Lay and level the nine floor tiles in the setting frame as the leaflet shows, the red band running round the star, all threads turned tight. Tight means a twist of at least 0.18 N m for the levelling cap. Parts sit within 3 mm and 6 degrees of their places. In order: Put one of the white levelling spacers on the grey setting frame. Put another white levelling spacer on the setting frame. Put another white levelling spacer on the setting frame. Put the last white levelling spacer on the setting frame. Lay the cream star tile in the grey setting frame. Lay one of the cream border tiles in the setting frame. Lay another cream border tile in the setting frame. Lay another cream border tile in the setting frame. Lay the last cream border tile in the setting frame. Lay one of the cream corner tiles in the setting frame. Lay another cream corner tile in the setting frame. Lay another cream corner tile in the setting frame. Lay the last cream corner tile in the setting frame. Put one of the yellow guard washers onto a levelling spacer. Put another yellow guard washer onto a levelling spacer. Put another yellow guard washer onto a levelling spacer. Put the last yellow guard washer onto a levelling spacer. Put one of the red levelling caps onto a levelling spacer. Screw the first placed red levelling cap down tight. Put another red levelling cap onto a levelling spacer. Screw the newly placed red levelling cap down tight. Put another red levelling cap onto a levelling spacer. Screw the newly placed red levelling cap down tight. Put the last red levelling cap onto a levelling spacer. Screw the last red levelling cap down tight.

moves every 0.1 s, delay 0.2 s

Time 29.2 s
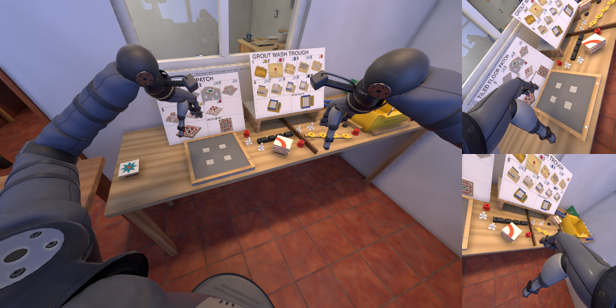C545 R570570343500600500533500594096t515488623i521606624m504606625r487607622l472604602e620546268 L466572358500600500467500406096t515512623i521394624m504394625r487393622l472396602e393566313 E520545

hold
R500497500 L500497500
R500490500e500491500 L500491500e500491500
R500482500e500482500 L500482500e500482500
R500475499e500477500 L500475499e501477501
R500474499e500477500 L500474499e502478502
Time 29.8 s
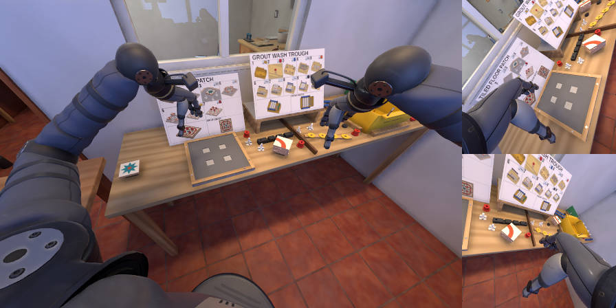C545 R570569343500600500533500594096t515488623i521606624m504606625r487607622l472604602e619547267 L466571358500600500467500406096t515512623i521394624m504394625r487393622l472396602e393567313 E520545

R500476500e500477500 L500476500e501478501
R500479500e500478500 L500479500e500478500
R500482500e500481500 L500482500e499480499
R500488500e501485499 L500488499e498483497
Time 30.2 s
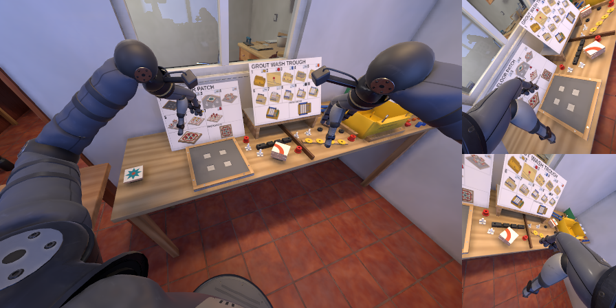C545 R570568343500600500533500594096t515488623i521606624m504606625r487607622l472604602e619546268 L466570358500600500467500406096t515512623i521394624m504394625r487393622l472396602e394566313 E520545

hold
hold
L500500501
L500499501
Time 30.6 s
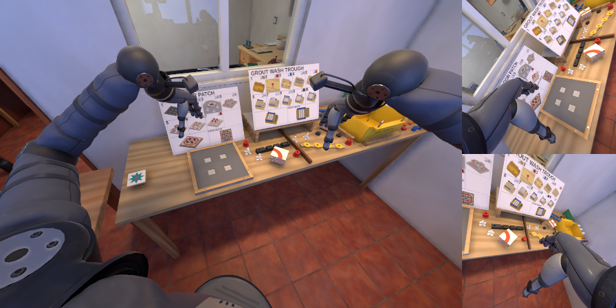C545 R570570343500600500533500594096t515488623i521606624m504606625r487607622l472604602e620546268 L466572358500600500467500406096t515512623i521394624m504394625r487393622l472396602e393566313 E520545

hold
R500499499
R500500498500500501500
R499502497499500503500
R497504496499500506500e504502495
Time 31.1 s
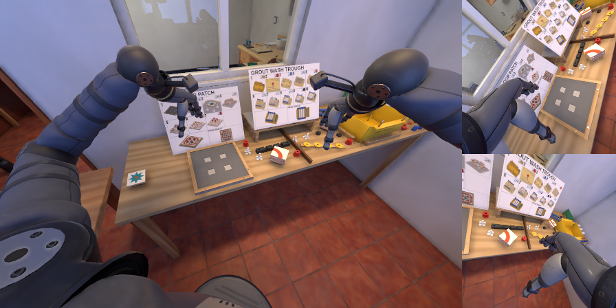C545 R570570343500600500533500594096t515488623i521606624m504606625r487607622l472604602e620546268 L466572358500600500467500406096t515512623i521394624m504394625r487393622l472396602e393566313 E520545

R496505494498501509500e505500493
R495505492498501511500e507500490
R493505490497501513500e508502489
R492506487496502516500e509503487
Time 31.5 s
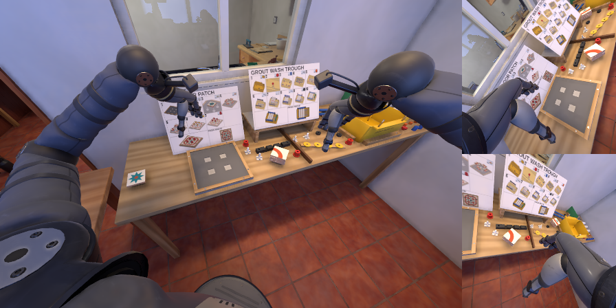C545 R569571342494600499533503594096t515488623i521606624m504606625r487607622l472604602e621546265 L466572358500600500467500406096t515512623i521394624m504394625r487393622l472396602e393566313 E520545

R491506485495503519500e511505484
R489504483495504522500e512504481
R487501481494505524500e512505480
R487498480492507527500e512506478
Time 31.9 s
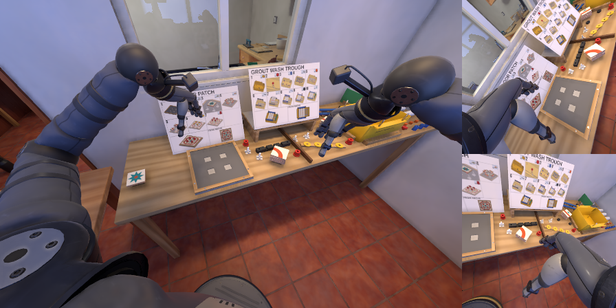C545 R565573336469595493534517592096t515488623i521606624m504606625r487607622l472604602e625547260 L466571358500600500467500406096t515512623i521394624m504394625r487393622l472396602e393566313 E520545

R487494479491508529500e513504474
R488489479490510531500e512504473
R488484478489512534500e511505471
R491479479488513536500e512506466
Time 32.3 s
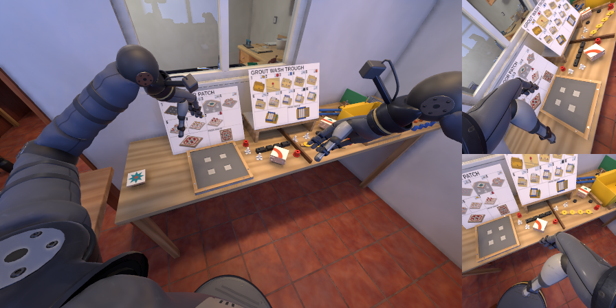C545 R558573329439579489532537587096t515488623i521606624m504606625r487607622l472604602e630549251 L466572358500600500467500406096t515512623i521394624m504394625r487393622l472396602e393566313 E520545

R495473481486515537500e510505466
R500468484485517539500e508505464
R506466487483518541500e508505461
R513464490482519542500e506503461
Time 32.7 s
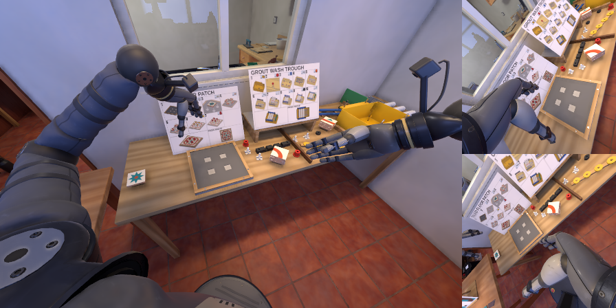C545 R552562319405531495519568571096t515488623i521606624m504606625r487607622l472604602e635552237 L466572358500600500467500406096t515512623i521394624m504394625r487393622l472396602e393566313 E520545

R521463493480520543500e504502460
R529465496479521544500e502503458
R537468499478522545500e500502458
R545474500477523545500
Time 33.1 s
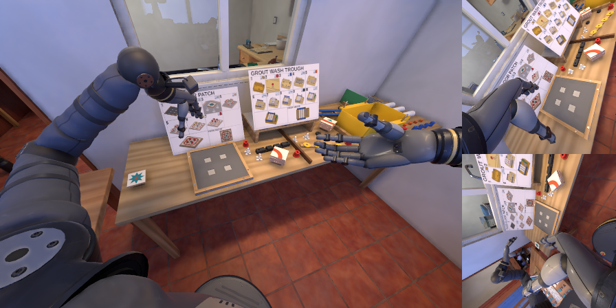C545 R557545316406474523487587548096t515488623i521606624m504606625r487607622l472604602e638554220 L466573358500600500467500406096t515512623i521394624m504394625r487393622l472396602e393566312 E520545

R552481499477523546500
R558489497477524546500
R562499495477524547500
R564507490478525547500e488496458
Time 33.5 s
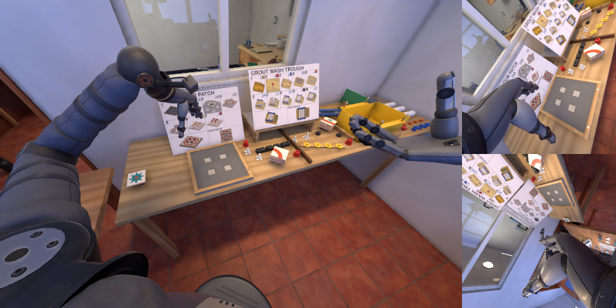C545 R574533317444441559449580532096t515488623i521606624m504606625r487607622l472604602e637554202 L466572358500600500467500406096t515512623i521394624m504394625r487393622l472396602e393566312 E520545

R565516485478525547500e486497459
R564522478479526548500
R561528471481527548500
R555534464483527547500
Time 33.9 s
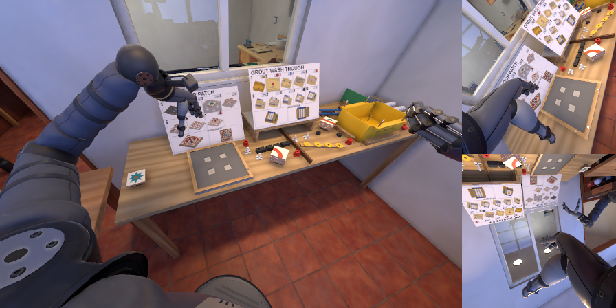C545 R608535314520457588415537537096t515488623i521606624m504606625r487607622l472604602e632551184 L466572358500600500467500406096t515512623i521394624m504394625r487393622l472396602e393566313 E520545

R548537458484528546500e477496464
R540538452486528545500
R531538448487528544500
R521536446489528542500
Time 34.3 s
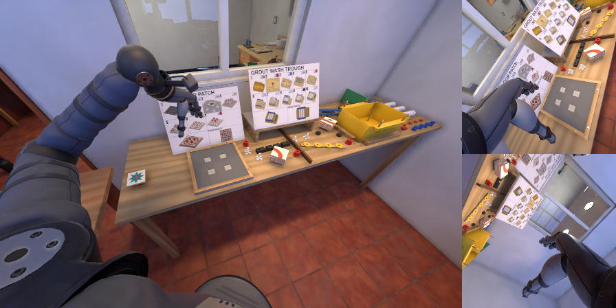C545 R634551299566512574426493567096t515488623i521606624m504606625r487607622l472604602e623549168 L466572358500600500467500406096t515512623i521394624m504394625r487393622l472396602e393566313 E520545

R511533447490528539500e473493474
R503530449492526537500e474498478
R497527451493525534500e474496480
R492523455493523531500e476493483
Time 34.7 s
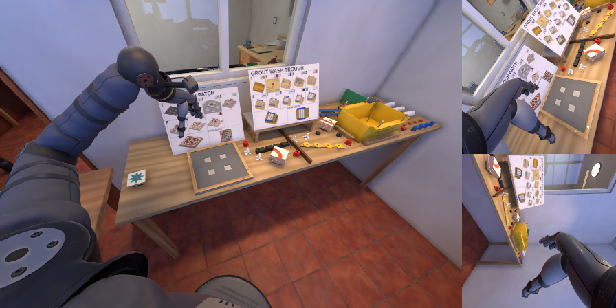C545 R644569275565565539472473592096t515488623i521606624m504606625r487607622l472604602e611546155 L466572358500600500467500406096t515512623i521394624m504394625r487393622l472396602e393566313 E520545

R487520459494521528500e477495485
R484515464495519525500e478494487
R484512469495517522500e481495489
R484510474496514519500e483496491
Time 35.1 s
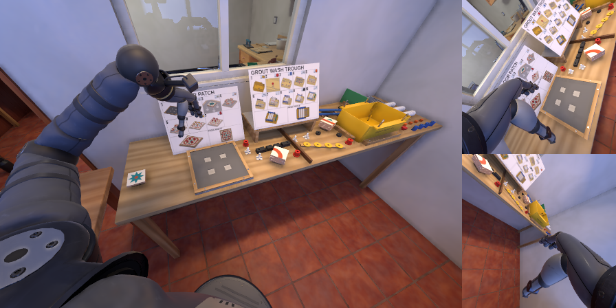C545 R639580254537592514517479596096t515488623i521606624m504606625r487607622l472604602e600544147 L466572358500600500467500406096t515512623i521394624m504394625r487393622l472396602e393566313 E520545

R485508479497512516500e487498495
R488505484497510513500
R490503488498507510500
R493502492498504506500
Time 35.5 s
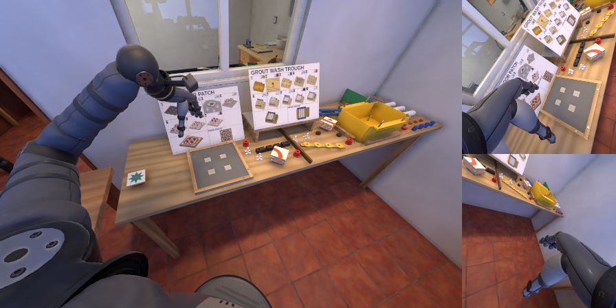C545 R632585242510599503542493591096t515488623i521606624m504606625r487607622l472604602e592542143 L466572358500600500467500406096t515512623i521394624m504394625r487393622l472396602e393566313 E520545

R496501496499502503500
hold
hold
hold
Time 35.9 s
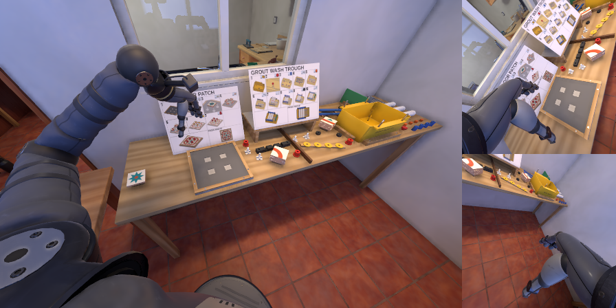C545 R628586238500600500549500587096t515488623i521606624m504606625r487607622l472604602e589541142 L466572358500600500467500406096t515512623i521394624m504394625r487393622l472396602e393566313 E520545

E488500
E463500
E437500
E424500
E435500
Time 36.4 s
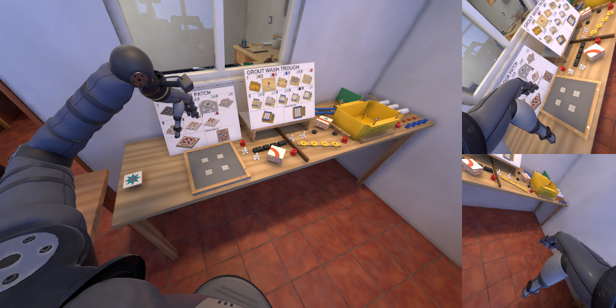C545 R627586244500600500545500589096t515488623i521606624m504606625r487607622l472604602e593541146 L460572356500600500471500404096t515512623i521394624m504394625r487393622l472396602e389566308 E517545

hold
hold
hold
hold
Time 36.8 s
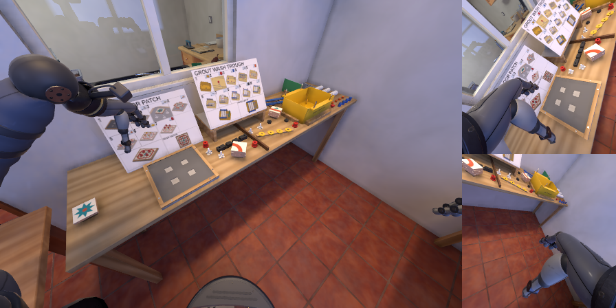C545 R619586279500600500518500598096t515488623i521606624m504606625r487607622l472604602e613541175 L427572340500600500499500400096t515512623i521394624m504394625r487393622l472396602e372566274 E501545

hold
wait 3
Li498500500m500512501r500507501l500501501
Li496500500m500543488r500533498l501518507
Li495500500m501559464r501561474l505549500
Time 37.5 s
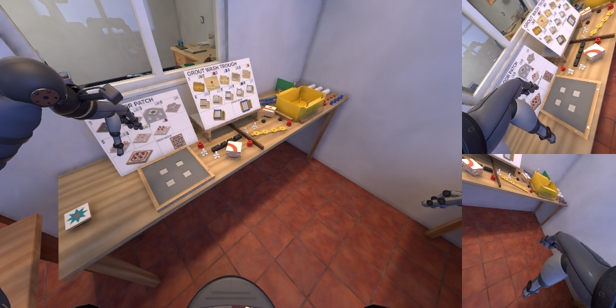C545 R618586281500600500516500599096t515488623i521606624m504606625r487607622l472604602e614541177 L425572339500600500501500400096t515512623i521394624m504394625r487393622l472396602e371566271 E500545

Lm502545454r502555453l507563474
Li498500500m502520465r500531451l505544454
Lr501508472l501517459
Lm501502493r501501488l500500479
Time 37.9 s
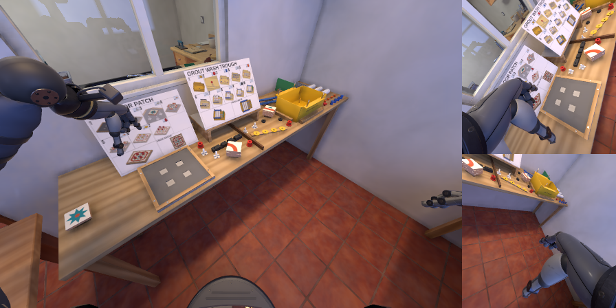C545 R618586281500600500516500599096t515488623i521606624m504606625r487607622l472604602e614541177 L425572339500600500501500400072t515512623i516396624m505454586r488457587l478455592e371566271 E500545

Lm500501495l501500496
L506502499500502500500t500493501i500507501r500500496l501500497
L520508498500507501500t500488501i500511501
L534514496500512503500t500487501i500512501
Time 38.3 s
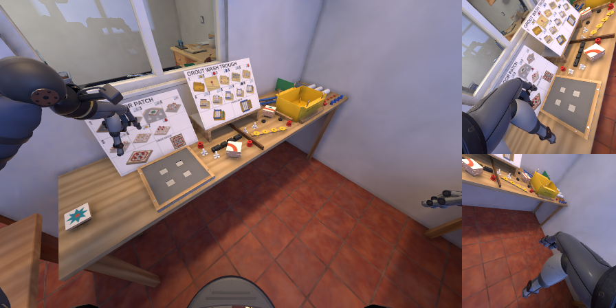C545 R618586281500600500516500599096t515488623i521606624m504606625r487607622l472604602e614541177 L425572339500600500501500400072t515512623i516395624m506457575r490460568l479461562e371566271 E500545

L545518494500516504500t500487500i500513500
L547518494501517504500t500487500i500514500
L542517495501515503500t500487500i500513500
L530512496501511502500t500489500i500509500m500500499
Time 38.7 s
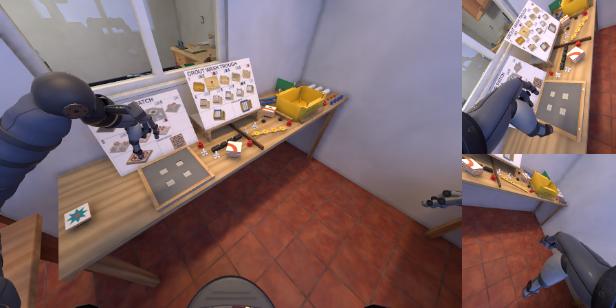C545 R618586281500600500516500599096t515488623i521606624m504606625r487607622l472604602e614541177 L440578337496600500482500402047t515496624i516411625m506457574r490460566l479461559e376569278 E500545

L514506498t500499500i500502500m500499500
L503501499t500497500i500504500m500499500
Lt501483497i501519497m500500498r500499498l500499498
Lt500498500i500503500m500501500r500499500l500499500
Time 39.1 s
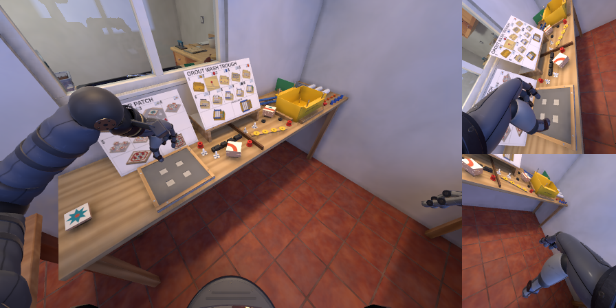C545 R618586281500600500516500599096t515488623i521606624m504606625r487607622l472604602e614541177 L450582336493600502470500405032t515486624i516421625m506456574r490460566l479461559e381573284 E500545

Li499495500r500500501l500500501 B500500497
Lm500500502 B500500487
B500500471
R501500499 L501500500 B500500455
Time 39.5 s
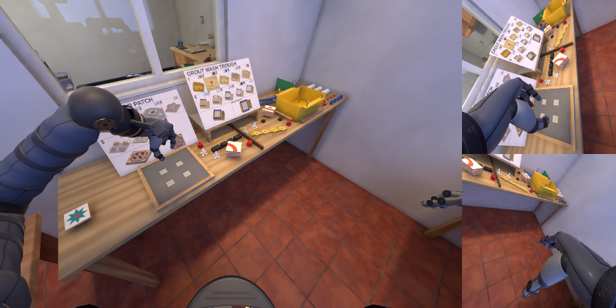C545 R618586281500600500516500599096t515488623i521606624m504606625r487607622l472604602e614541177 L450582336493600502470500405024t515481624i516427625m506457573r490459565l478461559e381573284 E500545

R502500498500501500500 L502500500t500501500 B500500443
B500500434
L501499500500501500500 B500500429
B500500428
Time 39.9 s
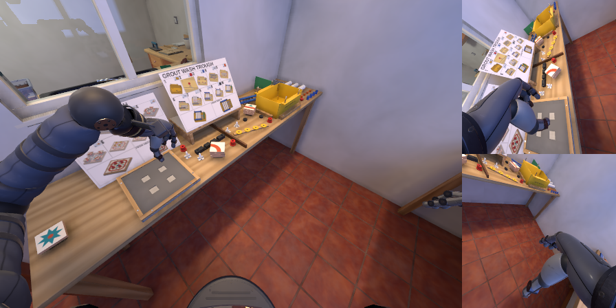C545 R618586281500600500517500599096t515488623i521606624m504606625r487607622l472604602e614541177 L451582336493600502470500405030t515484624i515422625m506456575r490460566l478461560e381573284 E500545

R500500499 B500500430
B500500436
R500500500 B500500446
R499500501 B500500460
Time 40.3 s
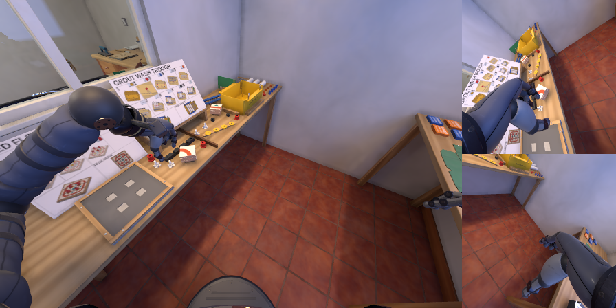C545 R618586280500600500517500599096t515488623i521606624m504606625r487607622l472604602e614541179 L451582336493600502469500405031t515485624i515422625m506456575r490460566l478461560e379573281 E500545

B500500475
L498500500 B501500490
R499500501 L498500499500499500500 B505500499
B513500501
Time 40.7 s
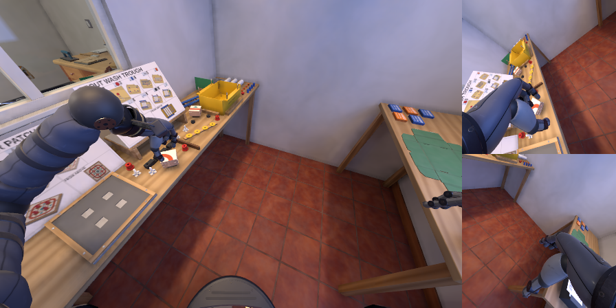C545 R618586281500600500517500599096t515488623i521606624m504606625r487607622l472604602e613541177 L451582336493600502469500405031t515485624i515422625m506456575r490460566l478461560e381573284 E500545

B523500501
L500502504 B533500500
L500502504 B541500500
B548500500
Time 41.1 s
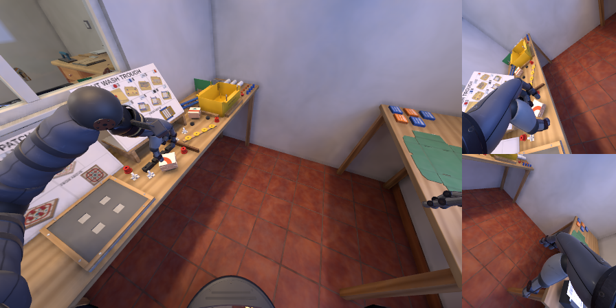C545 R618586281500600501517499599096t515488623i521606624m504606625r487607622l472604602e614541176 L450582336493600503470501405031t515485624i515422625m506456575r490460566l478461560e381573283 E500545

B555500500
B561500500
R500500502 B565500500
B568500500
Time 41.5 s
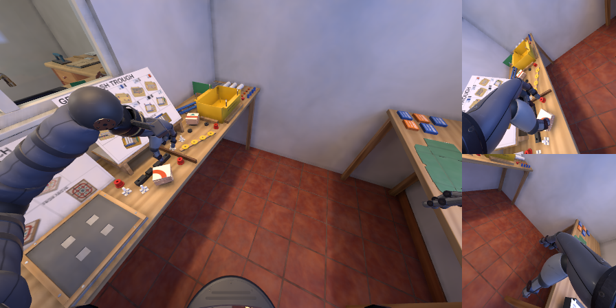C545 R618586281500600500517500599096t515488623i521606624m504606625r487607622l472604602e614541174 L450582336493600503470500405031t515485624i515422625m506456575r490460566l478461560e381573281 E500545

B571500499
B571500499
B570500500
B568500500
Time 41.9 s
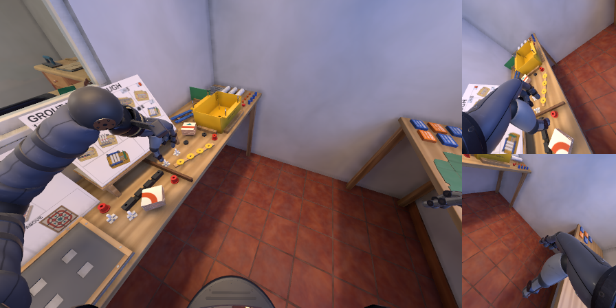C545 R618586281500600500517500599096t515488623i521606624m504606625r487607622l472604602e614541173 L450582336493600502470500405031t515485624i515422625m506456575r490460566l478461560e381573280 E500545

B566500500
B561500500
B555500500
B549500499
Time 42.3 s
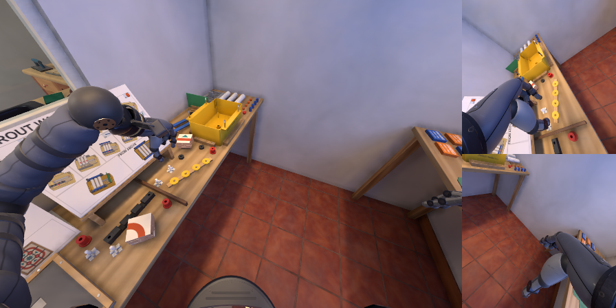C545 R618586281500600500517500599096t515488623i521606624m504606625r487607622l472604602e614541173 L450582336493600502470500405031t515485624i515422625m506456575r490460566l478461560e381573280 E500545

B542500499
B533500500
B524500500
B514500500
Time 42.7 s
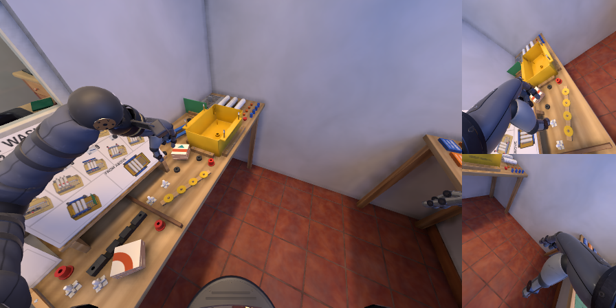C545 R618586281500600500517500599096t515488623i521606624m504606625r487607622l472604602e614541177 L450582336493600502470500405031t515485624i515422625m506456575r490460566l478461560e381573283 E500545

B506500501
B501500508
B499500520
R499500501500499500500 L499500500 B499500535
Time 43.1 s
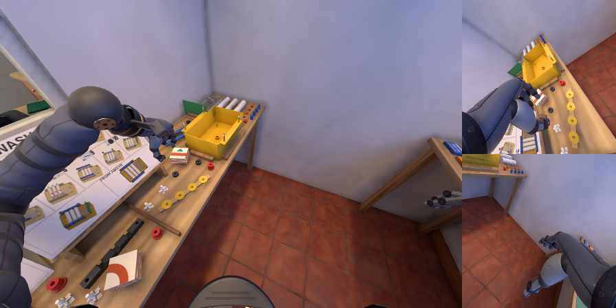C545 R618586281500600500517500599096t515488623i521606624m504606625r487607622l472604602e614541177 L450582336493600502470500405031t515485624i515422625m506456575r490460566l478461560e381573284 E500545

B500500548
L498501500 B500500558
B500500566
R499499500 B500500572
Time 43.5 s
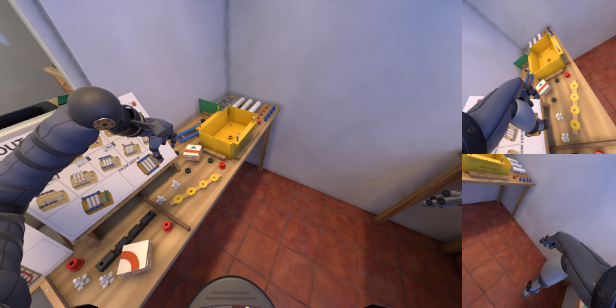C545 R618586281500600500516500599096t515488623i521606624m504606625r487607622l472604602e614541177 L450582336493600502470500405031t515485624i515422625m506456575r490460566l478461560e381573284 E500545

B500500576
B500500576
L499500500 B500500574
B500500570
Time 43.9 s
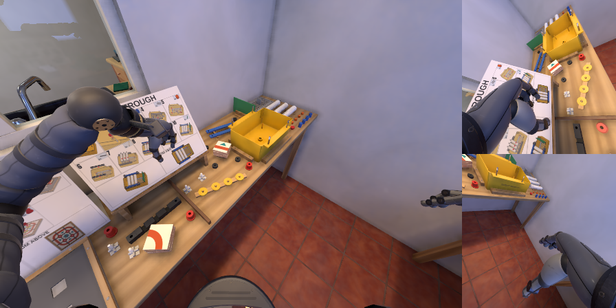C545 R617586281500600500516500599096t515488623i521606624m504606625r487607622l472604602e613541174 L450582336493600502470500405031t515485624i515422625m506456575r490460566l478461560e383573287 E500545

B500500564
L501499500 B500500554
B500500542
R501501499 B500500529
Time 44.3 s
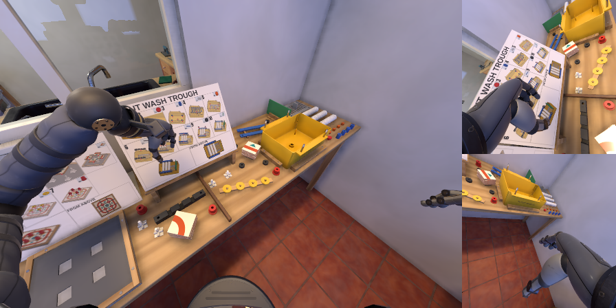C545 R617586281500600500516500599096t515488623i521606624m504606625r487607622l472604602e614541175 L450582336493600502470500405031t515485624i515422625m506456575r490460566l478461560e382573286 E500545

L501500500 B500500516
R501500498 L502500500
hold
hold
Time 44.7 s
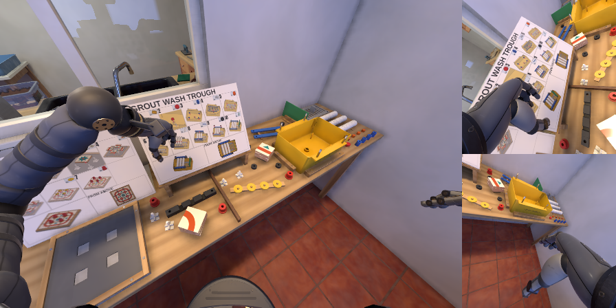C545 R618586281500600500516500599096t515488623i521606624m504606625r487607622l472604602e614541177 L450582336493600502470500405031t515485624i515422625m506456575r490460566l478461560e381573284 E500545

hold
hold
L508512501501505501500
L517525502501512503500
L525536503502518505500
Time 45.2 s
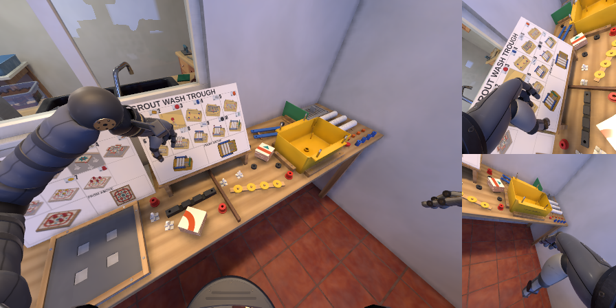C545 R618586281500600500516500599096t515488623i521606624m504606625r487607622l472604602e614541177 L450582336493600502470500405031t515485624i515422625m506456575r490460566l478461560e381573284 E500545

L530541505503521505500
L533543506504525505500
L533542507505528505500
L534541508505532505500
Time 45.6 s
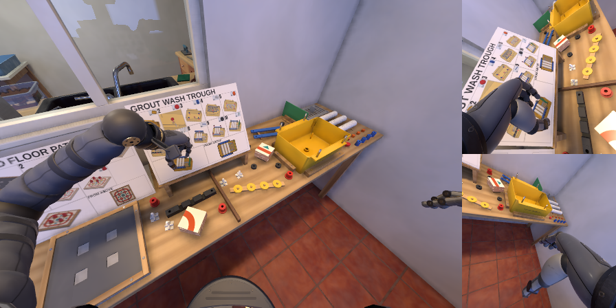C545 R618586281500600500516500599096t515488623i521606624m504606625r487607622l472604602e614541177 L458593337489599506452500412031t515485624i515422625m506456575r490460566l478461560e385580285 E500545

L534538510506535504500
L531532512506537503500
L528526513506538502500
L526520515505538501500
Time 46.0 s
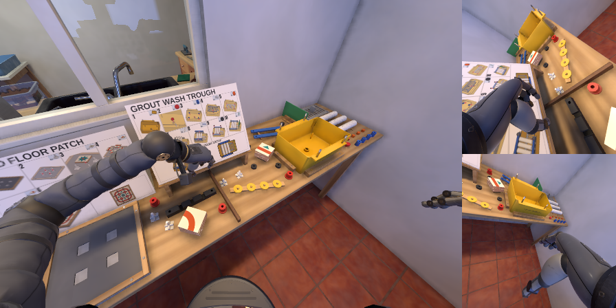C545 R618586281500600500516500599096t515488623i521606624m504606625r487607622l472604602e614541177 L474613342487597520416499446031t515485624i515422625m506456575r490460566l478461560e391587287 E500545

L524517515505538500500
L522519515505538499500
L520524514505535498500
L513527510504523498500
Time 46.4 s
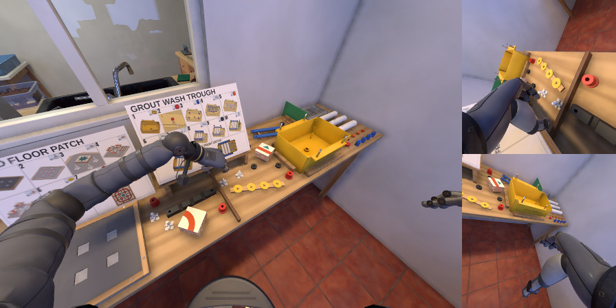C545 R618586281500600500516500599096t515488623i521606624m504606625r487607622l472604602e614541177 L486622348499595531400499499031t515485624i515422625m506456575r490460566l478461560e398589293 E500545

L505528504502510499500
L500518501
hold
hold
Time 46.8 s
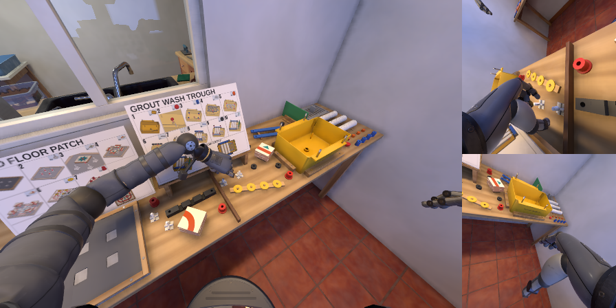C545 R618586281500600500516500599096t515488623i521606624m504606625r487607622l472604602e614541177 L492633352512593534406500533031t515485624i515422625m506456575r490460566l478461560e406593296 E500545

hold
hold
hold
hold
hold
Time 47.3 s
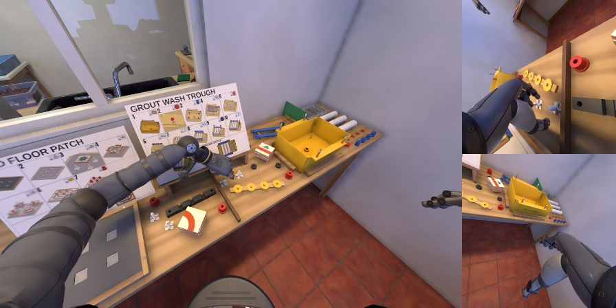C545 R618586281500600500516500599096t515488623i521606624m504606625r487607622l472604602e614541177 L492635352512593534406500534031t515485624i515422625m506456575r490460566l478461560e406594296 E500545

L496507498500501500500
L493514497500502500500
L494519498
L498520500
L500518500
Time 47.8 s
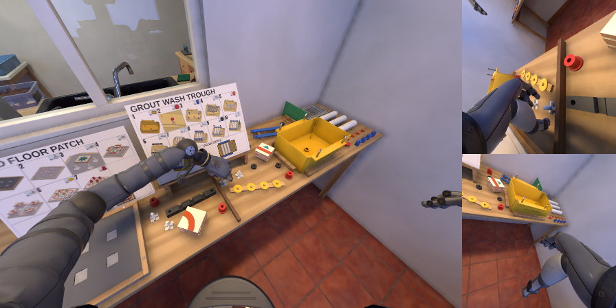C545 R618586281500600500516500599096t515488623i521606624m504606625r487607622l472604602e614541177 L491638352513593534406500535031t515485624i515422625m506456575r490460566l478461560e405595294 E500545

L500515499499500501500
L498512499t504502500
L497510499t506503501
Lt508504501
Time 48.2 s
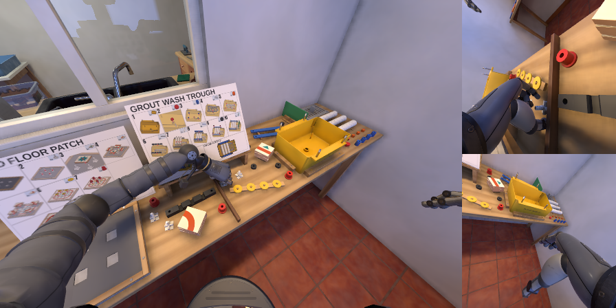C545 R618586281500600500516500599096t515488623i521606624m504606625r487607622l472604602e614541177 L491644352513593534407500536028t510482624i515422625m506456575r490460566l478461560e406597293 E500545

Lt510505501
Lt511506501
Lt512506501
Lt509498501i500504500
L495501498t506496501i500511501
L495497498t505495500i500504500
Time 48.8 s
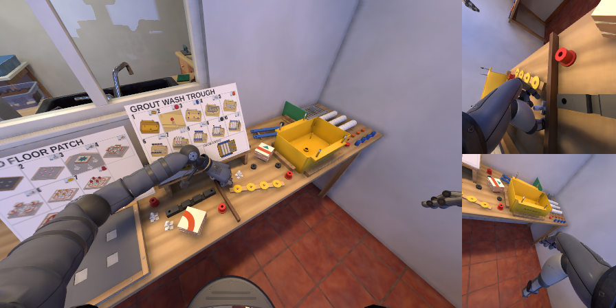C545 R618586281500600500516500599096t515488623i521606624m504606625r487607622l472604602e614541177 L491645352512593534407499536028t510482624i515422625m506456575r490460566l478461560e407598294 E500545

L497497498t505495500i500505500
Lt504496501i500506500
L500499499t504497501i500505500
L500500499t504497501i500505500
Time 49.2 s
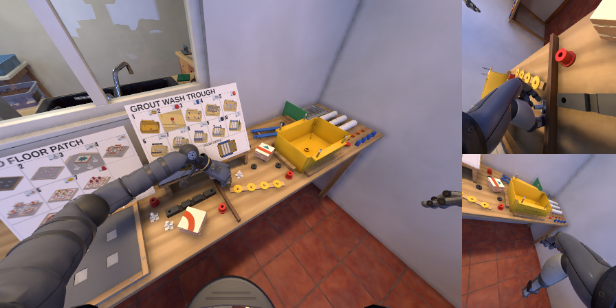C545 R618586281500600500516500599096t515488623i521606624m504606625r487607622l472604602e614541177 L491645352512594533407499536019t511476624i515429625m506456575r490460566l478461560e406597293 E500545

Lt503495500i500506500
Lt502495500
Lt502495500i501506500
Lt501495500i501506500
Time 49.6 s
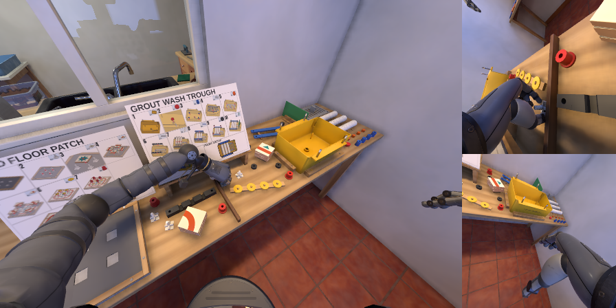C545 R618586281500600500516500599096t515488623i521606624m504606625r487607622l472604602e614541177 L491644351512594533406499535010t513471625i515435626m506456575r490460566l478461560e406597293 E500545

Lt501495500i501506500
Lt500495500i500506500
Lt500499499i500502499
Lt501495498i501506498m500500499r500500499l501500499
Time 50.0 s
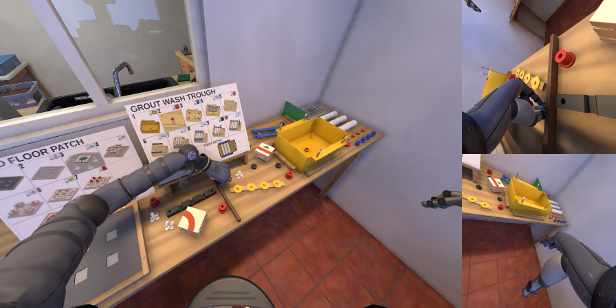C545 R618586281500600500516500599096t515488623i521606624m504606625r487607622l472604602e614541177 L491645351512594533406500535002t515466625i516441626m506456575r490460566l478461560e406597293 E500545

Lt501490496i502510496m500500497r500500497l501500497
Lt501488496i502512496
Lt501490497i502510496m500500497r500500497l501500497
Lt501494499i501506498m500500497r500500497l501500497
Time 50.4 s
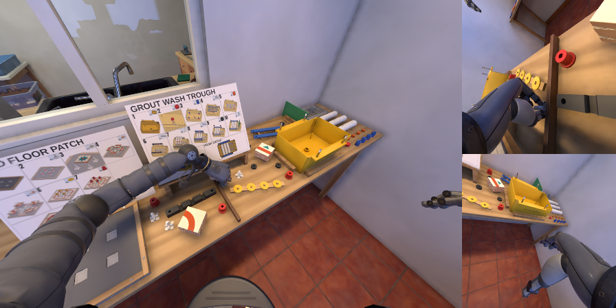C545 R618586281500600500516500599096t515488623i521606624m504606625r487607622l472604602e614541177 L491644351512594533406500535000t515464624i516444626m506456573r490460565l479461559e406597293 E500545

Lt501495499i501505499m500500497
Lt500495499m500500497r500499497l500499498
L500498500m500500497
L500485500
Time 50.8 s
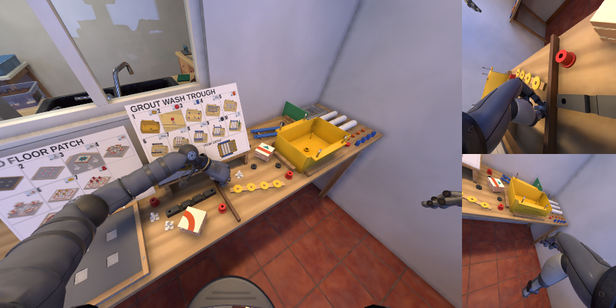C545 R618586281500600500516500599096t515488623i521606624m504606625r487607622l472604602e614541177 L491644351512594533406500535000t515464624i516444626m506456570r490460561l479461555e406597293 E500545

L499470500e493485506
L495458497500499500500
L488456492500497500500
L475470482500493500500
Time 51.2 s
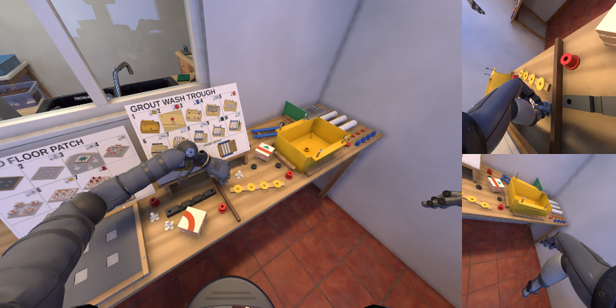C545 R618586281500600500516500599096t515488623i521606624m504606625r487607622l472604602e614541177 L490638351512594533406500535000t515464624i517444626m506456567r490459560l479460554e405594294 E500545

L462487473500490500500t501493498i500506498r500499499
L455497468500489500500i501507497m500500499l500499499
L454500467500489500500t501491497i501508497m500499498r500499498l500499498
L454501468499489500500t502490497i502509497m500499497
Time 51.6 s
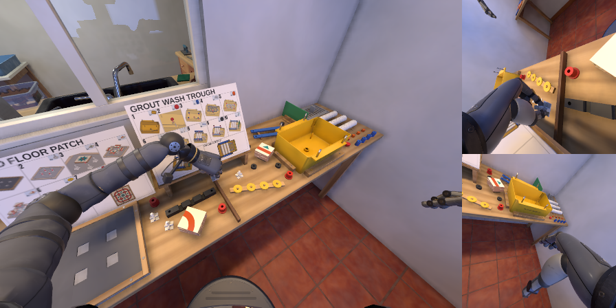C545 R618586281500600500516500599096t515488623i521606624m504606625r487607622l472604602e614541177 L480625344509593535404499526000t515464624i516444626m506456567r490459560l479460554e392589288 E500545

L454500469499488500500t502489496i502510496r500499498l500499498
L454500470500488500500i502511496m500500498
L454500471500489500500r499499498
L453500472499489500500
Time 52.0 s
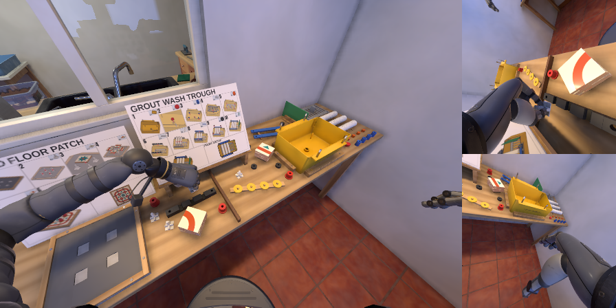C545 R618586281500600500516500599096t515488623i521606624m504606625r487607622l472604602e614541177 L461625331503593536400500509000t515464624i517444626m506455564r490458557l478459552e375582268 E500545

L452500473499489500500
L452500473500490500500
L452500473500492500500
L451500473t501491497i500509496
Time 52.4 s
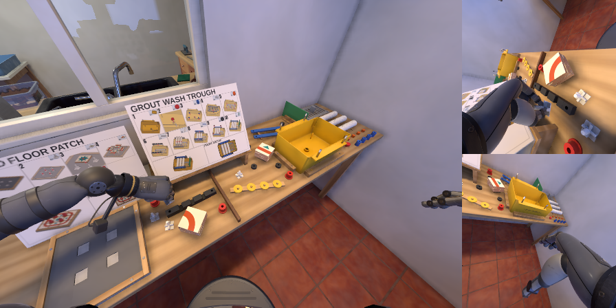C545 R618586281500600500516500599096t515488623i521606624m504606625r487607622l472604602e614541177 L440625318497593536400500493000t515464624i517444626m506455563r490457556l478458551e364565247 E500545

L450500474t501495499i500506498e505455464
L449500475500503501500i500505499m500500501r500500501l501501501
L450499475500507500500t501493498i501506498m500500502
L450498474499511500500i501508497m500500501
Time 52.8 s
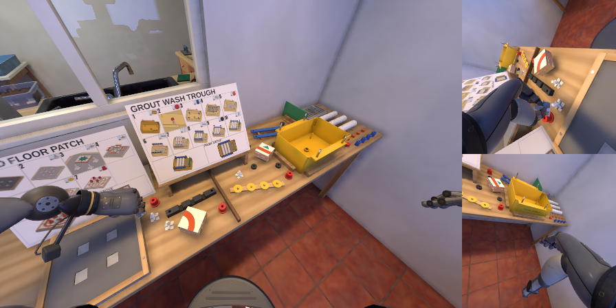C545 R618586281500600500516500599096t515488623i521606624m504606625r487607622l472604602e614541177 L422625308494593535401500486000t515464624i516444625m506455563r490457556l478458551e363542229 E500545

L451497474500514500500t501491497i501509496
L451498474500517500500t502490497i502510497m500500499r500500499l500499499
L452500474499518500500t502489496i502511496
L456510477499516500500m500500499
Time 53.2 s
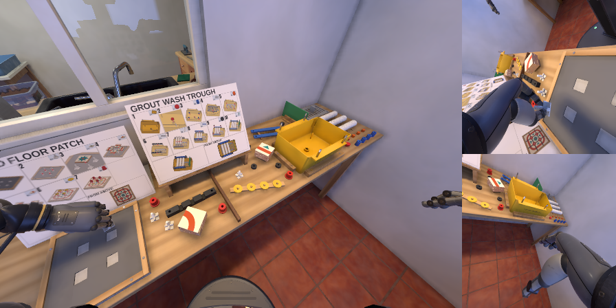C545 R618586281500600500516500599096t515488623i521606624m504606625r487607622l472604602e614541177 L398624295499593536400499499000t515464624i516444625m506455564r490457557l479459552e366535216 E500545

L464522481499513500500t501489496m500500499r500499499
L479530489499508500500
L493530497499504501500
L500519500t501490497i501509497
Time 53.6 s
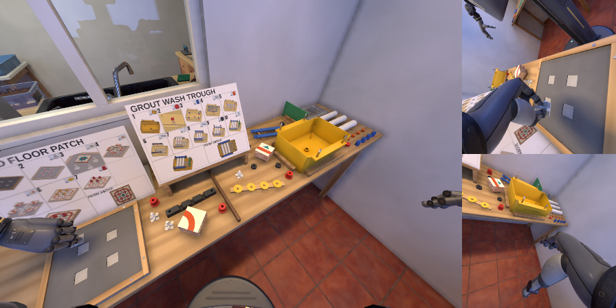C545 R618586281500600500516500599096t515488623i521606624m504606625r487607622l472604602e614541177 L380628285508593536402500521000t515464624i516445625m506455563r490457556l478458551e366537215 E500545

Lt501492498i501508498
Li501507498
Lt501495499i501505498m500500501r500501501l500501501
Lm500500502r500501502l501501502
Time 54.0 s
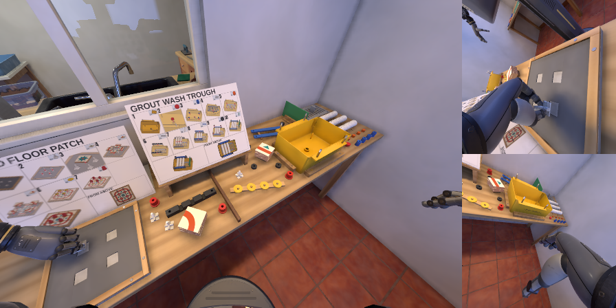C545 R618586281500600500516500599096t515488623i521606624m504606625r487607622l472604602e614541177 L379636284509593535403500525000t515464624i516444626m506455563r490457556l478458551e364540218 E500545

Lm500501503r500501503
hold
hold
L498504499501499499500
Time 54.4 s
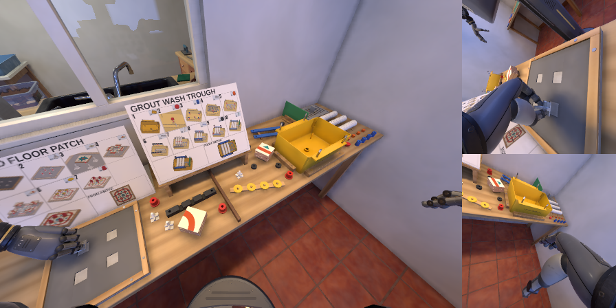C545 R618586281500600500516500599096t515488623i521606624m504606625r487607622l472604602e614541177 L379636284508593535403500525000t515464624i516444625m507456565r490458558l479459553e364540219 E500545

L497508498502499498500
L496509498503499497500
L496508499503499497500
L498505499
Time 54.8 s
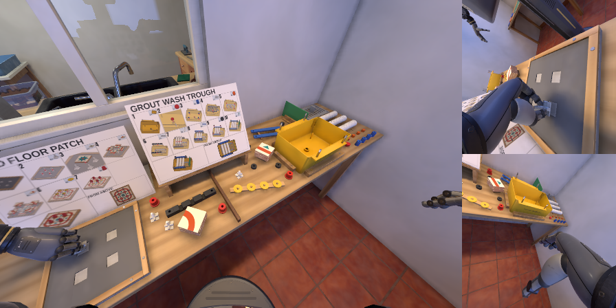C545 R618586281500600500516500599096t515488623i521606624m504606625r487607622l472604602e614541177 L378637284509593536403501524000t515464624i516444625m507456566r490458559l479459553e364541219 E500545

hold
hold
L501501500500500501500
L501503500500500502500e500503497
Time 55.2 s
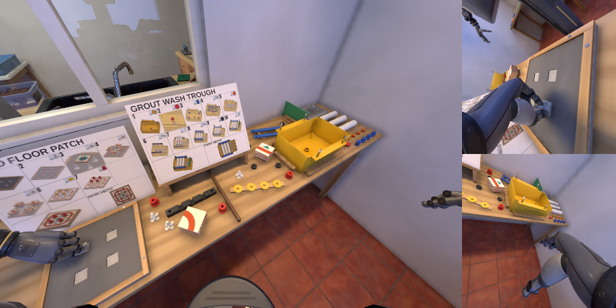C545 R618586281500600500516500599096t515488623i521606624m504606625r487607622l472604602e614541177 L377640284512592538403503523000t515464624i516444625m507456566r490458559l479459553e364542220 E500545

L500504500500500502500e500505496
L500505500e500504497
hold
hold
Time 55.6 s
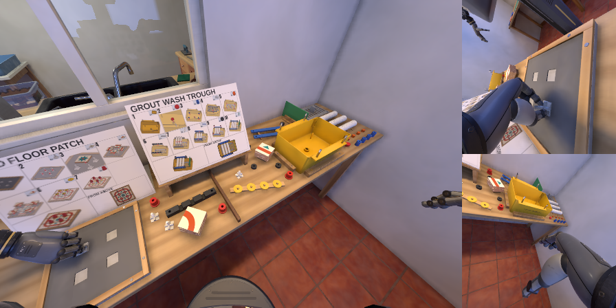C545 R618586281500600500516500599096t515488623i521606624m504606625r487607622l472604602e614541177 L377641284510592539403501523000t515464624i516444625m507456566r490458559l479459553e364543219 E500545

Lt501494498i501507498l500500501
Lt501492498i501508498l500501500
Lt502491497i502509497m500499499r500500499l500500499
L500500500t502489497i502510496m500499498r500499498l500499498
L500500501i502511496
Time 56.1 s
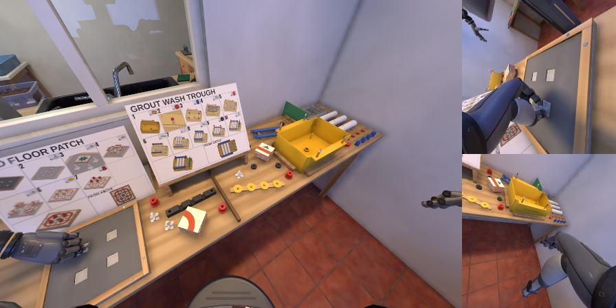C545 R618586281500600500516500599096t515488623i521606624m504606625r487607622l472604602e614541177 L377641284509592539403500523000t514464624i516444626m507456566r490458559l478460553e364544218 E500545

L500500501500498500500t502488496m500500498r500499498
L501500501t502490497i501510497l500500499
L501501501500498500500t502491497i501509497
L501502501t501495499i500506498
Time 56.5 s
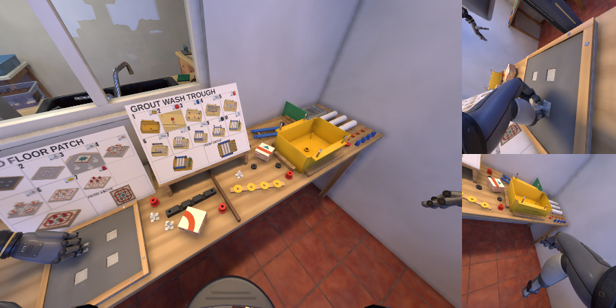C545 R618586281500600500516500599096t515488623i521606624m504606625r487607622l472604602e614541177 L377641284509592539402500522000t515463624i517444626m507455564r490457557l478458552e364543218 E500545

Li500505498m500500501r500501501l501500501
Lt501494498i501506498m500500502r500501502l501501502
Lt501491497i501507498
Li501508497m499500500r500499500l501500500
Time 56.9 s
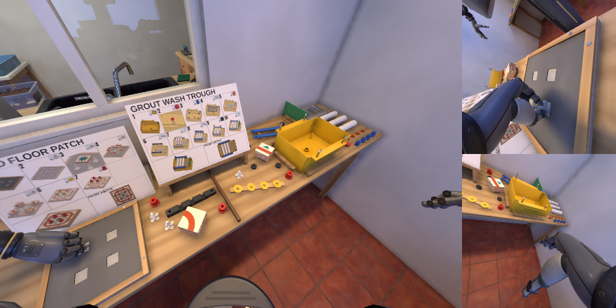C545 R618586281500600500516500599096t515488623i521606624m504606625r487607622l472604602e614541177 L377641284508592539402500520000t515464625i516444625m507455563r490457556l478458551e364543218 E500545

Lt501493498i501507498m500500499r500499499l500499499
Lt500498499i500502499r500500499
Lt500501500i500499500m501500500r500501500l500501500
Lt500502500i500497500l500501501
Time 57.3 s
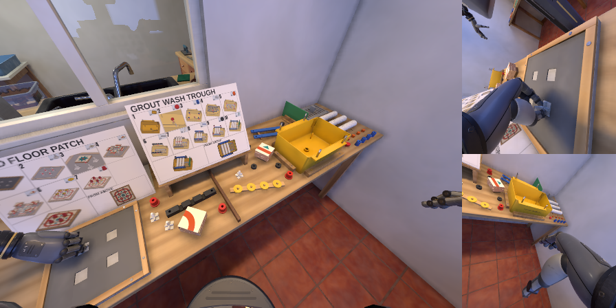C545 R618586281500600500516500599096t515488623i521606624m504606625r487607622l472604602e614541177 L378641284508592539402500520000t515464624i516444625m506455564r490457557l478459552e364543218 E500545

Lt500503500i499496500
Lt500504500i499495500
Lt500506500i499492500m499499503r500500502l500500502
Lt500504500m499501507r500503503l500500503
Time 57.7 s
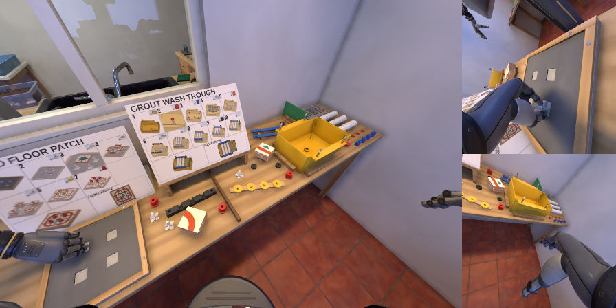C545 R618586281500600500516500599096t515488623i521606624m504606625r487607622l472604602e614541177 L378642284508592539402500520004t515467624i516441625m507455564r490458558l478459552e364543218 E500545

Li500496500r500501506l500501503
Li500499500m500500503l500500502
Lm500500502l500500502
Lm500500502r500500502l501500502
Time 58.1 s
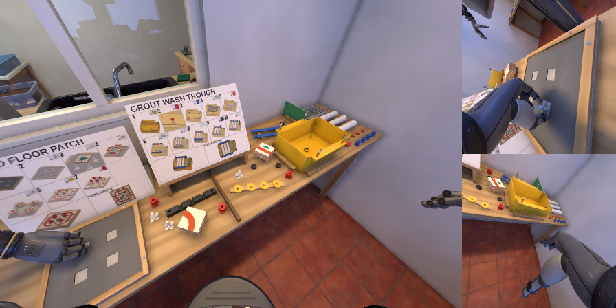C545 R618586281500600500516500599096t515488623i521606624m504606625r487607622l472604602e614541177 L378642284508592539402500520011t515472624i515434625m506456571r490460562l478460555e364543218 E500545

Lm500500502r500500502
Lm500500502l500500502
Ll500500501
Ll500500501
Ri499500500m500493500r500499500 Lm500500501
Ri497500500m500467494r500480501l501492504
Ri495500500m501444473r501448487l503463506 Ll500501501
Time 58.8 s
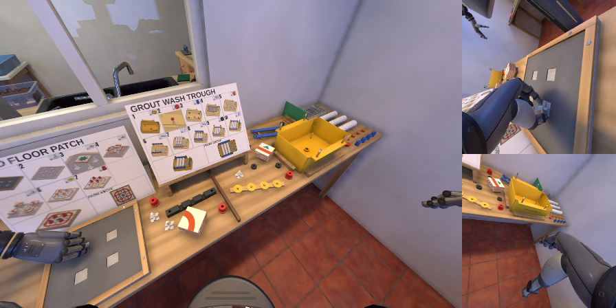C545 R618586281500600500516500599096t515488623i521606624m504606625r487607622l472604602e614541177 L378642284508592539402500520011t515472624i515434625m506456574r490459566l478460559e364543218 E500545

Ri495500500m502448457r502437457l507439486
Rm502471460r502457447l507445457 Ll501501501
Rm501491477r502485460l504473453
Rm501498491r501498486l501496471
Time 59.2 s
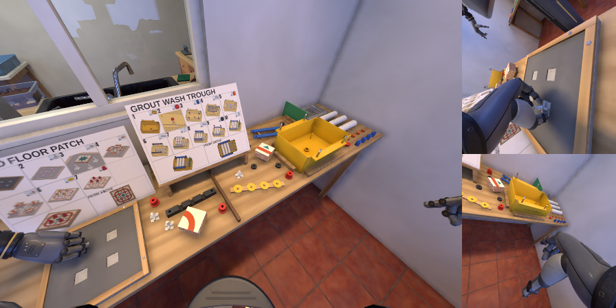C545 R618586281500600500516500599075t515488623i517605624m505552601r488555608l474566608e614541177 L378642284508592539402500520011t515472624i515434625m507456574r490459566l478461559e364543218 E500545

Rm500500495r500500498l500501493
Rm500500496r500500497l500500497
Rr500500498l500500498
Rr500500498
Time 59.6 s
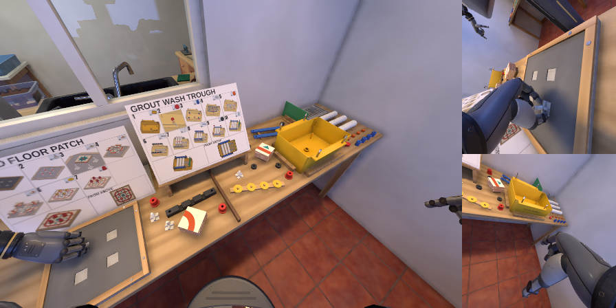C545 R618586281500600500516500599071t515488623i515605624m506543577r490540570l479539562e614541177 L378642284508592539402500520011t515472624i515434625m507456574r490459566l479461560e364543218 E500545

R501500501t500503501i500492502r500500499 L500498500
R507501505500503500500t500511502i500483502 L500487500
R513502509500505500500t500511501i500484501 L500472500
R511501508500504500500t500512500i500489500 L500458500
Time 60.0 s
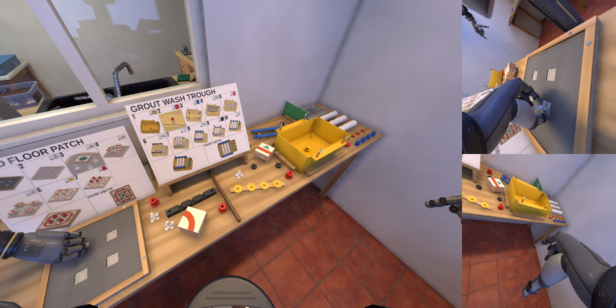C545 R618586281500600500516500599070t515488623i515604624m506543574r490540567l479539560e614541177 L378641284508592539402500520011t515472624i515434625m507456574r490459566l479461560e364543218 E500545

Rt500510500i500490500 L500449500
R501500500t500511500i500488500 L500446500
Rt500513500i500489500 L500447502
Rt500511500i500488500 L503457518498496500500
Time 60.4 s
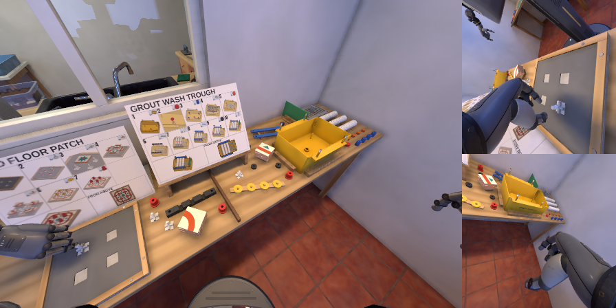C545 R622587284500600500521500598047t515503624i515586626m506543574r490540567l479539560e616540180 L377625284508592539402500520011t515472624i515434625m507456574r490459566l479461560e367538210 E500545

Rt500510500i500493500 L507470536497492500500
Rt500509500i500494500 L510485550497489500500
Rt500509500i500496500 L510493555497487500500
Rt500502499i500493499 L511496555496486500500
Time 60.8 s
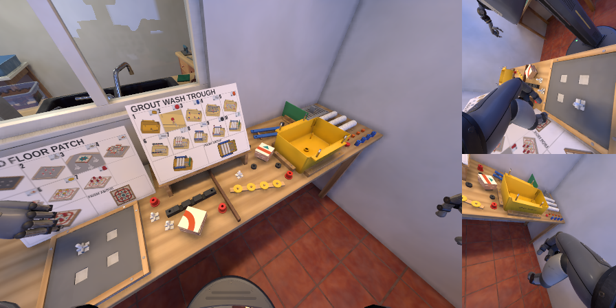C545 R622587284500600500521500598026t515516625i515571626m506543574r490540567l479539560e616540180 L379607291505593537401500515011t515472624i515434625m507456574r490459566l479461560e368535209 E500545

Rt501515496i502481495m500500498r500500498l500500498 L511496554496486500500
Rt500501500i500498500m500501500r500500499l501500500 L514495554496482500500
Rt500512497i501491497m500500499r500501498l500500499 L518492553496478499500
Rt499496502i498510502m500500501r500501501l500500501 L522490546495471499500
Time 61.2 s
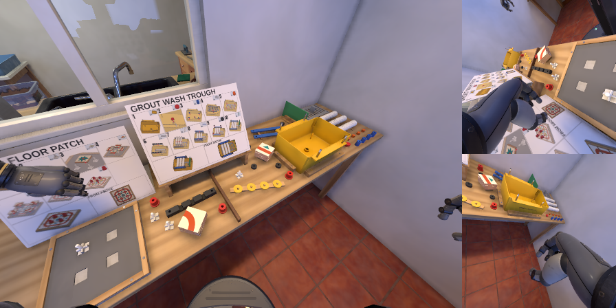C545 R622587284500600500521500598013t515525624i516562624m506543574r490540566l479539559e617540180 L383604314499595532400500495011t515472624i515434625m507456574r490459566l479461560e363543225 E500545

Ri499507501m500500501 L525487538495466499500
Ri499509502r500500501 L527485524496463498500
L527484510497463497500
L524483497497463497500
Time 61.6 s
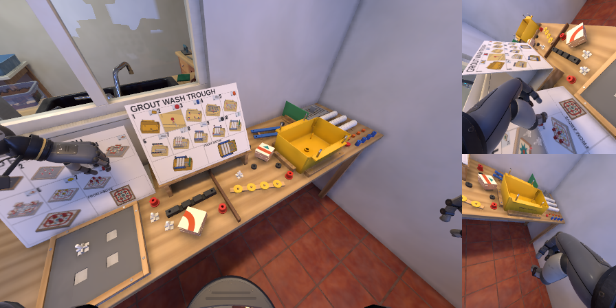C545 R622587284500600500521500598010t515528624i515564625m506544574r490540566l478539559e617540180 L391601333489597521410500456011t515472624i515434625m507456574r490459566l479461560e362552237 E500545

L520482487497462496500
L511481474498463495500
L502481462498465494500
L492482454498470494500
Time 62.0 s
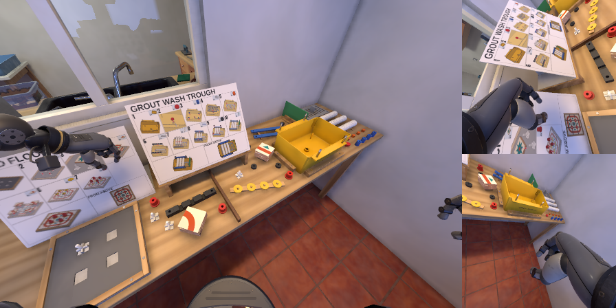C545 R622587284500600500521500598014t515526625i515567625m506544574r490540566l478539559e617540180 L401594333486599509446500416011t515472624i515434625m507456574r490459566l479461560e362551237 E500545

L485484451498476495500e512468443
L480486450499482496500e520471439
L478488451499486496500
L477489451499488496500
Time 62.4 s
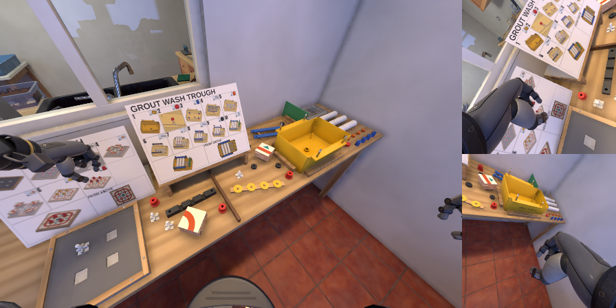C545 R622587284500600500521500598014t515526625i515567625m506544574r490540566l478539559e617540180 L399586315491600502487500401011t515472624i515434625m507456574r490459566l479461560e365539218 E500545

L477489451499488496500
L477492452500488496500
L477497454500489496500e536512450
L484509467500493497500e522524468
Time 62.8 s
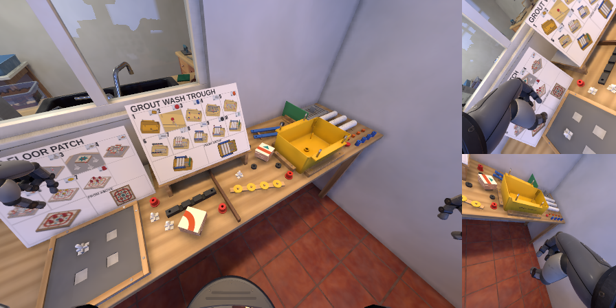C545 R622587284500600500521500598014t515526625i515567625m506544574r490540566l478539559e617540180 L390581294496600500507500400011t515472624i515434625m507456574r490459566l479461560e378531190 E500545

L492521484499497499500e508519486
L497519497
L499509501
hold
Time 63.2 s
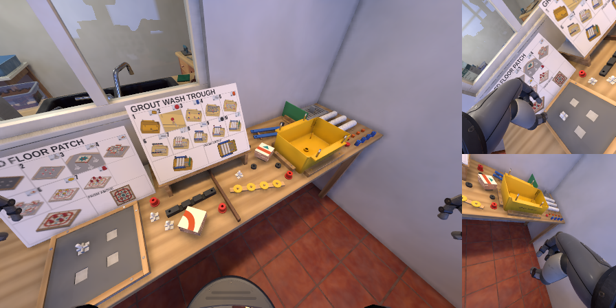C545 R622587284500600500521500598014t515526625i515567625m506544574r490540566l478539559e616540180 L383584280500600501518501402011t515472624i515434625m507456574r490459566l479461560e389537176 E500545

hold
hold
hold
hold
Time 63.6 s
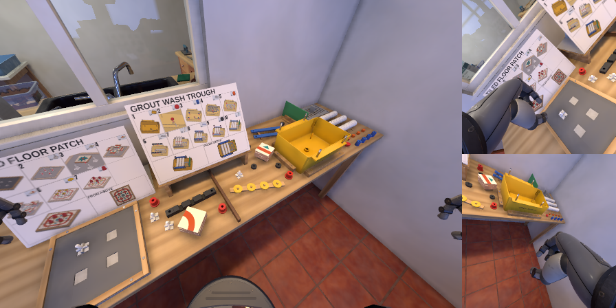C545 R622587284500600500521500598014t515526625i515567625m506544574r490540566l478539559e616540180 L383587279500600500518500402011t515472624i515434625m507456574r490459566l479461560e389537175 E500545

L499500500
R500500500
hold
hold
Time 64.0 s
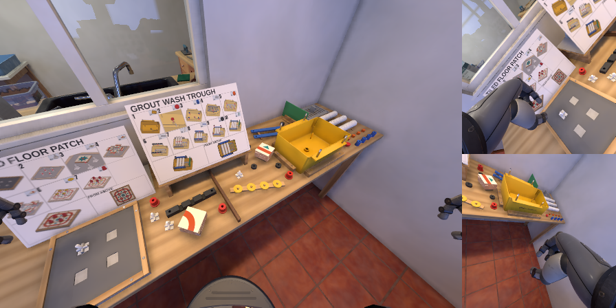C545 R622587284500600500521500598014t515526625i515567625m506544574r490540566l478539559e617540180 L383587279500600500518500402011t515472624i515434625m507456574r490459566l479461560e389537176 E500545

hold
B494500505
B482500513
R500499498 L500499498 B467499524
B454499533
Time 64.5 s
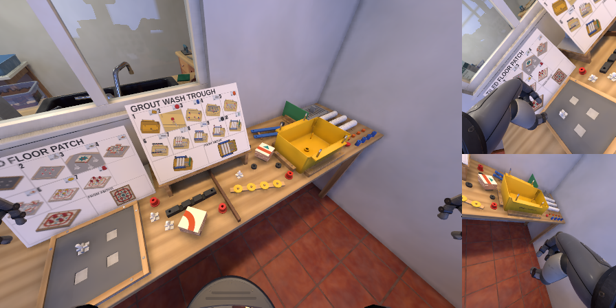C545 R622587284500600500521500598014t515526625i515567625m506544574r490540566l478539559e617539179 L383587279500600499518499402011t515472624i515434625m507456574r490459566l479461560e389537175 E500545

R499498496 L499499494501499500500 B445498539
B440498542
B441498542
B446498538
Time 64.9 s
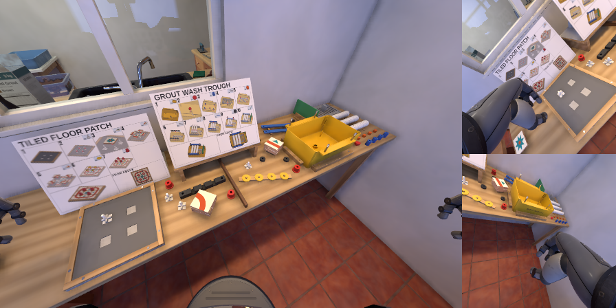C545 R622586284500600500521500598014t515526625i515567625m506544574r490540566l478539559e617539180 L383587279500600499518500402011t515472624i515434625m507456574r490459566l479461560e389537176 E500545

B455499532
B468499522
B483500512
R501501503 L501501505 B495500507
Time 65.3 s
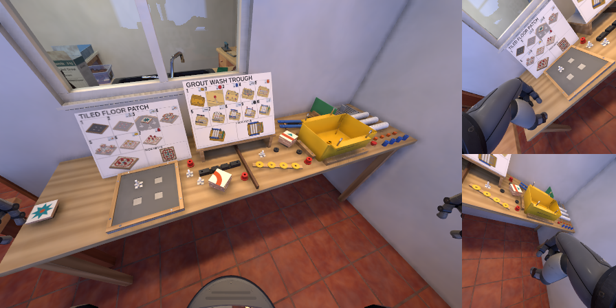C545 R621586284500600500521500598014t515526625i515567625m506544574r490540566l478539559e617539181 L383586279500600500519500402011t515472624i515434625m507456574r490459566l479461560e389537176 E500545

B500500513
L500500503 B501500527
R499500500 L499499498 B500500543
B500500554
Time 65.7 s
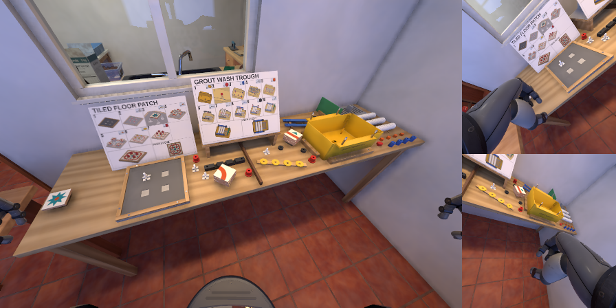C545 R622586284500600500521500598014t515526625i515567625m506544574r490540566l478539559e616539180 L383587279500600500519500402011t515472624i515434625m507456574r490459566l479461560e389537175 E500545

R499500500 L499500498 B500500564
R500500502 B500500570
B500500574
B500500575
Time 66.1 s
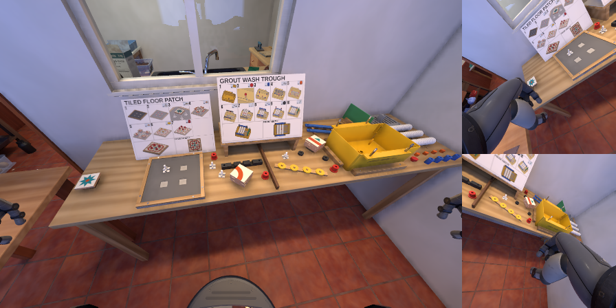C545 R621586284500600500521500598014t515526625i515567625m506544574r490540566l478539559e618539184 L383586279500600500519500402011t515472624i515434625m507456574r490459566l479461560e390537173 E500545

B500500574
B500500569
B500500562
B500500552
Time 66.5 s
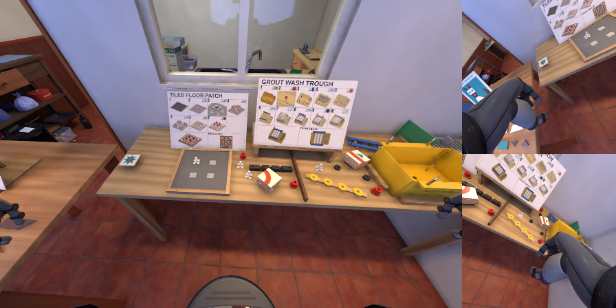C545 R621586284500600500521500598014t515526625i515567625m506544574r490540566l478539559e617539181 L382586279500600500519500402011t515472624i515434625m507456574r490459566l479461560e389537175 E500545

B500500540
R500500499 B500500526
L501500501 B500500513
R501500499
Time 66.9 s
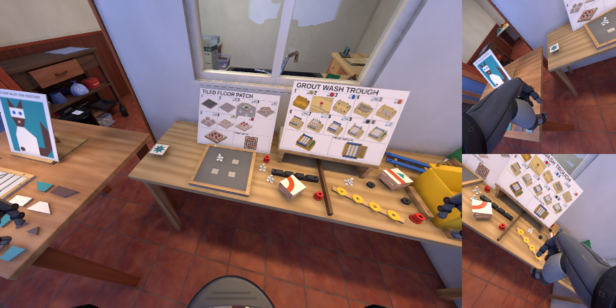C545 R621586284500600500521500598014t515526625i515567625m506544574r490540566l478539559e617539180 L382586279500600500519500402011t515472624i515434625m507456574r490459566l479461560e389537175 E500545

R501500499
hold
hold
hold
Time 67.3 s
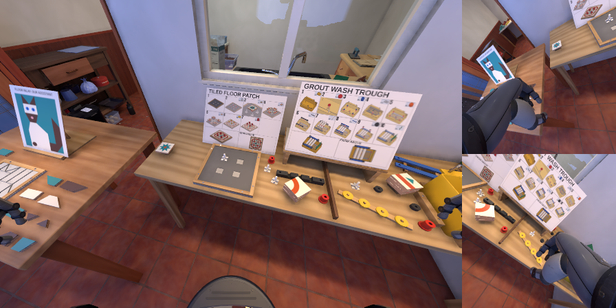C545 R622587284500600500521500598014t515526625i515567625m506544574r490540566l478539559e617539180 L383586279500600500519500402011t515472624i515434625m507456574r490459566l479461560e389537175 E500545

hold
R506506512500504500500
R512513526500508500500
R517520538500512500500
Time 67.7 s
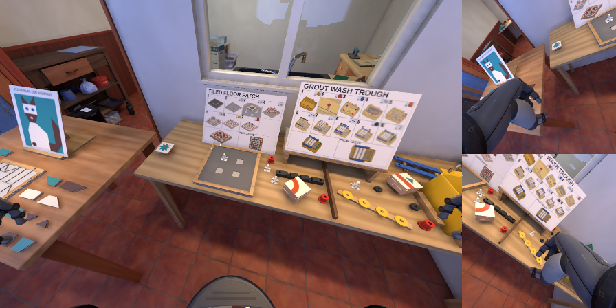C545 R622587284500600500522500598014t515526625i515567625m506544574r490540566l478539559e617539180 L383586279500600500519500402011t515472624i515434625m507456574r490459566l479461560e389537176 E500545

R519524544500515500500e532503548
R519525546500516500500e531510553
R518525547500516499500e528515555
R517525547500517499500
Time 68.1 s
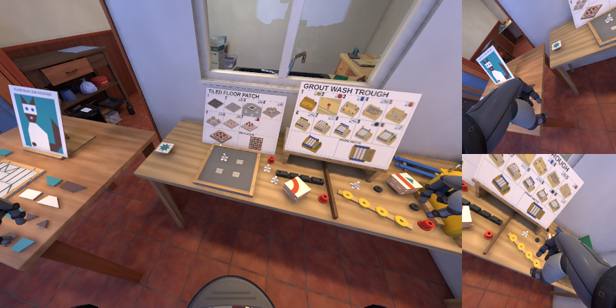C545 R629595300500600500539500592014t515526625i515567625m506544574r490540566l478539559e628538195 L383586279500600500519500402011t515472624i515434625m507456574r490459566l479461560e389537175 E500545

R516527547500517499500
R514528547501518499500
R512529547501518499500
R510529547500519499500
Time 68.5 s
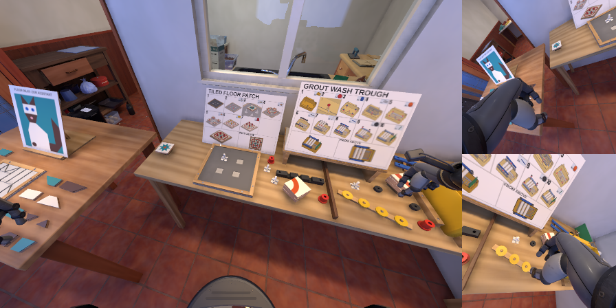C545 R636607320500600499560501580014t515526625i515567625m506544574r490540566l478539559e638545219 L383586279500600500519500402011t515472624i515434625m507456574r490459566l479461560e389537176 E500545

R508531546500519499500
R507534543501518499500
R506537536500515499500
R504536522500510499500
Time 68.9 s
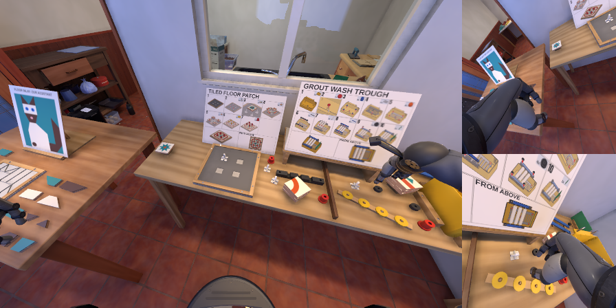C545 R639618338500600499577501563014t515526625i515567625m506544574r490540566l478539559e639556244 L383586279500600500519500402011t515472624i515434625m507456574r490459566l479461560e389537176 E500545

R502531510
R501518502
hold
R500500499
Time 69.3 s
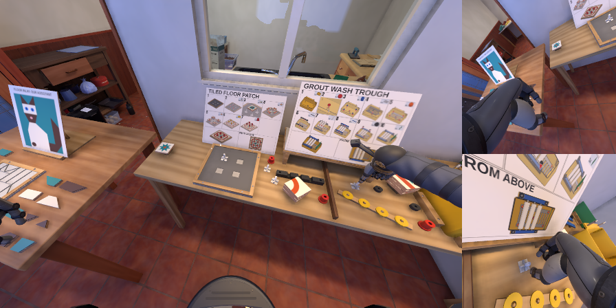C545 R641634348500600499586500551014t515526625i515567625m506544574r490540566l478539559e635564258 L383586279500600500519500402011t515472624i515434625m507456574r490459566l479461560e389537175 E500545

hold
hold
hold
R497506502
R495513503500500501500
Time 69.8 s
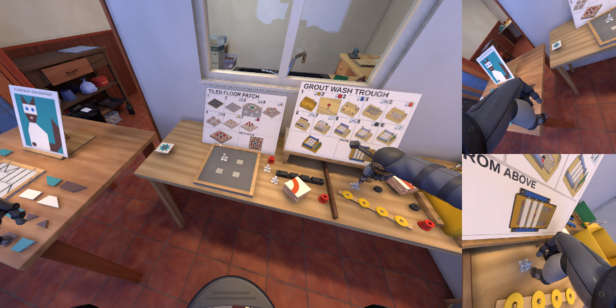C545 R641634348501600500586500551014t515526625i515567625m506544574r490540566l478539559e635565259 L383586279500600500519500402011t515472624i515434625m507456574r490459566l479461560e389537176 E500545

R496518503e497503508
R500519501
R500516500
R500513499
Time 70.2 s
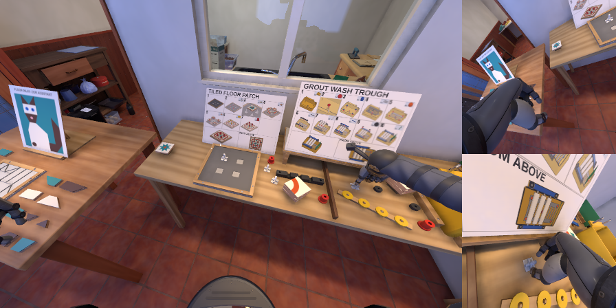C545 R640639349500600499586501551014t515526625i515567625m506544574r490540566l478539559e635566261 L383587279500600500519500402011t515472624i515434625m507456574r490459566l479461560e389537176 E500545

R500507500
hold
hold
Rt500506500i500497500
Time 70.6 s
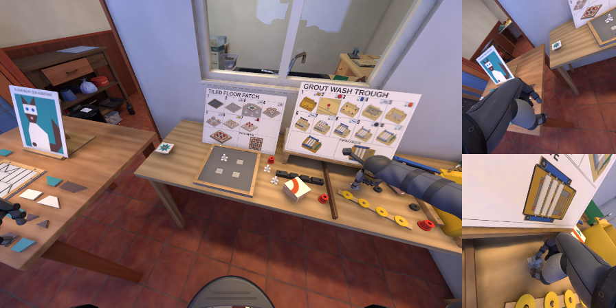C545 R640644349500600500586501551014t515526625i515567625m506544574r490540566l478539559e634568262 L383587279500600500519500402011t515472624i515434625m507456574r490459566l479461560e389537176 E500545

Rt500507500i500496500
Ri500496500
Rt500506500i500496500
Rt500505500i500496500
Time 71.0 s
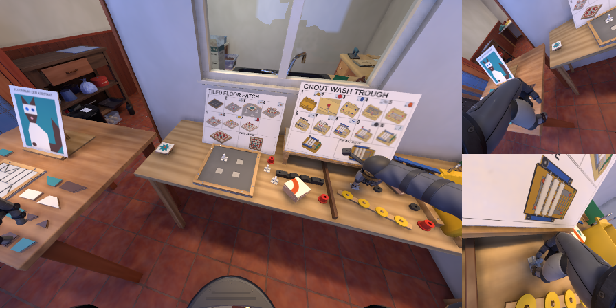C545 R640645349500600500586500551009t515530625i515565625m506544574r490540566l478539559e634568262 L383587279500600500519500402011t515472624i515434625m507456574r490459566l479461560e389537176 E500545

Rt500505500i500496500
Rt500505500i500495500
Rt500505500i500495500
Rt500501499i501495500
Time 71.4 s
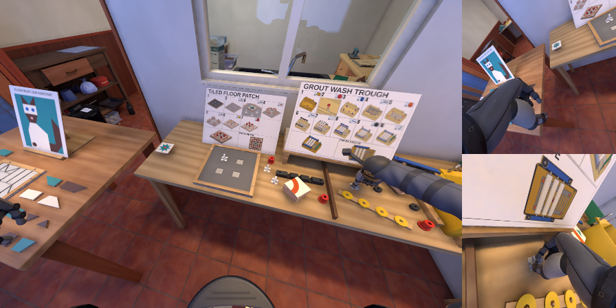C545 R640644349500600500586500551000t515537625i516560625m506544574r490540566l478539559e634568262 L383587279500600500519500402011t515472624i515434625m507456574r490459566l479461560e389537176 E500545

Rt501505498i501496498
Rt501510497i501492497m500500497r500500498l501500498
Rt502514495i502490496r500500497
Rt501511496i501491497m500500497l501500497
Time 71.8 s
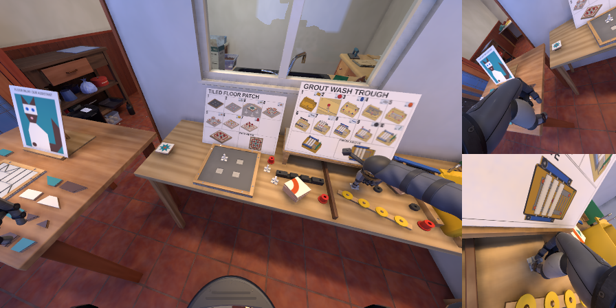C545 R640644349500600500586500551000t515537625i516558626m506544574r490540566l478539559e634568262 L383587279500600500519500402011t515472624i515434625m507456574r490459566l479461560e389537176 E500545

Rt501507498i501494498m500500497r500500497l501500497
Rt500505498i500495498m500500497r500500497
Rm500500497r500500497l500501498
Rm500500497r500501498
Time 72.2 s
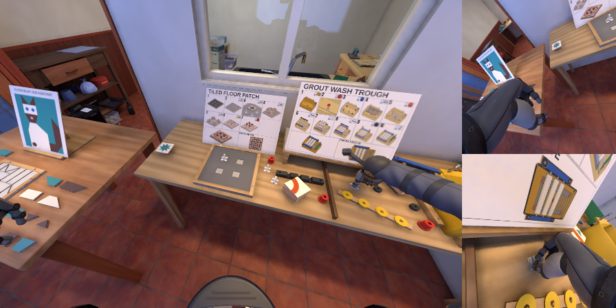C545 R640644349500600500586500551000t515538624i516558625m506544570r490540562l479539556e634568262 L383587279500600500519500402011t515472624i515434625m507456574r490459566l479461560e389537176 E500545

R500497500
R500485500
R500470500
R495458501501498500500
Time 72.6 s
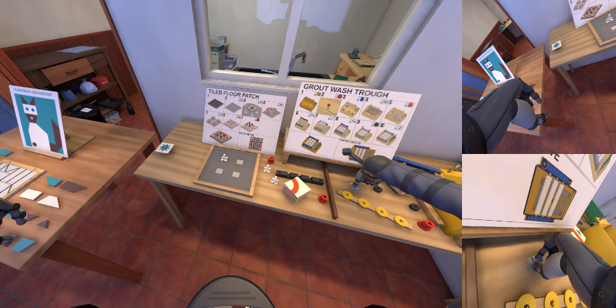C545 R640644349500600499586501551000t515538624i516558625m506544567r490541560l479540554e634568262 L383587279500600500519500402011t515472624i515434625m507456574r490459566l479461560e389537176 E500545

R486456504500495500500
R470470508500490500500t501506499
R454487513500484500500t501507498i501493498m500500499r499501499l500501499
R447497515500481500500t501509498i501492498m500500498r499501498
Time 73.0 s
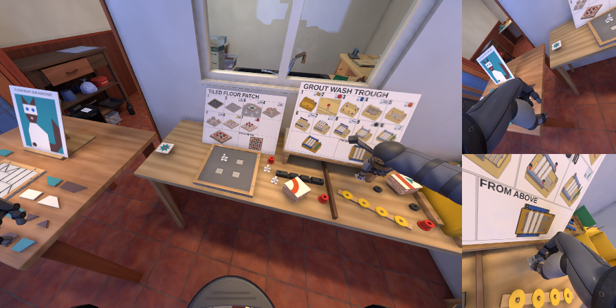C545 R636627350500600500583500555000t515538624i516558625m507544567r490541560l479540554e635563259 L383587279500600500519500402011t515472624i515434625m507456574r490459566l479461560e389537176 E500545

R446500515500481500500t501505499i501495499l500501499e494505516
R446500515500481501500m500500499e492504520
R446499515500481501500t501505498m500500501r500500501e491504521
R446500514500481500500l501499501
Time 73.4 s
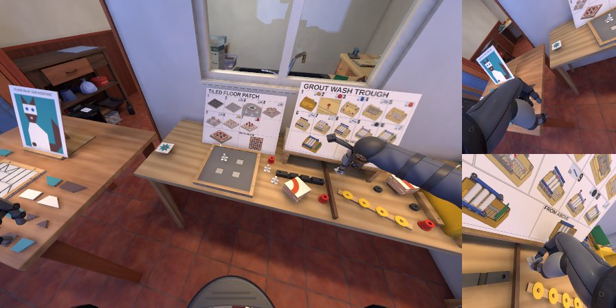C545 R613625356500600500566500576000t515538625i516558626m507544565r490542558l478541553e633564264 L383586279500600500519500402011t515472624i515434625m507456574r490459566l479461560e389537176 E500545

R446500514500481500500
R446500514500481500500
R447500515500481500500
R447500515500481501500
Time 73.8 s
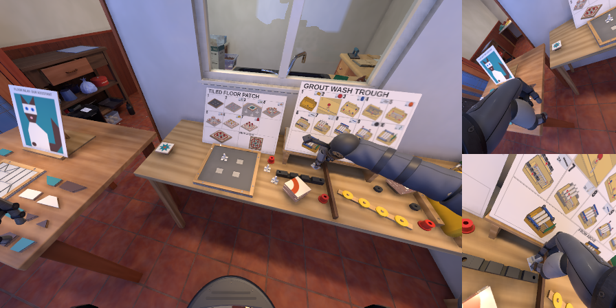C545 R590625362500600500542500591000t515538624i516558626m507544566r490541560l479540554e629567273 L383586279500600500519500402011t515472624i515434625m507456574r490459566l479461560e389537176 E500545

R447500514500481501500e481503526
R446499514501481500500
R446499515501482500500t501506499
R446500515500482501500t501505499
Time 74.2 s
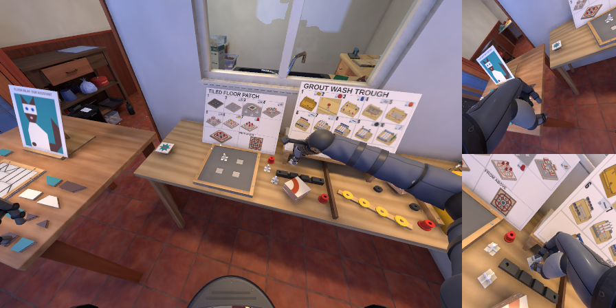C545 R567625368500600500515500599000t515538624i516558626m507544566r490541560l479540554e621570284 L383586279500600500519500402011t515472624i515434625m507456574r490459566l479461560e389537176 E500545

R447500515500481500500
R447499514500481500500e471499526
R447499514501481501500t501507498i501493498
R447500514501481501500t501508497i501492497m500500499r500501499l500500499
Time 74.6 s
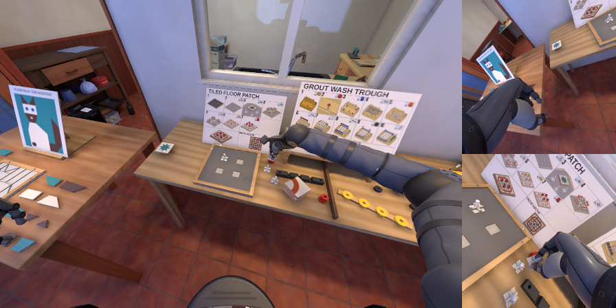C545 R547625374500600500491501600000t515538625i516558626m507544566r490541560l479540554e610572296 L383586279500600500519500402011t515472624i515434625m507456574r490459566l479461560e389537175 E500545

R447501514500481500500t501509497i501491497m500500498r500501498l500501498
R450508513500483500500t501510497i501490497r500501497
R457516512501485500500t502511496i502490496m500501498l500501498
R474525507501491501500t502512496i502489496
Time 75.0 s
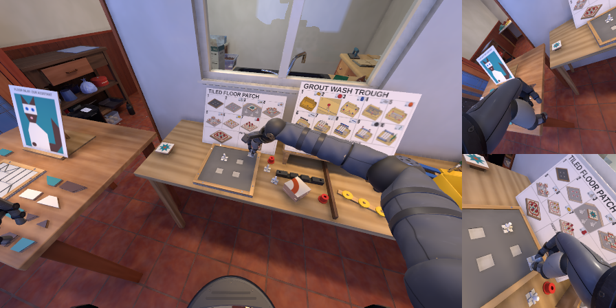C545 R524625380500600499463501593000t515538624i516558625m507544565r490542559l478541553e595572306 L383586279500600500519500402011t515472624i515434625m507456574r490459566l479461560e389537176 E500545

R491527502r500501499e489510502
R501519500t501511496m500500499e498506499
R501507499500500500500t501507498i501492498
Rt501504499i501495499m500499500
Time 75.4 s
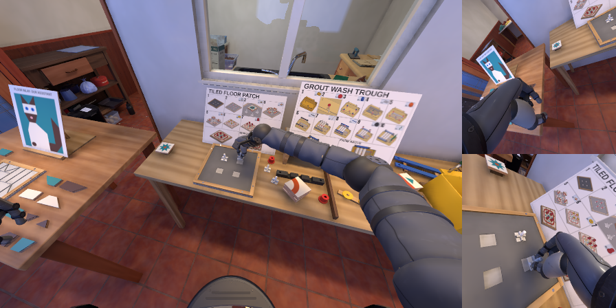C545 R512634383500600500450500587000t515539624i516558625m507545564r490543557l478542551e585577310 L383587279500600500519500402011t515472624i515434625m507456574r490459566l479461560e389537175 E500545

Rm500499502r500499501l501499501
Rm500499503r500499502l501499502
Ri500495498
hold
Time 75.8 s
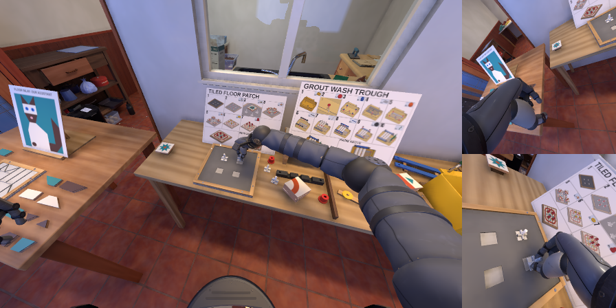C545 R512636383500600500450500587000t516538625i516558626m507544564r490543557l478541552e585577310 L383587279500600500519500402011t515472624i515434625m507456574r490459566l479461560e389537176 E500545

hold
R500503500501501500500
R499507500502502500500
R498509499502503500500
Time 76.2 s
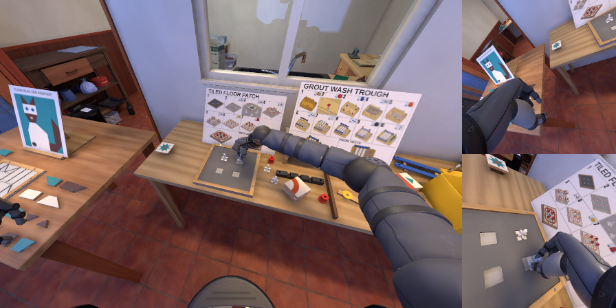C545 R512636383500600500450500587000t516538625i516558625m507544566r490542558l479541553e584577310 L383586279500600500519500402011t515472624i515434625m507456574r490459566l479461560e389537176 E500545

R498508499502503500500
R499505499
hold
hold
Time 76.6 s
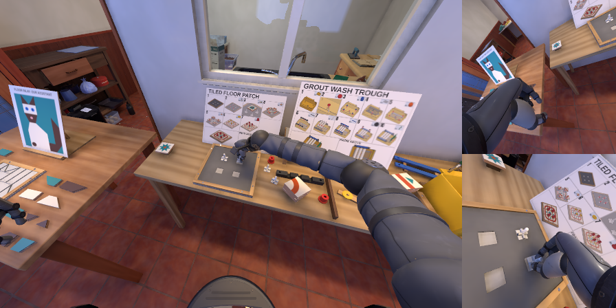C545 R511639383500600503454498589000t516538625i516558625m507544566r490542558l479541553e584579309 L383586279500600500519500402011t515472624i515434625m507456574r490459566l479461560e389537176 E500545

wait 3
R501500499
hold
R501501500500501500500
R500500500
hold
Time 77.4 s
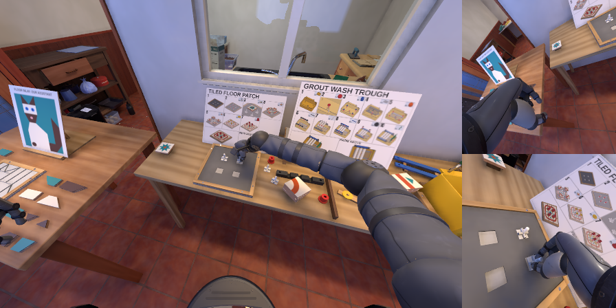C545 R512639382500600503454498589000t516538625i516558625m507544566r490542558l479541553e584580309 L383587279500600500519500402011t515472624i515434625m507456574r490459566l479461560e389537176 E500545

R499500500500499500500
R499500500499498500500
R499501500498498499500t500506498m500500501r500499501l500500501
R499501501498498499500
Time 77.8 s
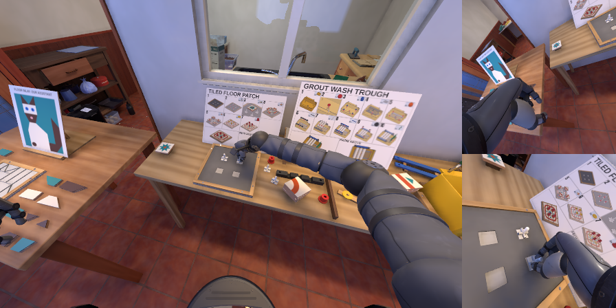C545 R512640382500600503454498589000t516538625i516558625m507544566r490542558l479541553e584580309 L383586279500600500519500402011t515472624i515434625m507456574r490459566l479461560e389537176 E500545

R499502500498498499500
R500504500
R500504500
hold
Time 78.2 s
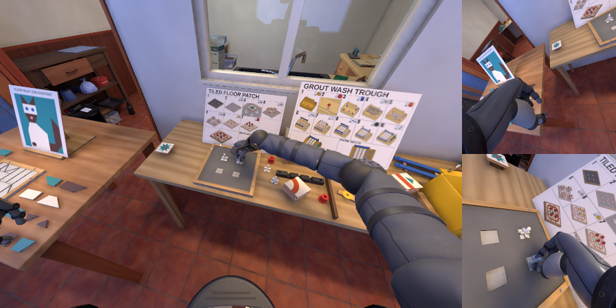C545 R511640382501600500451501587000t515538624i516558625m507544567r490541559l478541554e583579309 L383587279500600500519500402011t515472624i515434625m507456574r490459566l479461560e389537176 E500545

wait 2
Rt500502499i500497499
Rt500499500i500499500
Rt500499500i500502500
Rt500498500i500503500
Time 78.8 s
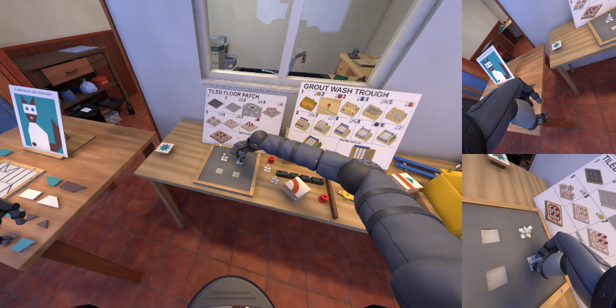C545 R511641383501600500451501587000t515538624i516559625m507544567r490541559l478541554e582580309 L383586279500600500519500402011t515472624i515434625m507456574r490459566l479461560e389537176 E500545

Rt500497500i499504500
Rt500492500i499507500m500500502r500500502l500500501
Ri499504500m500499503l500499503
Rm500498504l501498503
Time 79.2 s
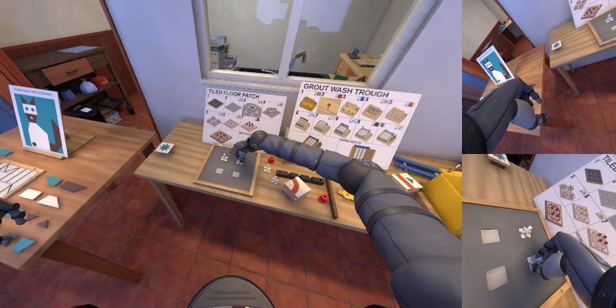C545 R511641383501600500451501587001t515536624i516561625m507544567r490541559l478541554e582580309 L383586279500600500519500402011t515472624i515434625m507456574r490459566l479461560e389537176 E500545

Rm500499504r500500502l501498503
Rr500500502l501499502
Rl500500502
Rm499501502r500500502
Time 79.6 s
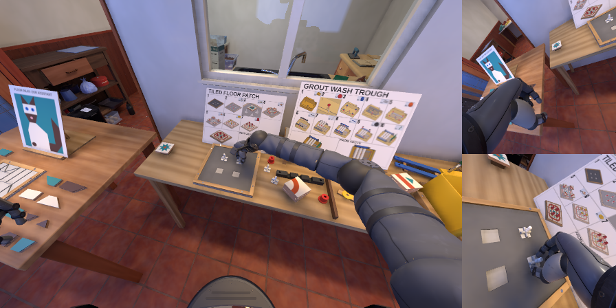C545 R511641383501600500451501587010t515529624i515565625m507543571r490541562l479539557e582580309 L383586279500600500519500402011t515472624i515434625m507456574r490459566l479461560e389537176 E500545

hold
Rr500500502
Rr500499501
R500493500r500499501
R500480500
R504468497500501500500t500498500i500502500
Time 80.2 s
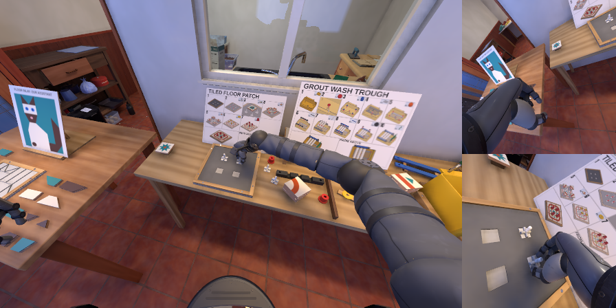C545 R511641382501600500451501587010t515529624i515565625m506543574r490541565l479539559e582580309 L383586279500600500519500402011t515472624i515434625m507456574r490459566l479461560e389537176 E500545

R511462492500502500500
R523468485500504500500t500498500e530482492
R535483477500506501500
R542495472500508501500
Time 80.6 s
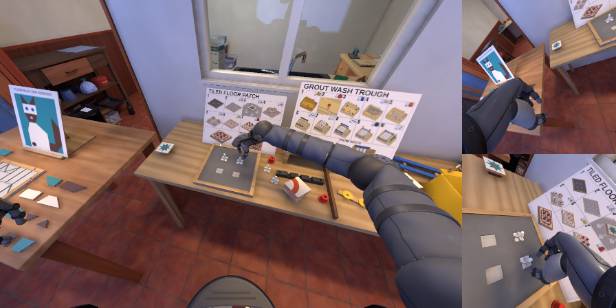C545 R513630381501600500452501588012t515527624i515567625m506544574r490540566l479539559e587575309 L383587279500600500519500402011t515472624i515434625m507456574r490459566l479461560e389537175 E500545

R543500471499509500500
R543501471499508500500
R543501470499508500500
R543503471499508500500
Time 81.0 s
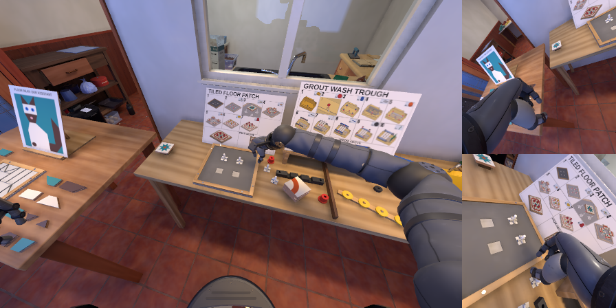C545 R529625370500600500462500593014t515526624i515567625m506544574r490540566l479539559e604572301 L383586279500600500519500402011t515472624i515434625m507456574r490459566l479461560e389537176 E500545

R541508472500508500500e531496467
R531515479500506500500
R517522488499503500500
R505521496499501500500
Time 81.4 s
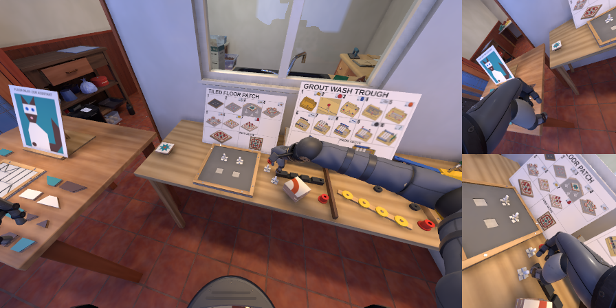C545 R549627357500600501475499597014t515526624i515567625m506544574r490540566l479539559e619571287 L383586279500600500519500402011t515472624i515434625m507456574r490459566l479461560e389537176 E500545

hold
R499503500
hold
hold
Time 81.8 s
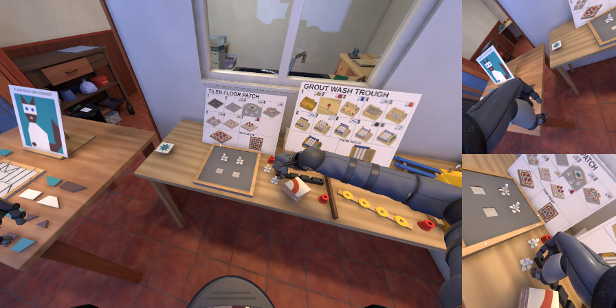C545 R552634355500600500476500597014t515526624i515567625m506544574r490540566l479539559e622573283 L383587279500600500519500402011t515472624i515434625m507456574r490459566l479461560e389537175 E500545

hold
R499507501
R498514501
R498519500
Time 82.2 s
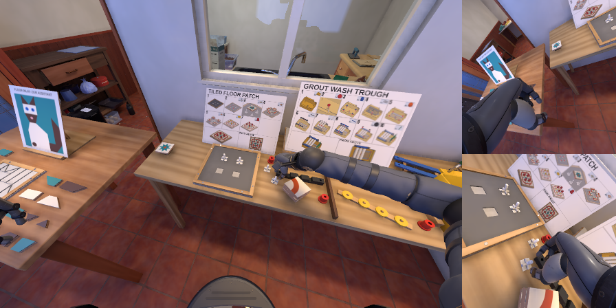C545 R552634355500600500476500597014t515526624i515567625m506544574r490540566l479539559e621573283 L383587279500600500519500402011t515472624i515434625m507456574r490459566l479461560e389537176 E500545

R499519500
R500517500
R500513500
hold
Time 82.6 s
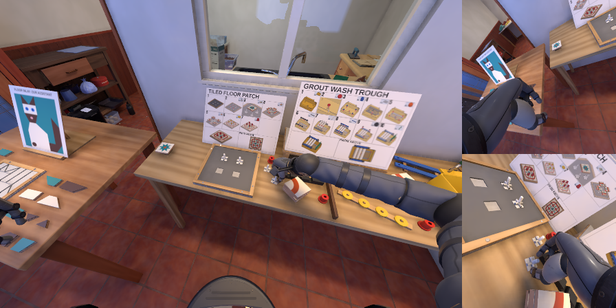C545 R551642355500600500476500597014t515526624i515567625m506544574r490540566l479539559e620577283 L383587279500600500519500402011t515472624i515434625m507456574r490459566l479461560e389537176 E500545

R500502500
R500500500
Rt500506500i500495500
hold
Ri500495500
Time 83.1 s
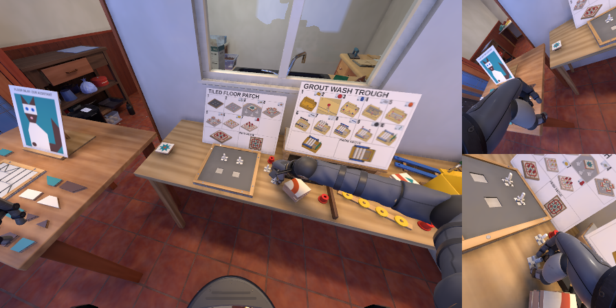C545 R551644355500600500476500597014t515526624i515567625m506544574r490540566l479539559e619578283 L383587279500600500519500402011t515472624i515434625m507456574r490459566l479461560e389537176 E500545

Rt500505500i500494500
Rt500504500
Rt500504500i501494500
Rt500505500i501494500
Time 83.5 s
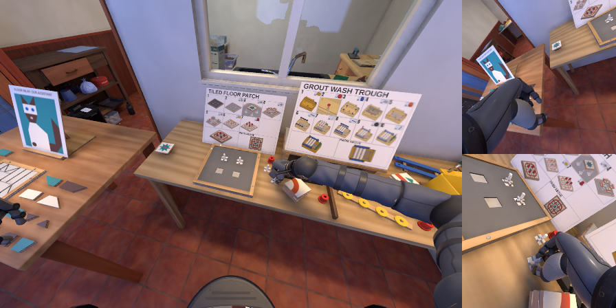C545 R551644355500600500476500597005t515533624i515561626m506544574r490540566l479539559e619578283 L383587279500600500519500402011t515472624i515434625m507456574r490459566l479461560e389537176 E500545

Rt500505500i501494500
Rt500503499i500496499
Rt501507497i501492496m500500498r500500499l500501499
Rt501512495i502488494m500500497r500500497l501500497
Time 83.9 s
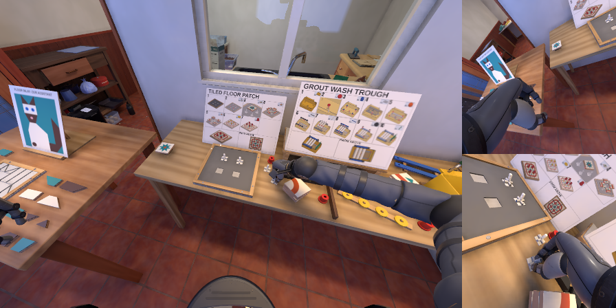C545 R551644356500600500476500597000t515536625i516557627m506544574r490540566l479539559e619578283 L383587279500600500519500402011t515472624i515434625m507456574r490459566l479461560e389537176 E500545

Ri502489495l501501497
Rt502512496i502489496m500500497r500500497
Rm500500497r500500497l501500498
Rm500500497l500500498
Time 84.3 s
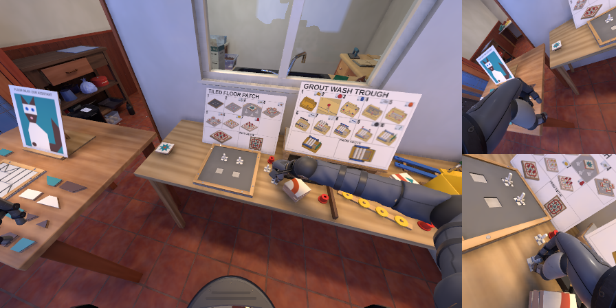C545 R551644355500600500476500597000t515537624i516556625m506544572r490540563l479539557e619578283 L383587279500600500519500402011t515472624i515434625m507456574r490459566l479461560e389537175 E500545

Rm500500497r500500497l500500498
hold
R500493500m500500497r500501497l500501498
R500480500
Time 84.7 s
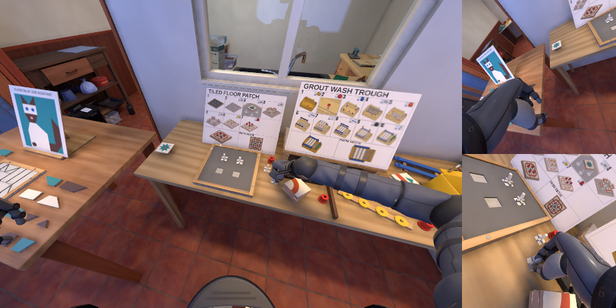C545 R551644355500600500476500597000t515537624i516556625m506544568r491540560l479540554e619578283 L383587279500600500519500402011t515472624i515434625m507456574r490459566l479461560e389537176 E500545

R498466500m500500497l500501498e505483502
R494456501m500500497r499501498
R483461503500498500500
R466476507500495500500
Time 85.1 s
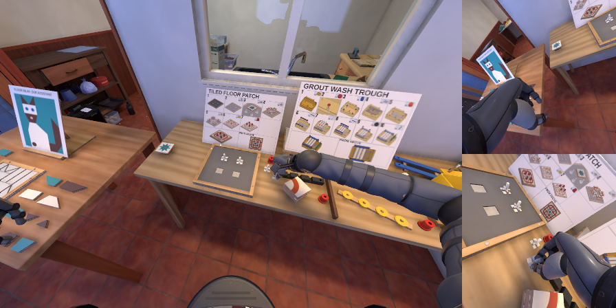C545 R550634355500600500476500597000t515537624i516556625m506544565r491541557l479541552e620575284 L383586279500600500519500402011t515472624i515434625m507456574r490459566l479461560e389537176 E500545

R452491510500494500500
R448498511500494500500m500501499r500502499l500501499e466503533
R448500511500493500500e464503531
R449500510500493500500
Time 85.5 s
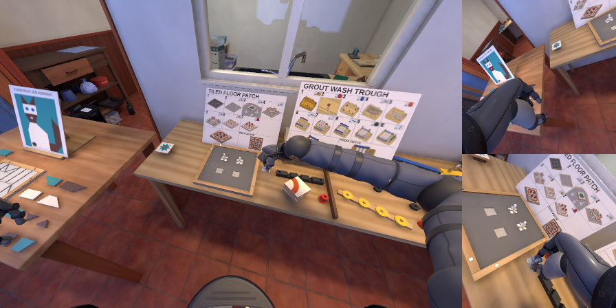C545 R535625359500600500470500595000t515537624i516556625m506544563r490542556l478541551e614572292 L383586279500600500519500402011t515472624i515434625m507456574r490459566l479461560e389537176 E500545

R449500509500494500500
R449499510500494500500
R449499511501493500500
R449500510501493500500e457499519
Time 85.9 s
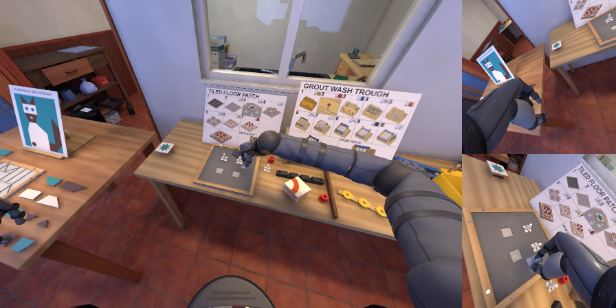C545 R513625363500600500461500592000t515537624i516556625m506545562r490543555l478542550e598574304 L383586279500600500519500402011t515472624i515434625m507456574r490459566l479461560e389537176 E500545

R452505509501494500500e458500515
R457514508500495500500e460506510
R469523506500496501500e470512504
R485527503e485514499
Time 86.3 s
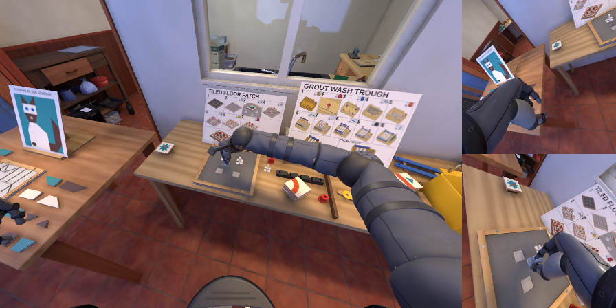C545 R492627367501600500452500588000t515537624i516556625m506545562r490543555l478542550e580575312 L383587279500600500519500402011t515472624i515434625m507456574r490459566l479461560e389537176 E500545

R497522501
R501512499
hold
hold
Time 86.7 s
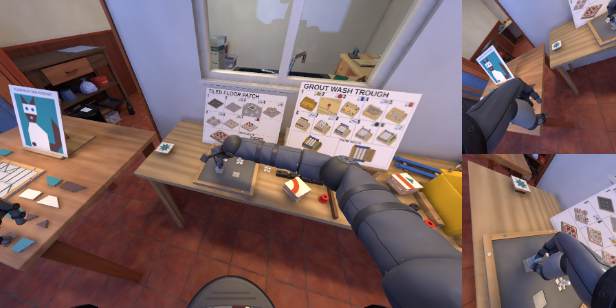C545 R486636368500600500450500587000t515537624i516556625m506545562r490543555l478542550e571580312 L383587279500600500519500402011t515472624i515434625m507456574r490459566l479461560e389537175 E500545

hold
hold
hold
R501503500500502500500
R500506500501503499500
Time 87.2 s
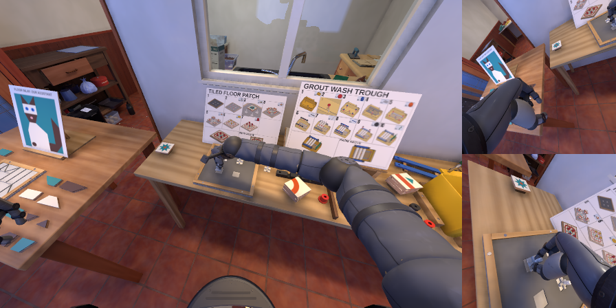C545 R486636368500600500450500587000t515537624i516556625m506545562r490543555l478542550e571580312 L383587279500600500519500402011t515472624i515434625m507456574r490459566l479461560e389537176 E500545

R500508500501504499500
R500507500501504500500
R500504500500503500500
R500501500500501500500
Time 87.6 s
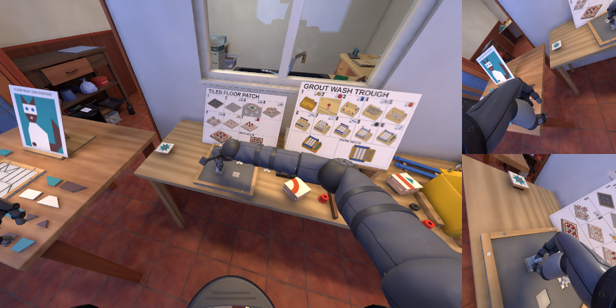C545 R486639368501600501454499589000t515537624i516556625m506545562r490543555l478542550e570581312 L383587279500600500519500402011t515472624i515434625m507456574r490459566l479461560e389537176 E500545

hold
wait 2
R499501499
R499502498500501501500
R499504499
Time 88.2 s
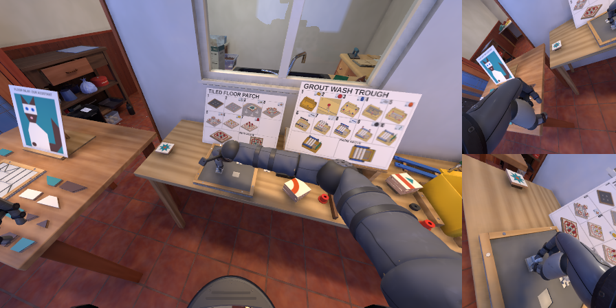C545 R486640368500600501456499590000t515537624i516556625m506545562r490543555l478542550e570582312 L383587279500600500519500402011t515472624i515434625m507456574r490459566l479461560e389537176 E500545

R500505500500500500500
R500504500
hold
hold
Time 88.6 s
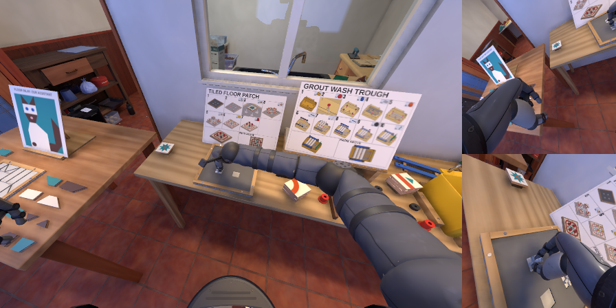C545 R485641368500600501456499590000t515537624i516556625m506545562r490543555l478542550e569583311 L383586279500600500519500402011t515472624i515434625m507456574r490459566l479461560e389537176 E500545

Rt502505498i501494498
Rt500499500i500499500
Rt500498500i500501500
Rt500497500i500503500
Rt500496500i499504499
Rt500493500i499508499m500500502r500499502l500499501
Rt501492501i499508500m500497504r500496504l501498505
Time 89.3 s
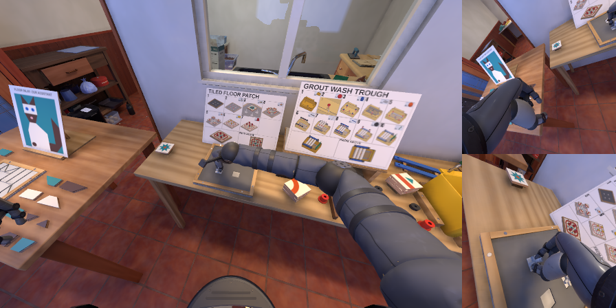C545 R485641368500600501456499590001t515535624i516558626m506545562r490543555l478542550e569583311 L383587279500600500519500402011t515472624i515434625m507456574r490459566l479461560e389537176 E500545

Ri499505500m500500506r500499505l500499504
Ri500501500m500499508r500499503l501498504
Rt500500501i500499500r500501505l500499504
Rt500501500m500500505l501499504
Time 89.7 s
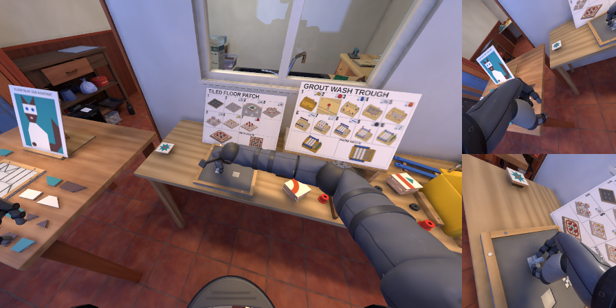C545 R485642368500600501456499590011t515529624i515566625m506543565r490541558l478540553e569583311 L383586279500600500519500402011t515472624i515434625m507456574r490459566l479461560e389537176 E500545

Rl500500503
Rm500500502r500500502
Rl500500501
Rm500500501
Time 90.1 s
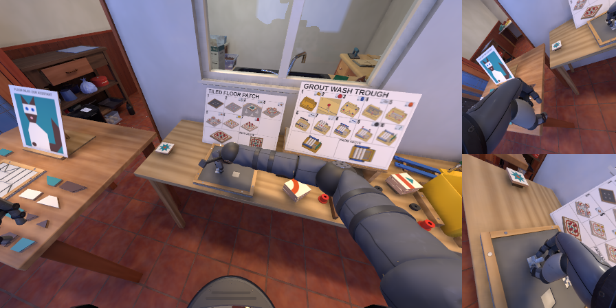C545 R485641368500600501456499590011t515528625i515566625m506543573r490541565l478539559e569583311 L383587279500600500519500402011t515472624i515434625m507456574r490459566l479461560e389537176 E500545

Rt500505500i500496500r500499501
R500498499
Rt500505500i500496500
R500498500t499498500i500495500
hold
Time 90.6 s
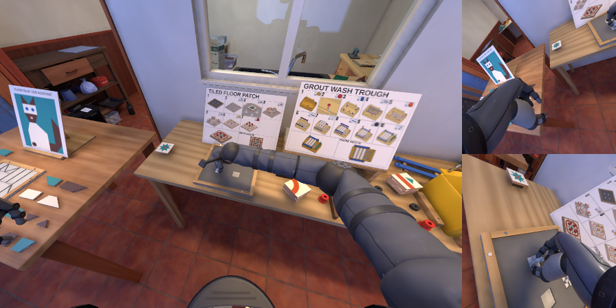C545 R485641368500600501456499590007t515531625i515563625m506543574r490540566l478539559e569583311 L383587279500600500519500402011t515472624i515434625m507456574r490459566l479461560e389537176 E500545

Rt500497500i501495500
Ri501495500
Ri500495500
Ri500495500
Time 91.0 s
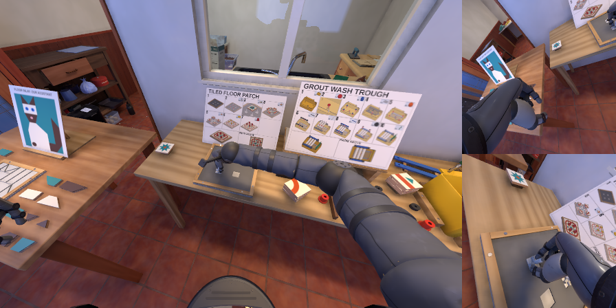C545 R485641368500600501456499590006t515529625i516558626m506544574r490540566l478539559e570583311 L383587279500600500519500402011t515472624i515434625m507456574r490459566l479461560e389537176 E500545

Rt500503500
Rt500508499i501495498m500500499r500500499l501500499
Rt501512497i502491496m500500497r500500497l501500497
R501500501t501512496i502490495
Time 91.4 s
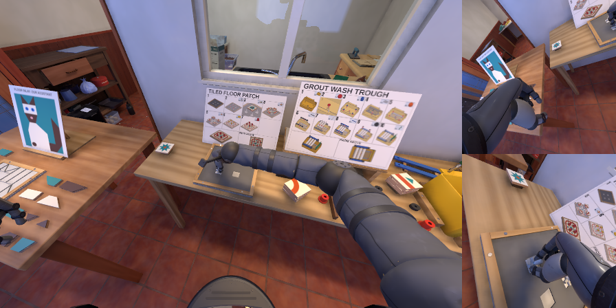C545 R485641368500600501456499590003t515531625i516554626m506544574r490540566l478539559e570583311 L383587279500600500519500402011t515472624i515434625m507456574r490459566l479461560e389537176 E500545

R501500502m500500497r500500497
Rt501511497i502488496m500500497r500500497l501500497
R500501501m500500497
R500502500m500500497r500500497
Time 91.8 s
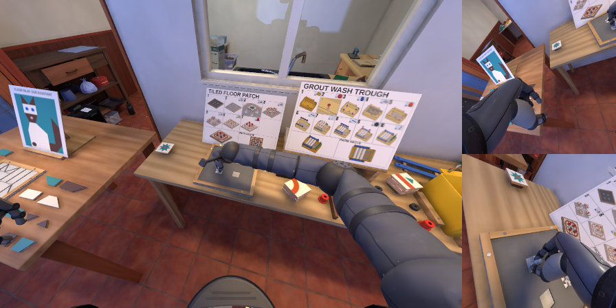C545 R486641368500600501456499590000t515534624i517553625m506544571r490540562l479539557e570583311 L383587279500600500519500402011t515472624i515434625m507456574r490459566l479461560e389537176 E500545

Rm500500497r500500497l500500498
hold
Rm500500497r500501498l500501498
hold
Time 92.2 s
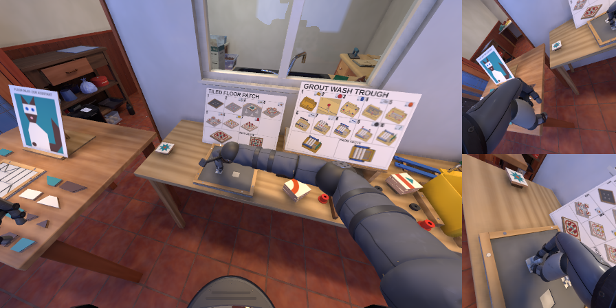C545 R486641368500600501456499590000t515534624i517553626m506544567r490540559l479539554e569583311 L383587279500600500519500402011t515472624i515434625m507456574r490459566l479461560e389537176 E500545

R501499501
R501497502m500501498r499501499l500501499
R501496502
hold
Rt502511497r500501499l500501499
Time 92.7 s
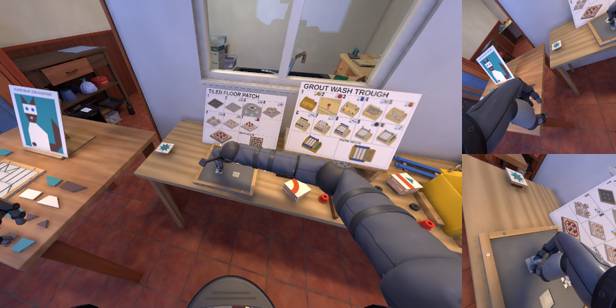C545 R486641369500600501456499590000t515534624i517553626m506544564r490541557l479540552e569583311 L383587279500600500519500402011t515472624i515434625m507456574r490459566l479461560e389537176 E500545

hold
hold
R500500500502502499500
R500500500504503498500
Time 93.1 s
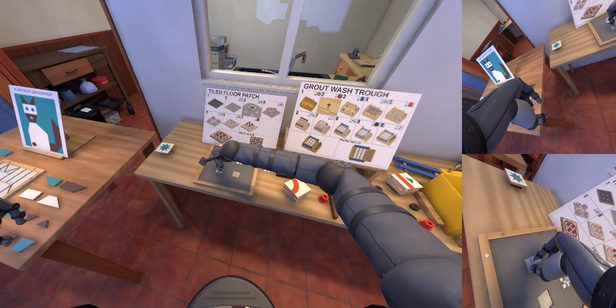C545 R486640369500600501456499590000t515534624i518553626m506545563r490542556l478542551e569583312 L383586279500600500519500402011t515472624i515434625m507456574r490459566l479461560e389537176 E500545

R499501499505504498500
R499501499504504498500
R499503500503502498500
R500504501501501499500
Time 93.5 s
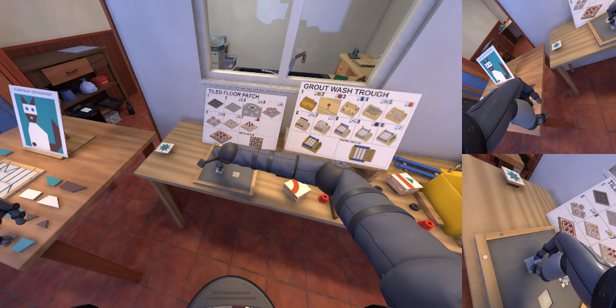C545 R486640369502600506460496591000t515534624i518553626m506545563r490542556l478542551e569583311 L383587279500600500519500402011t515472624i515434625m507456574r490459566l479461560e389537176 E500545

hold
R500501500
hold
hold
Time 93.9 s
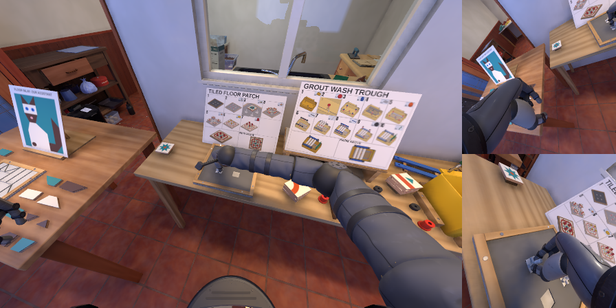C545 R486641369504600508462494592000t515534624i518553626m506545563r490542556l478542551e568584311 L383586279500600500519500402011t515472624i515434625m507456574r490459566l479461560e389537176 E500545

Rt501506499i500494498
Rt500499500i500499500
Rt500498500i500501500
Rt500497500i500503500
Rt500497500i500504500
Rt500493500i499512500m500500502r500499502l500499501
Rt501492500m500497504r500497503l500498505
Rt500495500i498508500m500499507r500499506l500499504
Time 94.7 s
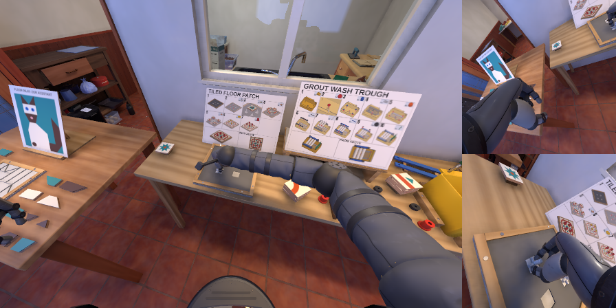C545 R486642369504600508462494592005t515530624i517556626m506545563r490542556l478542551e568584311 L383587279500600500519500402011t515472624i515434625m507456574r490459566l479461560e389537176 E500545

Rt500501500m500500504r500499504l501498504
Rt500504500i499500500m500500503r500499503l501499504
Rt500504500m500500502r500500502l501499504
Rm500500502r500500502
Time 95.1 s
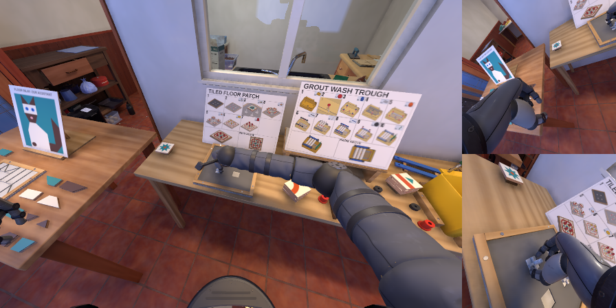C545 R486642369504600508462494592014t515525625i515566626m507543569r490540562l478539556e568584311 L383586279500600500519500402011t515472624i515434625m507456574r490459566l479461560e389537176 E500545

Rm500500502r500500502
Rm500500502r500500502l500500501
Rm500500502
R501492500m500500502r500501501
R501479500m500500502r500501501e503487505
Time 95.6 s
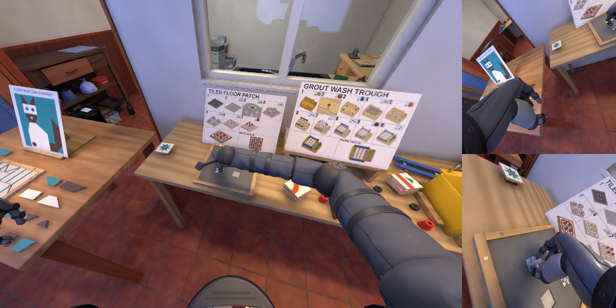C545 R486642369504600508462494592011t515528625i515566626m507543571r490539564l479539559e568584311 L383587279500600500519500402011t515472624i515434625m507456574r490459566l479461560e389537176 E500545

R505467500t500498500i500502500m500501502e508481506
R513462500e516479504
R526468502499499500500
R541483503498498501500
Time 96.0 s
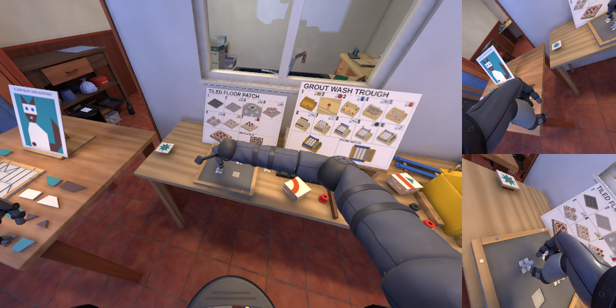C545 R487632369504600508462494592012t515527625i515567626m507543574r490540566l479539559e570580313 L383586279500600500519500402011t515472624i515434625m507456574r490459566l479461560e389537175 E500545

R550495503497498501500
R553500503497498501500
R553500503498498501500e542493483
R553500503498498501500
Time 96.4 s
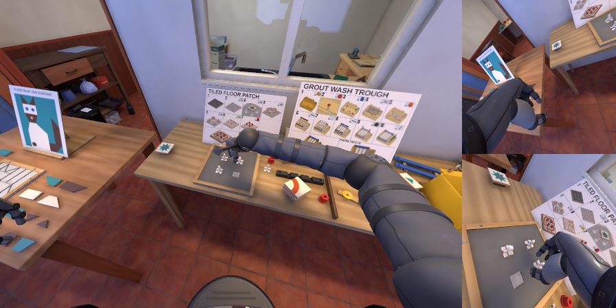C545 R504625370503600505460496591014t515526625i515568626m507544574r490540566l479539560e584575310 L383587279500600500519500402011t515472624i515434625m507456574r490459566l479461560e389537175 E500545

R553500503498498501500
R553500503498498501500
R552503503498498501500
R549507503497498501500
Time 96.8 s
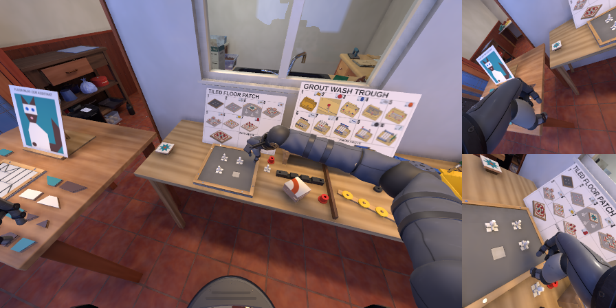C545 R527625371501600503457498590014t515526625i515568626m507544574r490540566l479539559e601573302 L383587279500600500519500402011t515472624i515434625m507456574r490459566l479461560e389537176 E500545

R538515502e517498486
R520522501
R506520501
R501511500
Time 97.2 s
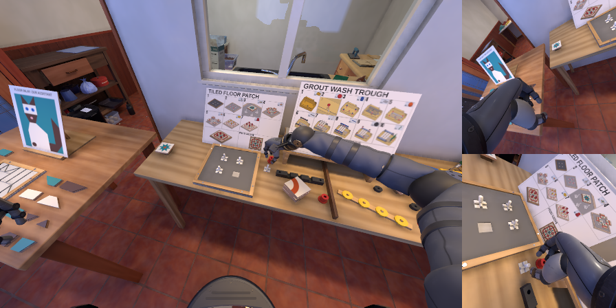C545 R545629373500600500455500589014t515526625i515568626m507544574r490540566l479539560e612571294 L383586279500600500519500402011t515472624i515434625m507456574r490459566l479461560e389537176 E500545

hold
hold
hold
hold
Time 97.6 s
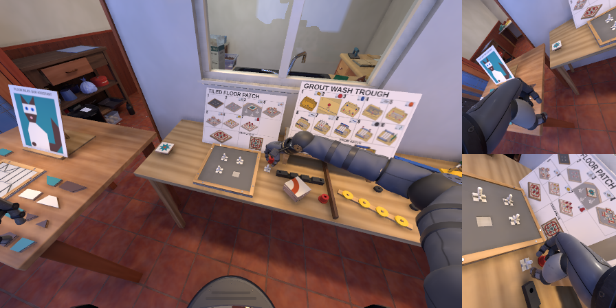C545 R546633372500600500455500589014t515526625i515568626m507544574r490540566l479539560e612573294 L383586279500600500519500402011t515472624i515434625m507456574r490459566l479461560e389537176 E500545

R498507500500499500500
R496514500
R497519500
R499519500
R500517500
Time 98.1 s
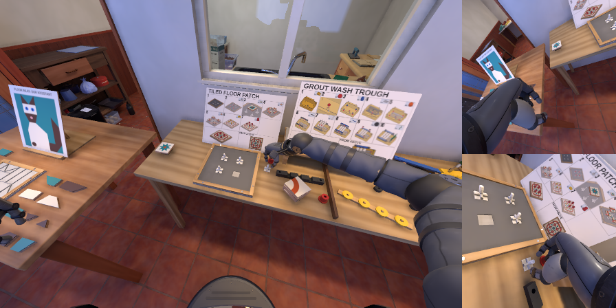C545 R545636372500600500454500589014t515526625i515568626m507544574r490540566l479539560e611575294 L383586279500600500519500402011t515472624i515434625m507456574r490459566l479461560e389537176 E500545

R500513500
hold
R500503500
R500500500
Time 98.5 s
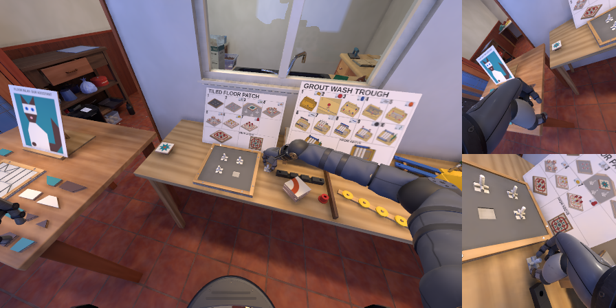C545 R545643373500600500454500589014t515526625i515568626m507544574r490540566l479539560e610578294 L383586279500600500519500402011t515472624i515434625m507456574r490459566l479461560e389537176 E500545

Rt500506500i500493500
hold
Rt500506500i500492500
Rt500505500i501492500
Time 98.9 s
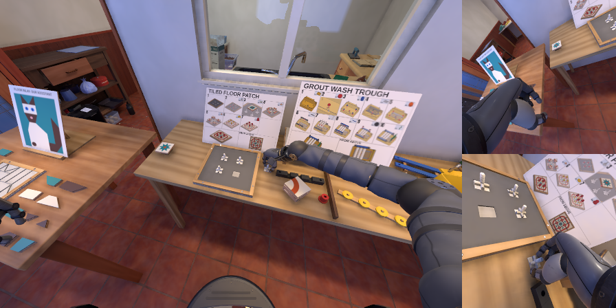C545 R545644372500600500454500589013t515527625i515567626m507544574r490540566l479539560e610578294 L383586279500600500519500402011t515472624i515434625m507456574r490459566l479461560e389537176 E500545

Rt500505500i501493500
Rt500505500i501492499
Rt500501500i501496499
Rt500506498i501492497m500500499r500500499l500500499
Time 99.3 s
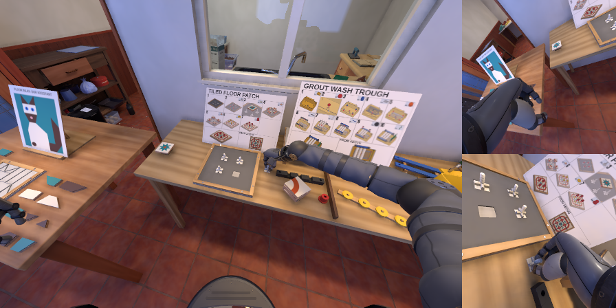C545 R545644372500600500454500589001t515534625i516557627m507544574r490540566l479539560e610578294 L383586279500600500519500402011t515472624i515434625m507456574r490459566l479461560e389537176 E500545

Rt501510496i502489496m500500497r500500497l501500498
Rt501513495i502488495l501500497
Rm500500497r500500497
Rt501513496i502488496m500500497r500500497l501500497
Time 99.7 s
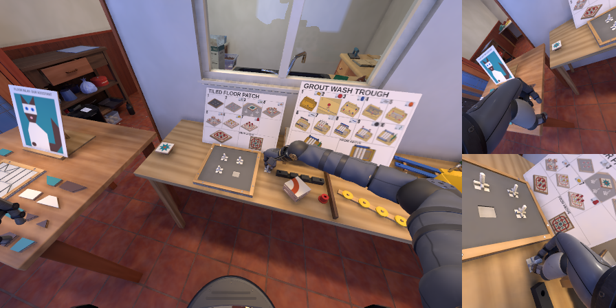C545 R545644372500600500454500589000t515534625i516554626m507544573r490540565l479539559e610578294 L383586279500600500519500402011t515472624i515434625m507456574r490459566l479461560e389537176 E500545

Rt501512497m500500497r500500497
Rm500500497r500500497l500500498
Rt502512496m500500497r500500497l500500498
R500493500
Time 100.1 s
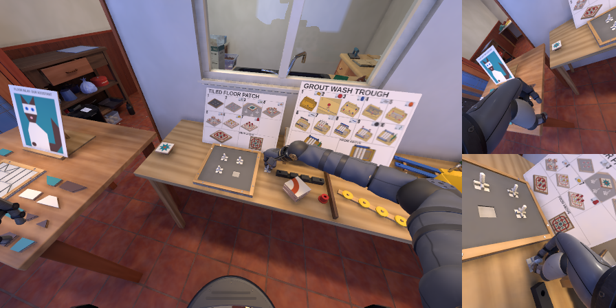C545 R545644372500600500454500589000t515535624i516554626m507544570r490540561l479539556e610578294 L383586279500600500519500402011t515472624i515434625m507456574r490459566l479461560e389537176 E500545

R500481500m500500497r500501498l500501498
R499468500
R497458499m500500497r499501498e505481502
R486461497e499482507
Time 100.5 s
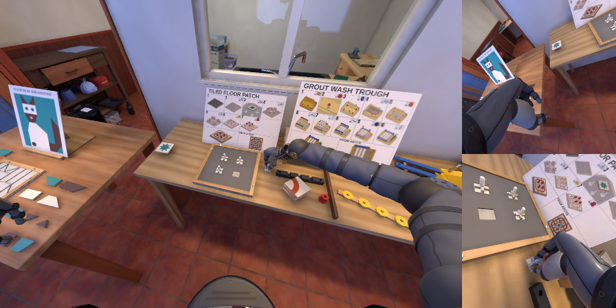C545 R545641372500600500454500589000t515535624i516554626m507544566r491540558l479539553e610577294 L383586279500600500519500402011t515472624i515434625m507456574r490459566l479461560e389537175 E500545

R469475493499499500500m500501498r499501499l500501499
R456490489499498499500
R452496488500498499500
R451499488500498500500r500502499l500501499
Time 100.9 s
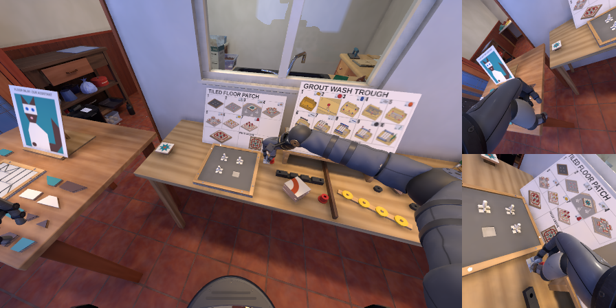C545 R538626371500600500454500589000t515535624i516554626m507544563r490541557l479540552e610571296 L383586279500600500519500402011t515472624i515434625m507456574r490459566l479461560e389537176 E500545

R452500488500498500500
R455506488500498500500e473506515
R460516490500498500500e474508512
R472523493
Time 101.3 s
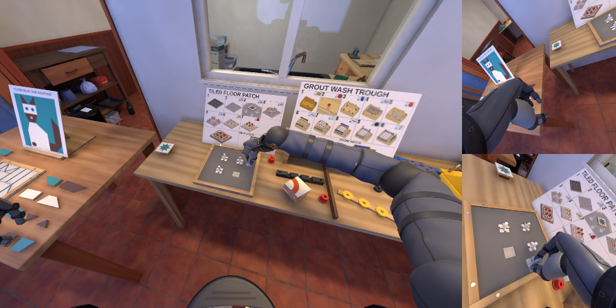C545 R518625366501600500451500587000t515535624i516554626m507545563r490543556l478542551e599573303 L383586279500600500519500402011t515472624i515434625m507456574r490459566l479461560e389537176 E500545

R487526496
R498521499
R501510500
hold
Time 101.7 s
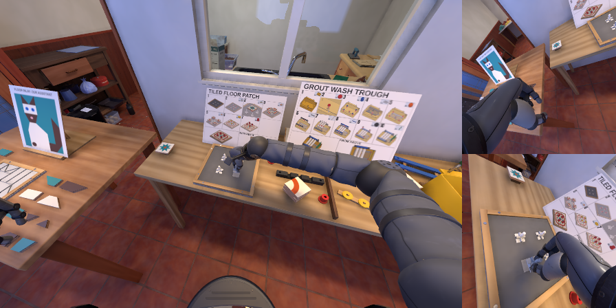C545 R506634362501600500450501586000t515535624i516554626m507545563r490543556l478542551e591578307 L383587279500600500519500402011t515472624i515434625m507456574r490459566l479461560e389537175 E500545

hold
hold
hold
hold
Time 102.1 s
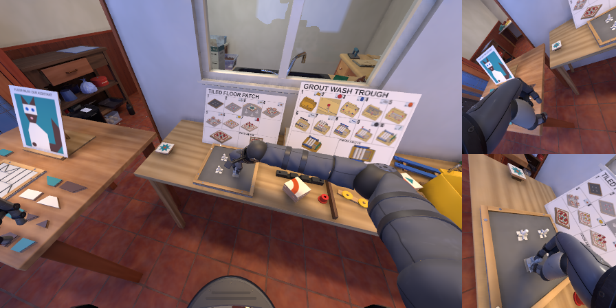C545 R506637362501600500450500586000t515535624i516554626m507545563r490543556l478542551e590580306 L383587279500600500519500402011t515472624i515434625m507456574r490459566l479461560e389537176 E500545

R500503500502502502500
R500506501503504503500
R500508500503505503500
R500507501503505502500
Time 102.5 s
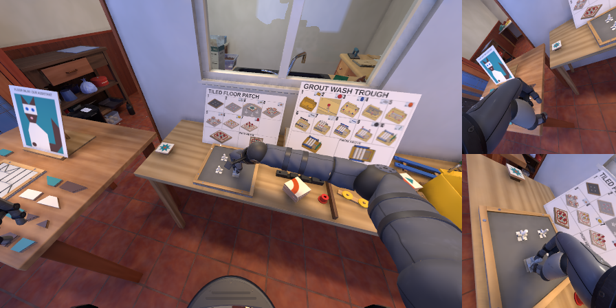C545 R506637363500600501451499587000t515535624i516554626m507545563r490543556l478542551e591580306 L383587279500600500519500402011t515472624i515434625m507456574r490459566l479461560e389537176 E500545

R500504500502503501500
R499501500501501501500
R500500500t503512496
hold
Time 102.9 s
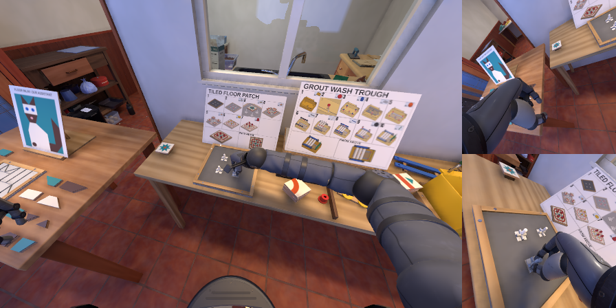C545 R506640363496600505456494590000t515535624i516554626m507545563r490543556l478542551e591584304 L383587279500600500519500402011t515472624i515434625m507456574r490459566l479461560e389537176 E500545

hold
hold
R500501500500500499500
R500502499501501498500
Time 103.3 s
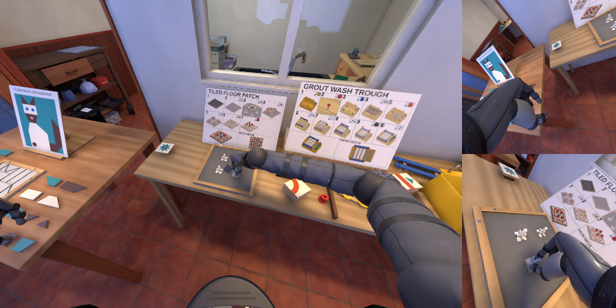C545 R506640363496600505456494590000t516535624i516554626m507545563r490543556l478542551e591584304 L383587279500600500519500402011t515472624i515434625m507456574r490459566l479461560e389537176 E500545

R500504500
R500506500500500500500
R500504500
hold
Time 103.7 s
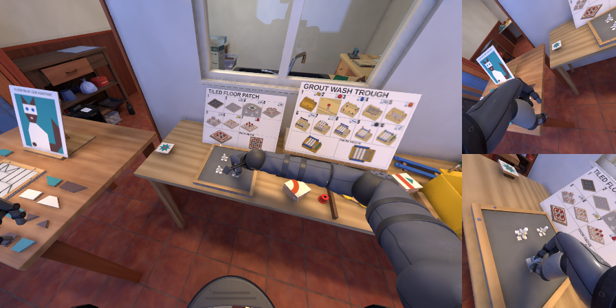C545 R506641363498600506457494590000t516536624i516554626m507545563r490543556l478542551e591585304 L383587279500600500519500402011t515472624i515434625m507456574r490459566l479461560e389537176 E500545

hold
R500501499500499500500
R500500500500498500500
R500500500500496500500
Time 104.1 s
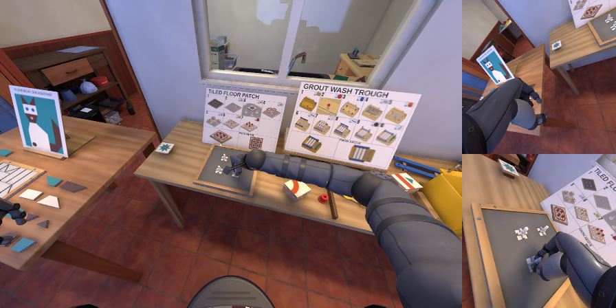C545 R506641363497600506457494590000t516536624i516555626m507545563r490543556l478542551e590585304 L383587279500600500519500402011t515472624i515434625m507456574r490459566l479461560e389537176 E500545

R500500501500495500500
R500501500
R500502500
hold
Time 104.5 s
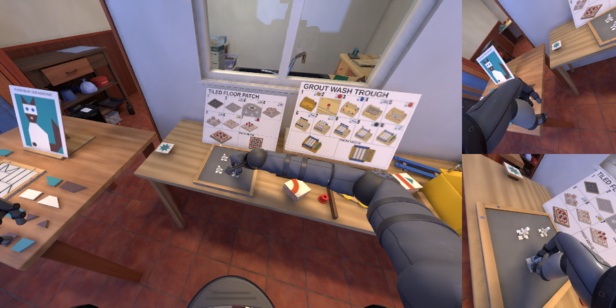C545 R506641363497600505452494587000t516536624i516555626m507545563r490543556l478542551e591584304 L383587279500600500519500402011t515472624i515434625m507456574r490459566l479461560e389537176 E500545

hold
Rt501508498i501490497
Rt500503499i500497499
Rt500499500i500501500
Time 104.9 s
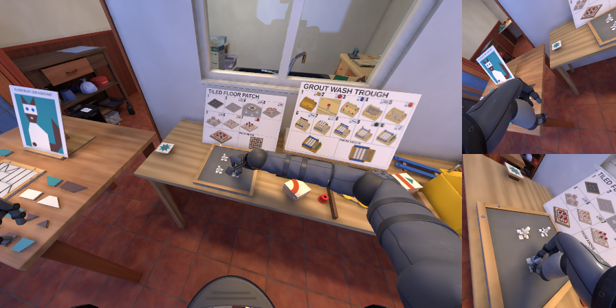C545 R506642363497600506452494587000t516536624i516555626m507545563r490543556l478542551e591584304 L383587279500600500519500402011t515472624i515434625m507456574r490459566l479461560e389537176 E500545

Rt500498500i500502500
Rt500497500i500503500
Rt501496500i500504500
Rt500491500i499512499m500499505r500498504l500498504
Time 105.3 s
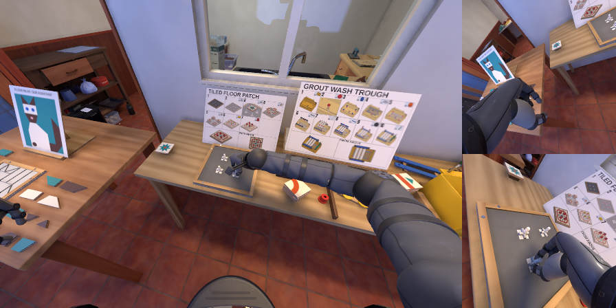C545 R506642363497600506452494587002t516534624i516556626m507545563r490543556l478542551e591584304 L383587279500600500519500402011t515472624i515434625m507456574r490459566l479461560e389537176 E500545

Rt500493500i499509499m500499504r500499503l500499503
Rt499498500i499506499m500499508r500498507l501498506
Rt499502500i499501500m499500504r500499504l501499503
Ri500499500m499501504r500500504l500500502
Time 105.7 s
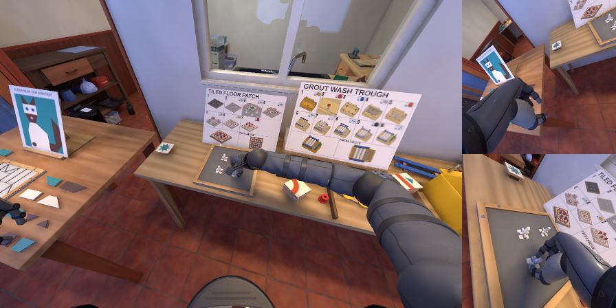C545 R506642363497600505452494587014t516526624i515566625m507544567r490542559l478540554e591584304 L383587279500600500519500402011t515472624i515434625m507456574r490459566l479461560e389537176 E500545

Rm500500502r500500502l500500502
Rm500500502r500500502
Rm500500502r500500502
Rm500500502r500500502l501500502
R500498500m500500502r500499501
R500487500r500499501e502491503
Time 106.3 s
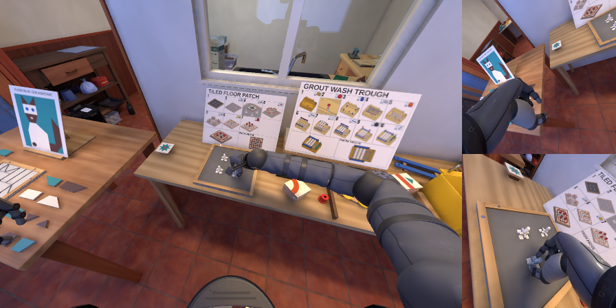C545 R506642363497600505452494587011t515528624i515566625m506544572r490541565l478539558e591584304 L383587279500600500519500402011t515472624i515434625m507456574r490459566l479461560e389537176 E500545

R502474500e506484504
R508464500500499500500
R516463500
R531474500498499499500
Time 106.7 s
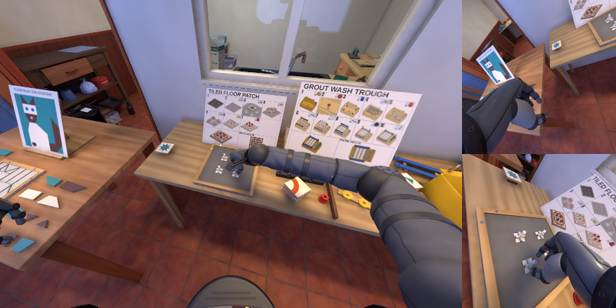C545 R506634363497600506452494587011t515528624i515566625m506544574r490540566l479539560e592581305 L383586279500600500519500402011t515472624i515434625m507456574r490459566l479461560e389537175 E500545

R542489499498498499500
R542497499498498499500
R534500499
R519500500e511494493
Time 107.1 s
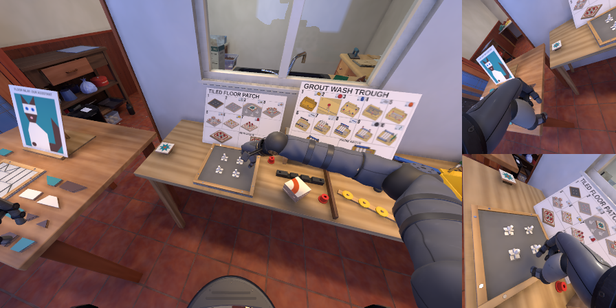C545 R520625363498600504450495586011t515528624i515566625m506544574r490540566l479539560e602574301 L383586279500600500519500402011t515472624i515434625m507456574r490459566l479461560e389537176 E500545

hold
hold
hold
hold
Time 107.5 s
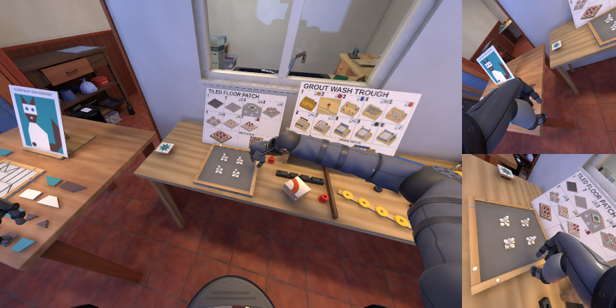C545 R527625363498600503449496586011t515528624i515566625m506544574r490540566l479539560e608572298 L383586279500600500519500402011t515472624i515434625m507456574r490459566l479461560e389537176 E500545

Rt500496501i500506502m500500505
Rt500484502i500517502m499504521
Rt500470501i502530501m498525543
Rt500465498i506531498m497553545
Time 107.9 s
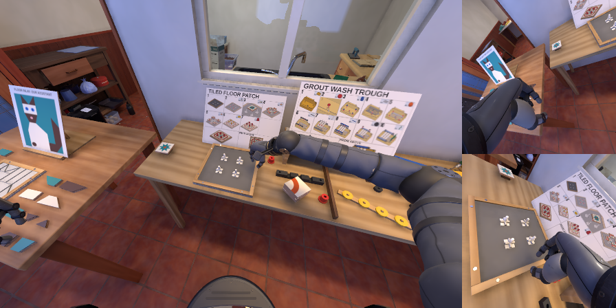C545 R527625363499600503449497586014t515526625i515569627m506543577r490540566l479539560e608572298 L383586279500600500519500402011t515472624i515434625m507456574r490459566l479461560e389537176 E500545

Rt500474496i506523496m501557528
Rt500486497i506511497m502536508
Rm502517500
hold
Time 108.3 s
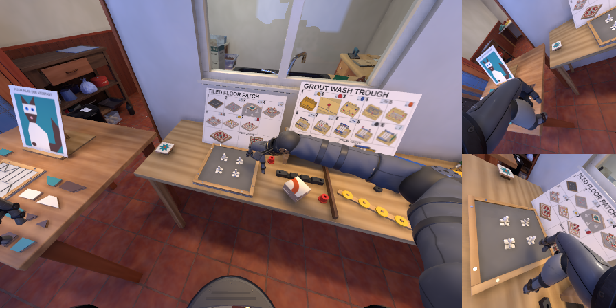C545 R527625363499600503449497586093t515491624i521602625m505596626r490540566l479539560e608572298 L383586279500600500519500402011t515472624i515434625m507456574r490459566l479461560e389537176 E500545

hold
B500500501
B503500506
B508500516
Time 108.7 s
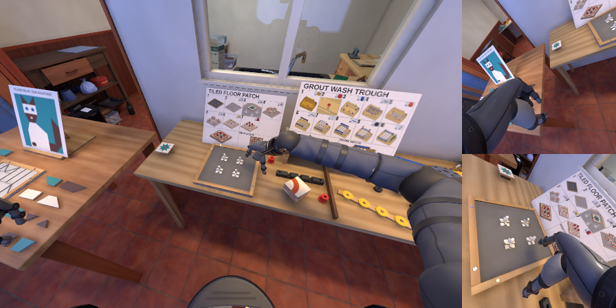C545 R527625363499600503449497586096t515487623i523602625m506606625r490540566l479539560e608572298 L383586279500600500519500402011t515472624i515434625m507456574r490459566l479461560e389537176 E500545

B514500529
R499501501 L499501501 B520501540
R498501501 B525501550
B529502559
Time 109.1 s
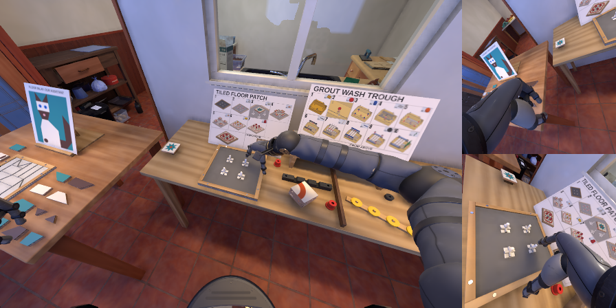C545 R527625363498600503449496586096t515487623i523602625m506606625r490540566l479539560e608572298 L383586279500600500519500402011t515472624i515434625m507456574r490459566l479461560e389537176 E500545

L499500500 B533502566
B536502572
R499500501 B539503576
R499500501500499500500 L500500500 B540503580
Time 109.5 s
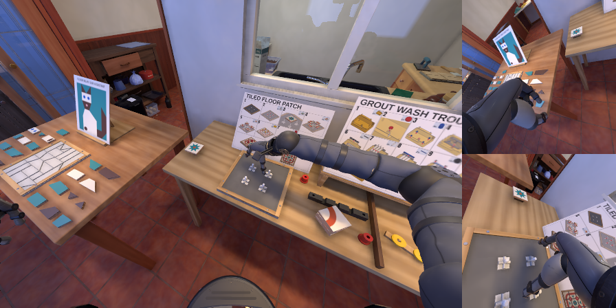C545 R526625363498600503449496586096t515487623i523602625m506606625r490540566l479539560e608572298 L382586279500600500519500402011t515472624i515434625m507456574r490459566l479461560e389537176 E500545

B540503579
B539503577
B538503576
B535503570
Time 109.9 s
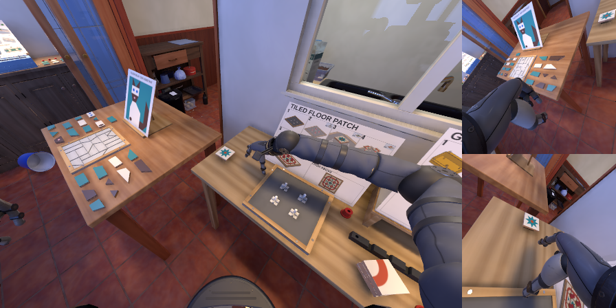C545 R526625363498600503448497586096t515487623i523602625m506606625r490540566l479539560e610572292 L382586279500600500519500402011t515472624i515434625m507456574r490459566l479461560e388537176 E500545

B532502563
B528502555
B524501547
L500500500 B519501537
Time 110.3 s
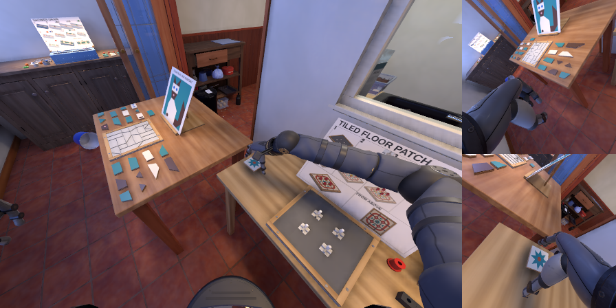C545 R526625363498600503448497586096t515487623i523602625m506606625r490540566l479539560e609572294 L383586279500600500519500402011t515472624i515434625m507456574r490459566l479461560e389537175 E500545

R501500499 B513501525
R502500499500501500500 B507501514
L502499499
R502499498500500500500 L502499499
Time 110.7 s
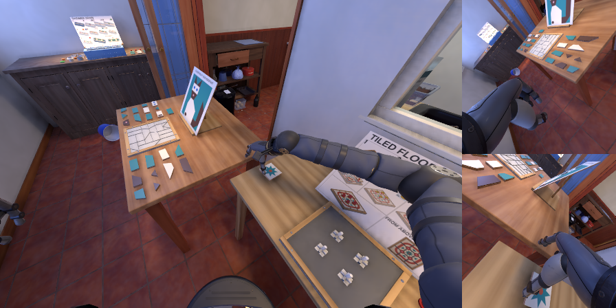C545 R526625363499600503449497586096t515487623i523602625m506606625r490540566l479539560e608572296 L383587279500600500519500402011t515472624i515434625m507456574r490459566l479461560e389537175 E500545

R501499499
hold
hold
hold
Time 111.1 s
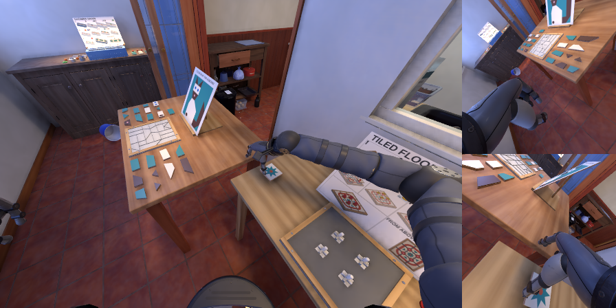C545 R527625363499600503449497586096t515487623i523602625m506606625r490540566l479539560e608572298 L383586279500600500519500402011t515472624i515434625m507456574r490459566l479461560e389537176 E500545

hold
R514500500t500504501i501498500m500496500 B500500500
R530501501499499499500t500505502i501497500m500495500
R543502501498498499500t500507501i500498500
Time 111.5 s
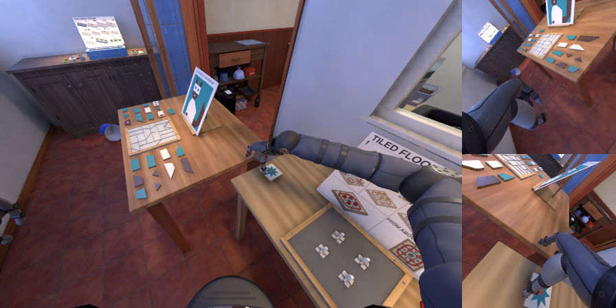C545 R527625363499600503449497586096t515488623i523602625m506606625r490540566l479539560e608572298 L383586279500600500519500402011t515472624i515434625m507456574r490459566l479461560e389537176 E500545

R547503500498498499500i500502499m500496500
R535511500i500504498
R518519501499499500500
R506516501t500500501i500507498
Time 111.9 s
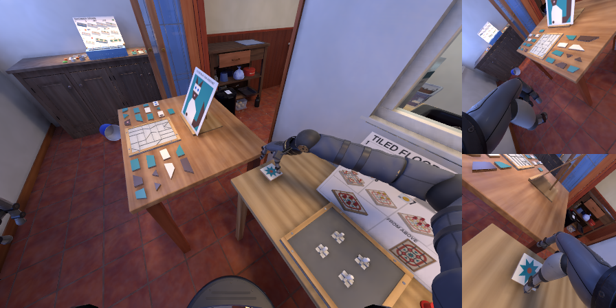C545 R543626363500600501447499585089t515493624i523595627m506601625r490540566l479539560e616570290 L383586279500600500519500402011t515472624i515434625m507456574r490459566l479461560e389537176 E500545

Rt500504501i500505499m500497500r500500498l500500499
Rt500499499i501503498m501500500r500500501l500499500
Rr500500501
Rr500500501l500500501
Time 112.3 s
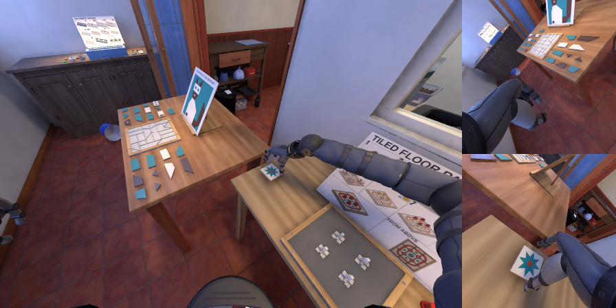C545 R548631363500600500446500584086t515497625i523599627m506597625r490540565l479539559e618571288 L383586279500600500519500402011t515472624i515434625m507456574r490459566l479461560e389537175 E500545

R500500500t500502500i500501500m500498500
Rt500499500m499500500
Ri500499500
R500501500t500499500m500501500
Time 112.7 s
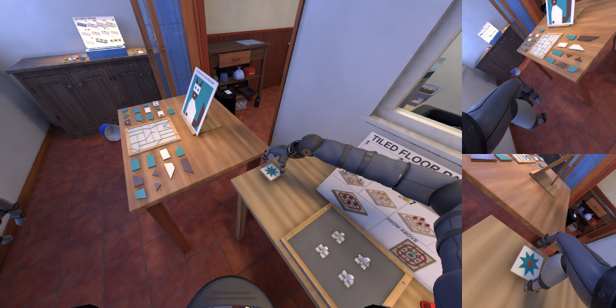C545 R548631363500600500446500584088t515496624i524599625m507598625r490540566l479539560e618571288 L383586279500600500519500402011t515472624i515434625m507456574r490459566l479461560e389537175 E500545

R500506500
R499512500
R499516500
R499516500e497503502
R500514500
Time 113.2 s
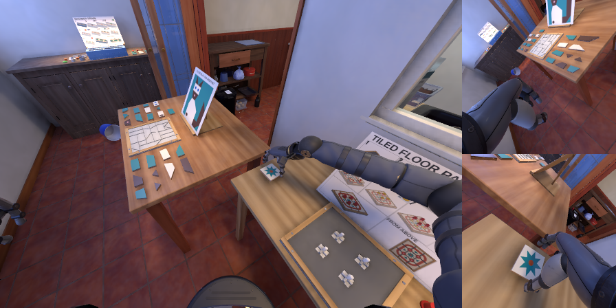C545 R547634364500600500446500584088t515495625i524598625m506598625r490540566l478539560e617572288 L383586279500600500519500402011t515472624i515434625m507456574r490459566l479461560e389537176 E500545

R500510500
hold
R500501500
hold
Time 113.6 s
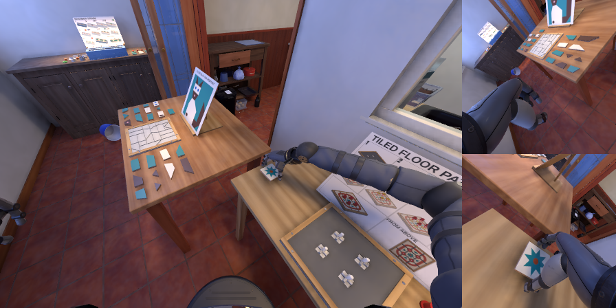C545 R547640364500600500446500584087t515495625i524598625m506598625r490540566l478539560e616574289 L383587279500600500519500402011t515472624i515434625m507456574r490459566l479461560e389537176 E500545

Rt500508500i500492500m500492500
Rt500511500i500488500m500488500
Rt500510500i500488500m500488500
R500500500t500499500i500499500m500499500
Rt500506501i499499501m500499500r500500499l500500499
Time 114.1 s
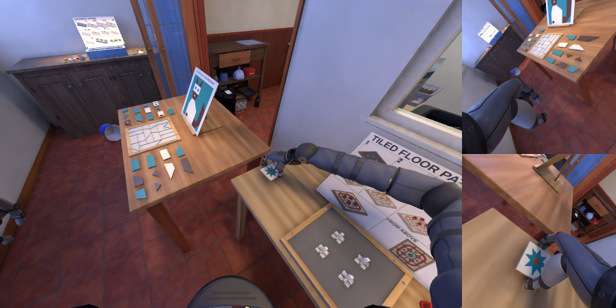C545 R547640364500600500446500584079t515499625i524594626m506594625r490540566l478539560e616574289 L383587279500600500519500402011t515472624i515434625m507456574r490459566l479461560e389537176 E500545

Rt501514500i499497500m500497499r500500497l501500497
Rt501517500i499493500m500494499
Rt501515500r500500497l501501497
Rt500515499i500490500m500491499r500500497l501500497
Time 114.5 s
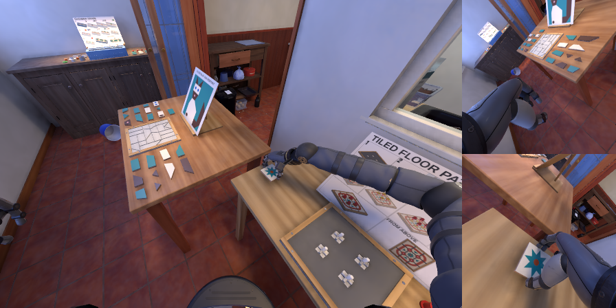C545 R547640364500600500446500584070t515504625i523590626m506590625r490540564l479539558e616574289 L383587279500600500519500402011t515472624i515434625m507456574r490459566l479461560e389537176 E500545

Rr500500497
Rr500500497l500500498
hold
Rt501516500i499492500r500501497l500500498
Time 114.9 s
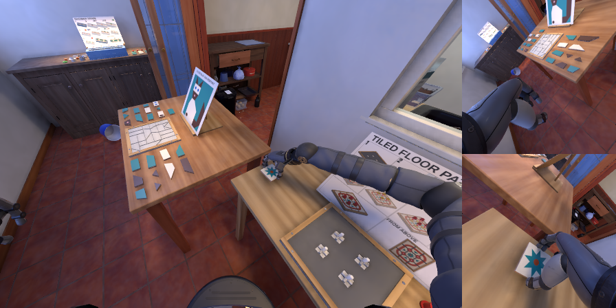C545 R547640364500600500446500584069t515504624i524589625m507589625r490540561l479539555e616574289 L383587279500600500519500402011t515472624i515434625m507456574r490459566l479461560e389537176 E500545

R500494500
R500484500m499493500r500501498l500501498
R503473501500499500500t501515499i500491500m500491500r500501498
R507464502500497500500t499493500i501502500m500502501r500499508l500499507
R512468505501494500500t499490500
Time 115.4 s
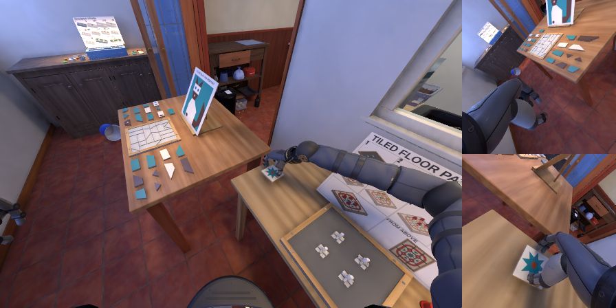C545 R547638364500600500446500584055t516514625i523583625m506584624r490541558l479540553e617573289 L383587279500600500519500402011t515472624i515434625m507456574r490459566l479461560e389537175 E500545

R513483505500494500500
R508496503i500502500
R503500501500499500500
hold
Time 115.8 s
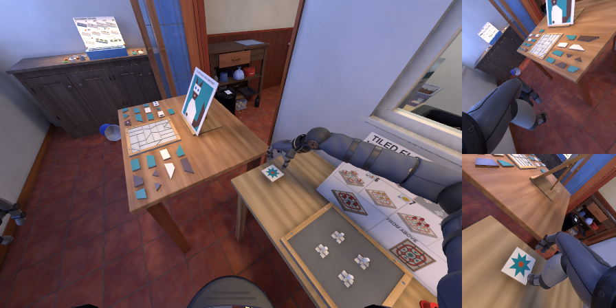C545 R551626365500600500441500581058t515511624i524583625m506584625r490540565l479539559e619568287 L383587279500600500519500402011t515472624i515434625m507456574r490459566l479461560e389537176 E500545

hold
R494502493500503500500t500494500i500505500m500505500
R489506488500505500500t500486500i500514500m500514500
R491513491
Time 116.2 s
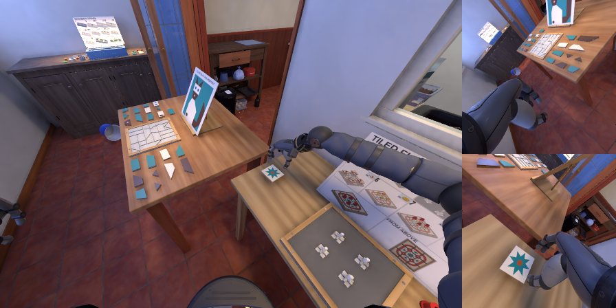C545 R552625365500600501440500580059t515510624i524584625m506584625r490540566l479539560e620568287 L383587279500600500519500402011t515472624i515434625m507456574r490459566l479461560e389537176 E500545

R496517496t500491500
R499513499
hold
hold
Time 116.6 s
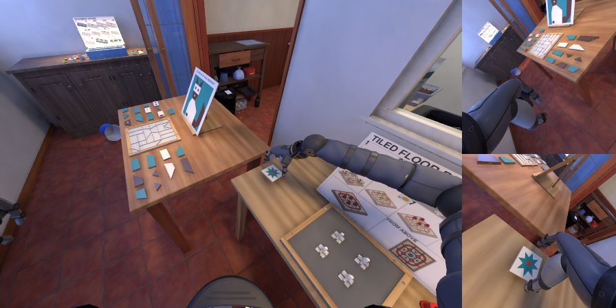C545 R549631362500600500444500583087t515496624i524598626m506598625r490540566l479539560e619570287 L383587279500600500519500402011t515472624i515434625m507456574r490459566l479461560e389537176 E500545

hold
R500500500
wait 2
R500506500
R499512500499501500500
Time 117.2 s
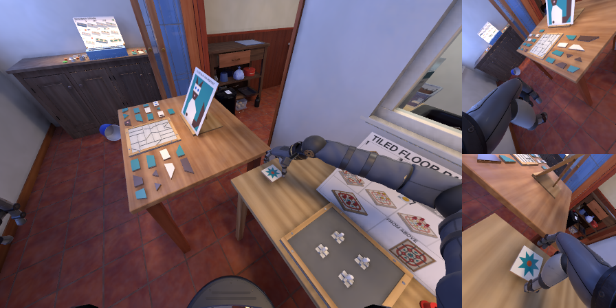C545 R549632362500600500444500583088t515495625i524598626m506598625r490540566l479539560e619571287 L383587279500600500519500402011t515472624i515434625m507456574r490459566l479461560e389537176 E500545

R499516499
R499517500
R500515500
R500510500
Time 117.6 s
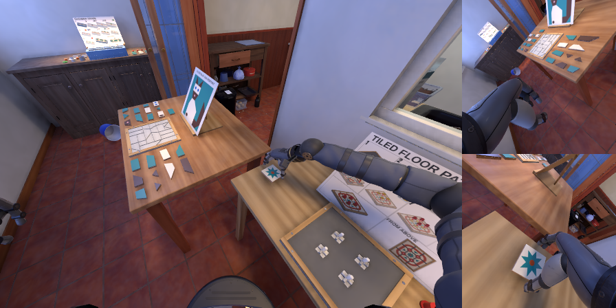C545 R549635362500600500444500583088t515495625i524598626m506598625r490540566l479539560e618573287 L383587279500600500519500402011t515472624i515434625m507456574r490459566l479461560e389537176 E500545

R500505500
hold
hold
Rt500504500i500496500m500496500
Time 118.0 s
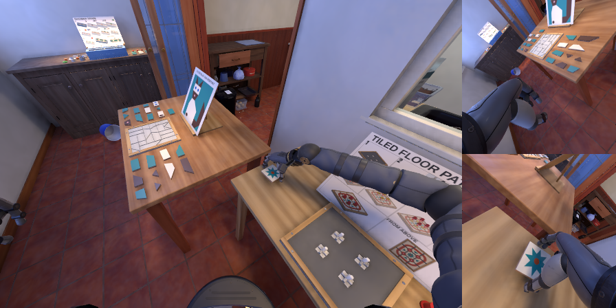C545 R548640362500600500444501583088t515495625i524598626m506598625r490540566l479539560e618575287 L383587279500600500519500402011t515472624i515434625m507456574r490459566l479461560e389537176 E500545

Rt500511500i500488500m500488500
Rt500511500m500488500
Rt500510500i500496500m500495500
Rt500501500
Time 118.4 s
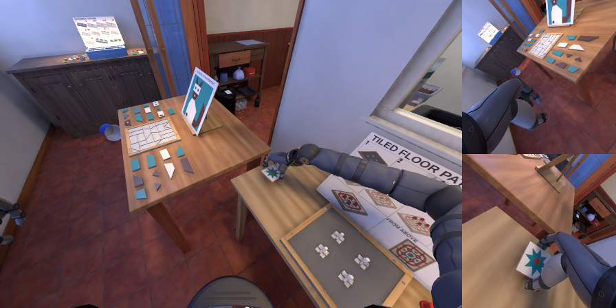C545 R548640362500600500444500583073t515502625i524590626m506591625r490540566l479539560e618575287 L383587279500600500519500402011t515472624i515434625m507456574r490459566l479461560e389537176 E500545

Rt500508500i499497500m500497499r500501499l500501499
Rt501514500i499493500m500493499r500500497l501500497
Rt501516500i499492500m500492499
Rt501517500i500491500m500490499r500500497l501501497
Rr500500497l501500497
Rt500517500
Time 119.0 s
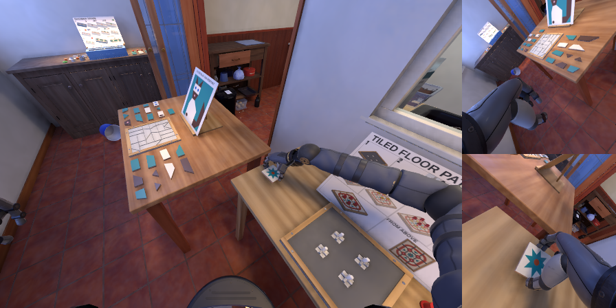C545 R548640362500600500444501583070t515504624i523589625m506589625r491540563l479539557e618575287 L383587279500600500519500402011t515472624i515434625m507456574r490459566l479461560e389537175 E500545

Rr500500497l500500498
hold
R500497499r499500497l500500498
R500485500
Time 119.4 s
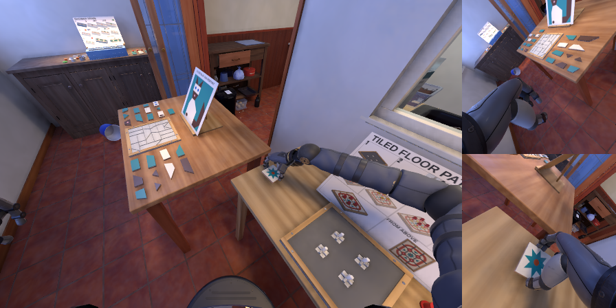C545 R548640362500600500444501583070t515504625i524588625m507588625r491540560l480539554e618575287 L383587279500600500519500402011t515472624i515434625m507456574r490459566l479461560e389537176 E500545

R503472501i499492500r500501498l500501498
R512465507500495501500t500493500i500502500m500503501r500501508l500500507
R522467512500490501500r500502507l499501505
R523480513500490500500r500500507l500499506
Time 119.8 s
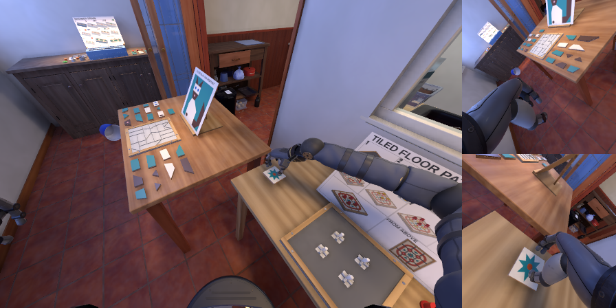C545 R549634362500600500444501583046t515519625i523581625m506580624r490540558l479540552e619573287 L383587279500600500519500402011t515472624i515434625m507456574r490459566l479461560e389537175 E500545

R513494507l500500502
Ri500501500
hold
Rt500501500i500498500m500498500
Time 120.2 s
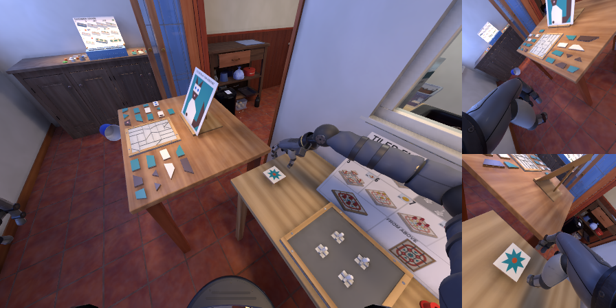C545 R556626366500600500435500576059t515509625i524584625m506584625r490540565l478539559e620569286 L383587279500600500519500402011t515472624i515434625m507456574r490459566l479461560e389537175 E500545

R504504501500501500500t500504500i500495500m500495500
R510511502500503500500
R514517503500505500500t500504500i500496500m500496500
R516519504500506500500t500500499i500499500m500499500
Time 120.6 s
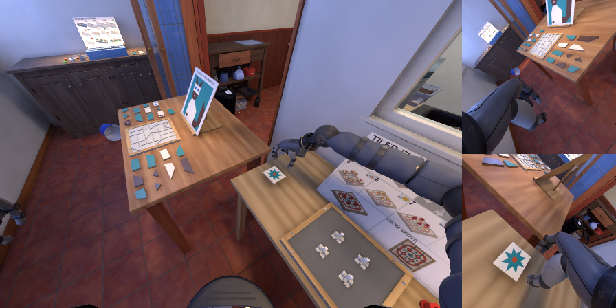C545 R558627367500600500436500577055t515511625i524581625m506581625r490540566l478539559e621569286 L383587279500600500519500402011t515472624i515434625m507456574r490459566l479461560e389537176 E500545

R516520504501506500500t500505499i500497499m500497499
R515520503501506500500t500500499i500499500m500499500
R511521502500504500500t500506500i500497500m500497500
R505521501t500500501i500501500m500501500
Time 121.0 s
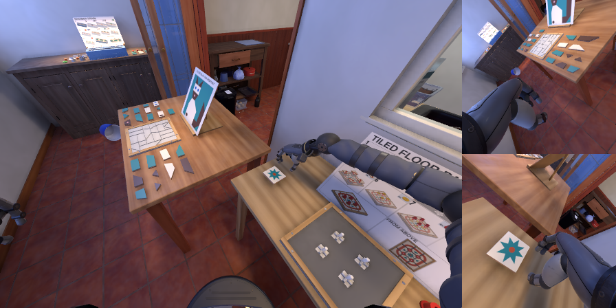C545 R563634368500600500442500581049t515514624i524578625m506578625r490540566l478539559e621571284 L383587279500600500519500402011t515472624i515434625m507456574r490459566l479461560e389537176 E500545

R500519500i500501500m500501500
R500515500t500498500
R499511500
R500508500
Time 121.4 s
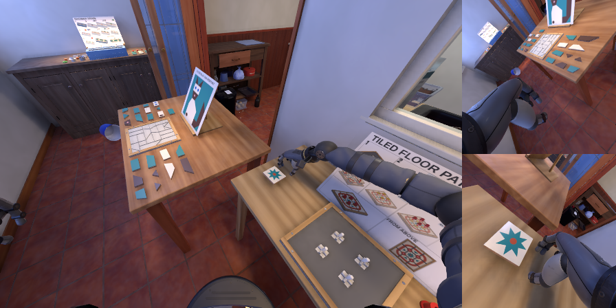C545 R566643368500600500445500583047t515516625i524578625m506578625r490540566l478539559e621575283 L383587279500600500519500402011t515472624i515434625m507456574r490459566l479461560e389537175 E500545

R500505500
hold
hold
R500492500t500494500i500506500m500507500
R500482500t500484500i500517500m500518500
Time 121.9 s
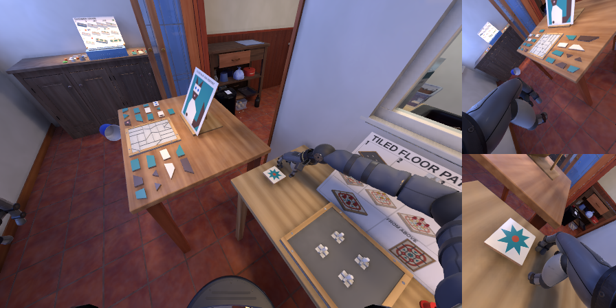C545 R566646369500600500445500583048t515515624i524578625m506578625r490540566l478539559e620576284 L383587279500600500519500402011t515472624i515434625m507456574r490459566l479461560e389537176 E500545

R499474500t500480500i500520500m500520500
R496474498t500486500i500514500e505488498
R488481493500501500500m500505500e503490500
R480489489e501494501
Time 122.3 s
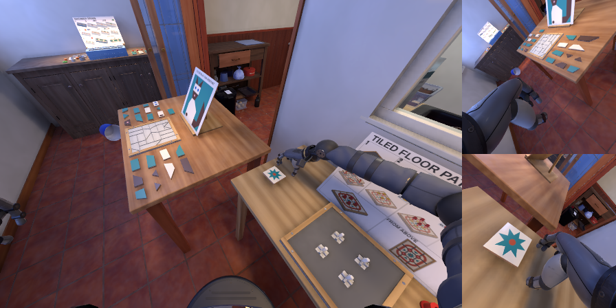C545 R566641369500600500445500583069t515505624i524589626m506590625r490540566l478539559e621574283 L383587279500600500519500402011t515472624i515434625m507456574r490459566l479461560e389537175 E500545

R475495487
R474498486
R475500486500501500500
R479500488
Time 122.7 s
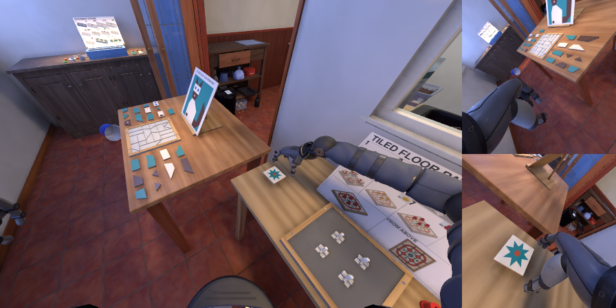C545 R559634365500600500445500584088t515495624i524599625m506598625r490540566l478539559e622571283 L383587279500600500519500402011t515472624i515434625m507456574r490459566l479461560e389537176 E500545

R488499494
hold
R499500500
hold
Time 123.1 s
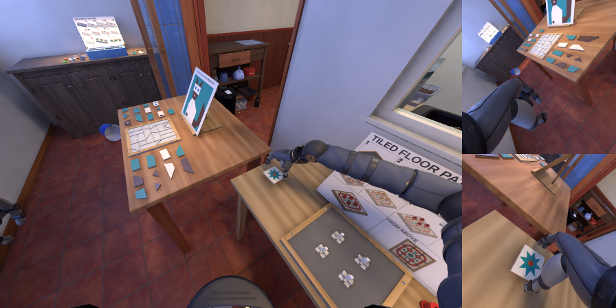C545 R550634360500600500446500584088t515495624i524599625m506598625r490540566l478539559e620573285 L383587279500600500519500402011t515472624i515434625m507456574r490459566l479461560e389537176 E500545

hold
hold
R500508500
R500516500
R500518499
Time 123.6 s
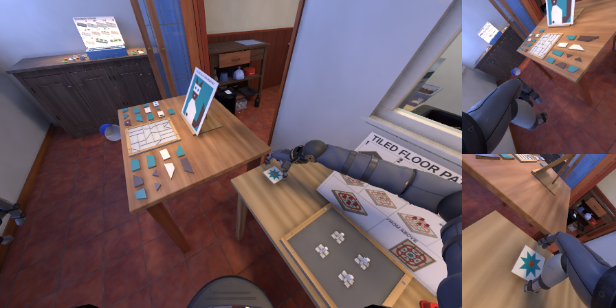C545 R550634360500600500446500584088t515495624i524599625m506598625r490540566l478539559e620573285 L383587279500600500519500402011t515472624i515434625m507456574r490459566l479461560e389537176 E500545

R501514499
R501507500
R500503500
hold
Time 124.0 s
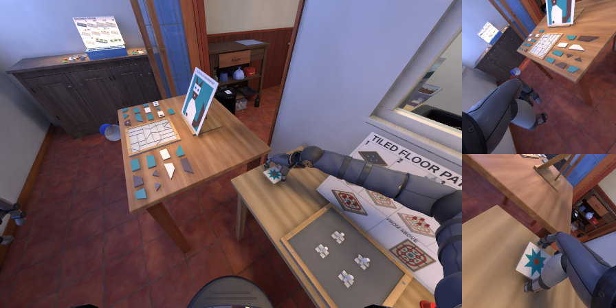C545 R550641360500600500446500584088t515495624i524599625m506598625r490540566l478539559e619575285 L383587279500600500519500402011t515472624i515434625m507456574r490459566l479461560e389537175 E500545

R500500500t500504500i500496500m500496500
Rt500512500i500488500m500488500
Rt500512500m500488500
Rt500504500i500499500m500499500
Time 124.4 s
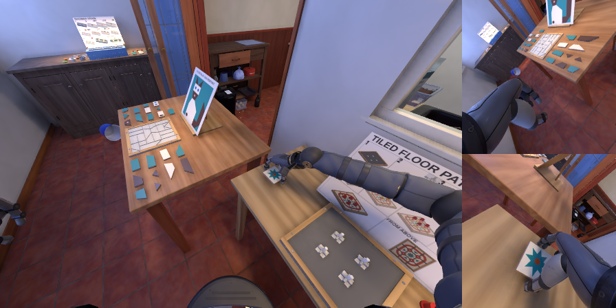C545 R550641360500600500446500584084t515497624i524596626m506596625r490540566l478539559e619576285 L383587279500600500519500402011t515472624i515434625m507456574r490459566l479461560e389537175 E500545

Rt500504501i500501500m500501500
Rt500511501i500498501m500497500r500500497l501500498
Rt500515500i500494500m500493499
Ri499493500l501500497
Rt501514499i499492500m500491499r500500497
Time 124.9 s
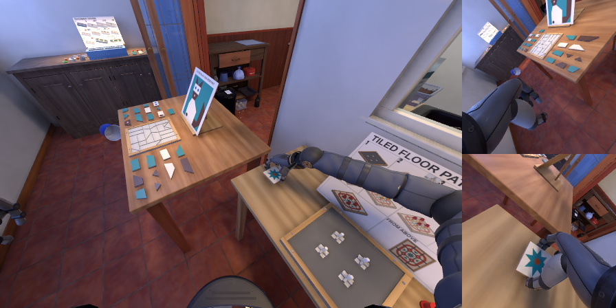C545 R550641360500600500446500584072t515504625i524592626m507591625r490540565l479539559e619576285 L383587279500600500519500402011t515472624i515434625m507456574r490459566l479461560e389537176 E500545

Rt501515499i499492500l500500498
Rr500500497l500500498
R500497500r500500497l500500498
R500485500
R500471500r500501497l500501498
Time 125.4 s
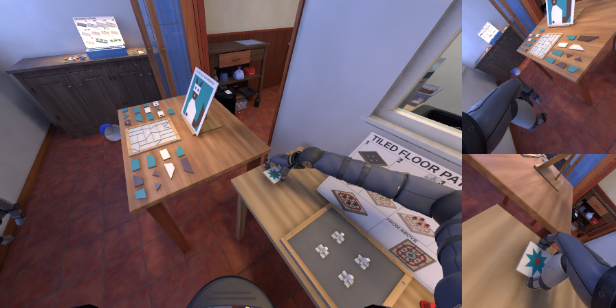C545 R550641360500600500446500584070t515505624i523590625m507590625r491540561l479539555e619576285 L383587279500600500519500402011t515472624i515434625m507456574r490459566l479461560e389537175 E500545

R500464500
R500466500
R499479500499500500500r499501499l500501499e502488502
R500493500
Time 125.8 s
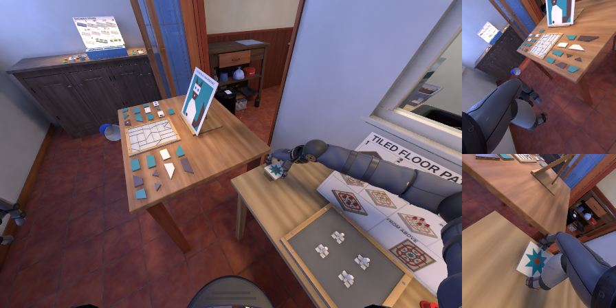C545 R550631360500600501446499584070t515505624i523590625m507590625r491541557l479540553e621572284 L383587279500600500519500402011t515472624i515434625m507456574r490459566l479461560e389537175 E500545

R500499500
Rr500501499l500501499
B499500500
B492500499
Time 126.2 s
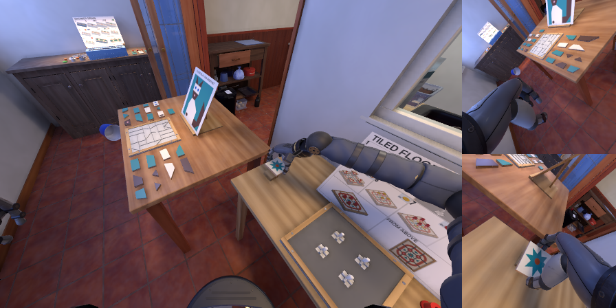C545 R550626360500600500446500584070t515505624i523590625m507590625r490542557l478541552e621569285 L383586279500600500519500402011t515472624i515434625m507456574r490459566l479461560e389537175 E500545

B478500496
B462500493
B450500492
B444500491
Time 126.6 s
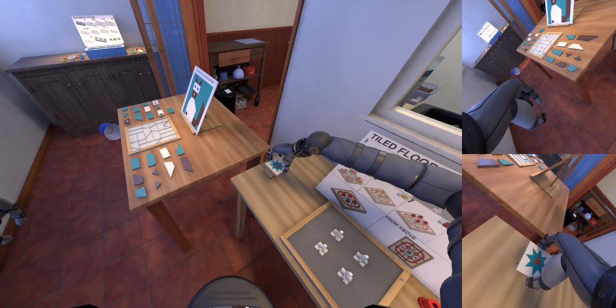C545 R550626359500600499446501584070t515505624i523590625m507590625r490542556l478542551e621569281 L383587279500600499519499402011t515472624i515434625m507456574r490459566l479461560e389537173 E500545

B442501490
B446501490
B455500493
B468500496
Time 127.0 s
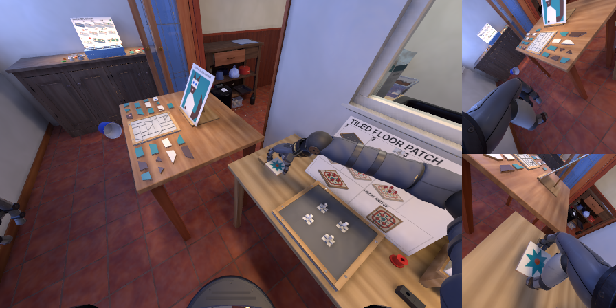C545 R550626360500600500446500584070t515505624i523590625m507590625r490542556l478542551e621569282 L383586279500600500519500402011t515472624i515434625m507456574r490459566l479461560e389537174 E500545

B483500497
B496500491
B501500478
B501500459
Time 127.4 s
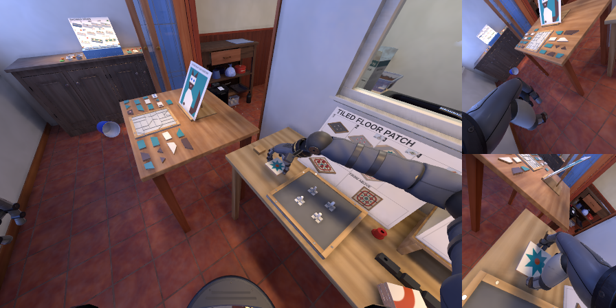C545 R550625360500600500446500584070t515505624i523590625m507590625r490542556l478542551e621569286 L383586280500600500519500402011t515472624i515434625m507456574r490459566l479461560e389537177 E500545

R502499499 L502499500 B500500446
R503498497 B500500443
B500500450
B500500465
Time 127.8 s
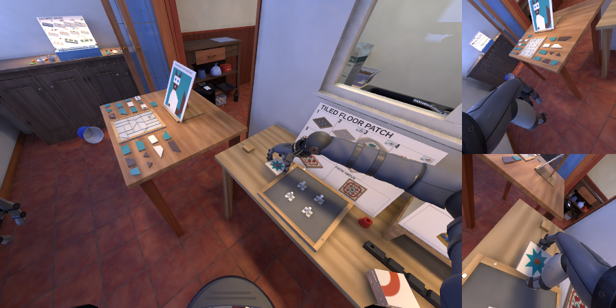C545 R550626360500600499446500584070t515505624i523590625m507590625r490542556l478542551e621569285 L383587279500600500519500402011t515472624i515434625m507456574r490459566l479461560e389537175 E500545

B500500484
R497499500 L498500498
hold
R499499500500500499500 L499500499
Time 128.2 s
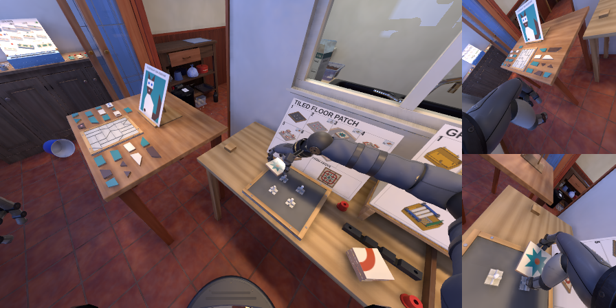C545 R550626360500600500446500584070t515505624i523590625m507590625r490542556l478542551e621569284 L383586279500600499519500402011t515472624i515434625m507456574r490459566l479461560e388537175 E500545

hold
hold
hold
hold
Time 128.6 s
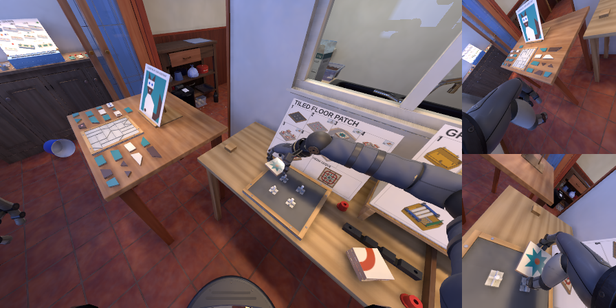C545 R550626360500600500446501584070t515505624i523590625m507590625r490542556l478542551e621569285 L383586279500600500519500402011t515472624i515434625m507456574r490459566l479461560e389537175 E500545

R508499487500496500500
R516500473500491500500
R523501461500487500500
R525503457500486500500
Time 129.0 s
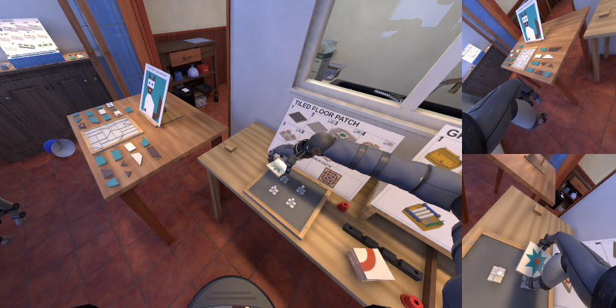C545 R552626356501600499443501582070t515505624i523590625m507590625r490542556l478542551e623569283 L383587279500600500519500402011t515472624i515434625m507456574r490459566l479461560e389537175 E500545

R520511467500489500500
R511519482499494501500
R504515493
R501506498t499515500i501493501m499492500r500501500
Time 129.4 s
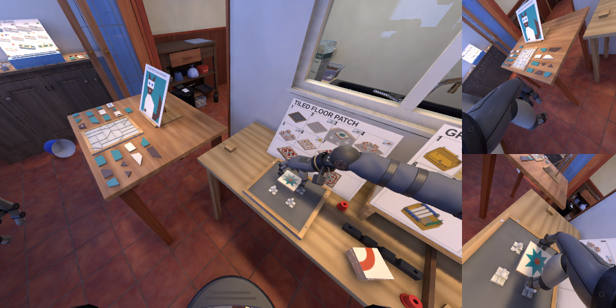C545 R561629342501600500430500571070t515505624i523590625m507590625r490542556l478542551e631566269 L383586279500600500519500402011t515472624i515434625m507456574r490459566l479461560e389537176 E500545

hold
hold
hold
hold
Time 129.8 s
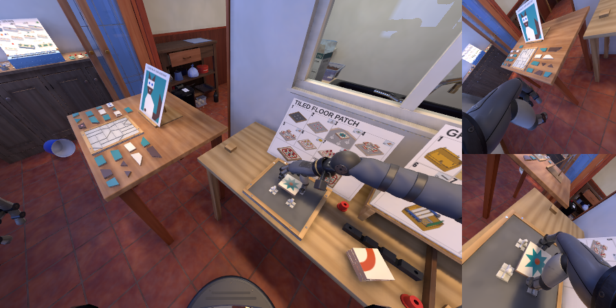C545 R561632340500600499429501571070t514505624i524590626m506590625r490543556l478542551e632567267 L383586279500600500519500402011t515472624i515434625m507456574r490459566l479461560e389537175 E500545

R498501501501500500500t502515500i499493500
R497502500502500500500
R498506499
R500511499
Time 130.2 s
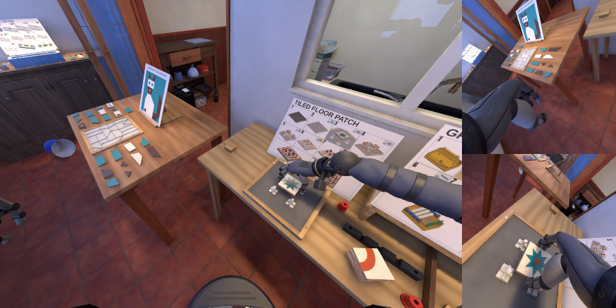C545 R561632341500600500429500571070t514505625i524590626m506590626r490543556l478542551e632567267 L383586279500600500519500402011t515472624i515434625m507456574r490459566l479461560e389537175 E500545

R500514500
R500513500
R500511500
R500510500
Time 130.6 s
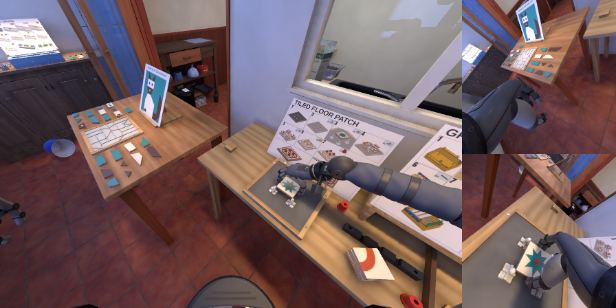C545 R561637341500600501429499571070t515505625i524590626m506590626r490543556l478542551e631568268 L383586279500600500519500402011t515472624i515434625m507456574r490459566l479461560e389537175 E500545

R500509500
R500507500
R500504500
hold
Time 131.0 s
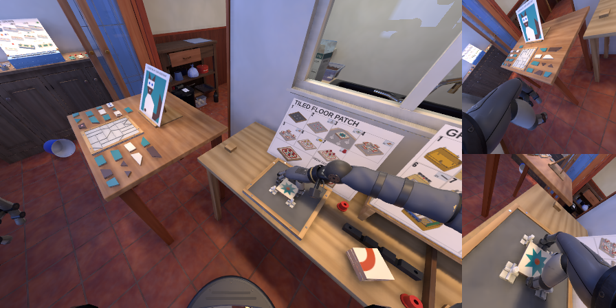C545 R561641341500600501429499571070t515505625i524590626m506590626r490543556l478542551e631570268 L383586279500600500519500402011t515472624i515434625m507456574r490459566l479461560e389537175 E500545

hold
R500500499t500512500i500495500m500494499
Rt500504500i500498500m500498500
Rt500499500i500501500m500501500
Rt500498500i500502500m500502500
Rt500497500i500504500m500504500
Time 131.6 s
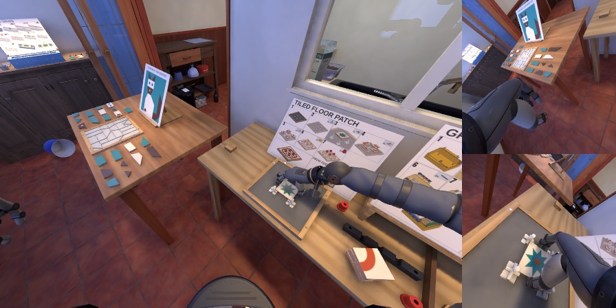C545 R561642341500600501429499571071t515504624i524590626m506590625r490543556l478542551e631571268 L383586279500600500519500402011t515472624i515434625m507456574r490459566l479461560e389537175 E500545

Rt500497500i500504500m500504500
Rt500497500i500501500
Ri500501500r500499502l500500503
Rr500498506l501498505
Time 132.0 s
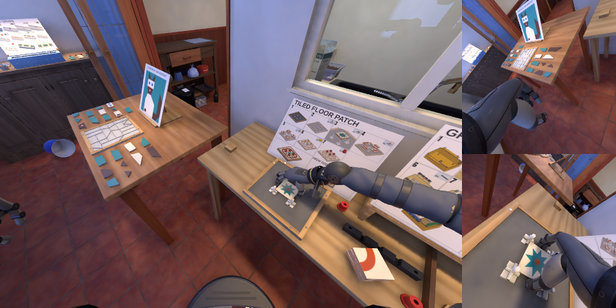C545 R561642341500600501429499571078t515501624i524594626m506594626r490543556l478542551e631571268 L383586279500600500519500402011t515472624i515434625m507456574r490459566l479461560e389537176 E500545

Rt500499500r500498504l501497506
Rr500497504l500499503
Rr500498503l500500502
Rr500499503l500500502
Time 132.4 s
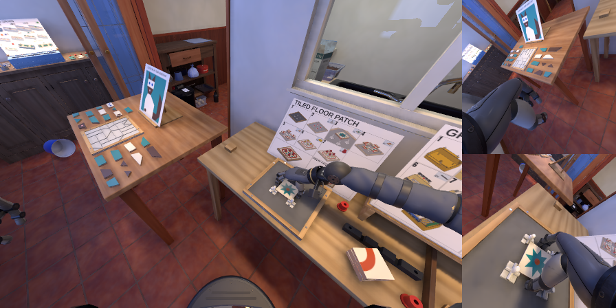C545 R561642341500600501429499571081t515499624i524595626m506595626r490541561l479540556e631571268 L383586279500600500519500402011t515472624i515434625m507456574r490459566l479461560e389537176 E500545

R500498500r500500502
R500486500r500500502
R500472500t500497500i500503500m500503500r500500502l500500501
R500460500500503500500r500501501e505484496
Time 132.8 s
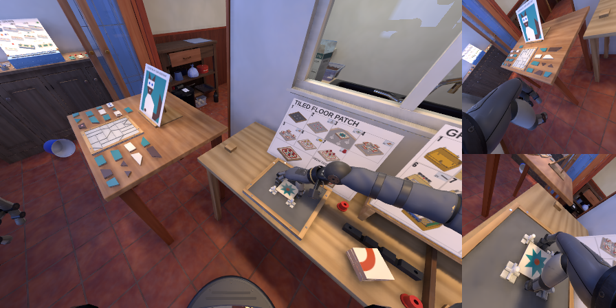C545 R561641340500600501429499571082t515498624i524595626m506595626r490539564l478540558e631570268 L383586279500600500519500402011t515472624i515434625m507456574r490459566l479461560e389537175 E500545

R500455500500506500500r500501501e505484495
R500464500500509500500l501499501e504489495
R500479500500510500500e502492498
R500491500500507500500e501497499
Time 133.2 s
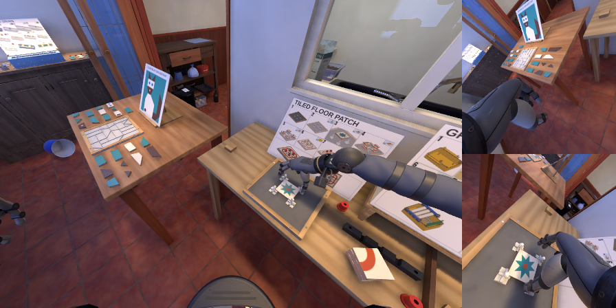C545 R561625341500600502434499575088t515495624i524598626m506598626r490540566l478540559e633565267 L383586279500600500519500402011t515472624i515434625m507456574r490459566l479461560e389537176 E500545

hold
hold
hold
B500500495
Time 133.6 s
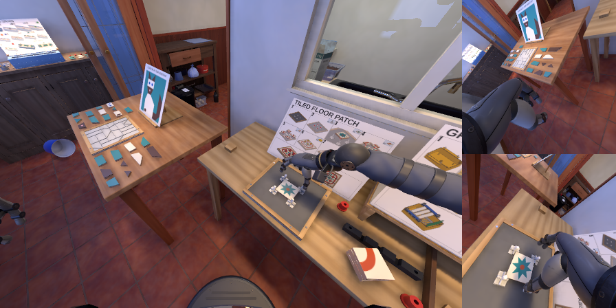C545 R561621341500600502440499580088t515495624i524598626m506598626r490540566l479539560e633563266 L383586279500600500519500402011t515472624i515434625m507456574r490459566l479461560e389537175 E500545

B500500481
R501500500 B500500462
L501500501 B500500447
R502500500 B500500441
L501500501 B500500443
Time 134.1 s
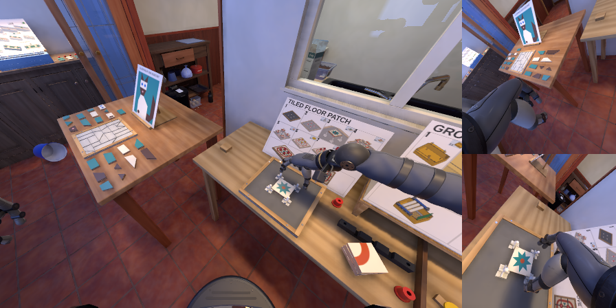C545 R561621341500600501440499580088t515495624i524598626m506598626r490540566l479539560e633563266 L383586279500600500519500402011t515472624i515434625m507456574r490459566l479461560e389537176 E500545

B500500452
B500500469
R499500500 L499500499 B498500490
R498500501 L499500498 B489500513
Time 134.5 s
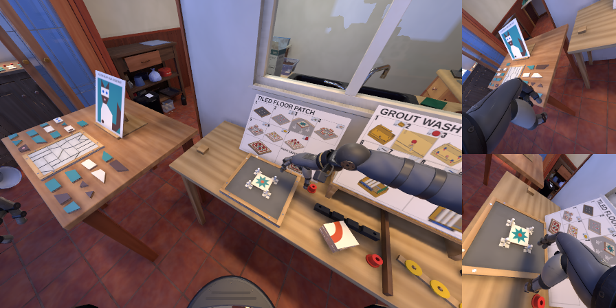C545 R561621341500600502440499580088t515495624i524598626m506598626r490540566l479539560e633563266 L383586280500600500519500402011t515472624i515434625m507456574r490459566l479461560e388537176 E500545

B474499533
R498498497 L499499495 B460498550
B452497558
R499497496 L499498495 B451497558
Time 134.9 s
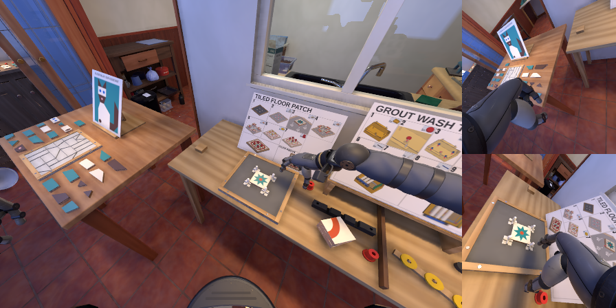C546 R561622340500600501440499580088t515495624i524598626m506598626r490540566l479539560e633563264 L383587279500600499519499402011t515472624i515434625m507456574r490459566l479461560e389537173 E500545

B456498550
B468499536
B484500518
R501502503 L501501504
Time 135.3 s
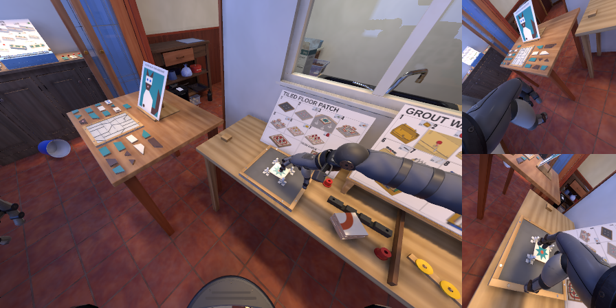C545 R561620341500600502440499580088t515495624i524598626m506598626r490540566l479539560e633563268 L383586279500600500519500402011t515472624i515434625m507456574r490459566l479461560e390537173 E500545

R502502503
L501501503
hold
R500499498
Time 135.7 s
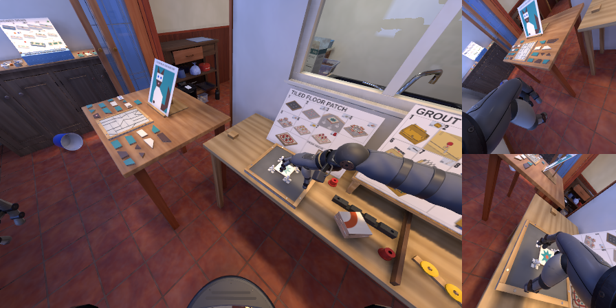C545 R561621341500600502440499580088t515495624i524598626m506598626r490540566l479539560e633563266 L383586279500600500519500402011t515472624i515434625m507456574r490459566l479461560e389537176 E500545

hold
hold
hold
hold
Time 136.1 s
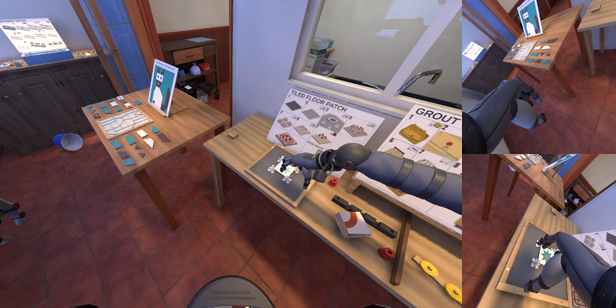C545 R561621341500600502440499580088t515495624i524598626m506598626r490540566l479539560e633563266 L383586279500600500519500402011t515472624i515434625m507456574r490459566l479461560e389537176 E500545

hold
R512498491500503500500
R526496481500506500500
R538493472500509500500
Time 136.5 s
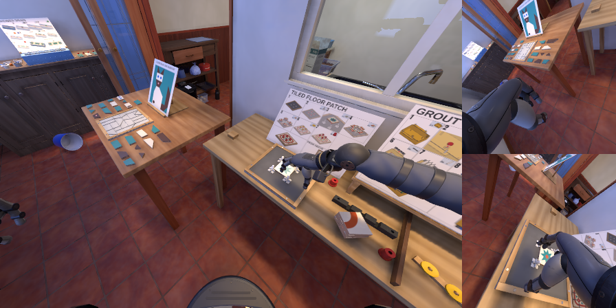C545 R561621341500600502440499580088t515495624i524598626m506598626r490540566l479539560e633563266 L383586279500600500519500402011t515472624i515434625m507456574r490459566l479461560e389537176 E500545

R543492468500510500500
R545492467500511500500
R546492467499511500500
R546492468499511500500
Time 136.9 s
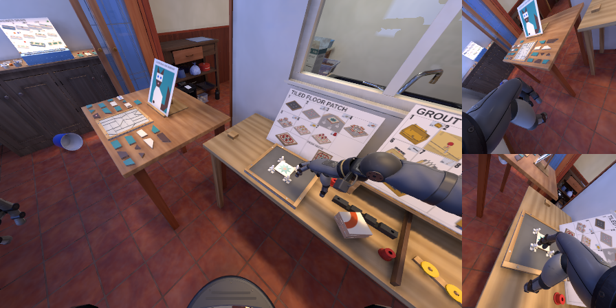C545 R573619332500600502448499586088t515495624i524598626m506598626r490540566l479539560e638557248 L383586279500600500519500402011t515472624i515434625m507456574r490459566l479461560e389537175 E500545

R546492468500510500500
R547493467500510500500e490481447
R548493468499510500500
R548493469499511500500
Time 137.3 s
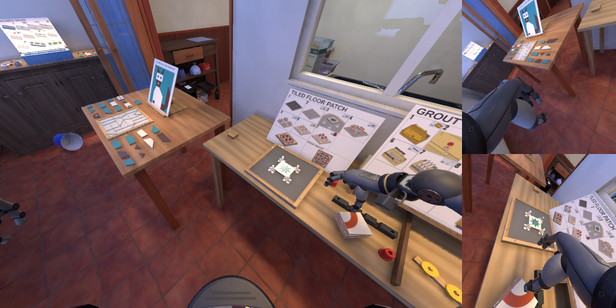C545 R595615317501600502464499593088t515495624i524598626m506598626r490540566l479539560e639547224 L383586279500600500519500402011t515472624i515434625m507456574r490459566l479461560e389537175 E500545

R548493469499511500500
R547492469500510500500e482492463
R548492470500510500500
R549493470500510500500
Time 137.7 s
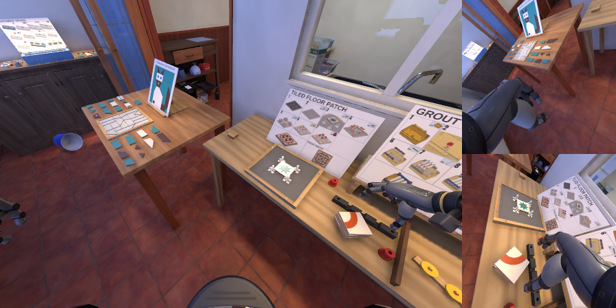C545 R616612303501600501479499598088t515495624i524598626m506598626r490540566l479539560e632540204 L383587279500600500519500402011t515472624i515434625m507456574r490459566l479461560e389537175 E500545

R549494470499509500500
R549493471499509500500
R549493472500509500500
R549493472500509500500
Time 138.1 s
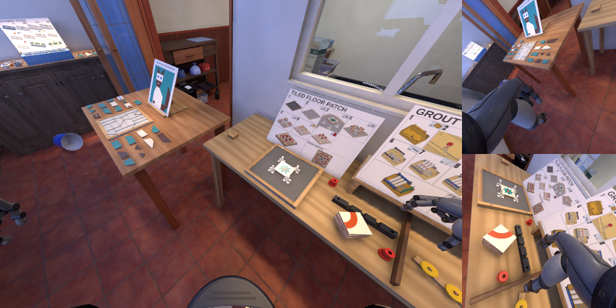C545 R636609290501600501493499600088t515495624i524598626m506598626r490540566l479539560e625539191 L383587279500600500519500402011t515472624i515434625m507456574r490459566l479461560e389537176 E500545

R550493472499509500500
R550494473499509499500
R551494474500509499500
R551494474500509500500
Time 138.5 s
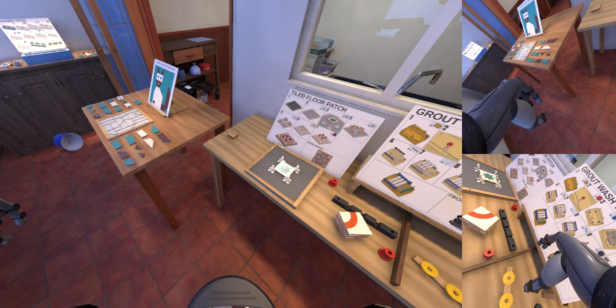C545 R657606278500600501507499600088t515495624i524598626m506598626r490540566l479539560e622542186 L383587279500600500519500402011t515472624i515434625m507456574r490459566l479461560e389537176 E500545

R550493474500509500500
R550493474499509499500
R551493475499509499500
R551494474500509500500
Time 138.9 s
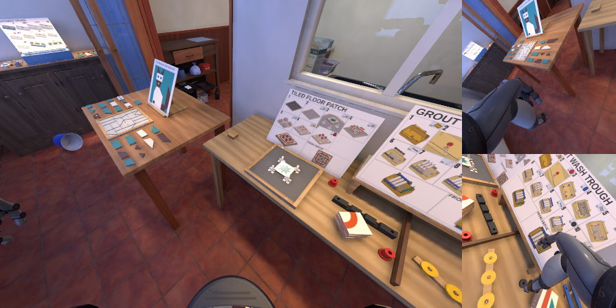C545 R679603267500600501520499598088t515495624i524598626m506598626r490540566l479539560e623545186 L383587279500600500519500402011t515472624i515434625m507456574r490459566l479461560e389537175 E500545

R550496475500508500500
R546505477500508499500
R538518481499507499500
R523536488499504499500
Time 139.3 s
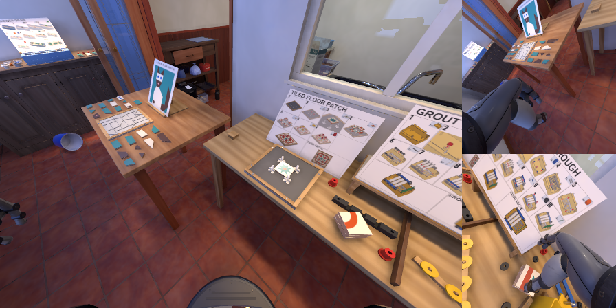C545 R698601257500600501531499595088t515495624i524598626m506598626r490540566l479539560e628548193 L383587279500600500519500402011t515472624i515434625m507456574r490459566l479461560e389537175 E500545

R509548495
R502546499
R500535501
R500519500
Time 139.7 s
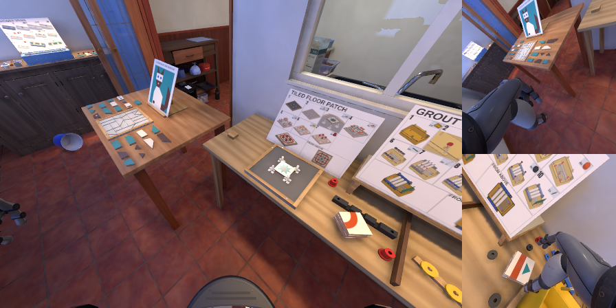C545 R712614251500600501538499592088t515495624i524598626m506598626r490540566l479539560e632556201 L383587279500600500519500402011t515472624i515434625m507456574r490459566l479461560e389537175 E500545

R500507500
hold
hold
hold
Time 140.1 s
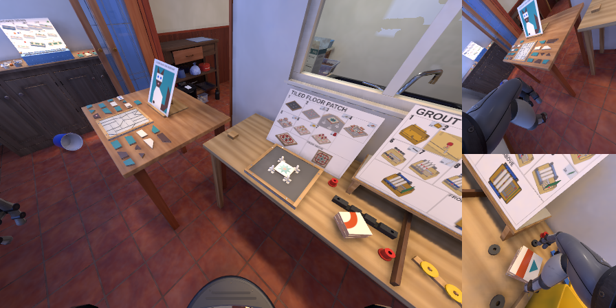C545 R712624251501600500538499592088t515495624i524598626m506598626r490540566l479539560e632561202 L383587279500600500519500402011t515472624i515434625m507456574r490459566l479461560e389537175 E500545

R500506500
R500512500500500501500
R500516501
R499517501
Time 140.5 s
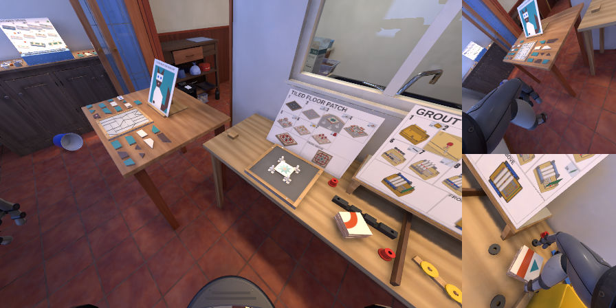C545 R712626251501600500538499592088t515495624i524598626m506598626r490540566l479539560e632561202 L383587279500600500519500402011t515472624i515434625m507456574r490459566l479461560e389537175 E500545

R499514500
R500510500
R500505500
hold
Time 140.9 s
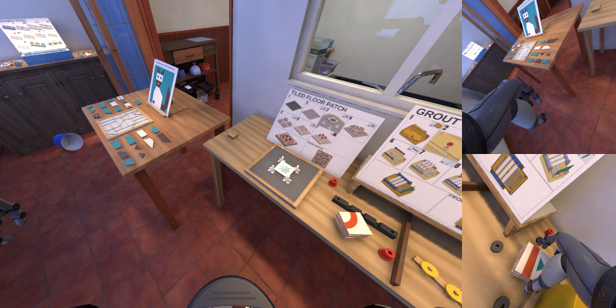C545 R711632251500600500538500592088t515495624i524598626m506598626r490540566l479539560e632565204 L383587279500600500519500402011t515472624i515434625m507456574r490459566l479461560e389537175 E500545

R500500500
Rt500504500i500497500m500496500
Rt500512500i500489500m500489500
Ri500489500m500488500
Rt500507500i500494500m500495500
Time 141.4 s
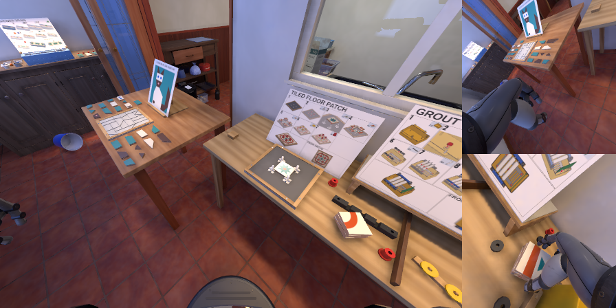C545 R712633251500600500538500592086t515496624i524597626m506597626r490540566l479539560e633566205 L383587279500600500519500402011t515472624i515434625m507456574r490459566l479461560e389537175 E500545

Rt500503501i500502500m500501500l500500499
Rt501510501i499500501m500498500r500500497l500500498
Rt501516500i499496500m500495499l501500497
Rt501514500i499494500m500493499r500500497
Rt500513500i500492500m500491499r500500497l501500497
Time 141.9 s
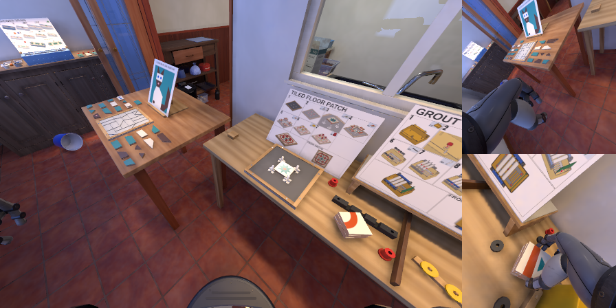C545 R712633251500600500538500592072t515504625i524591626m506591626r490540565l479539559e633566205 L383587279500600500519500402011t515472624i515434625m507456574r490459566l479461560e389537175 E500545

Rt500514499i500491500m500490499
Rr500500497l500500498
R500497500m500491499r500500497l500500498
R500485500
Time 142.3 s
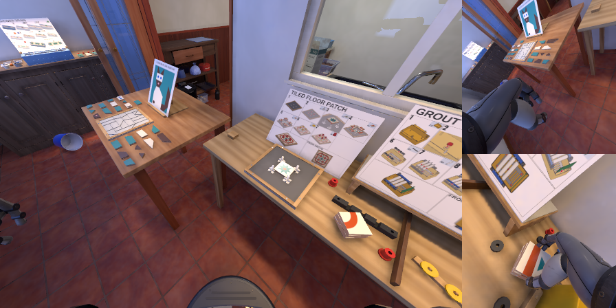C545 R712633251500600500538500592070t515505625i524590625m506590625r491540561l480539555e633566205 L383587279500600500519500402011t515472624i515434625m507456574r490459566l479461560e389537175 E500545

R498471500r499501497l500501498
R488461501500496500500
R475461502500491500500e491475476
R461474503500486500500i500493501r500501499l500501499e485482470
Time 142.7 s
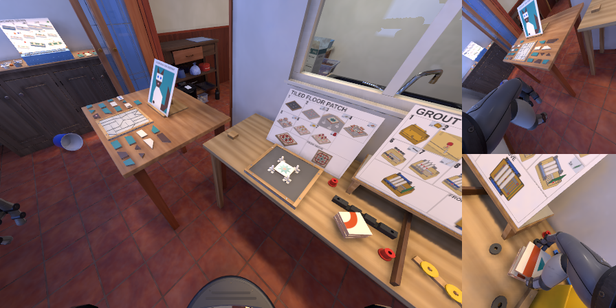C545 R711625251500600500538500593070t515504624i524590625m506590625r490540558l479540553e632563203 L383587279500600500519500402011t515472624i515434625m507456574r490459566l479461560e389537175 E500545

R451489505500482501500e483491471
R447496506500481501500
R446497507500481501500r500502499l500501499
R445498511501481501500
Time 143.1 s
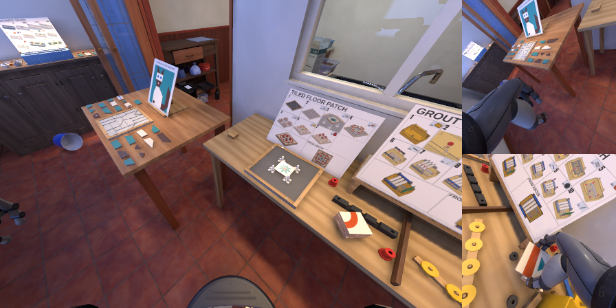C545 R694616253500600500517500599070t515504624i524590626m506590625r490541557l478541552e627555191 L383586279500600500519500402011t515472624i515434625m507456574r490459566l479461560e389537176 E500545

R445499515501482501500
R448500522500484501500
R451501528500486501500
R453502534500488501500
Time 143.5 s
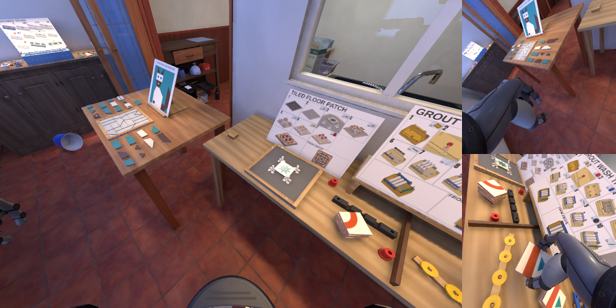C545 R671615258500600500490500600070t515504624i524590626m506590625r490543556l478542551e620554182 L383587279500600500519500402011t515472624i515434625m507456574r490459566l479461560e389537176 E500545

R456503536500490501500
R459503539501492501500
R461504541501494500500
R463504544500495500500
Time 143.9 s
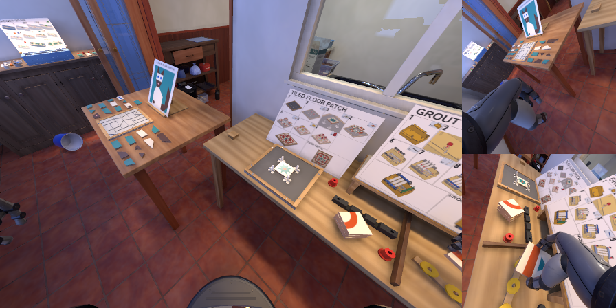C545 R651616272500600500474500597070t515504624i524590626m506590625r490543556l478542551e621552183 L383587279500600500519500402011t515472624i515434625m507456574r490459566l479461560e389537175 E500545

R465504545500495500500
R467504546501496500500
R468504546501497500500
R468504546500497501500
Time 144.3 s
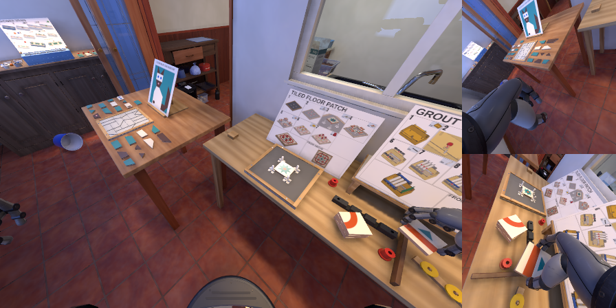C545 R636618290500600500466500594070t515504624i524590626m506590625r490543556l478542551e628550193 L383587279500600500519500402011t515472624i515434625m507456574r490459566l479461560e389537175 E500545

R468504546500497501500
R466504546501497500500
R465504545501497500500
R463504543501496500500
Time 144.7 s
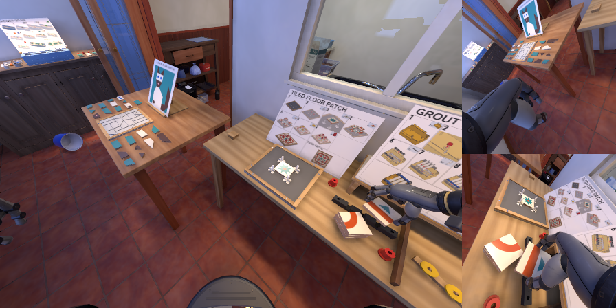C545 R622620310499600499462500593070t515504624i524590626m506590625r490543556l478542551e636549211 L383587279500600500519500402011t515472624i515434625m507456574r490459566l479461560e389537175 E500545

R462504541501496500500
R461504539500495500500
R459503538500494499500
R456503535501493499500
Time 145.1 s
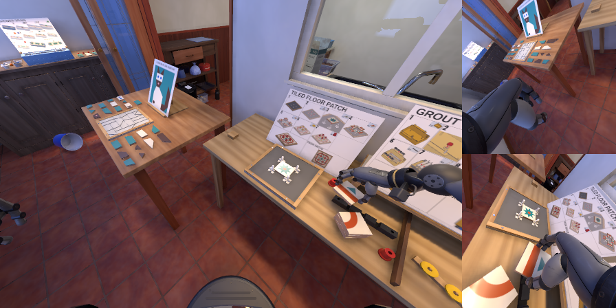C545 R606622328499600500457500590070t515504624i524590626m506590625r490543556l478542551e639552231 L383587279500600500519500402011t515472624i515434625m507456574r490459566l479461560e389537175 E500545

R453503531501493500500
R451502527500492500500
R449501524500491500500e487507546
R448502520501490500500e485505543
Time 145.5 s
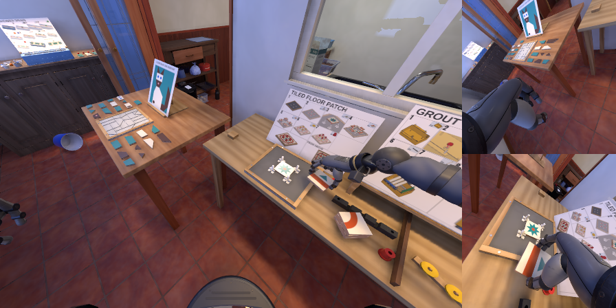C545 R587624342500600500448500585070t515504624i524590626m506590625r490543556l478542551e638557252 L383587279500600500519500402011t515472624i515434625m507456574r490459566l479461560e389537175 E500545

R447502518501490500500e483505541
R446503517500490500500e480506541
R449505516500490500500e477507540
R464513512501493500500
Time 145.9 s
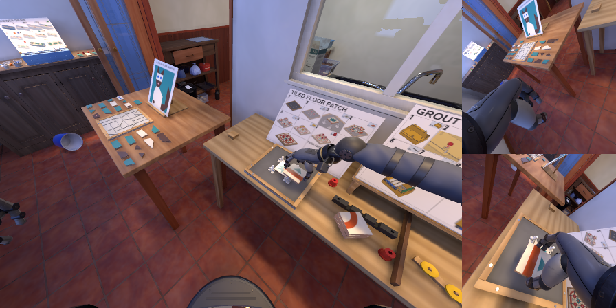C545 R564625351500600500436500577070t515504624i524590626m506590625r490543556l478542551e631560271 L383586279500600500519500402011t515472624i515434625m507456574r490459566l479461560e389537175 E500545

R481520506501496500500
R493515501
hold
hold
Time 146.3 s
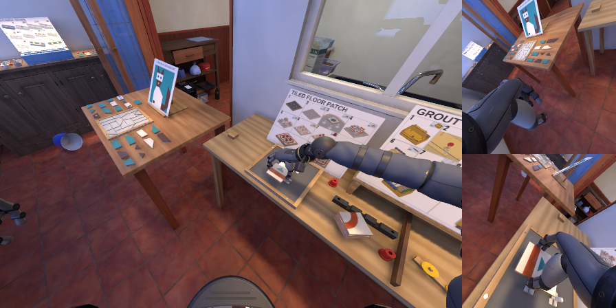C545 R551631355500600500429500571070t515504624i524590626m506590625r490543556l478542551e623564283 L383587279500600500519500402011t515472624i515434625m507456574r490459566l479461560e389537175 E500545

hold
hold
hold
hold
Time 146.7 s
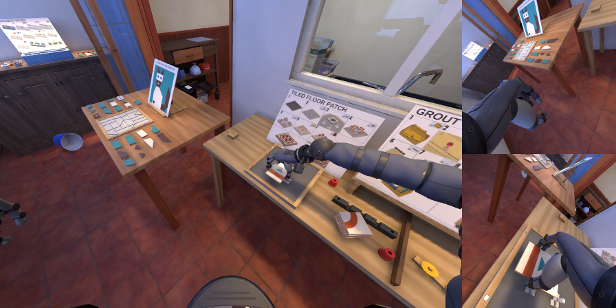C545 R551631355500600500429500571070t515504624i524590626m506590625r490543556l478542551e623564284 L383587279500600500519500402011t515472624i515434625m507456574r490459566l479461560e389537175 E500545

R499501500499500502500
R497504499499500503500
R497507499
R499509499500500501500
R500510500
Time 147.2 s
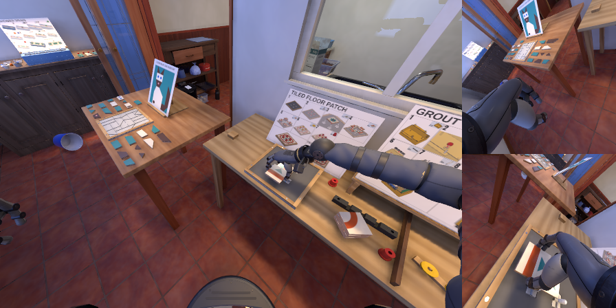C545 R550632355498600499429499571070t515504624i524590626m506590625r490543556l478542551e623565284 L383587279500600500519500402011t515472624i515434625m507456574r490459566l479461560e389537175 E500545

R500511500
R500511500
R500510500
R500508500
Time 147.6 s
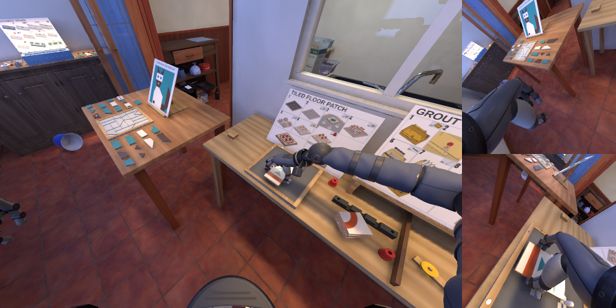C545 R550636355497600499429498571070t515504624i524590626m506590625r490543556l478542551e622567284 L383587279500600500519500402011t515472624i515434625m507456574r490459566l479461560e389537175 E500545

R500506500
R500506500
R500506500
hold
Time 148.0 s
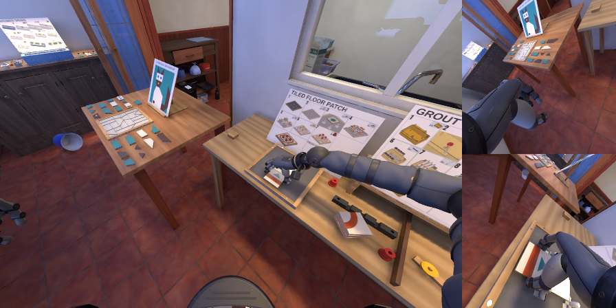C545 R550641355497600499429498571070t515504624i524590626m506590625r490543556l478542551e622569284 L383587279500600500519500402011t515472624i515434625m507456574r490459566l479461560e389537175 E500545

hold
R500501499t501512500i499495500m500494500
Rt500504500i500498500m500498500
Rt500499500i500501500m500501500
R500501500t500498500i500502500m500502500
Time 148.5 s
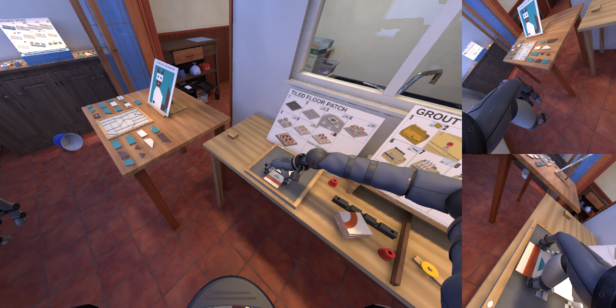C545 R550642355497600499429498571071t515504624i524590626m506590625r490543556l478542551e621569285 L383587279500600500519500402011t515472624i515434625m507456574r490459566l479461560e389537175 E500545

Rt500497500i500503500m500503500
Rt500496500i500504500m500504500
Ri500502500
Ri500499500
hold
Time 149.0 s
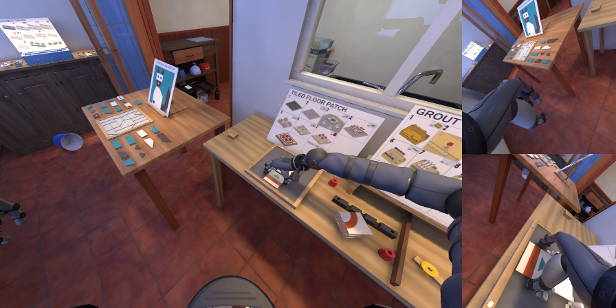C545 R550642355497600499429498571079t515500624i524594626m506594625r490543556l478542551e621569285 L383587279500600500519500402011t515472624i515434625m507456574r490459566l479461560e389537175 E500545

Rt500499500
Ri500501500r500497503l500499501
Ri500502500r500498506l501498505
Rr500499505l500498504
R500497500r500500503
R500485500r500500502l501499503
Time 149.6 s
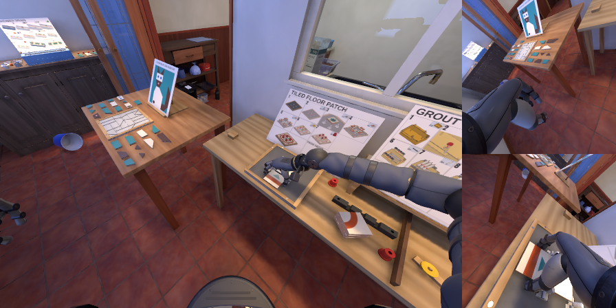C545 R550642355497600499429498571081t515498624i524594626m506595625r490540559l478540552e621569285 L383587279500600500519500402011t515472624i515434625m507456574r490459566l479461560e389537175 E500545

R502470499t500498500i500504499m500503500r500500502l501499503e506484497
R509461494500502500500r500500502
R518460487499505500500t500498500r500500502l500500502
R531471478499509500500i500501500r500500502
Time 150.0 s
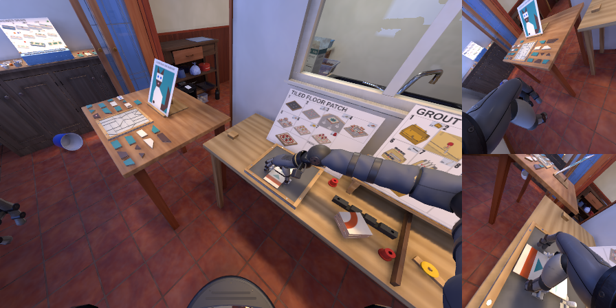C545 R550636355497600500429498571083t515497624i524595626m506596625r490540563l479539557e622566284 L383586279500600500519500402011t515472624i515434625m507456574r490459566l479461560e389537175 E500545

R541483472500511500500r500500502
R546490469500512500500
R546491468499513500500
R545491468499513499500l500500501
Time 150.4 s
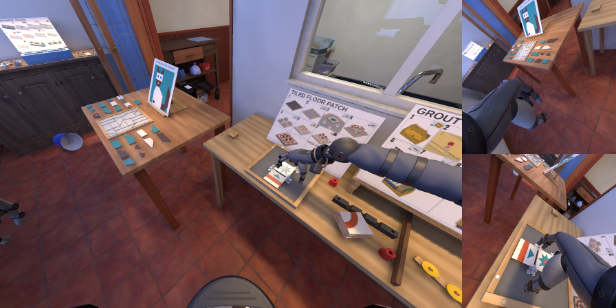C545 R562623347497600500438498578088t515495624i524598625m507598625r490541565l479539559e632560270 L383586279500600500519500402011t515472624i515434625m507456574r490459566l479461560e389537175 E500545

R545492468499512499500
R545492468500512500500
R544493467500513500500
R543494466499513500500
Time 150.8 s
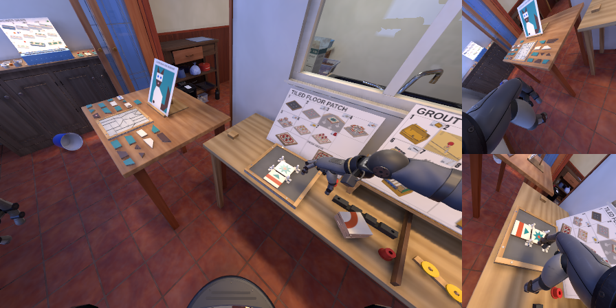C545 R582619333498600500454499589088t515495624i524598625m507598625r490540566l479539560e639556247 L383586279500600500519500402011t515472624i515434625m507456574r490459566l479461560e389537175 E500545

R543496465499513499500
R542497463499514499500e491492447
R541498462500514500500e487493447
R539500461500514500500e484492450
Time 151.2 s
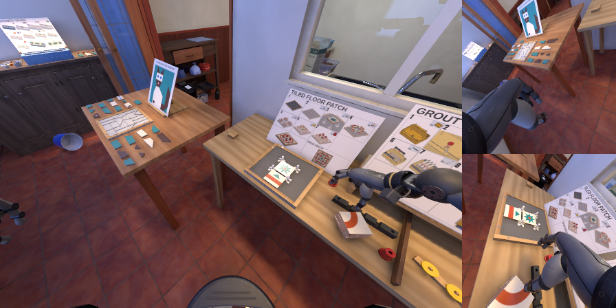C545 R598617321497600500470499595088t515495624i524598625m507598625r490540566l479539560e639551224 L383586279500600500519500402011t515472624i515434625m507456574r490459566l479461560e389537176 E500545

R539502460499514500500e482489454
R540502461499513499500e480492458
R542500463499512499500e479493462
R543499465499510500500e481495470
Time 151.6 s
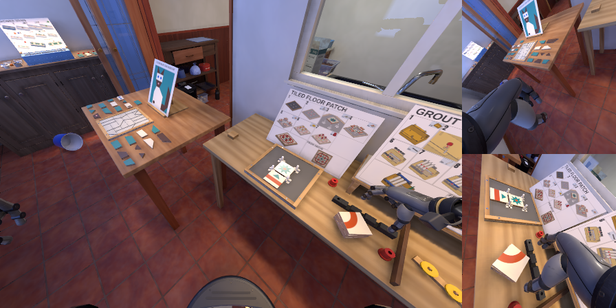C545 R618617302498600501493499600088t515495624i524598625m507598625r490540566l479539560e632548202 L383587279500600500519500402011t515472624i515434625m507456574r490459566l479461560e389537176 E500545

R545496467500509500500e482497473
R547495470500509500500e485501478
R548495471499508500500e489505485
R549493473499507499500e493506491
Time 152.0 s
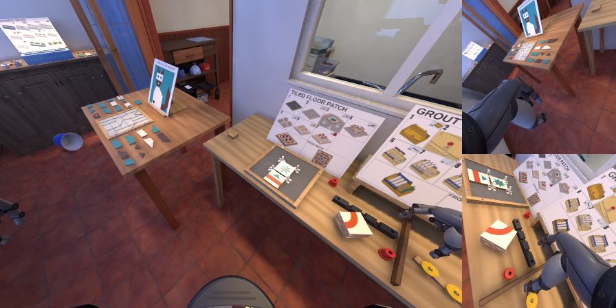C545 R636616287499600501508499600088t515495624i524598625m507598625r490540566l479539560e624545188 L383586279500600500519500402011t515472624i515434625m507456574r490459566l479461560e389537175 E500545

R549492474499506499500e494507492
R549492476500506499500
R550491476500506500500
R551490477500506500500
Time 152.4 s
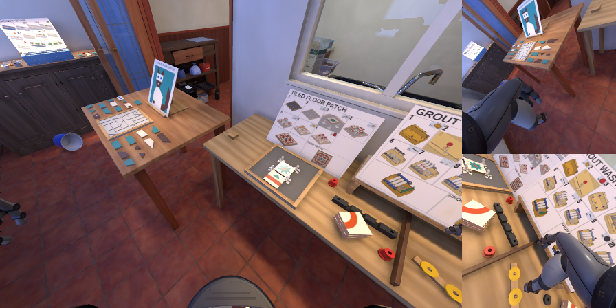C545 R657613275499600500519500598088t515495624i524598625m507598625r490540566l479539560e620548182 L383586279500600500519500402011t515472624i515434625m507456574r490459566l479461560e389537175 E500545

R550491477499505500500
R550491478499505499500
R550490478500505499500
R550490478500505499500
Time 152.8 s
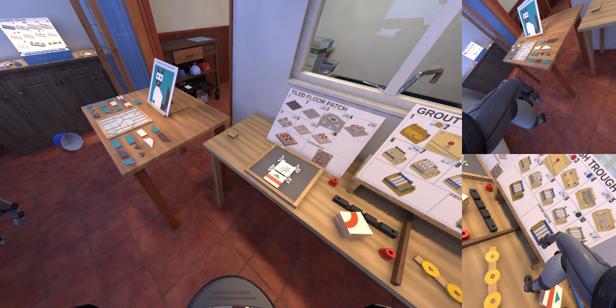C545 R679609265499600500527500596088t515495624i524598625m507598625r490540566l479539560e622551184 L383586279500600500519500402011t515472624i515434625m507456574r490459566l479461560e389537175 E500545

R550492477499505499500
R546502479499505499500
R539515482499504500500
R524533489500503500500
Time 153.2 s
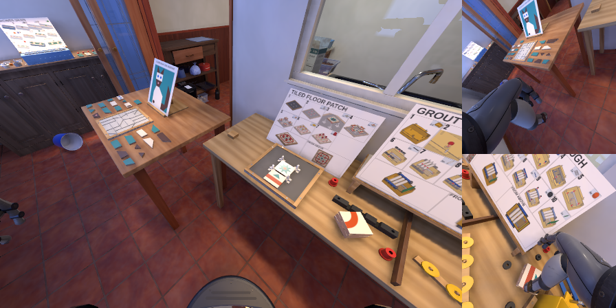C545 R697605257499600500533500594088t515495624i524598625m507598625r490540566l479539560e627553192 L383586279500600500519500402011t515472624i515434625m507456574r490459566l479461560e389537175 E500545

R509546496
R501545499
R500535500499500499500
R500519500
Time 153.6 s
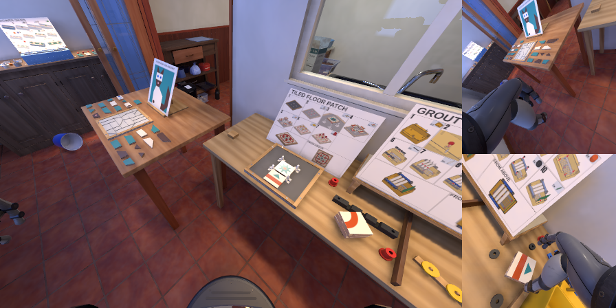C545 R711617251499600501538500593088t515495624i524598625m507598625r490540566l479539560e632560201 L383586279500600500519500402011t515472624i515434625m507456574r490459566l479461560e389537175 E500545

hold
R499500500
hold
hold
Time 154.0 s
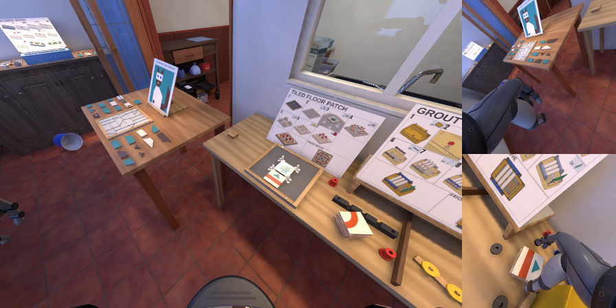C545 R711627251499600500538500593088t515495624i524598625m507598625r490540566l479539560e632564203 L383586279500600500519500402011t515472624i515434625m507456574r490459566l479461560e389537175 E500545

hold
R501506500500498500500
R501511500500497500500
R502515500500497499500
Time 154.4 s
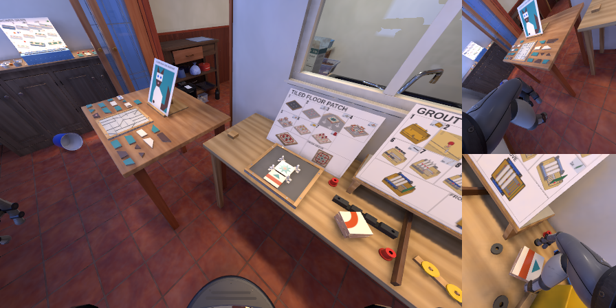C545 R711627251500600500538500593088t515495624i524598625m507598625r490540566l479539560e632564203 L383586279500600500519500402011t515472624i515434625m507456574r490459566l479461560e389537175 E500545

R502515500500497499500
R501513500
R500509500
R499505500
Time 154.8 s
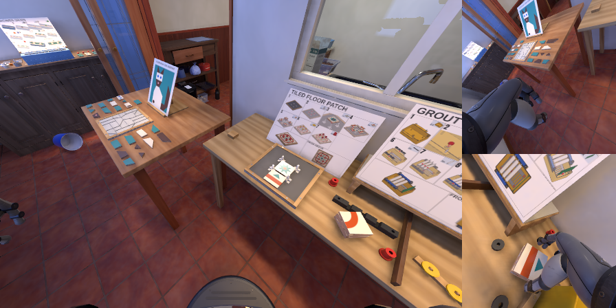C545 R712632251500600500534500594088t515495624i524598625m507598625r490540566l479539560e633568206 L383586279500600500519500402011t515472624i515434625m507456574r490459566l479461560e389537175 E500545

hold
R500500499
Rt500505500i500495500m500496500
Rt500513500i500487500m500488500
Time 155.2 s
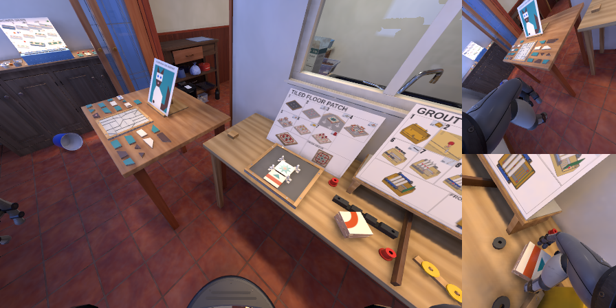C545 R712635251500600500533500594088t515495624i524598625m507598625r490540566l479539560e633569207 L383586279500600500519500402011t515472624i515434625m507456574r490459566l479461560e389537175 E500545

Rt500513500m500488500
Rt500503500i500499500m500499500
Rt500507501i499499501m499500500r500500499l500501498
Rt501514501i499496501m500497500r500500497l501500497
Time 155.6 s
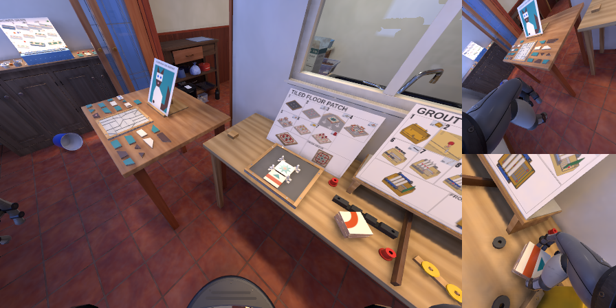C545 R712635251500600500533500594071t515503624i524589625m507590625r490540566l479539560e633569207 L383586279500600500519500402011t515472624i515434625m507456574r490459566l479461560e389537175 E500545

Rt501516500i499493500m500494499l501501497
Rt501515500i500491500m500491499r500500497l501501497
Ri500490500r500500497
Rl500500498
Rt500515499r500500497l500500498
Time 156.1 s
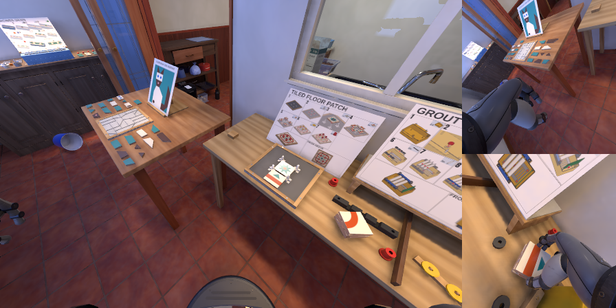C545 R712635251500600500533500594070t515505625i524591625m506591625r490541563l479540556e633569207 L383586279500600500519500402011t515472624i515434625m507456574r490459566l479461560e389537175 E500545

R500497500
R500485500i499491500r499500497l500501498
R498470501
R489460503500495500500
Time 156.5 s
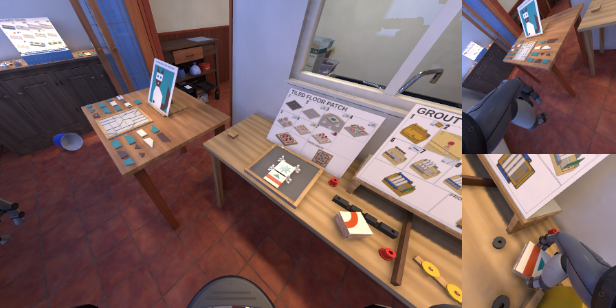C545 R712635251500600500533500594070t515505624i524590625m506590625r491540559l479540554e633569207 L383586279500600500519500402011t515472624i515434625m507456574r490459566l479461560e389537175 E500545

R478459506500490500500t501516500r500501498l500501498e493478479
R463472510500483500500
R451488513500477501500
R446497515500474501500r500502499
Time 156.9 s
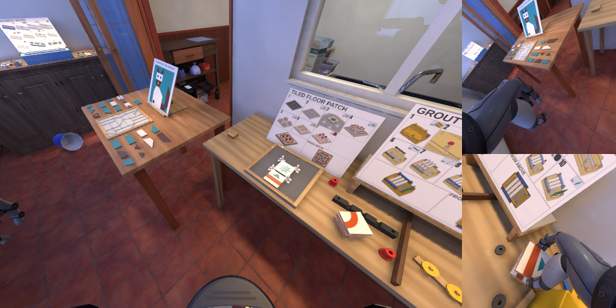C545 R709622252501600500529500596070t514504624i524590625m506590625r490540558l478541552e631562200 L383586279500600500519500402011t515472624i515434625m507456574r490459566l479461560e389537175 E500545

R445498515500474501500
R444498515501474501500
R444498516501474501500
R445499517500473501500
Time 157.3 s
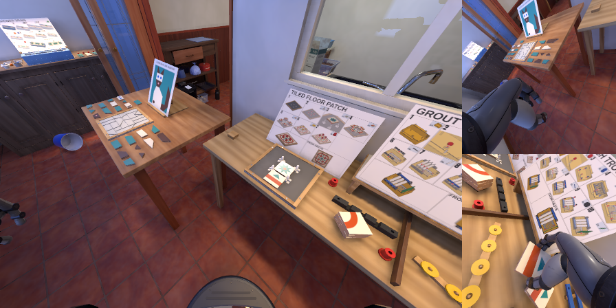C545 R685617258501600499491501600070t515504624i524589625m506590625r490543556l478542551e626561191 L383586279500600500519500402011t515472624i515434625m507456574r490459566l479461560e389537175 E500545

R446500518500473501500
R446501521500473501500
R447501523500473501500
R448502525500473501500
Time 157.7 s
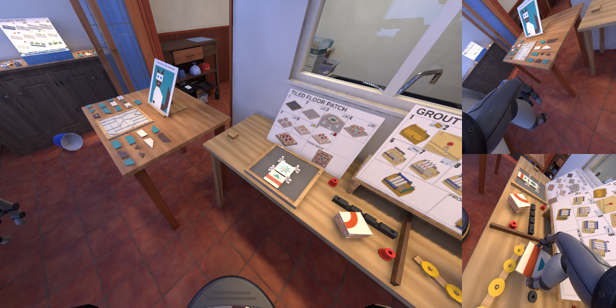C545 R665617264501600500459501591070t515504624i524589625m506590625r490543556l478542551e624561187 L383586279500600500519500402011t515472624i515434625m507456574r490459566l479461560e389537176 E500545

R449503528500473501500
R451504531500473501500
R453505533500474501500
R456506536501474501500
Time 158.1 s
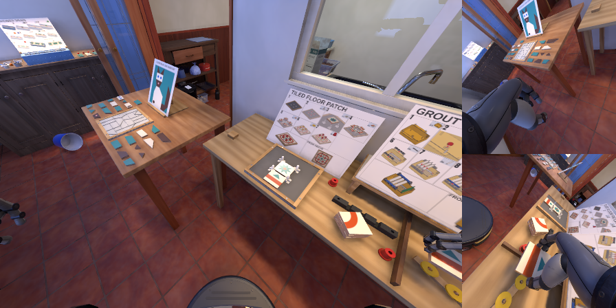C545 R640618275501600500423501564070t515504624i524589625m506590625r490543556l478542551e627560192 L383586279500600500519500402011t515472624i515434625m507456574r490459566l479461560e389537176 E500545

R458507539501475501500
R461507541500475501500
R463508542500475500500
R464508544500476500500
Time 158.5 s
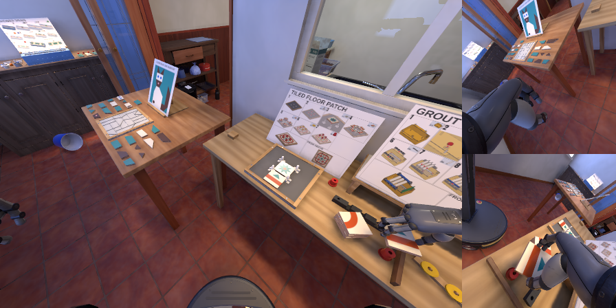C545 R621620290500600500405500531070t515504624i524589625m506590625r490543556l478542551e635559210 L383586279500600500519500402011t515472624i515434625m507456574r490459566l479461560e389537175 E500545

R465507545500476500500
R467506545500477500500
R468505546501477500500
R470503548501477500500e480493573
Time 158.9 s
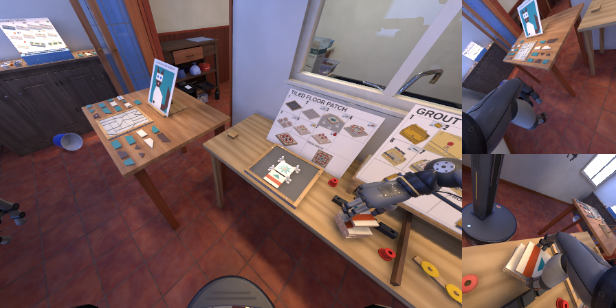C545 R605624308500600499400500494070t515504624i524589625m506590625r490543556l478542551e639555239 L383586279500600500519500402011t515472624i515434625m507456574r490459566l479461560e389537175 E500545

R472502549500477500500e473493573
R473501551500478500500e466496570
R474501551501479500500e461502564
R475500552501479500500e454505561
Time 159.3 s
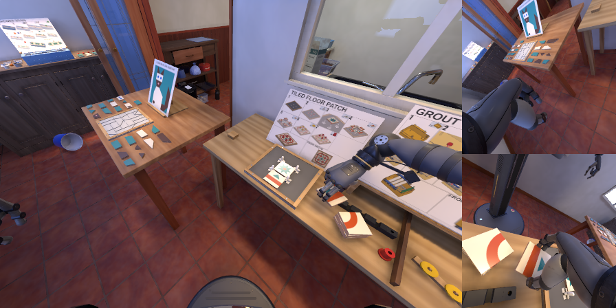C545 R592626329500600499408500461070t515504624i524589625m506590625r490543556l478542551e631552271 L383587279500600500519500402011t515472624i515434625m507456574r490459566l479461560e389537175 E500545

R477503549500480500500e446510557
R483512535500485500500
R491520519501492499500
R498515506501497499500
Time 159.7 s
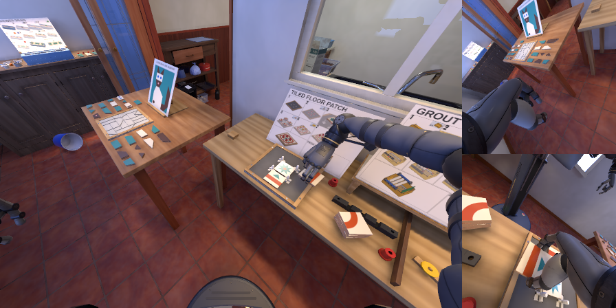C545 R583626348500600500422499438070t515504624i524589625m506590625r490543556l478542551e611554297 L383586279500600500519500402011t515472624i515434625m507456574r490459566l479461560e389537175 E500545

R501505501
hold
hold
hold
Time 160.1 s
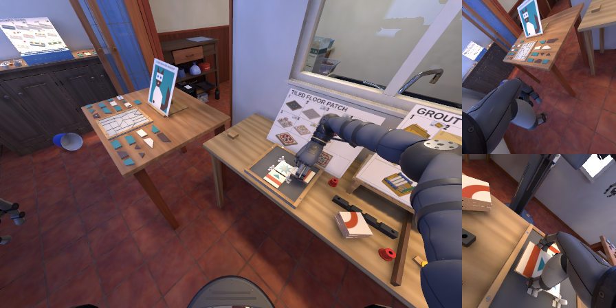C545 R579632355500600499429500429070t515504624i524589625m506590625r490543556l478542551e603559303 L383586279500600500519500402011t515472624i515434625m507456574r490459566l479461560e389537175 E500545

R500499499501500500500
R500500498
R500504499
R500508500
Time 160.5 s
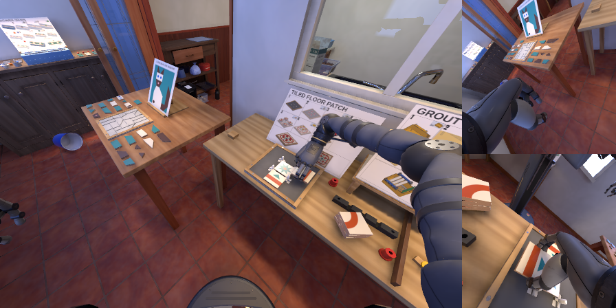C545 R579632355500600500429500429070t515504624i524589625m506590625r490543556l478542551e604558303 L383586279500600500519500402011t515472624i515434625m507456574r490459566l479461560e389537175 E500545

R500511500
R500511500
R500510500
R500510500
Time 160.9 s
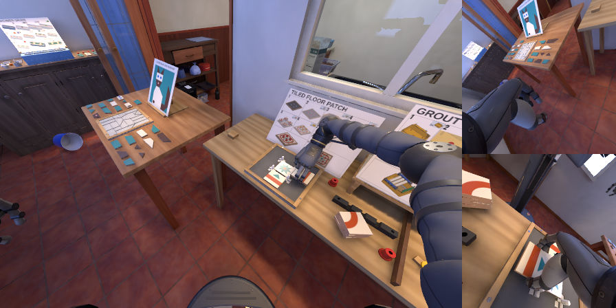C545 R579635355500600501429500429070t515504624i524589625m506590625r490543556l478542551e604560303 L383586279500600500519500402011t515472624i515434625m507456574r490459566l479461560e389537175 E500545

R499509499
R499507500
R500506500
R501505500
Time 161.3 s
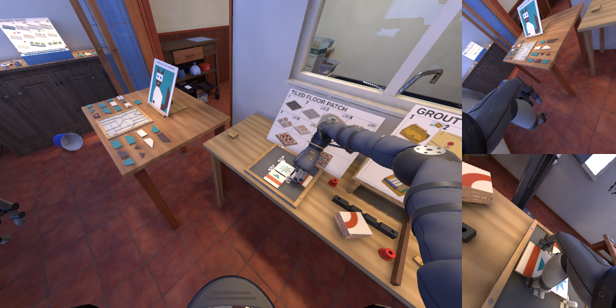C545 R579639355500600501429500429070t515504624i524589625m506590625r490543556l478542551e602563304 L383586279500600500519500402011t515472624i515434625m507456574r490459566l479461560e389537175 E500545

R501503500
R500501500
hold
hold
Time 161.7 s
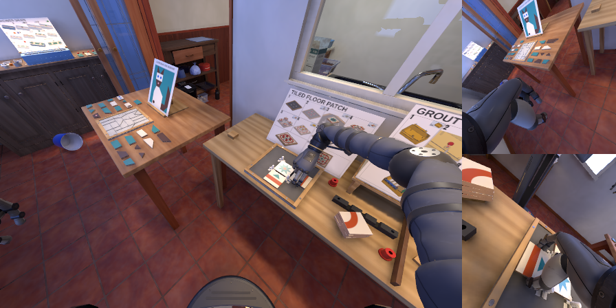C545 R579642355500600501429500429070t515504624i524589625m506590625r490543556l478542551e602564304 L383586279500600500519500402011t515472624i515434625m507456574r490459566l479461560e389537175 E500545

Rt500508500i500496500m500497500
Rt500501500i500501500m500500501
Rt500499500i500502500m500502500
Rt500497500i500503500m500503500
Rt500497500i500504500m500504499
Rt500496500i500504500m500504500
hold
Rr500498502l500498502
hold
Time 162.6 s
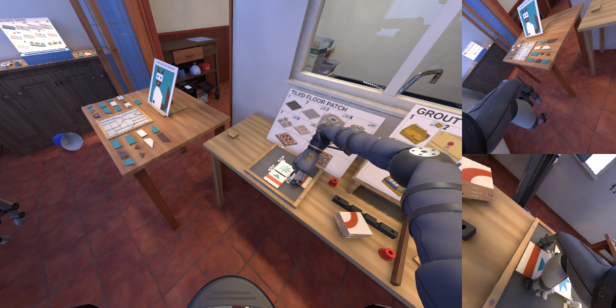C545 R579642355500600501429500429081t515498624i524595625m506595625r490543556l478542551e602564304 L383586279500600500519500402011t515472624i515434625m507456574r490459566l479461560e389537175 E500545

Rr500499502l500500501
Rr500500501l501500501
Rr500501501
hold
R500492500m500501500e502492499
R500478500e506485498
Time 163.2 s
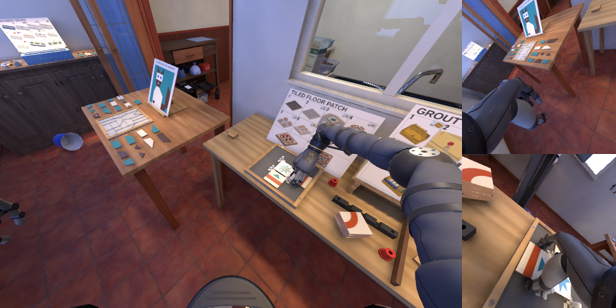C545 R579642355500600501429500429082t515498624i524595625m506595625r490541558l479540553e602564304 L383586279500600500519500402011t515472624i515434625m507456574r490459566l479461560e389537175 E500545

R503465494500503500500t500497500i500503500m500503500r500500502l500500502e518476489
R507460484500508500500l501498503
R514467471500515501500l500499505
R521481459500522501500r500500502
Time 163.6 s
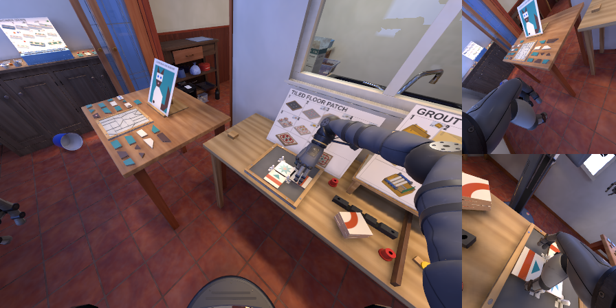C545 R580632353500600501427501431085t514496624i524597625m506597625r490542560l479540554e605559302 L383587279500600500519500402011t515472624i515434625m507456574r490459566l479461560e389537175 E500545

R524492451500526500500e550491436
R524496448499527501500r500500502l500500502e543493431
R524496448499527501500r500500502
R524496448500527501500
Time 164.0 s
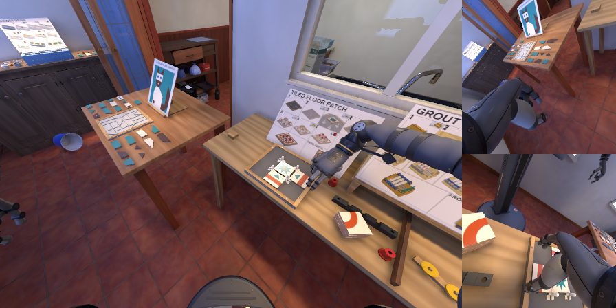C545 R588624336501600501409501458088t514495624i524598625m506598625r490542562l478539558e625552281 L383586279500600500519500402011t515472624i515434625m507456574r490459566l479461560e389537175 E500545

R524495448500526500500r500500502
R525495449500526500500
R527495451499526501500r500499501
R529494452499526501500r500499501
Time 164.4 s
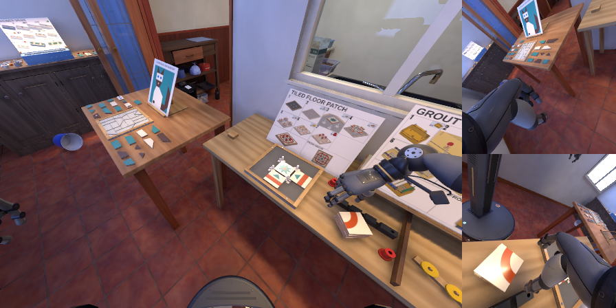C545 R599622314501600501400501496088t514495624i524598625m506598625r490542564l478539560e638553248 L383586279500600500519500402011t515472624i515434625m507456574r490459566l479461560e389537175 E500545

R531493454499525500500e486515425
R533493455500524500500r500499501
R535492457500524500500
R537491458499523500500
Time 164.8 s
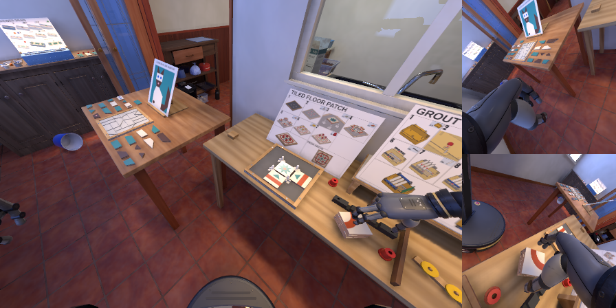C545 R612619294501600501406500534088t514495624i524598625m506598625r490541565l478539560e637559215 L383586279500600500519500402011t515472624i515434625m507456574r490459566l479461560e389537176 E500545

R539490461499522500500
R541489464499521500500e477505466
R543489466499520500500e480503473
R545488468500519500500
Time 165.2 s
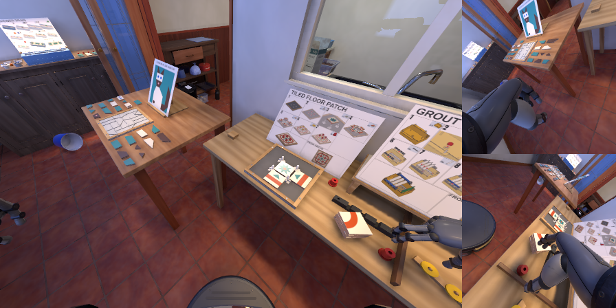C545 R628615276500600501423500564088t514495624i524598625m506598625r490540566l478539560e626562191 L383586279500600500519500402011t515472624i515434625m507456574r490459566l479461560e389537176 E500545

R547488471500518500500
R548488473499517500500
R548489475499517500500
R550491476500518500500
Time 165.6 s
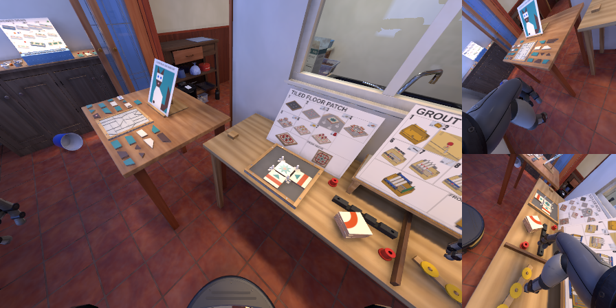C545 R648610263500600501444499583088t514495624i524598625m506598625r490540566l478539560e619562182 L383586279500600500519500402011t515472624i515434625m507456574r490459566l479461560e389537176 E500545

R551495478500519499500
R552499480499520499500
R553504484499521499500
R554509489500522499500
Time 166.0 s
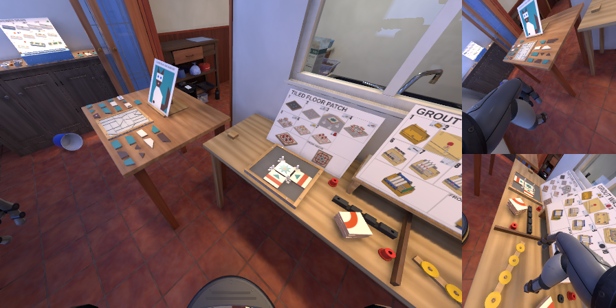C545 R666607254500600501464499593088t514495624i524598625m506598625r490540566l478539560e619560182 L383586279500600500519500402011t515472624i515434625m507456574r490459566l479461560e389537175 E500545

R552517494500523500500
R550525499500523500500
R548529504499522499500
R547532506499522499500
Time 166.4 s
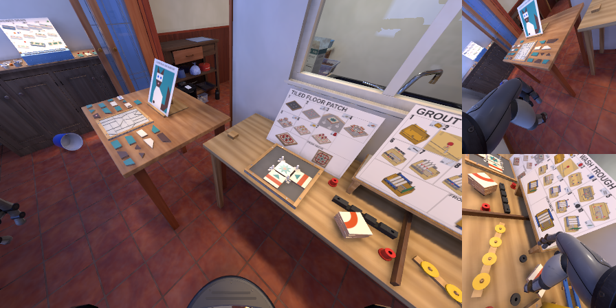C545 R691612249499600501500499600088t514495624i524598625m506598625r490540566l478539560e624561188 L383586279500600500519500402011t515472624i515434625m507456574r490459566l479461560e389537175 E500545

R539532506499519499500
R527529505500513498500
R515521503500507498500
R506510502
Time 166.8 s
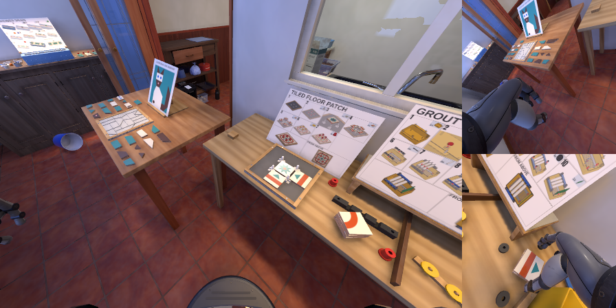C545 R709625250499600500529500596088t514495624i524598625m506598625r490540566l478539560e631565201 L383586279500600500519500402011t515472624i515434625m507456574r490459566l479461560e389537175 E500545

hold
hold
hold
hold
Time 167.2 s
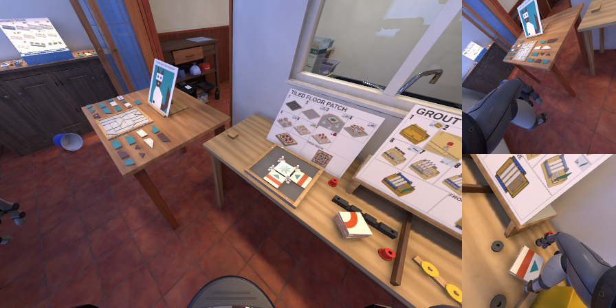C545 R712629251500600500533500594088t514495624i524598625m506598625r490540566l478539560e632568205 L383586279500600500519500402011t515472624i515434625m507456574r490459566l479461560e389537175 E500545

R500506500500501500500
R500512501500502500500
R500516501500503500500
R500517501
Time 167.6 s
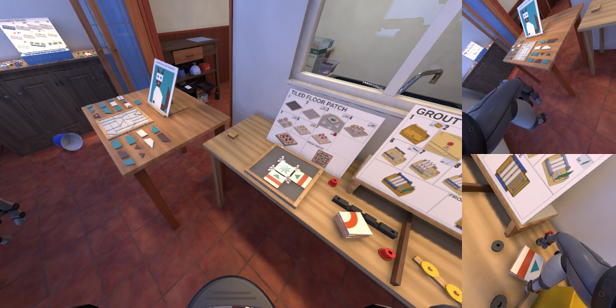C545 R712631251500600500534500594088t514495624i524598625m506598625r490540566l478539560e632568205 L383586279500600500519500402011t515472624i515434625m507456574r490459566l479461560e389537175 E500545

R500514500499501500500
R500510500
R500505500
hold
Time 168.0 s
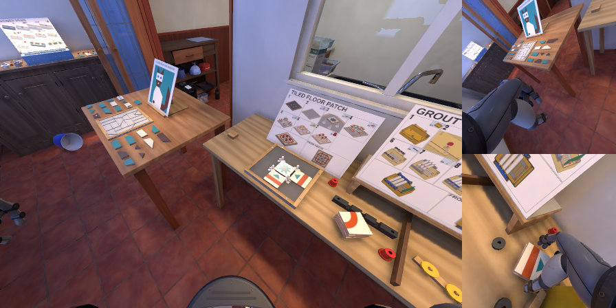C545 R712637251500600500536500593088t514495624i524598625m506598625r490540566l478539560e632571207 L383586279500600500519500402011t515472624i515434625m507456574r490459566l479461560e389537175 E500545

hold
Rt501505500i500496500m500496500
Rt501512500i500488500m500488500
Rt500512500i500488500m500488500
Rt500502500i500499500m500499500
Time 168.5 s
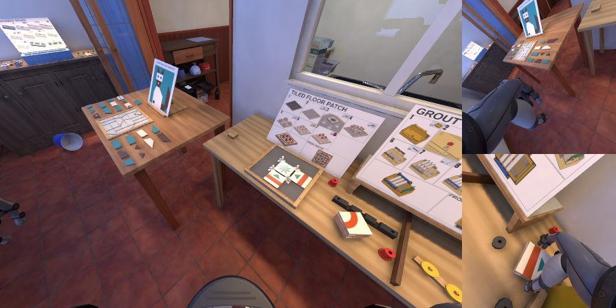C545 R712638251500600499536500593083t515498624i524596625m506596625r490540566l478539560e632572207 L383586279500600500519500402011t515472624i515434625m507456574r490459566l479461560e389537175 E500545

Rt500506501i500500501m500499500r500500499l501500499
Rt501513501i499496501m500497500r500500497l501500497
Rt500516500i499493500m500493499
Ri499493500r500500497
Rt500514499i500492500m500492499r500500497l501501497
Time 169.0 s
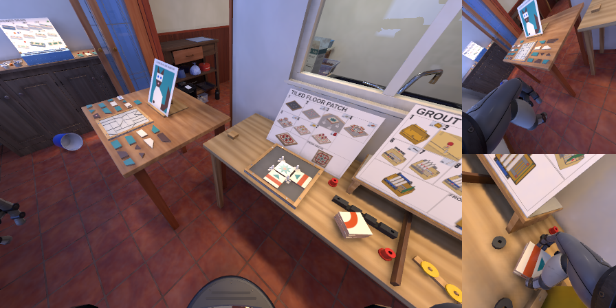C545 R712638251500600499536500593071t515504625i524591626m506591625r490540565l479539559e632572207 L383586279500600500519500402011t515472624i515434625m507456574r490459566l479461560e389537175 E500545

hold
Rt500515500i500492500r500500497
R500497500r500500497l500500498
R500485500
R499470500t501515500r499501497l500500498
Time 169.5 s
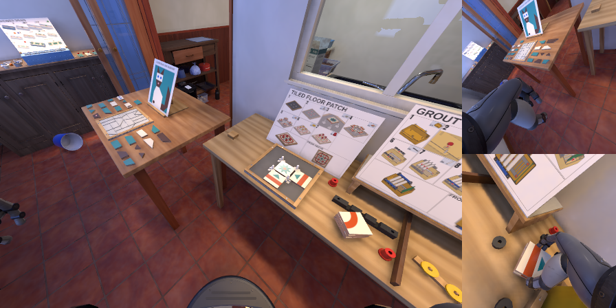C545 R712638251500600499536500593070t515505624i524590626m506590625r491540560l480540554e632572207 L383586279500600500519500402011t515472624i515434625m507456574r490459566l479461560e389537175 E500545

R496457501
R490452503501501500500
R475463509500502500500r500501499l500501499
R460479514500503500500e482480463
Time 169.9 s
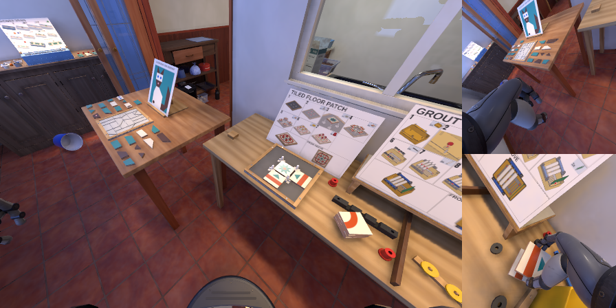C545 R711625252500600500536500593070t515505625i524590625m507590625r490541557l479540552e632567203 L383586279500600500519500402011t515472624i515434625m507456574r490459566l479461560e389537175 E500545

R451490518500504500500
R448493519501504501500r500502499l500501499
R448495521501503501500
R448496522501503501500
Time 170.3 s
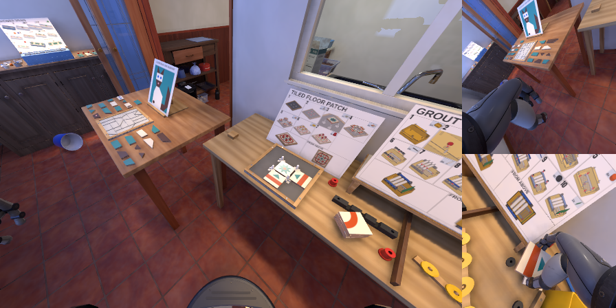C545 R694616258501600499541500591070t515505625i524590625m507590625r490541557l478541551e625557189 L383586279500600500519500402011t515472624i515434625m507456574r490459566l479461560e389537176 E500545

R450497526500504501500
R452497530500504501500
R455497534500503501500e503481506
R457498537501503501500e508490512
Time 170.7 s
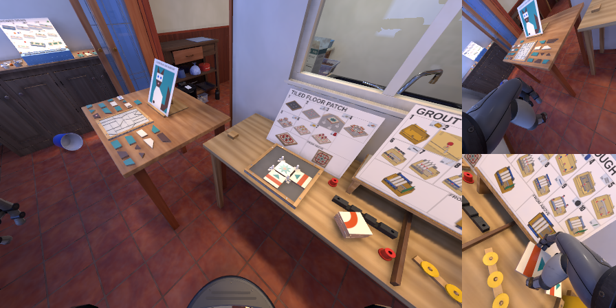C545 R672614267501600499546500589070t515505625i524590625m507590625r490543556l478542551e619548182 L383586279500600500519500402011t515472624i515434625m507456574r490459566l479461560e389537176 E500545

R460499539501503501500e512497516
R462500541e516503520
R464500543500502500500e520509528
R466500545500503500500e522511533
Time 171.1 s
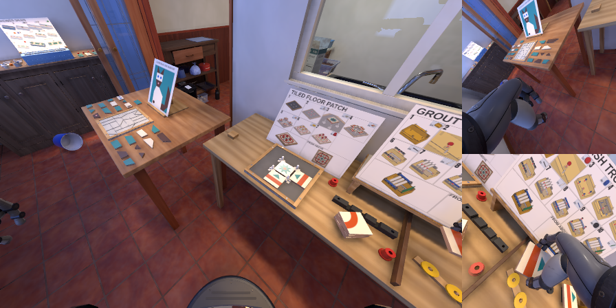C545 R654614283500600500549500587070t515505625i524590625m507590625r490543556l478542551e622542186 L383586279500600500519500402011t515472624i515434625m507456574r490459566l479461560e389537175 E500545

R468501545500503500500e522513538
R469501546500503500500
R469500547
R470501547501502500500
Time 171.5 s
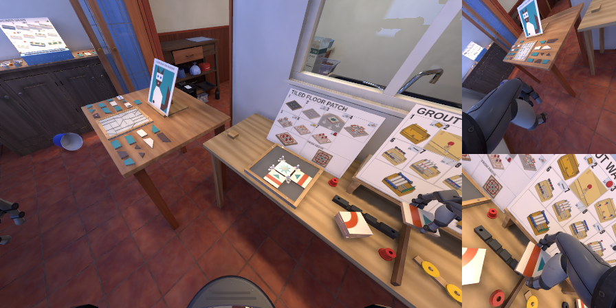C545 R642614299500600499552500585070t515505625i524590625m507590625r490543556l478542551e631546200 L383586279500600500519500402011t515472624i515434625m507456574r490459566l479461560e389537175 E500545

R471502547500503500500
R471502548t502515500
R470502547500502500500
R469502546501502500500
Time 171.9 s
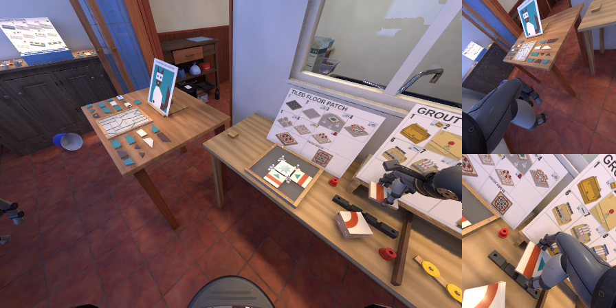C545 R627614322500600499555500583070t515505625i524590625m507590625r490543556l478542551e638550223 L383586279500600500519500402011t515472624i515434625m507456574r490459566l479461560e389537175 E500545

R468502545501502500500e496508558
R467502545500502500500e491506559
R466503544500503500500e486506558
R464504542500503500500e483507554
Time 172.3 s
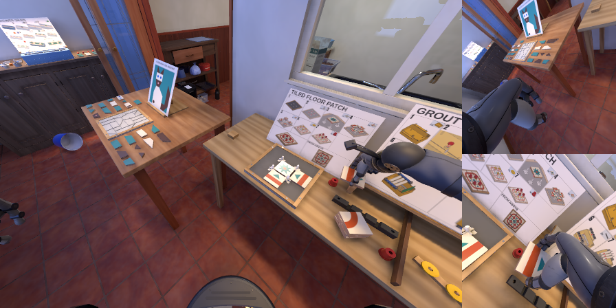C545 R615616339500600500557500582070t516504625i524590625m507590625r490543556l478542551e638555247 L383586279500600500519500402011t515472624i515434625m507456574r490459566l479461560e389537175 E500545

R462504540501503500500
R460505538501503499500
R458505535500503499500
R456506532500503500500
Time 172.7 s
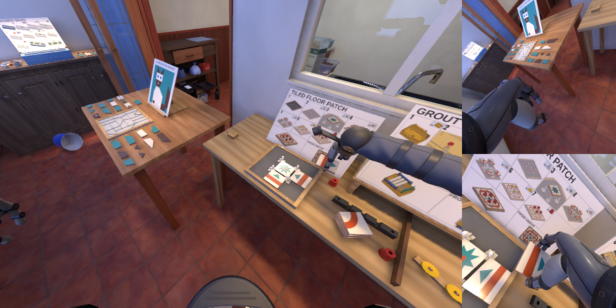C545 R598618359500600500561500579070t516504625i524590625m507590625r490543556l478542551e631558271 L383586279500600500519500402011t515472624i515434625m507456574r490459566l479461560e389537175 E500545

R453507528500503500500e466505542
R451508525501503500500e463506539
R450508523501504500500e460508536
R449509521500504500500e457508534
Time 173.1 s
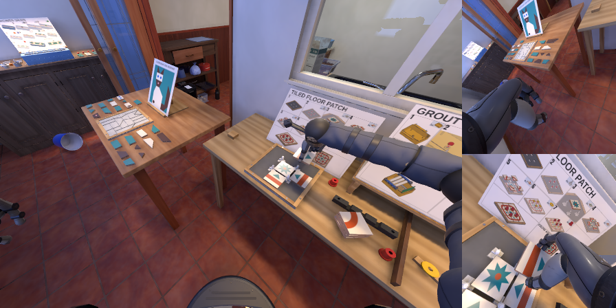C545 R579621373500600499565500576070t516504625i524590625m507590625r490543556l478542551e617562291 L383586279500600500519500402011t515472624i515434625m507456574r490459566l479461560e389537175 E500545

R450510520500503500500e455508531
R452511519501503500500t500515499m499493500e455509526
R465517513501503500500e465509517
R481522507
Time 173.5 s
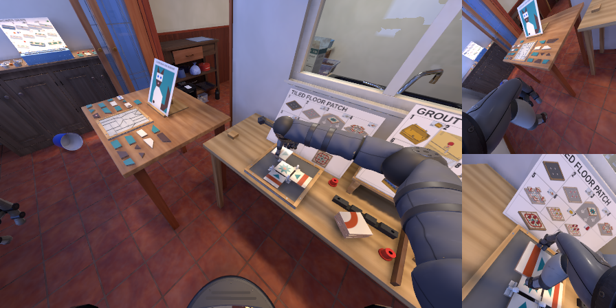C545 R557625381500600499569501572070t516504625i524590625m507590625r490543556l478542551e599565305 L383586279500600500519500402011t515472624i515434625m507456574r490459566l479461560e389537175 E500545

R494516503
R499506500
hold
hold
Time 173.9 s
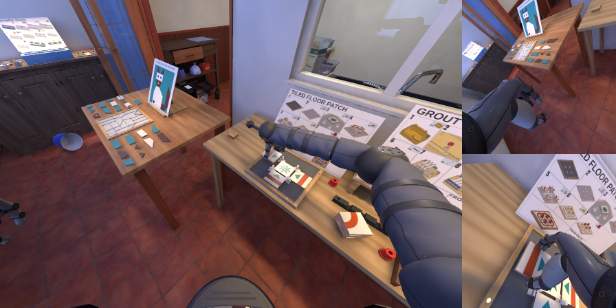C545 R550632385500600500571500571070t516505624i524590625m506590625r490543556l478542551e588569310 L383586279500600500519500402011t515472624i515434625m507456574r490459566l479461560e389537175 E500545

hold
Rt499515500
R501500500
hold
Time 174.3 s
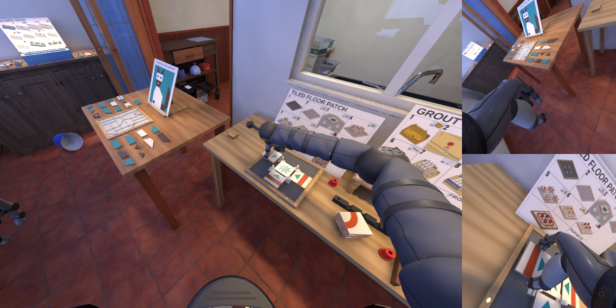C545 R550632384500600500570500571070t516505624i524590625m506590625r490543556l478542551e589569310 L383586279500600500519500402011t515472624i515434625m507456574r490459566l479461560e389537175 E500545

hold
R500499500499500498500
R500499500498499497500
R500504500498499498500
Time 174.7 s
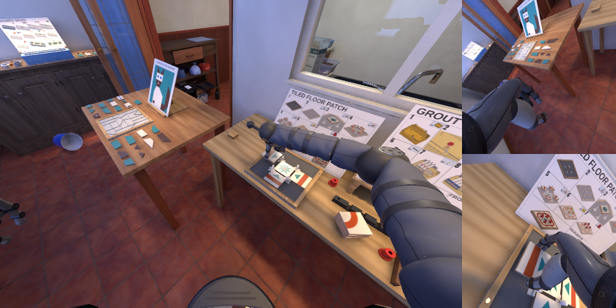C545 R550633384500600500570500571070t514504624i524590625m506590625r490543556l478542551e589569310 L383586279500600500519500402011t515472624i515434625m507456574r490459566l479461560e389537175 E500545

R500509500
R500513500
R500513500
R500512500
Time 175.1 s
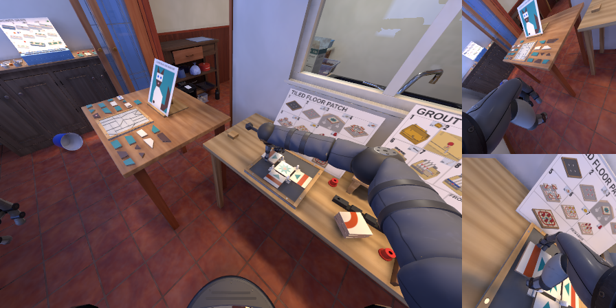C545 R550635384503600498570500572070t514504624i524590625m506590625r490543556l478542551e587570311 L383586279500600500519500402011t515472624i515434625m507456574r490459566l479461560e389537175 E500545

R500510500
R500509499
R500508499
hold
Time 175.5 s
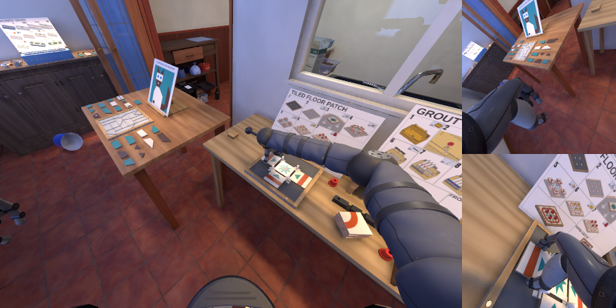C545 R550640384503600498570500572070t514504624i524590625m506590625r490543556l478542551e586573310 L383586279500600500519500402011t515472624i515434625m507456574r490459566l479461560e389537175 E500545

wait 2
R501501500
R501499500
R501498499
R501498499
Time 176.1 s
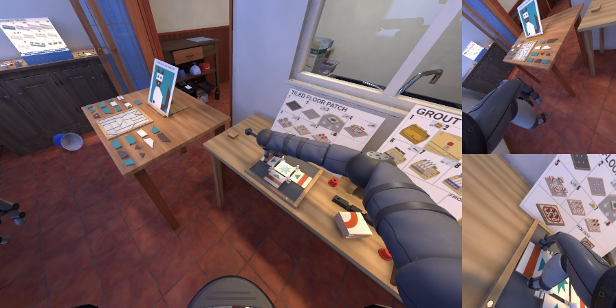C545 R550641385503600498570500572070t514504624i524590625m506590625r490543556l478542551e585574310 L383586279500600500519500402011t515472624i515434625m507456574r490459566l479461560e389537175 E500545

R501500499
R501503499
R501504499
hold
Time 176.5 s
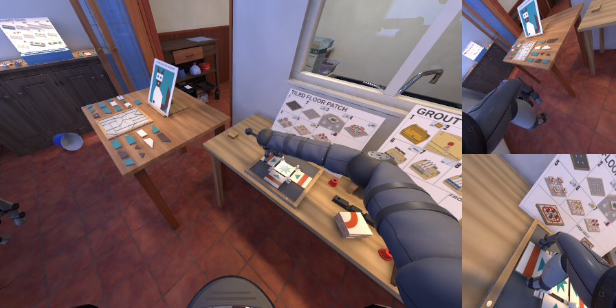C545 R550641384503600498570500572070t515504624i524590625m506590625r490543556l478542551e586574310 L383586279500600500519500402011t515472624i515434625m507456574r490459566l479461560e389537175 E500545

hold
R501496500
R500490500
R500485500
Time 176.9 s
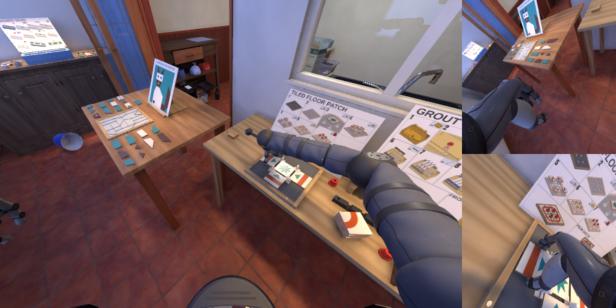C545 R550641384503600498570500572070t515504624i524590625m506590625r490543556l478542551e586574310 L383586279500600500519500402011t515472624i515434625m507456574r490459566l479461560e389537175 E500545

R500483500
R500483500e502489502
R499485500
R499490501
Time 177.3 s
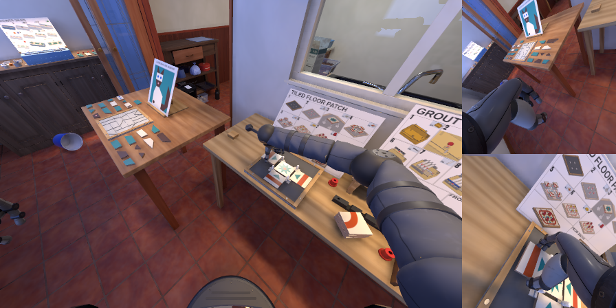C545 R550635384503600498570500571070t514504624i524590625m506590625r490543556l478542551e587572310 L383586279500600500519500402011t515472624i515434625m507456574r490459566l479461560e389537175 E500545

Rt502515500m501493499
R500499500
hold
hold
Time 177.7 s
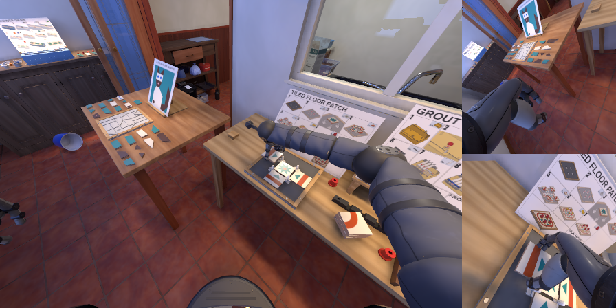C545 R550632384503600498570500572070t515504624i524590625m506590625r490543556l478542551e587569311 L383586279500600500519500402011t515472624i515434625m507456574r490459566l479461560e389537175 E500545

hold
R500501500501501501500
R500506500
R500511499
R500513499
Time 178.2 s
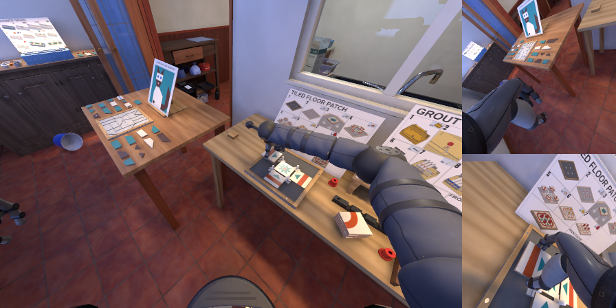C545 R550633384502600499570500571070t515504624i524590625m507590625r490543556l478542551e587569310 L383586279500600500519500402011t515472624i515434625m507456574r490459566l479461560e389537175 E500545

R500513500
R500512500
R499511500
R500509500
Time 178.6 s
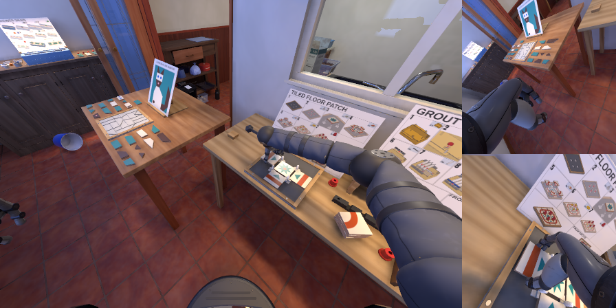C545 R550637384502600499570500571070t515504624i524590625m507590625r490543556l478542551e587572310 L383586279500600500519500402011t515472624i515434625m507456574r490459566l479461560e389537175 E500545

R500507500
hold
R500501500
hold
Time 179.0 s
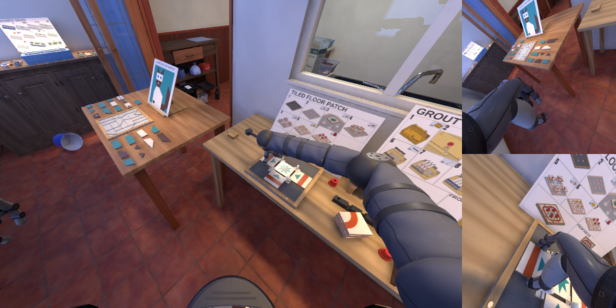C545 R550642384502600499570500571070t515504624i524590625m507590625r490543556l478542551e586574310 L383586279500600500519500402011t515472624i515434625m507456574r490459566l479461560e389537175 E500545

hold
Rt500511500i499494500m500495500
Rt500504500i500498500m500498500
Rt500499500i500501500m500501500
Rt500498500i500502500m500502500
Rt500497500i500503500m500503500
Rt500496500i500504500m500504500
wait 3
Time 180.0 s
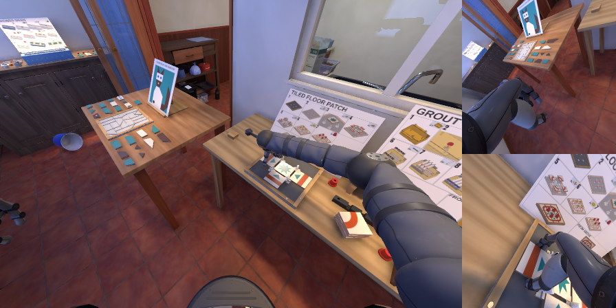C545 R550642384502600499570500571077t515500624i524593625m507593625r490543556l478542551e586574310 L383586279500600500519500402011t515472624i515434625m507456574r490459566l479461560e389537175 E500545

hold
Lt500501501i500498501m500500501
Lt500509502i500488502m499499512
Lt500523502i501475502m498487534
Lt500534499i504468499m498459547
Lt501531497i508472497m499447538
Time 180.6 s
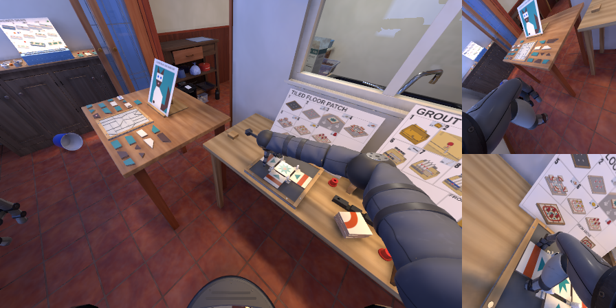C545 R550642384502600499570500571081t515498624i524595625m507595625r490543556l478542551e585574310 L383586279500600500519500402020t514477626i515427627m506457581r490459566l479461560e389537175 E500545

Lt501520496m502452517
Lm502472502
Lt500503499m502487499
Rr500500501l500500501
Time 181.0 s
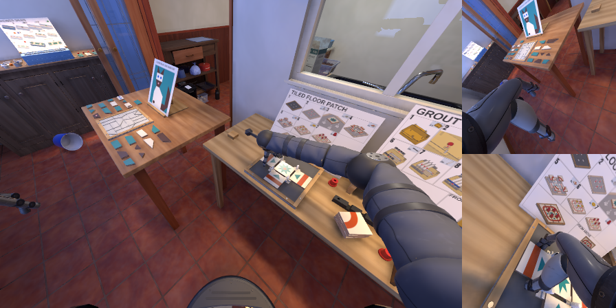C545 R550642384502600499570500571081t515498624i524595625m507595625r490543556l478542551e585574310 L383586279500600500519500402093t515509624i522397625m505406626r490459566l479461560e389537175 E500545

Rr500498504l500499503
Rr500499504l501497504
Rr500498506l500499504
R500494500r500499505l500499502 L502500501500502500500t500492501i501504500m500505500
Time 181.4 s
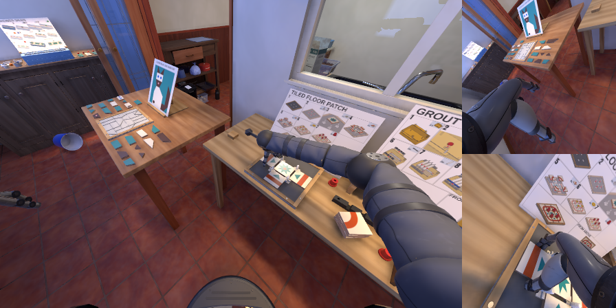C545 R550642384502600499570500571081t515498624i524595625m507595625r490542558l478541552e585574310 L383586279500600500519500402096t515512623i523396625m507394625r490459566l479461560e389537175 E500545

R500480500r500500504l500500502 L506501503500506500500
R503466497r500500502e510481501 L511502505500510500500t500494501i500503500m500505500
R510458491r500500502l501500502e520475497 L516503506500514500500i500499499m500504500
R519460483 L518503507500517500500i500497498
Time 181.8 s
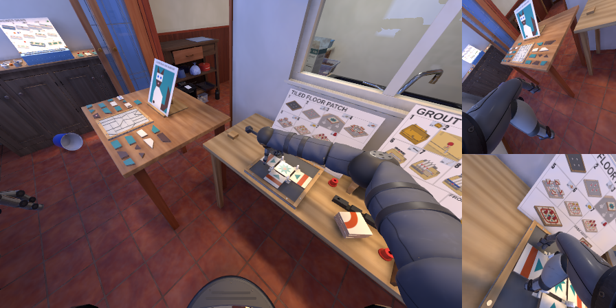C545 R550637384502600499570500571081t515498624i524595625m507595625r490541564l478539556e586573310 L384587280500600500513500401090t515505624i524403627m507398625r490459566l479461560e388537176 E500545

R530469473r500500502l500500502 L520503508500518500500i500496498
R538479466500499500500l500500502 L520503508500518500500t500496501i500493498m500501500l500500499
R542483463 L520503508500518500500t499500500l500499500
R541483463499499501500 L519503508500518500500t500501500i501496498
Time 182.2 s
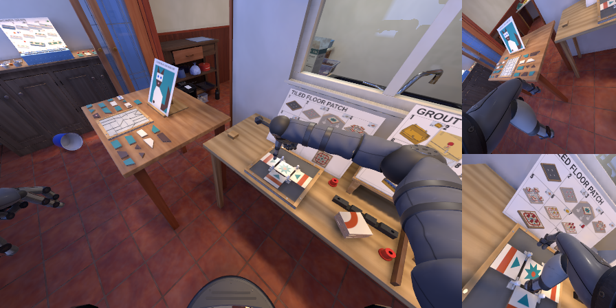C545 R557622378502600499570499571081t515498624i524595625m507595625r490540566l479539558e599564306 L391588283500600500492500400087t515505624i523405627m507401625r490459566l479461560e384540180 E500545

R539483462499498501500 L518503508500518499500i501498499
R538484461499497500500e539488457 L518503508500518499500t500501500
R538484460500496500500e536487453 L519503508500518500500i500497498l500501500
R537483459500495500500 L518503507500517500500i500496498
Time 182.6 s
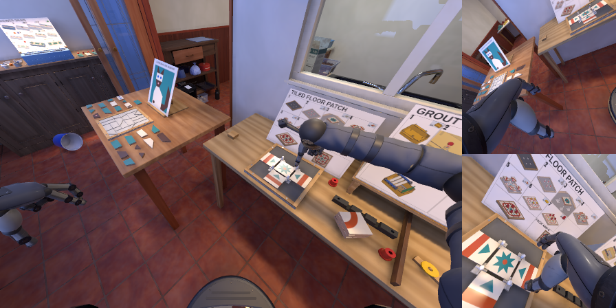C545 R574615362501600499569500573081t515498624i524595625m507595625r490541566l479539559e618561291 L399589286500600500465499406087t515505625i523404627m507401625r490459566l479460560e378543186 E500545

R535483458499494500500 L515503506500514500500t500499500i500492498m500501500
R533483457499494500500 L511502504500510500500t500495501i500494498m500503500l500500499
R532483457499493500500 L505501502t500490501i500498499m500505500r500500497l501500497
R532483456499492500500 Lt500488501i500503501m500506500
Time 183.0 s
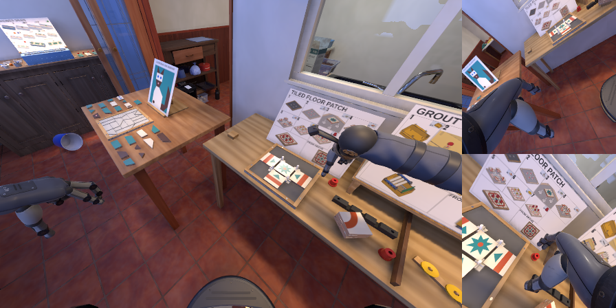C545 R592607342501600500563499578081t515498624i524595625m507595625r490541566l479539559e632556269 L407591290500600499442499418088t515504625i523401627m507402625r490459566l479461560e373545194 E500545

R530483455500492501500 Lt500504499i500501499m500497500r500500501l500500501
R528483453500491501500 Li500500499l500500502
R526482452500490500500 Li500501499m500495500
R523482451500489500500e488501425 Li500502499
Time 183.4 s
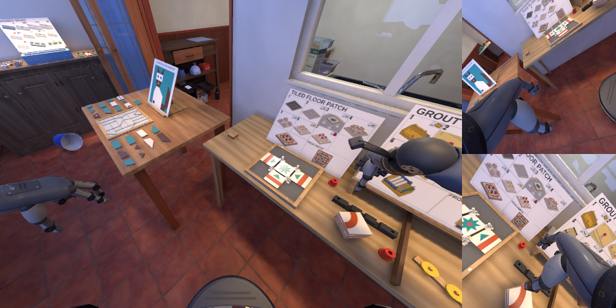C545 R604601326501600500554500584081t515498624i524595625m507595625r490541566l479539559e639553241 L408591290500600499440499420077t515495626i523401626m507406625r490460563l479461558e372545196 E500545

R519483450499488500500e481506427 Li500502499
R515483449499486501500e474509428 Li501495498
R511483447500485501500e466510433 Li501493497
R508484450500485500500e464511443 Li501492497
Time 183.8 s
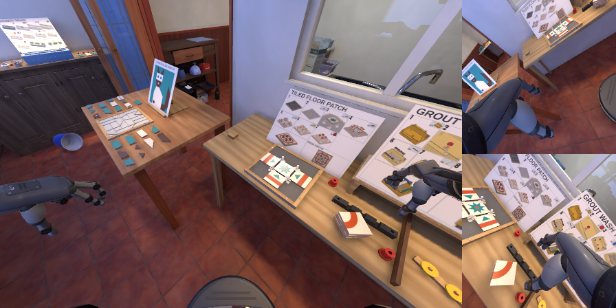C545 R614593302501600500538500593081t515498624i524595625m507595625r490541566l479539559e635553208 L408591290500600500440499420084t515504624i523410628m507402625r490459566l479461559e372545196 E500545

R505487459499487500500e469509456 Li500494498
R503491472499491501500e478507472 Li500496498
R502496487499496501500e490504488 Li500500499
R502499497e498502497 Li501496498
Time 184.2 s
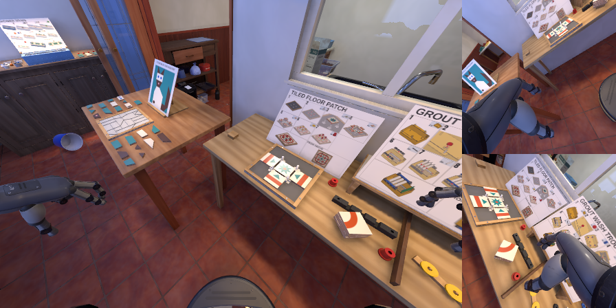C545 R617587285501600501520499598081t515498624i524595625m507595625r490541566l479539559e621558184 L408591290500600500440499420085t515504624i523406628m507402625r490459566l479461559e372545196 E500545

Li501495498
Li501493497
Li500494498
Li500495498
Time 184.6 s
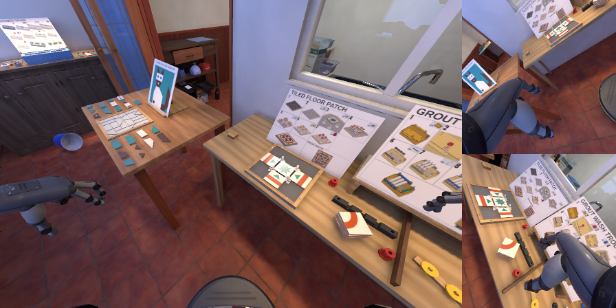C545 R618586281500600500517500599081t515498624i524595625m507595625r490541566l479539559e618559180 L408591290500600500440499420085t515504624i524406628m507402625r490459566l479461559e372545196 E500545

Li500496498
L501500500i500500499
Li501496498
Li501495498
Li501493497
L500499500i500494498
R500496500e500497500 L500496500i500495498e500500500
R500489500e500490500 L500489500i500496498e500494500
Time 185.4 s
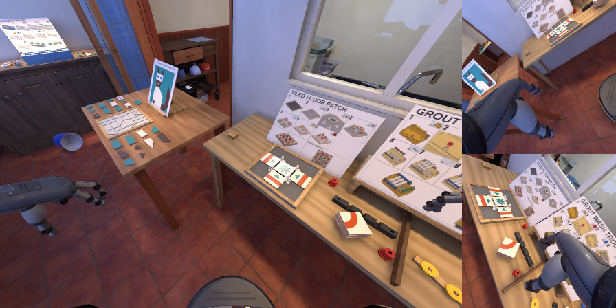C545 R618586281500600500517500599081t515498624i524595625m507595625r490541566l479539559e618559180 L408591290500600500440499420085t515504624i524407628m507402625r490459566l479461559e372545196 E500545

R500481500e501485501 L500481500i500500499e500487500
R500479500e501483501 L500479500i500496498e499484500
R500479500e500481500 L500479500i501495498e499482500
R500478500e500478500 L500478500i501493497e500478500
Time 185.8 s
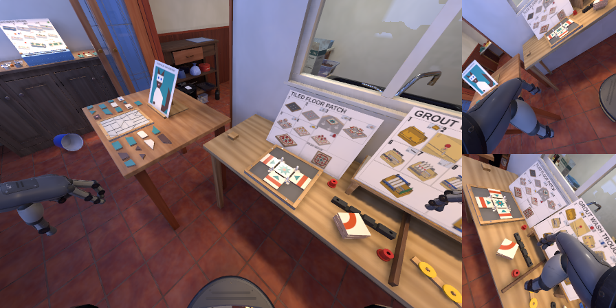C545 R618584281500600500517500599081t515498624i524595625m507595625r490541566l479539559e619558181 L408589290500600500441500420085t515504624i523407628m507402625r490459566l479461559e372545196 E500545

R500479500e500478499 L500479500i501494498e500478500
R500481500e500480499 L500481500i500495498e500480500
R500485500e499482499 L500485500i500500499e500481500
R500491500e498487498 L500492500i500496498e501484500
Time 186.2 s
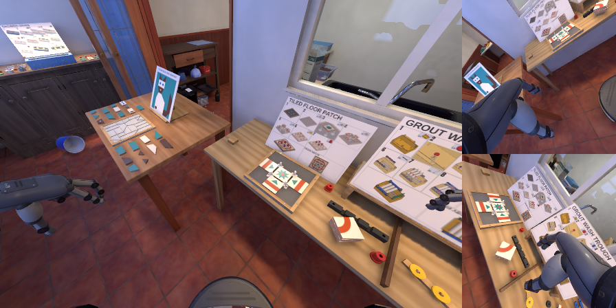C545 R618584281500600500517500599081t515498624i524595625m507595625r490541566l479539559e619558181 L408589290500600500440499420086t515504624i524406628m507402625r490459566l479461559e372546196 E500545

Li500500499
L500500500i501494498
Li501494498
Li501493497
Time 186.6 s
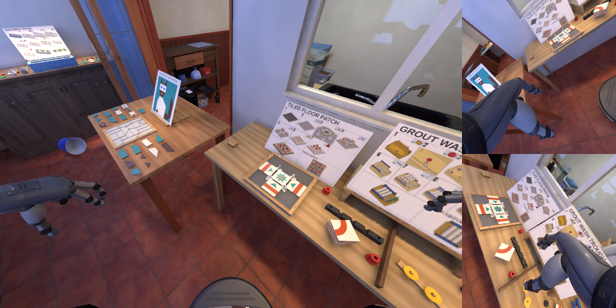C545 R618585281500600500517500599081t515498624i524595625m507595625r490541566l479539559e618558180 L408591290500600499440499420085t515504624i523408628m507402625r490459566l479461559e372545196 E500545

R500500500 Li500494498
Li500495498 B500500497
Li500500499 B500500490
Li500500499 B500500480
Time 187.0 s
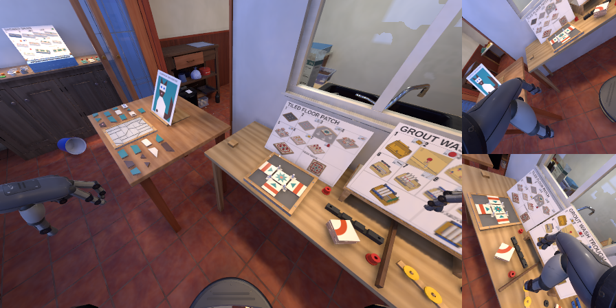C545 R618585281500600500517500599081t515498624i524595625m507595625r490541566l479539559e618558180 L408590290500600499440499420085t515504624i524406628m507402625r490459566l479461559e372545196 E500545

Li500500499 B500500471
Li501492497 B500500464
R500500499 Li501492497 B500500456
L501499501i501492497 B500500449
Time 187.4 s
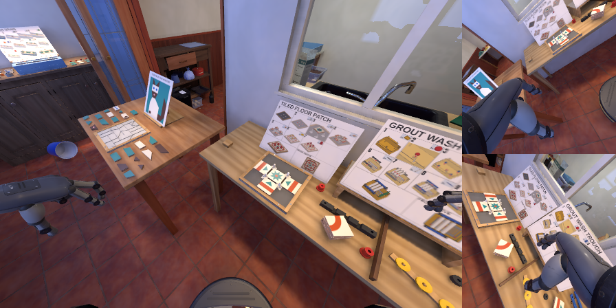C545 R618585281500600500517500599081t515498624i524595625m507595625r490541566l479539559e618558180 L408590290500600500440499420083t515504624i523410628m507402625r490459566l479461559e372545196 E500545

L501500501500501500500i500494498 B500500442
R501500500 Li500495498 B500500436
L500500500i500500499 B500500430
R501500499 Li500500499 B501500425
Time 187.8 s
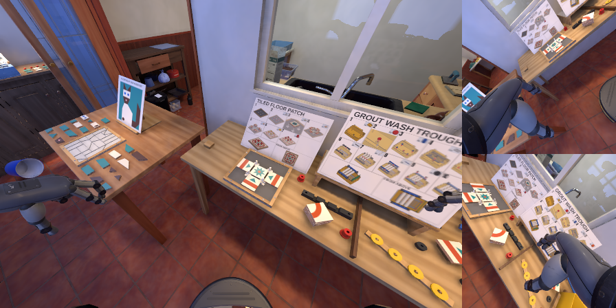C545 R618585281500600500517500599081t515498624i524595625m507595625r490541566l479539559e618558180 L408590290500600500440499420085t515504624i523406628m507402625r490459566l479461559e371545197 E500545

Li500500499 B501500422
Li501492497 B500500419
Li501492497 B500500417
Li501492497 B500500416
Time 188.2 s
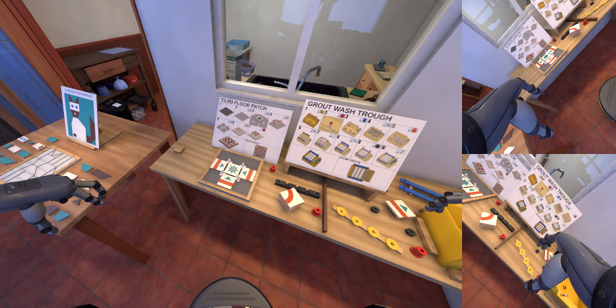C545 R618585281500600500517500599081t515498624i524595625m507595625r490541566l479539559e618558180 L408590290500600500440499420083t515504624i523410628m507402625r490459566l479461559e371545197 E500545

L501500500i500494498 B501500416
Li500495498 B501500416
Li500500499 B501500418
Li500500499 B500500420
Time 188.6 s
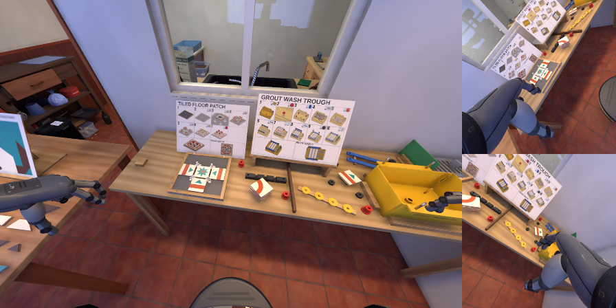C545 R618585281500600500517500599081t515498624i524595625m507595625r490541566l479539559e617558176 L408590290500600500440499420085t515504624i523407628m507402625r490459566l479461559e371545201 E500545

Li500500499 B500500424
Li501492497 B500500429
Li501492497 B500500434
L499500500i501492497 B500500440
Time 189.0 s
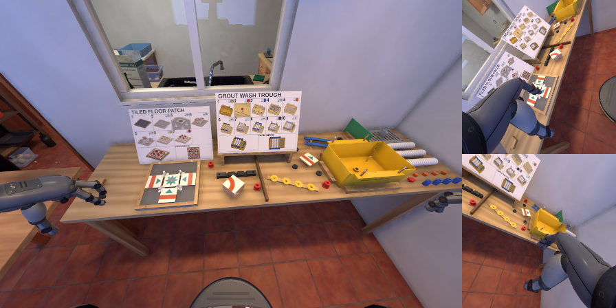C545 R618585281500600500517500599081t515498624i524595625m507595625r490541566l479539559e618558180 L408590290500600499440499420083t515504624i523410628m507402625r490459566l479461559e371545197 E500545

Li500494498 B501500446
Li500495498 B501500454
R499500501 Li500500499 B500500461
Li500500499 B500500469
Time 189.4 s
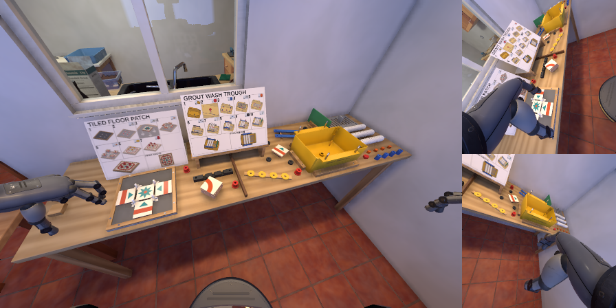C545 R618585281500600500517500599081t515498624i524595625m507595625r490541566l479539559e618558180 L408590290500600499440499420085t515504624i523406628m507402625r490459566l479461559e371545197 E500545

Li500500499 B500500478
L499500499i501492497 B500500487
R500500501 L499500499i501492497 B502500495
Li501492497 B509500499
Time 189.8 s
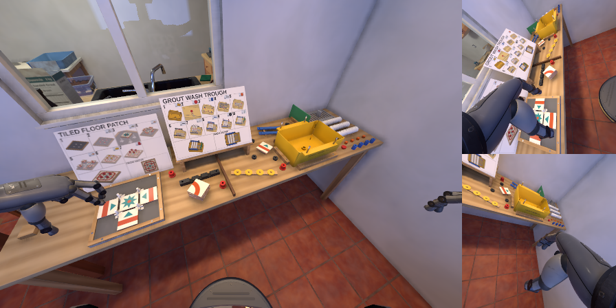C545 R618585281500600500517500599081t515498624i524595625m507595625r490541566l479539559e618558179 L408590290500600499440499420084t515504624i523410628m507402625r490459566l479461559e371545198 E500545

Li500494498 B522500500
Li500495498 B537500499
Li500500499 B549500498
Li501495498 B557500498
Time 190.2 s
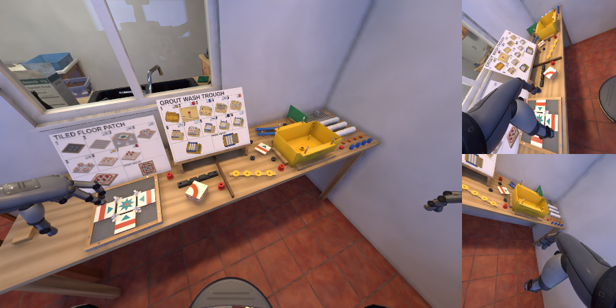C545 R618585281500600500517500599081t515498624i524595625m507595625r490541566l479539559e618558183 L408590290500600500440500420085t515504624i523407628m507402625r490459566l479461559e372545199 E500545

Li501495498 B560500499
Li501493497 B558500499
Li500495498 B552500499
R500499498 Li500496498 B542500499
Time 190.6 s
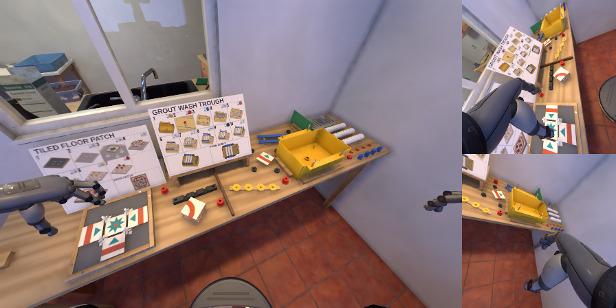C545 R618585281500600500517500599081t515498624i524595625m507595625r490541566l479539559e618558180 L408590290500600499440499420085t515504624i523407628m507402625r490459566l479461559e372545196 E500545

Li500496498 B529500500
Li500500499 B514500500
Li501495498 B503500495
Li501495498 B499500486
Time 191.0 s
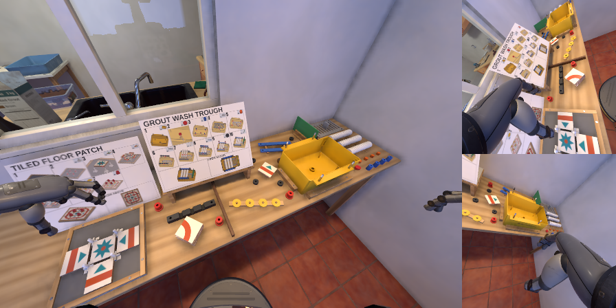C545 R618585281500600499517501599081t515498624i524595625m507595625r490541566l479539559e618558179 L408591290500600499440499420085t515504624i523406628m507402625r490459566l479461559e372545195 E500545

Li501493497 B499500473
R500500501 L501500502i500495498 B500500460
R500501502 Li500500499 B500500448
Li500500499 B500500438
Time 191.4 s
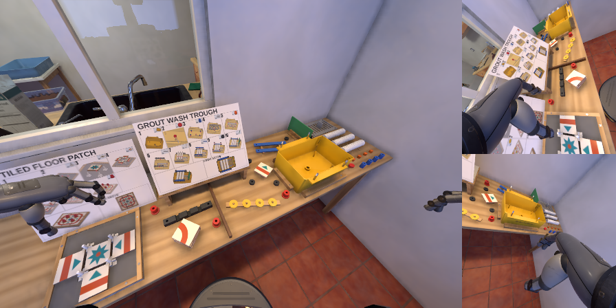C545 R618585281500600500517500599081t515498624i524595625m507595625r490541566l479539559e618558181 L408590290500600500440500420085t515504624i524406628m507402625r490459566l479461559e372545197 E500545

R501500498 Li500500499 B500500431
L501499499i501492497 B500500426
Li501491497 B500500423
Li501492497 B500500422
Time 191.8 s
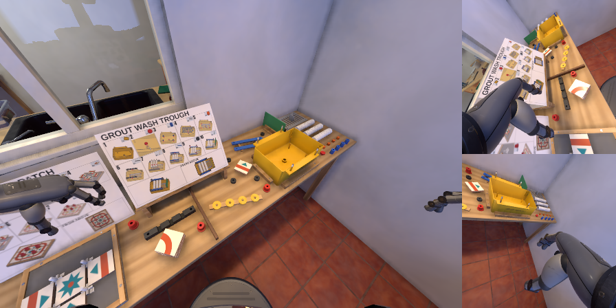C545 R618585281500600499517500599081t515498624i524595625m507595625r490541566l479539559e617558177 L408590290500600499440499420084t515504624i523410628m507402625r490459566l479461559e371545200 E500545

Li500494498 B500500425
Li500500499 B500500430
Li500495498 B500500437
Li500495498 B500500445
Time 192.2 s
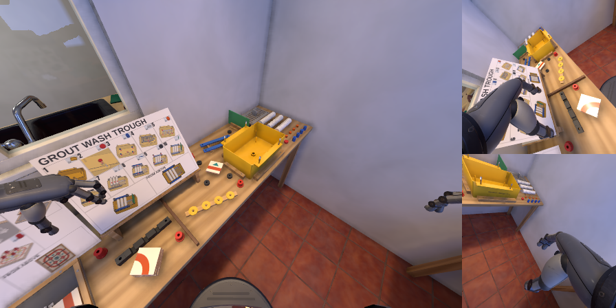C545 R618585281500600500517500599081t515498624i524595625m507595625r490541566l479539559e618558180 L408590290500600499440499420085t515504624i524406628m507402625r490459566l479461559e371545197 E500545

Li501493497 B500500456
L499500500i501495498 B501500468
R499500501 L499500499i501496498 B501500482
Li500496498
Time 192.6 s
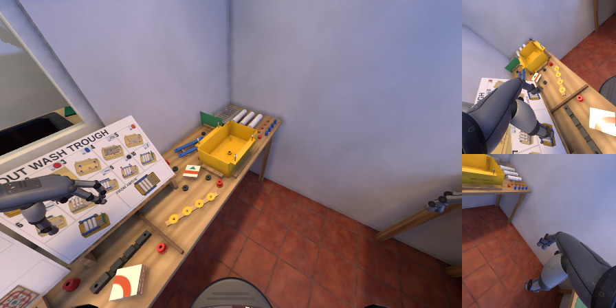C545 R618585281500600500517500599081t515498624i524595625m507595625r490541566l479539559e617558178 L408590290500600499440499420085t515504624i523406628m507402625r490459566l479461559e371545199 E500545

R499500501 L499500499i500500499
Li500500499
Li500495498
Li500492497
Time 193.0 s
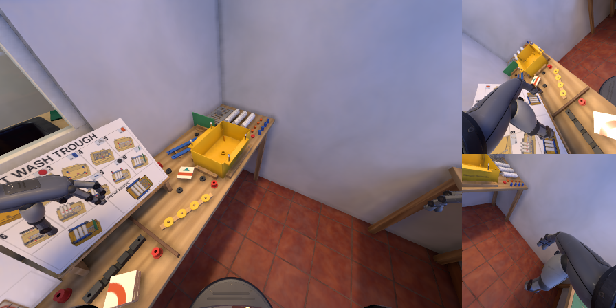C545 R618585281500600500517500599081t515498624i524595625m507595625r490541566l479539559e618558180 L408590290500600499440499420085t515504624i523407628m507402625r490459566l479461559e371545196 E500545

Li501492497
Li501494498
Li501495498
Li500500499
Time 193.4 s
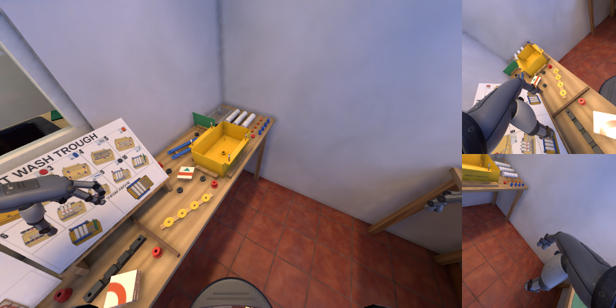C545 R618585281500600500517500599081t515498624i524595625m507595625r490541566l479539559e618558180 L408590290500600500440499420086t515504624i524406628m507402625r490459566l479461559e372545196 E500545

Li500496498
L500500501i500495498
L504504510500496500500i500493497
L509508523500492500500i500495498
L514513535500487500500i500500499
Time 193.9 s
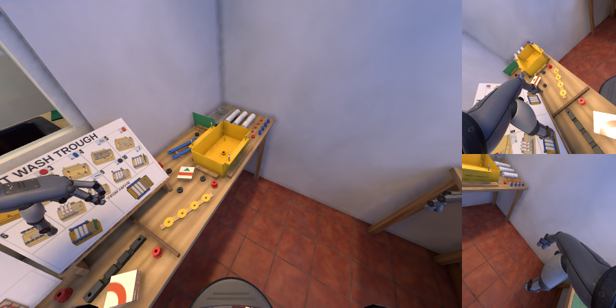C545 R618585281500600500517500599081t515498624i524595625m507595625r490541566l479539559e618558180 L408590291500600500440499420085t515504624i523406628m507402625r490459566l479461559e371545196 E500545

L517517544500484500500i501496498
L519518548500482500500i501495498
L520518548501482500500i501493497
L519518546501481501500i500494498
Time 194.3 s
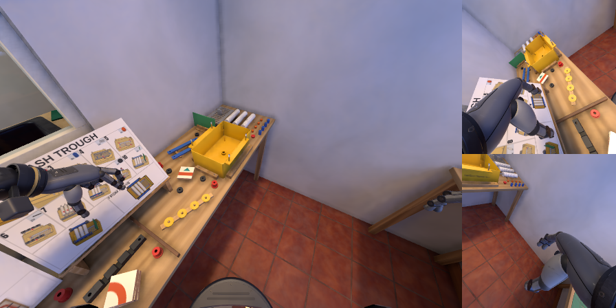C545 R618585281500600500517500599081t515498624i524595625m507595625r490541566l479539559e618558180 L414596306500600499457499410085t515504624i523408628m507402625r490459566l479461559e365545212 E500545

L518518544501481501500i500495498
L517517543501481501500i500496498
L516517541501481501500i500500499
L515517539501481501500i501496498e514520554
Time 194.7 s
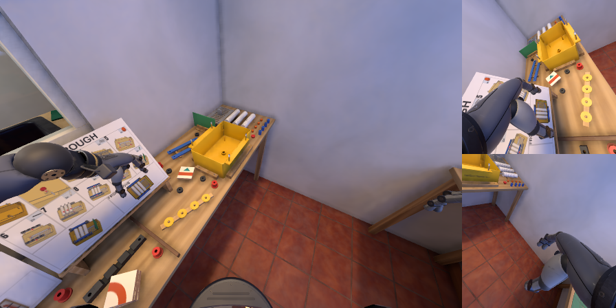C545 R618585281500600500517500599081t515498624i524595625m507595625r490541566l479539559e618558180 L422604325500600499483499401086t515504624i523406628m507402625r490459566l479461559e362554240 E500545

L514516537501481501500i501495498
L513515535501481501500i501493497
L513516532500481500500i500494498
L512515530500481500500i500495498
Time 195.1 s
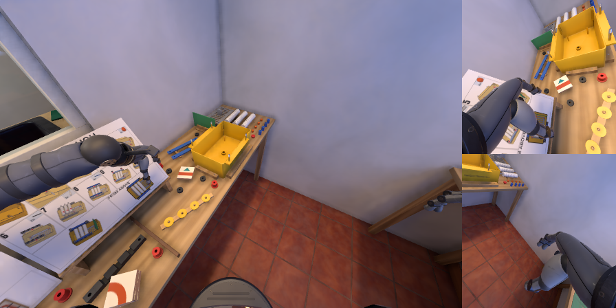C545 R618585281500600500517500599081t515498624i524595625m507595625r490541566l479539559e618558180 L428611342500600499510499401085t515504624i523407628m507402625r490459566l479461559e367563263 E500545

L511515528501481501500i500500499
L510514526501482501500i500496498
L510514524500482501500i501495498
L509513521500481501500i501493497
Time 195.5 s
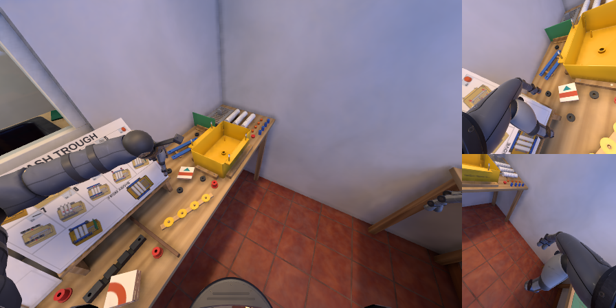C545 R618585281500600500517500599081t515498624i524595625m507595625r490541566l479539559e618558180 L433618355500600500538500407085t515504624i523408628m507402625r490459566l479461559e377570279 E500545

L508513518500481500500i501495498e526509524
L507512516501482500500i500500499e523506520
L506511514501482501500i500496498
L505511512500482501500i500495498
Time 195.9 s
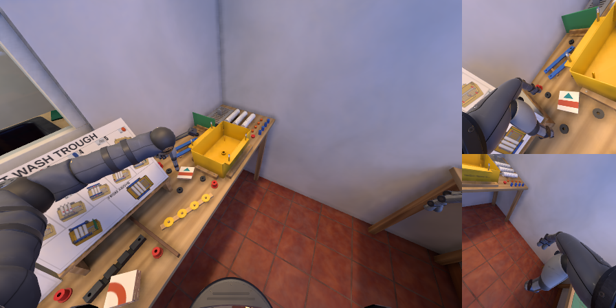C545 R618585281500600500517500599081t515498624i524595625m507595625r490541566l479539559e618558180 L436623363500600499562499421086t515504624i524406628m507402625r490459566l479461559e388575291 E500545

L505511510500482500500i500493497
L505511509500482500500i501494498
L504511509500482500500i501495498
L504511509501482500500i501496498
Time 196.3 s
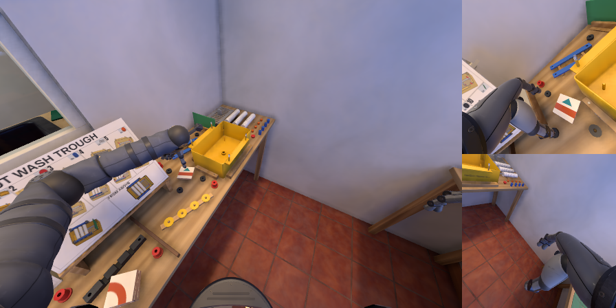C545 R618585281500600500517500599081t515498624i524595625m507595625r490541566l479539559e618558180 L439628368500600499580500440085t515504624i523406628m507402625r490459566l479461559e398579298 E500545

L504510509501481500500i500500499
L504510509500481501500i500496498
L504511509500482501500i500495498
L504520508500484500500i500493497e525505508
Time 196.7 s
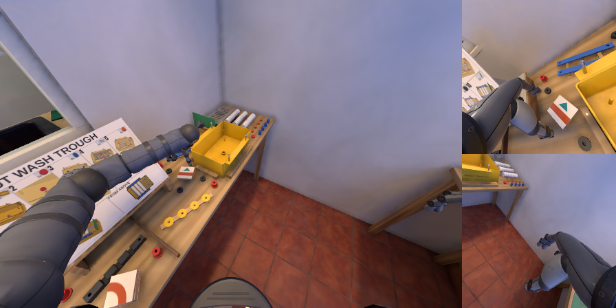C545 R618585281500600500517500599081t515498624i524595625m507595625r490541566l479539559e618558180 L440632372500600500592500461085t515504624i524407628m507402625r490459566l479461559e408582303 E500545

L503530506500486500500
L501533504500492500500i500500499
L500531502501497500500i500500499
L500519500i501495498
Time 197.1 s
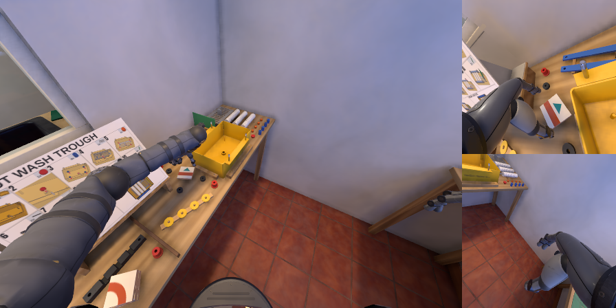C545 R618585281500600500517500599081t515498624i524595625m507595625r490541566l479539559e618558180 L442641375500600499599500485086t515504624i523406628m507402625r490459566l479461559e420585307 E500545

L500507499i501493497
L500501500i501493497
Li500494498
Li500495498
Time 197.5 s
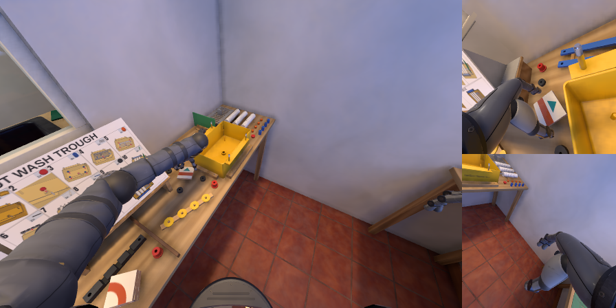C545 R618585281500600500517500599081t515498624i524595625m507595625r490541566l479539559e618558180 L442649376500600500599500488085t515504624i523407628m507402625r490459566l479461559e423589306 E500545

Li500495498
Li501496498
Li500500499
Li501496498
L499504500500498500500i500495498
L498509500500496500500i501493497
L497514500500495500500i500494498
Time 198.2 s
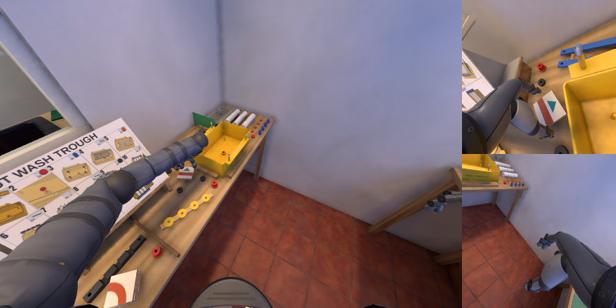C545 R618585281500600500517500599081t515498624i524595625m507595625r490541566l479539559e618558180 L442649376500600500599500488084t515504624i523408628m507402625r490459566l479461559e423589306 E500545

L497516500500495500500i501495498
L499515500i500496498
L499512500i500500499
L499507500500500500500i500496498
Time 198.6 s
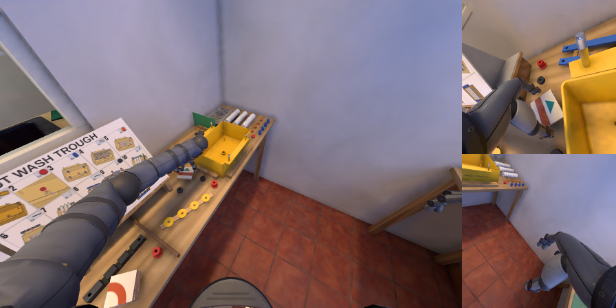C545 R618585281500600500517500599081t515498624i524595625m507595625r490541566l479539559e618558180 L441655376500600500600500494086t515504624i523406628m507402625r490459566l479461559e426590306 E500545

L500502500i501495498
Li501493497
Lt500497500i501491497m500502500
Lt500489500i500500498m500511500
Lt500488500i500503498m500512500
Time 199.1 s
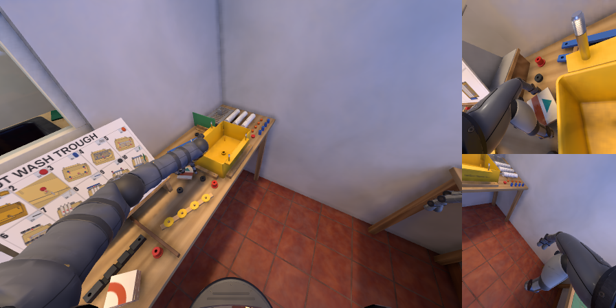C545 R618585281500600500517500599081t515498624i524595625m507595625r490541566l479539559e618558180 L441658376500600500600500495086t515504624i523406628m507402625r490459566l479461559e428592306 E500545

Lt500490500m500511500
Lt500501500i500507499m500499500
Lt500497500i500498500m500501500
Lt500490500i500500501m500504499r500500499l500499499
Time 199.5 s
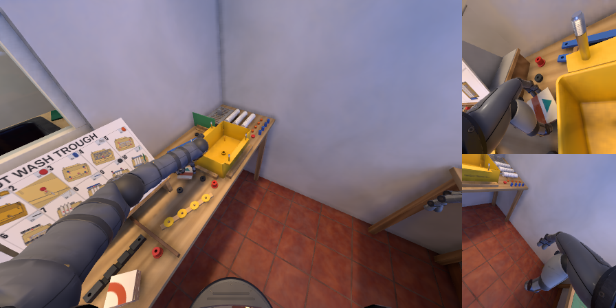C545 R618585281500600500517500599081t515498624i524595625m507595625r490541566l479539559e618558180 L441658376500600500600500495073t515496624i523408626m507409625r490459566l479461559e428592306 E500545

Lt500483500i500502501m500508499r500500497l500500497
Lt500483499i500506500m500509499l501500497
Li500507500m500511499r500500497l501500497
Lr500500497l501499497
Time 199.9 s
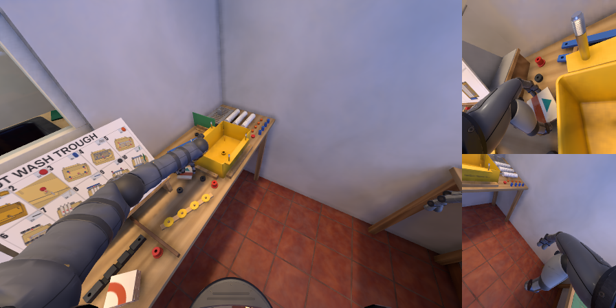C545 R618585281500600500517500599081t515498624i524595625m507595625r490541566l479539559e618558180 L441658376500600500600500495071t515494624i524408626m507409625r490459565l479461558e428592306 E500545

hold
Lr499500497l500500498
L500499500r499500497l500500498
L500489500
L500477499r500499498l500499498
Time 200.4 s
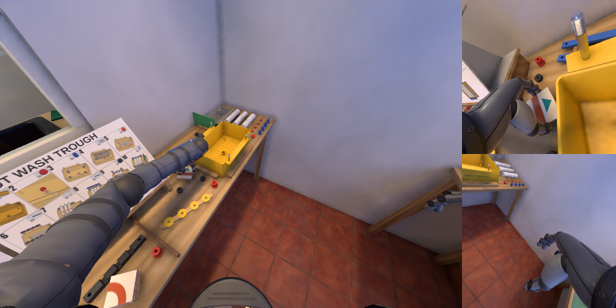C545 R618585281500600500517500599081t515498624i524595625m507595625r490541566l479539559e618558180 L441658376500600500600500495070t515494624i524408626m507409625r490460560l479460554e428592306 E500545

L504467494500505500500e481488501
L510464487500511500500e474488498
L519472477500520500500t501484500r500499499l500499499e471494493
L527486468499528500500e472501489
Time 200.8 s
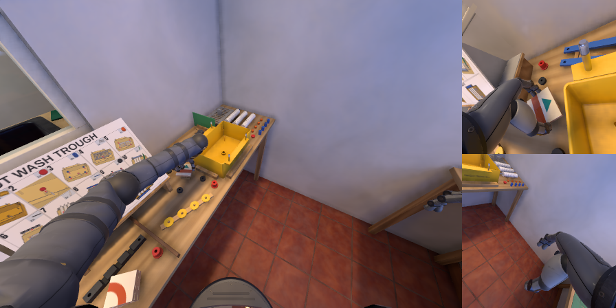C545 R618585281500600500517500599081t515498624i524595625m507595625r490541566l479539559e618558180 L441652375500600500600500494070t515494624i524408626m507409625r490459558l479460552e423589306 E500545

L527497467499529500500e476503489
L523499473499524500500r500499499
L514500484499515499500
L506500494
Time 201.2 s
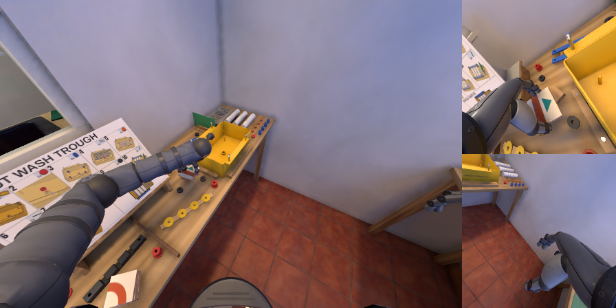C545 R618585281500600500517500599081t515498624i524595625m507595625r490541566l479539559e618558180 L450642365500600500593500462070t515494625i524408626m507409625r490458557l478459551e412588302 E500545

L500500499
hold
hold
hold
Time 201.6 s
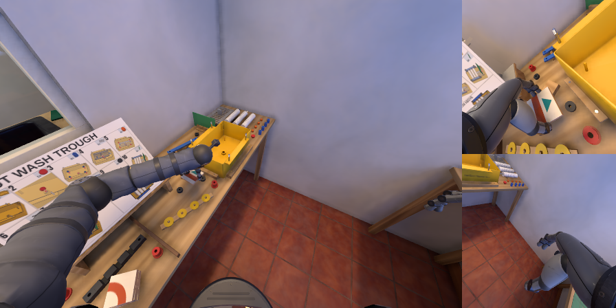C545 R618585281500600500517500599081t515498624i524595625m507595625r490541566l479539559e618558180 L455642359500600500584500446070t516494625i524408626m507409625r490457556l478458551e409588301 E500545

B498500501
B491500503
B480500507
B467500511
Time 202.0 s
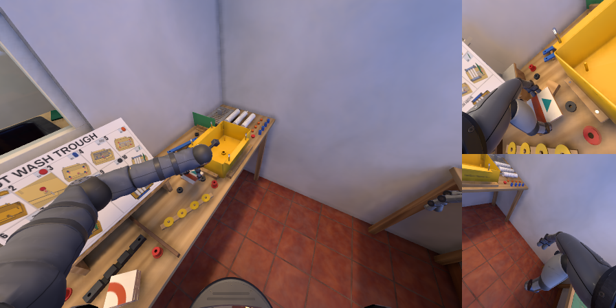C545 R618585281500600500517500599081t515498624i524595625m507595625r490541566l479539559e618558180 L455642359500600499585499447070t516494625i524408626m507409625r490457556l478458551e409588301 E500545

B456499515
L500497496 B447499519
B441499520
L500499499 B436499521
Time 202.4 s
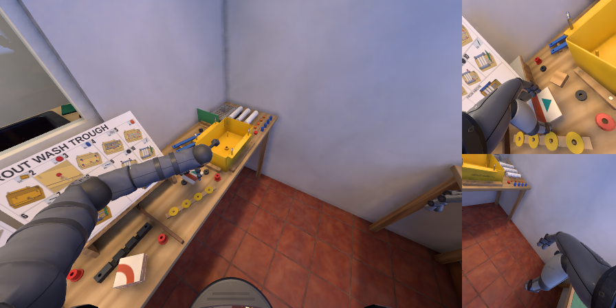C545 R618585281500600499517501599081t515498624i524595625m507595625r490541566l479539559e618558180 L455642359500600499585499447070t516494625i524408626m507409625r490457556l478458551e409588300 E500545

R500500500 B434499522
B434498522
B437499521
B442499519
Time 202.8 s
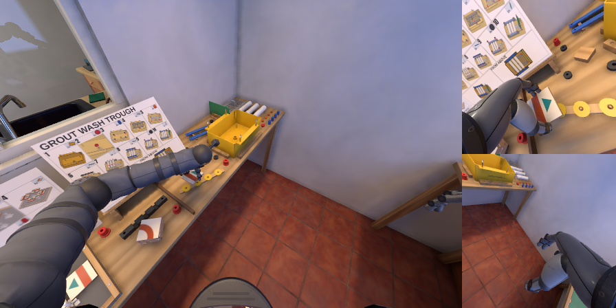C545 R618585281500600500517500599081t515498624i524595625m507595625r490541566l479539559e618558180 L455642359500600499585499447070t516494625i524408626m507409625r490457556l478458551e409588301 E500545

B450499516
R501501502 B459499515
B469499509
B481500505
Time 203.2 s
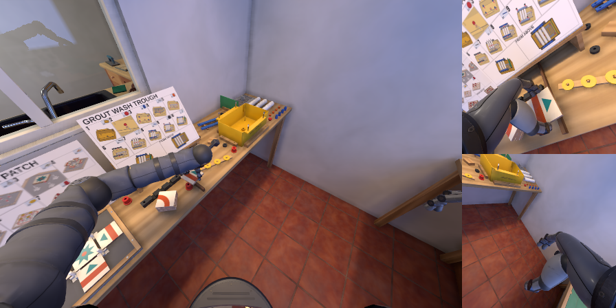C545 R618585281500600500517500599081t515498624i524595625m507595625r490541566l479539559e618558181 L455642360500600500585500447070t516494625i524408626m507409625r490457556l478458551e409588302 E500545

B493500503
B500500512
B501500528
B500500546
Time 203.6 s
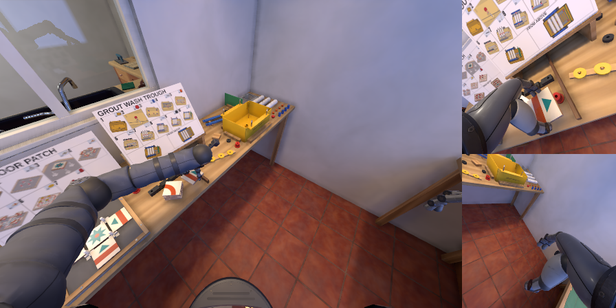C545 R618585281500600500517500599081t515498624i524595625m507595625r490541566l479539559e618558182 L455642360500600500585500447070t516494625i524408626m507409625r490457556l478458551e409588302 E500545

R498498499 L497499498 B500500559
R498498499 B500500566
B500500566
R500501501 B500500561
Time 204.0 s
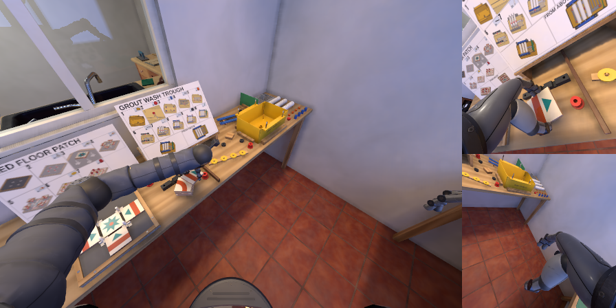C545 R618585281500600500517500599081t515498624i524595625m507595625r490541566l479539559e618558180 L454642359500600499585500447070t516494625i524408626m507409625r490457556l478458551e409588301 E500545

B500500551
B500500536
L501499499 B500500518
R501500498 L502499500
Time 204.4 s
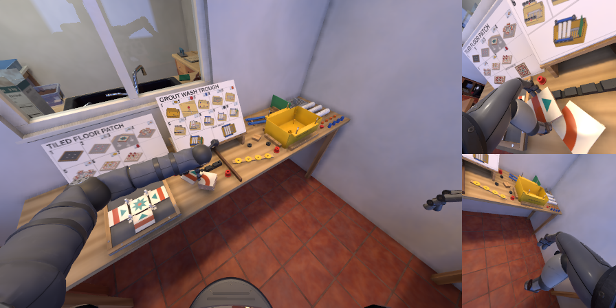C545 R617585281500600499517500599081t515498624i524595625m507595625r490541566l479539559e619558180 L454642359500600499585499447070t516494625i524408626m507409625r490457556l478458551e409588300 E500545

hold
Lt499485499
hold
hold
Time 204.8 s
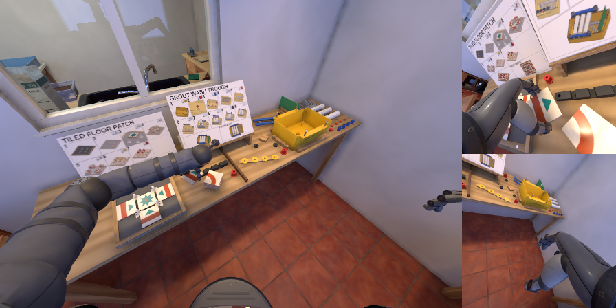C545 R618585281500600500517500599081t515498624i524595625m507595625r490541566l479539559e618558180 L455642359500600499585499447070t516494625i524408626m507409625r490457556l478458551e409588301 E500545

L498500500500510500500
L497500500500521500500
L494499499500530500500
L490498499500536499500
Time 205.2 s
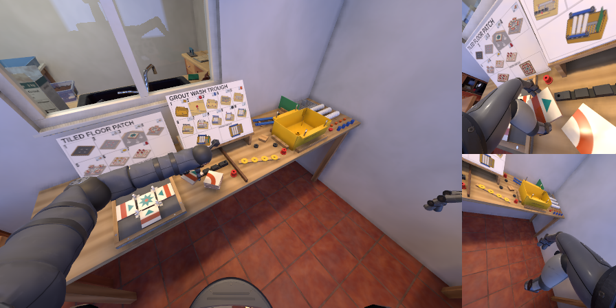C545 R618585281500600500517500599081t515498624i524595625m507595625r490541566l479539559e618558180 L455642359500600499584499445070t515494624i524409626m507409625r490457556l478458551e408588300 E500545

L485499499500538499500e459483477
L480499499500538499500e459480474
L475499498500539499500t501484499e459479470
L469499497501539499500e461479466
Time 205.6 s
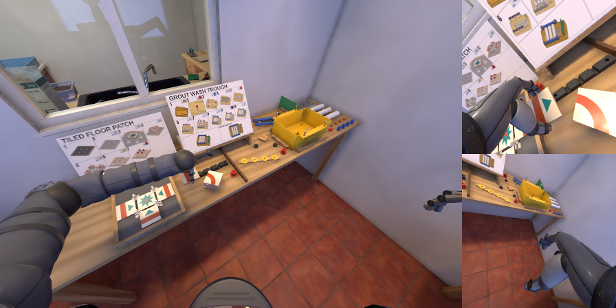C545 R618585281500600500517500599081t515498624i524595625m507595625r490541566l479539559e618558180 L451642359500600499551499414070t515494624i524409626m507409625r490457556l478458551e394583293 E500545

L462500497500538499500e465477466
L457500497500536499500e472474471
L457500497500531499500e479477476
L461499498501525499500e485482481
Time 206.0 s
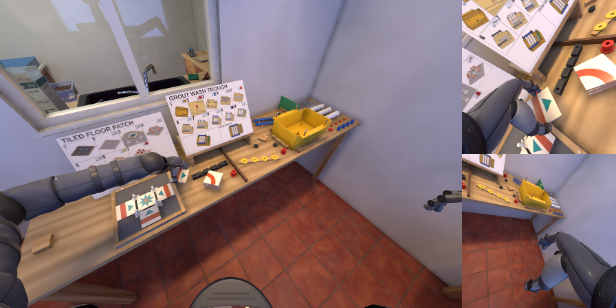C545 R618585281500600500517500599081t515498624i524595625m507595625r490541566l479539559e618558180 L438642358499600498489498401070t515494624i524409626m507409625r490457556l478458551e378574280 E500545

L463499498501521499500
L463499498500520499500
L462500498500521500500
L462501498500521500500
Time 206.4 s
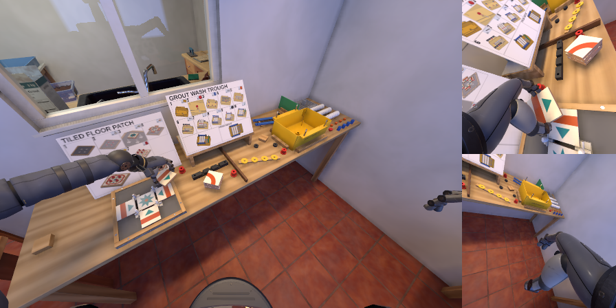C545 R618585281500600500517500599081t515498624i524595625m507595625r490541566l479539559e618558180 L421642356500600499452499412070t515494624i524409626m507409625r490457556l478458551e372566271 E500545

L457502497500524500500e501515496
L454504496500526499500
L466513496500520499500
L483519499501511500500
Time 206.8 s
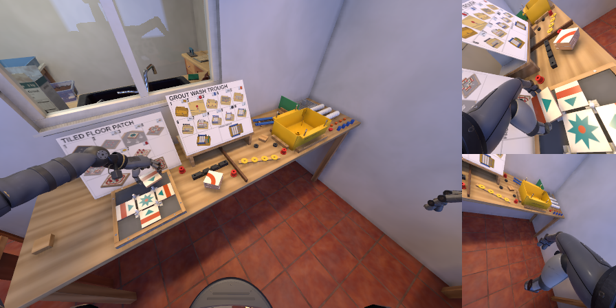C545 R618585281500600500517500599081t515498624i524595625m507595625r490541566l479539559e618558180 L404643356500600499427499432070t515494624i524409626m507409625r490457556l478458551e371569268 E500545

L495515499500505500500
L499505499
L500499500500500501500
L500499500
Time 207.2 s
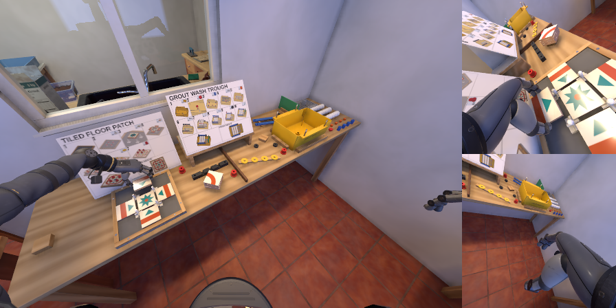C545 R618585281500600500517500599081t515498624i524595625m507595625r490541566l479539559e619558180 L394649354501600499415500447070t515494624i524409626m507409625r490457556l478458551e373574271 E500545

Lt502484500i499506501
hold
hold
hold
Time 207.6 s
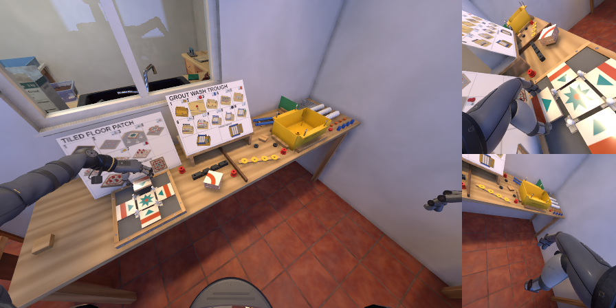C545 R618585281500600500517500599081t515498624i524595625m507595625r490541566l479539559e618558180 L394649354500600499415500447070t515494624i524409626m507409625r490457556l478458551e373574271 E500545

L497500497502500500500
L494501496503501500500
L495505497t499485499
L498509499
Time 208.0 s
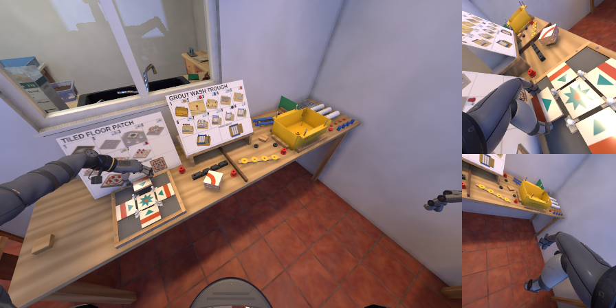C545 R618585281500600500517500599081t515498624i524595625m507595625r490541566l479539559e618558180 L394649354500600500415500447070t517494625i523408626m507409625r490457556l478458551e373574270 E500545

L500511500
L500511500
L500510500
L500510499
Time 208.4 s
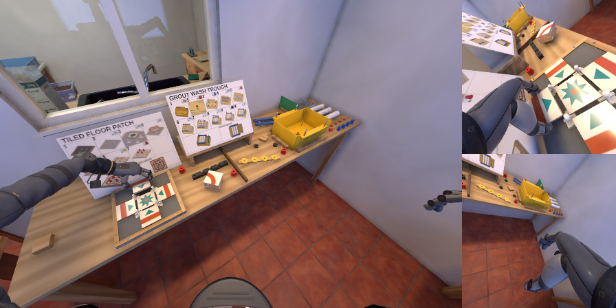C545 R618585281500600500517500599081t515498624i524595625m507595625r490541566l479539559e618558180 L393652353500600502414501448070t516494625i523409626m507409625r490457556l478458551e373576270 E500545

L500508500
L501507500
L501506500
L500506500
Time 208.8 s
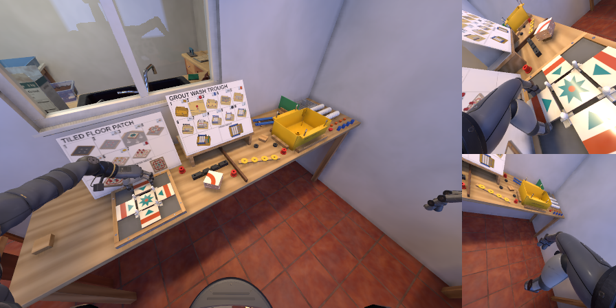C545 R618585281500600500517500599081t515498624i524595625m507595625r490541566l479539559e618558180 L392657353500600502415501448070t516494625i523409626m507409625r490457556l478458551e374578271 E500545

hold
hold
L500501499t500488500i500504500m500507500
Lt500496500i500501500m500503500
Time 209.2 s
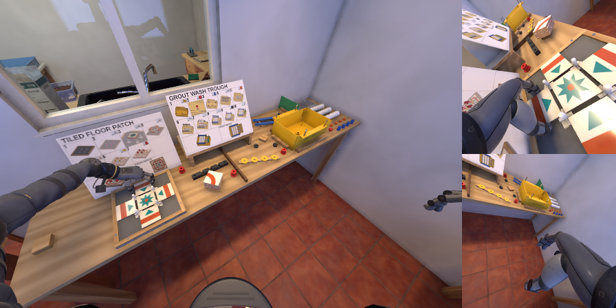C545 R618585281500600500517500599081t515498624i524595625m507595625r490541566l479539559e618558180 L393659353500600502415501448070t516494624i523409626m507409625r490457556l478458551e375579272 E500545

Lt500501500i500499500m500499500
Lt500502500i500498500m500498500
Lt500503500i500497500m500497500
Lt500503500i500497500m500497500
Li500498500
Lt500502500i500502500
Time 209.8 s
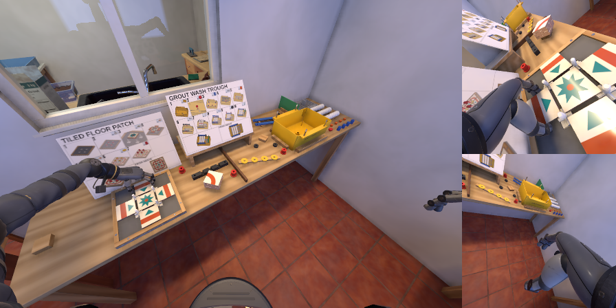C545 R618585281500600500517500599081t515498624i524595625m507595625r490541566l479539559e618558180 L393659353500600502414501448074t515496624i524407626m507407625r490457556l478458551e375579271 E500545

Lt500504500i500503500r500502502l500501502
Lt500503500i500502500r500502506l501502505
Li500499500l500501504
Ll500500503
Lr500500502l500500502
L500497500r500500502l501501503
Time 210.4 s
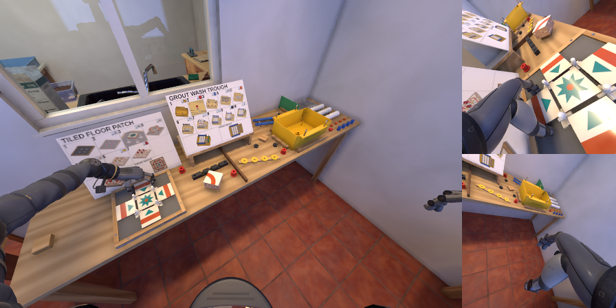C545 R618585281500600500517500599081t515498624i524595625m507595625r490541566l479539559e618558180 L393659353500600502414501448081t515502624i524406626m507405625r490460561l479460555e375579271 E500545

L500486500r500500502
L501473501t500503500i500497499m500497500r500500502l500501502
L508463501500498500500r500500502l500500502e490479493
L519461501500495500500
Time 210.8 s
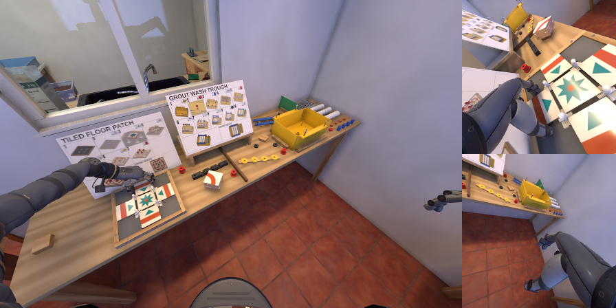C545 R618585281500600500517500599081t515498624i524595625m507595625r490541566l479539559e618558180 L393657353500600502414501448082t515502624i524405626m507405625r490460564l479461558e374578271 E500545

L534473502500491500500
L546488504500488500500i500499500
L552495505500487500500
L553497505500487500500
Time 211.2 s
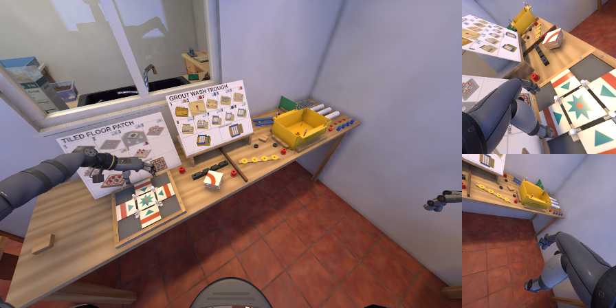C545 R618585281500600500517500599081t515498624i524595625m507595625r490541566l479539559e618558181 L400643354500600502418501442088t515505624i524402625m507402625r490460566l479461560e371571268 E500545

L554497505500487499500e507496516
L554497504499487499500
L553496505499487499500
L553497505500486499500
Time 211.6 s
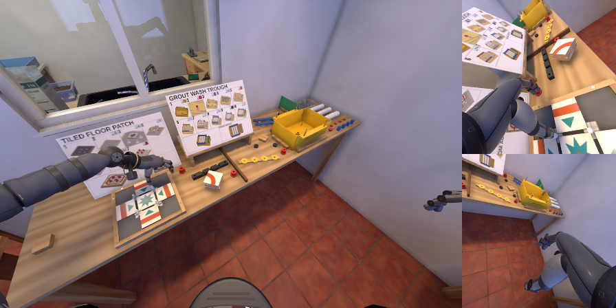C545 R618585281500600500517500599081t515498624i524595625m507595625r490541566l479539559e618558180 L423641356499600501431500428088t515505624i524401625m507402625r490460566l479461560e372569272 E500545

L552497505500486500500
L552497505500486500500
L553497505500486500500
L553497504500487500500
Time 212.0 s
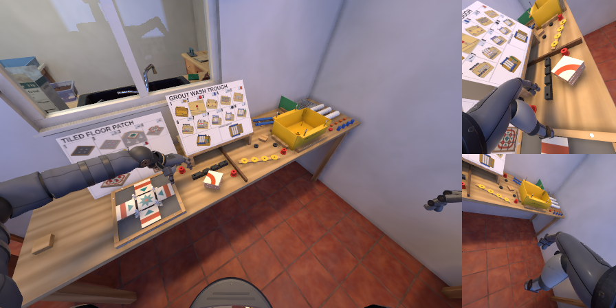C545 R618585281500600500517500599081t515498624i524595625m507595625r490541566l479539559e618558180 L445640358500600500446500416088t515505624i524402625m507402625r490460566l479461560e379571282 E500545

L552496505500487499500
L550498504500487499500e537513526
L539505503500490500500e532510520
L525511502501494500500
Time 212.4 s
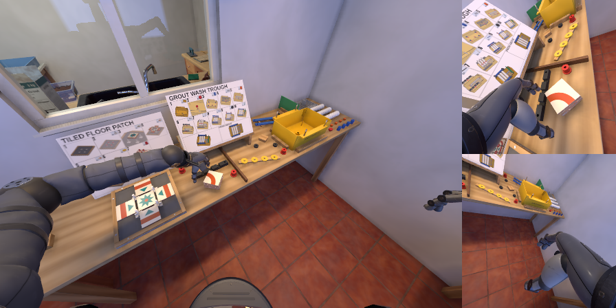C545 R618585281500600500517500599081t515498624i524595625m507595625r490541566l479539559e618558180 L468638361500600500463500407088t515505624i524402625m507402625r490460566l479461560e392578293 E500545

L511509501500497500500
L503503500
hold
hold
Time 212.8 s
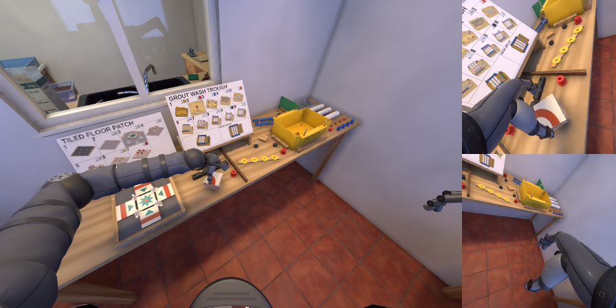C545 R617585281500600500517500599081t515498624i524595625m507595625r490541566l479539559e618558180 L479642362500600500473500404088t515505624i524402625m507402625r490460566l479461560e402583299 E500545

hold
L497506500
L495512499
L495516499500499500500
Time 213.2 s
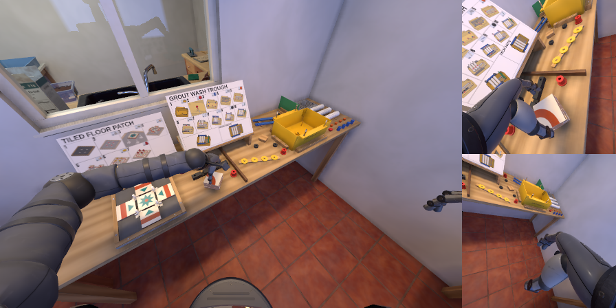C545 R618585281500600500517500599081t515498624i524595625m507595625r490541566l479539559e618558180 L480642362500600500473500404088t515505624i524402625m507402625r490460566l479461560e402583300 E500545

L496517500
L498515500
L500510499
L500505500
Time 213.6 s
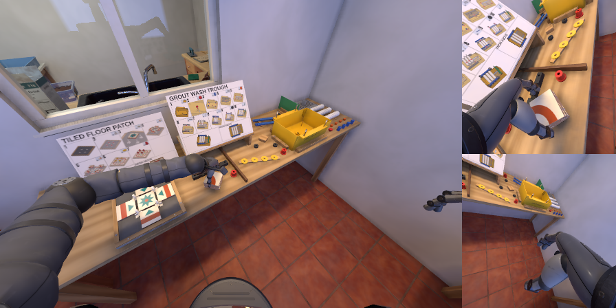C545 R618585281500600500517500599081t515498624i524595625m507595625r490541566l479539559e618558180 L478649361500600500474500403088t515505624i524402625m507402625r490460566l479461560e402585298 E500545

L500502500
hold
Lt500496500i500506500m500504500
Lt500488500i500513500m500512500
Lt500488500i500513500m500512500
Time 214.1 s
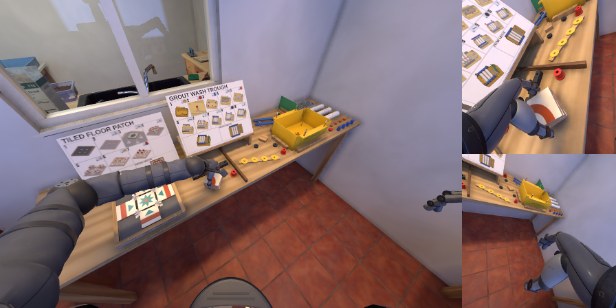C545 R618585281500600500517500599081t515498624i524595625m507595625r490541566l479539559e618558180 L478651361500600500474500403088t515505624i524402625m507402625r490460566l479461560e403587298 E500545

Lt500491500i500506500m500505500
Lt500498500i500502500
Lt500491501i500505501m500503500r500500499l500500499
Lt500484500i499508500m500507499r500500497l501500497
Lt501482500i499509500m499508499
Li499509500r500500497
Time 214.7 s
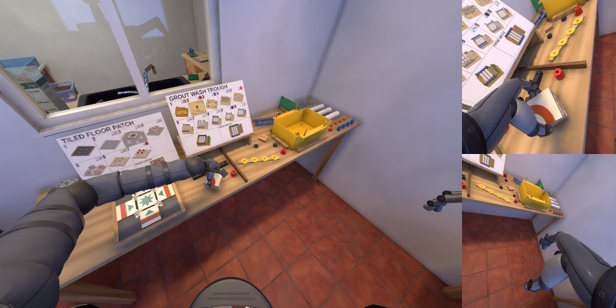C545 R618585281500600500517500599081t515498624i524595625m507595625r490541566l479539559e618558180 L478651361500600500474500403072t515498624i524411625m507410625r490460565l479461560e403587298 E500545

Lr500500497l501500497
hold
Lr500500497
Lr500500497l500500498
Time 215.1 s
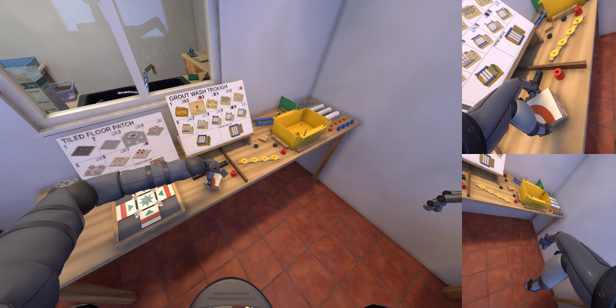C545 R618585281500600500517500599081t515498624i524595625m507595625r490541566l479539559e618558180 L478651361500600500474500403070t515496625i523411625m506411625r490460561l479461556e403587298 E500545

L499498499
L496487497500502500500
L490477494500505500500r499499498l500499498
L478480485500510500500e471481488
L466489477500515500500e460480477
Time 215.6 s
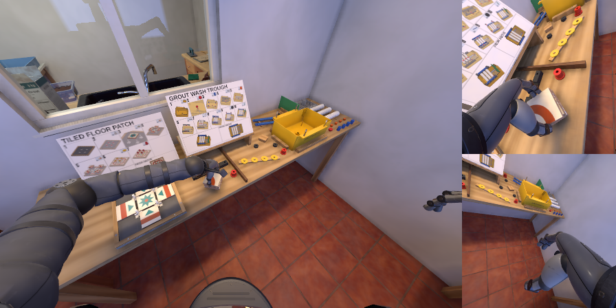C545 R618585281500600500517500599081t515498624i524595625m507595625r490541566l479539559e618558180 L477649361500600500473500404070t515496625i523411625m506411625r491460558l479461553e401586297 E500545

L460496473500518500500e458480470
L459498472500519500500r500498499l500499499
L459500472500519500500
L460500472499519500500
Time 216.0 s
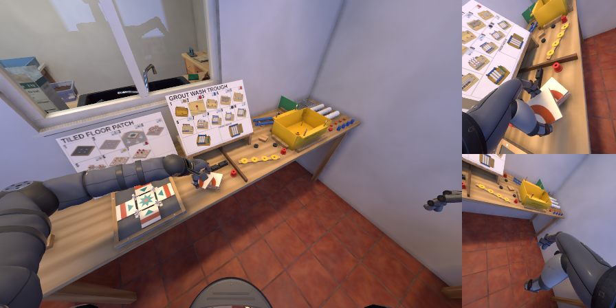C545 R618585281500600500517500599081t515498624i524595625m507595625r490541566l479539559e618558180 L465643352500600501455500411070t515496625i523411625m506411625r490459557l479460552e387578289 E500545

L460500472499519500500
L460500473500519499500
L460501473500519499500
L462504474499518500500
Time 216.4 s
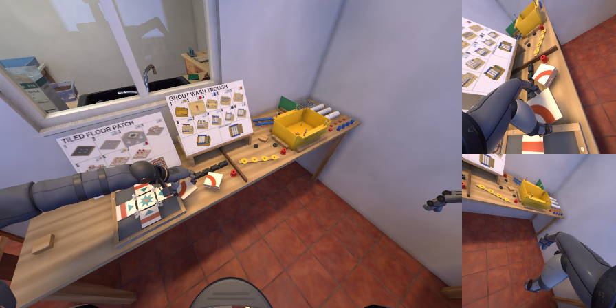C545 R618585281500600500517500599081t515498624i524595625m507595625r490541566l479539559e618558180 L448643340499600500432500427070t515496625i523411625m506411625r490457556l478459551e373570274 E500545

L473513482499513500500
L485520490499507500500t500483499m501507499l500499500
L494515497
hold
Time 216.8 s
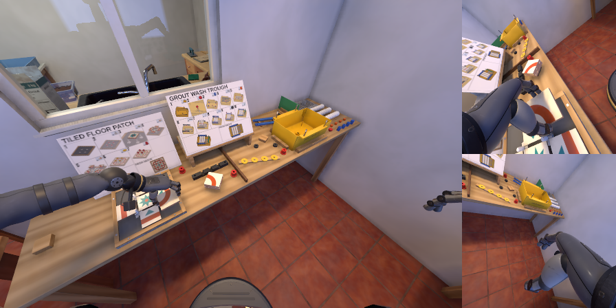C545 R618585281500600500517500599081t515498624i524595625m507595625r490541566l479539559e618558181 L433645330500600501416501445070t515496625i523411625m506411625r490457556l478459551e367565262 E500545

L500500500
hold
hold
hold
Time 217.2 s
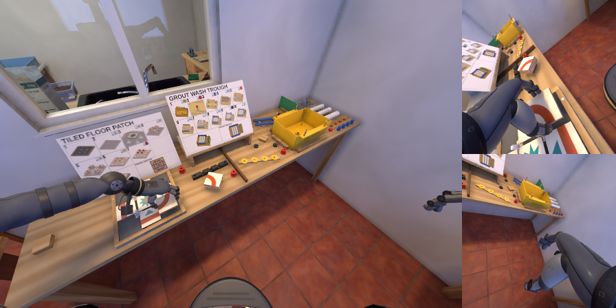C545 R618585281500600500517500599081t515498624i524595625m507595625r490541566l479539559e618558180 L432649329500600500415500447070t515496624i524411625m507411625r490457556l478458551e367566262 E500545

L502500501499499502500
L504501501497499503500
L503505500498499502500
L501510500
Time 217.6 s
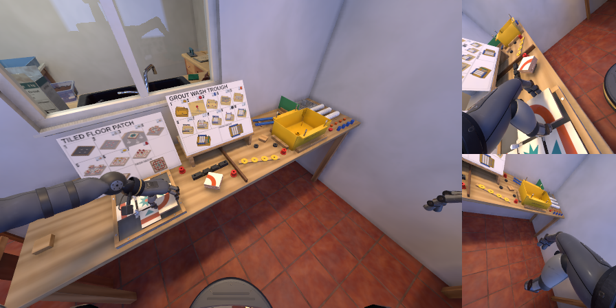C545 R618585281500600500517500599081t515498624i524595625m507595625r490541566l479539559e618558180 L432650329499600499416499447070t515496624i524411625m507411625r490457556l478458551e368566262 E500545

L500513500
L500512500
L500511500
L500509500
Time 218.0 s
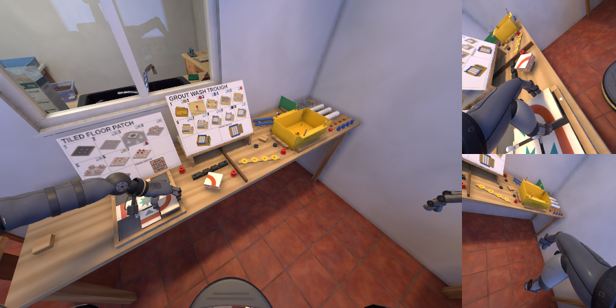C545 R618585281500600500517500599081t515498624i524595625m507595625r490541566l479539559e618558180 L433653329498600498416497446070t515496624i524411625m507411625r490457556l478458551e369568264 E500545

L500505500
hold
Lt502483500m499508500
hold
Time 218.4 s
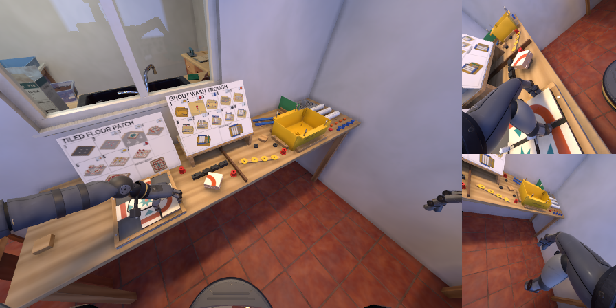C545 R618585281500600500517500599081t515498624i524595625m507595625r490541566l479539559e618558180 L433657329497600498416497446070t515496624i524411625m507411625r490457556l478458551e369570265 E500545

Lt501487500i500507500m499506500
Lt500496500i500502500m500502499
Lt499501500i500499500m501499500
Lt499502500i500498500m501498500
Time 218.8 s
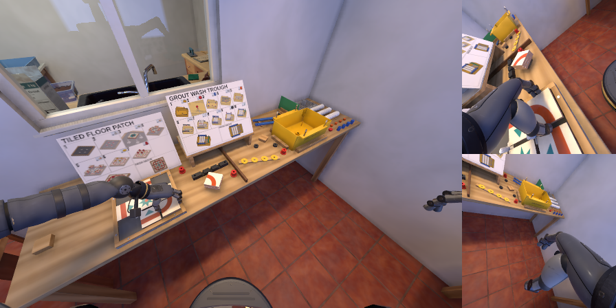C545 R618585281500600500517500599081t515498624i524595625m507595625r490541566l479539559e618558180 L433657329497600498416497446070t516496624i524411625m506411625r490457556l478458551e369570265 E500545

Lt499503500i500497500m500496500
Lt500504500i500495500m500496500r500500501l500500501
Lt500503500i500496500r500500503l500502503
Lt500501500i500498500r500501504l501503504
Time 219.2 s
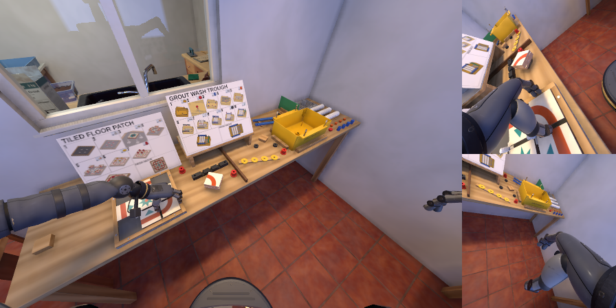C545 R618585281500600500517500599081t515498624i524595625m507595625r490541566l479539559e618558180 L433657329498600498416497446075t515499624i524409625m507409625r490457556l478458551e369570265 E500545

Lr500502507l501501503
L500495499r500501504l501502503
L500490499r500499503l501502503
L500487500r500500502
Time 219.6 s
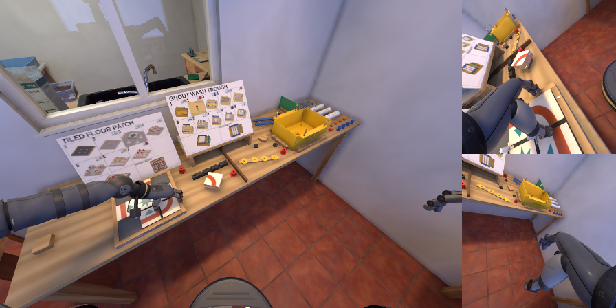C545 R618585281500600500517500599081t515498624i524595625m507595625r490541566l479539559e618558180 L433657329497600498416497446081t515502624i524406625m507406625r490459560l478460554e369570265 E500545

L500487500m499500500l500500502e498492499
L500492500
Lr500500502
Lr500500502l500499501
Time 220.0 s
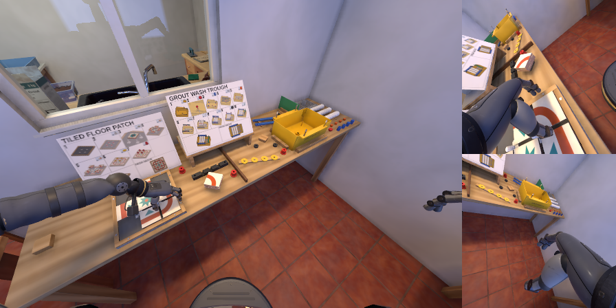C545 R618585281500600500517500599081t515498624i524595625m507595625r490541566l479539559e618558180 L433652329497600498416497446081t515501624i524406625m507406625r490459564l479462557e368567264 E500545

Lr500501501
Ll500500501
hold
hold
L502487502500499500500
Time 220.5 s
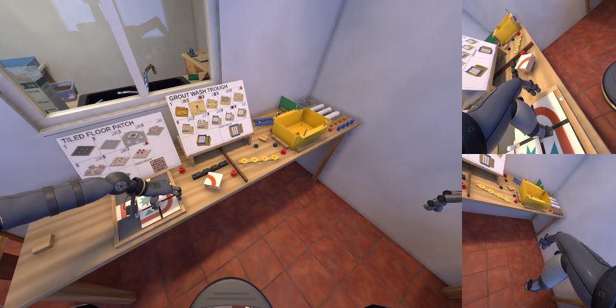C545 R618585281500600500517500599081t515498624i524595625m507595625r490541566l479539559e618558180 L433652329497600498416497446081t515501624i524406625m506406625r490460566l478461559e368566264 E500545

L506475505500497500500t500503500i500496500m500496500
L519476513500492500500
L532485521500486499500
L539492527501483499500
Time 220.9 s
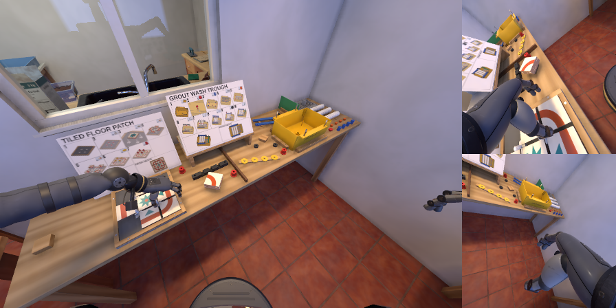C545 R618585281500600500517500599081t515498624i524595625m507595625r490541566l479539559e618558180 L435645331498600498418497443084t514503624i524403625m506404625r490460566l478461559e368565264 E500545

L540496528501482500500
L540498527501481500500
L539498526501481499500
L539498526501481499500
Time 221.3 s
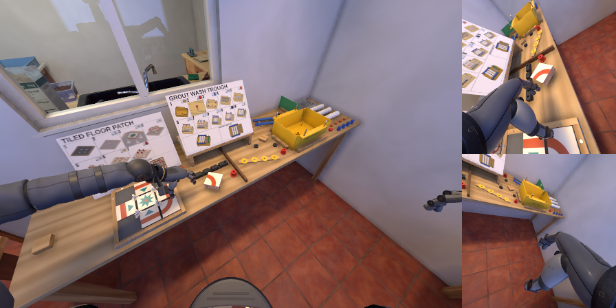C545 R618585281500600500517500599081t515498624i524595625m507595625r490541566l479539559e618558180 L451642342499600498434498425088t514504624i524401625m506402625r490460566l478461559e374568275 E500545

L539498527501482500500e534515533
L540498527502482500500e538513533
L538499526502482500500
L529506519501486500500
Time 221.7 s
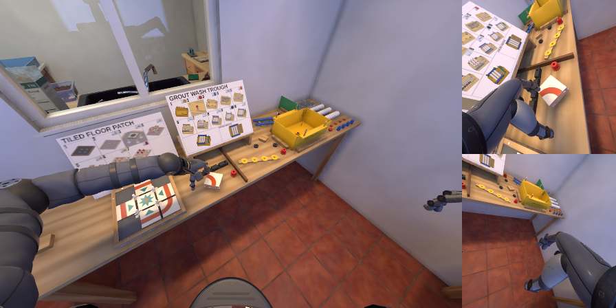C545 R618585281500600500517500599081t515498624i524595625m507595625r490541566l479539559e618558180 L465641352500600498454499411088t514504624i524402625m506402625r490460566l478461559e387575290 E500545

L519511512501491500500
L508508506
L502503501
L500500499500500500500
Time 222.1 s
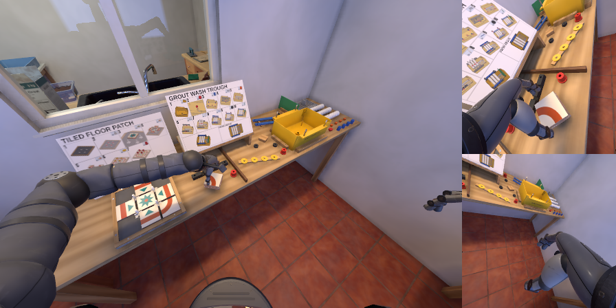C545 R617585281500600500517500599081t515498624i524595625m507595625r490541566l479539559e618558180 L478643361500600500473500404088t515504624i524402625m506402625r490460566l478461559e400581299 E500545

L500500499
hold
hold
hold
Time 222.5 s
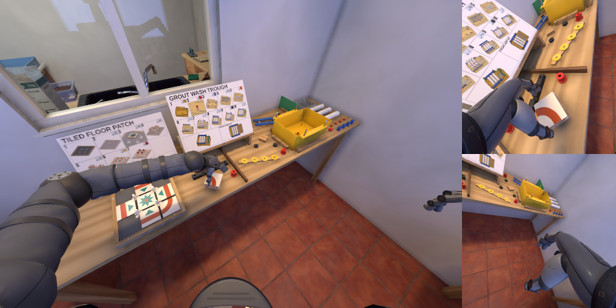C545 R618585281500600500517500599081t515498624i524595625m507595625r490541566l479539559e618558180 L479644361500600500474500403088t515504624i524402625m506402625r490460566l478461559e402581299 E500545

hold
L499500500
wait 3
L500506500500498500500
L500512500500497500500
L500516500500496500500
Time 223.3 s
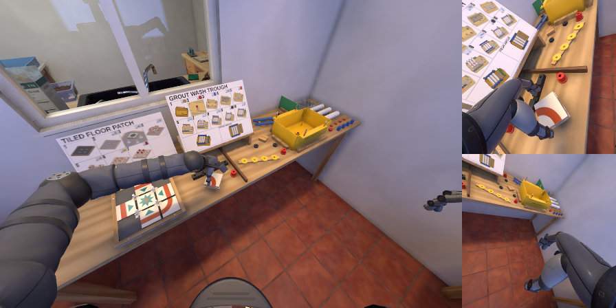C545 R618585281500600500517500599081t515498624i524595625m507595625r490541566l479539559e618558180 L478644361500600500474500403088t515504624i524401625m506402625r490460566l478461559e401581299 E500545

L499517501500497500500
L499515500500498500500
L499510500
L500505500
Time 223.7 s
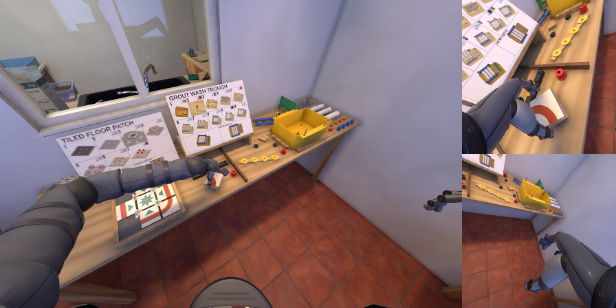C545 R618585281500600500517500599081t515498624i524595625m507595625r490541566l479539559e618558180 L478651362500600500479500402088t515504624i524402625m506402625r490460566l478461559e403585299 E500545

hold
L501500500
Lt500495500i500505500m500504500
Lt500487500i500513500m500512500
Lt500487500
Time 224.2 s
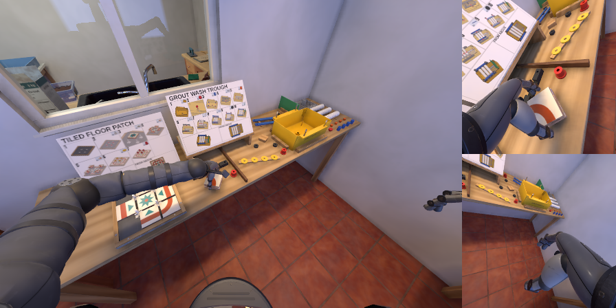C545 R618585281500600500517500599081t515498624i524595625m507595625r490541566l479539559e618558180 L478653362500600500479500402088t515504624i524402625m506402625r490460566l478461559e404587298 E500545

Lt500497500i500501500m500501500
Lt501493501i500501501m501500500r500500499l501499499
Lt501486501i499504501m500503500r500500497l501499497
Lt501484500i499508500m500507499
Li499508500r500500497
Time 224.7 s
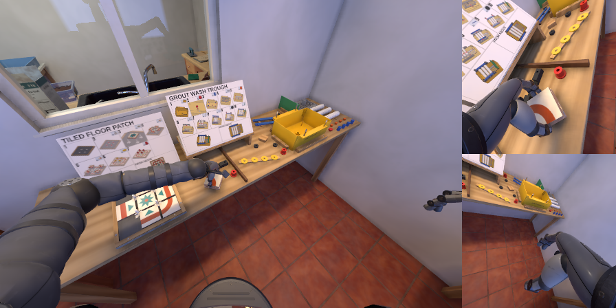C545 R618585281500600500517500599081t515498624i524595625m507595625r490541566l479539559e618558180 L478653361500600500479500402072t515496624i524409626m506409625r490460565l479461559e404587298 E500545

Lt500485499i500510500m500509499r500500497l500500498
Ll500500498
Lr500500497l501499498
L499497499r500500497l501499498
L498485499500501500500e495489502
L494473497500505500500t501484500r500499498l500500498
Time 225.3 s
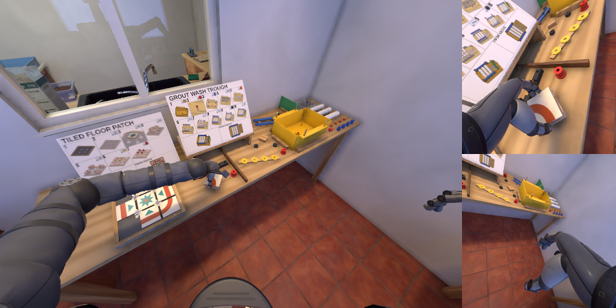C545 R618585281500600500517500599081t515498624i524595625m507595625r490541566l479539559e618558180 L478653362500600500479500402070t515495624i524410625m506410625r490460560l479460555e404587298 E500545

L480475487500517500500
L465484476499529500500
L458492473499533500500i499508500r499499499l500499499e453469471
L459497474500533500500e462467474
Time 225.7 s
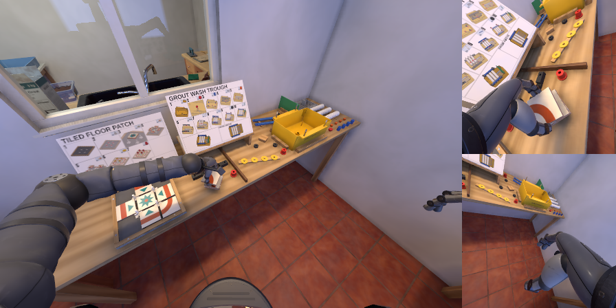C545 R617585281500600500517500599081t515498624i524595625m507595625r490541566l479539559e618558180 L476646360500600500473500404070t515495624i524410625m506410625r491460558l479459552e397581297 E500545

L463499476500531500500
L467499478499528500500t502484500r500499499l500499499
L469500480499527499500
L467500480499527499500
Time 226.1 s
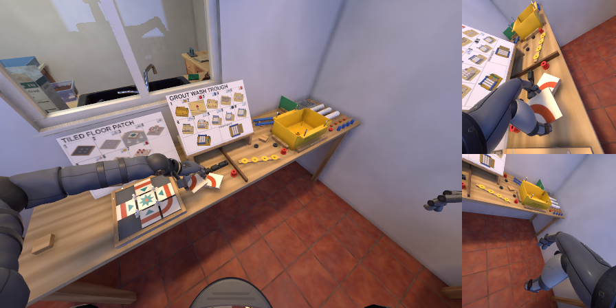C545 R618585281500600500517500599081t515498624i524595625m507595625r490541566l479539559e619558180 L458643348499600500429500430070t515495625i524410625m506410625r490459557l479459551e381568285 E500545

L464500478500529500500e486506476
L463500476500530500500e488511476
L460501473499534500500
L456500471499537500500
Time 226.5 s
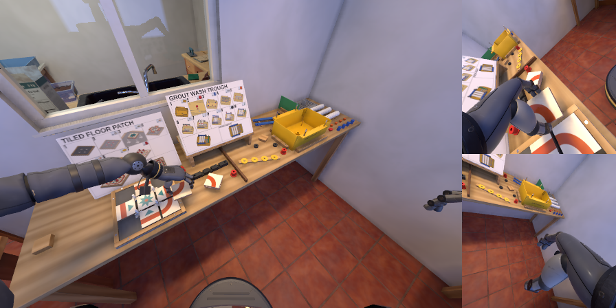C545 R618585281500600500517500599081t515498624i524595625m507595625r490541566l479539559e618558180 L444643339499600501407499464070t516495625i524410625m506410625r490458556l478458551e374566276 E500545

L453500470499539500500
L452500469499540500500t500484499r500499499
L453500469499540500500
L453500469499540500500
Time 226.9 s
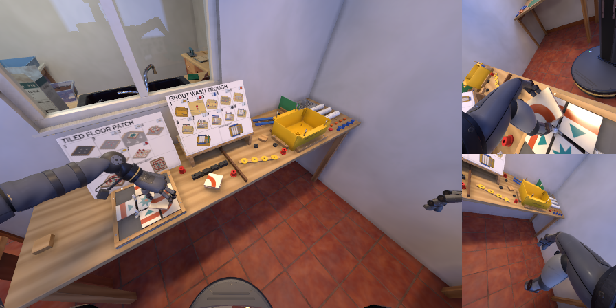C545 R618585281500600500517500599081t515498624i524595625m507595625r490541566l479539559e618558180 L426643327499600501401499515070t516495625i524410625m506410625r490458556l478458551e370568268 E500545

L453501469498539501500
L454503470498538501500e497494495
L466512478499528501500
L481520487499516501500
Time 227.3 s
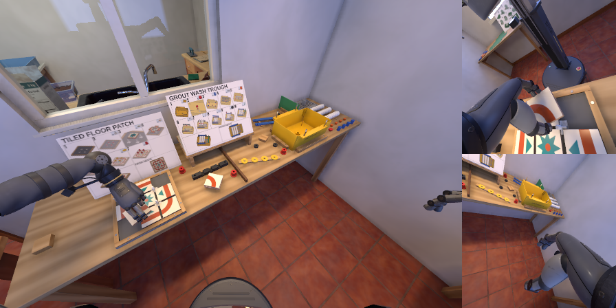C545 R618585281500600500517500599081t515498624i524595625m507595625r490541566l479539559e618558180 L407643314500600501425500567070t515495624i524410625m506410625r490457555l478458551e368567264 E500545

L492516494499507501500
L497506499
hold
hold
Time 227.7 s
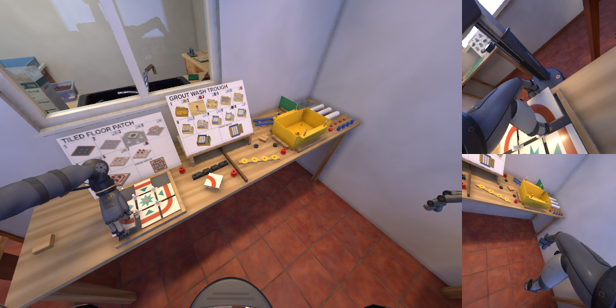C545 R618585281500600500517500599081t515498624i524595625m507595625r490541566l479539559e618558180 L397649307500600500447500585070t515495624i524410625m506410625r490457555l478458551e368567264 E500545

hold
hold
hold
hold
hold
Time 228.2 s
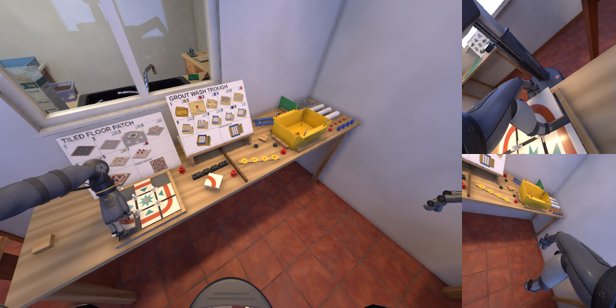C545 R618585281500600500517500599081t515498624i524595625m507595625r490541566l479539559e618558180 L397649307500600500447500585070t515495624i524410625m506410625r490457555l478458551e368567264 E500545

L501500499
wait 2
L500499500
Lt499484500m499507500
L501499500501500500500
L502500501503500501500
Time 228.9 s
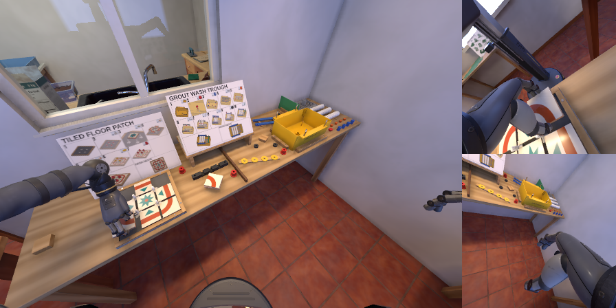C545 R618585281500600500517500599081t515498624i524595625m507595625r490541566l479539559e618558180 L397649307500600500447500585070t515495624i524410625m506410625r490457555l478458551e368567264 E500545

L502503501503500502500
L501508500
L500511499
L500513499
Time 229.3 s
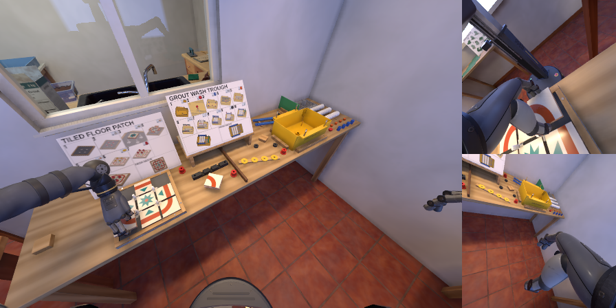C545 R618585281500600500517500599081t515498624i524595625m507595625r490541566l479539559e618558180 L397650308498600503447496585070t514495625i524410625m506410625r490457555l478458551e368567263 E500545

L500512500
L500510500
L500507500501500500500
L500503500t502484499
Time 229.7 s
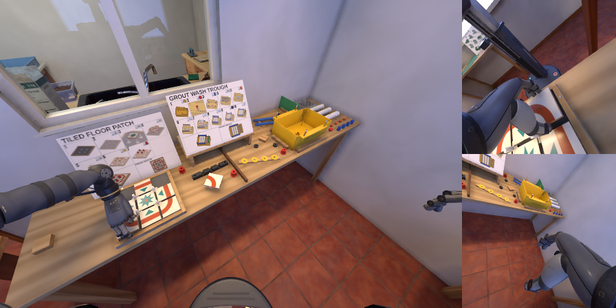C545 R618585281500600500517500599081t515498624i524595625m507595625r490541566l479539559e618558180 L397656307498600503447496585070t514495625i524410625m506410625r490457555l478458551e369569264 E500545

hold
hold
Lt500491500i500505500m500504500
Lt499499500i500501500m500501500
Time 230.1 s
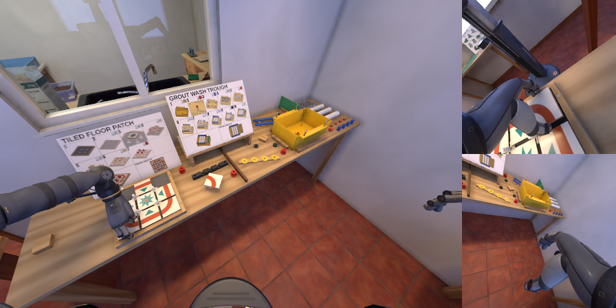C545 R618585281500600500517500599081t515498624i524595625m507595625r490541566l479539559e618558180 L397657307498600504447496585070t515495624i524410625m506410625r490457555l478458551e369570264 E500545

L500500500t499501500i500499500m500499500
Lt499503500i500497500m500497500
Lt500503500i500496500m500496500
Lt500503500i500497500m500498500r500501502l500501501
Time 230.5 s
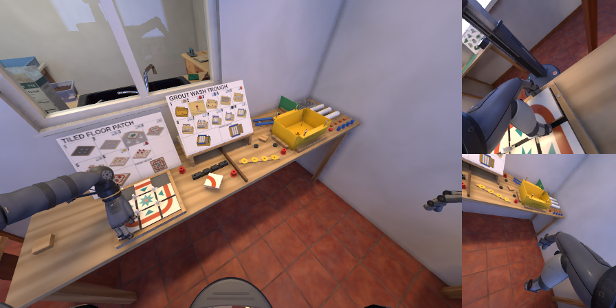C545 R618585281500600500517500599081t515498624i524595625m507595625r490541566l479539559e618558180 L397657308498600504447496585073t514497624i524409625m506408626r490457555l478458551e369569264 E500545

Lt501502500m500499500r500502504l500501503
Lr500502507l501502506
L500497500t501501500l500501504
L500492500
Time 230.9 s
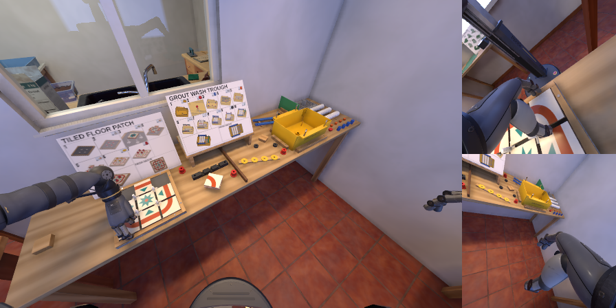C545 R618585281500600500517500599081t515498624i524595625m507595625r490541566l479539559e618558180 L397657308498600504447496585079t514500624i524406625m506406626r490459558l478459552e369570265 E500545

L500488500r500500502l500500502
L500487500r500500502
L500490500r500500502
L500495500r500500502l500500502
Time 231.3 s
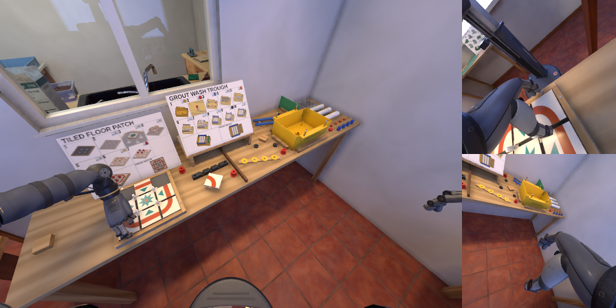C545 R618585281500600500517500599081t515498624i524595625m507595625r490541566l479539559e618558180 L397653308498600504447496585080t515500624i524406625m506406626r490459563l478460557e368568264 E500545

hold
hold
Lr500500501l501501501
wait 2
L503487501
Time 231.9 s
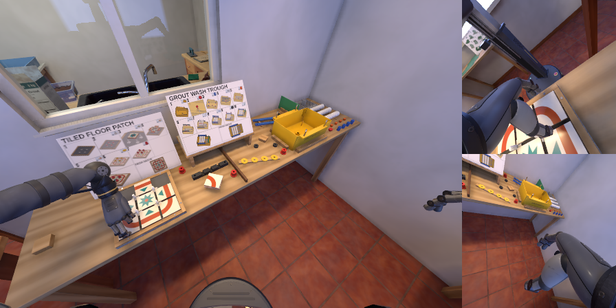C545 R618585281500600500517500599081t515498624i524595625m507595625r490541566l479539559e618558180 L397651308498600504447496585080t515500624i524406625m506406626r490459566l479460559e368567263 E500545

L508475505500498500500t500504500i500496500m501496500
L522477515500494500500
L536487523499490500500e509502521
L544495529499488499500e514506529
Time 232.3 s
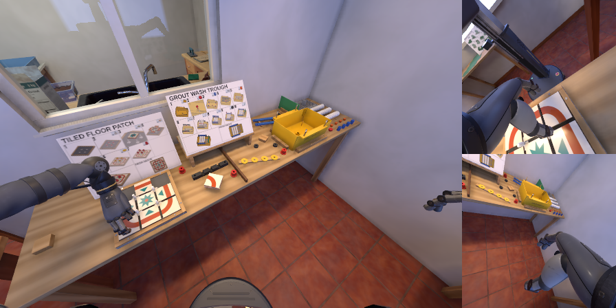C545 R618585281500600500517500599081t515498624i524595625m507595625r490541566l479539559e618558180 L400645309498600504445495584084t515502624i524403625m506404626r490460566l479461560e368566262 E500545

L545499530499487499500e516508529
L545500530499487499500e518509529
L545500529500487500500e519508528
L545500529500487500500
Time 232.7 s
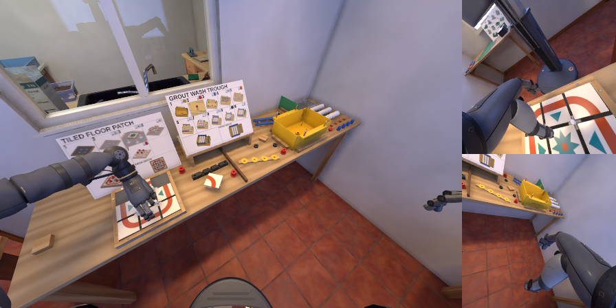C545 R618585281500600500517500599081t515498624i524595625m507595625r490541566l479539559e618558180 L418643321498600502431497573088t515504624i524401625m507402626r490460566l479461560e373568273 E500545

L545500529500487499500
L545500530500487499500
L545500530500487499500
L545499529501487499500e525504523
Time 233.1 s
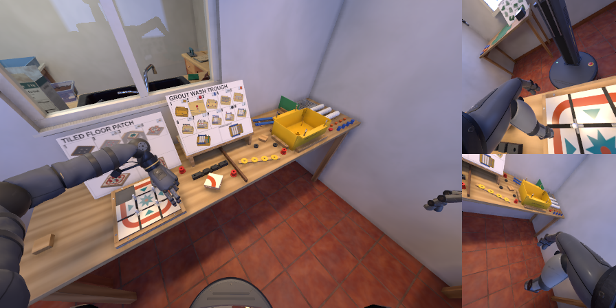C545 R618585281500600500517500599081t515498624i524595625m507595625r490541566l479539559e618558180 L437643334498600501419498558088t515504624i524401625m507402626r490460566l479461560e382572285 E500545

L544500529501487499500e527503523
L544500529501487499500e530503524
L545500529500488499500
L545500529500488500500
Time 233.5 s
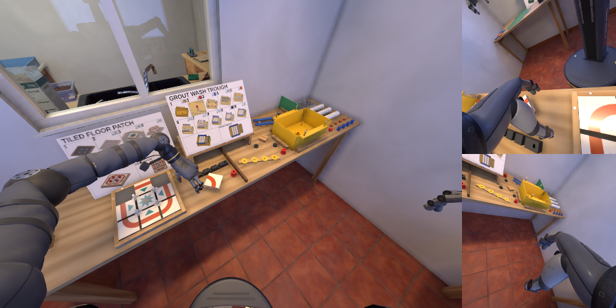C545 R618585281500600500517500599081t515498624i524595625m507595625r490541566l479539559e618558180 L456643347499600500409499541088t515504624i524401625m507402626r490460566l479461560e393575296 E500545

L542501528501488500500
L532506522501490499500
L520512514501494499500
L509511506501497500500
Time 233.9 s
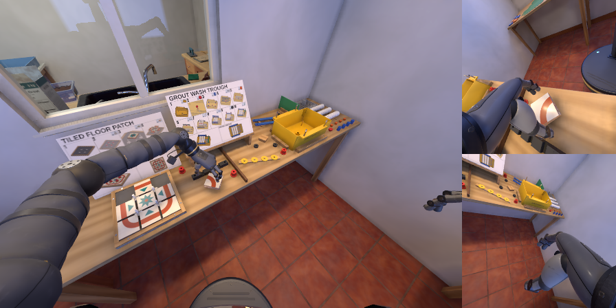C545 R618585281500600500517500599081t515498624i524595625m507595625r490541566l479539559e618558180 L475643359500600499403500525088t515504624i524401625m507402626r490460566l479461560e408577305 E500545

hold
hold
hold
hold
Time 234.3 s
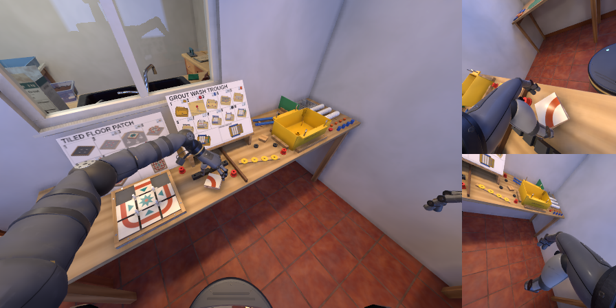C545 R618585281500600500517500599081t515498624i524595625m507595625r490541566l479539559e618558180 L478647361500600500402500521088t515504624i524401625m507402626r490460566l479461560e414579307 E500545

L499506500500501500500
L498512500500503500500
L498516500500503500500
L499516500500502500500
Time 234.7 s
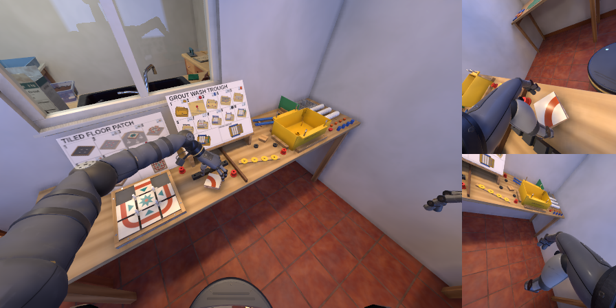C545 R618585281500600500517500599081t515498624i524595625m507595625r490541566l479539559e618558180 L478648361500600500402500522088t515504624i524401625m507402626r490460566l479461560e414580307 E500545

L500514499
L500510500
hold
L500502500
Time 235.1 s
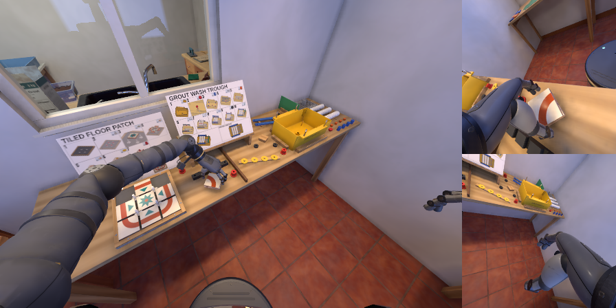C545 R618585281500600500517500599081t515498624i524595625m507595625r490541566l479539559e618558180 L478654361500600500403500524088t515504624i524401625m507402626r490460566l479461560e417583307 E500545

hold
Lt500491500i500509500m500508500
Lt500487500i500513500m500511500
Lt500488500i500512500m500511500
Lt500498500i500501500m500500499
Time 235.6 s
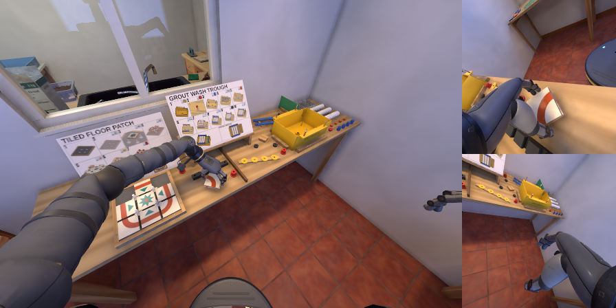C545 R618585281500600500517500599081t515498624i524595625m507595625r490541566l479539559e618558180 L478656361500600500403500524084t515503624i524403625m507403626r490460566l479461560e417584306 E500545

Lt501492501i499502501m499501500r500500498l500500498
Lt501485501i499505501m499504500r500500497
Lt501484500i499507500m500507499l501500497
Lt500485500i500509500m500508499r500500497
Lr500500497l501499497
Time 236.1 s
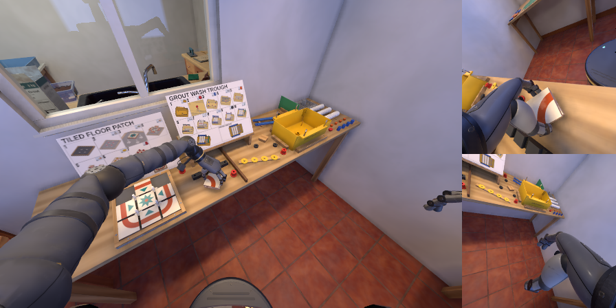C545 R618585281500600500517500599081t515498624i524595625m507595625r490541566l479539559e618558180 L478656361500600500403500524071t515495625i523409626m506409626r490460565l479461558e417584306 E500545

hold
Lr500500497l500500498
L500492500r500500497l500500498e497493502
L500479500e492486503
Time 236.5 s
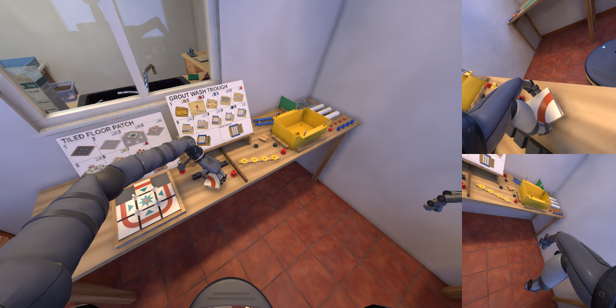C545 R618585281500600500517500599081t515498624i524595625m507595625r490541566l479539559e618558180 L478656361500600500403500524070t515495625i524410625m506410625r490460561l479460555e417584306 E500545

L490470501500497500500r500499497l500499498
L474471501500492500500
L459479502500487500500
L451490502500483499500r499499499l500499499
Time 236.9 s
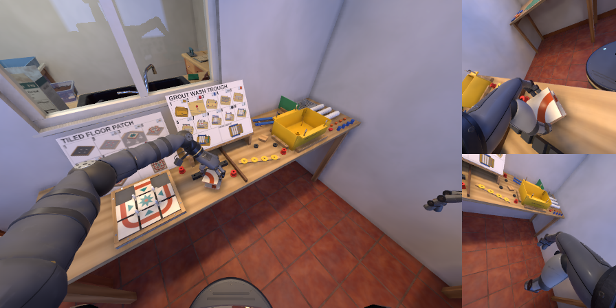C545 R617585281500600500517500599081t515498624i524595625m507595625r490541566l479539559e618558180 L476648361500600500403500523070t515495625i524410625m506410625r491460558l479460553e413579307 E500545

L447498503500482499500e462494477
L447500503499482500500e467493478
L447499503499482500500r500498499e470494477
L447500502500482500500e472494477
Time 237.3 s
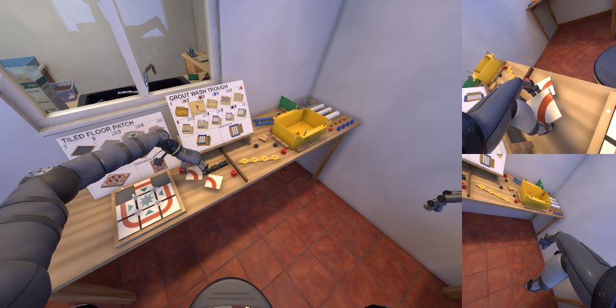C545 R618585281500600500517500599081t515498624i524595625m507595625r490541566l479539559e619558180 L454643363500600500400500497070t515495625i524410625m506410625r490458557l478458551e397576299 E500545

L446500503500482500500
L446499503500482500500
L447500503500482500500
L448502503500482501500
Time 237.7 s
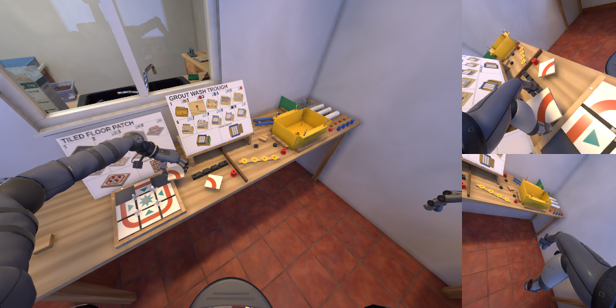C545 R618585281500600500517500599081t515498624i524595625m507595625r490541566l479539559e618558180 L431643364500600500404500470070t515495625i524410625m506410625r490457556l478458551e386573289 E500545

L458508502500485501500
L474517501500491500500
L489518500500497500500
L497509501
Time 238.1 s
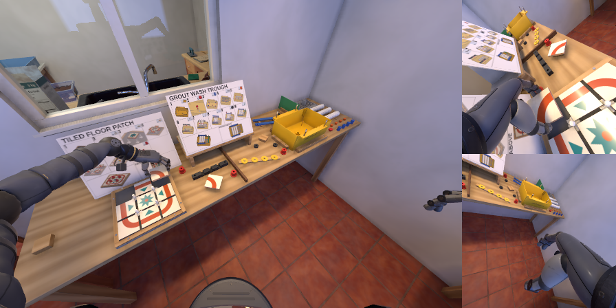C545 R618585281500600500517500599081t515498624i524595625m507595625r490541566l479539559e618558180 L413644365500600500413500450070t515495625i524410625m506410625r490457556l478458551e379573281 E500545

hold
hold
hold
L500500499
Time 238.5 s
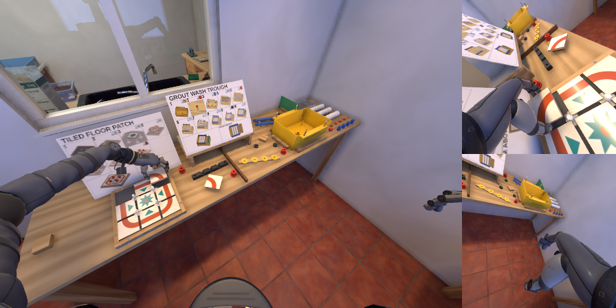C545 R618585281500600500517500599081t515498624i524595625m507595625r490541566l479539559e618558180 L410649365500600500415500448070t515495625i524410625m506410625r490457556l478458551e380575281 E500545

Le499496501
L500500500500499500500
hold
hold
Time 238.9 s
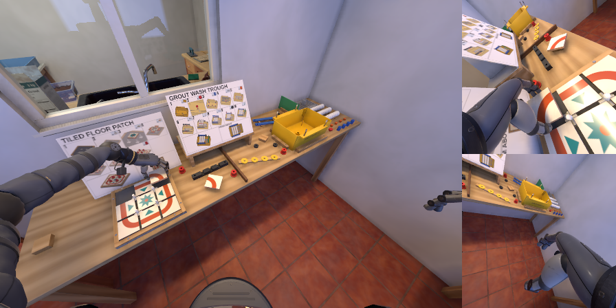C545 R618585281500600500517500599081t515498624i524595625m507595625r490541566l479539559e618558180 L410649364500600500415500448070t515495625i524410625m506410625r490457556l478458551e380575281 E500545

L501500499499500501500
L501500499498500502500
L502500500498499503500
L502501500
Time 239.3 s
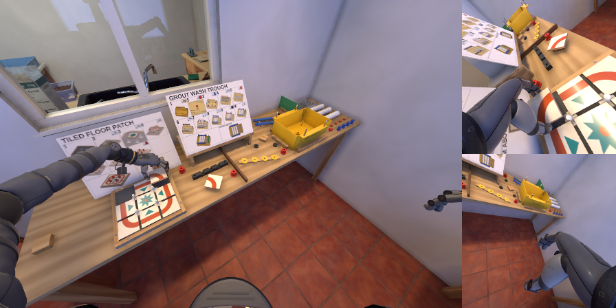C545 R618585281500600500517500599081t515498624i524595625m507595625r490541566l479539559e618558180 L410649364499600499415499447070t515495625i524410625m506410625r490457556l478458551e380574281 E500545

L502505500499499501500
L501510499
L500512499
L500512500
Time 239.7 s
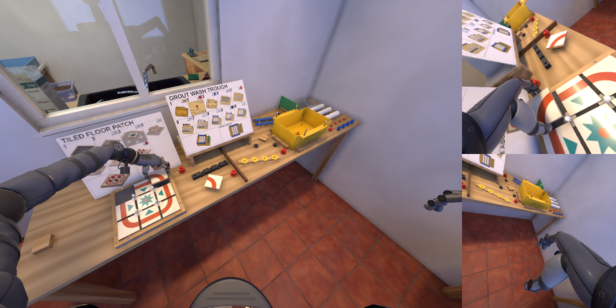C545 R618585281500600500517500599081t515498624i524595625m507595625r490541566l479539559e618558180 L411651364497600497416495446070t515495625i524410625m506410625r490457556l478458551e380574282 E500545

L500511500
L500508500
L501504500
hold
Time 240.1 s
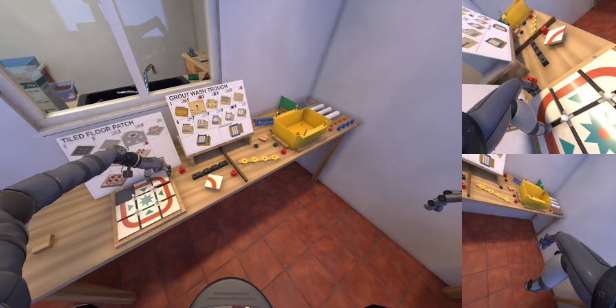C545 R618585281500600500517500599081t515498624i524595625m507595625r490541566l479539559e618558180 L411656364497600497416495446070t515495625i524410625m506410625r490457556l478458551e382577283 E500545

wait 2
Lt500493500i499504500m500504500
Lt499500500i500501500m500501500
Lt500501500i500498500m500498500
L500500500t500502500i500497500m500497500
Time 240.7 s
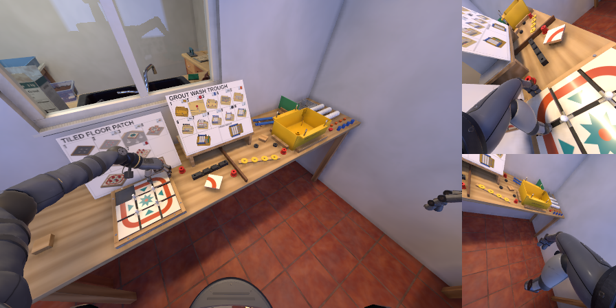C545 R618585281500600500517500599081t515498624i524595625m507595625r490541566l479539559e618558180 L411657364497600497416495446071t515495625i524410625m506410625r490457556l478458551e382577283 E500545

Li500497500m500497500
Lt500502500r500502502l500501501
L500497499t501502500r500503504l501503503
L500492499t501502500i500499500r500502507l500502505
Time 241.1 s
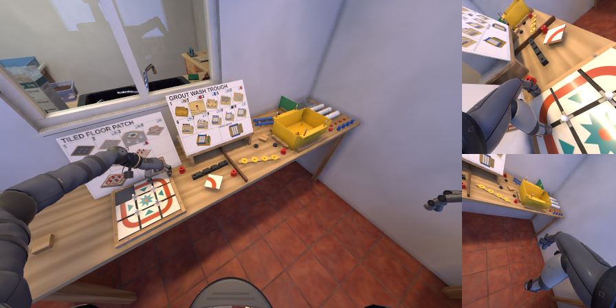C545 R618585281500600500517500599081t515498624i524595625m507595625r490541566l479539559e618558180 L411657364497600497416495446075t514497625i524408625m506407625r490457556l478458551e382577283 E500545

L500488500l500501503
L500487500t500501500r500500503l500500502
L499489500r500500502l501500502
Lr500500502
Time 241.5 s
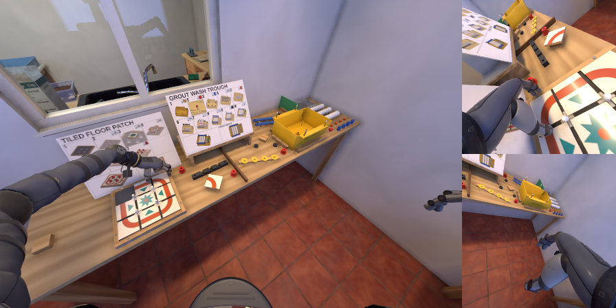C545 R618585281500600500517500599081t515498624i524595625m507595625r490541566l479539559e618558180 L411654364497600497416495446079t515500625i524406625m506406625r490459562l478461555e381576283 E500545

hold
Lr500500502l500500502
hold
Ll500500502
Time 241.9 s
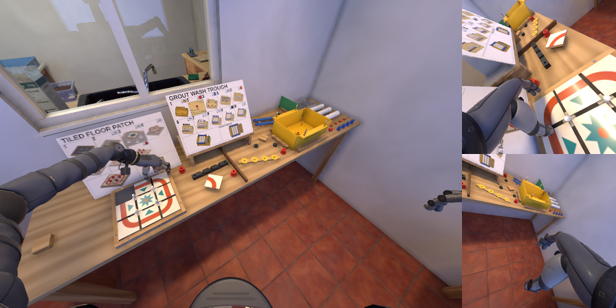C545 R618585281500600500517500599081t515498624i524595625m507595625r490541566l479539559e618558180 L411651364497600497416495446079t515500625i524406625m506406625r490459564l479461557e380575282 E500545

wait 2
L503488500500501500500
L508476500500503500500t500504500i500496500m500495500
L523477499501509500500e501490506
L540486498501514500500e508494513
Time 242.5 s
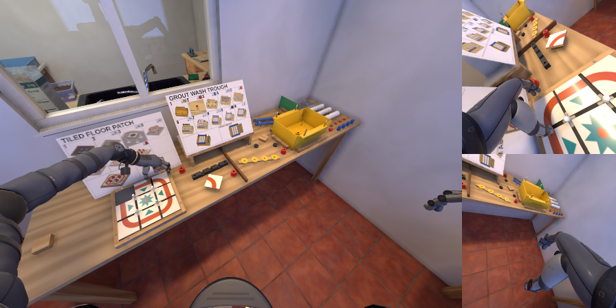C545 R618585281500600500517500599081t515498624i524595625m507595625r490541566l479539559e618558180 L411650364497600497416495447079t515500625i524406625m506406625r490459566l479461560e380574282 E500545

L549494498500517499500m500499500e513499515
L551499497500517499500e516504517
L551500497500517499500e519505519
L550499497500518499500e522505520
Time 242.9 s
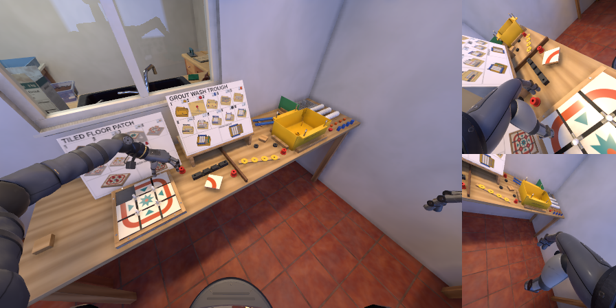C545 R618585281500600500517500599081t515498624i524595625m507595625r490541566l479539559e618558181 L425643364497600498407496462088t515504625i524402625m506401625r490459566l479461560e382572286 E500545

L550499497500518499500e525506521
L550500497500518499500e528506522
L551500498500517499500e530505521
L550500498500517498500e533505521
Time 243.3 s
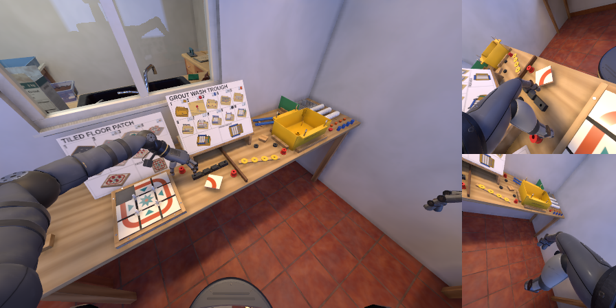C545 R618585281500600500517500599081t515498624i524595625m507595625r490541566l479539559e618558180 L447643363497600499401497488088t515504625i524402625m506401625r490459566l479461560e392574295 E500545

L550502497500517498500e536506520
L546505497500516499500e537506518
L532513498500511500500
L516518500501506500500
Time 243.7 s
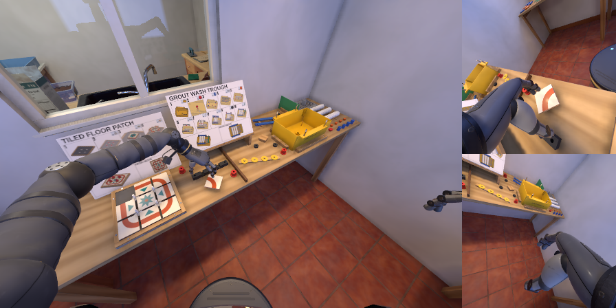C545 R618585281500600500517500599081t515498624i524595625m507595625r490541566l479539559e618558180 L469643362500600500401500513088t515504625i524402625m506401625r490459566l479461560e405576304 E500545

L504514499
L500505499500500499500
L499500500
hold
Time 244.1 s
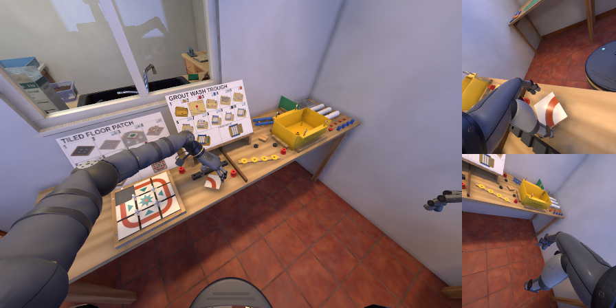C545 R617585281500600500517500599081t515498624i524595625m507595625r490541566l479539559e618558180 L478649361499600500403499525088t515504625i524402625m506401625r490459566l479461560e414580307 E500545

hold
L500506500500498500500
L500512501500497500500
L500516501500496500500
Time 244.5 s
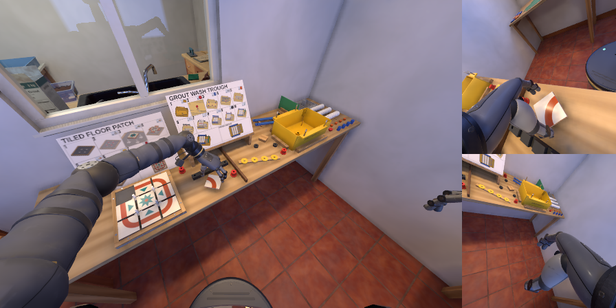C545 R618585281500600500517500599081t515498624i524595625m507595625r490541566l479539559e618558180 L478649361500600500403500524088t515504625i524402625m506401625r490459566l479461560e415580307 E500545

L500516501
L500514500500498500500
L500510500
L500505500
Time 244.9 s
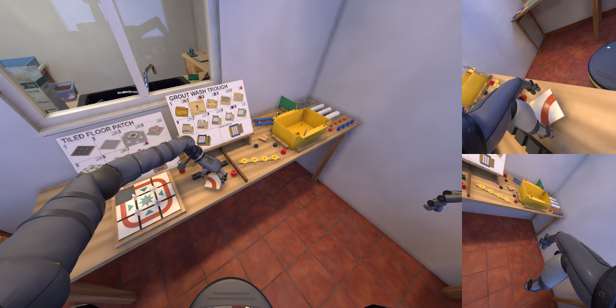C545 R618585281500600500517500599081t515498624i524595625m507595625r490541566l479539559e618558180 L478655362500600500402500520088t515504625i524402625m506401625r490459566l479461560e416583306 E500545

L500501500
hold
Lt500497500i500504500m500504500
Lt500489500i500512500m500512500
Li500512500m500512500
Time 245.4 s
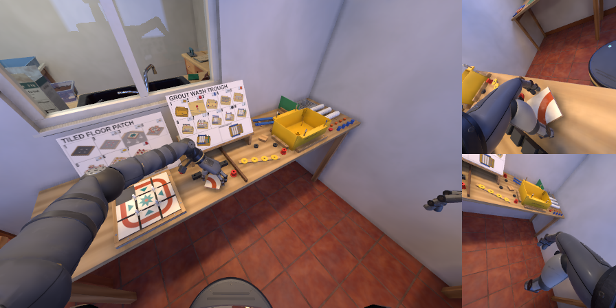C545 R618585281500600500517500599081t515498624i524595625m507595625r490541566l479539559e618558180 L478658362500600500402500519088t515504625i524402625m506402625r490459566l479461560e417585306 E500545

Lt500490500i500504500m500506500
Lt500499500m500501500
Lt500493500i500503500m500503499r500500499l500500499
Lt500487500i499507500m500507499r500500497l500500497
Lt501484500i499508500m500508499l501500497
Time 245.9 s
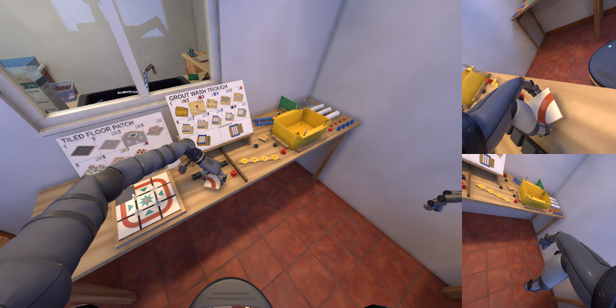C545 R618585281500600500517500599081t515498624i524595625m507595625r490541566l479539559e618558180 L478658362500600500402500519072t515497625i524410625m506410625r490459566l479461559e417585306 E500545

Lt501483500i499509500m500509499r500500497
Lr500500497l501499498
Ll501500498
Lr500500497l500500498
Lr500500497l500500498
L500497500
L500485500r500499497l500499498
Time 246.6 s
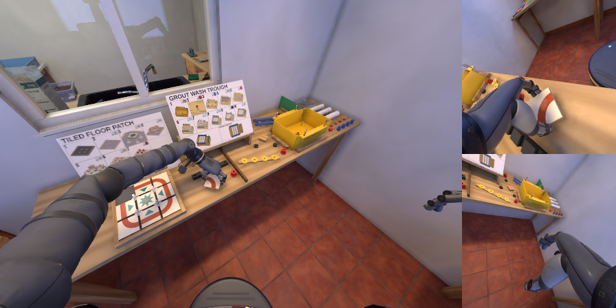C545 R618585281500600500517500599081t515498624i524595625m507595625r490541566l479539559e618558180 L478658362500600500402500519070t515496625i524411625m507411625r490460561l479461555e417585306 E500545

L498471500500499500500e486483501
L486464498500491500500e469478495
L472467494500482500500r499499499l500499499e455480485
L457479492500474500500e446483473
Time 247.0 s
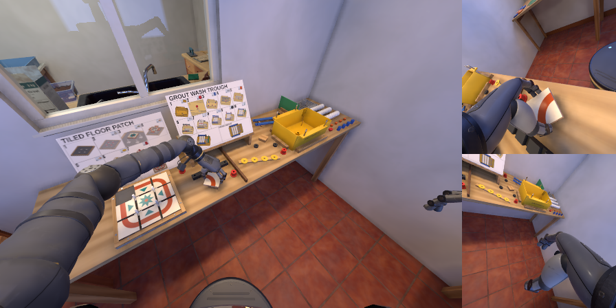C545 R618585281500600500517500599081t515498624i524595625m507595625r490541566l479539559e618558180 L478652362500600500402500518070t515497625i524411625m507411625r490459557l479460552e414581306 E500545

L449492491500468500500e446486466
L445499490500465500500e450487463
L446500490500465499500e456485462
L446499490500465499500
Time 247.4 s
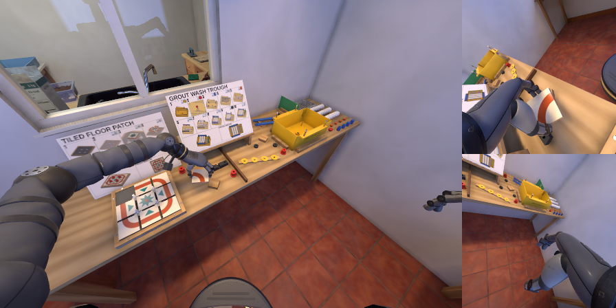C545 R618585281500600500517500599081t515498624i524595625m507595625r490541566l479539559e618558180 L461643359499600500402499483070t515497625i524411625m507411625r490458557l478459551e393574296 E500545

L445499490500464500500
L445500490499464500500
L446500490499465500500
L446500491500465500500
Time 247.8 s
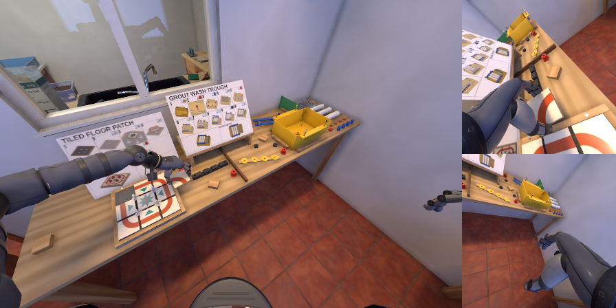C545 R618585281500600500517500599081t515498624i524595625m507595625r490541566l479539559e618558180 L441643355500600501419500441070t515497625i524411625m507411625r490458557l478459551e376567279 E500545

L446500491500464500500
L445499490500464500500
L445499490500464500500
L445500491500464500500
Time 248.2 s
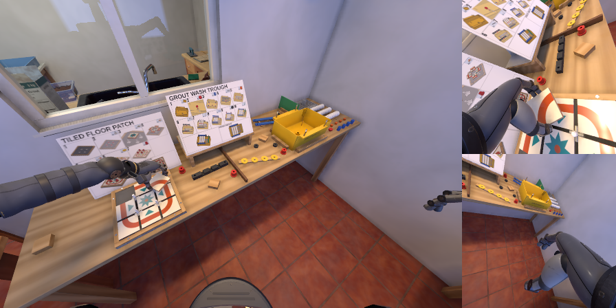C545 R618585281500600500517500599081t515498624i524595625m507595625r490541566l479539559e618558180 L415643350500600500466500406070t515497625i524411625m507411625r490458557l478459551e368564264 E500545

L446500491500464500500
L446500491500464501500
L449503491500467501500
L463512494500476500500
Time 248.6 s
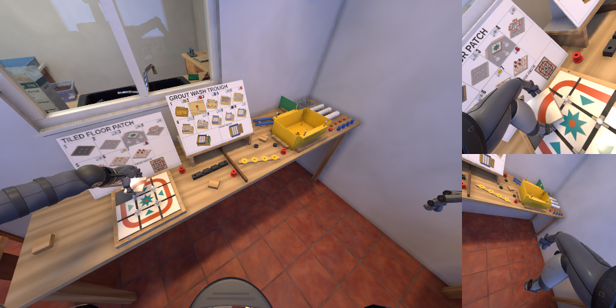C545 R618585281500600500517500599081t515498624i524595625m507595625r490541566l479539559e618558180 L391643346500600500518500402070t515497625i524411625m507411625r490458557l478459551e365562254 E500545

L480520497499487500500e502503507
L494515499499495500500
L499505501
hold
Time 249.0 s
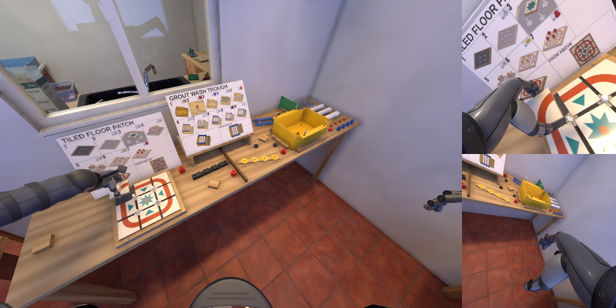C545 R618585281500600500517500599081t515498624i524595625m507595625r490541566l479539559e618558181 L375648343500600500551500414070t515497625i524411625m507411625r490458557l478459551e364563253 E500545

hold
hold
hold
L501500500499499499500
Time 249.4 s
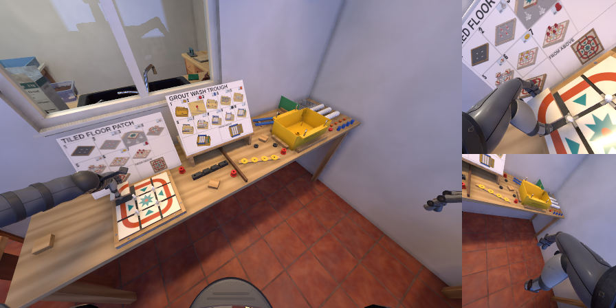C545 R618585281500600500517500599081t515498624i524595625m507595625r490541566l479539559e618558180 L375649343500600500552500415070t515497625i524411625m507411625r490458557l478459551e365563254 E500545

L501502501497499498500
L501506501
L500510501
L500512500
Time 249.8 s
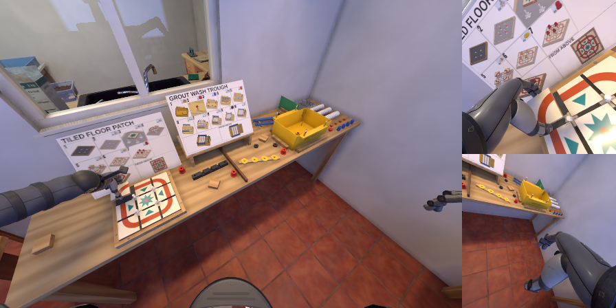C545 R618585281500600500517500599081t515498624i524595625m507595625r490541566l479539559e618558180 L375650343501600498553497415070t515497625i524411625m507411625r490458557l478459551e365564254 E500545

L500513499
L500511499
L500509500
hold
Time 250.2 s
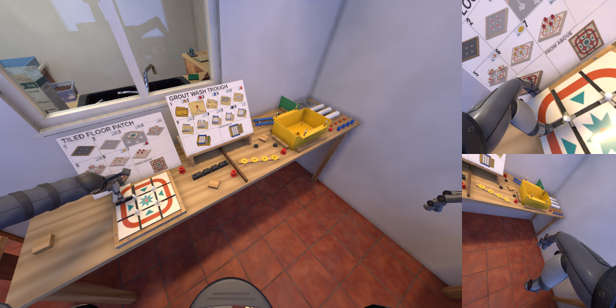C545 R618585281500600500517500599081t515498624i524595625m507595625r490541566l479539559e618558180 L375655343502600497553497415070t515497625i524411625m507411625r490458557l478459551e366565256 E500545

hold
L500499500
hold
L500500500t500487500i500506500m499506500r500499499
Lt500496500i500502500m500502500
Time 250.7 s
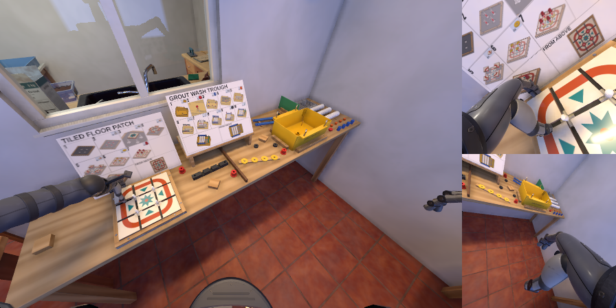C545 R618585281500600500517500599081t515498624i524595625m507595625r490541566l479539559e618558180 L375657343502600497553497415070t515497625i524411625m507411625r490458557l478459551e366566257 E500545

Lt500501500i500499500m500499500r500501500
Lt500502500i500498500m500498500r500501500
Lt500503500i500497500m500497500
Li500496500m500496500r500500501
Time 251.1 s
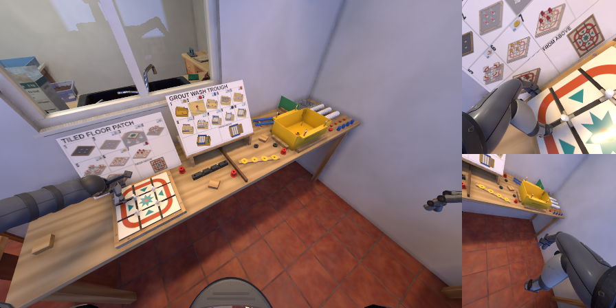C545 R618585281500600500517500599081t515498624i524595625m507595625r490541566l479539559e618558180 L375657343502600497553497415073t515498624i524410625m506410625r490458556l478459551e366567257 E500545

Lr500501504l501502503
Ll500502506
L500499500i500499500r500501507
L500494500l500500503
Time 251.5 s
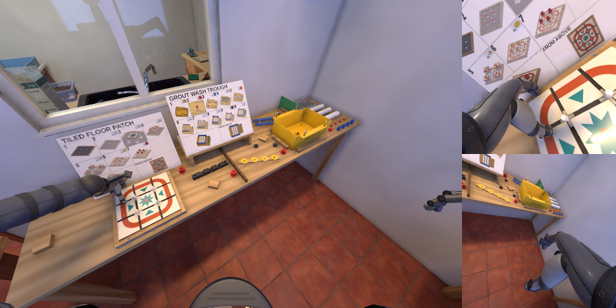C545 R618585281500600500517500599081t515498624i524595625m507595625r490541566l479539559e618558180 L375657343502600497553497415079t515500624i524406625m506406625r490459559l479460553e366567257 E500545

L500489500r500500504l501500502
L500487499r500500502l501500502
L500488499r500500502
L500493500
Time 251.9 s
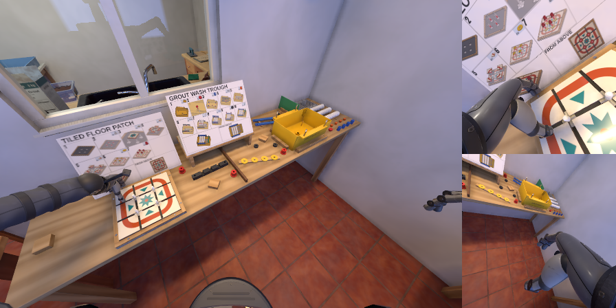C545 R618585281500600500517500599081t515498624i524595625m507595625r490541566l479539559e618558180 L375654343502600497553497415080t515501624i524406625m506406625r490460565l479461558e366566256 E500545

Ll500500501
hold
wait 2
L502487500
L507477500t500496500i500505500m500504500
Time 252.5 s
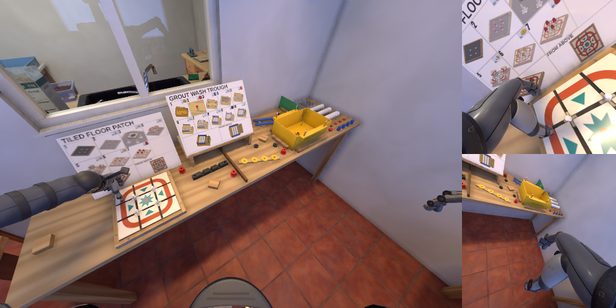C545 R618585281500600500517500599081t515498624i524595625m507595625r490541566l479539559e618558180 L375652343502600497553497415080t515501624i524406625m506406625r490460566l479461560e365564255 E500545

L522478499500501500500t500488500i500513500m500512500
L539486497500503500500t500488500m500512500
L548493497501503500500t500489500i500512500m500512500
L550498497501503501500t500497500i500505500m500505500e505504516
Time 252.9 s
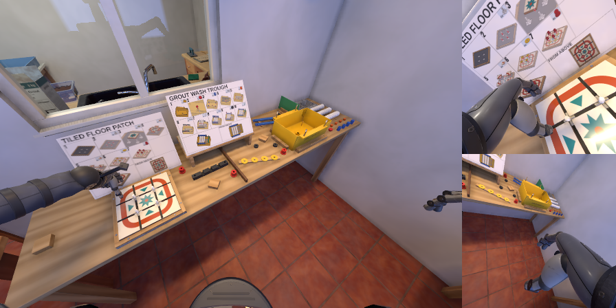C545 R618585281500600500517500599081t515498624i524595625m507595625r490541566l479539559e618558180 L377646343502600497553497415076t515499624i524408625m506408625r490460566l479461560e365563254 E500545

L550501497501503501500t500497500i500504500m500504500
L550500497500503500500t500497500
L549501496500503500500t500496500
L549500497501504500500t500496500i500503500m500502500r500500499
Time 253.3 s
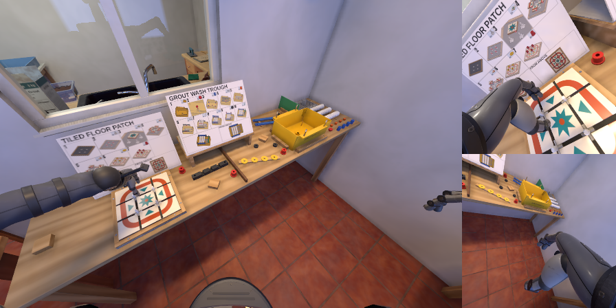C545 R618585281500600500517500599081t515498624i524595625m507595625r490541566l479539559e618558180 L400643342500600499549499413051t515487624i524422625m506421625r490460566l479461560e366565260 E500545

L550501497501503500500t500499500i500501500m500501500r500500499
L549501497500503500500i500499500r500499500e517511529
L541500497500503501500m500499500r500500501
L532499498i500499500
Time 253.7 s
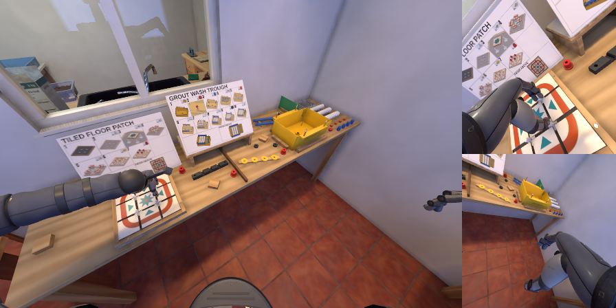C545 R618585281500600500517500599081t515498624i524595625m507595625r490541566l479539559e618558180 L421643340500600500545500411045t515483624i524424625m506423625r490460566l479461560e371570270 E500545

L518500498500501500500
hold
hold
hold
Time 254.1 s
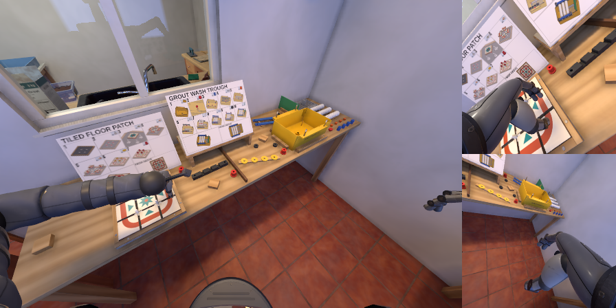C545 R617585281500600500517500599081t515498624i524595625m507595625r490541566l479539559e618558180 L435643340499600500542500409046t515484624i524423625m506422625r490460566l479461560e377574278 E500545

hold
hold
B500500498
L500500500 B500500492
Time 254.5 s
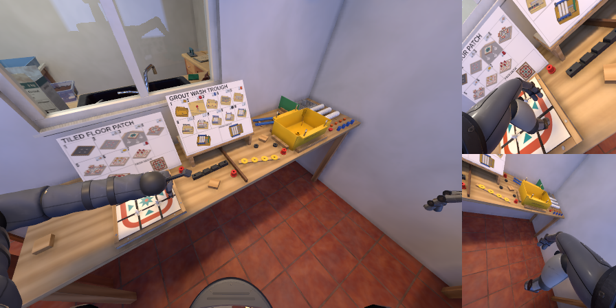C545 R618585281500600500517500599081t515498624i524595625m507595625r490541566l479539559e618558180 L435643340500600500542500409046t515484624i524423625m506422625r490460567l479461560e377574278 E500545

B500500482
B500500472
R501500499 L501500501 B500500462
B500500454
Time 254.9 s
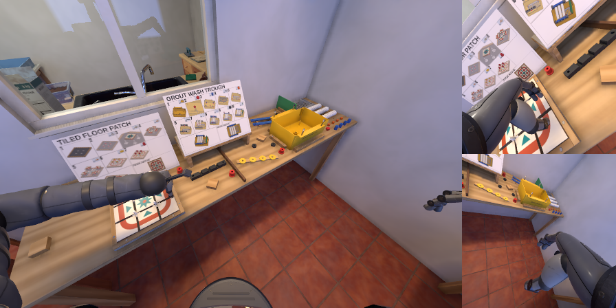C545 R618585281500600500517500599081t515498624i524595625m507595625r490541566l479539559e619558180 L435643340500600500542500409046t515484624i524423625m506422625r490460567l479461560e377574278 E500545

L501500500 B500500446
R500500499 L501500500 B500500439
B500500433
B500500428
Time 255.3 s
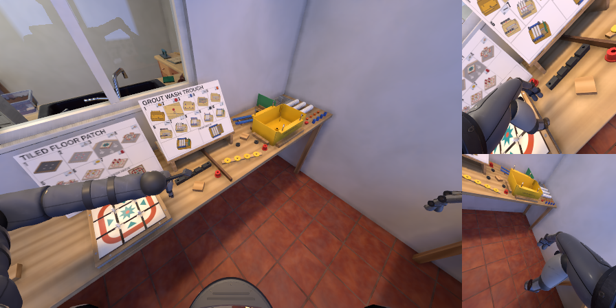C545 R618585281500600500517500599081t515498624i524595625m507595625r490541566l479539559e617558178 L435643340500600500542500409046t515484624i524423625m506422625r490460567l479461560e379574281 E500545

R501500500 B500500423
B500500420
R500500499 B500500418
B500500417
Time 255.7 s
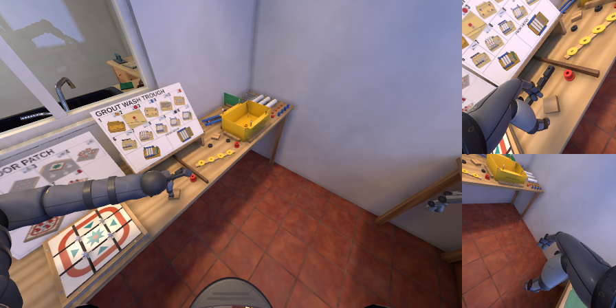C545 R618585281500600500517500599081t515498624i524595625m507595625r490541566l479539559e618558180 L435643340500600500542500409046t515484624i524423625m506422625r490460567l479461560e377574278 E500545

L501499500 B500500417
B500500419
L500500500 B500500421
B500500425
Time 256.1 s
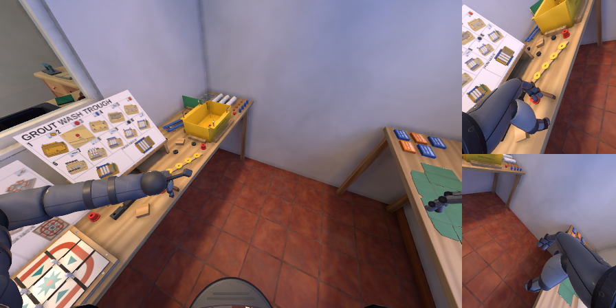C545 R618585281500600500517500599081t515498624i524595625m507595625r490541566l479539559e618558180 L435643340500600500542500409046t515484624i524423625m506422625r490460567l479461560e378574279 E500545

B500500430
B500500436
B500500442
R500500501 B500500450
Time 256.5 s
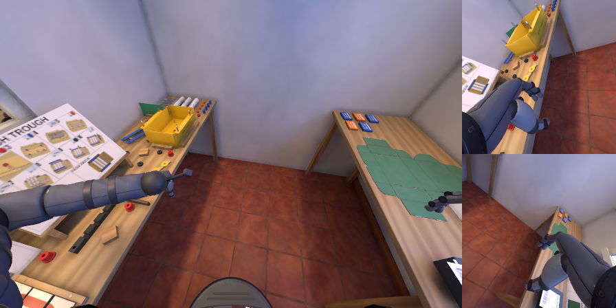C545 R618585281500600500517500599081t515498624i524595625m507595625r490541566l479539559e618558180 L435643340500600500542500409046t515484624i524423625m506422625r490460567l479461560e377574279 E500545

L499500499 B500500458
B500500467
R499500500 B500500477
L499500500 B500500486
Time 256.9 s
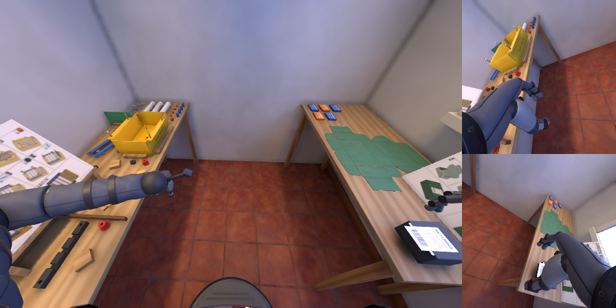C545 R618585281500600500517500599081t515498624i524595625m507595625r490541566l479539559e618558180 L435643340499600500542500409046t515484624i524423625m506422625r490460567l479461560e377574278 E500545

R499500501 B501500495
L499500500 B508500500
B518500501
B530500500
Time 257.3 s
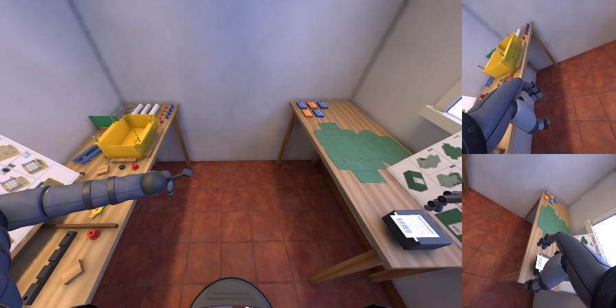C545 R618585281500600500517500599081t515498624i524595625m507595625r490541566l479539559e618558180 L435643340500600500542500409046t515484624i524423625m506422625r490460567l479461560e377574278 E500545

B541500500
B551500500
B558500500
B563500500
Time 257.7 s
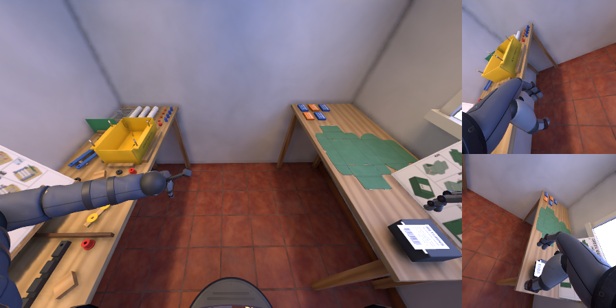C545 R618585281500600500517500599081t515498624i524595625m507595625r490541566l479539559e618558181 L435643340500600501542501409046t515484624i524423625m506422625r490460567l479461560e377574279 E500545

B566500500
B567500500
B565500500
B562500500
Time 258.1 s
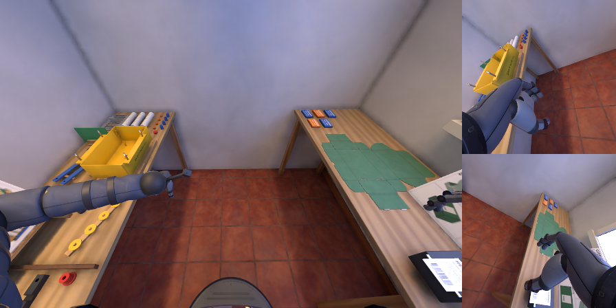C545 R618585281500600500517500599081t515498624i524595625m507595625r490541566l479539559e618558184 L435643340500600500542500409046t515484624i524423625m506422625r490460567l479461560e377574282 E500545

B557500500
B549500500
B540500500
B529500500
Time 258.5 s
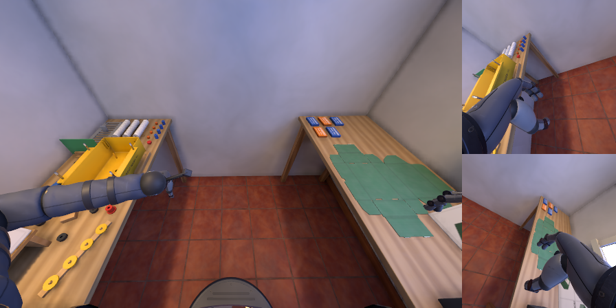C545 R618585281500600499517500599081t515498624i524595625m507595625r490541566l479539559e618558180 L435643340500600500542500409046t515484624i524423625m506422625r490460567l479461560e377574278 E500545

B517500500
B506500501
B501500507
B500500518
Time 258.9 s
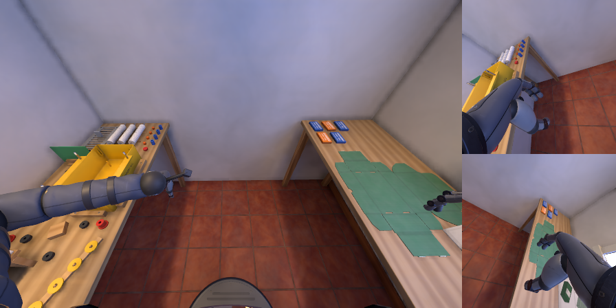C545 R618585281500600499517501599081t515498624i524595625m507595625r490541566l479539559e618558179 L435643339500600500542500409046t515484624i524423625m506422625r490460567l479461560e377574277 E500545

B500500531
R498500503 L498501501 B500500542
B500500551
R499499500 B500500560
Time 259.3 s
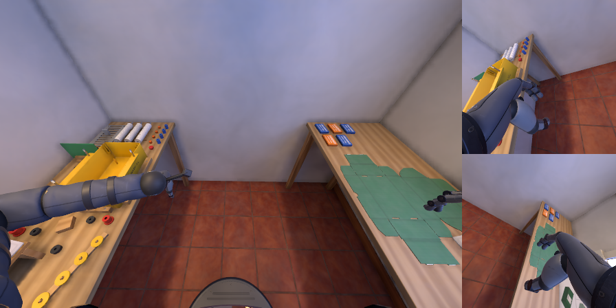C545 R618585281500600500517500599081t515498624i524595625m507595625r490541566l479539559e618558181 L435643340499600500542500409046t515484624i524423625m506422625r490460567l479461560e377574279 E500545

B499500567
L500500499 B499500573
R500500501 B500500577
L499500500 B501500579
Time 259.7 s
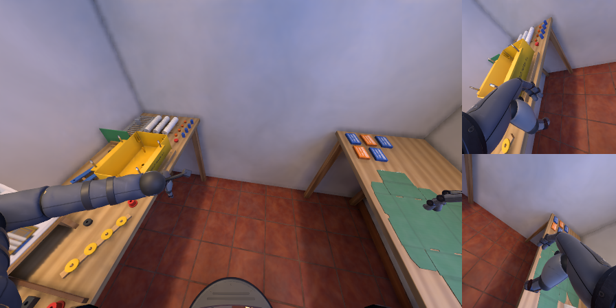C545 R617585281500600500517500599081t515498624i524595625m507595625r490541566l479539559e618558181 L434643340500600500542500409046t515484624i524423625m506422625r490460567l479461560e377574278 E500545

R499500501 B500500580
B500500579
B500500576
B500500571
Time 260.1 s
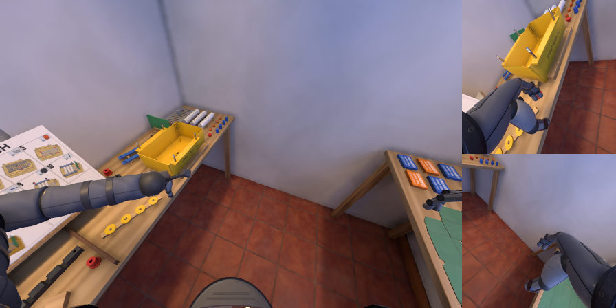C545 R617585282500600500517500599081t515498624i524595625m507595625r490541566l479539559e619558180 L434643339500600500542500409046t515484624i524423625m506422625r490460567l479461560e377574277 E500545

B500500565
B500500558
L501500500 B500500549
R501500499 B500500538
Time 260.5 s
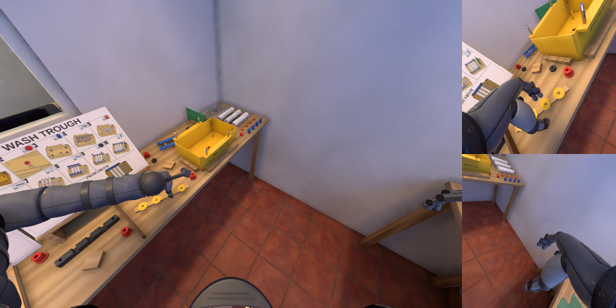C545 R617585282500600500517500599081t515498624i524595625m507595625r490541566l479539559e619558181 L434643339500600500542500409046t515484624i524423625m506422625r490460567l479461560e377574278 E500545

B500500527
R501500499 L501500500 B500500516
R501500498 L502500501
hold
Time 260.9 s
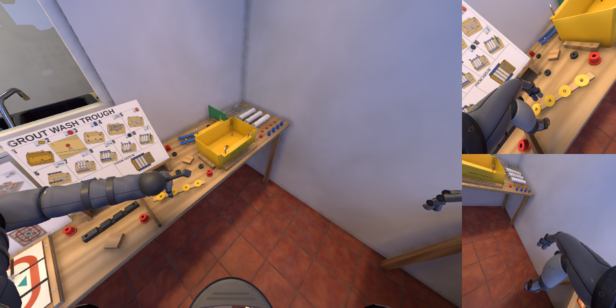C545 R617585281500600500517500599081t515498624i524595625m507595625r490541566l479539559e619558181 L435643339500600500542500409046t515484624i524423625m506422625r490460567l479461560e377574278 E500545

hold
hold
hold
L492500513500496500500
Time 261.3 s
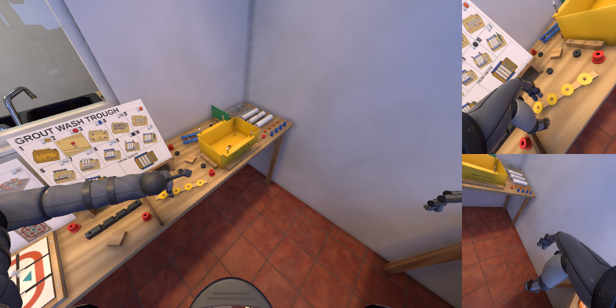C545 R618585281500600500517500599081t515498624i524595625m507595625r490541566l479539559e618558180 L435643340500600500542500409046t515484624i524423625m506422625r490460567l479461560e377574278 E500545

L488501525500494500500
L497507528500498500500
L508515523500504500500
L509523513500505500500
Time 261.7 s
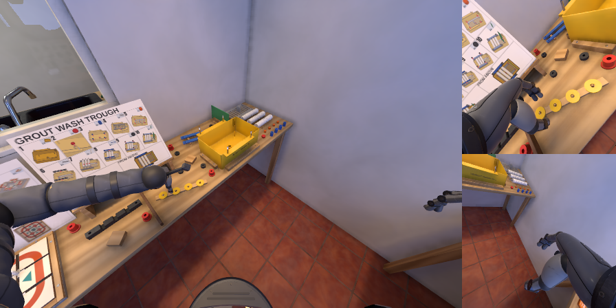C545 R618585281500600500517500599081t515498624i524595625m507595625r490541566l479539559e618558180 L432644346500600500546500411047t515484624i524423625m506422625r490460567l479461560e378574280 E500545

L504526503
L500517499
L499506499
hold
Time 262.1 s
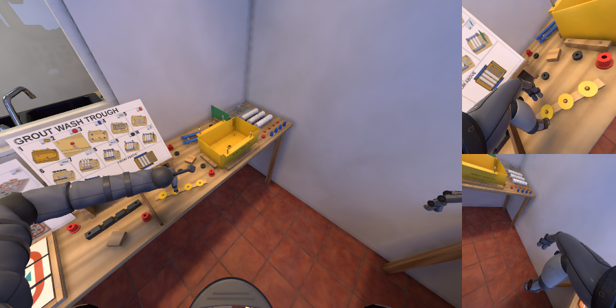C545 R618585281500600500517500599081t515498624i524595625m507595625r490541566l479539559e618558180 L435653351500600499542500409047t515484624i524423625m506422625r490460567l479461560e382578283 E500545

hold
hold
L498506499e500500500
L496512498e500502499
L496515498e501504499
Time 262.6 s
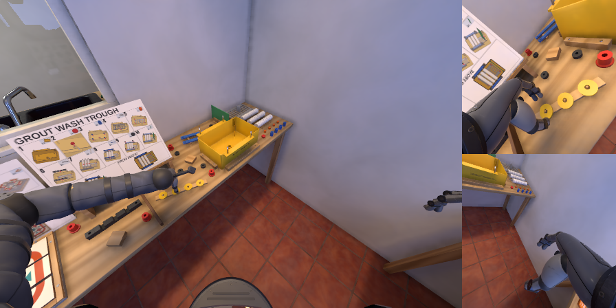C545 R618585281500600500517500599081t515498624i524595625m507595625r490541566l479539559e618558180 L435653351500600500542500409047t515484624i524423625m506422625r490460567l479461560e383579283 E500545

L498516498e501505499
L499514499
L500510500
L500505500
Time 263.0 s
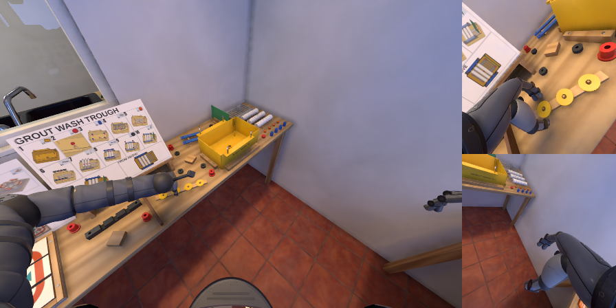C545 R618585281500600500517500599081t515498624i524595625m507595625r490541566l479539559e618558180 L433658350500600500542500409047t515484624i524423625m506422625r490460567l479461560e383581283 E500545

hold
hold
Lt500496500i500504500m500504500
Lt500488500i500512500m500512500
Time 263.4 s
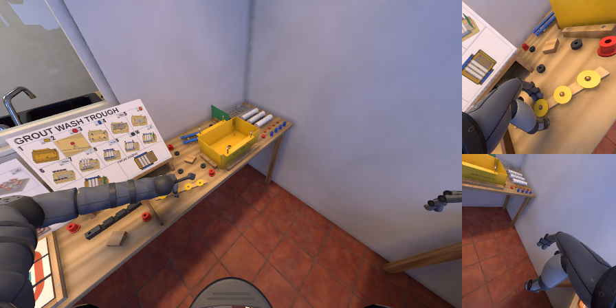C545 R618585281500600500517500599081t515498624i524595625m507595625r490541566l479539559e618558180 L433662350500600500542500409047t515484624i524423625m506422625r490460567l479461560e384582283 E500545

Lt500488500i500512500m500512500
Lt500498500i500501500m500501500r500500499
Lt501493498i499500499m500500498r500500498l500500499
Lt501487497i499502499m500503498r500500497l501500497
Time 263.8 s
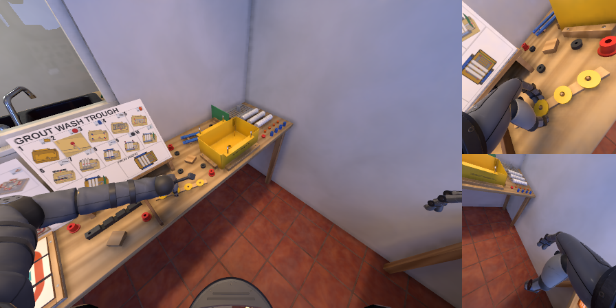C545 R618585281500600500517500599081t515498624i524595625m507595625r490541566l479539559e618558180 L433662350500600500542500409033t515478625i524431626m506430626r490460567l479461560e384582283 E500545

Lt501486497i499506499m500506498r500500497
Lt501487497i499508498m500508498r500500497
Li499509498m500509498r500500497l501500497
Lr500500497
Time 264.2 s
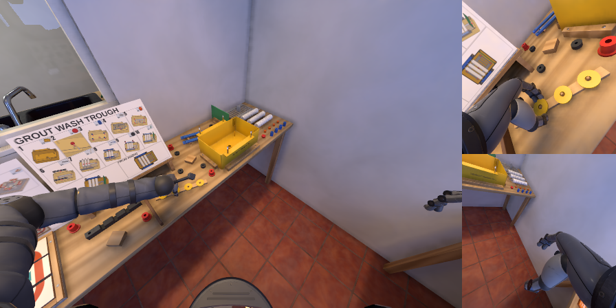C545 R618585281500600500517500599081t515498624i524595625m507595625r490541566l479539559e618558180 L433662350500600500542500409032t515476624i524429625m506428625r490460563l479461557e384582283 E500545

Lt501487497i499507499r500500497
L500498500t501486497r500500497l500500498
L500486500
L499471500
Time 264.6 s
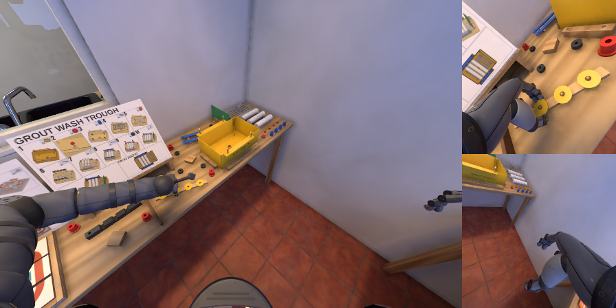C545 R618585281500600500517500599081t515498624i524595625m507595625r490541566l479539559e618558180 L433662350500600500542500409031t515476624i524431625m507430625r490460560l479461554e384582283 E500545

L496458498500502500500r500499498l500499498
L488456494500504500500e481475486
L473468487500509500500e473474471
R499500500 L458486479500513500500r499499499l500499499e468474456
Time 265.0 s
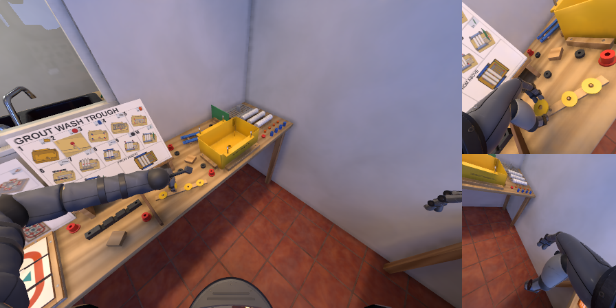C545 R618585281500600500517500599081t515498624i524595625m507595625r490541566l479539559e618558180 L432651350500600500541500409031t515476624i524431625m507430625r491460558l479460553e380577281 E500545

L450497475500515499500
L449500475500516499500
L451500476500517500500r500498499l500499500
R501500500 L452500476500516500500
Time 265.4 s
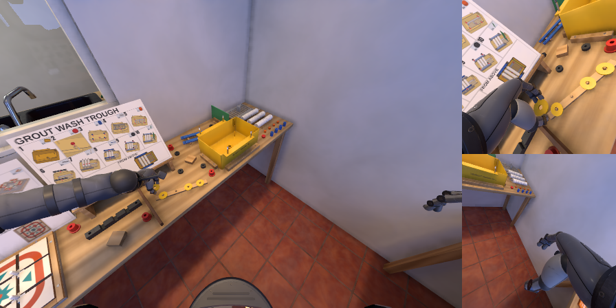C545 R617585281500600500517500599081t515498624i524595625m507595625r490541566l479539559e618558180 L414643341500600500522500403031t515476624i524431625m507430625r490459556l478459551e369567265 E500545

L452500475499515500500
L451500473499514500500
L453500471500513500500
L454500468500511500500
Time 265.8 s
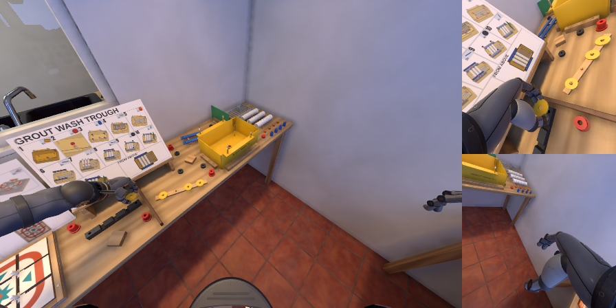C545 R617585281500600500517500599081t515498624i524595625m507595625r490541566l479539559e618558180 L394643330500600500499500400031t515476624i524431625m507430625r490457556l478458551e362558244 E500545

L456500466500507500500
L459500464501504500500
L464500460500501500500e504488469
L469500456500497500500
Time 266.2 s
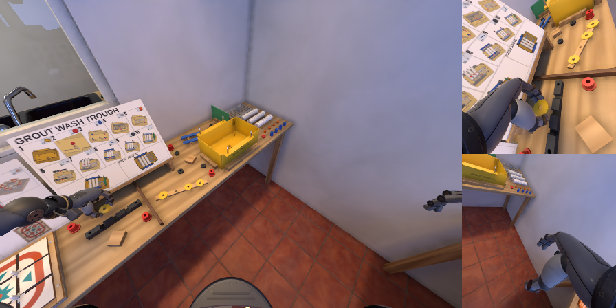C545 R618585281500600500517500599081t515498624i524595625m507595625r490541566l479539559e618558180 L377643318500600500487500401031t515476624i524431625m507430625r490457556l478458551e362551229 E500545

L474500453500492500500
L477500450499489500500
L476500451499488500500
L472499453500488500500
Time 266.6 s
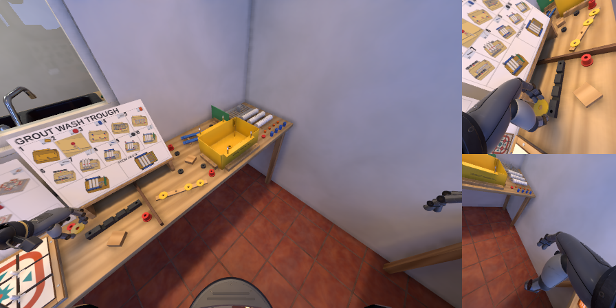C545 R618585281500600500517500599081t515498624i524595625m507595625r490541566l479539559e618558180 L362643297500600501494501400031t515476624i524431625m507430625r490457556l478458551e365545214 E500545

L466498457500490500500
L462498461500492500500
L458499466500494499500
L455498469499496500500
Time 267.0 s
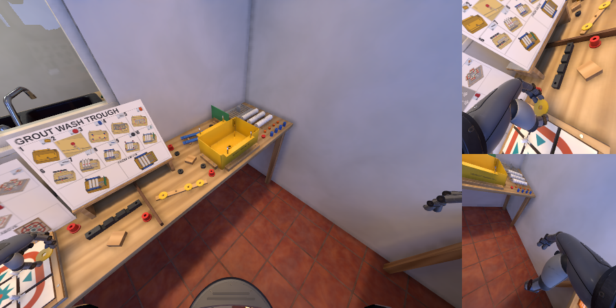C545 R617585281500600500517500599081t515498624i524595625m507595625r490541566l479539559e618558180 L349643277500600501510501400031t515476624i524431625m507430625r490457556l478458551e371545197 E500545

L452497473499497500500
L451497476
R500500500 L450497478
L452498478
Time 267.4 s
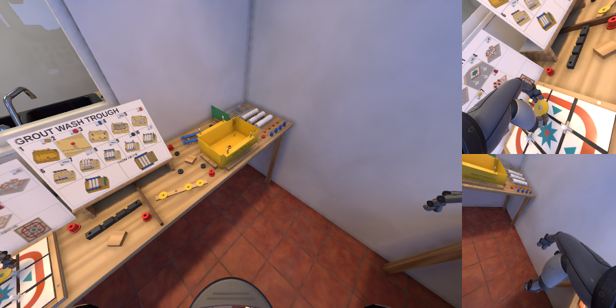C545 R618585281500600500517500599081t515498624i524595625m507595625r490541566l479539559e618558180 L332642266500600500515500401031t515476624i524431625m507430625r490457556l478458551e376555188 E500545

L462504483
L475509489500499501500
L488507495
L497503500
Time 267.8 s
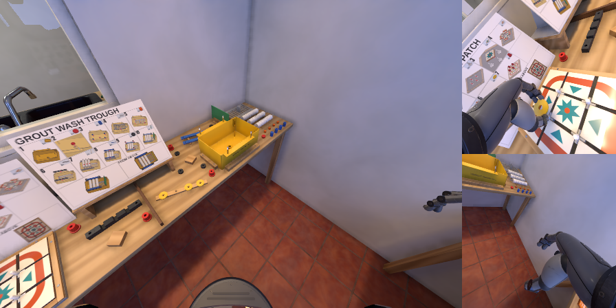C545 R618585281500600500517500599081t515498624i524595625m507595625r490541566l479539559e618558180 L312642256501600500516500401031t515476624i524431625m507430625r490457556l478458551e374564192 E500545

hold
hold
hold
hold
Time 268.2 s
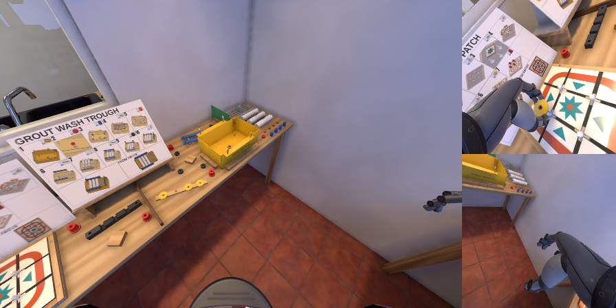C545 R618585281500600500517500599081t515498624i524595625m507595625r490541566l479539559e618558180 L310644256500600500517500401031t515476624i524431625m507430625r490457556l478458551e373566194 E500545

hold
L499500499
hold
L500500499
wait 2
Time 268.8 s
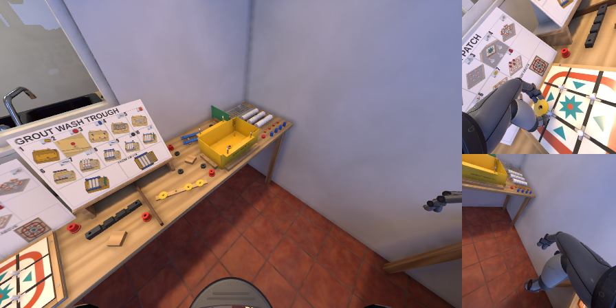C545 R618585281500600500517500599081t515498624i524595625m507595625r490541566l479539559e618558180 L310644255500600500517500401031t515476624i524431625m507430625r490457556l478458551e374566194 E500545

hold
L499507499
L498514498
L497516498
L497516498
L499514499
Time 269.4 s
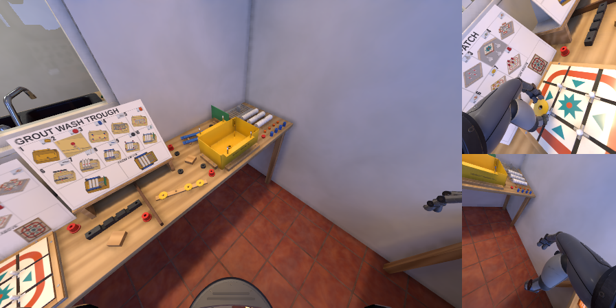C545 R618585281500600500517500599081t515498624i524595625m507595625r490541566l479539559e618558180 L310647255500600500517500401031t515476624i524431625m507430625r490457556l478458551e373568195 E500545

L500511500
L500510500
L500510500
L500509500
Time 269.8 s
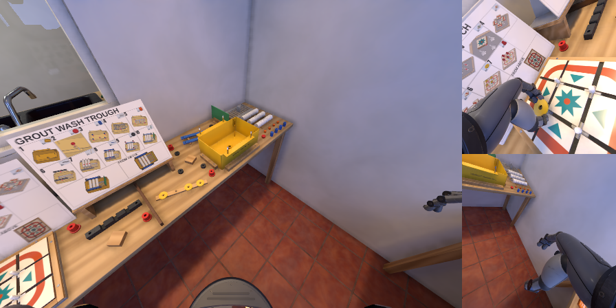C545 R618585281500600500517500599081t515498624i524595625m507595625r490541566l479539559e618558180 L309653254500600500517500401031t515476624i524431625m507430625r490457556l478458551e373572197 E500545

L500507500
L500504500
hold
L500500500
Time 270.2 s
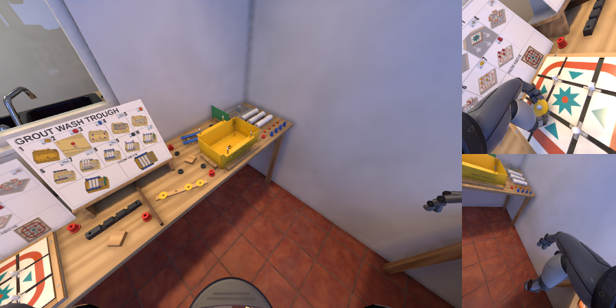C545 R618585281500600500517500599081t515498624i524595625m507595625r490541566l479539559e618558180 L309657254500600500517500401031t515476624i524431625m507430625r490457556l478458551e373575198 E500545

hold
L500500500500500499500t500489498i500505499m499505499
Lt500496500i500502500m500502500
Lt500501500i500499500m500499500
Lt500502500i499498500m501498500
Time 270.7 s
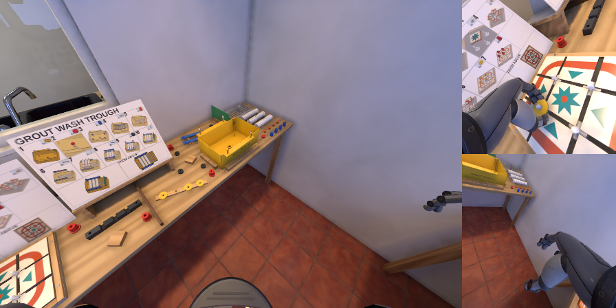C545 R618585281500600500517500599081t515498624i524595625m507595625r490541566l479539559e618558180 L309657254500600500517500401032t515477624i524431625m506429625r490457556l478458551e373575199 E500545

Lt500503500i500496500m500497500
Lt500503500i500496500m500496500
Lt500503500
Lm500497500
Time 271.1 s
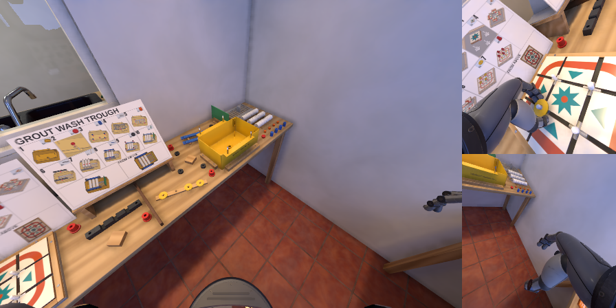C545 R618585281500600500517500599081t515498624i524595625m507595625r490541566l479539559e618558180 L309657254501600500517500401037t515479625i524428626m507427625r490457556l478458551e373575199 E500545

hold
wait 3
L500485500e497486496
L501469501t500502500i500497500m500497500r500501502l500501501
L508460507500501500500m500499500r500501504l501502503
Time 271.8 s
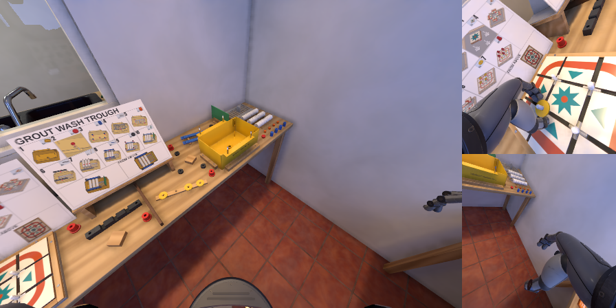C545 R618585281500600500517500599081t515498624i524595625m507595625r490541566l479539559e618558180 L309657254501600500517500401042t515482625i524425626m506424625r490457556l478458551e373575199 E500545

L516460513500502500500l501502506
L528474524500503500500r500501506l500501504
L538490532500503500500
L543499536500504500500r500500503l500500502
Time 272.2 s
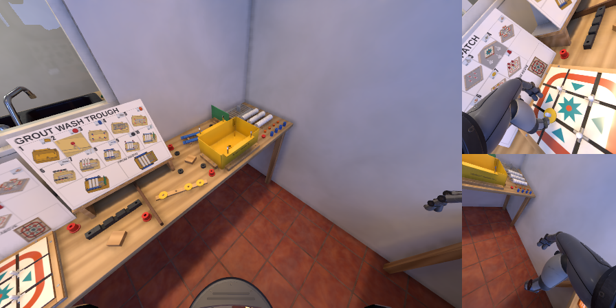C545 R618585281500600500517500599081t515498624i524595625m507595625r490541566l479539559e618558180 L312642257500600500515500401046t515483625i524423626m507422625r490458559l479460554e373563193 E500545

L543500537500504500500r500500502
L543500536500504499500r500500502
L543500536500504499500l500500502
L543501536500503500500r500500502
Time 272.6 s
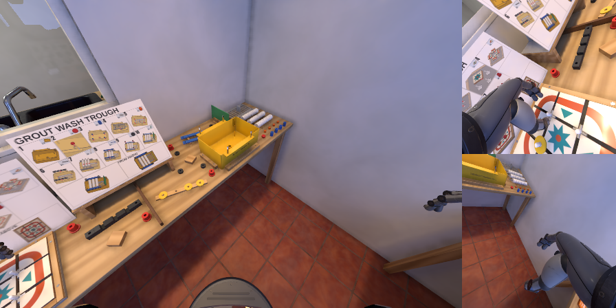C545 R618585281500600500517500599081t515498624i524595625m507595625r490541566l479539559e618558180 L329639272500600500510500401046t515483625i524423626m507422625r490459564l478460557e373556193 E500545

L543501536500502500500r500501501
R500500501 L543501535l501501501
L543501534
L541502531
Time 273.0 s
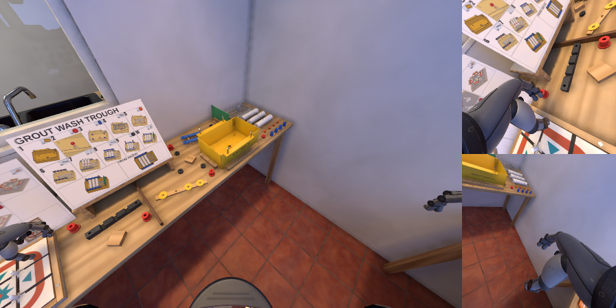C545 R618585281500600500517500599081t515498624i524595625m507595625r490541566l479539559e618558180 L347639287500600499506499400046t515483625i524423626m506422625r490459566l478460559e369548201 E500545

R500500499 L539502529
L537502528
L540502531501498500500
L543502533500497500500
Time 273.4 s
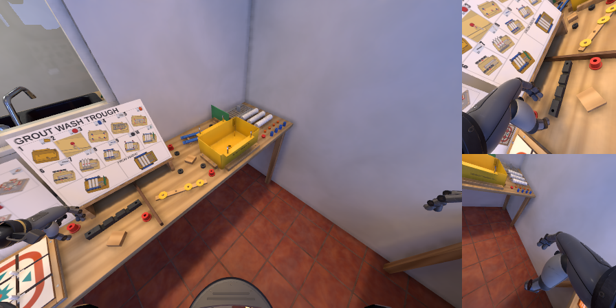C545 R618585281500600500517500599081t515498624i524595625m507595625r490541566l479539559e618558180 L365640300500600499505499400046t515483625i524423626m506422625r490460566l479461560e365543214 E500545

L545502534500496500500
L545503533500495500500
L546502533501495500500
L547502532500495500500
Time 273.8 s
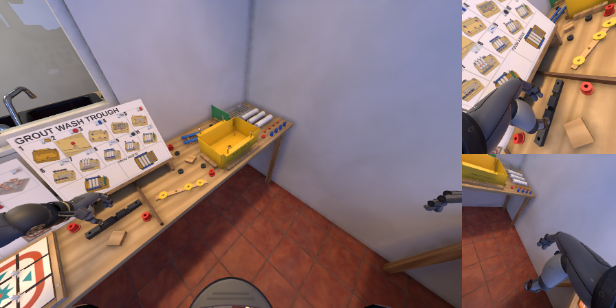C545 R618585281500600500517500599081t515498624i524595625m507595625r490541566l479539559e618558180 L383641314500600499508499400046t515483625i524423626m506422625r490460566l479461560e362551225 E500545

R500500500 L547502531500494500500
R500500501 L547502530500493500500e509512555
L548501530500493500500
L548500531500493500500
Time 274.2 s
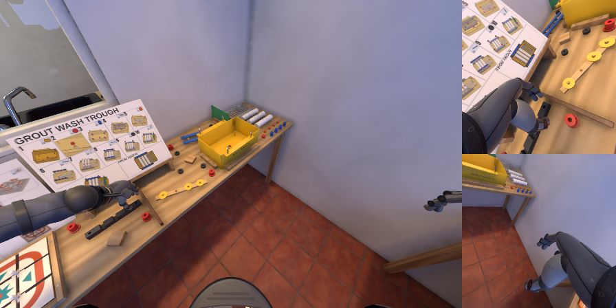C545 R618585281500600500517500599081t515498624i524595625m507595625r490541566l479539559e618558180 L400642327500600499515499401046t515483625i524423626m506422625r490460566l479461560e363558246 E500545

L549501529500492500500
R500500499 L549500529500492500500
L549500528500492500500e535512553
L548502528500492501500e539511550
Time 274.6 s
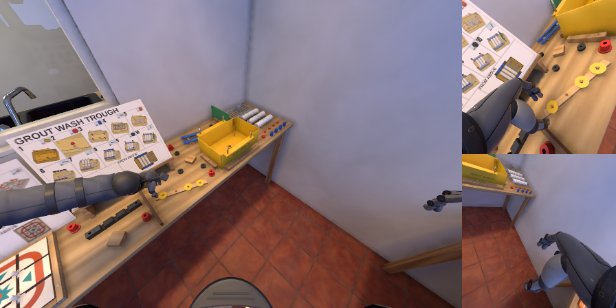C545 R617585281500600500517500599081t515498624i524595625m507595625r490541566l479539559e618558180 L423643341501600500527499404046t515483625i524423626m506422625r490460566l479461560e370564270 E500545

L546508526501492501500e542513545
L538516521501493500500
L521525512500496500500
R499499500 L506525504
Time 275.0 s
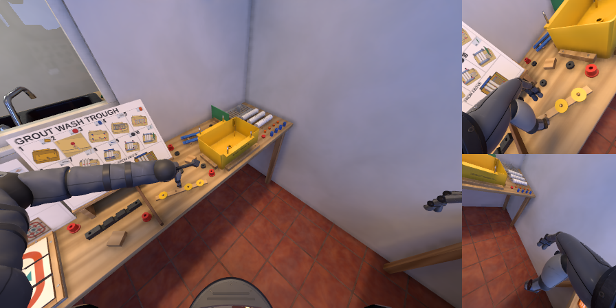C545 R617585281500600500517500599081t515498624i524595625m507595625r490541566l479539559e618558180 L443644353500600500539500408046t515483625i524423626m506422625r490460566l479461560e386569291 E500545

L499515500
L499504499
L500499500
L501499500
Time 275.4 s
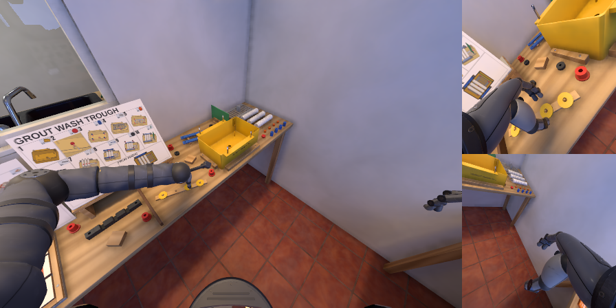C545 R617585281500600500517500599081t515498624i524595625m507595625r490541566l479539559e618558180 L449653357500600499542499409046t515483625i524423626m506422625r490460566l479461560e394575296 E500545

hold
hold
R500500499
hold
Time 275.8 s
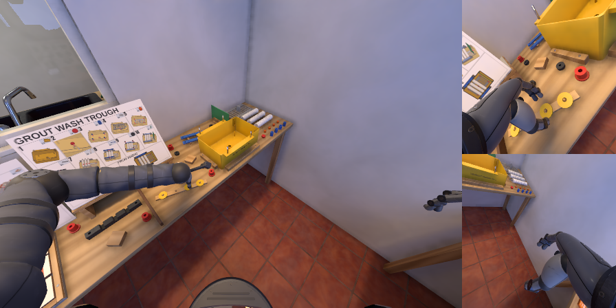C545 R617585281500600500517500599081t515498624i524595625m507595625r490541566l479539559e618558180 L449653357500600500542500409046t515483625i524423626m506422625r490460566l479461560e393575296 E500545

hold
hold
hold
hold
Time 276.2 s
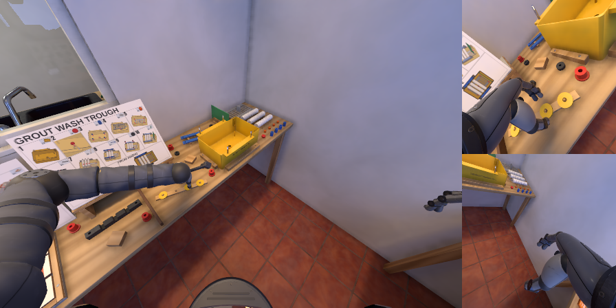C545 R618585281500600500517500599081t515498624i524595625m507595625r490541566l479539559e618558180 L449653357500600500542500409046t515483625i524423626m506422625r490460566l479461560e393575296 E500545

R499500501 L499500501
hold
R500500500
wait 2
L499505499
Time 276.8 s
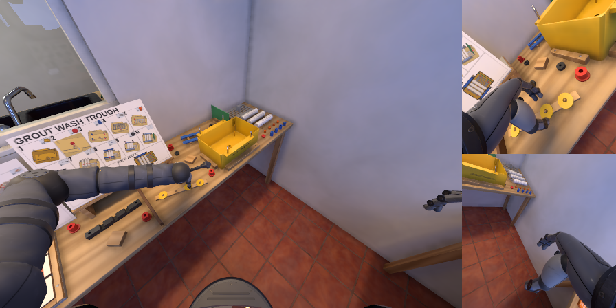C545 R617585281500600500517500599081t515498624i524595625m507595625r490541566l479539559e618558180 L448653357500600500542500409046t515483625i524423626m506422625r490460566l479461560e393575296 E500545

L497511499
L496516499
L496518498
L497516499
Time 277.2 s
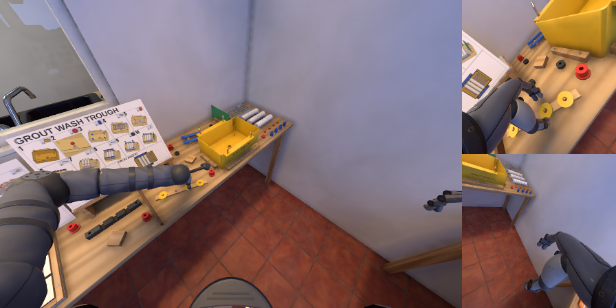C545 R617585281500600500517500599081t515498624i524595625m507595625r490541566l479539559e618558180 L448656357500600500542500409046t515483625i524423626m506422625r490460566l479461560e393576296 E500545

L499512499e503503501
L500506500
L500502500
hold
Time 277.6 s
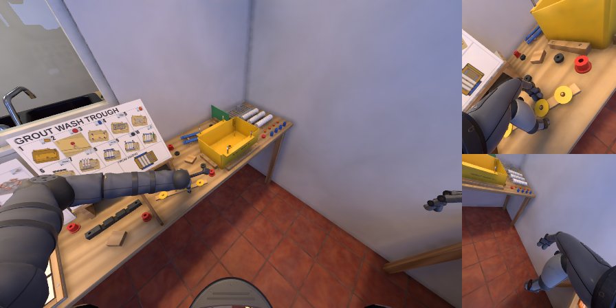C545 R618585281500600500517500599081t515498624i524595625m507595625r490541566l479539559e618558180 L447662356500600500542500409046t515483625i524423626m506422625r490460566l479461560e394579295 E500545

Lt500497500i500503500m500503500
Lt500489500i500511500m500511500
Lt500488500i500513500m500512500
Lt500496499i500502499m500502499
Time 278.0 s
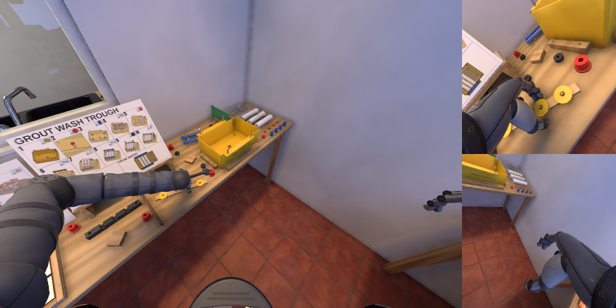C545 R617585281500600500517500599081t515498624i524595625m507595625r490541566l479539559e618558180 L447662356500600500542500409043t515482625i524424626m506424625r490460566l479461560e395579295 E500545

Lt501491498i499502499m500502498r500499498l500499498
Lt502485496i499503498m500504497r500500497l501500497
Li499506499m499506498l501500497
Lt501486497i499508498m499508498r500500497l501500497
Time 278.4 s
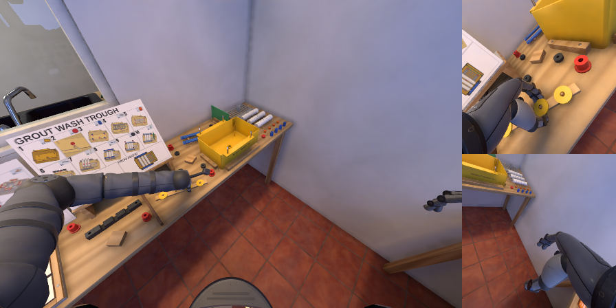C545 R617585281500600500517500599081t515498624i524595625m507595625r490541566l479539559e618558180 L447662356500600500542500409033t515477624i524429625m507428625r490460565l479461559e395579295 E500545

Lt501489498i499507499m500507499r500500497
Lt500492499i499505499m500506499r500500497l500500498
Lr500500497l500500498
L500499500m500505498l500500498
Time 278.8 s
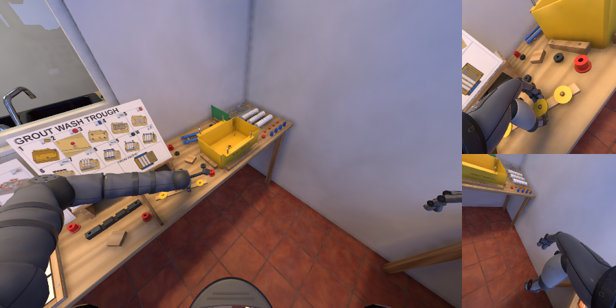C545 R617585281500600500517500599081t515498624i524595625m507595625r490541566l479539559e618558180 L447662356500600500542500409032t515476624i524430625m506429625r490460561l479461555e395579295 E500545

L500487500t501490498r500499497l500499498
L499472500
L495459498501501500500
L489455494500504500500m500504499r499499499l500499499e479474490
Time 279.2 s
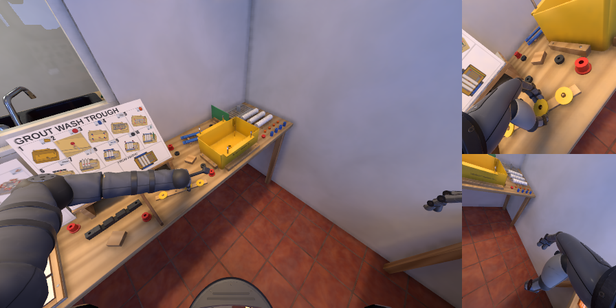C545 R617585281500600500517500599081t515498624i524595625m507595625r490541566l479539559e618558180 L447660356500600500542500409032t515477625i523430625m506429625r491460559l479460553e394578295 E500545

L476466487500510500500e469475477
L464484480500516500500t500488497i500505499m500505499r499499499l500499499e461480462
L455497475499519500500t500486497m500506498r500499499l500499499e459483452
L454501474499520500500t500488497
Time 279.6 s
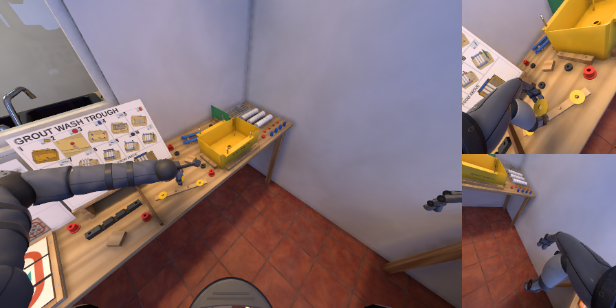C545 R617585281500600500517500599081t515498624i524595625m507595625r490541566l479539559e618558180 L439643352500600501532501405032t515477624i524430625m506429625r490459557l478459552e385569290 E500545

L454501474500520500500t501487497i499506499m500507498r500498499
L453499473500518499500
L452499471500515499500
L452499470500512500500
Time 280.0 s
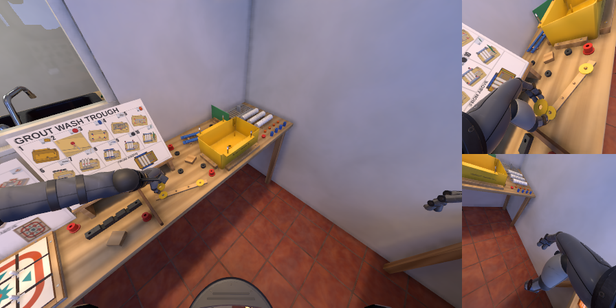C545 R618585281500600500517500599081t515498624i524595625m507595625r490541566l479539559e618558180 L420643341500600500504500400032t514476624i524430625m506429625r490457556l478458551e370562268 E500545

L452500469500508500500
L452500469500504500500t502491498i499504499m500505499
L452500467500500500500
L453499466499497500500
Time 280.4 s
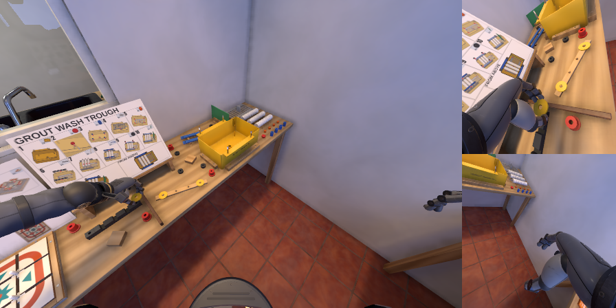C545 R618585281500600500517500599081t515498624i524595625m507595625r490541566l479539559e618558180 L400642328500600501489501401032t514476624i524430625m506429625r490457556l478458551e363557245 E500545

L454498466499496500500
L455498467500495500500e504491461
L455499466500495500500e506491464
L455499466500496500500e507488470
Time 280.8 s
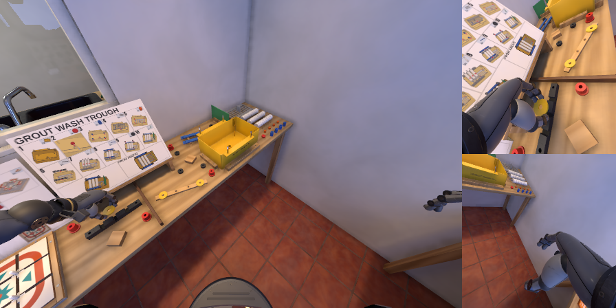C545 R617585281500600500517500599081t515498624i524595625m507595625r490541566l479539559e618558180 L380642314500600500493500400032t515477624i524430625m506429625r490457556l478458551e362553225 E500545

L454499465499497500500e507489474
L454499465499498501500e508498473
L454498466e510508469
L455499465500500500500e511516469
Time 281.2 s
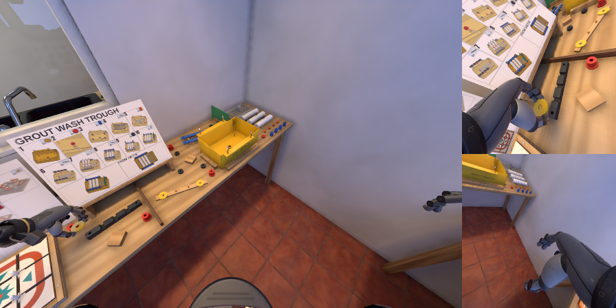C545 R618586281500600500517500599081t515498624i524595625m507595625r490541566l479539559e618558180 L361642299500600500499500400032t515477624i524430625m506429625r490457556l478458551e365549212 E500545

L456499465
L456499465500502500500
L456499465
L456499466500502500500t500489498m500506498
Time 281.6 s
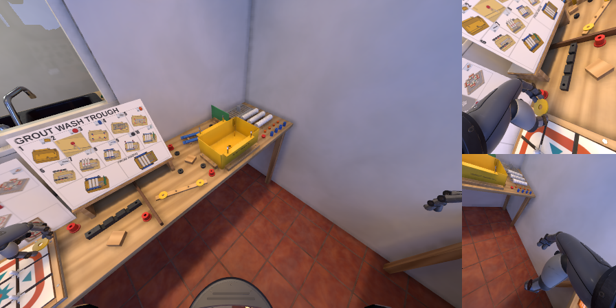C545 R617585281500600500517500599081t515498624i524595625m507595625r490541566l479539559e618558180 L342641284500600500499500400032t515477624i524430625m506429625r490457556l478458551e370554199 E500545

L464504472499502500500t500488497i499506499
L475510480t500489498i499505499
L487510490t500490498m500505498
Lt501491498i500504499
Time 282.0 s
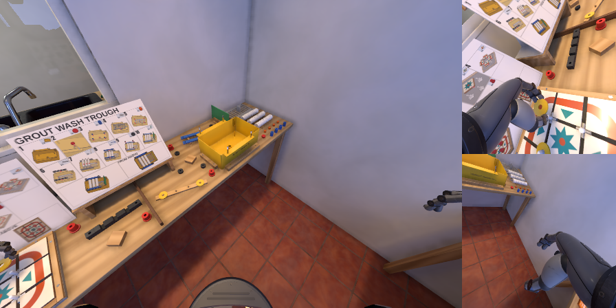C545 R618585281500600500517500599081t515498624i524595625m507595625r490541566l479539559e618558180 L325642271501600500496500400032t514476624i524430625m506429625r490457556l478458551e372562196 E500545

hold
Lm500505499
hold
hold
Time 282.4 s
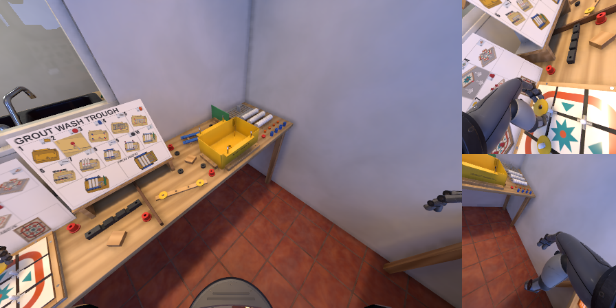C545 R618585281500600500517500599081t515498624i524595625m507595625r490541566l479539559e618558180 L323644269500600500496500400032t514477624i524430625m506429625r490457556l478458551e372564196 E500545

L499507500
L500513501501500500500
L500516501
L500516500
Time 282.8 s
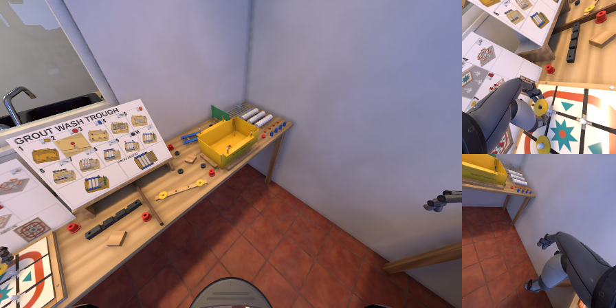C545 R617585281500600500517500599081t515498624i524595625m507595625r490541566l479539559e618558180 L323646269500600500496500400032t514477624i524430625m507429625r490457556l478458551e372564197 E500545

L500514500
L500511501
L500510500
L500510500
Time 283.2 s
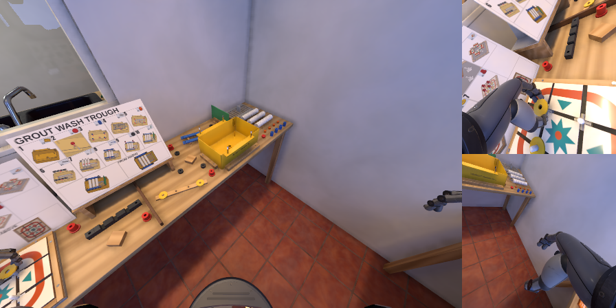C545 R618585281500600500517500599081t515498624i524595625m507595625r490541566l479539559e618558180 L323652269500600500496501400032t514477624i524430625m507429625r490457556l478458551e372568199 E500545

L500509500
L500507500
hold
L500501500
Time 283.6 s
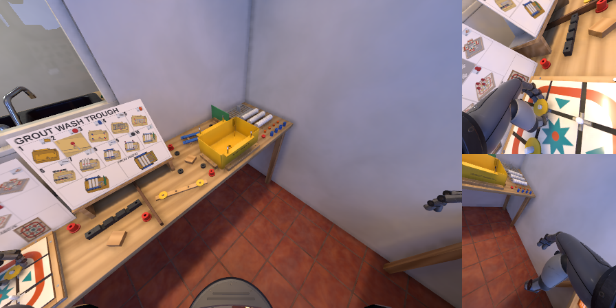C545 R618585281500600500517500599081t515498624i524595625m507595625r490541566l479539559e618558180 L323656269500600501496501400032t514477624i524430625m507429625r490457556l478458551e371571200 E500545

hold
hold
Lt501493499i499503500m500504499
Lt500498500i500501500m500501500
Lt500501500i500499500m500499500
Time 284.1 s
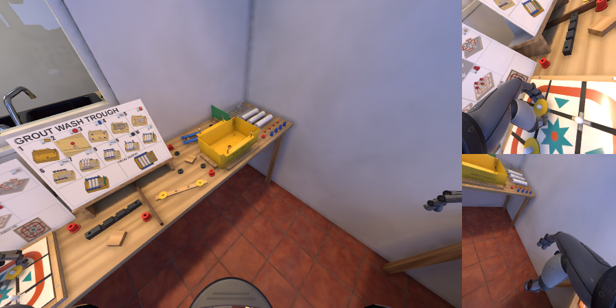C545 R617585281500600500517500599081t515498624i524595625m507595625r490541566l479539559e618558180 L323657269500600501496501400032t514477624i524430625m507429625r490457556l478458551e371571200 E500545

Lt500502500i500498500m500498500
Lt500503500i500497500m500497500
L500500499t500503500i500497500m500497500
hold
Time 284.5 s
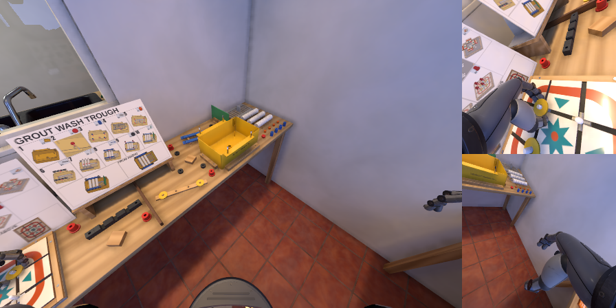C545 R617585281500600500517500599081t515498624i524595625m507595625r490541566l479539559e618558180 L323657269500600500496500400036t514478624i524428625m507427625r490457556l478458551e371571200 E500545

hold
L500500501
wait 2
Lr500501501l500501501
hold
L500498500
L500486500
L502473501t501502500i500498500m500498500r500501502l500500502
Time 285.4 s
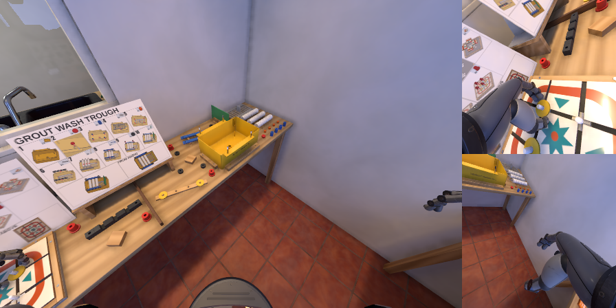C545 R617585281500600500517500599081t515498624i524595625m507595625r490541566l479539559e618558180 L323657269500600501496501400041t514481624i524426625m507425625r490458556l478459552e371571200 E500545

L513468507500501500500r500502506l501501503
L525471516i499498500
L535482524500502500500t500501500l501502504
L542493528r500500502
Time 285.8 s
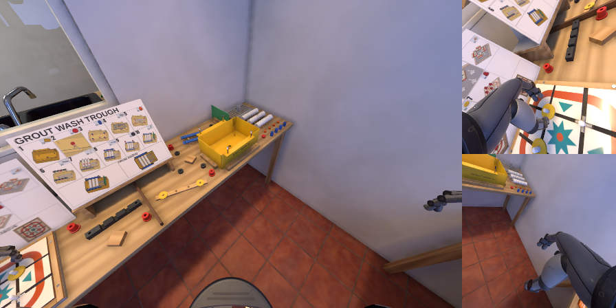C545 R618585281500600500517500599081t515498624i524595625m507595625r490541566l479539559e618558180 L325648270500600501496501400044t515482624i524424625m507423625r490459559l478459553e372566197 E500545

L545499531500502500500i500499500r500500502l501501503
L545500531r500500502l500500502
L544500530r500500502
L544500529r500500502l500500501
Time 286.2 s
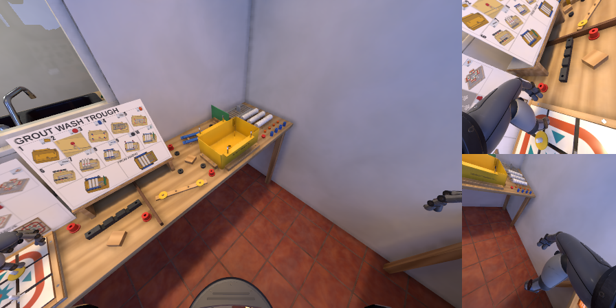C545 R617585281500600500517500599081t515498624i524595625m507595625r490541566l479539559e618558180 L341643282499600500493500400045t515483624i523423625m507423625r490460563l479461557e371558197 E500545

L543500528l500500501
L542500527
L541500527
L541500526500499499500
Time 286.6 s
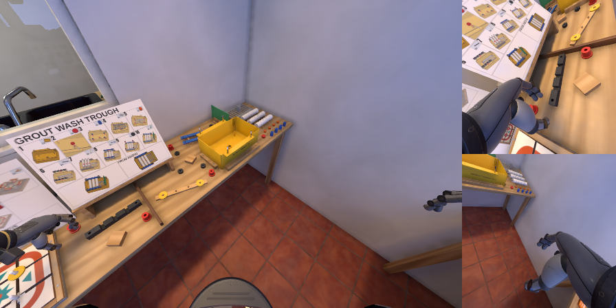C545 R617585281500600500517500599081t515498624i524595625m507595625r490541566l479539559e618558180 L360643294499600500493500400046t515483624i524423625m507423625r490460566l478461559e367549207 E500545

L540500526500497499500
L542500527500496500500
L544499529500496500500
L545499530501495500500
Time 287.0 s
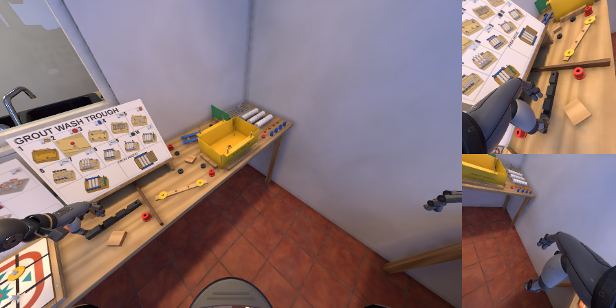C545 R617585281500600500517500599081t515498624i524595625m507595625r490541566l479539559e618558180 L377643306500600500494500400046t515483624i524423625m507423625r490460566l478461559e364549217 E500545

L545500530501494500500
L545500529500493500500
L545499529500493500500
L545499529500493500500e508506558
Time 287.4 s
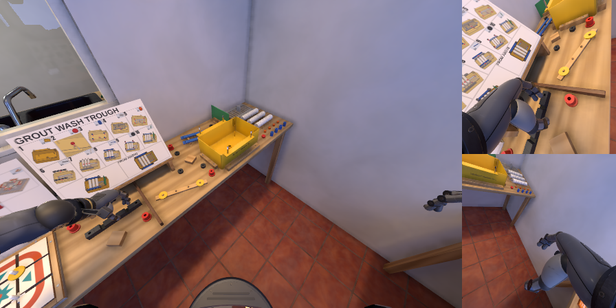C545 R618585281500600500517500599081t515498624i524595625m507595625r490541566l479539559e618558180 L396643318500600501501501400046t515483624i524423625m507423625r490460566l478461559e362555233 E500545

L545500529500493500500e514505561
L545499530500492500500
L546500530500492500500
L546500530500492500500
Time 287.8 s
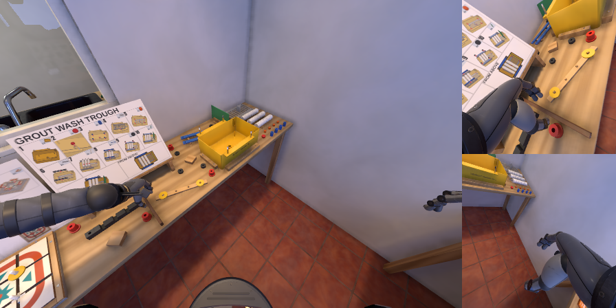C545 R618585281500600500517500599081t515498624i524595625m507595625r490541566l479539559e618558180 L416643331500600500511500401046t515483624i524423625m507423625r490460566l478461559e365558257 E500545

L545500529500491500500
L545500529500491500500e538507551
L545500530500491500500e540505547
L545499531501491500500e544506543
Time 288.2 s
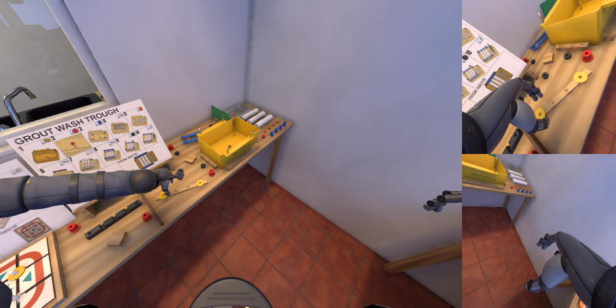C545 R617585281500600500517500599081t515498624i524595625m507595625r490541566l479539559e618558180 L435643344500600500524500403046t515483624i524423625m507423625r490460566l478461559e377563281 E500545

L543503529501491500500
L540510527500492500500
L531518520500494500500
L517525511
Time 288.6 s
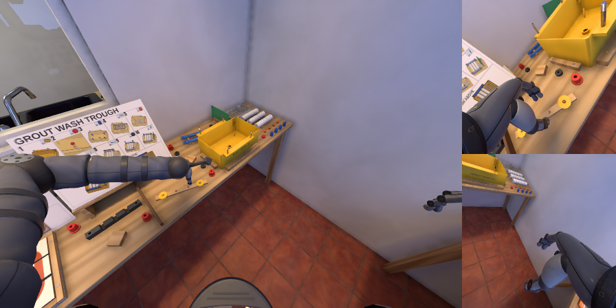C545 R617585281500600500517500599081t515498624i524595625m507595625r490541566l479539559e618558180 L451643355500600500535500406046t515483624i524423625m507423625r490460566l478461559e395566300 E500545

L504523503501499500500
L498512500
L499503499
L500500500
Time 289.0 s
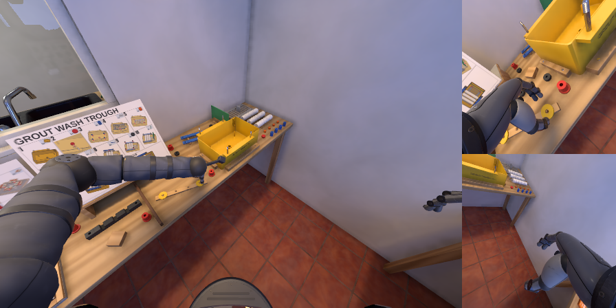C545 R617585281500600500517500599081t515498624i524595625m507595625r490541566l479539559e618558180 L462651362500600500542500409046t515483624i524423625m507423625r490460566l478461559e406573305 E500545

hold
hold
hold
hold
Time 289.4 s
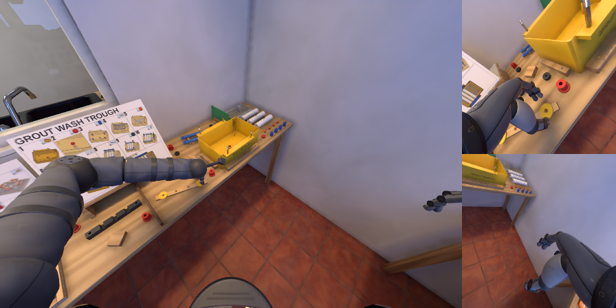C545 R617585281500600500517500599081t515498624i524595625m507595625r490541566l479539559e618558180 L462653363500600501542501409046t515483624i524423625m507423625r490460566l478461559e406573305 E500545

L498505500
L496512499
L496517499499500500500e504505501
L497518499
L498514500
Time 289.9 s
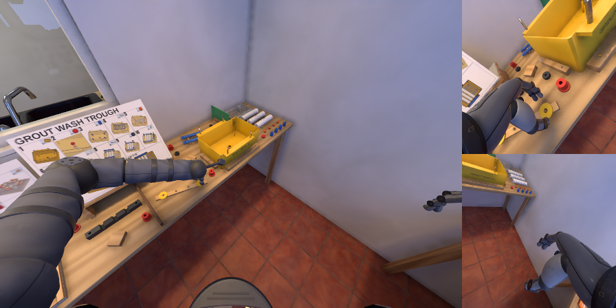C545 R617585281500600500517500599081t515498624i524595625m507595625r490541566l479539559e618558180 L461655363500600501542501409046t515483624i524423625m507423625r490460566l478461559e406575305 E500545

L499511499
L499505500
hold
L500500500
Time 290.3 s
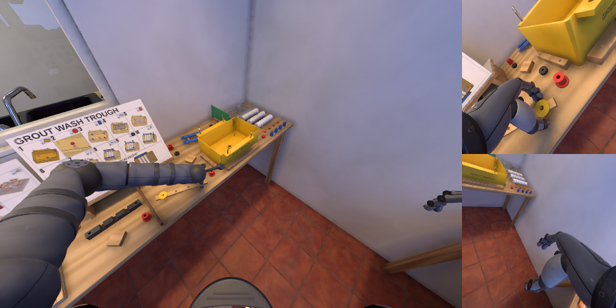C545 R617585281500600500517500599081t515498624i524595625m507595625r490541566l479539559e618558180 L460662362500600500542500409046t515483624i524423625m507423625r490460566l478461559e407577305 E500545

Lt500496500i500504500m500505500
Lt500488500i500512500m500512500
Li500512500m500512500
Lt500497500i500501500m500501500
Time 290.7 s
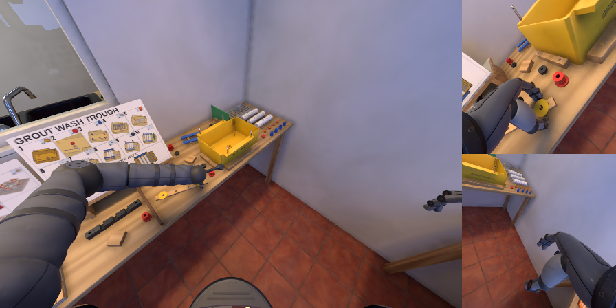C545 R617585281500600500517500599081t515498624i524595625m507595625r490541566l479539559e618558180 L460662362500600500542500409042t515482624i524425625m507425625r490460566l478461559e407577305 E500545

Lt501493498i499500499m499501498r500500498l501499499
Lt501486496i499502498m499504497r500500497l501499497
Li499505499
Lt501487498i499508499m500509498r500500497
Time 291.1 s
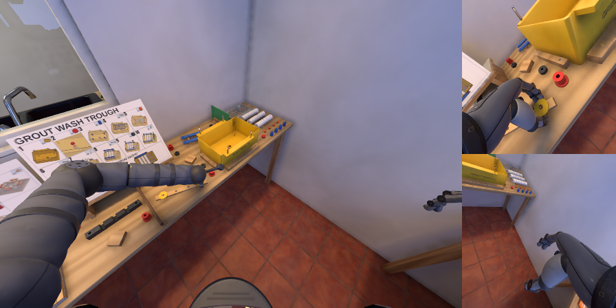C545 R617585281500600500517500599081t515498624i524595625m507595625r490541566l479539559e618558180 L460662362500600500542500409034t515477624i524428625m506428625r490460565l479461559e407577305 E500545

Lt500491498i500507499m500508498r500500497l500500498
Lt500493499i500505499m500507498l500500498
Lt500491498m500505498r500500497l500500498
L500497500i499503499l500499498
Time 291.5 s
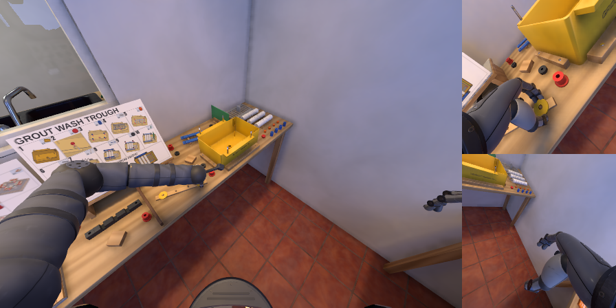C545 R617585281500600500517500599081t515498624i524595625m507595625r490541566l479539559e618558180 L460662362500600500542500409032t515477624i524430625m506429625r490460562l479460556e407577305 E500545

L500485500m500505499r500499497l500499498
L499470500
L494457498500502500500r500499498l500499498e484475498
L487455494500505501500e476471493
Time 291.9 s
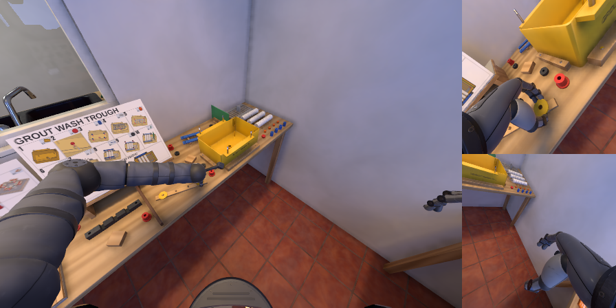C545 R617585281500600500517500599081t515498624i524595625m507595625r490541566l479539559e618558180 L460658362500600500542500409032t515477624i524430625m506429625r490459558l478459553e407576304 E500545

L472468487500511500500e462475480
L458485481499516500500t501488498i500505499m500506498r499499499e451483466
L450495478499519500500t501487497i499506499m500507498l500500499e450486458
L449497477500520500500t501489498i499505499e453485453
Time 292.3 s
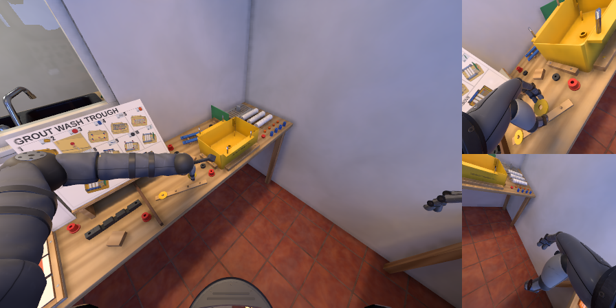C545 R617585281500600500517500599081t515498624i524595625m507595625r490541566l479539559e618558180 L452643358500600500531500405032t515477624i523430625m506429625r490459557l478458552e396566300 E500545

L451497478500520500500t501487497i499506499r500499499
L452497477500520500500
L451498475499519499500
L451498472499517499500
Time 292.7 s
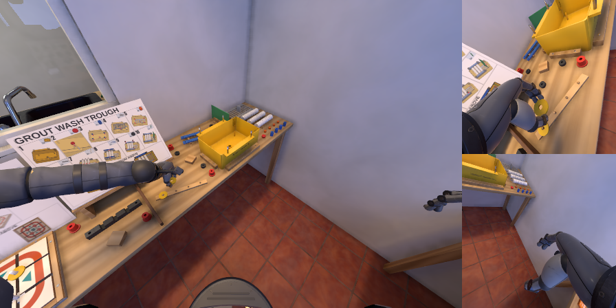C545 R618585281500600500517500599081t515498624i524595625m507595625r490541566l479539559e618558180 L431641349499600500502500400032t515476624i523430625m506429625r490458556l478458551e376559281 E500545

L452499470500516500500
L454499467500514500500
L457500463500511500500t501488498i499505499
L460500460500509500500t501487497i499506499
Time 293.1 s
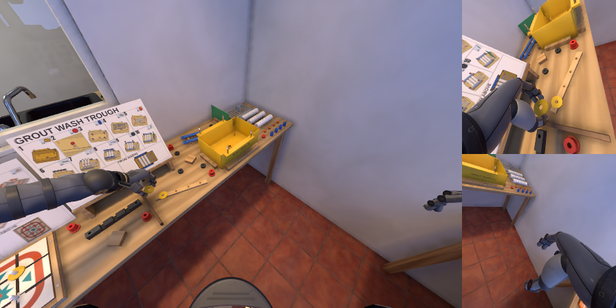C545 R618585281500600500517500599081t515498624i524595625m507595625r490541566l479539559e618558180 L411640336500600500478500403032t515476624i524430625m506429625r490457556l478458551e365556257 E500545

L465501456500506500500t500491498i499504499m500505498
L468502454t501490498m500506498
L471503452499500501500t500491498e507504443
L472503451499498501500t501489497
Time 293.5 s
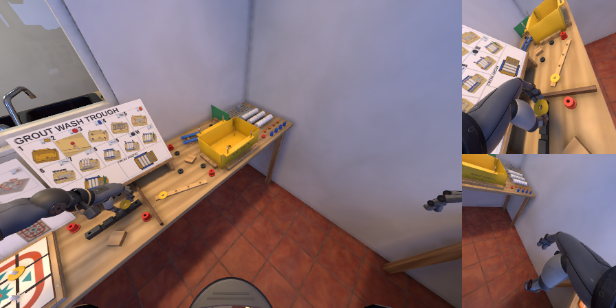C545 R618585281500600500517500599081t515498624i524595625m507595625r490541566l479539559e618558180 L395640319500600501468501405032t515477624i523430625m506429625r490457556l478458551e362556232 E500545

L472502452500498500500t501491498
L468502452499498500500e517499449
L466501455499498500500t500490498e519502454
L464500457500498500500e521506459
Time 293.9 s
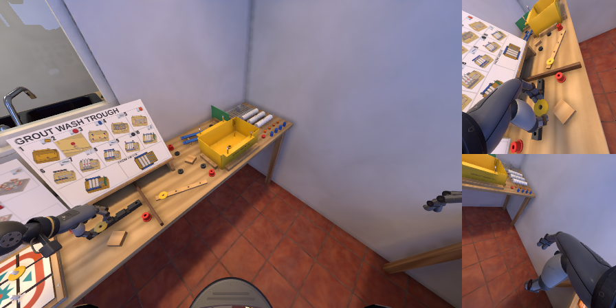C545 R618585281500600500517500599081t515498624i524595625m507595625r490541566l479539559e618558180 L384642300500600501470500405032t515477624i523430625m506429625r490457556l478458551e366557208 E500545

L462500458t500488498i500505499e522510463
L461500459500499500500t501491499i500504500m500505499e521511469
L459499459499499500500e519511475
L458498461t501491498
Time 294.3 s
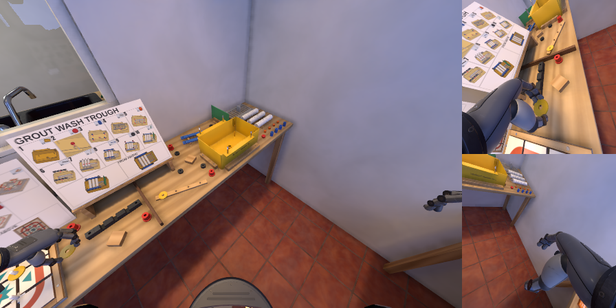C545 R617585281500600500517500599081t515498624i524595625m507595625r490541566l479539559e618558180 L369642281500600500473500404032t514477624i523430625m506429625r490457556l478458551e375559189 E500545

L458498462t501490498i499504499m500506498
L457498463500499500500
L457498463
L457498463
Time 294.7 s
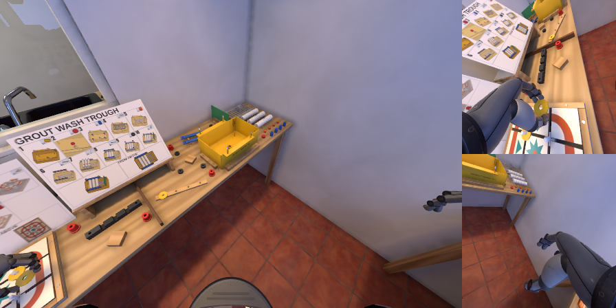C545 R617585281500600500517500599081t515498624i524595625m507595625r490541566l479539559e618558180 L349641262500600500474500404032t514477624i524430626m506429625r490457556l478458551e382564181 E500545

L457498464
L459499465499499501500
L468505473t501488497i499505499
L479511482t501490498i500504499
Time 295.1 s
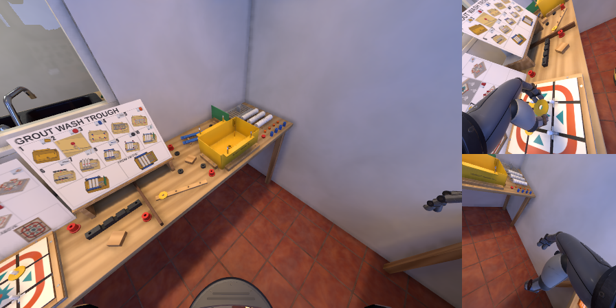C545 R617585281500600500517500599081t515498624i524595625m507595625r490541566l479539559e618558180 L331640246500600501475501403032t515477624i523430625m506429625r490457556l478458551e383568181 E500545

L490509492t501489497i500505499
Lt500491498i500504499
hold
hold
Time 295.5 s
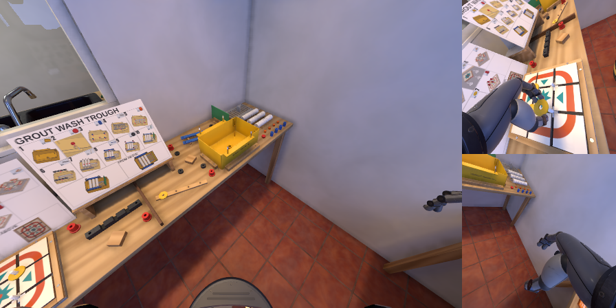C545 R618585281500600500517500599081t515498624i524595625m507595625r490541566l479539559e618558180 L323643240500600500475500403032t515476624i524430625m506429625r490457556l478458551e381570185 E500545

Lt501491498
hold
hold
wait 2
L500500499
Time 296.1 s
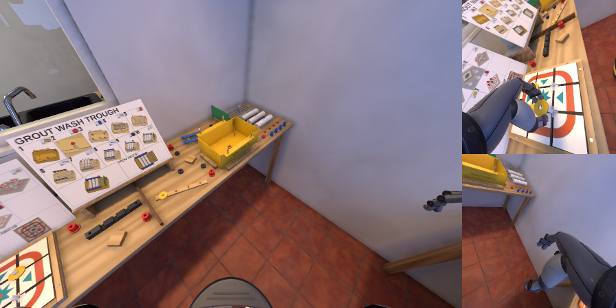C545 R618585281500600500517500599081t515498624i524595625m507595625r490541566l479539559e618558180 L323643240500600500475500403032t514477624i524430625m506429625r490457556l478458551e381570185 E500545

hold
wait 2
L501507500
L501515500
L500518500500500499500
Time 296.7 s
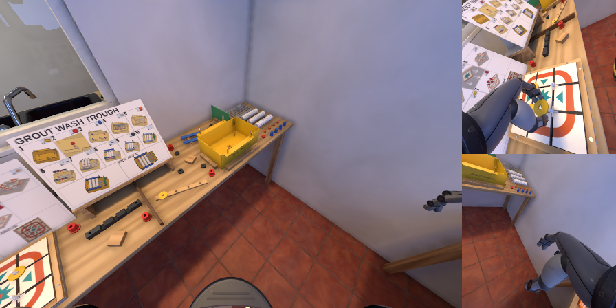C545 R617585281500600500517500599081t515498624i524595625m507595625r490541566l479539559e618558180 L323643239499600500475500403032t514477624i524430625m506429625r490457556l478458551e381570185 E500545

L500517500
L500515500
L500512500
L500510500
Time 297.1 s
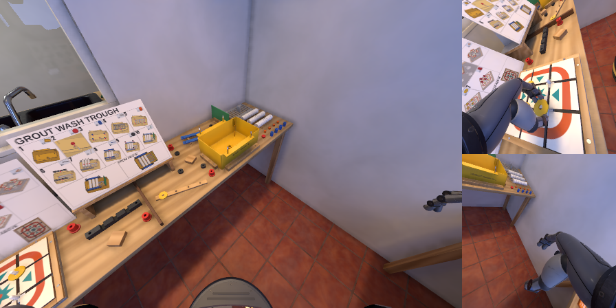C545 R618585281500600500517500599081t515498624i524595625m507595625r490541566l479539559e618558180 L324651239501600500475500403032t514477624i524430625m506429625r490457556l478458551e380574187 E500545

L500510500
L500510500
L500507500
L500503500
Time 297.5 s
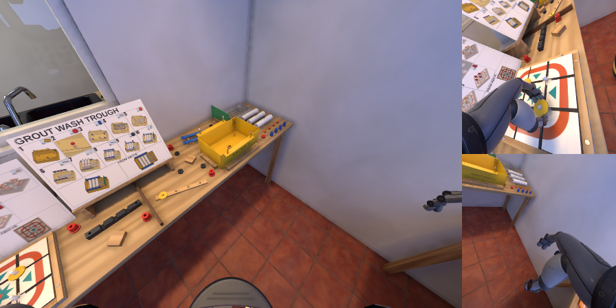C545 R617585281500600500517500599081t515498624i524595625m507595625r490541566l479539559e618558180 L324655239500600500475500403032t514477624i524430625m506429625r490457556l478458551e380577188 E500545

hold
hold
Lt501495499i499502499m500502499
Lt501500500i500500501m500501500
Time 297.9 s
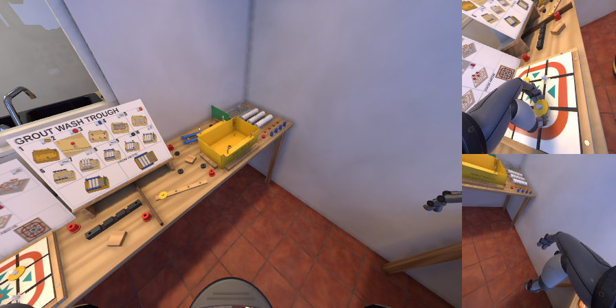C545 R617585281500600500517500599081t515498624i524595625m507595625r490541566l479539559e618558180 L324657239500600500475500403032t514477624i524430625m506429625r490457556l478458551e380578189 E500545

Lt500501500i500498500m500499500
Lt500503500i500497500m500497500
Lt500503500m500497500
Li500498500
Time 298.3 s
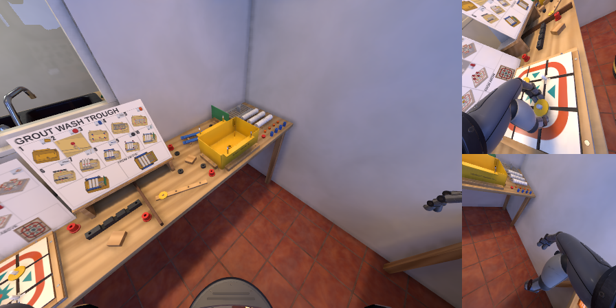C545 R618585281500600500517500599081t515498624i524595625m507595625r490541566l479539559e618558180 L324657239500600500475500403035t515479624i524429625m506428625r490457556l478458551e380578189 E500545

Li500498500m500498500r500502502l500501501
Lr500502506l501502505
Lr500500505l501501504
Lr500501503l500500505
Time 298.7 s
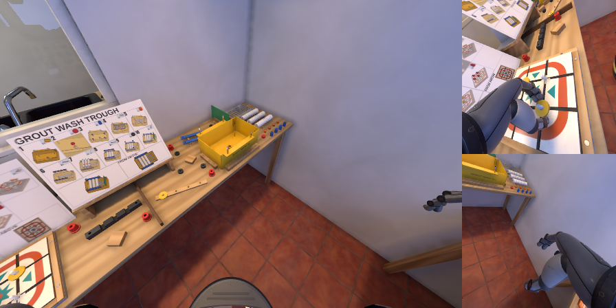C545 R617585281500600500517500599081t515498624i524595625m507595625r490541566l479539559e618558180 L324657239500600500475500403040t515481624i524426625m506426625r490458556l478459551e380578189 E500545

Lr500500502l500501504
Lr500500502l501501504
Lr500500502
L500492500r500500502
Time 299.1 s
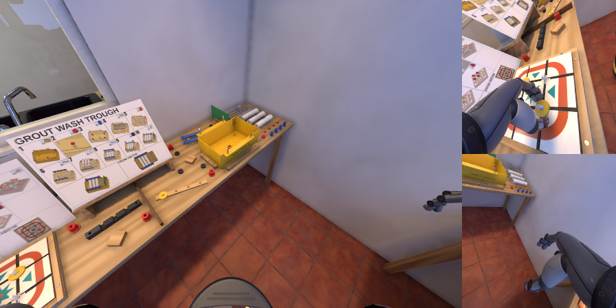C545 R617585281500600500517500599081t515498624i524595625m507595625r490541566l479539559e618558180 L324657239500600500475500403041t515481624i524425625m506425625r490459562l478461557e380578189 E500545

L500478500r500500502l500500501
L506467505t500502500i500498500m500498500r500500502
L518463514500498500500
L529468524501496500500t500502500i500498500e510475479
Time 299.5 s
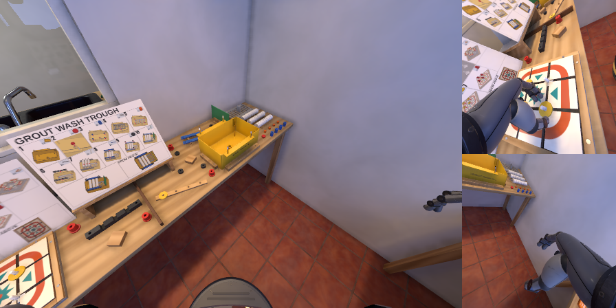C545 R618585281500600500517500599081t515498624i524595625m507595625r490541566l479539559e618558180 L324651239500600500475500403041t515481624i524425625m506425625r490459564l479461559e381576187 E500545

L537477531501495500500e510478482
L541485535500495499500
L541488536500495499500
L540489538500495500500
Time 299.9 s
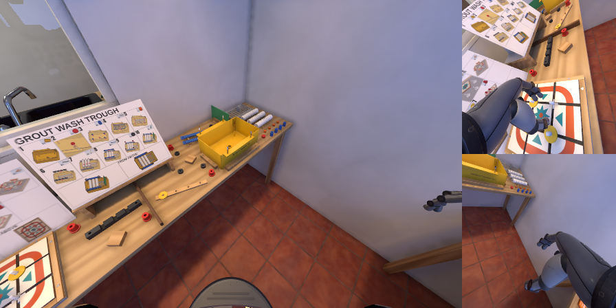C545 R617585281500600500517500599081t515498624i524595625m507595625r490541566l479539559e618558180 L336639250500600500481500402045t515483624i524423625m506423625r490459565l479461560e384566180 E500545

L539490539501496500500
L538491541501497500500
L536493542
L535496544
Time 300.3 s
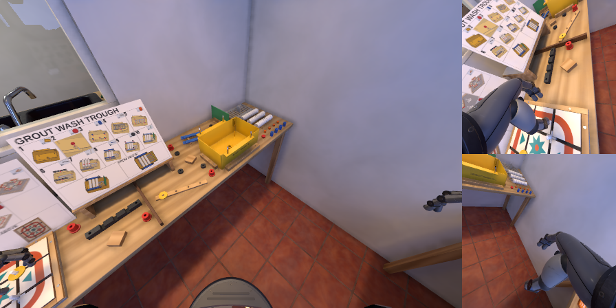C545 R617585281500600500517500599081t515498624i524595625m507595625r490541566l479539559e618558180 L353634267500600500487500401045t515483624i524423625m506423625r490459565l479461560e384558179 E500545

L534497545
L533498546e477490538
L533499547e478498542
L533500547e480505543
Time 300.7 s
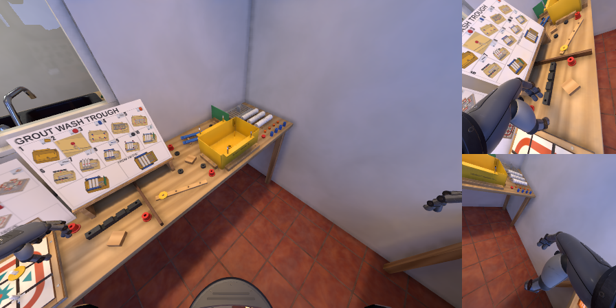C545 R617585281500600500517500599081t515498624i524595625m507595625r490541566l479539559e618558180 L366632283500600500488500401045t515483624i524423625m506423625r490459565l479461560e375550190 E500545

L533500547e482509544
L533501546e484512546
L534501544500499500500
L536502542500498500500
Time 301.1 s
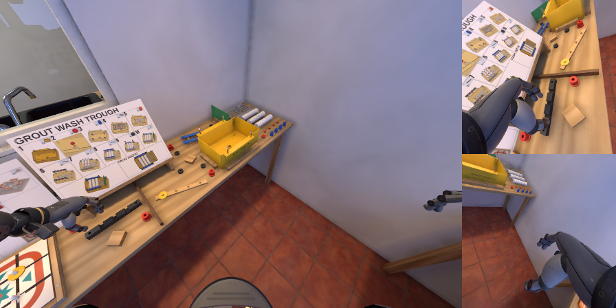C545 R618585281500600500517500599081t515498624i524595625m507595625r490541566l479539559e618558180 L382632306500600500488500401045t515483624i524423625m506423625r490459565l479461560e366551208 E500545

L538503541500497500500
L540504540501496500500
L541505538501495500500
L542505537500494500500
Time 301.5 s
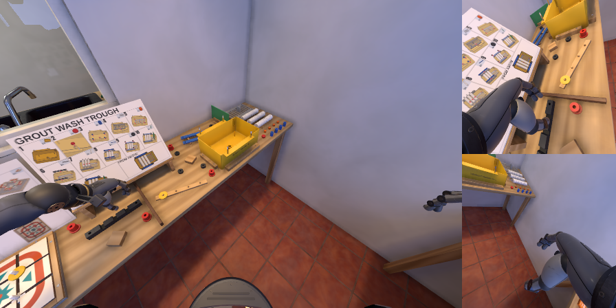C545 R617585281500600500517500599081t515498624i524595625m507595625r490541566l479539559e618558180 L398634324500600500491500400045t515483624i524423625m506423625r490459565l479461560e362555230 E500545

L543505537500494500500
L538514531500495500500
L527530522501496500500e516513543
L515539512e514513531
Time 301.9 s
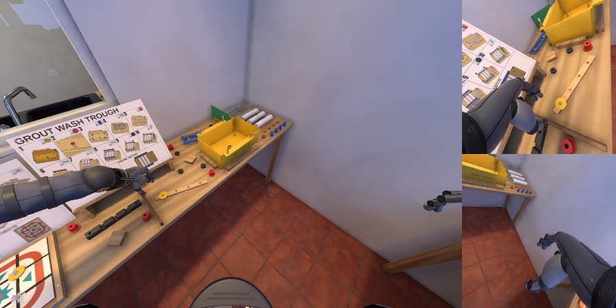C545 R617585281500600500517500599081t515498624i524595625m507595625r490541566l479539559e618558180 L415636340500600500498500400045t515483624i524423625m506423625r490459565l479461560e365557256 E500545

L505537504e510514518
L500526500
L500513500
hold
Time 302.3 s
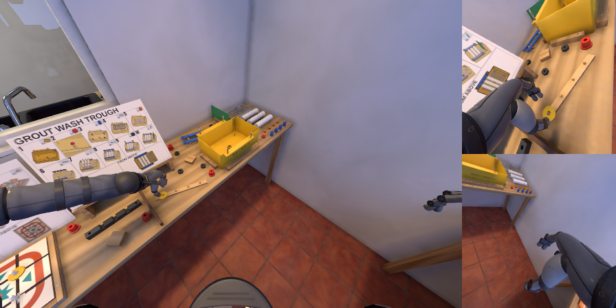C545 R617585281500600500517500599081t515498624i524595625m507595625r490541566l479539559e618558180 L421651345500600500501500400046t515483624i524423625m506423625r490459565l479461560e370563270 E500545

hold
L500499499
hold
hold
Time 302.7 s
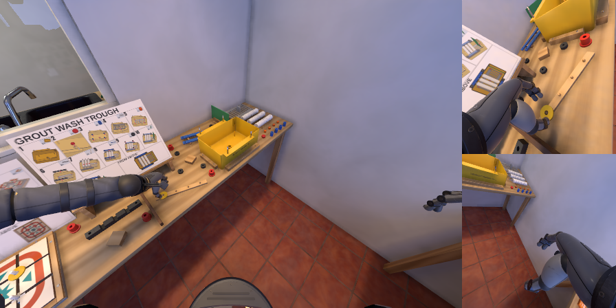C545 R617585281500600500517500599081t515498624i524595625m507595625r490541566l479539559e618558180 L421653345500600500501500400046t515483624i524423625m506423625r490459565l479461560e371565271 E500545

hold
hold
L498506500
L495513499499499500500
L494517498
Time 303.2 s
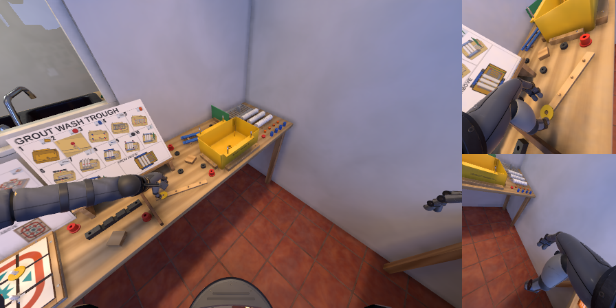C545 R617585281500600500517500599081t515498624i524595625m507595625r490541566l479539559e618558180 L421653345500600500501500400046t515483624i524423625m506423625r490459565l479461560e371565271 E500545

L496518498
L498515499
L499511499
L500506500
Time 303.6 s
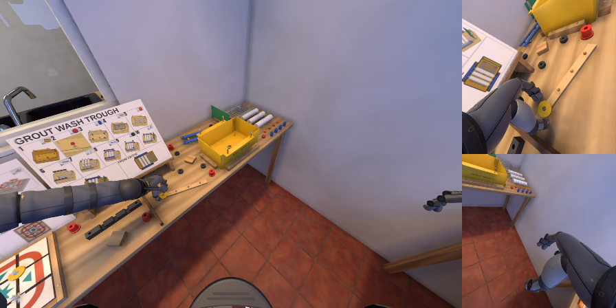C545 R617585281500600500517500599081t515498624i524595625m507595625r490541566l479539559e618558180 L419658344500600499502499400046t515483624i524423625m506423625r490459565l479461560e372567271 E500545

hold
hold
Lt500496500i500504500m500504500
Lt500488500i500512500m500512500
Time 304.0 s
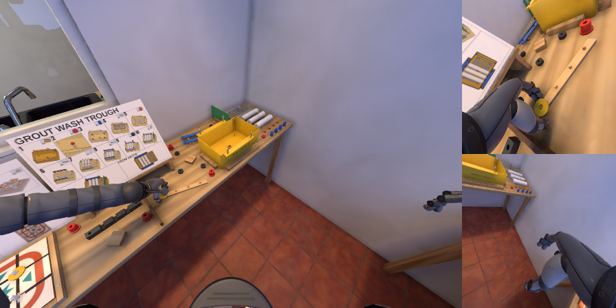C545 R617585281500600500517500599081t515498624i524595625m507595625r490541566l479539559e618558180 L419662344500600500502500400046t515483624i524423625m506423625r490459565l479461560e372569272 E500545

Lm500512500
Lt500498500i500501500m500501500
Lt501493498i499500499m500500498r500500499l500500498
Lt502487497i499502499m500503498r500500497l501500497
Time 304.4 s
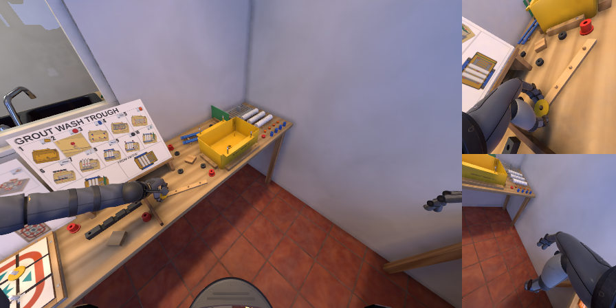C545 R617585281500600500517500599081t515498624i524595625m507595625r490541566l479539559e618558180 L419662344500600500502500400033t514478625i524431626m506430626r490459565l479461560e372569272 E500545

Lt502487497i499505499m500505498
Lt501487497i499508498m500508498r500500497l501499497
Lt500490498m500507498r500500497
Lt500492499i500506499m500506499l500500498
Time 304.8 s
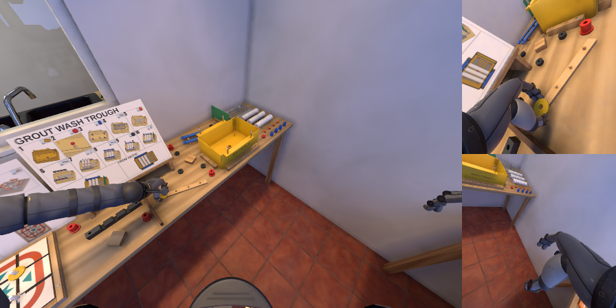C545 R617585281500600500517500599081t515498624i524595625m507595625r490541566l479539559e618558180 L419662344500600500502500400033t515476624i524428625m506428625r490459563l479461557e372569272 E500545

Lr500500497l500500498
L500497500m500505499l500500498
L500485500t501490498i499504499r500499497l500499498
L499472500
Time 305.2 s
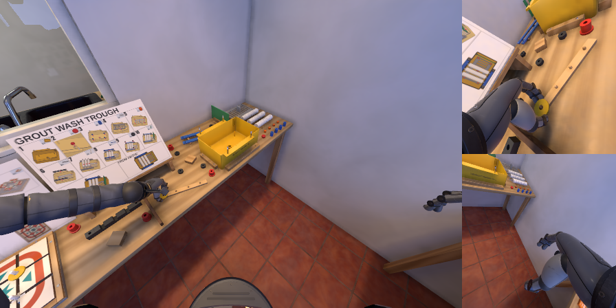C545 R617585281500600500517500599081t515498624i524595625m507595625r490541566l479539559e618558180 L419662344500600500502500400033t515477624i524430625m506429625r490459560l479460554e372569272 E500545

L496460498500502500500
L491456493500504500500r500499498l500499498e487477478
L477468484500510499500e484478465
L463485475499515499500t501488497i499505499m500505498
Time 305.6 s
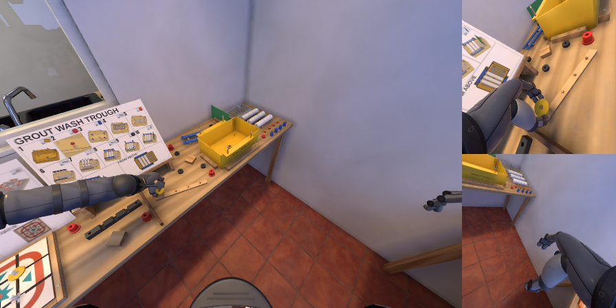C545 R617585281500600500517500599081t515498624i524595625m507595625r490541566l479539559e618558180 L418649343500600500500500400033t515477624i524429625m506429625r490459557l478459552e370564268 E500545

L456496470499516500500t501487497i499506499m500506498r499499499
L457500471500516500500
L460501470500514500500t501487497
L460500468500510500500
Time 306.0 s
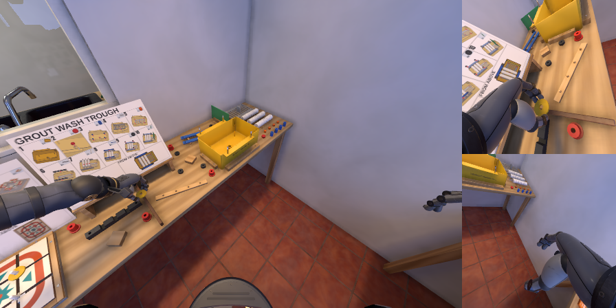C545 R617585281500600500517500599081t515498624i524595625m507595625r490541566l479539559e618558180 L405643334500600499483499401032t515476624i523429625m506429625r490458556l478459551e363557251 E500545

L461500463500505500500t501488498
L462500461500501500500t501491498i500505499m500505498
L464500459500496500500e506499453
L466500458500492500500m500504499
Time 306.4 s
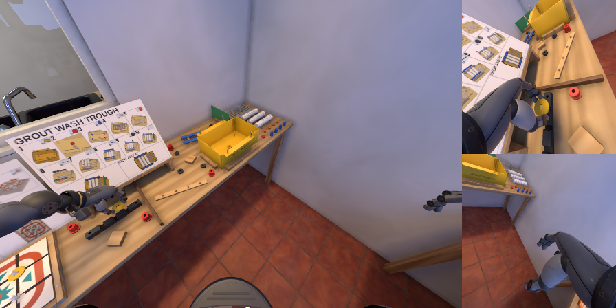C545 R617585281500600500517500599081t515498624i524595625m507595625r490541566l479539559e618558180 L388643320500600500469500405032t515476624i523429625m506429625r490457555l478458551e362555231 E500545

L468500456499489500500i499504499
L469500455499488500500
L470499456500491500500e516498457
L469499456500494500500e518505459
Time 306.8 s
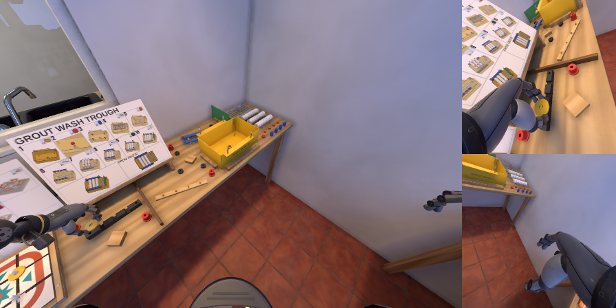C545 R618585281500600500517500599081t515498624i524595625m507595625r490541566l479539559e618558180 L372643300500600499481500402033t515477624i524429625m506429625r490457555l478458551e365554211 E500545

L468499456499499500500e520512461
L467498456499503500500e521518465
L467497457500509500500
L468497458500513500500
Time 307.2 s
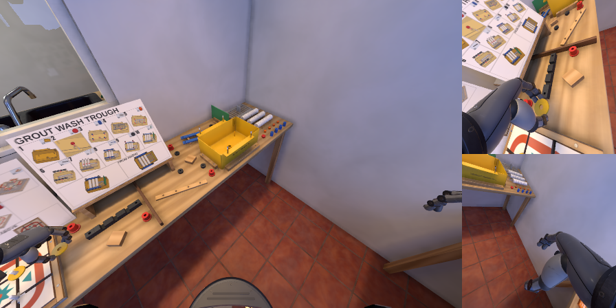C545 R617585281500600500517500599081t515498624i524595625m507595625r490541566l479539559e618558180 L359642281500600499487499401033t515476624i524429625m506429625r490457555l478458551e373556193 E500545

L467496459500517500500t501489498i500505499m500506498
L467496460500518500500t501488497i500506499
L473503467500515500500t501487497i499507499m499507498
L481510477499510500500
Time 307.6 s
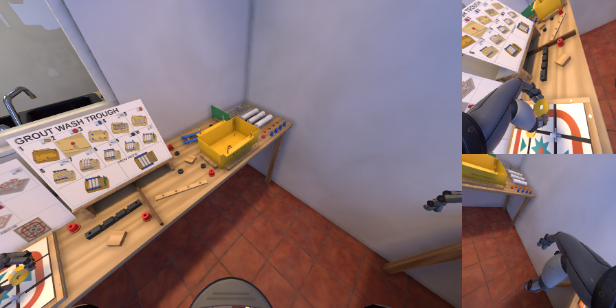C545 R617585281500600500517500599081t515498624i524595625m507595625r490541566l479539559e618558180 L345641263501600500468500405032t515476624i524429625m506429625r490457555l478458551e380564184 E500545

L490509488499506500500t501489498i499506499m500506498
Lt501492498i499505499m500503499
hold
hold
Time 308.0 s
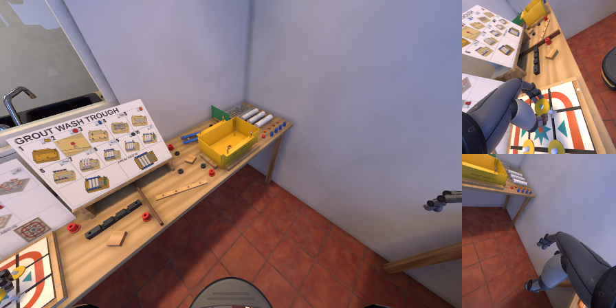C545 R618585281500600500517500599081t515498624i524595625m507595625r490541566l479539559e618558180 L338643254501600500456501410031t515476624i524429625m506431625r490457555l478458551e379568186 E500545

hold
hold
L499508501
L498515502500500501500
L497518502
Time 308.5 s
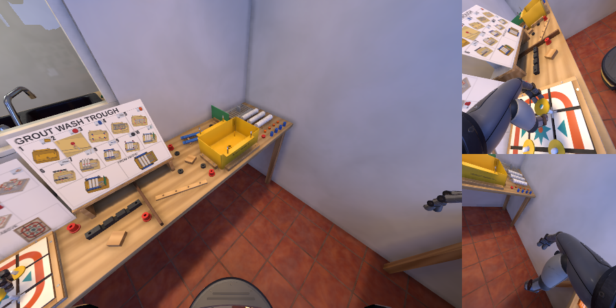C545 R617585281500600500517500599081t515498624i524595625m507595625r490541566l479539559e618558180 L338643254501600500456500410031t515476624i524429625m506431625r490457555l478458551e379568186 E500545

L497517501
L498514500
L499511500
L500510500
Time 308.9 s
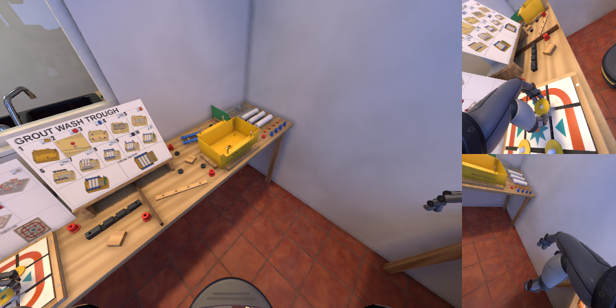C545 R618585281500600500517500599081t515498624i524595625m507595625r490541566l479539559e618558180 L337650255500600500456500410031t515476624i524429625m506431625r490457555l478458551e378571189 E500545

L500510500
L500509500
L500507500
hold
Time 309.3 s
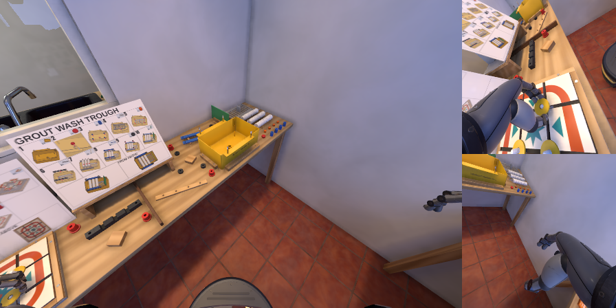C545 R617585281500600500517500599081t515498624i524595625m507595625r490541566l479539559e618558180 L337655255500600500456500410031t515476624i524429625m506431625r490457555l478458551e378574190 E500545

hold
L500500500
hold
Lt500494499i500504499m501502500
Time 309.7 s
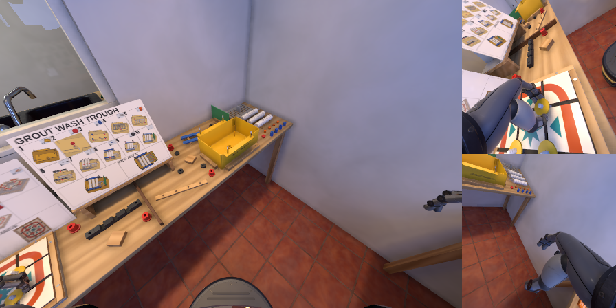C545 R617585281500600500517500599081t515498624i524595625m507595625r490541566l479539559e618558180 L337657255500600500456500410031t515476624i524429625m506431625r490457555l478458551e378575191 E500545

Lt500498500i500501500m500501500
Lt500501500i500499500m500499500
Lt500502500i500498500m499498500
Lt500503500i500496500m500497500
Lm500497500
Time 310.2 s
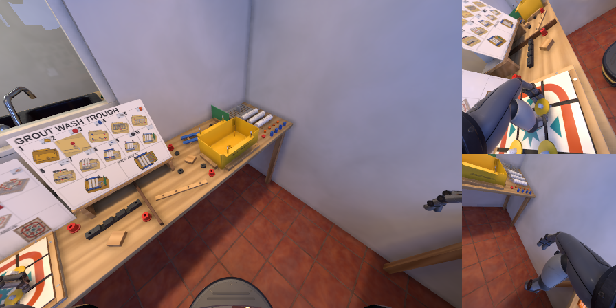C545 R617585281500600500517500599081t515498624i524595625m507595625r490541566l479539559e618558180 L337657255500600500456500410033t514477624i524429625m506430625r490457555l478458551e378575191 E500545

hold
hold
hold
hold
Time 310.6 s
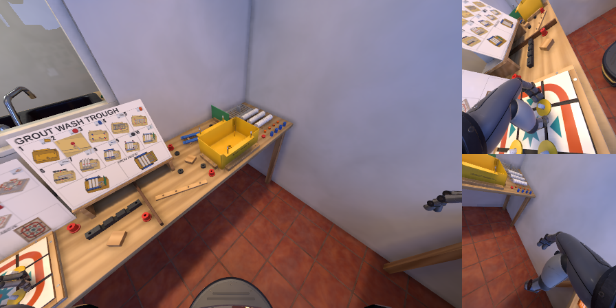C545 R617585281500600500517500599081t515498624i524595625m507595625r490541566l479539559e618558180 L337657255500600500456500410039t514480624i524425625m506426625r490457555l478458551e378575191 E500545

L500486500
L500471500t500498500i500501500m500502500
L501458500t501499500m500501500r500501502l500501501
L501451500t501500500m501500500r500502506l501502505
L501447500r500501505l500501504
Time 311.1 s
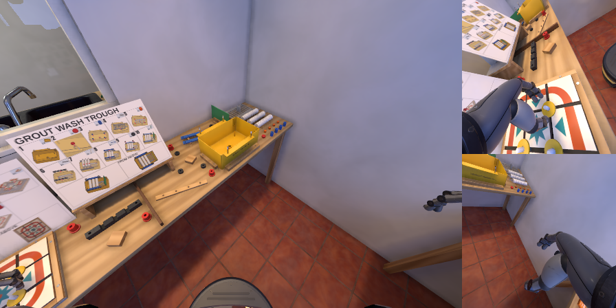C545 R618585281500600500517500599081t515498624i524595625m507595625r490541566l479539559e618558180 L337649255500600500456500410038t514479624i524425625m506427625r490457556l478458551e378572189 E500545

L501447502r500501507l501501506
L503449506500496500500
L506453513500491501500r500501504l501501504
L512463526500483503500r500500502
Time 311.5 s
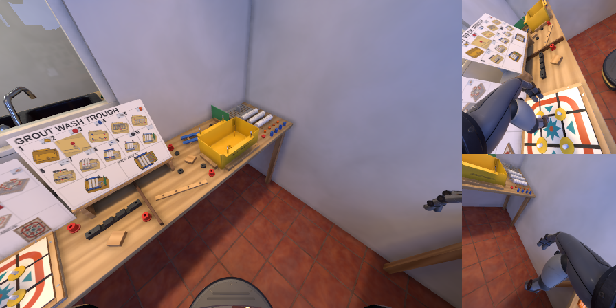C545 R617585281500600500517500599081t515498624i524595625m507595625r490541566l479539559e618558180 L337626255499600500456500410038t515480624i524426625m506427625r490459563l478460557e380562184 E500545

L517473538501475504500
L520480543501472504500r500500501
L520483543501471504500
L518485540501474504500
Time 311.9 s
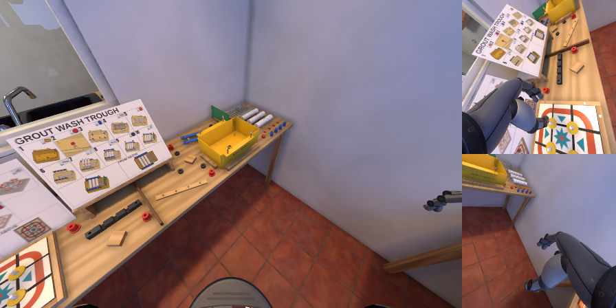C545 R617585281500600500517500599081t515498624i524595625m507595625r490541566l479539559e618558180 L342612268495600499484498401038t515480624i524426625m506427625r490460566l479461559e382553181 E500545

L517486536501477504500
L516487534501478503500e489477523
L517487536500477503500e484494527
L516486537499476503500e479506534
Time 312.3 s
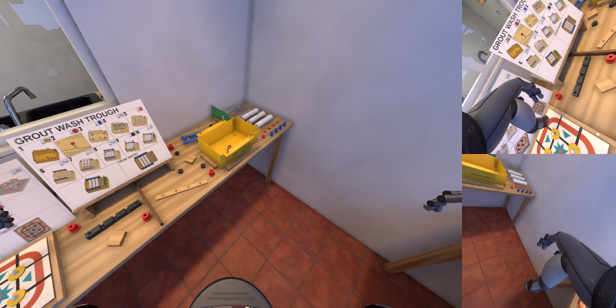C545 R617585281500600500517500599081t515498624i524595625m507595625r490541566l479539559e618558180 L349605284489599496520498402038t515480624i524426625m506427625r490460566l479461559e379537186 E500545

L515486536499476504500
L513486533500477504500
L510490523500483503500
L505495511500492501500
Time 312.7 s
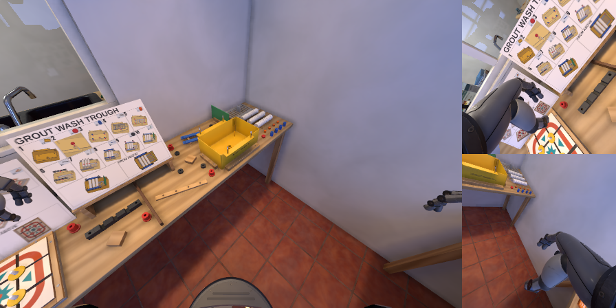C545 R618585281500600500517500599081t515498624i524595625m507595625r490541566l479539559e618558180 L356600299487599491552499414038t515480624i524426625m507427625r490460566l479461559e371537200 E500545

hold
hold
hold
hold
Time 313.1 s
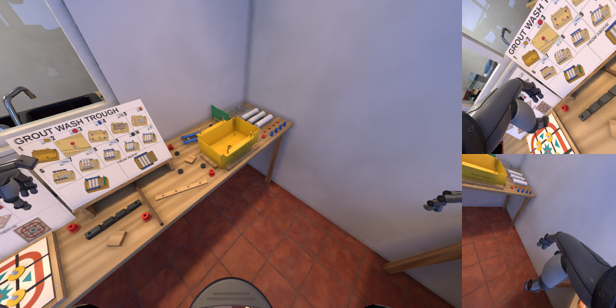C545 R617585281500600500517500599081t515498624i524595625m507595625r490541566l479539559e618558180 L358597303486598490561500421038t515480624i524426625m507427625r490460566l479461559e367540209 E500545

hold
L500501501
hold
hold
hold
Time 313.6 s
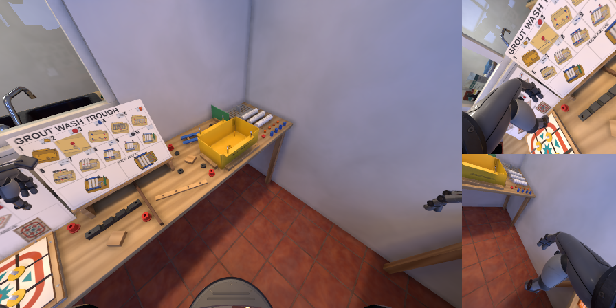C545 R617585281500600500517500599081t515498624i524595625m507595625r490541566l479539559e618558180 L358598303486598490561500421038t515480624i524426625m507427625r490460566l479461559e367540209 E500545

B502500497
B508500487
B516500472
R501501502 L501501504 B525499457
R501501503 B532498445
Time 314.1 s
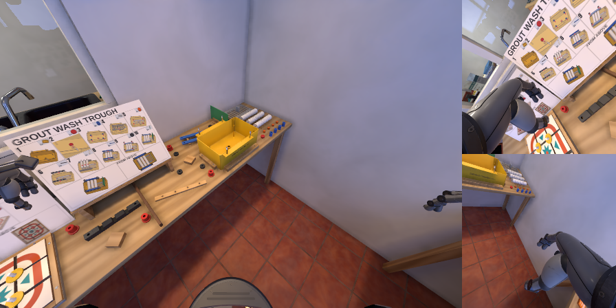C545 R618585281500600500517500599081t515498624i524595625m507595625r490541566l479539559e618558181 L358598303486599490561500421038t515480624i524426625m506427625r490460566l479461559e367540210 E500545

R501501502 B537498436
L501500502 B541497431
R501500499 B543497426
B543497426
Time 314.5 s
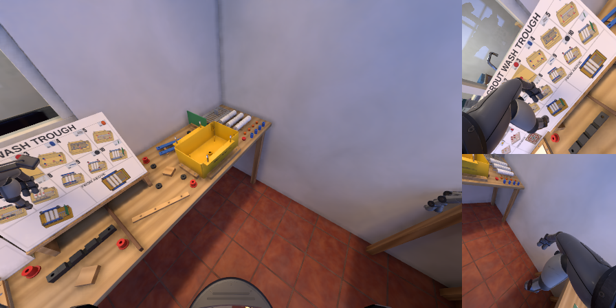C545 R618585281500600500517500599081t515498624i524595625m507595625r490541566l479539559e618558180 L358598304486599490561500421038t515480624i524426625m507427625r490460566l479461559e367540209 E500545

L501499501 B541497431
L501499500 B537498437
B532498447
L500499497 B525499459
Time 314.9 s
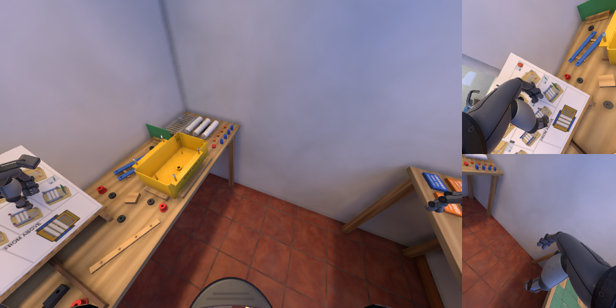C545 R618585280500600500517500599081t515498624i524595625m507595625r490541566l479539559e618558179 L358598304486598489561500421038t515480624i524426625m507427625r490460566l479461559e367540209 E500545

B517499472
R500499499 L499499496 B508500487
R499499499 L498499496
hold
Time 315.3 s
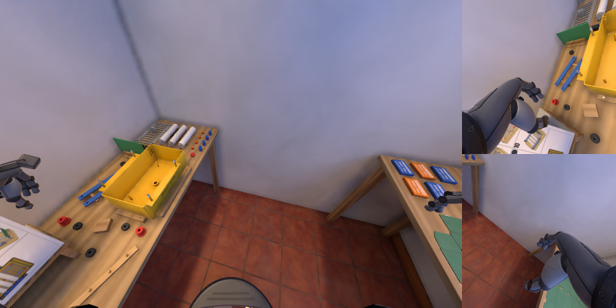C545 R618585280500600499517500599081t515498624i524595625m507595625r490541566l479539559e618558179 L358598303486598489561500421038t515480624i524426625m507427625r490460566l479461559e367540209 E500545

hold
hold
hold
hold
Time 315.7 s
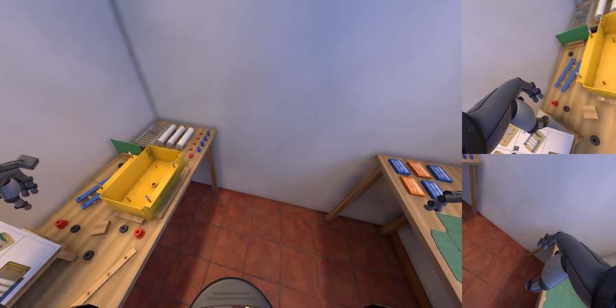C545 R618585281500600500517500599081t515498624i524595625m507595625r490541566l479539559e618558181 L358598303486598490561500421038t515480624i524426625m507427625r490460566l479461559e367540210 E500545

L500500499
hold
hold
hold
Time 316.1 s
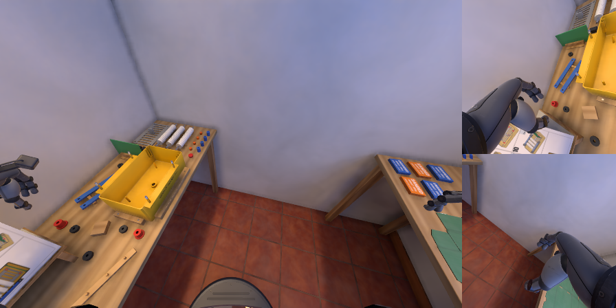C545 R618585281500600500517500599081t515498624i524595625m507595625r490541566l479539559e618558180 L358598303486598490561500421038t515480624i524426625m507427625r490460566l479461559e367540209 E500545

L493510504499501501500
L485521509499503501500
L477532513499503502500
L472537515499503503500
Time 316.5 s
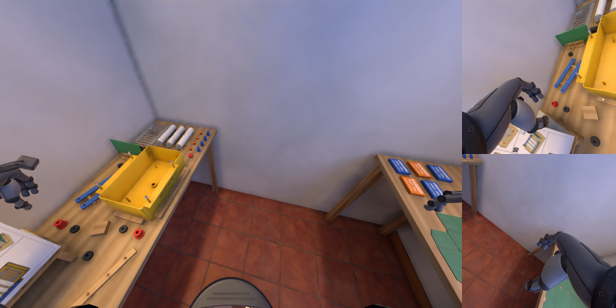C545 R617585281500600500517500599081t515498624i524595625m507595625r490541566l479539559e618558180 L357599304485598489560500420038t515480624i524426625m506427625r490460566l479461559e367540210 E500545

L470539515498501503500
L470539515498498503500
L469538515498492504500
L468536514497485504500
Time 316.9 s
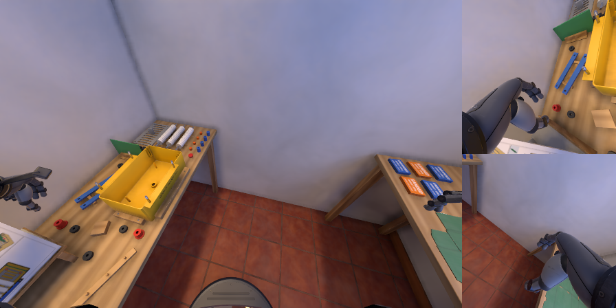C545 R618585281500600500517500599081t515498624i524595625m507595625r490541566l479539559e618558180 L346614309482598487557500418038t515480624i524426625m507427625r490460566l479461559e364543218 E500545

L471527511497476504500
L476517507497468504500
L484506503497464503500
L490498499497463503500
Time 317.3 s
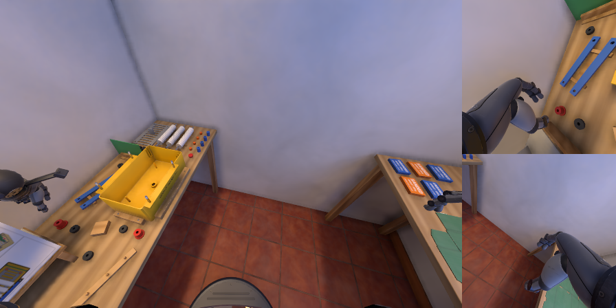C545 R618585281500600500517500599081t515498624i524595625m507595625r490541566l479539559e618558180 L333629315482596479573499432038t515480624i524426625m507427625r490460566l479461559e362551233 E500545

L492494497497463502500
L492496496497464501500
L493508496497468501500
L495523497498473501500e510515531
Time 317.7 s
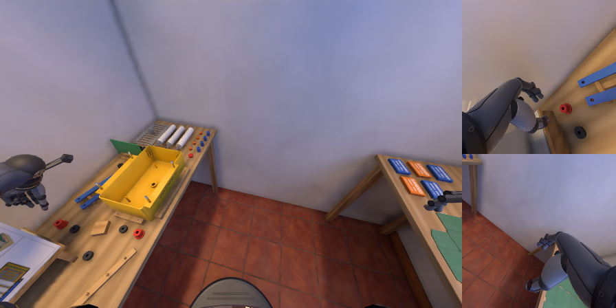C545 R618585281500600500517500599081t515498624i524595625m507595625r490541566l479539559e618558180 L327629314493594468598500478038t515480624i524426625m507427625r490460566l479461559e363560247 E500545

L497538498498484500500
L499544500
L501541499
L501530499
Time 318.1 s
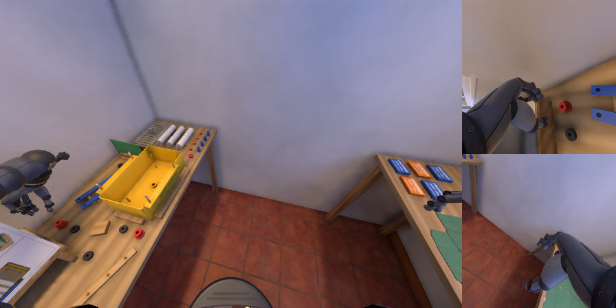C545 R618585281500600500517500599081t515498624i524595625m507595625r490541566l479539559e618558180 L325638313506593465599500516038t515480624i524426625m507427625r490460566l479461559e367567259 E500545

L500516500
L500505500
hold
hold
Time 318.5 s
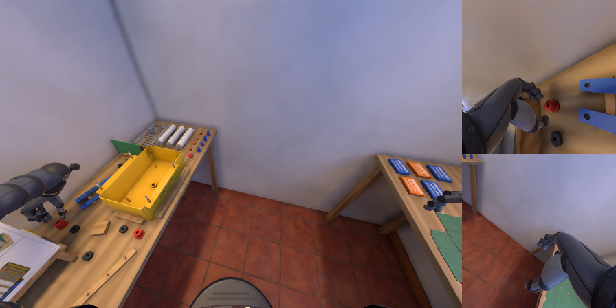C545 R618585281500600500517500599081t515498624i524595625m507595625r490541566l479539559e618558180 L325652313506593464599500517038t515480624i524426625m507427625r490460566l479461559e369573263 E500545

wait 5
L500499500
hold
hold
hold
L498506498
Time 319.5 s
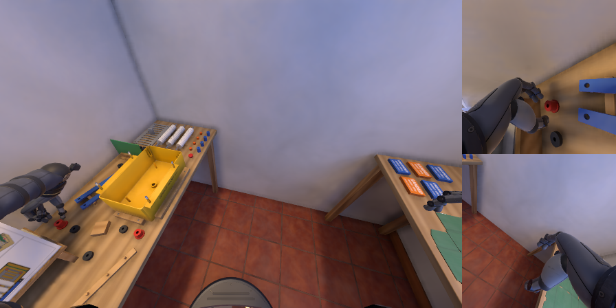C545 R618585281500600500517500599081t515498624i524595625m507595625r490541566l479539559e618558180 L325651313506593464599500516038t515480624i524426625m507427625r490460566l479461559e369572263 E500545

L496513496501500500500
L496518496
L497518497
L499516499
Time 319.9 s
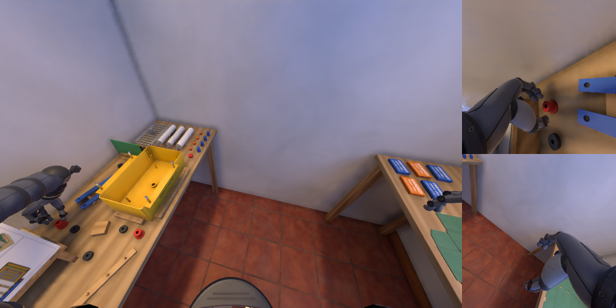C545 R618585281500600500517500599081t515498624i524595625m507595625r490541566l479539559e618558180 L324655311506593465599500516038t515480624i524426625m507427625r490460566l479461559e369573263 E500545

L500512500
L500506500
hold
hold
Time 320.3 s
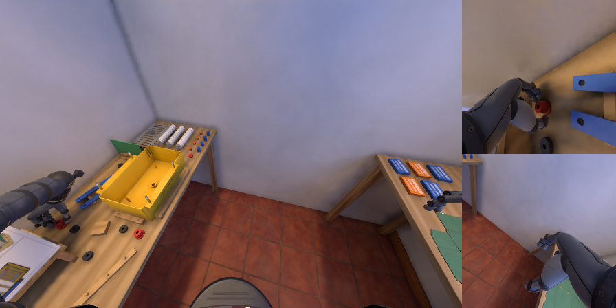C545 R618585281500600500517500599081t515498624i524595625m507595625r490541566l479539559e618558180 L324661311506593465599500516038t515480624i524426625m507427625r490460566l479461559e371577265 E500545

Lt500497500i500504500m500504500
Lt500489500i500512500m500512500
Li500512500
Lt500499500i499501500m500501500
Lt501493498i499502499m500503498r500500499l500500499
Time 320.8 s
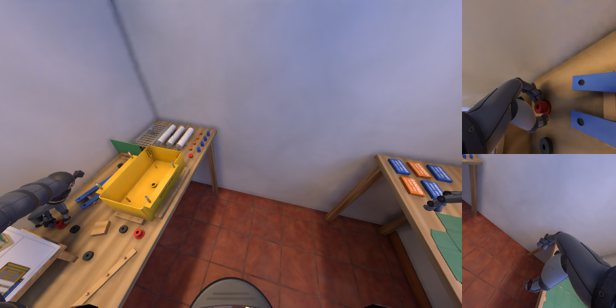C545 R618585281500600500517500599081t515498624i524595625m507595625r490541566l479539559e618558180 L324661311506594465599500516026t515474624i524433626m507434625r490460566l479461559e371577265 E500545

Lt501484495i499506497m499507496r500500497l500500497
Lt502478493i499511497m499511496l501500497
Lr500500497
Lr500500497l501499497
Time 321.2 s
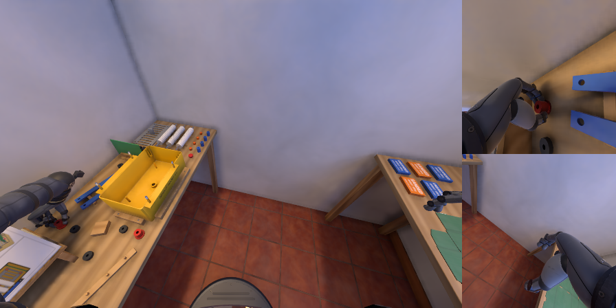C545 R618585281500600500517500599081t515498624i524595625m507595625r490541566l479539559e618558180 L324661311506594465599500516021t515471623i524435625m506435625r490460564l479461558e371577265 E500545

Li498510497m500510496
Lr500500497
L500498500r500499497l500500498
L500485500
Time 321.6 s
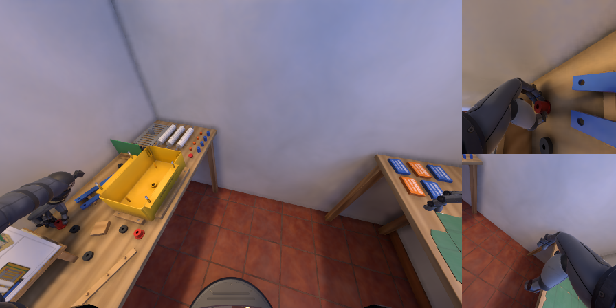C545 R618585281500600500517500599081t515498624i524595625m507595625r490541566l479539559e618558180 L324661311506594465599500516020t515470623i524435625m506436625r490460561l479460554e371577265 E500545

L501469500
L508458500500503500500r500499498l500499498
L519456499500507500500
L534469499500512500500
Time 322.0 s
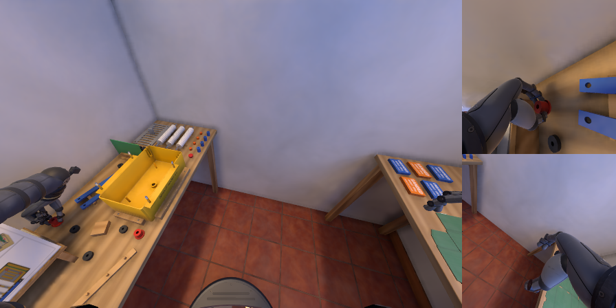C545 R618585281500600500517500599081t515498624i524595625m507595625r490541566l479539559e618558180 L324653311505594465599500516020t515470623i523435625m506436625r490459558l479460553e370574263 E500545

L547484499499516500500t501481494r500499499l500499499
L553493499499519500500
L554494499500520500500
L554495498500520499500
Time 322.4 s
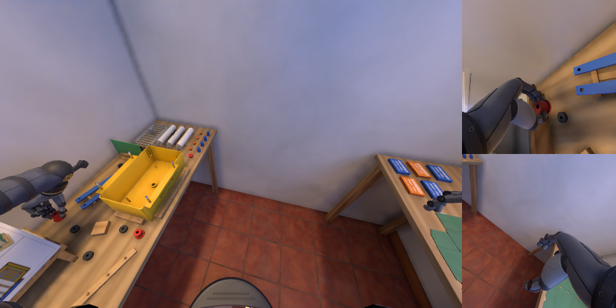C545 R618585281500600500517500599081t515498624i524595625m507595625r490541566l479539559e618558180 L337642311499594465600501500020t515470623i523435625m506436625r490458557l478459551e365566253 E500545

L555495498499519499500
L554495499499519499500e500498502
L553495500499519499500
L546495499500517500500
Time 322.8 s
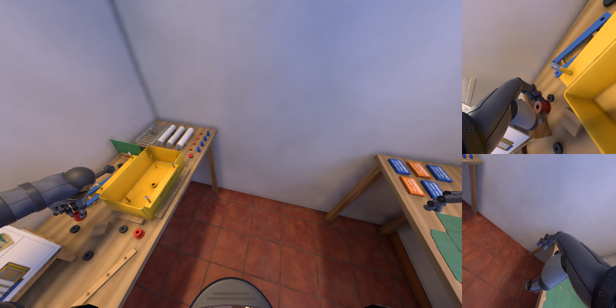C545 R618585281500600500517500599081t515498624i524595625m507595625r490541566l479539559e618558180 L359639311489593466596501471020t515470623i523436625m506436625r490458556l478459551e364563249 E500545

L537496499500513500500
L521498499500507499500
hold
hold
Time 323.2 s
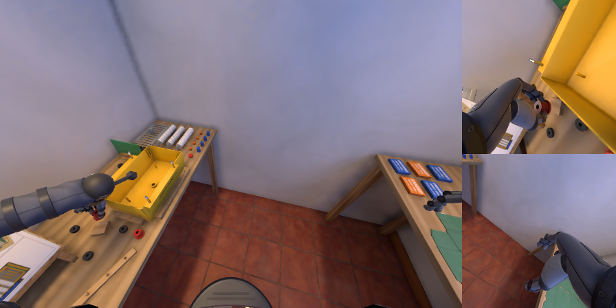C545 R618585281500600500517500599081t515498624i524595625m507595625r490541566l479539559e618558180 L380636311480593470585501447020t515470623i523436625m506436625r490458556l478459551e364564251 E500545

L499500500499500500500
hold
hold
hold
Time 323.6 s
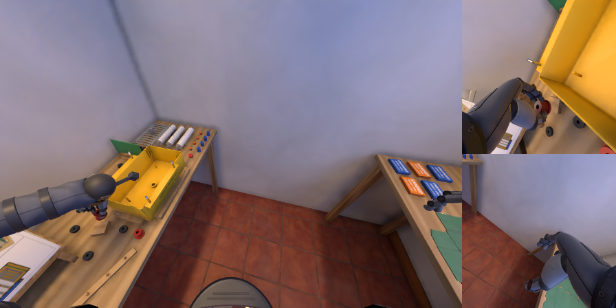C545 R618585281500600500517500599081t515498624i524595625m507595625r490541566l479539559e618558180 L381637310480593470585500447020t515470623i523436625m506436625r490458556l478459551e364564251 E500545

B495500499
B487500498
B477500497
B468500495
B459500494
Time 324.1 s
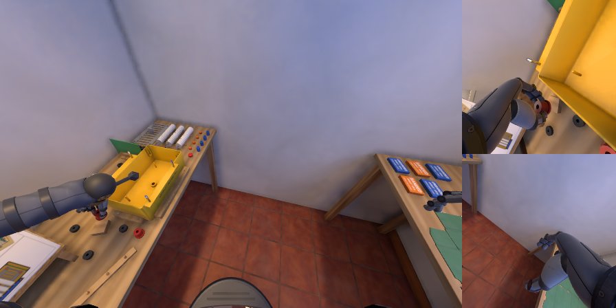C545 R618585281500600499517501599081t515498624i524595625m507595625r490541566l479539559e618557179 L381637310480593469585500447020t515470623i523436625m506436625r490458556l478459551e364564250 E500545

B452500492
B445500491
B440501490
B435501489
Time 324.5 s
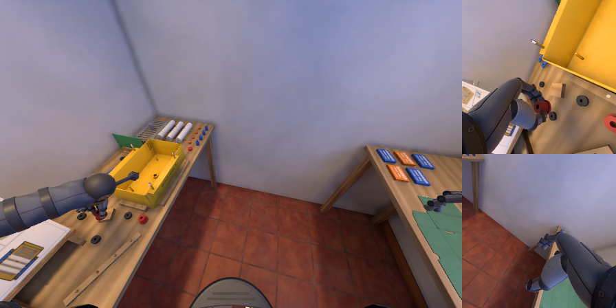C545 R618585281500600499517500599081t515498624i524595625m507595625r490541566l479539559e618557180 L381637310480593470585500447020t515470623i523436625m506436625r490458556l478459551e364564251 E500545

B432501489
B429501490
B429501489
B430501489
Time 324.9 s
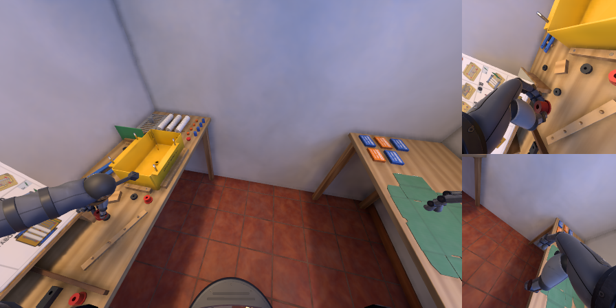C545 R618585281500600500517500599081t515498624i524595625m507595625r490541566l479539559e618558176 L381637310480593470585500447020t515470623i523436625m506436625r490458556l478459551e364564248 E500545

B432501489
B435501489
B440500490
B446500492
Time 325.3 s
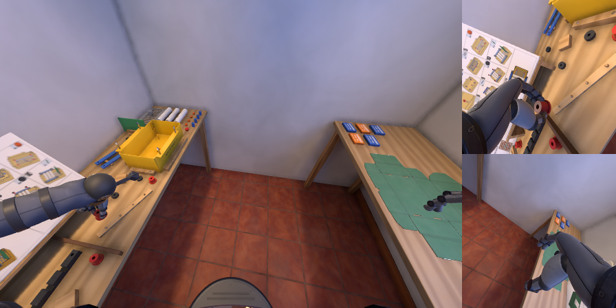C545 R618585281500600500517500599081t515498624i524595625m507595625r490541566l479539559e618558180 L381636311480593470585500447020t515470623i523436625m506436625r490458556l478459551e364564252 E500545

B453500492
B461500492
B469500495
B478500496
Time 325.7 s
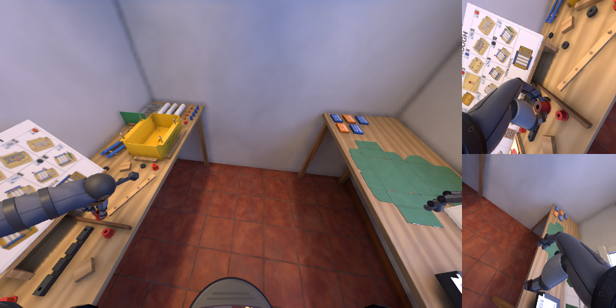C545 R618585281500600500517500599081t515498624i524595625m507595625r490541566l479539559e618558181 L381636311480593470585501447020t515470623i523436625m506436625r490458556l478459551e364564252 E500545

B488500498
B496500501
B500500508
B501500518
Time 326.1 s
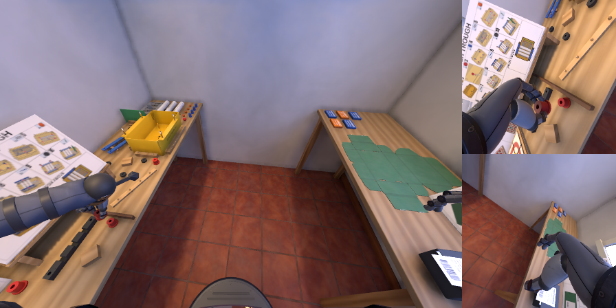C545 R618585281500600500517500599081t515498624i524595625m507595625r490541566l479539559e618558181 L381636311480593470585501447020t515470623i523436625m506436625r490458556l478459551e364564252 E500545

B501500529
R499499499 L499500498 B500500540
B500500549
R499500501 L499500499 B500500557
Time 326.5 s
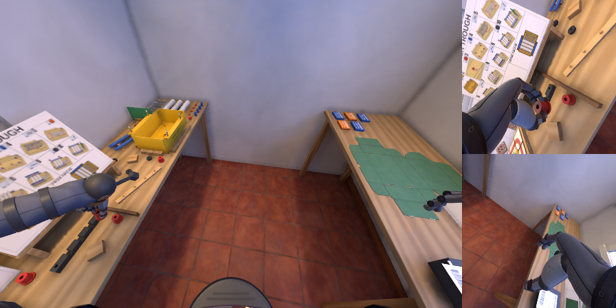C545 R617585281500600500517500599081t515498624i524595625m507595625r490541566l479539559e618558181 L381637310480593470585500447020t515470623i523436625m506436625r490458556l478459551e364564249 E500545

B500500564
B500500571
L500500499 B500500576
B500500579
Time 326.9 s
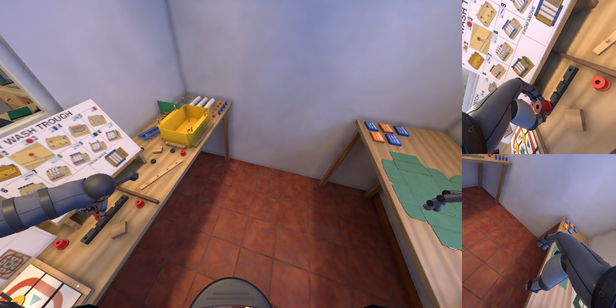C545 R617585281500600500517500599081t515498624i524595625m507595625r490541566l479539559e619557183 L380637310480593470585500447020t515470623i523436625m506436625r490458556l478459551e363564248 E500545

B500500581
R500500501 B500500582
L500500500 B500500581
R500500500 B500500579
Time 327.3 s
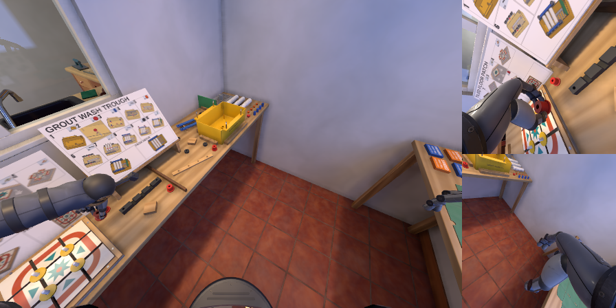C545 R617585281500600500517500599081t515498624i524595625m507595625r490541566l479539559e618557180 L380637310480593470585500447020t515470623i523436625m506436625r490458556l478459551e364564251 E500545

B500500576
B500500571
B500500564
B500500557
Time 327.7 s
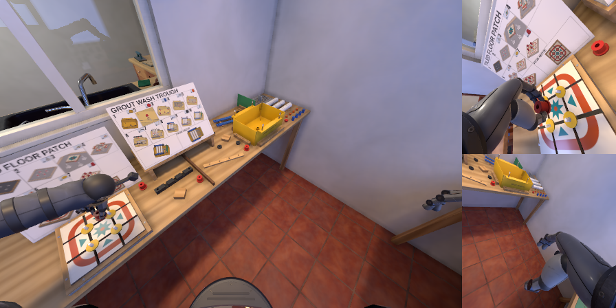C545 R617585281500600500517500599081t515498624i524595625m507595625r490541566l479539559e619557181 L380637310480593470585500447020t515470623i523436625m506436625r490458556l478459551e364564251 E500545

B500500549
R501500499 B500500540
L501500501 B500500530
B500500520
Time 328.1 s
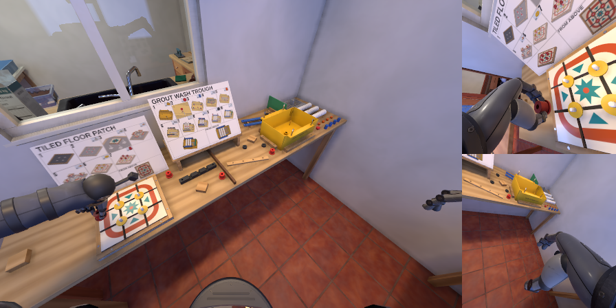C545 R617585281500600500517500599081t515498624i524595625m507595625r490541566l479539559e619557181 L380637310481593470585500447020t515470623i523436625m506436625r490458556l478459551e364564251 E500545

R500500499 L501499501 B500500509
R501500499 L501499501
R501500499
hold
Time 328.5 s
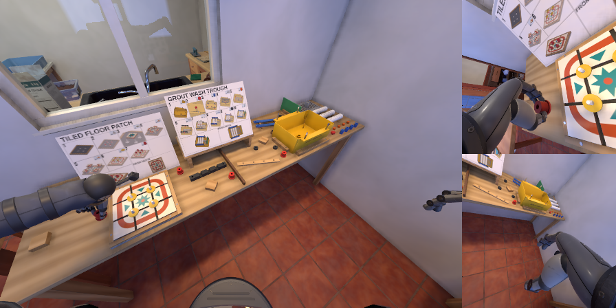C545 R617585281500600500517500599081t515498624i524595625m507595625r490541566l479539559e618557180 L381637310481593470585500447020t515470623i523436625m506436625r490458556l478459551e364564251 E500545

hold
hold
L499497513500499500500
L499495528500498500500
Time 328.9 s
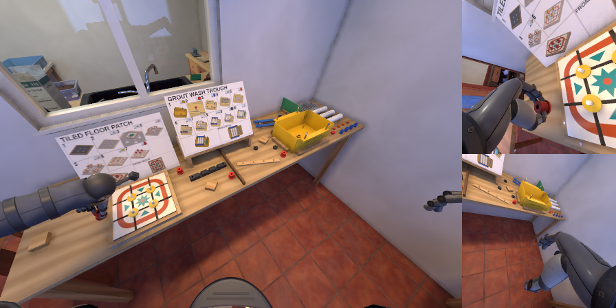C545 R618585281500600500517500599081t515498624i524595625m507595625r490541566l479539559e618557180 L381637311480593470585500447020t515470623i523436625m506436625r490458556l478459551e364564251 E500545

L500493542500497500500
L503494549
L511499549500502500500
L518506543500506500500
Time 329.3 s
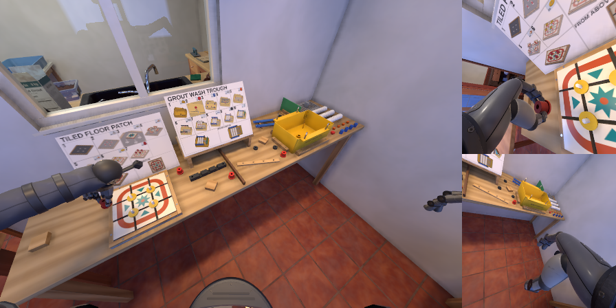C545 R618585281500600500517500599081t515498624i524595625m507595625r490541566l479539559e618557180 L380634324482593469586500449020t515470623i523436625m506436625r490458556l478459551e367568259 E500545

L519513530501507500500
L514517516501506501500e510507515
L507513506
L502505502501502500500
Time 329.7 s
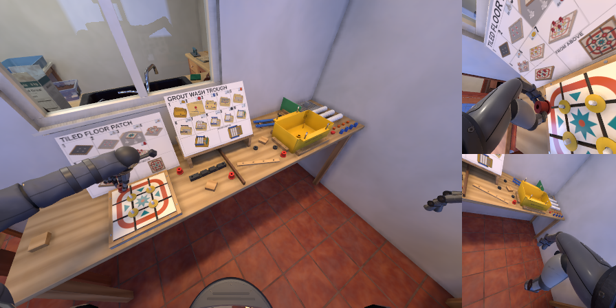C545 R618585281500600500517500599081t515498624i524595625m507595625r490541566l479539559e618557180 L386637339480593470583500444020t515470623i523436625m506436625r490458556l478459551e374574272 E500545

hold
hold
hold
L499506499
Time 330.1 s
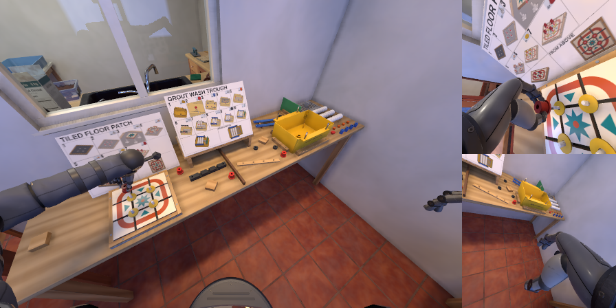C545 R618585281500600500517500599081t515498624i524595625m507595625r490541566l479539559e618557180 L388640341478593471581500441020t515470623i523436625m506436625r490458556l478459551e375575274 E500545

L497513499
L497517499
L497516499
L498513499500499499500
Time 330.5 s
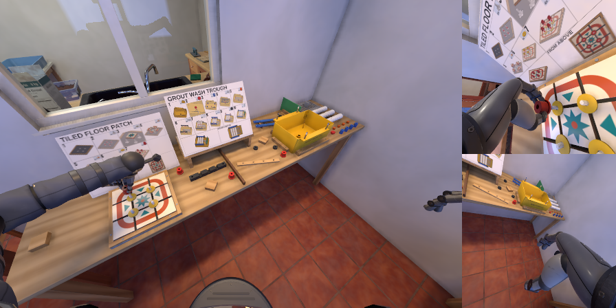C545 R618585281500600500517500599081t515498624i524595625m507595625r490541566l479539559e618557180 L387643340479593471581501441020t515470623i523436625m506436625r490458556l478459551e375575274 E500545

L500510499
L500508500500500500500
L500507500
L500506500
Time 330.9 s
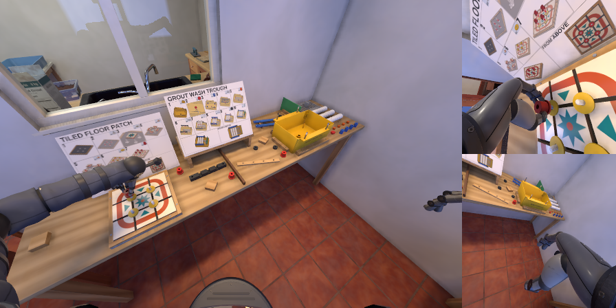C545 R618585281500600500517500599081t515498624i524595625m507595625r490541566l479539559e618557180 L387649340480593471581500442020t515470623i523436625m506436625r490458556l478459551e376578274 E500545

L500505500
hold
hold
hold
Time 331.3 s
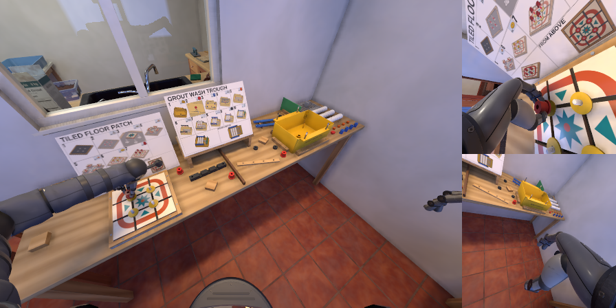C545 R618585281500600500517500599081t515498624i524595625m507595625r490541566l479539559e618557180 L387651340479593471581500442020t515470623i523436625m506436625r490458556l478459551e377579274 E500545

Lt500490498i499505499m500505499
Lt501500500i500501500m500501500
Lt500501500i500498500m500499500
Lt500502500i500497500m500497500
Lt500503500i500496500m500496500
Lt500503500m500496500
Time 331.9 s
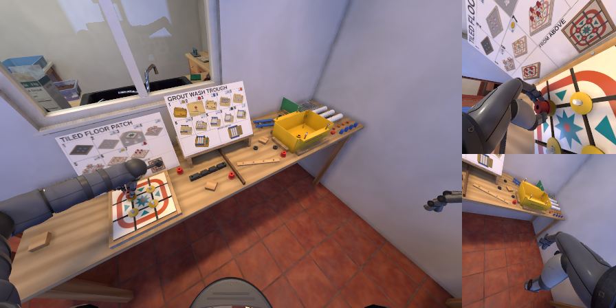C545 R618585281500600500517500599081t515498624i524595625m507595625r490541566l479539559e618557180 L387651340479593471581500442023t515472624i523435625m506435625r490458556l478459551e377579274 E500545

Lt500503500
Li500499500r500501504l500501501
Lt500502500i500498500m500499500l501502505
Lr500503505l500501504
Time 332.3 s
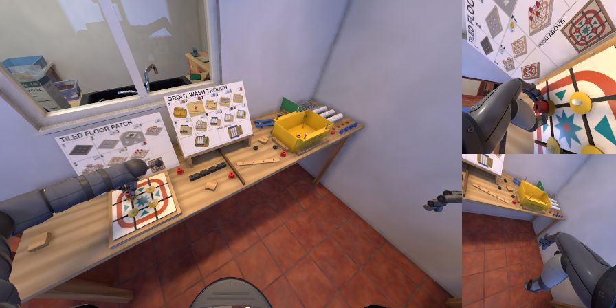C545 R618585281500600500517500599081t515498624i524595625m507595625r490541566l479539559e618557180 L387651340479593471581500442030t515475624i523431625m506430625r490458556l478459551e377579274 E500545

L500500499501500499500m500499500r500501505l500500505
L499500499504500497500r500500504l500501504
L499499498507500495500r500499503l501501504
L498498497511500492500r500500502
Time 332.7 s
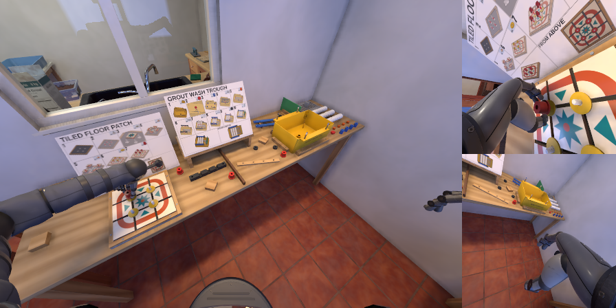C545 R618585281500600500517500599081t515498624i524595625m507595625r490541566l479539559e618557180 L387651340480594471581500442033t514477624i523429625m506429625r490460562l478460555e376579274 E500545

L498498497513500490500r500500502
L497499497514500490500
L498499498512500491500
L499499498509500493500
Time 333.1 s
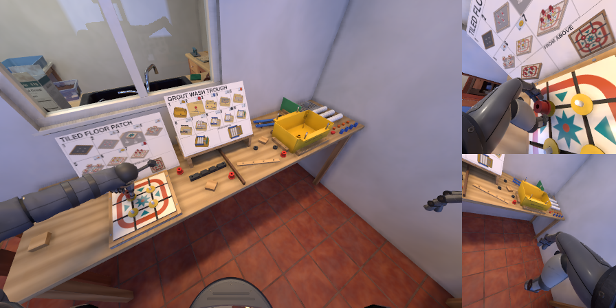C545 R618585281500600500517500599081t515498624i524595625m507595625r490541566l479539559e618557180 L387651339490598485581500441033t514477624i523429625m506429625r490460565l479461559e372576267 E500545

L500499499506500496500
hold
hold
hold
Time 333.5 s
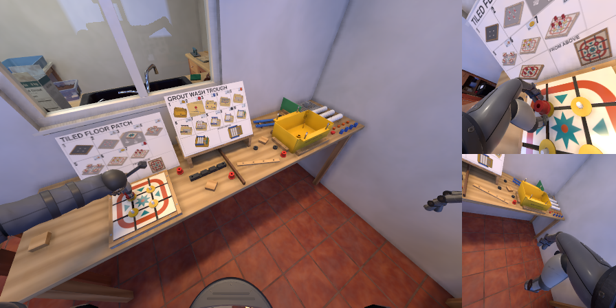C545 R618585281500600500517500599081t515498624i524595625m507595625r490541566l479539559e618557180 L386651339499600499581500441033t514477624i523429625m506429625r490460566l479461559e368573260 E500545

Lt501493500i500508500m500508500
Lt501499500i500501500m500501500
Lt501491498i500504499m500505498r500500498l500500499
Lt500497501i500505500m500505500r499500500l500500501
Lt500498501i500504500m500504500
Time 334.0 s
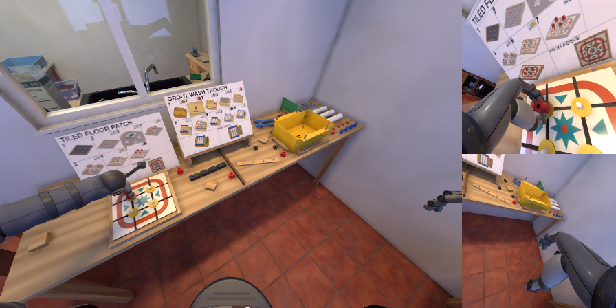C545 R618585281500600500517500599081t515498624i524595625m507595625r490541566l479539559e618557180 L386651339500600500581500441027t515474624i523432625m506432625r490460566l479461559e368573259 E500545

Lt500502500i500499500m500499500r500500501l500500501
L500500499500500499500t501492497i500501499m500502498r500500499l500500499
Lt501483494i499505498m500506497r500500497l501500497
Lt502480494i499510497m499510496
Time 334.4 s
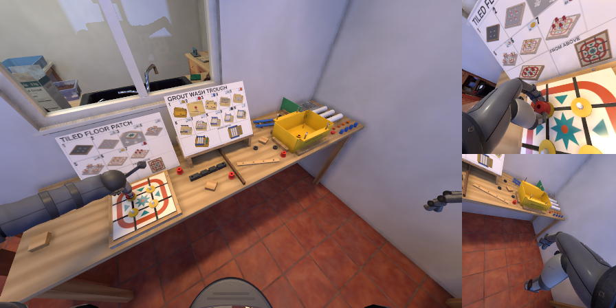C545 R618585281500600500517500599081t515498624i524595625m507595625r490541566l479539559e618557180 L386651339500600500581500441023t515473625i524435625m506434625r490460566l479461560e368573260 E500545

L500500500t501483495r500500497l501499497
Lt501483495i499511497m499511496r500500497l501500497
Lt500490498i499507499m500508498
Lt500489497r500500497l500500498
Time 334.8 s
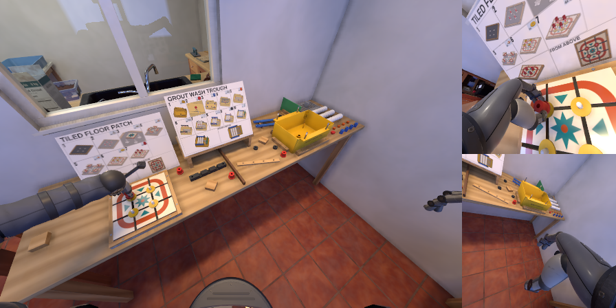C545 R618585281500600500517500599081t515498624i524595625m507595625r490541566l479539559e618557180 L386651339500600500581500441019t516469623i524435625m506434624r490460563l479461557e368573259 E500545

Li499505499m500507498l500500498
Lr500499497l500500498
hold
Lr500499498l500499498
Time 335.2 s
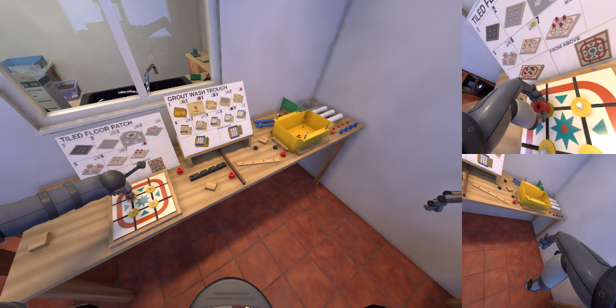C545 R618585281500600500517500599081t515498624i524595625m507595625r490541566l479539559e618557180 L386651339500600500581500441020t515470624i524436625m506435625r490460559l479461554e368573259 E500545

L500500499
hold
Lr500499499l500499499
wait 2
L499501499500523500500t502482494i499509497m500509496r499499499l500499500
L499501499500545500500t502480493m500510496
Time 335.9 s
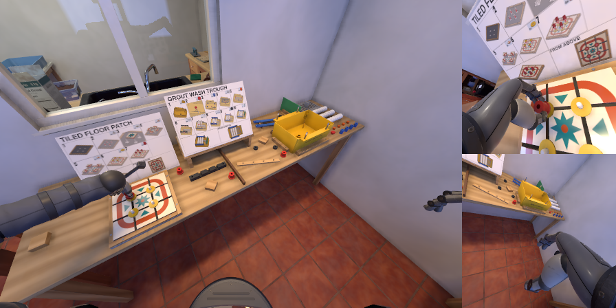C545 R618585281500600500517500599081t515498624i524595625m507595625r490541566l479539559e618557180 L386651339500600500581500441020t515470624i524436625m506435625r490458557l478459551e368573259 E500545

L499501497500550500500t502479493i498510497m500511496
L500501498500546500500t502476491i498512496m500512495e493480484
L500501499500541499500t502471488i498514495m500515494
L499501500500533499500
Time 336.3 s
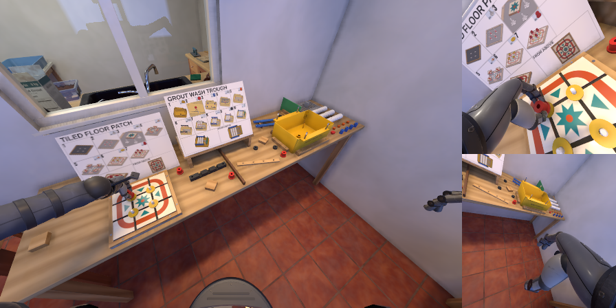C545 R618585281500600500517500599081t515498624i524595625m507595625r490541566l479539559e618557180 L386651339500600499551499414019t516469623i524436625m506435625r490457556l478458551e365567251 E500545

L499501499501526499500t502472488
L500500499501523500500
L499500500500522500500
L499501500500522500500t502473489
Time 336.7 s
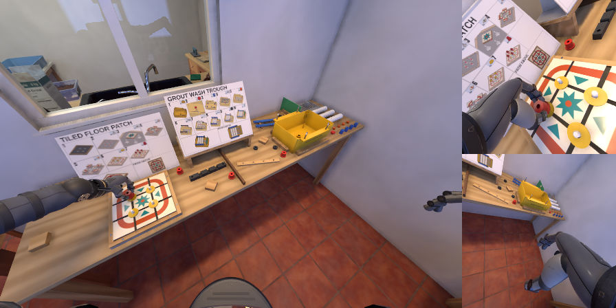C545 R618585281500600500517500599081t515498624i524595625m507595625r490541566l479539559e618557180 L386651339500600499500499400018t516469623i524437625m507435625r489457556l478458551e363563248 E500545

L500501500500523500500t501481494i498510497m499511496
L500500500500524500500t501479492m499512495
L500501500500524500500t502476491i498512496m499513495
L500501500500524500500t502474489i498513495m499514494
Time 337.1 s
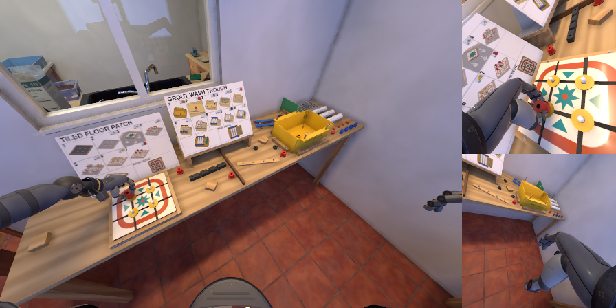C545 R618585281500600500517500599081t515498624i524595625m507595625r490541566l479539559e618557180 L386651339500600500464500407018t516469623i524436625m507435625r489457556l478458551e364563250 E500545

L500500501500530500500t501480493i498510497m499511496
L500500501500540499500t502477491i498512496m500513495e509514525
L500501501500549499500t502479492i498511496m500512495
L500501502500555500500t502476491i498512496m500513495
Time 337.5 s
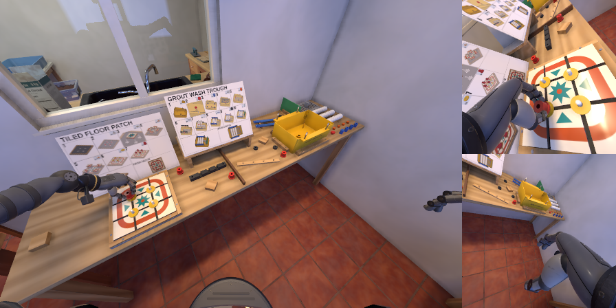C545 R618585281500600500517500599081t515498624i524595625m507595625r490541566l479539559e618557180 L386651339499600500437499422018t516469623i524436625m506435625r489457556l478458551e365566254 E500545

L501501501500557500500t502473489i498514495m499515494e526516550
L501501501500557500500t502472488
L501500501500558501500
L502501501499558501500
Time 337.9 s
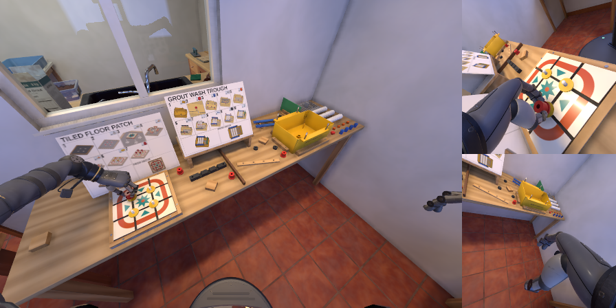C545 R618585281500600500517500599081t515498624i524595625m507595625r490541566l479539559e618557180 L386651339501600500400501494018t516469623i523437625m506435625r489457556l478458551e373574270 E500545

L502501501499558501500e535500541
L502500501499557501500
L501500501499551502500
L501501500499530501500
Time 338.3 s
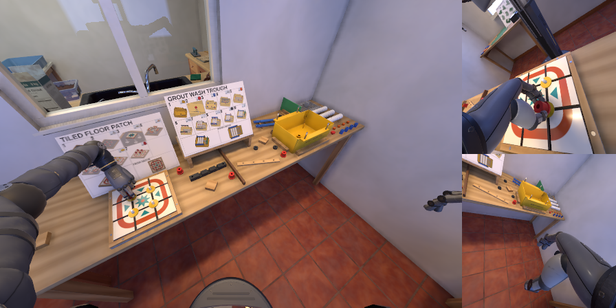C545 R618585281500600500517500599081t515498624i524595625m507595625r490541566l479539559e618557180 L386651339501600501429500570018t516469623i524437624m506436625r489457556l478458551e387576289 E500545

L500501500500511501500
L500501500500502501500
hold
hold
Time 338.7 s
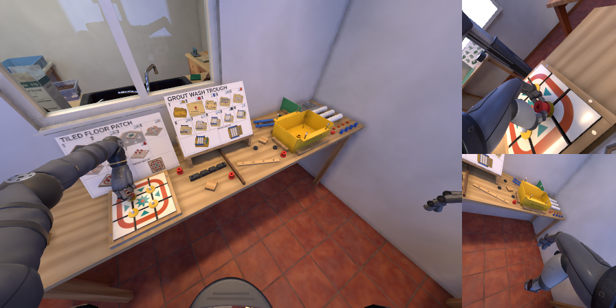C545 R618585281500600500517500599081t515498624i524595625m507595625r490541566l479539559e618557180 L386651339501600500468500595018t516469623i524437625m506436625r489457556l478458551e391575293 E500545

L501500500500499501500t500481494i498509497m500510496
Lt500495499i500502499m500502499
L500501500500498501500t500501500i500499500m500499500
L500501500500496501500t500502500i500497500m500497500
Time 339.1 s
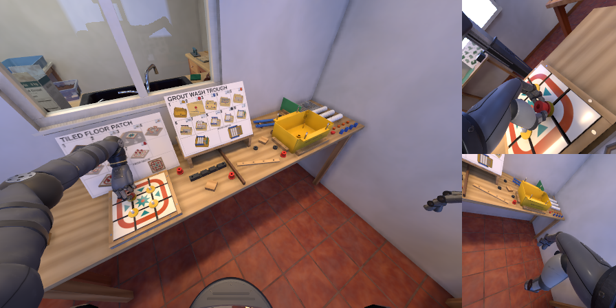C545 R618585281500600500517500599081t515498624i524595625m507595625r490541566l479539559e618557180 L386651339501600500468500595018t516469623i524437625m506436625r489457556l478458551e391575294 E500545

L500500500500488501500t500502499i500496500m500496500
L500500500500476501500t500502500
L499500499500461500500i500499500
L498500499500450500500e478499477
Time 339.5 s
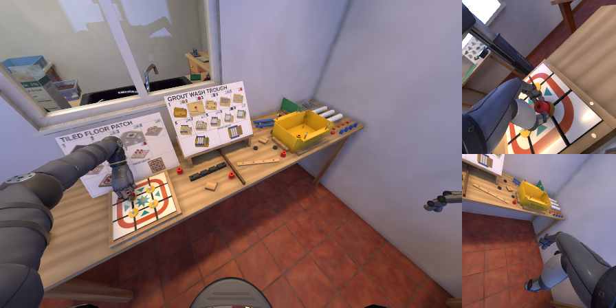C545 R618585281500600500517500599081t515498624i524595625m507595625r490541566l479539559e618557180 L386651339500600500463500593023t517472624i524434625m506433625r489457556l478458551e391576293 E500545

L497499499500445500500
L498499499500444500500t499501500i500499500r500502503l500500502
L499499499501443500500t499502500r500502506l501502505
L500499499501443500500i500498500r501502506l500501503e466485448
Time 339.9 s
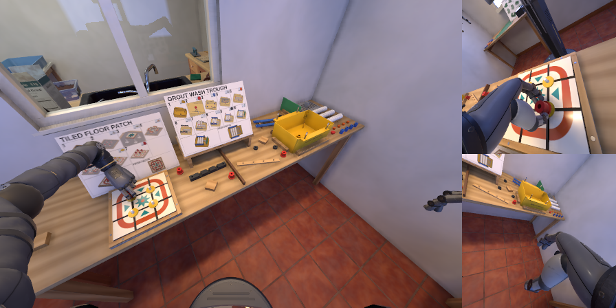C545 R618585281500600500517500599081t515498624i524595625m507595625r490541566l479539559e618557180 L386651339500600499412500547027t516474624i524433625m506431625r489457556l478458551e383576285 E500545

L500499499501443500500i500499501r500500502l501502505
L500499498501445500500i500499501r500500502l500500503
L501499499501452500500r500501503l500500502
L501499499501460500500l500500502
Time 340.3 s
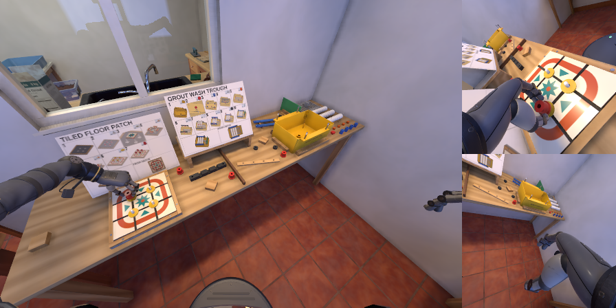C545 R618585281500600500517500599081t515498624i524595625m507595625r490541566l479539559e618557180 L386651339500600499406499467030t516476624i524431625m506431625r490460562l478460555e369571264 E500545

L501500499501465500500r500500502
L500500500501470500500r500500502e496488490
L501500500500475500500r500499501
L501500500500478500500
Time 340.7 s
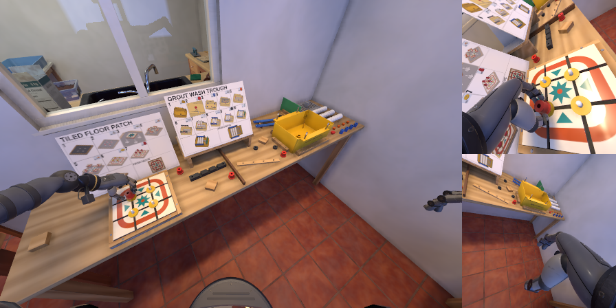C545 R618585281500600500517500599081t515498624i524595625m507595625r490541566l479539559e618557180 L385651339500600499438499421030t516476624i524431626m506431625r490461564l478460558e364565252 E500545

L501500499500478500500l501501501
L501499500500478500500r500500501
L501499500500477500500
L500500500500474500500e500507496
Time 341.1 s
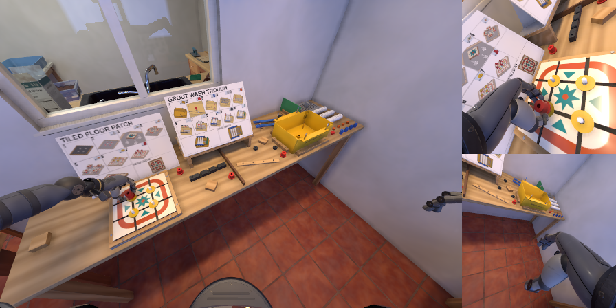C545 R618586281500600500517500599081t515498624i524595625m507595625r490541566l479539559e618557180 L386652338500600499475499403030t516476624i524431626m506431625r490460566l478460559e364562250 E500545

L500500501501472500500
L500500501501471500500e502513501
L500499501500465500500
L500501500499454500500
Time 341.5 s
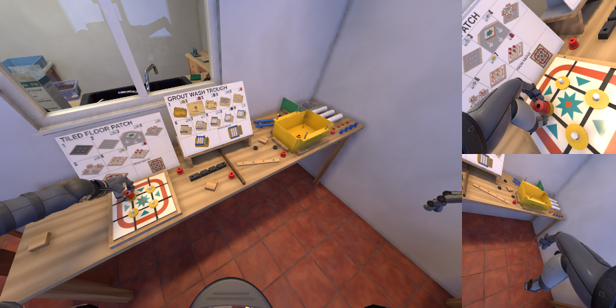C545 R618585281500600500517500599081t515498624i524595625m507595625r490541566l479539559e618557180 L386651338500600499511499401030t515476624i524431626m506431625r490460566l479461560e364564249 E500545

L501500502500447501500
L501500502500444501500
L501500501500450501500t500493501i500506500m501504500e517523533
L501500500499460500500t500491501
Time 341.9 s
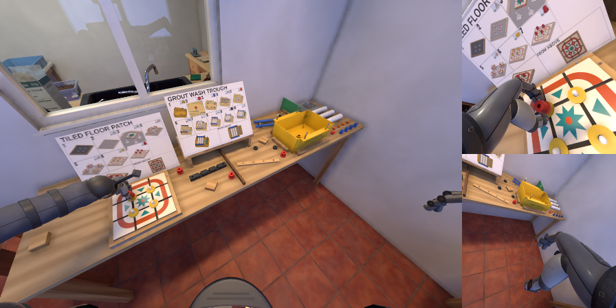C545 R618585281500600500517500599081t515498624i524595625m507595625r490541566l479539559e618557180 L386651339501600500567499426030t515476624i524431626m506431625r490460566l479461560e366572255 E500545

L500500500499474500500t500496500i500506500m500504500
L500500500499488500500m499500500
L500501499499509501500t501488496i499507498m499506498r500500498l500500499
L500501499500534500500t503475491i498512496m500512495r500500497l500500497
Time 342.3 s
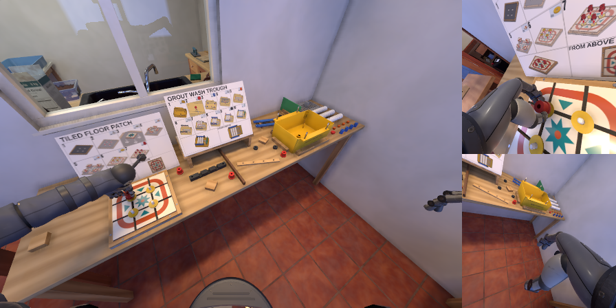C545 R618585281500600500517500599081t515498624i524595625m507595625r490541566l479539559e618557180 L386651339501600501596500473022t515471625i524435626m507433625r490460566l479461560e372580265 E500545

L500501498500551500500t504467486i497516494m500516493l501500497
L500500498500557500500t503469487r500500497
L500500499500554500500t502469487i497517494r500500497l501499497
L500501499500549499500m499516493
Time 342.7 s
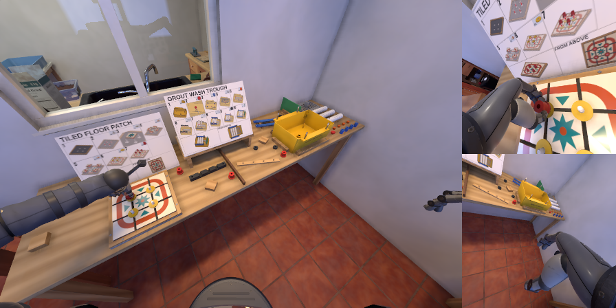C545 R618585281500600500517500599081t515498624i524595625m507595625r490541566l479539559e618557180 L386651339500600500581500441018t516469624i524437625m506435625r490460564l479461557e368575258 E500545

L500501499500544499500r500500497e494480487
L499501499500537499500t502470488r500500497l500500498
L499501499500529499500
L499501499500524499500t502472488i498515494m499515494r500499497l500500498
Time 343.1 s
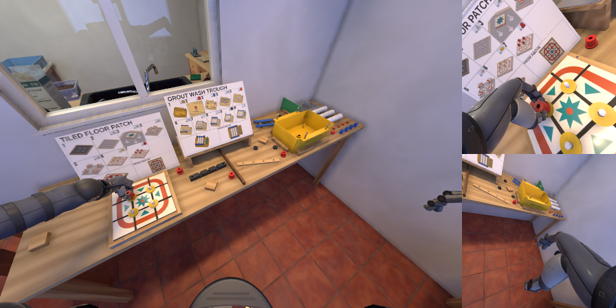C545 R618585281500600500517500599081t515498624i524595625m507595625r490541566l479539559e618557180 L386652339500600499521499402017t516468624i524437625m506435625r490460561l479460555e364566249 E500545

L499501500501523500500t502473489m500514495l500499498
L499501500501523500500i498515495
L499500500500523500500t501474489i497514495r499499499
L500501500500523500500m499514494l500499499
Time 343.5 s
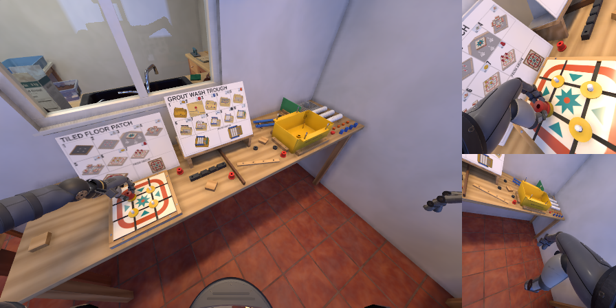C545 R618585281500600500517500599081t515498624i524595625m507595625r490541566l479539559e618557180 L386652339500600499483499402017t516468624i524437625m506435625r490459557l479460552e363564248 E500545

L500501500500524500500
L500501500500524500500t501475490r500498499
L500501500500526499500t501474489
L500501501500536500500e507511520
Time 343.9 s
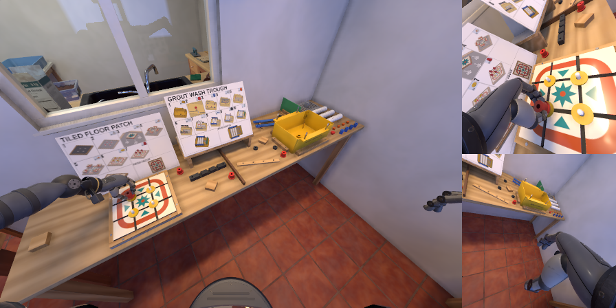C545 R618585281500600500517500599081t515498624i524595625m507595625r490541566l479539559e618557180 L386652339499600500451500413018t516468624i523437625m506435625r490459557l478459551e364565250 E500545

L500501501500546500500
L500501502500553500500t501472489i498516495m500515494
L500501501500556500500
L501501501499557500500t501471488i498516494
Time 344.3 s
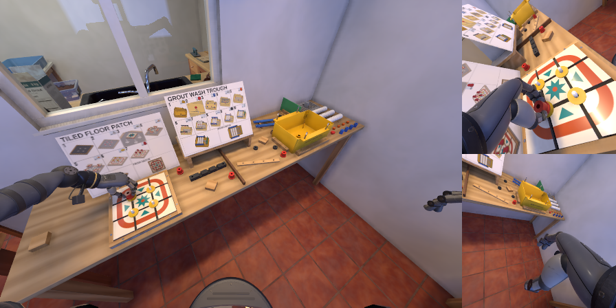C545 R618585281500600500517500599081t515498624i524595625m507595625r490541566l479539559e618558180 L385652339500600500420500440018t516468624i523437625m506435625r490457556l478458551e367570259 E500545

L501501501499558500500e536510555
L501501501499558501500t501473489i498513495m499513494
L502500502500558501500
L502500501499558501500t501474490m499513495
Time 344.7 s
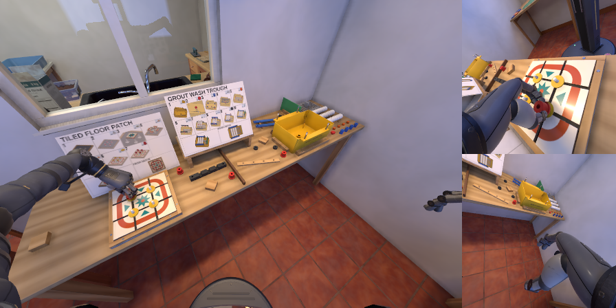C545 R618585281500600500517500599081t515498624i524595625m507595625r490541566l479539559e618557180 L385652339501600501404501527017t515469624i524438625m506435625r490457556l478458551e379577279 E500545

L501500501499556501500e522495524
L501500501499539501500
L501501500499517501500
hold
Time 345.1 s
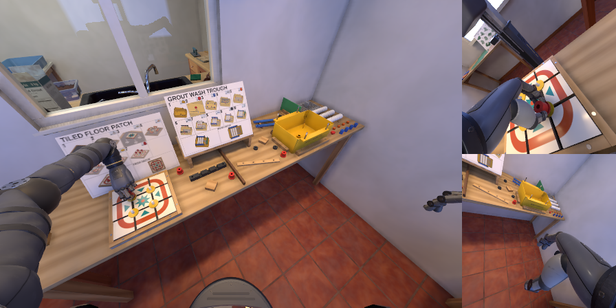C545 R618585281500600500517500599081t515498624i524595625m507595625r490541566l479539559e618557180 L386652339501600500455500589018t515469624i524438625m505435625r490457556l478458551e390577292 E500545

hold
L501501500500500501500t500484495i499507498m500508497
L501500500500499501500t500497500i500501500m500501500
L501500500500498501500t500501500i500499500m500499500
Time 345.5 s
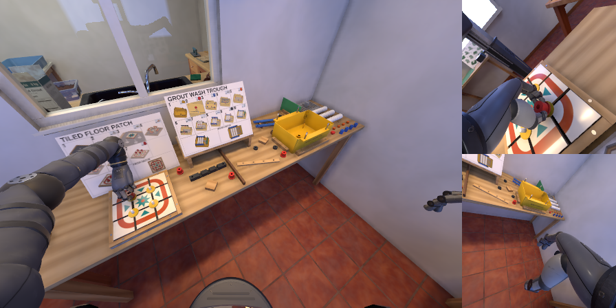C545 R618585281500600500517500599081t515498624i524595625m507595625r490541566l479539559e618557180 L386652339501600500468501595018t515469624i524438625m505435625r490457556l478458551e391576294 E500545

L500501500500496501500t500502500i500497500m500497500
L500501500500487501500t500502500i500496500m500496500
L500500500500476501500t500505500i500495500m500495500r500501501l500501501
L499500499500461501500t499505500i499496500m500498500r500501502
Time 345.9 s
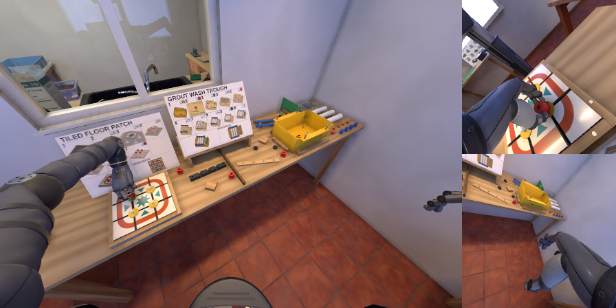C545 R618585281500600500517500599081t515498624i524595625m507595625r490541566l479539559e618557180 L386652339501600500465501594022t516472625i524436625m506434625r490457556l478458551e391576293 E500545

L498500499500450500500t499503500r500502506l500501504
L497499499500445500500m501500500r500501504e470498466
L498499499501444500500l501501506
L499499499501443500500r500502503
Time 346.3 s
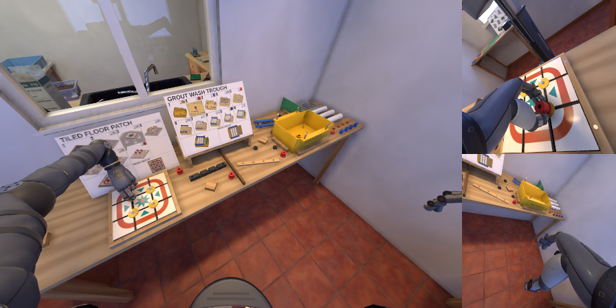C545 R618585281500600500517500599081t515498624i524595625m507595625r490541566l479539559e618557180 L386652339500600499423500564031t515477625i524431625m506430625r490458558l478459552e386578288 E500545

L500499499501443500500r500502503l501501504e467488448
L500499499500443500500r500501503
L500499499501445500500r500500502
L501499499501452500500
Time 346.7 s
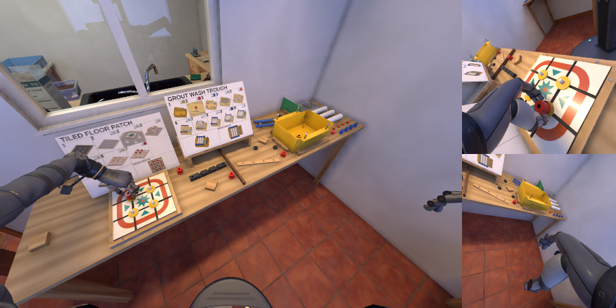C545 R618585281500600500517500599081t515498624i524595625m507595625r490541566l479539559e618557180 L386652339499600499401499487032t515477625i523430625m507430625r490461563l479461558e372575269 E500545

L501499499501459500500r500499501
L500500499501464500500r500499501
L500500500501469500500
L501499500501475500500r500500501
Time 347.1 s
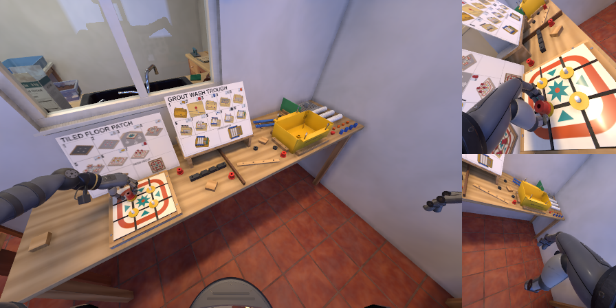C545 R618586281500600500517500599081t515498624i524595625m507595625r490541566l479539559e618557180 L386652339499600499434499425032t515477625i523430625m507430625r490461565l479461559e365568253 E500545

L501500500501478500500
L501500499500478500500
L501500499500477499500
L501500500500476500500
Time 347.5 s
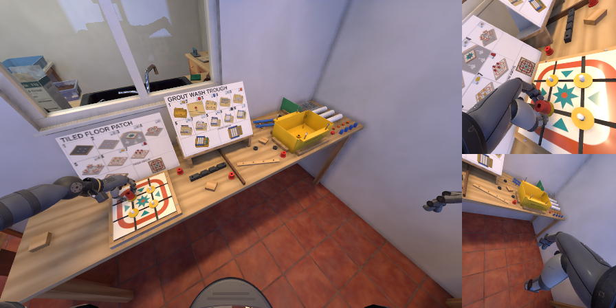C545 R618586281500600500517500599081t515498624i524595625m507595625r490541566l479539559e618557180 L386652339499600500468500405032t515477625i523430625m507430625r490460566l479461559e364564249 E500545

L501500501500474500500
L500500501500472500500e501511498
L500500501500471500500
L500500500500463500500
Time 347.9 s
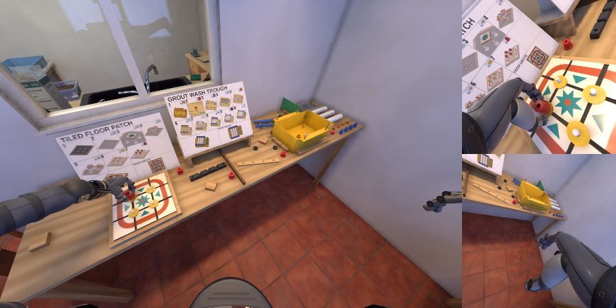C545 R618586281500600500517500599081t515498624i524595625m507595625r490541566l479539559e618557180 L386652338500600499502499400032t515477625i523430625m507430625r490460566l479461559e364564248 E500545

L500499502500452501500
L500500501500445501500e514533524
L501500501500444501500t500497500i500502500m500502500
L501501500499452500500t500494500i500505500m500505500
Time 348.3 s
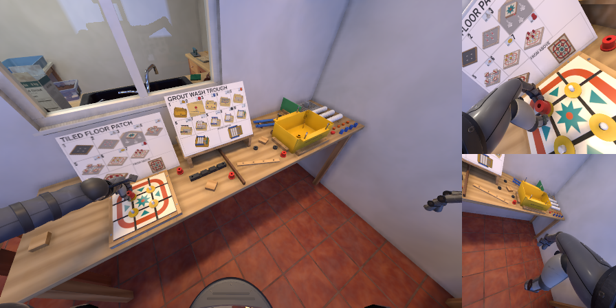C545 R618585281500600500517500599081t515498624i524595625m507595625r490541566l479539559e618557180 L386652339501600500554499416032t515477625i523430625m507430625r490460566l479461559e366571252 E500545

L501500500499463500500m500505500
L501500500499477501500t500495500i500505500m500505500
L501500500t500498500i500501500m500501500
L500501500499514500500t501491498i499505499m499505498r500500499
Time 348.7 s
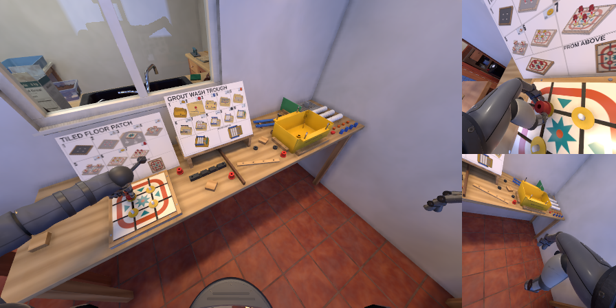C545 R618585281500600500517500599081t515498624i524595625m507595625r490541566l479539559e618557180 L386652339501600500596500470024t515472625i523434626m507433626r490460566l479461559e372584262 E500545

L500501499500538499500t503478492i499510496m499511495r500500497l500500498
L500501498500553499500t504468486i498516494m499516492
L500501498500557500500t503469486i498516494m500516493r500500497l501500497
L500501499500555500500i497517494m500517493r500500497
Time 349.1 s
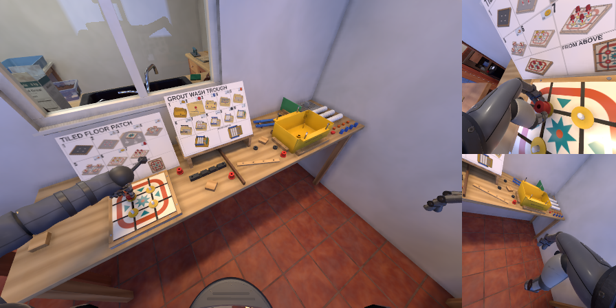C545 R618585281500600500517500599081t515498624i524595625m507595625r490541566l479539559e618557180 L386652339500600500589500455020t516470624i523436625m506434625r490460565l479461559e371582259 E500545

L500501499500550499500t501471487r500500497l501499498e489469482
L500501499500544499500r500500497l500500498
L500500499501535499500e496482496
L500500499501527499500r500500497l500500498
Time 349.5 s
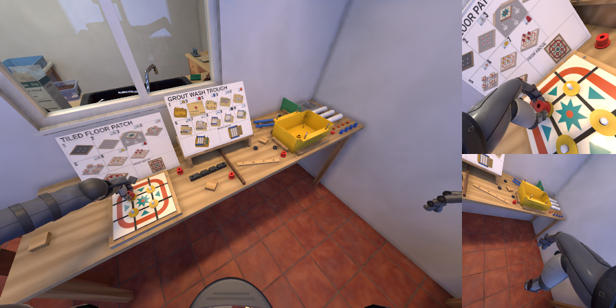C545 R618585281500600500517500599081t515498624i524595625m507595625r490541566l479539559e618557180 L386652339499600499539499408018t517468624i524436625m506435625r490460562l479461556e365569249 E500545

L500500499500523499500
L500501500500522499500
L500501500500523500500t501470487r500499499l500499498
L500500500500523500500
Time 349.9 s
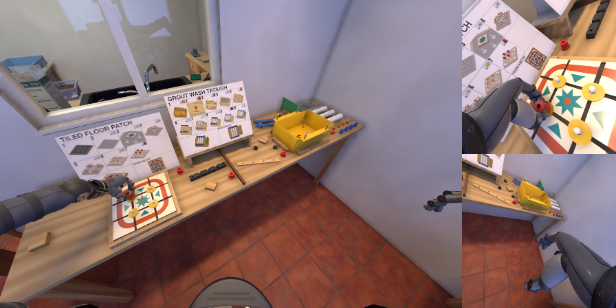C545 R618585281500600500517500599081t515498624i524595625m507595625r490541566l479539559e618557180 L386652339500600499488499401018t516468624i523436625m506435625r491460558l479460553e364564248 E500545

L500500500500524500500
L500500500500524500500t500470487r499499499l500499499e502503507
L500500500500524500500
L500500500500528500500
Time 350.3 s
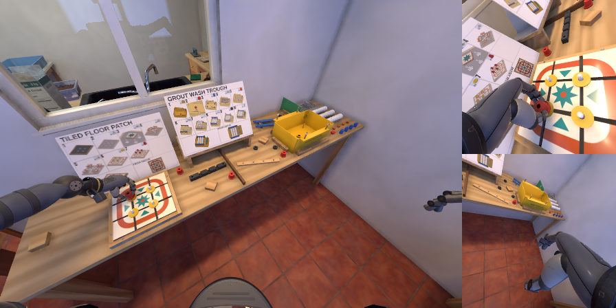C545 R618585281500600500517500599081t515498624i524595625m507595625r490541566l479539559e618557180 L386652339500600499456499410018t516468624i523436625m507435625r491459557l479459552e364565250 E500545

L500501500500539499500r500498499
L500501501500549499500
L500501501500554500500
L501501501500556500500e526515550
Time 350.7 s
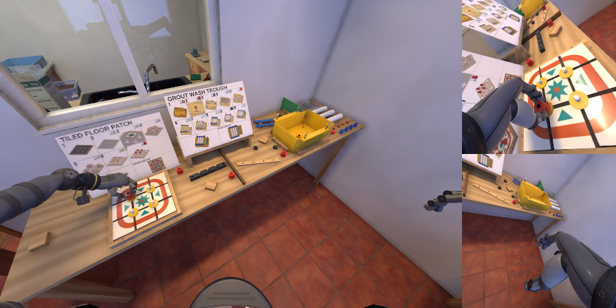C545 R618585281500600500517500599081t515498624i524595625m507595625r490541566l479539559e618557180 L385652339500600499422499437018t515468624i523437625m507435625r490458556l478459551e366569256 E500545

L501500501500557500500
L501500501500558501500
L501501501499558501500i498515495
L501500501499558501500
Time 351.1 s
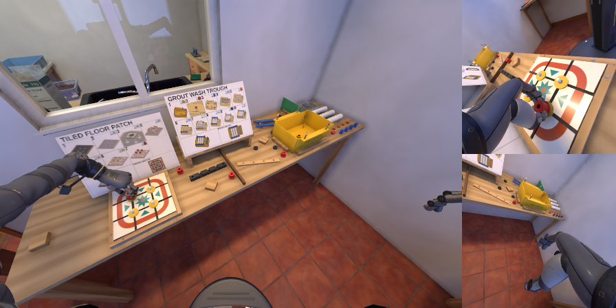C545 R618585281500600500517500599081t515498624i524595625m507595625r490541566l479539559e618557180 L386652339501600501401501513018t515469624i523437625m507435625r490457556l478459551e376576275 E500545

L501500501499557501500e528496529
L501500500500552501500t500471488m499516493
L501500500500533501500
hold
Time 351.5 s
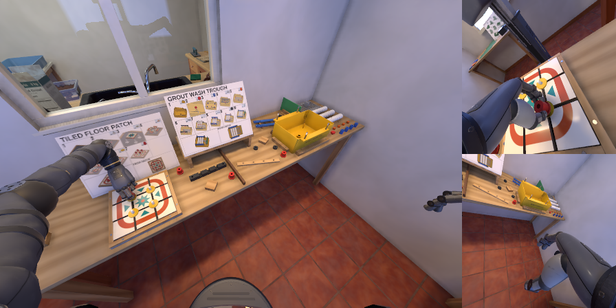C545 R618585281500600500517500599081t515498624i524595625m507595625r490541566l479539559e618557180 L386652339501600500443500582018t515469624i524437625m507435625r490457556l478459551e389577291 E500545

Lt500472488i498514495
hold
Lt500480493i499510497m499511496
L500500500500499501500t500494498i499503499m500503499
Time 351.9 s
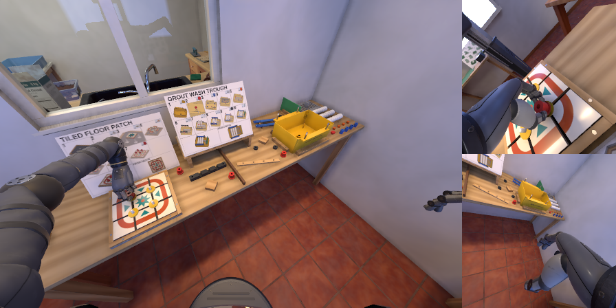C545 R618585281500600500517500599081t515498624i524595625m507595625r490541566l479539559e618557180 L386652339501600500469500595018t515469624i524437625m507435625r490457556l478459551e391576293 E500545

Lt500501500i499499500m500499500
L500501500500498501500t500502500i499497500m500498500
L500501500500496501500t500502500i500496500m500496500
L500500500500486501500t500504500i500496500m500495500
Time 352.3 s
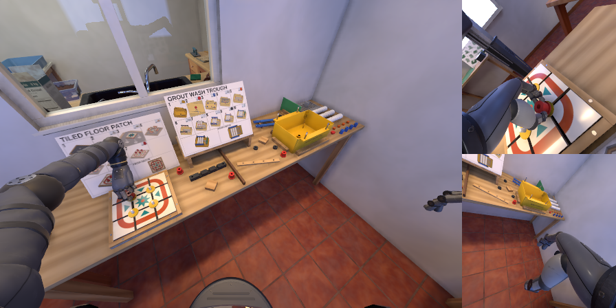C545 R618585281500600500517500599081t515498624i524595625m507595625r490541566l479539559e618557180 L386652339501600500468500595021t515471624i524436625m506434625r490457556l478459551e391576293 E500545

L499500500500474500500t500505500i500496500m500497500r500501502l501502503
L498500500500460500500i500498500m500499500r500502506l501502505
L498500499500450500500t500502500m500501500r500501504l500501504e478501476
L498499499500445500500r500503504l500501502
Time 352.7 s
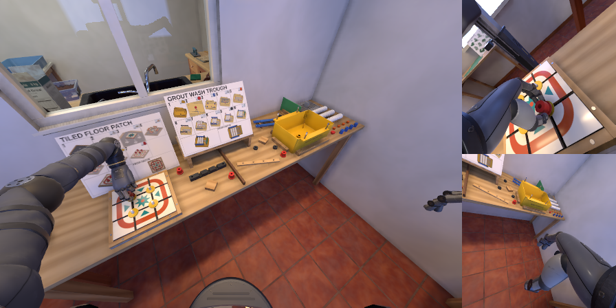C545 R618585281500600500517500599081t515498624i524595625m507595625r490541566l479539559e618557180 L386652339500600500449500586029t515475624i524431625m506429625r490457556l478459551e390577292 E500545

L499499499500443500500r500502504l500500502e464495455
L500499499501443500500
L500499498501443500500
L500499498501443500500t500499500r500499501l500500502e471482449
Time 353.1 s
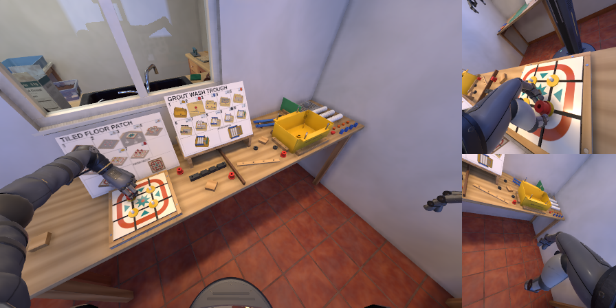C545 R618585281500600500517500599081t515498624i524595625m507595625r490541566l479539559e618557180 L386653339500600499403500526031t515477624i524431625m506430625r490461562l478461556e379577279 E500545

L500499499501445500500r500499501
L500499499501453500500r500499501
L501499499501461500500r500500501l501500501
L501500499501465500500r500500501l501500501
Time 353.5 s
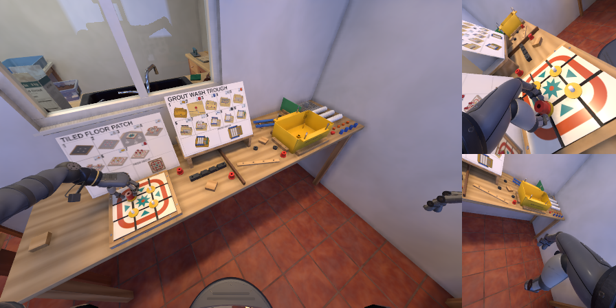C545 R618585281500600500517500599081t515498624i524595625m507595625r490541566l479539559e618557180 L386653339499600499415499447031t515476624i524431625m506430625r490460565l478461558e367571259 E500545

L501500500501470500500
L501499500501475500500
L501499500500477500500
L501500500500477499500
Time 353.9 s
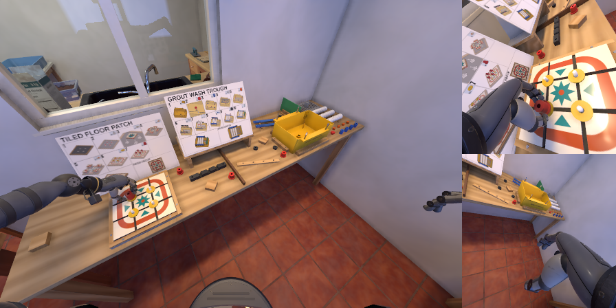C545 R618586281500600500517500599081t515498624i524595625m507595625r490541566l479539559e618557180 L385653339499600499449499414031t515476624i524431625m506430625r490460566l479461559e364565250 E500545

L501500500500478499500
L501500499500476500500
L500500500500473500500e500507496
L500500501500472500500
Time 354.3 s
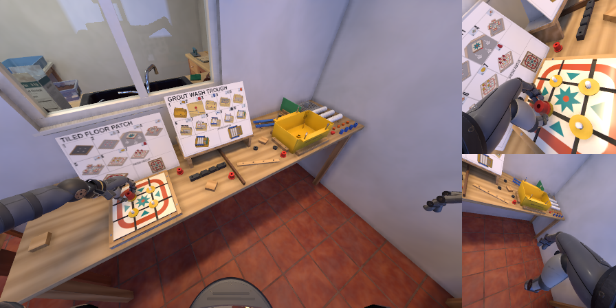C545 R618586281500600500517500599081t515498624i524595625m507595625r490541566l479539559e618557180 L386653339500600499484499401031t515476624i524431625m506430625r490460566l479461559e364564249 E500545

L500500501500471501500e503516501
L500499502500462501500
L500501500500451500500
L501500501501445500500
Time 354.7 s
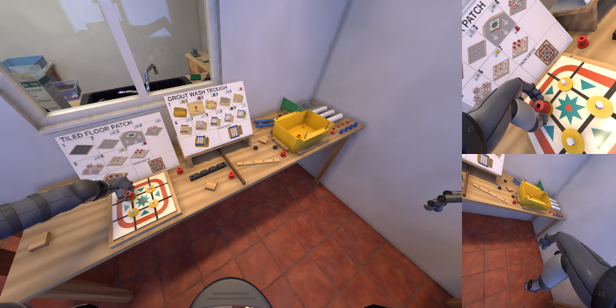C545 R618585281500600500517500599081t515498624i524595625m507595625r490541566l479539559e618557180 L386652339500600499524499403031t515476624i524431625m506430625r490460566l479461559e364568248 E500545

L501500501500444501500t500499500i500502500m500503500
L501500501499452501500t500496500i500504500m500505500
L501500500499464500500m500505500
L500501500499479500500i500504500m500505500
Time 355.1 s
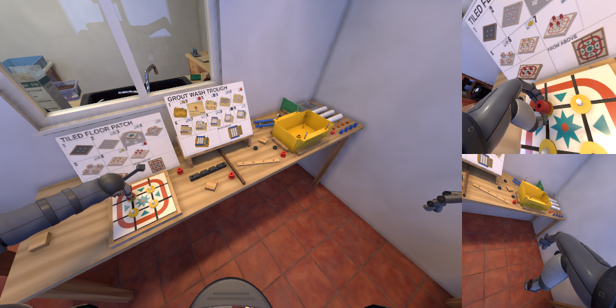C545 R618585281500600500517500599081t515498624i524595625m507595625r490541566l479539559e618557180 L386652339501600501584500446030t515476624i524431625m506431625r490460566l479461559e369580257 E500545

Lt500497500i500499500m500500499
L501501500499516500500t500501500i500499500m500501499e492489493
L501501499499541500500t501491498i499505499m500506498r500500499
L500500499500554500500t502479493i498512497m499512496r500500497l500500498
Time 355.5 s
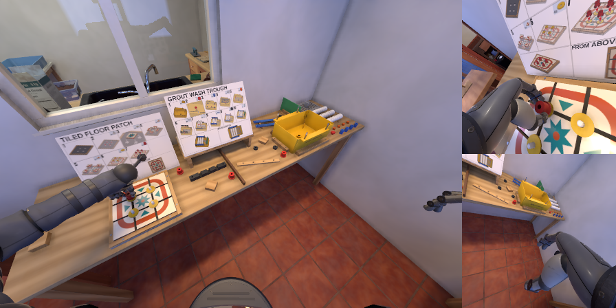C545 R618585281500600500517500599081t515498624i524595625m507595625r490541566l479539559e618557180 L386652339500600500598500479023t515473624i524434625m506435626r490460566l479461559e374586263 E500545

L500500498500557500500t503468487i498517495m499517493
L500500499500554499500i498515495r500500497l501500497
L500500499500549499500t501470488i498516495m500517493r500500497e490472483
L500500499501543499500t501471488r500500497l501499498
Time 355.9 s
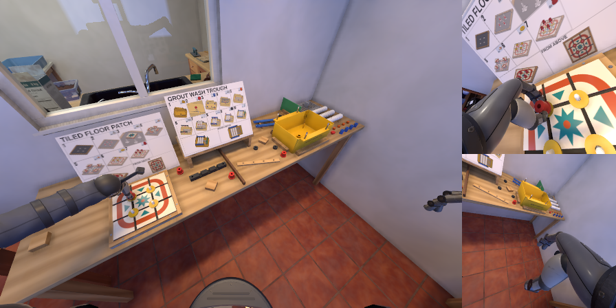C545 R618585281500600500517500599081t515498624i524595625m507595625r490541566l479539559e618557180 L386652339500600499570500428019t517470624i523436625m506436625r490460564l479461558e367575253 E500545

L500500499501534499500r500500497l500500498e497483499
L500500499500526499500m499517492r500500497l500500498
L500500499500523499500
L500501499500522499500t501471488i498515495r500499497l500499498
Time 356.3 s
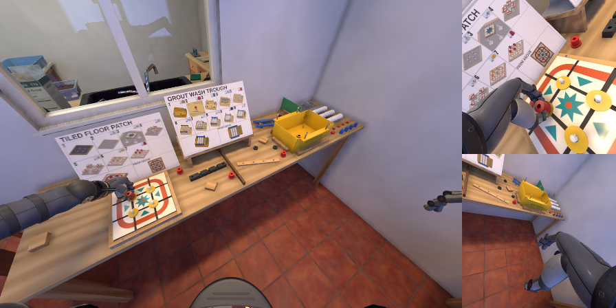C545 R618585281500600500517500599081t515498624i524595625m507595625r490541566l479539559e618557180 L386653339499600500509500400018t517469624i524436625m506436625r490460561l479460555e364565248 E500545

L500500500500522500500
L500500500500523500500
L500500500500524500500t499476491i498512496m500514494r499499499l500499498
L500500500500524500500t498481493i498509497m500512495
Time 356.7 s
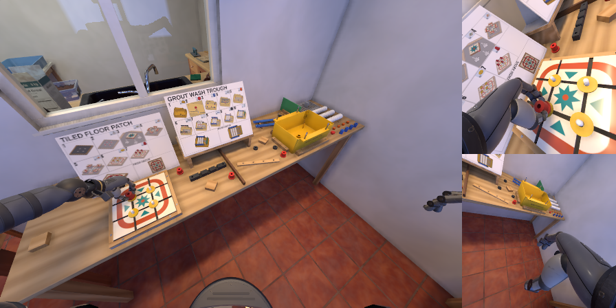C545 R618585281500600500517500599081t515498624i524595625m507595625r490541566l479539559e618557180 L386653339500600500476500403018t517469624i524437625m505436625r491460558l479460553e364564249 E500545

L500500500500524500500r499499499
L500500500500529500500r500498499e505509515
L500500500500540500500t500479493
L500500501500549500500
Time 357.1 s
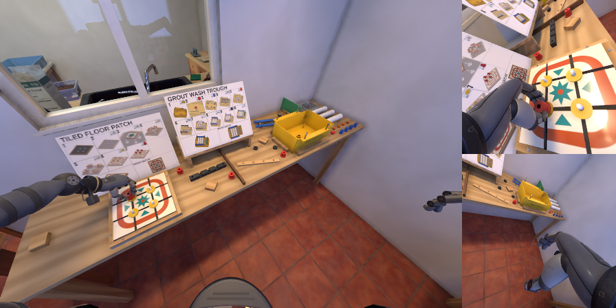C545 R618585281500600500517500599081t515498624i524595625m507595625r490541566l479539559e618557180 L386653339500600500444500417019t516470624i524437625m505436625r490459557l478459551e365567252 E500545

L500501501500554500500i499510497m500513495
L500500500500557500500t500475491i499511496m500514494e526516550
L500500500499558500500t501471488i498513495m500516493
L500500501499558501500t501469487i498513495m500517492
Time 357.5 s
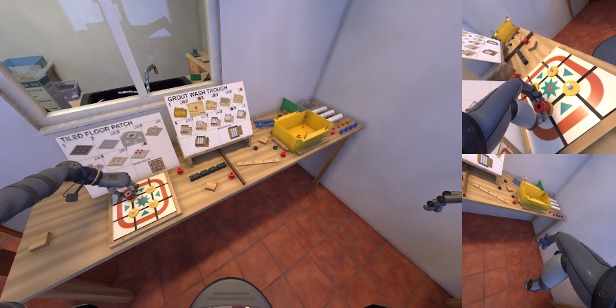C545 R618585281500600500517500599081t515498624i524595625m507595625r490541566l479539559e618557180 L386653339500600500404500473019t515470624i524437625m505436625r490457556l478459551e371575265 E500545

L501500501499557501500
L501500501500557501500
L501500500500557501500e525495530
L501500500499551501500
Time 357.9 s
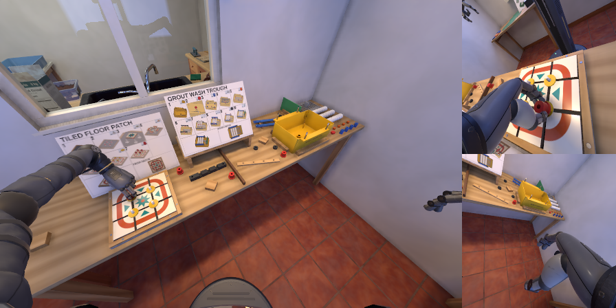C545 R618585281500600500517500599081t515498624i524595625m507595625r490541566l479539559e618557180 L386653339501600501416500554018t515470624i524438625m506437625r490457556l478459551e384578285 E500545

L501500500499530501500
L500500500500511501500
L499500500500502501500
hold
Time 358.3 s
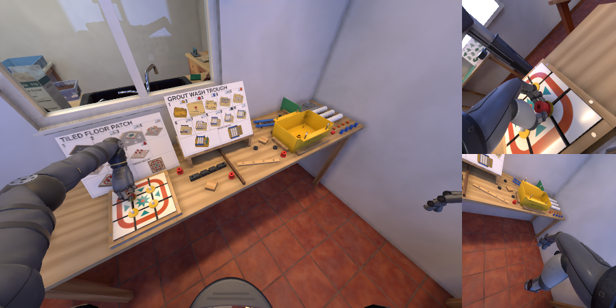C545 R618585281500600500517500599081t515498624i524595625m507595625r490541566l479539559e618557180 L386653339501600500467501594018t515470624i524438625m506437625r490457556l478459551e391577293 E500545

Lt501475491i498510497m499514494l500499500
Lt500485495i499506498m500509496
L500500500500499501500t500496499i500501499m500502499l500501500
L500500500500498500500t500501500i500499500m500499500l500501500
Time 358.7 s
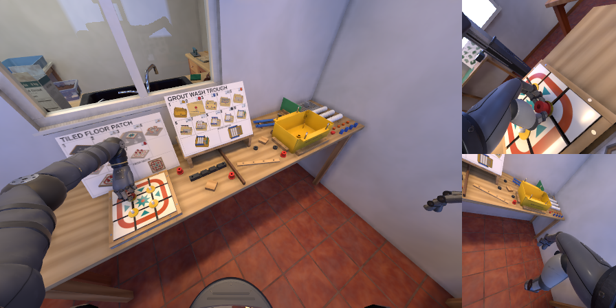C545 R618585281500600500517500599081t515498624i524595625m507595625r490541566l479539559e618557180 L386653339501600500469500595018t515470624i524438625m506436625r490457556l478458551e392577294 E500545

L500500500500498500500t500502500i500498500m500498500
L500500500500495500500t500503500i500497500m500497500
L500500500500486500500t500504500i500496500m500496500
L499500499500473500500
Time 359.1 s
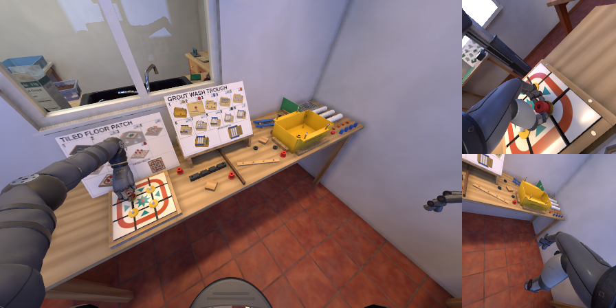C545 R618585281500600500517500599081t515498624i524595625m507595625r490541566l479539559e618557180 L386653339500600500467500594022t515472624i525436625m506434626r490457556l478459551e392577294 E500545

L499499499500458500500r500501501l501500501
L499500499500449500500r500502504
L499500499500445500500i499499500l500501504e468497464
L499499499501444500500r500501507
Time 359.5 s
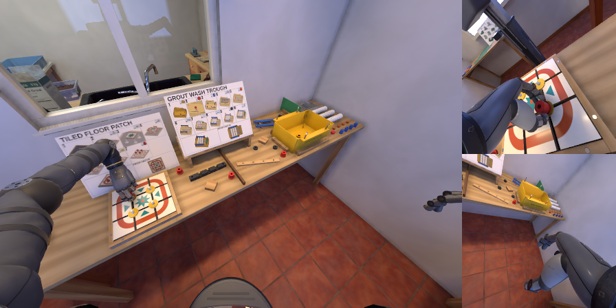C545 R618585281500600500517500599081t515498624i524595625m507595625r490541566l479539559e618557180 L386653339500600500434500575030t515476624i525432625m506431626r490457556l478459551e389578290 E500545

L500498499501443500500r500501505l501502506
L500499499501443500500r500501504l501501504
L500499499501443499500r500500502l501501504
L500499499501446499500r500500502e478478456
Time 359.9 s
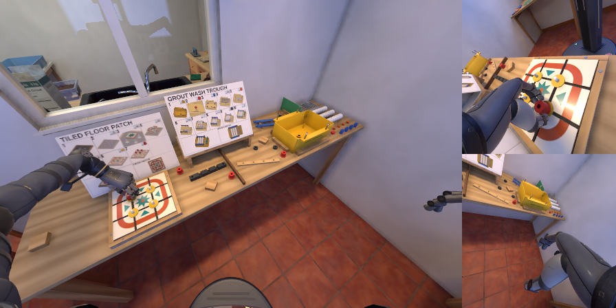C545 R618585281500600500517500599081t515498624i524595625m507595625r490541566l479539559e618557180 L386653339499600499400499503030t515476624i524431625m506430626r490459563l478460555e375577273 E500545

L501499499501454499500
L501500499501461500500i500499501
L501501499500465501500
L501500499500470500500
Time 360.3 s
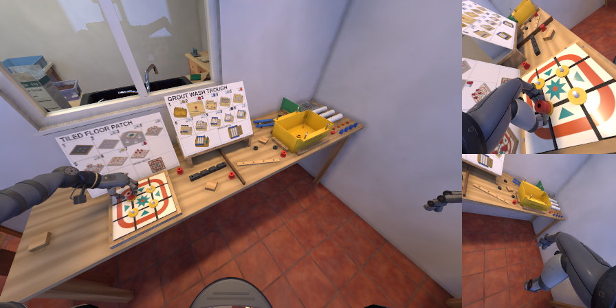C545 R618585281500600500517500599081t515498624i524595625m507595625r490541566l479539559e618557180 L385653339500600499421499438031t515476624i524431625m506430626r490460565l479461559e366569255 E500545

L502499500501476499500
L501499500501478500500
L501500500500478500500
L501500500500478500500
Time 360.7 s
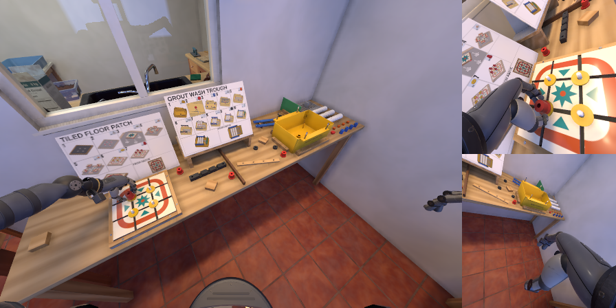C545 R618585281500600500517500599081t515498624i524595625m507595625r490541566l479539559e618557180 L385653339500600499459499409031t515476624i524430626m506430626r490460566l479461559e364564250 E500545

L501500500500476500500
L500500500500473500500
L500500500500472500500e502513499
L500500501500471500500
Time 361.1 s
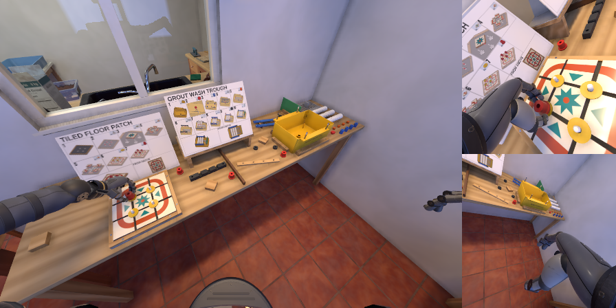C545 R618585281500600500517500599081t515498624i524595625m507595625r490541566l479539559e618557180 L386653338500600499494499400031t515476624i524430626m506430626r490460566l479461559e364564249 E500545

L499501500500462500500
L500499502501451501500
L501499502500445501500
L501500501500444500500t500499501i500504500m500503500
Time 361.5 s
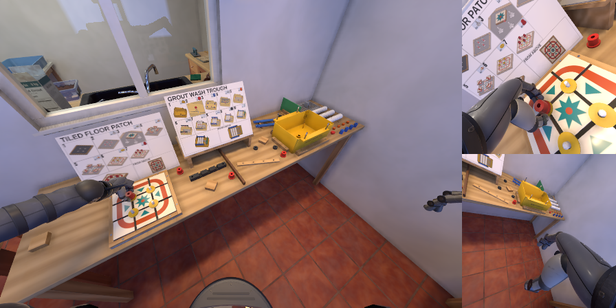C545 R618585281500600500517500599081t515498624i524595625m507595625r490541566l479539559e618557180 L386653339501600499539499408031t515476624i524430626m506430626r490460566l479461559e365569250 E500545

L501500500499453500500t500491501i500507500m500505500
L501500500499465501500t500496501m500505500
L501500500499479501500t500494500i500506500m500506500e510508517
Lt500495499i500504499m500503499
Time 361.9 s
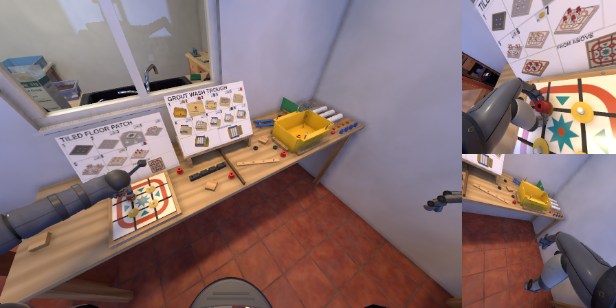C545 R618585281500600500517500599081t515498624i524595625m507595625r490541566l479539559e618557180 L386653339501600501592500461027t515474625i524433626m506433626r490460566l479461559e371581260 E500545

L500501500499516500500t502483494i499509497m500508496r500500498l500499499
L500501500499540500500t503472489i498514495m500513494r500500497l501500497
L500501498500554499500t503474490
L500501498500557499500t502472489i497515495m500514494r500500497l501500497
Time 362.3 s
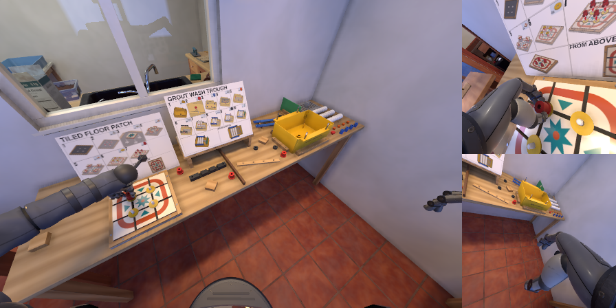C545 R618585281500600500517500599081t515498624i524595625m507595625r490541566l479539559e618557180 L386653339500600500595500470020t515470625i524436626m506435626r490460565l479461559e372582263 E500545

L500500498500553500500i496516494r500500497
L501501499500548500500i496515494l500500498
L501501499500543499500t502474489r500500497l500500498
L500501499500535499500
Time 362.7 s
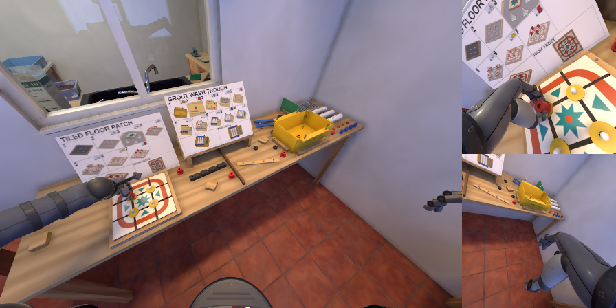C545 R618585281500600500517500599081t515498624i524595625m507595625r490541566l479539559e618557180 L386653339500600499547500412018t516469624i525437626m506435625r490460561l479461555e366571251 E500545

L500501499501527499500t502475490i498514495m499513494r500499497l500499498
L500501499500524499500t503473489i498515495m499514494l500499498
L499500499500523499500t503471488i498516495m500515494
L499500500500523500500t503470487i497516494r499499499l500499499
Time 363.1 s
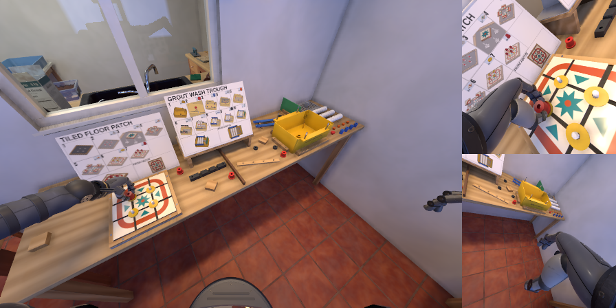C545 R618585281500600500517500599081t515498624i524595625m507595625r490541566l479539559e618557180 L386653339500600499497499400018t515469624i524437625m506435625r491460559l479461553e364567248 E500545

L499501500500523500500e501500506
L500501500500524500500t502478492i497513495m500511495r499499499l500499499
L500500500500525500500t502479493i498512496r500499499l500499499
L500500499500525500500t501481494i498511497m500510496
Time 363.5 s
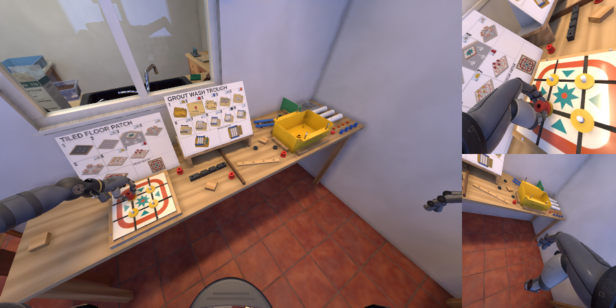C545 R618585281500600500517500599081t515498624i524595625m507595625r490541566l479539559e618557180 L386653339500600499465499407018t516469624i524437625m506435625r490459557l479459552e364566249 E500545

L500501500500530500500t501479493i498512496r500498499
L500501500500542500500e510516525
L500501500500551499500t502474490i498514495m500513495r500499500
L500501501500556499500t503470487i498516494m499515494
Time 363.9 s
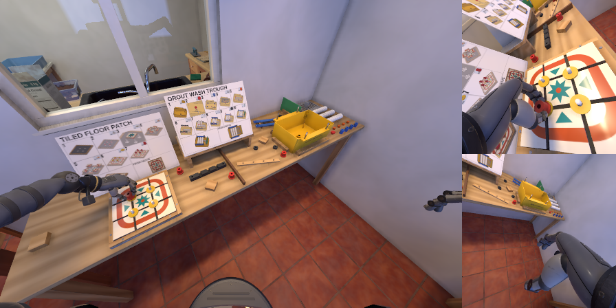C545 R618585281500600500517500599081t515498624i524595625m507595625r490541566l479539559e618557180 L386653339499600499432499427019t516470624i524437625m506435625r490458556l478458551e365570253 E500545

L500501501500557500500t503469486
L501500501500557501500i497516494e532510554
L501500501500557501500t503470487
L501500501499558501500
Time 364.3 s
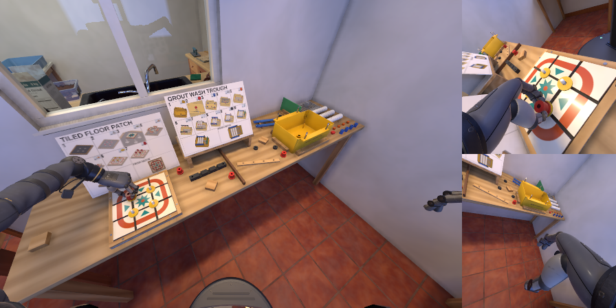C545 R618585281500600500517500599081t515498624i524595625m507595625r490541566l479539559e618557180 L385653339501600501400501496017t516469624i525437625m505436625r490457556l478458551e374578270 E500545

L502500500499558501500
L502500501499558501500t502472488
L500500501500549501500t502473489i497515495m501513494e515494517
L500500500500527501500t501473490m501512495
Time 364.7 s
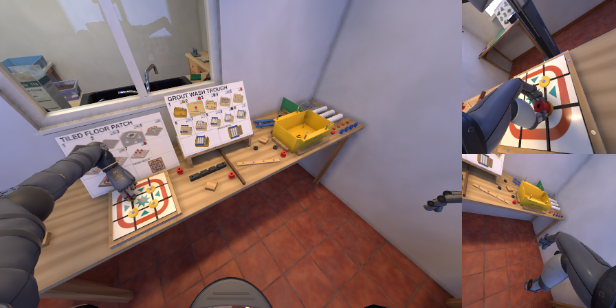C545 R618585281500600500517500599081t515498624i524595625m507595625r490541566l479539559e618557180 L386653339501600500430500572017t516469624i525437625m505436625r490457556l478458551e388579289 E500545

L500500500500509501500t501474490
Lt501477492i497513496m500511496
Lt501475491i497514495m500511495
Lt500482494i497510496m500508496r500500499
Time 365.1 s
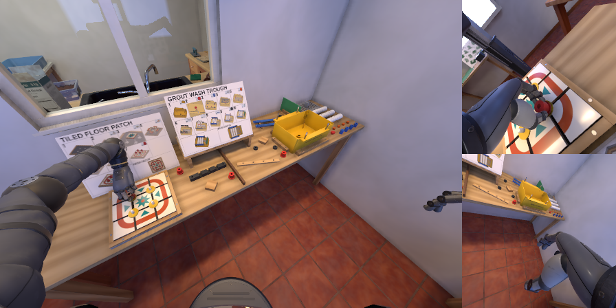C545 R618585281500600500517500599081t515498624i524595625m507595625r490541566l479539559e618557180 L386653339501600500469500595018t516469624i525437625m506436625r490457556l478458551e392578293 E500545

Lt500490497i499506498m500505498
L500500500500499500500t500498500i500501500m500501500r499500500
L500500500500498500500t500501500i501499500m500499500r500500501
L500500500500498500500t500502500i500498500m500498500
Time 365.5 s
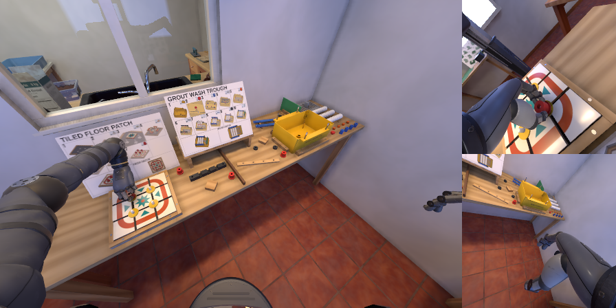C545 R618585281500600500517500599081t515498624i524595625m507595625r490541566l479539559e618557180 L386653339500600500469500595019t516470624i524437625m506436625r490457556l478458551e392578293 E500545

L500500500500494500500t500503500i500496500m500497500
L500500500500484500500t500505500i499494500m500495500r500501501l500501501
L499500499500472500500r500502503l501503503
L498500499500458501500i499498500m501498500r500503504l500501504
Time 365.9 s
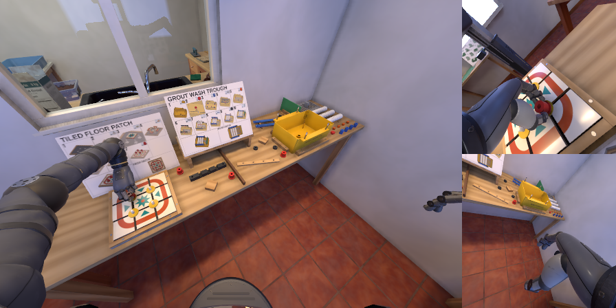C545 R618585281500600500517500599081t515498624i524595625m507595625r490541566l479539559e618557180 L386653339500600500464500593024t516473624i525434625m506433625r490457556l478458551e392578293 E500545

L499500499500448500500r500502506l500501503
L499499499500444500500t499500500l500500506e467499462
L499499499500443500500r500500504
L500499499501443500500r500500502
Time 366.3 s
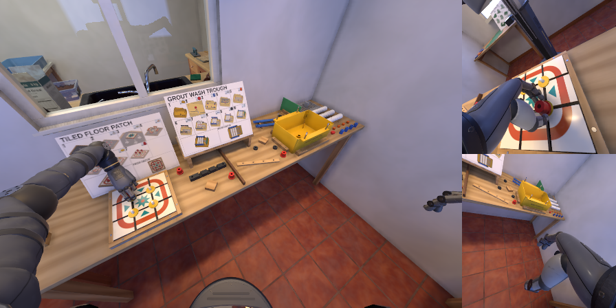C545 R618585281500600500517500599081t515498624i524595625m507595625r490541566l479539559e618557180 L386654339500600500419500559032t516477624i524430625m506430625r490460561l478460554e386580287 E500545

L500499499501444499500r500500502e467485447
L500498499501444499500r500500502
L501499498501447500500
L502499499501454500500
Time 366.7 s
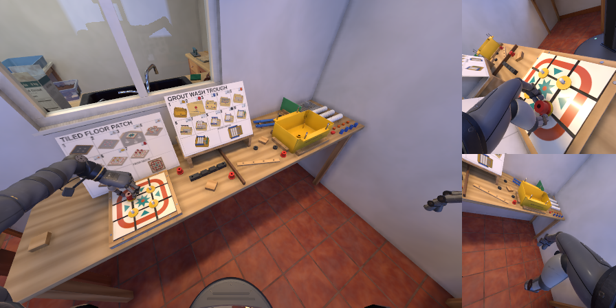C545 R618585281500600500517500599081t515498624i524595625m507595625r490541566l479539559e618557180 L386653339499600499402499481032t515476624i524430625m507430625r490460565l478461559e372576267 E500545

L501500499501461500500
L501501499501466500500
L501500500501471500500
L501499500501475500500
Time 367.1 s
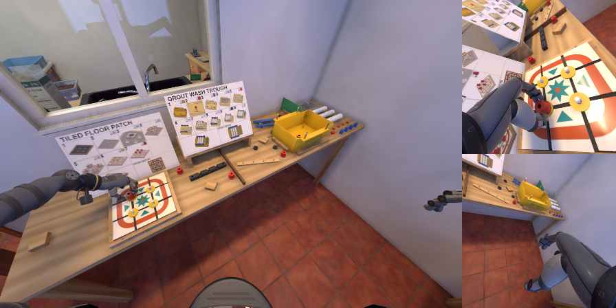C545 R618585281500600500517500599081t515498624i524595625m507595625r490541566l479539559e618557180 L385653339499600499437499422032t515476624i524430625m507430625r490460566l478461559e365569253 E500545

L501500500500477500500
L502500500500478499500
L501500500500477499500
L500500500500474500500
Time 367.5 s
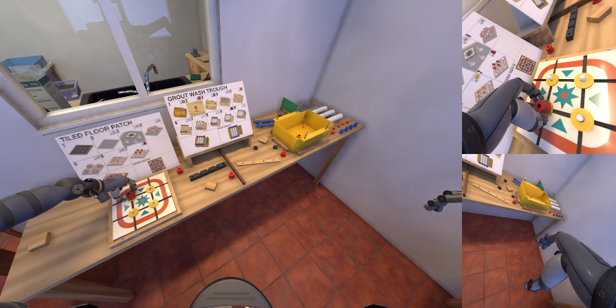C545 R618585281500600500517500599081t515498624i524595625m507595625r490541566l479539559e618557180 L386653339500600499471499404032t515476624i524430625m507430625r490460566l478461559e364565249 E500545

L500500500500472501500e501510496
L500500501500471501500
L500500500500467500500e504519501
L500499502501457500500
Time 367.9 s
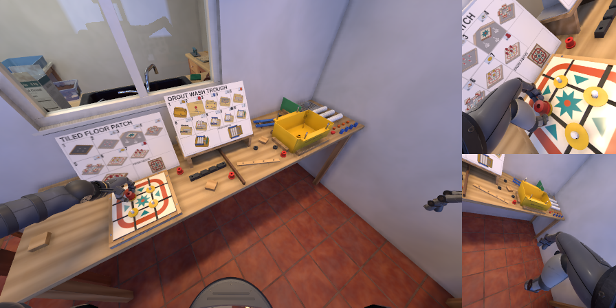C545 R618585281500600500517500599081t515498624i524595625m507595625r490541566l479539559e618557180 L386653339500600499507499400032t515476624i524430625m507430625r490460566l478461559e364567248 E500545

L500501500500448500500
L501500501500444501500
L501500501499447501500t500495500i500505500m500505500
L501500501499457501500
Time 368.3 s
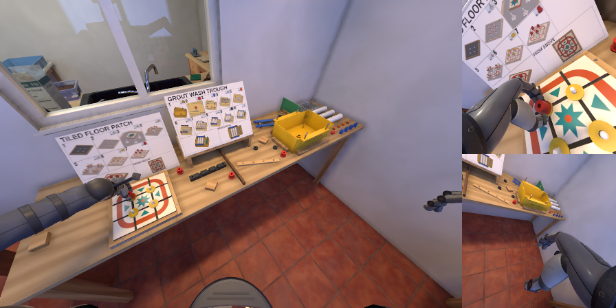C545 R618585281500600500517500599081t515498624i524595625m507595625r490541566l479539559e618557180 L386653339501600500563500422032t515476624i524430625m507430625r490460566l478461559e367577251 E500545

L501500501499470500500t500495500i500505500m500505500
L501500500499484500500t500496500i500506500m500506500
L500500499499501500500t500499500i500502500m500502500
L500501499500527500500t502486496i499507498m499507497r500500498l501500499e486482485
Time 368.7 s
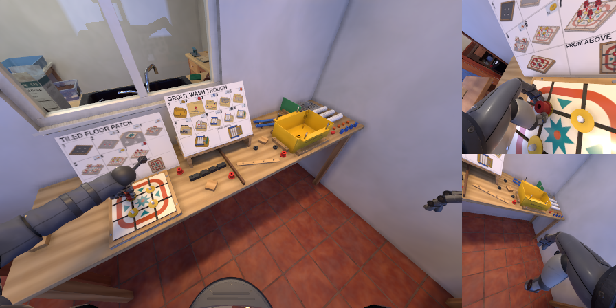C545 R618585281500600500517500599081t515498624i524595625m507595625r490541566l479539559e618557180 L386653339500600500597500474023t515472624i524434626m507434626r490460566l478461559e375589261 E500545

L500501499500547500500t503474490i498513495m499512494r500500497l501500497
L501501499500556500500t504468487i497517494m499514493
L501501499500556499500t503469487i497517494r500500497
L501501499500552499500t503469487i497518493m500516493r500500497l500500498
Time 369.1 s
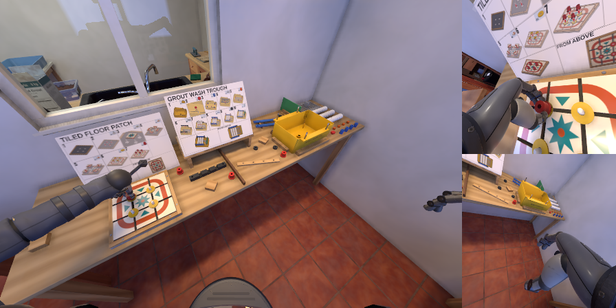C545 R618585281500600500517500599081t515498624i524595625m507595625r490541566l479539559e618557180 L386653339500600500584500446019t516470624i524435626m506436625r490460565l479461558e370583256 E500545

L501501499500548499500i497519493l501500498e490469488
L501501499500540499500t502470487r500500497l501499498
L500501499500530499500i497517494r500500497l500499498e497484500
L500501499500525499500t502471488m500515493l500500498
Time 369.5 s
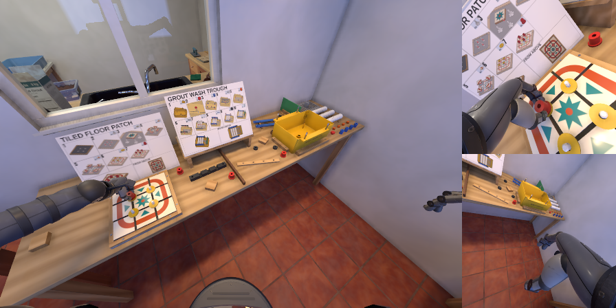C545 R618585281500600500517500599081t515498624i524595625m507595625r490541566l479539559e618557180 L386654339499600499532499405018t516469624i524436625m506436625r490460562l479460556e365570248 E500545

L500500499500523499500t503472489m500515494r500499498l500500498
L500501499500522499500
L500501499500522500500t503474490i496515495m499514494r499499498l500499499
L500501499500523500500t503475490r499499499l500499499
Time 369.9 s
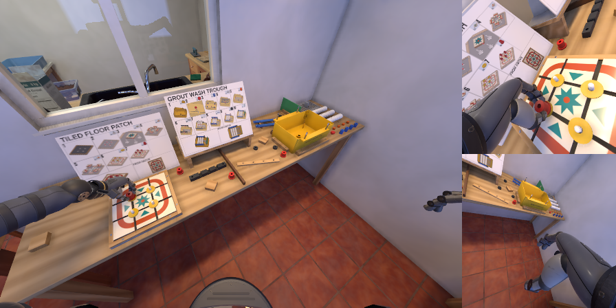C545 R618585281500600500517500599081t515498624i524595625m507595625r490541566l479539559e618557180 L386653339500600499484499401018t515469624i525436625m506436625r491460558l479460553e364566248 E500545

L500501499500524500500t503476491m499513494
L500500500500525499500t502476491i497515495m500513495r500498499l500499499
L500500500500525499500t502474490i497516494m500513494
L500501500500534500500e507512518
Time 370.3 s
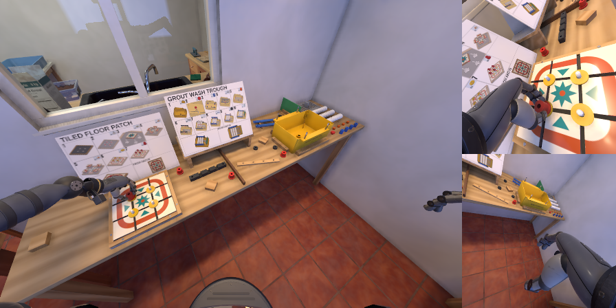C545 R618585281500600500517500599081t515498624i524595625m507595625r490541566l479539559e618557180 L386654339499600500453500412018t515469624i524436625m505436625r490459557l478459551e364567250 E500545

L500501500500546500500
L500500501500554500500
L500501501500556500500t503472489i498517494m501514494
L500501501500557500500
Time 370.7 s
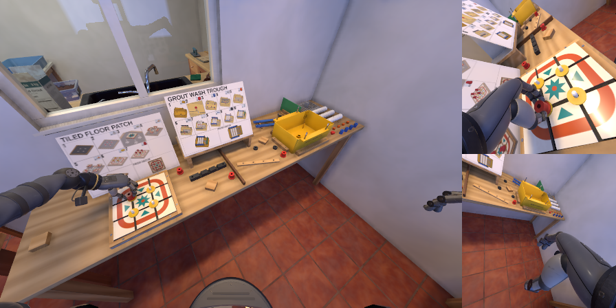C545 R618585281500600500517500599081t515498624i524595625m507595625r490541566l479539559e618557180 L386654339500600500416500446018t515469624i524436625m505436625r490457556l478458551e367573258 E500545

L501500500499558501500e534507554
L501500500499558501500
L501500500499557501500t502473490i496516495
L501500500499557501500
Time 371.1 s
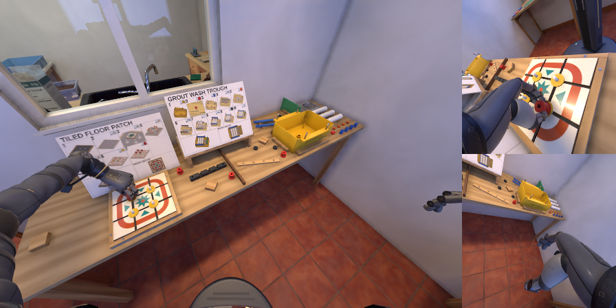C545 R618585281500600500517500599081t515498624i524595625m507595625r490541566l479539559e618557180 L386654339501600501403501525018t515469624i525436625m506436625r490457556l478458551e379579278 E500545

L500500500500557501500t502474490i496515495m499513495
L500500500500541501500t502475491m499512495
L500500500499519501500t502476491i498514495m499511495
Le503496504
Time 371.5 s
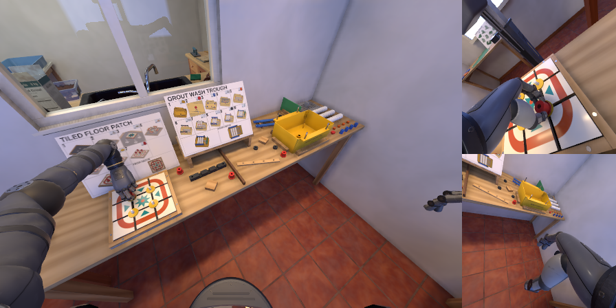C545 R618585281500600500517500599081t515498624i524595625m507595625r490541566l479539559e618557180 L386654339501600500454500589018t515470624i524436626m506437625r490457556l478458551e391579292 E500545

Lt501477492m500510496
hold
Lt500482494i497511496m500508497
Lt500492498i499505499m500504499
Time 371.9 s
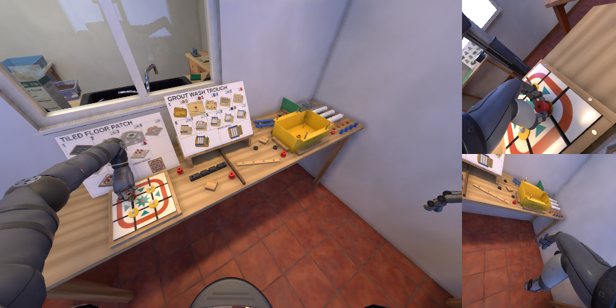C545 R618585281500600500517500599081t515498624i524595625m507595625r490541566l479539559e618557180 L386654339501600499469501595018t515470624i525437625m506437625r490457556l478458551e392578294 E500545

Lt500501500i500499500m499500500
Lt500501500i501498500m500498500
Lt500502500i500497500m500497500
Lt500503500i500496500m500496500
Lt500505500i499496500m500495500r500502502l500501501
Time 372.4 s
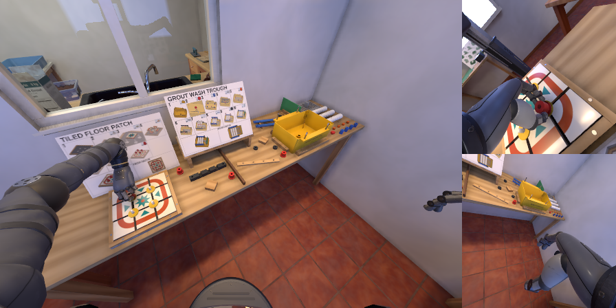C545 R618585281500600500517500599081t515498624i524595625m507595625r490541566l479539559e618557180 L386654339501600499469501595022t515472624i525434626m505435626r490457556l478458551e392578294 E500545

Lt500504500m501496500r500501504l501502505
Lt500502500l500502504
Lr500501506l501502504
L500500500500499500500l500501505
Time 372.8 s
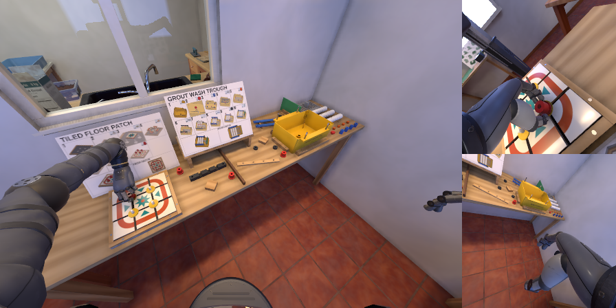C545 R618585281500600500517500599081t515498624i524595625m507595625r490541566l479539559e618557180 L386654339501600499469501595031t515476624i524430626m506430626r490459559l479460554e392578294 E500545

L500500500501484501500r500501505
L499500500501464501500r500500502
L498500499500451500500r500500502
L499500499500447499500
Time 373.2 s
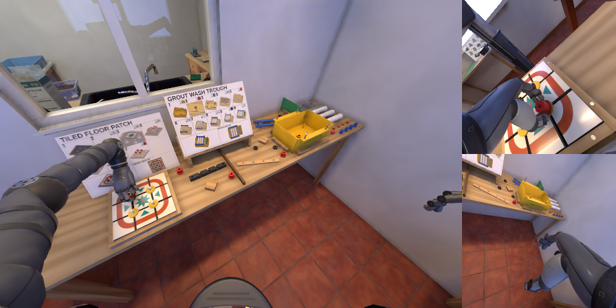C545 R618585281500600500517500599081t515498624i524595625m507595625r490541566l479539559e618557180 L386654339499600500454500589032t515477624i524430626m506430626r490460565l478461559e391579293 E500545

L499499499500446499500e468499463
L499499499500446500500
L500499499500447500500
L501499499501447500500
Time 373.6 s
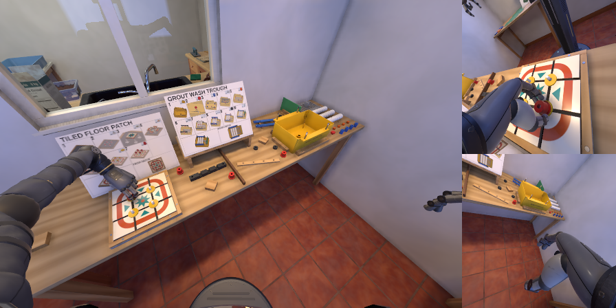C545 R618585281500600500517500599081t515498624i524595625m507595625r490541566l479539559e618557180 L386654339500600499405500531032t515477624i524430626m506430626r490460566l478461559e383580282 E500545

L500499499501446500500e472482451
L500499499501446499500
L501499499501453499500
L502500499501461500500
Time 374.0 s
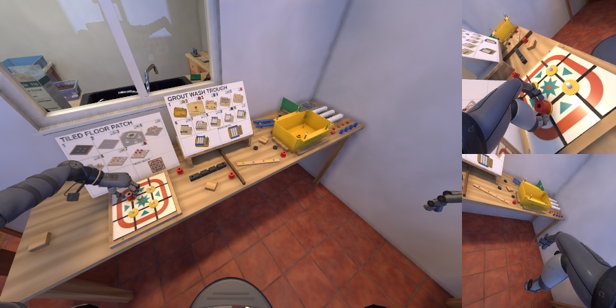C545 R618585281500600500517500599081t515498624i524595625m507595625r490541566l479539559e618557180 L385654339499600499411499455032t515477624i524430626m506430626r490460566l478461559e370576263 E500545

L501500499501466501500
L501500499501470500500
L501499500501474499500
L501500500500476500500
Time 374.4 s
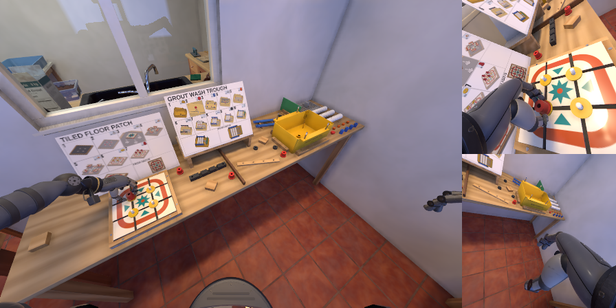C545 R618585281500600500517500599081t515498624i524595625m507595625r490541566l479539559e618557180 L385654339499600499445499417032t515477624i524430626m506430626r490460566l478461559e365568251 E500545

L501500500500477500500
L501500499500478500500
L501500499500476500500
L500500500500472500500e501510497
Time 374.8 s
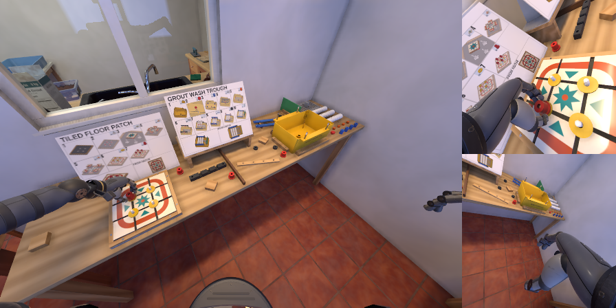C545 R618585281500600500517500599081t515498624i524595625m507595625r490541566l479539559e618557180 L386654339500600499482499402032t515477624i524430626m506430626r490460566l478461559e364565249 E500545

L500500502500470500500
L499500501500472500500e503517499
L500499501501483500500
hold
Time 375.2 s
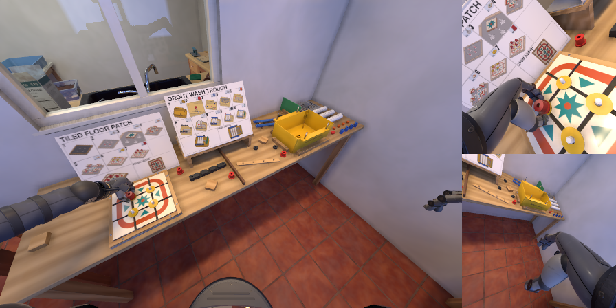C545 R618585281500600500517500599081t515498624i524595625m507595625r490541566l479539559e618557180 L386653339500600499521499402032t515477624i524430626m506430626r490460566l478461559e364568248 E500545

L500500501500499501500
L500500500t500495500i500506500m500506500
L500500500
Li500506500m500506500
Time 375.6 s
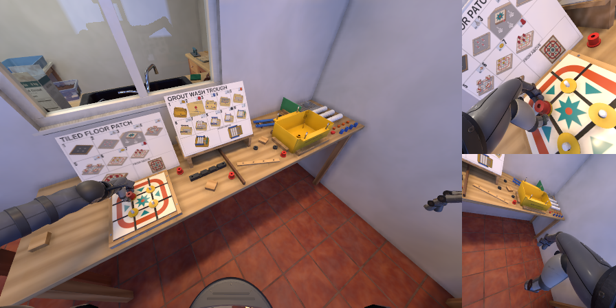C545 R618585281500600500517500599081t515498624i524595625m507595625r490541566l479539559e618557180 L386653339500600500531500405032t515476624i524430626m506430626r490460566l478461559e365571248 E500545

Lt500496500i500501499m500501499
Lt500496500
Lt501493498i499506498m500506498
Lt502482494i498513497m499512496r500500497l501499498
Lt503471488i497519494m499518493
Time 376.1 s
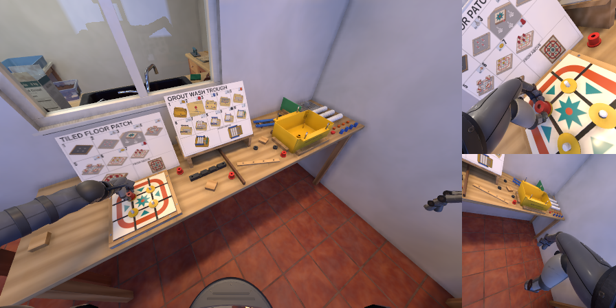C545 R618585281500600500517500599081t515498624i524595625m507595625r490541566l479539559e618557180 L386653339500600500531500405022t515471625i524434625m506433625r490460566l478461559e365571248 E500545

L500500500500503500500t503469487i497518494m499517492r500500497l501499497
L500500499500514500500i497518494m500517493r500500497
L500500499500525500500r500500497l500500498
L500500499500530499500r500500497l500500498
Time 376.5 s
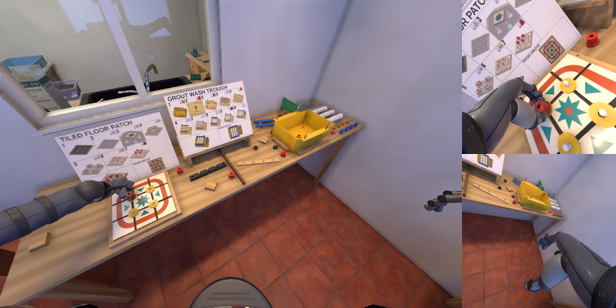C545 R618585281500600500517500599081t515498624i524595625m507595625r490541566l479539559e618557180 L386653339500600500527500404018t515469624i524437625m505436625r490460563l479460557e365571248 E500545

L500501499500529499500t503471488i496517494r500500497l500500498
L500501499500526500500t503474489i496516494m499516493l500499498
L500501499500524500500t503476491i497515495m499515494r500499497l500499498
L499501499500524500500t502478491i498514495m500513494l500499498
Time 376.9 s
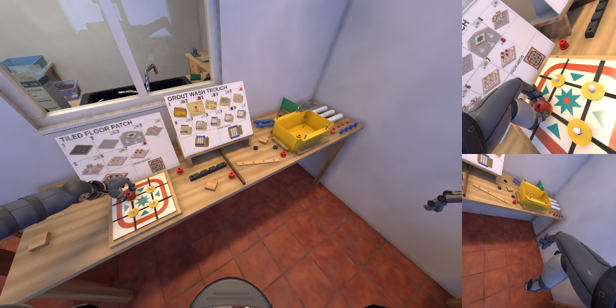C545 R618585281500600500517500599081t515498624i524595625m507595625r490541566l479539559e618557180 L386654339500600500487500401018t515469624i524437626m506436626r490460559l479460554e364568247 E500545

L499501500500526500500t502478492l500499498
L500501500500528500500i497513496m500512495r499499499
L500501500500529500500t501477492i497513496m500513495
L500501500500534500500t501475491i497514496r499499499e509523513
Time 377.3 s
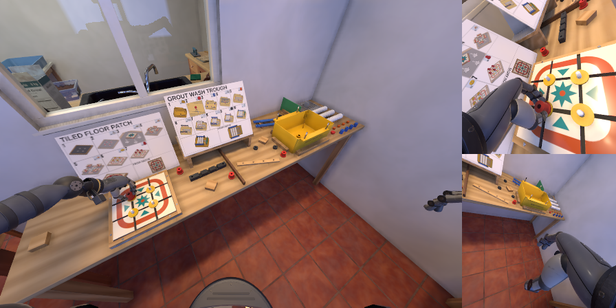C545 R618585281500600500517500599081t515498624i524595625m507595625r490541566l479539559e618557180 L385654339500600500457500410018t516470624i525437625m506436625r490459557l478459552e364569248 E500545

L500501499500542500500
L500502499500547500500
L500502500499549500500t502477491r500499499
L500501500499539500500t501478492i498513495m500512495
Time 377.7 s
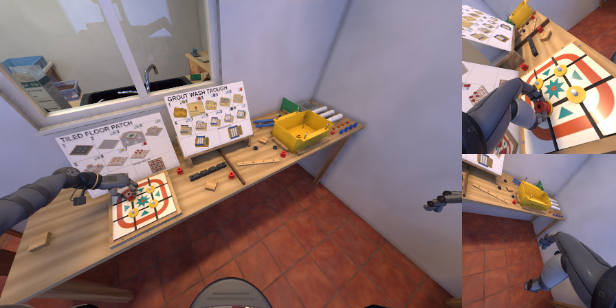C545 R618585281500600500517500599081t515498624i524595625m507595625r490541566l479539559e618557180 L386654339500600501414500449018t515470624i524437626m506436626r490458556l478458551e368578254 E500545

L500501499499520500500m500511495
L500501499t496478492r500499500
Lt496476491
Lt496475490m499511495
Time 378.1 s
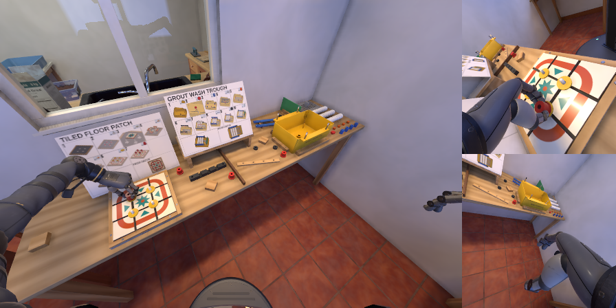C545 R618585281500600500517500599081t515498624i524595625m507595625r490541566l479539559e618557180 L386654339501600500400501491018t519470624i524438625m506438625r490457556l478458551e375584267 E500545

L500501500500513501500t496474490m499512495
L500501500500535501500i498513496e519500534
L500500501500539500500t495474489m500513494
L500500501500522500500t495473489i498514495
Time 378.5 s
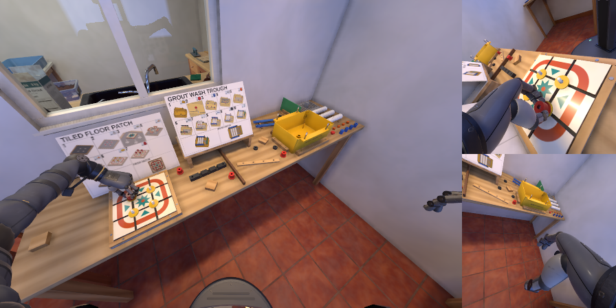C545 R618585281500600500517500599081t515498624i524595625m507595625r490541566l479539559e618557180 L386654339500600500400500504017t519469624i524438625m505437625r490457556l478458551e376584270 E500545

L500500500500507500500t492474490i497514495m501511495
L500500500t490475490
Lt489476490i497513495
hold
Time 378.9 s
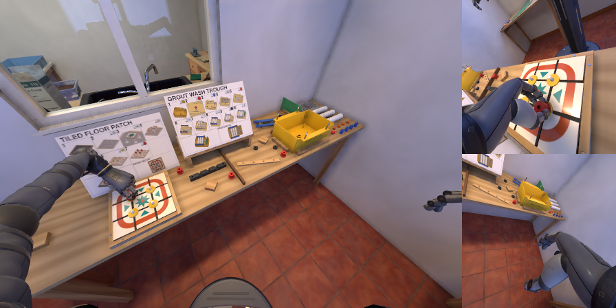C545 R618585281500600500517500599081t515498624i524595625m507595625r490541566l479539559e618557180 L386654339501600500405501532016t522469623i525438625m505438625r490457556l478458551e382584279 E500545

Lt488477491i498512496m501511495
Lt495483495i498509497m500508497
Lt496494498i499503499m500503499
Lt500501500i500499500m500499500
Lt500502500i500498500m500498500
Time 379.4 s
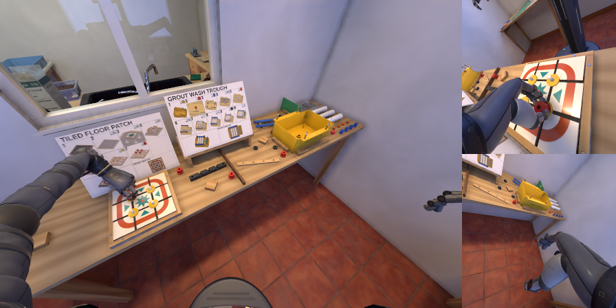C545 R618585281500600500517500599081t515498624i524595625m507595625r490541566l479539559e618557180 L386654339501600500405501532016t522469624i525438625m505438625r490457556l478458551e382584279 E500545

Lt499503500i500497500m500497500
Lt499504500i500496500m500496500
Lt495510500i499490500m500490500r500502504l501502502
Lt494510500m501491500r500501503l500501502
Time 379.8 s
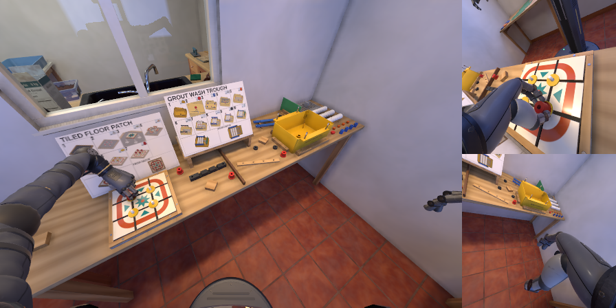C545 R618585281500600500517500599081t515498624i524595625m507595625r490541566l479539559e618557180 L386654339501600500405501532022t522472624i525435625m505435625r490457556l478458551e382584279 E500545

Lt495506501r500502507l501502505
Lt497501501r500500504l500500504
Lr500500504l500501503
Lt499499500r500500502l500500502
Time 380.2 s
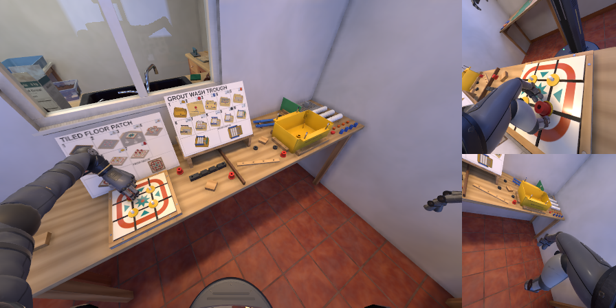C545 R618585281500600500517500599081t515498624i524595625m507595625r490541566l479539559e618557180 L386654339501600500405501532041t517482624i524426626m506426625r490458560l478460554e382584279 E500545

Lr500500502l500500502
Lr500500502
Lr500500502
L500498500r500501501l501500501
L501485500r500501501
L505473499500497501500i500501500m500501500
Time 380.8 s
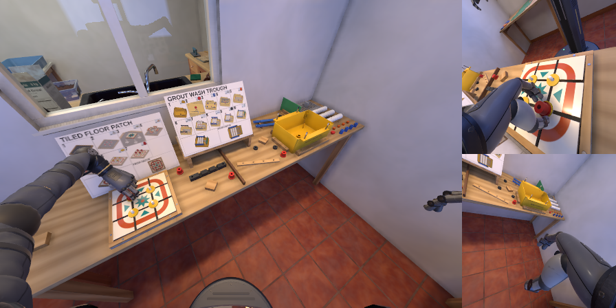C545 R618585281500600500517500599081t515498624i524595625m507595625r490541566l479539559e618557180 L386654339501600500405501532040t516481625i524425626m506426625r490459565l478460558e382584279 E500545

L522473496500487501500l500501501
L540481492500476500500
L551490489500469499500e477490461
L556496490500466499500
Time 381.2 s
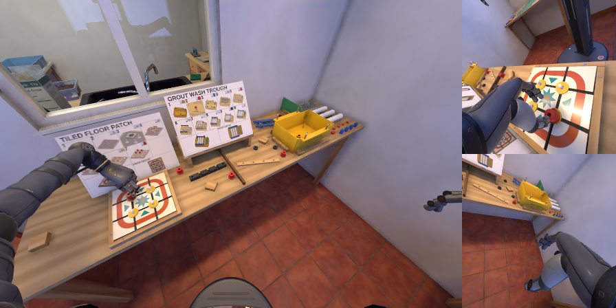C545 R618585281500600500517500599081t515498624i524595625m507595625r490541566l479539559e618557180 L392645338499600500402499520039t515481625i524426626m506426625r490460566l479461559e377581273 E500545

L557499497500466499500
L557499506500467499500
L554497517500468499500
L551496526501470499500
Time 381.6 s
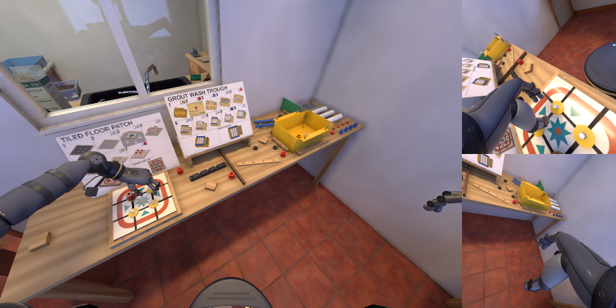C545 R618585281500600500517500599081t515498624i524595625m507595625r490541566l479539559e618557180 L415643336499600499404499472039t515481625i524426626m506426625r490460566l478461560e370578260 E500545

L547494534501472499500
L543494538501474499500
L540494541501476500500
L538495543501478500500
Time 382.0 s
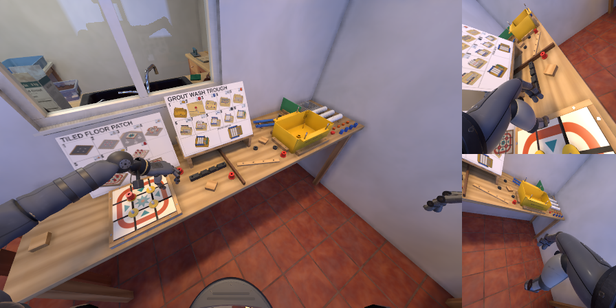C545 R618585281500600500517500599081t515498624i524595625m507595625r490541566l479539559e618557180 L435641348500600499424499435039t515481625i524426625m506426625r490460566l478461560e373581266 E500545

L539495543501477500500e535513540
L541496541500476501500
L544497537500474501500
L547499531500472501500
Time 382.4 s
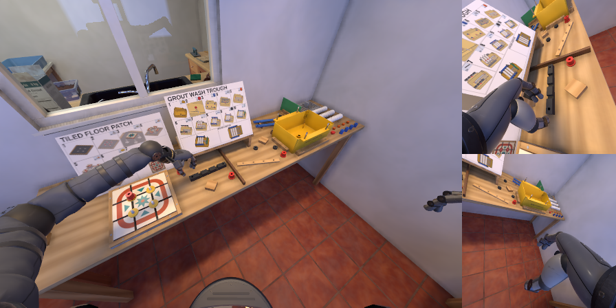C545 R618585281500600500517500599081t515498624i524595625m507595625r490541566l479539559e618557180 L452638366501600499450500413039t515481625i524426625m506426625r490460566l478461560e386587282 E500545

L551502523501469501500
L554504514501467501500
L556506503501467501500
L556509495500467501500
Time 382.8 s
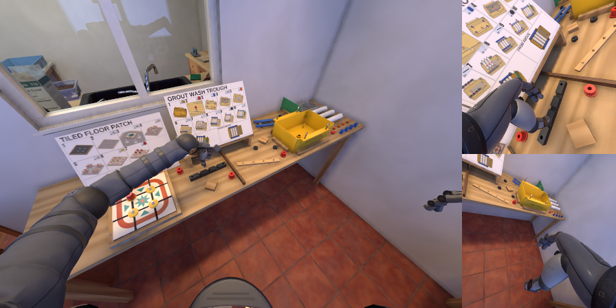C545 R618585281500600500517500599081t515498624i524595625m507595625r490541566l479539559e618557180 L469638377501600499484499401039t515481625i524426625m506426625r490460566l478461560e407593296 E500545

L555513491500467501500e572506511
L550517490500470501500
L534522493500480501500
L516526495500490501500
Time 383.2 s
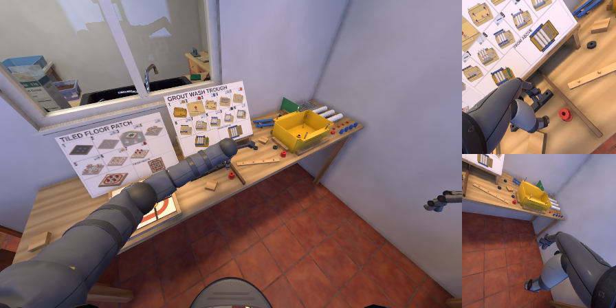C545 R618585281500600500517500599081t515498624i524595625m507595625r490541566l479539559e618557180 L493642376501600499532499405039t515481625i524426625m506426625r490460566l478461560e435598304 E500545

L503518498
hold
L499501500
hold
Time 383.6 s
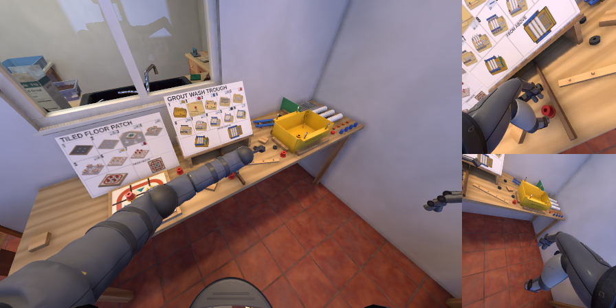C545 R618585281500600500517500599081t515498624i524595625m507595625r490541566l479539559e618557180 L502651374500600500550500413039t515481625i524426625m506426625r490460566l478461560e450600303 E500545

hold
L498507499
L495514498
L495519498
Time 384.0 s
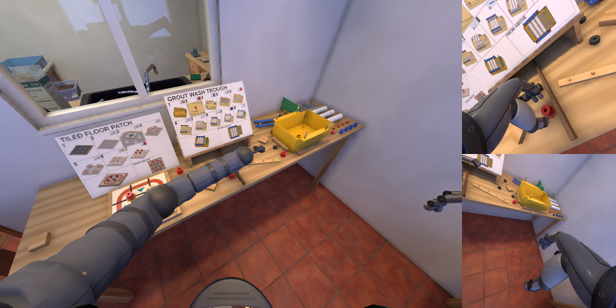C545 R618585281500600500517500599081t515498624i524595625m507595625r490541566l479539559e618557180 L502651374500600500549500413039t515481625i524426625m506426625r490460566l478461560e450600303 E500545

L497519499
L499516499
L500512500
hold
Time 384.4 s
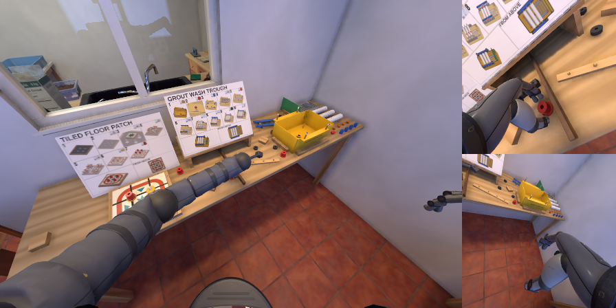C545 R618585281500600500517500599081t515498624i524595625m507595625r490541566l479539559e618557180 L500659374500600499549499413039t515481625i524426625m506426625r490460566l478461560e450603301 E500545

L500502500
hold
Lt500491500i500509500m500508500
Lt500488500i500512500m500512500
Lt500491500i500508500m500508500
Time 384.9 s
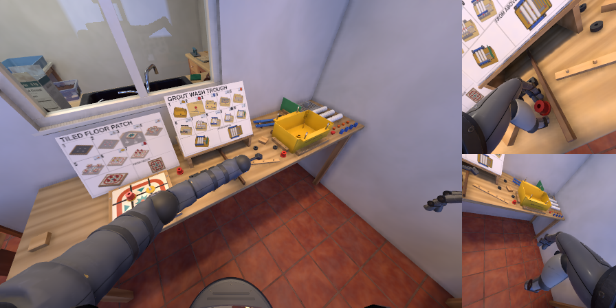C545 R618585281500600500517500599081t515498624i524595625m507595625r490541566l479539559e618557180 L500661374500600500549500413039t515481625i524426625m506426625r490460566l478461560e451603300 E500545

Lt500494499i499504499m500503499r500500499l500500499
Lt501486496i499506498m500505498r500500497l501500497
Lt502478492i498510496m500509495
Li499511497r500500497l501499497
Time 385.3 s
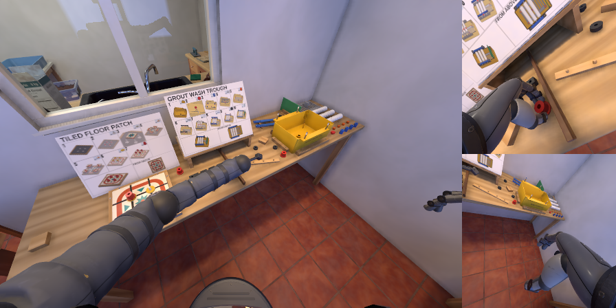C545 R618585281500600500517500599081t515498624i524595625m507595625r490541566l479539559e618557180 L500661374500600500549500413022t515472625i524435626m506435625r490460566l478461559e451603300 E500545

Lt502479493i498513496m500511496r500500497l501499497
hold
Lr500500497l500500498
Lr500500497l500500498
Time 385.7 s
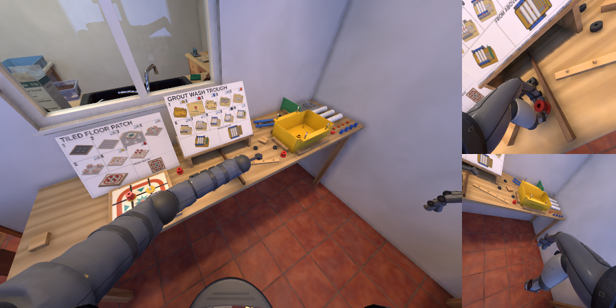C545 R618585281500600500517500599081t515498624i524595625m507595625r490541566l479539559e618557180 L500661374500600500549500413019t516470624i524435625m506436625r490460562l479460555e451603300 E500545

hold
Lr500499497l500499498
hold
L500500501
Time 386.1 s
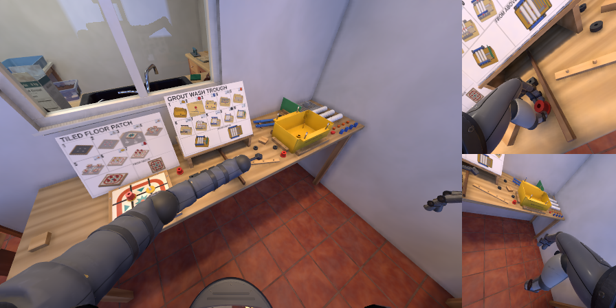C545 R618585281500600500517500599081t515498624i524595625m507595625r490541566l479539559e618557180 L500661374500600500549500413019t515470624i524435625m506436625r490460559l479460553e451603300 E500545

hold
Lr499499499l500499499
hold
L499497500
L499485500r500498499
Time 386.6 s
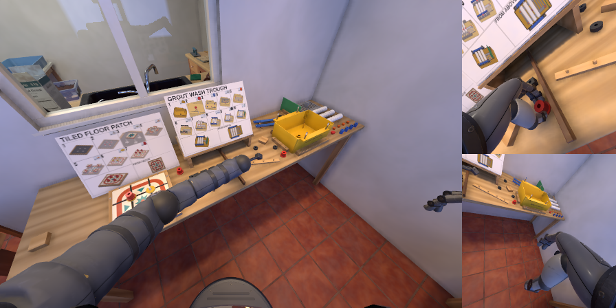C545 R618585281500600500517500599081t515498624i524595625m507595625r490541566l479539559e618557180 L500661374500600500549500413019t515470624i524435625m506436625r490459557l478459552e451603300 E500545

L498471499e490491507
L493460498
L483459497
L467472493500498501500
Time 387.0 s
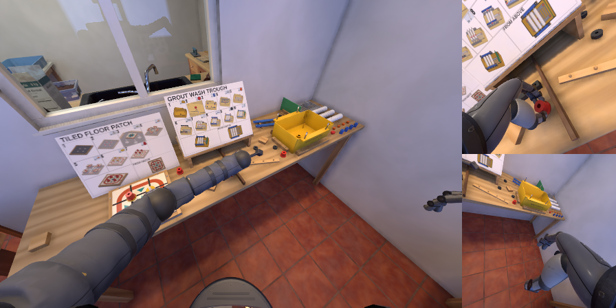C545 R618585281500600500517500599081t515498624i524595625m507595625r490541566l479539559e618557180 L500653374500600500549500413019t515470624i524435625m506436625r490457556l478458551e449602301 E500545

L452488490500497501500
L445498488500496500500e451506489
L444500488499495500500e452503487
L446499487499493500500e456502485
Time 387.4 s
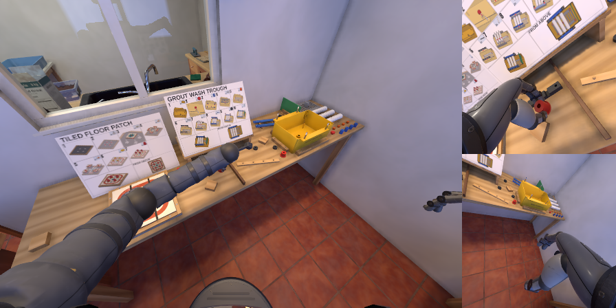C545 R618585281500600500517500599081t515498624i524595625m507595625r490541566l479539559e618557180 L484643370500600501552501414019t515470624i524435625m506436625r490457556l478458551e435601301 E500545

L447498486500491500500e460502483
L447498485500489500500e463501482
L446497485499487500500e465499481
L446496485499486500500e468497481
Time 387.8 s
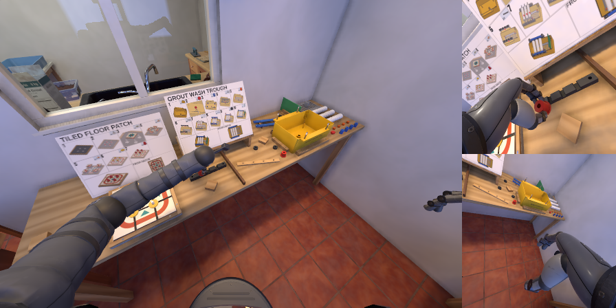C545 R618585281500600500517500599081t515498624i524595625m507595625r490541566l479539559e618557180 L464642365500600501560500420019t515470624i524435625m506436625r490457556l478458551e416602295 E500545

L447496485500485500500e471497481
L448495486500483501500e473496482
L448495486499481501500e476495484
L450493488499481500500e479494485
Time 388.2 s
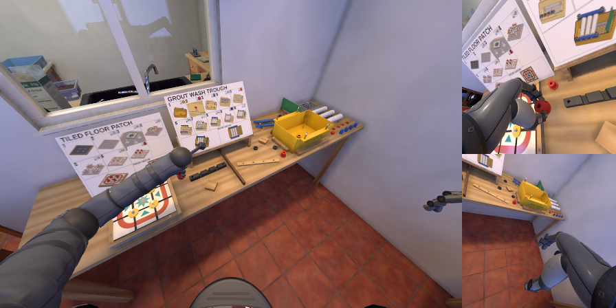C545 R618585281500600500517500599081t515498624i524595625m507595625r490541566l479539559e618557180 L439641358500600501577500436019t515470624i524435625m506436625r490457556l478458551e402602286 E500545

L452494489500481500500e482494486
L454494490500481500500e484493488
L456496491500481500500
L465502493500485501500
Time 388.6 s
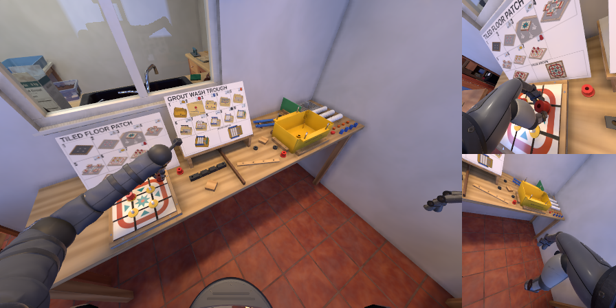C545 R618585281500600500517500599081t515498624i524595625m507595625r490541566l479539559e618557180 L420638353500600500590500456019t515470624i524435625m506436625r490457556l478458551e392599279 E500545

L477508495499490501500
L489507498
L497503500
hold
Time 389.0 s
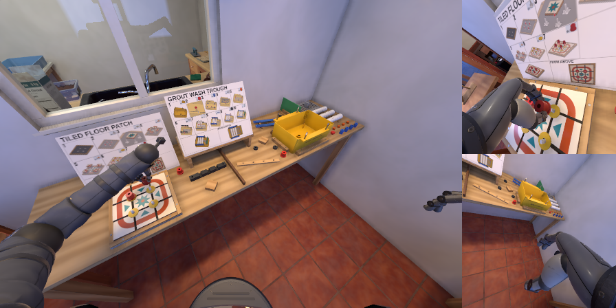C545 R618585281500600500517500599081t515498624i524595625m507595625r490541566l479539559e618557180 L405639350500600500598500478019t515470624i524435625m506436625r490457556l478458551e388598275 E500545

hold
hold
L500507500
L499514500
L499518500
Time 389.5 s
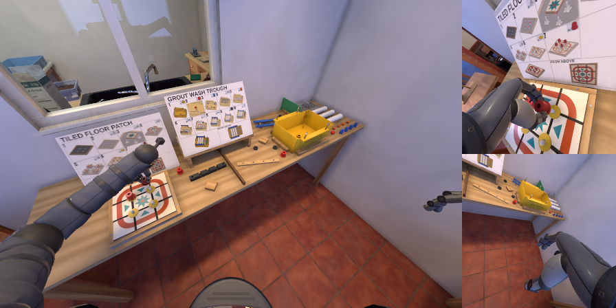C545 R618585281500600500517500599081t515498624i524595625m507595625r490541566l479539559e618557180 L404640350500600500598500478019t515470624i524435625m506436625r490457556l478458551e388598275 E500545

L499517500501500500500
L499514499
L499511499
L500508500
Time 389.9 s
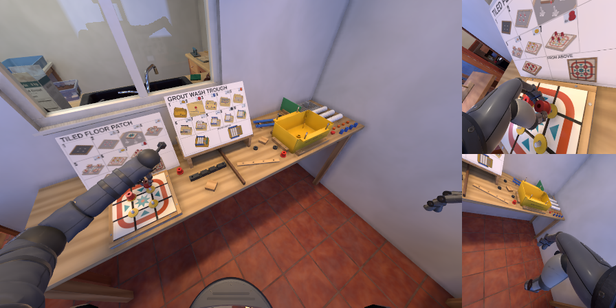C545 R618585281500600500517500599081t515498624i524595625m507595625r490541566l479539559e618557180 L404646350500600500598500478019t515470624i524435625m506436625r490457556l478458551e389600274 E500545

L501506501
L500505500
L500505500
L500503500
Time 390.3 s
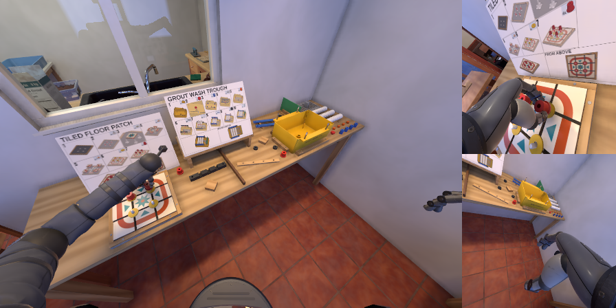C545 R618585281500600500517500599081t515498624i524595625m507595625r490541566l479539559e618557180 L404650350500600500598501478019t515470624i524435625m506436625r490457556l478458551e390602273 E500545

hold
L500501500
hold
L500501500500504499500t502475491i499514495m499512495
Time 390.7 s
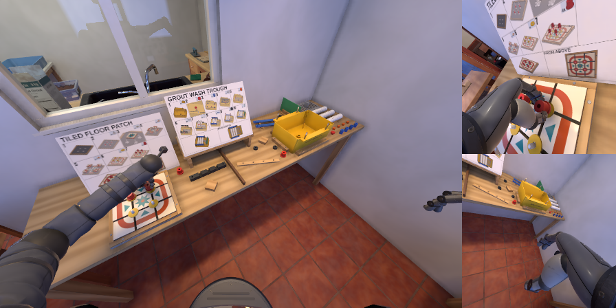C545 R618585281500600500517500599081t515498624i524595625m507595625r490541566l479539559e618557180 L404651350499600501598501478019t515470624i523436625m506436625r490457556l478458551e390602273 E500545

L500501500500523499500t503470488i498517494m499514494e481488487
L500501500500544500500t503469487m499515493
L499501499500555500500
L499501499500557500500t504469487
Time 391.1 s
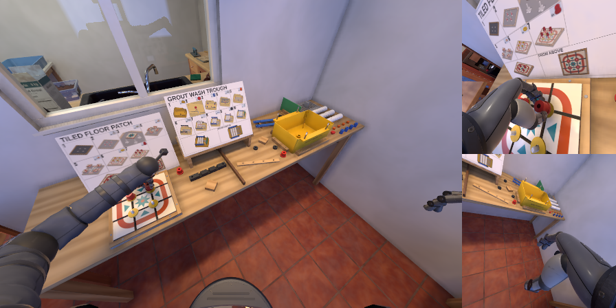C545 R617585281500600500517500599081t515498624i524595625m507595625r490541566l479539559e618557180 L404651350500600501590500457018t515470624i524436625m506437625r490457556l478458551e386600271 E500545

L500501499500558500500
L500501499500556500500e477462483
L500501499500547499500e483463494
L499501500500537499500t503470487m500513494e490470502
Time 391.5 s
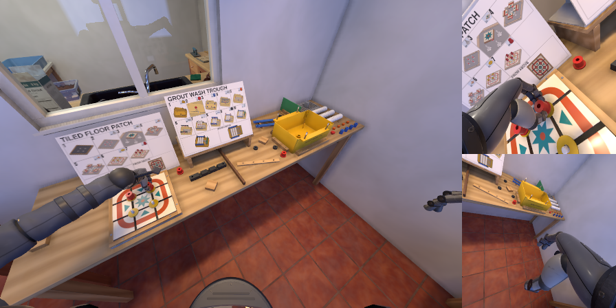C545 R618585281500600500517500599081t515498624i524595625m507595625r490541566l479539559e618557180 L404651350499600500529500404018t515469624i524436625m505437625r490457556l478458551e373588258 E500545

L499501500500533499500e494476505
L499501500500531499500e497481507
L499501500501529500500t503471488
L499501500501528500500
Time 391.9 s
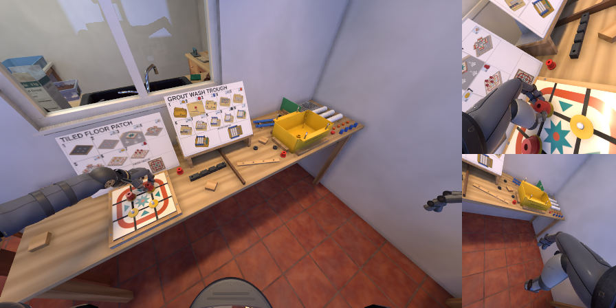C545 R618585281500600500517500599081t515498624i524595625m507595625r490541566l479539559e618557180 L404652349500600500474500403018t515469624i524436625m506437625r490457556l478458551e368574258 E500545

L499501500500528500500
L499501501499530500500
L500501501500536500500
L500501500500541500500e514513524
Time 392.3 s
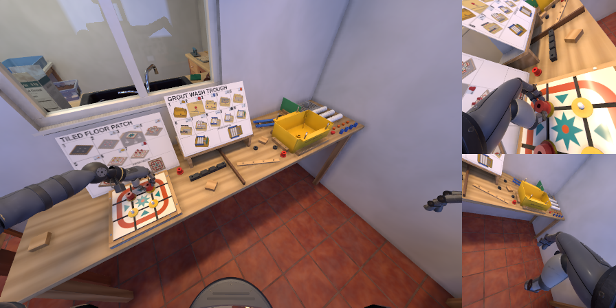C545 R618585281500600500517500599081t515498624i524595625m507595625r490541566l479539559e618557180 L403652350500600500442500419018t516469624i524436625m506437625r490457556l478458551e368573261 E500545

L500501500500546500500
L500501501500552500500t503472489m500512495
L500501501500556500500
L500501501500558501500e541503553
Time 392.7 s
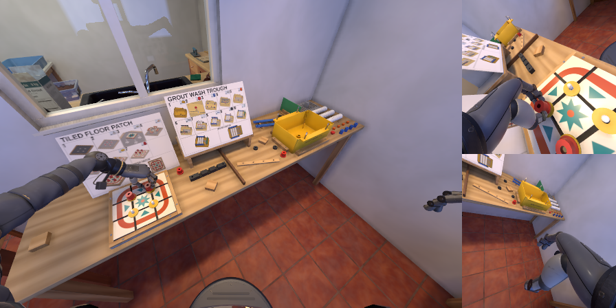C545 R618585281500600500517500599081t515498624i524595625m507595625r490541566l479539559e618557180 L403652350500600500407500464018t516469624i524436625m506437625r490457556l478458551e374579270 E500545

L500501501500558501500
L500501501500558502500
L500501501500557502500
L500501501500557502500
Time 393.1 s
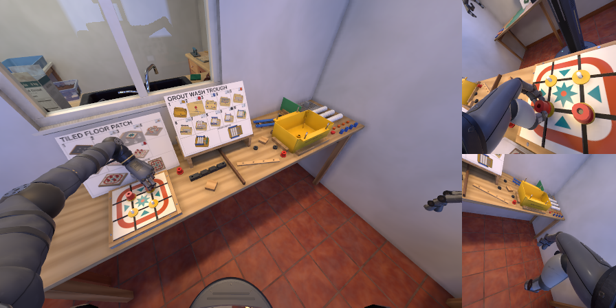C545 R618585281500600500517500599081t515498624i524595625m507595625r490541566l479539559e618557180 L403652350501600501416501554018t516469624i524436625m506437625r490457556l478458551e390581291 E500545

L500501501499543502500
L500501501499521502500
hold
hold
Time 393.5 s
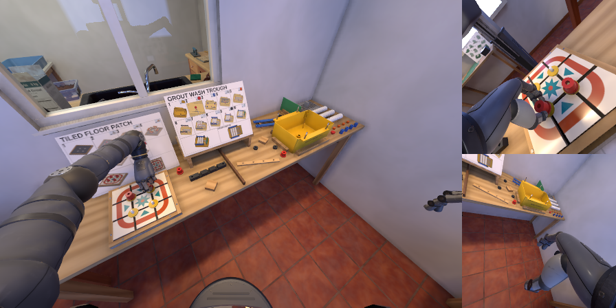C545 R618585281500600500517500599081t515498624i524595625m507595625r490541566l479539559e618557180 L404652350501600500469500595018t516469624i524436625m506437625r490457556l478458551e404579302 E500545

L499501500500499500500t501480494i498511497m499509497
Lt500494498i499503499m500503499
L499501501501498500500t500501500i500499500m500499500e498496500
L500501501501496500500t500502500i500498500m501498500
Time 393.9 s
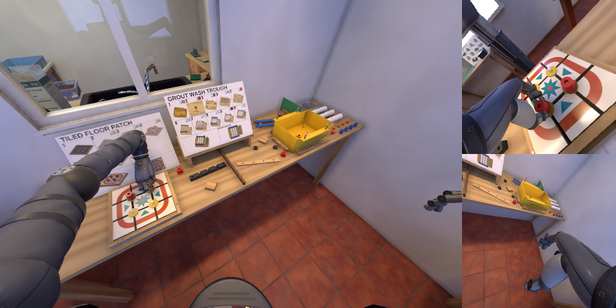C545 R618585281500600500517500599081t515498624i524595625m507595625r490541566l479539559e618557180 L404652350500600500469500595019t516470624i524436625m506437625r490457556l478458551e405579303 E500545

L499500500500487500500t500503500i500497500m500497500
L499500500500476500500t500505500i500496500m500496500
L499500499500461500500i500496500m500495500r500501502l500501501
L499500499500450500500t500503500i500498500m500497500r500502506l501502505
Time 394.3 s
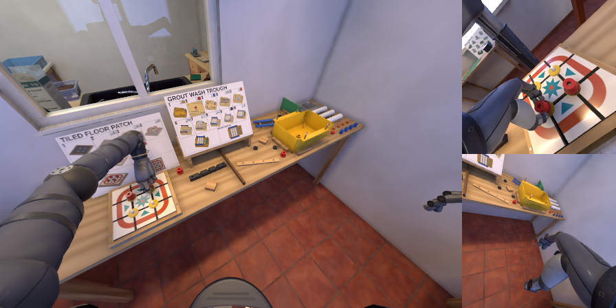C545 R618585281500600500517500599081t515498624i524595625m507595625r490541566l479539559e618557180 L403652350500600500457500590025t516473624i524433625m506434625r490457556l478458551e404579302 E500545

L498500499500445500500t499501500r500502504l500502504e457504463
L499499499500444499500i499501500r500502507l501501506
L500499499501443499500
L500498499501443499500r500501505l501500504e458494448
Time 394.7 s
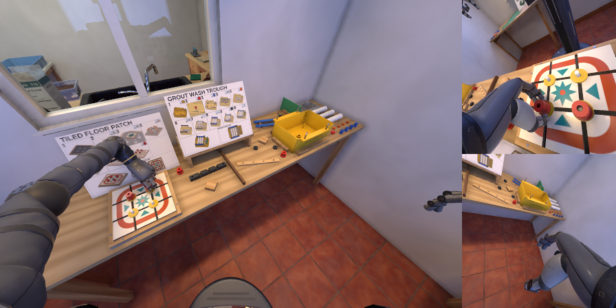C545 R618585281500600500517500599081t515498624i524595625m507595625r490541566l479539559e618557180 L403652350499600500408499539032t515476624i524430625m506430625r490459560l478460555e392581292 E500545

L500498499501443499500r500500502l500500502
L501499498501445499500
L501500499501454499500e480482470
L501500499501464499500
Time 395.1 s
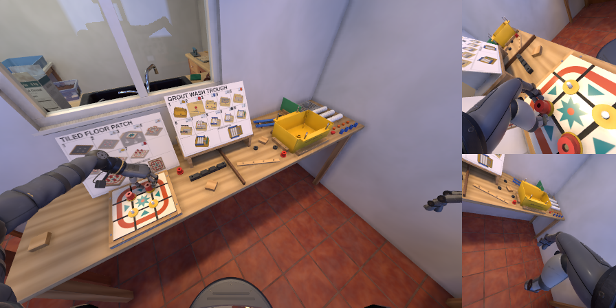C545 R618585281500600500517500599081t515498624i524595625m507595625r490541566l479539559e618557180 L403652350499600499409499458031t515477624i523430625m506430625r490460566l479461559e375579272 E500545

L501500500501469500500
L501500499501470500500
L502499499500471500500
L502499499500472499500e498502493
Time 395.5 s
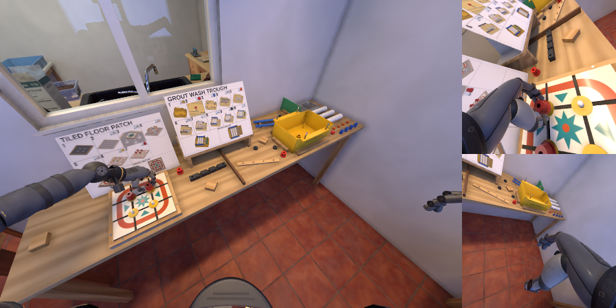C545 R618585281500600500517500599081t515498624i524595625m507595625r490541566l479539559e618557180 L403652350499600500443500418031t515477624i523431625m506430625r490460566l478461559e369572262 E500545

L501500500500473499500e500510492
L500501500500471500500e502517492
L501500501500465500500e506525495
L500500501500459500500
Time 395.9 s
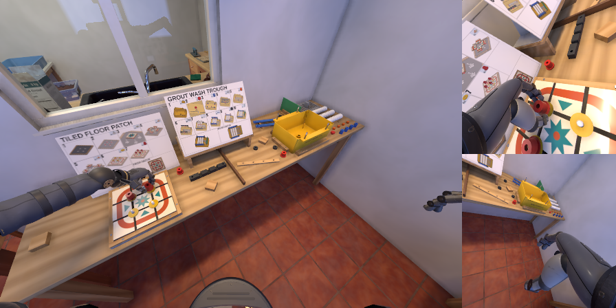C545 R618585281500600500517500599081t515498624i524595625m507595625r490541566l479539559e618558180 L404652349500600500481500402031t515477624i523431625m506430625r490460566l478461559e368573258 E500545

L499500501500453501500e514531508
L500500501500447501500
L501500501500444500500
L501499501500443501500i500501500
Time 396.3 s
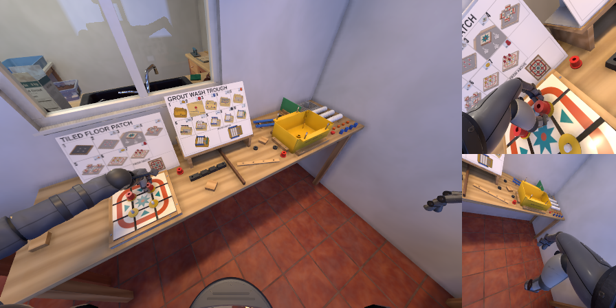C545 R618585281500600500517500599081t515498624i524595625m507595625r490541566l479539559e618557180 L404652350501600500542500409031t515477624i523431625m506430625r490460566l478461559e371583259 E500545

L501500501499450501500t500496500i500505500m500505500e533525532
L502501500499462501500
L501500500499476501500t500496500i500505500
L501500499499489500500t500496500i500505500m500505500
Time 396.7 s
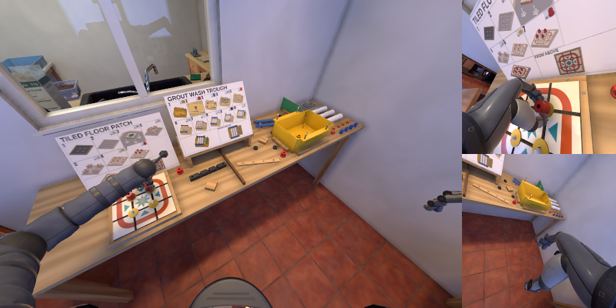C545 R618585281500600500517500599081t515498624i524595625m507595625r490541566l479539559e618557180 L404652350500600501593500463027t515475624i523433625m506432625r490460566l478461559e383597269 E500545

L500500500499511500500t501500500i500501500m500501500
L499501500500536500500t501487497i499506498m500506498r500500499l500500499
L499501499500552500500t502475491i498512496m499511495r500500497l500500497
L500501498500557500500t503467487i498516494m499514493l501500497e465468468
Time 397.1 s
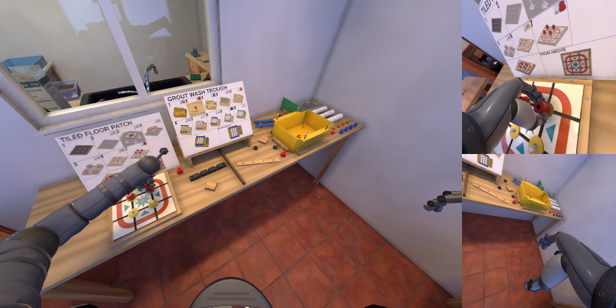C545 R618585281500600500517500599081t515498624i524595625m507595625r490541566l479539559e618557180 L404652350500600500593500464023t515474625i524436626m506435625r490460566l478461559e387599272 E500545

L500501498500558500500t502469487r500500497
L500501499500558500500t502469487i498518493m500515493r500500497l501499498
L500501499500551500500l501499498e482465489
L499501500500540499500t501470488r500500497l500500498e488467499
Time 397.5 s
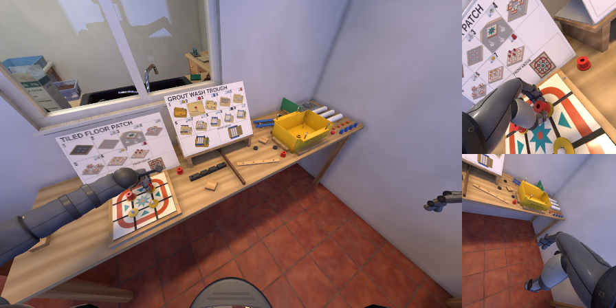C545 R618585281500600500517500599081t515498624i524595625m507595625r490541566l479539559e618557180 L404652350499600500537500407018t517470623i524437625m505436625r490460562l479460556e373587260 E500545

L499501500500533499500i496516494r500500497l500500498e493474503
L499501500500531499500e497480507
L499500500500529499500r500499498l500499498
L498500500500527500500
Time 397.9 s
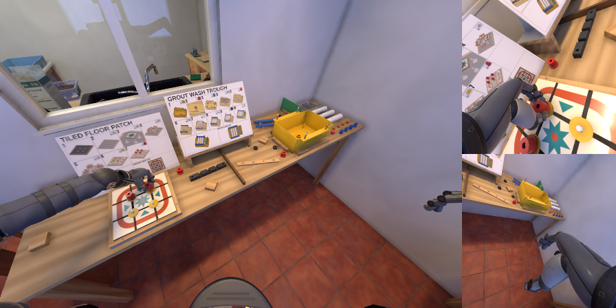C545 R618585281500600500517500599081t515498624i524595625m507595625r490541566l479539559e618557180 L404652349499600500479500402017t516470624i525438625m505436625r490460559l479460554e368574258 E500545

L499501500500527500500
L499501501500527500500t500471488r500499499l500499499e504504509
L499501501500531500500
L499501501500537500500
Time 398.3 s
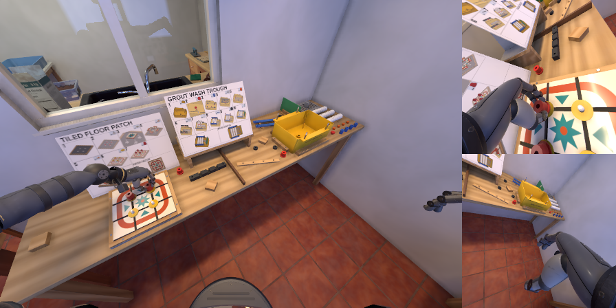C545 R618585281500600500517500599081t515498624i524595625m507595625r490541566l479539559e618557180 L403652349499600500447500415017t517469624i525438625m505436625r490459558l478459552e368572261 E500545

L500501501500542499500r499499499l500500499
L500501501500548500500
L500501501500554500500e530511545
L500501501499557501500
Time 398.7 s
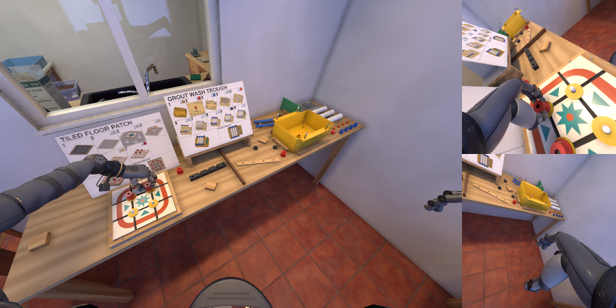C545 R618585281500600500517500599081t515498624i524595625m507595625r490541566l479539559e618557180 L403652350500600501408500460017t516469624i525438625m505436625r490458556l478458551e372576268 E500545

L501501502499558501500
L501501501499558501500
L501501501499558501500
L501501501499558502500
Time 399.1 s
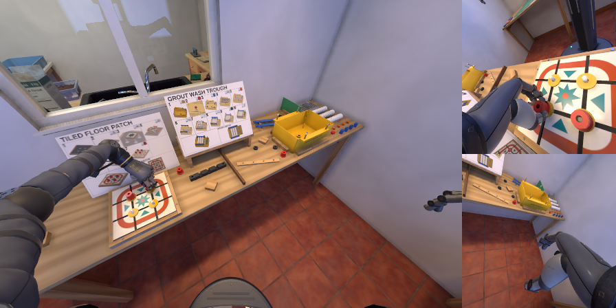C545 R618585281500600500517500599081t515498624i524595625m507595625r490541566l479539559e618557180 L403652350501600501409500540017t517469624i525438625m505436625r490458556l478458551e387580288 E500545

L501500501499555502500t499472488r500499500e533493524
L501500501499536501500
L501500500499515501500
L500500500
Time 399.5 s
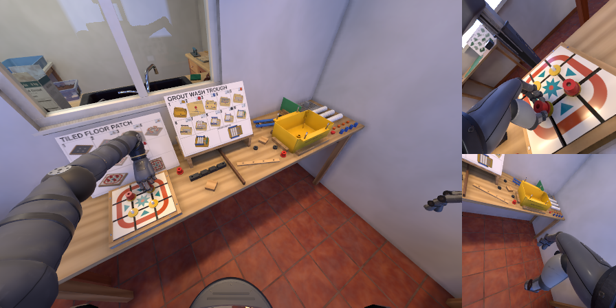C545 R618585281500600500517500599081t515498624i524595625m507595625r490541566l479539559e618557180 L403652350501600501464500593017t516469624i525438625m505436625r490458556l478458551e403579302 E500545

hold
hold
L501500500500499500500t499477492i497513496m500513495
Lt499491497i499505498m500505498
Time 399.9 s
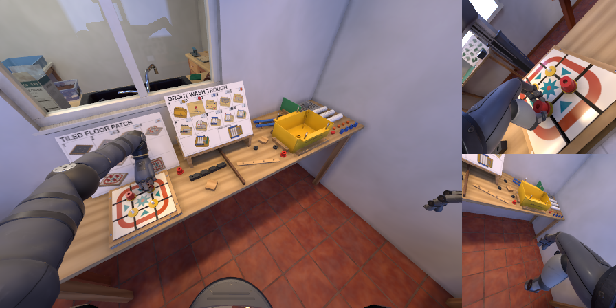C545 R618585281500600500517500599081t515498624i524595625m507595625r490541566l479539559e618557180 L403652350500600500470500595017t516469624i525438625m505436625r490457556l478458551e405578303 E500545

L500500500500498500500t500501500i500499500m500499500
L501500500500496500500t500502500i500498500m500498500
L501500500500487500500t500503500i500497500m500497500
L500500500500476501500t500503500i500496500m500496500
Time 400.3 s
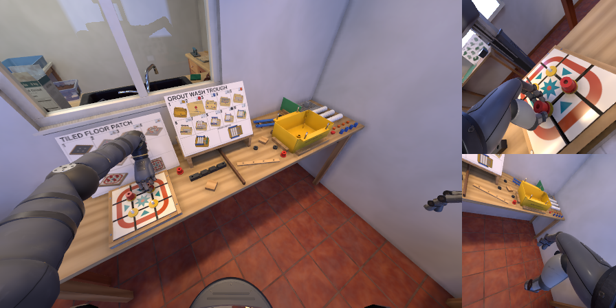C545 R618585281500600500517500599081t515498624i524595625m507595625r490541566l479539559e618557180 L403652350500600500468500595020t516471624i525437625m505435625r490457556l478458551e405578303 E500545

L499500500500462500500t500504500i499496500m501497500r500501504l500501501
L498500499500450500500i499496500m501498500l501502505
L497500499500444500500i499498500r500502507l501502504e455502462
L498499498501443499500l501502504
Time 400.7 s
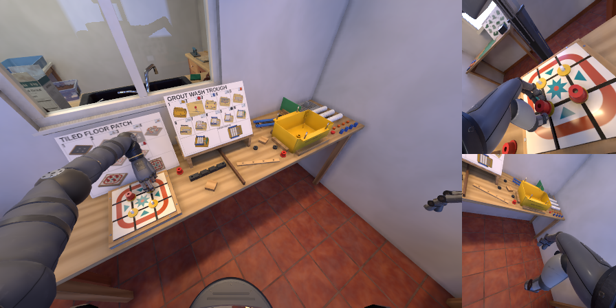C545 R618585281500600500517500599081t515498624i524595625m507595625r490541566l479539559e618557180 L403652350500600500431500573029t516475624i525432625m505431625r490458558l478459551e401579300 E500545

L500499498501444499500r500501504l500501504
L500499499501444499500l500500504e459493449
L501499499501443499500r500500502
L500499498501445499500
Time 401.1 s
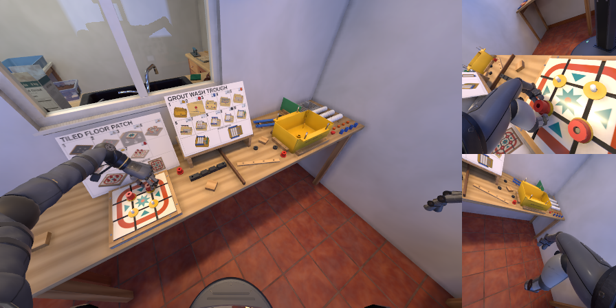C545 R618585281500600500517500599081t515498624i524595625m507595625r490541566l479539559e618557180 L403652350499600500400499499031t516476624i524430625m506431625r490460564l478461557e383580282 E500545

L500500498501454499500e480483471
L501500499501464499500
L501500500500469500500
L501500499500471500500
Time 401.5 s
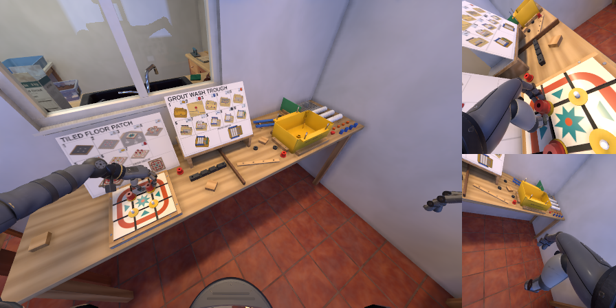C545 R618585281500600500517500599081t515498624i524595625m507595625r490541566l479539559e618557180 L403652350500600500426500432031t516476624i524430625m506431625r490459566l478461559e371574265 E500545

L501500499501473500500
L501500499500474499500
L501500500500474499500e499508492
L501500500500472500500
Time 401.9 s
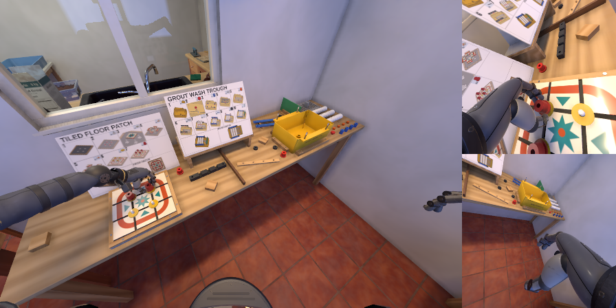C545 R618585281500600500517500599081t515498624i524595625m507595625r490541566l479539559e618557180 L403652349500600500460500408031t516476624i524430625m506431625r490459566l478461559e368570261 E500545

L501501500500467500500e504522494
L500499502500461500500e508529497
L499500500500455500500
L500499501500449501500
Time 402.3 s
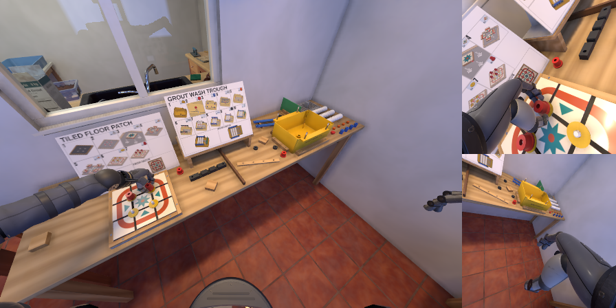C545 R618585281500600500517500599081t515498624i524595625m507595625r490541566l479539559e618557180 L404652349501600500503500400031t516476624i524430625m506431625r490459566l478461559e368575258 E500545

L501500501500445501500
L501501502500443501500
L501501501500447501500t499495500i500505500m501504500
L501500500499458500500t499491500e527519527
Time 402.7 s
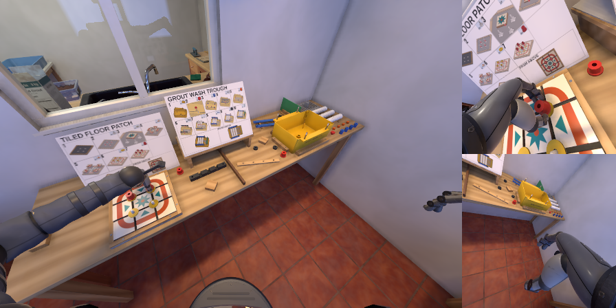C545 R618585281500600500517500599081t515498624i524595625m507595625r490541566l479539559e618557180 L404652350501600501571500429031t516476624i524430625m506431625r490459566l478461559e375588263 E500545

L501500500499472500500m500505500
L500500500499485500500t500500501i500505500m500505500
L500500500499503500500t502493498i499504499m499505498
L500501499499529501500t503480493i498510497m499510496r500500497l501500498
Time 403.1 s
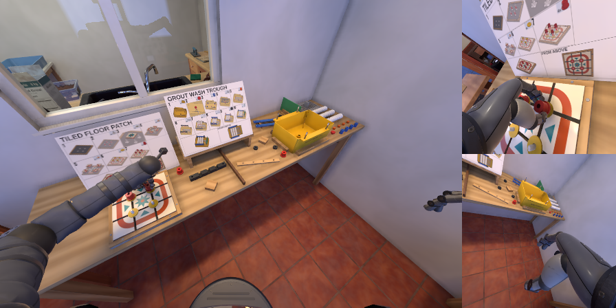C545 R618585281500600500517500599081t515498624i524595625m507595625r490541566l479539559e618557180 L404652350500600501597500476022t514471624i524434625m506434626r490459566l478461559e386596274 E500545

L500502499500549501500t505467486i497514494m499513493
L499501498500556500500i498515495m500513494r500500497l501499497e466470468
L499501499500557500500t503469487i498517494m500515494r500500497
L500501500500558500500l501500498
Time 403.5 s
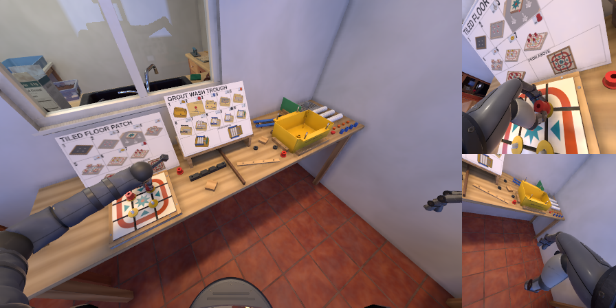C545 R618585281500600500517500599081t515498624i524595625m507595625r490541566l479539559e618557180 L404652350500600500576501435018t516469624i524435625m505436625r490460563l479461557e380593268 E500545

L500501500500554499500i497518494r500500497l500500498e481468482
L500501500500544499500l500500498
L500501500500535499500r500499497l500500498
L500501500500532499500e497485504
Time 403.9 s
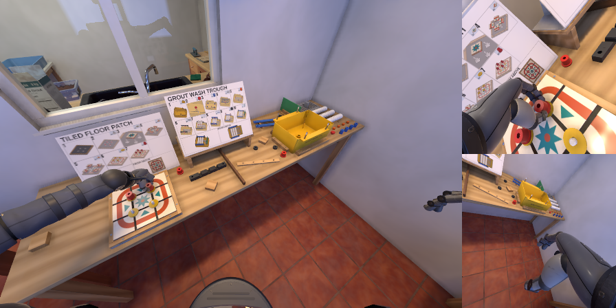C545 R618585281500600500517500599081t515498624i524595625m507595625r490541566l479539559e618557180 L404652350500600500507500400018t516469624i525436625m505436625r490460560l479460555e370579258 E500545

L499501500500530499500t501473489i497514495m500512494r500499497l500499498
L499501500500528500500t501472488i496515495m500513494e500491507
L499501500501527500500t500474490i497514496m500512495r500499498l500499498
L499501501500527500500t501472488i497516494m500514494l500499499
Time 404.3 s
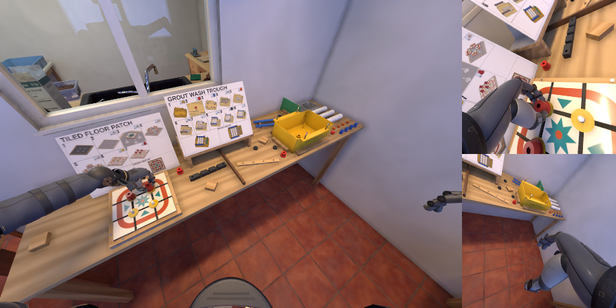C545 R618585281500600500517500599081t515498624i524595625m507595625r490541566l479539559e618557180 L403653349500600500462500407018t516469624i525436625m505436625r490459557l478460552e368573259 E500545

L500501501500531500500t501470487i497517494r500498499
L500501501500537500500
L500501501500541500500
L500501501500547500500
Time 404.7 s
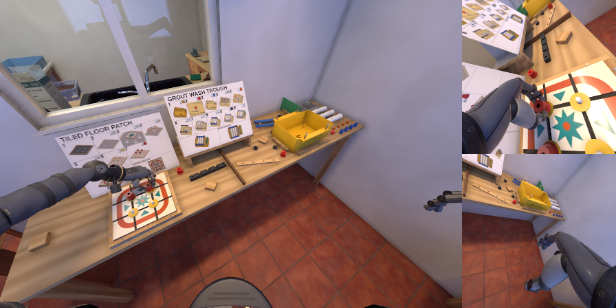C545 R618585281500600500517500599081t515498624i524595625m507595625r490541566l479539559e618557180 L403653350500600500427500432017t516469624i525436625m505436625r490457556l478458551e369574263 E500545

L500501501500553500500t500471487e529512544
L500501501500556500500
L500501501499557501500
L501501501499558502500
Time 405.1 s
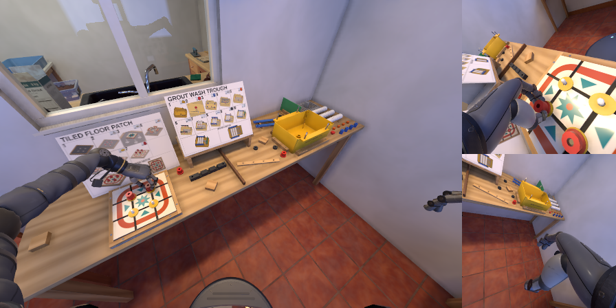C545 R618585281500600500517500599081t515498624i524595625m507595625r490541566l479539559e618558180 L403653350500600501400501496017t516468623i524436625m505436625r490457556l478458551e378580276 E500545

L501501501499558502500
L501501501499558501500
L501501501499557501500e537493526
L501501501499541502500
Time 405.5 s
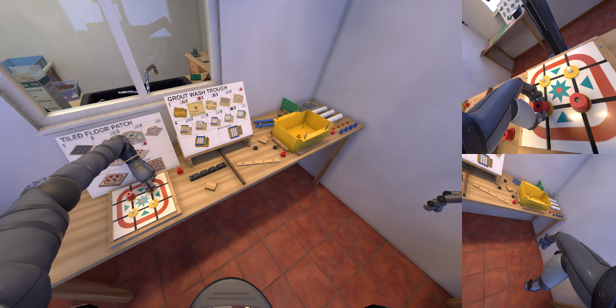C545 R618585281500600500517500599081t515498624i524595625m507595625r490541566l479539559e618557180 L403653350501600501430500571017t515468623i524436625m505436625r490457556l478458551e396581296 E500545

L501500500500519502500
Lt499471488m501515493
L500501500
hold
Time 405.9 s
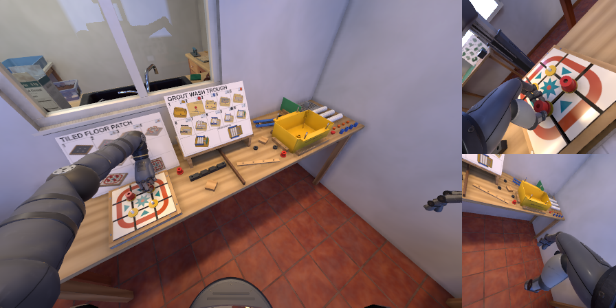C545 R618585281500600500517500599081t515498624i524595625m507595625r490541566l479539559e618557180 L403653350501600501470500595017t515468623i524436625m505436625r490457556l478458551e405579303 E500545

Lt500474490i497515495m500513494
L500501501500499500500t500488496i498507498m500506498
Lt501500500i500499500m499500500
L500501500500498500500t501501500i500498500m500498500
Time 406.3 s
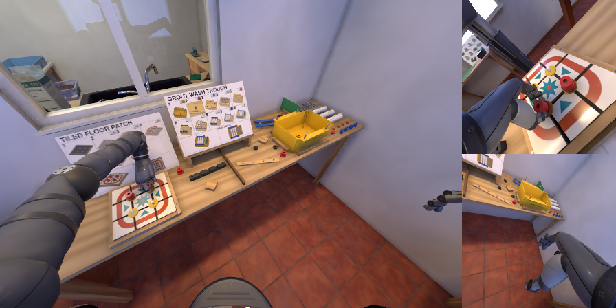C545 R618585281500600500517500599081t515498624i524595625m507595625r490541566l479539559e618557180 L403653350500600501470499595018t514469624i525436625m505436625r490457556l478458551e405579303 E500545

Lt500502500i500497500m500497500
L500500500500490500500t500503500i500496500m500496500
L500500500500479500500t500505500i499496500m501495500r500501502l500501501
L499500499500465500500i499497500m501498500r500502506l501502505
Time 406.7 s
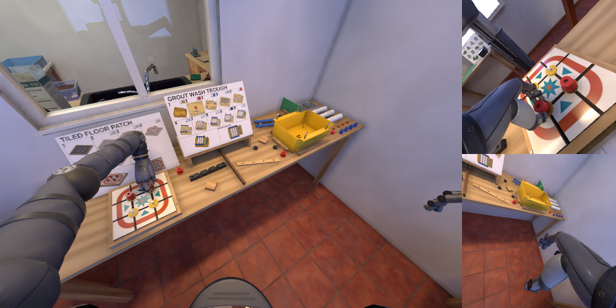C545 R618585281500600500517500599081t515498624i524595625m507595625r490541566l479539559e618557180 L404653350500600500467500594023t515472624i525433625m505433625r490457556l478458551e405579303 E500545

L498500499500453500500i499499500m501499500r500502504l500501504
L497499499500446500500r500503504l501502504e458503466
L498499499500444500500r500502504l501502503
L499499499501443499500l501501503e452498451
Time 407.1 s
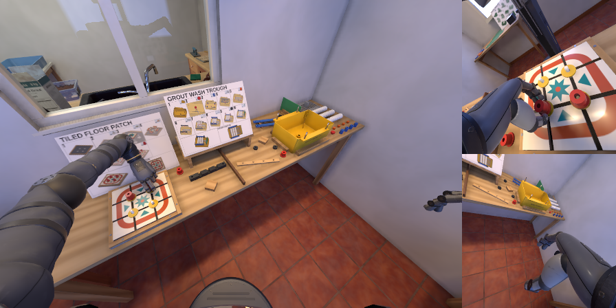C545 R618585281500600500517500599081t515498624i524595625m507595625r490541566l479539559e618557180 L403653350500600500422499562031t515476624i524430625m506430625r490459560l478460555e398581297 E500545

L501499499501443499500
L501498499501443499500r500500502l500500501
L501499499501444499500l500500501
L501499499501451499500l500500501e477481466
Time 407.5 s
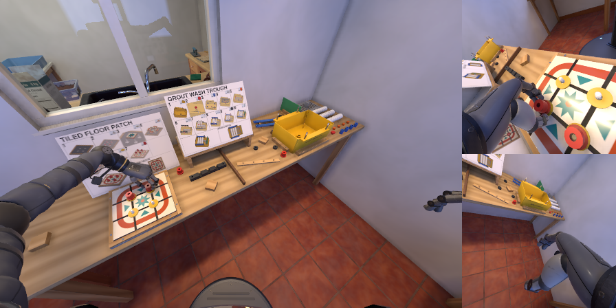C545 R618585281500600500517500599081t515498624i524595625m507595625r490541566l479539559e618557180 L403653350499600500401499484031t515476624i524430625m506430625r490461564l479461558e380581278 E500545

L501499499501462499500r500499501
L501500500501469500500
L501501499501471500500
L501500499501471499500
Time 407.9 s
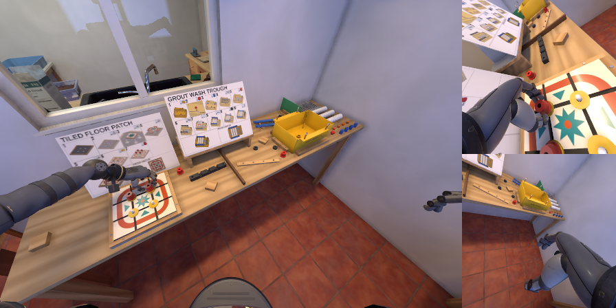C545 R618585281500600500517500599081t515498624i524595625m507595625r490541566l479539559e618557180 L403653350500600500432500427031t515476624i524430625m506430625r491460566l479461559e370574264 E500545

L501499499500472499500
L502500500500473500500e499506493
L501500500500473500500e501514492
L500500500500468500500e504522493
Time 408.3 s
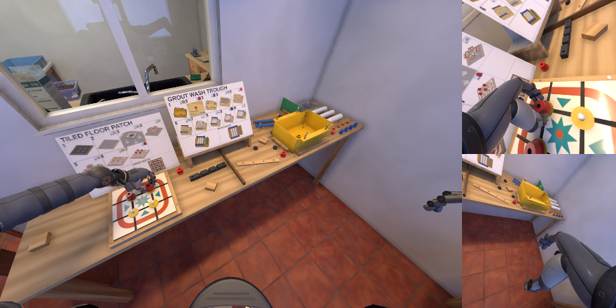C545 R618585281500600500517500599081t515498624i524595625m507595625r490541566l479539559e618557180 L404653349500600500462500407031t515476624i524430625m506430625r491460566l479461559e368571260 E500545

L500500501500462500500e508529496
L500500501500456500500
L500500501500450500500
L500500501500446501500
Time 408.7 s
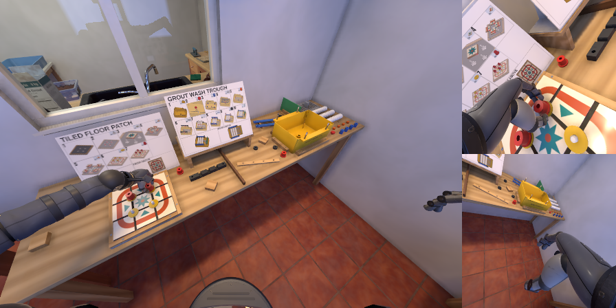C545 R618585281500600500517500599081t515498624i524595625m507595625r490541566l479539559e618557180 L404653349501600500516500401031t515476624i524430625m506430625r491460566l479461559e369579257 E500545

L501501501500444501500
L501500501500445501500t500497500i500505500m500505500
L501500500499455500500t500491500
L501500500499469500500i500505500m500505500
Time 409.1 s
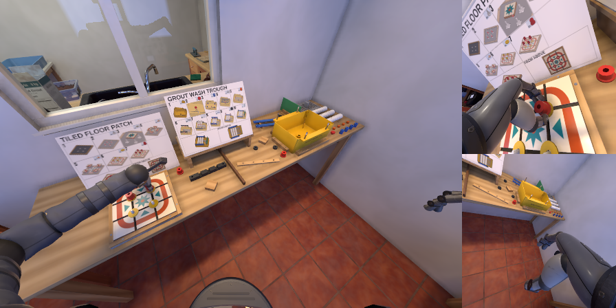C545 R618585281500600500517500599081t515498624i524595625m507595625r490541566l479539559e618557180 L404653350501600501581500441031t515476624i524430625m506430625r491460566l479461559e378593265 E500545

L501500500499483501500t500497500i500505500m500505500
L501500500499498501500t501496499i499504499m500504499
L500501500499524500500t503483494i498509497m500509496r499500498l500499498e482487488
L500501499499546500500t505470488i498514495m499514493r500500497l501500497
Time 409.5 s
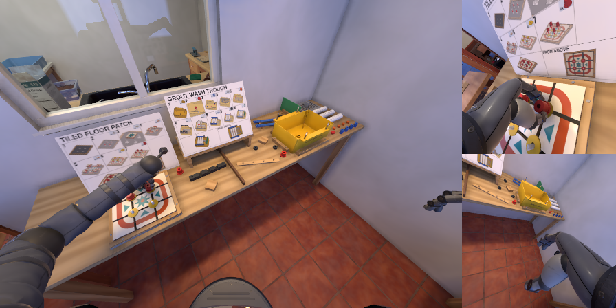C545 R618585281500600500517500599081t515498624i524595625m507595625r490541566l479539559e618557180 L404653350500600501597500477022t514472624i524435626m506435626r491460566l479461559e388600273 E500545

L499501498500555500500t504468486i498515494m499514493l501499497
L500501498500557500500t503469487i498517494m500515494r500500497l501499497
L500501499500558500500r500500497
L500501500500556499500l500500498e478463484
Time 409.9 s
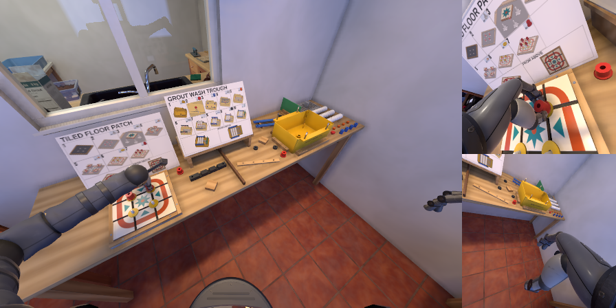C545 R618585281500600500517500599081t515498624i524595625m507595625r490541566l479539559e618557180 L404653350500600500564500423018t516469623i524435625m505437624r491460563l479461556e378593265 E500545

L500501500500546499500r500500497l500500498e485465495
L500501500500535499500e491472501
L500501500500530499500m499515493r500499497l500499498e495478505
L500501500500529499500
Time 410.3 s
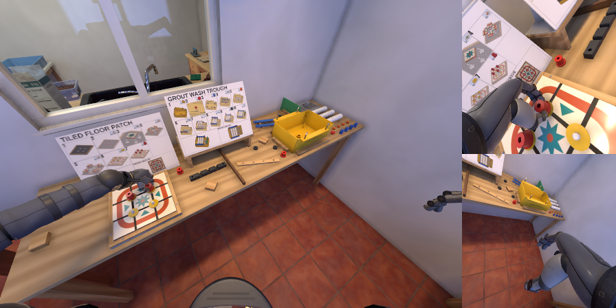C545 R618585281500600500517500599081t515498624i524595625m507595625r490541566l479539559e618557180 L404653350499600500502500400018t516469624i524436625m507436625r491460560l479460554e369578258 E500545

L500501500500528500500e500491507
L500501500500527500500r499499499l500499499
L500501500500527500500
L500501500500528500500
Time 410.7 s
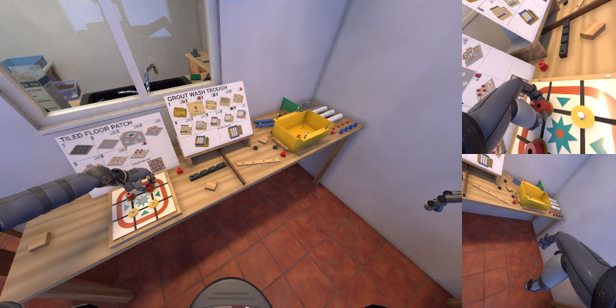C545 R618585281500600500517500599081t515498624i524595625m507595625r490541566l479539559e618557180 L403653350499600500456500410018t516469624i524436625m507437625r491459557l479459552e368571260 E500545

L500501500500533500500t502470487r500499499e508508514
L500501500500539499500
L500501501500545500500
L500501501500551500500
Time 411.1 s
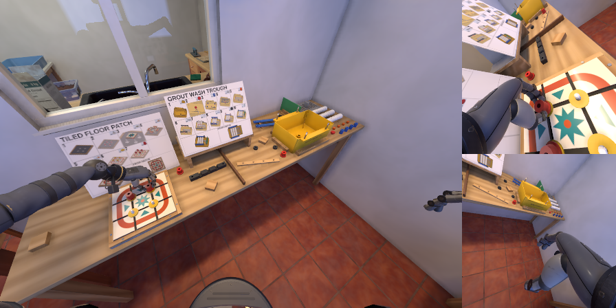C545 R618585281500600500517500599081t515498624i524595625m507595625r490541566l479539559e618557180 L403653350499600500422500438018t516469624i524436625m507436625r490458557l478458551e370574264 E500545

L500501501500555500500
L500501501499557501500e541505552
L500501501499558502500
L500501501500558502500
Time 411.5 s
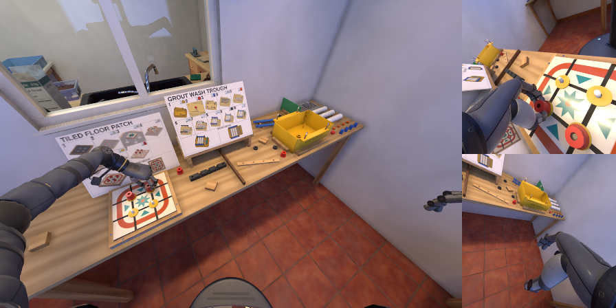C545 R618585281500600500517500599081t515498624i524595625m507595625r490541566l479539559e618557180 L403653350501600501400501508018t515469624i524436625m507437625r490458556l478458551e380580279 E500545

L500501500500557501500
L500500500499557501500
L500500501499549502500
L500500501500528502500
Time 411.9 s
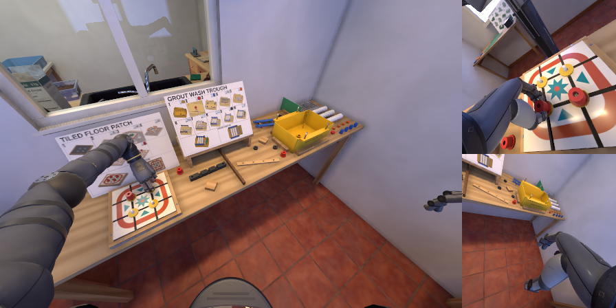C545 R618585281500600500517500599081t515498624i524595625m507595625r490541566l479539559e618557180 L403653350502600501439500579018t515469624i524436625m507437625r490458556l478458551e399580298 E500545

hold
hold
hold
Lt501481494i498510497m499509496
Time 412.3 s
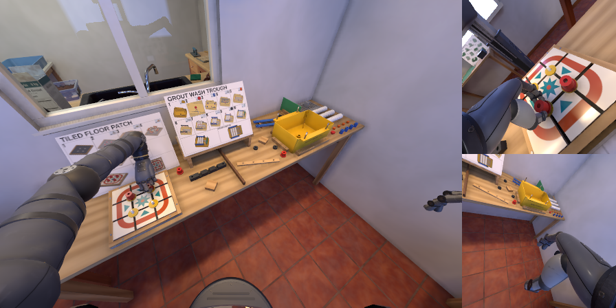C545 R618585281500600500517500599081t515498624i524595625m507595625r490541566l479539559e618557180 L404653350501600501470500595018t515469624i524436625m507437625r490458556l478458551e405579303 E500545

L500500501500499501500t500497499i500502499m500502499
L500500500500498500500t500501500i500499500m500499500
L500500500500496500500t500502500i500498500m500498500
L499501500500487500500t500503500i500497500m500497500
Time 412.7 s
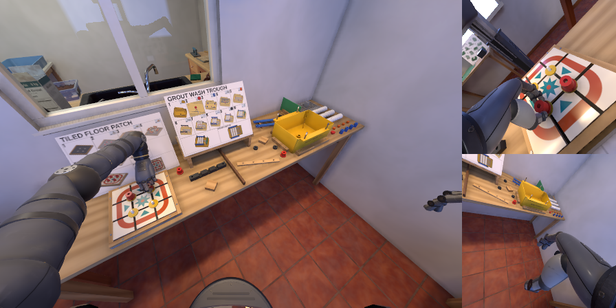C545 R618585281500600500517500599081t515498624i524595625m507595625r490541566l479539559e618557180 L403653350500600500469500595019t515470624i524435625m506436625r490458556l478458551e405579303 E500545

L499500500500476500500t500503500i500496500m500496500e492499496
L499500499500461500500
L499499499500450500500t500503500i500499500r500502503l500500502
L498500499500445499500i499500500m500499500r500502506l500501503e455501463
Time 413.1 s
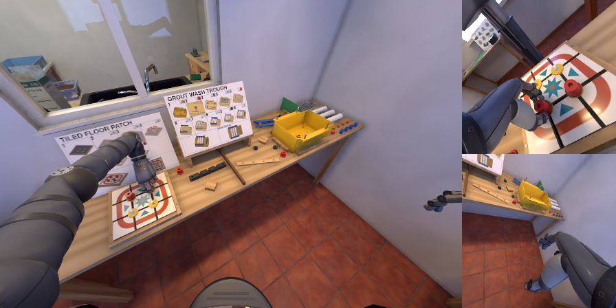C545 R618585281500600500517500599081t515498624i524595625m507595625r490541566l479539559e618557180 L403653350500600500446500584027t515474624i525431625m506432625r490458556l478458551e404580302 E500545

L498499499501444499500r500500505
L500499499501443499500r500500503l501502505
L501498499501443499500r500500502l500501503
L500498499501443499500r500500502l500500503
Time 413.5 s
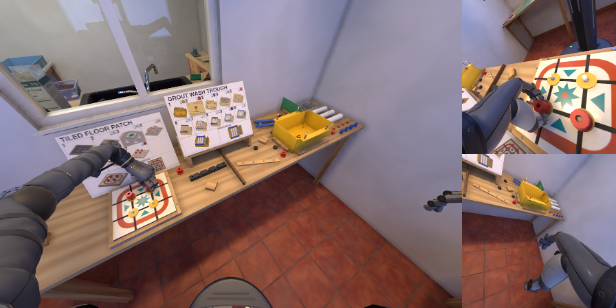C545 R618585281500600500517500599081t515498624i524595625m507595625r490541566l479539559e618557180 L403654350499600500404499530030t515476624i524430625m506431625r490460561l478459554e388580288 E500545

L500499499501445499500r500500502l500500502e471483458
L501499499501455499500r500500502
L501499499501465499500r500500502
L501500499501470500500l500500501
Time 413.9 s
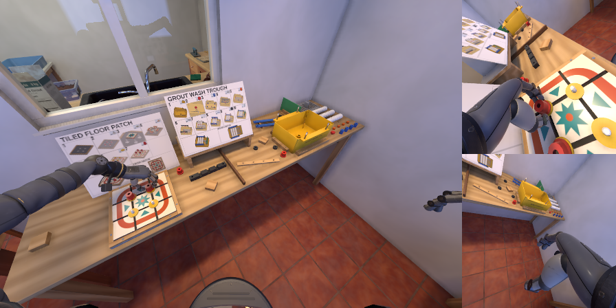C545 R618585281500600500517500599081t515498624i524595625m507595625r490541566l479539559e618557180 L403653350499600499418499443031t515476624i524430625m506430625r490459564l478460558e373576268 E500545

L501500500501471500500r500500501e494487493
L501500500500473500500l501501501
L501500499500474499500e497498493
L502500499500474499500e499508492
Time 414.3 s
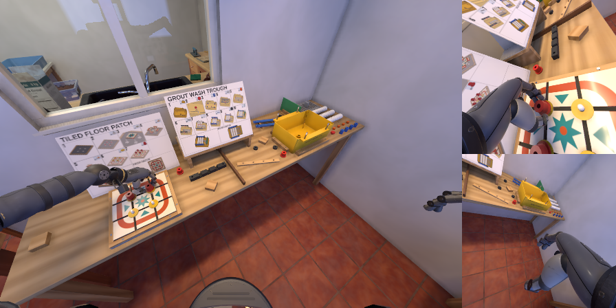C545 R618585281500600500517500599081t515498624i524595625m507595625r490541566l479539559e618557180 L403653350499600500451500413031t515476624i524430625m506430625r490459566l478460559e368571262 E500545

L501500500500474500500
L500500501500469500500e503519494
L500500501500462500500e507529495
L500500500500456500500
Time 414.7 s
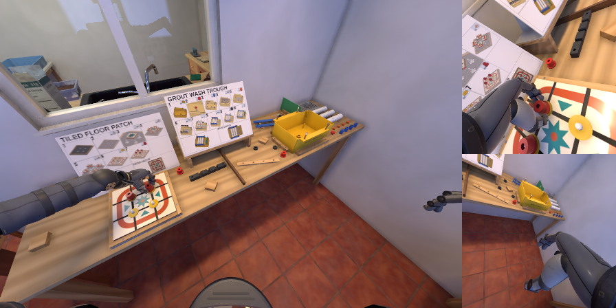C545 R618585281500600500517500599081t515498624i524595625m507595625r490541566l479539559e618557180 L404653349500600500487500401031t515476624i524430625m506430625r490459566l479461560e368572260 E500545

L500499501500450501500
L500500501500446501500
L501500501500444501500
L501500501500446501500t500496500i500504500m500505500
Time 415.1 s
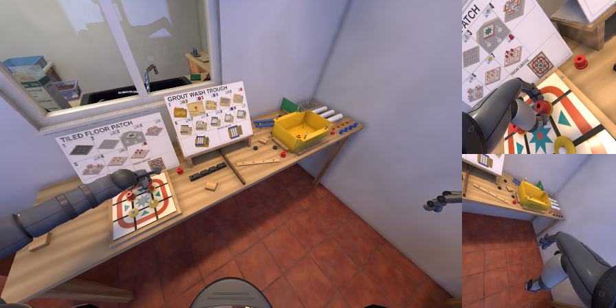C545 R618585281500600500517500599081t515498624i524595625m507595625r490541566l479539559e618557180 L404653350501600500551500414031t515476624i524430625m506430625r490459566l479461560e372584261 E500545

L501500501499456500500t500491500
L501501500499468500500t500494500i500504500m500505500
L500501499499482500500t500500501i500504500
L500500499499498501500t500503500i500502500m500500499
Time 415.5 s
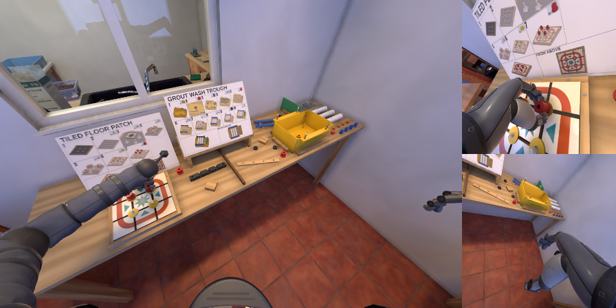C545 R618585281500600500517500599081t515498624i524595625m507595625r490541566l479539559e618557180 L404653350501600501593500462025t515473624i524433625m506434625r490459566l479461560e384596271 E500545

L500501500499524501500t501488497i499505499m499507498r500500499l500500499e483487489
L500501500500546500500t503473491i498509497m499511496r500500497l500500497
L499501499500556500500t503469488i498512496m499514494l501500497
L500501498500558500500t503468487i498515495m500515493r500500497
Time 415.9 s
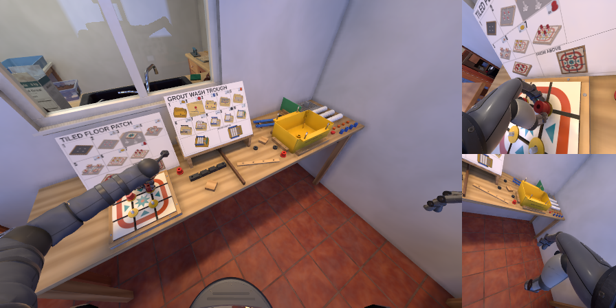C545 R618585281500600500517500599081t515498624i524595625m507595625r490541566l479539559e618557180 L404653350500600500589501455021t515471624i524435625m506435625r490459565l479461559e384596272 E500545

L500501499500558500500r500500497l501499497
L500501499500555499500t502470487e480466483
L500501500500545499500r500500497
L499501500500536499500r500500497l500500498
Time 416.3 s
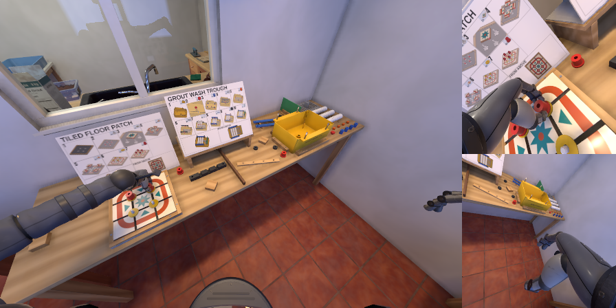C545 R618585281500600500517500599081t515498624i524595625m507595625r490541566l479539559e618557180 L404654350499600500527500404019t516469624i523435625m506436625r490460561l480461555e372584260 E500545

L500501500500532499500
L499501500500530499500r500499497l500500498
L499501500500528500500
L499501500500528500500
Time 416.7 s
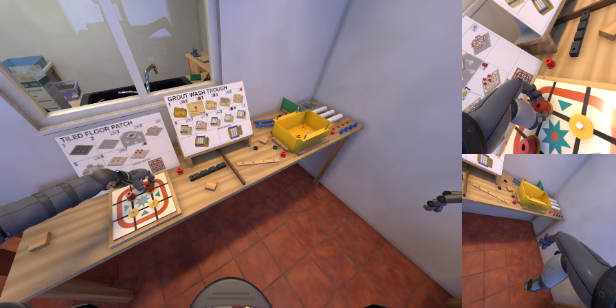C545 R618585281500600500517500599081t515498624i524595625m507595625r490541566l479539559e618557180 L403654349500600500474500403019t516469624i523435625m506436625r491460558l479460553e368575258 E500545

L500501500500528500500r499499499l500499499
L500501500500530500500
L500501501500534500500e509509517
L500501501500539500500t501471487r500498499l500499499
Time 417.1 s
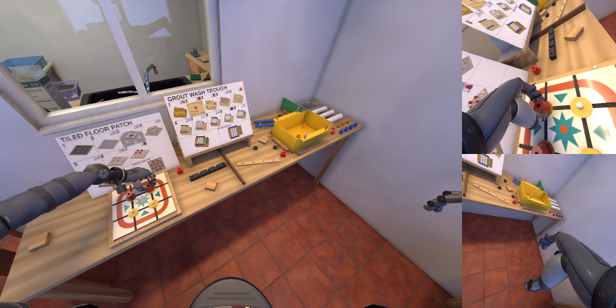C545 R618585281500600500517500599081t515498624i524595625m507595625r490541566l479539559e618557180 L403654350500600500442500418019t516469624i523435625m506436625r490459557l479460552e369575261 E500545

L500501501500544500500
L500501501500551500500
L500501501500556500500e535508549
L500501501500557501500
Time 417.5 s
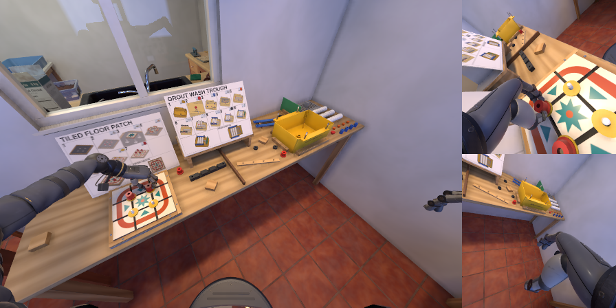C545 R618585281500600500517500599081t515498624i524595625m507595625r490541566l479539559e618557180 L403653350500600500405500469018t516469624i523435625m506436625r490457556l478458551e374580269 E500545

L500501501500557501500
L501501501499558501500
L501500501499558502500
L501500501500558502500
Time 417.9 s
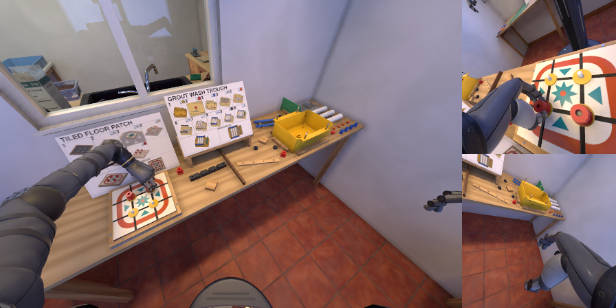C545 R618585281500600500517500599081t515498624i524595625m507595625r490541566l479539559e618557180 L403654350501600501408500540018t516469623i523435625m506436625r490457556l478458551e390583290 E500545

L501500501500547502500
L500500501500525502500
hold
hold
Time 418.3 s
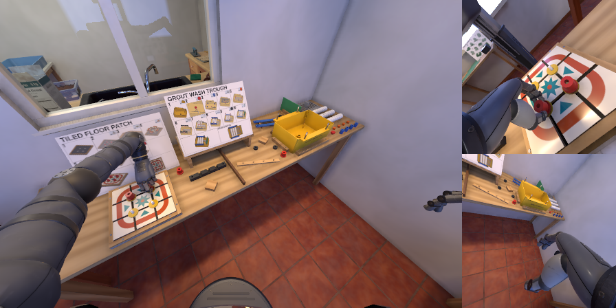C545 R618585281500600500517500599081t515498624i524595625m507595625r490541566l479539559e618557180 L403654350501600501468500595018t516469623i523435625m506436625r490457556l478458551e405581302 E500545

hold
Lt500483495i499509498m500508497
L500500501500499500500t500498500i500501500m500501500
L500500501500498500500t500501500i500499500m500499500
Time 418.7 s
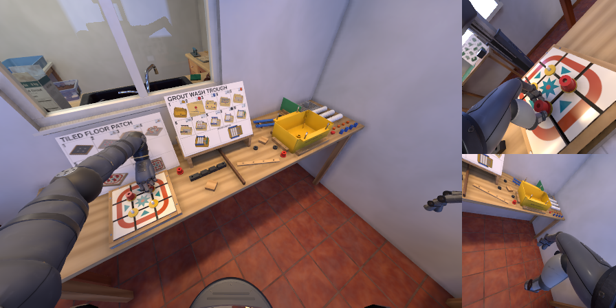C545 R618585281500600500517500599081t515498624i524595625m507595625r490541566l479539559e618557180 L403654350500600501470500595019t516469623i523435625m506436625r490457556l478458551e406581303 E500545

L500500500500496500500t500502500i500497500m500498500
L500501500500488500500t500503500i500496500m500497500e497498499
L499500500500476500500t500503500m500497500
L499499500500461500500t500503500r500501501l500500501
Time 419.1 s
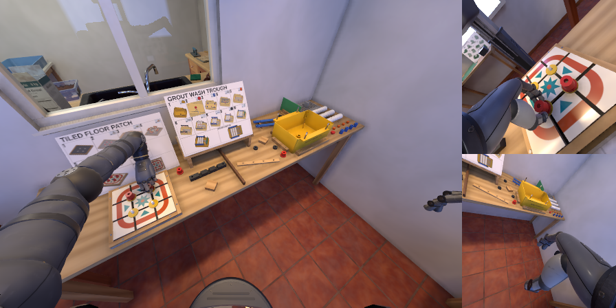C545 R618585281500600500517500599081t515498624i524595625m507595625r490541566l479539559e618557180 L404654350500600500465500594024t516472624i524432626m506434625r490457556l478458551e406581302 E500545

L499500499500450500500t500503500m500498500r500502504l500501503
L497500498500445500500r500501503l501503504e453503461
L497499498501443499500r500502506l500501504
L500499498501443499500r500501504l500501502
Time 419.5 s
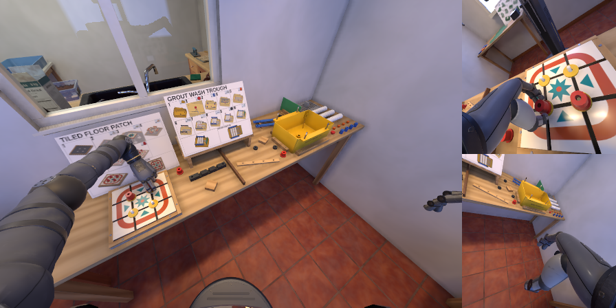C545 R618585281500600500517500599081t515498624i524595625m507595625r490541566l479539559e618557180 L403654350499600500424499565029t516475624i524430626m506431625r490458557l478459552e398582297 E500545

L501499499501444499500r500500504l500500502
L501499499501444499500r500500503e464490450
L500499499501445499500l501500502
L500499499501454499500r500500502
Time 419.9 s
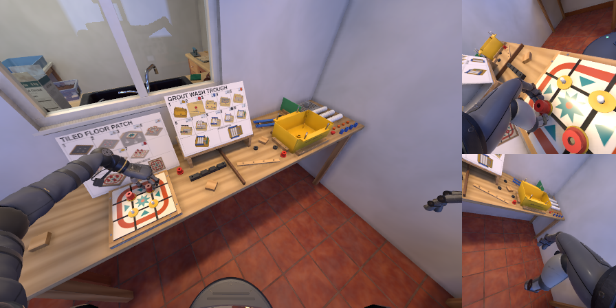C545 R618585281500600500517500599081t515498624i524595625m507595625r490541566l479539559e618557180 L403654350499600500402499478031t516476624i524430626m507430625r490459563l478461556e379582277 E500545

L501500499501463499500r500500502l500500502
L501500499501468500500l500500502
L501500500501470500500r500501501
L501499500500471499500
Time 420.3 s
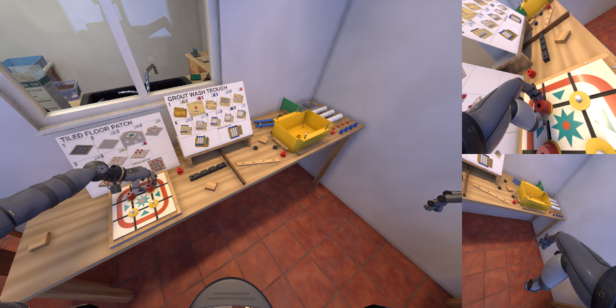C545 R618585281500600500517500599081t515498624i524595625m507595625r490541566l479539559e618557180 L403654350500600500435500424031t516476624i524430626m507430625r490459566l479461558e370576263 E500545

L502500499500472499500e498502492
L501500499500472500500e500510491
L501501500500469500500e503518492
L501500501500463500500e508528494
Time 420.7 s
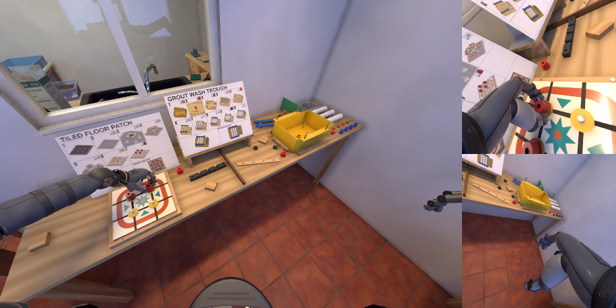C545 R618585281500600500517500599081t515498624i524595625m507595625r490541566l479539559e618557180 L403654349500600500467500406031t516476624i524430626m507430625r490460566l478461559e368574259 E500545

L500500501500457500500
L499500501500450500500
L500499502500446501500
L501500501500444501500
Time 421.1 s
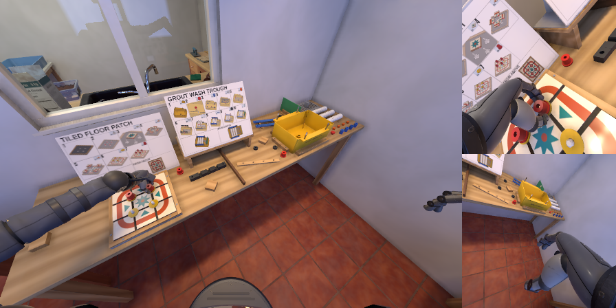C545 R618585281500600500517500599081t515498624i524595625m507595625r490541566l479539559e618557180 L404654349501600500527500404031t516476624i524430626m507430625r490460566l479461559e371584257 E500545

L501500501500444501500t499499501i500504500m500503500
L501500500499452501500t499496501i500506500m500505500
L501500500499464500500t500496500i500506500m500505500e526515525
L500500500499479500500t500494500i500506500m500505500
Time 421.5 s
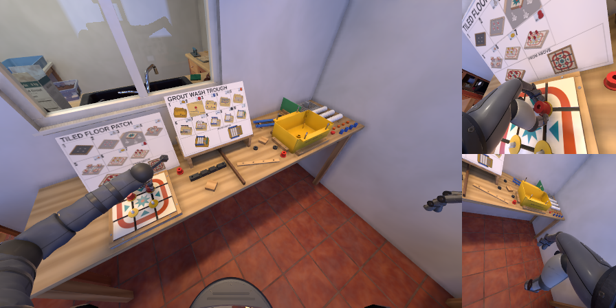C545 R618585281500600500517500599081t515498624i524595625m507595625r490541566l479539559e618557180 L404654350501600502588500453029t515476625i524432626m507432625r490460566l479461559e382598266 E500545

Lt500496499i500502499m500501499
L500501499499516500500t502483495i499508497m499507497r500500498l500500499
L500501499499540500500t503471489i498513495m499512494r500500497l501500497
L499501499500554501500t504467486i497517494m499516493
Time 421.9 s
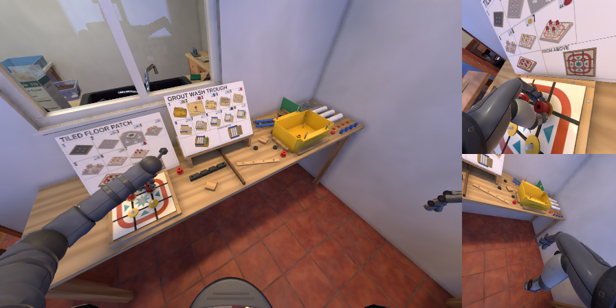C545 R618585281500600500517500599081t515498624i524595625m507595625r490541566l479539559e618557180 L404653350500600501597500475022t514473625i524436626m507435625r490460566l479461559e389602272 E500545

L500501499500557500500r500500497e464466469
L500501499500558500500i497518494r500500497l501500498
L500501499500557500500l500500498e475463481
L500501499500549499500r500500497l500500498e482464492
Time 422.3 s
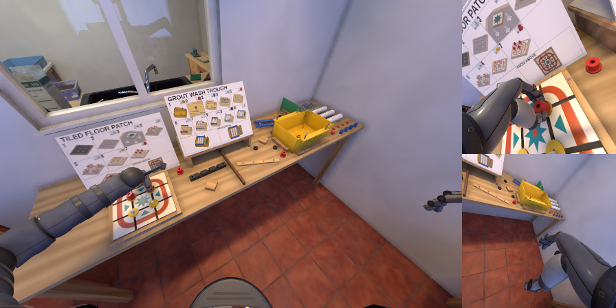C545 R618585281500600500517500599081t515498624i524595625m507595625r490541566l479539559e618558180 L404654350500600500552500415018t516469624i524436625m506436625r490460563l479461556e377593262 E500545

L499501500500539499500t502470488r500500497l500500498e488468501
L499501500500533499500t502472488i496517494l500499498e493475505
L499501500500531499500t502472489i496516494m500514494r500499497l500499498e496479507
L499501500500529500500t502474490i496515495
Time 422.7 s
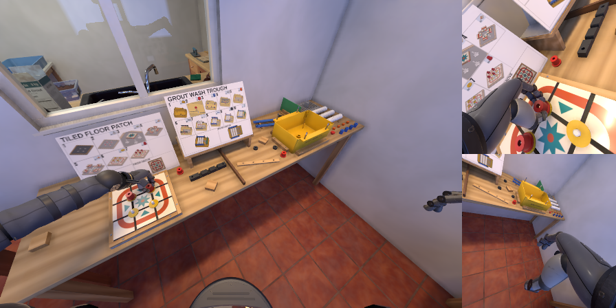C545 R618585281500600500517500599081t515498624i524595625m507595625r490541566l479539559e618557180 L404654350500600500494500400018t516469624i525437625m505436625r491460560l479461554e369578258 E500545

L499501501501527500500m501513495l500499499
L499501501500526500500t501475491m501512495r499499499l500499499
L499501501500527500500t500476491
L499501501500532500500t499476491i497515494r499498499l500499499
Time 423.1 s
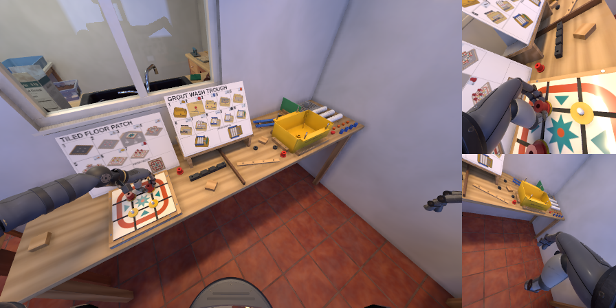C545 R618585281500600500517500599081t515498624i524595625m507595625r490541566l479539559e618557180 L403654350500600500449500414018t517469624i524436626m505436625r491459557l479459552e368573261 E500545

L500501501500538500500t499477492i497515495m500511496e512512520
L500501501500543500500
L500501501500550500500t499475491i497515495m500512495
L500501501499555500500
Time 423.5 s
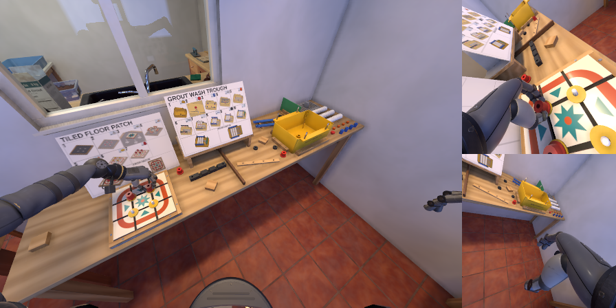C545 R618585281500600500517500599081t515498624i524595625m507595625r490541566l479539559e618557180 L403654350499600501414500448018t517470624i524437625m505437625r490458556l478458551e371577266 E500545

L500501501499557500500e540506552
L500501501499557501500
L501501501500558501500t498476491
L501501501499558501500
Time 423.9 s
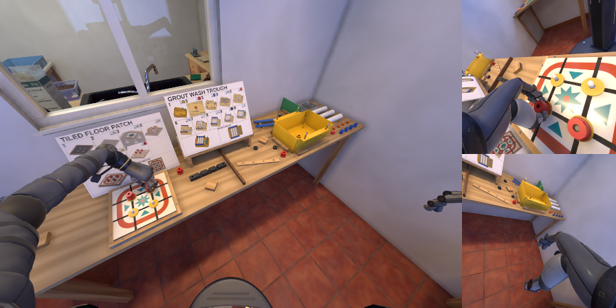C545 R618585281500600500517500599081t515498624i524595625m507595625r490541566l479539559e618557180 L403654350501600501403500524018t517470624i524437625m505437625r490458556l478458551e384582283 E500545

L501501501499558502500
L501500501499552502500
L501500501499532501500
L501501500499512501500
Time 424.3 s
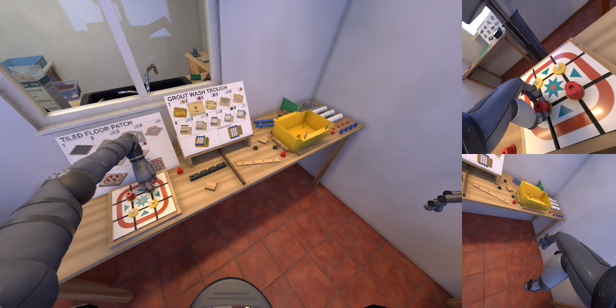C545 R618585281500600500517500599081t515498624i524595625m507595625r490541566l479539559e618557180 L403654350501600501445499583018t516470624i524437625m505436625r490458556l478458551e403581301 E500545

hold
Lt497476491
Lt498482494i498511496m500508496
Lt499495499i499503499m500503499
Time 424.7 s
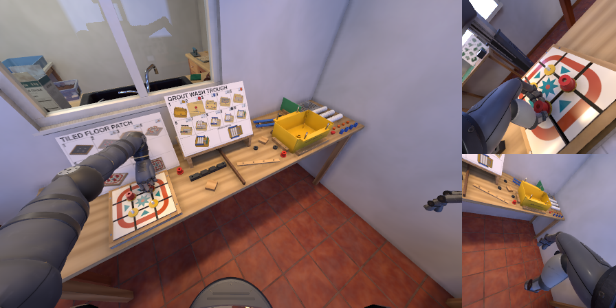C545 R618585281500600500517500599081t515498624i524595625m507595625r490541566l479539559e618557180 L404654350500600500470500595018t516470624i524437625m505437625r490458556l478458551e407580303 E500545

Lt501501500i500499500m500499500
L500500500t500502500i500498500m500498500
Lt500503500i500497500m500496500
Lt500504500i500496500m500495500
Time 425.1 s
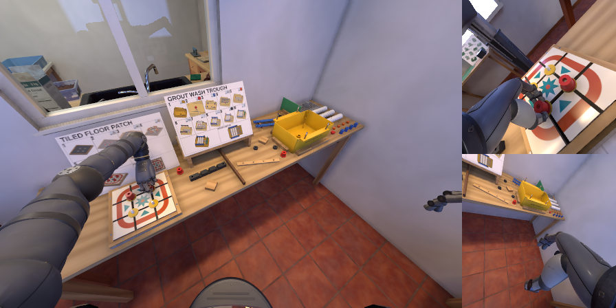C545 R618585281500600500517500599081t515498624i524595625m507595625r490541566l479539559e618557180 L404654350500600500470500595021t516471624i525435626m505435625r490458556l478458551e407580303 E500545

Lt499504500i499495500m501495500r500502503l500501501
L500500500i499497500m501498500r500502506l501502505
L499500499500495500500i499499500r500501505l500502504
L499500499500476500500r500500503l501502506e491498494
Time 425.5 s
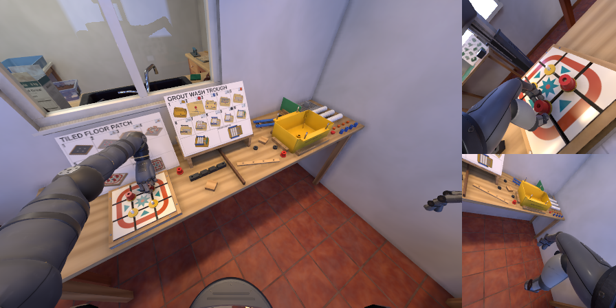C545 R618585281500600500517500599081t515498624i524595625m507595625r490541566l479539559e618557180 L403654350500600500470500595030t516475624i524430626m505430625r490459557l478459551e407580303 E500545

L499500499500457500500r500500502
L498500500501448500500r500500502l501501504
L498500499501446499500r500500502
L499499499500446499500r500500502e454502458
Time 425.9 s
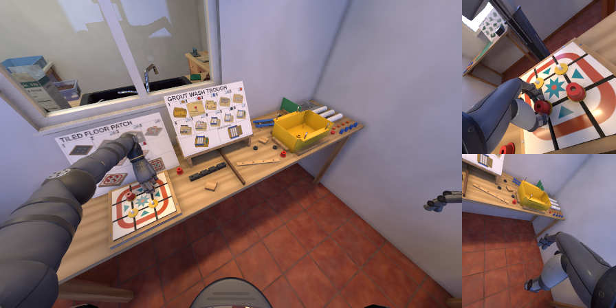C545 R618585281500600500517500599081t515498624i524595625m507595625r490541566l479539559e618557180 L403654350500600500441500581031t515476624i523430626m506430625r490459562l479461557e403580301 E500545

L500498499500446499500r500500502
L501499499501446499500r500500502
L501499499501446499500e463493453
L501499499501447499500
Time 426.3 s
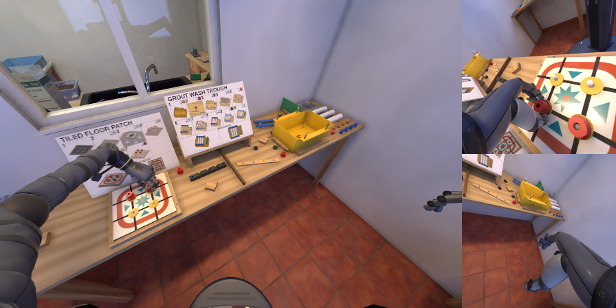C545 R618585281500600500517500599081t515498624i524595625m507595625r490541566l479539559e618557180 L403654350499600500400499506031t515476624i523430626m506430625r490459565l479461559e385582284 E500545

L500499499501450499500
L501499499501458499500
L501500499501467499500
L501500500501471500500
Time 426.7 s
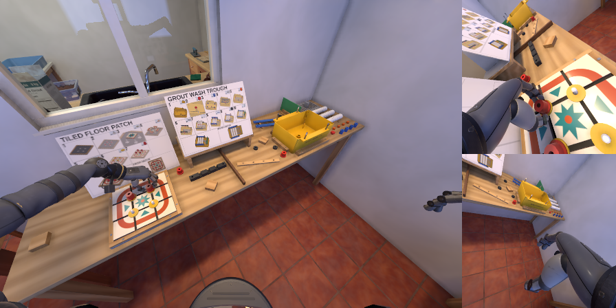C545 R618585281500600500517500599081t515498624i524595625m507595625r490541566l479539559e618557180 L403654350499600500422499437031t515476624i523430626m506430625r490459566l479461559e372578266 E500545

L501500500500472500500
L502499500500473499500
L501500499500474499500
L501500500500474500500e500509493
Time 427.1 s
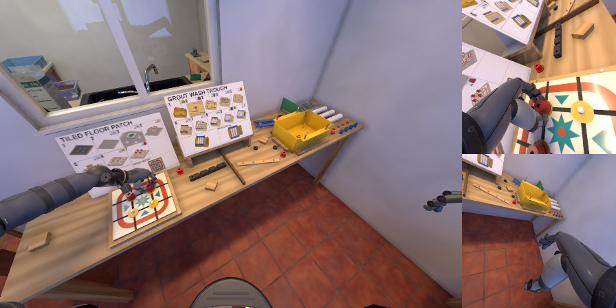C545 R618585281500600500517500599081t515498624i524595625m507595625r490541566l479539559e618557180 L403654349500600500456500410031t515476624i523430626m506430625r490459566l479461559e368573261 E500545

L501500500500472500500e503519492
L501500500500465500500e507528493
L499500501501458500500
L499499501501468501500
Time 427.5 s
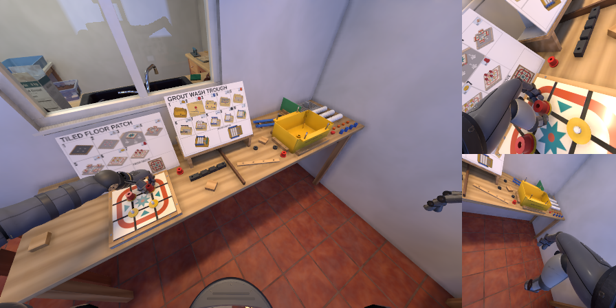C545 R618585281500600500517500599081t515498624i524595625m507595625r490541566l479539559e618557180 L404654349500600500488500401031t515476624i523430626m506430625r490459566l479461559e368576258 E500545

L500499501501486501500
hold
Lt500498500i500503500m500502500
Lt500495500i500506500m500504500
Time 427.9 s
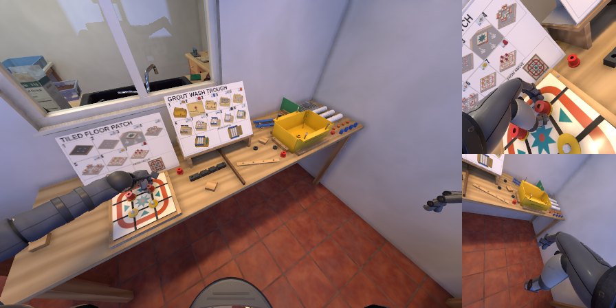C545 R618585281500600500517500599081t515498624i524595625m507595625r490541566l479539559e618557180 L404654349500600501530501405031t515476624i523430626m506430625r490459566l479461559e371584258 E500545

Lm500504500
Lt500495500i500506500m500504500
Lt500501500i500501500m500504500
Lt500501500m500504500
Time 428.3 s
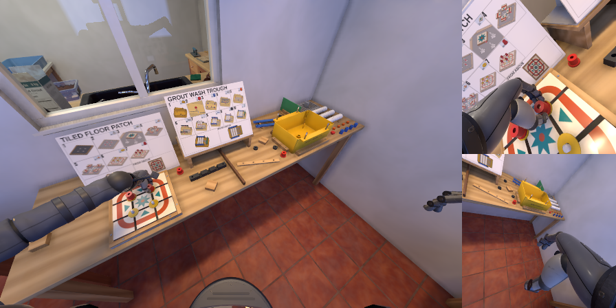C545 R618585281500600500517500599081t515498624i524595625m507595625r490541566l479539559e618557180 L404654349500600501530501405024t515473624i524434626m506434625r490459566l479461559e371584258 E500545

Lt501490498i499506498m500503499r500500499
Lt502477493i499512497m500507497r500500497l500499498
L500500500500501500500t502475491i498514495m500510495l501500497
L500500500499514500500t502476492i498514496r500500497l501500497
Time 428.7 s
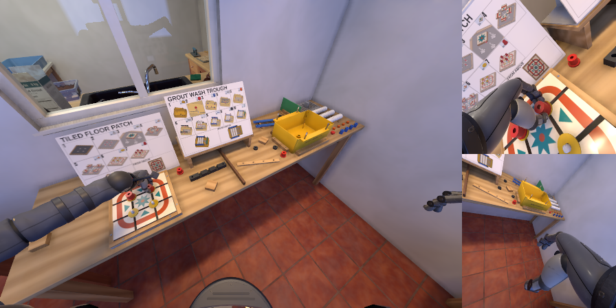C545 R618585281500600500517500599081t515498624i524595625m507595625r490541566l479539559e618557180 L404654350500600501530501405021t515472624i524436626m506436625r490459565l479461559e371584258 E500545

L500501500499531500500i497515495m500511495r500500497l501499497
L499501499500538500500t502475491i498516495m500512495l501500497
L499501499500534499500t503472489i497517494m500513494r500500497l500500498
L499501499500530500500t503469487i497518493m499514493r500499497l500500498
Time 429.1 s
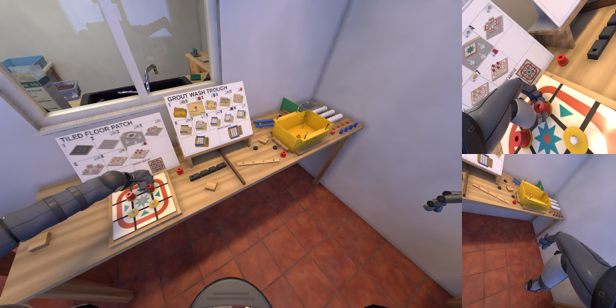C545 R618585281500600500517500599081t515498624i524595625m507595625r490541566l479539559e618557180 L404654350500600500501500400019t515470624i524436626m506437625r490459561l479461555e370582257 E500545

L500501500500529500500l500499498
L499501500500529500500m499514494r500499497l500499498
L499501500500529500500t503470488i497517494
L499501500500529500500
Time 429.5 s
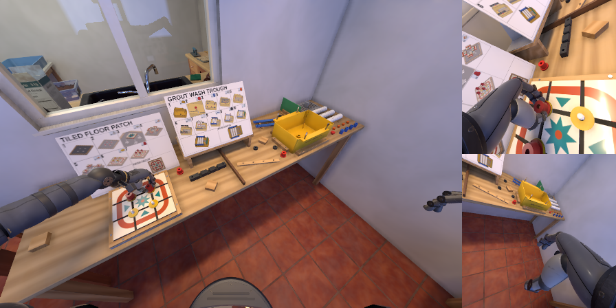C545 R618585281500600500517500599081t515498624i524595625m507595625r490541566l479539559e618557180 L403654349500600500463500407018t515470624i524437625m505437624r490459559l479460553e369577258 E500545

L500501501500533500500t502472489m501513494r500499499l500499499
L500501501500541500500t502473490m501513495
L500501501500547500500t501475491i497515495m501512495
L500501501500550500500m500511495r499499499l500499500
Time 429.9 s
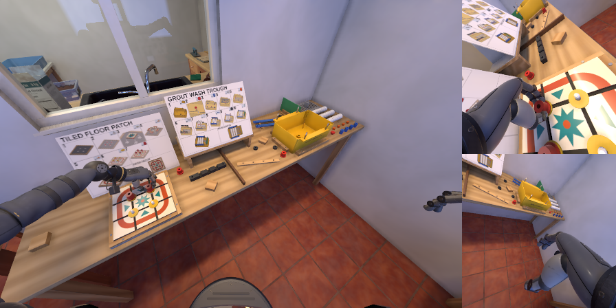C545 R618585281500600500517500599081t515498624i524595625m507595625r490541566l479539559e618557180 L403654350500600500422500438018t516470624i525437625m505437625r490458557l478459551e371580262 E500545

L500501500499544500500t500476491
L500501500499525500500t499477492i497515495m500510496
Lt497477492
Lt496476491
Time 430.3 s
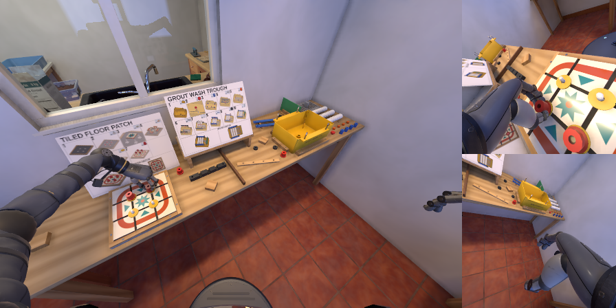C545 R618585281500600500517500599081t515498624i524595625m507595625r490541566l479539559e618557180 L403654350501600501400501496018t519470624i525437626m505438624r490457556l478458551e381586276 E500545

hold
L500501499500509501500t495477492
L500501499500531501500
L500501500499541501500t494476491
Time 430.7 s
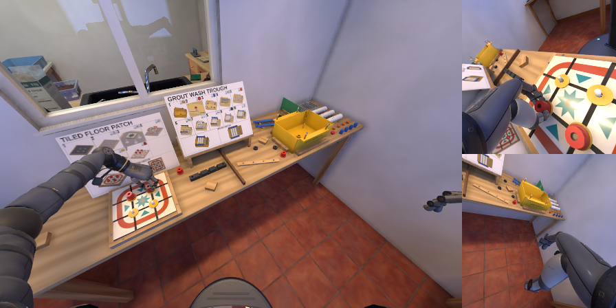C545 R618585281500600500517500599081t515498624i524595625m507595625r490541566l479539559e618557180 L403654350501600501400501500018t520470624i525437626m505438625r489457556l478458551e382586278 E500545

L500501500499527501500
L499500499t490477491m501508496
R498499499 L498500498
Lt487477492m501507497
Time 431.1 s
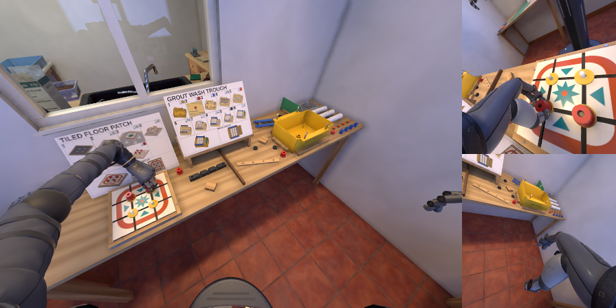C545 R617586281500600500517500599081t515498624i524595625m507595625r490541566l479539559e618557179 L403654350500600501408500539017t523469624i525436626m505440624r489457556l478458551e391585289 E500545

hold
L498501498499506500500t486478492m501507497
L498501498500521500500
L499501498500528501500t486480492i497515495m501506497
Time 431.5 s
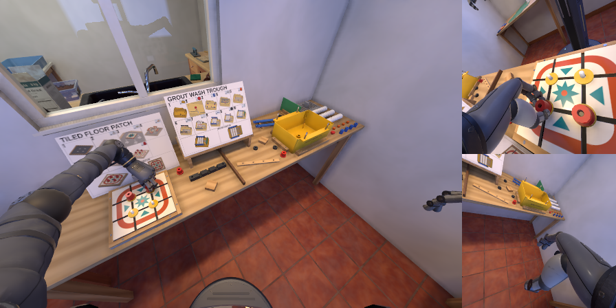C545 R617585281500600500517500599081t515498624i524595625m507595625r490541566l479539559e618557180 L403654350500600501408500540017t522469624i525436626m505439625r489457556l478458551e391585289 E500545

L498501498499519501500t486481492m501505497
Lt486481493i498515495m502504498
Lt486480493i498516495
Lt485477491i497518494m502506497
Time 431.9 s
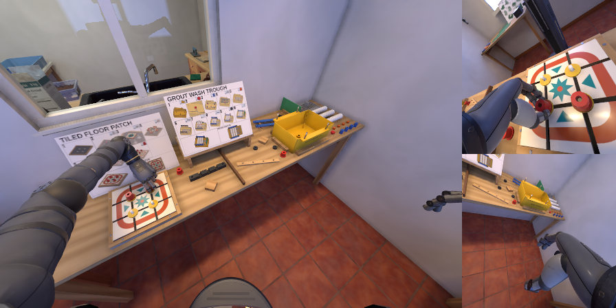C545 R617586281500600500517500599081t515498624i524595625m507595625r490541566l479539559e618557180 L403654350501600501422500562017t522470624i524435626m505440624r489457556l478458551e398584295 E500545

R500499499 L498500498t494487496i498511497m501504498
Lt498498500i500502500m500501500
Lt500501500i500499500m500499500
Lt499503500i500497500m500497500
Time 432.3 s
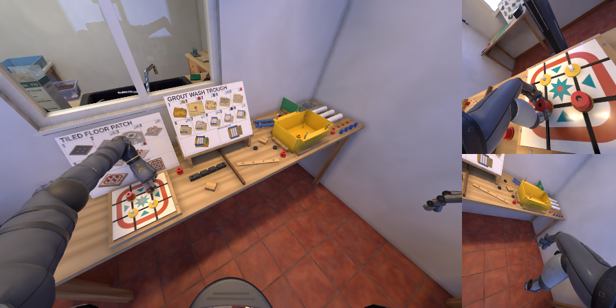C545 R618585281500600500517500599081t515498624i524595625m507595625r490541566l479539559e618557180 L404654350501600501422500563017t523470624i524435626m505440624r489457556l478458551e398584296 E500545

L498501498t499503500i500496500m500496500
Lt498506500i500494500m500494500r500501501l500501501
Lt496508500i499493499m501489500r500501502l500500503
Lt494507500m501488500r500502506l500501504
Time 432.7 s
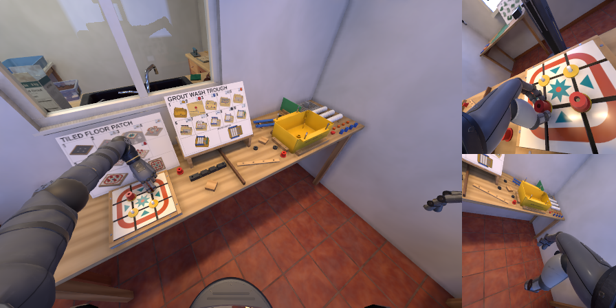C545 R618585281500600500517500599081t515498624i524595625m507595625r490541566l479539559e618557180 L403655350500600500423500564025t523473624i525431626m505435625r489457556l478458551e399584296 E500545

Lt495504500m501494500r500501504l501502506
Lt496502500r501503504
Lr501502503l501500502
Li500501500r500501503l501500502
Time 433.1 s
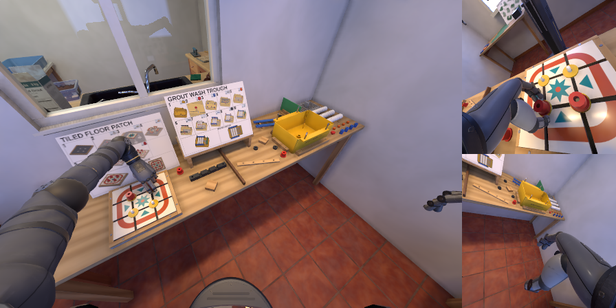C545 R618585281500600500517500599081t515498624i524595625m507595625r490541566l479539559e618557180 L403655350500600500423500564040t517480624i524425625m506424625r490459561l478460556e399584296 E500545

Lr500500502
hold
Lr500499501l500501501
L500494500r500499501
L500481499e486490494
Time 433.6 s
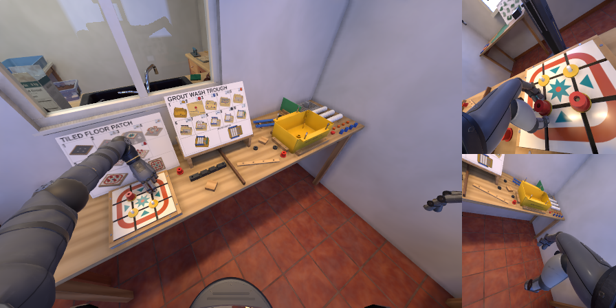C545 R618585281500600500517500599081t515498624i524595625m507595625r490541566l479539559e618557180 L403655350500600500423500564040t516481624i523426625m506425625r490461565l479460559e399584296 E500545

L499472493t499499500m500501500r500499501
L496475476
L494483460500500500500
L492491450
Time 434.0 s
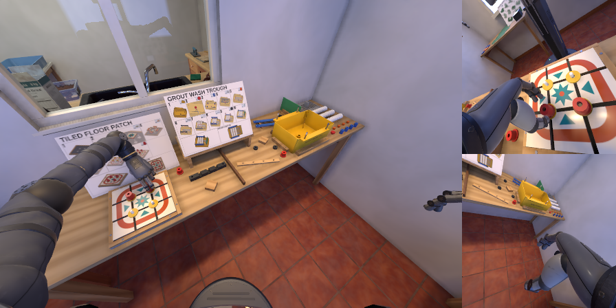C545 R618585281500600500517500599081t515498624i524595625m507595625r490541566l479539559e618557180 L403646348500600500423500564040t515480624i523426625m506426625r490460566l479461560e393581293 E500545

L493497447
L494500453e472488459
L495500464
L497500481
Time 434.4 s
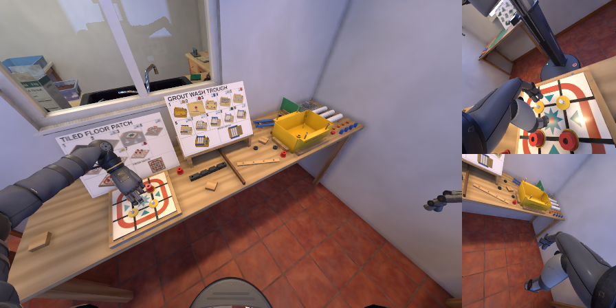C545 R618585281500600500517500599081t515498624i524595625m507595625r490541566l479539559e618557180 L401643327499600501423499564039t515480624i523426625m506426625r490459566l479461560e376579274 E500545

L499501494
L500501500
hold
hold
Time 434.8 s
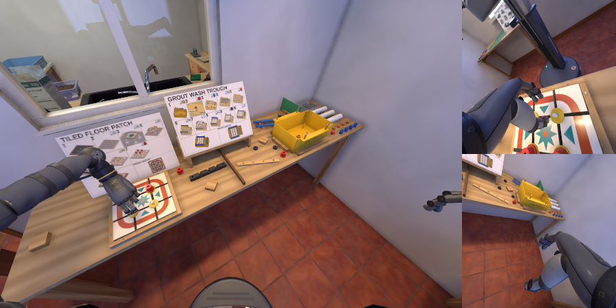C545 R618585281500600500517500599081t515498624i524595625m507595625r490541566l479539559e618557180 L400643320500600501423500564039t515480624i523426625m506426625r490459566l479461560e371575265 E500545

R500500499
hold
L500500499
hold
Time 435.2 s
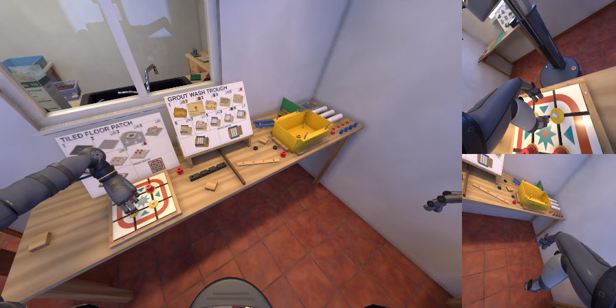C545 R618585281500600500517500599081t515498624i524595625m507595625r490541566l479539559e618557180 L400643320500600500423500564039t515480624i523426625m506426625r490459566l479461560e371576265 E500545

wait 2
B500500506
B500500520
R499500501 L499500500 B500500539
B500500554
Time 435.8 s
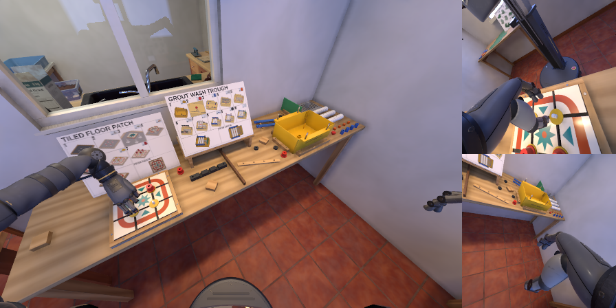C545 R618585281500600500517500599081t515498624i524595625m507595625r490541566l479539559e618557180 L400643320500600500423500564039t515480624i523426625m506426625r490459566l479461560e371575265 E500545

L498501499 B500500560
B500500558
R500500500 B500500548
R501500500 L501499500 B500500532
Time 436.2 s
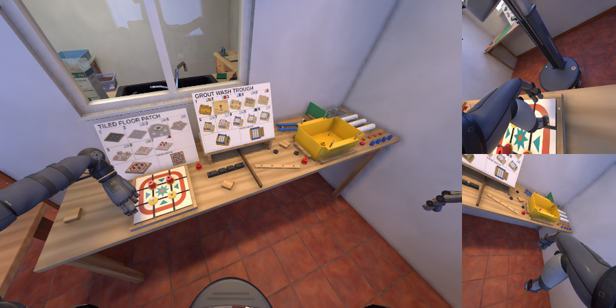C545 R617585281500600500517500599081t515498624i524595625m507595625r490541566l479539559e618557177 L399644320500600500423500564039t515480624i523426625m506426625r490459566l479461560e372575267 E500545

hold
R502500499 L502499501
hold
hold
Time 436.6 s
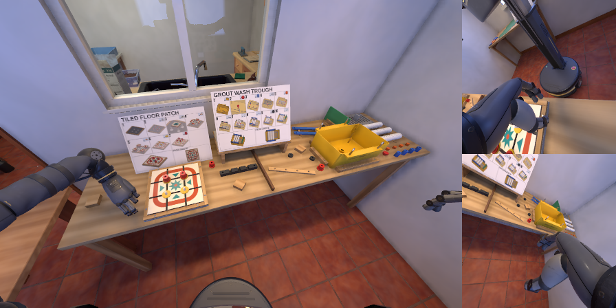C545 R617585281500600500517500599081t515498624i524595625m507595625r490541566l479539559e619557180 L399643320500600500423500564039t515480624i523426625m506426625r490459566l479461560e371575264 E500545

hold
hold
L509500513500490500500
L519499526500479500500
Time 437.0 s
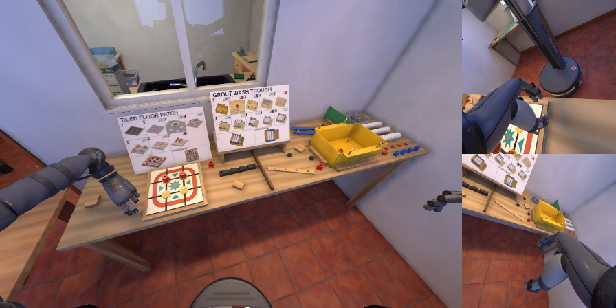C545 R618585281500600500517500599081t515498624i524595625m507595625r490541566l479539559e618557180 L400643320500600500423500564039t515480624i523426625m506426625r490459566l479461560e371575265 E500545

L528499537500470500500
L532500543500464500500
L536500545501461500500
L537499545501461500500
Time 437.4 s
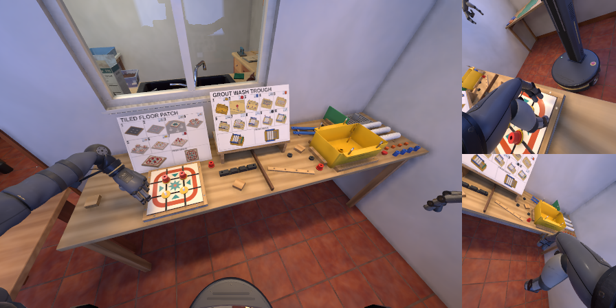C545 R618585281500600500517500599081t515498624i524595625m507595625r490541566l479539559e618557180 L408643332500600500406500535039t515480624i523426625m506426625r490459566l479461560e373578269 E500545

L538498544501461500500e508503511
L539499543501460500500
L540499541501459500500
L541499540501460499500
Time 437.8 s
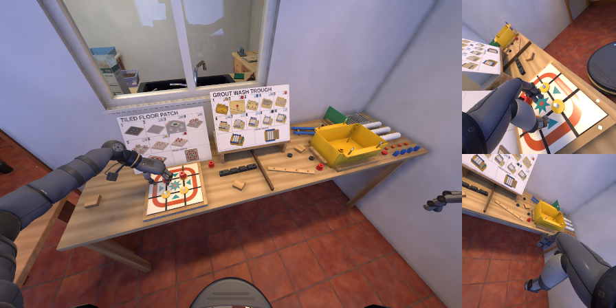C545 R618585281500600500517500599081t515498624i524595625m507595625r490541566l479539559e618557180 L424643351499600499402499478039t515480624i523426625m506426625r490459566l479461560e378581274 E500545

L541498537502461500500
L541498535502462500500e523515519
L542497534502462500500e533525521
L543498534501461500500e542524526
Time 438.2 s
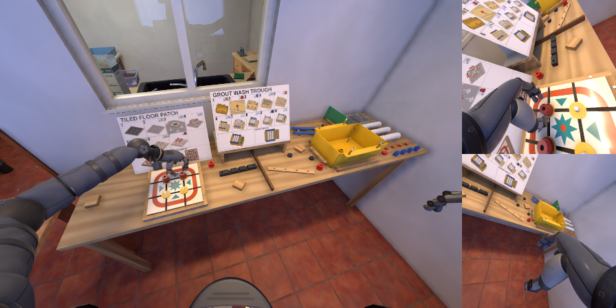C545 R618585281500600500517500599081t515498624i524595625m507595625r490541566l479539559e618557180 L440643367500600499430499428039t515480624i523426625m506426625r490459566l479461560e383583282 E500545

L544498535501459500500
L545499535501459501500
L544502534501460501500
L542507532501462501500
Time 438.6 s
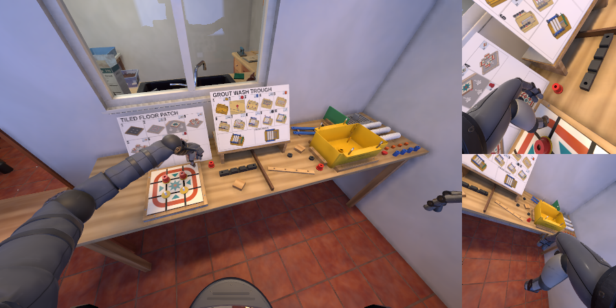C545 R618585281500600500517500599081t515498624i524595625m507595625r490541566l479539559e618557180 L456642380501600499474499404039t515480624i523426625m506426625r490459566l479461560e400592293 E500545

L530517521501473501500
L515524510501487502500e534501508
L502521503e511499503
L499508501501499500500
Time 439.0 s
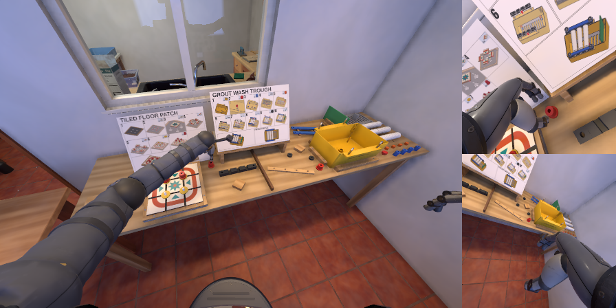C545 R618586281500600500517500599081t515498624i524595625m507595625r490541566l479539559e618557180 L472646393501600500524499403039t515480624i523426625m506426625r490459566l479461560e428594304 E500545

L498501500
hold
hold
hold
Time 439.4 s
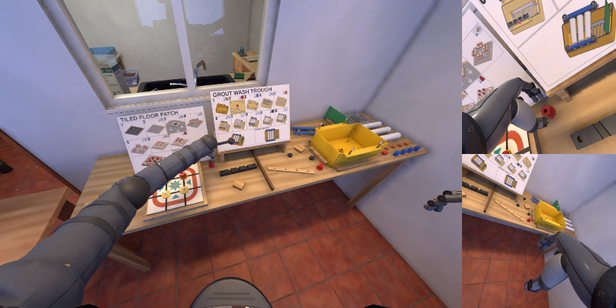C545 R618585281500600500517500599081t515498624i524595625m507595625r490541566l479539559e618557180 L473651394501600500528500404039t515480624i523426625m506426625r490459566l479461560e431594305 E500545

hold
L497507499
L496514498500500501500
L496519498
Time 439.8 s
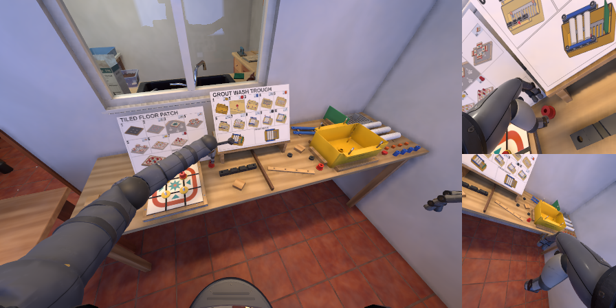C545 R618585281500600500517500599081t515498624i524595625m507595625r490541566l479539559e618557180 L473651394500600500528500404039t515480624i523426625m506426625r490459566l479461560e431594305 E500545

L498519499
L499516500
L500512500
L500507499
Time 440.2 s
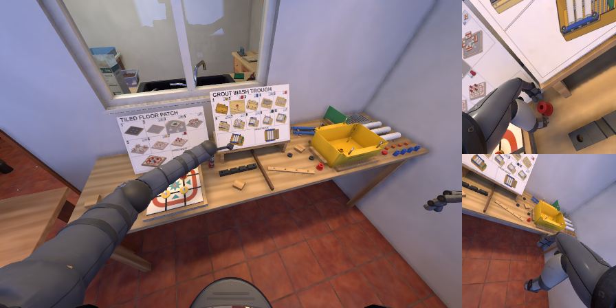C545 R618585281500600500517500599081t515498624i524595625m507595625r490541566l479539559e618557180 L472659393499600500528500404039t515480624i523426625m506426625r490459566l479461560e432596304 E500545

hold
hold
Lt500496500i500504500m500503500
Lt500488500i500512500m500511500
Li500512500
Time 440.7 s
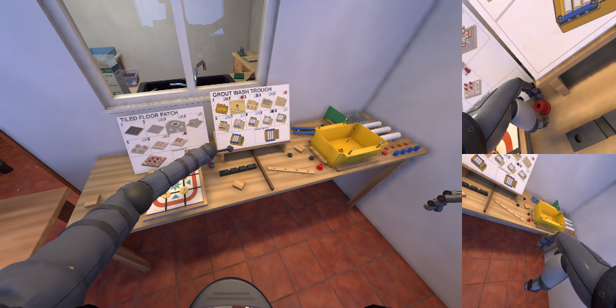C545 R618585281500600500517500599081t515498624i524595625m507595625r490541566l479539559e618557180 L472661393499600500528500404039t515480624i523426625m506426625r490459566l479461560e433598303 E500545

Lt500498500i500501500m500501500
Lt501491498i499503499m500502499r500500498l500499499
Lt502482494i499506497m500506497r500500497l501500497
Lt502478492i499511496m500510496
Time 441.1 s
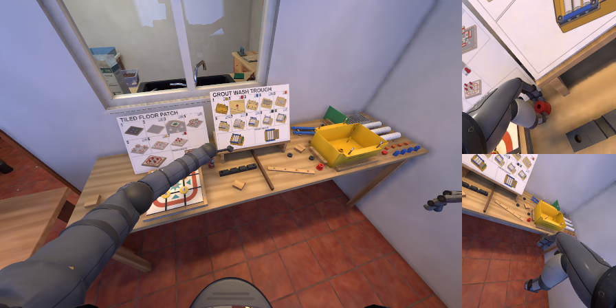C545 R618585281500600500517500599081t515498624i524595625m507595625r490541566l479539559e618557180 L472661393499600500528501404022t515472625i524435626m506434625r490459566l479461560e433598303 E500545

Lt502481493m500510496r500500497l501499497
Lt502481493i498512497m500512496r500500497l501500497
Li498511497
Lr500500497l500500498
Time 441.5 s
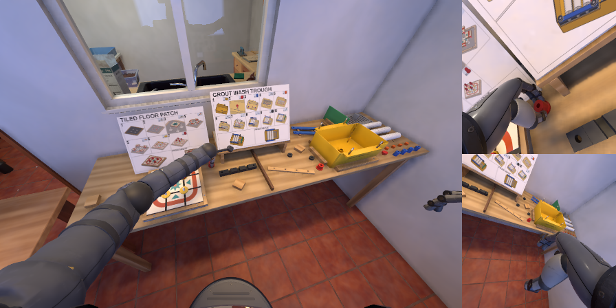C545 R618585281500600500517500599081t515498624i524595625m507595625r490541566l479539559e618557180 L472661393499600500528500404019t515468624i524435625m506434625r490460563l479461557e433598303 E500545

Ll500500498
hold
L500500501t501480493r499499497l500499498
hold
hold
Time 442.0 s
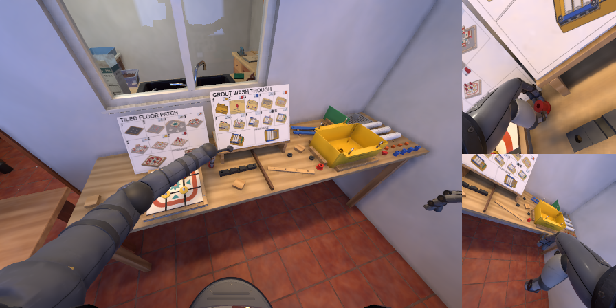C545 R618585281500600500517500599081t515498624i524595625m507595625r490541566l479539559e618557180 L472661393499600500528500404019t515469624i524436625m506434625r491460559l479461553e433598303 E500545

hold
L500485500r500498499l500499499
L499469499
L495458495500498500500
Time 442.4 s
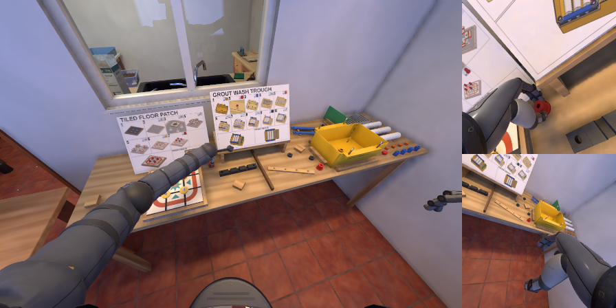C545 R618585281500600500517500599081t515498624i524595625m507595625r490541566l479539559e618557180 L472661393500600500528500404019t515469624i524436625m506434625r490459557l479459552e433597304 E500545

L488458487499496500500e474489500
L477468476499492500500e466494493
L467483466499487500500e461503484
L462493460499485500500e461508479
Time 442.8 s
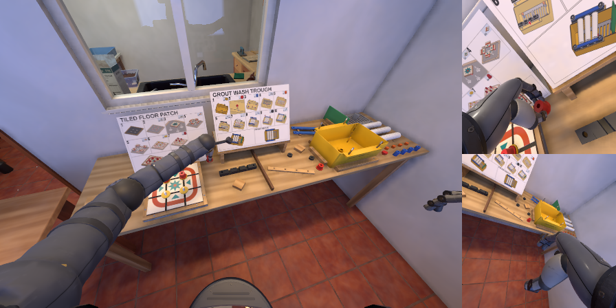C545 R618585281500600500517500599081t515498624i524595625m507595625r490541566l479539559e618557180 L470648392500600501530501404019t515469624i524436625m506434625r490457556l478458551e425594304 E500545

L461495459500485500500e461506477
L461495459499485500500
L461496459499485500500
L462495459499485500500
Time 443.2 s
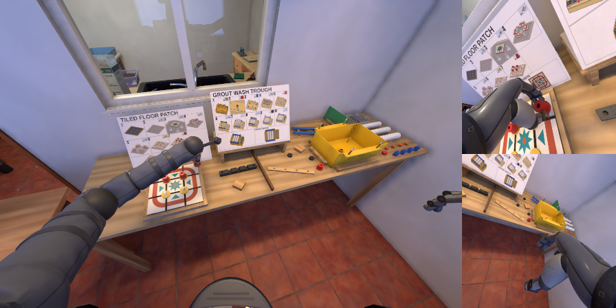C545 R618585281500600500517500599081t515498624i524595625m507595625r490541566l479539559e618557180 L455640375500600501549501413019t515469624i524436625m506434625r490457556l478458551e409596296 E500545

L462495459499485500500
L461495460499485500500
L463497461499485500500
L471504469499488501500e479495479
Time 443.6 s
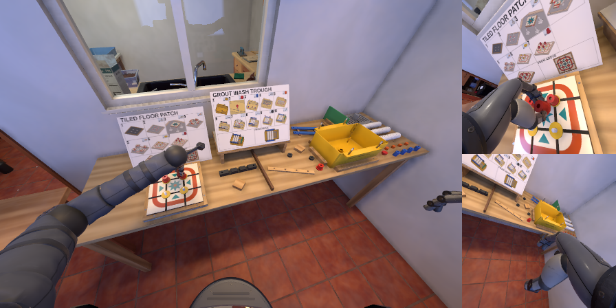C545 R618585281500600500517500599081t515498624i524595625m507595625r490541566l479539559e618557180 L439638358500600501566501425019t515469624i524436625m506434625r490457556l478458551e395597285 E500545

L480510479499492501500
L490509490499496500500
L497504497
hold
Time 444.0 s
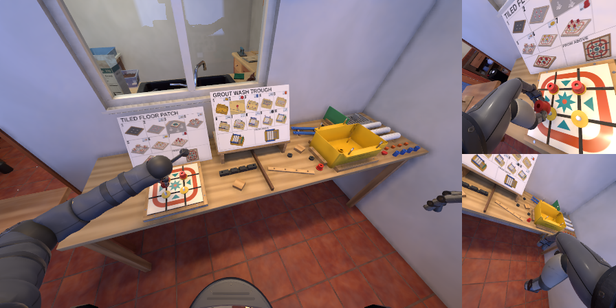C545 R618585281500600500517500599081t515498624i524595625m507595625r490541566l479539559e618557180 L427639345499600501578501437019t515469624i524436625m506434625r490457556l478458551e386596275 E500545

hold
hold
L498507499
L497515499
L496519498
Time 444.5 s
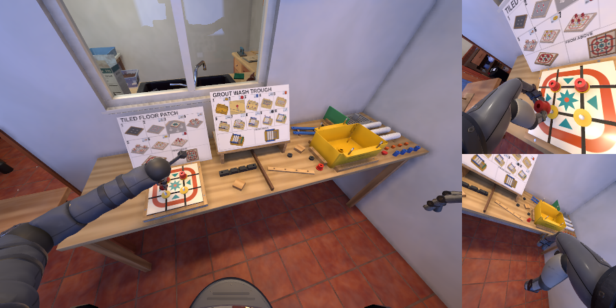C545 R618585281500600500517500599081t515498624i524595625m507595625r490541566l479539559e618557180 L426640344500600500579500438019t515469624i524436625m506434625r490457556l478458551e386596274 E500545

L496517499
L497513499
L499510499
L500508500t500481493i499510497
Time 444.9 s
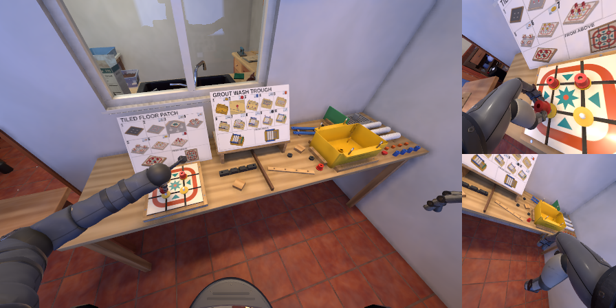C545 R618585281500600500517500599081t515498624i524595625m507595625r490541566l479539559e618557180 L425647343500600500579500438019t515469624i524436625m506434625r490457556l478458551e385598272 E500545

L500507500
L500506500
L500505500
L500503500
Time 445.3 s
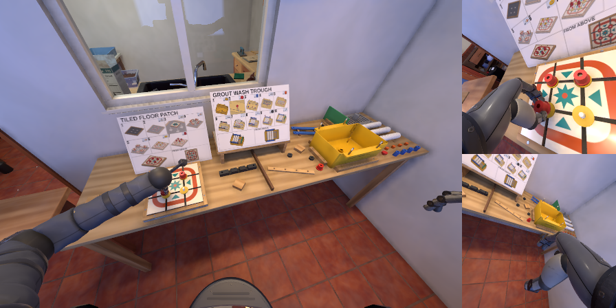C545 R618585281500600500517500599081t515498624i524595625m507595625r490541566l479539559e618557180 L424650343500600500579500438019t514469624i524436625m506434625r490457556l478458551e386599271 E500545

hold
Lt503481493m499512495
hold
L500501500500504500500t503477492i498511497m499513494
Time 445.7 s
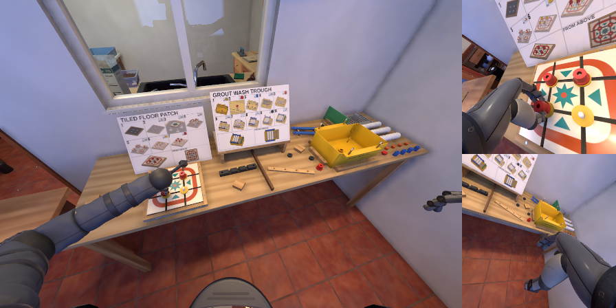C545 R618585281500600500517500599081t515498624i524595625m507595625r490541566l479539559e618557180 L424652343500600500579500438019t514469624i524436625m506434625r490457556l478458551e386599271 E500545

L500501499499523500500t504471488i497514495m500515493
L499501499499544499500t504470488m500516493
L499501499500555499500i497514495e465464474
L499501499500557499500
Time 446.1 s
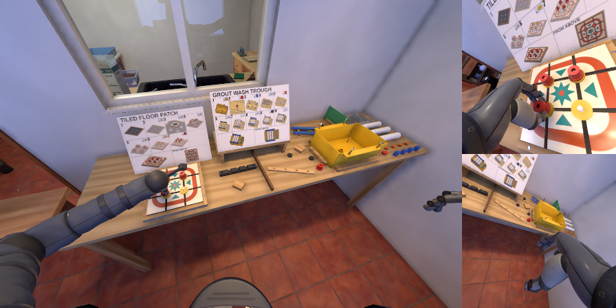C545 R618586281500600500517500599081t515498624i524595625m507595625r490541566l479539559e618557180 L424652343499600499563500422018t515469624i524437625m505435624r490457556l478458551e383597269 E500545

L499501499500552499500
L500501499500547499500t501469487i498515495e484464495
L499501500500542499500e489463505
L498501500500535499500e495472509
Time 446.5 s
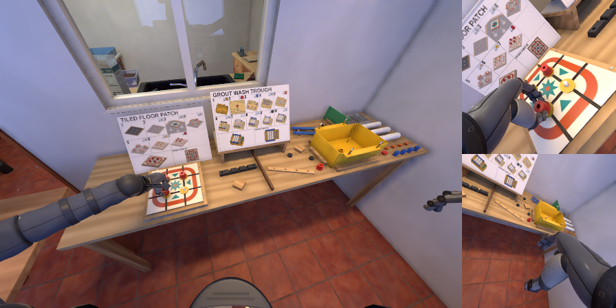C545 R618585281500600500517500599081t515498624i524595625m507595625r490541566l479539559e618557180 L424652343499600499499499400018t516469624i523437625m505436624r490457556l478458551e372583261 E500545

L498501500500530499500e498480509
L499501500500528499500
L499501501500528500500
L499501501500529500500
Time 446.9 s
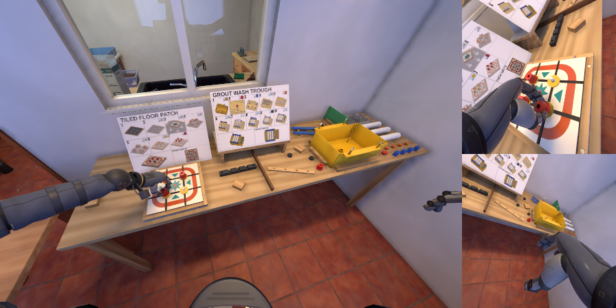C545 R618585281500600500517500599081t515498624i524595625m507595625r490541566l479539559e618557180 L424652343499600499443499418018t516469624i523437625m505436624r490457556l478458551e369571264 E500545

L499501501500531499500e506504511
L499501501500531499500
L500501501500537500500
L500501501500547500500
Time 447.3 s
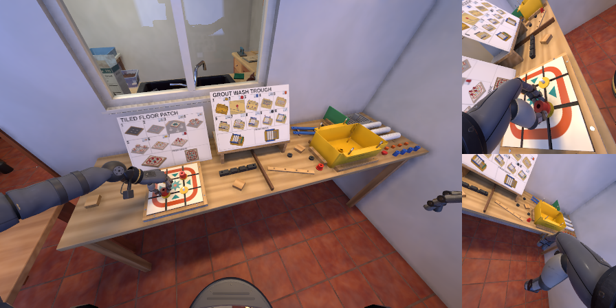C545 R618585281500600500517500599081t515498624i524595625m507595625r490541566l479539559e618557180 L423652343499600500417499444018t516469624i523437625m505436624r490457556l478458551e371571268 E500545

L500501501500554500500t500470487m500515494
L500501501499556500500e533510543
L501501501499557500500
L501501501499558500500e540502542
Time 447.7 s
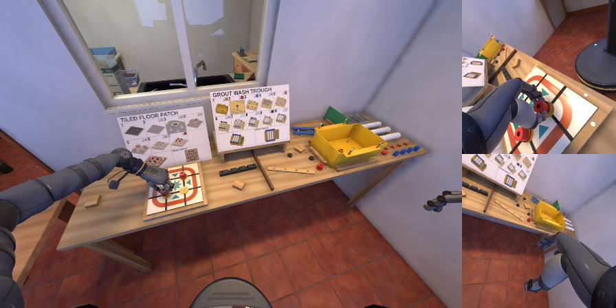C545 R618585281500600500517500599081t515498624i524595625m507595625r490541566l479539559e618557180 L424652343500600501400500505018t516469624i523437625m505436624r490457556l478458551e378576278 E500545

L501501501499558501500
L501501501500557501500
L501501500500557501500e530496525
L501501500499558501500
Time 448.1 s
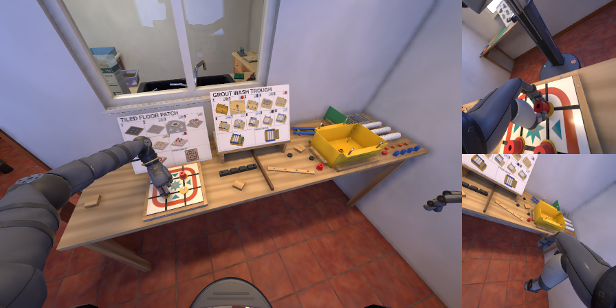C545 R618585281500600500517500599081t515498624i524595625m507595625r490541566l479539559e618557180 L424652344501600500445500583018t515469624i523437625m506435624r490457556l478458551e393578295 E500545

L501501500499546501500
L501501500500523501500
hold
L500501500
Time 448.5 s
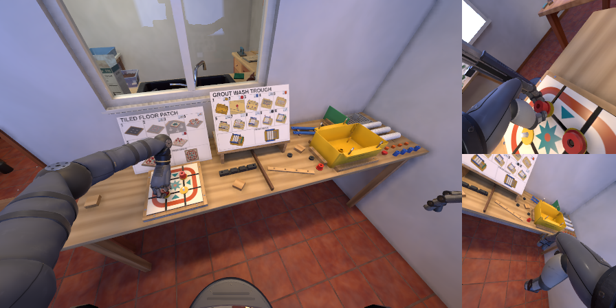C545 R618585281500600500517500599081t515498624i524595625m507595625r490541566l479539559e618557180 L424652344501600500512500599018t515469624i523437625m506435624r490457556l478458551e402576302 E500545

hold
Lt500484495i499507498m500508497
L500501500500499501500t501500500i500501500m500501500
L500501500500498501500t500502500i500499500m500499500
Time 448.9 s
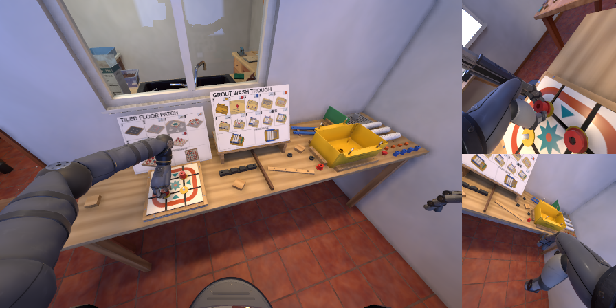C545 R618585281500600500517500599081t515498624i524595625m507595625r490541566l479539559e618557180 L424652344501600500514500599018t515469624i523437625m506435624r490457556l478458551e403576302 E500545

L500501500500498500500t500502500i500497500m500497500
L500501500500492500500t499503500i500496500m500496500
L500500500500482500500i500496500m500496500
L500499500500468500500m500499500e492502495
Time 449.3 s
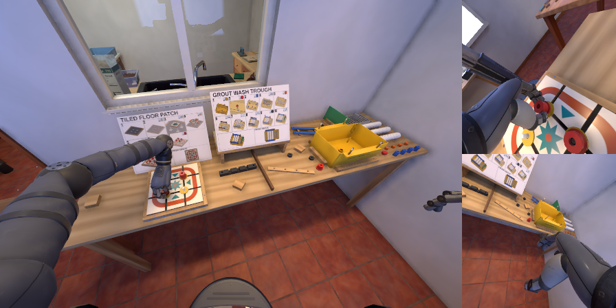C545 R618585281500600500517500599081t515498624i524595625m507595625r490541566l479539559e618557180 L424652344500600500511500599024t515472624i524434625m506433625r490457556l478458551e403576302 E500545

L499499500500455500500t500503500r500502503l500500502
L498500500500447500500r500503504l500501503
L498500499500444500500m500500501r500502506l501502506e468502474
L499499499500444500500
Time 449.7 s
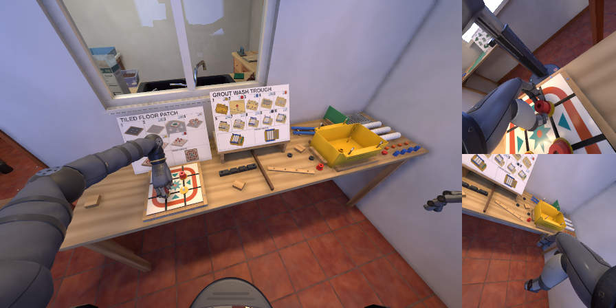C545 R618585281500600500517500599081t515498624i524595625m507595625r490541566l479539559e618557180 L424652344500600500469500595028t515474624i524431625m506431625r490458557l478458551e399577299 E500545

L499499499501443500500i500499500l500500503
L500500499501443500500r500500502l500500502e462495458
L500499499501444499500r500500502l500500502
L500499499501447499500m501499500r500500502
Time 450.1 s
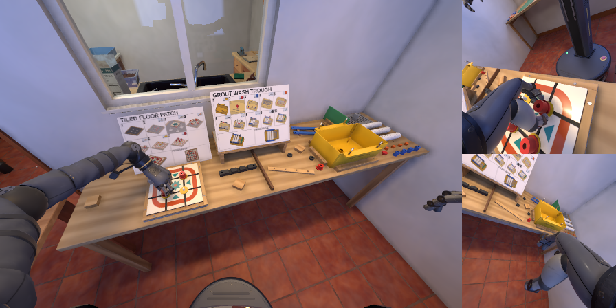C545 R618585281500600500517500599081t515498624i524595625m507595625r490541566l479539559e618557180 L424652343499600499409499541030t515476624i524431625m506431625r490460562l479460557e385578287 E500545

L500499499501451499500r500500502
L501500499501456500500r500500502l501500501e483482477
L501500499500463500500
L501499499501469500500
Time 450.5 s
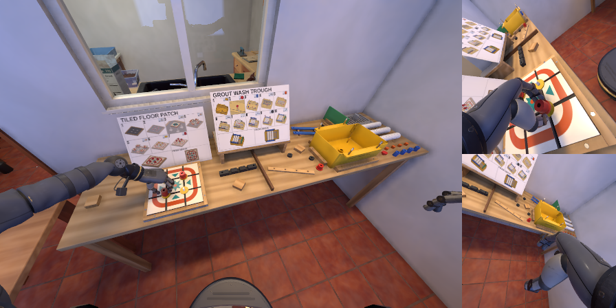C545 R618586281500600500517500599081t515498624i524595625m507595625r490541566l479539559e618557180 L423652343499600499409499458031t515476624i524430625m507430626r490460565l478460559e373574271 E500545

L501500499501472500500
L502500499500474499500
L501500499500473499500e498510490
L501500499500471500500e499519487
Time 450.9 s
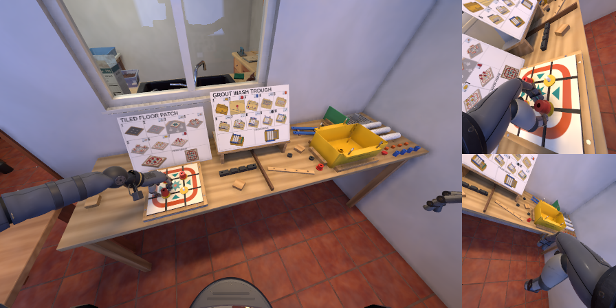C545 R618586281500600500517500599081t515498624i524595625m507595625r490541566l479539559e618557180 L424652343499600500437499422031t515476624i524430625m507430626r490460566l479460560e369569266 E500545

L500500500500469500500e502522490
L500499501501467500500e505525493
L501500501500458501500
L500500501500449501500
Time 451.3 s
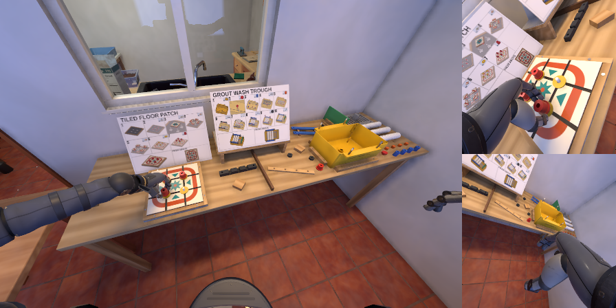C545 R618585281500600500517500599081t515498624i524595625m507595625r490541566l479539559e618557180 L424652343500600499469499405031t515476624i524430625m507430626r490460566l479460560e369574262 E500545

L501499502501444501500
L501500501500445501500t500496500i500503500m500505500
L501500500500455501500i500509500m500506500
L501501500499467501500t500496500i500504500
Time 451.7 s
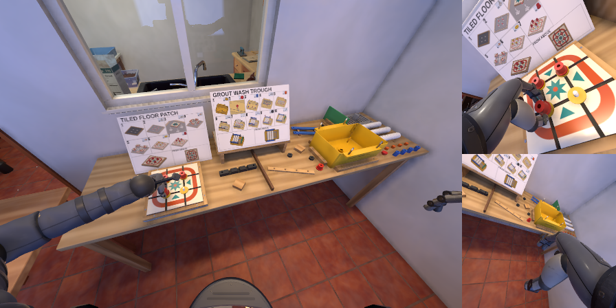C545 R618585281500600500517500599081t515498624i524595625m507595625r490541566l479539559e618557180 L424652343501600500547500412031t515476624i524430625m507430626r490460566l479460560e375587265 E500545

L501501500499481501500t500496500i500505500m500506499
L500501499499496501500t501496499m499503498
L500500499499522500500t502484495i499508497m499509496r500500498l500500498
L500501499499545500500t503477492i498511496m499512495r500500497
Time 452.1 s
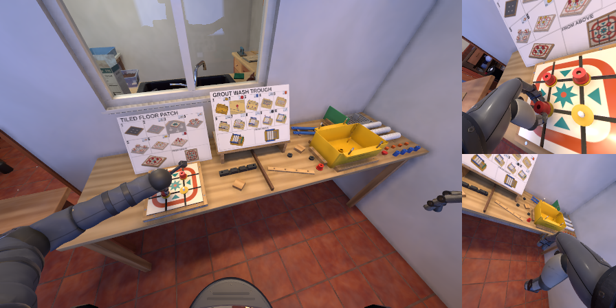C545 R618585281500600500517500599081t515498624i524595625m507595625r490541566l479539559e618557180 L424652343500600500578500438022t515473624i524436625m507435626r490460566l479460560e385596272 E500545

L499501499500555500500t502477492i498511496l500500497e467465474
L499501499500557499500t501475491i498513496m500513495r500500497
L500501499500553499500t501472489i498514495m500515494r500500497l501500498
L500501499500548499500t500471488i497515495l501499498e486467495
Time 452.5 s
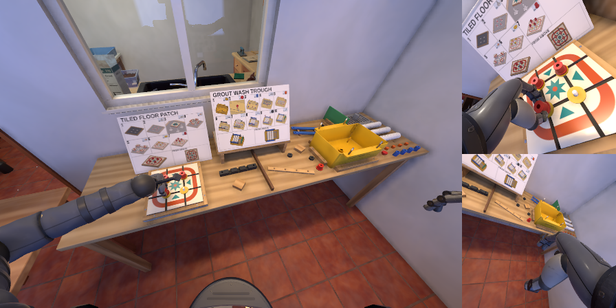C545 R618585281500600500517500599081t515498624i524595625m507595625r490541566l479539559e618557180 L424652343499600499527500404018t517470624i524437625m506436625r490460563l479460557e376588265 E500545

L500501499500542499500m499516493r500500497l501499498e491466505
L499501499500534499500l500500498e495472508
L499500499500528499500e499478511
L498500500500526499500r500499497l500500498
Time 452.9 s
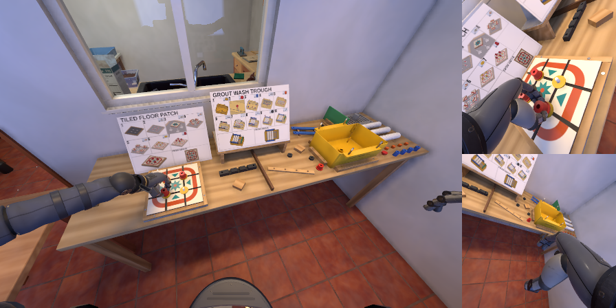C545 R618585281500600500517500599081t515498624i524595625m507595625r490541566l479539559e618557180 L424652343499600499462499408018t516470624i523437625m506436625r490460560l479460554e369574263 E500545

L498501500500526500500
L499501500500527500500
L499501500500528500500t500472488r500499499l500499499
L499501500500529499500
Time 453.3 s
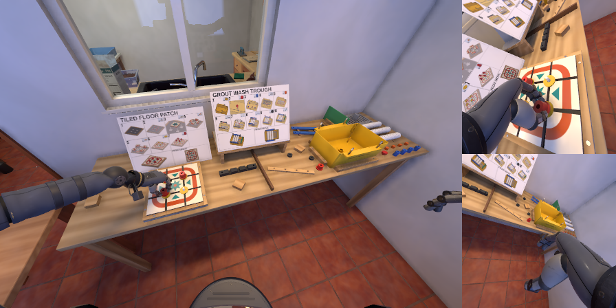C545 R618585281500600500517500599081t515498624i524595625m507595625r490541566l479539559e618557180 L424652343499600500430499429018t516469623i523437625m506436625r490459557l479460552e369568266 E500545

L499501500500532499500
L499501501500541500500r499499499l500499499e515510523
L500501501500550500500
L500501501499555500500
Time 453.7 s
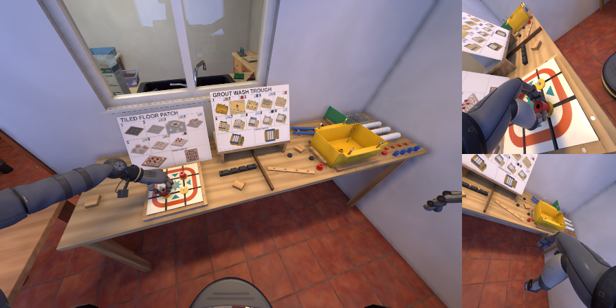C545 R618585281500600500517500599081t515498624i524595625m507595625r490541566l479539559e618557180 L424652343500600500406500467018t516469623i523437625m506436625r490458557l478459552e372572270 E500545

L500501501499557501500e535507542
L500500501500558501500t499472488r500499500
L500500501500558501500
L501501501500558501500e539499535
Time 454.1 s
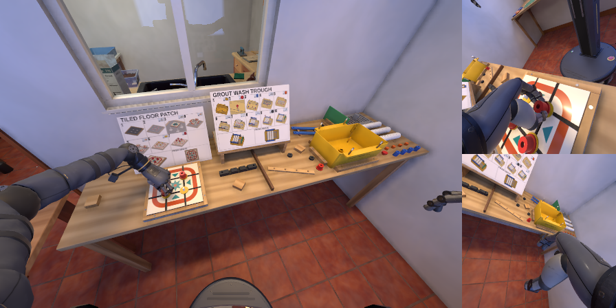C545 R618585281500600500517500599081t515498624i524595625m507595625r490541566l479539559e618557180 L424653343501600500406500535018t516469623i523437625m506436625r490458556l478458551e383576286 E500545

L501500501500557501500
L501500501500557501500
L501501501500554501500
L501500501500535501500
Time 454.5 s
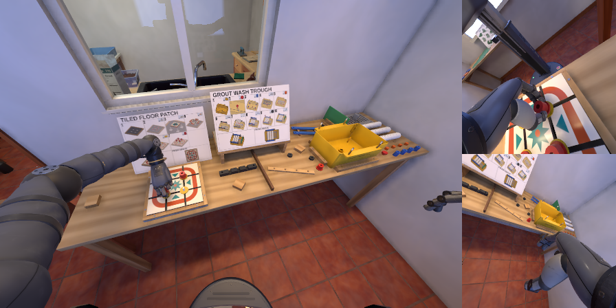C545 R618585281500600500517500599081t515498624i524595625m507595625r490541566l479539559e618557180 L424653343501600500473500596018t515470623i523438625m506436625r490457556l478458551e398576299 E500545

Le505496505
L500500500500503501500
hold
L501500500500500501500t499478492i499511496m500512495
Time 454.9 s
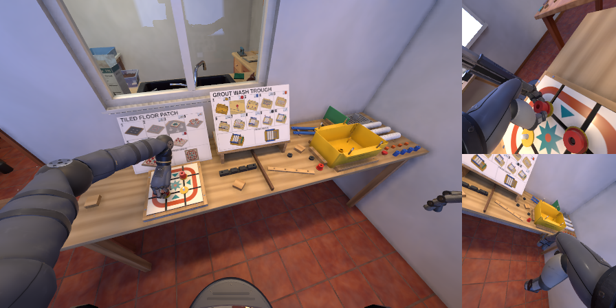C545 R618585281500600500517500599081t515498624i524595625m507595625r490541566l479539559e618557180 L424652344501600500514500599018t515469623i523438625m506436625r490457556l478458551e403574303 E500545

L501500500500499501500t499493498i500504499m500504499
L500500500500498500500t500501500i500499500m500499500
Lt500502500i499498500m500498500
L500501500500497500500t500503500i499497500m500497500
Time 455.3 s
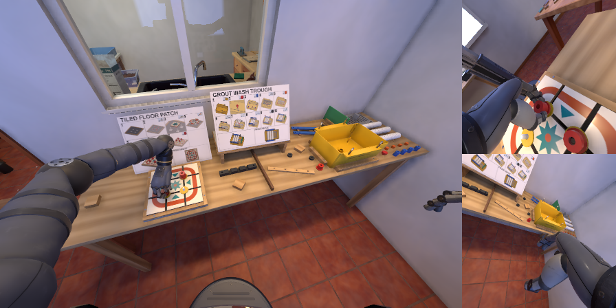C545 R618585281500600500517500599081t515498624i524595625m507595625r490541566l479539559e618557180 L424652344500600499513501599019t515471624i524437625m506435625r490457556l478458551e403574303 E500545

L500500500500487500500t500503500i499496500m500496500
L500500500500475500500t500503500
L499500500501461500500i500497500m500499500
L498500499501450500500i500499500e477504484
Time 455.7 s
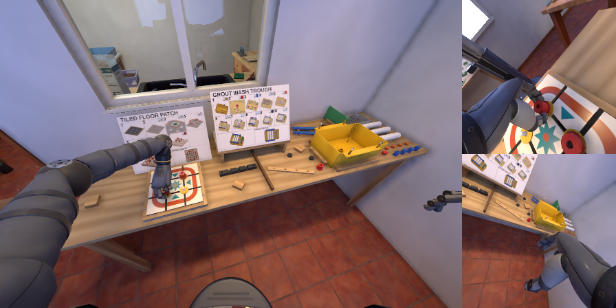C545 R618585281500600500517500599081t515498624i524595625m507595625r490541566l479539559e618557180 L424653344500600499505501600026t515473624i523434625m506432625r490457556l478458551e403575303 E500545

L498499499500445500500r500500503l500501501
L498499499500444500500i501499500r500501504l501502505e466500473
L499499499500444500500t500501501m501499500r500504505l500502503
L500499499500443499500r500502505l501502506
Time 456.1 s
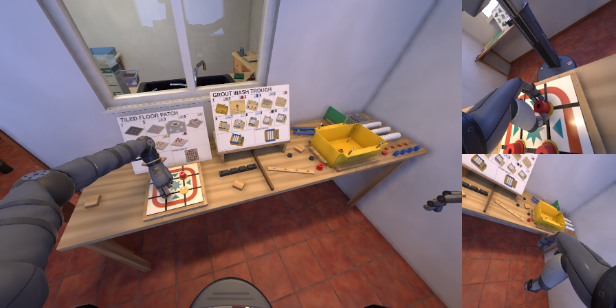C545 R618585281500600500517500599081t515498624i524595625m507595625r490541566l479539559e618557180 L424653344499600500433500575029t515475624i523431625m506431625r490457557l478458551e395577296 E500545

L500499499501443499500r500500504e463493458
L499500499501444500500r500499503
L500500499501450500500r500500502l500500502
L500500499501455500500r500500502e481485474
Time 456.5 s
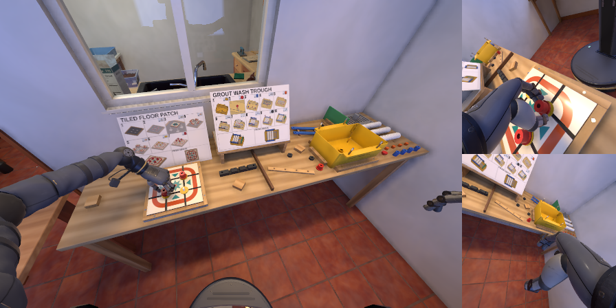C545 R618585281500600500517500599081t515498624i524595625m507595625r490541566l479539559e618557180 L424653344499600499401499512031t515476624i524430625m507430625r490460563l479461557e380575281 E500545

L500499499501460500500l500500501
L501499499501467499500r500500501
L501500499501473499500
L501500499500475500500
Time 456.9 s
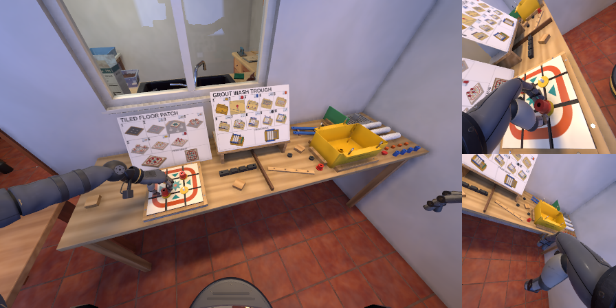C545 R618585281500600500517500599081t515498624i524595625m507595625r490541566l479539559e618557180 L423653343499600499419499441031t515476625i524430625m507430625r490459566l478461559e371569269 E500545

L501500499500475500500
L501500499500474500500e498509491
L501500499500472500500e499518489
L500500500500470500500e501522490
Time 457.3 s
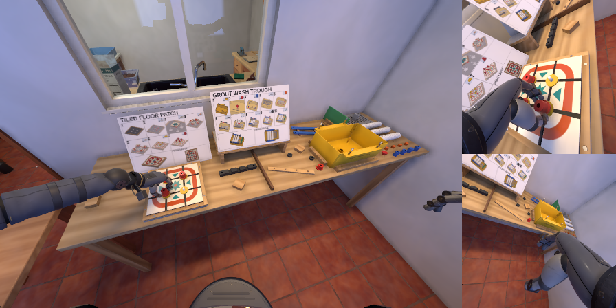C545 R618585281500600500517500599081t515498624i524595625m507595625r490541566l479539559e618557180 L424653343500600499446499416031t515476625i524430625m507430625r490459566l478461559e369567266 E500545

L500500501501468500500e504525493
L500500501500459500500
L500500501500449501500
L501499502501444501500
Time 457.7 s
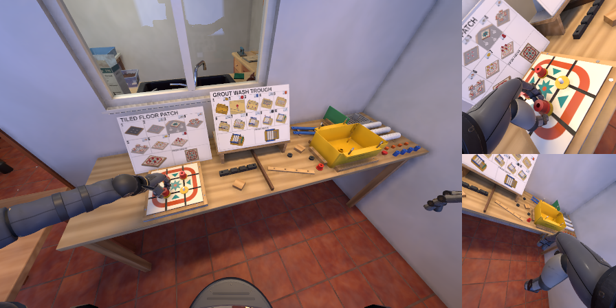C545 R618585281500600500517500599081t515498624i524595625m507595625r490541566l479539559e618557180 L424652343500600499488499401031t515476625i524430625m507430625r490459566l478461559e370575262 E500545

L502500501501445501500t500495500i500504500m500505500
L501500500500455501500t500494500
L501501500499467501500i500505500m500505500
L500500500499481501500t500495500i500505500m500506500
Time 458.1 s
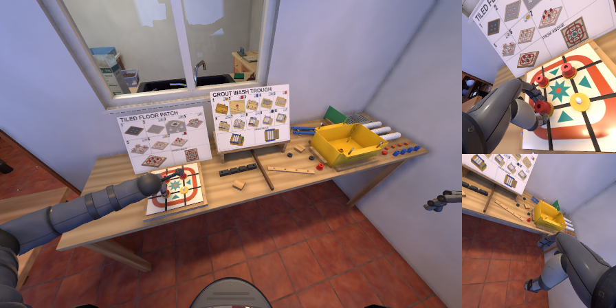C545 R618585281500600500517500599081t515498624i524595625m507595625r490541566l479539559e618557180 L424652343501600501562500421027t515474625i524432625m507432626r490459566l478461559e378588269 E500545

L501500500499496500500t500499499i499500500m500501499
L500501500499522500500t501487496i499505498m499506497r500500499l501500499
L500502499499544500500t503474490i498510496m499511494r500500497l501500497
L499501498500555500500t504467486i498516495m499516493e470467474
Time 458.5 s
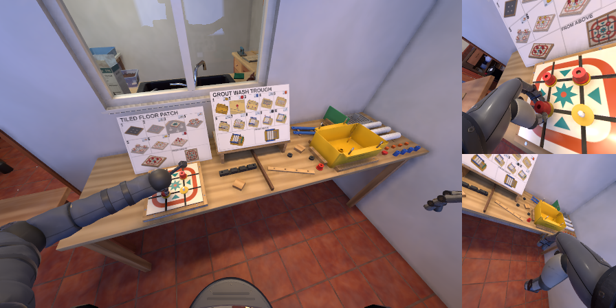C545 R618585281500600500517500599081t515498624i524595625m507595625r490541566l479539559e618557180 L424652343501600500575500434022t515472625i524435625m507435626r490459566l478461559e383593274 E500545

L499501498500557500500r500500497
L499500499500553499500i498515495r500500497l501500497
L500501499500548499500i497516494e487469494
L500501499500542499500t502471487m500516493r500500497e492467505
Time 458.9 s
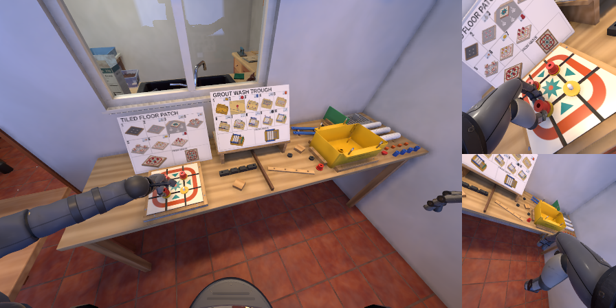C545 R618585281500600500517500599081t515498624i524595625m507595625r490541566l479539559e618557180 L424653343499600499517499401018t516468623i524435625m506435625r490459563l479461557e373582265 E500545

L499501500500534499500r500499497l500500498
L499501500500528499500
L499500500500526499500
L499500500500526500500t502471488r500499498l500499499
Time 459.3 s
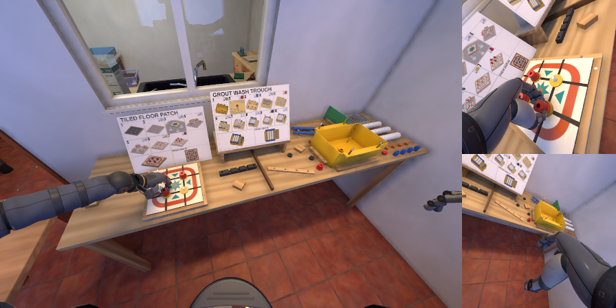C545 R618585281500600500517500599081t515498624i524595625m507595625r490541566l479539559e618557180 L424653343500600499453499412018t516468623i524436625m506435625r490459559l479461553e369570264 E500545

L499501500500527500500e504498510
L500501500500529500500
L500500500500530500500r499499499l500499499
L500500500500532500500
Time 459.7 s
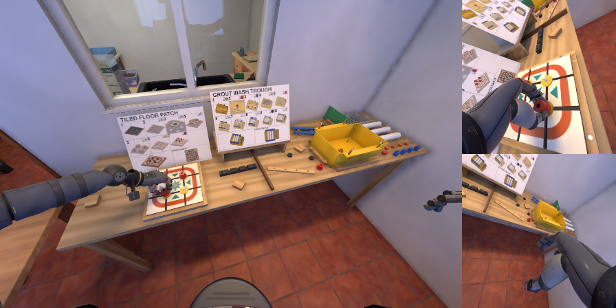C545 R618585281500600500517500599081t515498624i524595625m507595625r490541566l479539559e618557180 L423653343500600500423499436018t516468624i524436625m506435625r490458557l479460552e370568267 E500545

L500501501500542500500
L500501501500552500500e524512534
L500501501500556500500
L500501501499557500500
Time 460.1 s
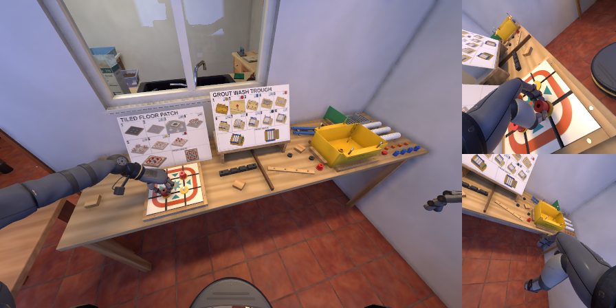C545 R618585281500600500517500599081t515498624i524595625m507595625r490541566l479539559e618557180 L424653343500600500401500486018t516468624i524436625m506435625r490457556l478459551e374573274 E500545

L500501500499558500500e539504542
L501500500500558501500
L501500500500557501500
L501501500500557501500t501470488m500515494l500499500e534497527
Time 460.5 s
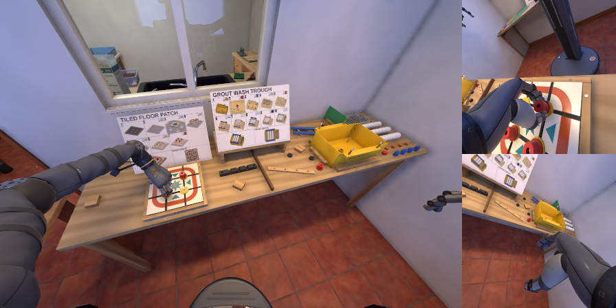C545 R618585281500600500517500599081t515498624i524595625m507595625r490541566l479539559e618557180 L424653343501600500423501564018t516469624i524436625m506436625r490457556l478459551e388576290 E500545

L500501500500558501500
L500500500500553501500
L500500500500532501500
hold
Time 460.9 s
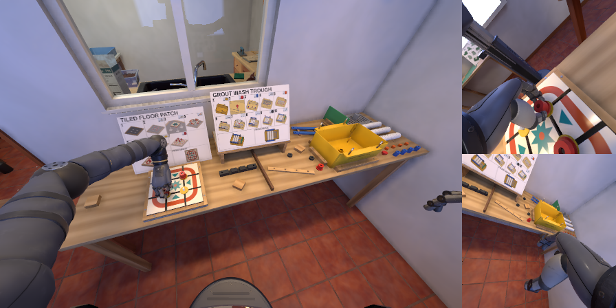C545 R618585281500600500517500599081t515498624i524595625m507595625r490541566l479539559e618557180 L424653344501600500495500600018t515469624i524436625m506436625r490457556l478458551e401575302 E500545

L499501500500502501500
hold
L500500500
Lt500479493i498510497m500511496
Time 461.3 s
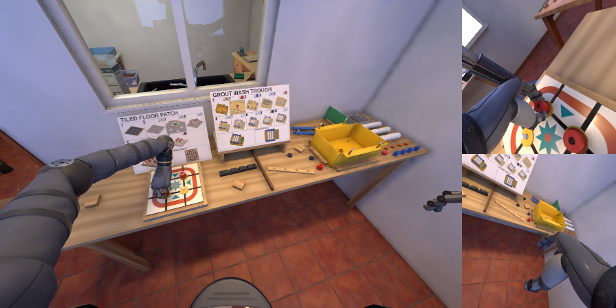C545 R618585281500600500517500599081t515498624i524595625m507595625r490541566l479539559e618557180 L424653344501600499514501599018t515469624i524436625m506436625r490457556l478458551e404574303 E500545

Lt500494498i500503499m500503499
L500500500501499500500t500501500i500499500m500499500
L500500500501498500500t500502500i500498500m500498500
L500500500500495500500t500503500i500497500m500497500
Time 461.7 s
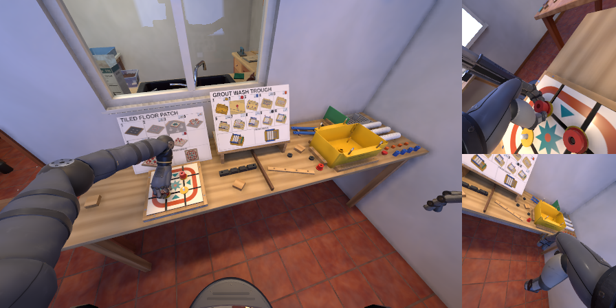C545 R618585281500600500517500599081t515498624i524595625m507595625r490541566l479539559e618557180 L424653344500600499514501599020t515470624i524436625m506435625r490457556l478458551e404574303 E500545

L499500500500486500500t500504500i500496500m500496500
L499500500500474500500t500505500i500495500m500496500r500502504l500500503e494501496
L499500500500460500500i500497500m500498500r500501504l501502505
L499500499500450500500t500502500i500500501r501503504l500501503
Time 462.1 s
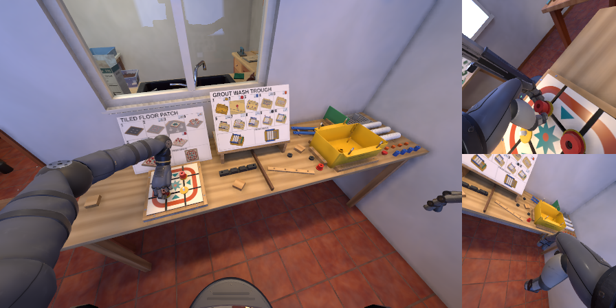C545 R618585281500600500517500599081t515498624i524595625m507595625r490541566l479539559e618557180 L424653344500600500504500600026t515473624i524432625m506432625r490457556l478458551e403575303 E500545

L498500499500445500500r500501505l501502504e470503478
L498499499500444500500r500501505l501501504
L499499499500443500500r500499503l501501503
L500499499501443499500r500500502l500500502e461496461
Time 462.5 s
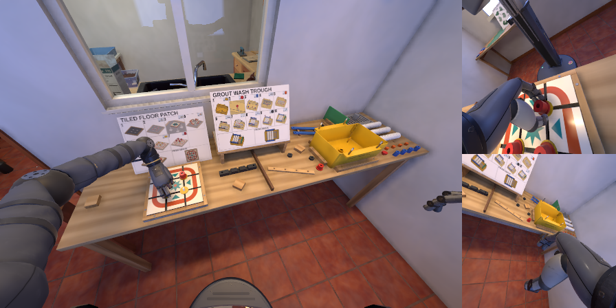C545 R618585281500600500517500599081t515498624i524595625m507595625r490541566l479539559e618557180 L424653344499600500432500573032t515476624i524430626m506430626r490460563l478460556e395576296 E500545

L500499499501443499500l500500501
L500499499501445500500r500500501
L500499499501450500500e475487466
L500500499501455500500
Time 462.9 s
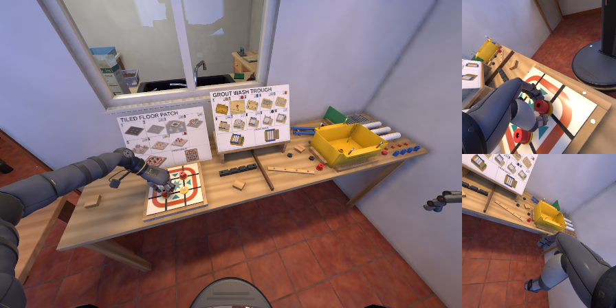C545 R618585281500600500517500599081t515498624i524595625m507595625r490541566l479539559e618557180 L424653343499600499400499499032t515477624i524431626m506430626r490460565l478461559e379575281 E500545

L501500499501461500500e487483483
L501500499501469499500
L501499500501474499500
L501500499500475500500
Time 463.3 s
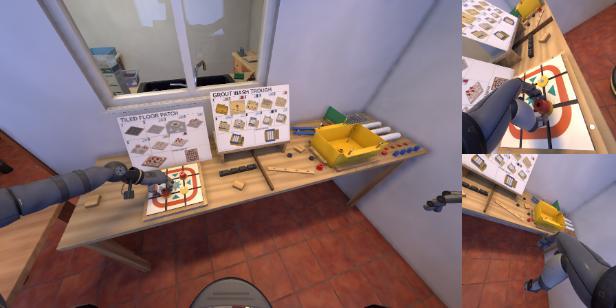C545 R618586281500600500517500599081t515498624i524595625m507595625r490541566l479539559e618557180 L423653343499600499416498445032t515477624i524431626m506430626r490460566l478461559e371569270 E500545

L502499499500476500500e497501493
L501500499500474500500
L500501500500472500500e499518489
L500500501501471500500e501523489
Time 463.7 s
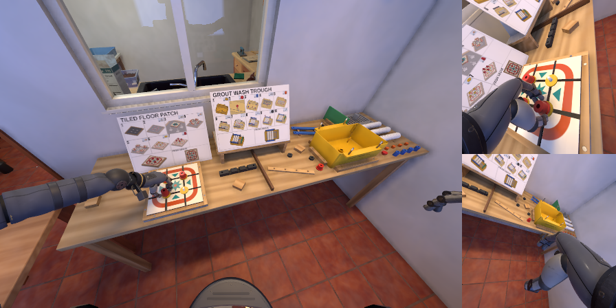C545 R618585281500600500517500599081t515498624i524595625m507595625r490541566l479539559e618557180 L424653343500600499446499416032t515477624i524431626m506430626r490460566l478461559e369566267 E500545

L500500500500470500500e503525491
L500499501500461500500
L500500501500450501500
L501499502501444501500
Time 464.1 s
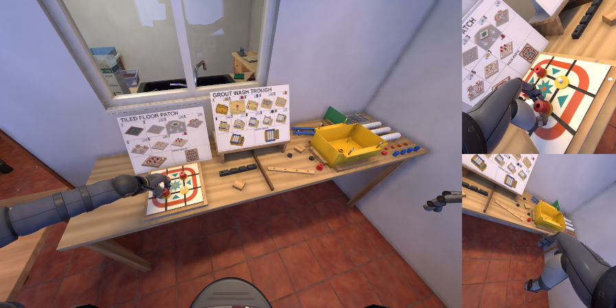C545 R618585281500600500517500599081t515498624i524595625m507595625r490541566l479539559e618557180 L424653343500600499487499401032t515477624i524431626m506430626r490460566l478461559e370575263 E500545

L502500501501444501500t500497501i500505500m500504500
L501501500500454501500t500496501i500507500m500505500
L501501500499466501500t500495500i500507500m500505500
L500500499499480501500t500493500m500505500
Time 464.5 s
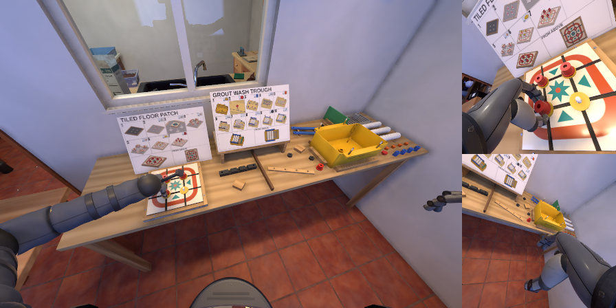C545 R618585281500600500517500599081t515498624i524595625m507595625r490541566l479539559e618557180 L424653343501600501561500421028t515475625i524433626m506431626r490460566l478461559e377587269 E500545

L501500499499494501500t501495499i499504499m500502499
L500501500499519500500t502485496i498509497m500507497r500500498l500500499
L500501500499543500500t503475490i497515494m500512494r500500497l501500497e474476479
L498501498500555500500t502477491i498513495m500511495
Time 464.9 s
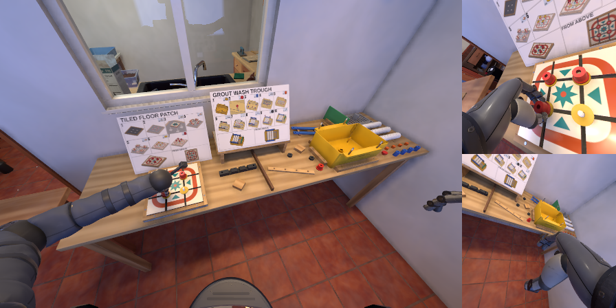C545 R618585281500600500517500599081t515498624i524595625m507595625r490541566l479539559e618557180 L424653343500600500576500435021t515472625i524437626m506435626r490460566l478461559e383593274 E500545

L499501498500557499500t502475491i497515495m500512495r500500497
L499501498500553499500t502471488i497517494m500514494r500500497l501499498e480470482
L500501499500548499500t503470487i496518493l501500498e486467494
L499501499500542499500r500500497l500500498e492467504
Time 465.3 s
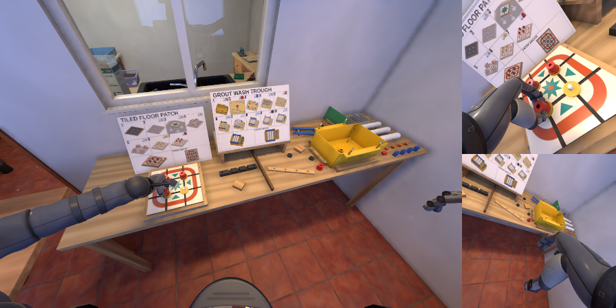C545 R618586281500600500517500599081t515498624i524595625m507595625r490541566l479539559e618557180 L424653343500600499509499400018t516470624i524437626m506436625r490460562l479461556e373582265 E500545

L499500499500534499500t502471488l500500498
L498500499500528499500
L498501500500526499500t502473489i497517494m499513494r500499498l500499498
L498501500500525500500t502475490i498516494m499512495r500499498
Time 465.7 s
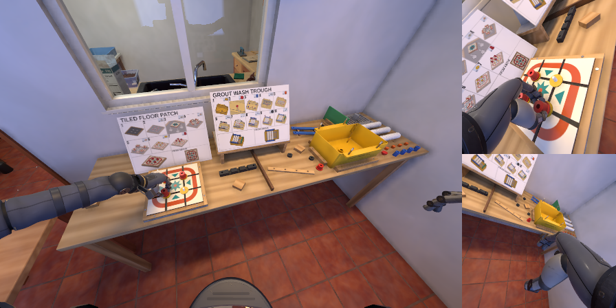C545 R618586281500600500517500599081t515498624i524595625m507595625r490541566l479539559e618557180 L424653343500600499455499411018t515469624i524437626m506436625r490460559l479460554e369570265 E500545

L499500500500526500500t502476491i498515495l500499498e503498508
L499501501500527500500r500499498
L499501501500528500500l500499499e506505511
L499500500500529500500t501477492m501511496r499499499
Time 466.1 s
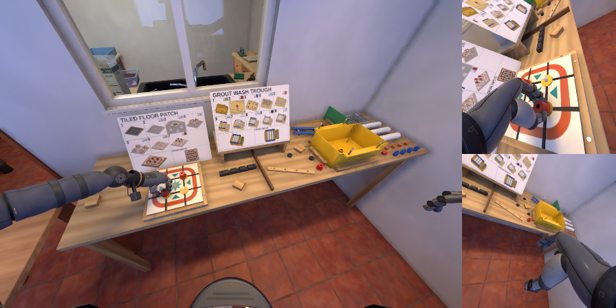C545 R618586281500600500517500599081t515498624i524595625m507595625r490541566l479539559e618557180 L424653343499600499428499430017t515469624i525438625m505436625r490459557l479459552e370568268 E500545

L499500501500537500500
L499501501500548499500i496514495r499498500
L500501501500555499500t501478492i496513495e528511538
L500501501499557500500
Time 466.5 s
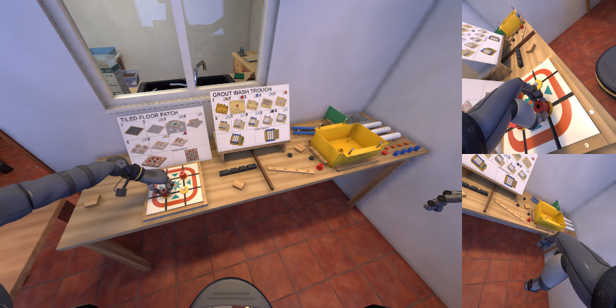C545 R618585281500600500517500599081t515498624i524595625m507595625r490541566l479539559e618557180 L424653343499600500402499478018t515470624i525438625m506435625r490458556l478458551e373571273 E500545

L500500502500558501500t501477491
L500500501500558501500t502475491i497515495m499512495e540504540
L501500501500557501500t502474490m499513495
L501500501500557501500t502473489i497516494
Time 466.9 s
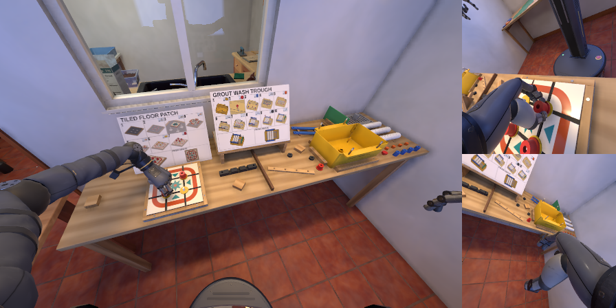C545 R618585281500600500517500599081t515498624i524595625m507595625r490541566l479539559e618557180 L424653343501600501418500557018t515470624i524438625m506435625r489457556l478458551e386576289 E500545

L501500501500558501500e531495524
L501501501500557501500t502474490
L501500501500541501500
L501500500500519501500
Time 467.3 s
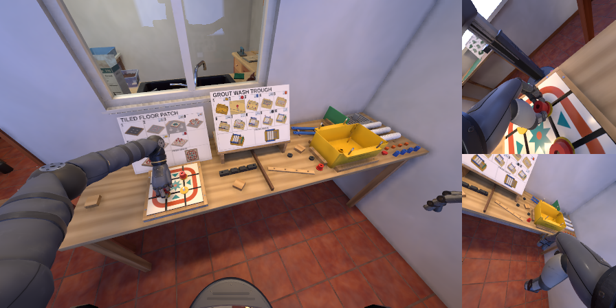C545 R618585281500600500517500599081t515498624i524595625m507595625r490541566l479539559e618557180 L424654344501600500488500599018t515469624i524438625m505436625r489457556l478458551e400575301 E500545

Lt501475491i498515495m501511495
hold
L500500500500500501500t500478492i498513495m501510496
L500500500500499501500t500490497i498506498m500505498
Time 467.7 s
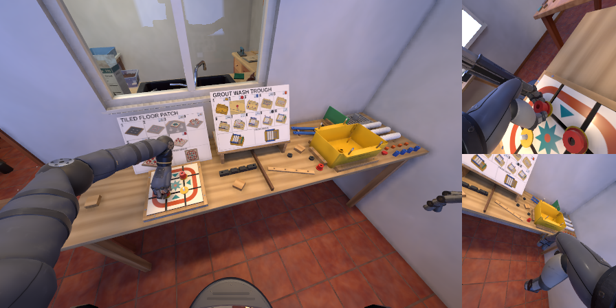C545 R618585281500600500517500599081t515498624i524595625m507595625r490541566l479539559e618557180 L424654344501600500514500599018t515470624i524438626m505436625r489457556l478458551e404574303 E500545

Lt500501500i499499500m499500500
L500500500500498500500t500502500i499498500m499499500
L500500500500497500500t500502500i499497500m499497500
L500500500500490500500t500503500i500496500m500496500
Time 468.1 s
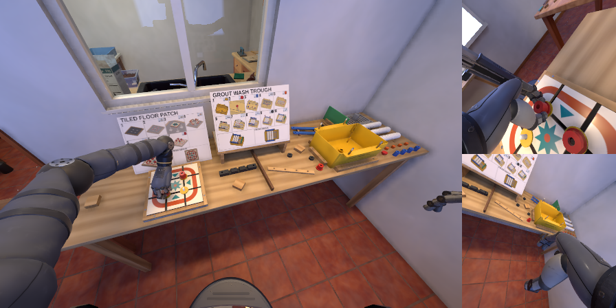C545 R618586281500600500517500599081t515498624i524595625m507595625r490541566l479539559e618557180 L424654344500600500513500599021t515472624i524437626m505435625r489457556l478458551e404574303 E500545

L500500500500480500500t500504500i500493500m501494500r500501502l500501501
L499500500500466500500m501497500r500502506l500501503e490502493
L499500500500453500500i500497500m501499500r500501504
L498500500501446500500m501501500r501503504l501501506
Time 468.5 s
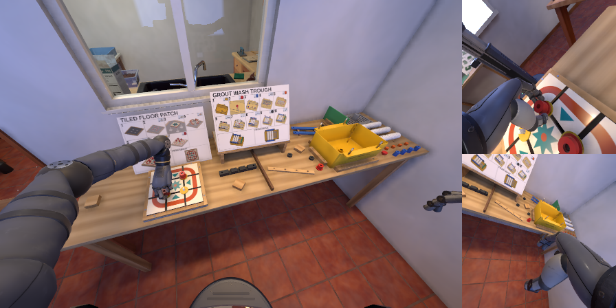C545 R618586281500600500517500599081t515498624i524595625m507595625r490541566l479539559e618557180 L424654343500600499492501600030t515475624i524431626m505430625r490457557l478459552e403575303 E500545

L498500499501444500500i500501500r501502504l501500503e465500474
L499499499500443500500l500500503
L500498499500443499500r500499503l500500502
L500499499501443499500r500500502e462494460
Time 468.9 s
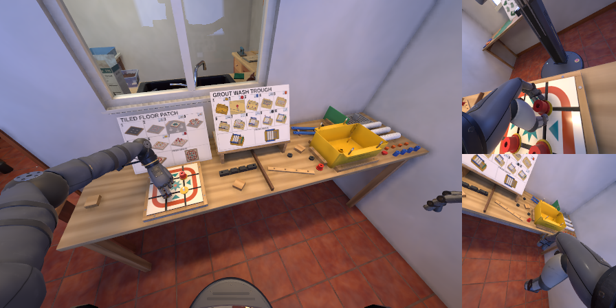C545 R618585281500600500517500599081t515498624i524595625m507595625r490541566l479539559e618557180 L424654344499600500424499565031t515476624i524430626m506430625r491460563l479460557e393576295 E500545

L499499499501443500500r499500501l501501502
L499499499501448500500
L500499499501454499500e479485471
L501500499501458500500
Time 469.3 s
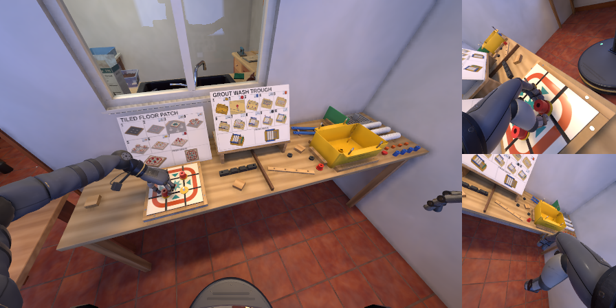C545 R618585281500600500517500599081t515498624i524595625m507595625r490541566l479539559e618557180 L423654343499600499401499487031t515476624i524430626m506430625r490460566l479461559e378573279 E500545

L501500500501465500500
L501500499501473499500
L501500499501476500500
L501500499500477500500
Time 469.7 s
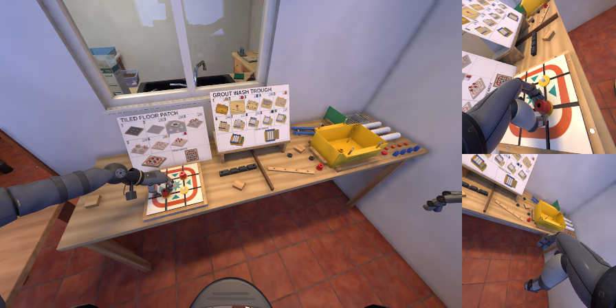C545 R618586281500600500517500599081t515498624i524595625m507595625r490541566l479539559e618557180 L423654343499600499423499436031t515476624i524430626m506430625r490460566l479461559e371568270 E500545

L502499499500476499500
L501500499500474500500e498515489
L500500500500472500500
L499500501500471500500e501523490
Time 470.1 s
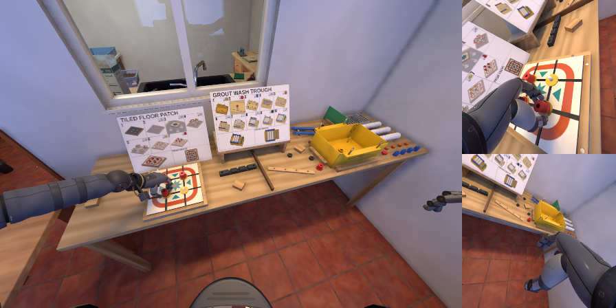C545 R618586281500600500517500599081t515498624i524595625m507595625r490541566l479539559e618557180 L424654343500600499449499414031t515476624i524430626m506430625r490460566l479461559e369566267 E500545

L500499502501466500500e505527494
L500501500500456501500
L500500501500447501500
L501499502500444501500
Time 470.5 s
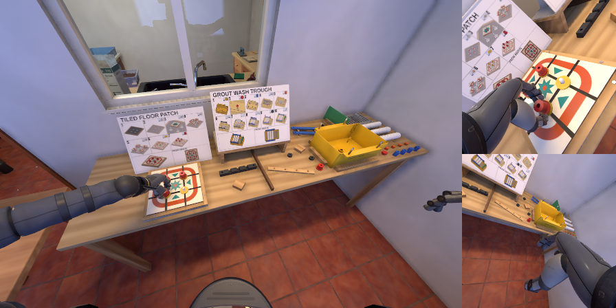C545 R618585281500600500517500599081t515498624i524595625m507595625r490541566l479539559e618557180 L424654343500600499494499400031t515476624i524430626m506430625r490460566l479461559e370575263 E500545

L502500501500448501500t500496500i500506500m500505500
L501500500500458501500
L501500499500471501500t500496500i500506500m500505500
L500500500499485501500t500496500i500505499m500505500
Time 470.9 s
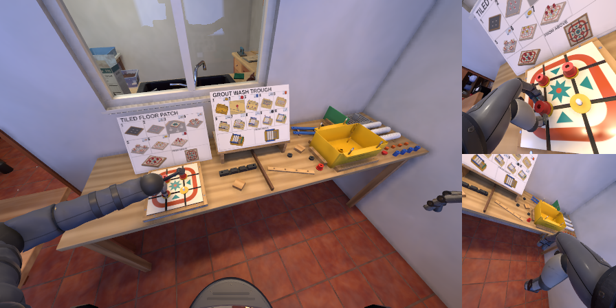C545 R618585281500600500517500599081t515498624i524595625m507595625r490541566l479539559e618557180 L424653343501600500565500424027t515475624i524433626m506433625r490460566l479461559e378588271 E500545

L500501500499504501500t501497499i499503499m500501499
L500501500500529500500t502485496i498509497m500507497r500499498l500500498e482483487
L500501499500548500500t503477492i498512496m499509495r500500497
L499501498500556500500t502475491i498514495m499511495l501500497
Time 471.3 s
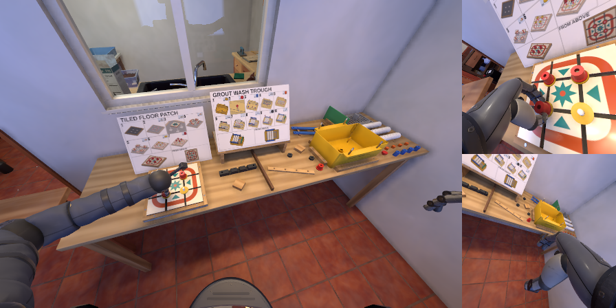C545 R618585281500600500517500599081t515498624i524595625m507595625r490541566l479539559e618557180 L424653343500600500576500435022t515473624i524436626m506436625r490460566l479461559e383592274 E500545

L500501498500555499500t502473489i497516494m499511495r500500497
L500501499499549499500t502471488i497518493m500513494r500500497l501499498e483471486
L500501499499543499500l501500498
L500501499500538499500r500500497l500500498
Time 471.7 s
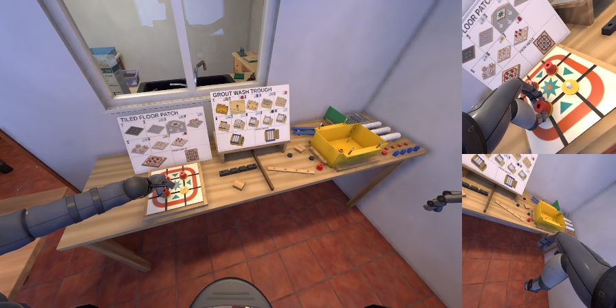C545 R618585281500600500517500599081t515498624i524595625m507595625r490541566l479539559e618557180 L424654343500600500503500400018t516470623i524436625m505437624r490460562l479461556e372581264 E500545

L500501499500532499500l500500498
L499501499500528499500e499483508
L499501499500526499500i496517494r500499498l500499498e501482512
L499501500500526500500
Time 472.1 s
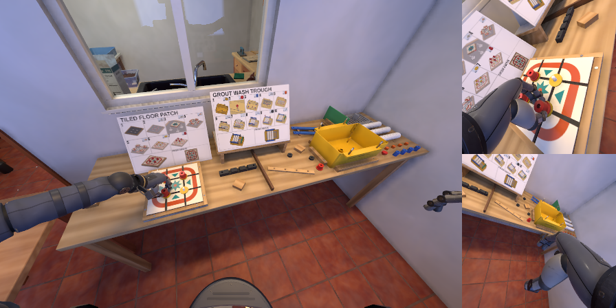C545 R618585281500600500517500599081t515498624i524595625m507595625r490541566l479539559e618557180 L424654343500600499453499412018t516469623i525437625m505437624r490460559l479460554e369572264 E500545

L499501500500527500500
L499500500500528500500r500499499l500499499
L500501500500529500500
L500501500500531500500
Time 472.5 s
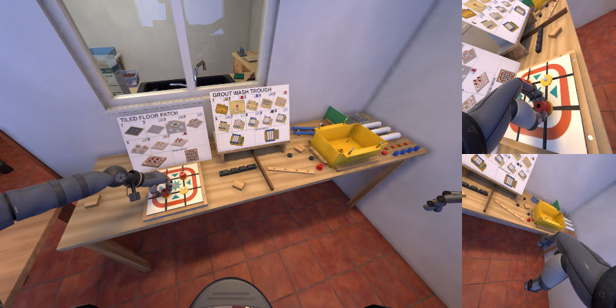C545 R618586281500600500517500599081t515498624i524595625m507595625r490541566l479539559e618557180 L423654343500600500423500436018t516469623i525436625m505437624r490460558l478459552e370568268 E500545

L500501500499540500500r500499499e515510523
L500501501499551500500
L500501501500557500500
L500501501500557500500r499499499l500500499e535508541
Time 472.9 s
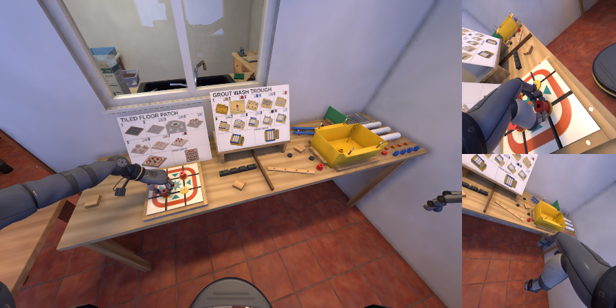C545 R618585281500600500517500599081t515498624i524595625m507595625r490541566l479539559e618557180 L424654343500600500401500484018t516469623i525436625m505437624r490458557l478459552e374573274 E500545

L500501501500557501500
L500500500500558501500
L500500500500558501500t501473489i496518493r500499500e538499534
L500501501500557501500
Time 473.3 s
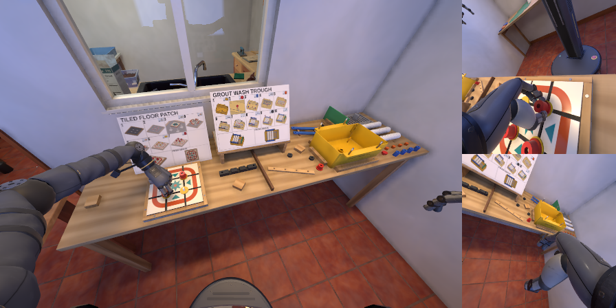C545 R618585281500600500517500599081t515498624i524595625m507595625r490541566l479539559e618557180 L424654344501600501416500554018t516469623i525436625m505437624r490458556l478458551e388577290 E500545

L500501501500557502500
L501500500500554502500e520492515
L500500500500535501500
hold
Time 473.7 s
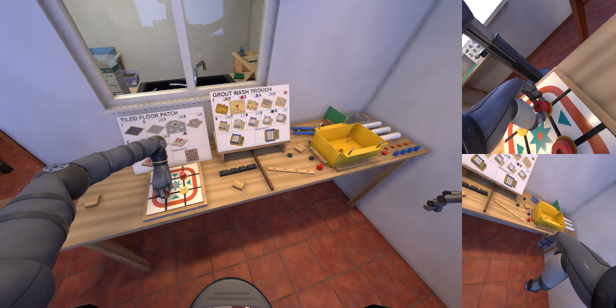C545 R618585281500600500517500599081t515498624i524595625m507595625r490541566l479539559e618557180 L424654344501600500483500599018t515469623i524436625m505437624r490457556l478458551e401576301 E500545

hold
hold
Lt500485495i498509497m500507497
L500500500500499501500t501500500i500501500m500501500
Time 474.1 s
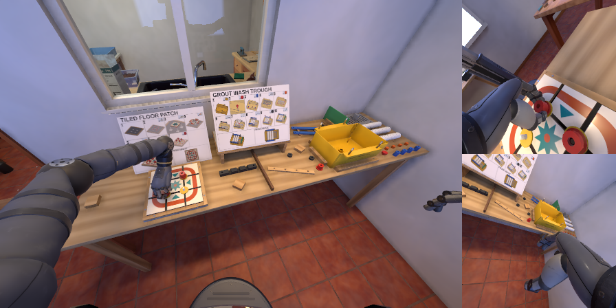C545 R618585281500600500517500599081t515498624i524595625m507595625r490541566l479539559e618557180 L424654344501600500514500599018t515469623i524436625m505437624r490457556l478458551e404574303 E500545

L500500500500498501500t500501500i500499500m500498500
L500500500500496500500t500502500i500497500m500497500
L500500500500488500500t500503500i500496500m500496500
L500500500500476500500m500497500
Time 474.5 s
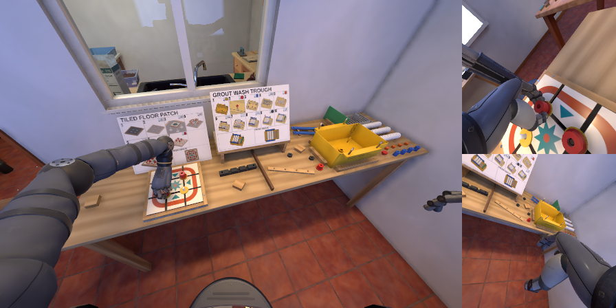C545 R618585281500600500517500599081t515498624i524595625m507595625r490541566l479539559e618557180 L424654344500600500511500599022t515472624i524435626m505436625r490457556l478458551e404574304 E500545

L499500501500461500500i500498500
L498500500500450500500t500502500i500499500m501499500r500500503l500501501e479504485
L498500499500445500500m501499501r500502506l501502505
L499499499501444500500t500501501m501498501r500501504l501501504
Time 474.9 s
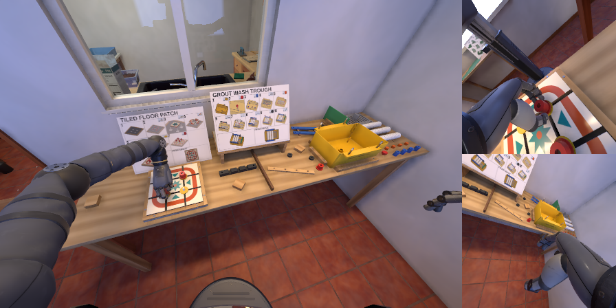C545 R618585281500600500517500599081t515498624i524595625m507595625r490541566l479539559e618557180 L424654344500600499469500595028t515474624i524431625m505432624r490457556l478459551e401576301 E500545

L499499499501443500500t500501501r500502506l501501506e460498465
L499499499501443499500
L500499499501444499500r500502503l500501504
L500499499501445499500r500500502l500500502e468489461
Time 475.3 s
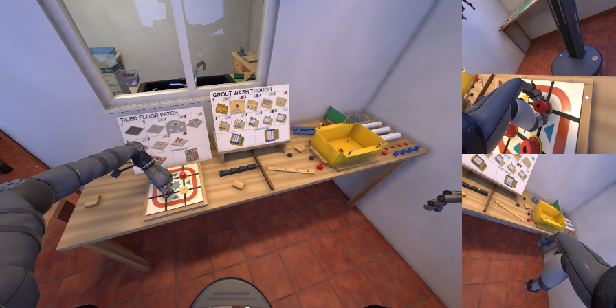C545 R618585281500600500517500599081t515498624i524595625m507595625r490541566l479539559e618557180 L424654344499600499414499551030t515476624i524431626m506430625r490458561l478460555e388576290 E500545

L500499499501449499500r500500502
L500500499501454500500
L501500499501460500500e487484483
L501499500501468500500
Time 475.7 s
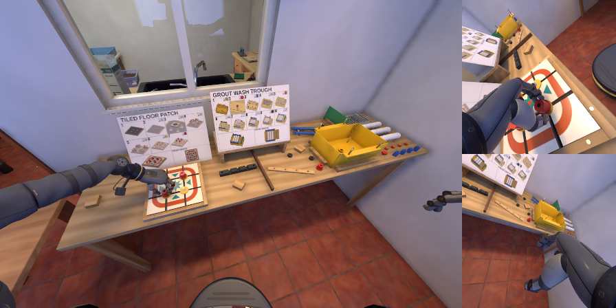C545 R618585281500600500517500599081t515498624i524595625m507595625r490541566l479539559e618557180 L423654343500600499406499466031t515476625i524431626m506430625r490460566l478461559e374573274 E500545

L501499499501474500500
L501500499500476500500
L501500499500476499500e497499494
L501500499500475499500e497510489
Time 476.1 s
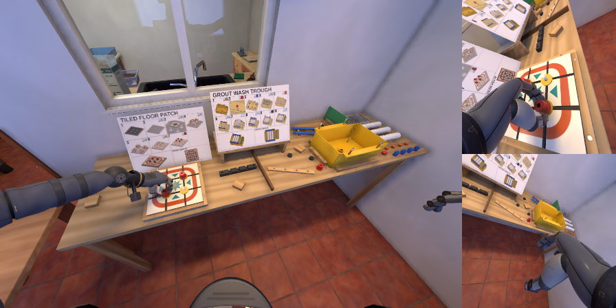C545 R618586281500600500517500599081t515498624i524595625m507595625r490541566l479539559e618557180 L423654343499600500431499428031t515476625i524431626m506430625r490460566l478461559e370567269 E500545

L501500499500473500500e498518487
L500500500500471500500e500520489
L500500501501470500500e503523492
L501500501500463501500e507528497
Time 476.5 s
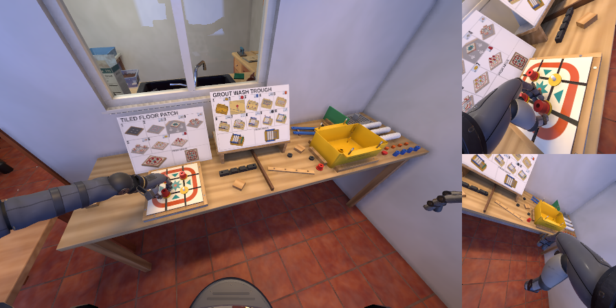C545 R618585281500600500517500599081t515498624i524595625m507595625r490541566l479539559e618557180 L424654343500600499462499407031t515476625i524431626m506430625r490460566l478461559e369570265 E500545

L501500501500452501500
L501500501500445500500
L501500501501444501500t500498500i500502500m500502500
L501500501500452501500t500494500i500506500m500505500
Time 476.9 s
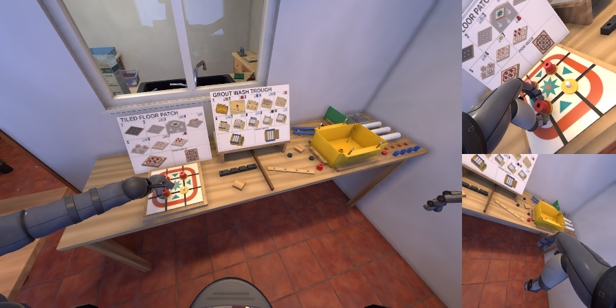C545 R618585281500600500517500599081t515498624i524595625m507595625r490541566l479539559e618557180 L424654343500600499522499402031t515476625i524431626m506430625r490460566l478461559e372581264 E500545

L501500501500463501500m500505500
L500500500499477501500t500495500i499506500m500505500e516510515
Lt500498499i499502499m500501499
L500501499499514500500t502485496i498508498m500507497r500500498l501500499
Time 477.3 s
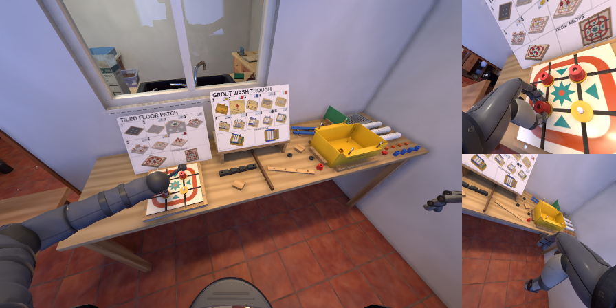C545 R618585281500600500517500599081t515498624i524595625m507595625r490541566l479539559e618557180 L424654343501600501576500435023t515472625i524435626m506434626r490460566l478461559e382593272 E500545

L500502499499538500500t504473490i498513495m499512495r500500497l501500497
L499501499500553500500t504467486i497517494m499515494
L499501498500557500500i497518494r500500497
L499501499500553500500m500515494r500500497l501499498e478469481
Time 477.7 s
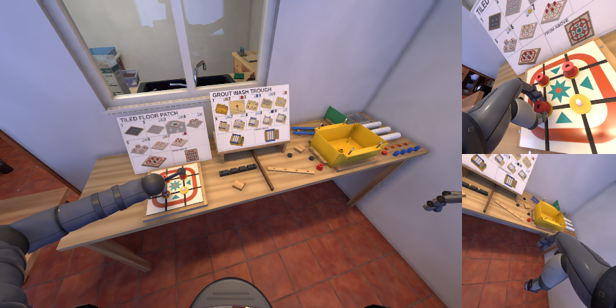C545 R618586281500600500517500599081t515498624i524595625m507595625r490541566l479539559e618557180 L424654343500600500560500420019t516470624i524436626m506436625r490460565l479461558e379590270 E500545

L500501499500546499500t501470487i498519493l501499498
L500501499499541499500m501515493r500500497l500500498e491477497
L499502499500536499500t501471488l500500498
L499501499500531499500t501473489i496517494m501515494r500499497l500500498e498484506
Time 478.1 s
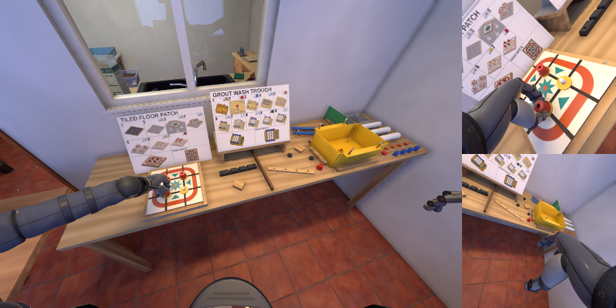C545 R618585281500600500517500599081t515498624i524595625m507595625r490541566l479539559e618557180 L424654343499600499482499402017t517468624i525436626m505436625r490460561l479460555e371578263 E500545

L499501499500528499500t501474490i496515495m500514494r500499497l500499498e500484510
L499501500500527499500t501475490m500514494l500499498e502486513
L499501500500527500500t500476491m500513495r500499498
L499501500500528500500i497515495l500499499
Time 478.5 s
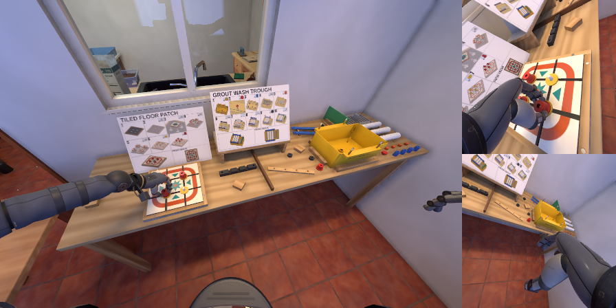C545 R618585281500600500517500599081t515498624i524595625m507595625r490541566l479539559e618557180 L424654343500600500445500417018t516469624i525437625m506436625r490459558l479460553e369571265 E500545

L500501500499529500500t500477491r500499499
L500501500499529500500i497514495r499498499
L500501500500536500500t501477492m500512495
L499501500500548500500e520512529
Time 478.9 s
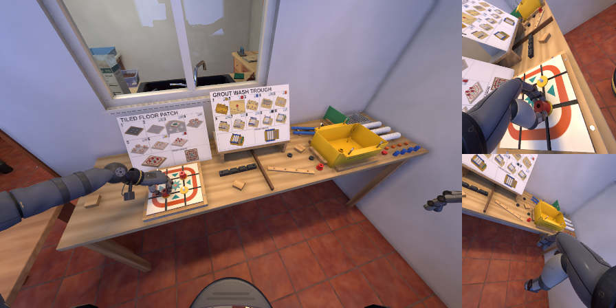C545 R618585281500600500517500599081t515498624i524595625m507595625r490541566l479539559e618557180 L424654343499600500414499450018t515469624i525437625m506436625r490458556l478458551e371571269 E500545

L500501501499555500500
L500501501499557500500t501476491m500513495
L500501501500557500500e537505542
L500501501500558500500
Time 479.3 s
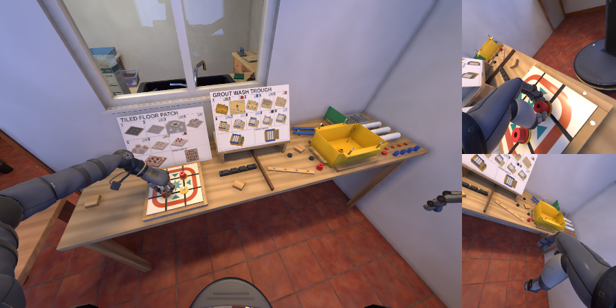C545 R618585281500600500517500599081t515498624i524595625m507595625r490541566l479539559e618557180 L424654343500600500401500517018t515469624i525437625m506436625r490457556l478458551e379576280 E500545

L500501501500558501500t502474490i496514495m500513494
L501501500500557501500
L501501500500557501500e530495523
L501501500500557502500
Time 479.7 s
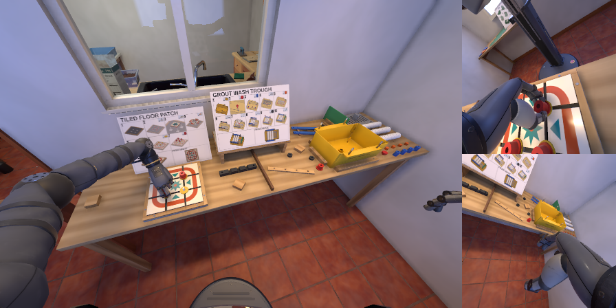C545 R618585281500600500517500599081t515498624i524595625m507595625r490541566l479539559e618557180 L424654344501600500438501579018t515469624i525437625m506436625r490457556l478458551e394578296 E500545

L501501501500543502500t502472489i497516494m500513494
L500501501500521501500
Lm500514494
hold
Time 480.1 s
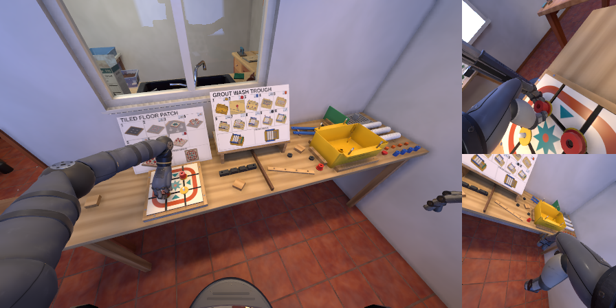C545 R618586281500600500517500599081t515498624i524595625m507595625r490541566l479539559e618557180 L424654344500600499512501599018t516469624i524437625m506436625r490457556l478458551e403576303 E500545

L500501500t501473490i497515495m500513495
Lt500487496i499507498m500506498
Lt500501500i500499500m499500500
Lt500502500i500499500m500498500
Lt500503500i499497500m500497500
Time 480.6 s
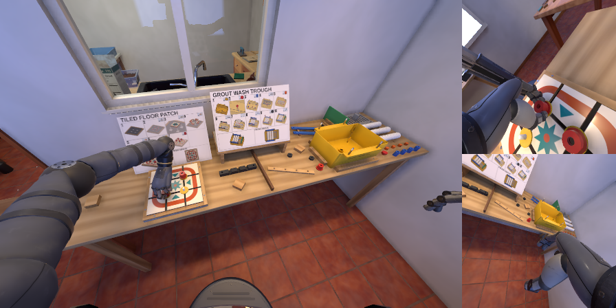C545 R618585281500600500517500599081t515498624i524595625m507595625r490541566l479539559e618557180 L424654344500600499514501599019t516470624i524437625m506436625r490457556l478458551e404576303 E500545

Lt500503500i500497500m501496500
Lt500504500i500495500m500495500r500502502l500501502
Li500496500m500497500r500501504l501502503
Lt499502500m500499500r500502507l501502505
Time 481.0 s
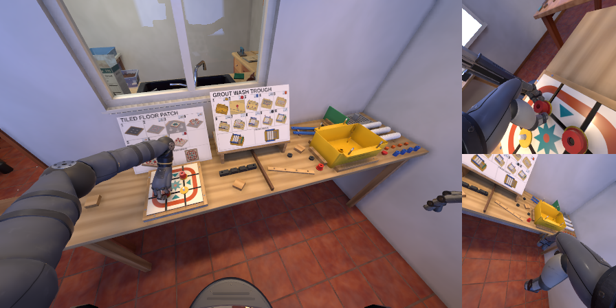C545 R618585281500600500517500599081t515498624i524595625m507595625r490541566l479539559e618557180 L424655344500600500514500599026t516474624i524433625m506432625r490457556l478458551e404576303 E500545

L500499500500486500500i499500500l500501503
L499499500500463500500r500500504l500500502e490502493
L498500500500448500500r500500502l500500502
L498499500500443500500r500500502
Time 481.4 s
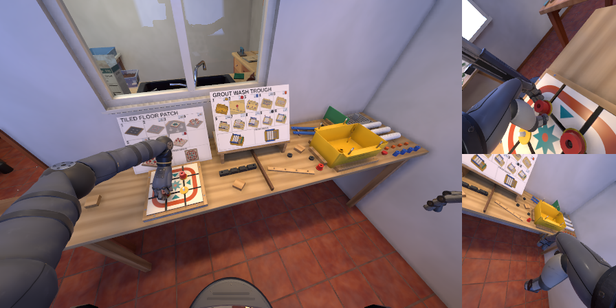C545 R618585281500600500517500599081t515498624i524595625m507595625r490541566l479539559e618557180 L424655344500600500499500600031t515476624i524430626m506430625r490459563l478460556e404576303 E500545

L499499499500443500500e467502474
L499499499501443500500r500500502l501500502
L500499499501443500500
L499499499501443499500r500501501e461494459
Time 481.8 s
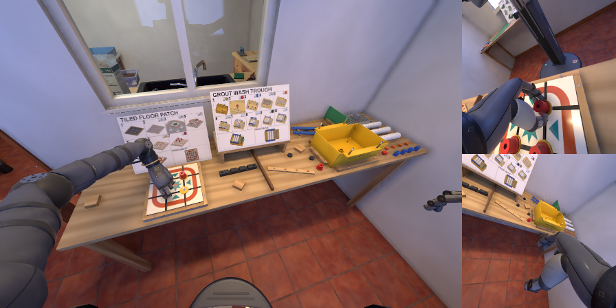C545 R618585281500600500517500599081t515498624i524595625m507595625r490541566l479539559e618557180 L424654344499600499433500575031t515476624i523431626m506430625r490459565l478460557e394578295 E500545

L499499499501443499500
L500500499501442499500
L501500498501450499500e476486467
L501499498501461499500
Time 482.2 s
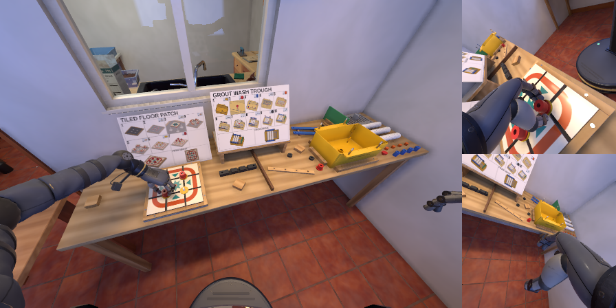C545 R618586281500600500517500599081t515498624i524595625m507595625r490541566l479539559e618557180 L423655344499600499400499490031t515476624i523431626m506430625r490460566l479461559e378576279 E500545

L501499500501469500500e490484488
L500500500500472500500
L501499499500473500500
L501500498500474500500
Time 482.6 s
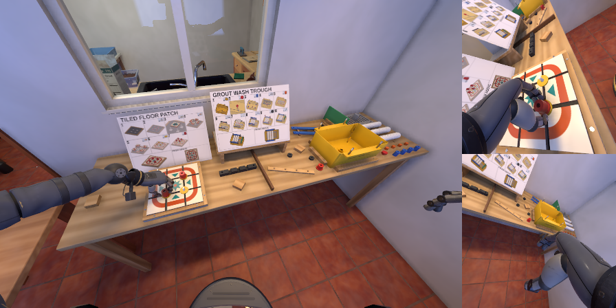C545 R618585281500600500517500599081t515498624i524595625m507595625r490541566l479539559e618557180 L423654343499600500421499439031t515476624i523431626m506430625r490460566l479461559e371570269 E500545

L502499499500475499500e497507490
L501500500500475499500
L499501500500476500500e499516489
L499499502501485500500
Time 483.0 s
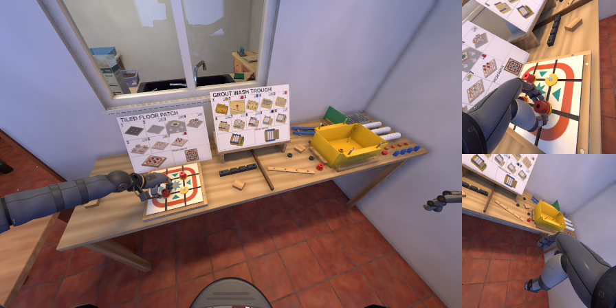C545 R618585281500600500517500599081t515498624i524595625m507595625r490541566l479539559e618557180 L424654343500600499449499414031t515476624i523431626m506430625r490460566l479461559e369568266 E500545

hold
hold
L500500500500500501500t500496500i500505500m500504500
hold
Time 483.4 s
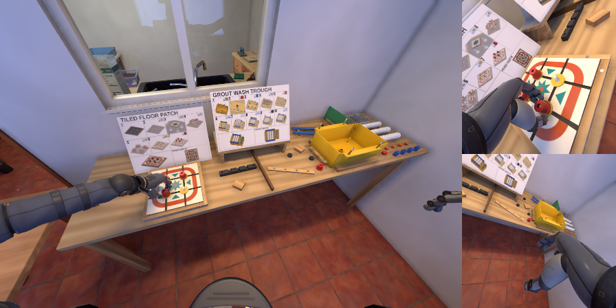C545 R618585281500600500517500599081t515498624i524595625m507595625r490541566l479539559e618557180 L424654343500600500465500406031t515476624i523431626m506430625r490460566l479461559e369572263 E500545

Lt500496500i500506500m500505500
Lt500496500i500505500m500505500
Lt500501500i500501500
Lt500494499i500504499m500502499
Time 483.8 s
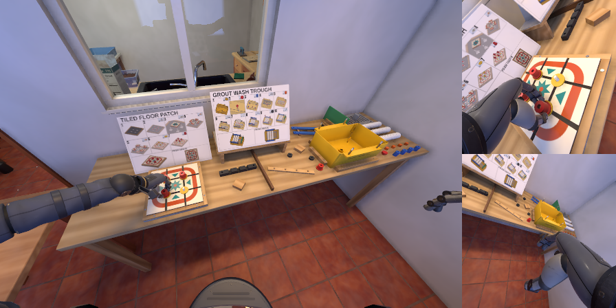C545 R618585281500600500517500599081t515498624i524595625m507595625r490541566l479539559e618557180 L424654343500600500465500406023t515473624i524435626m506435625r490460566l479461559e369573264 E500545

L500501499t502481494i499510496m500507496r500499498l500500498
Lt503470489i498515495m500512494r500500497
L500500500500501500500l501500497
L500500500500510500500i497515495m499513495r500500497
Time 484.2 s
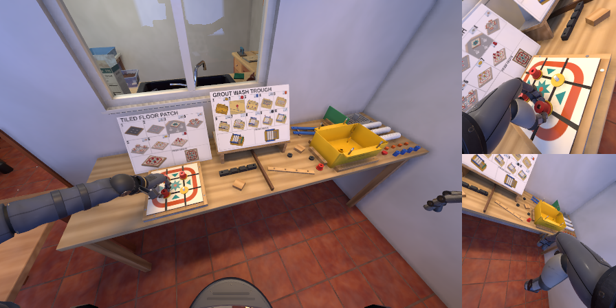C545 R618585281500600500517500599081t515498624i524595625m507595625r490541566l479539559e618557180 L424654343500600500465500406019t515471624i524437625m506436625r490460565l479460558e369573264 E500545

L500500500499520500500t503472489r500500497l501499498
L499501500499524500500m499514495l500500498
L499501500500525500500t503470488i498517494m500515494r500500497l500500498
L499501500500526500500t502469487l500500498
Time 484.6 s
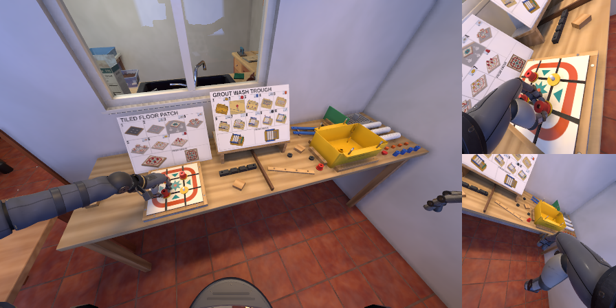C545 R618585281500600500517500599081t515498624i524595625m507595625r490541566l479539559e618557180 L424654343500600499448499414018t516470624i523437625m505436625r490460561l479460555e369571265 E500545

L499501500500528500500r500499497l500499498
L499501500500529500500t502470488l500499498e506514506
L500501500500530499500t501471488i497516494m500514494r500499498l500499498e508520505
L499501500500537499500t501472489i497515494m500513494r500499498
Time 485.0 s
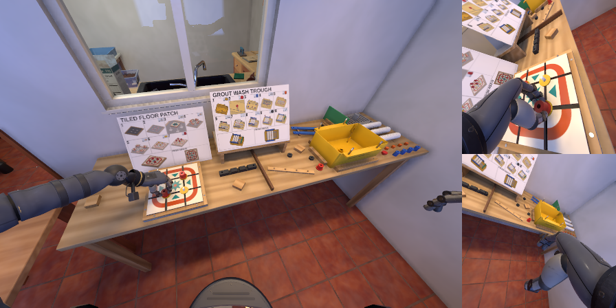C545 R618585281500600500517500599081t515498624i524595625m507595625r490541566l479539559e618557180 L424654343499600500423499436018t516470624i525437625m506437625r490460559l479460553e370570268 E500545

L499502500500548500500t501473490i497515495l500499499
L500502500500555500500t501474490i497514495r500499499
L500502501500557500500m499512495r500498499
L500501501499543501500
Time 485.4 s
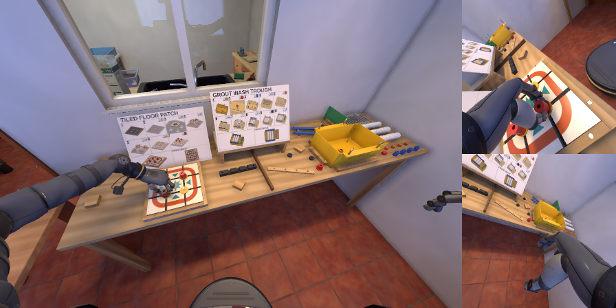C545 R618585281500600500517500599081t515498624i524595625m507595625r490541566l479539559e618557180 L424654344500600500401500486018t516470624i524438625m507436625r490459557l478459551e376578274 E500545

L500501500499520501500
hold
Lt497472489i498516494
L499501500500501501500
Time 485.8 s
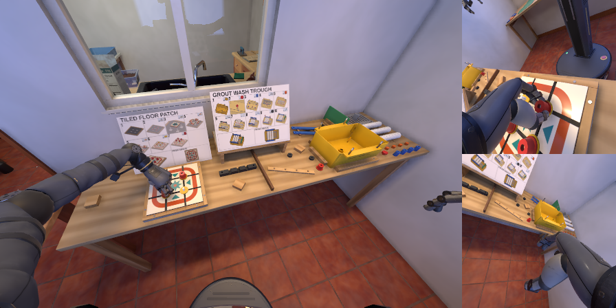C545 R618585281500600500517500599081t515498624i524595625m507595625r490541566l479539559e618557180 L424654343501600500410501543018t519470624i524437625m506438624r490457556l478458551e386581286 E500545

L499501500500515501500
L499501500500537500500t496472489m500511495e525499526
L500501500500538500500
L500501500500521500500t494473489
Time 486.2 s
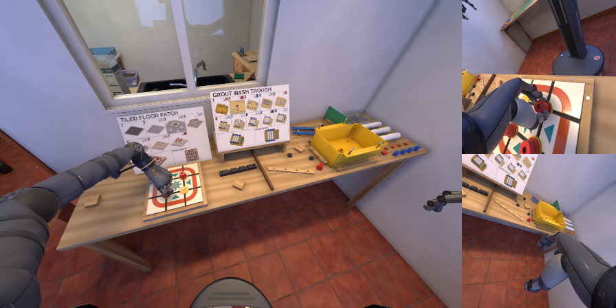C545 R618585281500600500517500599081t515498624i524595625m507595625r490541566l479539559e618557180 L424654344500600500417500556018t520470624i525437625m506438624r490457556l478458551e388582288 E500545

L499501500
Lt489473489m500509496
hold
L499501500500510501500
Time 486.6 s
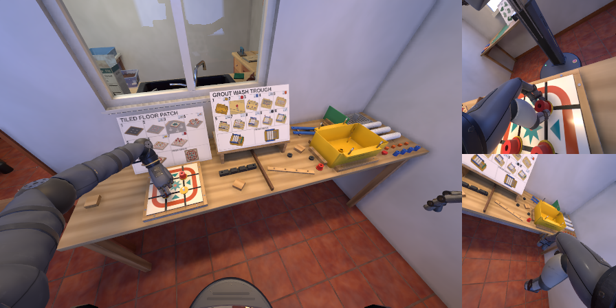C545 R618585281500600500517500599081t515498624i524595625m507595625r490541566l479539559e618557180 L424654344501600500435501576017t523470624i525436626m506439624r490457556l478458551e394581294 E500545

L499501500500525501500t488473489
L499501500500526501500
hold
L498501499500504500500t492475490
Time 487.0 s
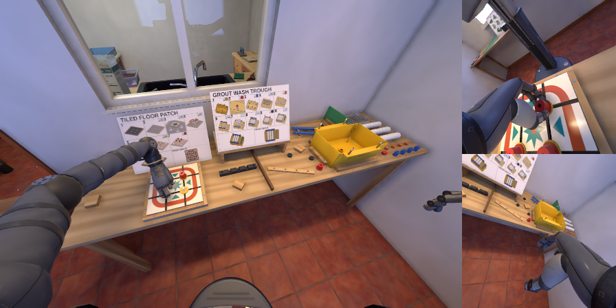C545 R618585281500600500517500599081t515498624i524595625m507595625r490541566l479539559e618557180 L424654344501600500448500585017t519469624i525435626m505439624r490457556l478458551e397581296 E500545

hold
hold
Lt494477491i496517495m501508497
Lt495489497i498508498m501504499
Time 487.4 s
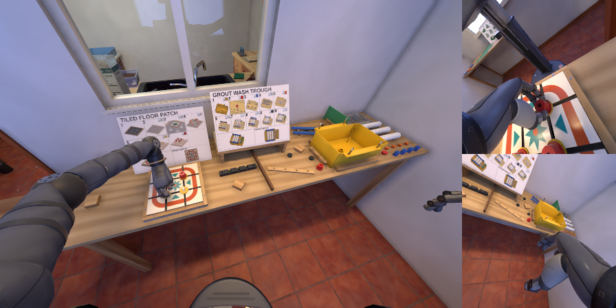C545 R618585281500600500517500599081t515498624i524595625m507595625r490541566l479539559e618557180 L424654344501600500458500591017t517469624i525435626m505439624r490457556l478458551e399581298 E500545

Lt500501500i501500500m500499500
Lt500501500i500499500m500498500
Lt500502500i500497500m500496500
Lt500503500i500496500m500496500
Lt499509500i500492499m500491500r500502502l500501502
Lt498509500i499493499m501489500r500501504l500501503
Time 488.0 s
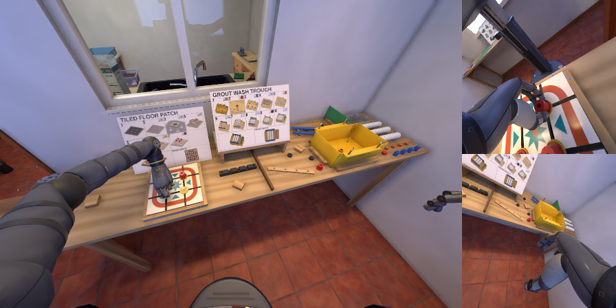C545 R618585281500600500517500599081t515498624i524595625m507595625r490541566l479539559e618557180 L424655344501600500459500591022t517472624i525433626m504436624r490457556l478458551e399581298 E500545

Lt498506500m502490500r500502507l501502506
Li499498500m502496501l500501504
Li499500500m501500501r500500504l500500503
Lr500500502l500500502
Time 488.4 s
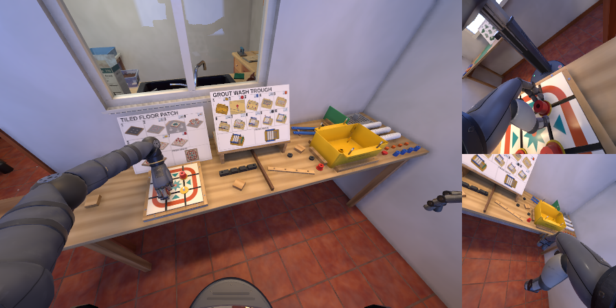C545 R618585281500600500517500599081t515498624i524595625m507595625r490541566l479539559e618557180 L424655344500600500459500591040t516480624i525426625m506425624r490459561l478460555e399581298 E500545

Lr500500502
hold
Lr500500502l501500501
Rt500502500i500499500m499499500 Lr500501501
R505500503500502500500t500510500i500491500m499491500 L500491500r500501501
R512501509500505500500t500513500i500488500m500488500 L500477500l500501501e491487498
R512502509t500512500i500488500m500488500 L501464497500498500500e485481497
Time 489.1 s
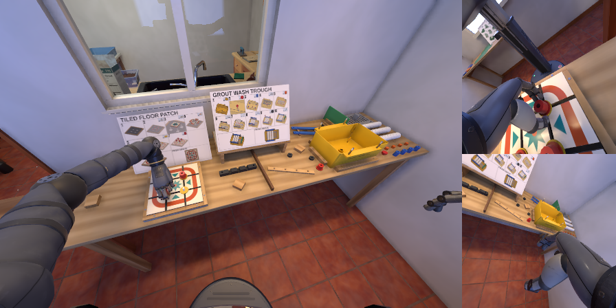C545 R618585281500600500517500599081t515499624i524595625m507595625r490541566l479539559e618557180 L424655344500600500459500591040t515481624i524426625m506426625r490459566l479460559e399581298 E500545

R507501505500502500500t500511500i500488500m500488500 L503457491500496500500
Rt499500500i500499500m500499500 L507464478500489500500
Rt500505500i499498500m500498500r500500499 L512480462500481500500
Rt500502500i500496500m500496500 L516493451499475500500
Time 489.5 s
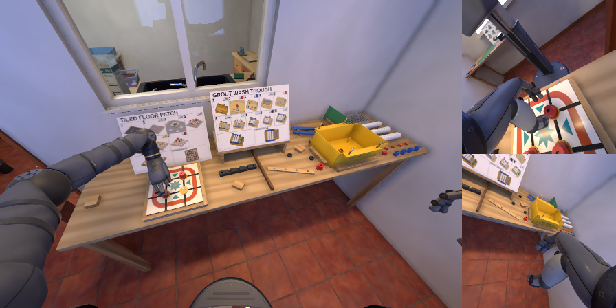C545 R622586284500600499522501598053t515513624i524581625m506581625r490541566l479539559e620556182 L424641342500600500456500590040t515481624i524426625m506426625r490460566l479461559e392574295 E500545

Rt500504500i500495500m500495500 L518497448499473499500
Rt500504500i500495500m500495500 L518496450499470499500e467490454
Rt500504500i500498500m500498500 L518492454499467499500
Rt500510499i499495499m500496499r500500498l500500498 L514486465500464499500
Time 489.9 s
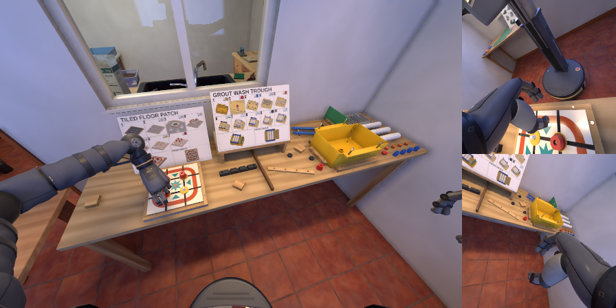C545 R622586284500600500522500598045t515516624i524576626m506576625r490541566l479539559e621556183 L431636324499600500430499571040t515481624i524426625m506426625r490460566l479461559e378573279 E500545

Rt500501500i500498500m500499500r500500501l500500501 L509479479500462499500
Ri500501500 L503473495500461499500
Rl500500501 L499468509500462499500
Rm500501500 L493464515500462499500
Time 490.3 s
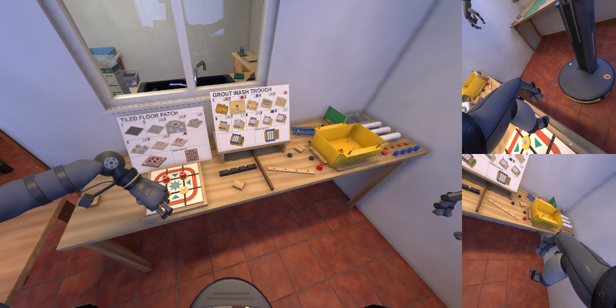C545 R622586284500600500522500598035t515523624i523572625m506573625r490541565l478539558e620556183 L436631310499600500406499535040t515481624i524426625m506426625r490460566l479461559e367565260 E500545

L487463515500462499500
L480463507500462499500
L474464498500462500500
L468467488500463500500
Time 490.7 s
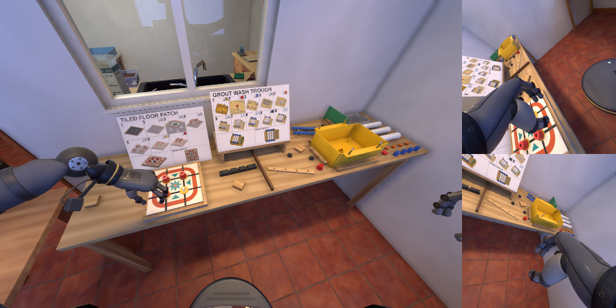C545 R622586284500600499522500598039t515520624i524574625m506574625r490541566l478539559e620556183 L434615314500600500404500472040t515481624i524426625m506426625r490460566l479461559e363558247 E500545

L464470481500465500500e502481440
L462472475500467500500e509481437
L461475472499470500500e514482438
L461478470499472500500e519485439
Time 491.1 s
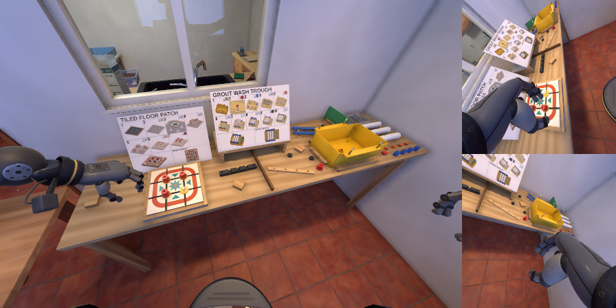C545 R622586284500600500522500598039t515520624i524574625m506574625r490541566l478539559e621556183 L421601310500600500432500427040t515481624i524426625m506426625r490460566l479461559e362549226 E500545

L461480469500474500500
L462481468500474500500
L462480468499474500500
L462480469499475500500
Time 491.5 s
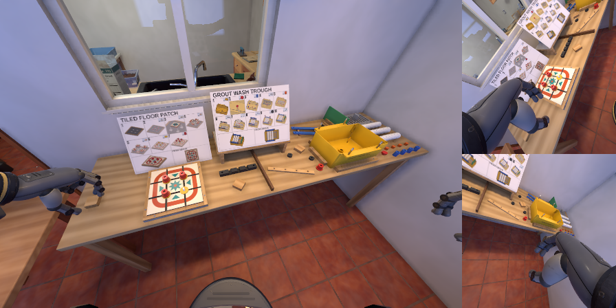C545 R622586284500600500522500598039t515520624i524574625m506574625r490541566l478539559e620556183 L404591297500600500469500405040t515481624i524426625m506426625r490460566l479461559e371543199 E500545

L461482469499475500500
L469494475499480500500e525497472
L481511485500488500500e515502484
L491516494500495501500
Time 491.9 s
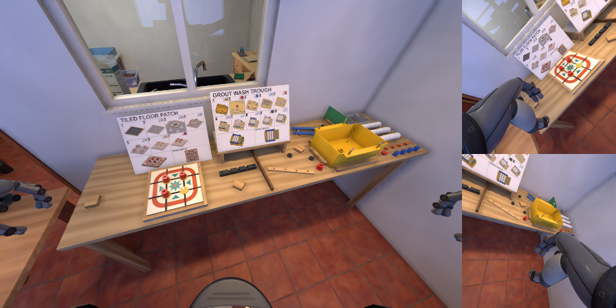C545 R622586284500600500522500598039t515520624i524574625m506574625r490541566l478539559e620556183 L388583283500600500506500400040t515481624i524426625m506426625r490460566l479461559e384539180 E500545

L497509498499498501500
L500502500
hold
hold
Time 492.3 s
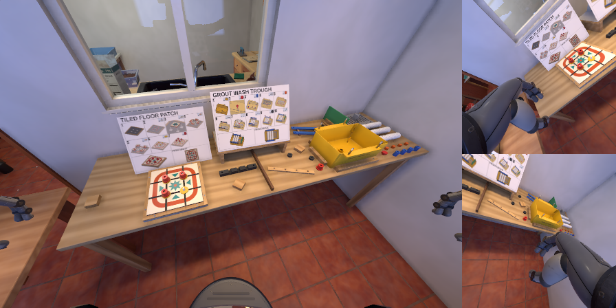C545 R622586284500600500522500598039t515520624i524574625m506574625r490541566l478539559e621556183 L383586279500600500518500402040t515481624i524426625m506426625r490460566l479461559e389539175 E500545

B500500503
B500500512
B500500524
B500500536
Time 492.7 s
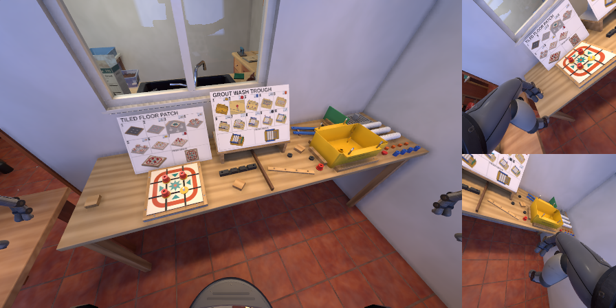C545 R622586284500600500522500598039t515520624i524574625m506574625r490541566l478539559e620556183 L383586279500600499518500402040t515481624i524426625m506426625r490460566l479461559e388539176 E500545

R500500501 L500500499 B500500546
R499500501 B500500555
L499500499 B500500563
B500500570
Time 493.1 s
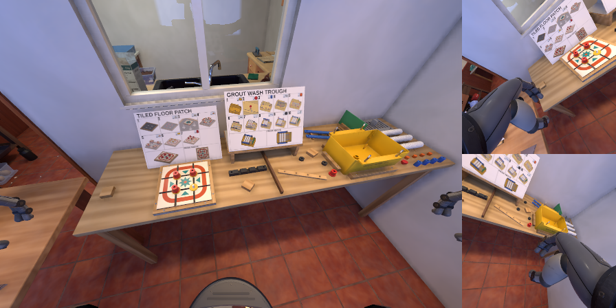C545 R622586284500600500522500598039t515520624i524574625m506574625r490541566l478539559e621556183 L383586279500600499518499402040t515481624i524426625m506426625r490460566l479461559e388539175 E500545

B500500575
B500500578
R500500501 B500500580
B500500580
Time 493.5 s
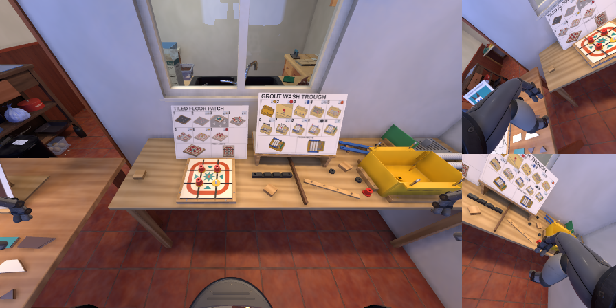C545 R621586284500600500522500598039t515520624i524574625m506574625r490541566l478539559e621556183 L383586279500600499518499402040t515481624i524426625m506426625r490460566l479461559e389539175 E500545

B500500578
B500500574
B500500569
R500500499 B500500562
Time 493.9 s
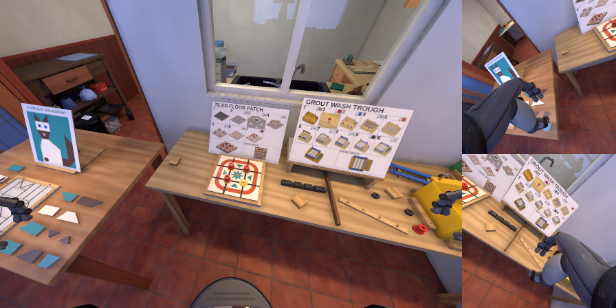C545 R621586285500600500522500598039t515520624i524574625m506574625r490541566l478539559e621556183 L383586279500600500518500402040t515481624i524426625m506426625r490460566l479461559e389539175 E500545

B500500554
B500500544
B500500533
R501500499 L501500501 B500500522
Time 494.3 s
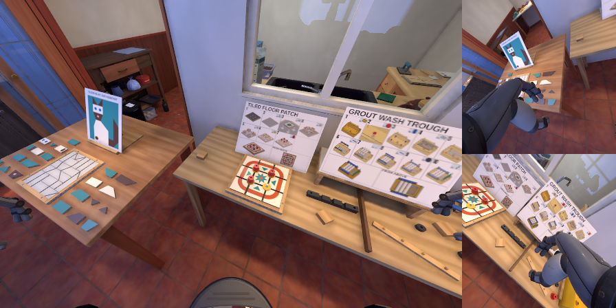C545 R621586284500600499522501598039t515520624i524574625m506574625r490541566l478539559e621556183 L383586279500600500518500402040t515481624i524426625m506426625r490460566l479461559e389539175 E500545

B500500510
R501500499 L501500501
hold
hold
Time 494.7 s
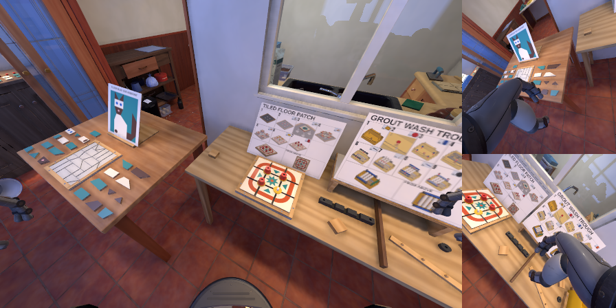C545 R622586284500600499522500598039t515520624i524574625m506574625r490541566l478539559e621556183 L383586279500600500518500402040t515481624i524426625m506426625r490460566l479461559e389539175 E500545

hold
R512506496500501499500
R525513491499502497500
R536518486499502496500
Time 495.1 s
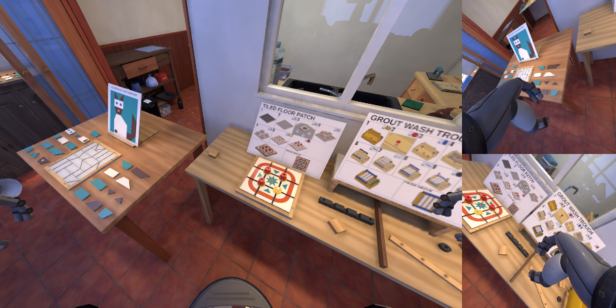C545 R622586284500600500522500598039t515520624i524574625m506574625r490541566l478539559e620556183 L383586279500600499518500402040t515481624i524426625m506426625r490460566l479461559e388539176 E500545

R542521484499502496500e490506490
R545524482499503495500e490508490
R545525483499503495500e493505493
R545524483498503494500e496504496
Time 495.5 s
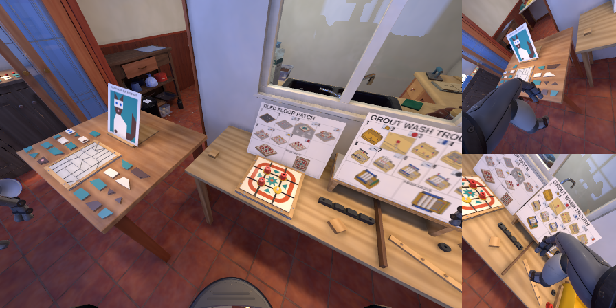C545 R636593279505600498525501597039t515520624i524574625m506574625r490541566l478539559e617557179 L383586279500600499518500402040t515481624i524426625m506426625r490460566l479461559e389539176 E500545

R545524484498503494500e498507498
R544525483499504495500e499507500
R544526482499504495500e500507501
R544526482498504494500e503506504
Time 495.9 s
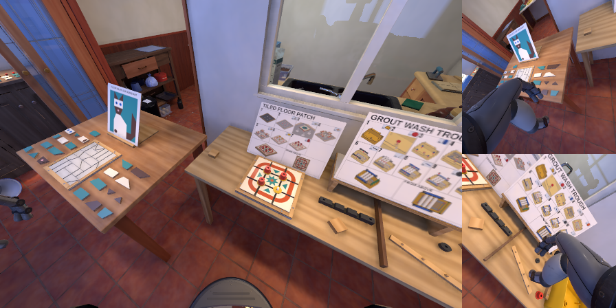C545 R655603272512599496529501596039t515520624i524574625m506574625r490541566l478539559e615559177 L383586279500600499518500402040t515481624i524426625m506426625r490460566l479461559e389539176 E500545

R543526483498504494500e505506506
R542528483498505495500e505508506
R542528483498505495500e506510508
R541529482498505494500e507511510
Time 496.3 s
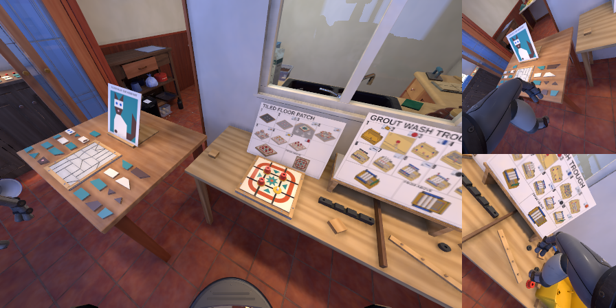C545 R675615264519598492535501594039t515520624i524574625m506574625r490541566l478539559e616562178 L383586279500600499518500402040t515481624i524426625m506426625r490460566l479461559e388539176 E500545

R540530482498506494500e507512511
R540531482498506495500
R540531483498506495500
R537534484497505495500 L500500500
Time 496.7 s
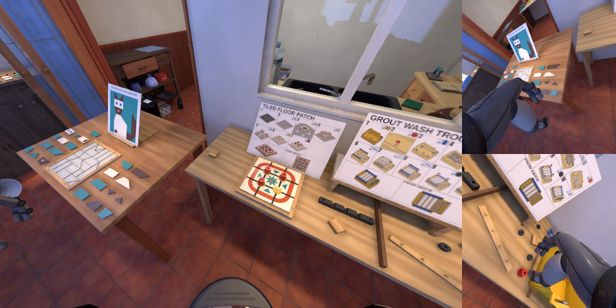C545 R692628256525596488542501591039t515520624i524574625m506574625r490541566l478539559e619567183 L383586279500600499518500402040t515481624i524426625m506426625r490460566l479461559e388539176 E500545

R532536487498505495500
R520534492499503496500
R508529497
R501517500
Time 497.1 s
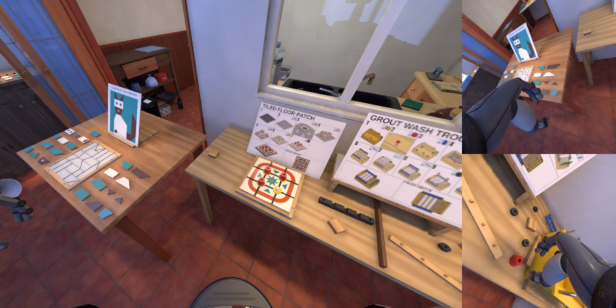C545 R708642249530594482549501587039t515520624i524574625m506574625r490541566l478539559e624572190 L383586279500600499518500402040t515481624i524426625m506426625r490460566l479461559e388539175 E500545

R500505500
hold
hold
hold
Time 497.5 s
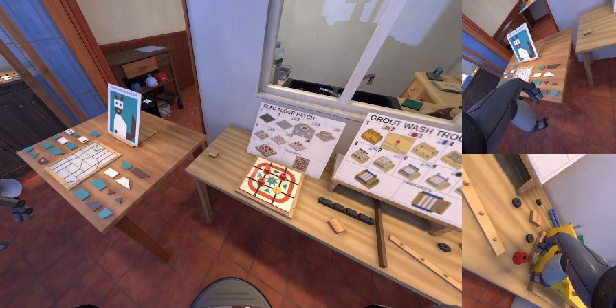C545 R711650248531593482550500587039t515520624i524574625m506574625r490541566l478539559e624576194 L383586279500600499518500402040t515481624i524426625m506426625r490460566l479461559e389539175 E500545

R498508503
R495515506e499510504
R495520506
R497521504
R499519502
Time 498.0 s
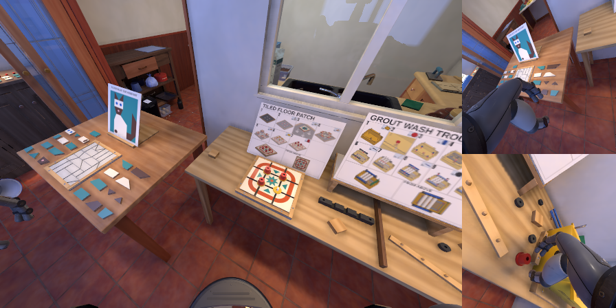C545 R710653250531593482550500587039t515520624i524574625m506574625r490541566l478539559e624578194 L383586279500600499518500402040t515481624i524426625m506426625r490460566l479461559e389539176 E500545

R499514501
R499507500
hold
hold
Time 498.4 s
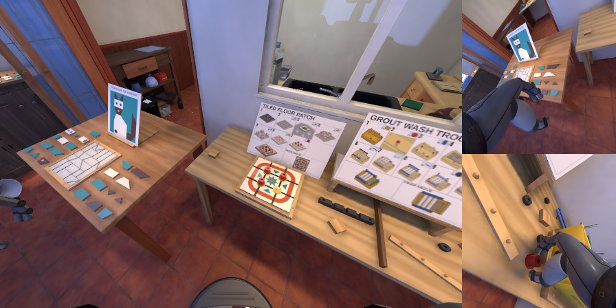C545 R709661251531593482550500587039t515520624i524574625m506574625r490541566l478539559e624582197 L383586279500600499518500402040t515481624i524426625m506426625r490460566l479461559e388539175 E500545

Rt500505500i500496500m500496500
Rt500512500i500488500m500488500
Rt500512500i500488500m500488500
Rt500503499i500498499m500499499r500500499
Rt501510497i499497499m500497498r500500498l501500499
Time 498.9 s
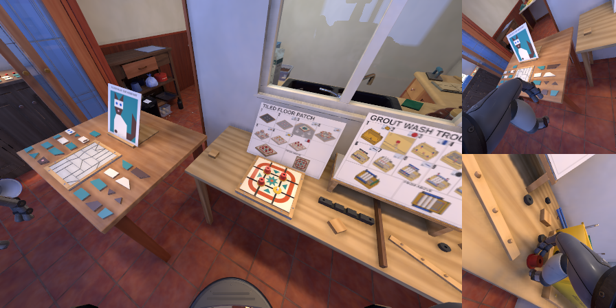C545 R709662251531593482550500587031t515524624i524570626m506570625r490541566l478539559e624582197 L383586279500600499518500402040t515481624i524426625m506426625r490460566l479461559e389539175 E500545

Rt502519494i499494498m500493497r500500497l501500497
Rt502521493i499490497m499489496r500500497
Ri499490497r500500497
Rt501519494i498489497m499488496r500500497l500500498
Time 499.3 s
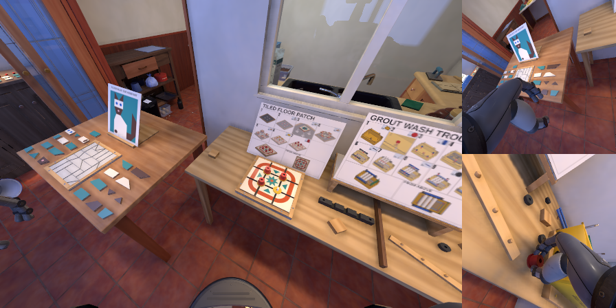C545 R709662251531593482550500587020t516531624i523565625m506566625r490541565l479539558e624582197 L383586279500600499518500402040t515481624i524426625m506426625r490460566l479461559e389539175 E500545

Rl500500498
Rr499500497l500501498
R500498500t501520493i499490497l501501498
R500485500r500500497l500501498
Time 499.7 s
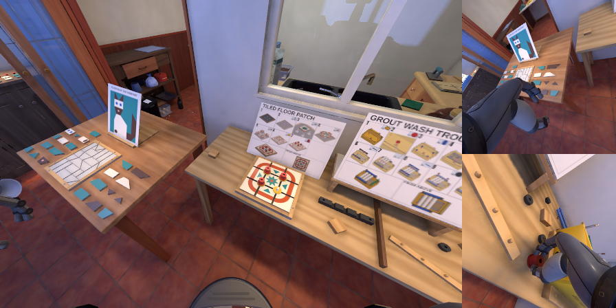C545 R709662251531593482550500587019t516531624i523564625m505565625r491540561l479539555e624582197 L383586279500600499518500402040t515481624i524426625m506426625r490460566l479461559e388539175 E500545

R499470500500501500500
R492459503500502501500r500501498l500500498
R483457507500503501500e494482481
R469468515500505500500e489494481
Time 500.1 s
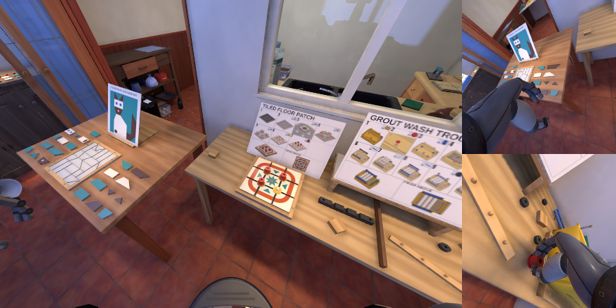C545 R708655251531593482550500587019t515531624i523564625m505565625r490540558l479541553e624579195 L383586279500600499518500402040t515481624i524426625m506426625r490460566l479461559e388539175 E500545

R457483522500505500500r500501499l500501499e487504484
R454491530500500500500e490506490
R456493535500493500500e496503496
R458495538500486501500t501520493r499501499e501500501
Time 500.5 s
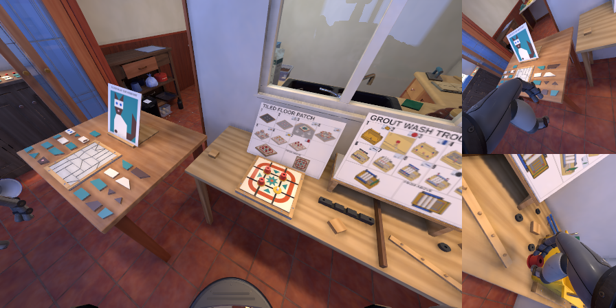C545 R696642256530593480555500583018t515531624i523564625m505565625r490541557l478541551e620575187 L383586279500600499518500402040t515481624i524426625m506426625r490460566l479461559e389539176 E500545

R459496538500483501500
R460495539500481501500
R462495538500480500500
R464495538500480500500e512492513
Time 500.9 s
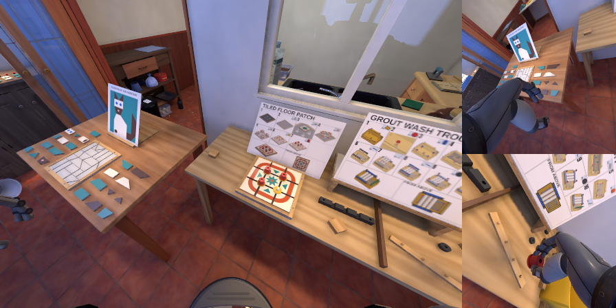C545 R680639270532593484543500590018t515531624i523564625m505565625r490542556l478542551e620575186 L383586279500600499518500402040t515481624i524426625m506426625r490460566l479461559e389539175 E500545

R466496537500481501500e513493516
R467496536501481501500e514491519
R468495535501480501500e514489519
R469495535500480501500e515490523
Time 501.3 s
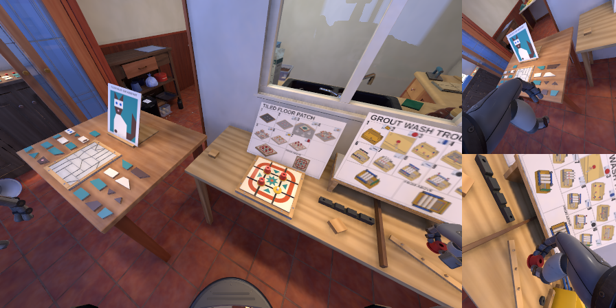C545 R663637288536593495513501599018t515531624i523564625m505565625r490542556l478542551e625571192 L383586279500600499518500402040t515481624i524426625m506426625r490460566l479461559e389539175 E500545

R469496535500480500500
R469496535500481500500
R468496535500481500500
R466496536500480501500
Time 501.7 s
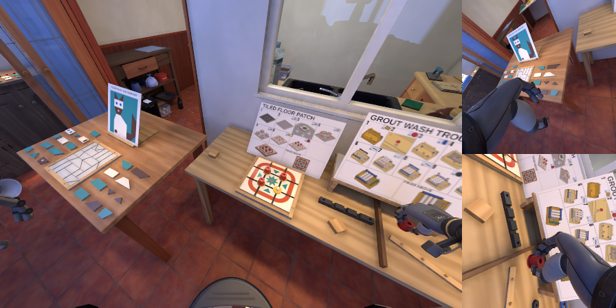C545 R651635302535593504487500599018t515531624i523564625m505565625r490542556l478542551e631567202 L383586279500600500518500402040t515481624i524426625m506426625r490460566l479461559e389539176 E500545

R464496537500480501500
R462495537501482500500
R460496537501483500500
R458497536500484501500
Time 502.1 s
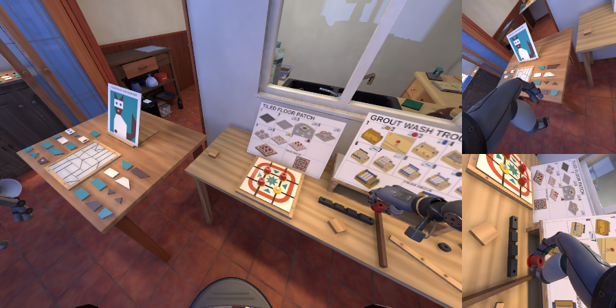C545 R634633319532593515456501590018t515531624i523564625m505565625r490542556l478542551e637561217 L383586279500600500518500402040t515481624i524426625m506426625r490460566l479461559e388539175 E500545

R457497536500485501500
R455498533500488500500
R453498531500491500500t500520493r500501500
R450499527
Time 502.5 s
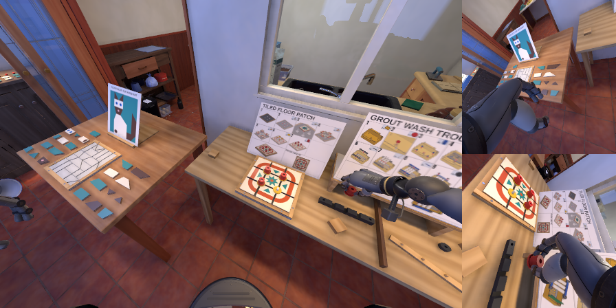C545 R616632335527594523436500577019t515531624i523564625m505565625r490542556l478542551e639556236 L383586279500600500518500402040t515481624i524426625m506426625r490460566l479461559e389539175 E500545

R448501522500501500500
R446503516500507500500e490507540 Le500500499
R446504511501513500500
R447505506501517500500
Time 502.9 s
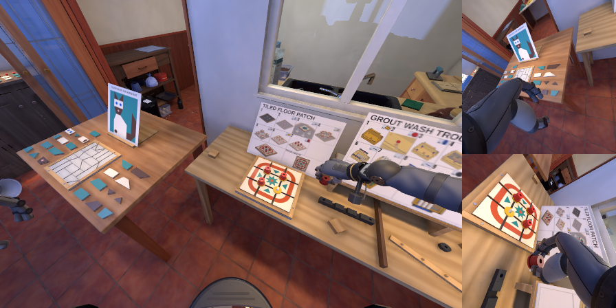C545 R595632346526594524430501572018t514531624i523564625m505565625r490543556l478542551e637553256 L383586279500600499518500402040t515481624i524426625m506426625r490460566l479461559e389539175 E500545

R448504505501519501500
R449505504501520501500
R452507503501519500500e468514548
R463512502500515500500
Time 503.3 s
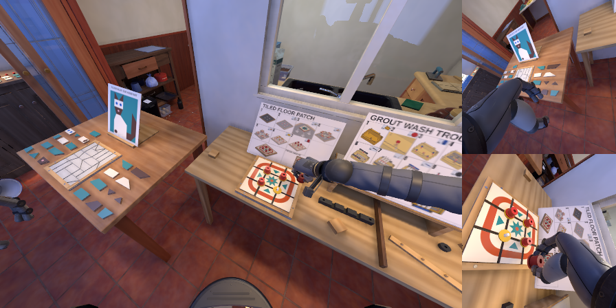C545 R573634350531594518448501585018t514531624i523564625m505565625r490543556l478542551e630559274 L383586279500600500518500402040t515481624i524426625m506426625r490460566l479461559e388539175 E500545

R476516501500510500500
R489512500
hold
hold
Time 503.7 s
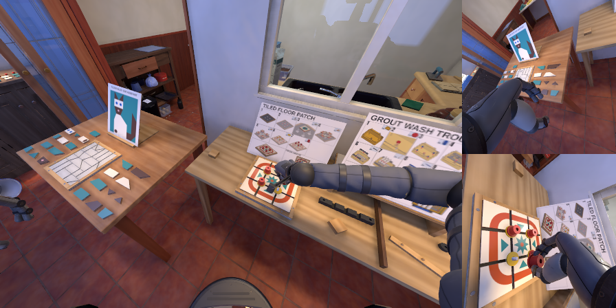C545 R557639350534594511468500595018t514531624i523564625m505565625r490543556l478542551e618565289 L383587279500600499518499402040t515481624i524426625m506426625r490460566l479461559e389539175 E500545

hold
hold
R498508499
R497515498
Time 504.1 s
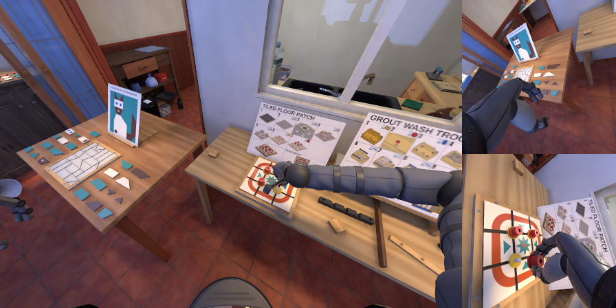C545 R556640350534594511469500595018t514531624i523564625m505565625r490543556l478542551e617566291 L383586279500600499518500402040t515481624i524426625m506426625r490460566l479461559e388539176 E500545

R497518498500500499500
R497516498t502519494m500488495
R498514499
R499510500
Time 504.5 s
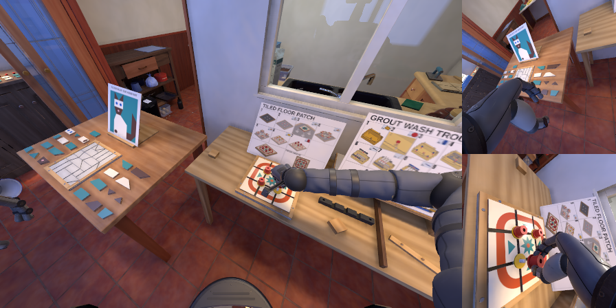C545 R555645350534593511469500595018t514531624i523564625m505565625r490543556l478542551e616569291 L383586279500600499518500402040t515481624i524426625m506426625r490460566l479461559e388539175 E500545

R500508499
R500506499
R500506500
R500505500
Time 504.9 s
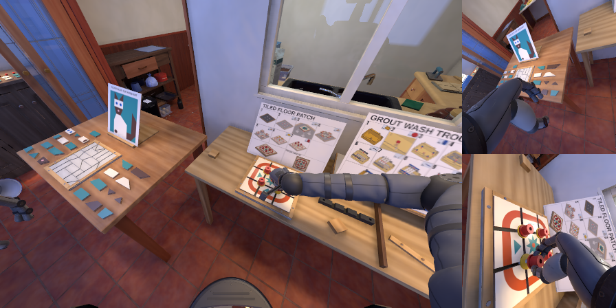C545 R554650349535593511469500595019t514530624i523563625m506565625r490543556l478542551e614572292 L383586279500600499518500402040t515481624i524426625m506426625r490460566l479461559e389539175 E500545

R500503500
hold
hold
Rt501510497i499496499m500494498
Rt500499500i500499500m500499500
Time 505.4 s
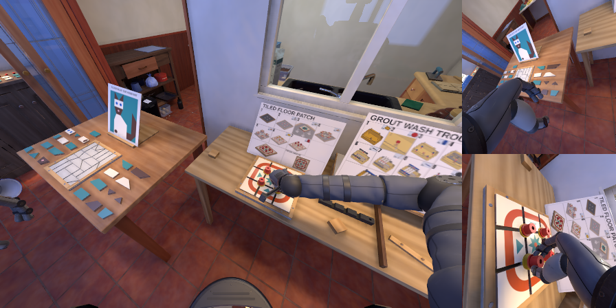C545 R554652349534593511469500595018t514530624i523563625m506565625r490543556l478542551e614573292 L383586279500600500518500402040t515481624i524426625m506426625r490460566l479461559e389539176 E500545

Rt500499500i500502500m500501500
Rt500498500i500503500m500503500
Rt500497500i500504500m500504500
Rt501495500i500505500m500505500r500499502l500499501
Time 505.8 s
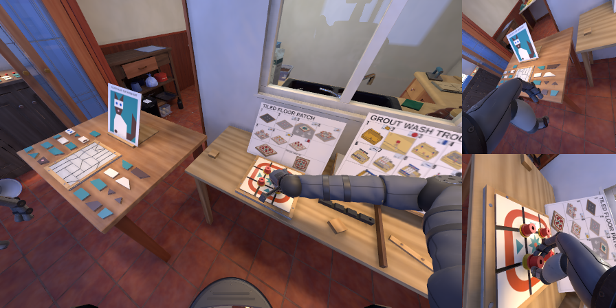C545 R554652349534593511469500595022t514528624i523565625m506566625r490543556l478542551e614573292 L383586279500600499518500402040t515481624i524426625m506426625r490460566l479461559e389539175 E500545

Rt501495500r500500504l501497503
R500500500i500503500r500499504l501498505
Rm501501500r500497504
Rr500497504l500500502
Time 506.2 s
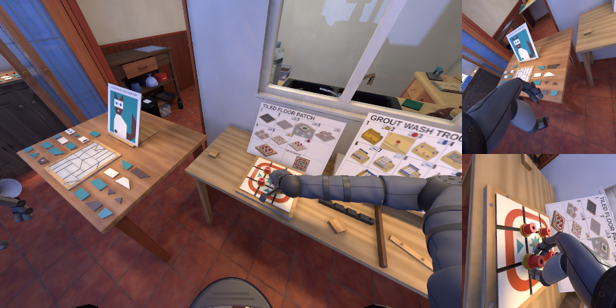C545 R554652349534593511469500595032t515523624i523570625m506571625r490543559l478539553e614573292 L383586279500600499518500402040t515481624i524426625m506426625r490460566l479461559e389539175 E500545

R501500500499500502500r500499504l500500502
R501499501498500505500r500501503
R503499501497500509500r500500502l501500502e508492494
R504499501496500513500r500500502
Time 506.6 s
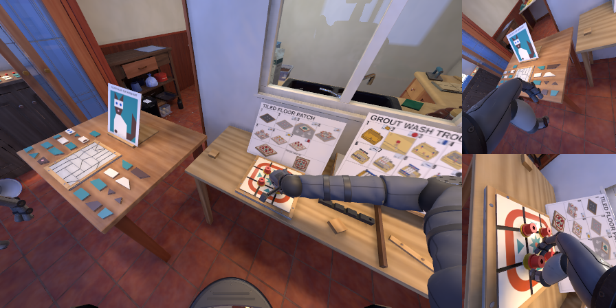C545 R555652349533594510469501595034t515522624i523571625m507572625r490540564l478539557e614573291 L383586279500600499518500402040t515481624i524426625m506426625r490460566l479461559e389539175 E500545

R504498501495501515500l500500502
R504498501495501516500l500500502
R504499501496500514500
R503499501497500511500
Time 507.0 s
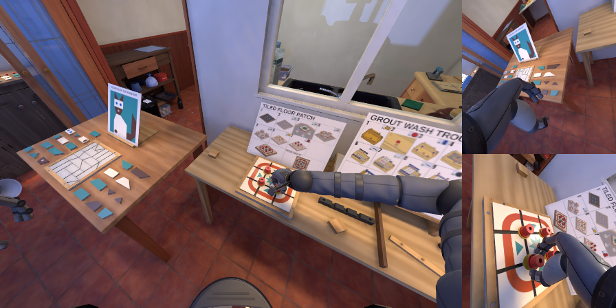C545 R555652350514599504469501595034t515522624i523571625m507572625r490540566l478539559e619570288 L383586279500600499518500402040t515481624i524426625m506426625r490460566l479461559e388539175 E500545

R501499501498500507500
R501499501
hold
hold
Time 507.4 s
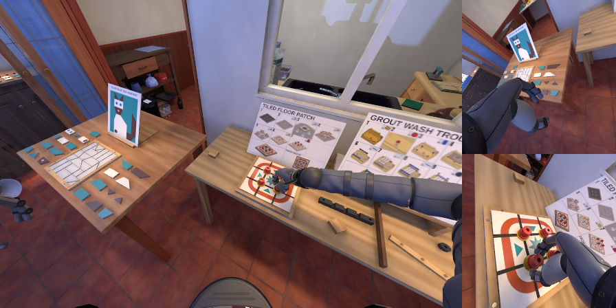C545 R556651350501600500469500595034t515522624i523571625m507572625r490540566l478539560e622569284 L383586279500600499518500402040t515481624i524426625m506426625r490460566l479461559e388539175 E500545

Rt500508500i500493500m500491500
Rt500502500i500500501m500498500
Rt501510498i500496499m500495498r500500498l501500498
Rt500503500i500495500m500495500r500499500l501500500
Ri500495500m500496500r500500501
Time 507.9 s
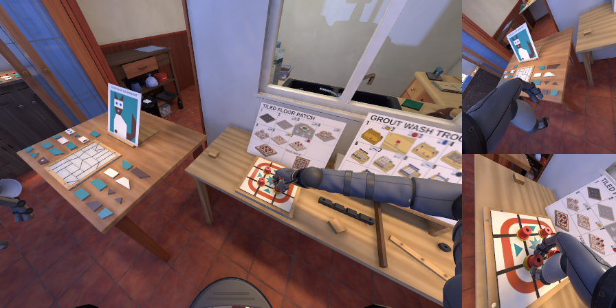C545 R556651350501600500469500595026t515526624i523568626m507567625r490540566l478539560e622569283 L383586279500600499518500402040t515481624i524426625m506426625r490460566l479461559e388539175 E500545

Ri499500500m499500500r500500501l500500501
Rt501511497i499498499m499498498r500501498l500501498
Rt502520494i499494498m499494497r500500497l500500497
Rt502520493i499491497m500492496r500500497
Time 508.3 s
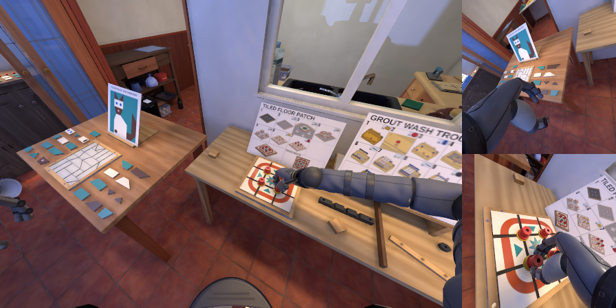C545 R556651350501600500469500595023t515528624i523566625m506566625r490540566l479539560e622569283 L383586279500600499518500402040t515481624i524426625m506426625r490460566l479461559e389539175 E500545

Rt502520493i499488496m500489496r500500497l501500498
Ri499488497r500500497l501501498
Ri499489497r500500497l501501498
Rr500500497l500500498
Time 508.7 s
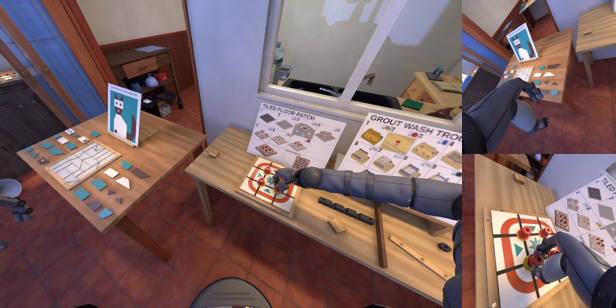C545 R556651350501600500469500595019t515531623i523565625m506565624r490540562l479539556e622569283 L383586279500600499518500402040t515481624i524426625m506426625r490460566l479461559e389539175 E500545

R500500500500512500500t503527489i498486495m500486494l500500498
R500501500500534500500t503529488i498485495m499485494r500501497l500500498
R499501500500551500500t503530487i498484494m499484493l500501498e480522517
R499501500500557500500i497484495m499483493l500501498
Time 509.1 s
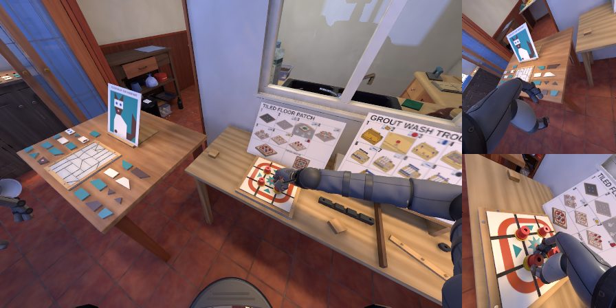C545 R556651350501600500482501598019t515531623i524565625m507565625r490540559l479540554e622570284 L383586279500600499518500402040t515481624i524426625m506426625r490460566l479461559e388539175 E500545

R499501501500558499500e466522527
R500501501500558499500r500501499l500501499
R500502501500557499500e459521524
R500502500500557499500
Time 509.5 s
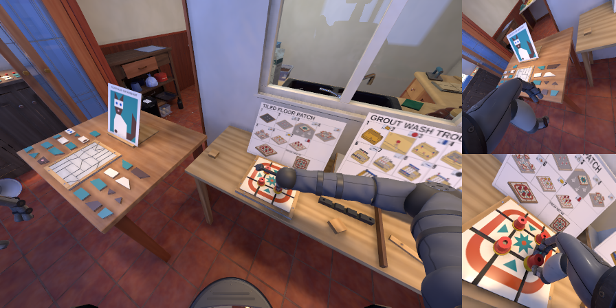C545 R555651350499600500560500580017t513532623i524564625m505564625r490541557l478541551e612579292 L383586279500600499518500402040t515481624i524426625m506426625r490460566l479461559e389539175 E500545

R500502500499545499500t507530487r499501499
R500502500499523499500
hold
hold
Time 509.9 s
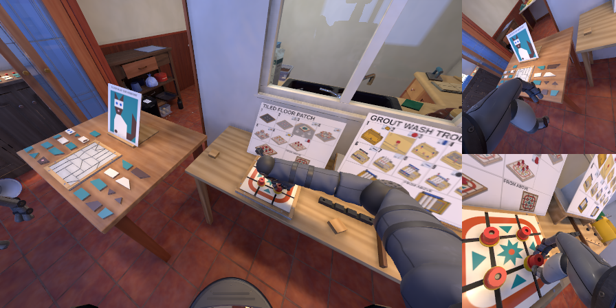C545 R555652350500600500597500523017t513532623i524564625m505564625r490542556l478542551e596588299 L383587279500600499518500402040t515481624i524426625m506426625r490460566l479461559e389539175 E500545

hold
Rt503516495i498492498m500492497
R501501500499498500500t499500500i500499500m500499500
Rt500499500i500501500m500502500
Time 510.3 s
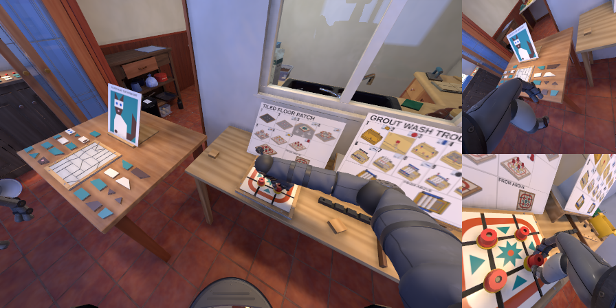C545 R555652350500600500598499521017t514531623i524564625m505564625r490542556l478542551e594589300 L383586279500600500518500402040t515481624i524426625m506426625r490460566l479461559e389539176 E500545

R501502500500496500500t500498500i500503500m500503500
R500501500500487500500t500498500i500504500m500504500
R501500500500476500500t500497500i500504500m500504500e517489495
R501499500500462501500i500502500m500502500
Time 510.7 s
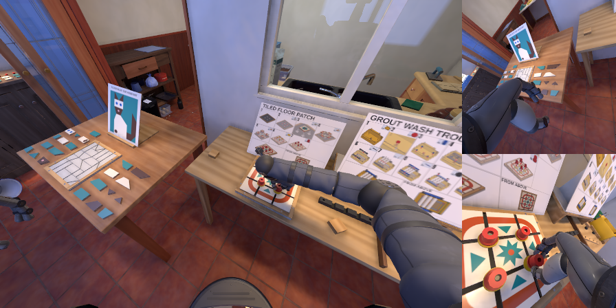C545 R555652350501600500596499526023t513528624i524567625m505567625r490542556l478542551e595588300 L383587279500600499518500402040t515481624i524426625m506426625r490460566l479461559e389539175 E500545

R501500499500451501500m500499500
R501499499500445500500t500499500r500500501e539478478
R501499499500444500500t501498500m501500500r500498503l500500503
R500499500500444501500r500498506l500499504
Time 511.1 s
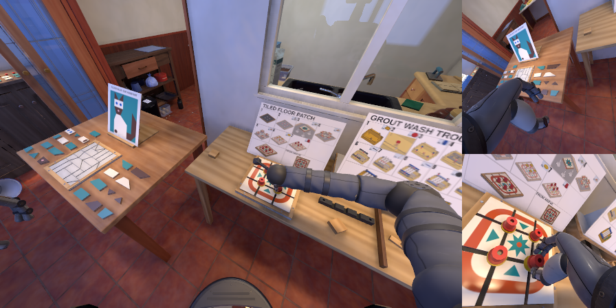C545 R555652350500600500565500576028t513526624i524569625m505569625r490542556l478542551e606583295 L383586279500600499518499402040t515481624i524426625m506426625r490460566l479461559e389539175 E500545

R500499500500445501500r500499504l501498506e529477476
R501499499500449501500l501499503
R501499500500454501500t501500501i499500500r500500502
R501500501500459501500t501504501i499495500m500496501r500500505l500499503e505474501
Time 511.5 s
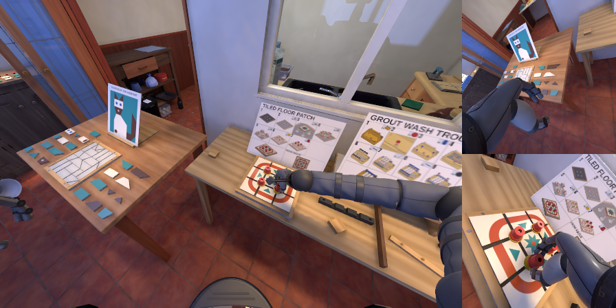C545 R555652350501600499490501600030t514524624i524569625m506569625r490541561l478540556e619573286 L383586279500600499518500402040t515481624i524426625m506426625r490460566l479461559e388539175 E500545

R500499501500465501500m500496500
R501498502500475501500t500506500i500495500m500495500r500500503
R501499502500487501500t500506500i500500499m500495500
R500499501500501501500t500506498i500496499m500497499
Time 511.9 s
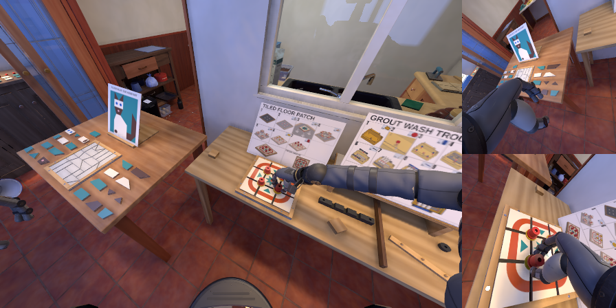C545 R556652349501600499438501579024t515527625i523566626m506566625r490540566l478539559e622563285 L383586279500600499518500402040t515481624i524426625m506426625r490460566l479461559e388539175 E500545

R500500499500515500500t502518494i499490497m500493497r500500498l501500498
R500501499500525500500t502524491i498486496m499490495r500500497
R500500500500529500500t503524491m499489495l501501497
R500500500500534500500t504526490i498485495m499487494r500500497
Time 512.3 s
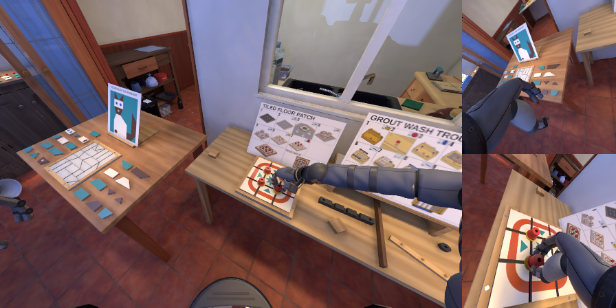C545 R556652349501600499445501583019t514531624i524565625m507565625r490540565l479539559e622562286 L383586279500600499518499402040t515481624i524426625m506426625r490460566l479461559e389539175 E500545

R500500500501545499500t505528488i498483494m500486493r500500497l501501498
R499500501501554499500t505529487i497482494m500485493l500500498e480525516
R499500501501557500500r500500497l500500498
R499500501500557499500l500500498e466522527
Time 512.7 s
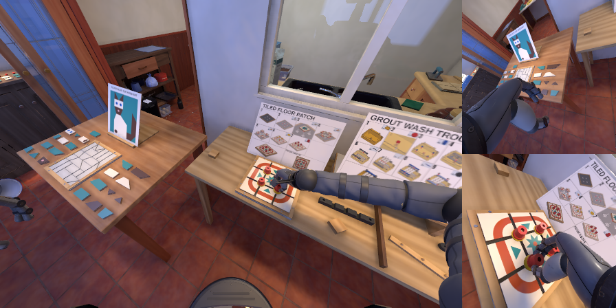C545 R556652350500600499499501600017t514532624i525565625m506564624r490540562l479540556e621573284 L383586279500600499518500402040t515481624i524426625m506426625r490460566l479461559e388539175 E500545

R500500501499557499500
R499500501499557499500m499486494r500501497l500501498e458522525
R499500501500557499500
R499500500500547499500e465515516
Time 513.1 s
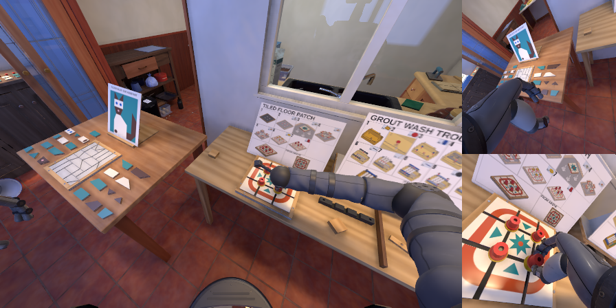C545 R556652350499600500573501568018t514531624i523564625m506563624r490540559l479540553e608582293 L383586279500600499518500402040t515481624i524426625m506426625r490460566l479461559e389539175 E500545

R500500500499525499500t506530487r500501499l500501499
R500500500t506528489i498484495m500488495l500501499
Rt505521493i499488496m500491496r500501499l500501499
Rr500501499
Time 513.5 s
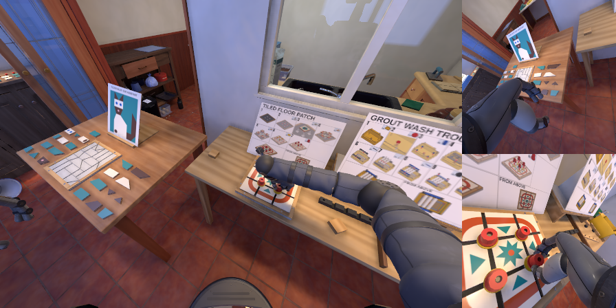C545 R555652350500600500598500521018t514531624i523565625m506563625r490542557l478541552e595589299 L383587279500600499518499402040t515481624i524426625m506426625r490460566l479461559e389539175 E500545

Rt502512497i499493498m499495498
Rt500502500i499499500m500499500r500500501
R500500500500499500500t500499500i499502500m500501500r500499501
R500500500500498500500t500499499i499503500m500503500
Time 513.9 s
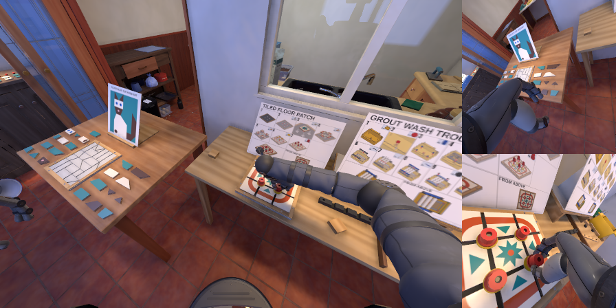C545 R555652350500600500598500521019t515530624i524565625m506563625r490542556l478542551e595589300 L383586279500600499518500402040t515481624i524426625m506426625r490460566l479461559e389539175 E500545

R500500500500493500500t500498499i500504500m500504500
R500500500500483500500t500495500i500504500m500505500r500500502l500499502
R501500500500470500500m500504500l500499503
R501499499500457500500i500501500m500502500r500499506l501498505e531483487
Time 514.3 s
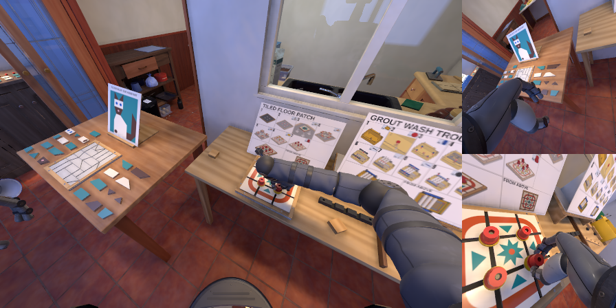C545 R555652350500600500597500526024t515528624i523568625m506566625r490542557l478542551e595588300 L383586279500600499518500402040t515481624i524426625m506426625r490460566l479461559e389539175 E500545

R501499499500448500500l500499503
R501499499500445501500r500499503l501498504
R501500499500444501500r500500502e537477474
R501500499500444501500r500500502l501499503
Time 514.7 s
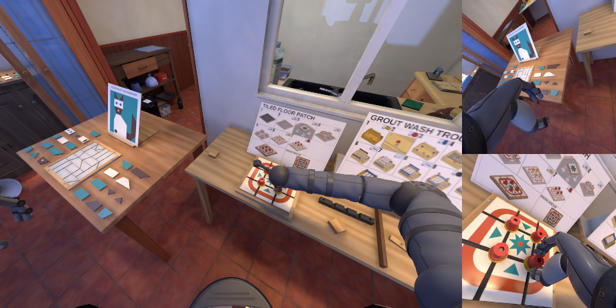C545 R555652350501600500559500581031t515524624i524570625m506570625r490540563l478540556e607582294 L383586279500600499518500402040t515481624i524426625m506426625r490460566l479461559e389539175 E500545

R501499500500446501500
R500499500500451501500r500500502e517476487
R500499500500456501500t500502500i500497500m500498500l500500501
R501499501500462501500t500509500i500495500m500496500
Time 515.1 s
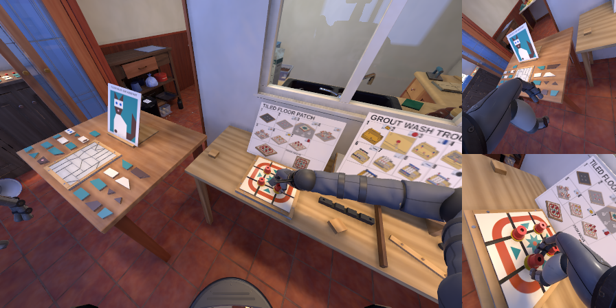C545 R556652350501600499483501599031t515523624i524570625m506570625r490540565l479539559e620573285 L383586279500600499518500402040t515481624i524426625m506426625r490460566l479461559e388539176 E500545

R501499501500469501500t500506500i500495500m500496500
R501499502501480501500i500495500m500496500
Ri500498500m500499500
R500500500499507500500t501515496i499493498m500494498r500500498l500501498
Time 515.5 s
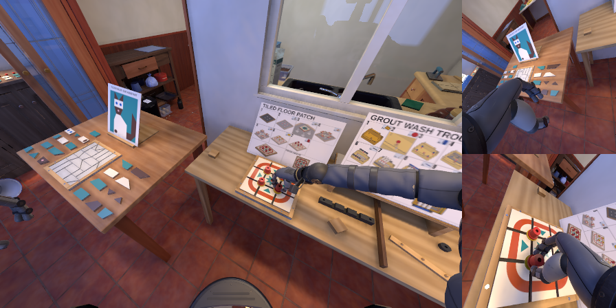C545 R556652349501600499439501579023t515529624i524567626m506567625r490540566l479539560e622563285 L383586279500600499518500402040t515481624i524426625m506426625r490460566l479461559e388539175 E500545

R500500499499520500500t503527490i498487496m500489495r500500497l501500497
R500501499500527500500t503528489i498487495m500488494l501500497
R500500500501529500500t503527489i498486495m499487494r500500497l501501497
R500500500500538499500t504529487i497484494m499485493r500500497l501500498
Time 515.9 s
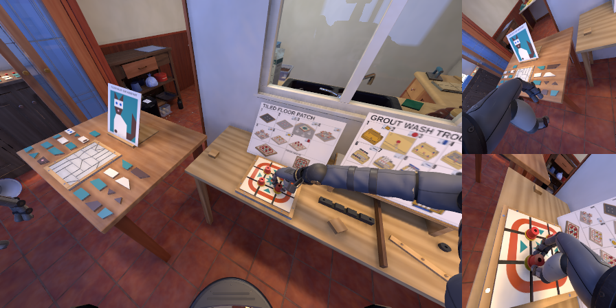C545 R556652349500600499449501586019t515532624i524565625m506566625r490540564l479539557e622564285 L383586279500600499518499402040t515481624i524426625m506426625r490460566l479461559e389539175 E500545

R500500501500549499500m499485494l500500498e486523510
R499501501501556500500t504528488r500500497l500500498
R500501501501558500500l500500498e470523524
R501501501500558499500
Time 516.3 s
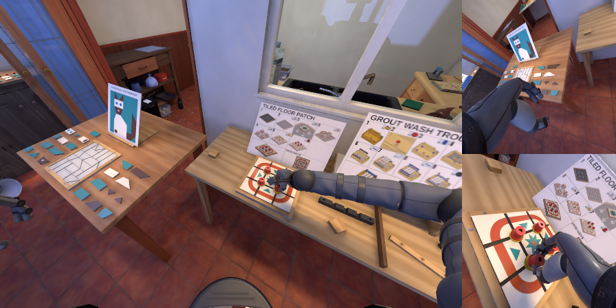C545 R556652350500600499507501600018t514532623i524565625m505566625r491540561l479539555e620574285 L383586279500600499518500402040t515481624i524426625m506426625r490460566l479461559e389539176 E500545

R501501501499557499500r499501498l500501498
R501501501499557499500e459521523
R501501500499556499500
R501500500499539499500r500501499l500501499
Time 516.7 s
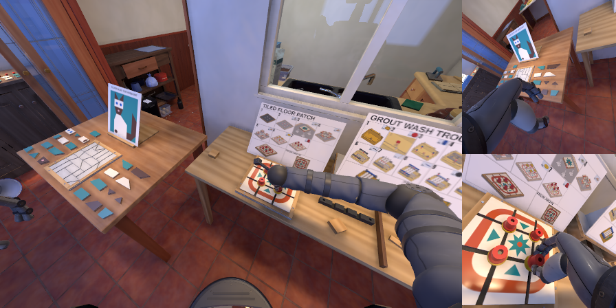C545 R555652350499600500579501561018t514532623i524564625m505566625r490541558l479540552e606584294 L383587279500600499518500402040t515481624i524426625m506426625r490460566l479461559e389539175 E500545

R501500499499516499500
hold
R501500499r500501499
Rt503525490i498487496m500488495
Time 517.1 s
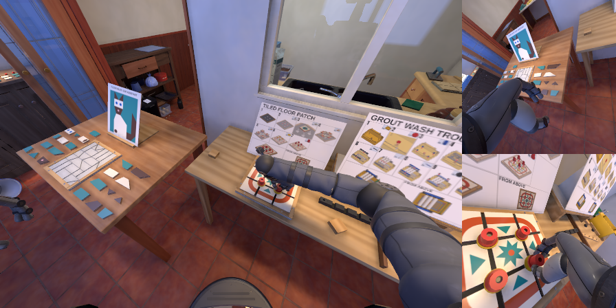C545 R555652350500600500598500521018t514532623i524564625m505566625r490542557l478541551e595590299 L383586279500600499518499402040t515481624i524426625m506426625r490460566l479461559e389539175 E500545

R500500500t501511497i499494498m500495498
R500500500500499500500t500499500i500501500m500501500r500499500
R501500500500498500500t500498500i500502500m500502500
R501500500500497500500t500497500i500503500m500503500
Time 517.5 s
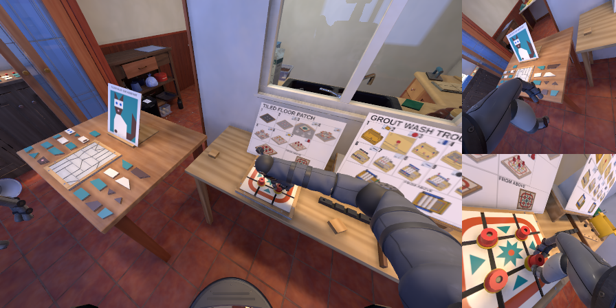C545 R555652350500600500598500521019t514531624i524565625m505566625r490542556l478541551e594590299 L383586279500600499518499402040t515481624i524426625m506426625r490460566l479461559e389539175 E500545

R500500500500489500500t500497500i500504500m500504500
R500500499500478500500m500502500e515490496
R501500499500464500500i500501500m500499500
R501499500500451500500t500497500r500499502l500499501
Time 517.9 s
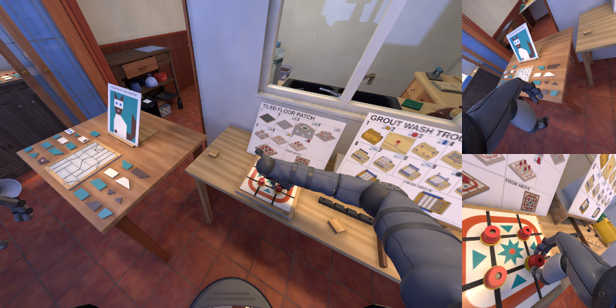C545 R555652350500600500595500532027t514528624i524569625m505570625r490541556l478541551e596589299 L383586279500600499518499402040t515481624i524426625m506426625r490460566l479461559e389539175 E500545

R501499499500445500500m500499500l500500502e539478479
R500499499500444501500l500500503
R500500499499443501500t501499500m501501500r500501504l500499503
R500499499500443501500i500501500r500500504l501497504e530475476
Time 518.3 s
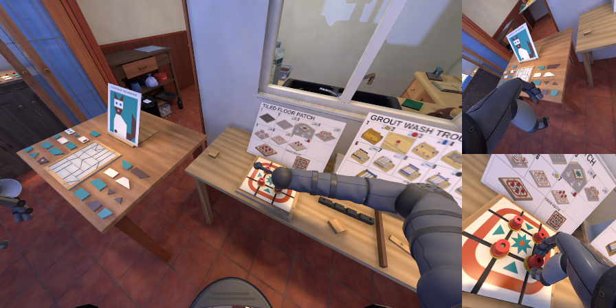C545 R555652350501600500551500586029t514525624i524569625m505569625r490540558l478541552e609582293 L383586279500600499518500402040t515481624i524426625m506426625r490460566l479461559e388539176 E500545

R501499499500448501500l501498503
R501499500500454501500r500500502l501499503
R500500501500459501500r500500502
R500499502500468502500l500500502e500475507
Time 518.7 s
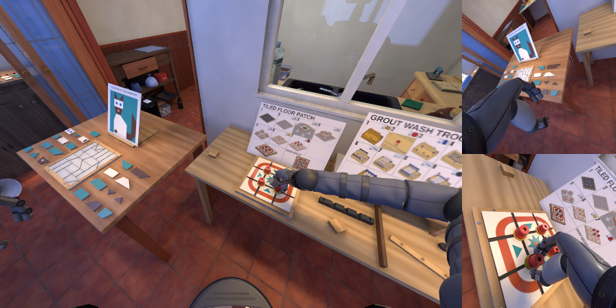C545 R556652349501600499475501597030t515524624i524570625m506569625r490540562l479539557e621572284 L383586279500600499518500402040t515481624i524426625m506426625r490460566l479461559e388539176 E500545

R500498502500477502500r500500502
R501499501500481501500r500500502l500500501
R501500500500481500500
R501499502501481500500e496494506
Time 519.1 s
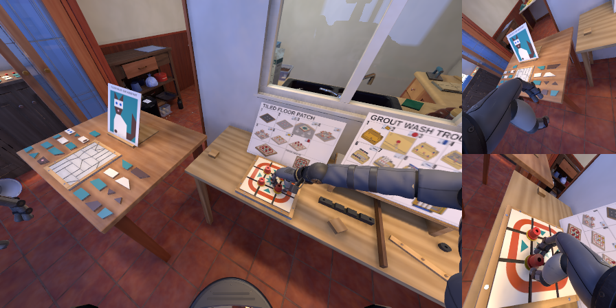C545 R556652349500600499436501577030t515524624i524570625m506569625r490540564l479539559e622563286 L383586279500600499518500402040t515481624i524426625m506426625r490460566l479461559e389539175 E500545

R500499502500480500500e501511497
R500501500500476500500e502526493
R500500500500473500500e500529493
R500500500500471500500e494527500
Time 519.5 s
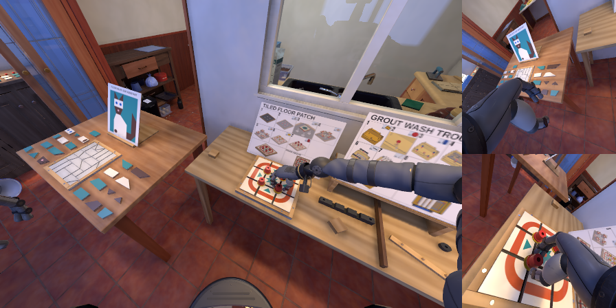C545 R556652350501600499417501556030t515524624i524570625m506569625r490540565l479539559e621561288 L383586279500600499518500402040t515481624i524426625m506426625r490460566l479461559e389539175 E500545

R500500500500466500500e488524506
R500500500500456500500
R500500501500448501500
R499500501499444501500
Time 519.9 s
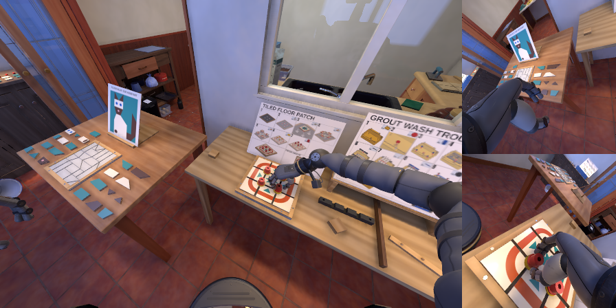C545 R556652350501600500402501520030t515524624i524570625m506569625r490540565l479539559e618573287 L383586279500600499518500402040t515481624i524426625m506426625r490460566l479461559e388539176 E500545

R499500501499443500500e453502537
R499500501500443499500
R500499501501443499500e452495531
R500500501500443498500
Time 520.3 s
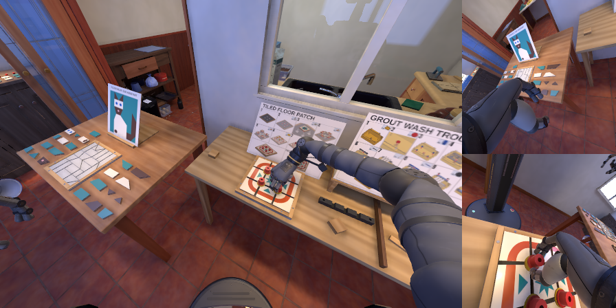C545 R556652350499600500423499436030t515524624i524570625m506569625r490540565l479539559e602577300 L383586279500600499518500402040t515481624i524426625m506426625r490460566l479461559e388539175 E500545

R500499502500447498500t500505500i500495500m500496500e461492519
R500500501500458498500t500509500
R501499501501471499500t500503500i500495500m500496500
R502499500501485499500i500495500m500496500
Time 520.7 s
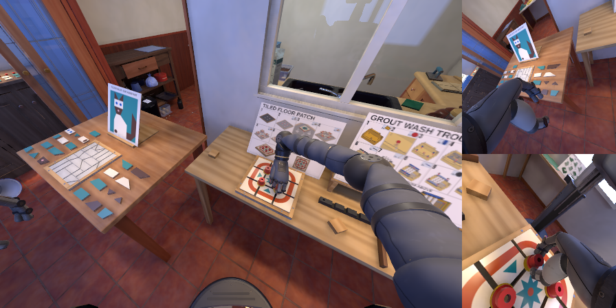C545 R555652350499600499491499400026t515526624i524568625m506568625r490540565l479539559e584575310 L383586279500600499518500402040t515481624i524426625m506426625r490460566l479461559e389539175 E500545

R502500500500503499500t500497500i500499500m500496500
R501501501500527499500t500502500i499498500m500499500
R501501501500544499500t502516496i499493498m500495498r500500499l500501499e521503490
R502501500500551500500t503528490i498487495m499490495r500500497l501501498
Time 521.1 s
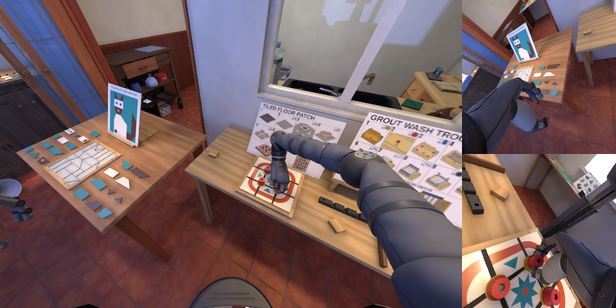C545 R555652350500600500506500400022t515527624i524565626m506564625r490540565l479539559e581574312 L383586279500600499518500402040t515481624i524426625m506426625r490460566l479461559e389539176 E500545

R502501499500553500500t505532487i498483494m499486494l501501497
R502501499501553500500i497483494m499486494r500500497e545499476
R501500499501553500500i497482494m500485494r500500497l500500498
R501500499501553500500l500500498
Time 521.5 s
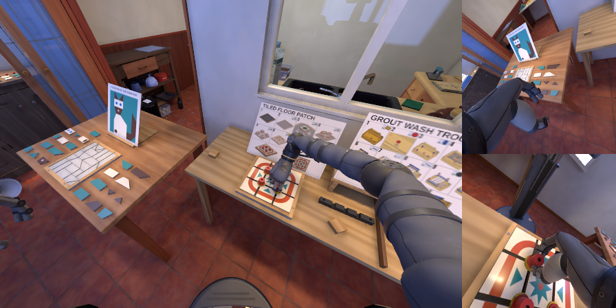C545 R556652350501600499441500419018t514531623i524564625m506563625r490541563l479540557e593576306 L383586279500600499518499402040t515481624i524426625m506426625r490460566l479461559e389539175 E500545

R502501499500553501500r500500497l500500498
R502501499501553501500e537490468
R502500498501549500500r499501497l500501498
R501500498501540500500t505528489i497483494m499486494l500501498e520483483
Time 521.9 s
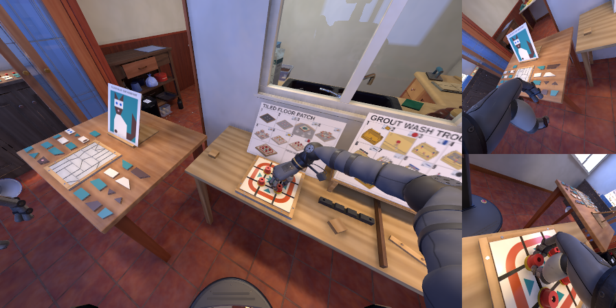C545 R556653350501600499400501493017t514531623i524564625m506563625r491540560l479540554e611575293 L383586279500600499518499402040t515481624i524426625m506426625r490460566l479461559e389539175 E500545

R501501499500532500500
R501501499500529500500t505527489m499487494r500501498l500501498
R500500499501521501500i497484494e504485499
R500500499501510501500t505526490r500501499
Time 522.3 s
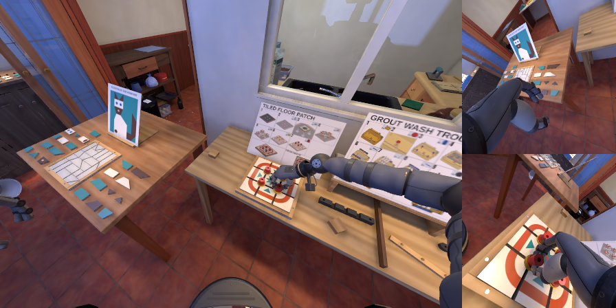C545 R556653350501600499412501547018t514531624i524564625m506563625r490541557l479541552e620569286 L383586279500600499518500402040t515481624i524426625m506426625r490460566l479461559e389539175 E500545

R501500499500503500500t505522492i498486495m500490495r500502499
R500500499t504519494i499488496m500492496
Ri499487496m500491496
Rt504523492i498486496m500490496
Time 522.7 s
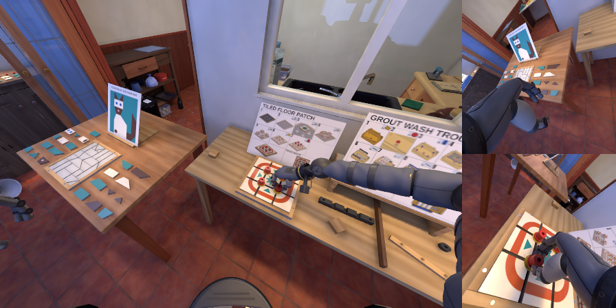C545 R556653350500600500419500559018t515531624i523565625m505563625r490542556l478542551e621565286 L383586279500600499518500402040t515481624i524426625m506426625r490460566l479461559e389539175 E500545

Rt503520493i498487496m500491496
R500500500500499500500t502510497i499494498m500496498
Rt500499500i500500499m499500500
R500500500500498500500t500498500i500502500m500501500
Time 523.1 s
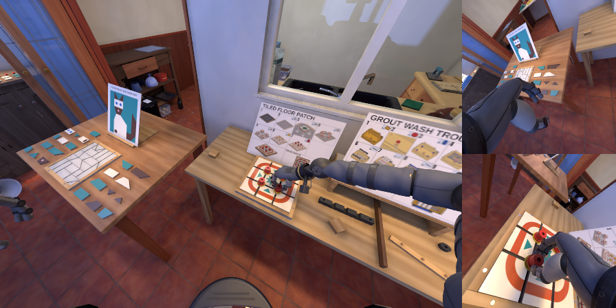C545 R556653350500600500419500559018t515531624i524565626m506563625r490543555l478542551e621565286 L383586279500600499518499402040t515481624i524426625m506426625r490460566l479461559e389539175 E500545

R500500500500498500500t500497500i500503500m500503500
R500500500500492500500t500497500i500504500m500504500
R501500500500483499500t500497500m500504500
R501500500500471499500t500497500r500498502l500499502e493519503
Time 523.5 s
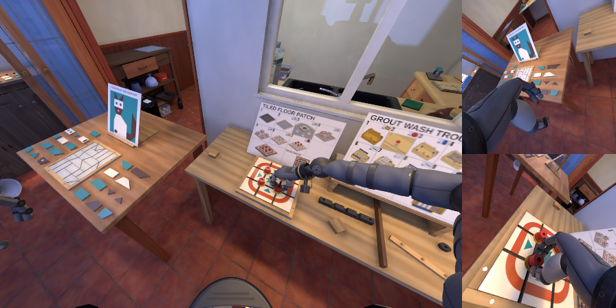C545 R556653350500600500418500557023t515528624i524567625m505565625r490543555l478542551e621565286 L383586279500600499518500402040t515481624i524426625m506426625r490460566l479461559e389539175 E500545

R500499501500461500500m501502500r500499504l500499503
R499500501500454501500r500497505l501498504
R499499501500451501500i499500500r500499506l501499505
R499500501500450500500r500500504l500499503
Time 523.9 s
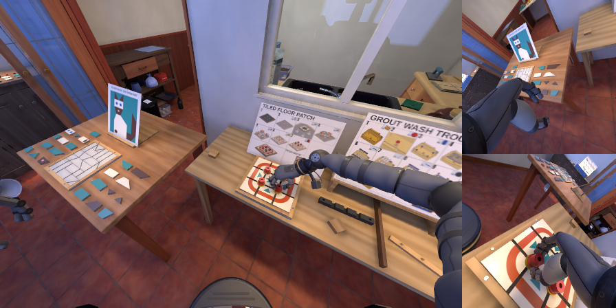C545 R556653350501600500401501513030t515524624i524570625m506569625r490542558l478541553e618572288 L383586279500600500518500402040t515481624i524426625m506426625r490460566l479461559e388539176 E500545

R499500501500449500500r500500503l500500502e459503534
R500500501499449499500r500500502l500500502
R500499501500450499500r500500502
R500499501500455499500t500507500i500492500m500496500r500499502l501500502
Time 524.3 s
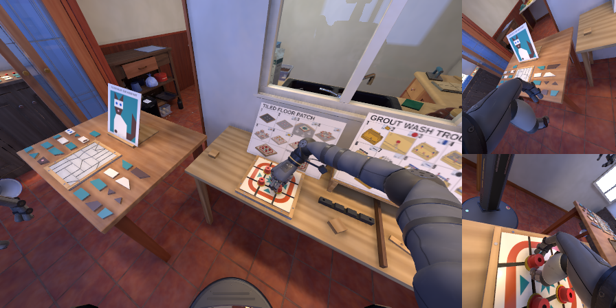C545 R556653350499600500418499443030t515524624i523570625m506569625r490541563l478539557e604576299 L383586279500600500518500402040t515481624i524426625m506426625r490460566l479461559e388539175 E500545

R500499501500465499500t500509500i500491500
R501500501500477498500t500503500i500496500
R502501500500489498500t500497501i500501500m500496501l500500501
R502501500500509499500t500497500e506496498
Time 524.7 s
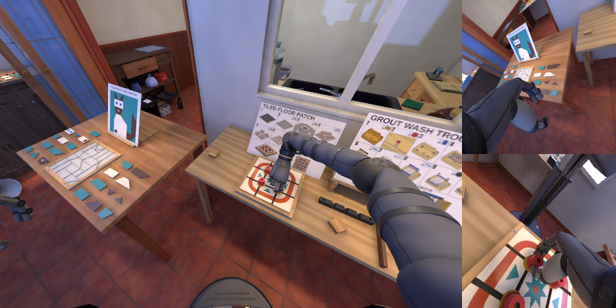C545 R555652350499600499463499407022t515529624i524565626m506566625r490540566l479539559e589577308 L383586279500600499518500402040t515481624i524426625m506426625r490460566l479461559e389539175 E500545

R501501500501534499500m500498500
R502500500501551499500t501512497i499493498m500497498r500500499l500500499
R502500500500557500500t502524492i499487496m500491495r500500497l500500497e548500470
R502500500500558501500t504534486i498483494m499485492
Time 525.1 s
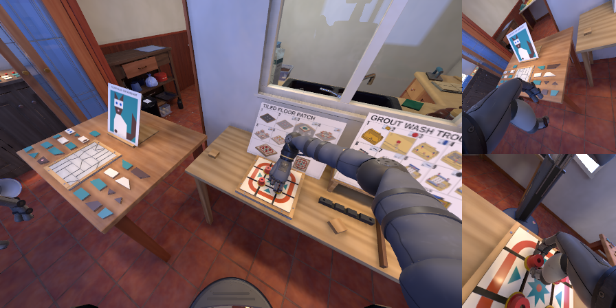C545 R556653350501600500440501420024t515526624i524566626m506564626r490540566l479539560e592576307 L383586279500600499518499402040t515481624i524426625m506426625r490460566l479461559e389539175 E500545

R501500500501558500500t504531488m499483493r500500497l501500497
R501500500501556500500m499483492r500500497l501501498e540491466
R501500500501552501500l501501498
R501500500501547501500r500500497l500500498e522476483
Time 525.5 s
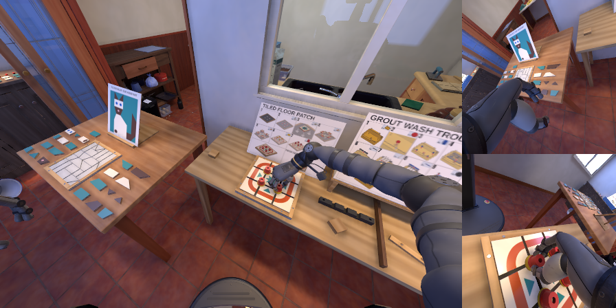C545 R556653350502600499401501490018t514531624i524563625m506565625r490540562l479539556e611576294 L383586279500600499518500402040t515481624i524426625m506426625r490460566l479461559e389539176 E500545

R501500500501535500500r500500497l500500498e512473494
R501500500501525500500
R501500500501520500500t505530487r500501498l500501498e502480502
R501500500500519500500t505527489i497487495m498484493l500501498e498478507
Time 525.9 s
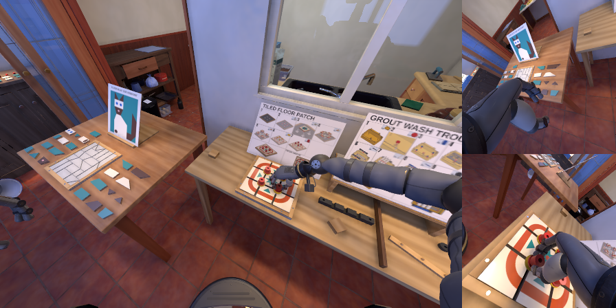C545 R556653350501600499412501547018t514531624i524563625m507565625r491540559l479540554e620567287 L383586279500600499518500402040t515481624i524426625m506426625r490460566l479461559e389539176 E500545

R501500500500518500500t504523491i498488496m499486494r499501498
R501500499500518500500t504524491m499485494r499501499
R500500499500522501500t503525491i498487496l500501499
R500500499500526500500t503522492i498488496m499486494r500502499
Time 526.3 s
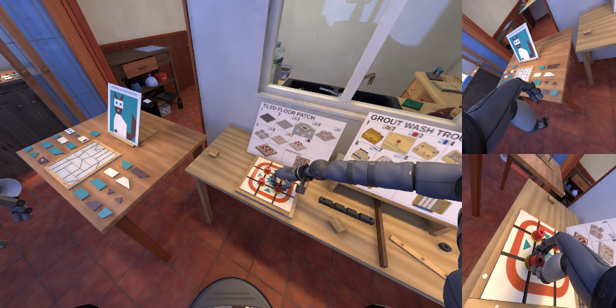C545 R556652350501600500428501569018t515531624i524563625m506565625r490541557l479541552e620559288 L383586279500600499518500402040t515481624i524426625m506426625r490460566l479461559e389539175 E500545

R500500500500527500500
R500500500500528500500t503526490i497486495m499484493
R500500500500536499500t504529488i497485495m499483492e495520500
R500500500500548499500
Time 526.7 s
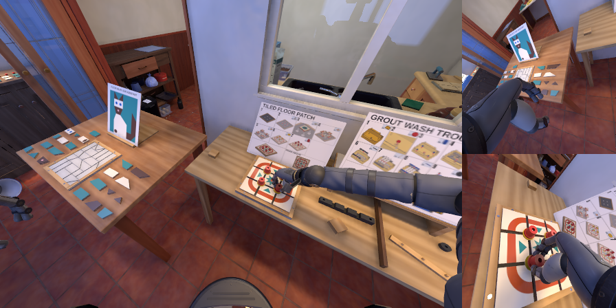C545 R556653350500600499457501590018t515531624i524563625m506565625r490543556l478542551e622566284 L383586279500600499518500402040t515481624i524426625m506426625r490460566l479461559e388539175 E500545

R500500500501555500500e478524517
R500500500501557500500i497484494
R500500501500557499500e464522527
R500500501499558499500
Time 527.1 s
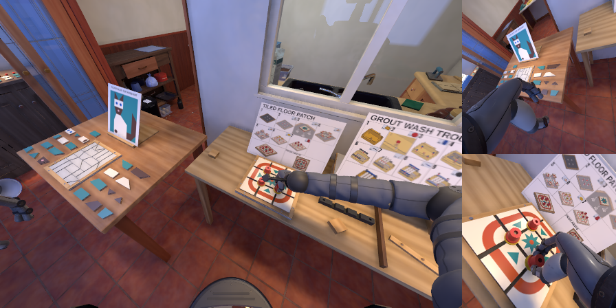C545 R555653350499600500526500597018t515531624i524563625m506565625r490543556l478542551e617576287 L383586279500600499518499402040t515481624i524426625m506426625r490460566l479461559e389539175 E500545

R500500500499558499500e458521524
R500500500500556499500
R500500499500540498500
R500500499499518499500t502525491i498487496m499486494
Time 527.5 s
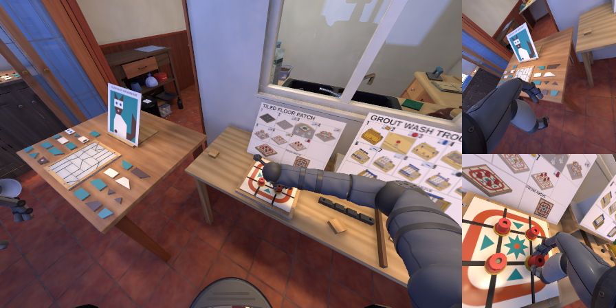C545 R555653350499600500584501554018t515531624i523563625m506564625r490543556l478542551e602585297 L383586279500600499518500402040t515481624i524426625m506426625r490460566l479461559e389539175 E500545

Rt502520493i499490497m500488495
hold
Rt502520493m500489495
Rt501509498i499495499m499495498
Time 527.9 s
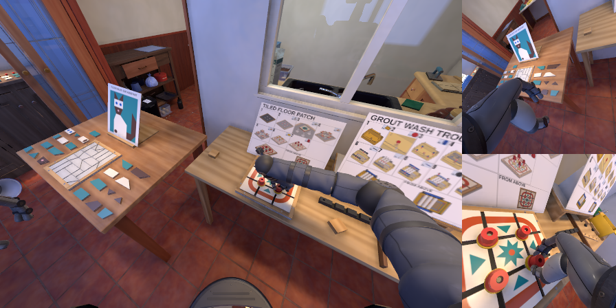C545 R555653350500600500598500520018t515530624i524563625m506564625r490543556l478542551e594589300 L383586279500600499518500402040t515481624i524426625m506426625r490460566l479461559e389539175 E500545

R500500500500498500500t500499500i499500500m499500500
Rt500499500i499502500m499502500
R501500500500498500500t500498500i500503500m500503500
R501500499500490500500t500497500i500504500m500504500
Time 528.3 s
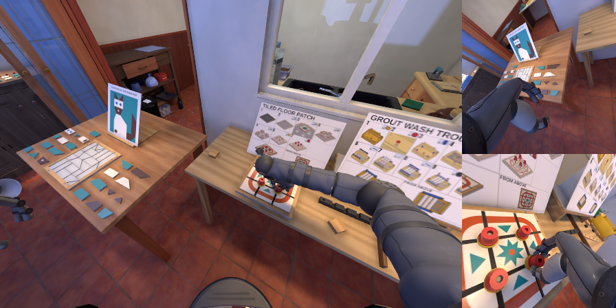C545 R555653350500600500598500522021t515528624i523564625m506565625r490543556l478542551e594589300 L383586279500600499518499402040t515481624i524426625m506426625r490460566l479461559e389539175 E500545

R500500499500480500500t500495500i500505500m500504500r500498502l500499501e514491496
R500499500500466500500t500496500i500503500m500502500r500498506l501498505
R501499500500453500500t500498500r500500505l500498504
R501499499500446501500r500499503l501498504e539478479
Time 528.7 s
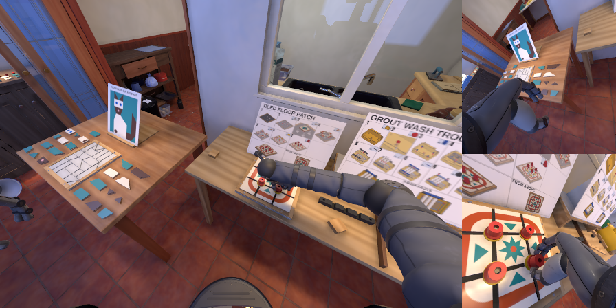C545 R555653350500600499591500542029t515525624i523569625m506570625r490541557l478541551e597587299 L383586279500600499518499402040t515481624i524426625m506426625r490460566l479461559e389539175 E500545

R501499499500444501500r500500502l500499504
R501499499500444501500r500500502l501499504
R501500499500444501500r500500502l500500503e530477476
R501500500500447501500r500500502
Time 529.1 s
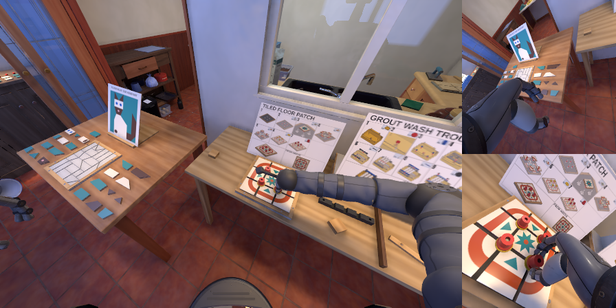C545 R555653350501600499544500590031t515523624i523569625m506570625r490540562l479539556e612579291 L383586279500600499518500402040t515481624i524426625m506426625r490460566l479461559e388539175 E500545

R501500500500452501500r500500502
R501499500500457501500t500504500i500495500m500495500r500500502e506475500
R500499501500464502500
R500498503501473502500t500504500i500495500m500498500
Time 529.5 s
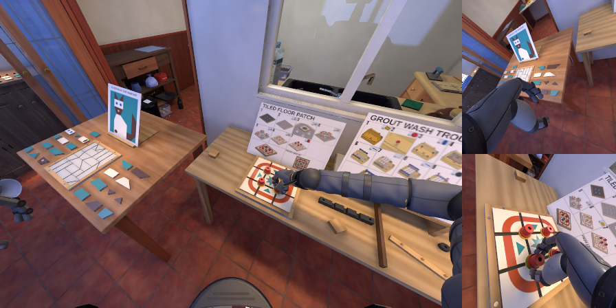C545 R556653349502600499462502592031t515524624i523569625m506570625r490541565l478539559e622570284 L383586279500600499518500402040t515481624i524426625m506426625r490460566l479461559e388539176 E500545

R501499502501485501500t500504501i500501500m501501500e495483509
R501499500500497500500
R500500498499512500500t500507498i500495498m500495498
R500501499500523500500t502518493i499487497m499488496r500500498l501501498
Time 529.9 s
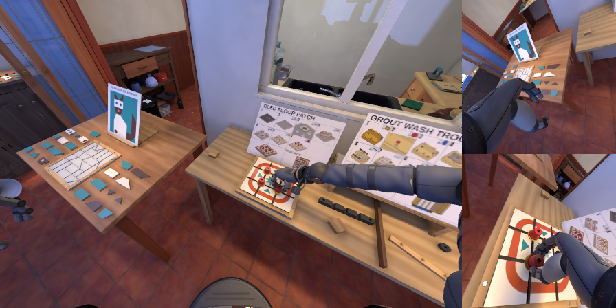C545 R556653350500600500434500575024t515528625i524567626m506568626r490541565l478539559e621561287 L383587279500600499518499402040t515481624i524426625m506426625r490460566l479461559e389539175 E500545

R500500501501528500500t504528487i498481494m499483493r500500497
R500500501500533500500t505529487l501500497
R500500500500543499500t505530487i497482494m500486494r500500497l500500498
R499500500501552499500t505529488r500500497l500500498e483525513
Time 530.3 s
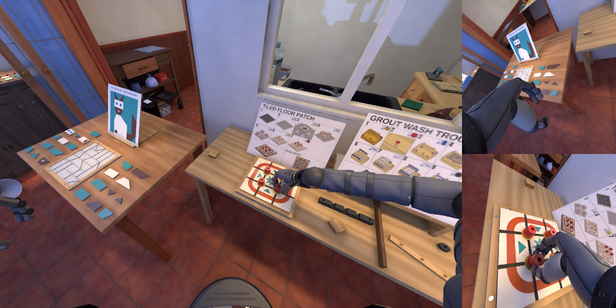C545 R556654350500600499462501592018t514532623i525565625m506564624r490541563l479540558e622568284 L383587279500600499518500402040t515481624i524426625m506426625r490460566l479461559e388539175 E500545

R499500500501557499500l500500498
R499500501500558499500i496482494r500500497l501501498e467523526
R499500501500558499500
R499500501500557499500t506529488r500501497l500501498e459522525
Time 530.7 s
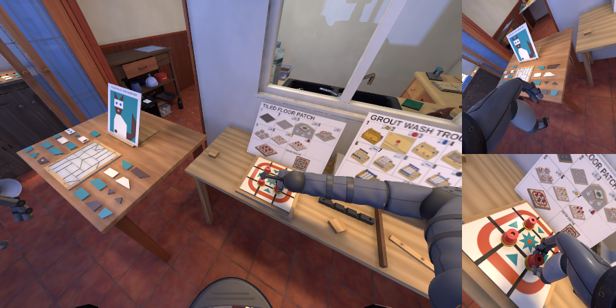C545 R556653350500600500536500593017t513532623i525564625m507564625r490541560l479540555e616577288 L383586279500600499518500402040t515481624i524426625m506426625r490460566l479461559e389539176 E500545

R499500501500557499500
R499500501499550499500
R500500500499530499500t507528489r499501498l500501498
hold
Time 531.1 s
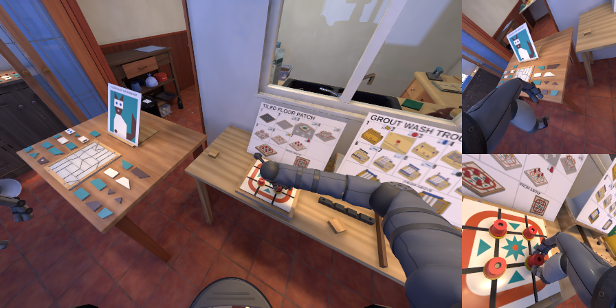C545 R555653350500600501593500537017t513532623i524564625m507564625r491541557l479541553e600587297 L383586279500600500518500402040t515481624i524426625m506426625r490460566l479461559e389539175 E500545

Rt507527489i497483494m499487495r499501499
R500500500t506519493i497487496m499492497r500501499
Rt503513496i498492498m499495498
Rt500503499i500498499m500499499r500499500
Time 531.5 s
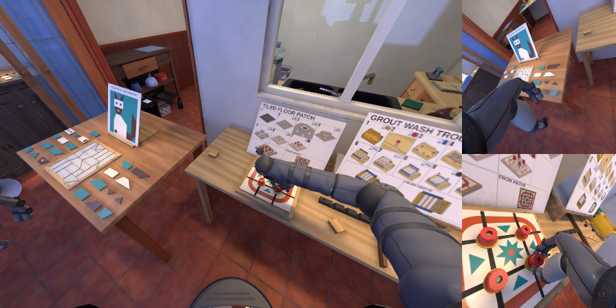C545 R555653350500600500598500521018t515531624i524564625m506563625r490542556l478542551e594590299 L383586279500600499518500402040t515481624i524426625m506426625r490460566l479461559e389539176 E500545

R500500500500499500500t499499500i501501500m501501500r500499500e501496501
R500500500500498500500t499498500i500502500m501503500
R500500500500494500500t500497500i500503500m501504500
R500500500500485500500t500495500i500504500m500505500r500500501l500499501
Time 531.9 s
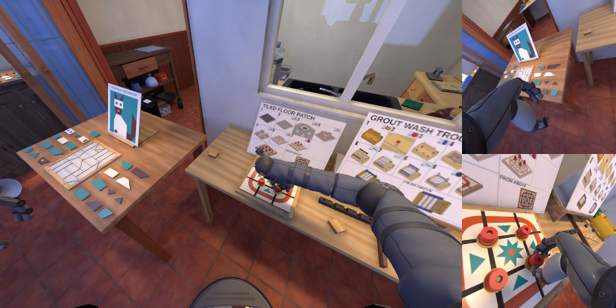C545 R555653350500600500598500522021t514529624i525566626m506564625r490542556l478542551e594590299 L383586279500600499518500402040t515481624i524426625m506426625r490460566l479461559e389539175 E500545

R501500500500473500500i500503500m500504500r500499504l500498504
R501499499500460500500m499502501r500499507l500499503
R501499499500449500500i499500500r500499506l501498506e537479483
R501499499499445501500t501500501l500500503
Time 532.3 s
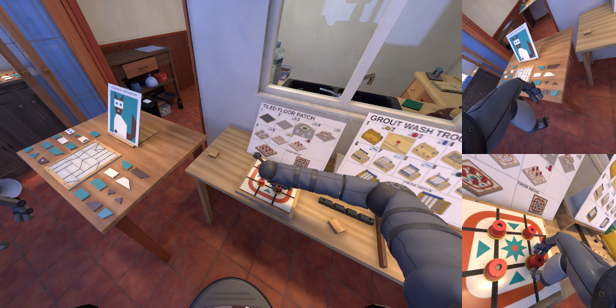C545 R555654350501600500587500549030t514524624i524570626m507570625r490541558l478540553e599588298 L383587279500600499518499402040t515481624i524426625m506426625r490460566l479461559e389539175 E500545

R501499499499444501500r500500502l500500503
R501499499500444501500r500500502l500500502e533476475
R501500499500446501500r500500502l501499502
R501500500500451501500r500500502l501500501
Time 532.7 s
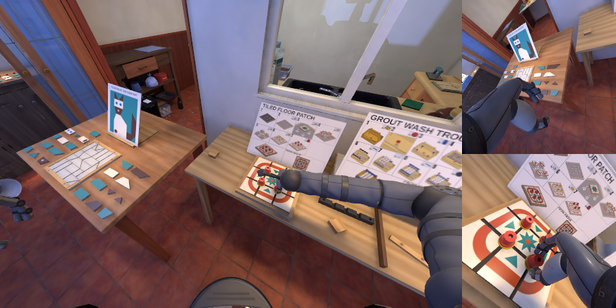C545 R555653350501600499535501594031t515524625i524570626m506570626r490540563l478540557e614579289 L383586279500600499518500402040t515481624i524426625m506426625r490460566l479461559e388539175 E500545

R501500500500455501500t500502500i500498500m500498500l501500501e510476495
R500499501500460501500t500506500i500494500m500494500r500500501l500500501
R500499501500467502500t500506500
R501499502500478501500t500506500i500494500m500499500
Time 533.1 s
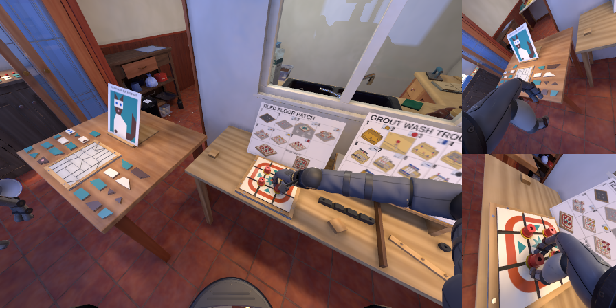C545 R556654349502600499463502593030t515524625i524569626m506570626r490540565l479539559e622569284 L383586279500600499518500402040t515481624i524426625m506426625r490460566l479461559e388539176 E500545

R502499502501490501500t500504499i500498499m500497498
R500499500500504500500t501516494i499492497m500491496r500500498l500500498
R500500499499517500500t501523491i498488496m500488495r500500497l501500497
R500500500500526500500
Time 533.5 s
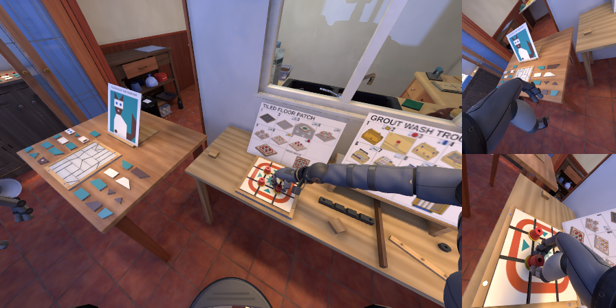C545 R556653350500600500434500575021t516529625i524565626m506566625r490540566l479539560e621561287 L383587279500600499518499402040t515481624i524426625m506426625r490460566l479461559e389539175 E500545

R501500500501529500500t502522492m499488495r500500497l501501497
R500500500501536499500t503524491i498487496m499486495r500500497
R500500500500547499500t502521492i498488496m499487495l500500498e488523507
R500500500500555500500t502523492r500500497l500500498
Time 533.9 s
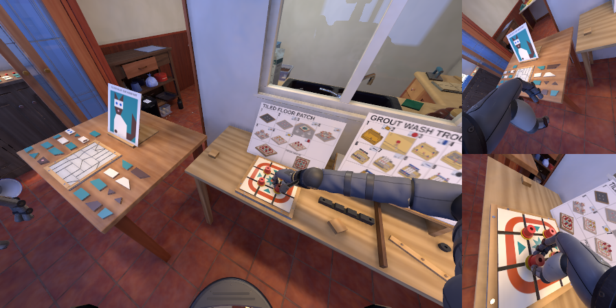C545 R556654350500600499466501594018t515531624i524564625m506566625r490540562l479540556e622569283 L383586279500600499518499402040t515481624i524426625m506426625r490460566l479461559e389539175 E500545

R500500501500557500500t503526490i498486495m500485494l500500498e471523523
R500500500500558499500t503529488i498485495m500484494r500501497l500501498
R501500500500558499500t504531486i497484494m500484493l500501498e461522526
R500500500500557499500l500501498
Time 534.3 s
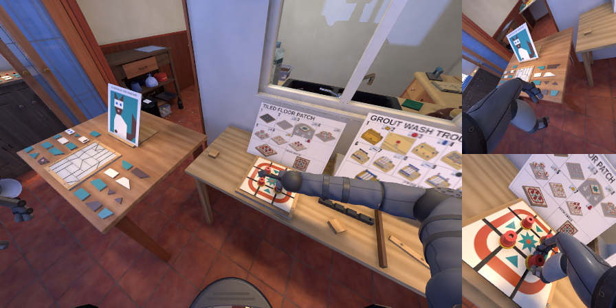C545 R555654350499600500543501590018t515531624i524563625m506565625r490540559l479540553e615580288 L383587279500600499518500402040t515481624i524426625m506426625r490460566l479461559e389539175 E500545

R500500501499557499500t504531487r499501498
R500500500499542499500t503527489i498486495m499485494l500501499e468514514
R500500499499519499500t503524491i499488496m499487495
Rt502521493i499490497m499489496r500502499
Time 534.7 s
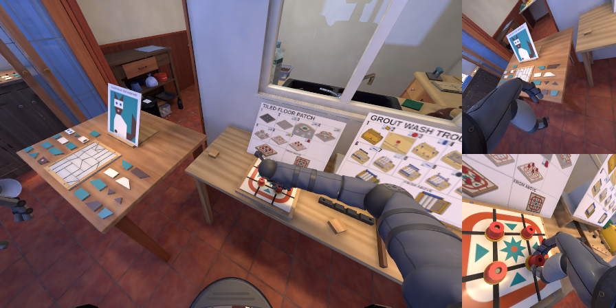C545 R555654350499600500596501529018t515531624i523563625m507565625r490541557l478541551e598589297 L383586279500600499518500402040t515481624i524426625m506426625r490460566l479461559e389539175 E500545

Rt502519493i498491497
R500500499500500500500i498491497
Rt501510497i499495498m500495498r500499500
R500500499500499500500t500500501i501500500m501500500
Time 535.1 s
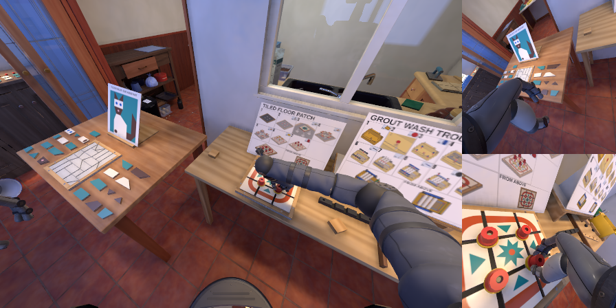C545 R555654350500600500598500521018t515531624i524563625m506565625r490543556l478542551e594590299 L383586279500600499518500402040t515481624i524426625m506426625r490460566l479461559e389539175 E500545

R501500499500498500500t500499500i500501500m500502500
R501500500500497500500t500498500i500503500m500503500
R500500500500491500500t500497499i500504500m500504500
R500500500500481500500t500495500i500505500m500504500r500499502l500499502
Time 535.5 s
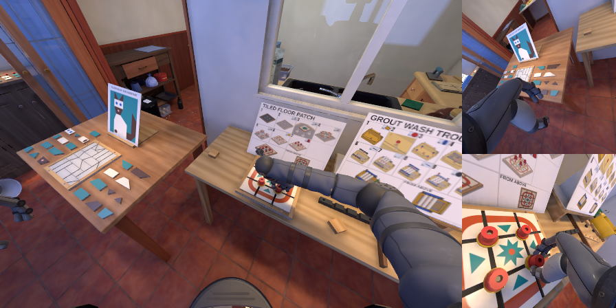C545 R555654350500600500597500522022t515528625i524565625m506567626r490542556l478542551e594590299 L383586279500600499518500402040t515481624i524426625m506426625r490460566l479461559e389539175 E500545

R501499500500467500500i500503500m500502500r500499504l500499503
R501499499500454500500r500499507l501498506e533482486
R501499499500447501500r500499506l500499504
R501499499500445501500l500500503e539476477
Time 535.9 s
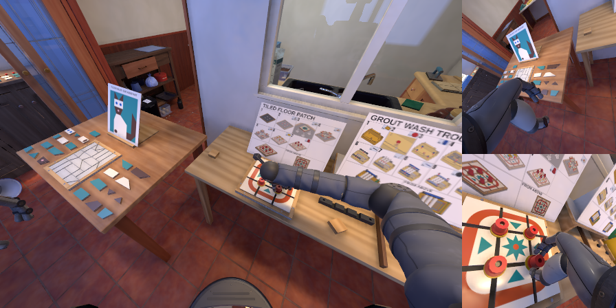C545 R555654350501600499583500556031t515524624i524569625m506570626r490541559l478541553e600588297 L383586279500600499518499402040t515481624i524426625m506426625r490460566l479461559e389539175 E500545

R501499500500444501500r500500502l500500502
R500500500500444501500r500500502
R500500499500447501500r500500502e524476481
R501499499500452501500l501500501
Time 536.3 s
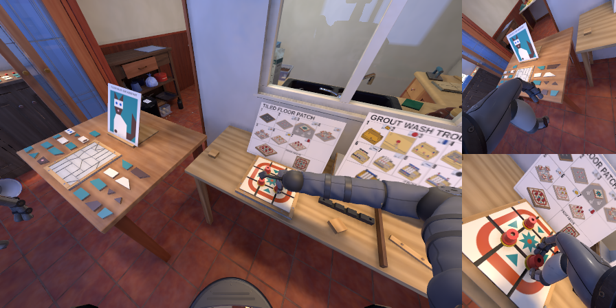C545 R556653350501600499517501599031t515523624i524569625m506570626r490540564l478540558e615578288 L383586279500600499518500402040t515481624i524426625m506426625r490460566l479461559e388539175 E500545

R501499501500457501500t500504500i500497500m500495500r500500501l501499502
R501499501500464502500t500505500i500496500e501474506
R501498502501471502500m500494500
R501499502501483501500t500505500m500499499
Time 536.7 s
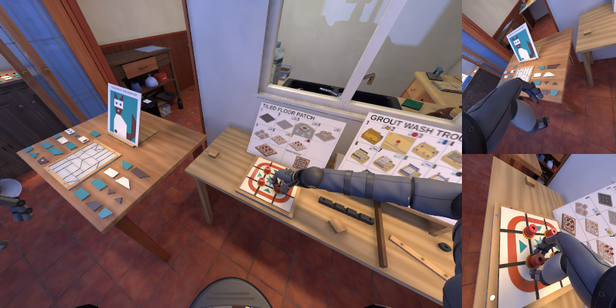C545 R556654349501600499451502587028t515525624i524568625m506568626r490540566l479539559e622569284 L383586279500600499518500402040t515481624i524426625m506426625r490460566l479461559e388539176 E500545

Rt500504500i499501500
R499500499499509500500t500501500i499500500m500498500
R499500499499522500500t501511496i499493498m500492498r500500498l500500498
R500500500500528500500t502523491i498485496m499486495r500500497l500500497
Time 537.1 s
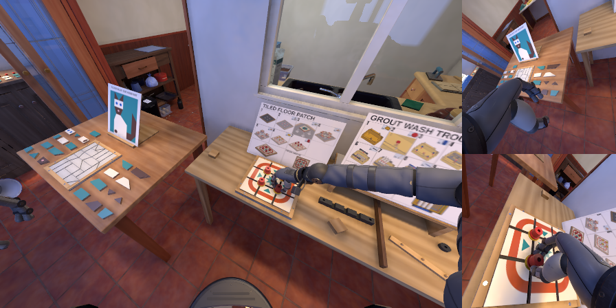C545 R556654350500600500435500576022t515529625i524568625m506567625r490540566l479539560e621562287 L383587279500600499518500402040t515481624i524426625m506426625r490460566l479461559e389539175 E500545

R500500500501531500500t504532486i498483494m499483492l501500497
R500500500501540499500t504530487r500500497l501501497
R500500501500551499500i498483495m500484493r500500497e484525511
R499500501500557500500l500500498
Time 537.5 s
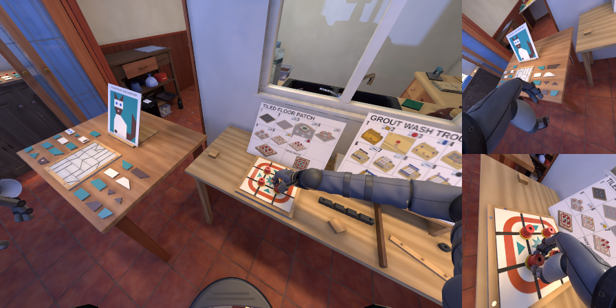C545 R556654349500600499472501596018t515532623i524565625m506564625r490540563l479539557e622570283 L383586279500600499518499402040t515481624i524426625m506426625r490460566l479461559e388539175 E500545

R499500501501558499500r500500497l500500498
R500500500500558499500i497483494l500500498e463523526
R499501501500558499500
R499501501500557499500t505528488i497484494r500501498l500501498
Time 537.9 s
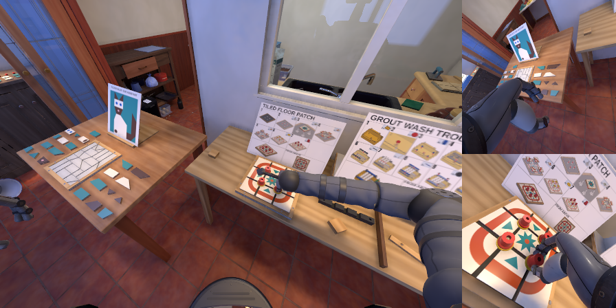C545 R556654350499600500541500591018t514531624i525565625m507564625r490540561l479539555e613581289 L383586279500600499518500402040t515481624i524426625m506426625r490460566l479461559e389539175 E500545

R499500500499553499500e460519518
R500500500499534499500
R500500500499513499500i497485495r499501498l500501499
hold
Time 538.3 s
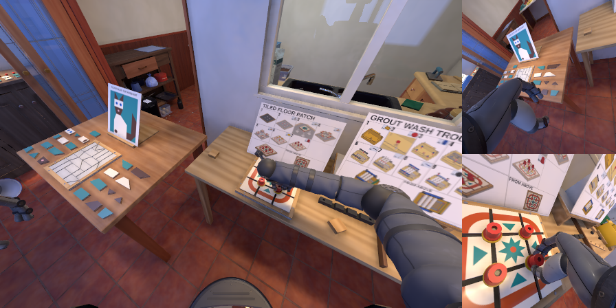C545 R555654350500600500597500526018t515531624i524564625m507563625r490541558l479541552e597590298 L383586279500600499518500402040t515481624i524426625m506426625r490460566l479461559e389539175 E500545

R500500500
Rt503522492i498489496m499489495r500501500
Rt501508498i500496499m500496499r501500500
R500500500500499500500t500499500i500501500m500501500
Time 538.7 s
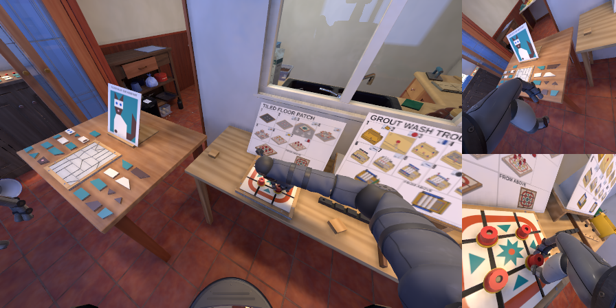C545 R555654350500600500598500521018t515531624i524565625m507563625r490541556l478541551e594591299 L383586279500600499518500402040t515481624i524426625m506426625r490460566l479461559e389539176 E500545

R500500500500498500500t500498500i500502500m500502500r500499500
R500500500500496500500t500497500i500503500m500503500
R500500500500488500500t500497500i500504500m500504500
R501500500500476500500t500495500i500504500m500504500r500499502l500498504
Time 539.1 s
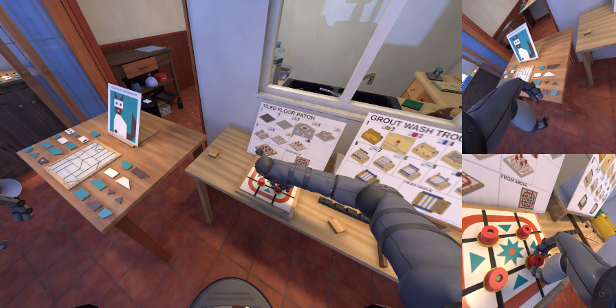C545 R555654350500600499597500523022t515528624i524567625m506565625r490541557l478541551e594591299 L383586279500600499518500402040t515481624i524426625m506426625r490460566l479461559e389539175 E500545

R501499500500462500500t500497500i500501500r500499506l500499503e528485489
R501499499500451500500r500500505l501497504
R501499499500445501500r500500503l501499505e539477479
R501500499500444501500r500500502
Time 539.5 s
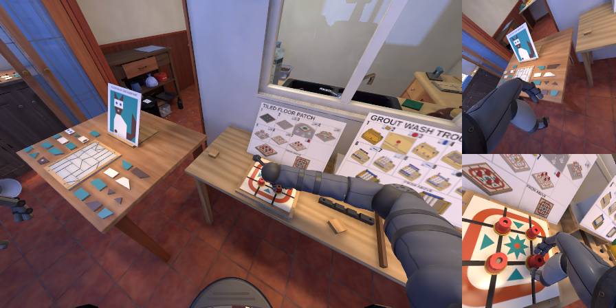C545 R555654350501600499579500561030t515524624i524570625m506569625r490540560l478540554e601588296 L383586279500600499518499402040t515481624i524426625m506426625r490460566l479461559e389539175 E500545

R501499499500444501500r500500502e535475475
R501500499500445501500r500500502
R501499500500449501500r500500502l500500501
R501500500500454501500r500500502e512475494
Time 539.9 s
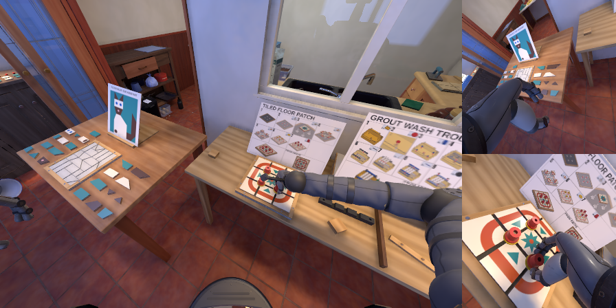C545 R555654350501600499509501600030t515524624i524569625m506570625r490540563l479539559e616578287 L383586279500600499518500402040t515481624i524426625m506426625r490460566l479461559e388539175 E500545

R501500500500460501500t500506500i500495500m500495500
R501499501500466501500t500509500
R501499502500475501500t500503500i500495500m500498500
R501499502500487501500i499501500m500501500
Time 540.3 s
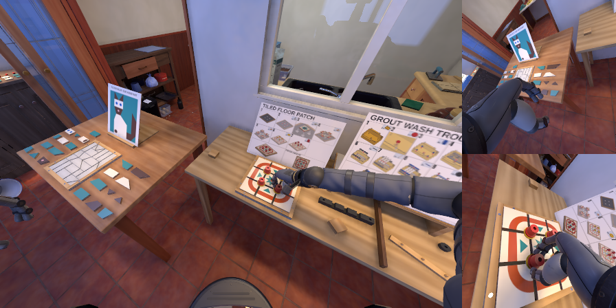C545 R556654349501600499452501588028t515525624i524569625m506569625r490540565l479539560e622568284 L383586279500600500518500402040t515481624i524426625m506426625r490460566l479461559e388539175 E500545

R501500500500501501500t501509498i499495499m500494498r500501499l500500499
R500500499500515500500t502522493i498489497m500488496r500500497l501500497
R500500499500525500500t502520494
R500500500500529500500r500500497
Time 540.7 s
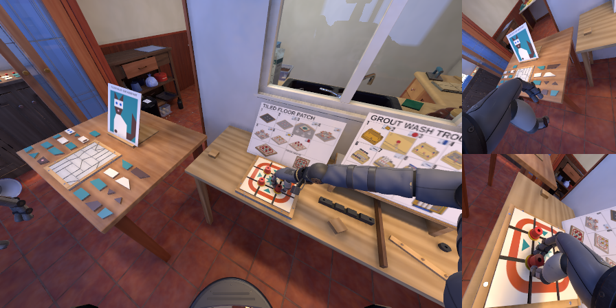C545 R556654350500600499437501578021t515530624i524565625m506566625r490540565l479539559e621563286 L383586279500600499518500402040t515481624i524426625m506426625r490460566l479461559e389539175 E500545

R500501500500534500500t503522492i498488496m499488495r500500497l501500497
R500501500500545499500t503523491m499487495
R500501501500554499500t503525490i498487495m499486494r500500497e480526514
R500501501501557499500t503527489i498485495m499485494r500500497l500500498
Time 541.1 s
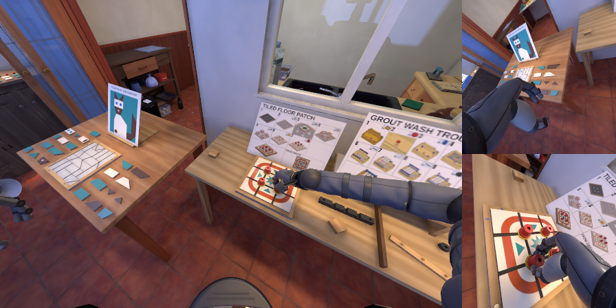C545 R556654350500600499479501598019t515531624i524564625m507566625r491540561l479539555e622572283 L383586279500600499518500402040t515481624i524426625m506426625r490460566l479461559e389539175 E500545

R500501501501557499500t503529488m499484493e466523525
R500501500500557499500r499501498l500501498
R500501500499557499500t504529487
R501501501499558499500e458521521
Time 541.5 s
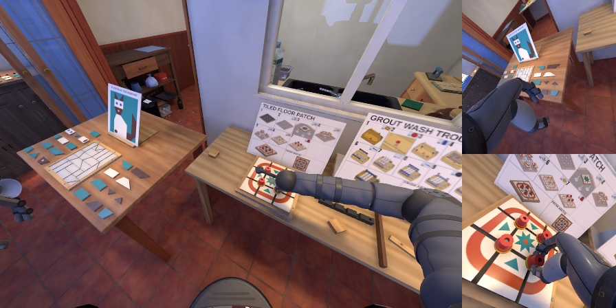C545 R555654350500600500558500582018t515531624i524563625m506565625r491540558l479539553e612583290 L383587279500600499518500402040t515481624i524426625m506426625r490460566l479461559e389539175 E500545

R500501500499547499500r500501499l500501499
R500500500500524499500
hold
R501500499500501500500r500501499l500501499
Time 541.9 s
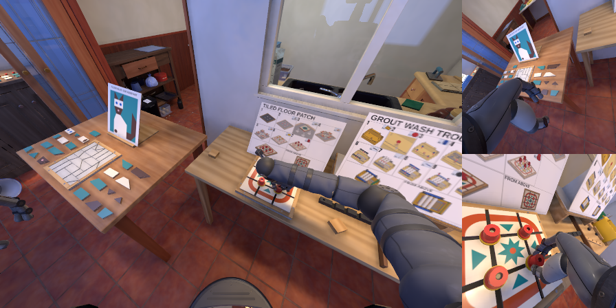C545 R555654350500600500596500527018t515531623i524563625m506565625r490541557l479540552e596591298 L383586279500600499518500402040t515481624i524426625m506426625r490460566l479461559e389539175 E500545

hold
hold
R500500500500499500500t502517495i498492498m500491497
R501500500500498500500t500501500i500499500m500499500
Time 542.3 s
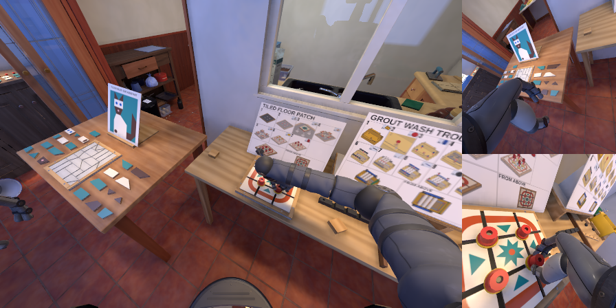C545 R555654350500600500598500520018t515531623i524564625m506565625r490542556l478542551e594592298 L383586279500600499518500402040t515481624i524426625m506426625r490460566l479461559e389539175 E500545

R501500500500498500500t500499500i500501500m500501500
R500501500500496500500t500498500i500503500m500503500
R500501500500487500500t500498500i500504500m500504500
R500500500500475500500t500497500i500504500m500504500
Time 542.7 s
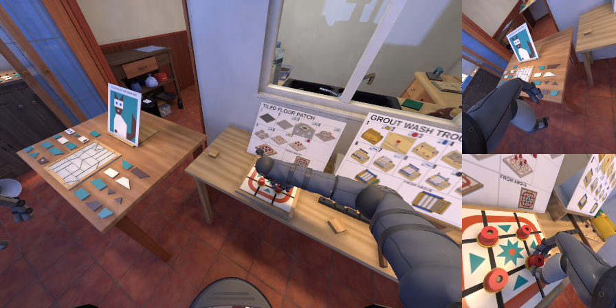C545 R555654350500600500597500523022t515529624i525565625m506566626r490542556l478542551e594592298 L383586279500600499518500402040t515481624i524426625m506426625r490460566l479461559e389539176 E500545

R501499499500461500500m500502500e528483490
R501499499500450500500
R501499499500445500500t500498500m500499500r500498503l500499501
R500499499500444501500r500498506l501498505e538476476
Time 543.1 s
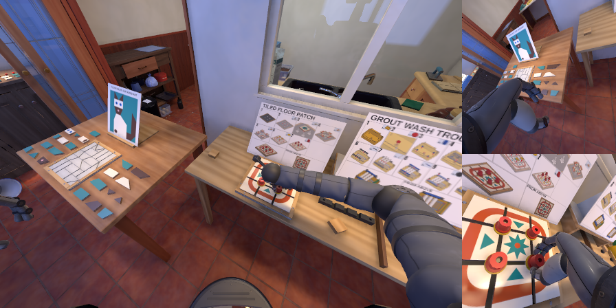C545 R555654350501600500578500562028t515526624i524569625m506570626r490542556l478542551e601588296 L383586279500600499518499402040t515481624i524426625m506426625r490460566l479461559e389539175 E500545

R500499500500443501500i499500500r500499505l500499504
R501499500500444501500r500500503l500499503
R501499500500449501500r500500502l501498503e520476485
R501499500500455501500r500500502l501498503
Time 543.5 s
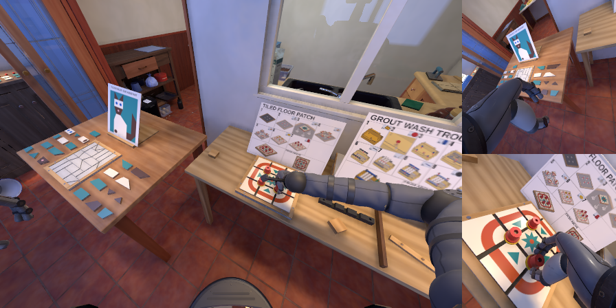C545 R555654350501600499507501600030t515525624i524569625m506569625r490540561l478540555e617579287 L383586279500600499518500402040t515481624i524426625m506426625r490460566l479461559e389539175 E500545

R501499501500461501500r500500502
R501499502500470501500r500500502
R500498502500478501500r500500502l500501501
R500499501500481501500r500500502e495479511
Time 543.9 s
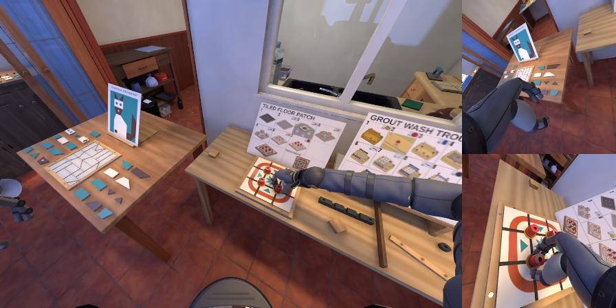C545 R556654349501600499447501585030t515525624i523569625m506569625r490540564l479538558e622569283 L383586279500600499518500402040t515481624i524426625m506426625r490460566l479461559e388539175 E500545

R501500501500481501500l500501501
R501500502500481500500l500500501e497498504
R500500501500479500500l500500501
R500500499500475500500e501526493
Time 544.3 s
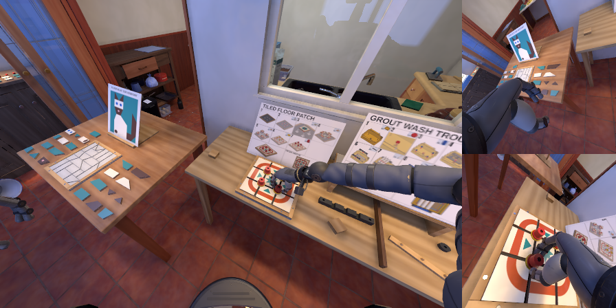C545 R556654350501600500425501566030t515525624i523569625m506569625r490540566l479539559e620561288 L383587279500600500518500402040t515481624i524426625m506426625r490460566l479461559e389539175 E500545

R500499500500472500500e497530496
R500500500500470500500e493529499
R500500501500463501500
R500501500500453500500
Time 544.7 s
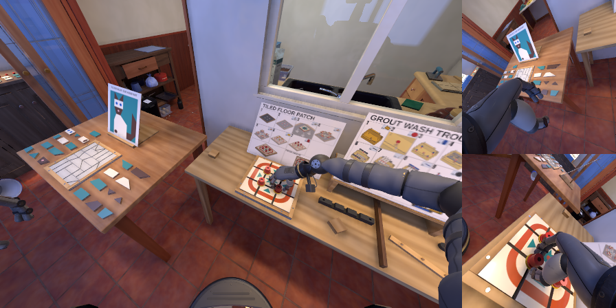C545 R556654350501600500406501535030t515525624i523569625m506569625r490540566l479539559e620570286 L383586279500600500518500402040t515481624i524426625m506426625r490460566l479461559e388539176 E500545

R499500501500446500500
R499500501499444500500e456505537
R499500501499443500500
R499499501500443499500
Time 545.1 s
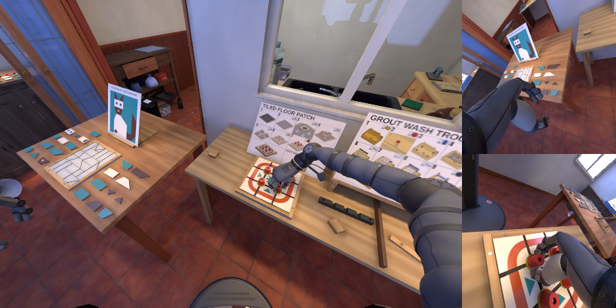C545 R556654350500600500406500467030t515525624i523569625m506569625r490540566l479539559e610578294 L383586279500600499518500402040t515481624i524426625m506426625r490460566l479461559e388539175 E500545

R500500500500443499500e452495528
R500499501501443499500i500499500m500499500
R501499502501450498500t500503501i500495500m500495500e466491517
R501500501500462498500m500495500
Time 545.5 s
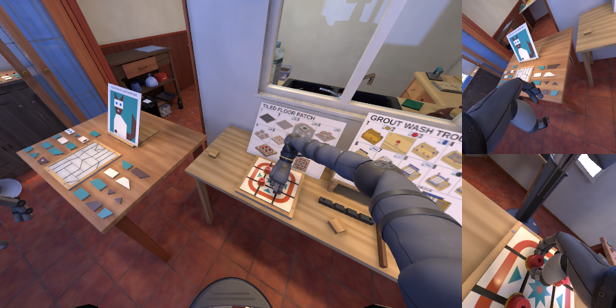C545 R556654350499600500461499408030t515525624i523569625m506569625r490540566l479539559e590578307 L383586279500600499518500402040t515481624i524426625m506426625r490460566l479461559e389539175 E500545

R501499501500476498500t500504500i500495500m500495500
R501500500500488499500t500505500m500495500
R501500501501509499500t500502499i500499499m500499499
R501501501501533499500t501515496i499493498m500494497r500500499l500500499
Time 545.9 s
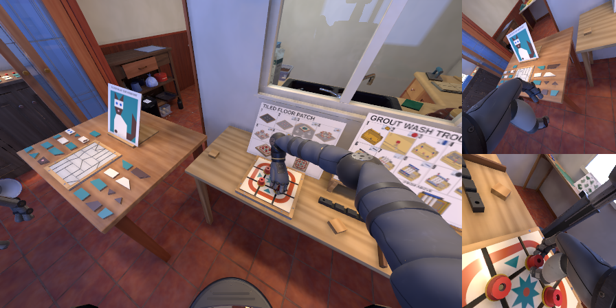C545 R555654350500600499509499400022t515527625i524565626m506564626r490540566l479539559e581576311 L383587279500600499518500402040t515481624i524426625m506426625r490460566l479461559e389539175 E500545

R502501500500548500500t502524492i498488496m500490495r500500497l501500497e526503490
R502501500500552500500t503525491i498487496m500488495
R502501500500553500500t505527490i498485495m499487494r500500497l501501497
R502501499500553500500t506529488i498484494m499485493r500500497l501500497
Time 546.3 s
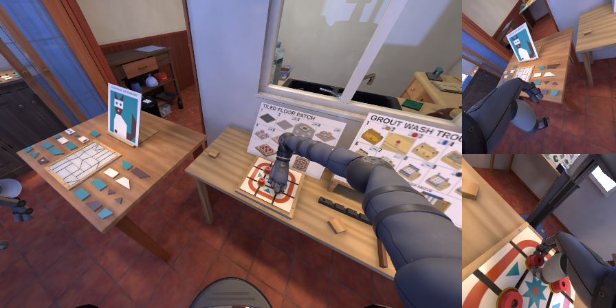C545 R556654350500600500470500405019t514530624i524564625m506563625r490540565l479539558e586577309 L383587279500600499518499402040t515481624i524426625m506426625r490460566l479461559e389539175 E500545

R502500499501553500500t506530487i497483494m499484493e547498470
R501500499501553500500i497483494r500500497l500500498
R502501499501553500500r500500497l500500498
R502501499501553501500e536489469
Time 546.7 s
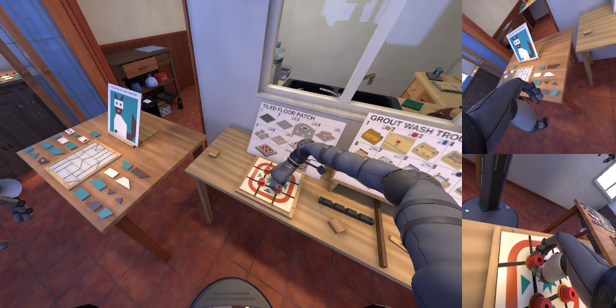C545 R556654350501600500408501461017t513531624i524564625m506563625r491540561l480539554e604578299 L383586279500600499518499402040t515481624i524426625m506426625r490460566l479461559e389539175 E500545

R502500499501547501500t507529488r499501498l500501498
R501500499501537500500e518483485
R501501499500531500500t506527489m500485493
R501501499500528500500t505526489i498484494m500487494r500501499l500501499
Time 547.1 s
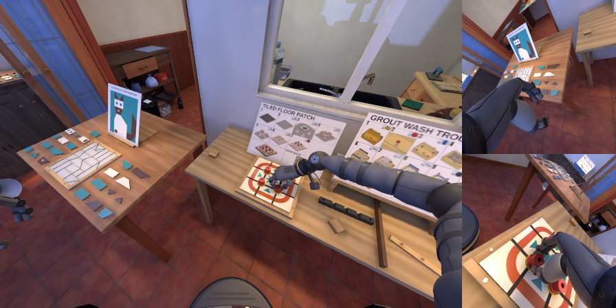C545 R556654350501600500405501530017t514531624i524565625m506563625r490540558l479540552e618573287 L383586279500600499518500402040t515481624i524426625m506426625r490460566l479461559e389539176 E500545

R501500498500518500500e504486499
Rt505525490i498484495r500501499l500501499
Rr500501499
R500500499500500500500t505526490r500502499
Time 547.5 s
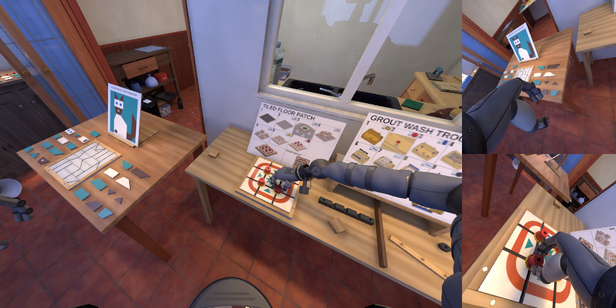C545 R556654350500600499419501559018t515531624i524565625m506563625r490541557l478541551e621567285 L383586279500600499518499402040t515481624i524426625m506426625r490460566l479461559e389539175 E500545

R500500500t504521493i497487496m499489496r500501500
Rt501508498i499495499m500496499
Rt500499500i500501500m500501500r500499500
Rt500498500i500502500m500502500r500499500
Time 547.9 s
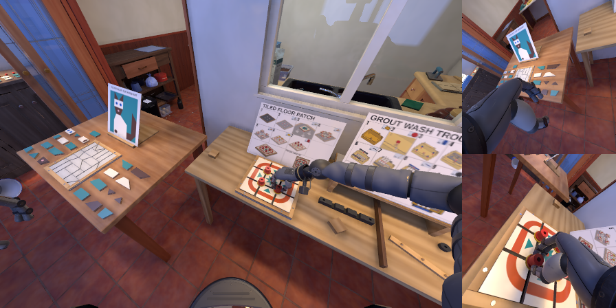C545 R556654350500600499419500559018t515531624i525565625m506563625r490543556l478541551e621567285 L383586279500600499518499402040t515481624i524426625m506426625r490460566l479461559e389539175 E500545

Rt500497500i500503500m500503500
Rt500497500i500504500m500504500
Rt500495500i500504500m500505500r500498503l500500503
Ri499502500r500499506l500499503
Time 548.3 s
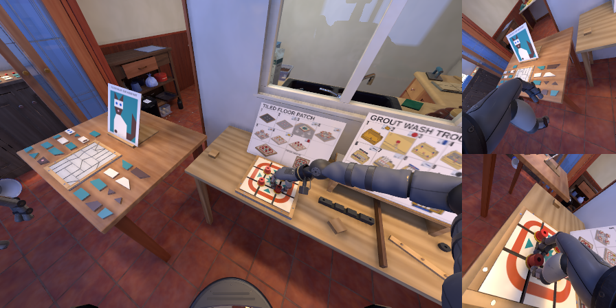C545 R556654350500600499419501559023t515528624i525567626m506565625r490542556l478541551e621567286 L383586279500600499518500402040t515481624i524426625m506426625r490460566l479461559e389539175 E500545

Rt500498500i499500500r500499505l501498506
Rl500499504
R500500500500499500500r500500502l500500503
R500500500500490500500r500500502l500500502e500510497
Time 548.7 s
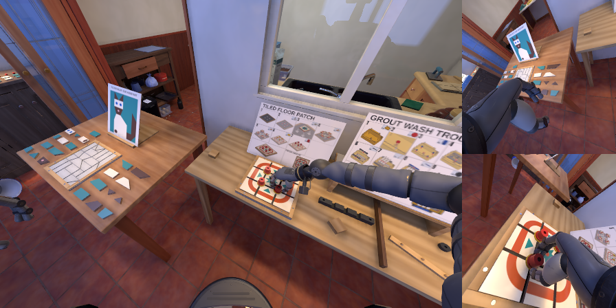C545 R556654350500600499419501559031t515524624i524570626m506570625r490540562l479540555e621567286 L383586279500600499518500402040t515481624i524426625m506426625r490460566l479461559e389539175 E500545

R500500500500479500500e497521497
R500500500500473500500r500500502e494527498
R500500500500467500500r500500502l500500501
R500500500500459500500
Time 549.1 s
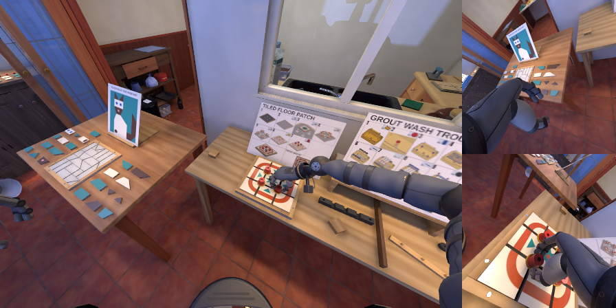C545 R556654350501600499409501541031t515524624i524570626m506570625r490540564l478540558e621571285 L383586279500600499518500402040t515481624i524426625m506426625r490460566l479461559e389539175 E500545

R499499501500453501500
R499500501500450500500r500500501l501499501
R500500501500450500500
R500500501500450499500
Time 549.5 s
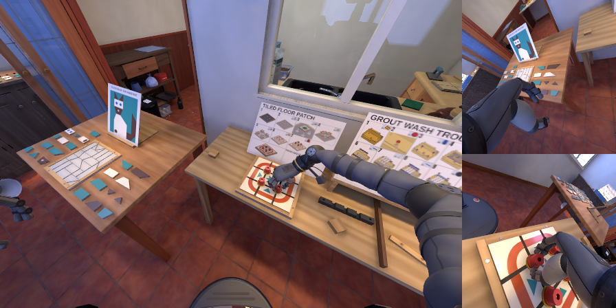C545 R556654350500600500402500482031t515524624i524570626m506570625r490540565l478540559e613579291 L383586279500600500518500402040t515481624i524426625m506426625r490460566l479461559e388539175 E500545

R500499501500459499500e464497526
R500499501499478499500
hold
hold
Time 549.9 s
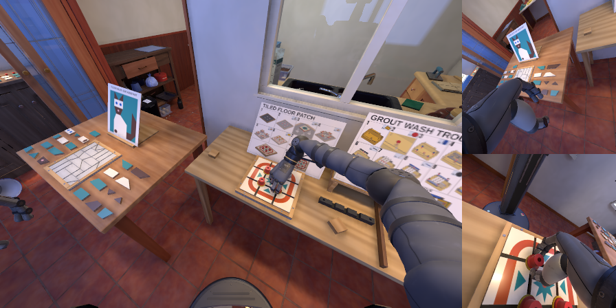C545 R556654350499600500432499427031t515524624i524570626m506570625r490540566l479539560e597580302 L383586279500600499518499402040t515481624i524426625m506426625r490460566l479461559e389539175 E500545

R501500500t500504500i500494500m500495500
hold
Ri500494500m500495500
Rt500503501m500495500
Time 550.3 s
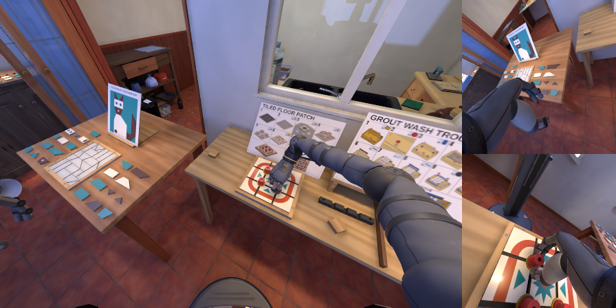C545 R556654350500600499433499426027t515526624i524567626m506568625r490540566l479539560e595580304 L383586279500600499518500402040t515481624i524426625m506426625r490460566l479461559e388539175 E500545

Rt501503499i499496499m500498499
Rt502516495i498491497m500493497r500501498l500501498
Rt503527490i498485495m500488495r500500497l500500497
Rt503527490i498485495m500488495
R500500500501510500500t503524492r500500497l501500497
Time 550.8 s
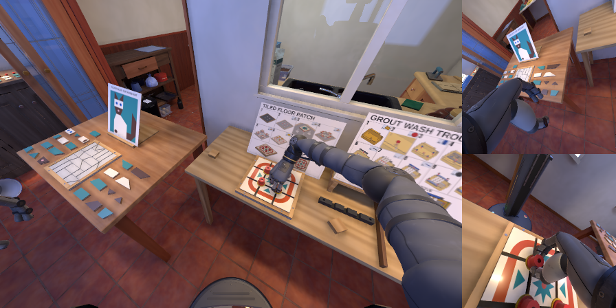C545 R556654350500600499433500426021t515528624i524564626m506564625r490540566l479539559e595580304 L383586279500600499518500402040t515481624i524426625m506426625r490460566l479461559e389539176 E500545

R501501500501531500500t502521493i498486496m499490496r500500497
R502501499500548500500t503523492i498486495m499489495l501501498e541499471
R502501499500554500500t504526490i497484494m499487494r499500497l500500498
R501501499500554500500t505529489i497483494m499486494l500500498
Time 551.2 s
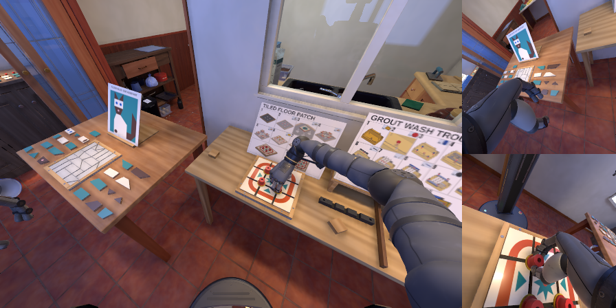C545 R556654350501600500420500440019t514530624i524563626m507563625r491540562l479539556e601580300 L383586279500600499518499402040t515481624i524426625m506426625r490460566l479461559e389539175 E500545

R501501499501552500500t505531488i497483494m499485494r500500497l500500498e534491468
R502501499501548500500r500501498l500501498e527483476
R502501499501538501500t506530487r500501498
R501501499500530501500t506529488m500486494l500501499
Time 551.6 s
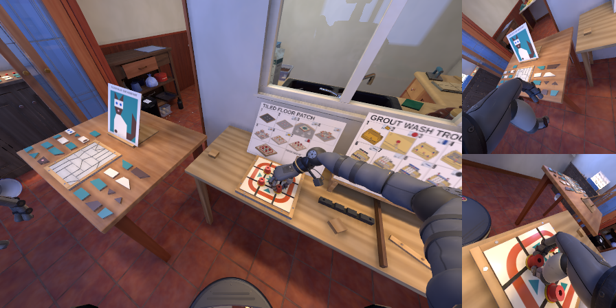C545 R556654350501600499401501513018t514530624i525563625m506563625r490540559l479540553e616578287 L383586279500600499518500402040t515481624i524426625m506426625r490460566l479461559e389539176 E500545

R501501499500527500500t506527489i496484494m500487494r500501499l500501499e507487496
R501501499500526500500t505525490e504486500
R500501498500525500500t505524491i497484495m499488495r500501499l500501499
R500501498500526500500t504524491r499501499
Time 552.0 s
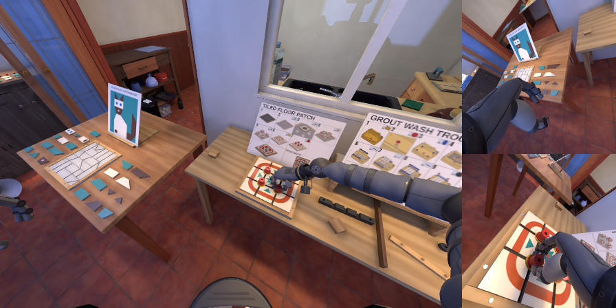C545 R556654350500600499416501554018t514530624i525563626m506563625r490541557l479541552e622572283 L383586279500600499518500402040t515481624i524426625m506426625r490460566l479461559e389539176 E500545

R500502499500526500500
R500501500500526499500
R500502499500532499500t504523492i496485495m500489496r500501500
R499502500500542499500t504522492
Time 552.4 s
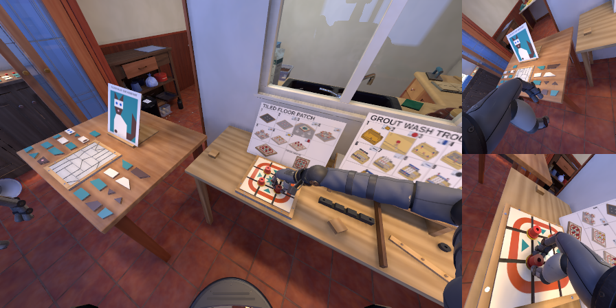C545 R556654350500600500446500584018t515530624i525563626m506563625r490542556l478542551e623572281 L383586279500600499518499402040t515481624i524426625m506426625r490460566l479461559e389539175 E500545

R500501500500549500500m500490496e483525509
R500501500500553500500
R499502500500555499500e468525523
R499502500500556499500
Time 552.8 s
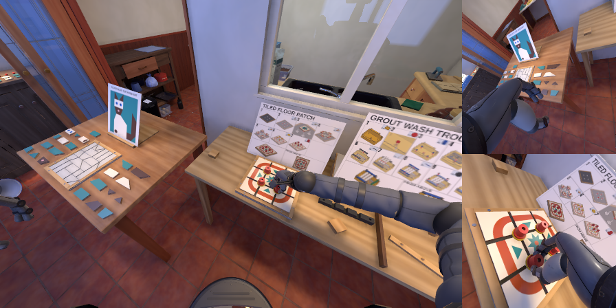C545 R556654350500600500500500600018t515530624i524564626m506563625r490543556l478542551e620582281 L383586279500600499518500402040t515481624i524426625m506426625r490460566l479461559e389539176 E500545

R499501500499555499500t503524491i498484494m500489495
R499501500499555499500e457522522
R499501500499545499500
R499501500499524499500t504526490m499489495
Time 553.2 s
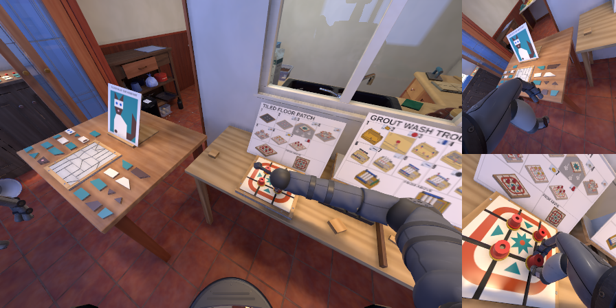C545 R556654350499600501572500569018t515530624i524563626m506563625r490543556l478542551e605593290 L383586279500600500518500402040t515481624i524426625m506426625r490460566l479461559e389539176 E500545

Rt505527489
hold
Rt505525491
Rt504519494i497488496m500492497 L500500500
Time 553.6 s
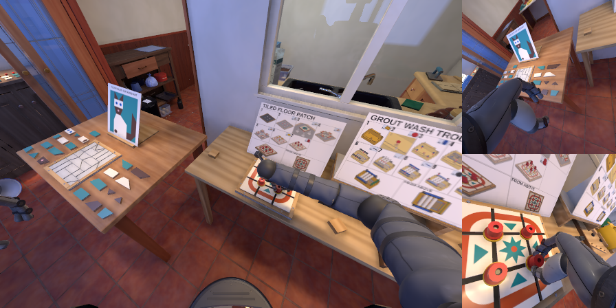C545 R555654350500600500594500535018t514530624i524563626m506563625r490543556l478542551e596597294 L383586279500600499518500402040t515481624i524426625m506426625r490460566l479461559e389539175 E500545

Rt503516496i498490497m500494498
Rt501506499i499496499m500497499
Rt500500499i501500500m500501500
Rt500499500i500502500m500502500
Rt500498500i500503500m500503500
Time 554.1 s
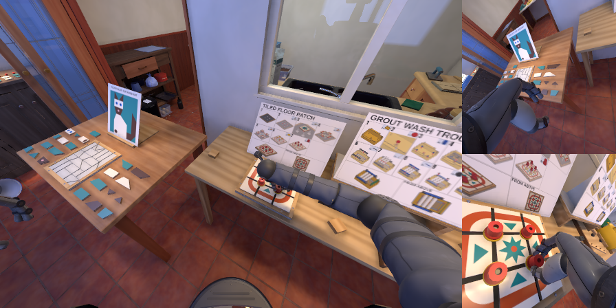C545 R555654350500600500594500535019t515529624i524563626m506563625r490543556l478542551e596597294 L383586279500600499518500402040t515481624i524426625m506426625r490460566l479461559e389539175 E500545

Rt500497500i500504500m500504500
Rt500496500i500505500m500505500r500498503l500499501
Rt501497500m500503500r500498506l501498505
R500500500500498500500r500500505l500498504
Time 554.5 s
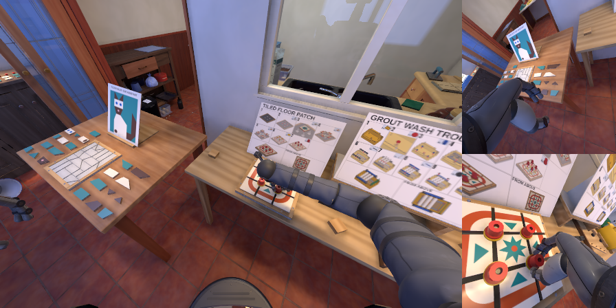C545 R555655350500600500594500535025t514526624i524567626m506566625r490543556l478542551e596597294 L383586279500600499518500402040t515481624i524426625m506426625r490460566l479461559e389539175 E500545

R501500500500481500500i499500499r500500503l501498506
R501499500500462500500r500500502
R502499499500452500500r500500502l501500504e539478483 L501499500
R501499499500449501500r500500502l500500502
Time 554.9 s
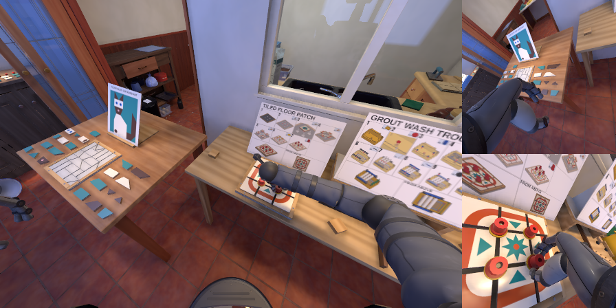C545 R556655350501600500586500552031t515523624i524570625m506569625r490541562l478539556e598596293 L383586279500600499518499402040t515481624i524426625m506426625r490460566l479461559e389539175 E500545

R500499499500448501500r500500502 L500500500
R500499499500448501500
R500499500500448501500r500500502e528473482
R501499500500449501500r500499501
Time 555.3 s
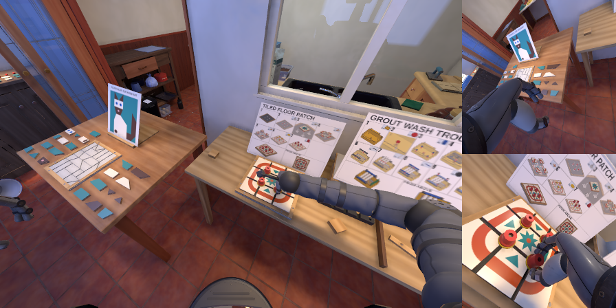C545 R555655350501600499537500593031t515523624i524570625m506569625r490541564l478539559e613587285 L383586279500600499518500402040t515481624i524426625m506426625r490460566l479461559e388539176 E500545

R501499500500456501500r500499501
R501499501500463501500e507476502
R500499501500467501500
R501498502501478501500e500480508
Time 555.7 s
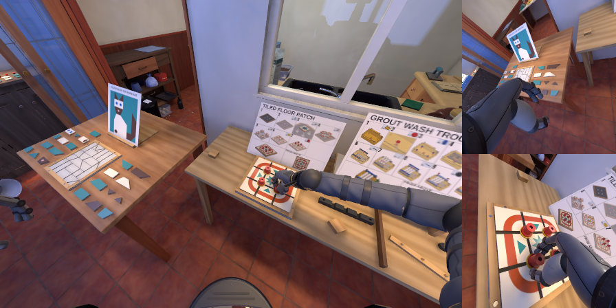C545 R556655349501600499461502592031t515523624i524570625m506569625r490540566l478539559e622577280 L383586279500600499518500402040t515481624i524426625m506426625r490460566l479461559e388539175 E500545

R501498502501491501500
hold
Rm500499500
R500500500t500509500i500492500m500495500
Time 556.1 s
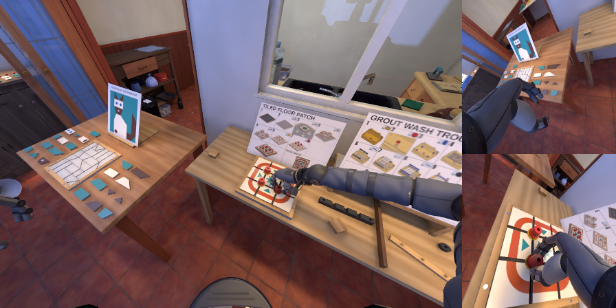C545 R556655350501600500438500578031t515523624i524570625m506569625r490540566l478539559e623569283 L383586279500600499518500402040t515481624i524426625m506426625r490460566l479461559e389539175 E500545

Ri500491500
Rt500503500i500497500m500495500
Rt500498500i500502500m500495500
Rt501508498i499495499m500497499
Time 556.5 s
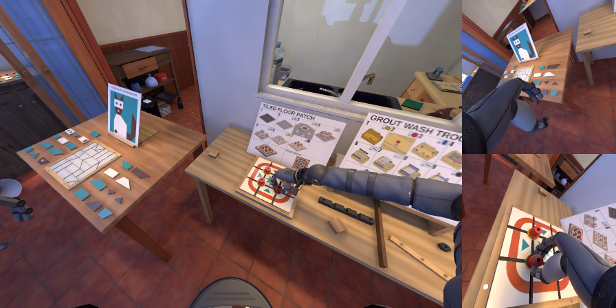C545 R556654350500600500438500579022t515528624i524566625m506566625r490540566l478539559e623569283 L383586279500600499518500402040t515481624i524426625m506426625r490460566l479461559e389539175 E500545

Rt502521494i498488497m500492496r500500497l501501498
Rt502524492i498487496m500490495
Ri498487496r500500497l501501497
R499501499499510500500m499490496r500500497e502512493
R499501499499525500500l500500498
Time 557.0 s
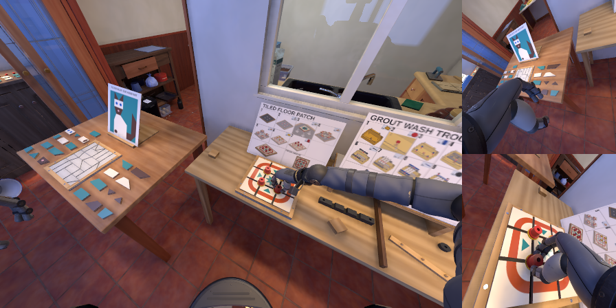C545 R556655350501600500438500579019t515530624i523565625m506563625r490540564l479540558e623569283 L383586279500600499518500402040t515481624i524426625m506426625r490460566l479461559e389539175 E500545

R500501499500534500500t503523492i499486496m499489496r500500497l500500498
R500501500501538500500t505526490i498485495m500487494r500500497l500500498
R500501500501529500500t506529488i498483494m500486493l500501498
R499501500501514500500t507531487i497483494m499485493r500501497l500501498
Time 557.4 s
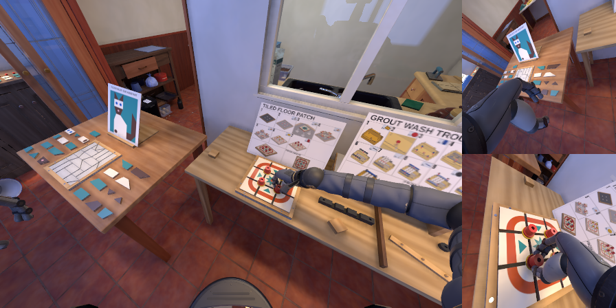C545 R556654350500600499464501593018t513531624i524565625m506563625r490540561l479540555e623576280 L383586279500600499518500402040t515481624i524426625m506426625r490460566l479461559e388539176 E500545

Rl500501498
Rl500501498
Rt508529488m500487494r500501499
R500501500499515499500t507521492i497487496m501491496r500501499l500501499
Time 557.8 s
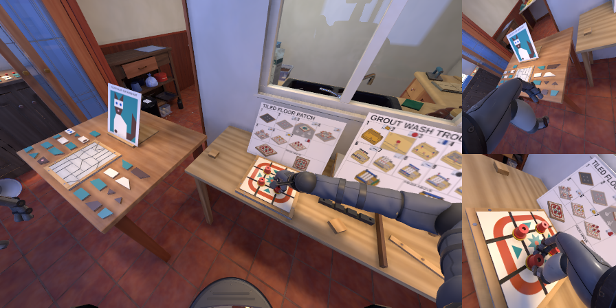C545 R556655350500600500489500599017t512531623i525564625m505562625r490541557l478541552e621581280 L383586279500600499518500402040t515481624i524426625m506426625r490460566l479461559e389539175 E500545

R499501500499537500500t507524491i497486495m501490495
R499501500500537500500t507526490i497484495m500489495r499501499
R499501500500520500500t507528489m500488495
Ri497484494
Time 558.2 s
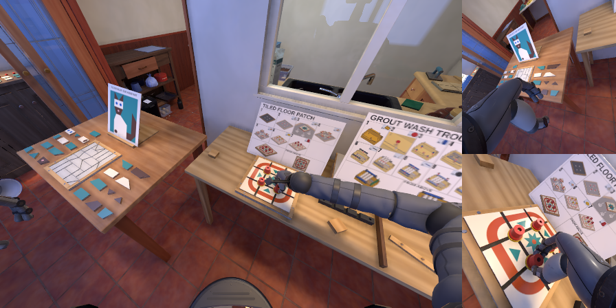C545 R556655350500600500513500599017t513531624i524564625m506562625r490542556l478542551e618584282 L383586279500600500518500402040t515481624i524426625m506426625r490460566l479461559e388539176 E500545

Rr500501500
hold
R499501500500515499500t510527490i497485495e490504509
R499501500500537499500
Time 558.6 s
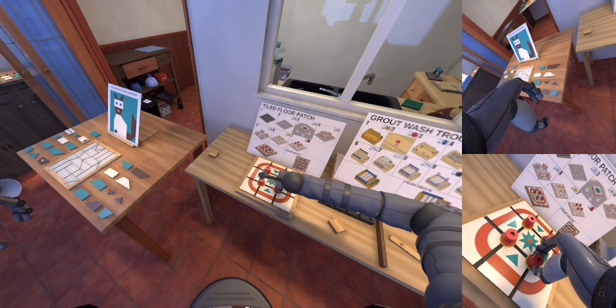C545 R556655350500600500530500595017t512531623i524564625m506563625r490542556l478542551e615587284 L383586279500600499518500402040t515481624i524426625m506426625r490460566l479461559e389539176 E500545

R499501500500538500500
R499501500500520500500
Rt514526490
R501501499500502500500
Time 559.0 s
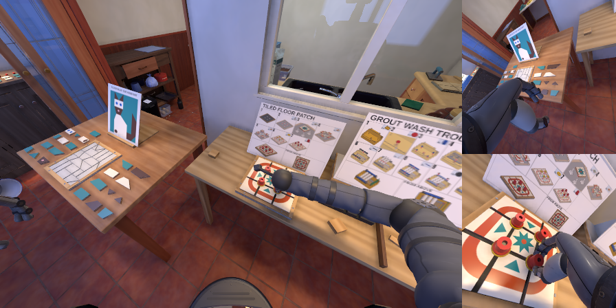C545 R555655350500600500563500578017t510531623i524563625m507563625r490543556l478542551e608592288 L383586279500600499518500402040t515481624i524426625m506426625r490460566l479461559e389539175 E500545

R500501500
Rt516525491i498487496
R500501500499510500500
R500501500499524500500t517525491m498487495
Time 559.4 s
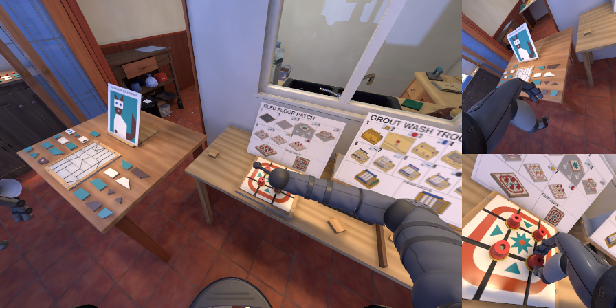C545 R555655350500600501566500575017t510531623i524563625m507563625r490543556l478542551e606592289 L383586279500600499518500402040t515481624i524426625m506426625r490460566l479461559e388539176 E500545

R499501500500524500500t516524491m498488495e481508510
R498501501500513500500t517524491
Rt517521492m500493497
Rt516520493i496487495m501494497
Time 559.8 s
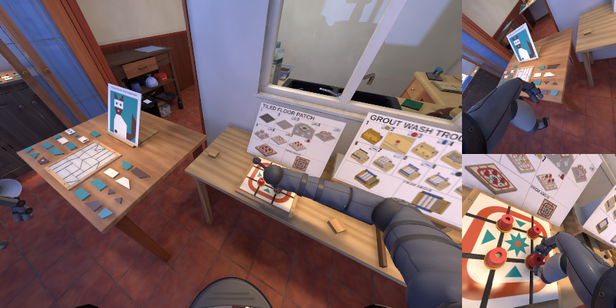C545 R555655350500600500582500558015t510532623i525564625m505561624r490543556l478542551e601595291 L383586279500600500518500402040t515481624i524426625m506426625r490460566l479461559e388539176 E500545

Rt513518494m501495498
Rt508509498i498494498m500497499
Rt500499500i500500501m499500500
Rt500498500i500501500m499501500
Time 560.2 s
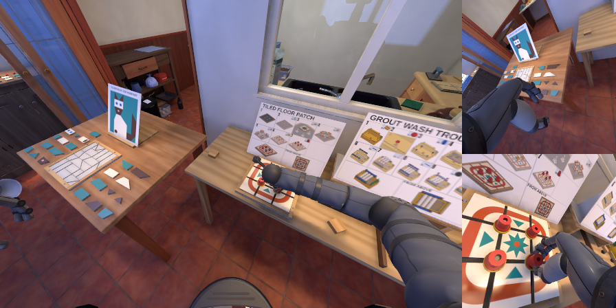C545 R555655350500600500583500555015t510532623i525564625m505561624r490543556l478542551e601595292 L383586279500600500518500402040t515481624i524426625m506426625r490460566l479461559e388539176 E500545

Rt501497500i500502500m500503500
Rt502496500i500503499m500504500
R500500501t503491500i500508499m501510500r500498502l500499502
Rt505489501i499509500m501512500r500497504
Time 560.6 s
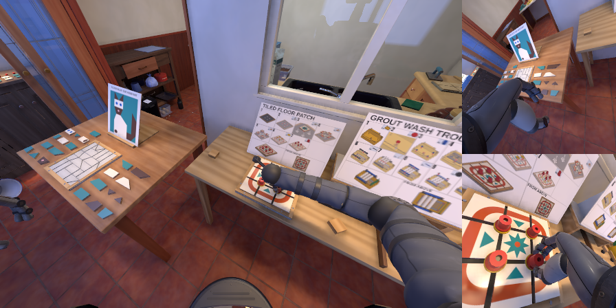C545 R555655350500600499584500555020t509529623i525567626m504563625r490543556l478542551e600595292 L383586279500600499518500402040t515481624i524426625m506426625r490460566l479461559e388539175 E500545

Rt504492501i499506500m502510500r500498506l501498505
Rt503497501m501504501l501497504
Ri499500500m501500500r500500503l501498505
Rr500500502l501499504
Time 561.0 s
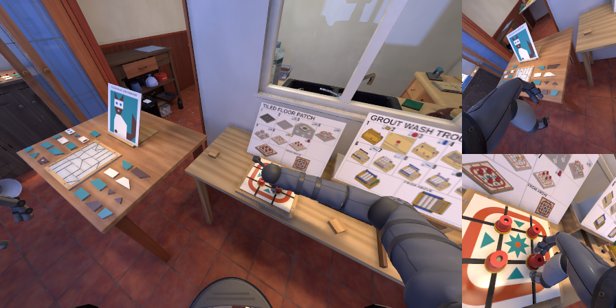C545 R555655350500600499584500555041t514519624i525575625m506576625r490540561l478540555e600595292 L383586279500600499518500402040t515481624i524426625m506426625r490460566l479461559e389539175 E500545

Rt501500500m500499500r500500502l500500503
Rr500500502
Rr500500502
Rr500500502
R501491500
R500477500t500499500i500501500m500501500
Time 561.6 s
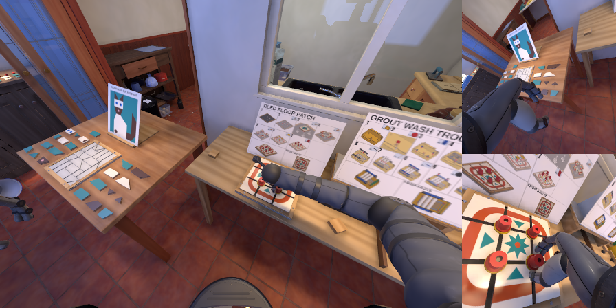C545 R555655350500600500584500555040t515519624i524575625m506575625r490540565l478539559e600595292 L383586279500600499518500402040t515481624i524426625m506426625r490460566l479461559e389539175 E500545

R499461500t500490500i500509500m500509500
R499451500m500510500
R500453500e505481508
R500461500i500503500m500503500
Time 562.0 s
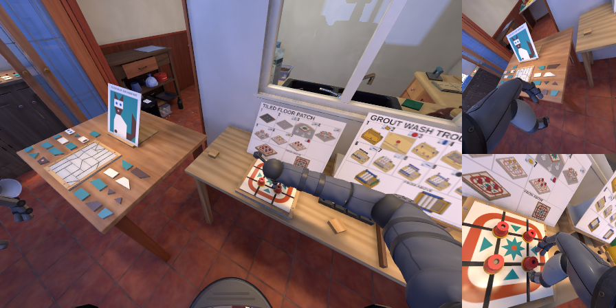C545 R555646350500600500584500555044t515517624i524577625m506577625r490540566l478539559e602592293 L383586279500600499518500402040t515481624i524426625m506426625r490460566l479461559e389539175 E500545

R500475501
hold
R500499500
hold
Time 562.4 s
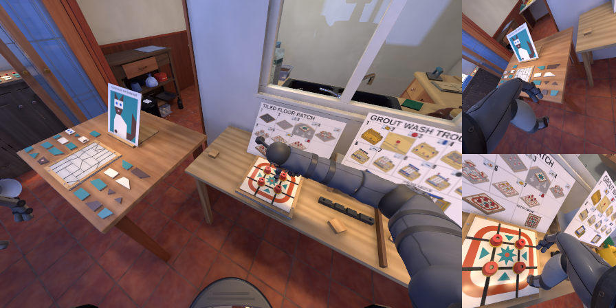C545 R555629350500600500584500555060t515509624i524584625m506584625r490540566l478539559e603586296 L383586279500600499518500402040t515481624i524426625m506426625r490460566l479461559e389539175 E500545

hold
hold
hold
hold
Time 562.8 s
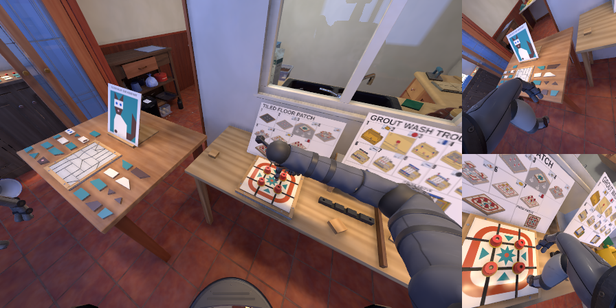C545 R555629350500600500584500555060t515509624i524584625m506584625r490540566l478539559e603586296 L383586279500600499518500402040t515481624i524426625m506426625r490460566l479461559e389539175 E500545

hold
hold
hold
hold
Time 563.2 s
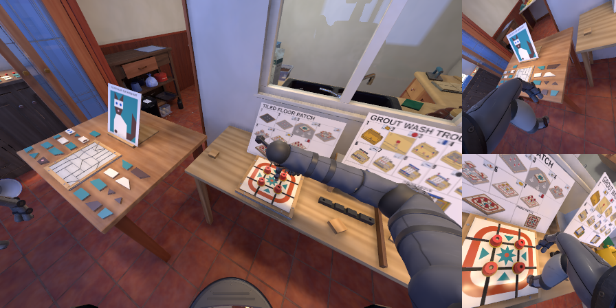C545 R555629350500600499584500555060t515509624i524584625m506584625r490540566l478539559e603586296 L383586279500600499518500402040t515481624i524426625m506426625r490460566l479461559e389539175 E500545

done
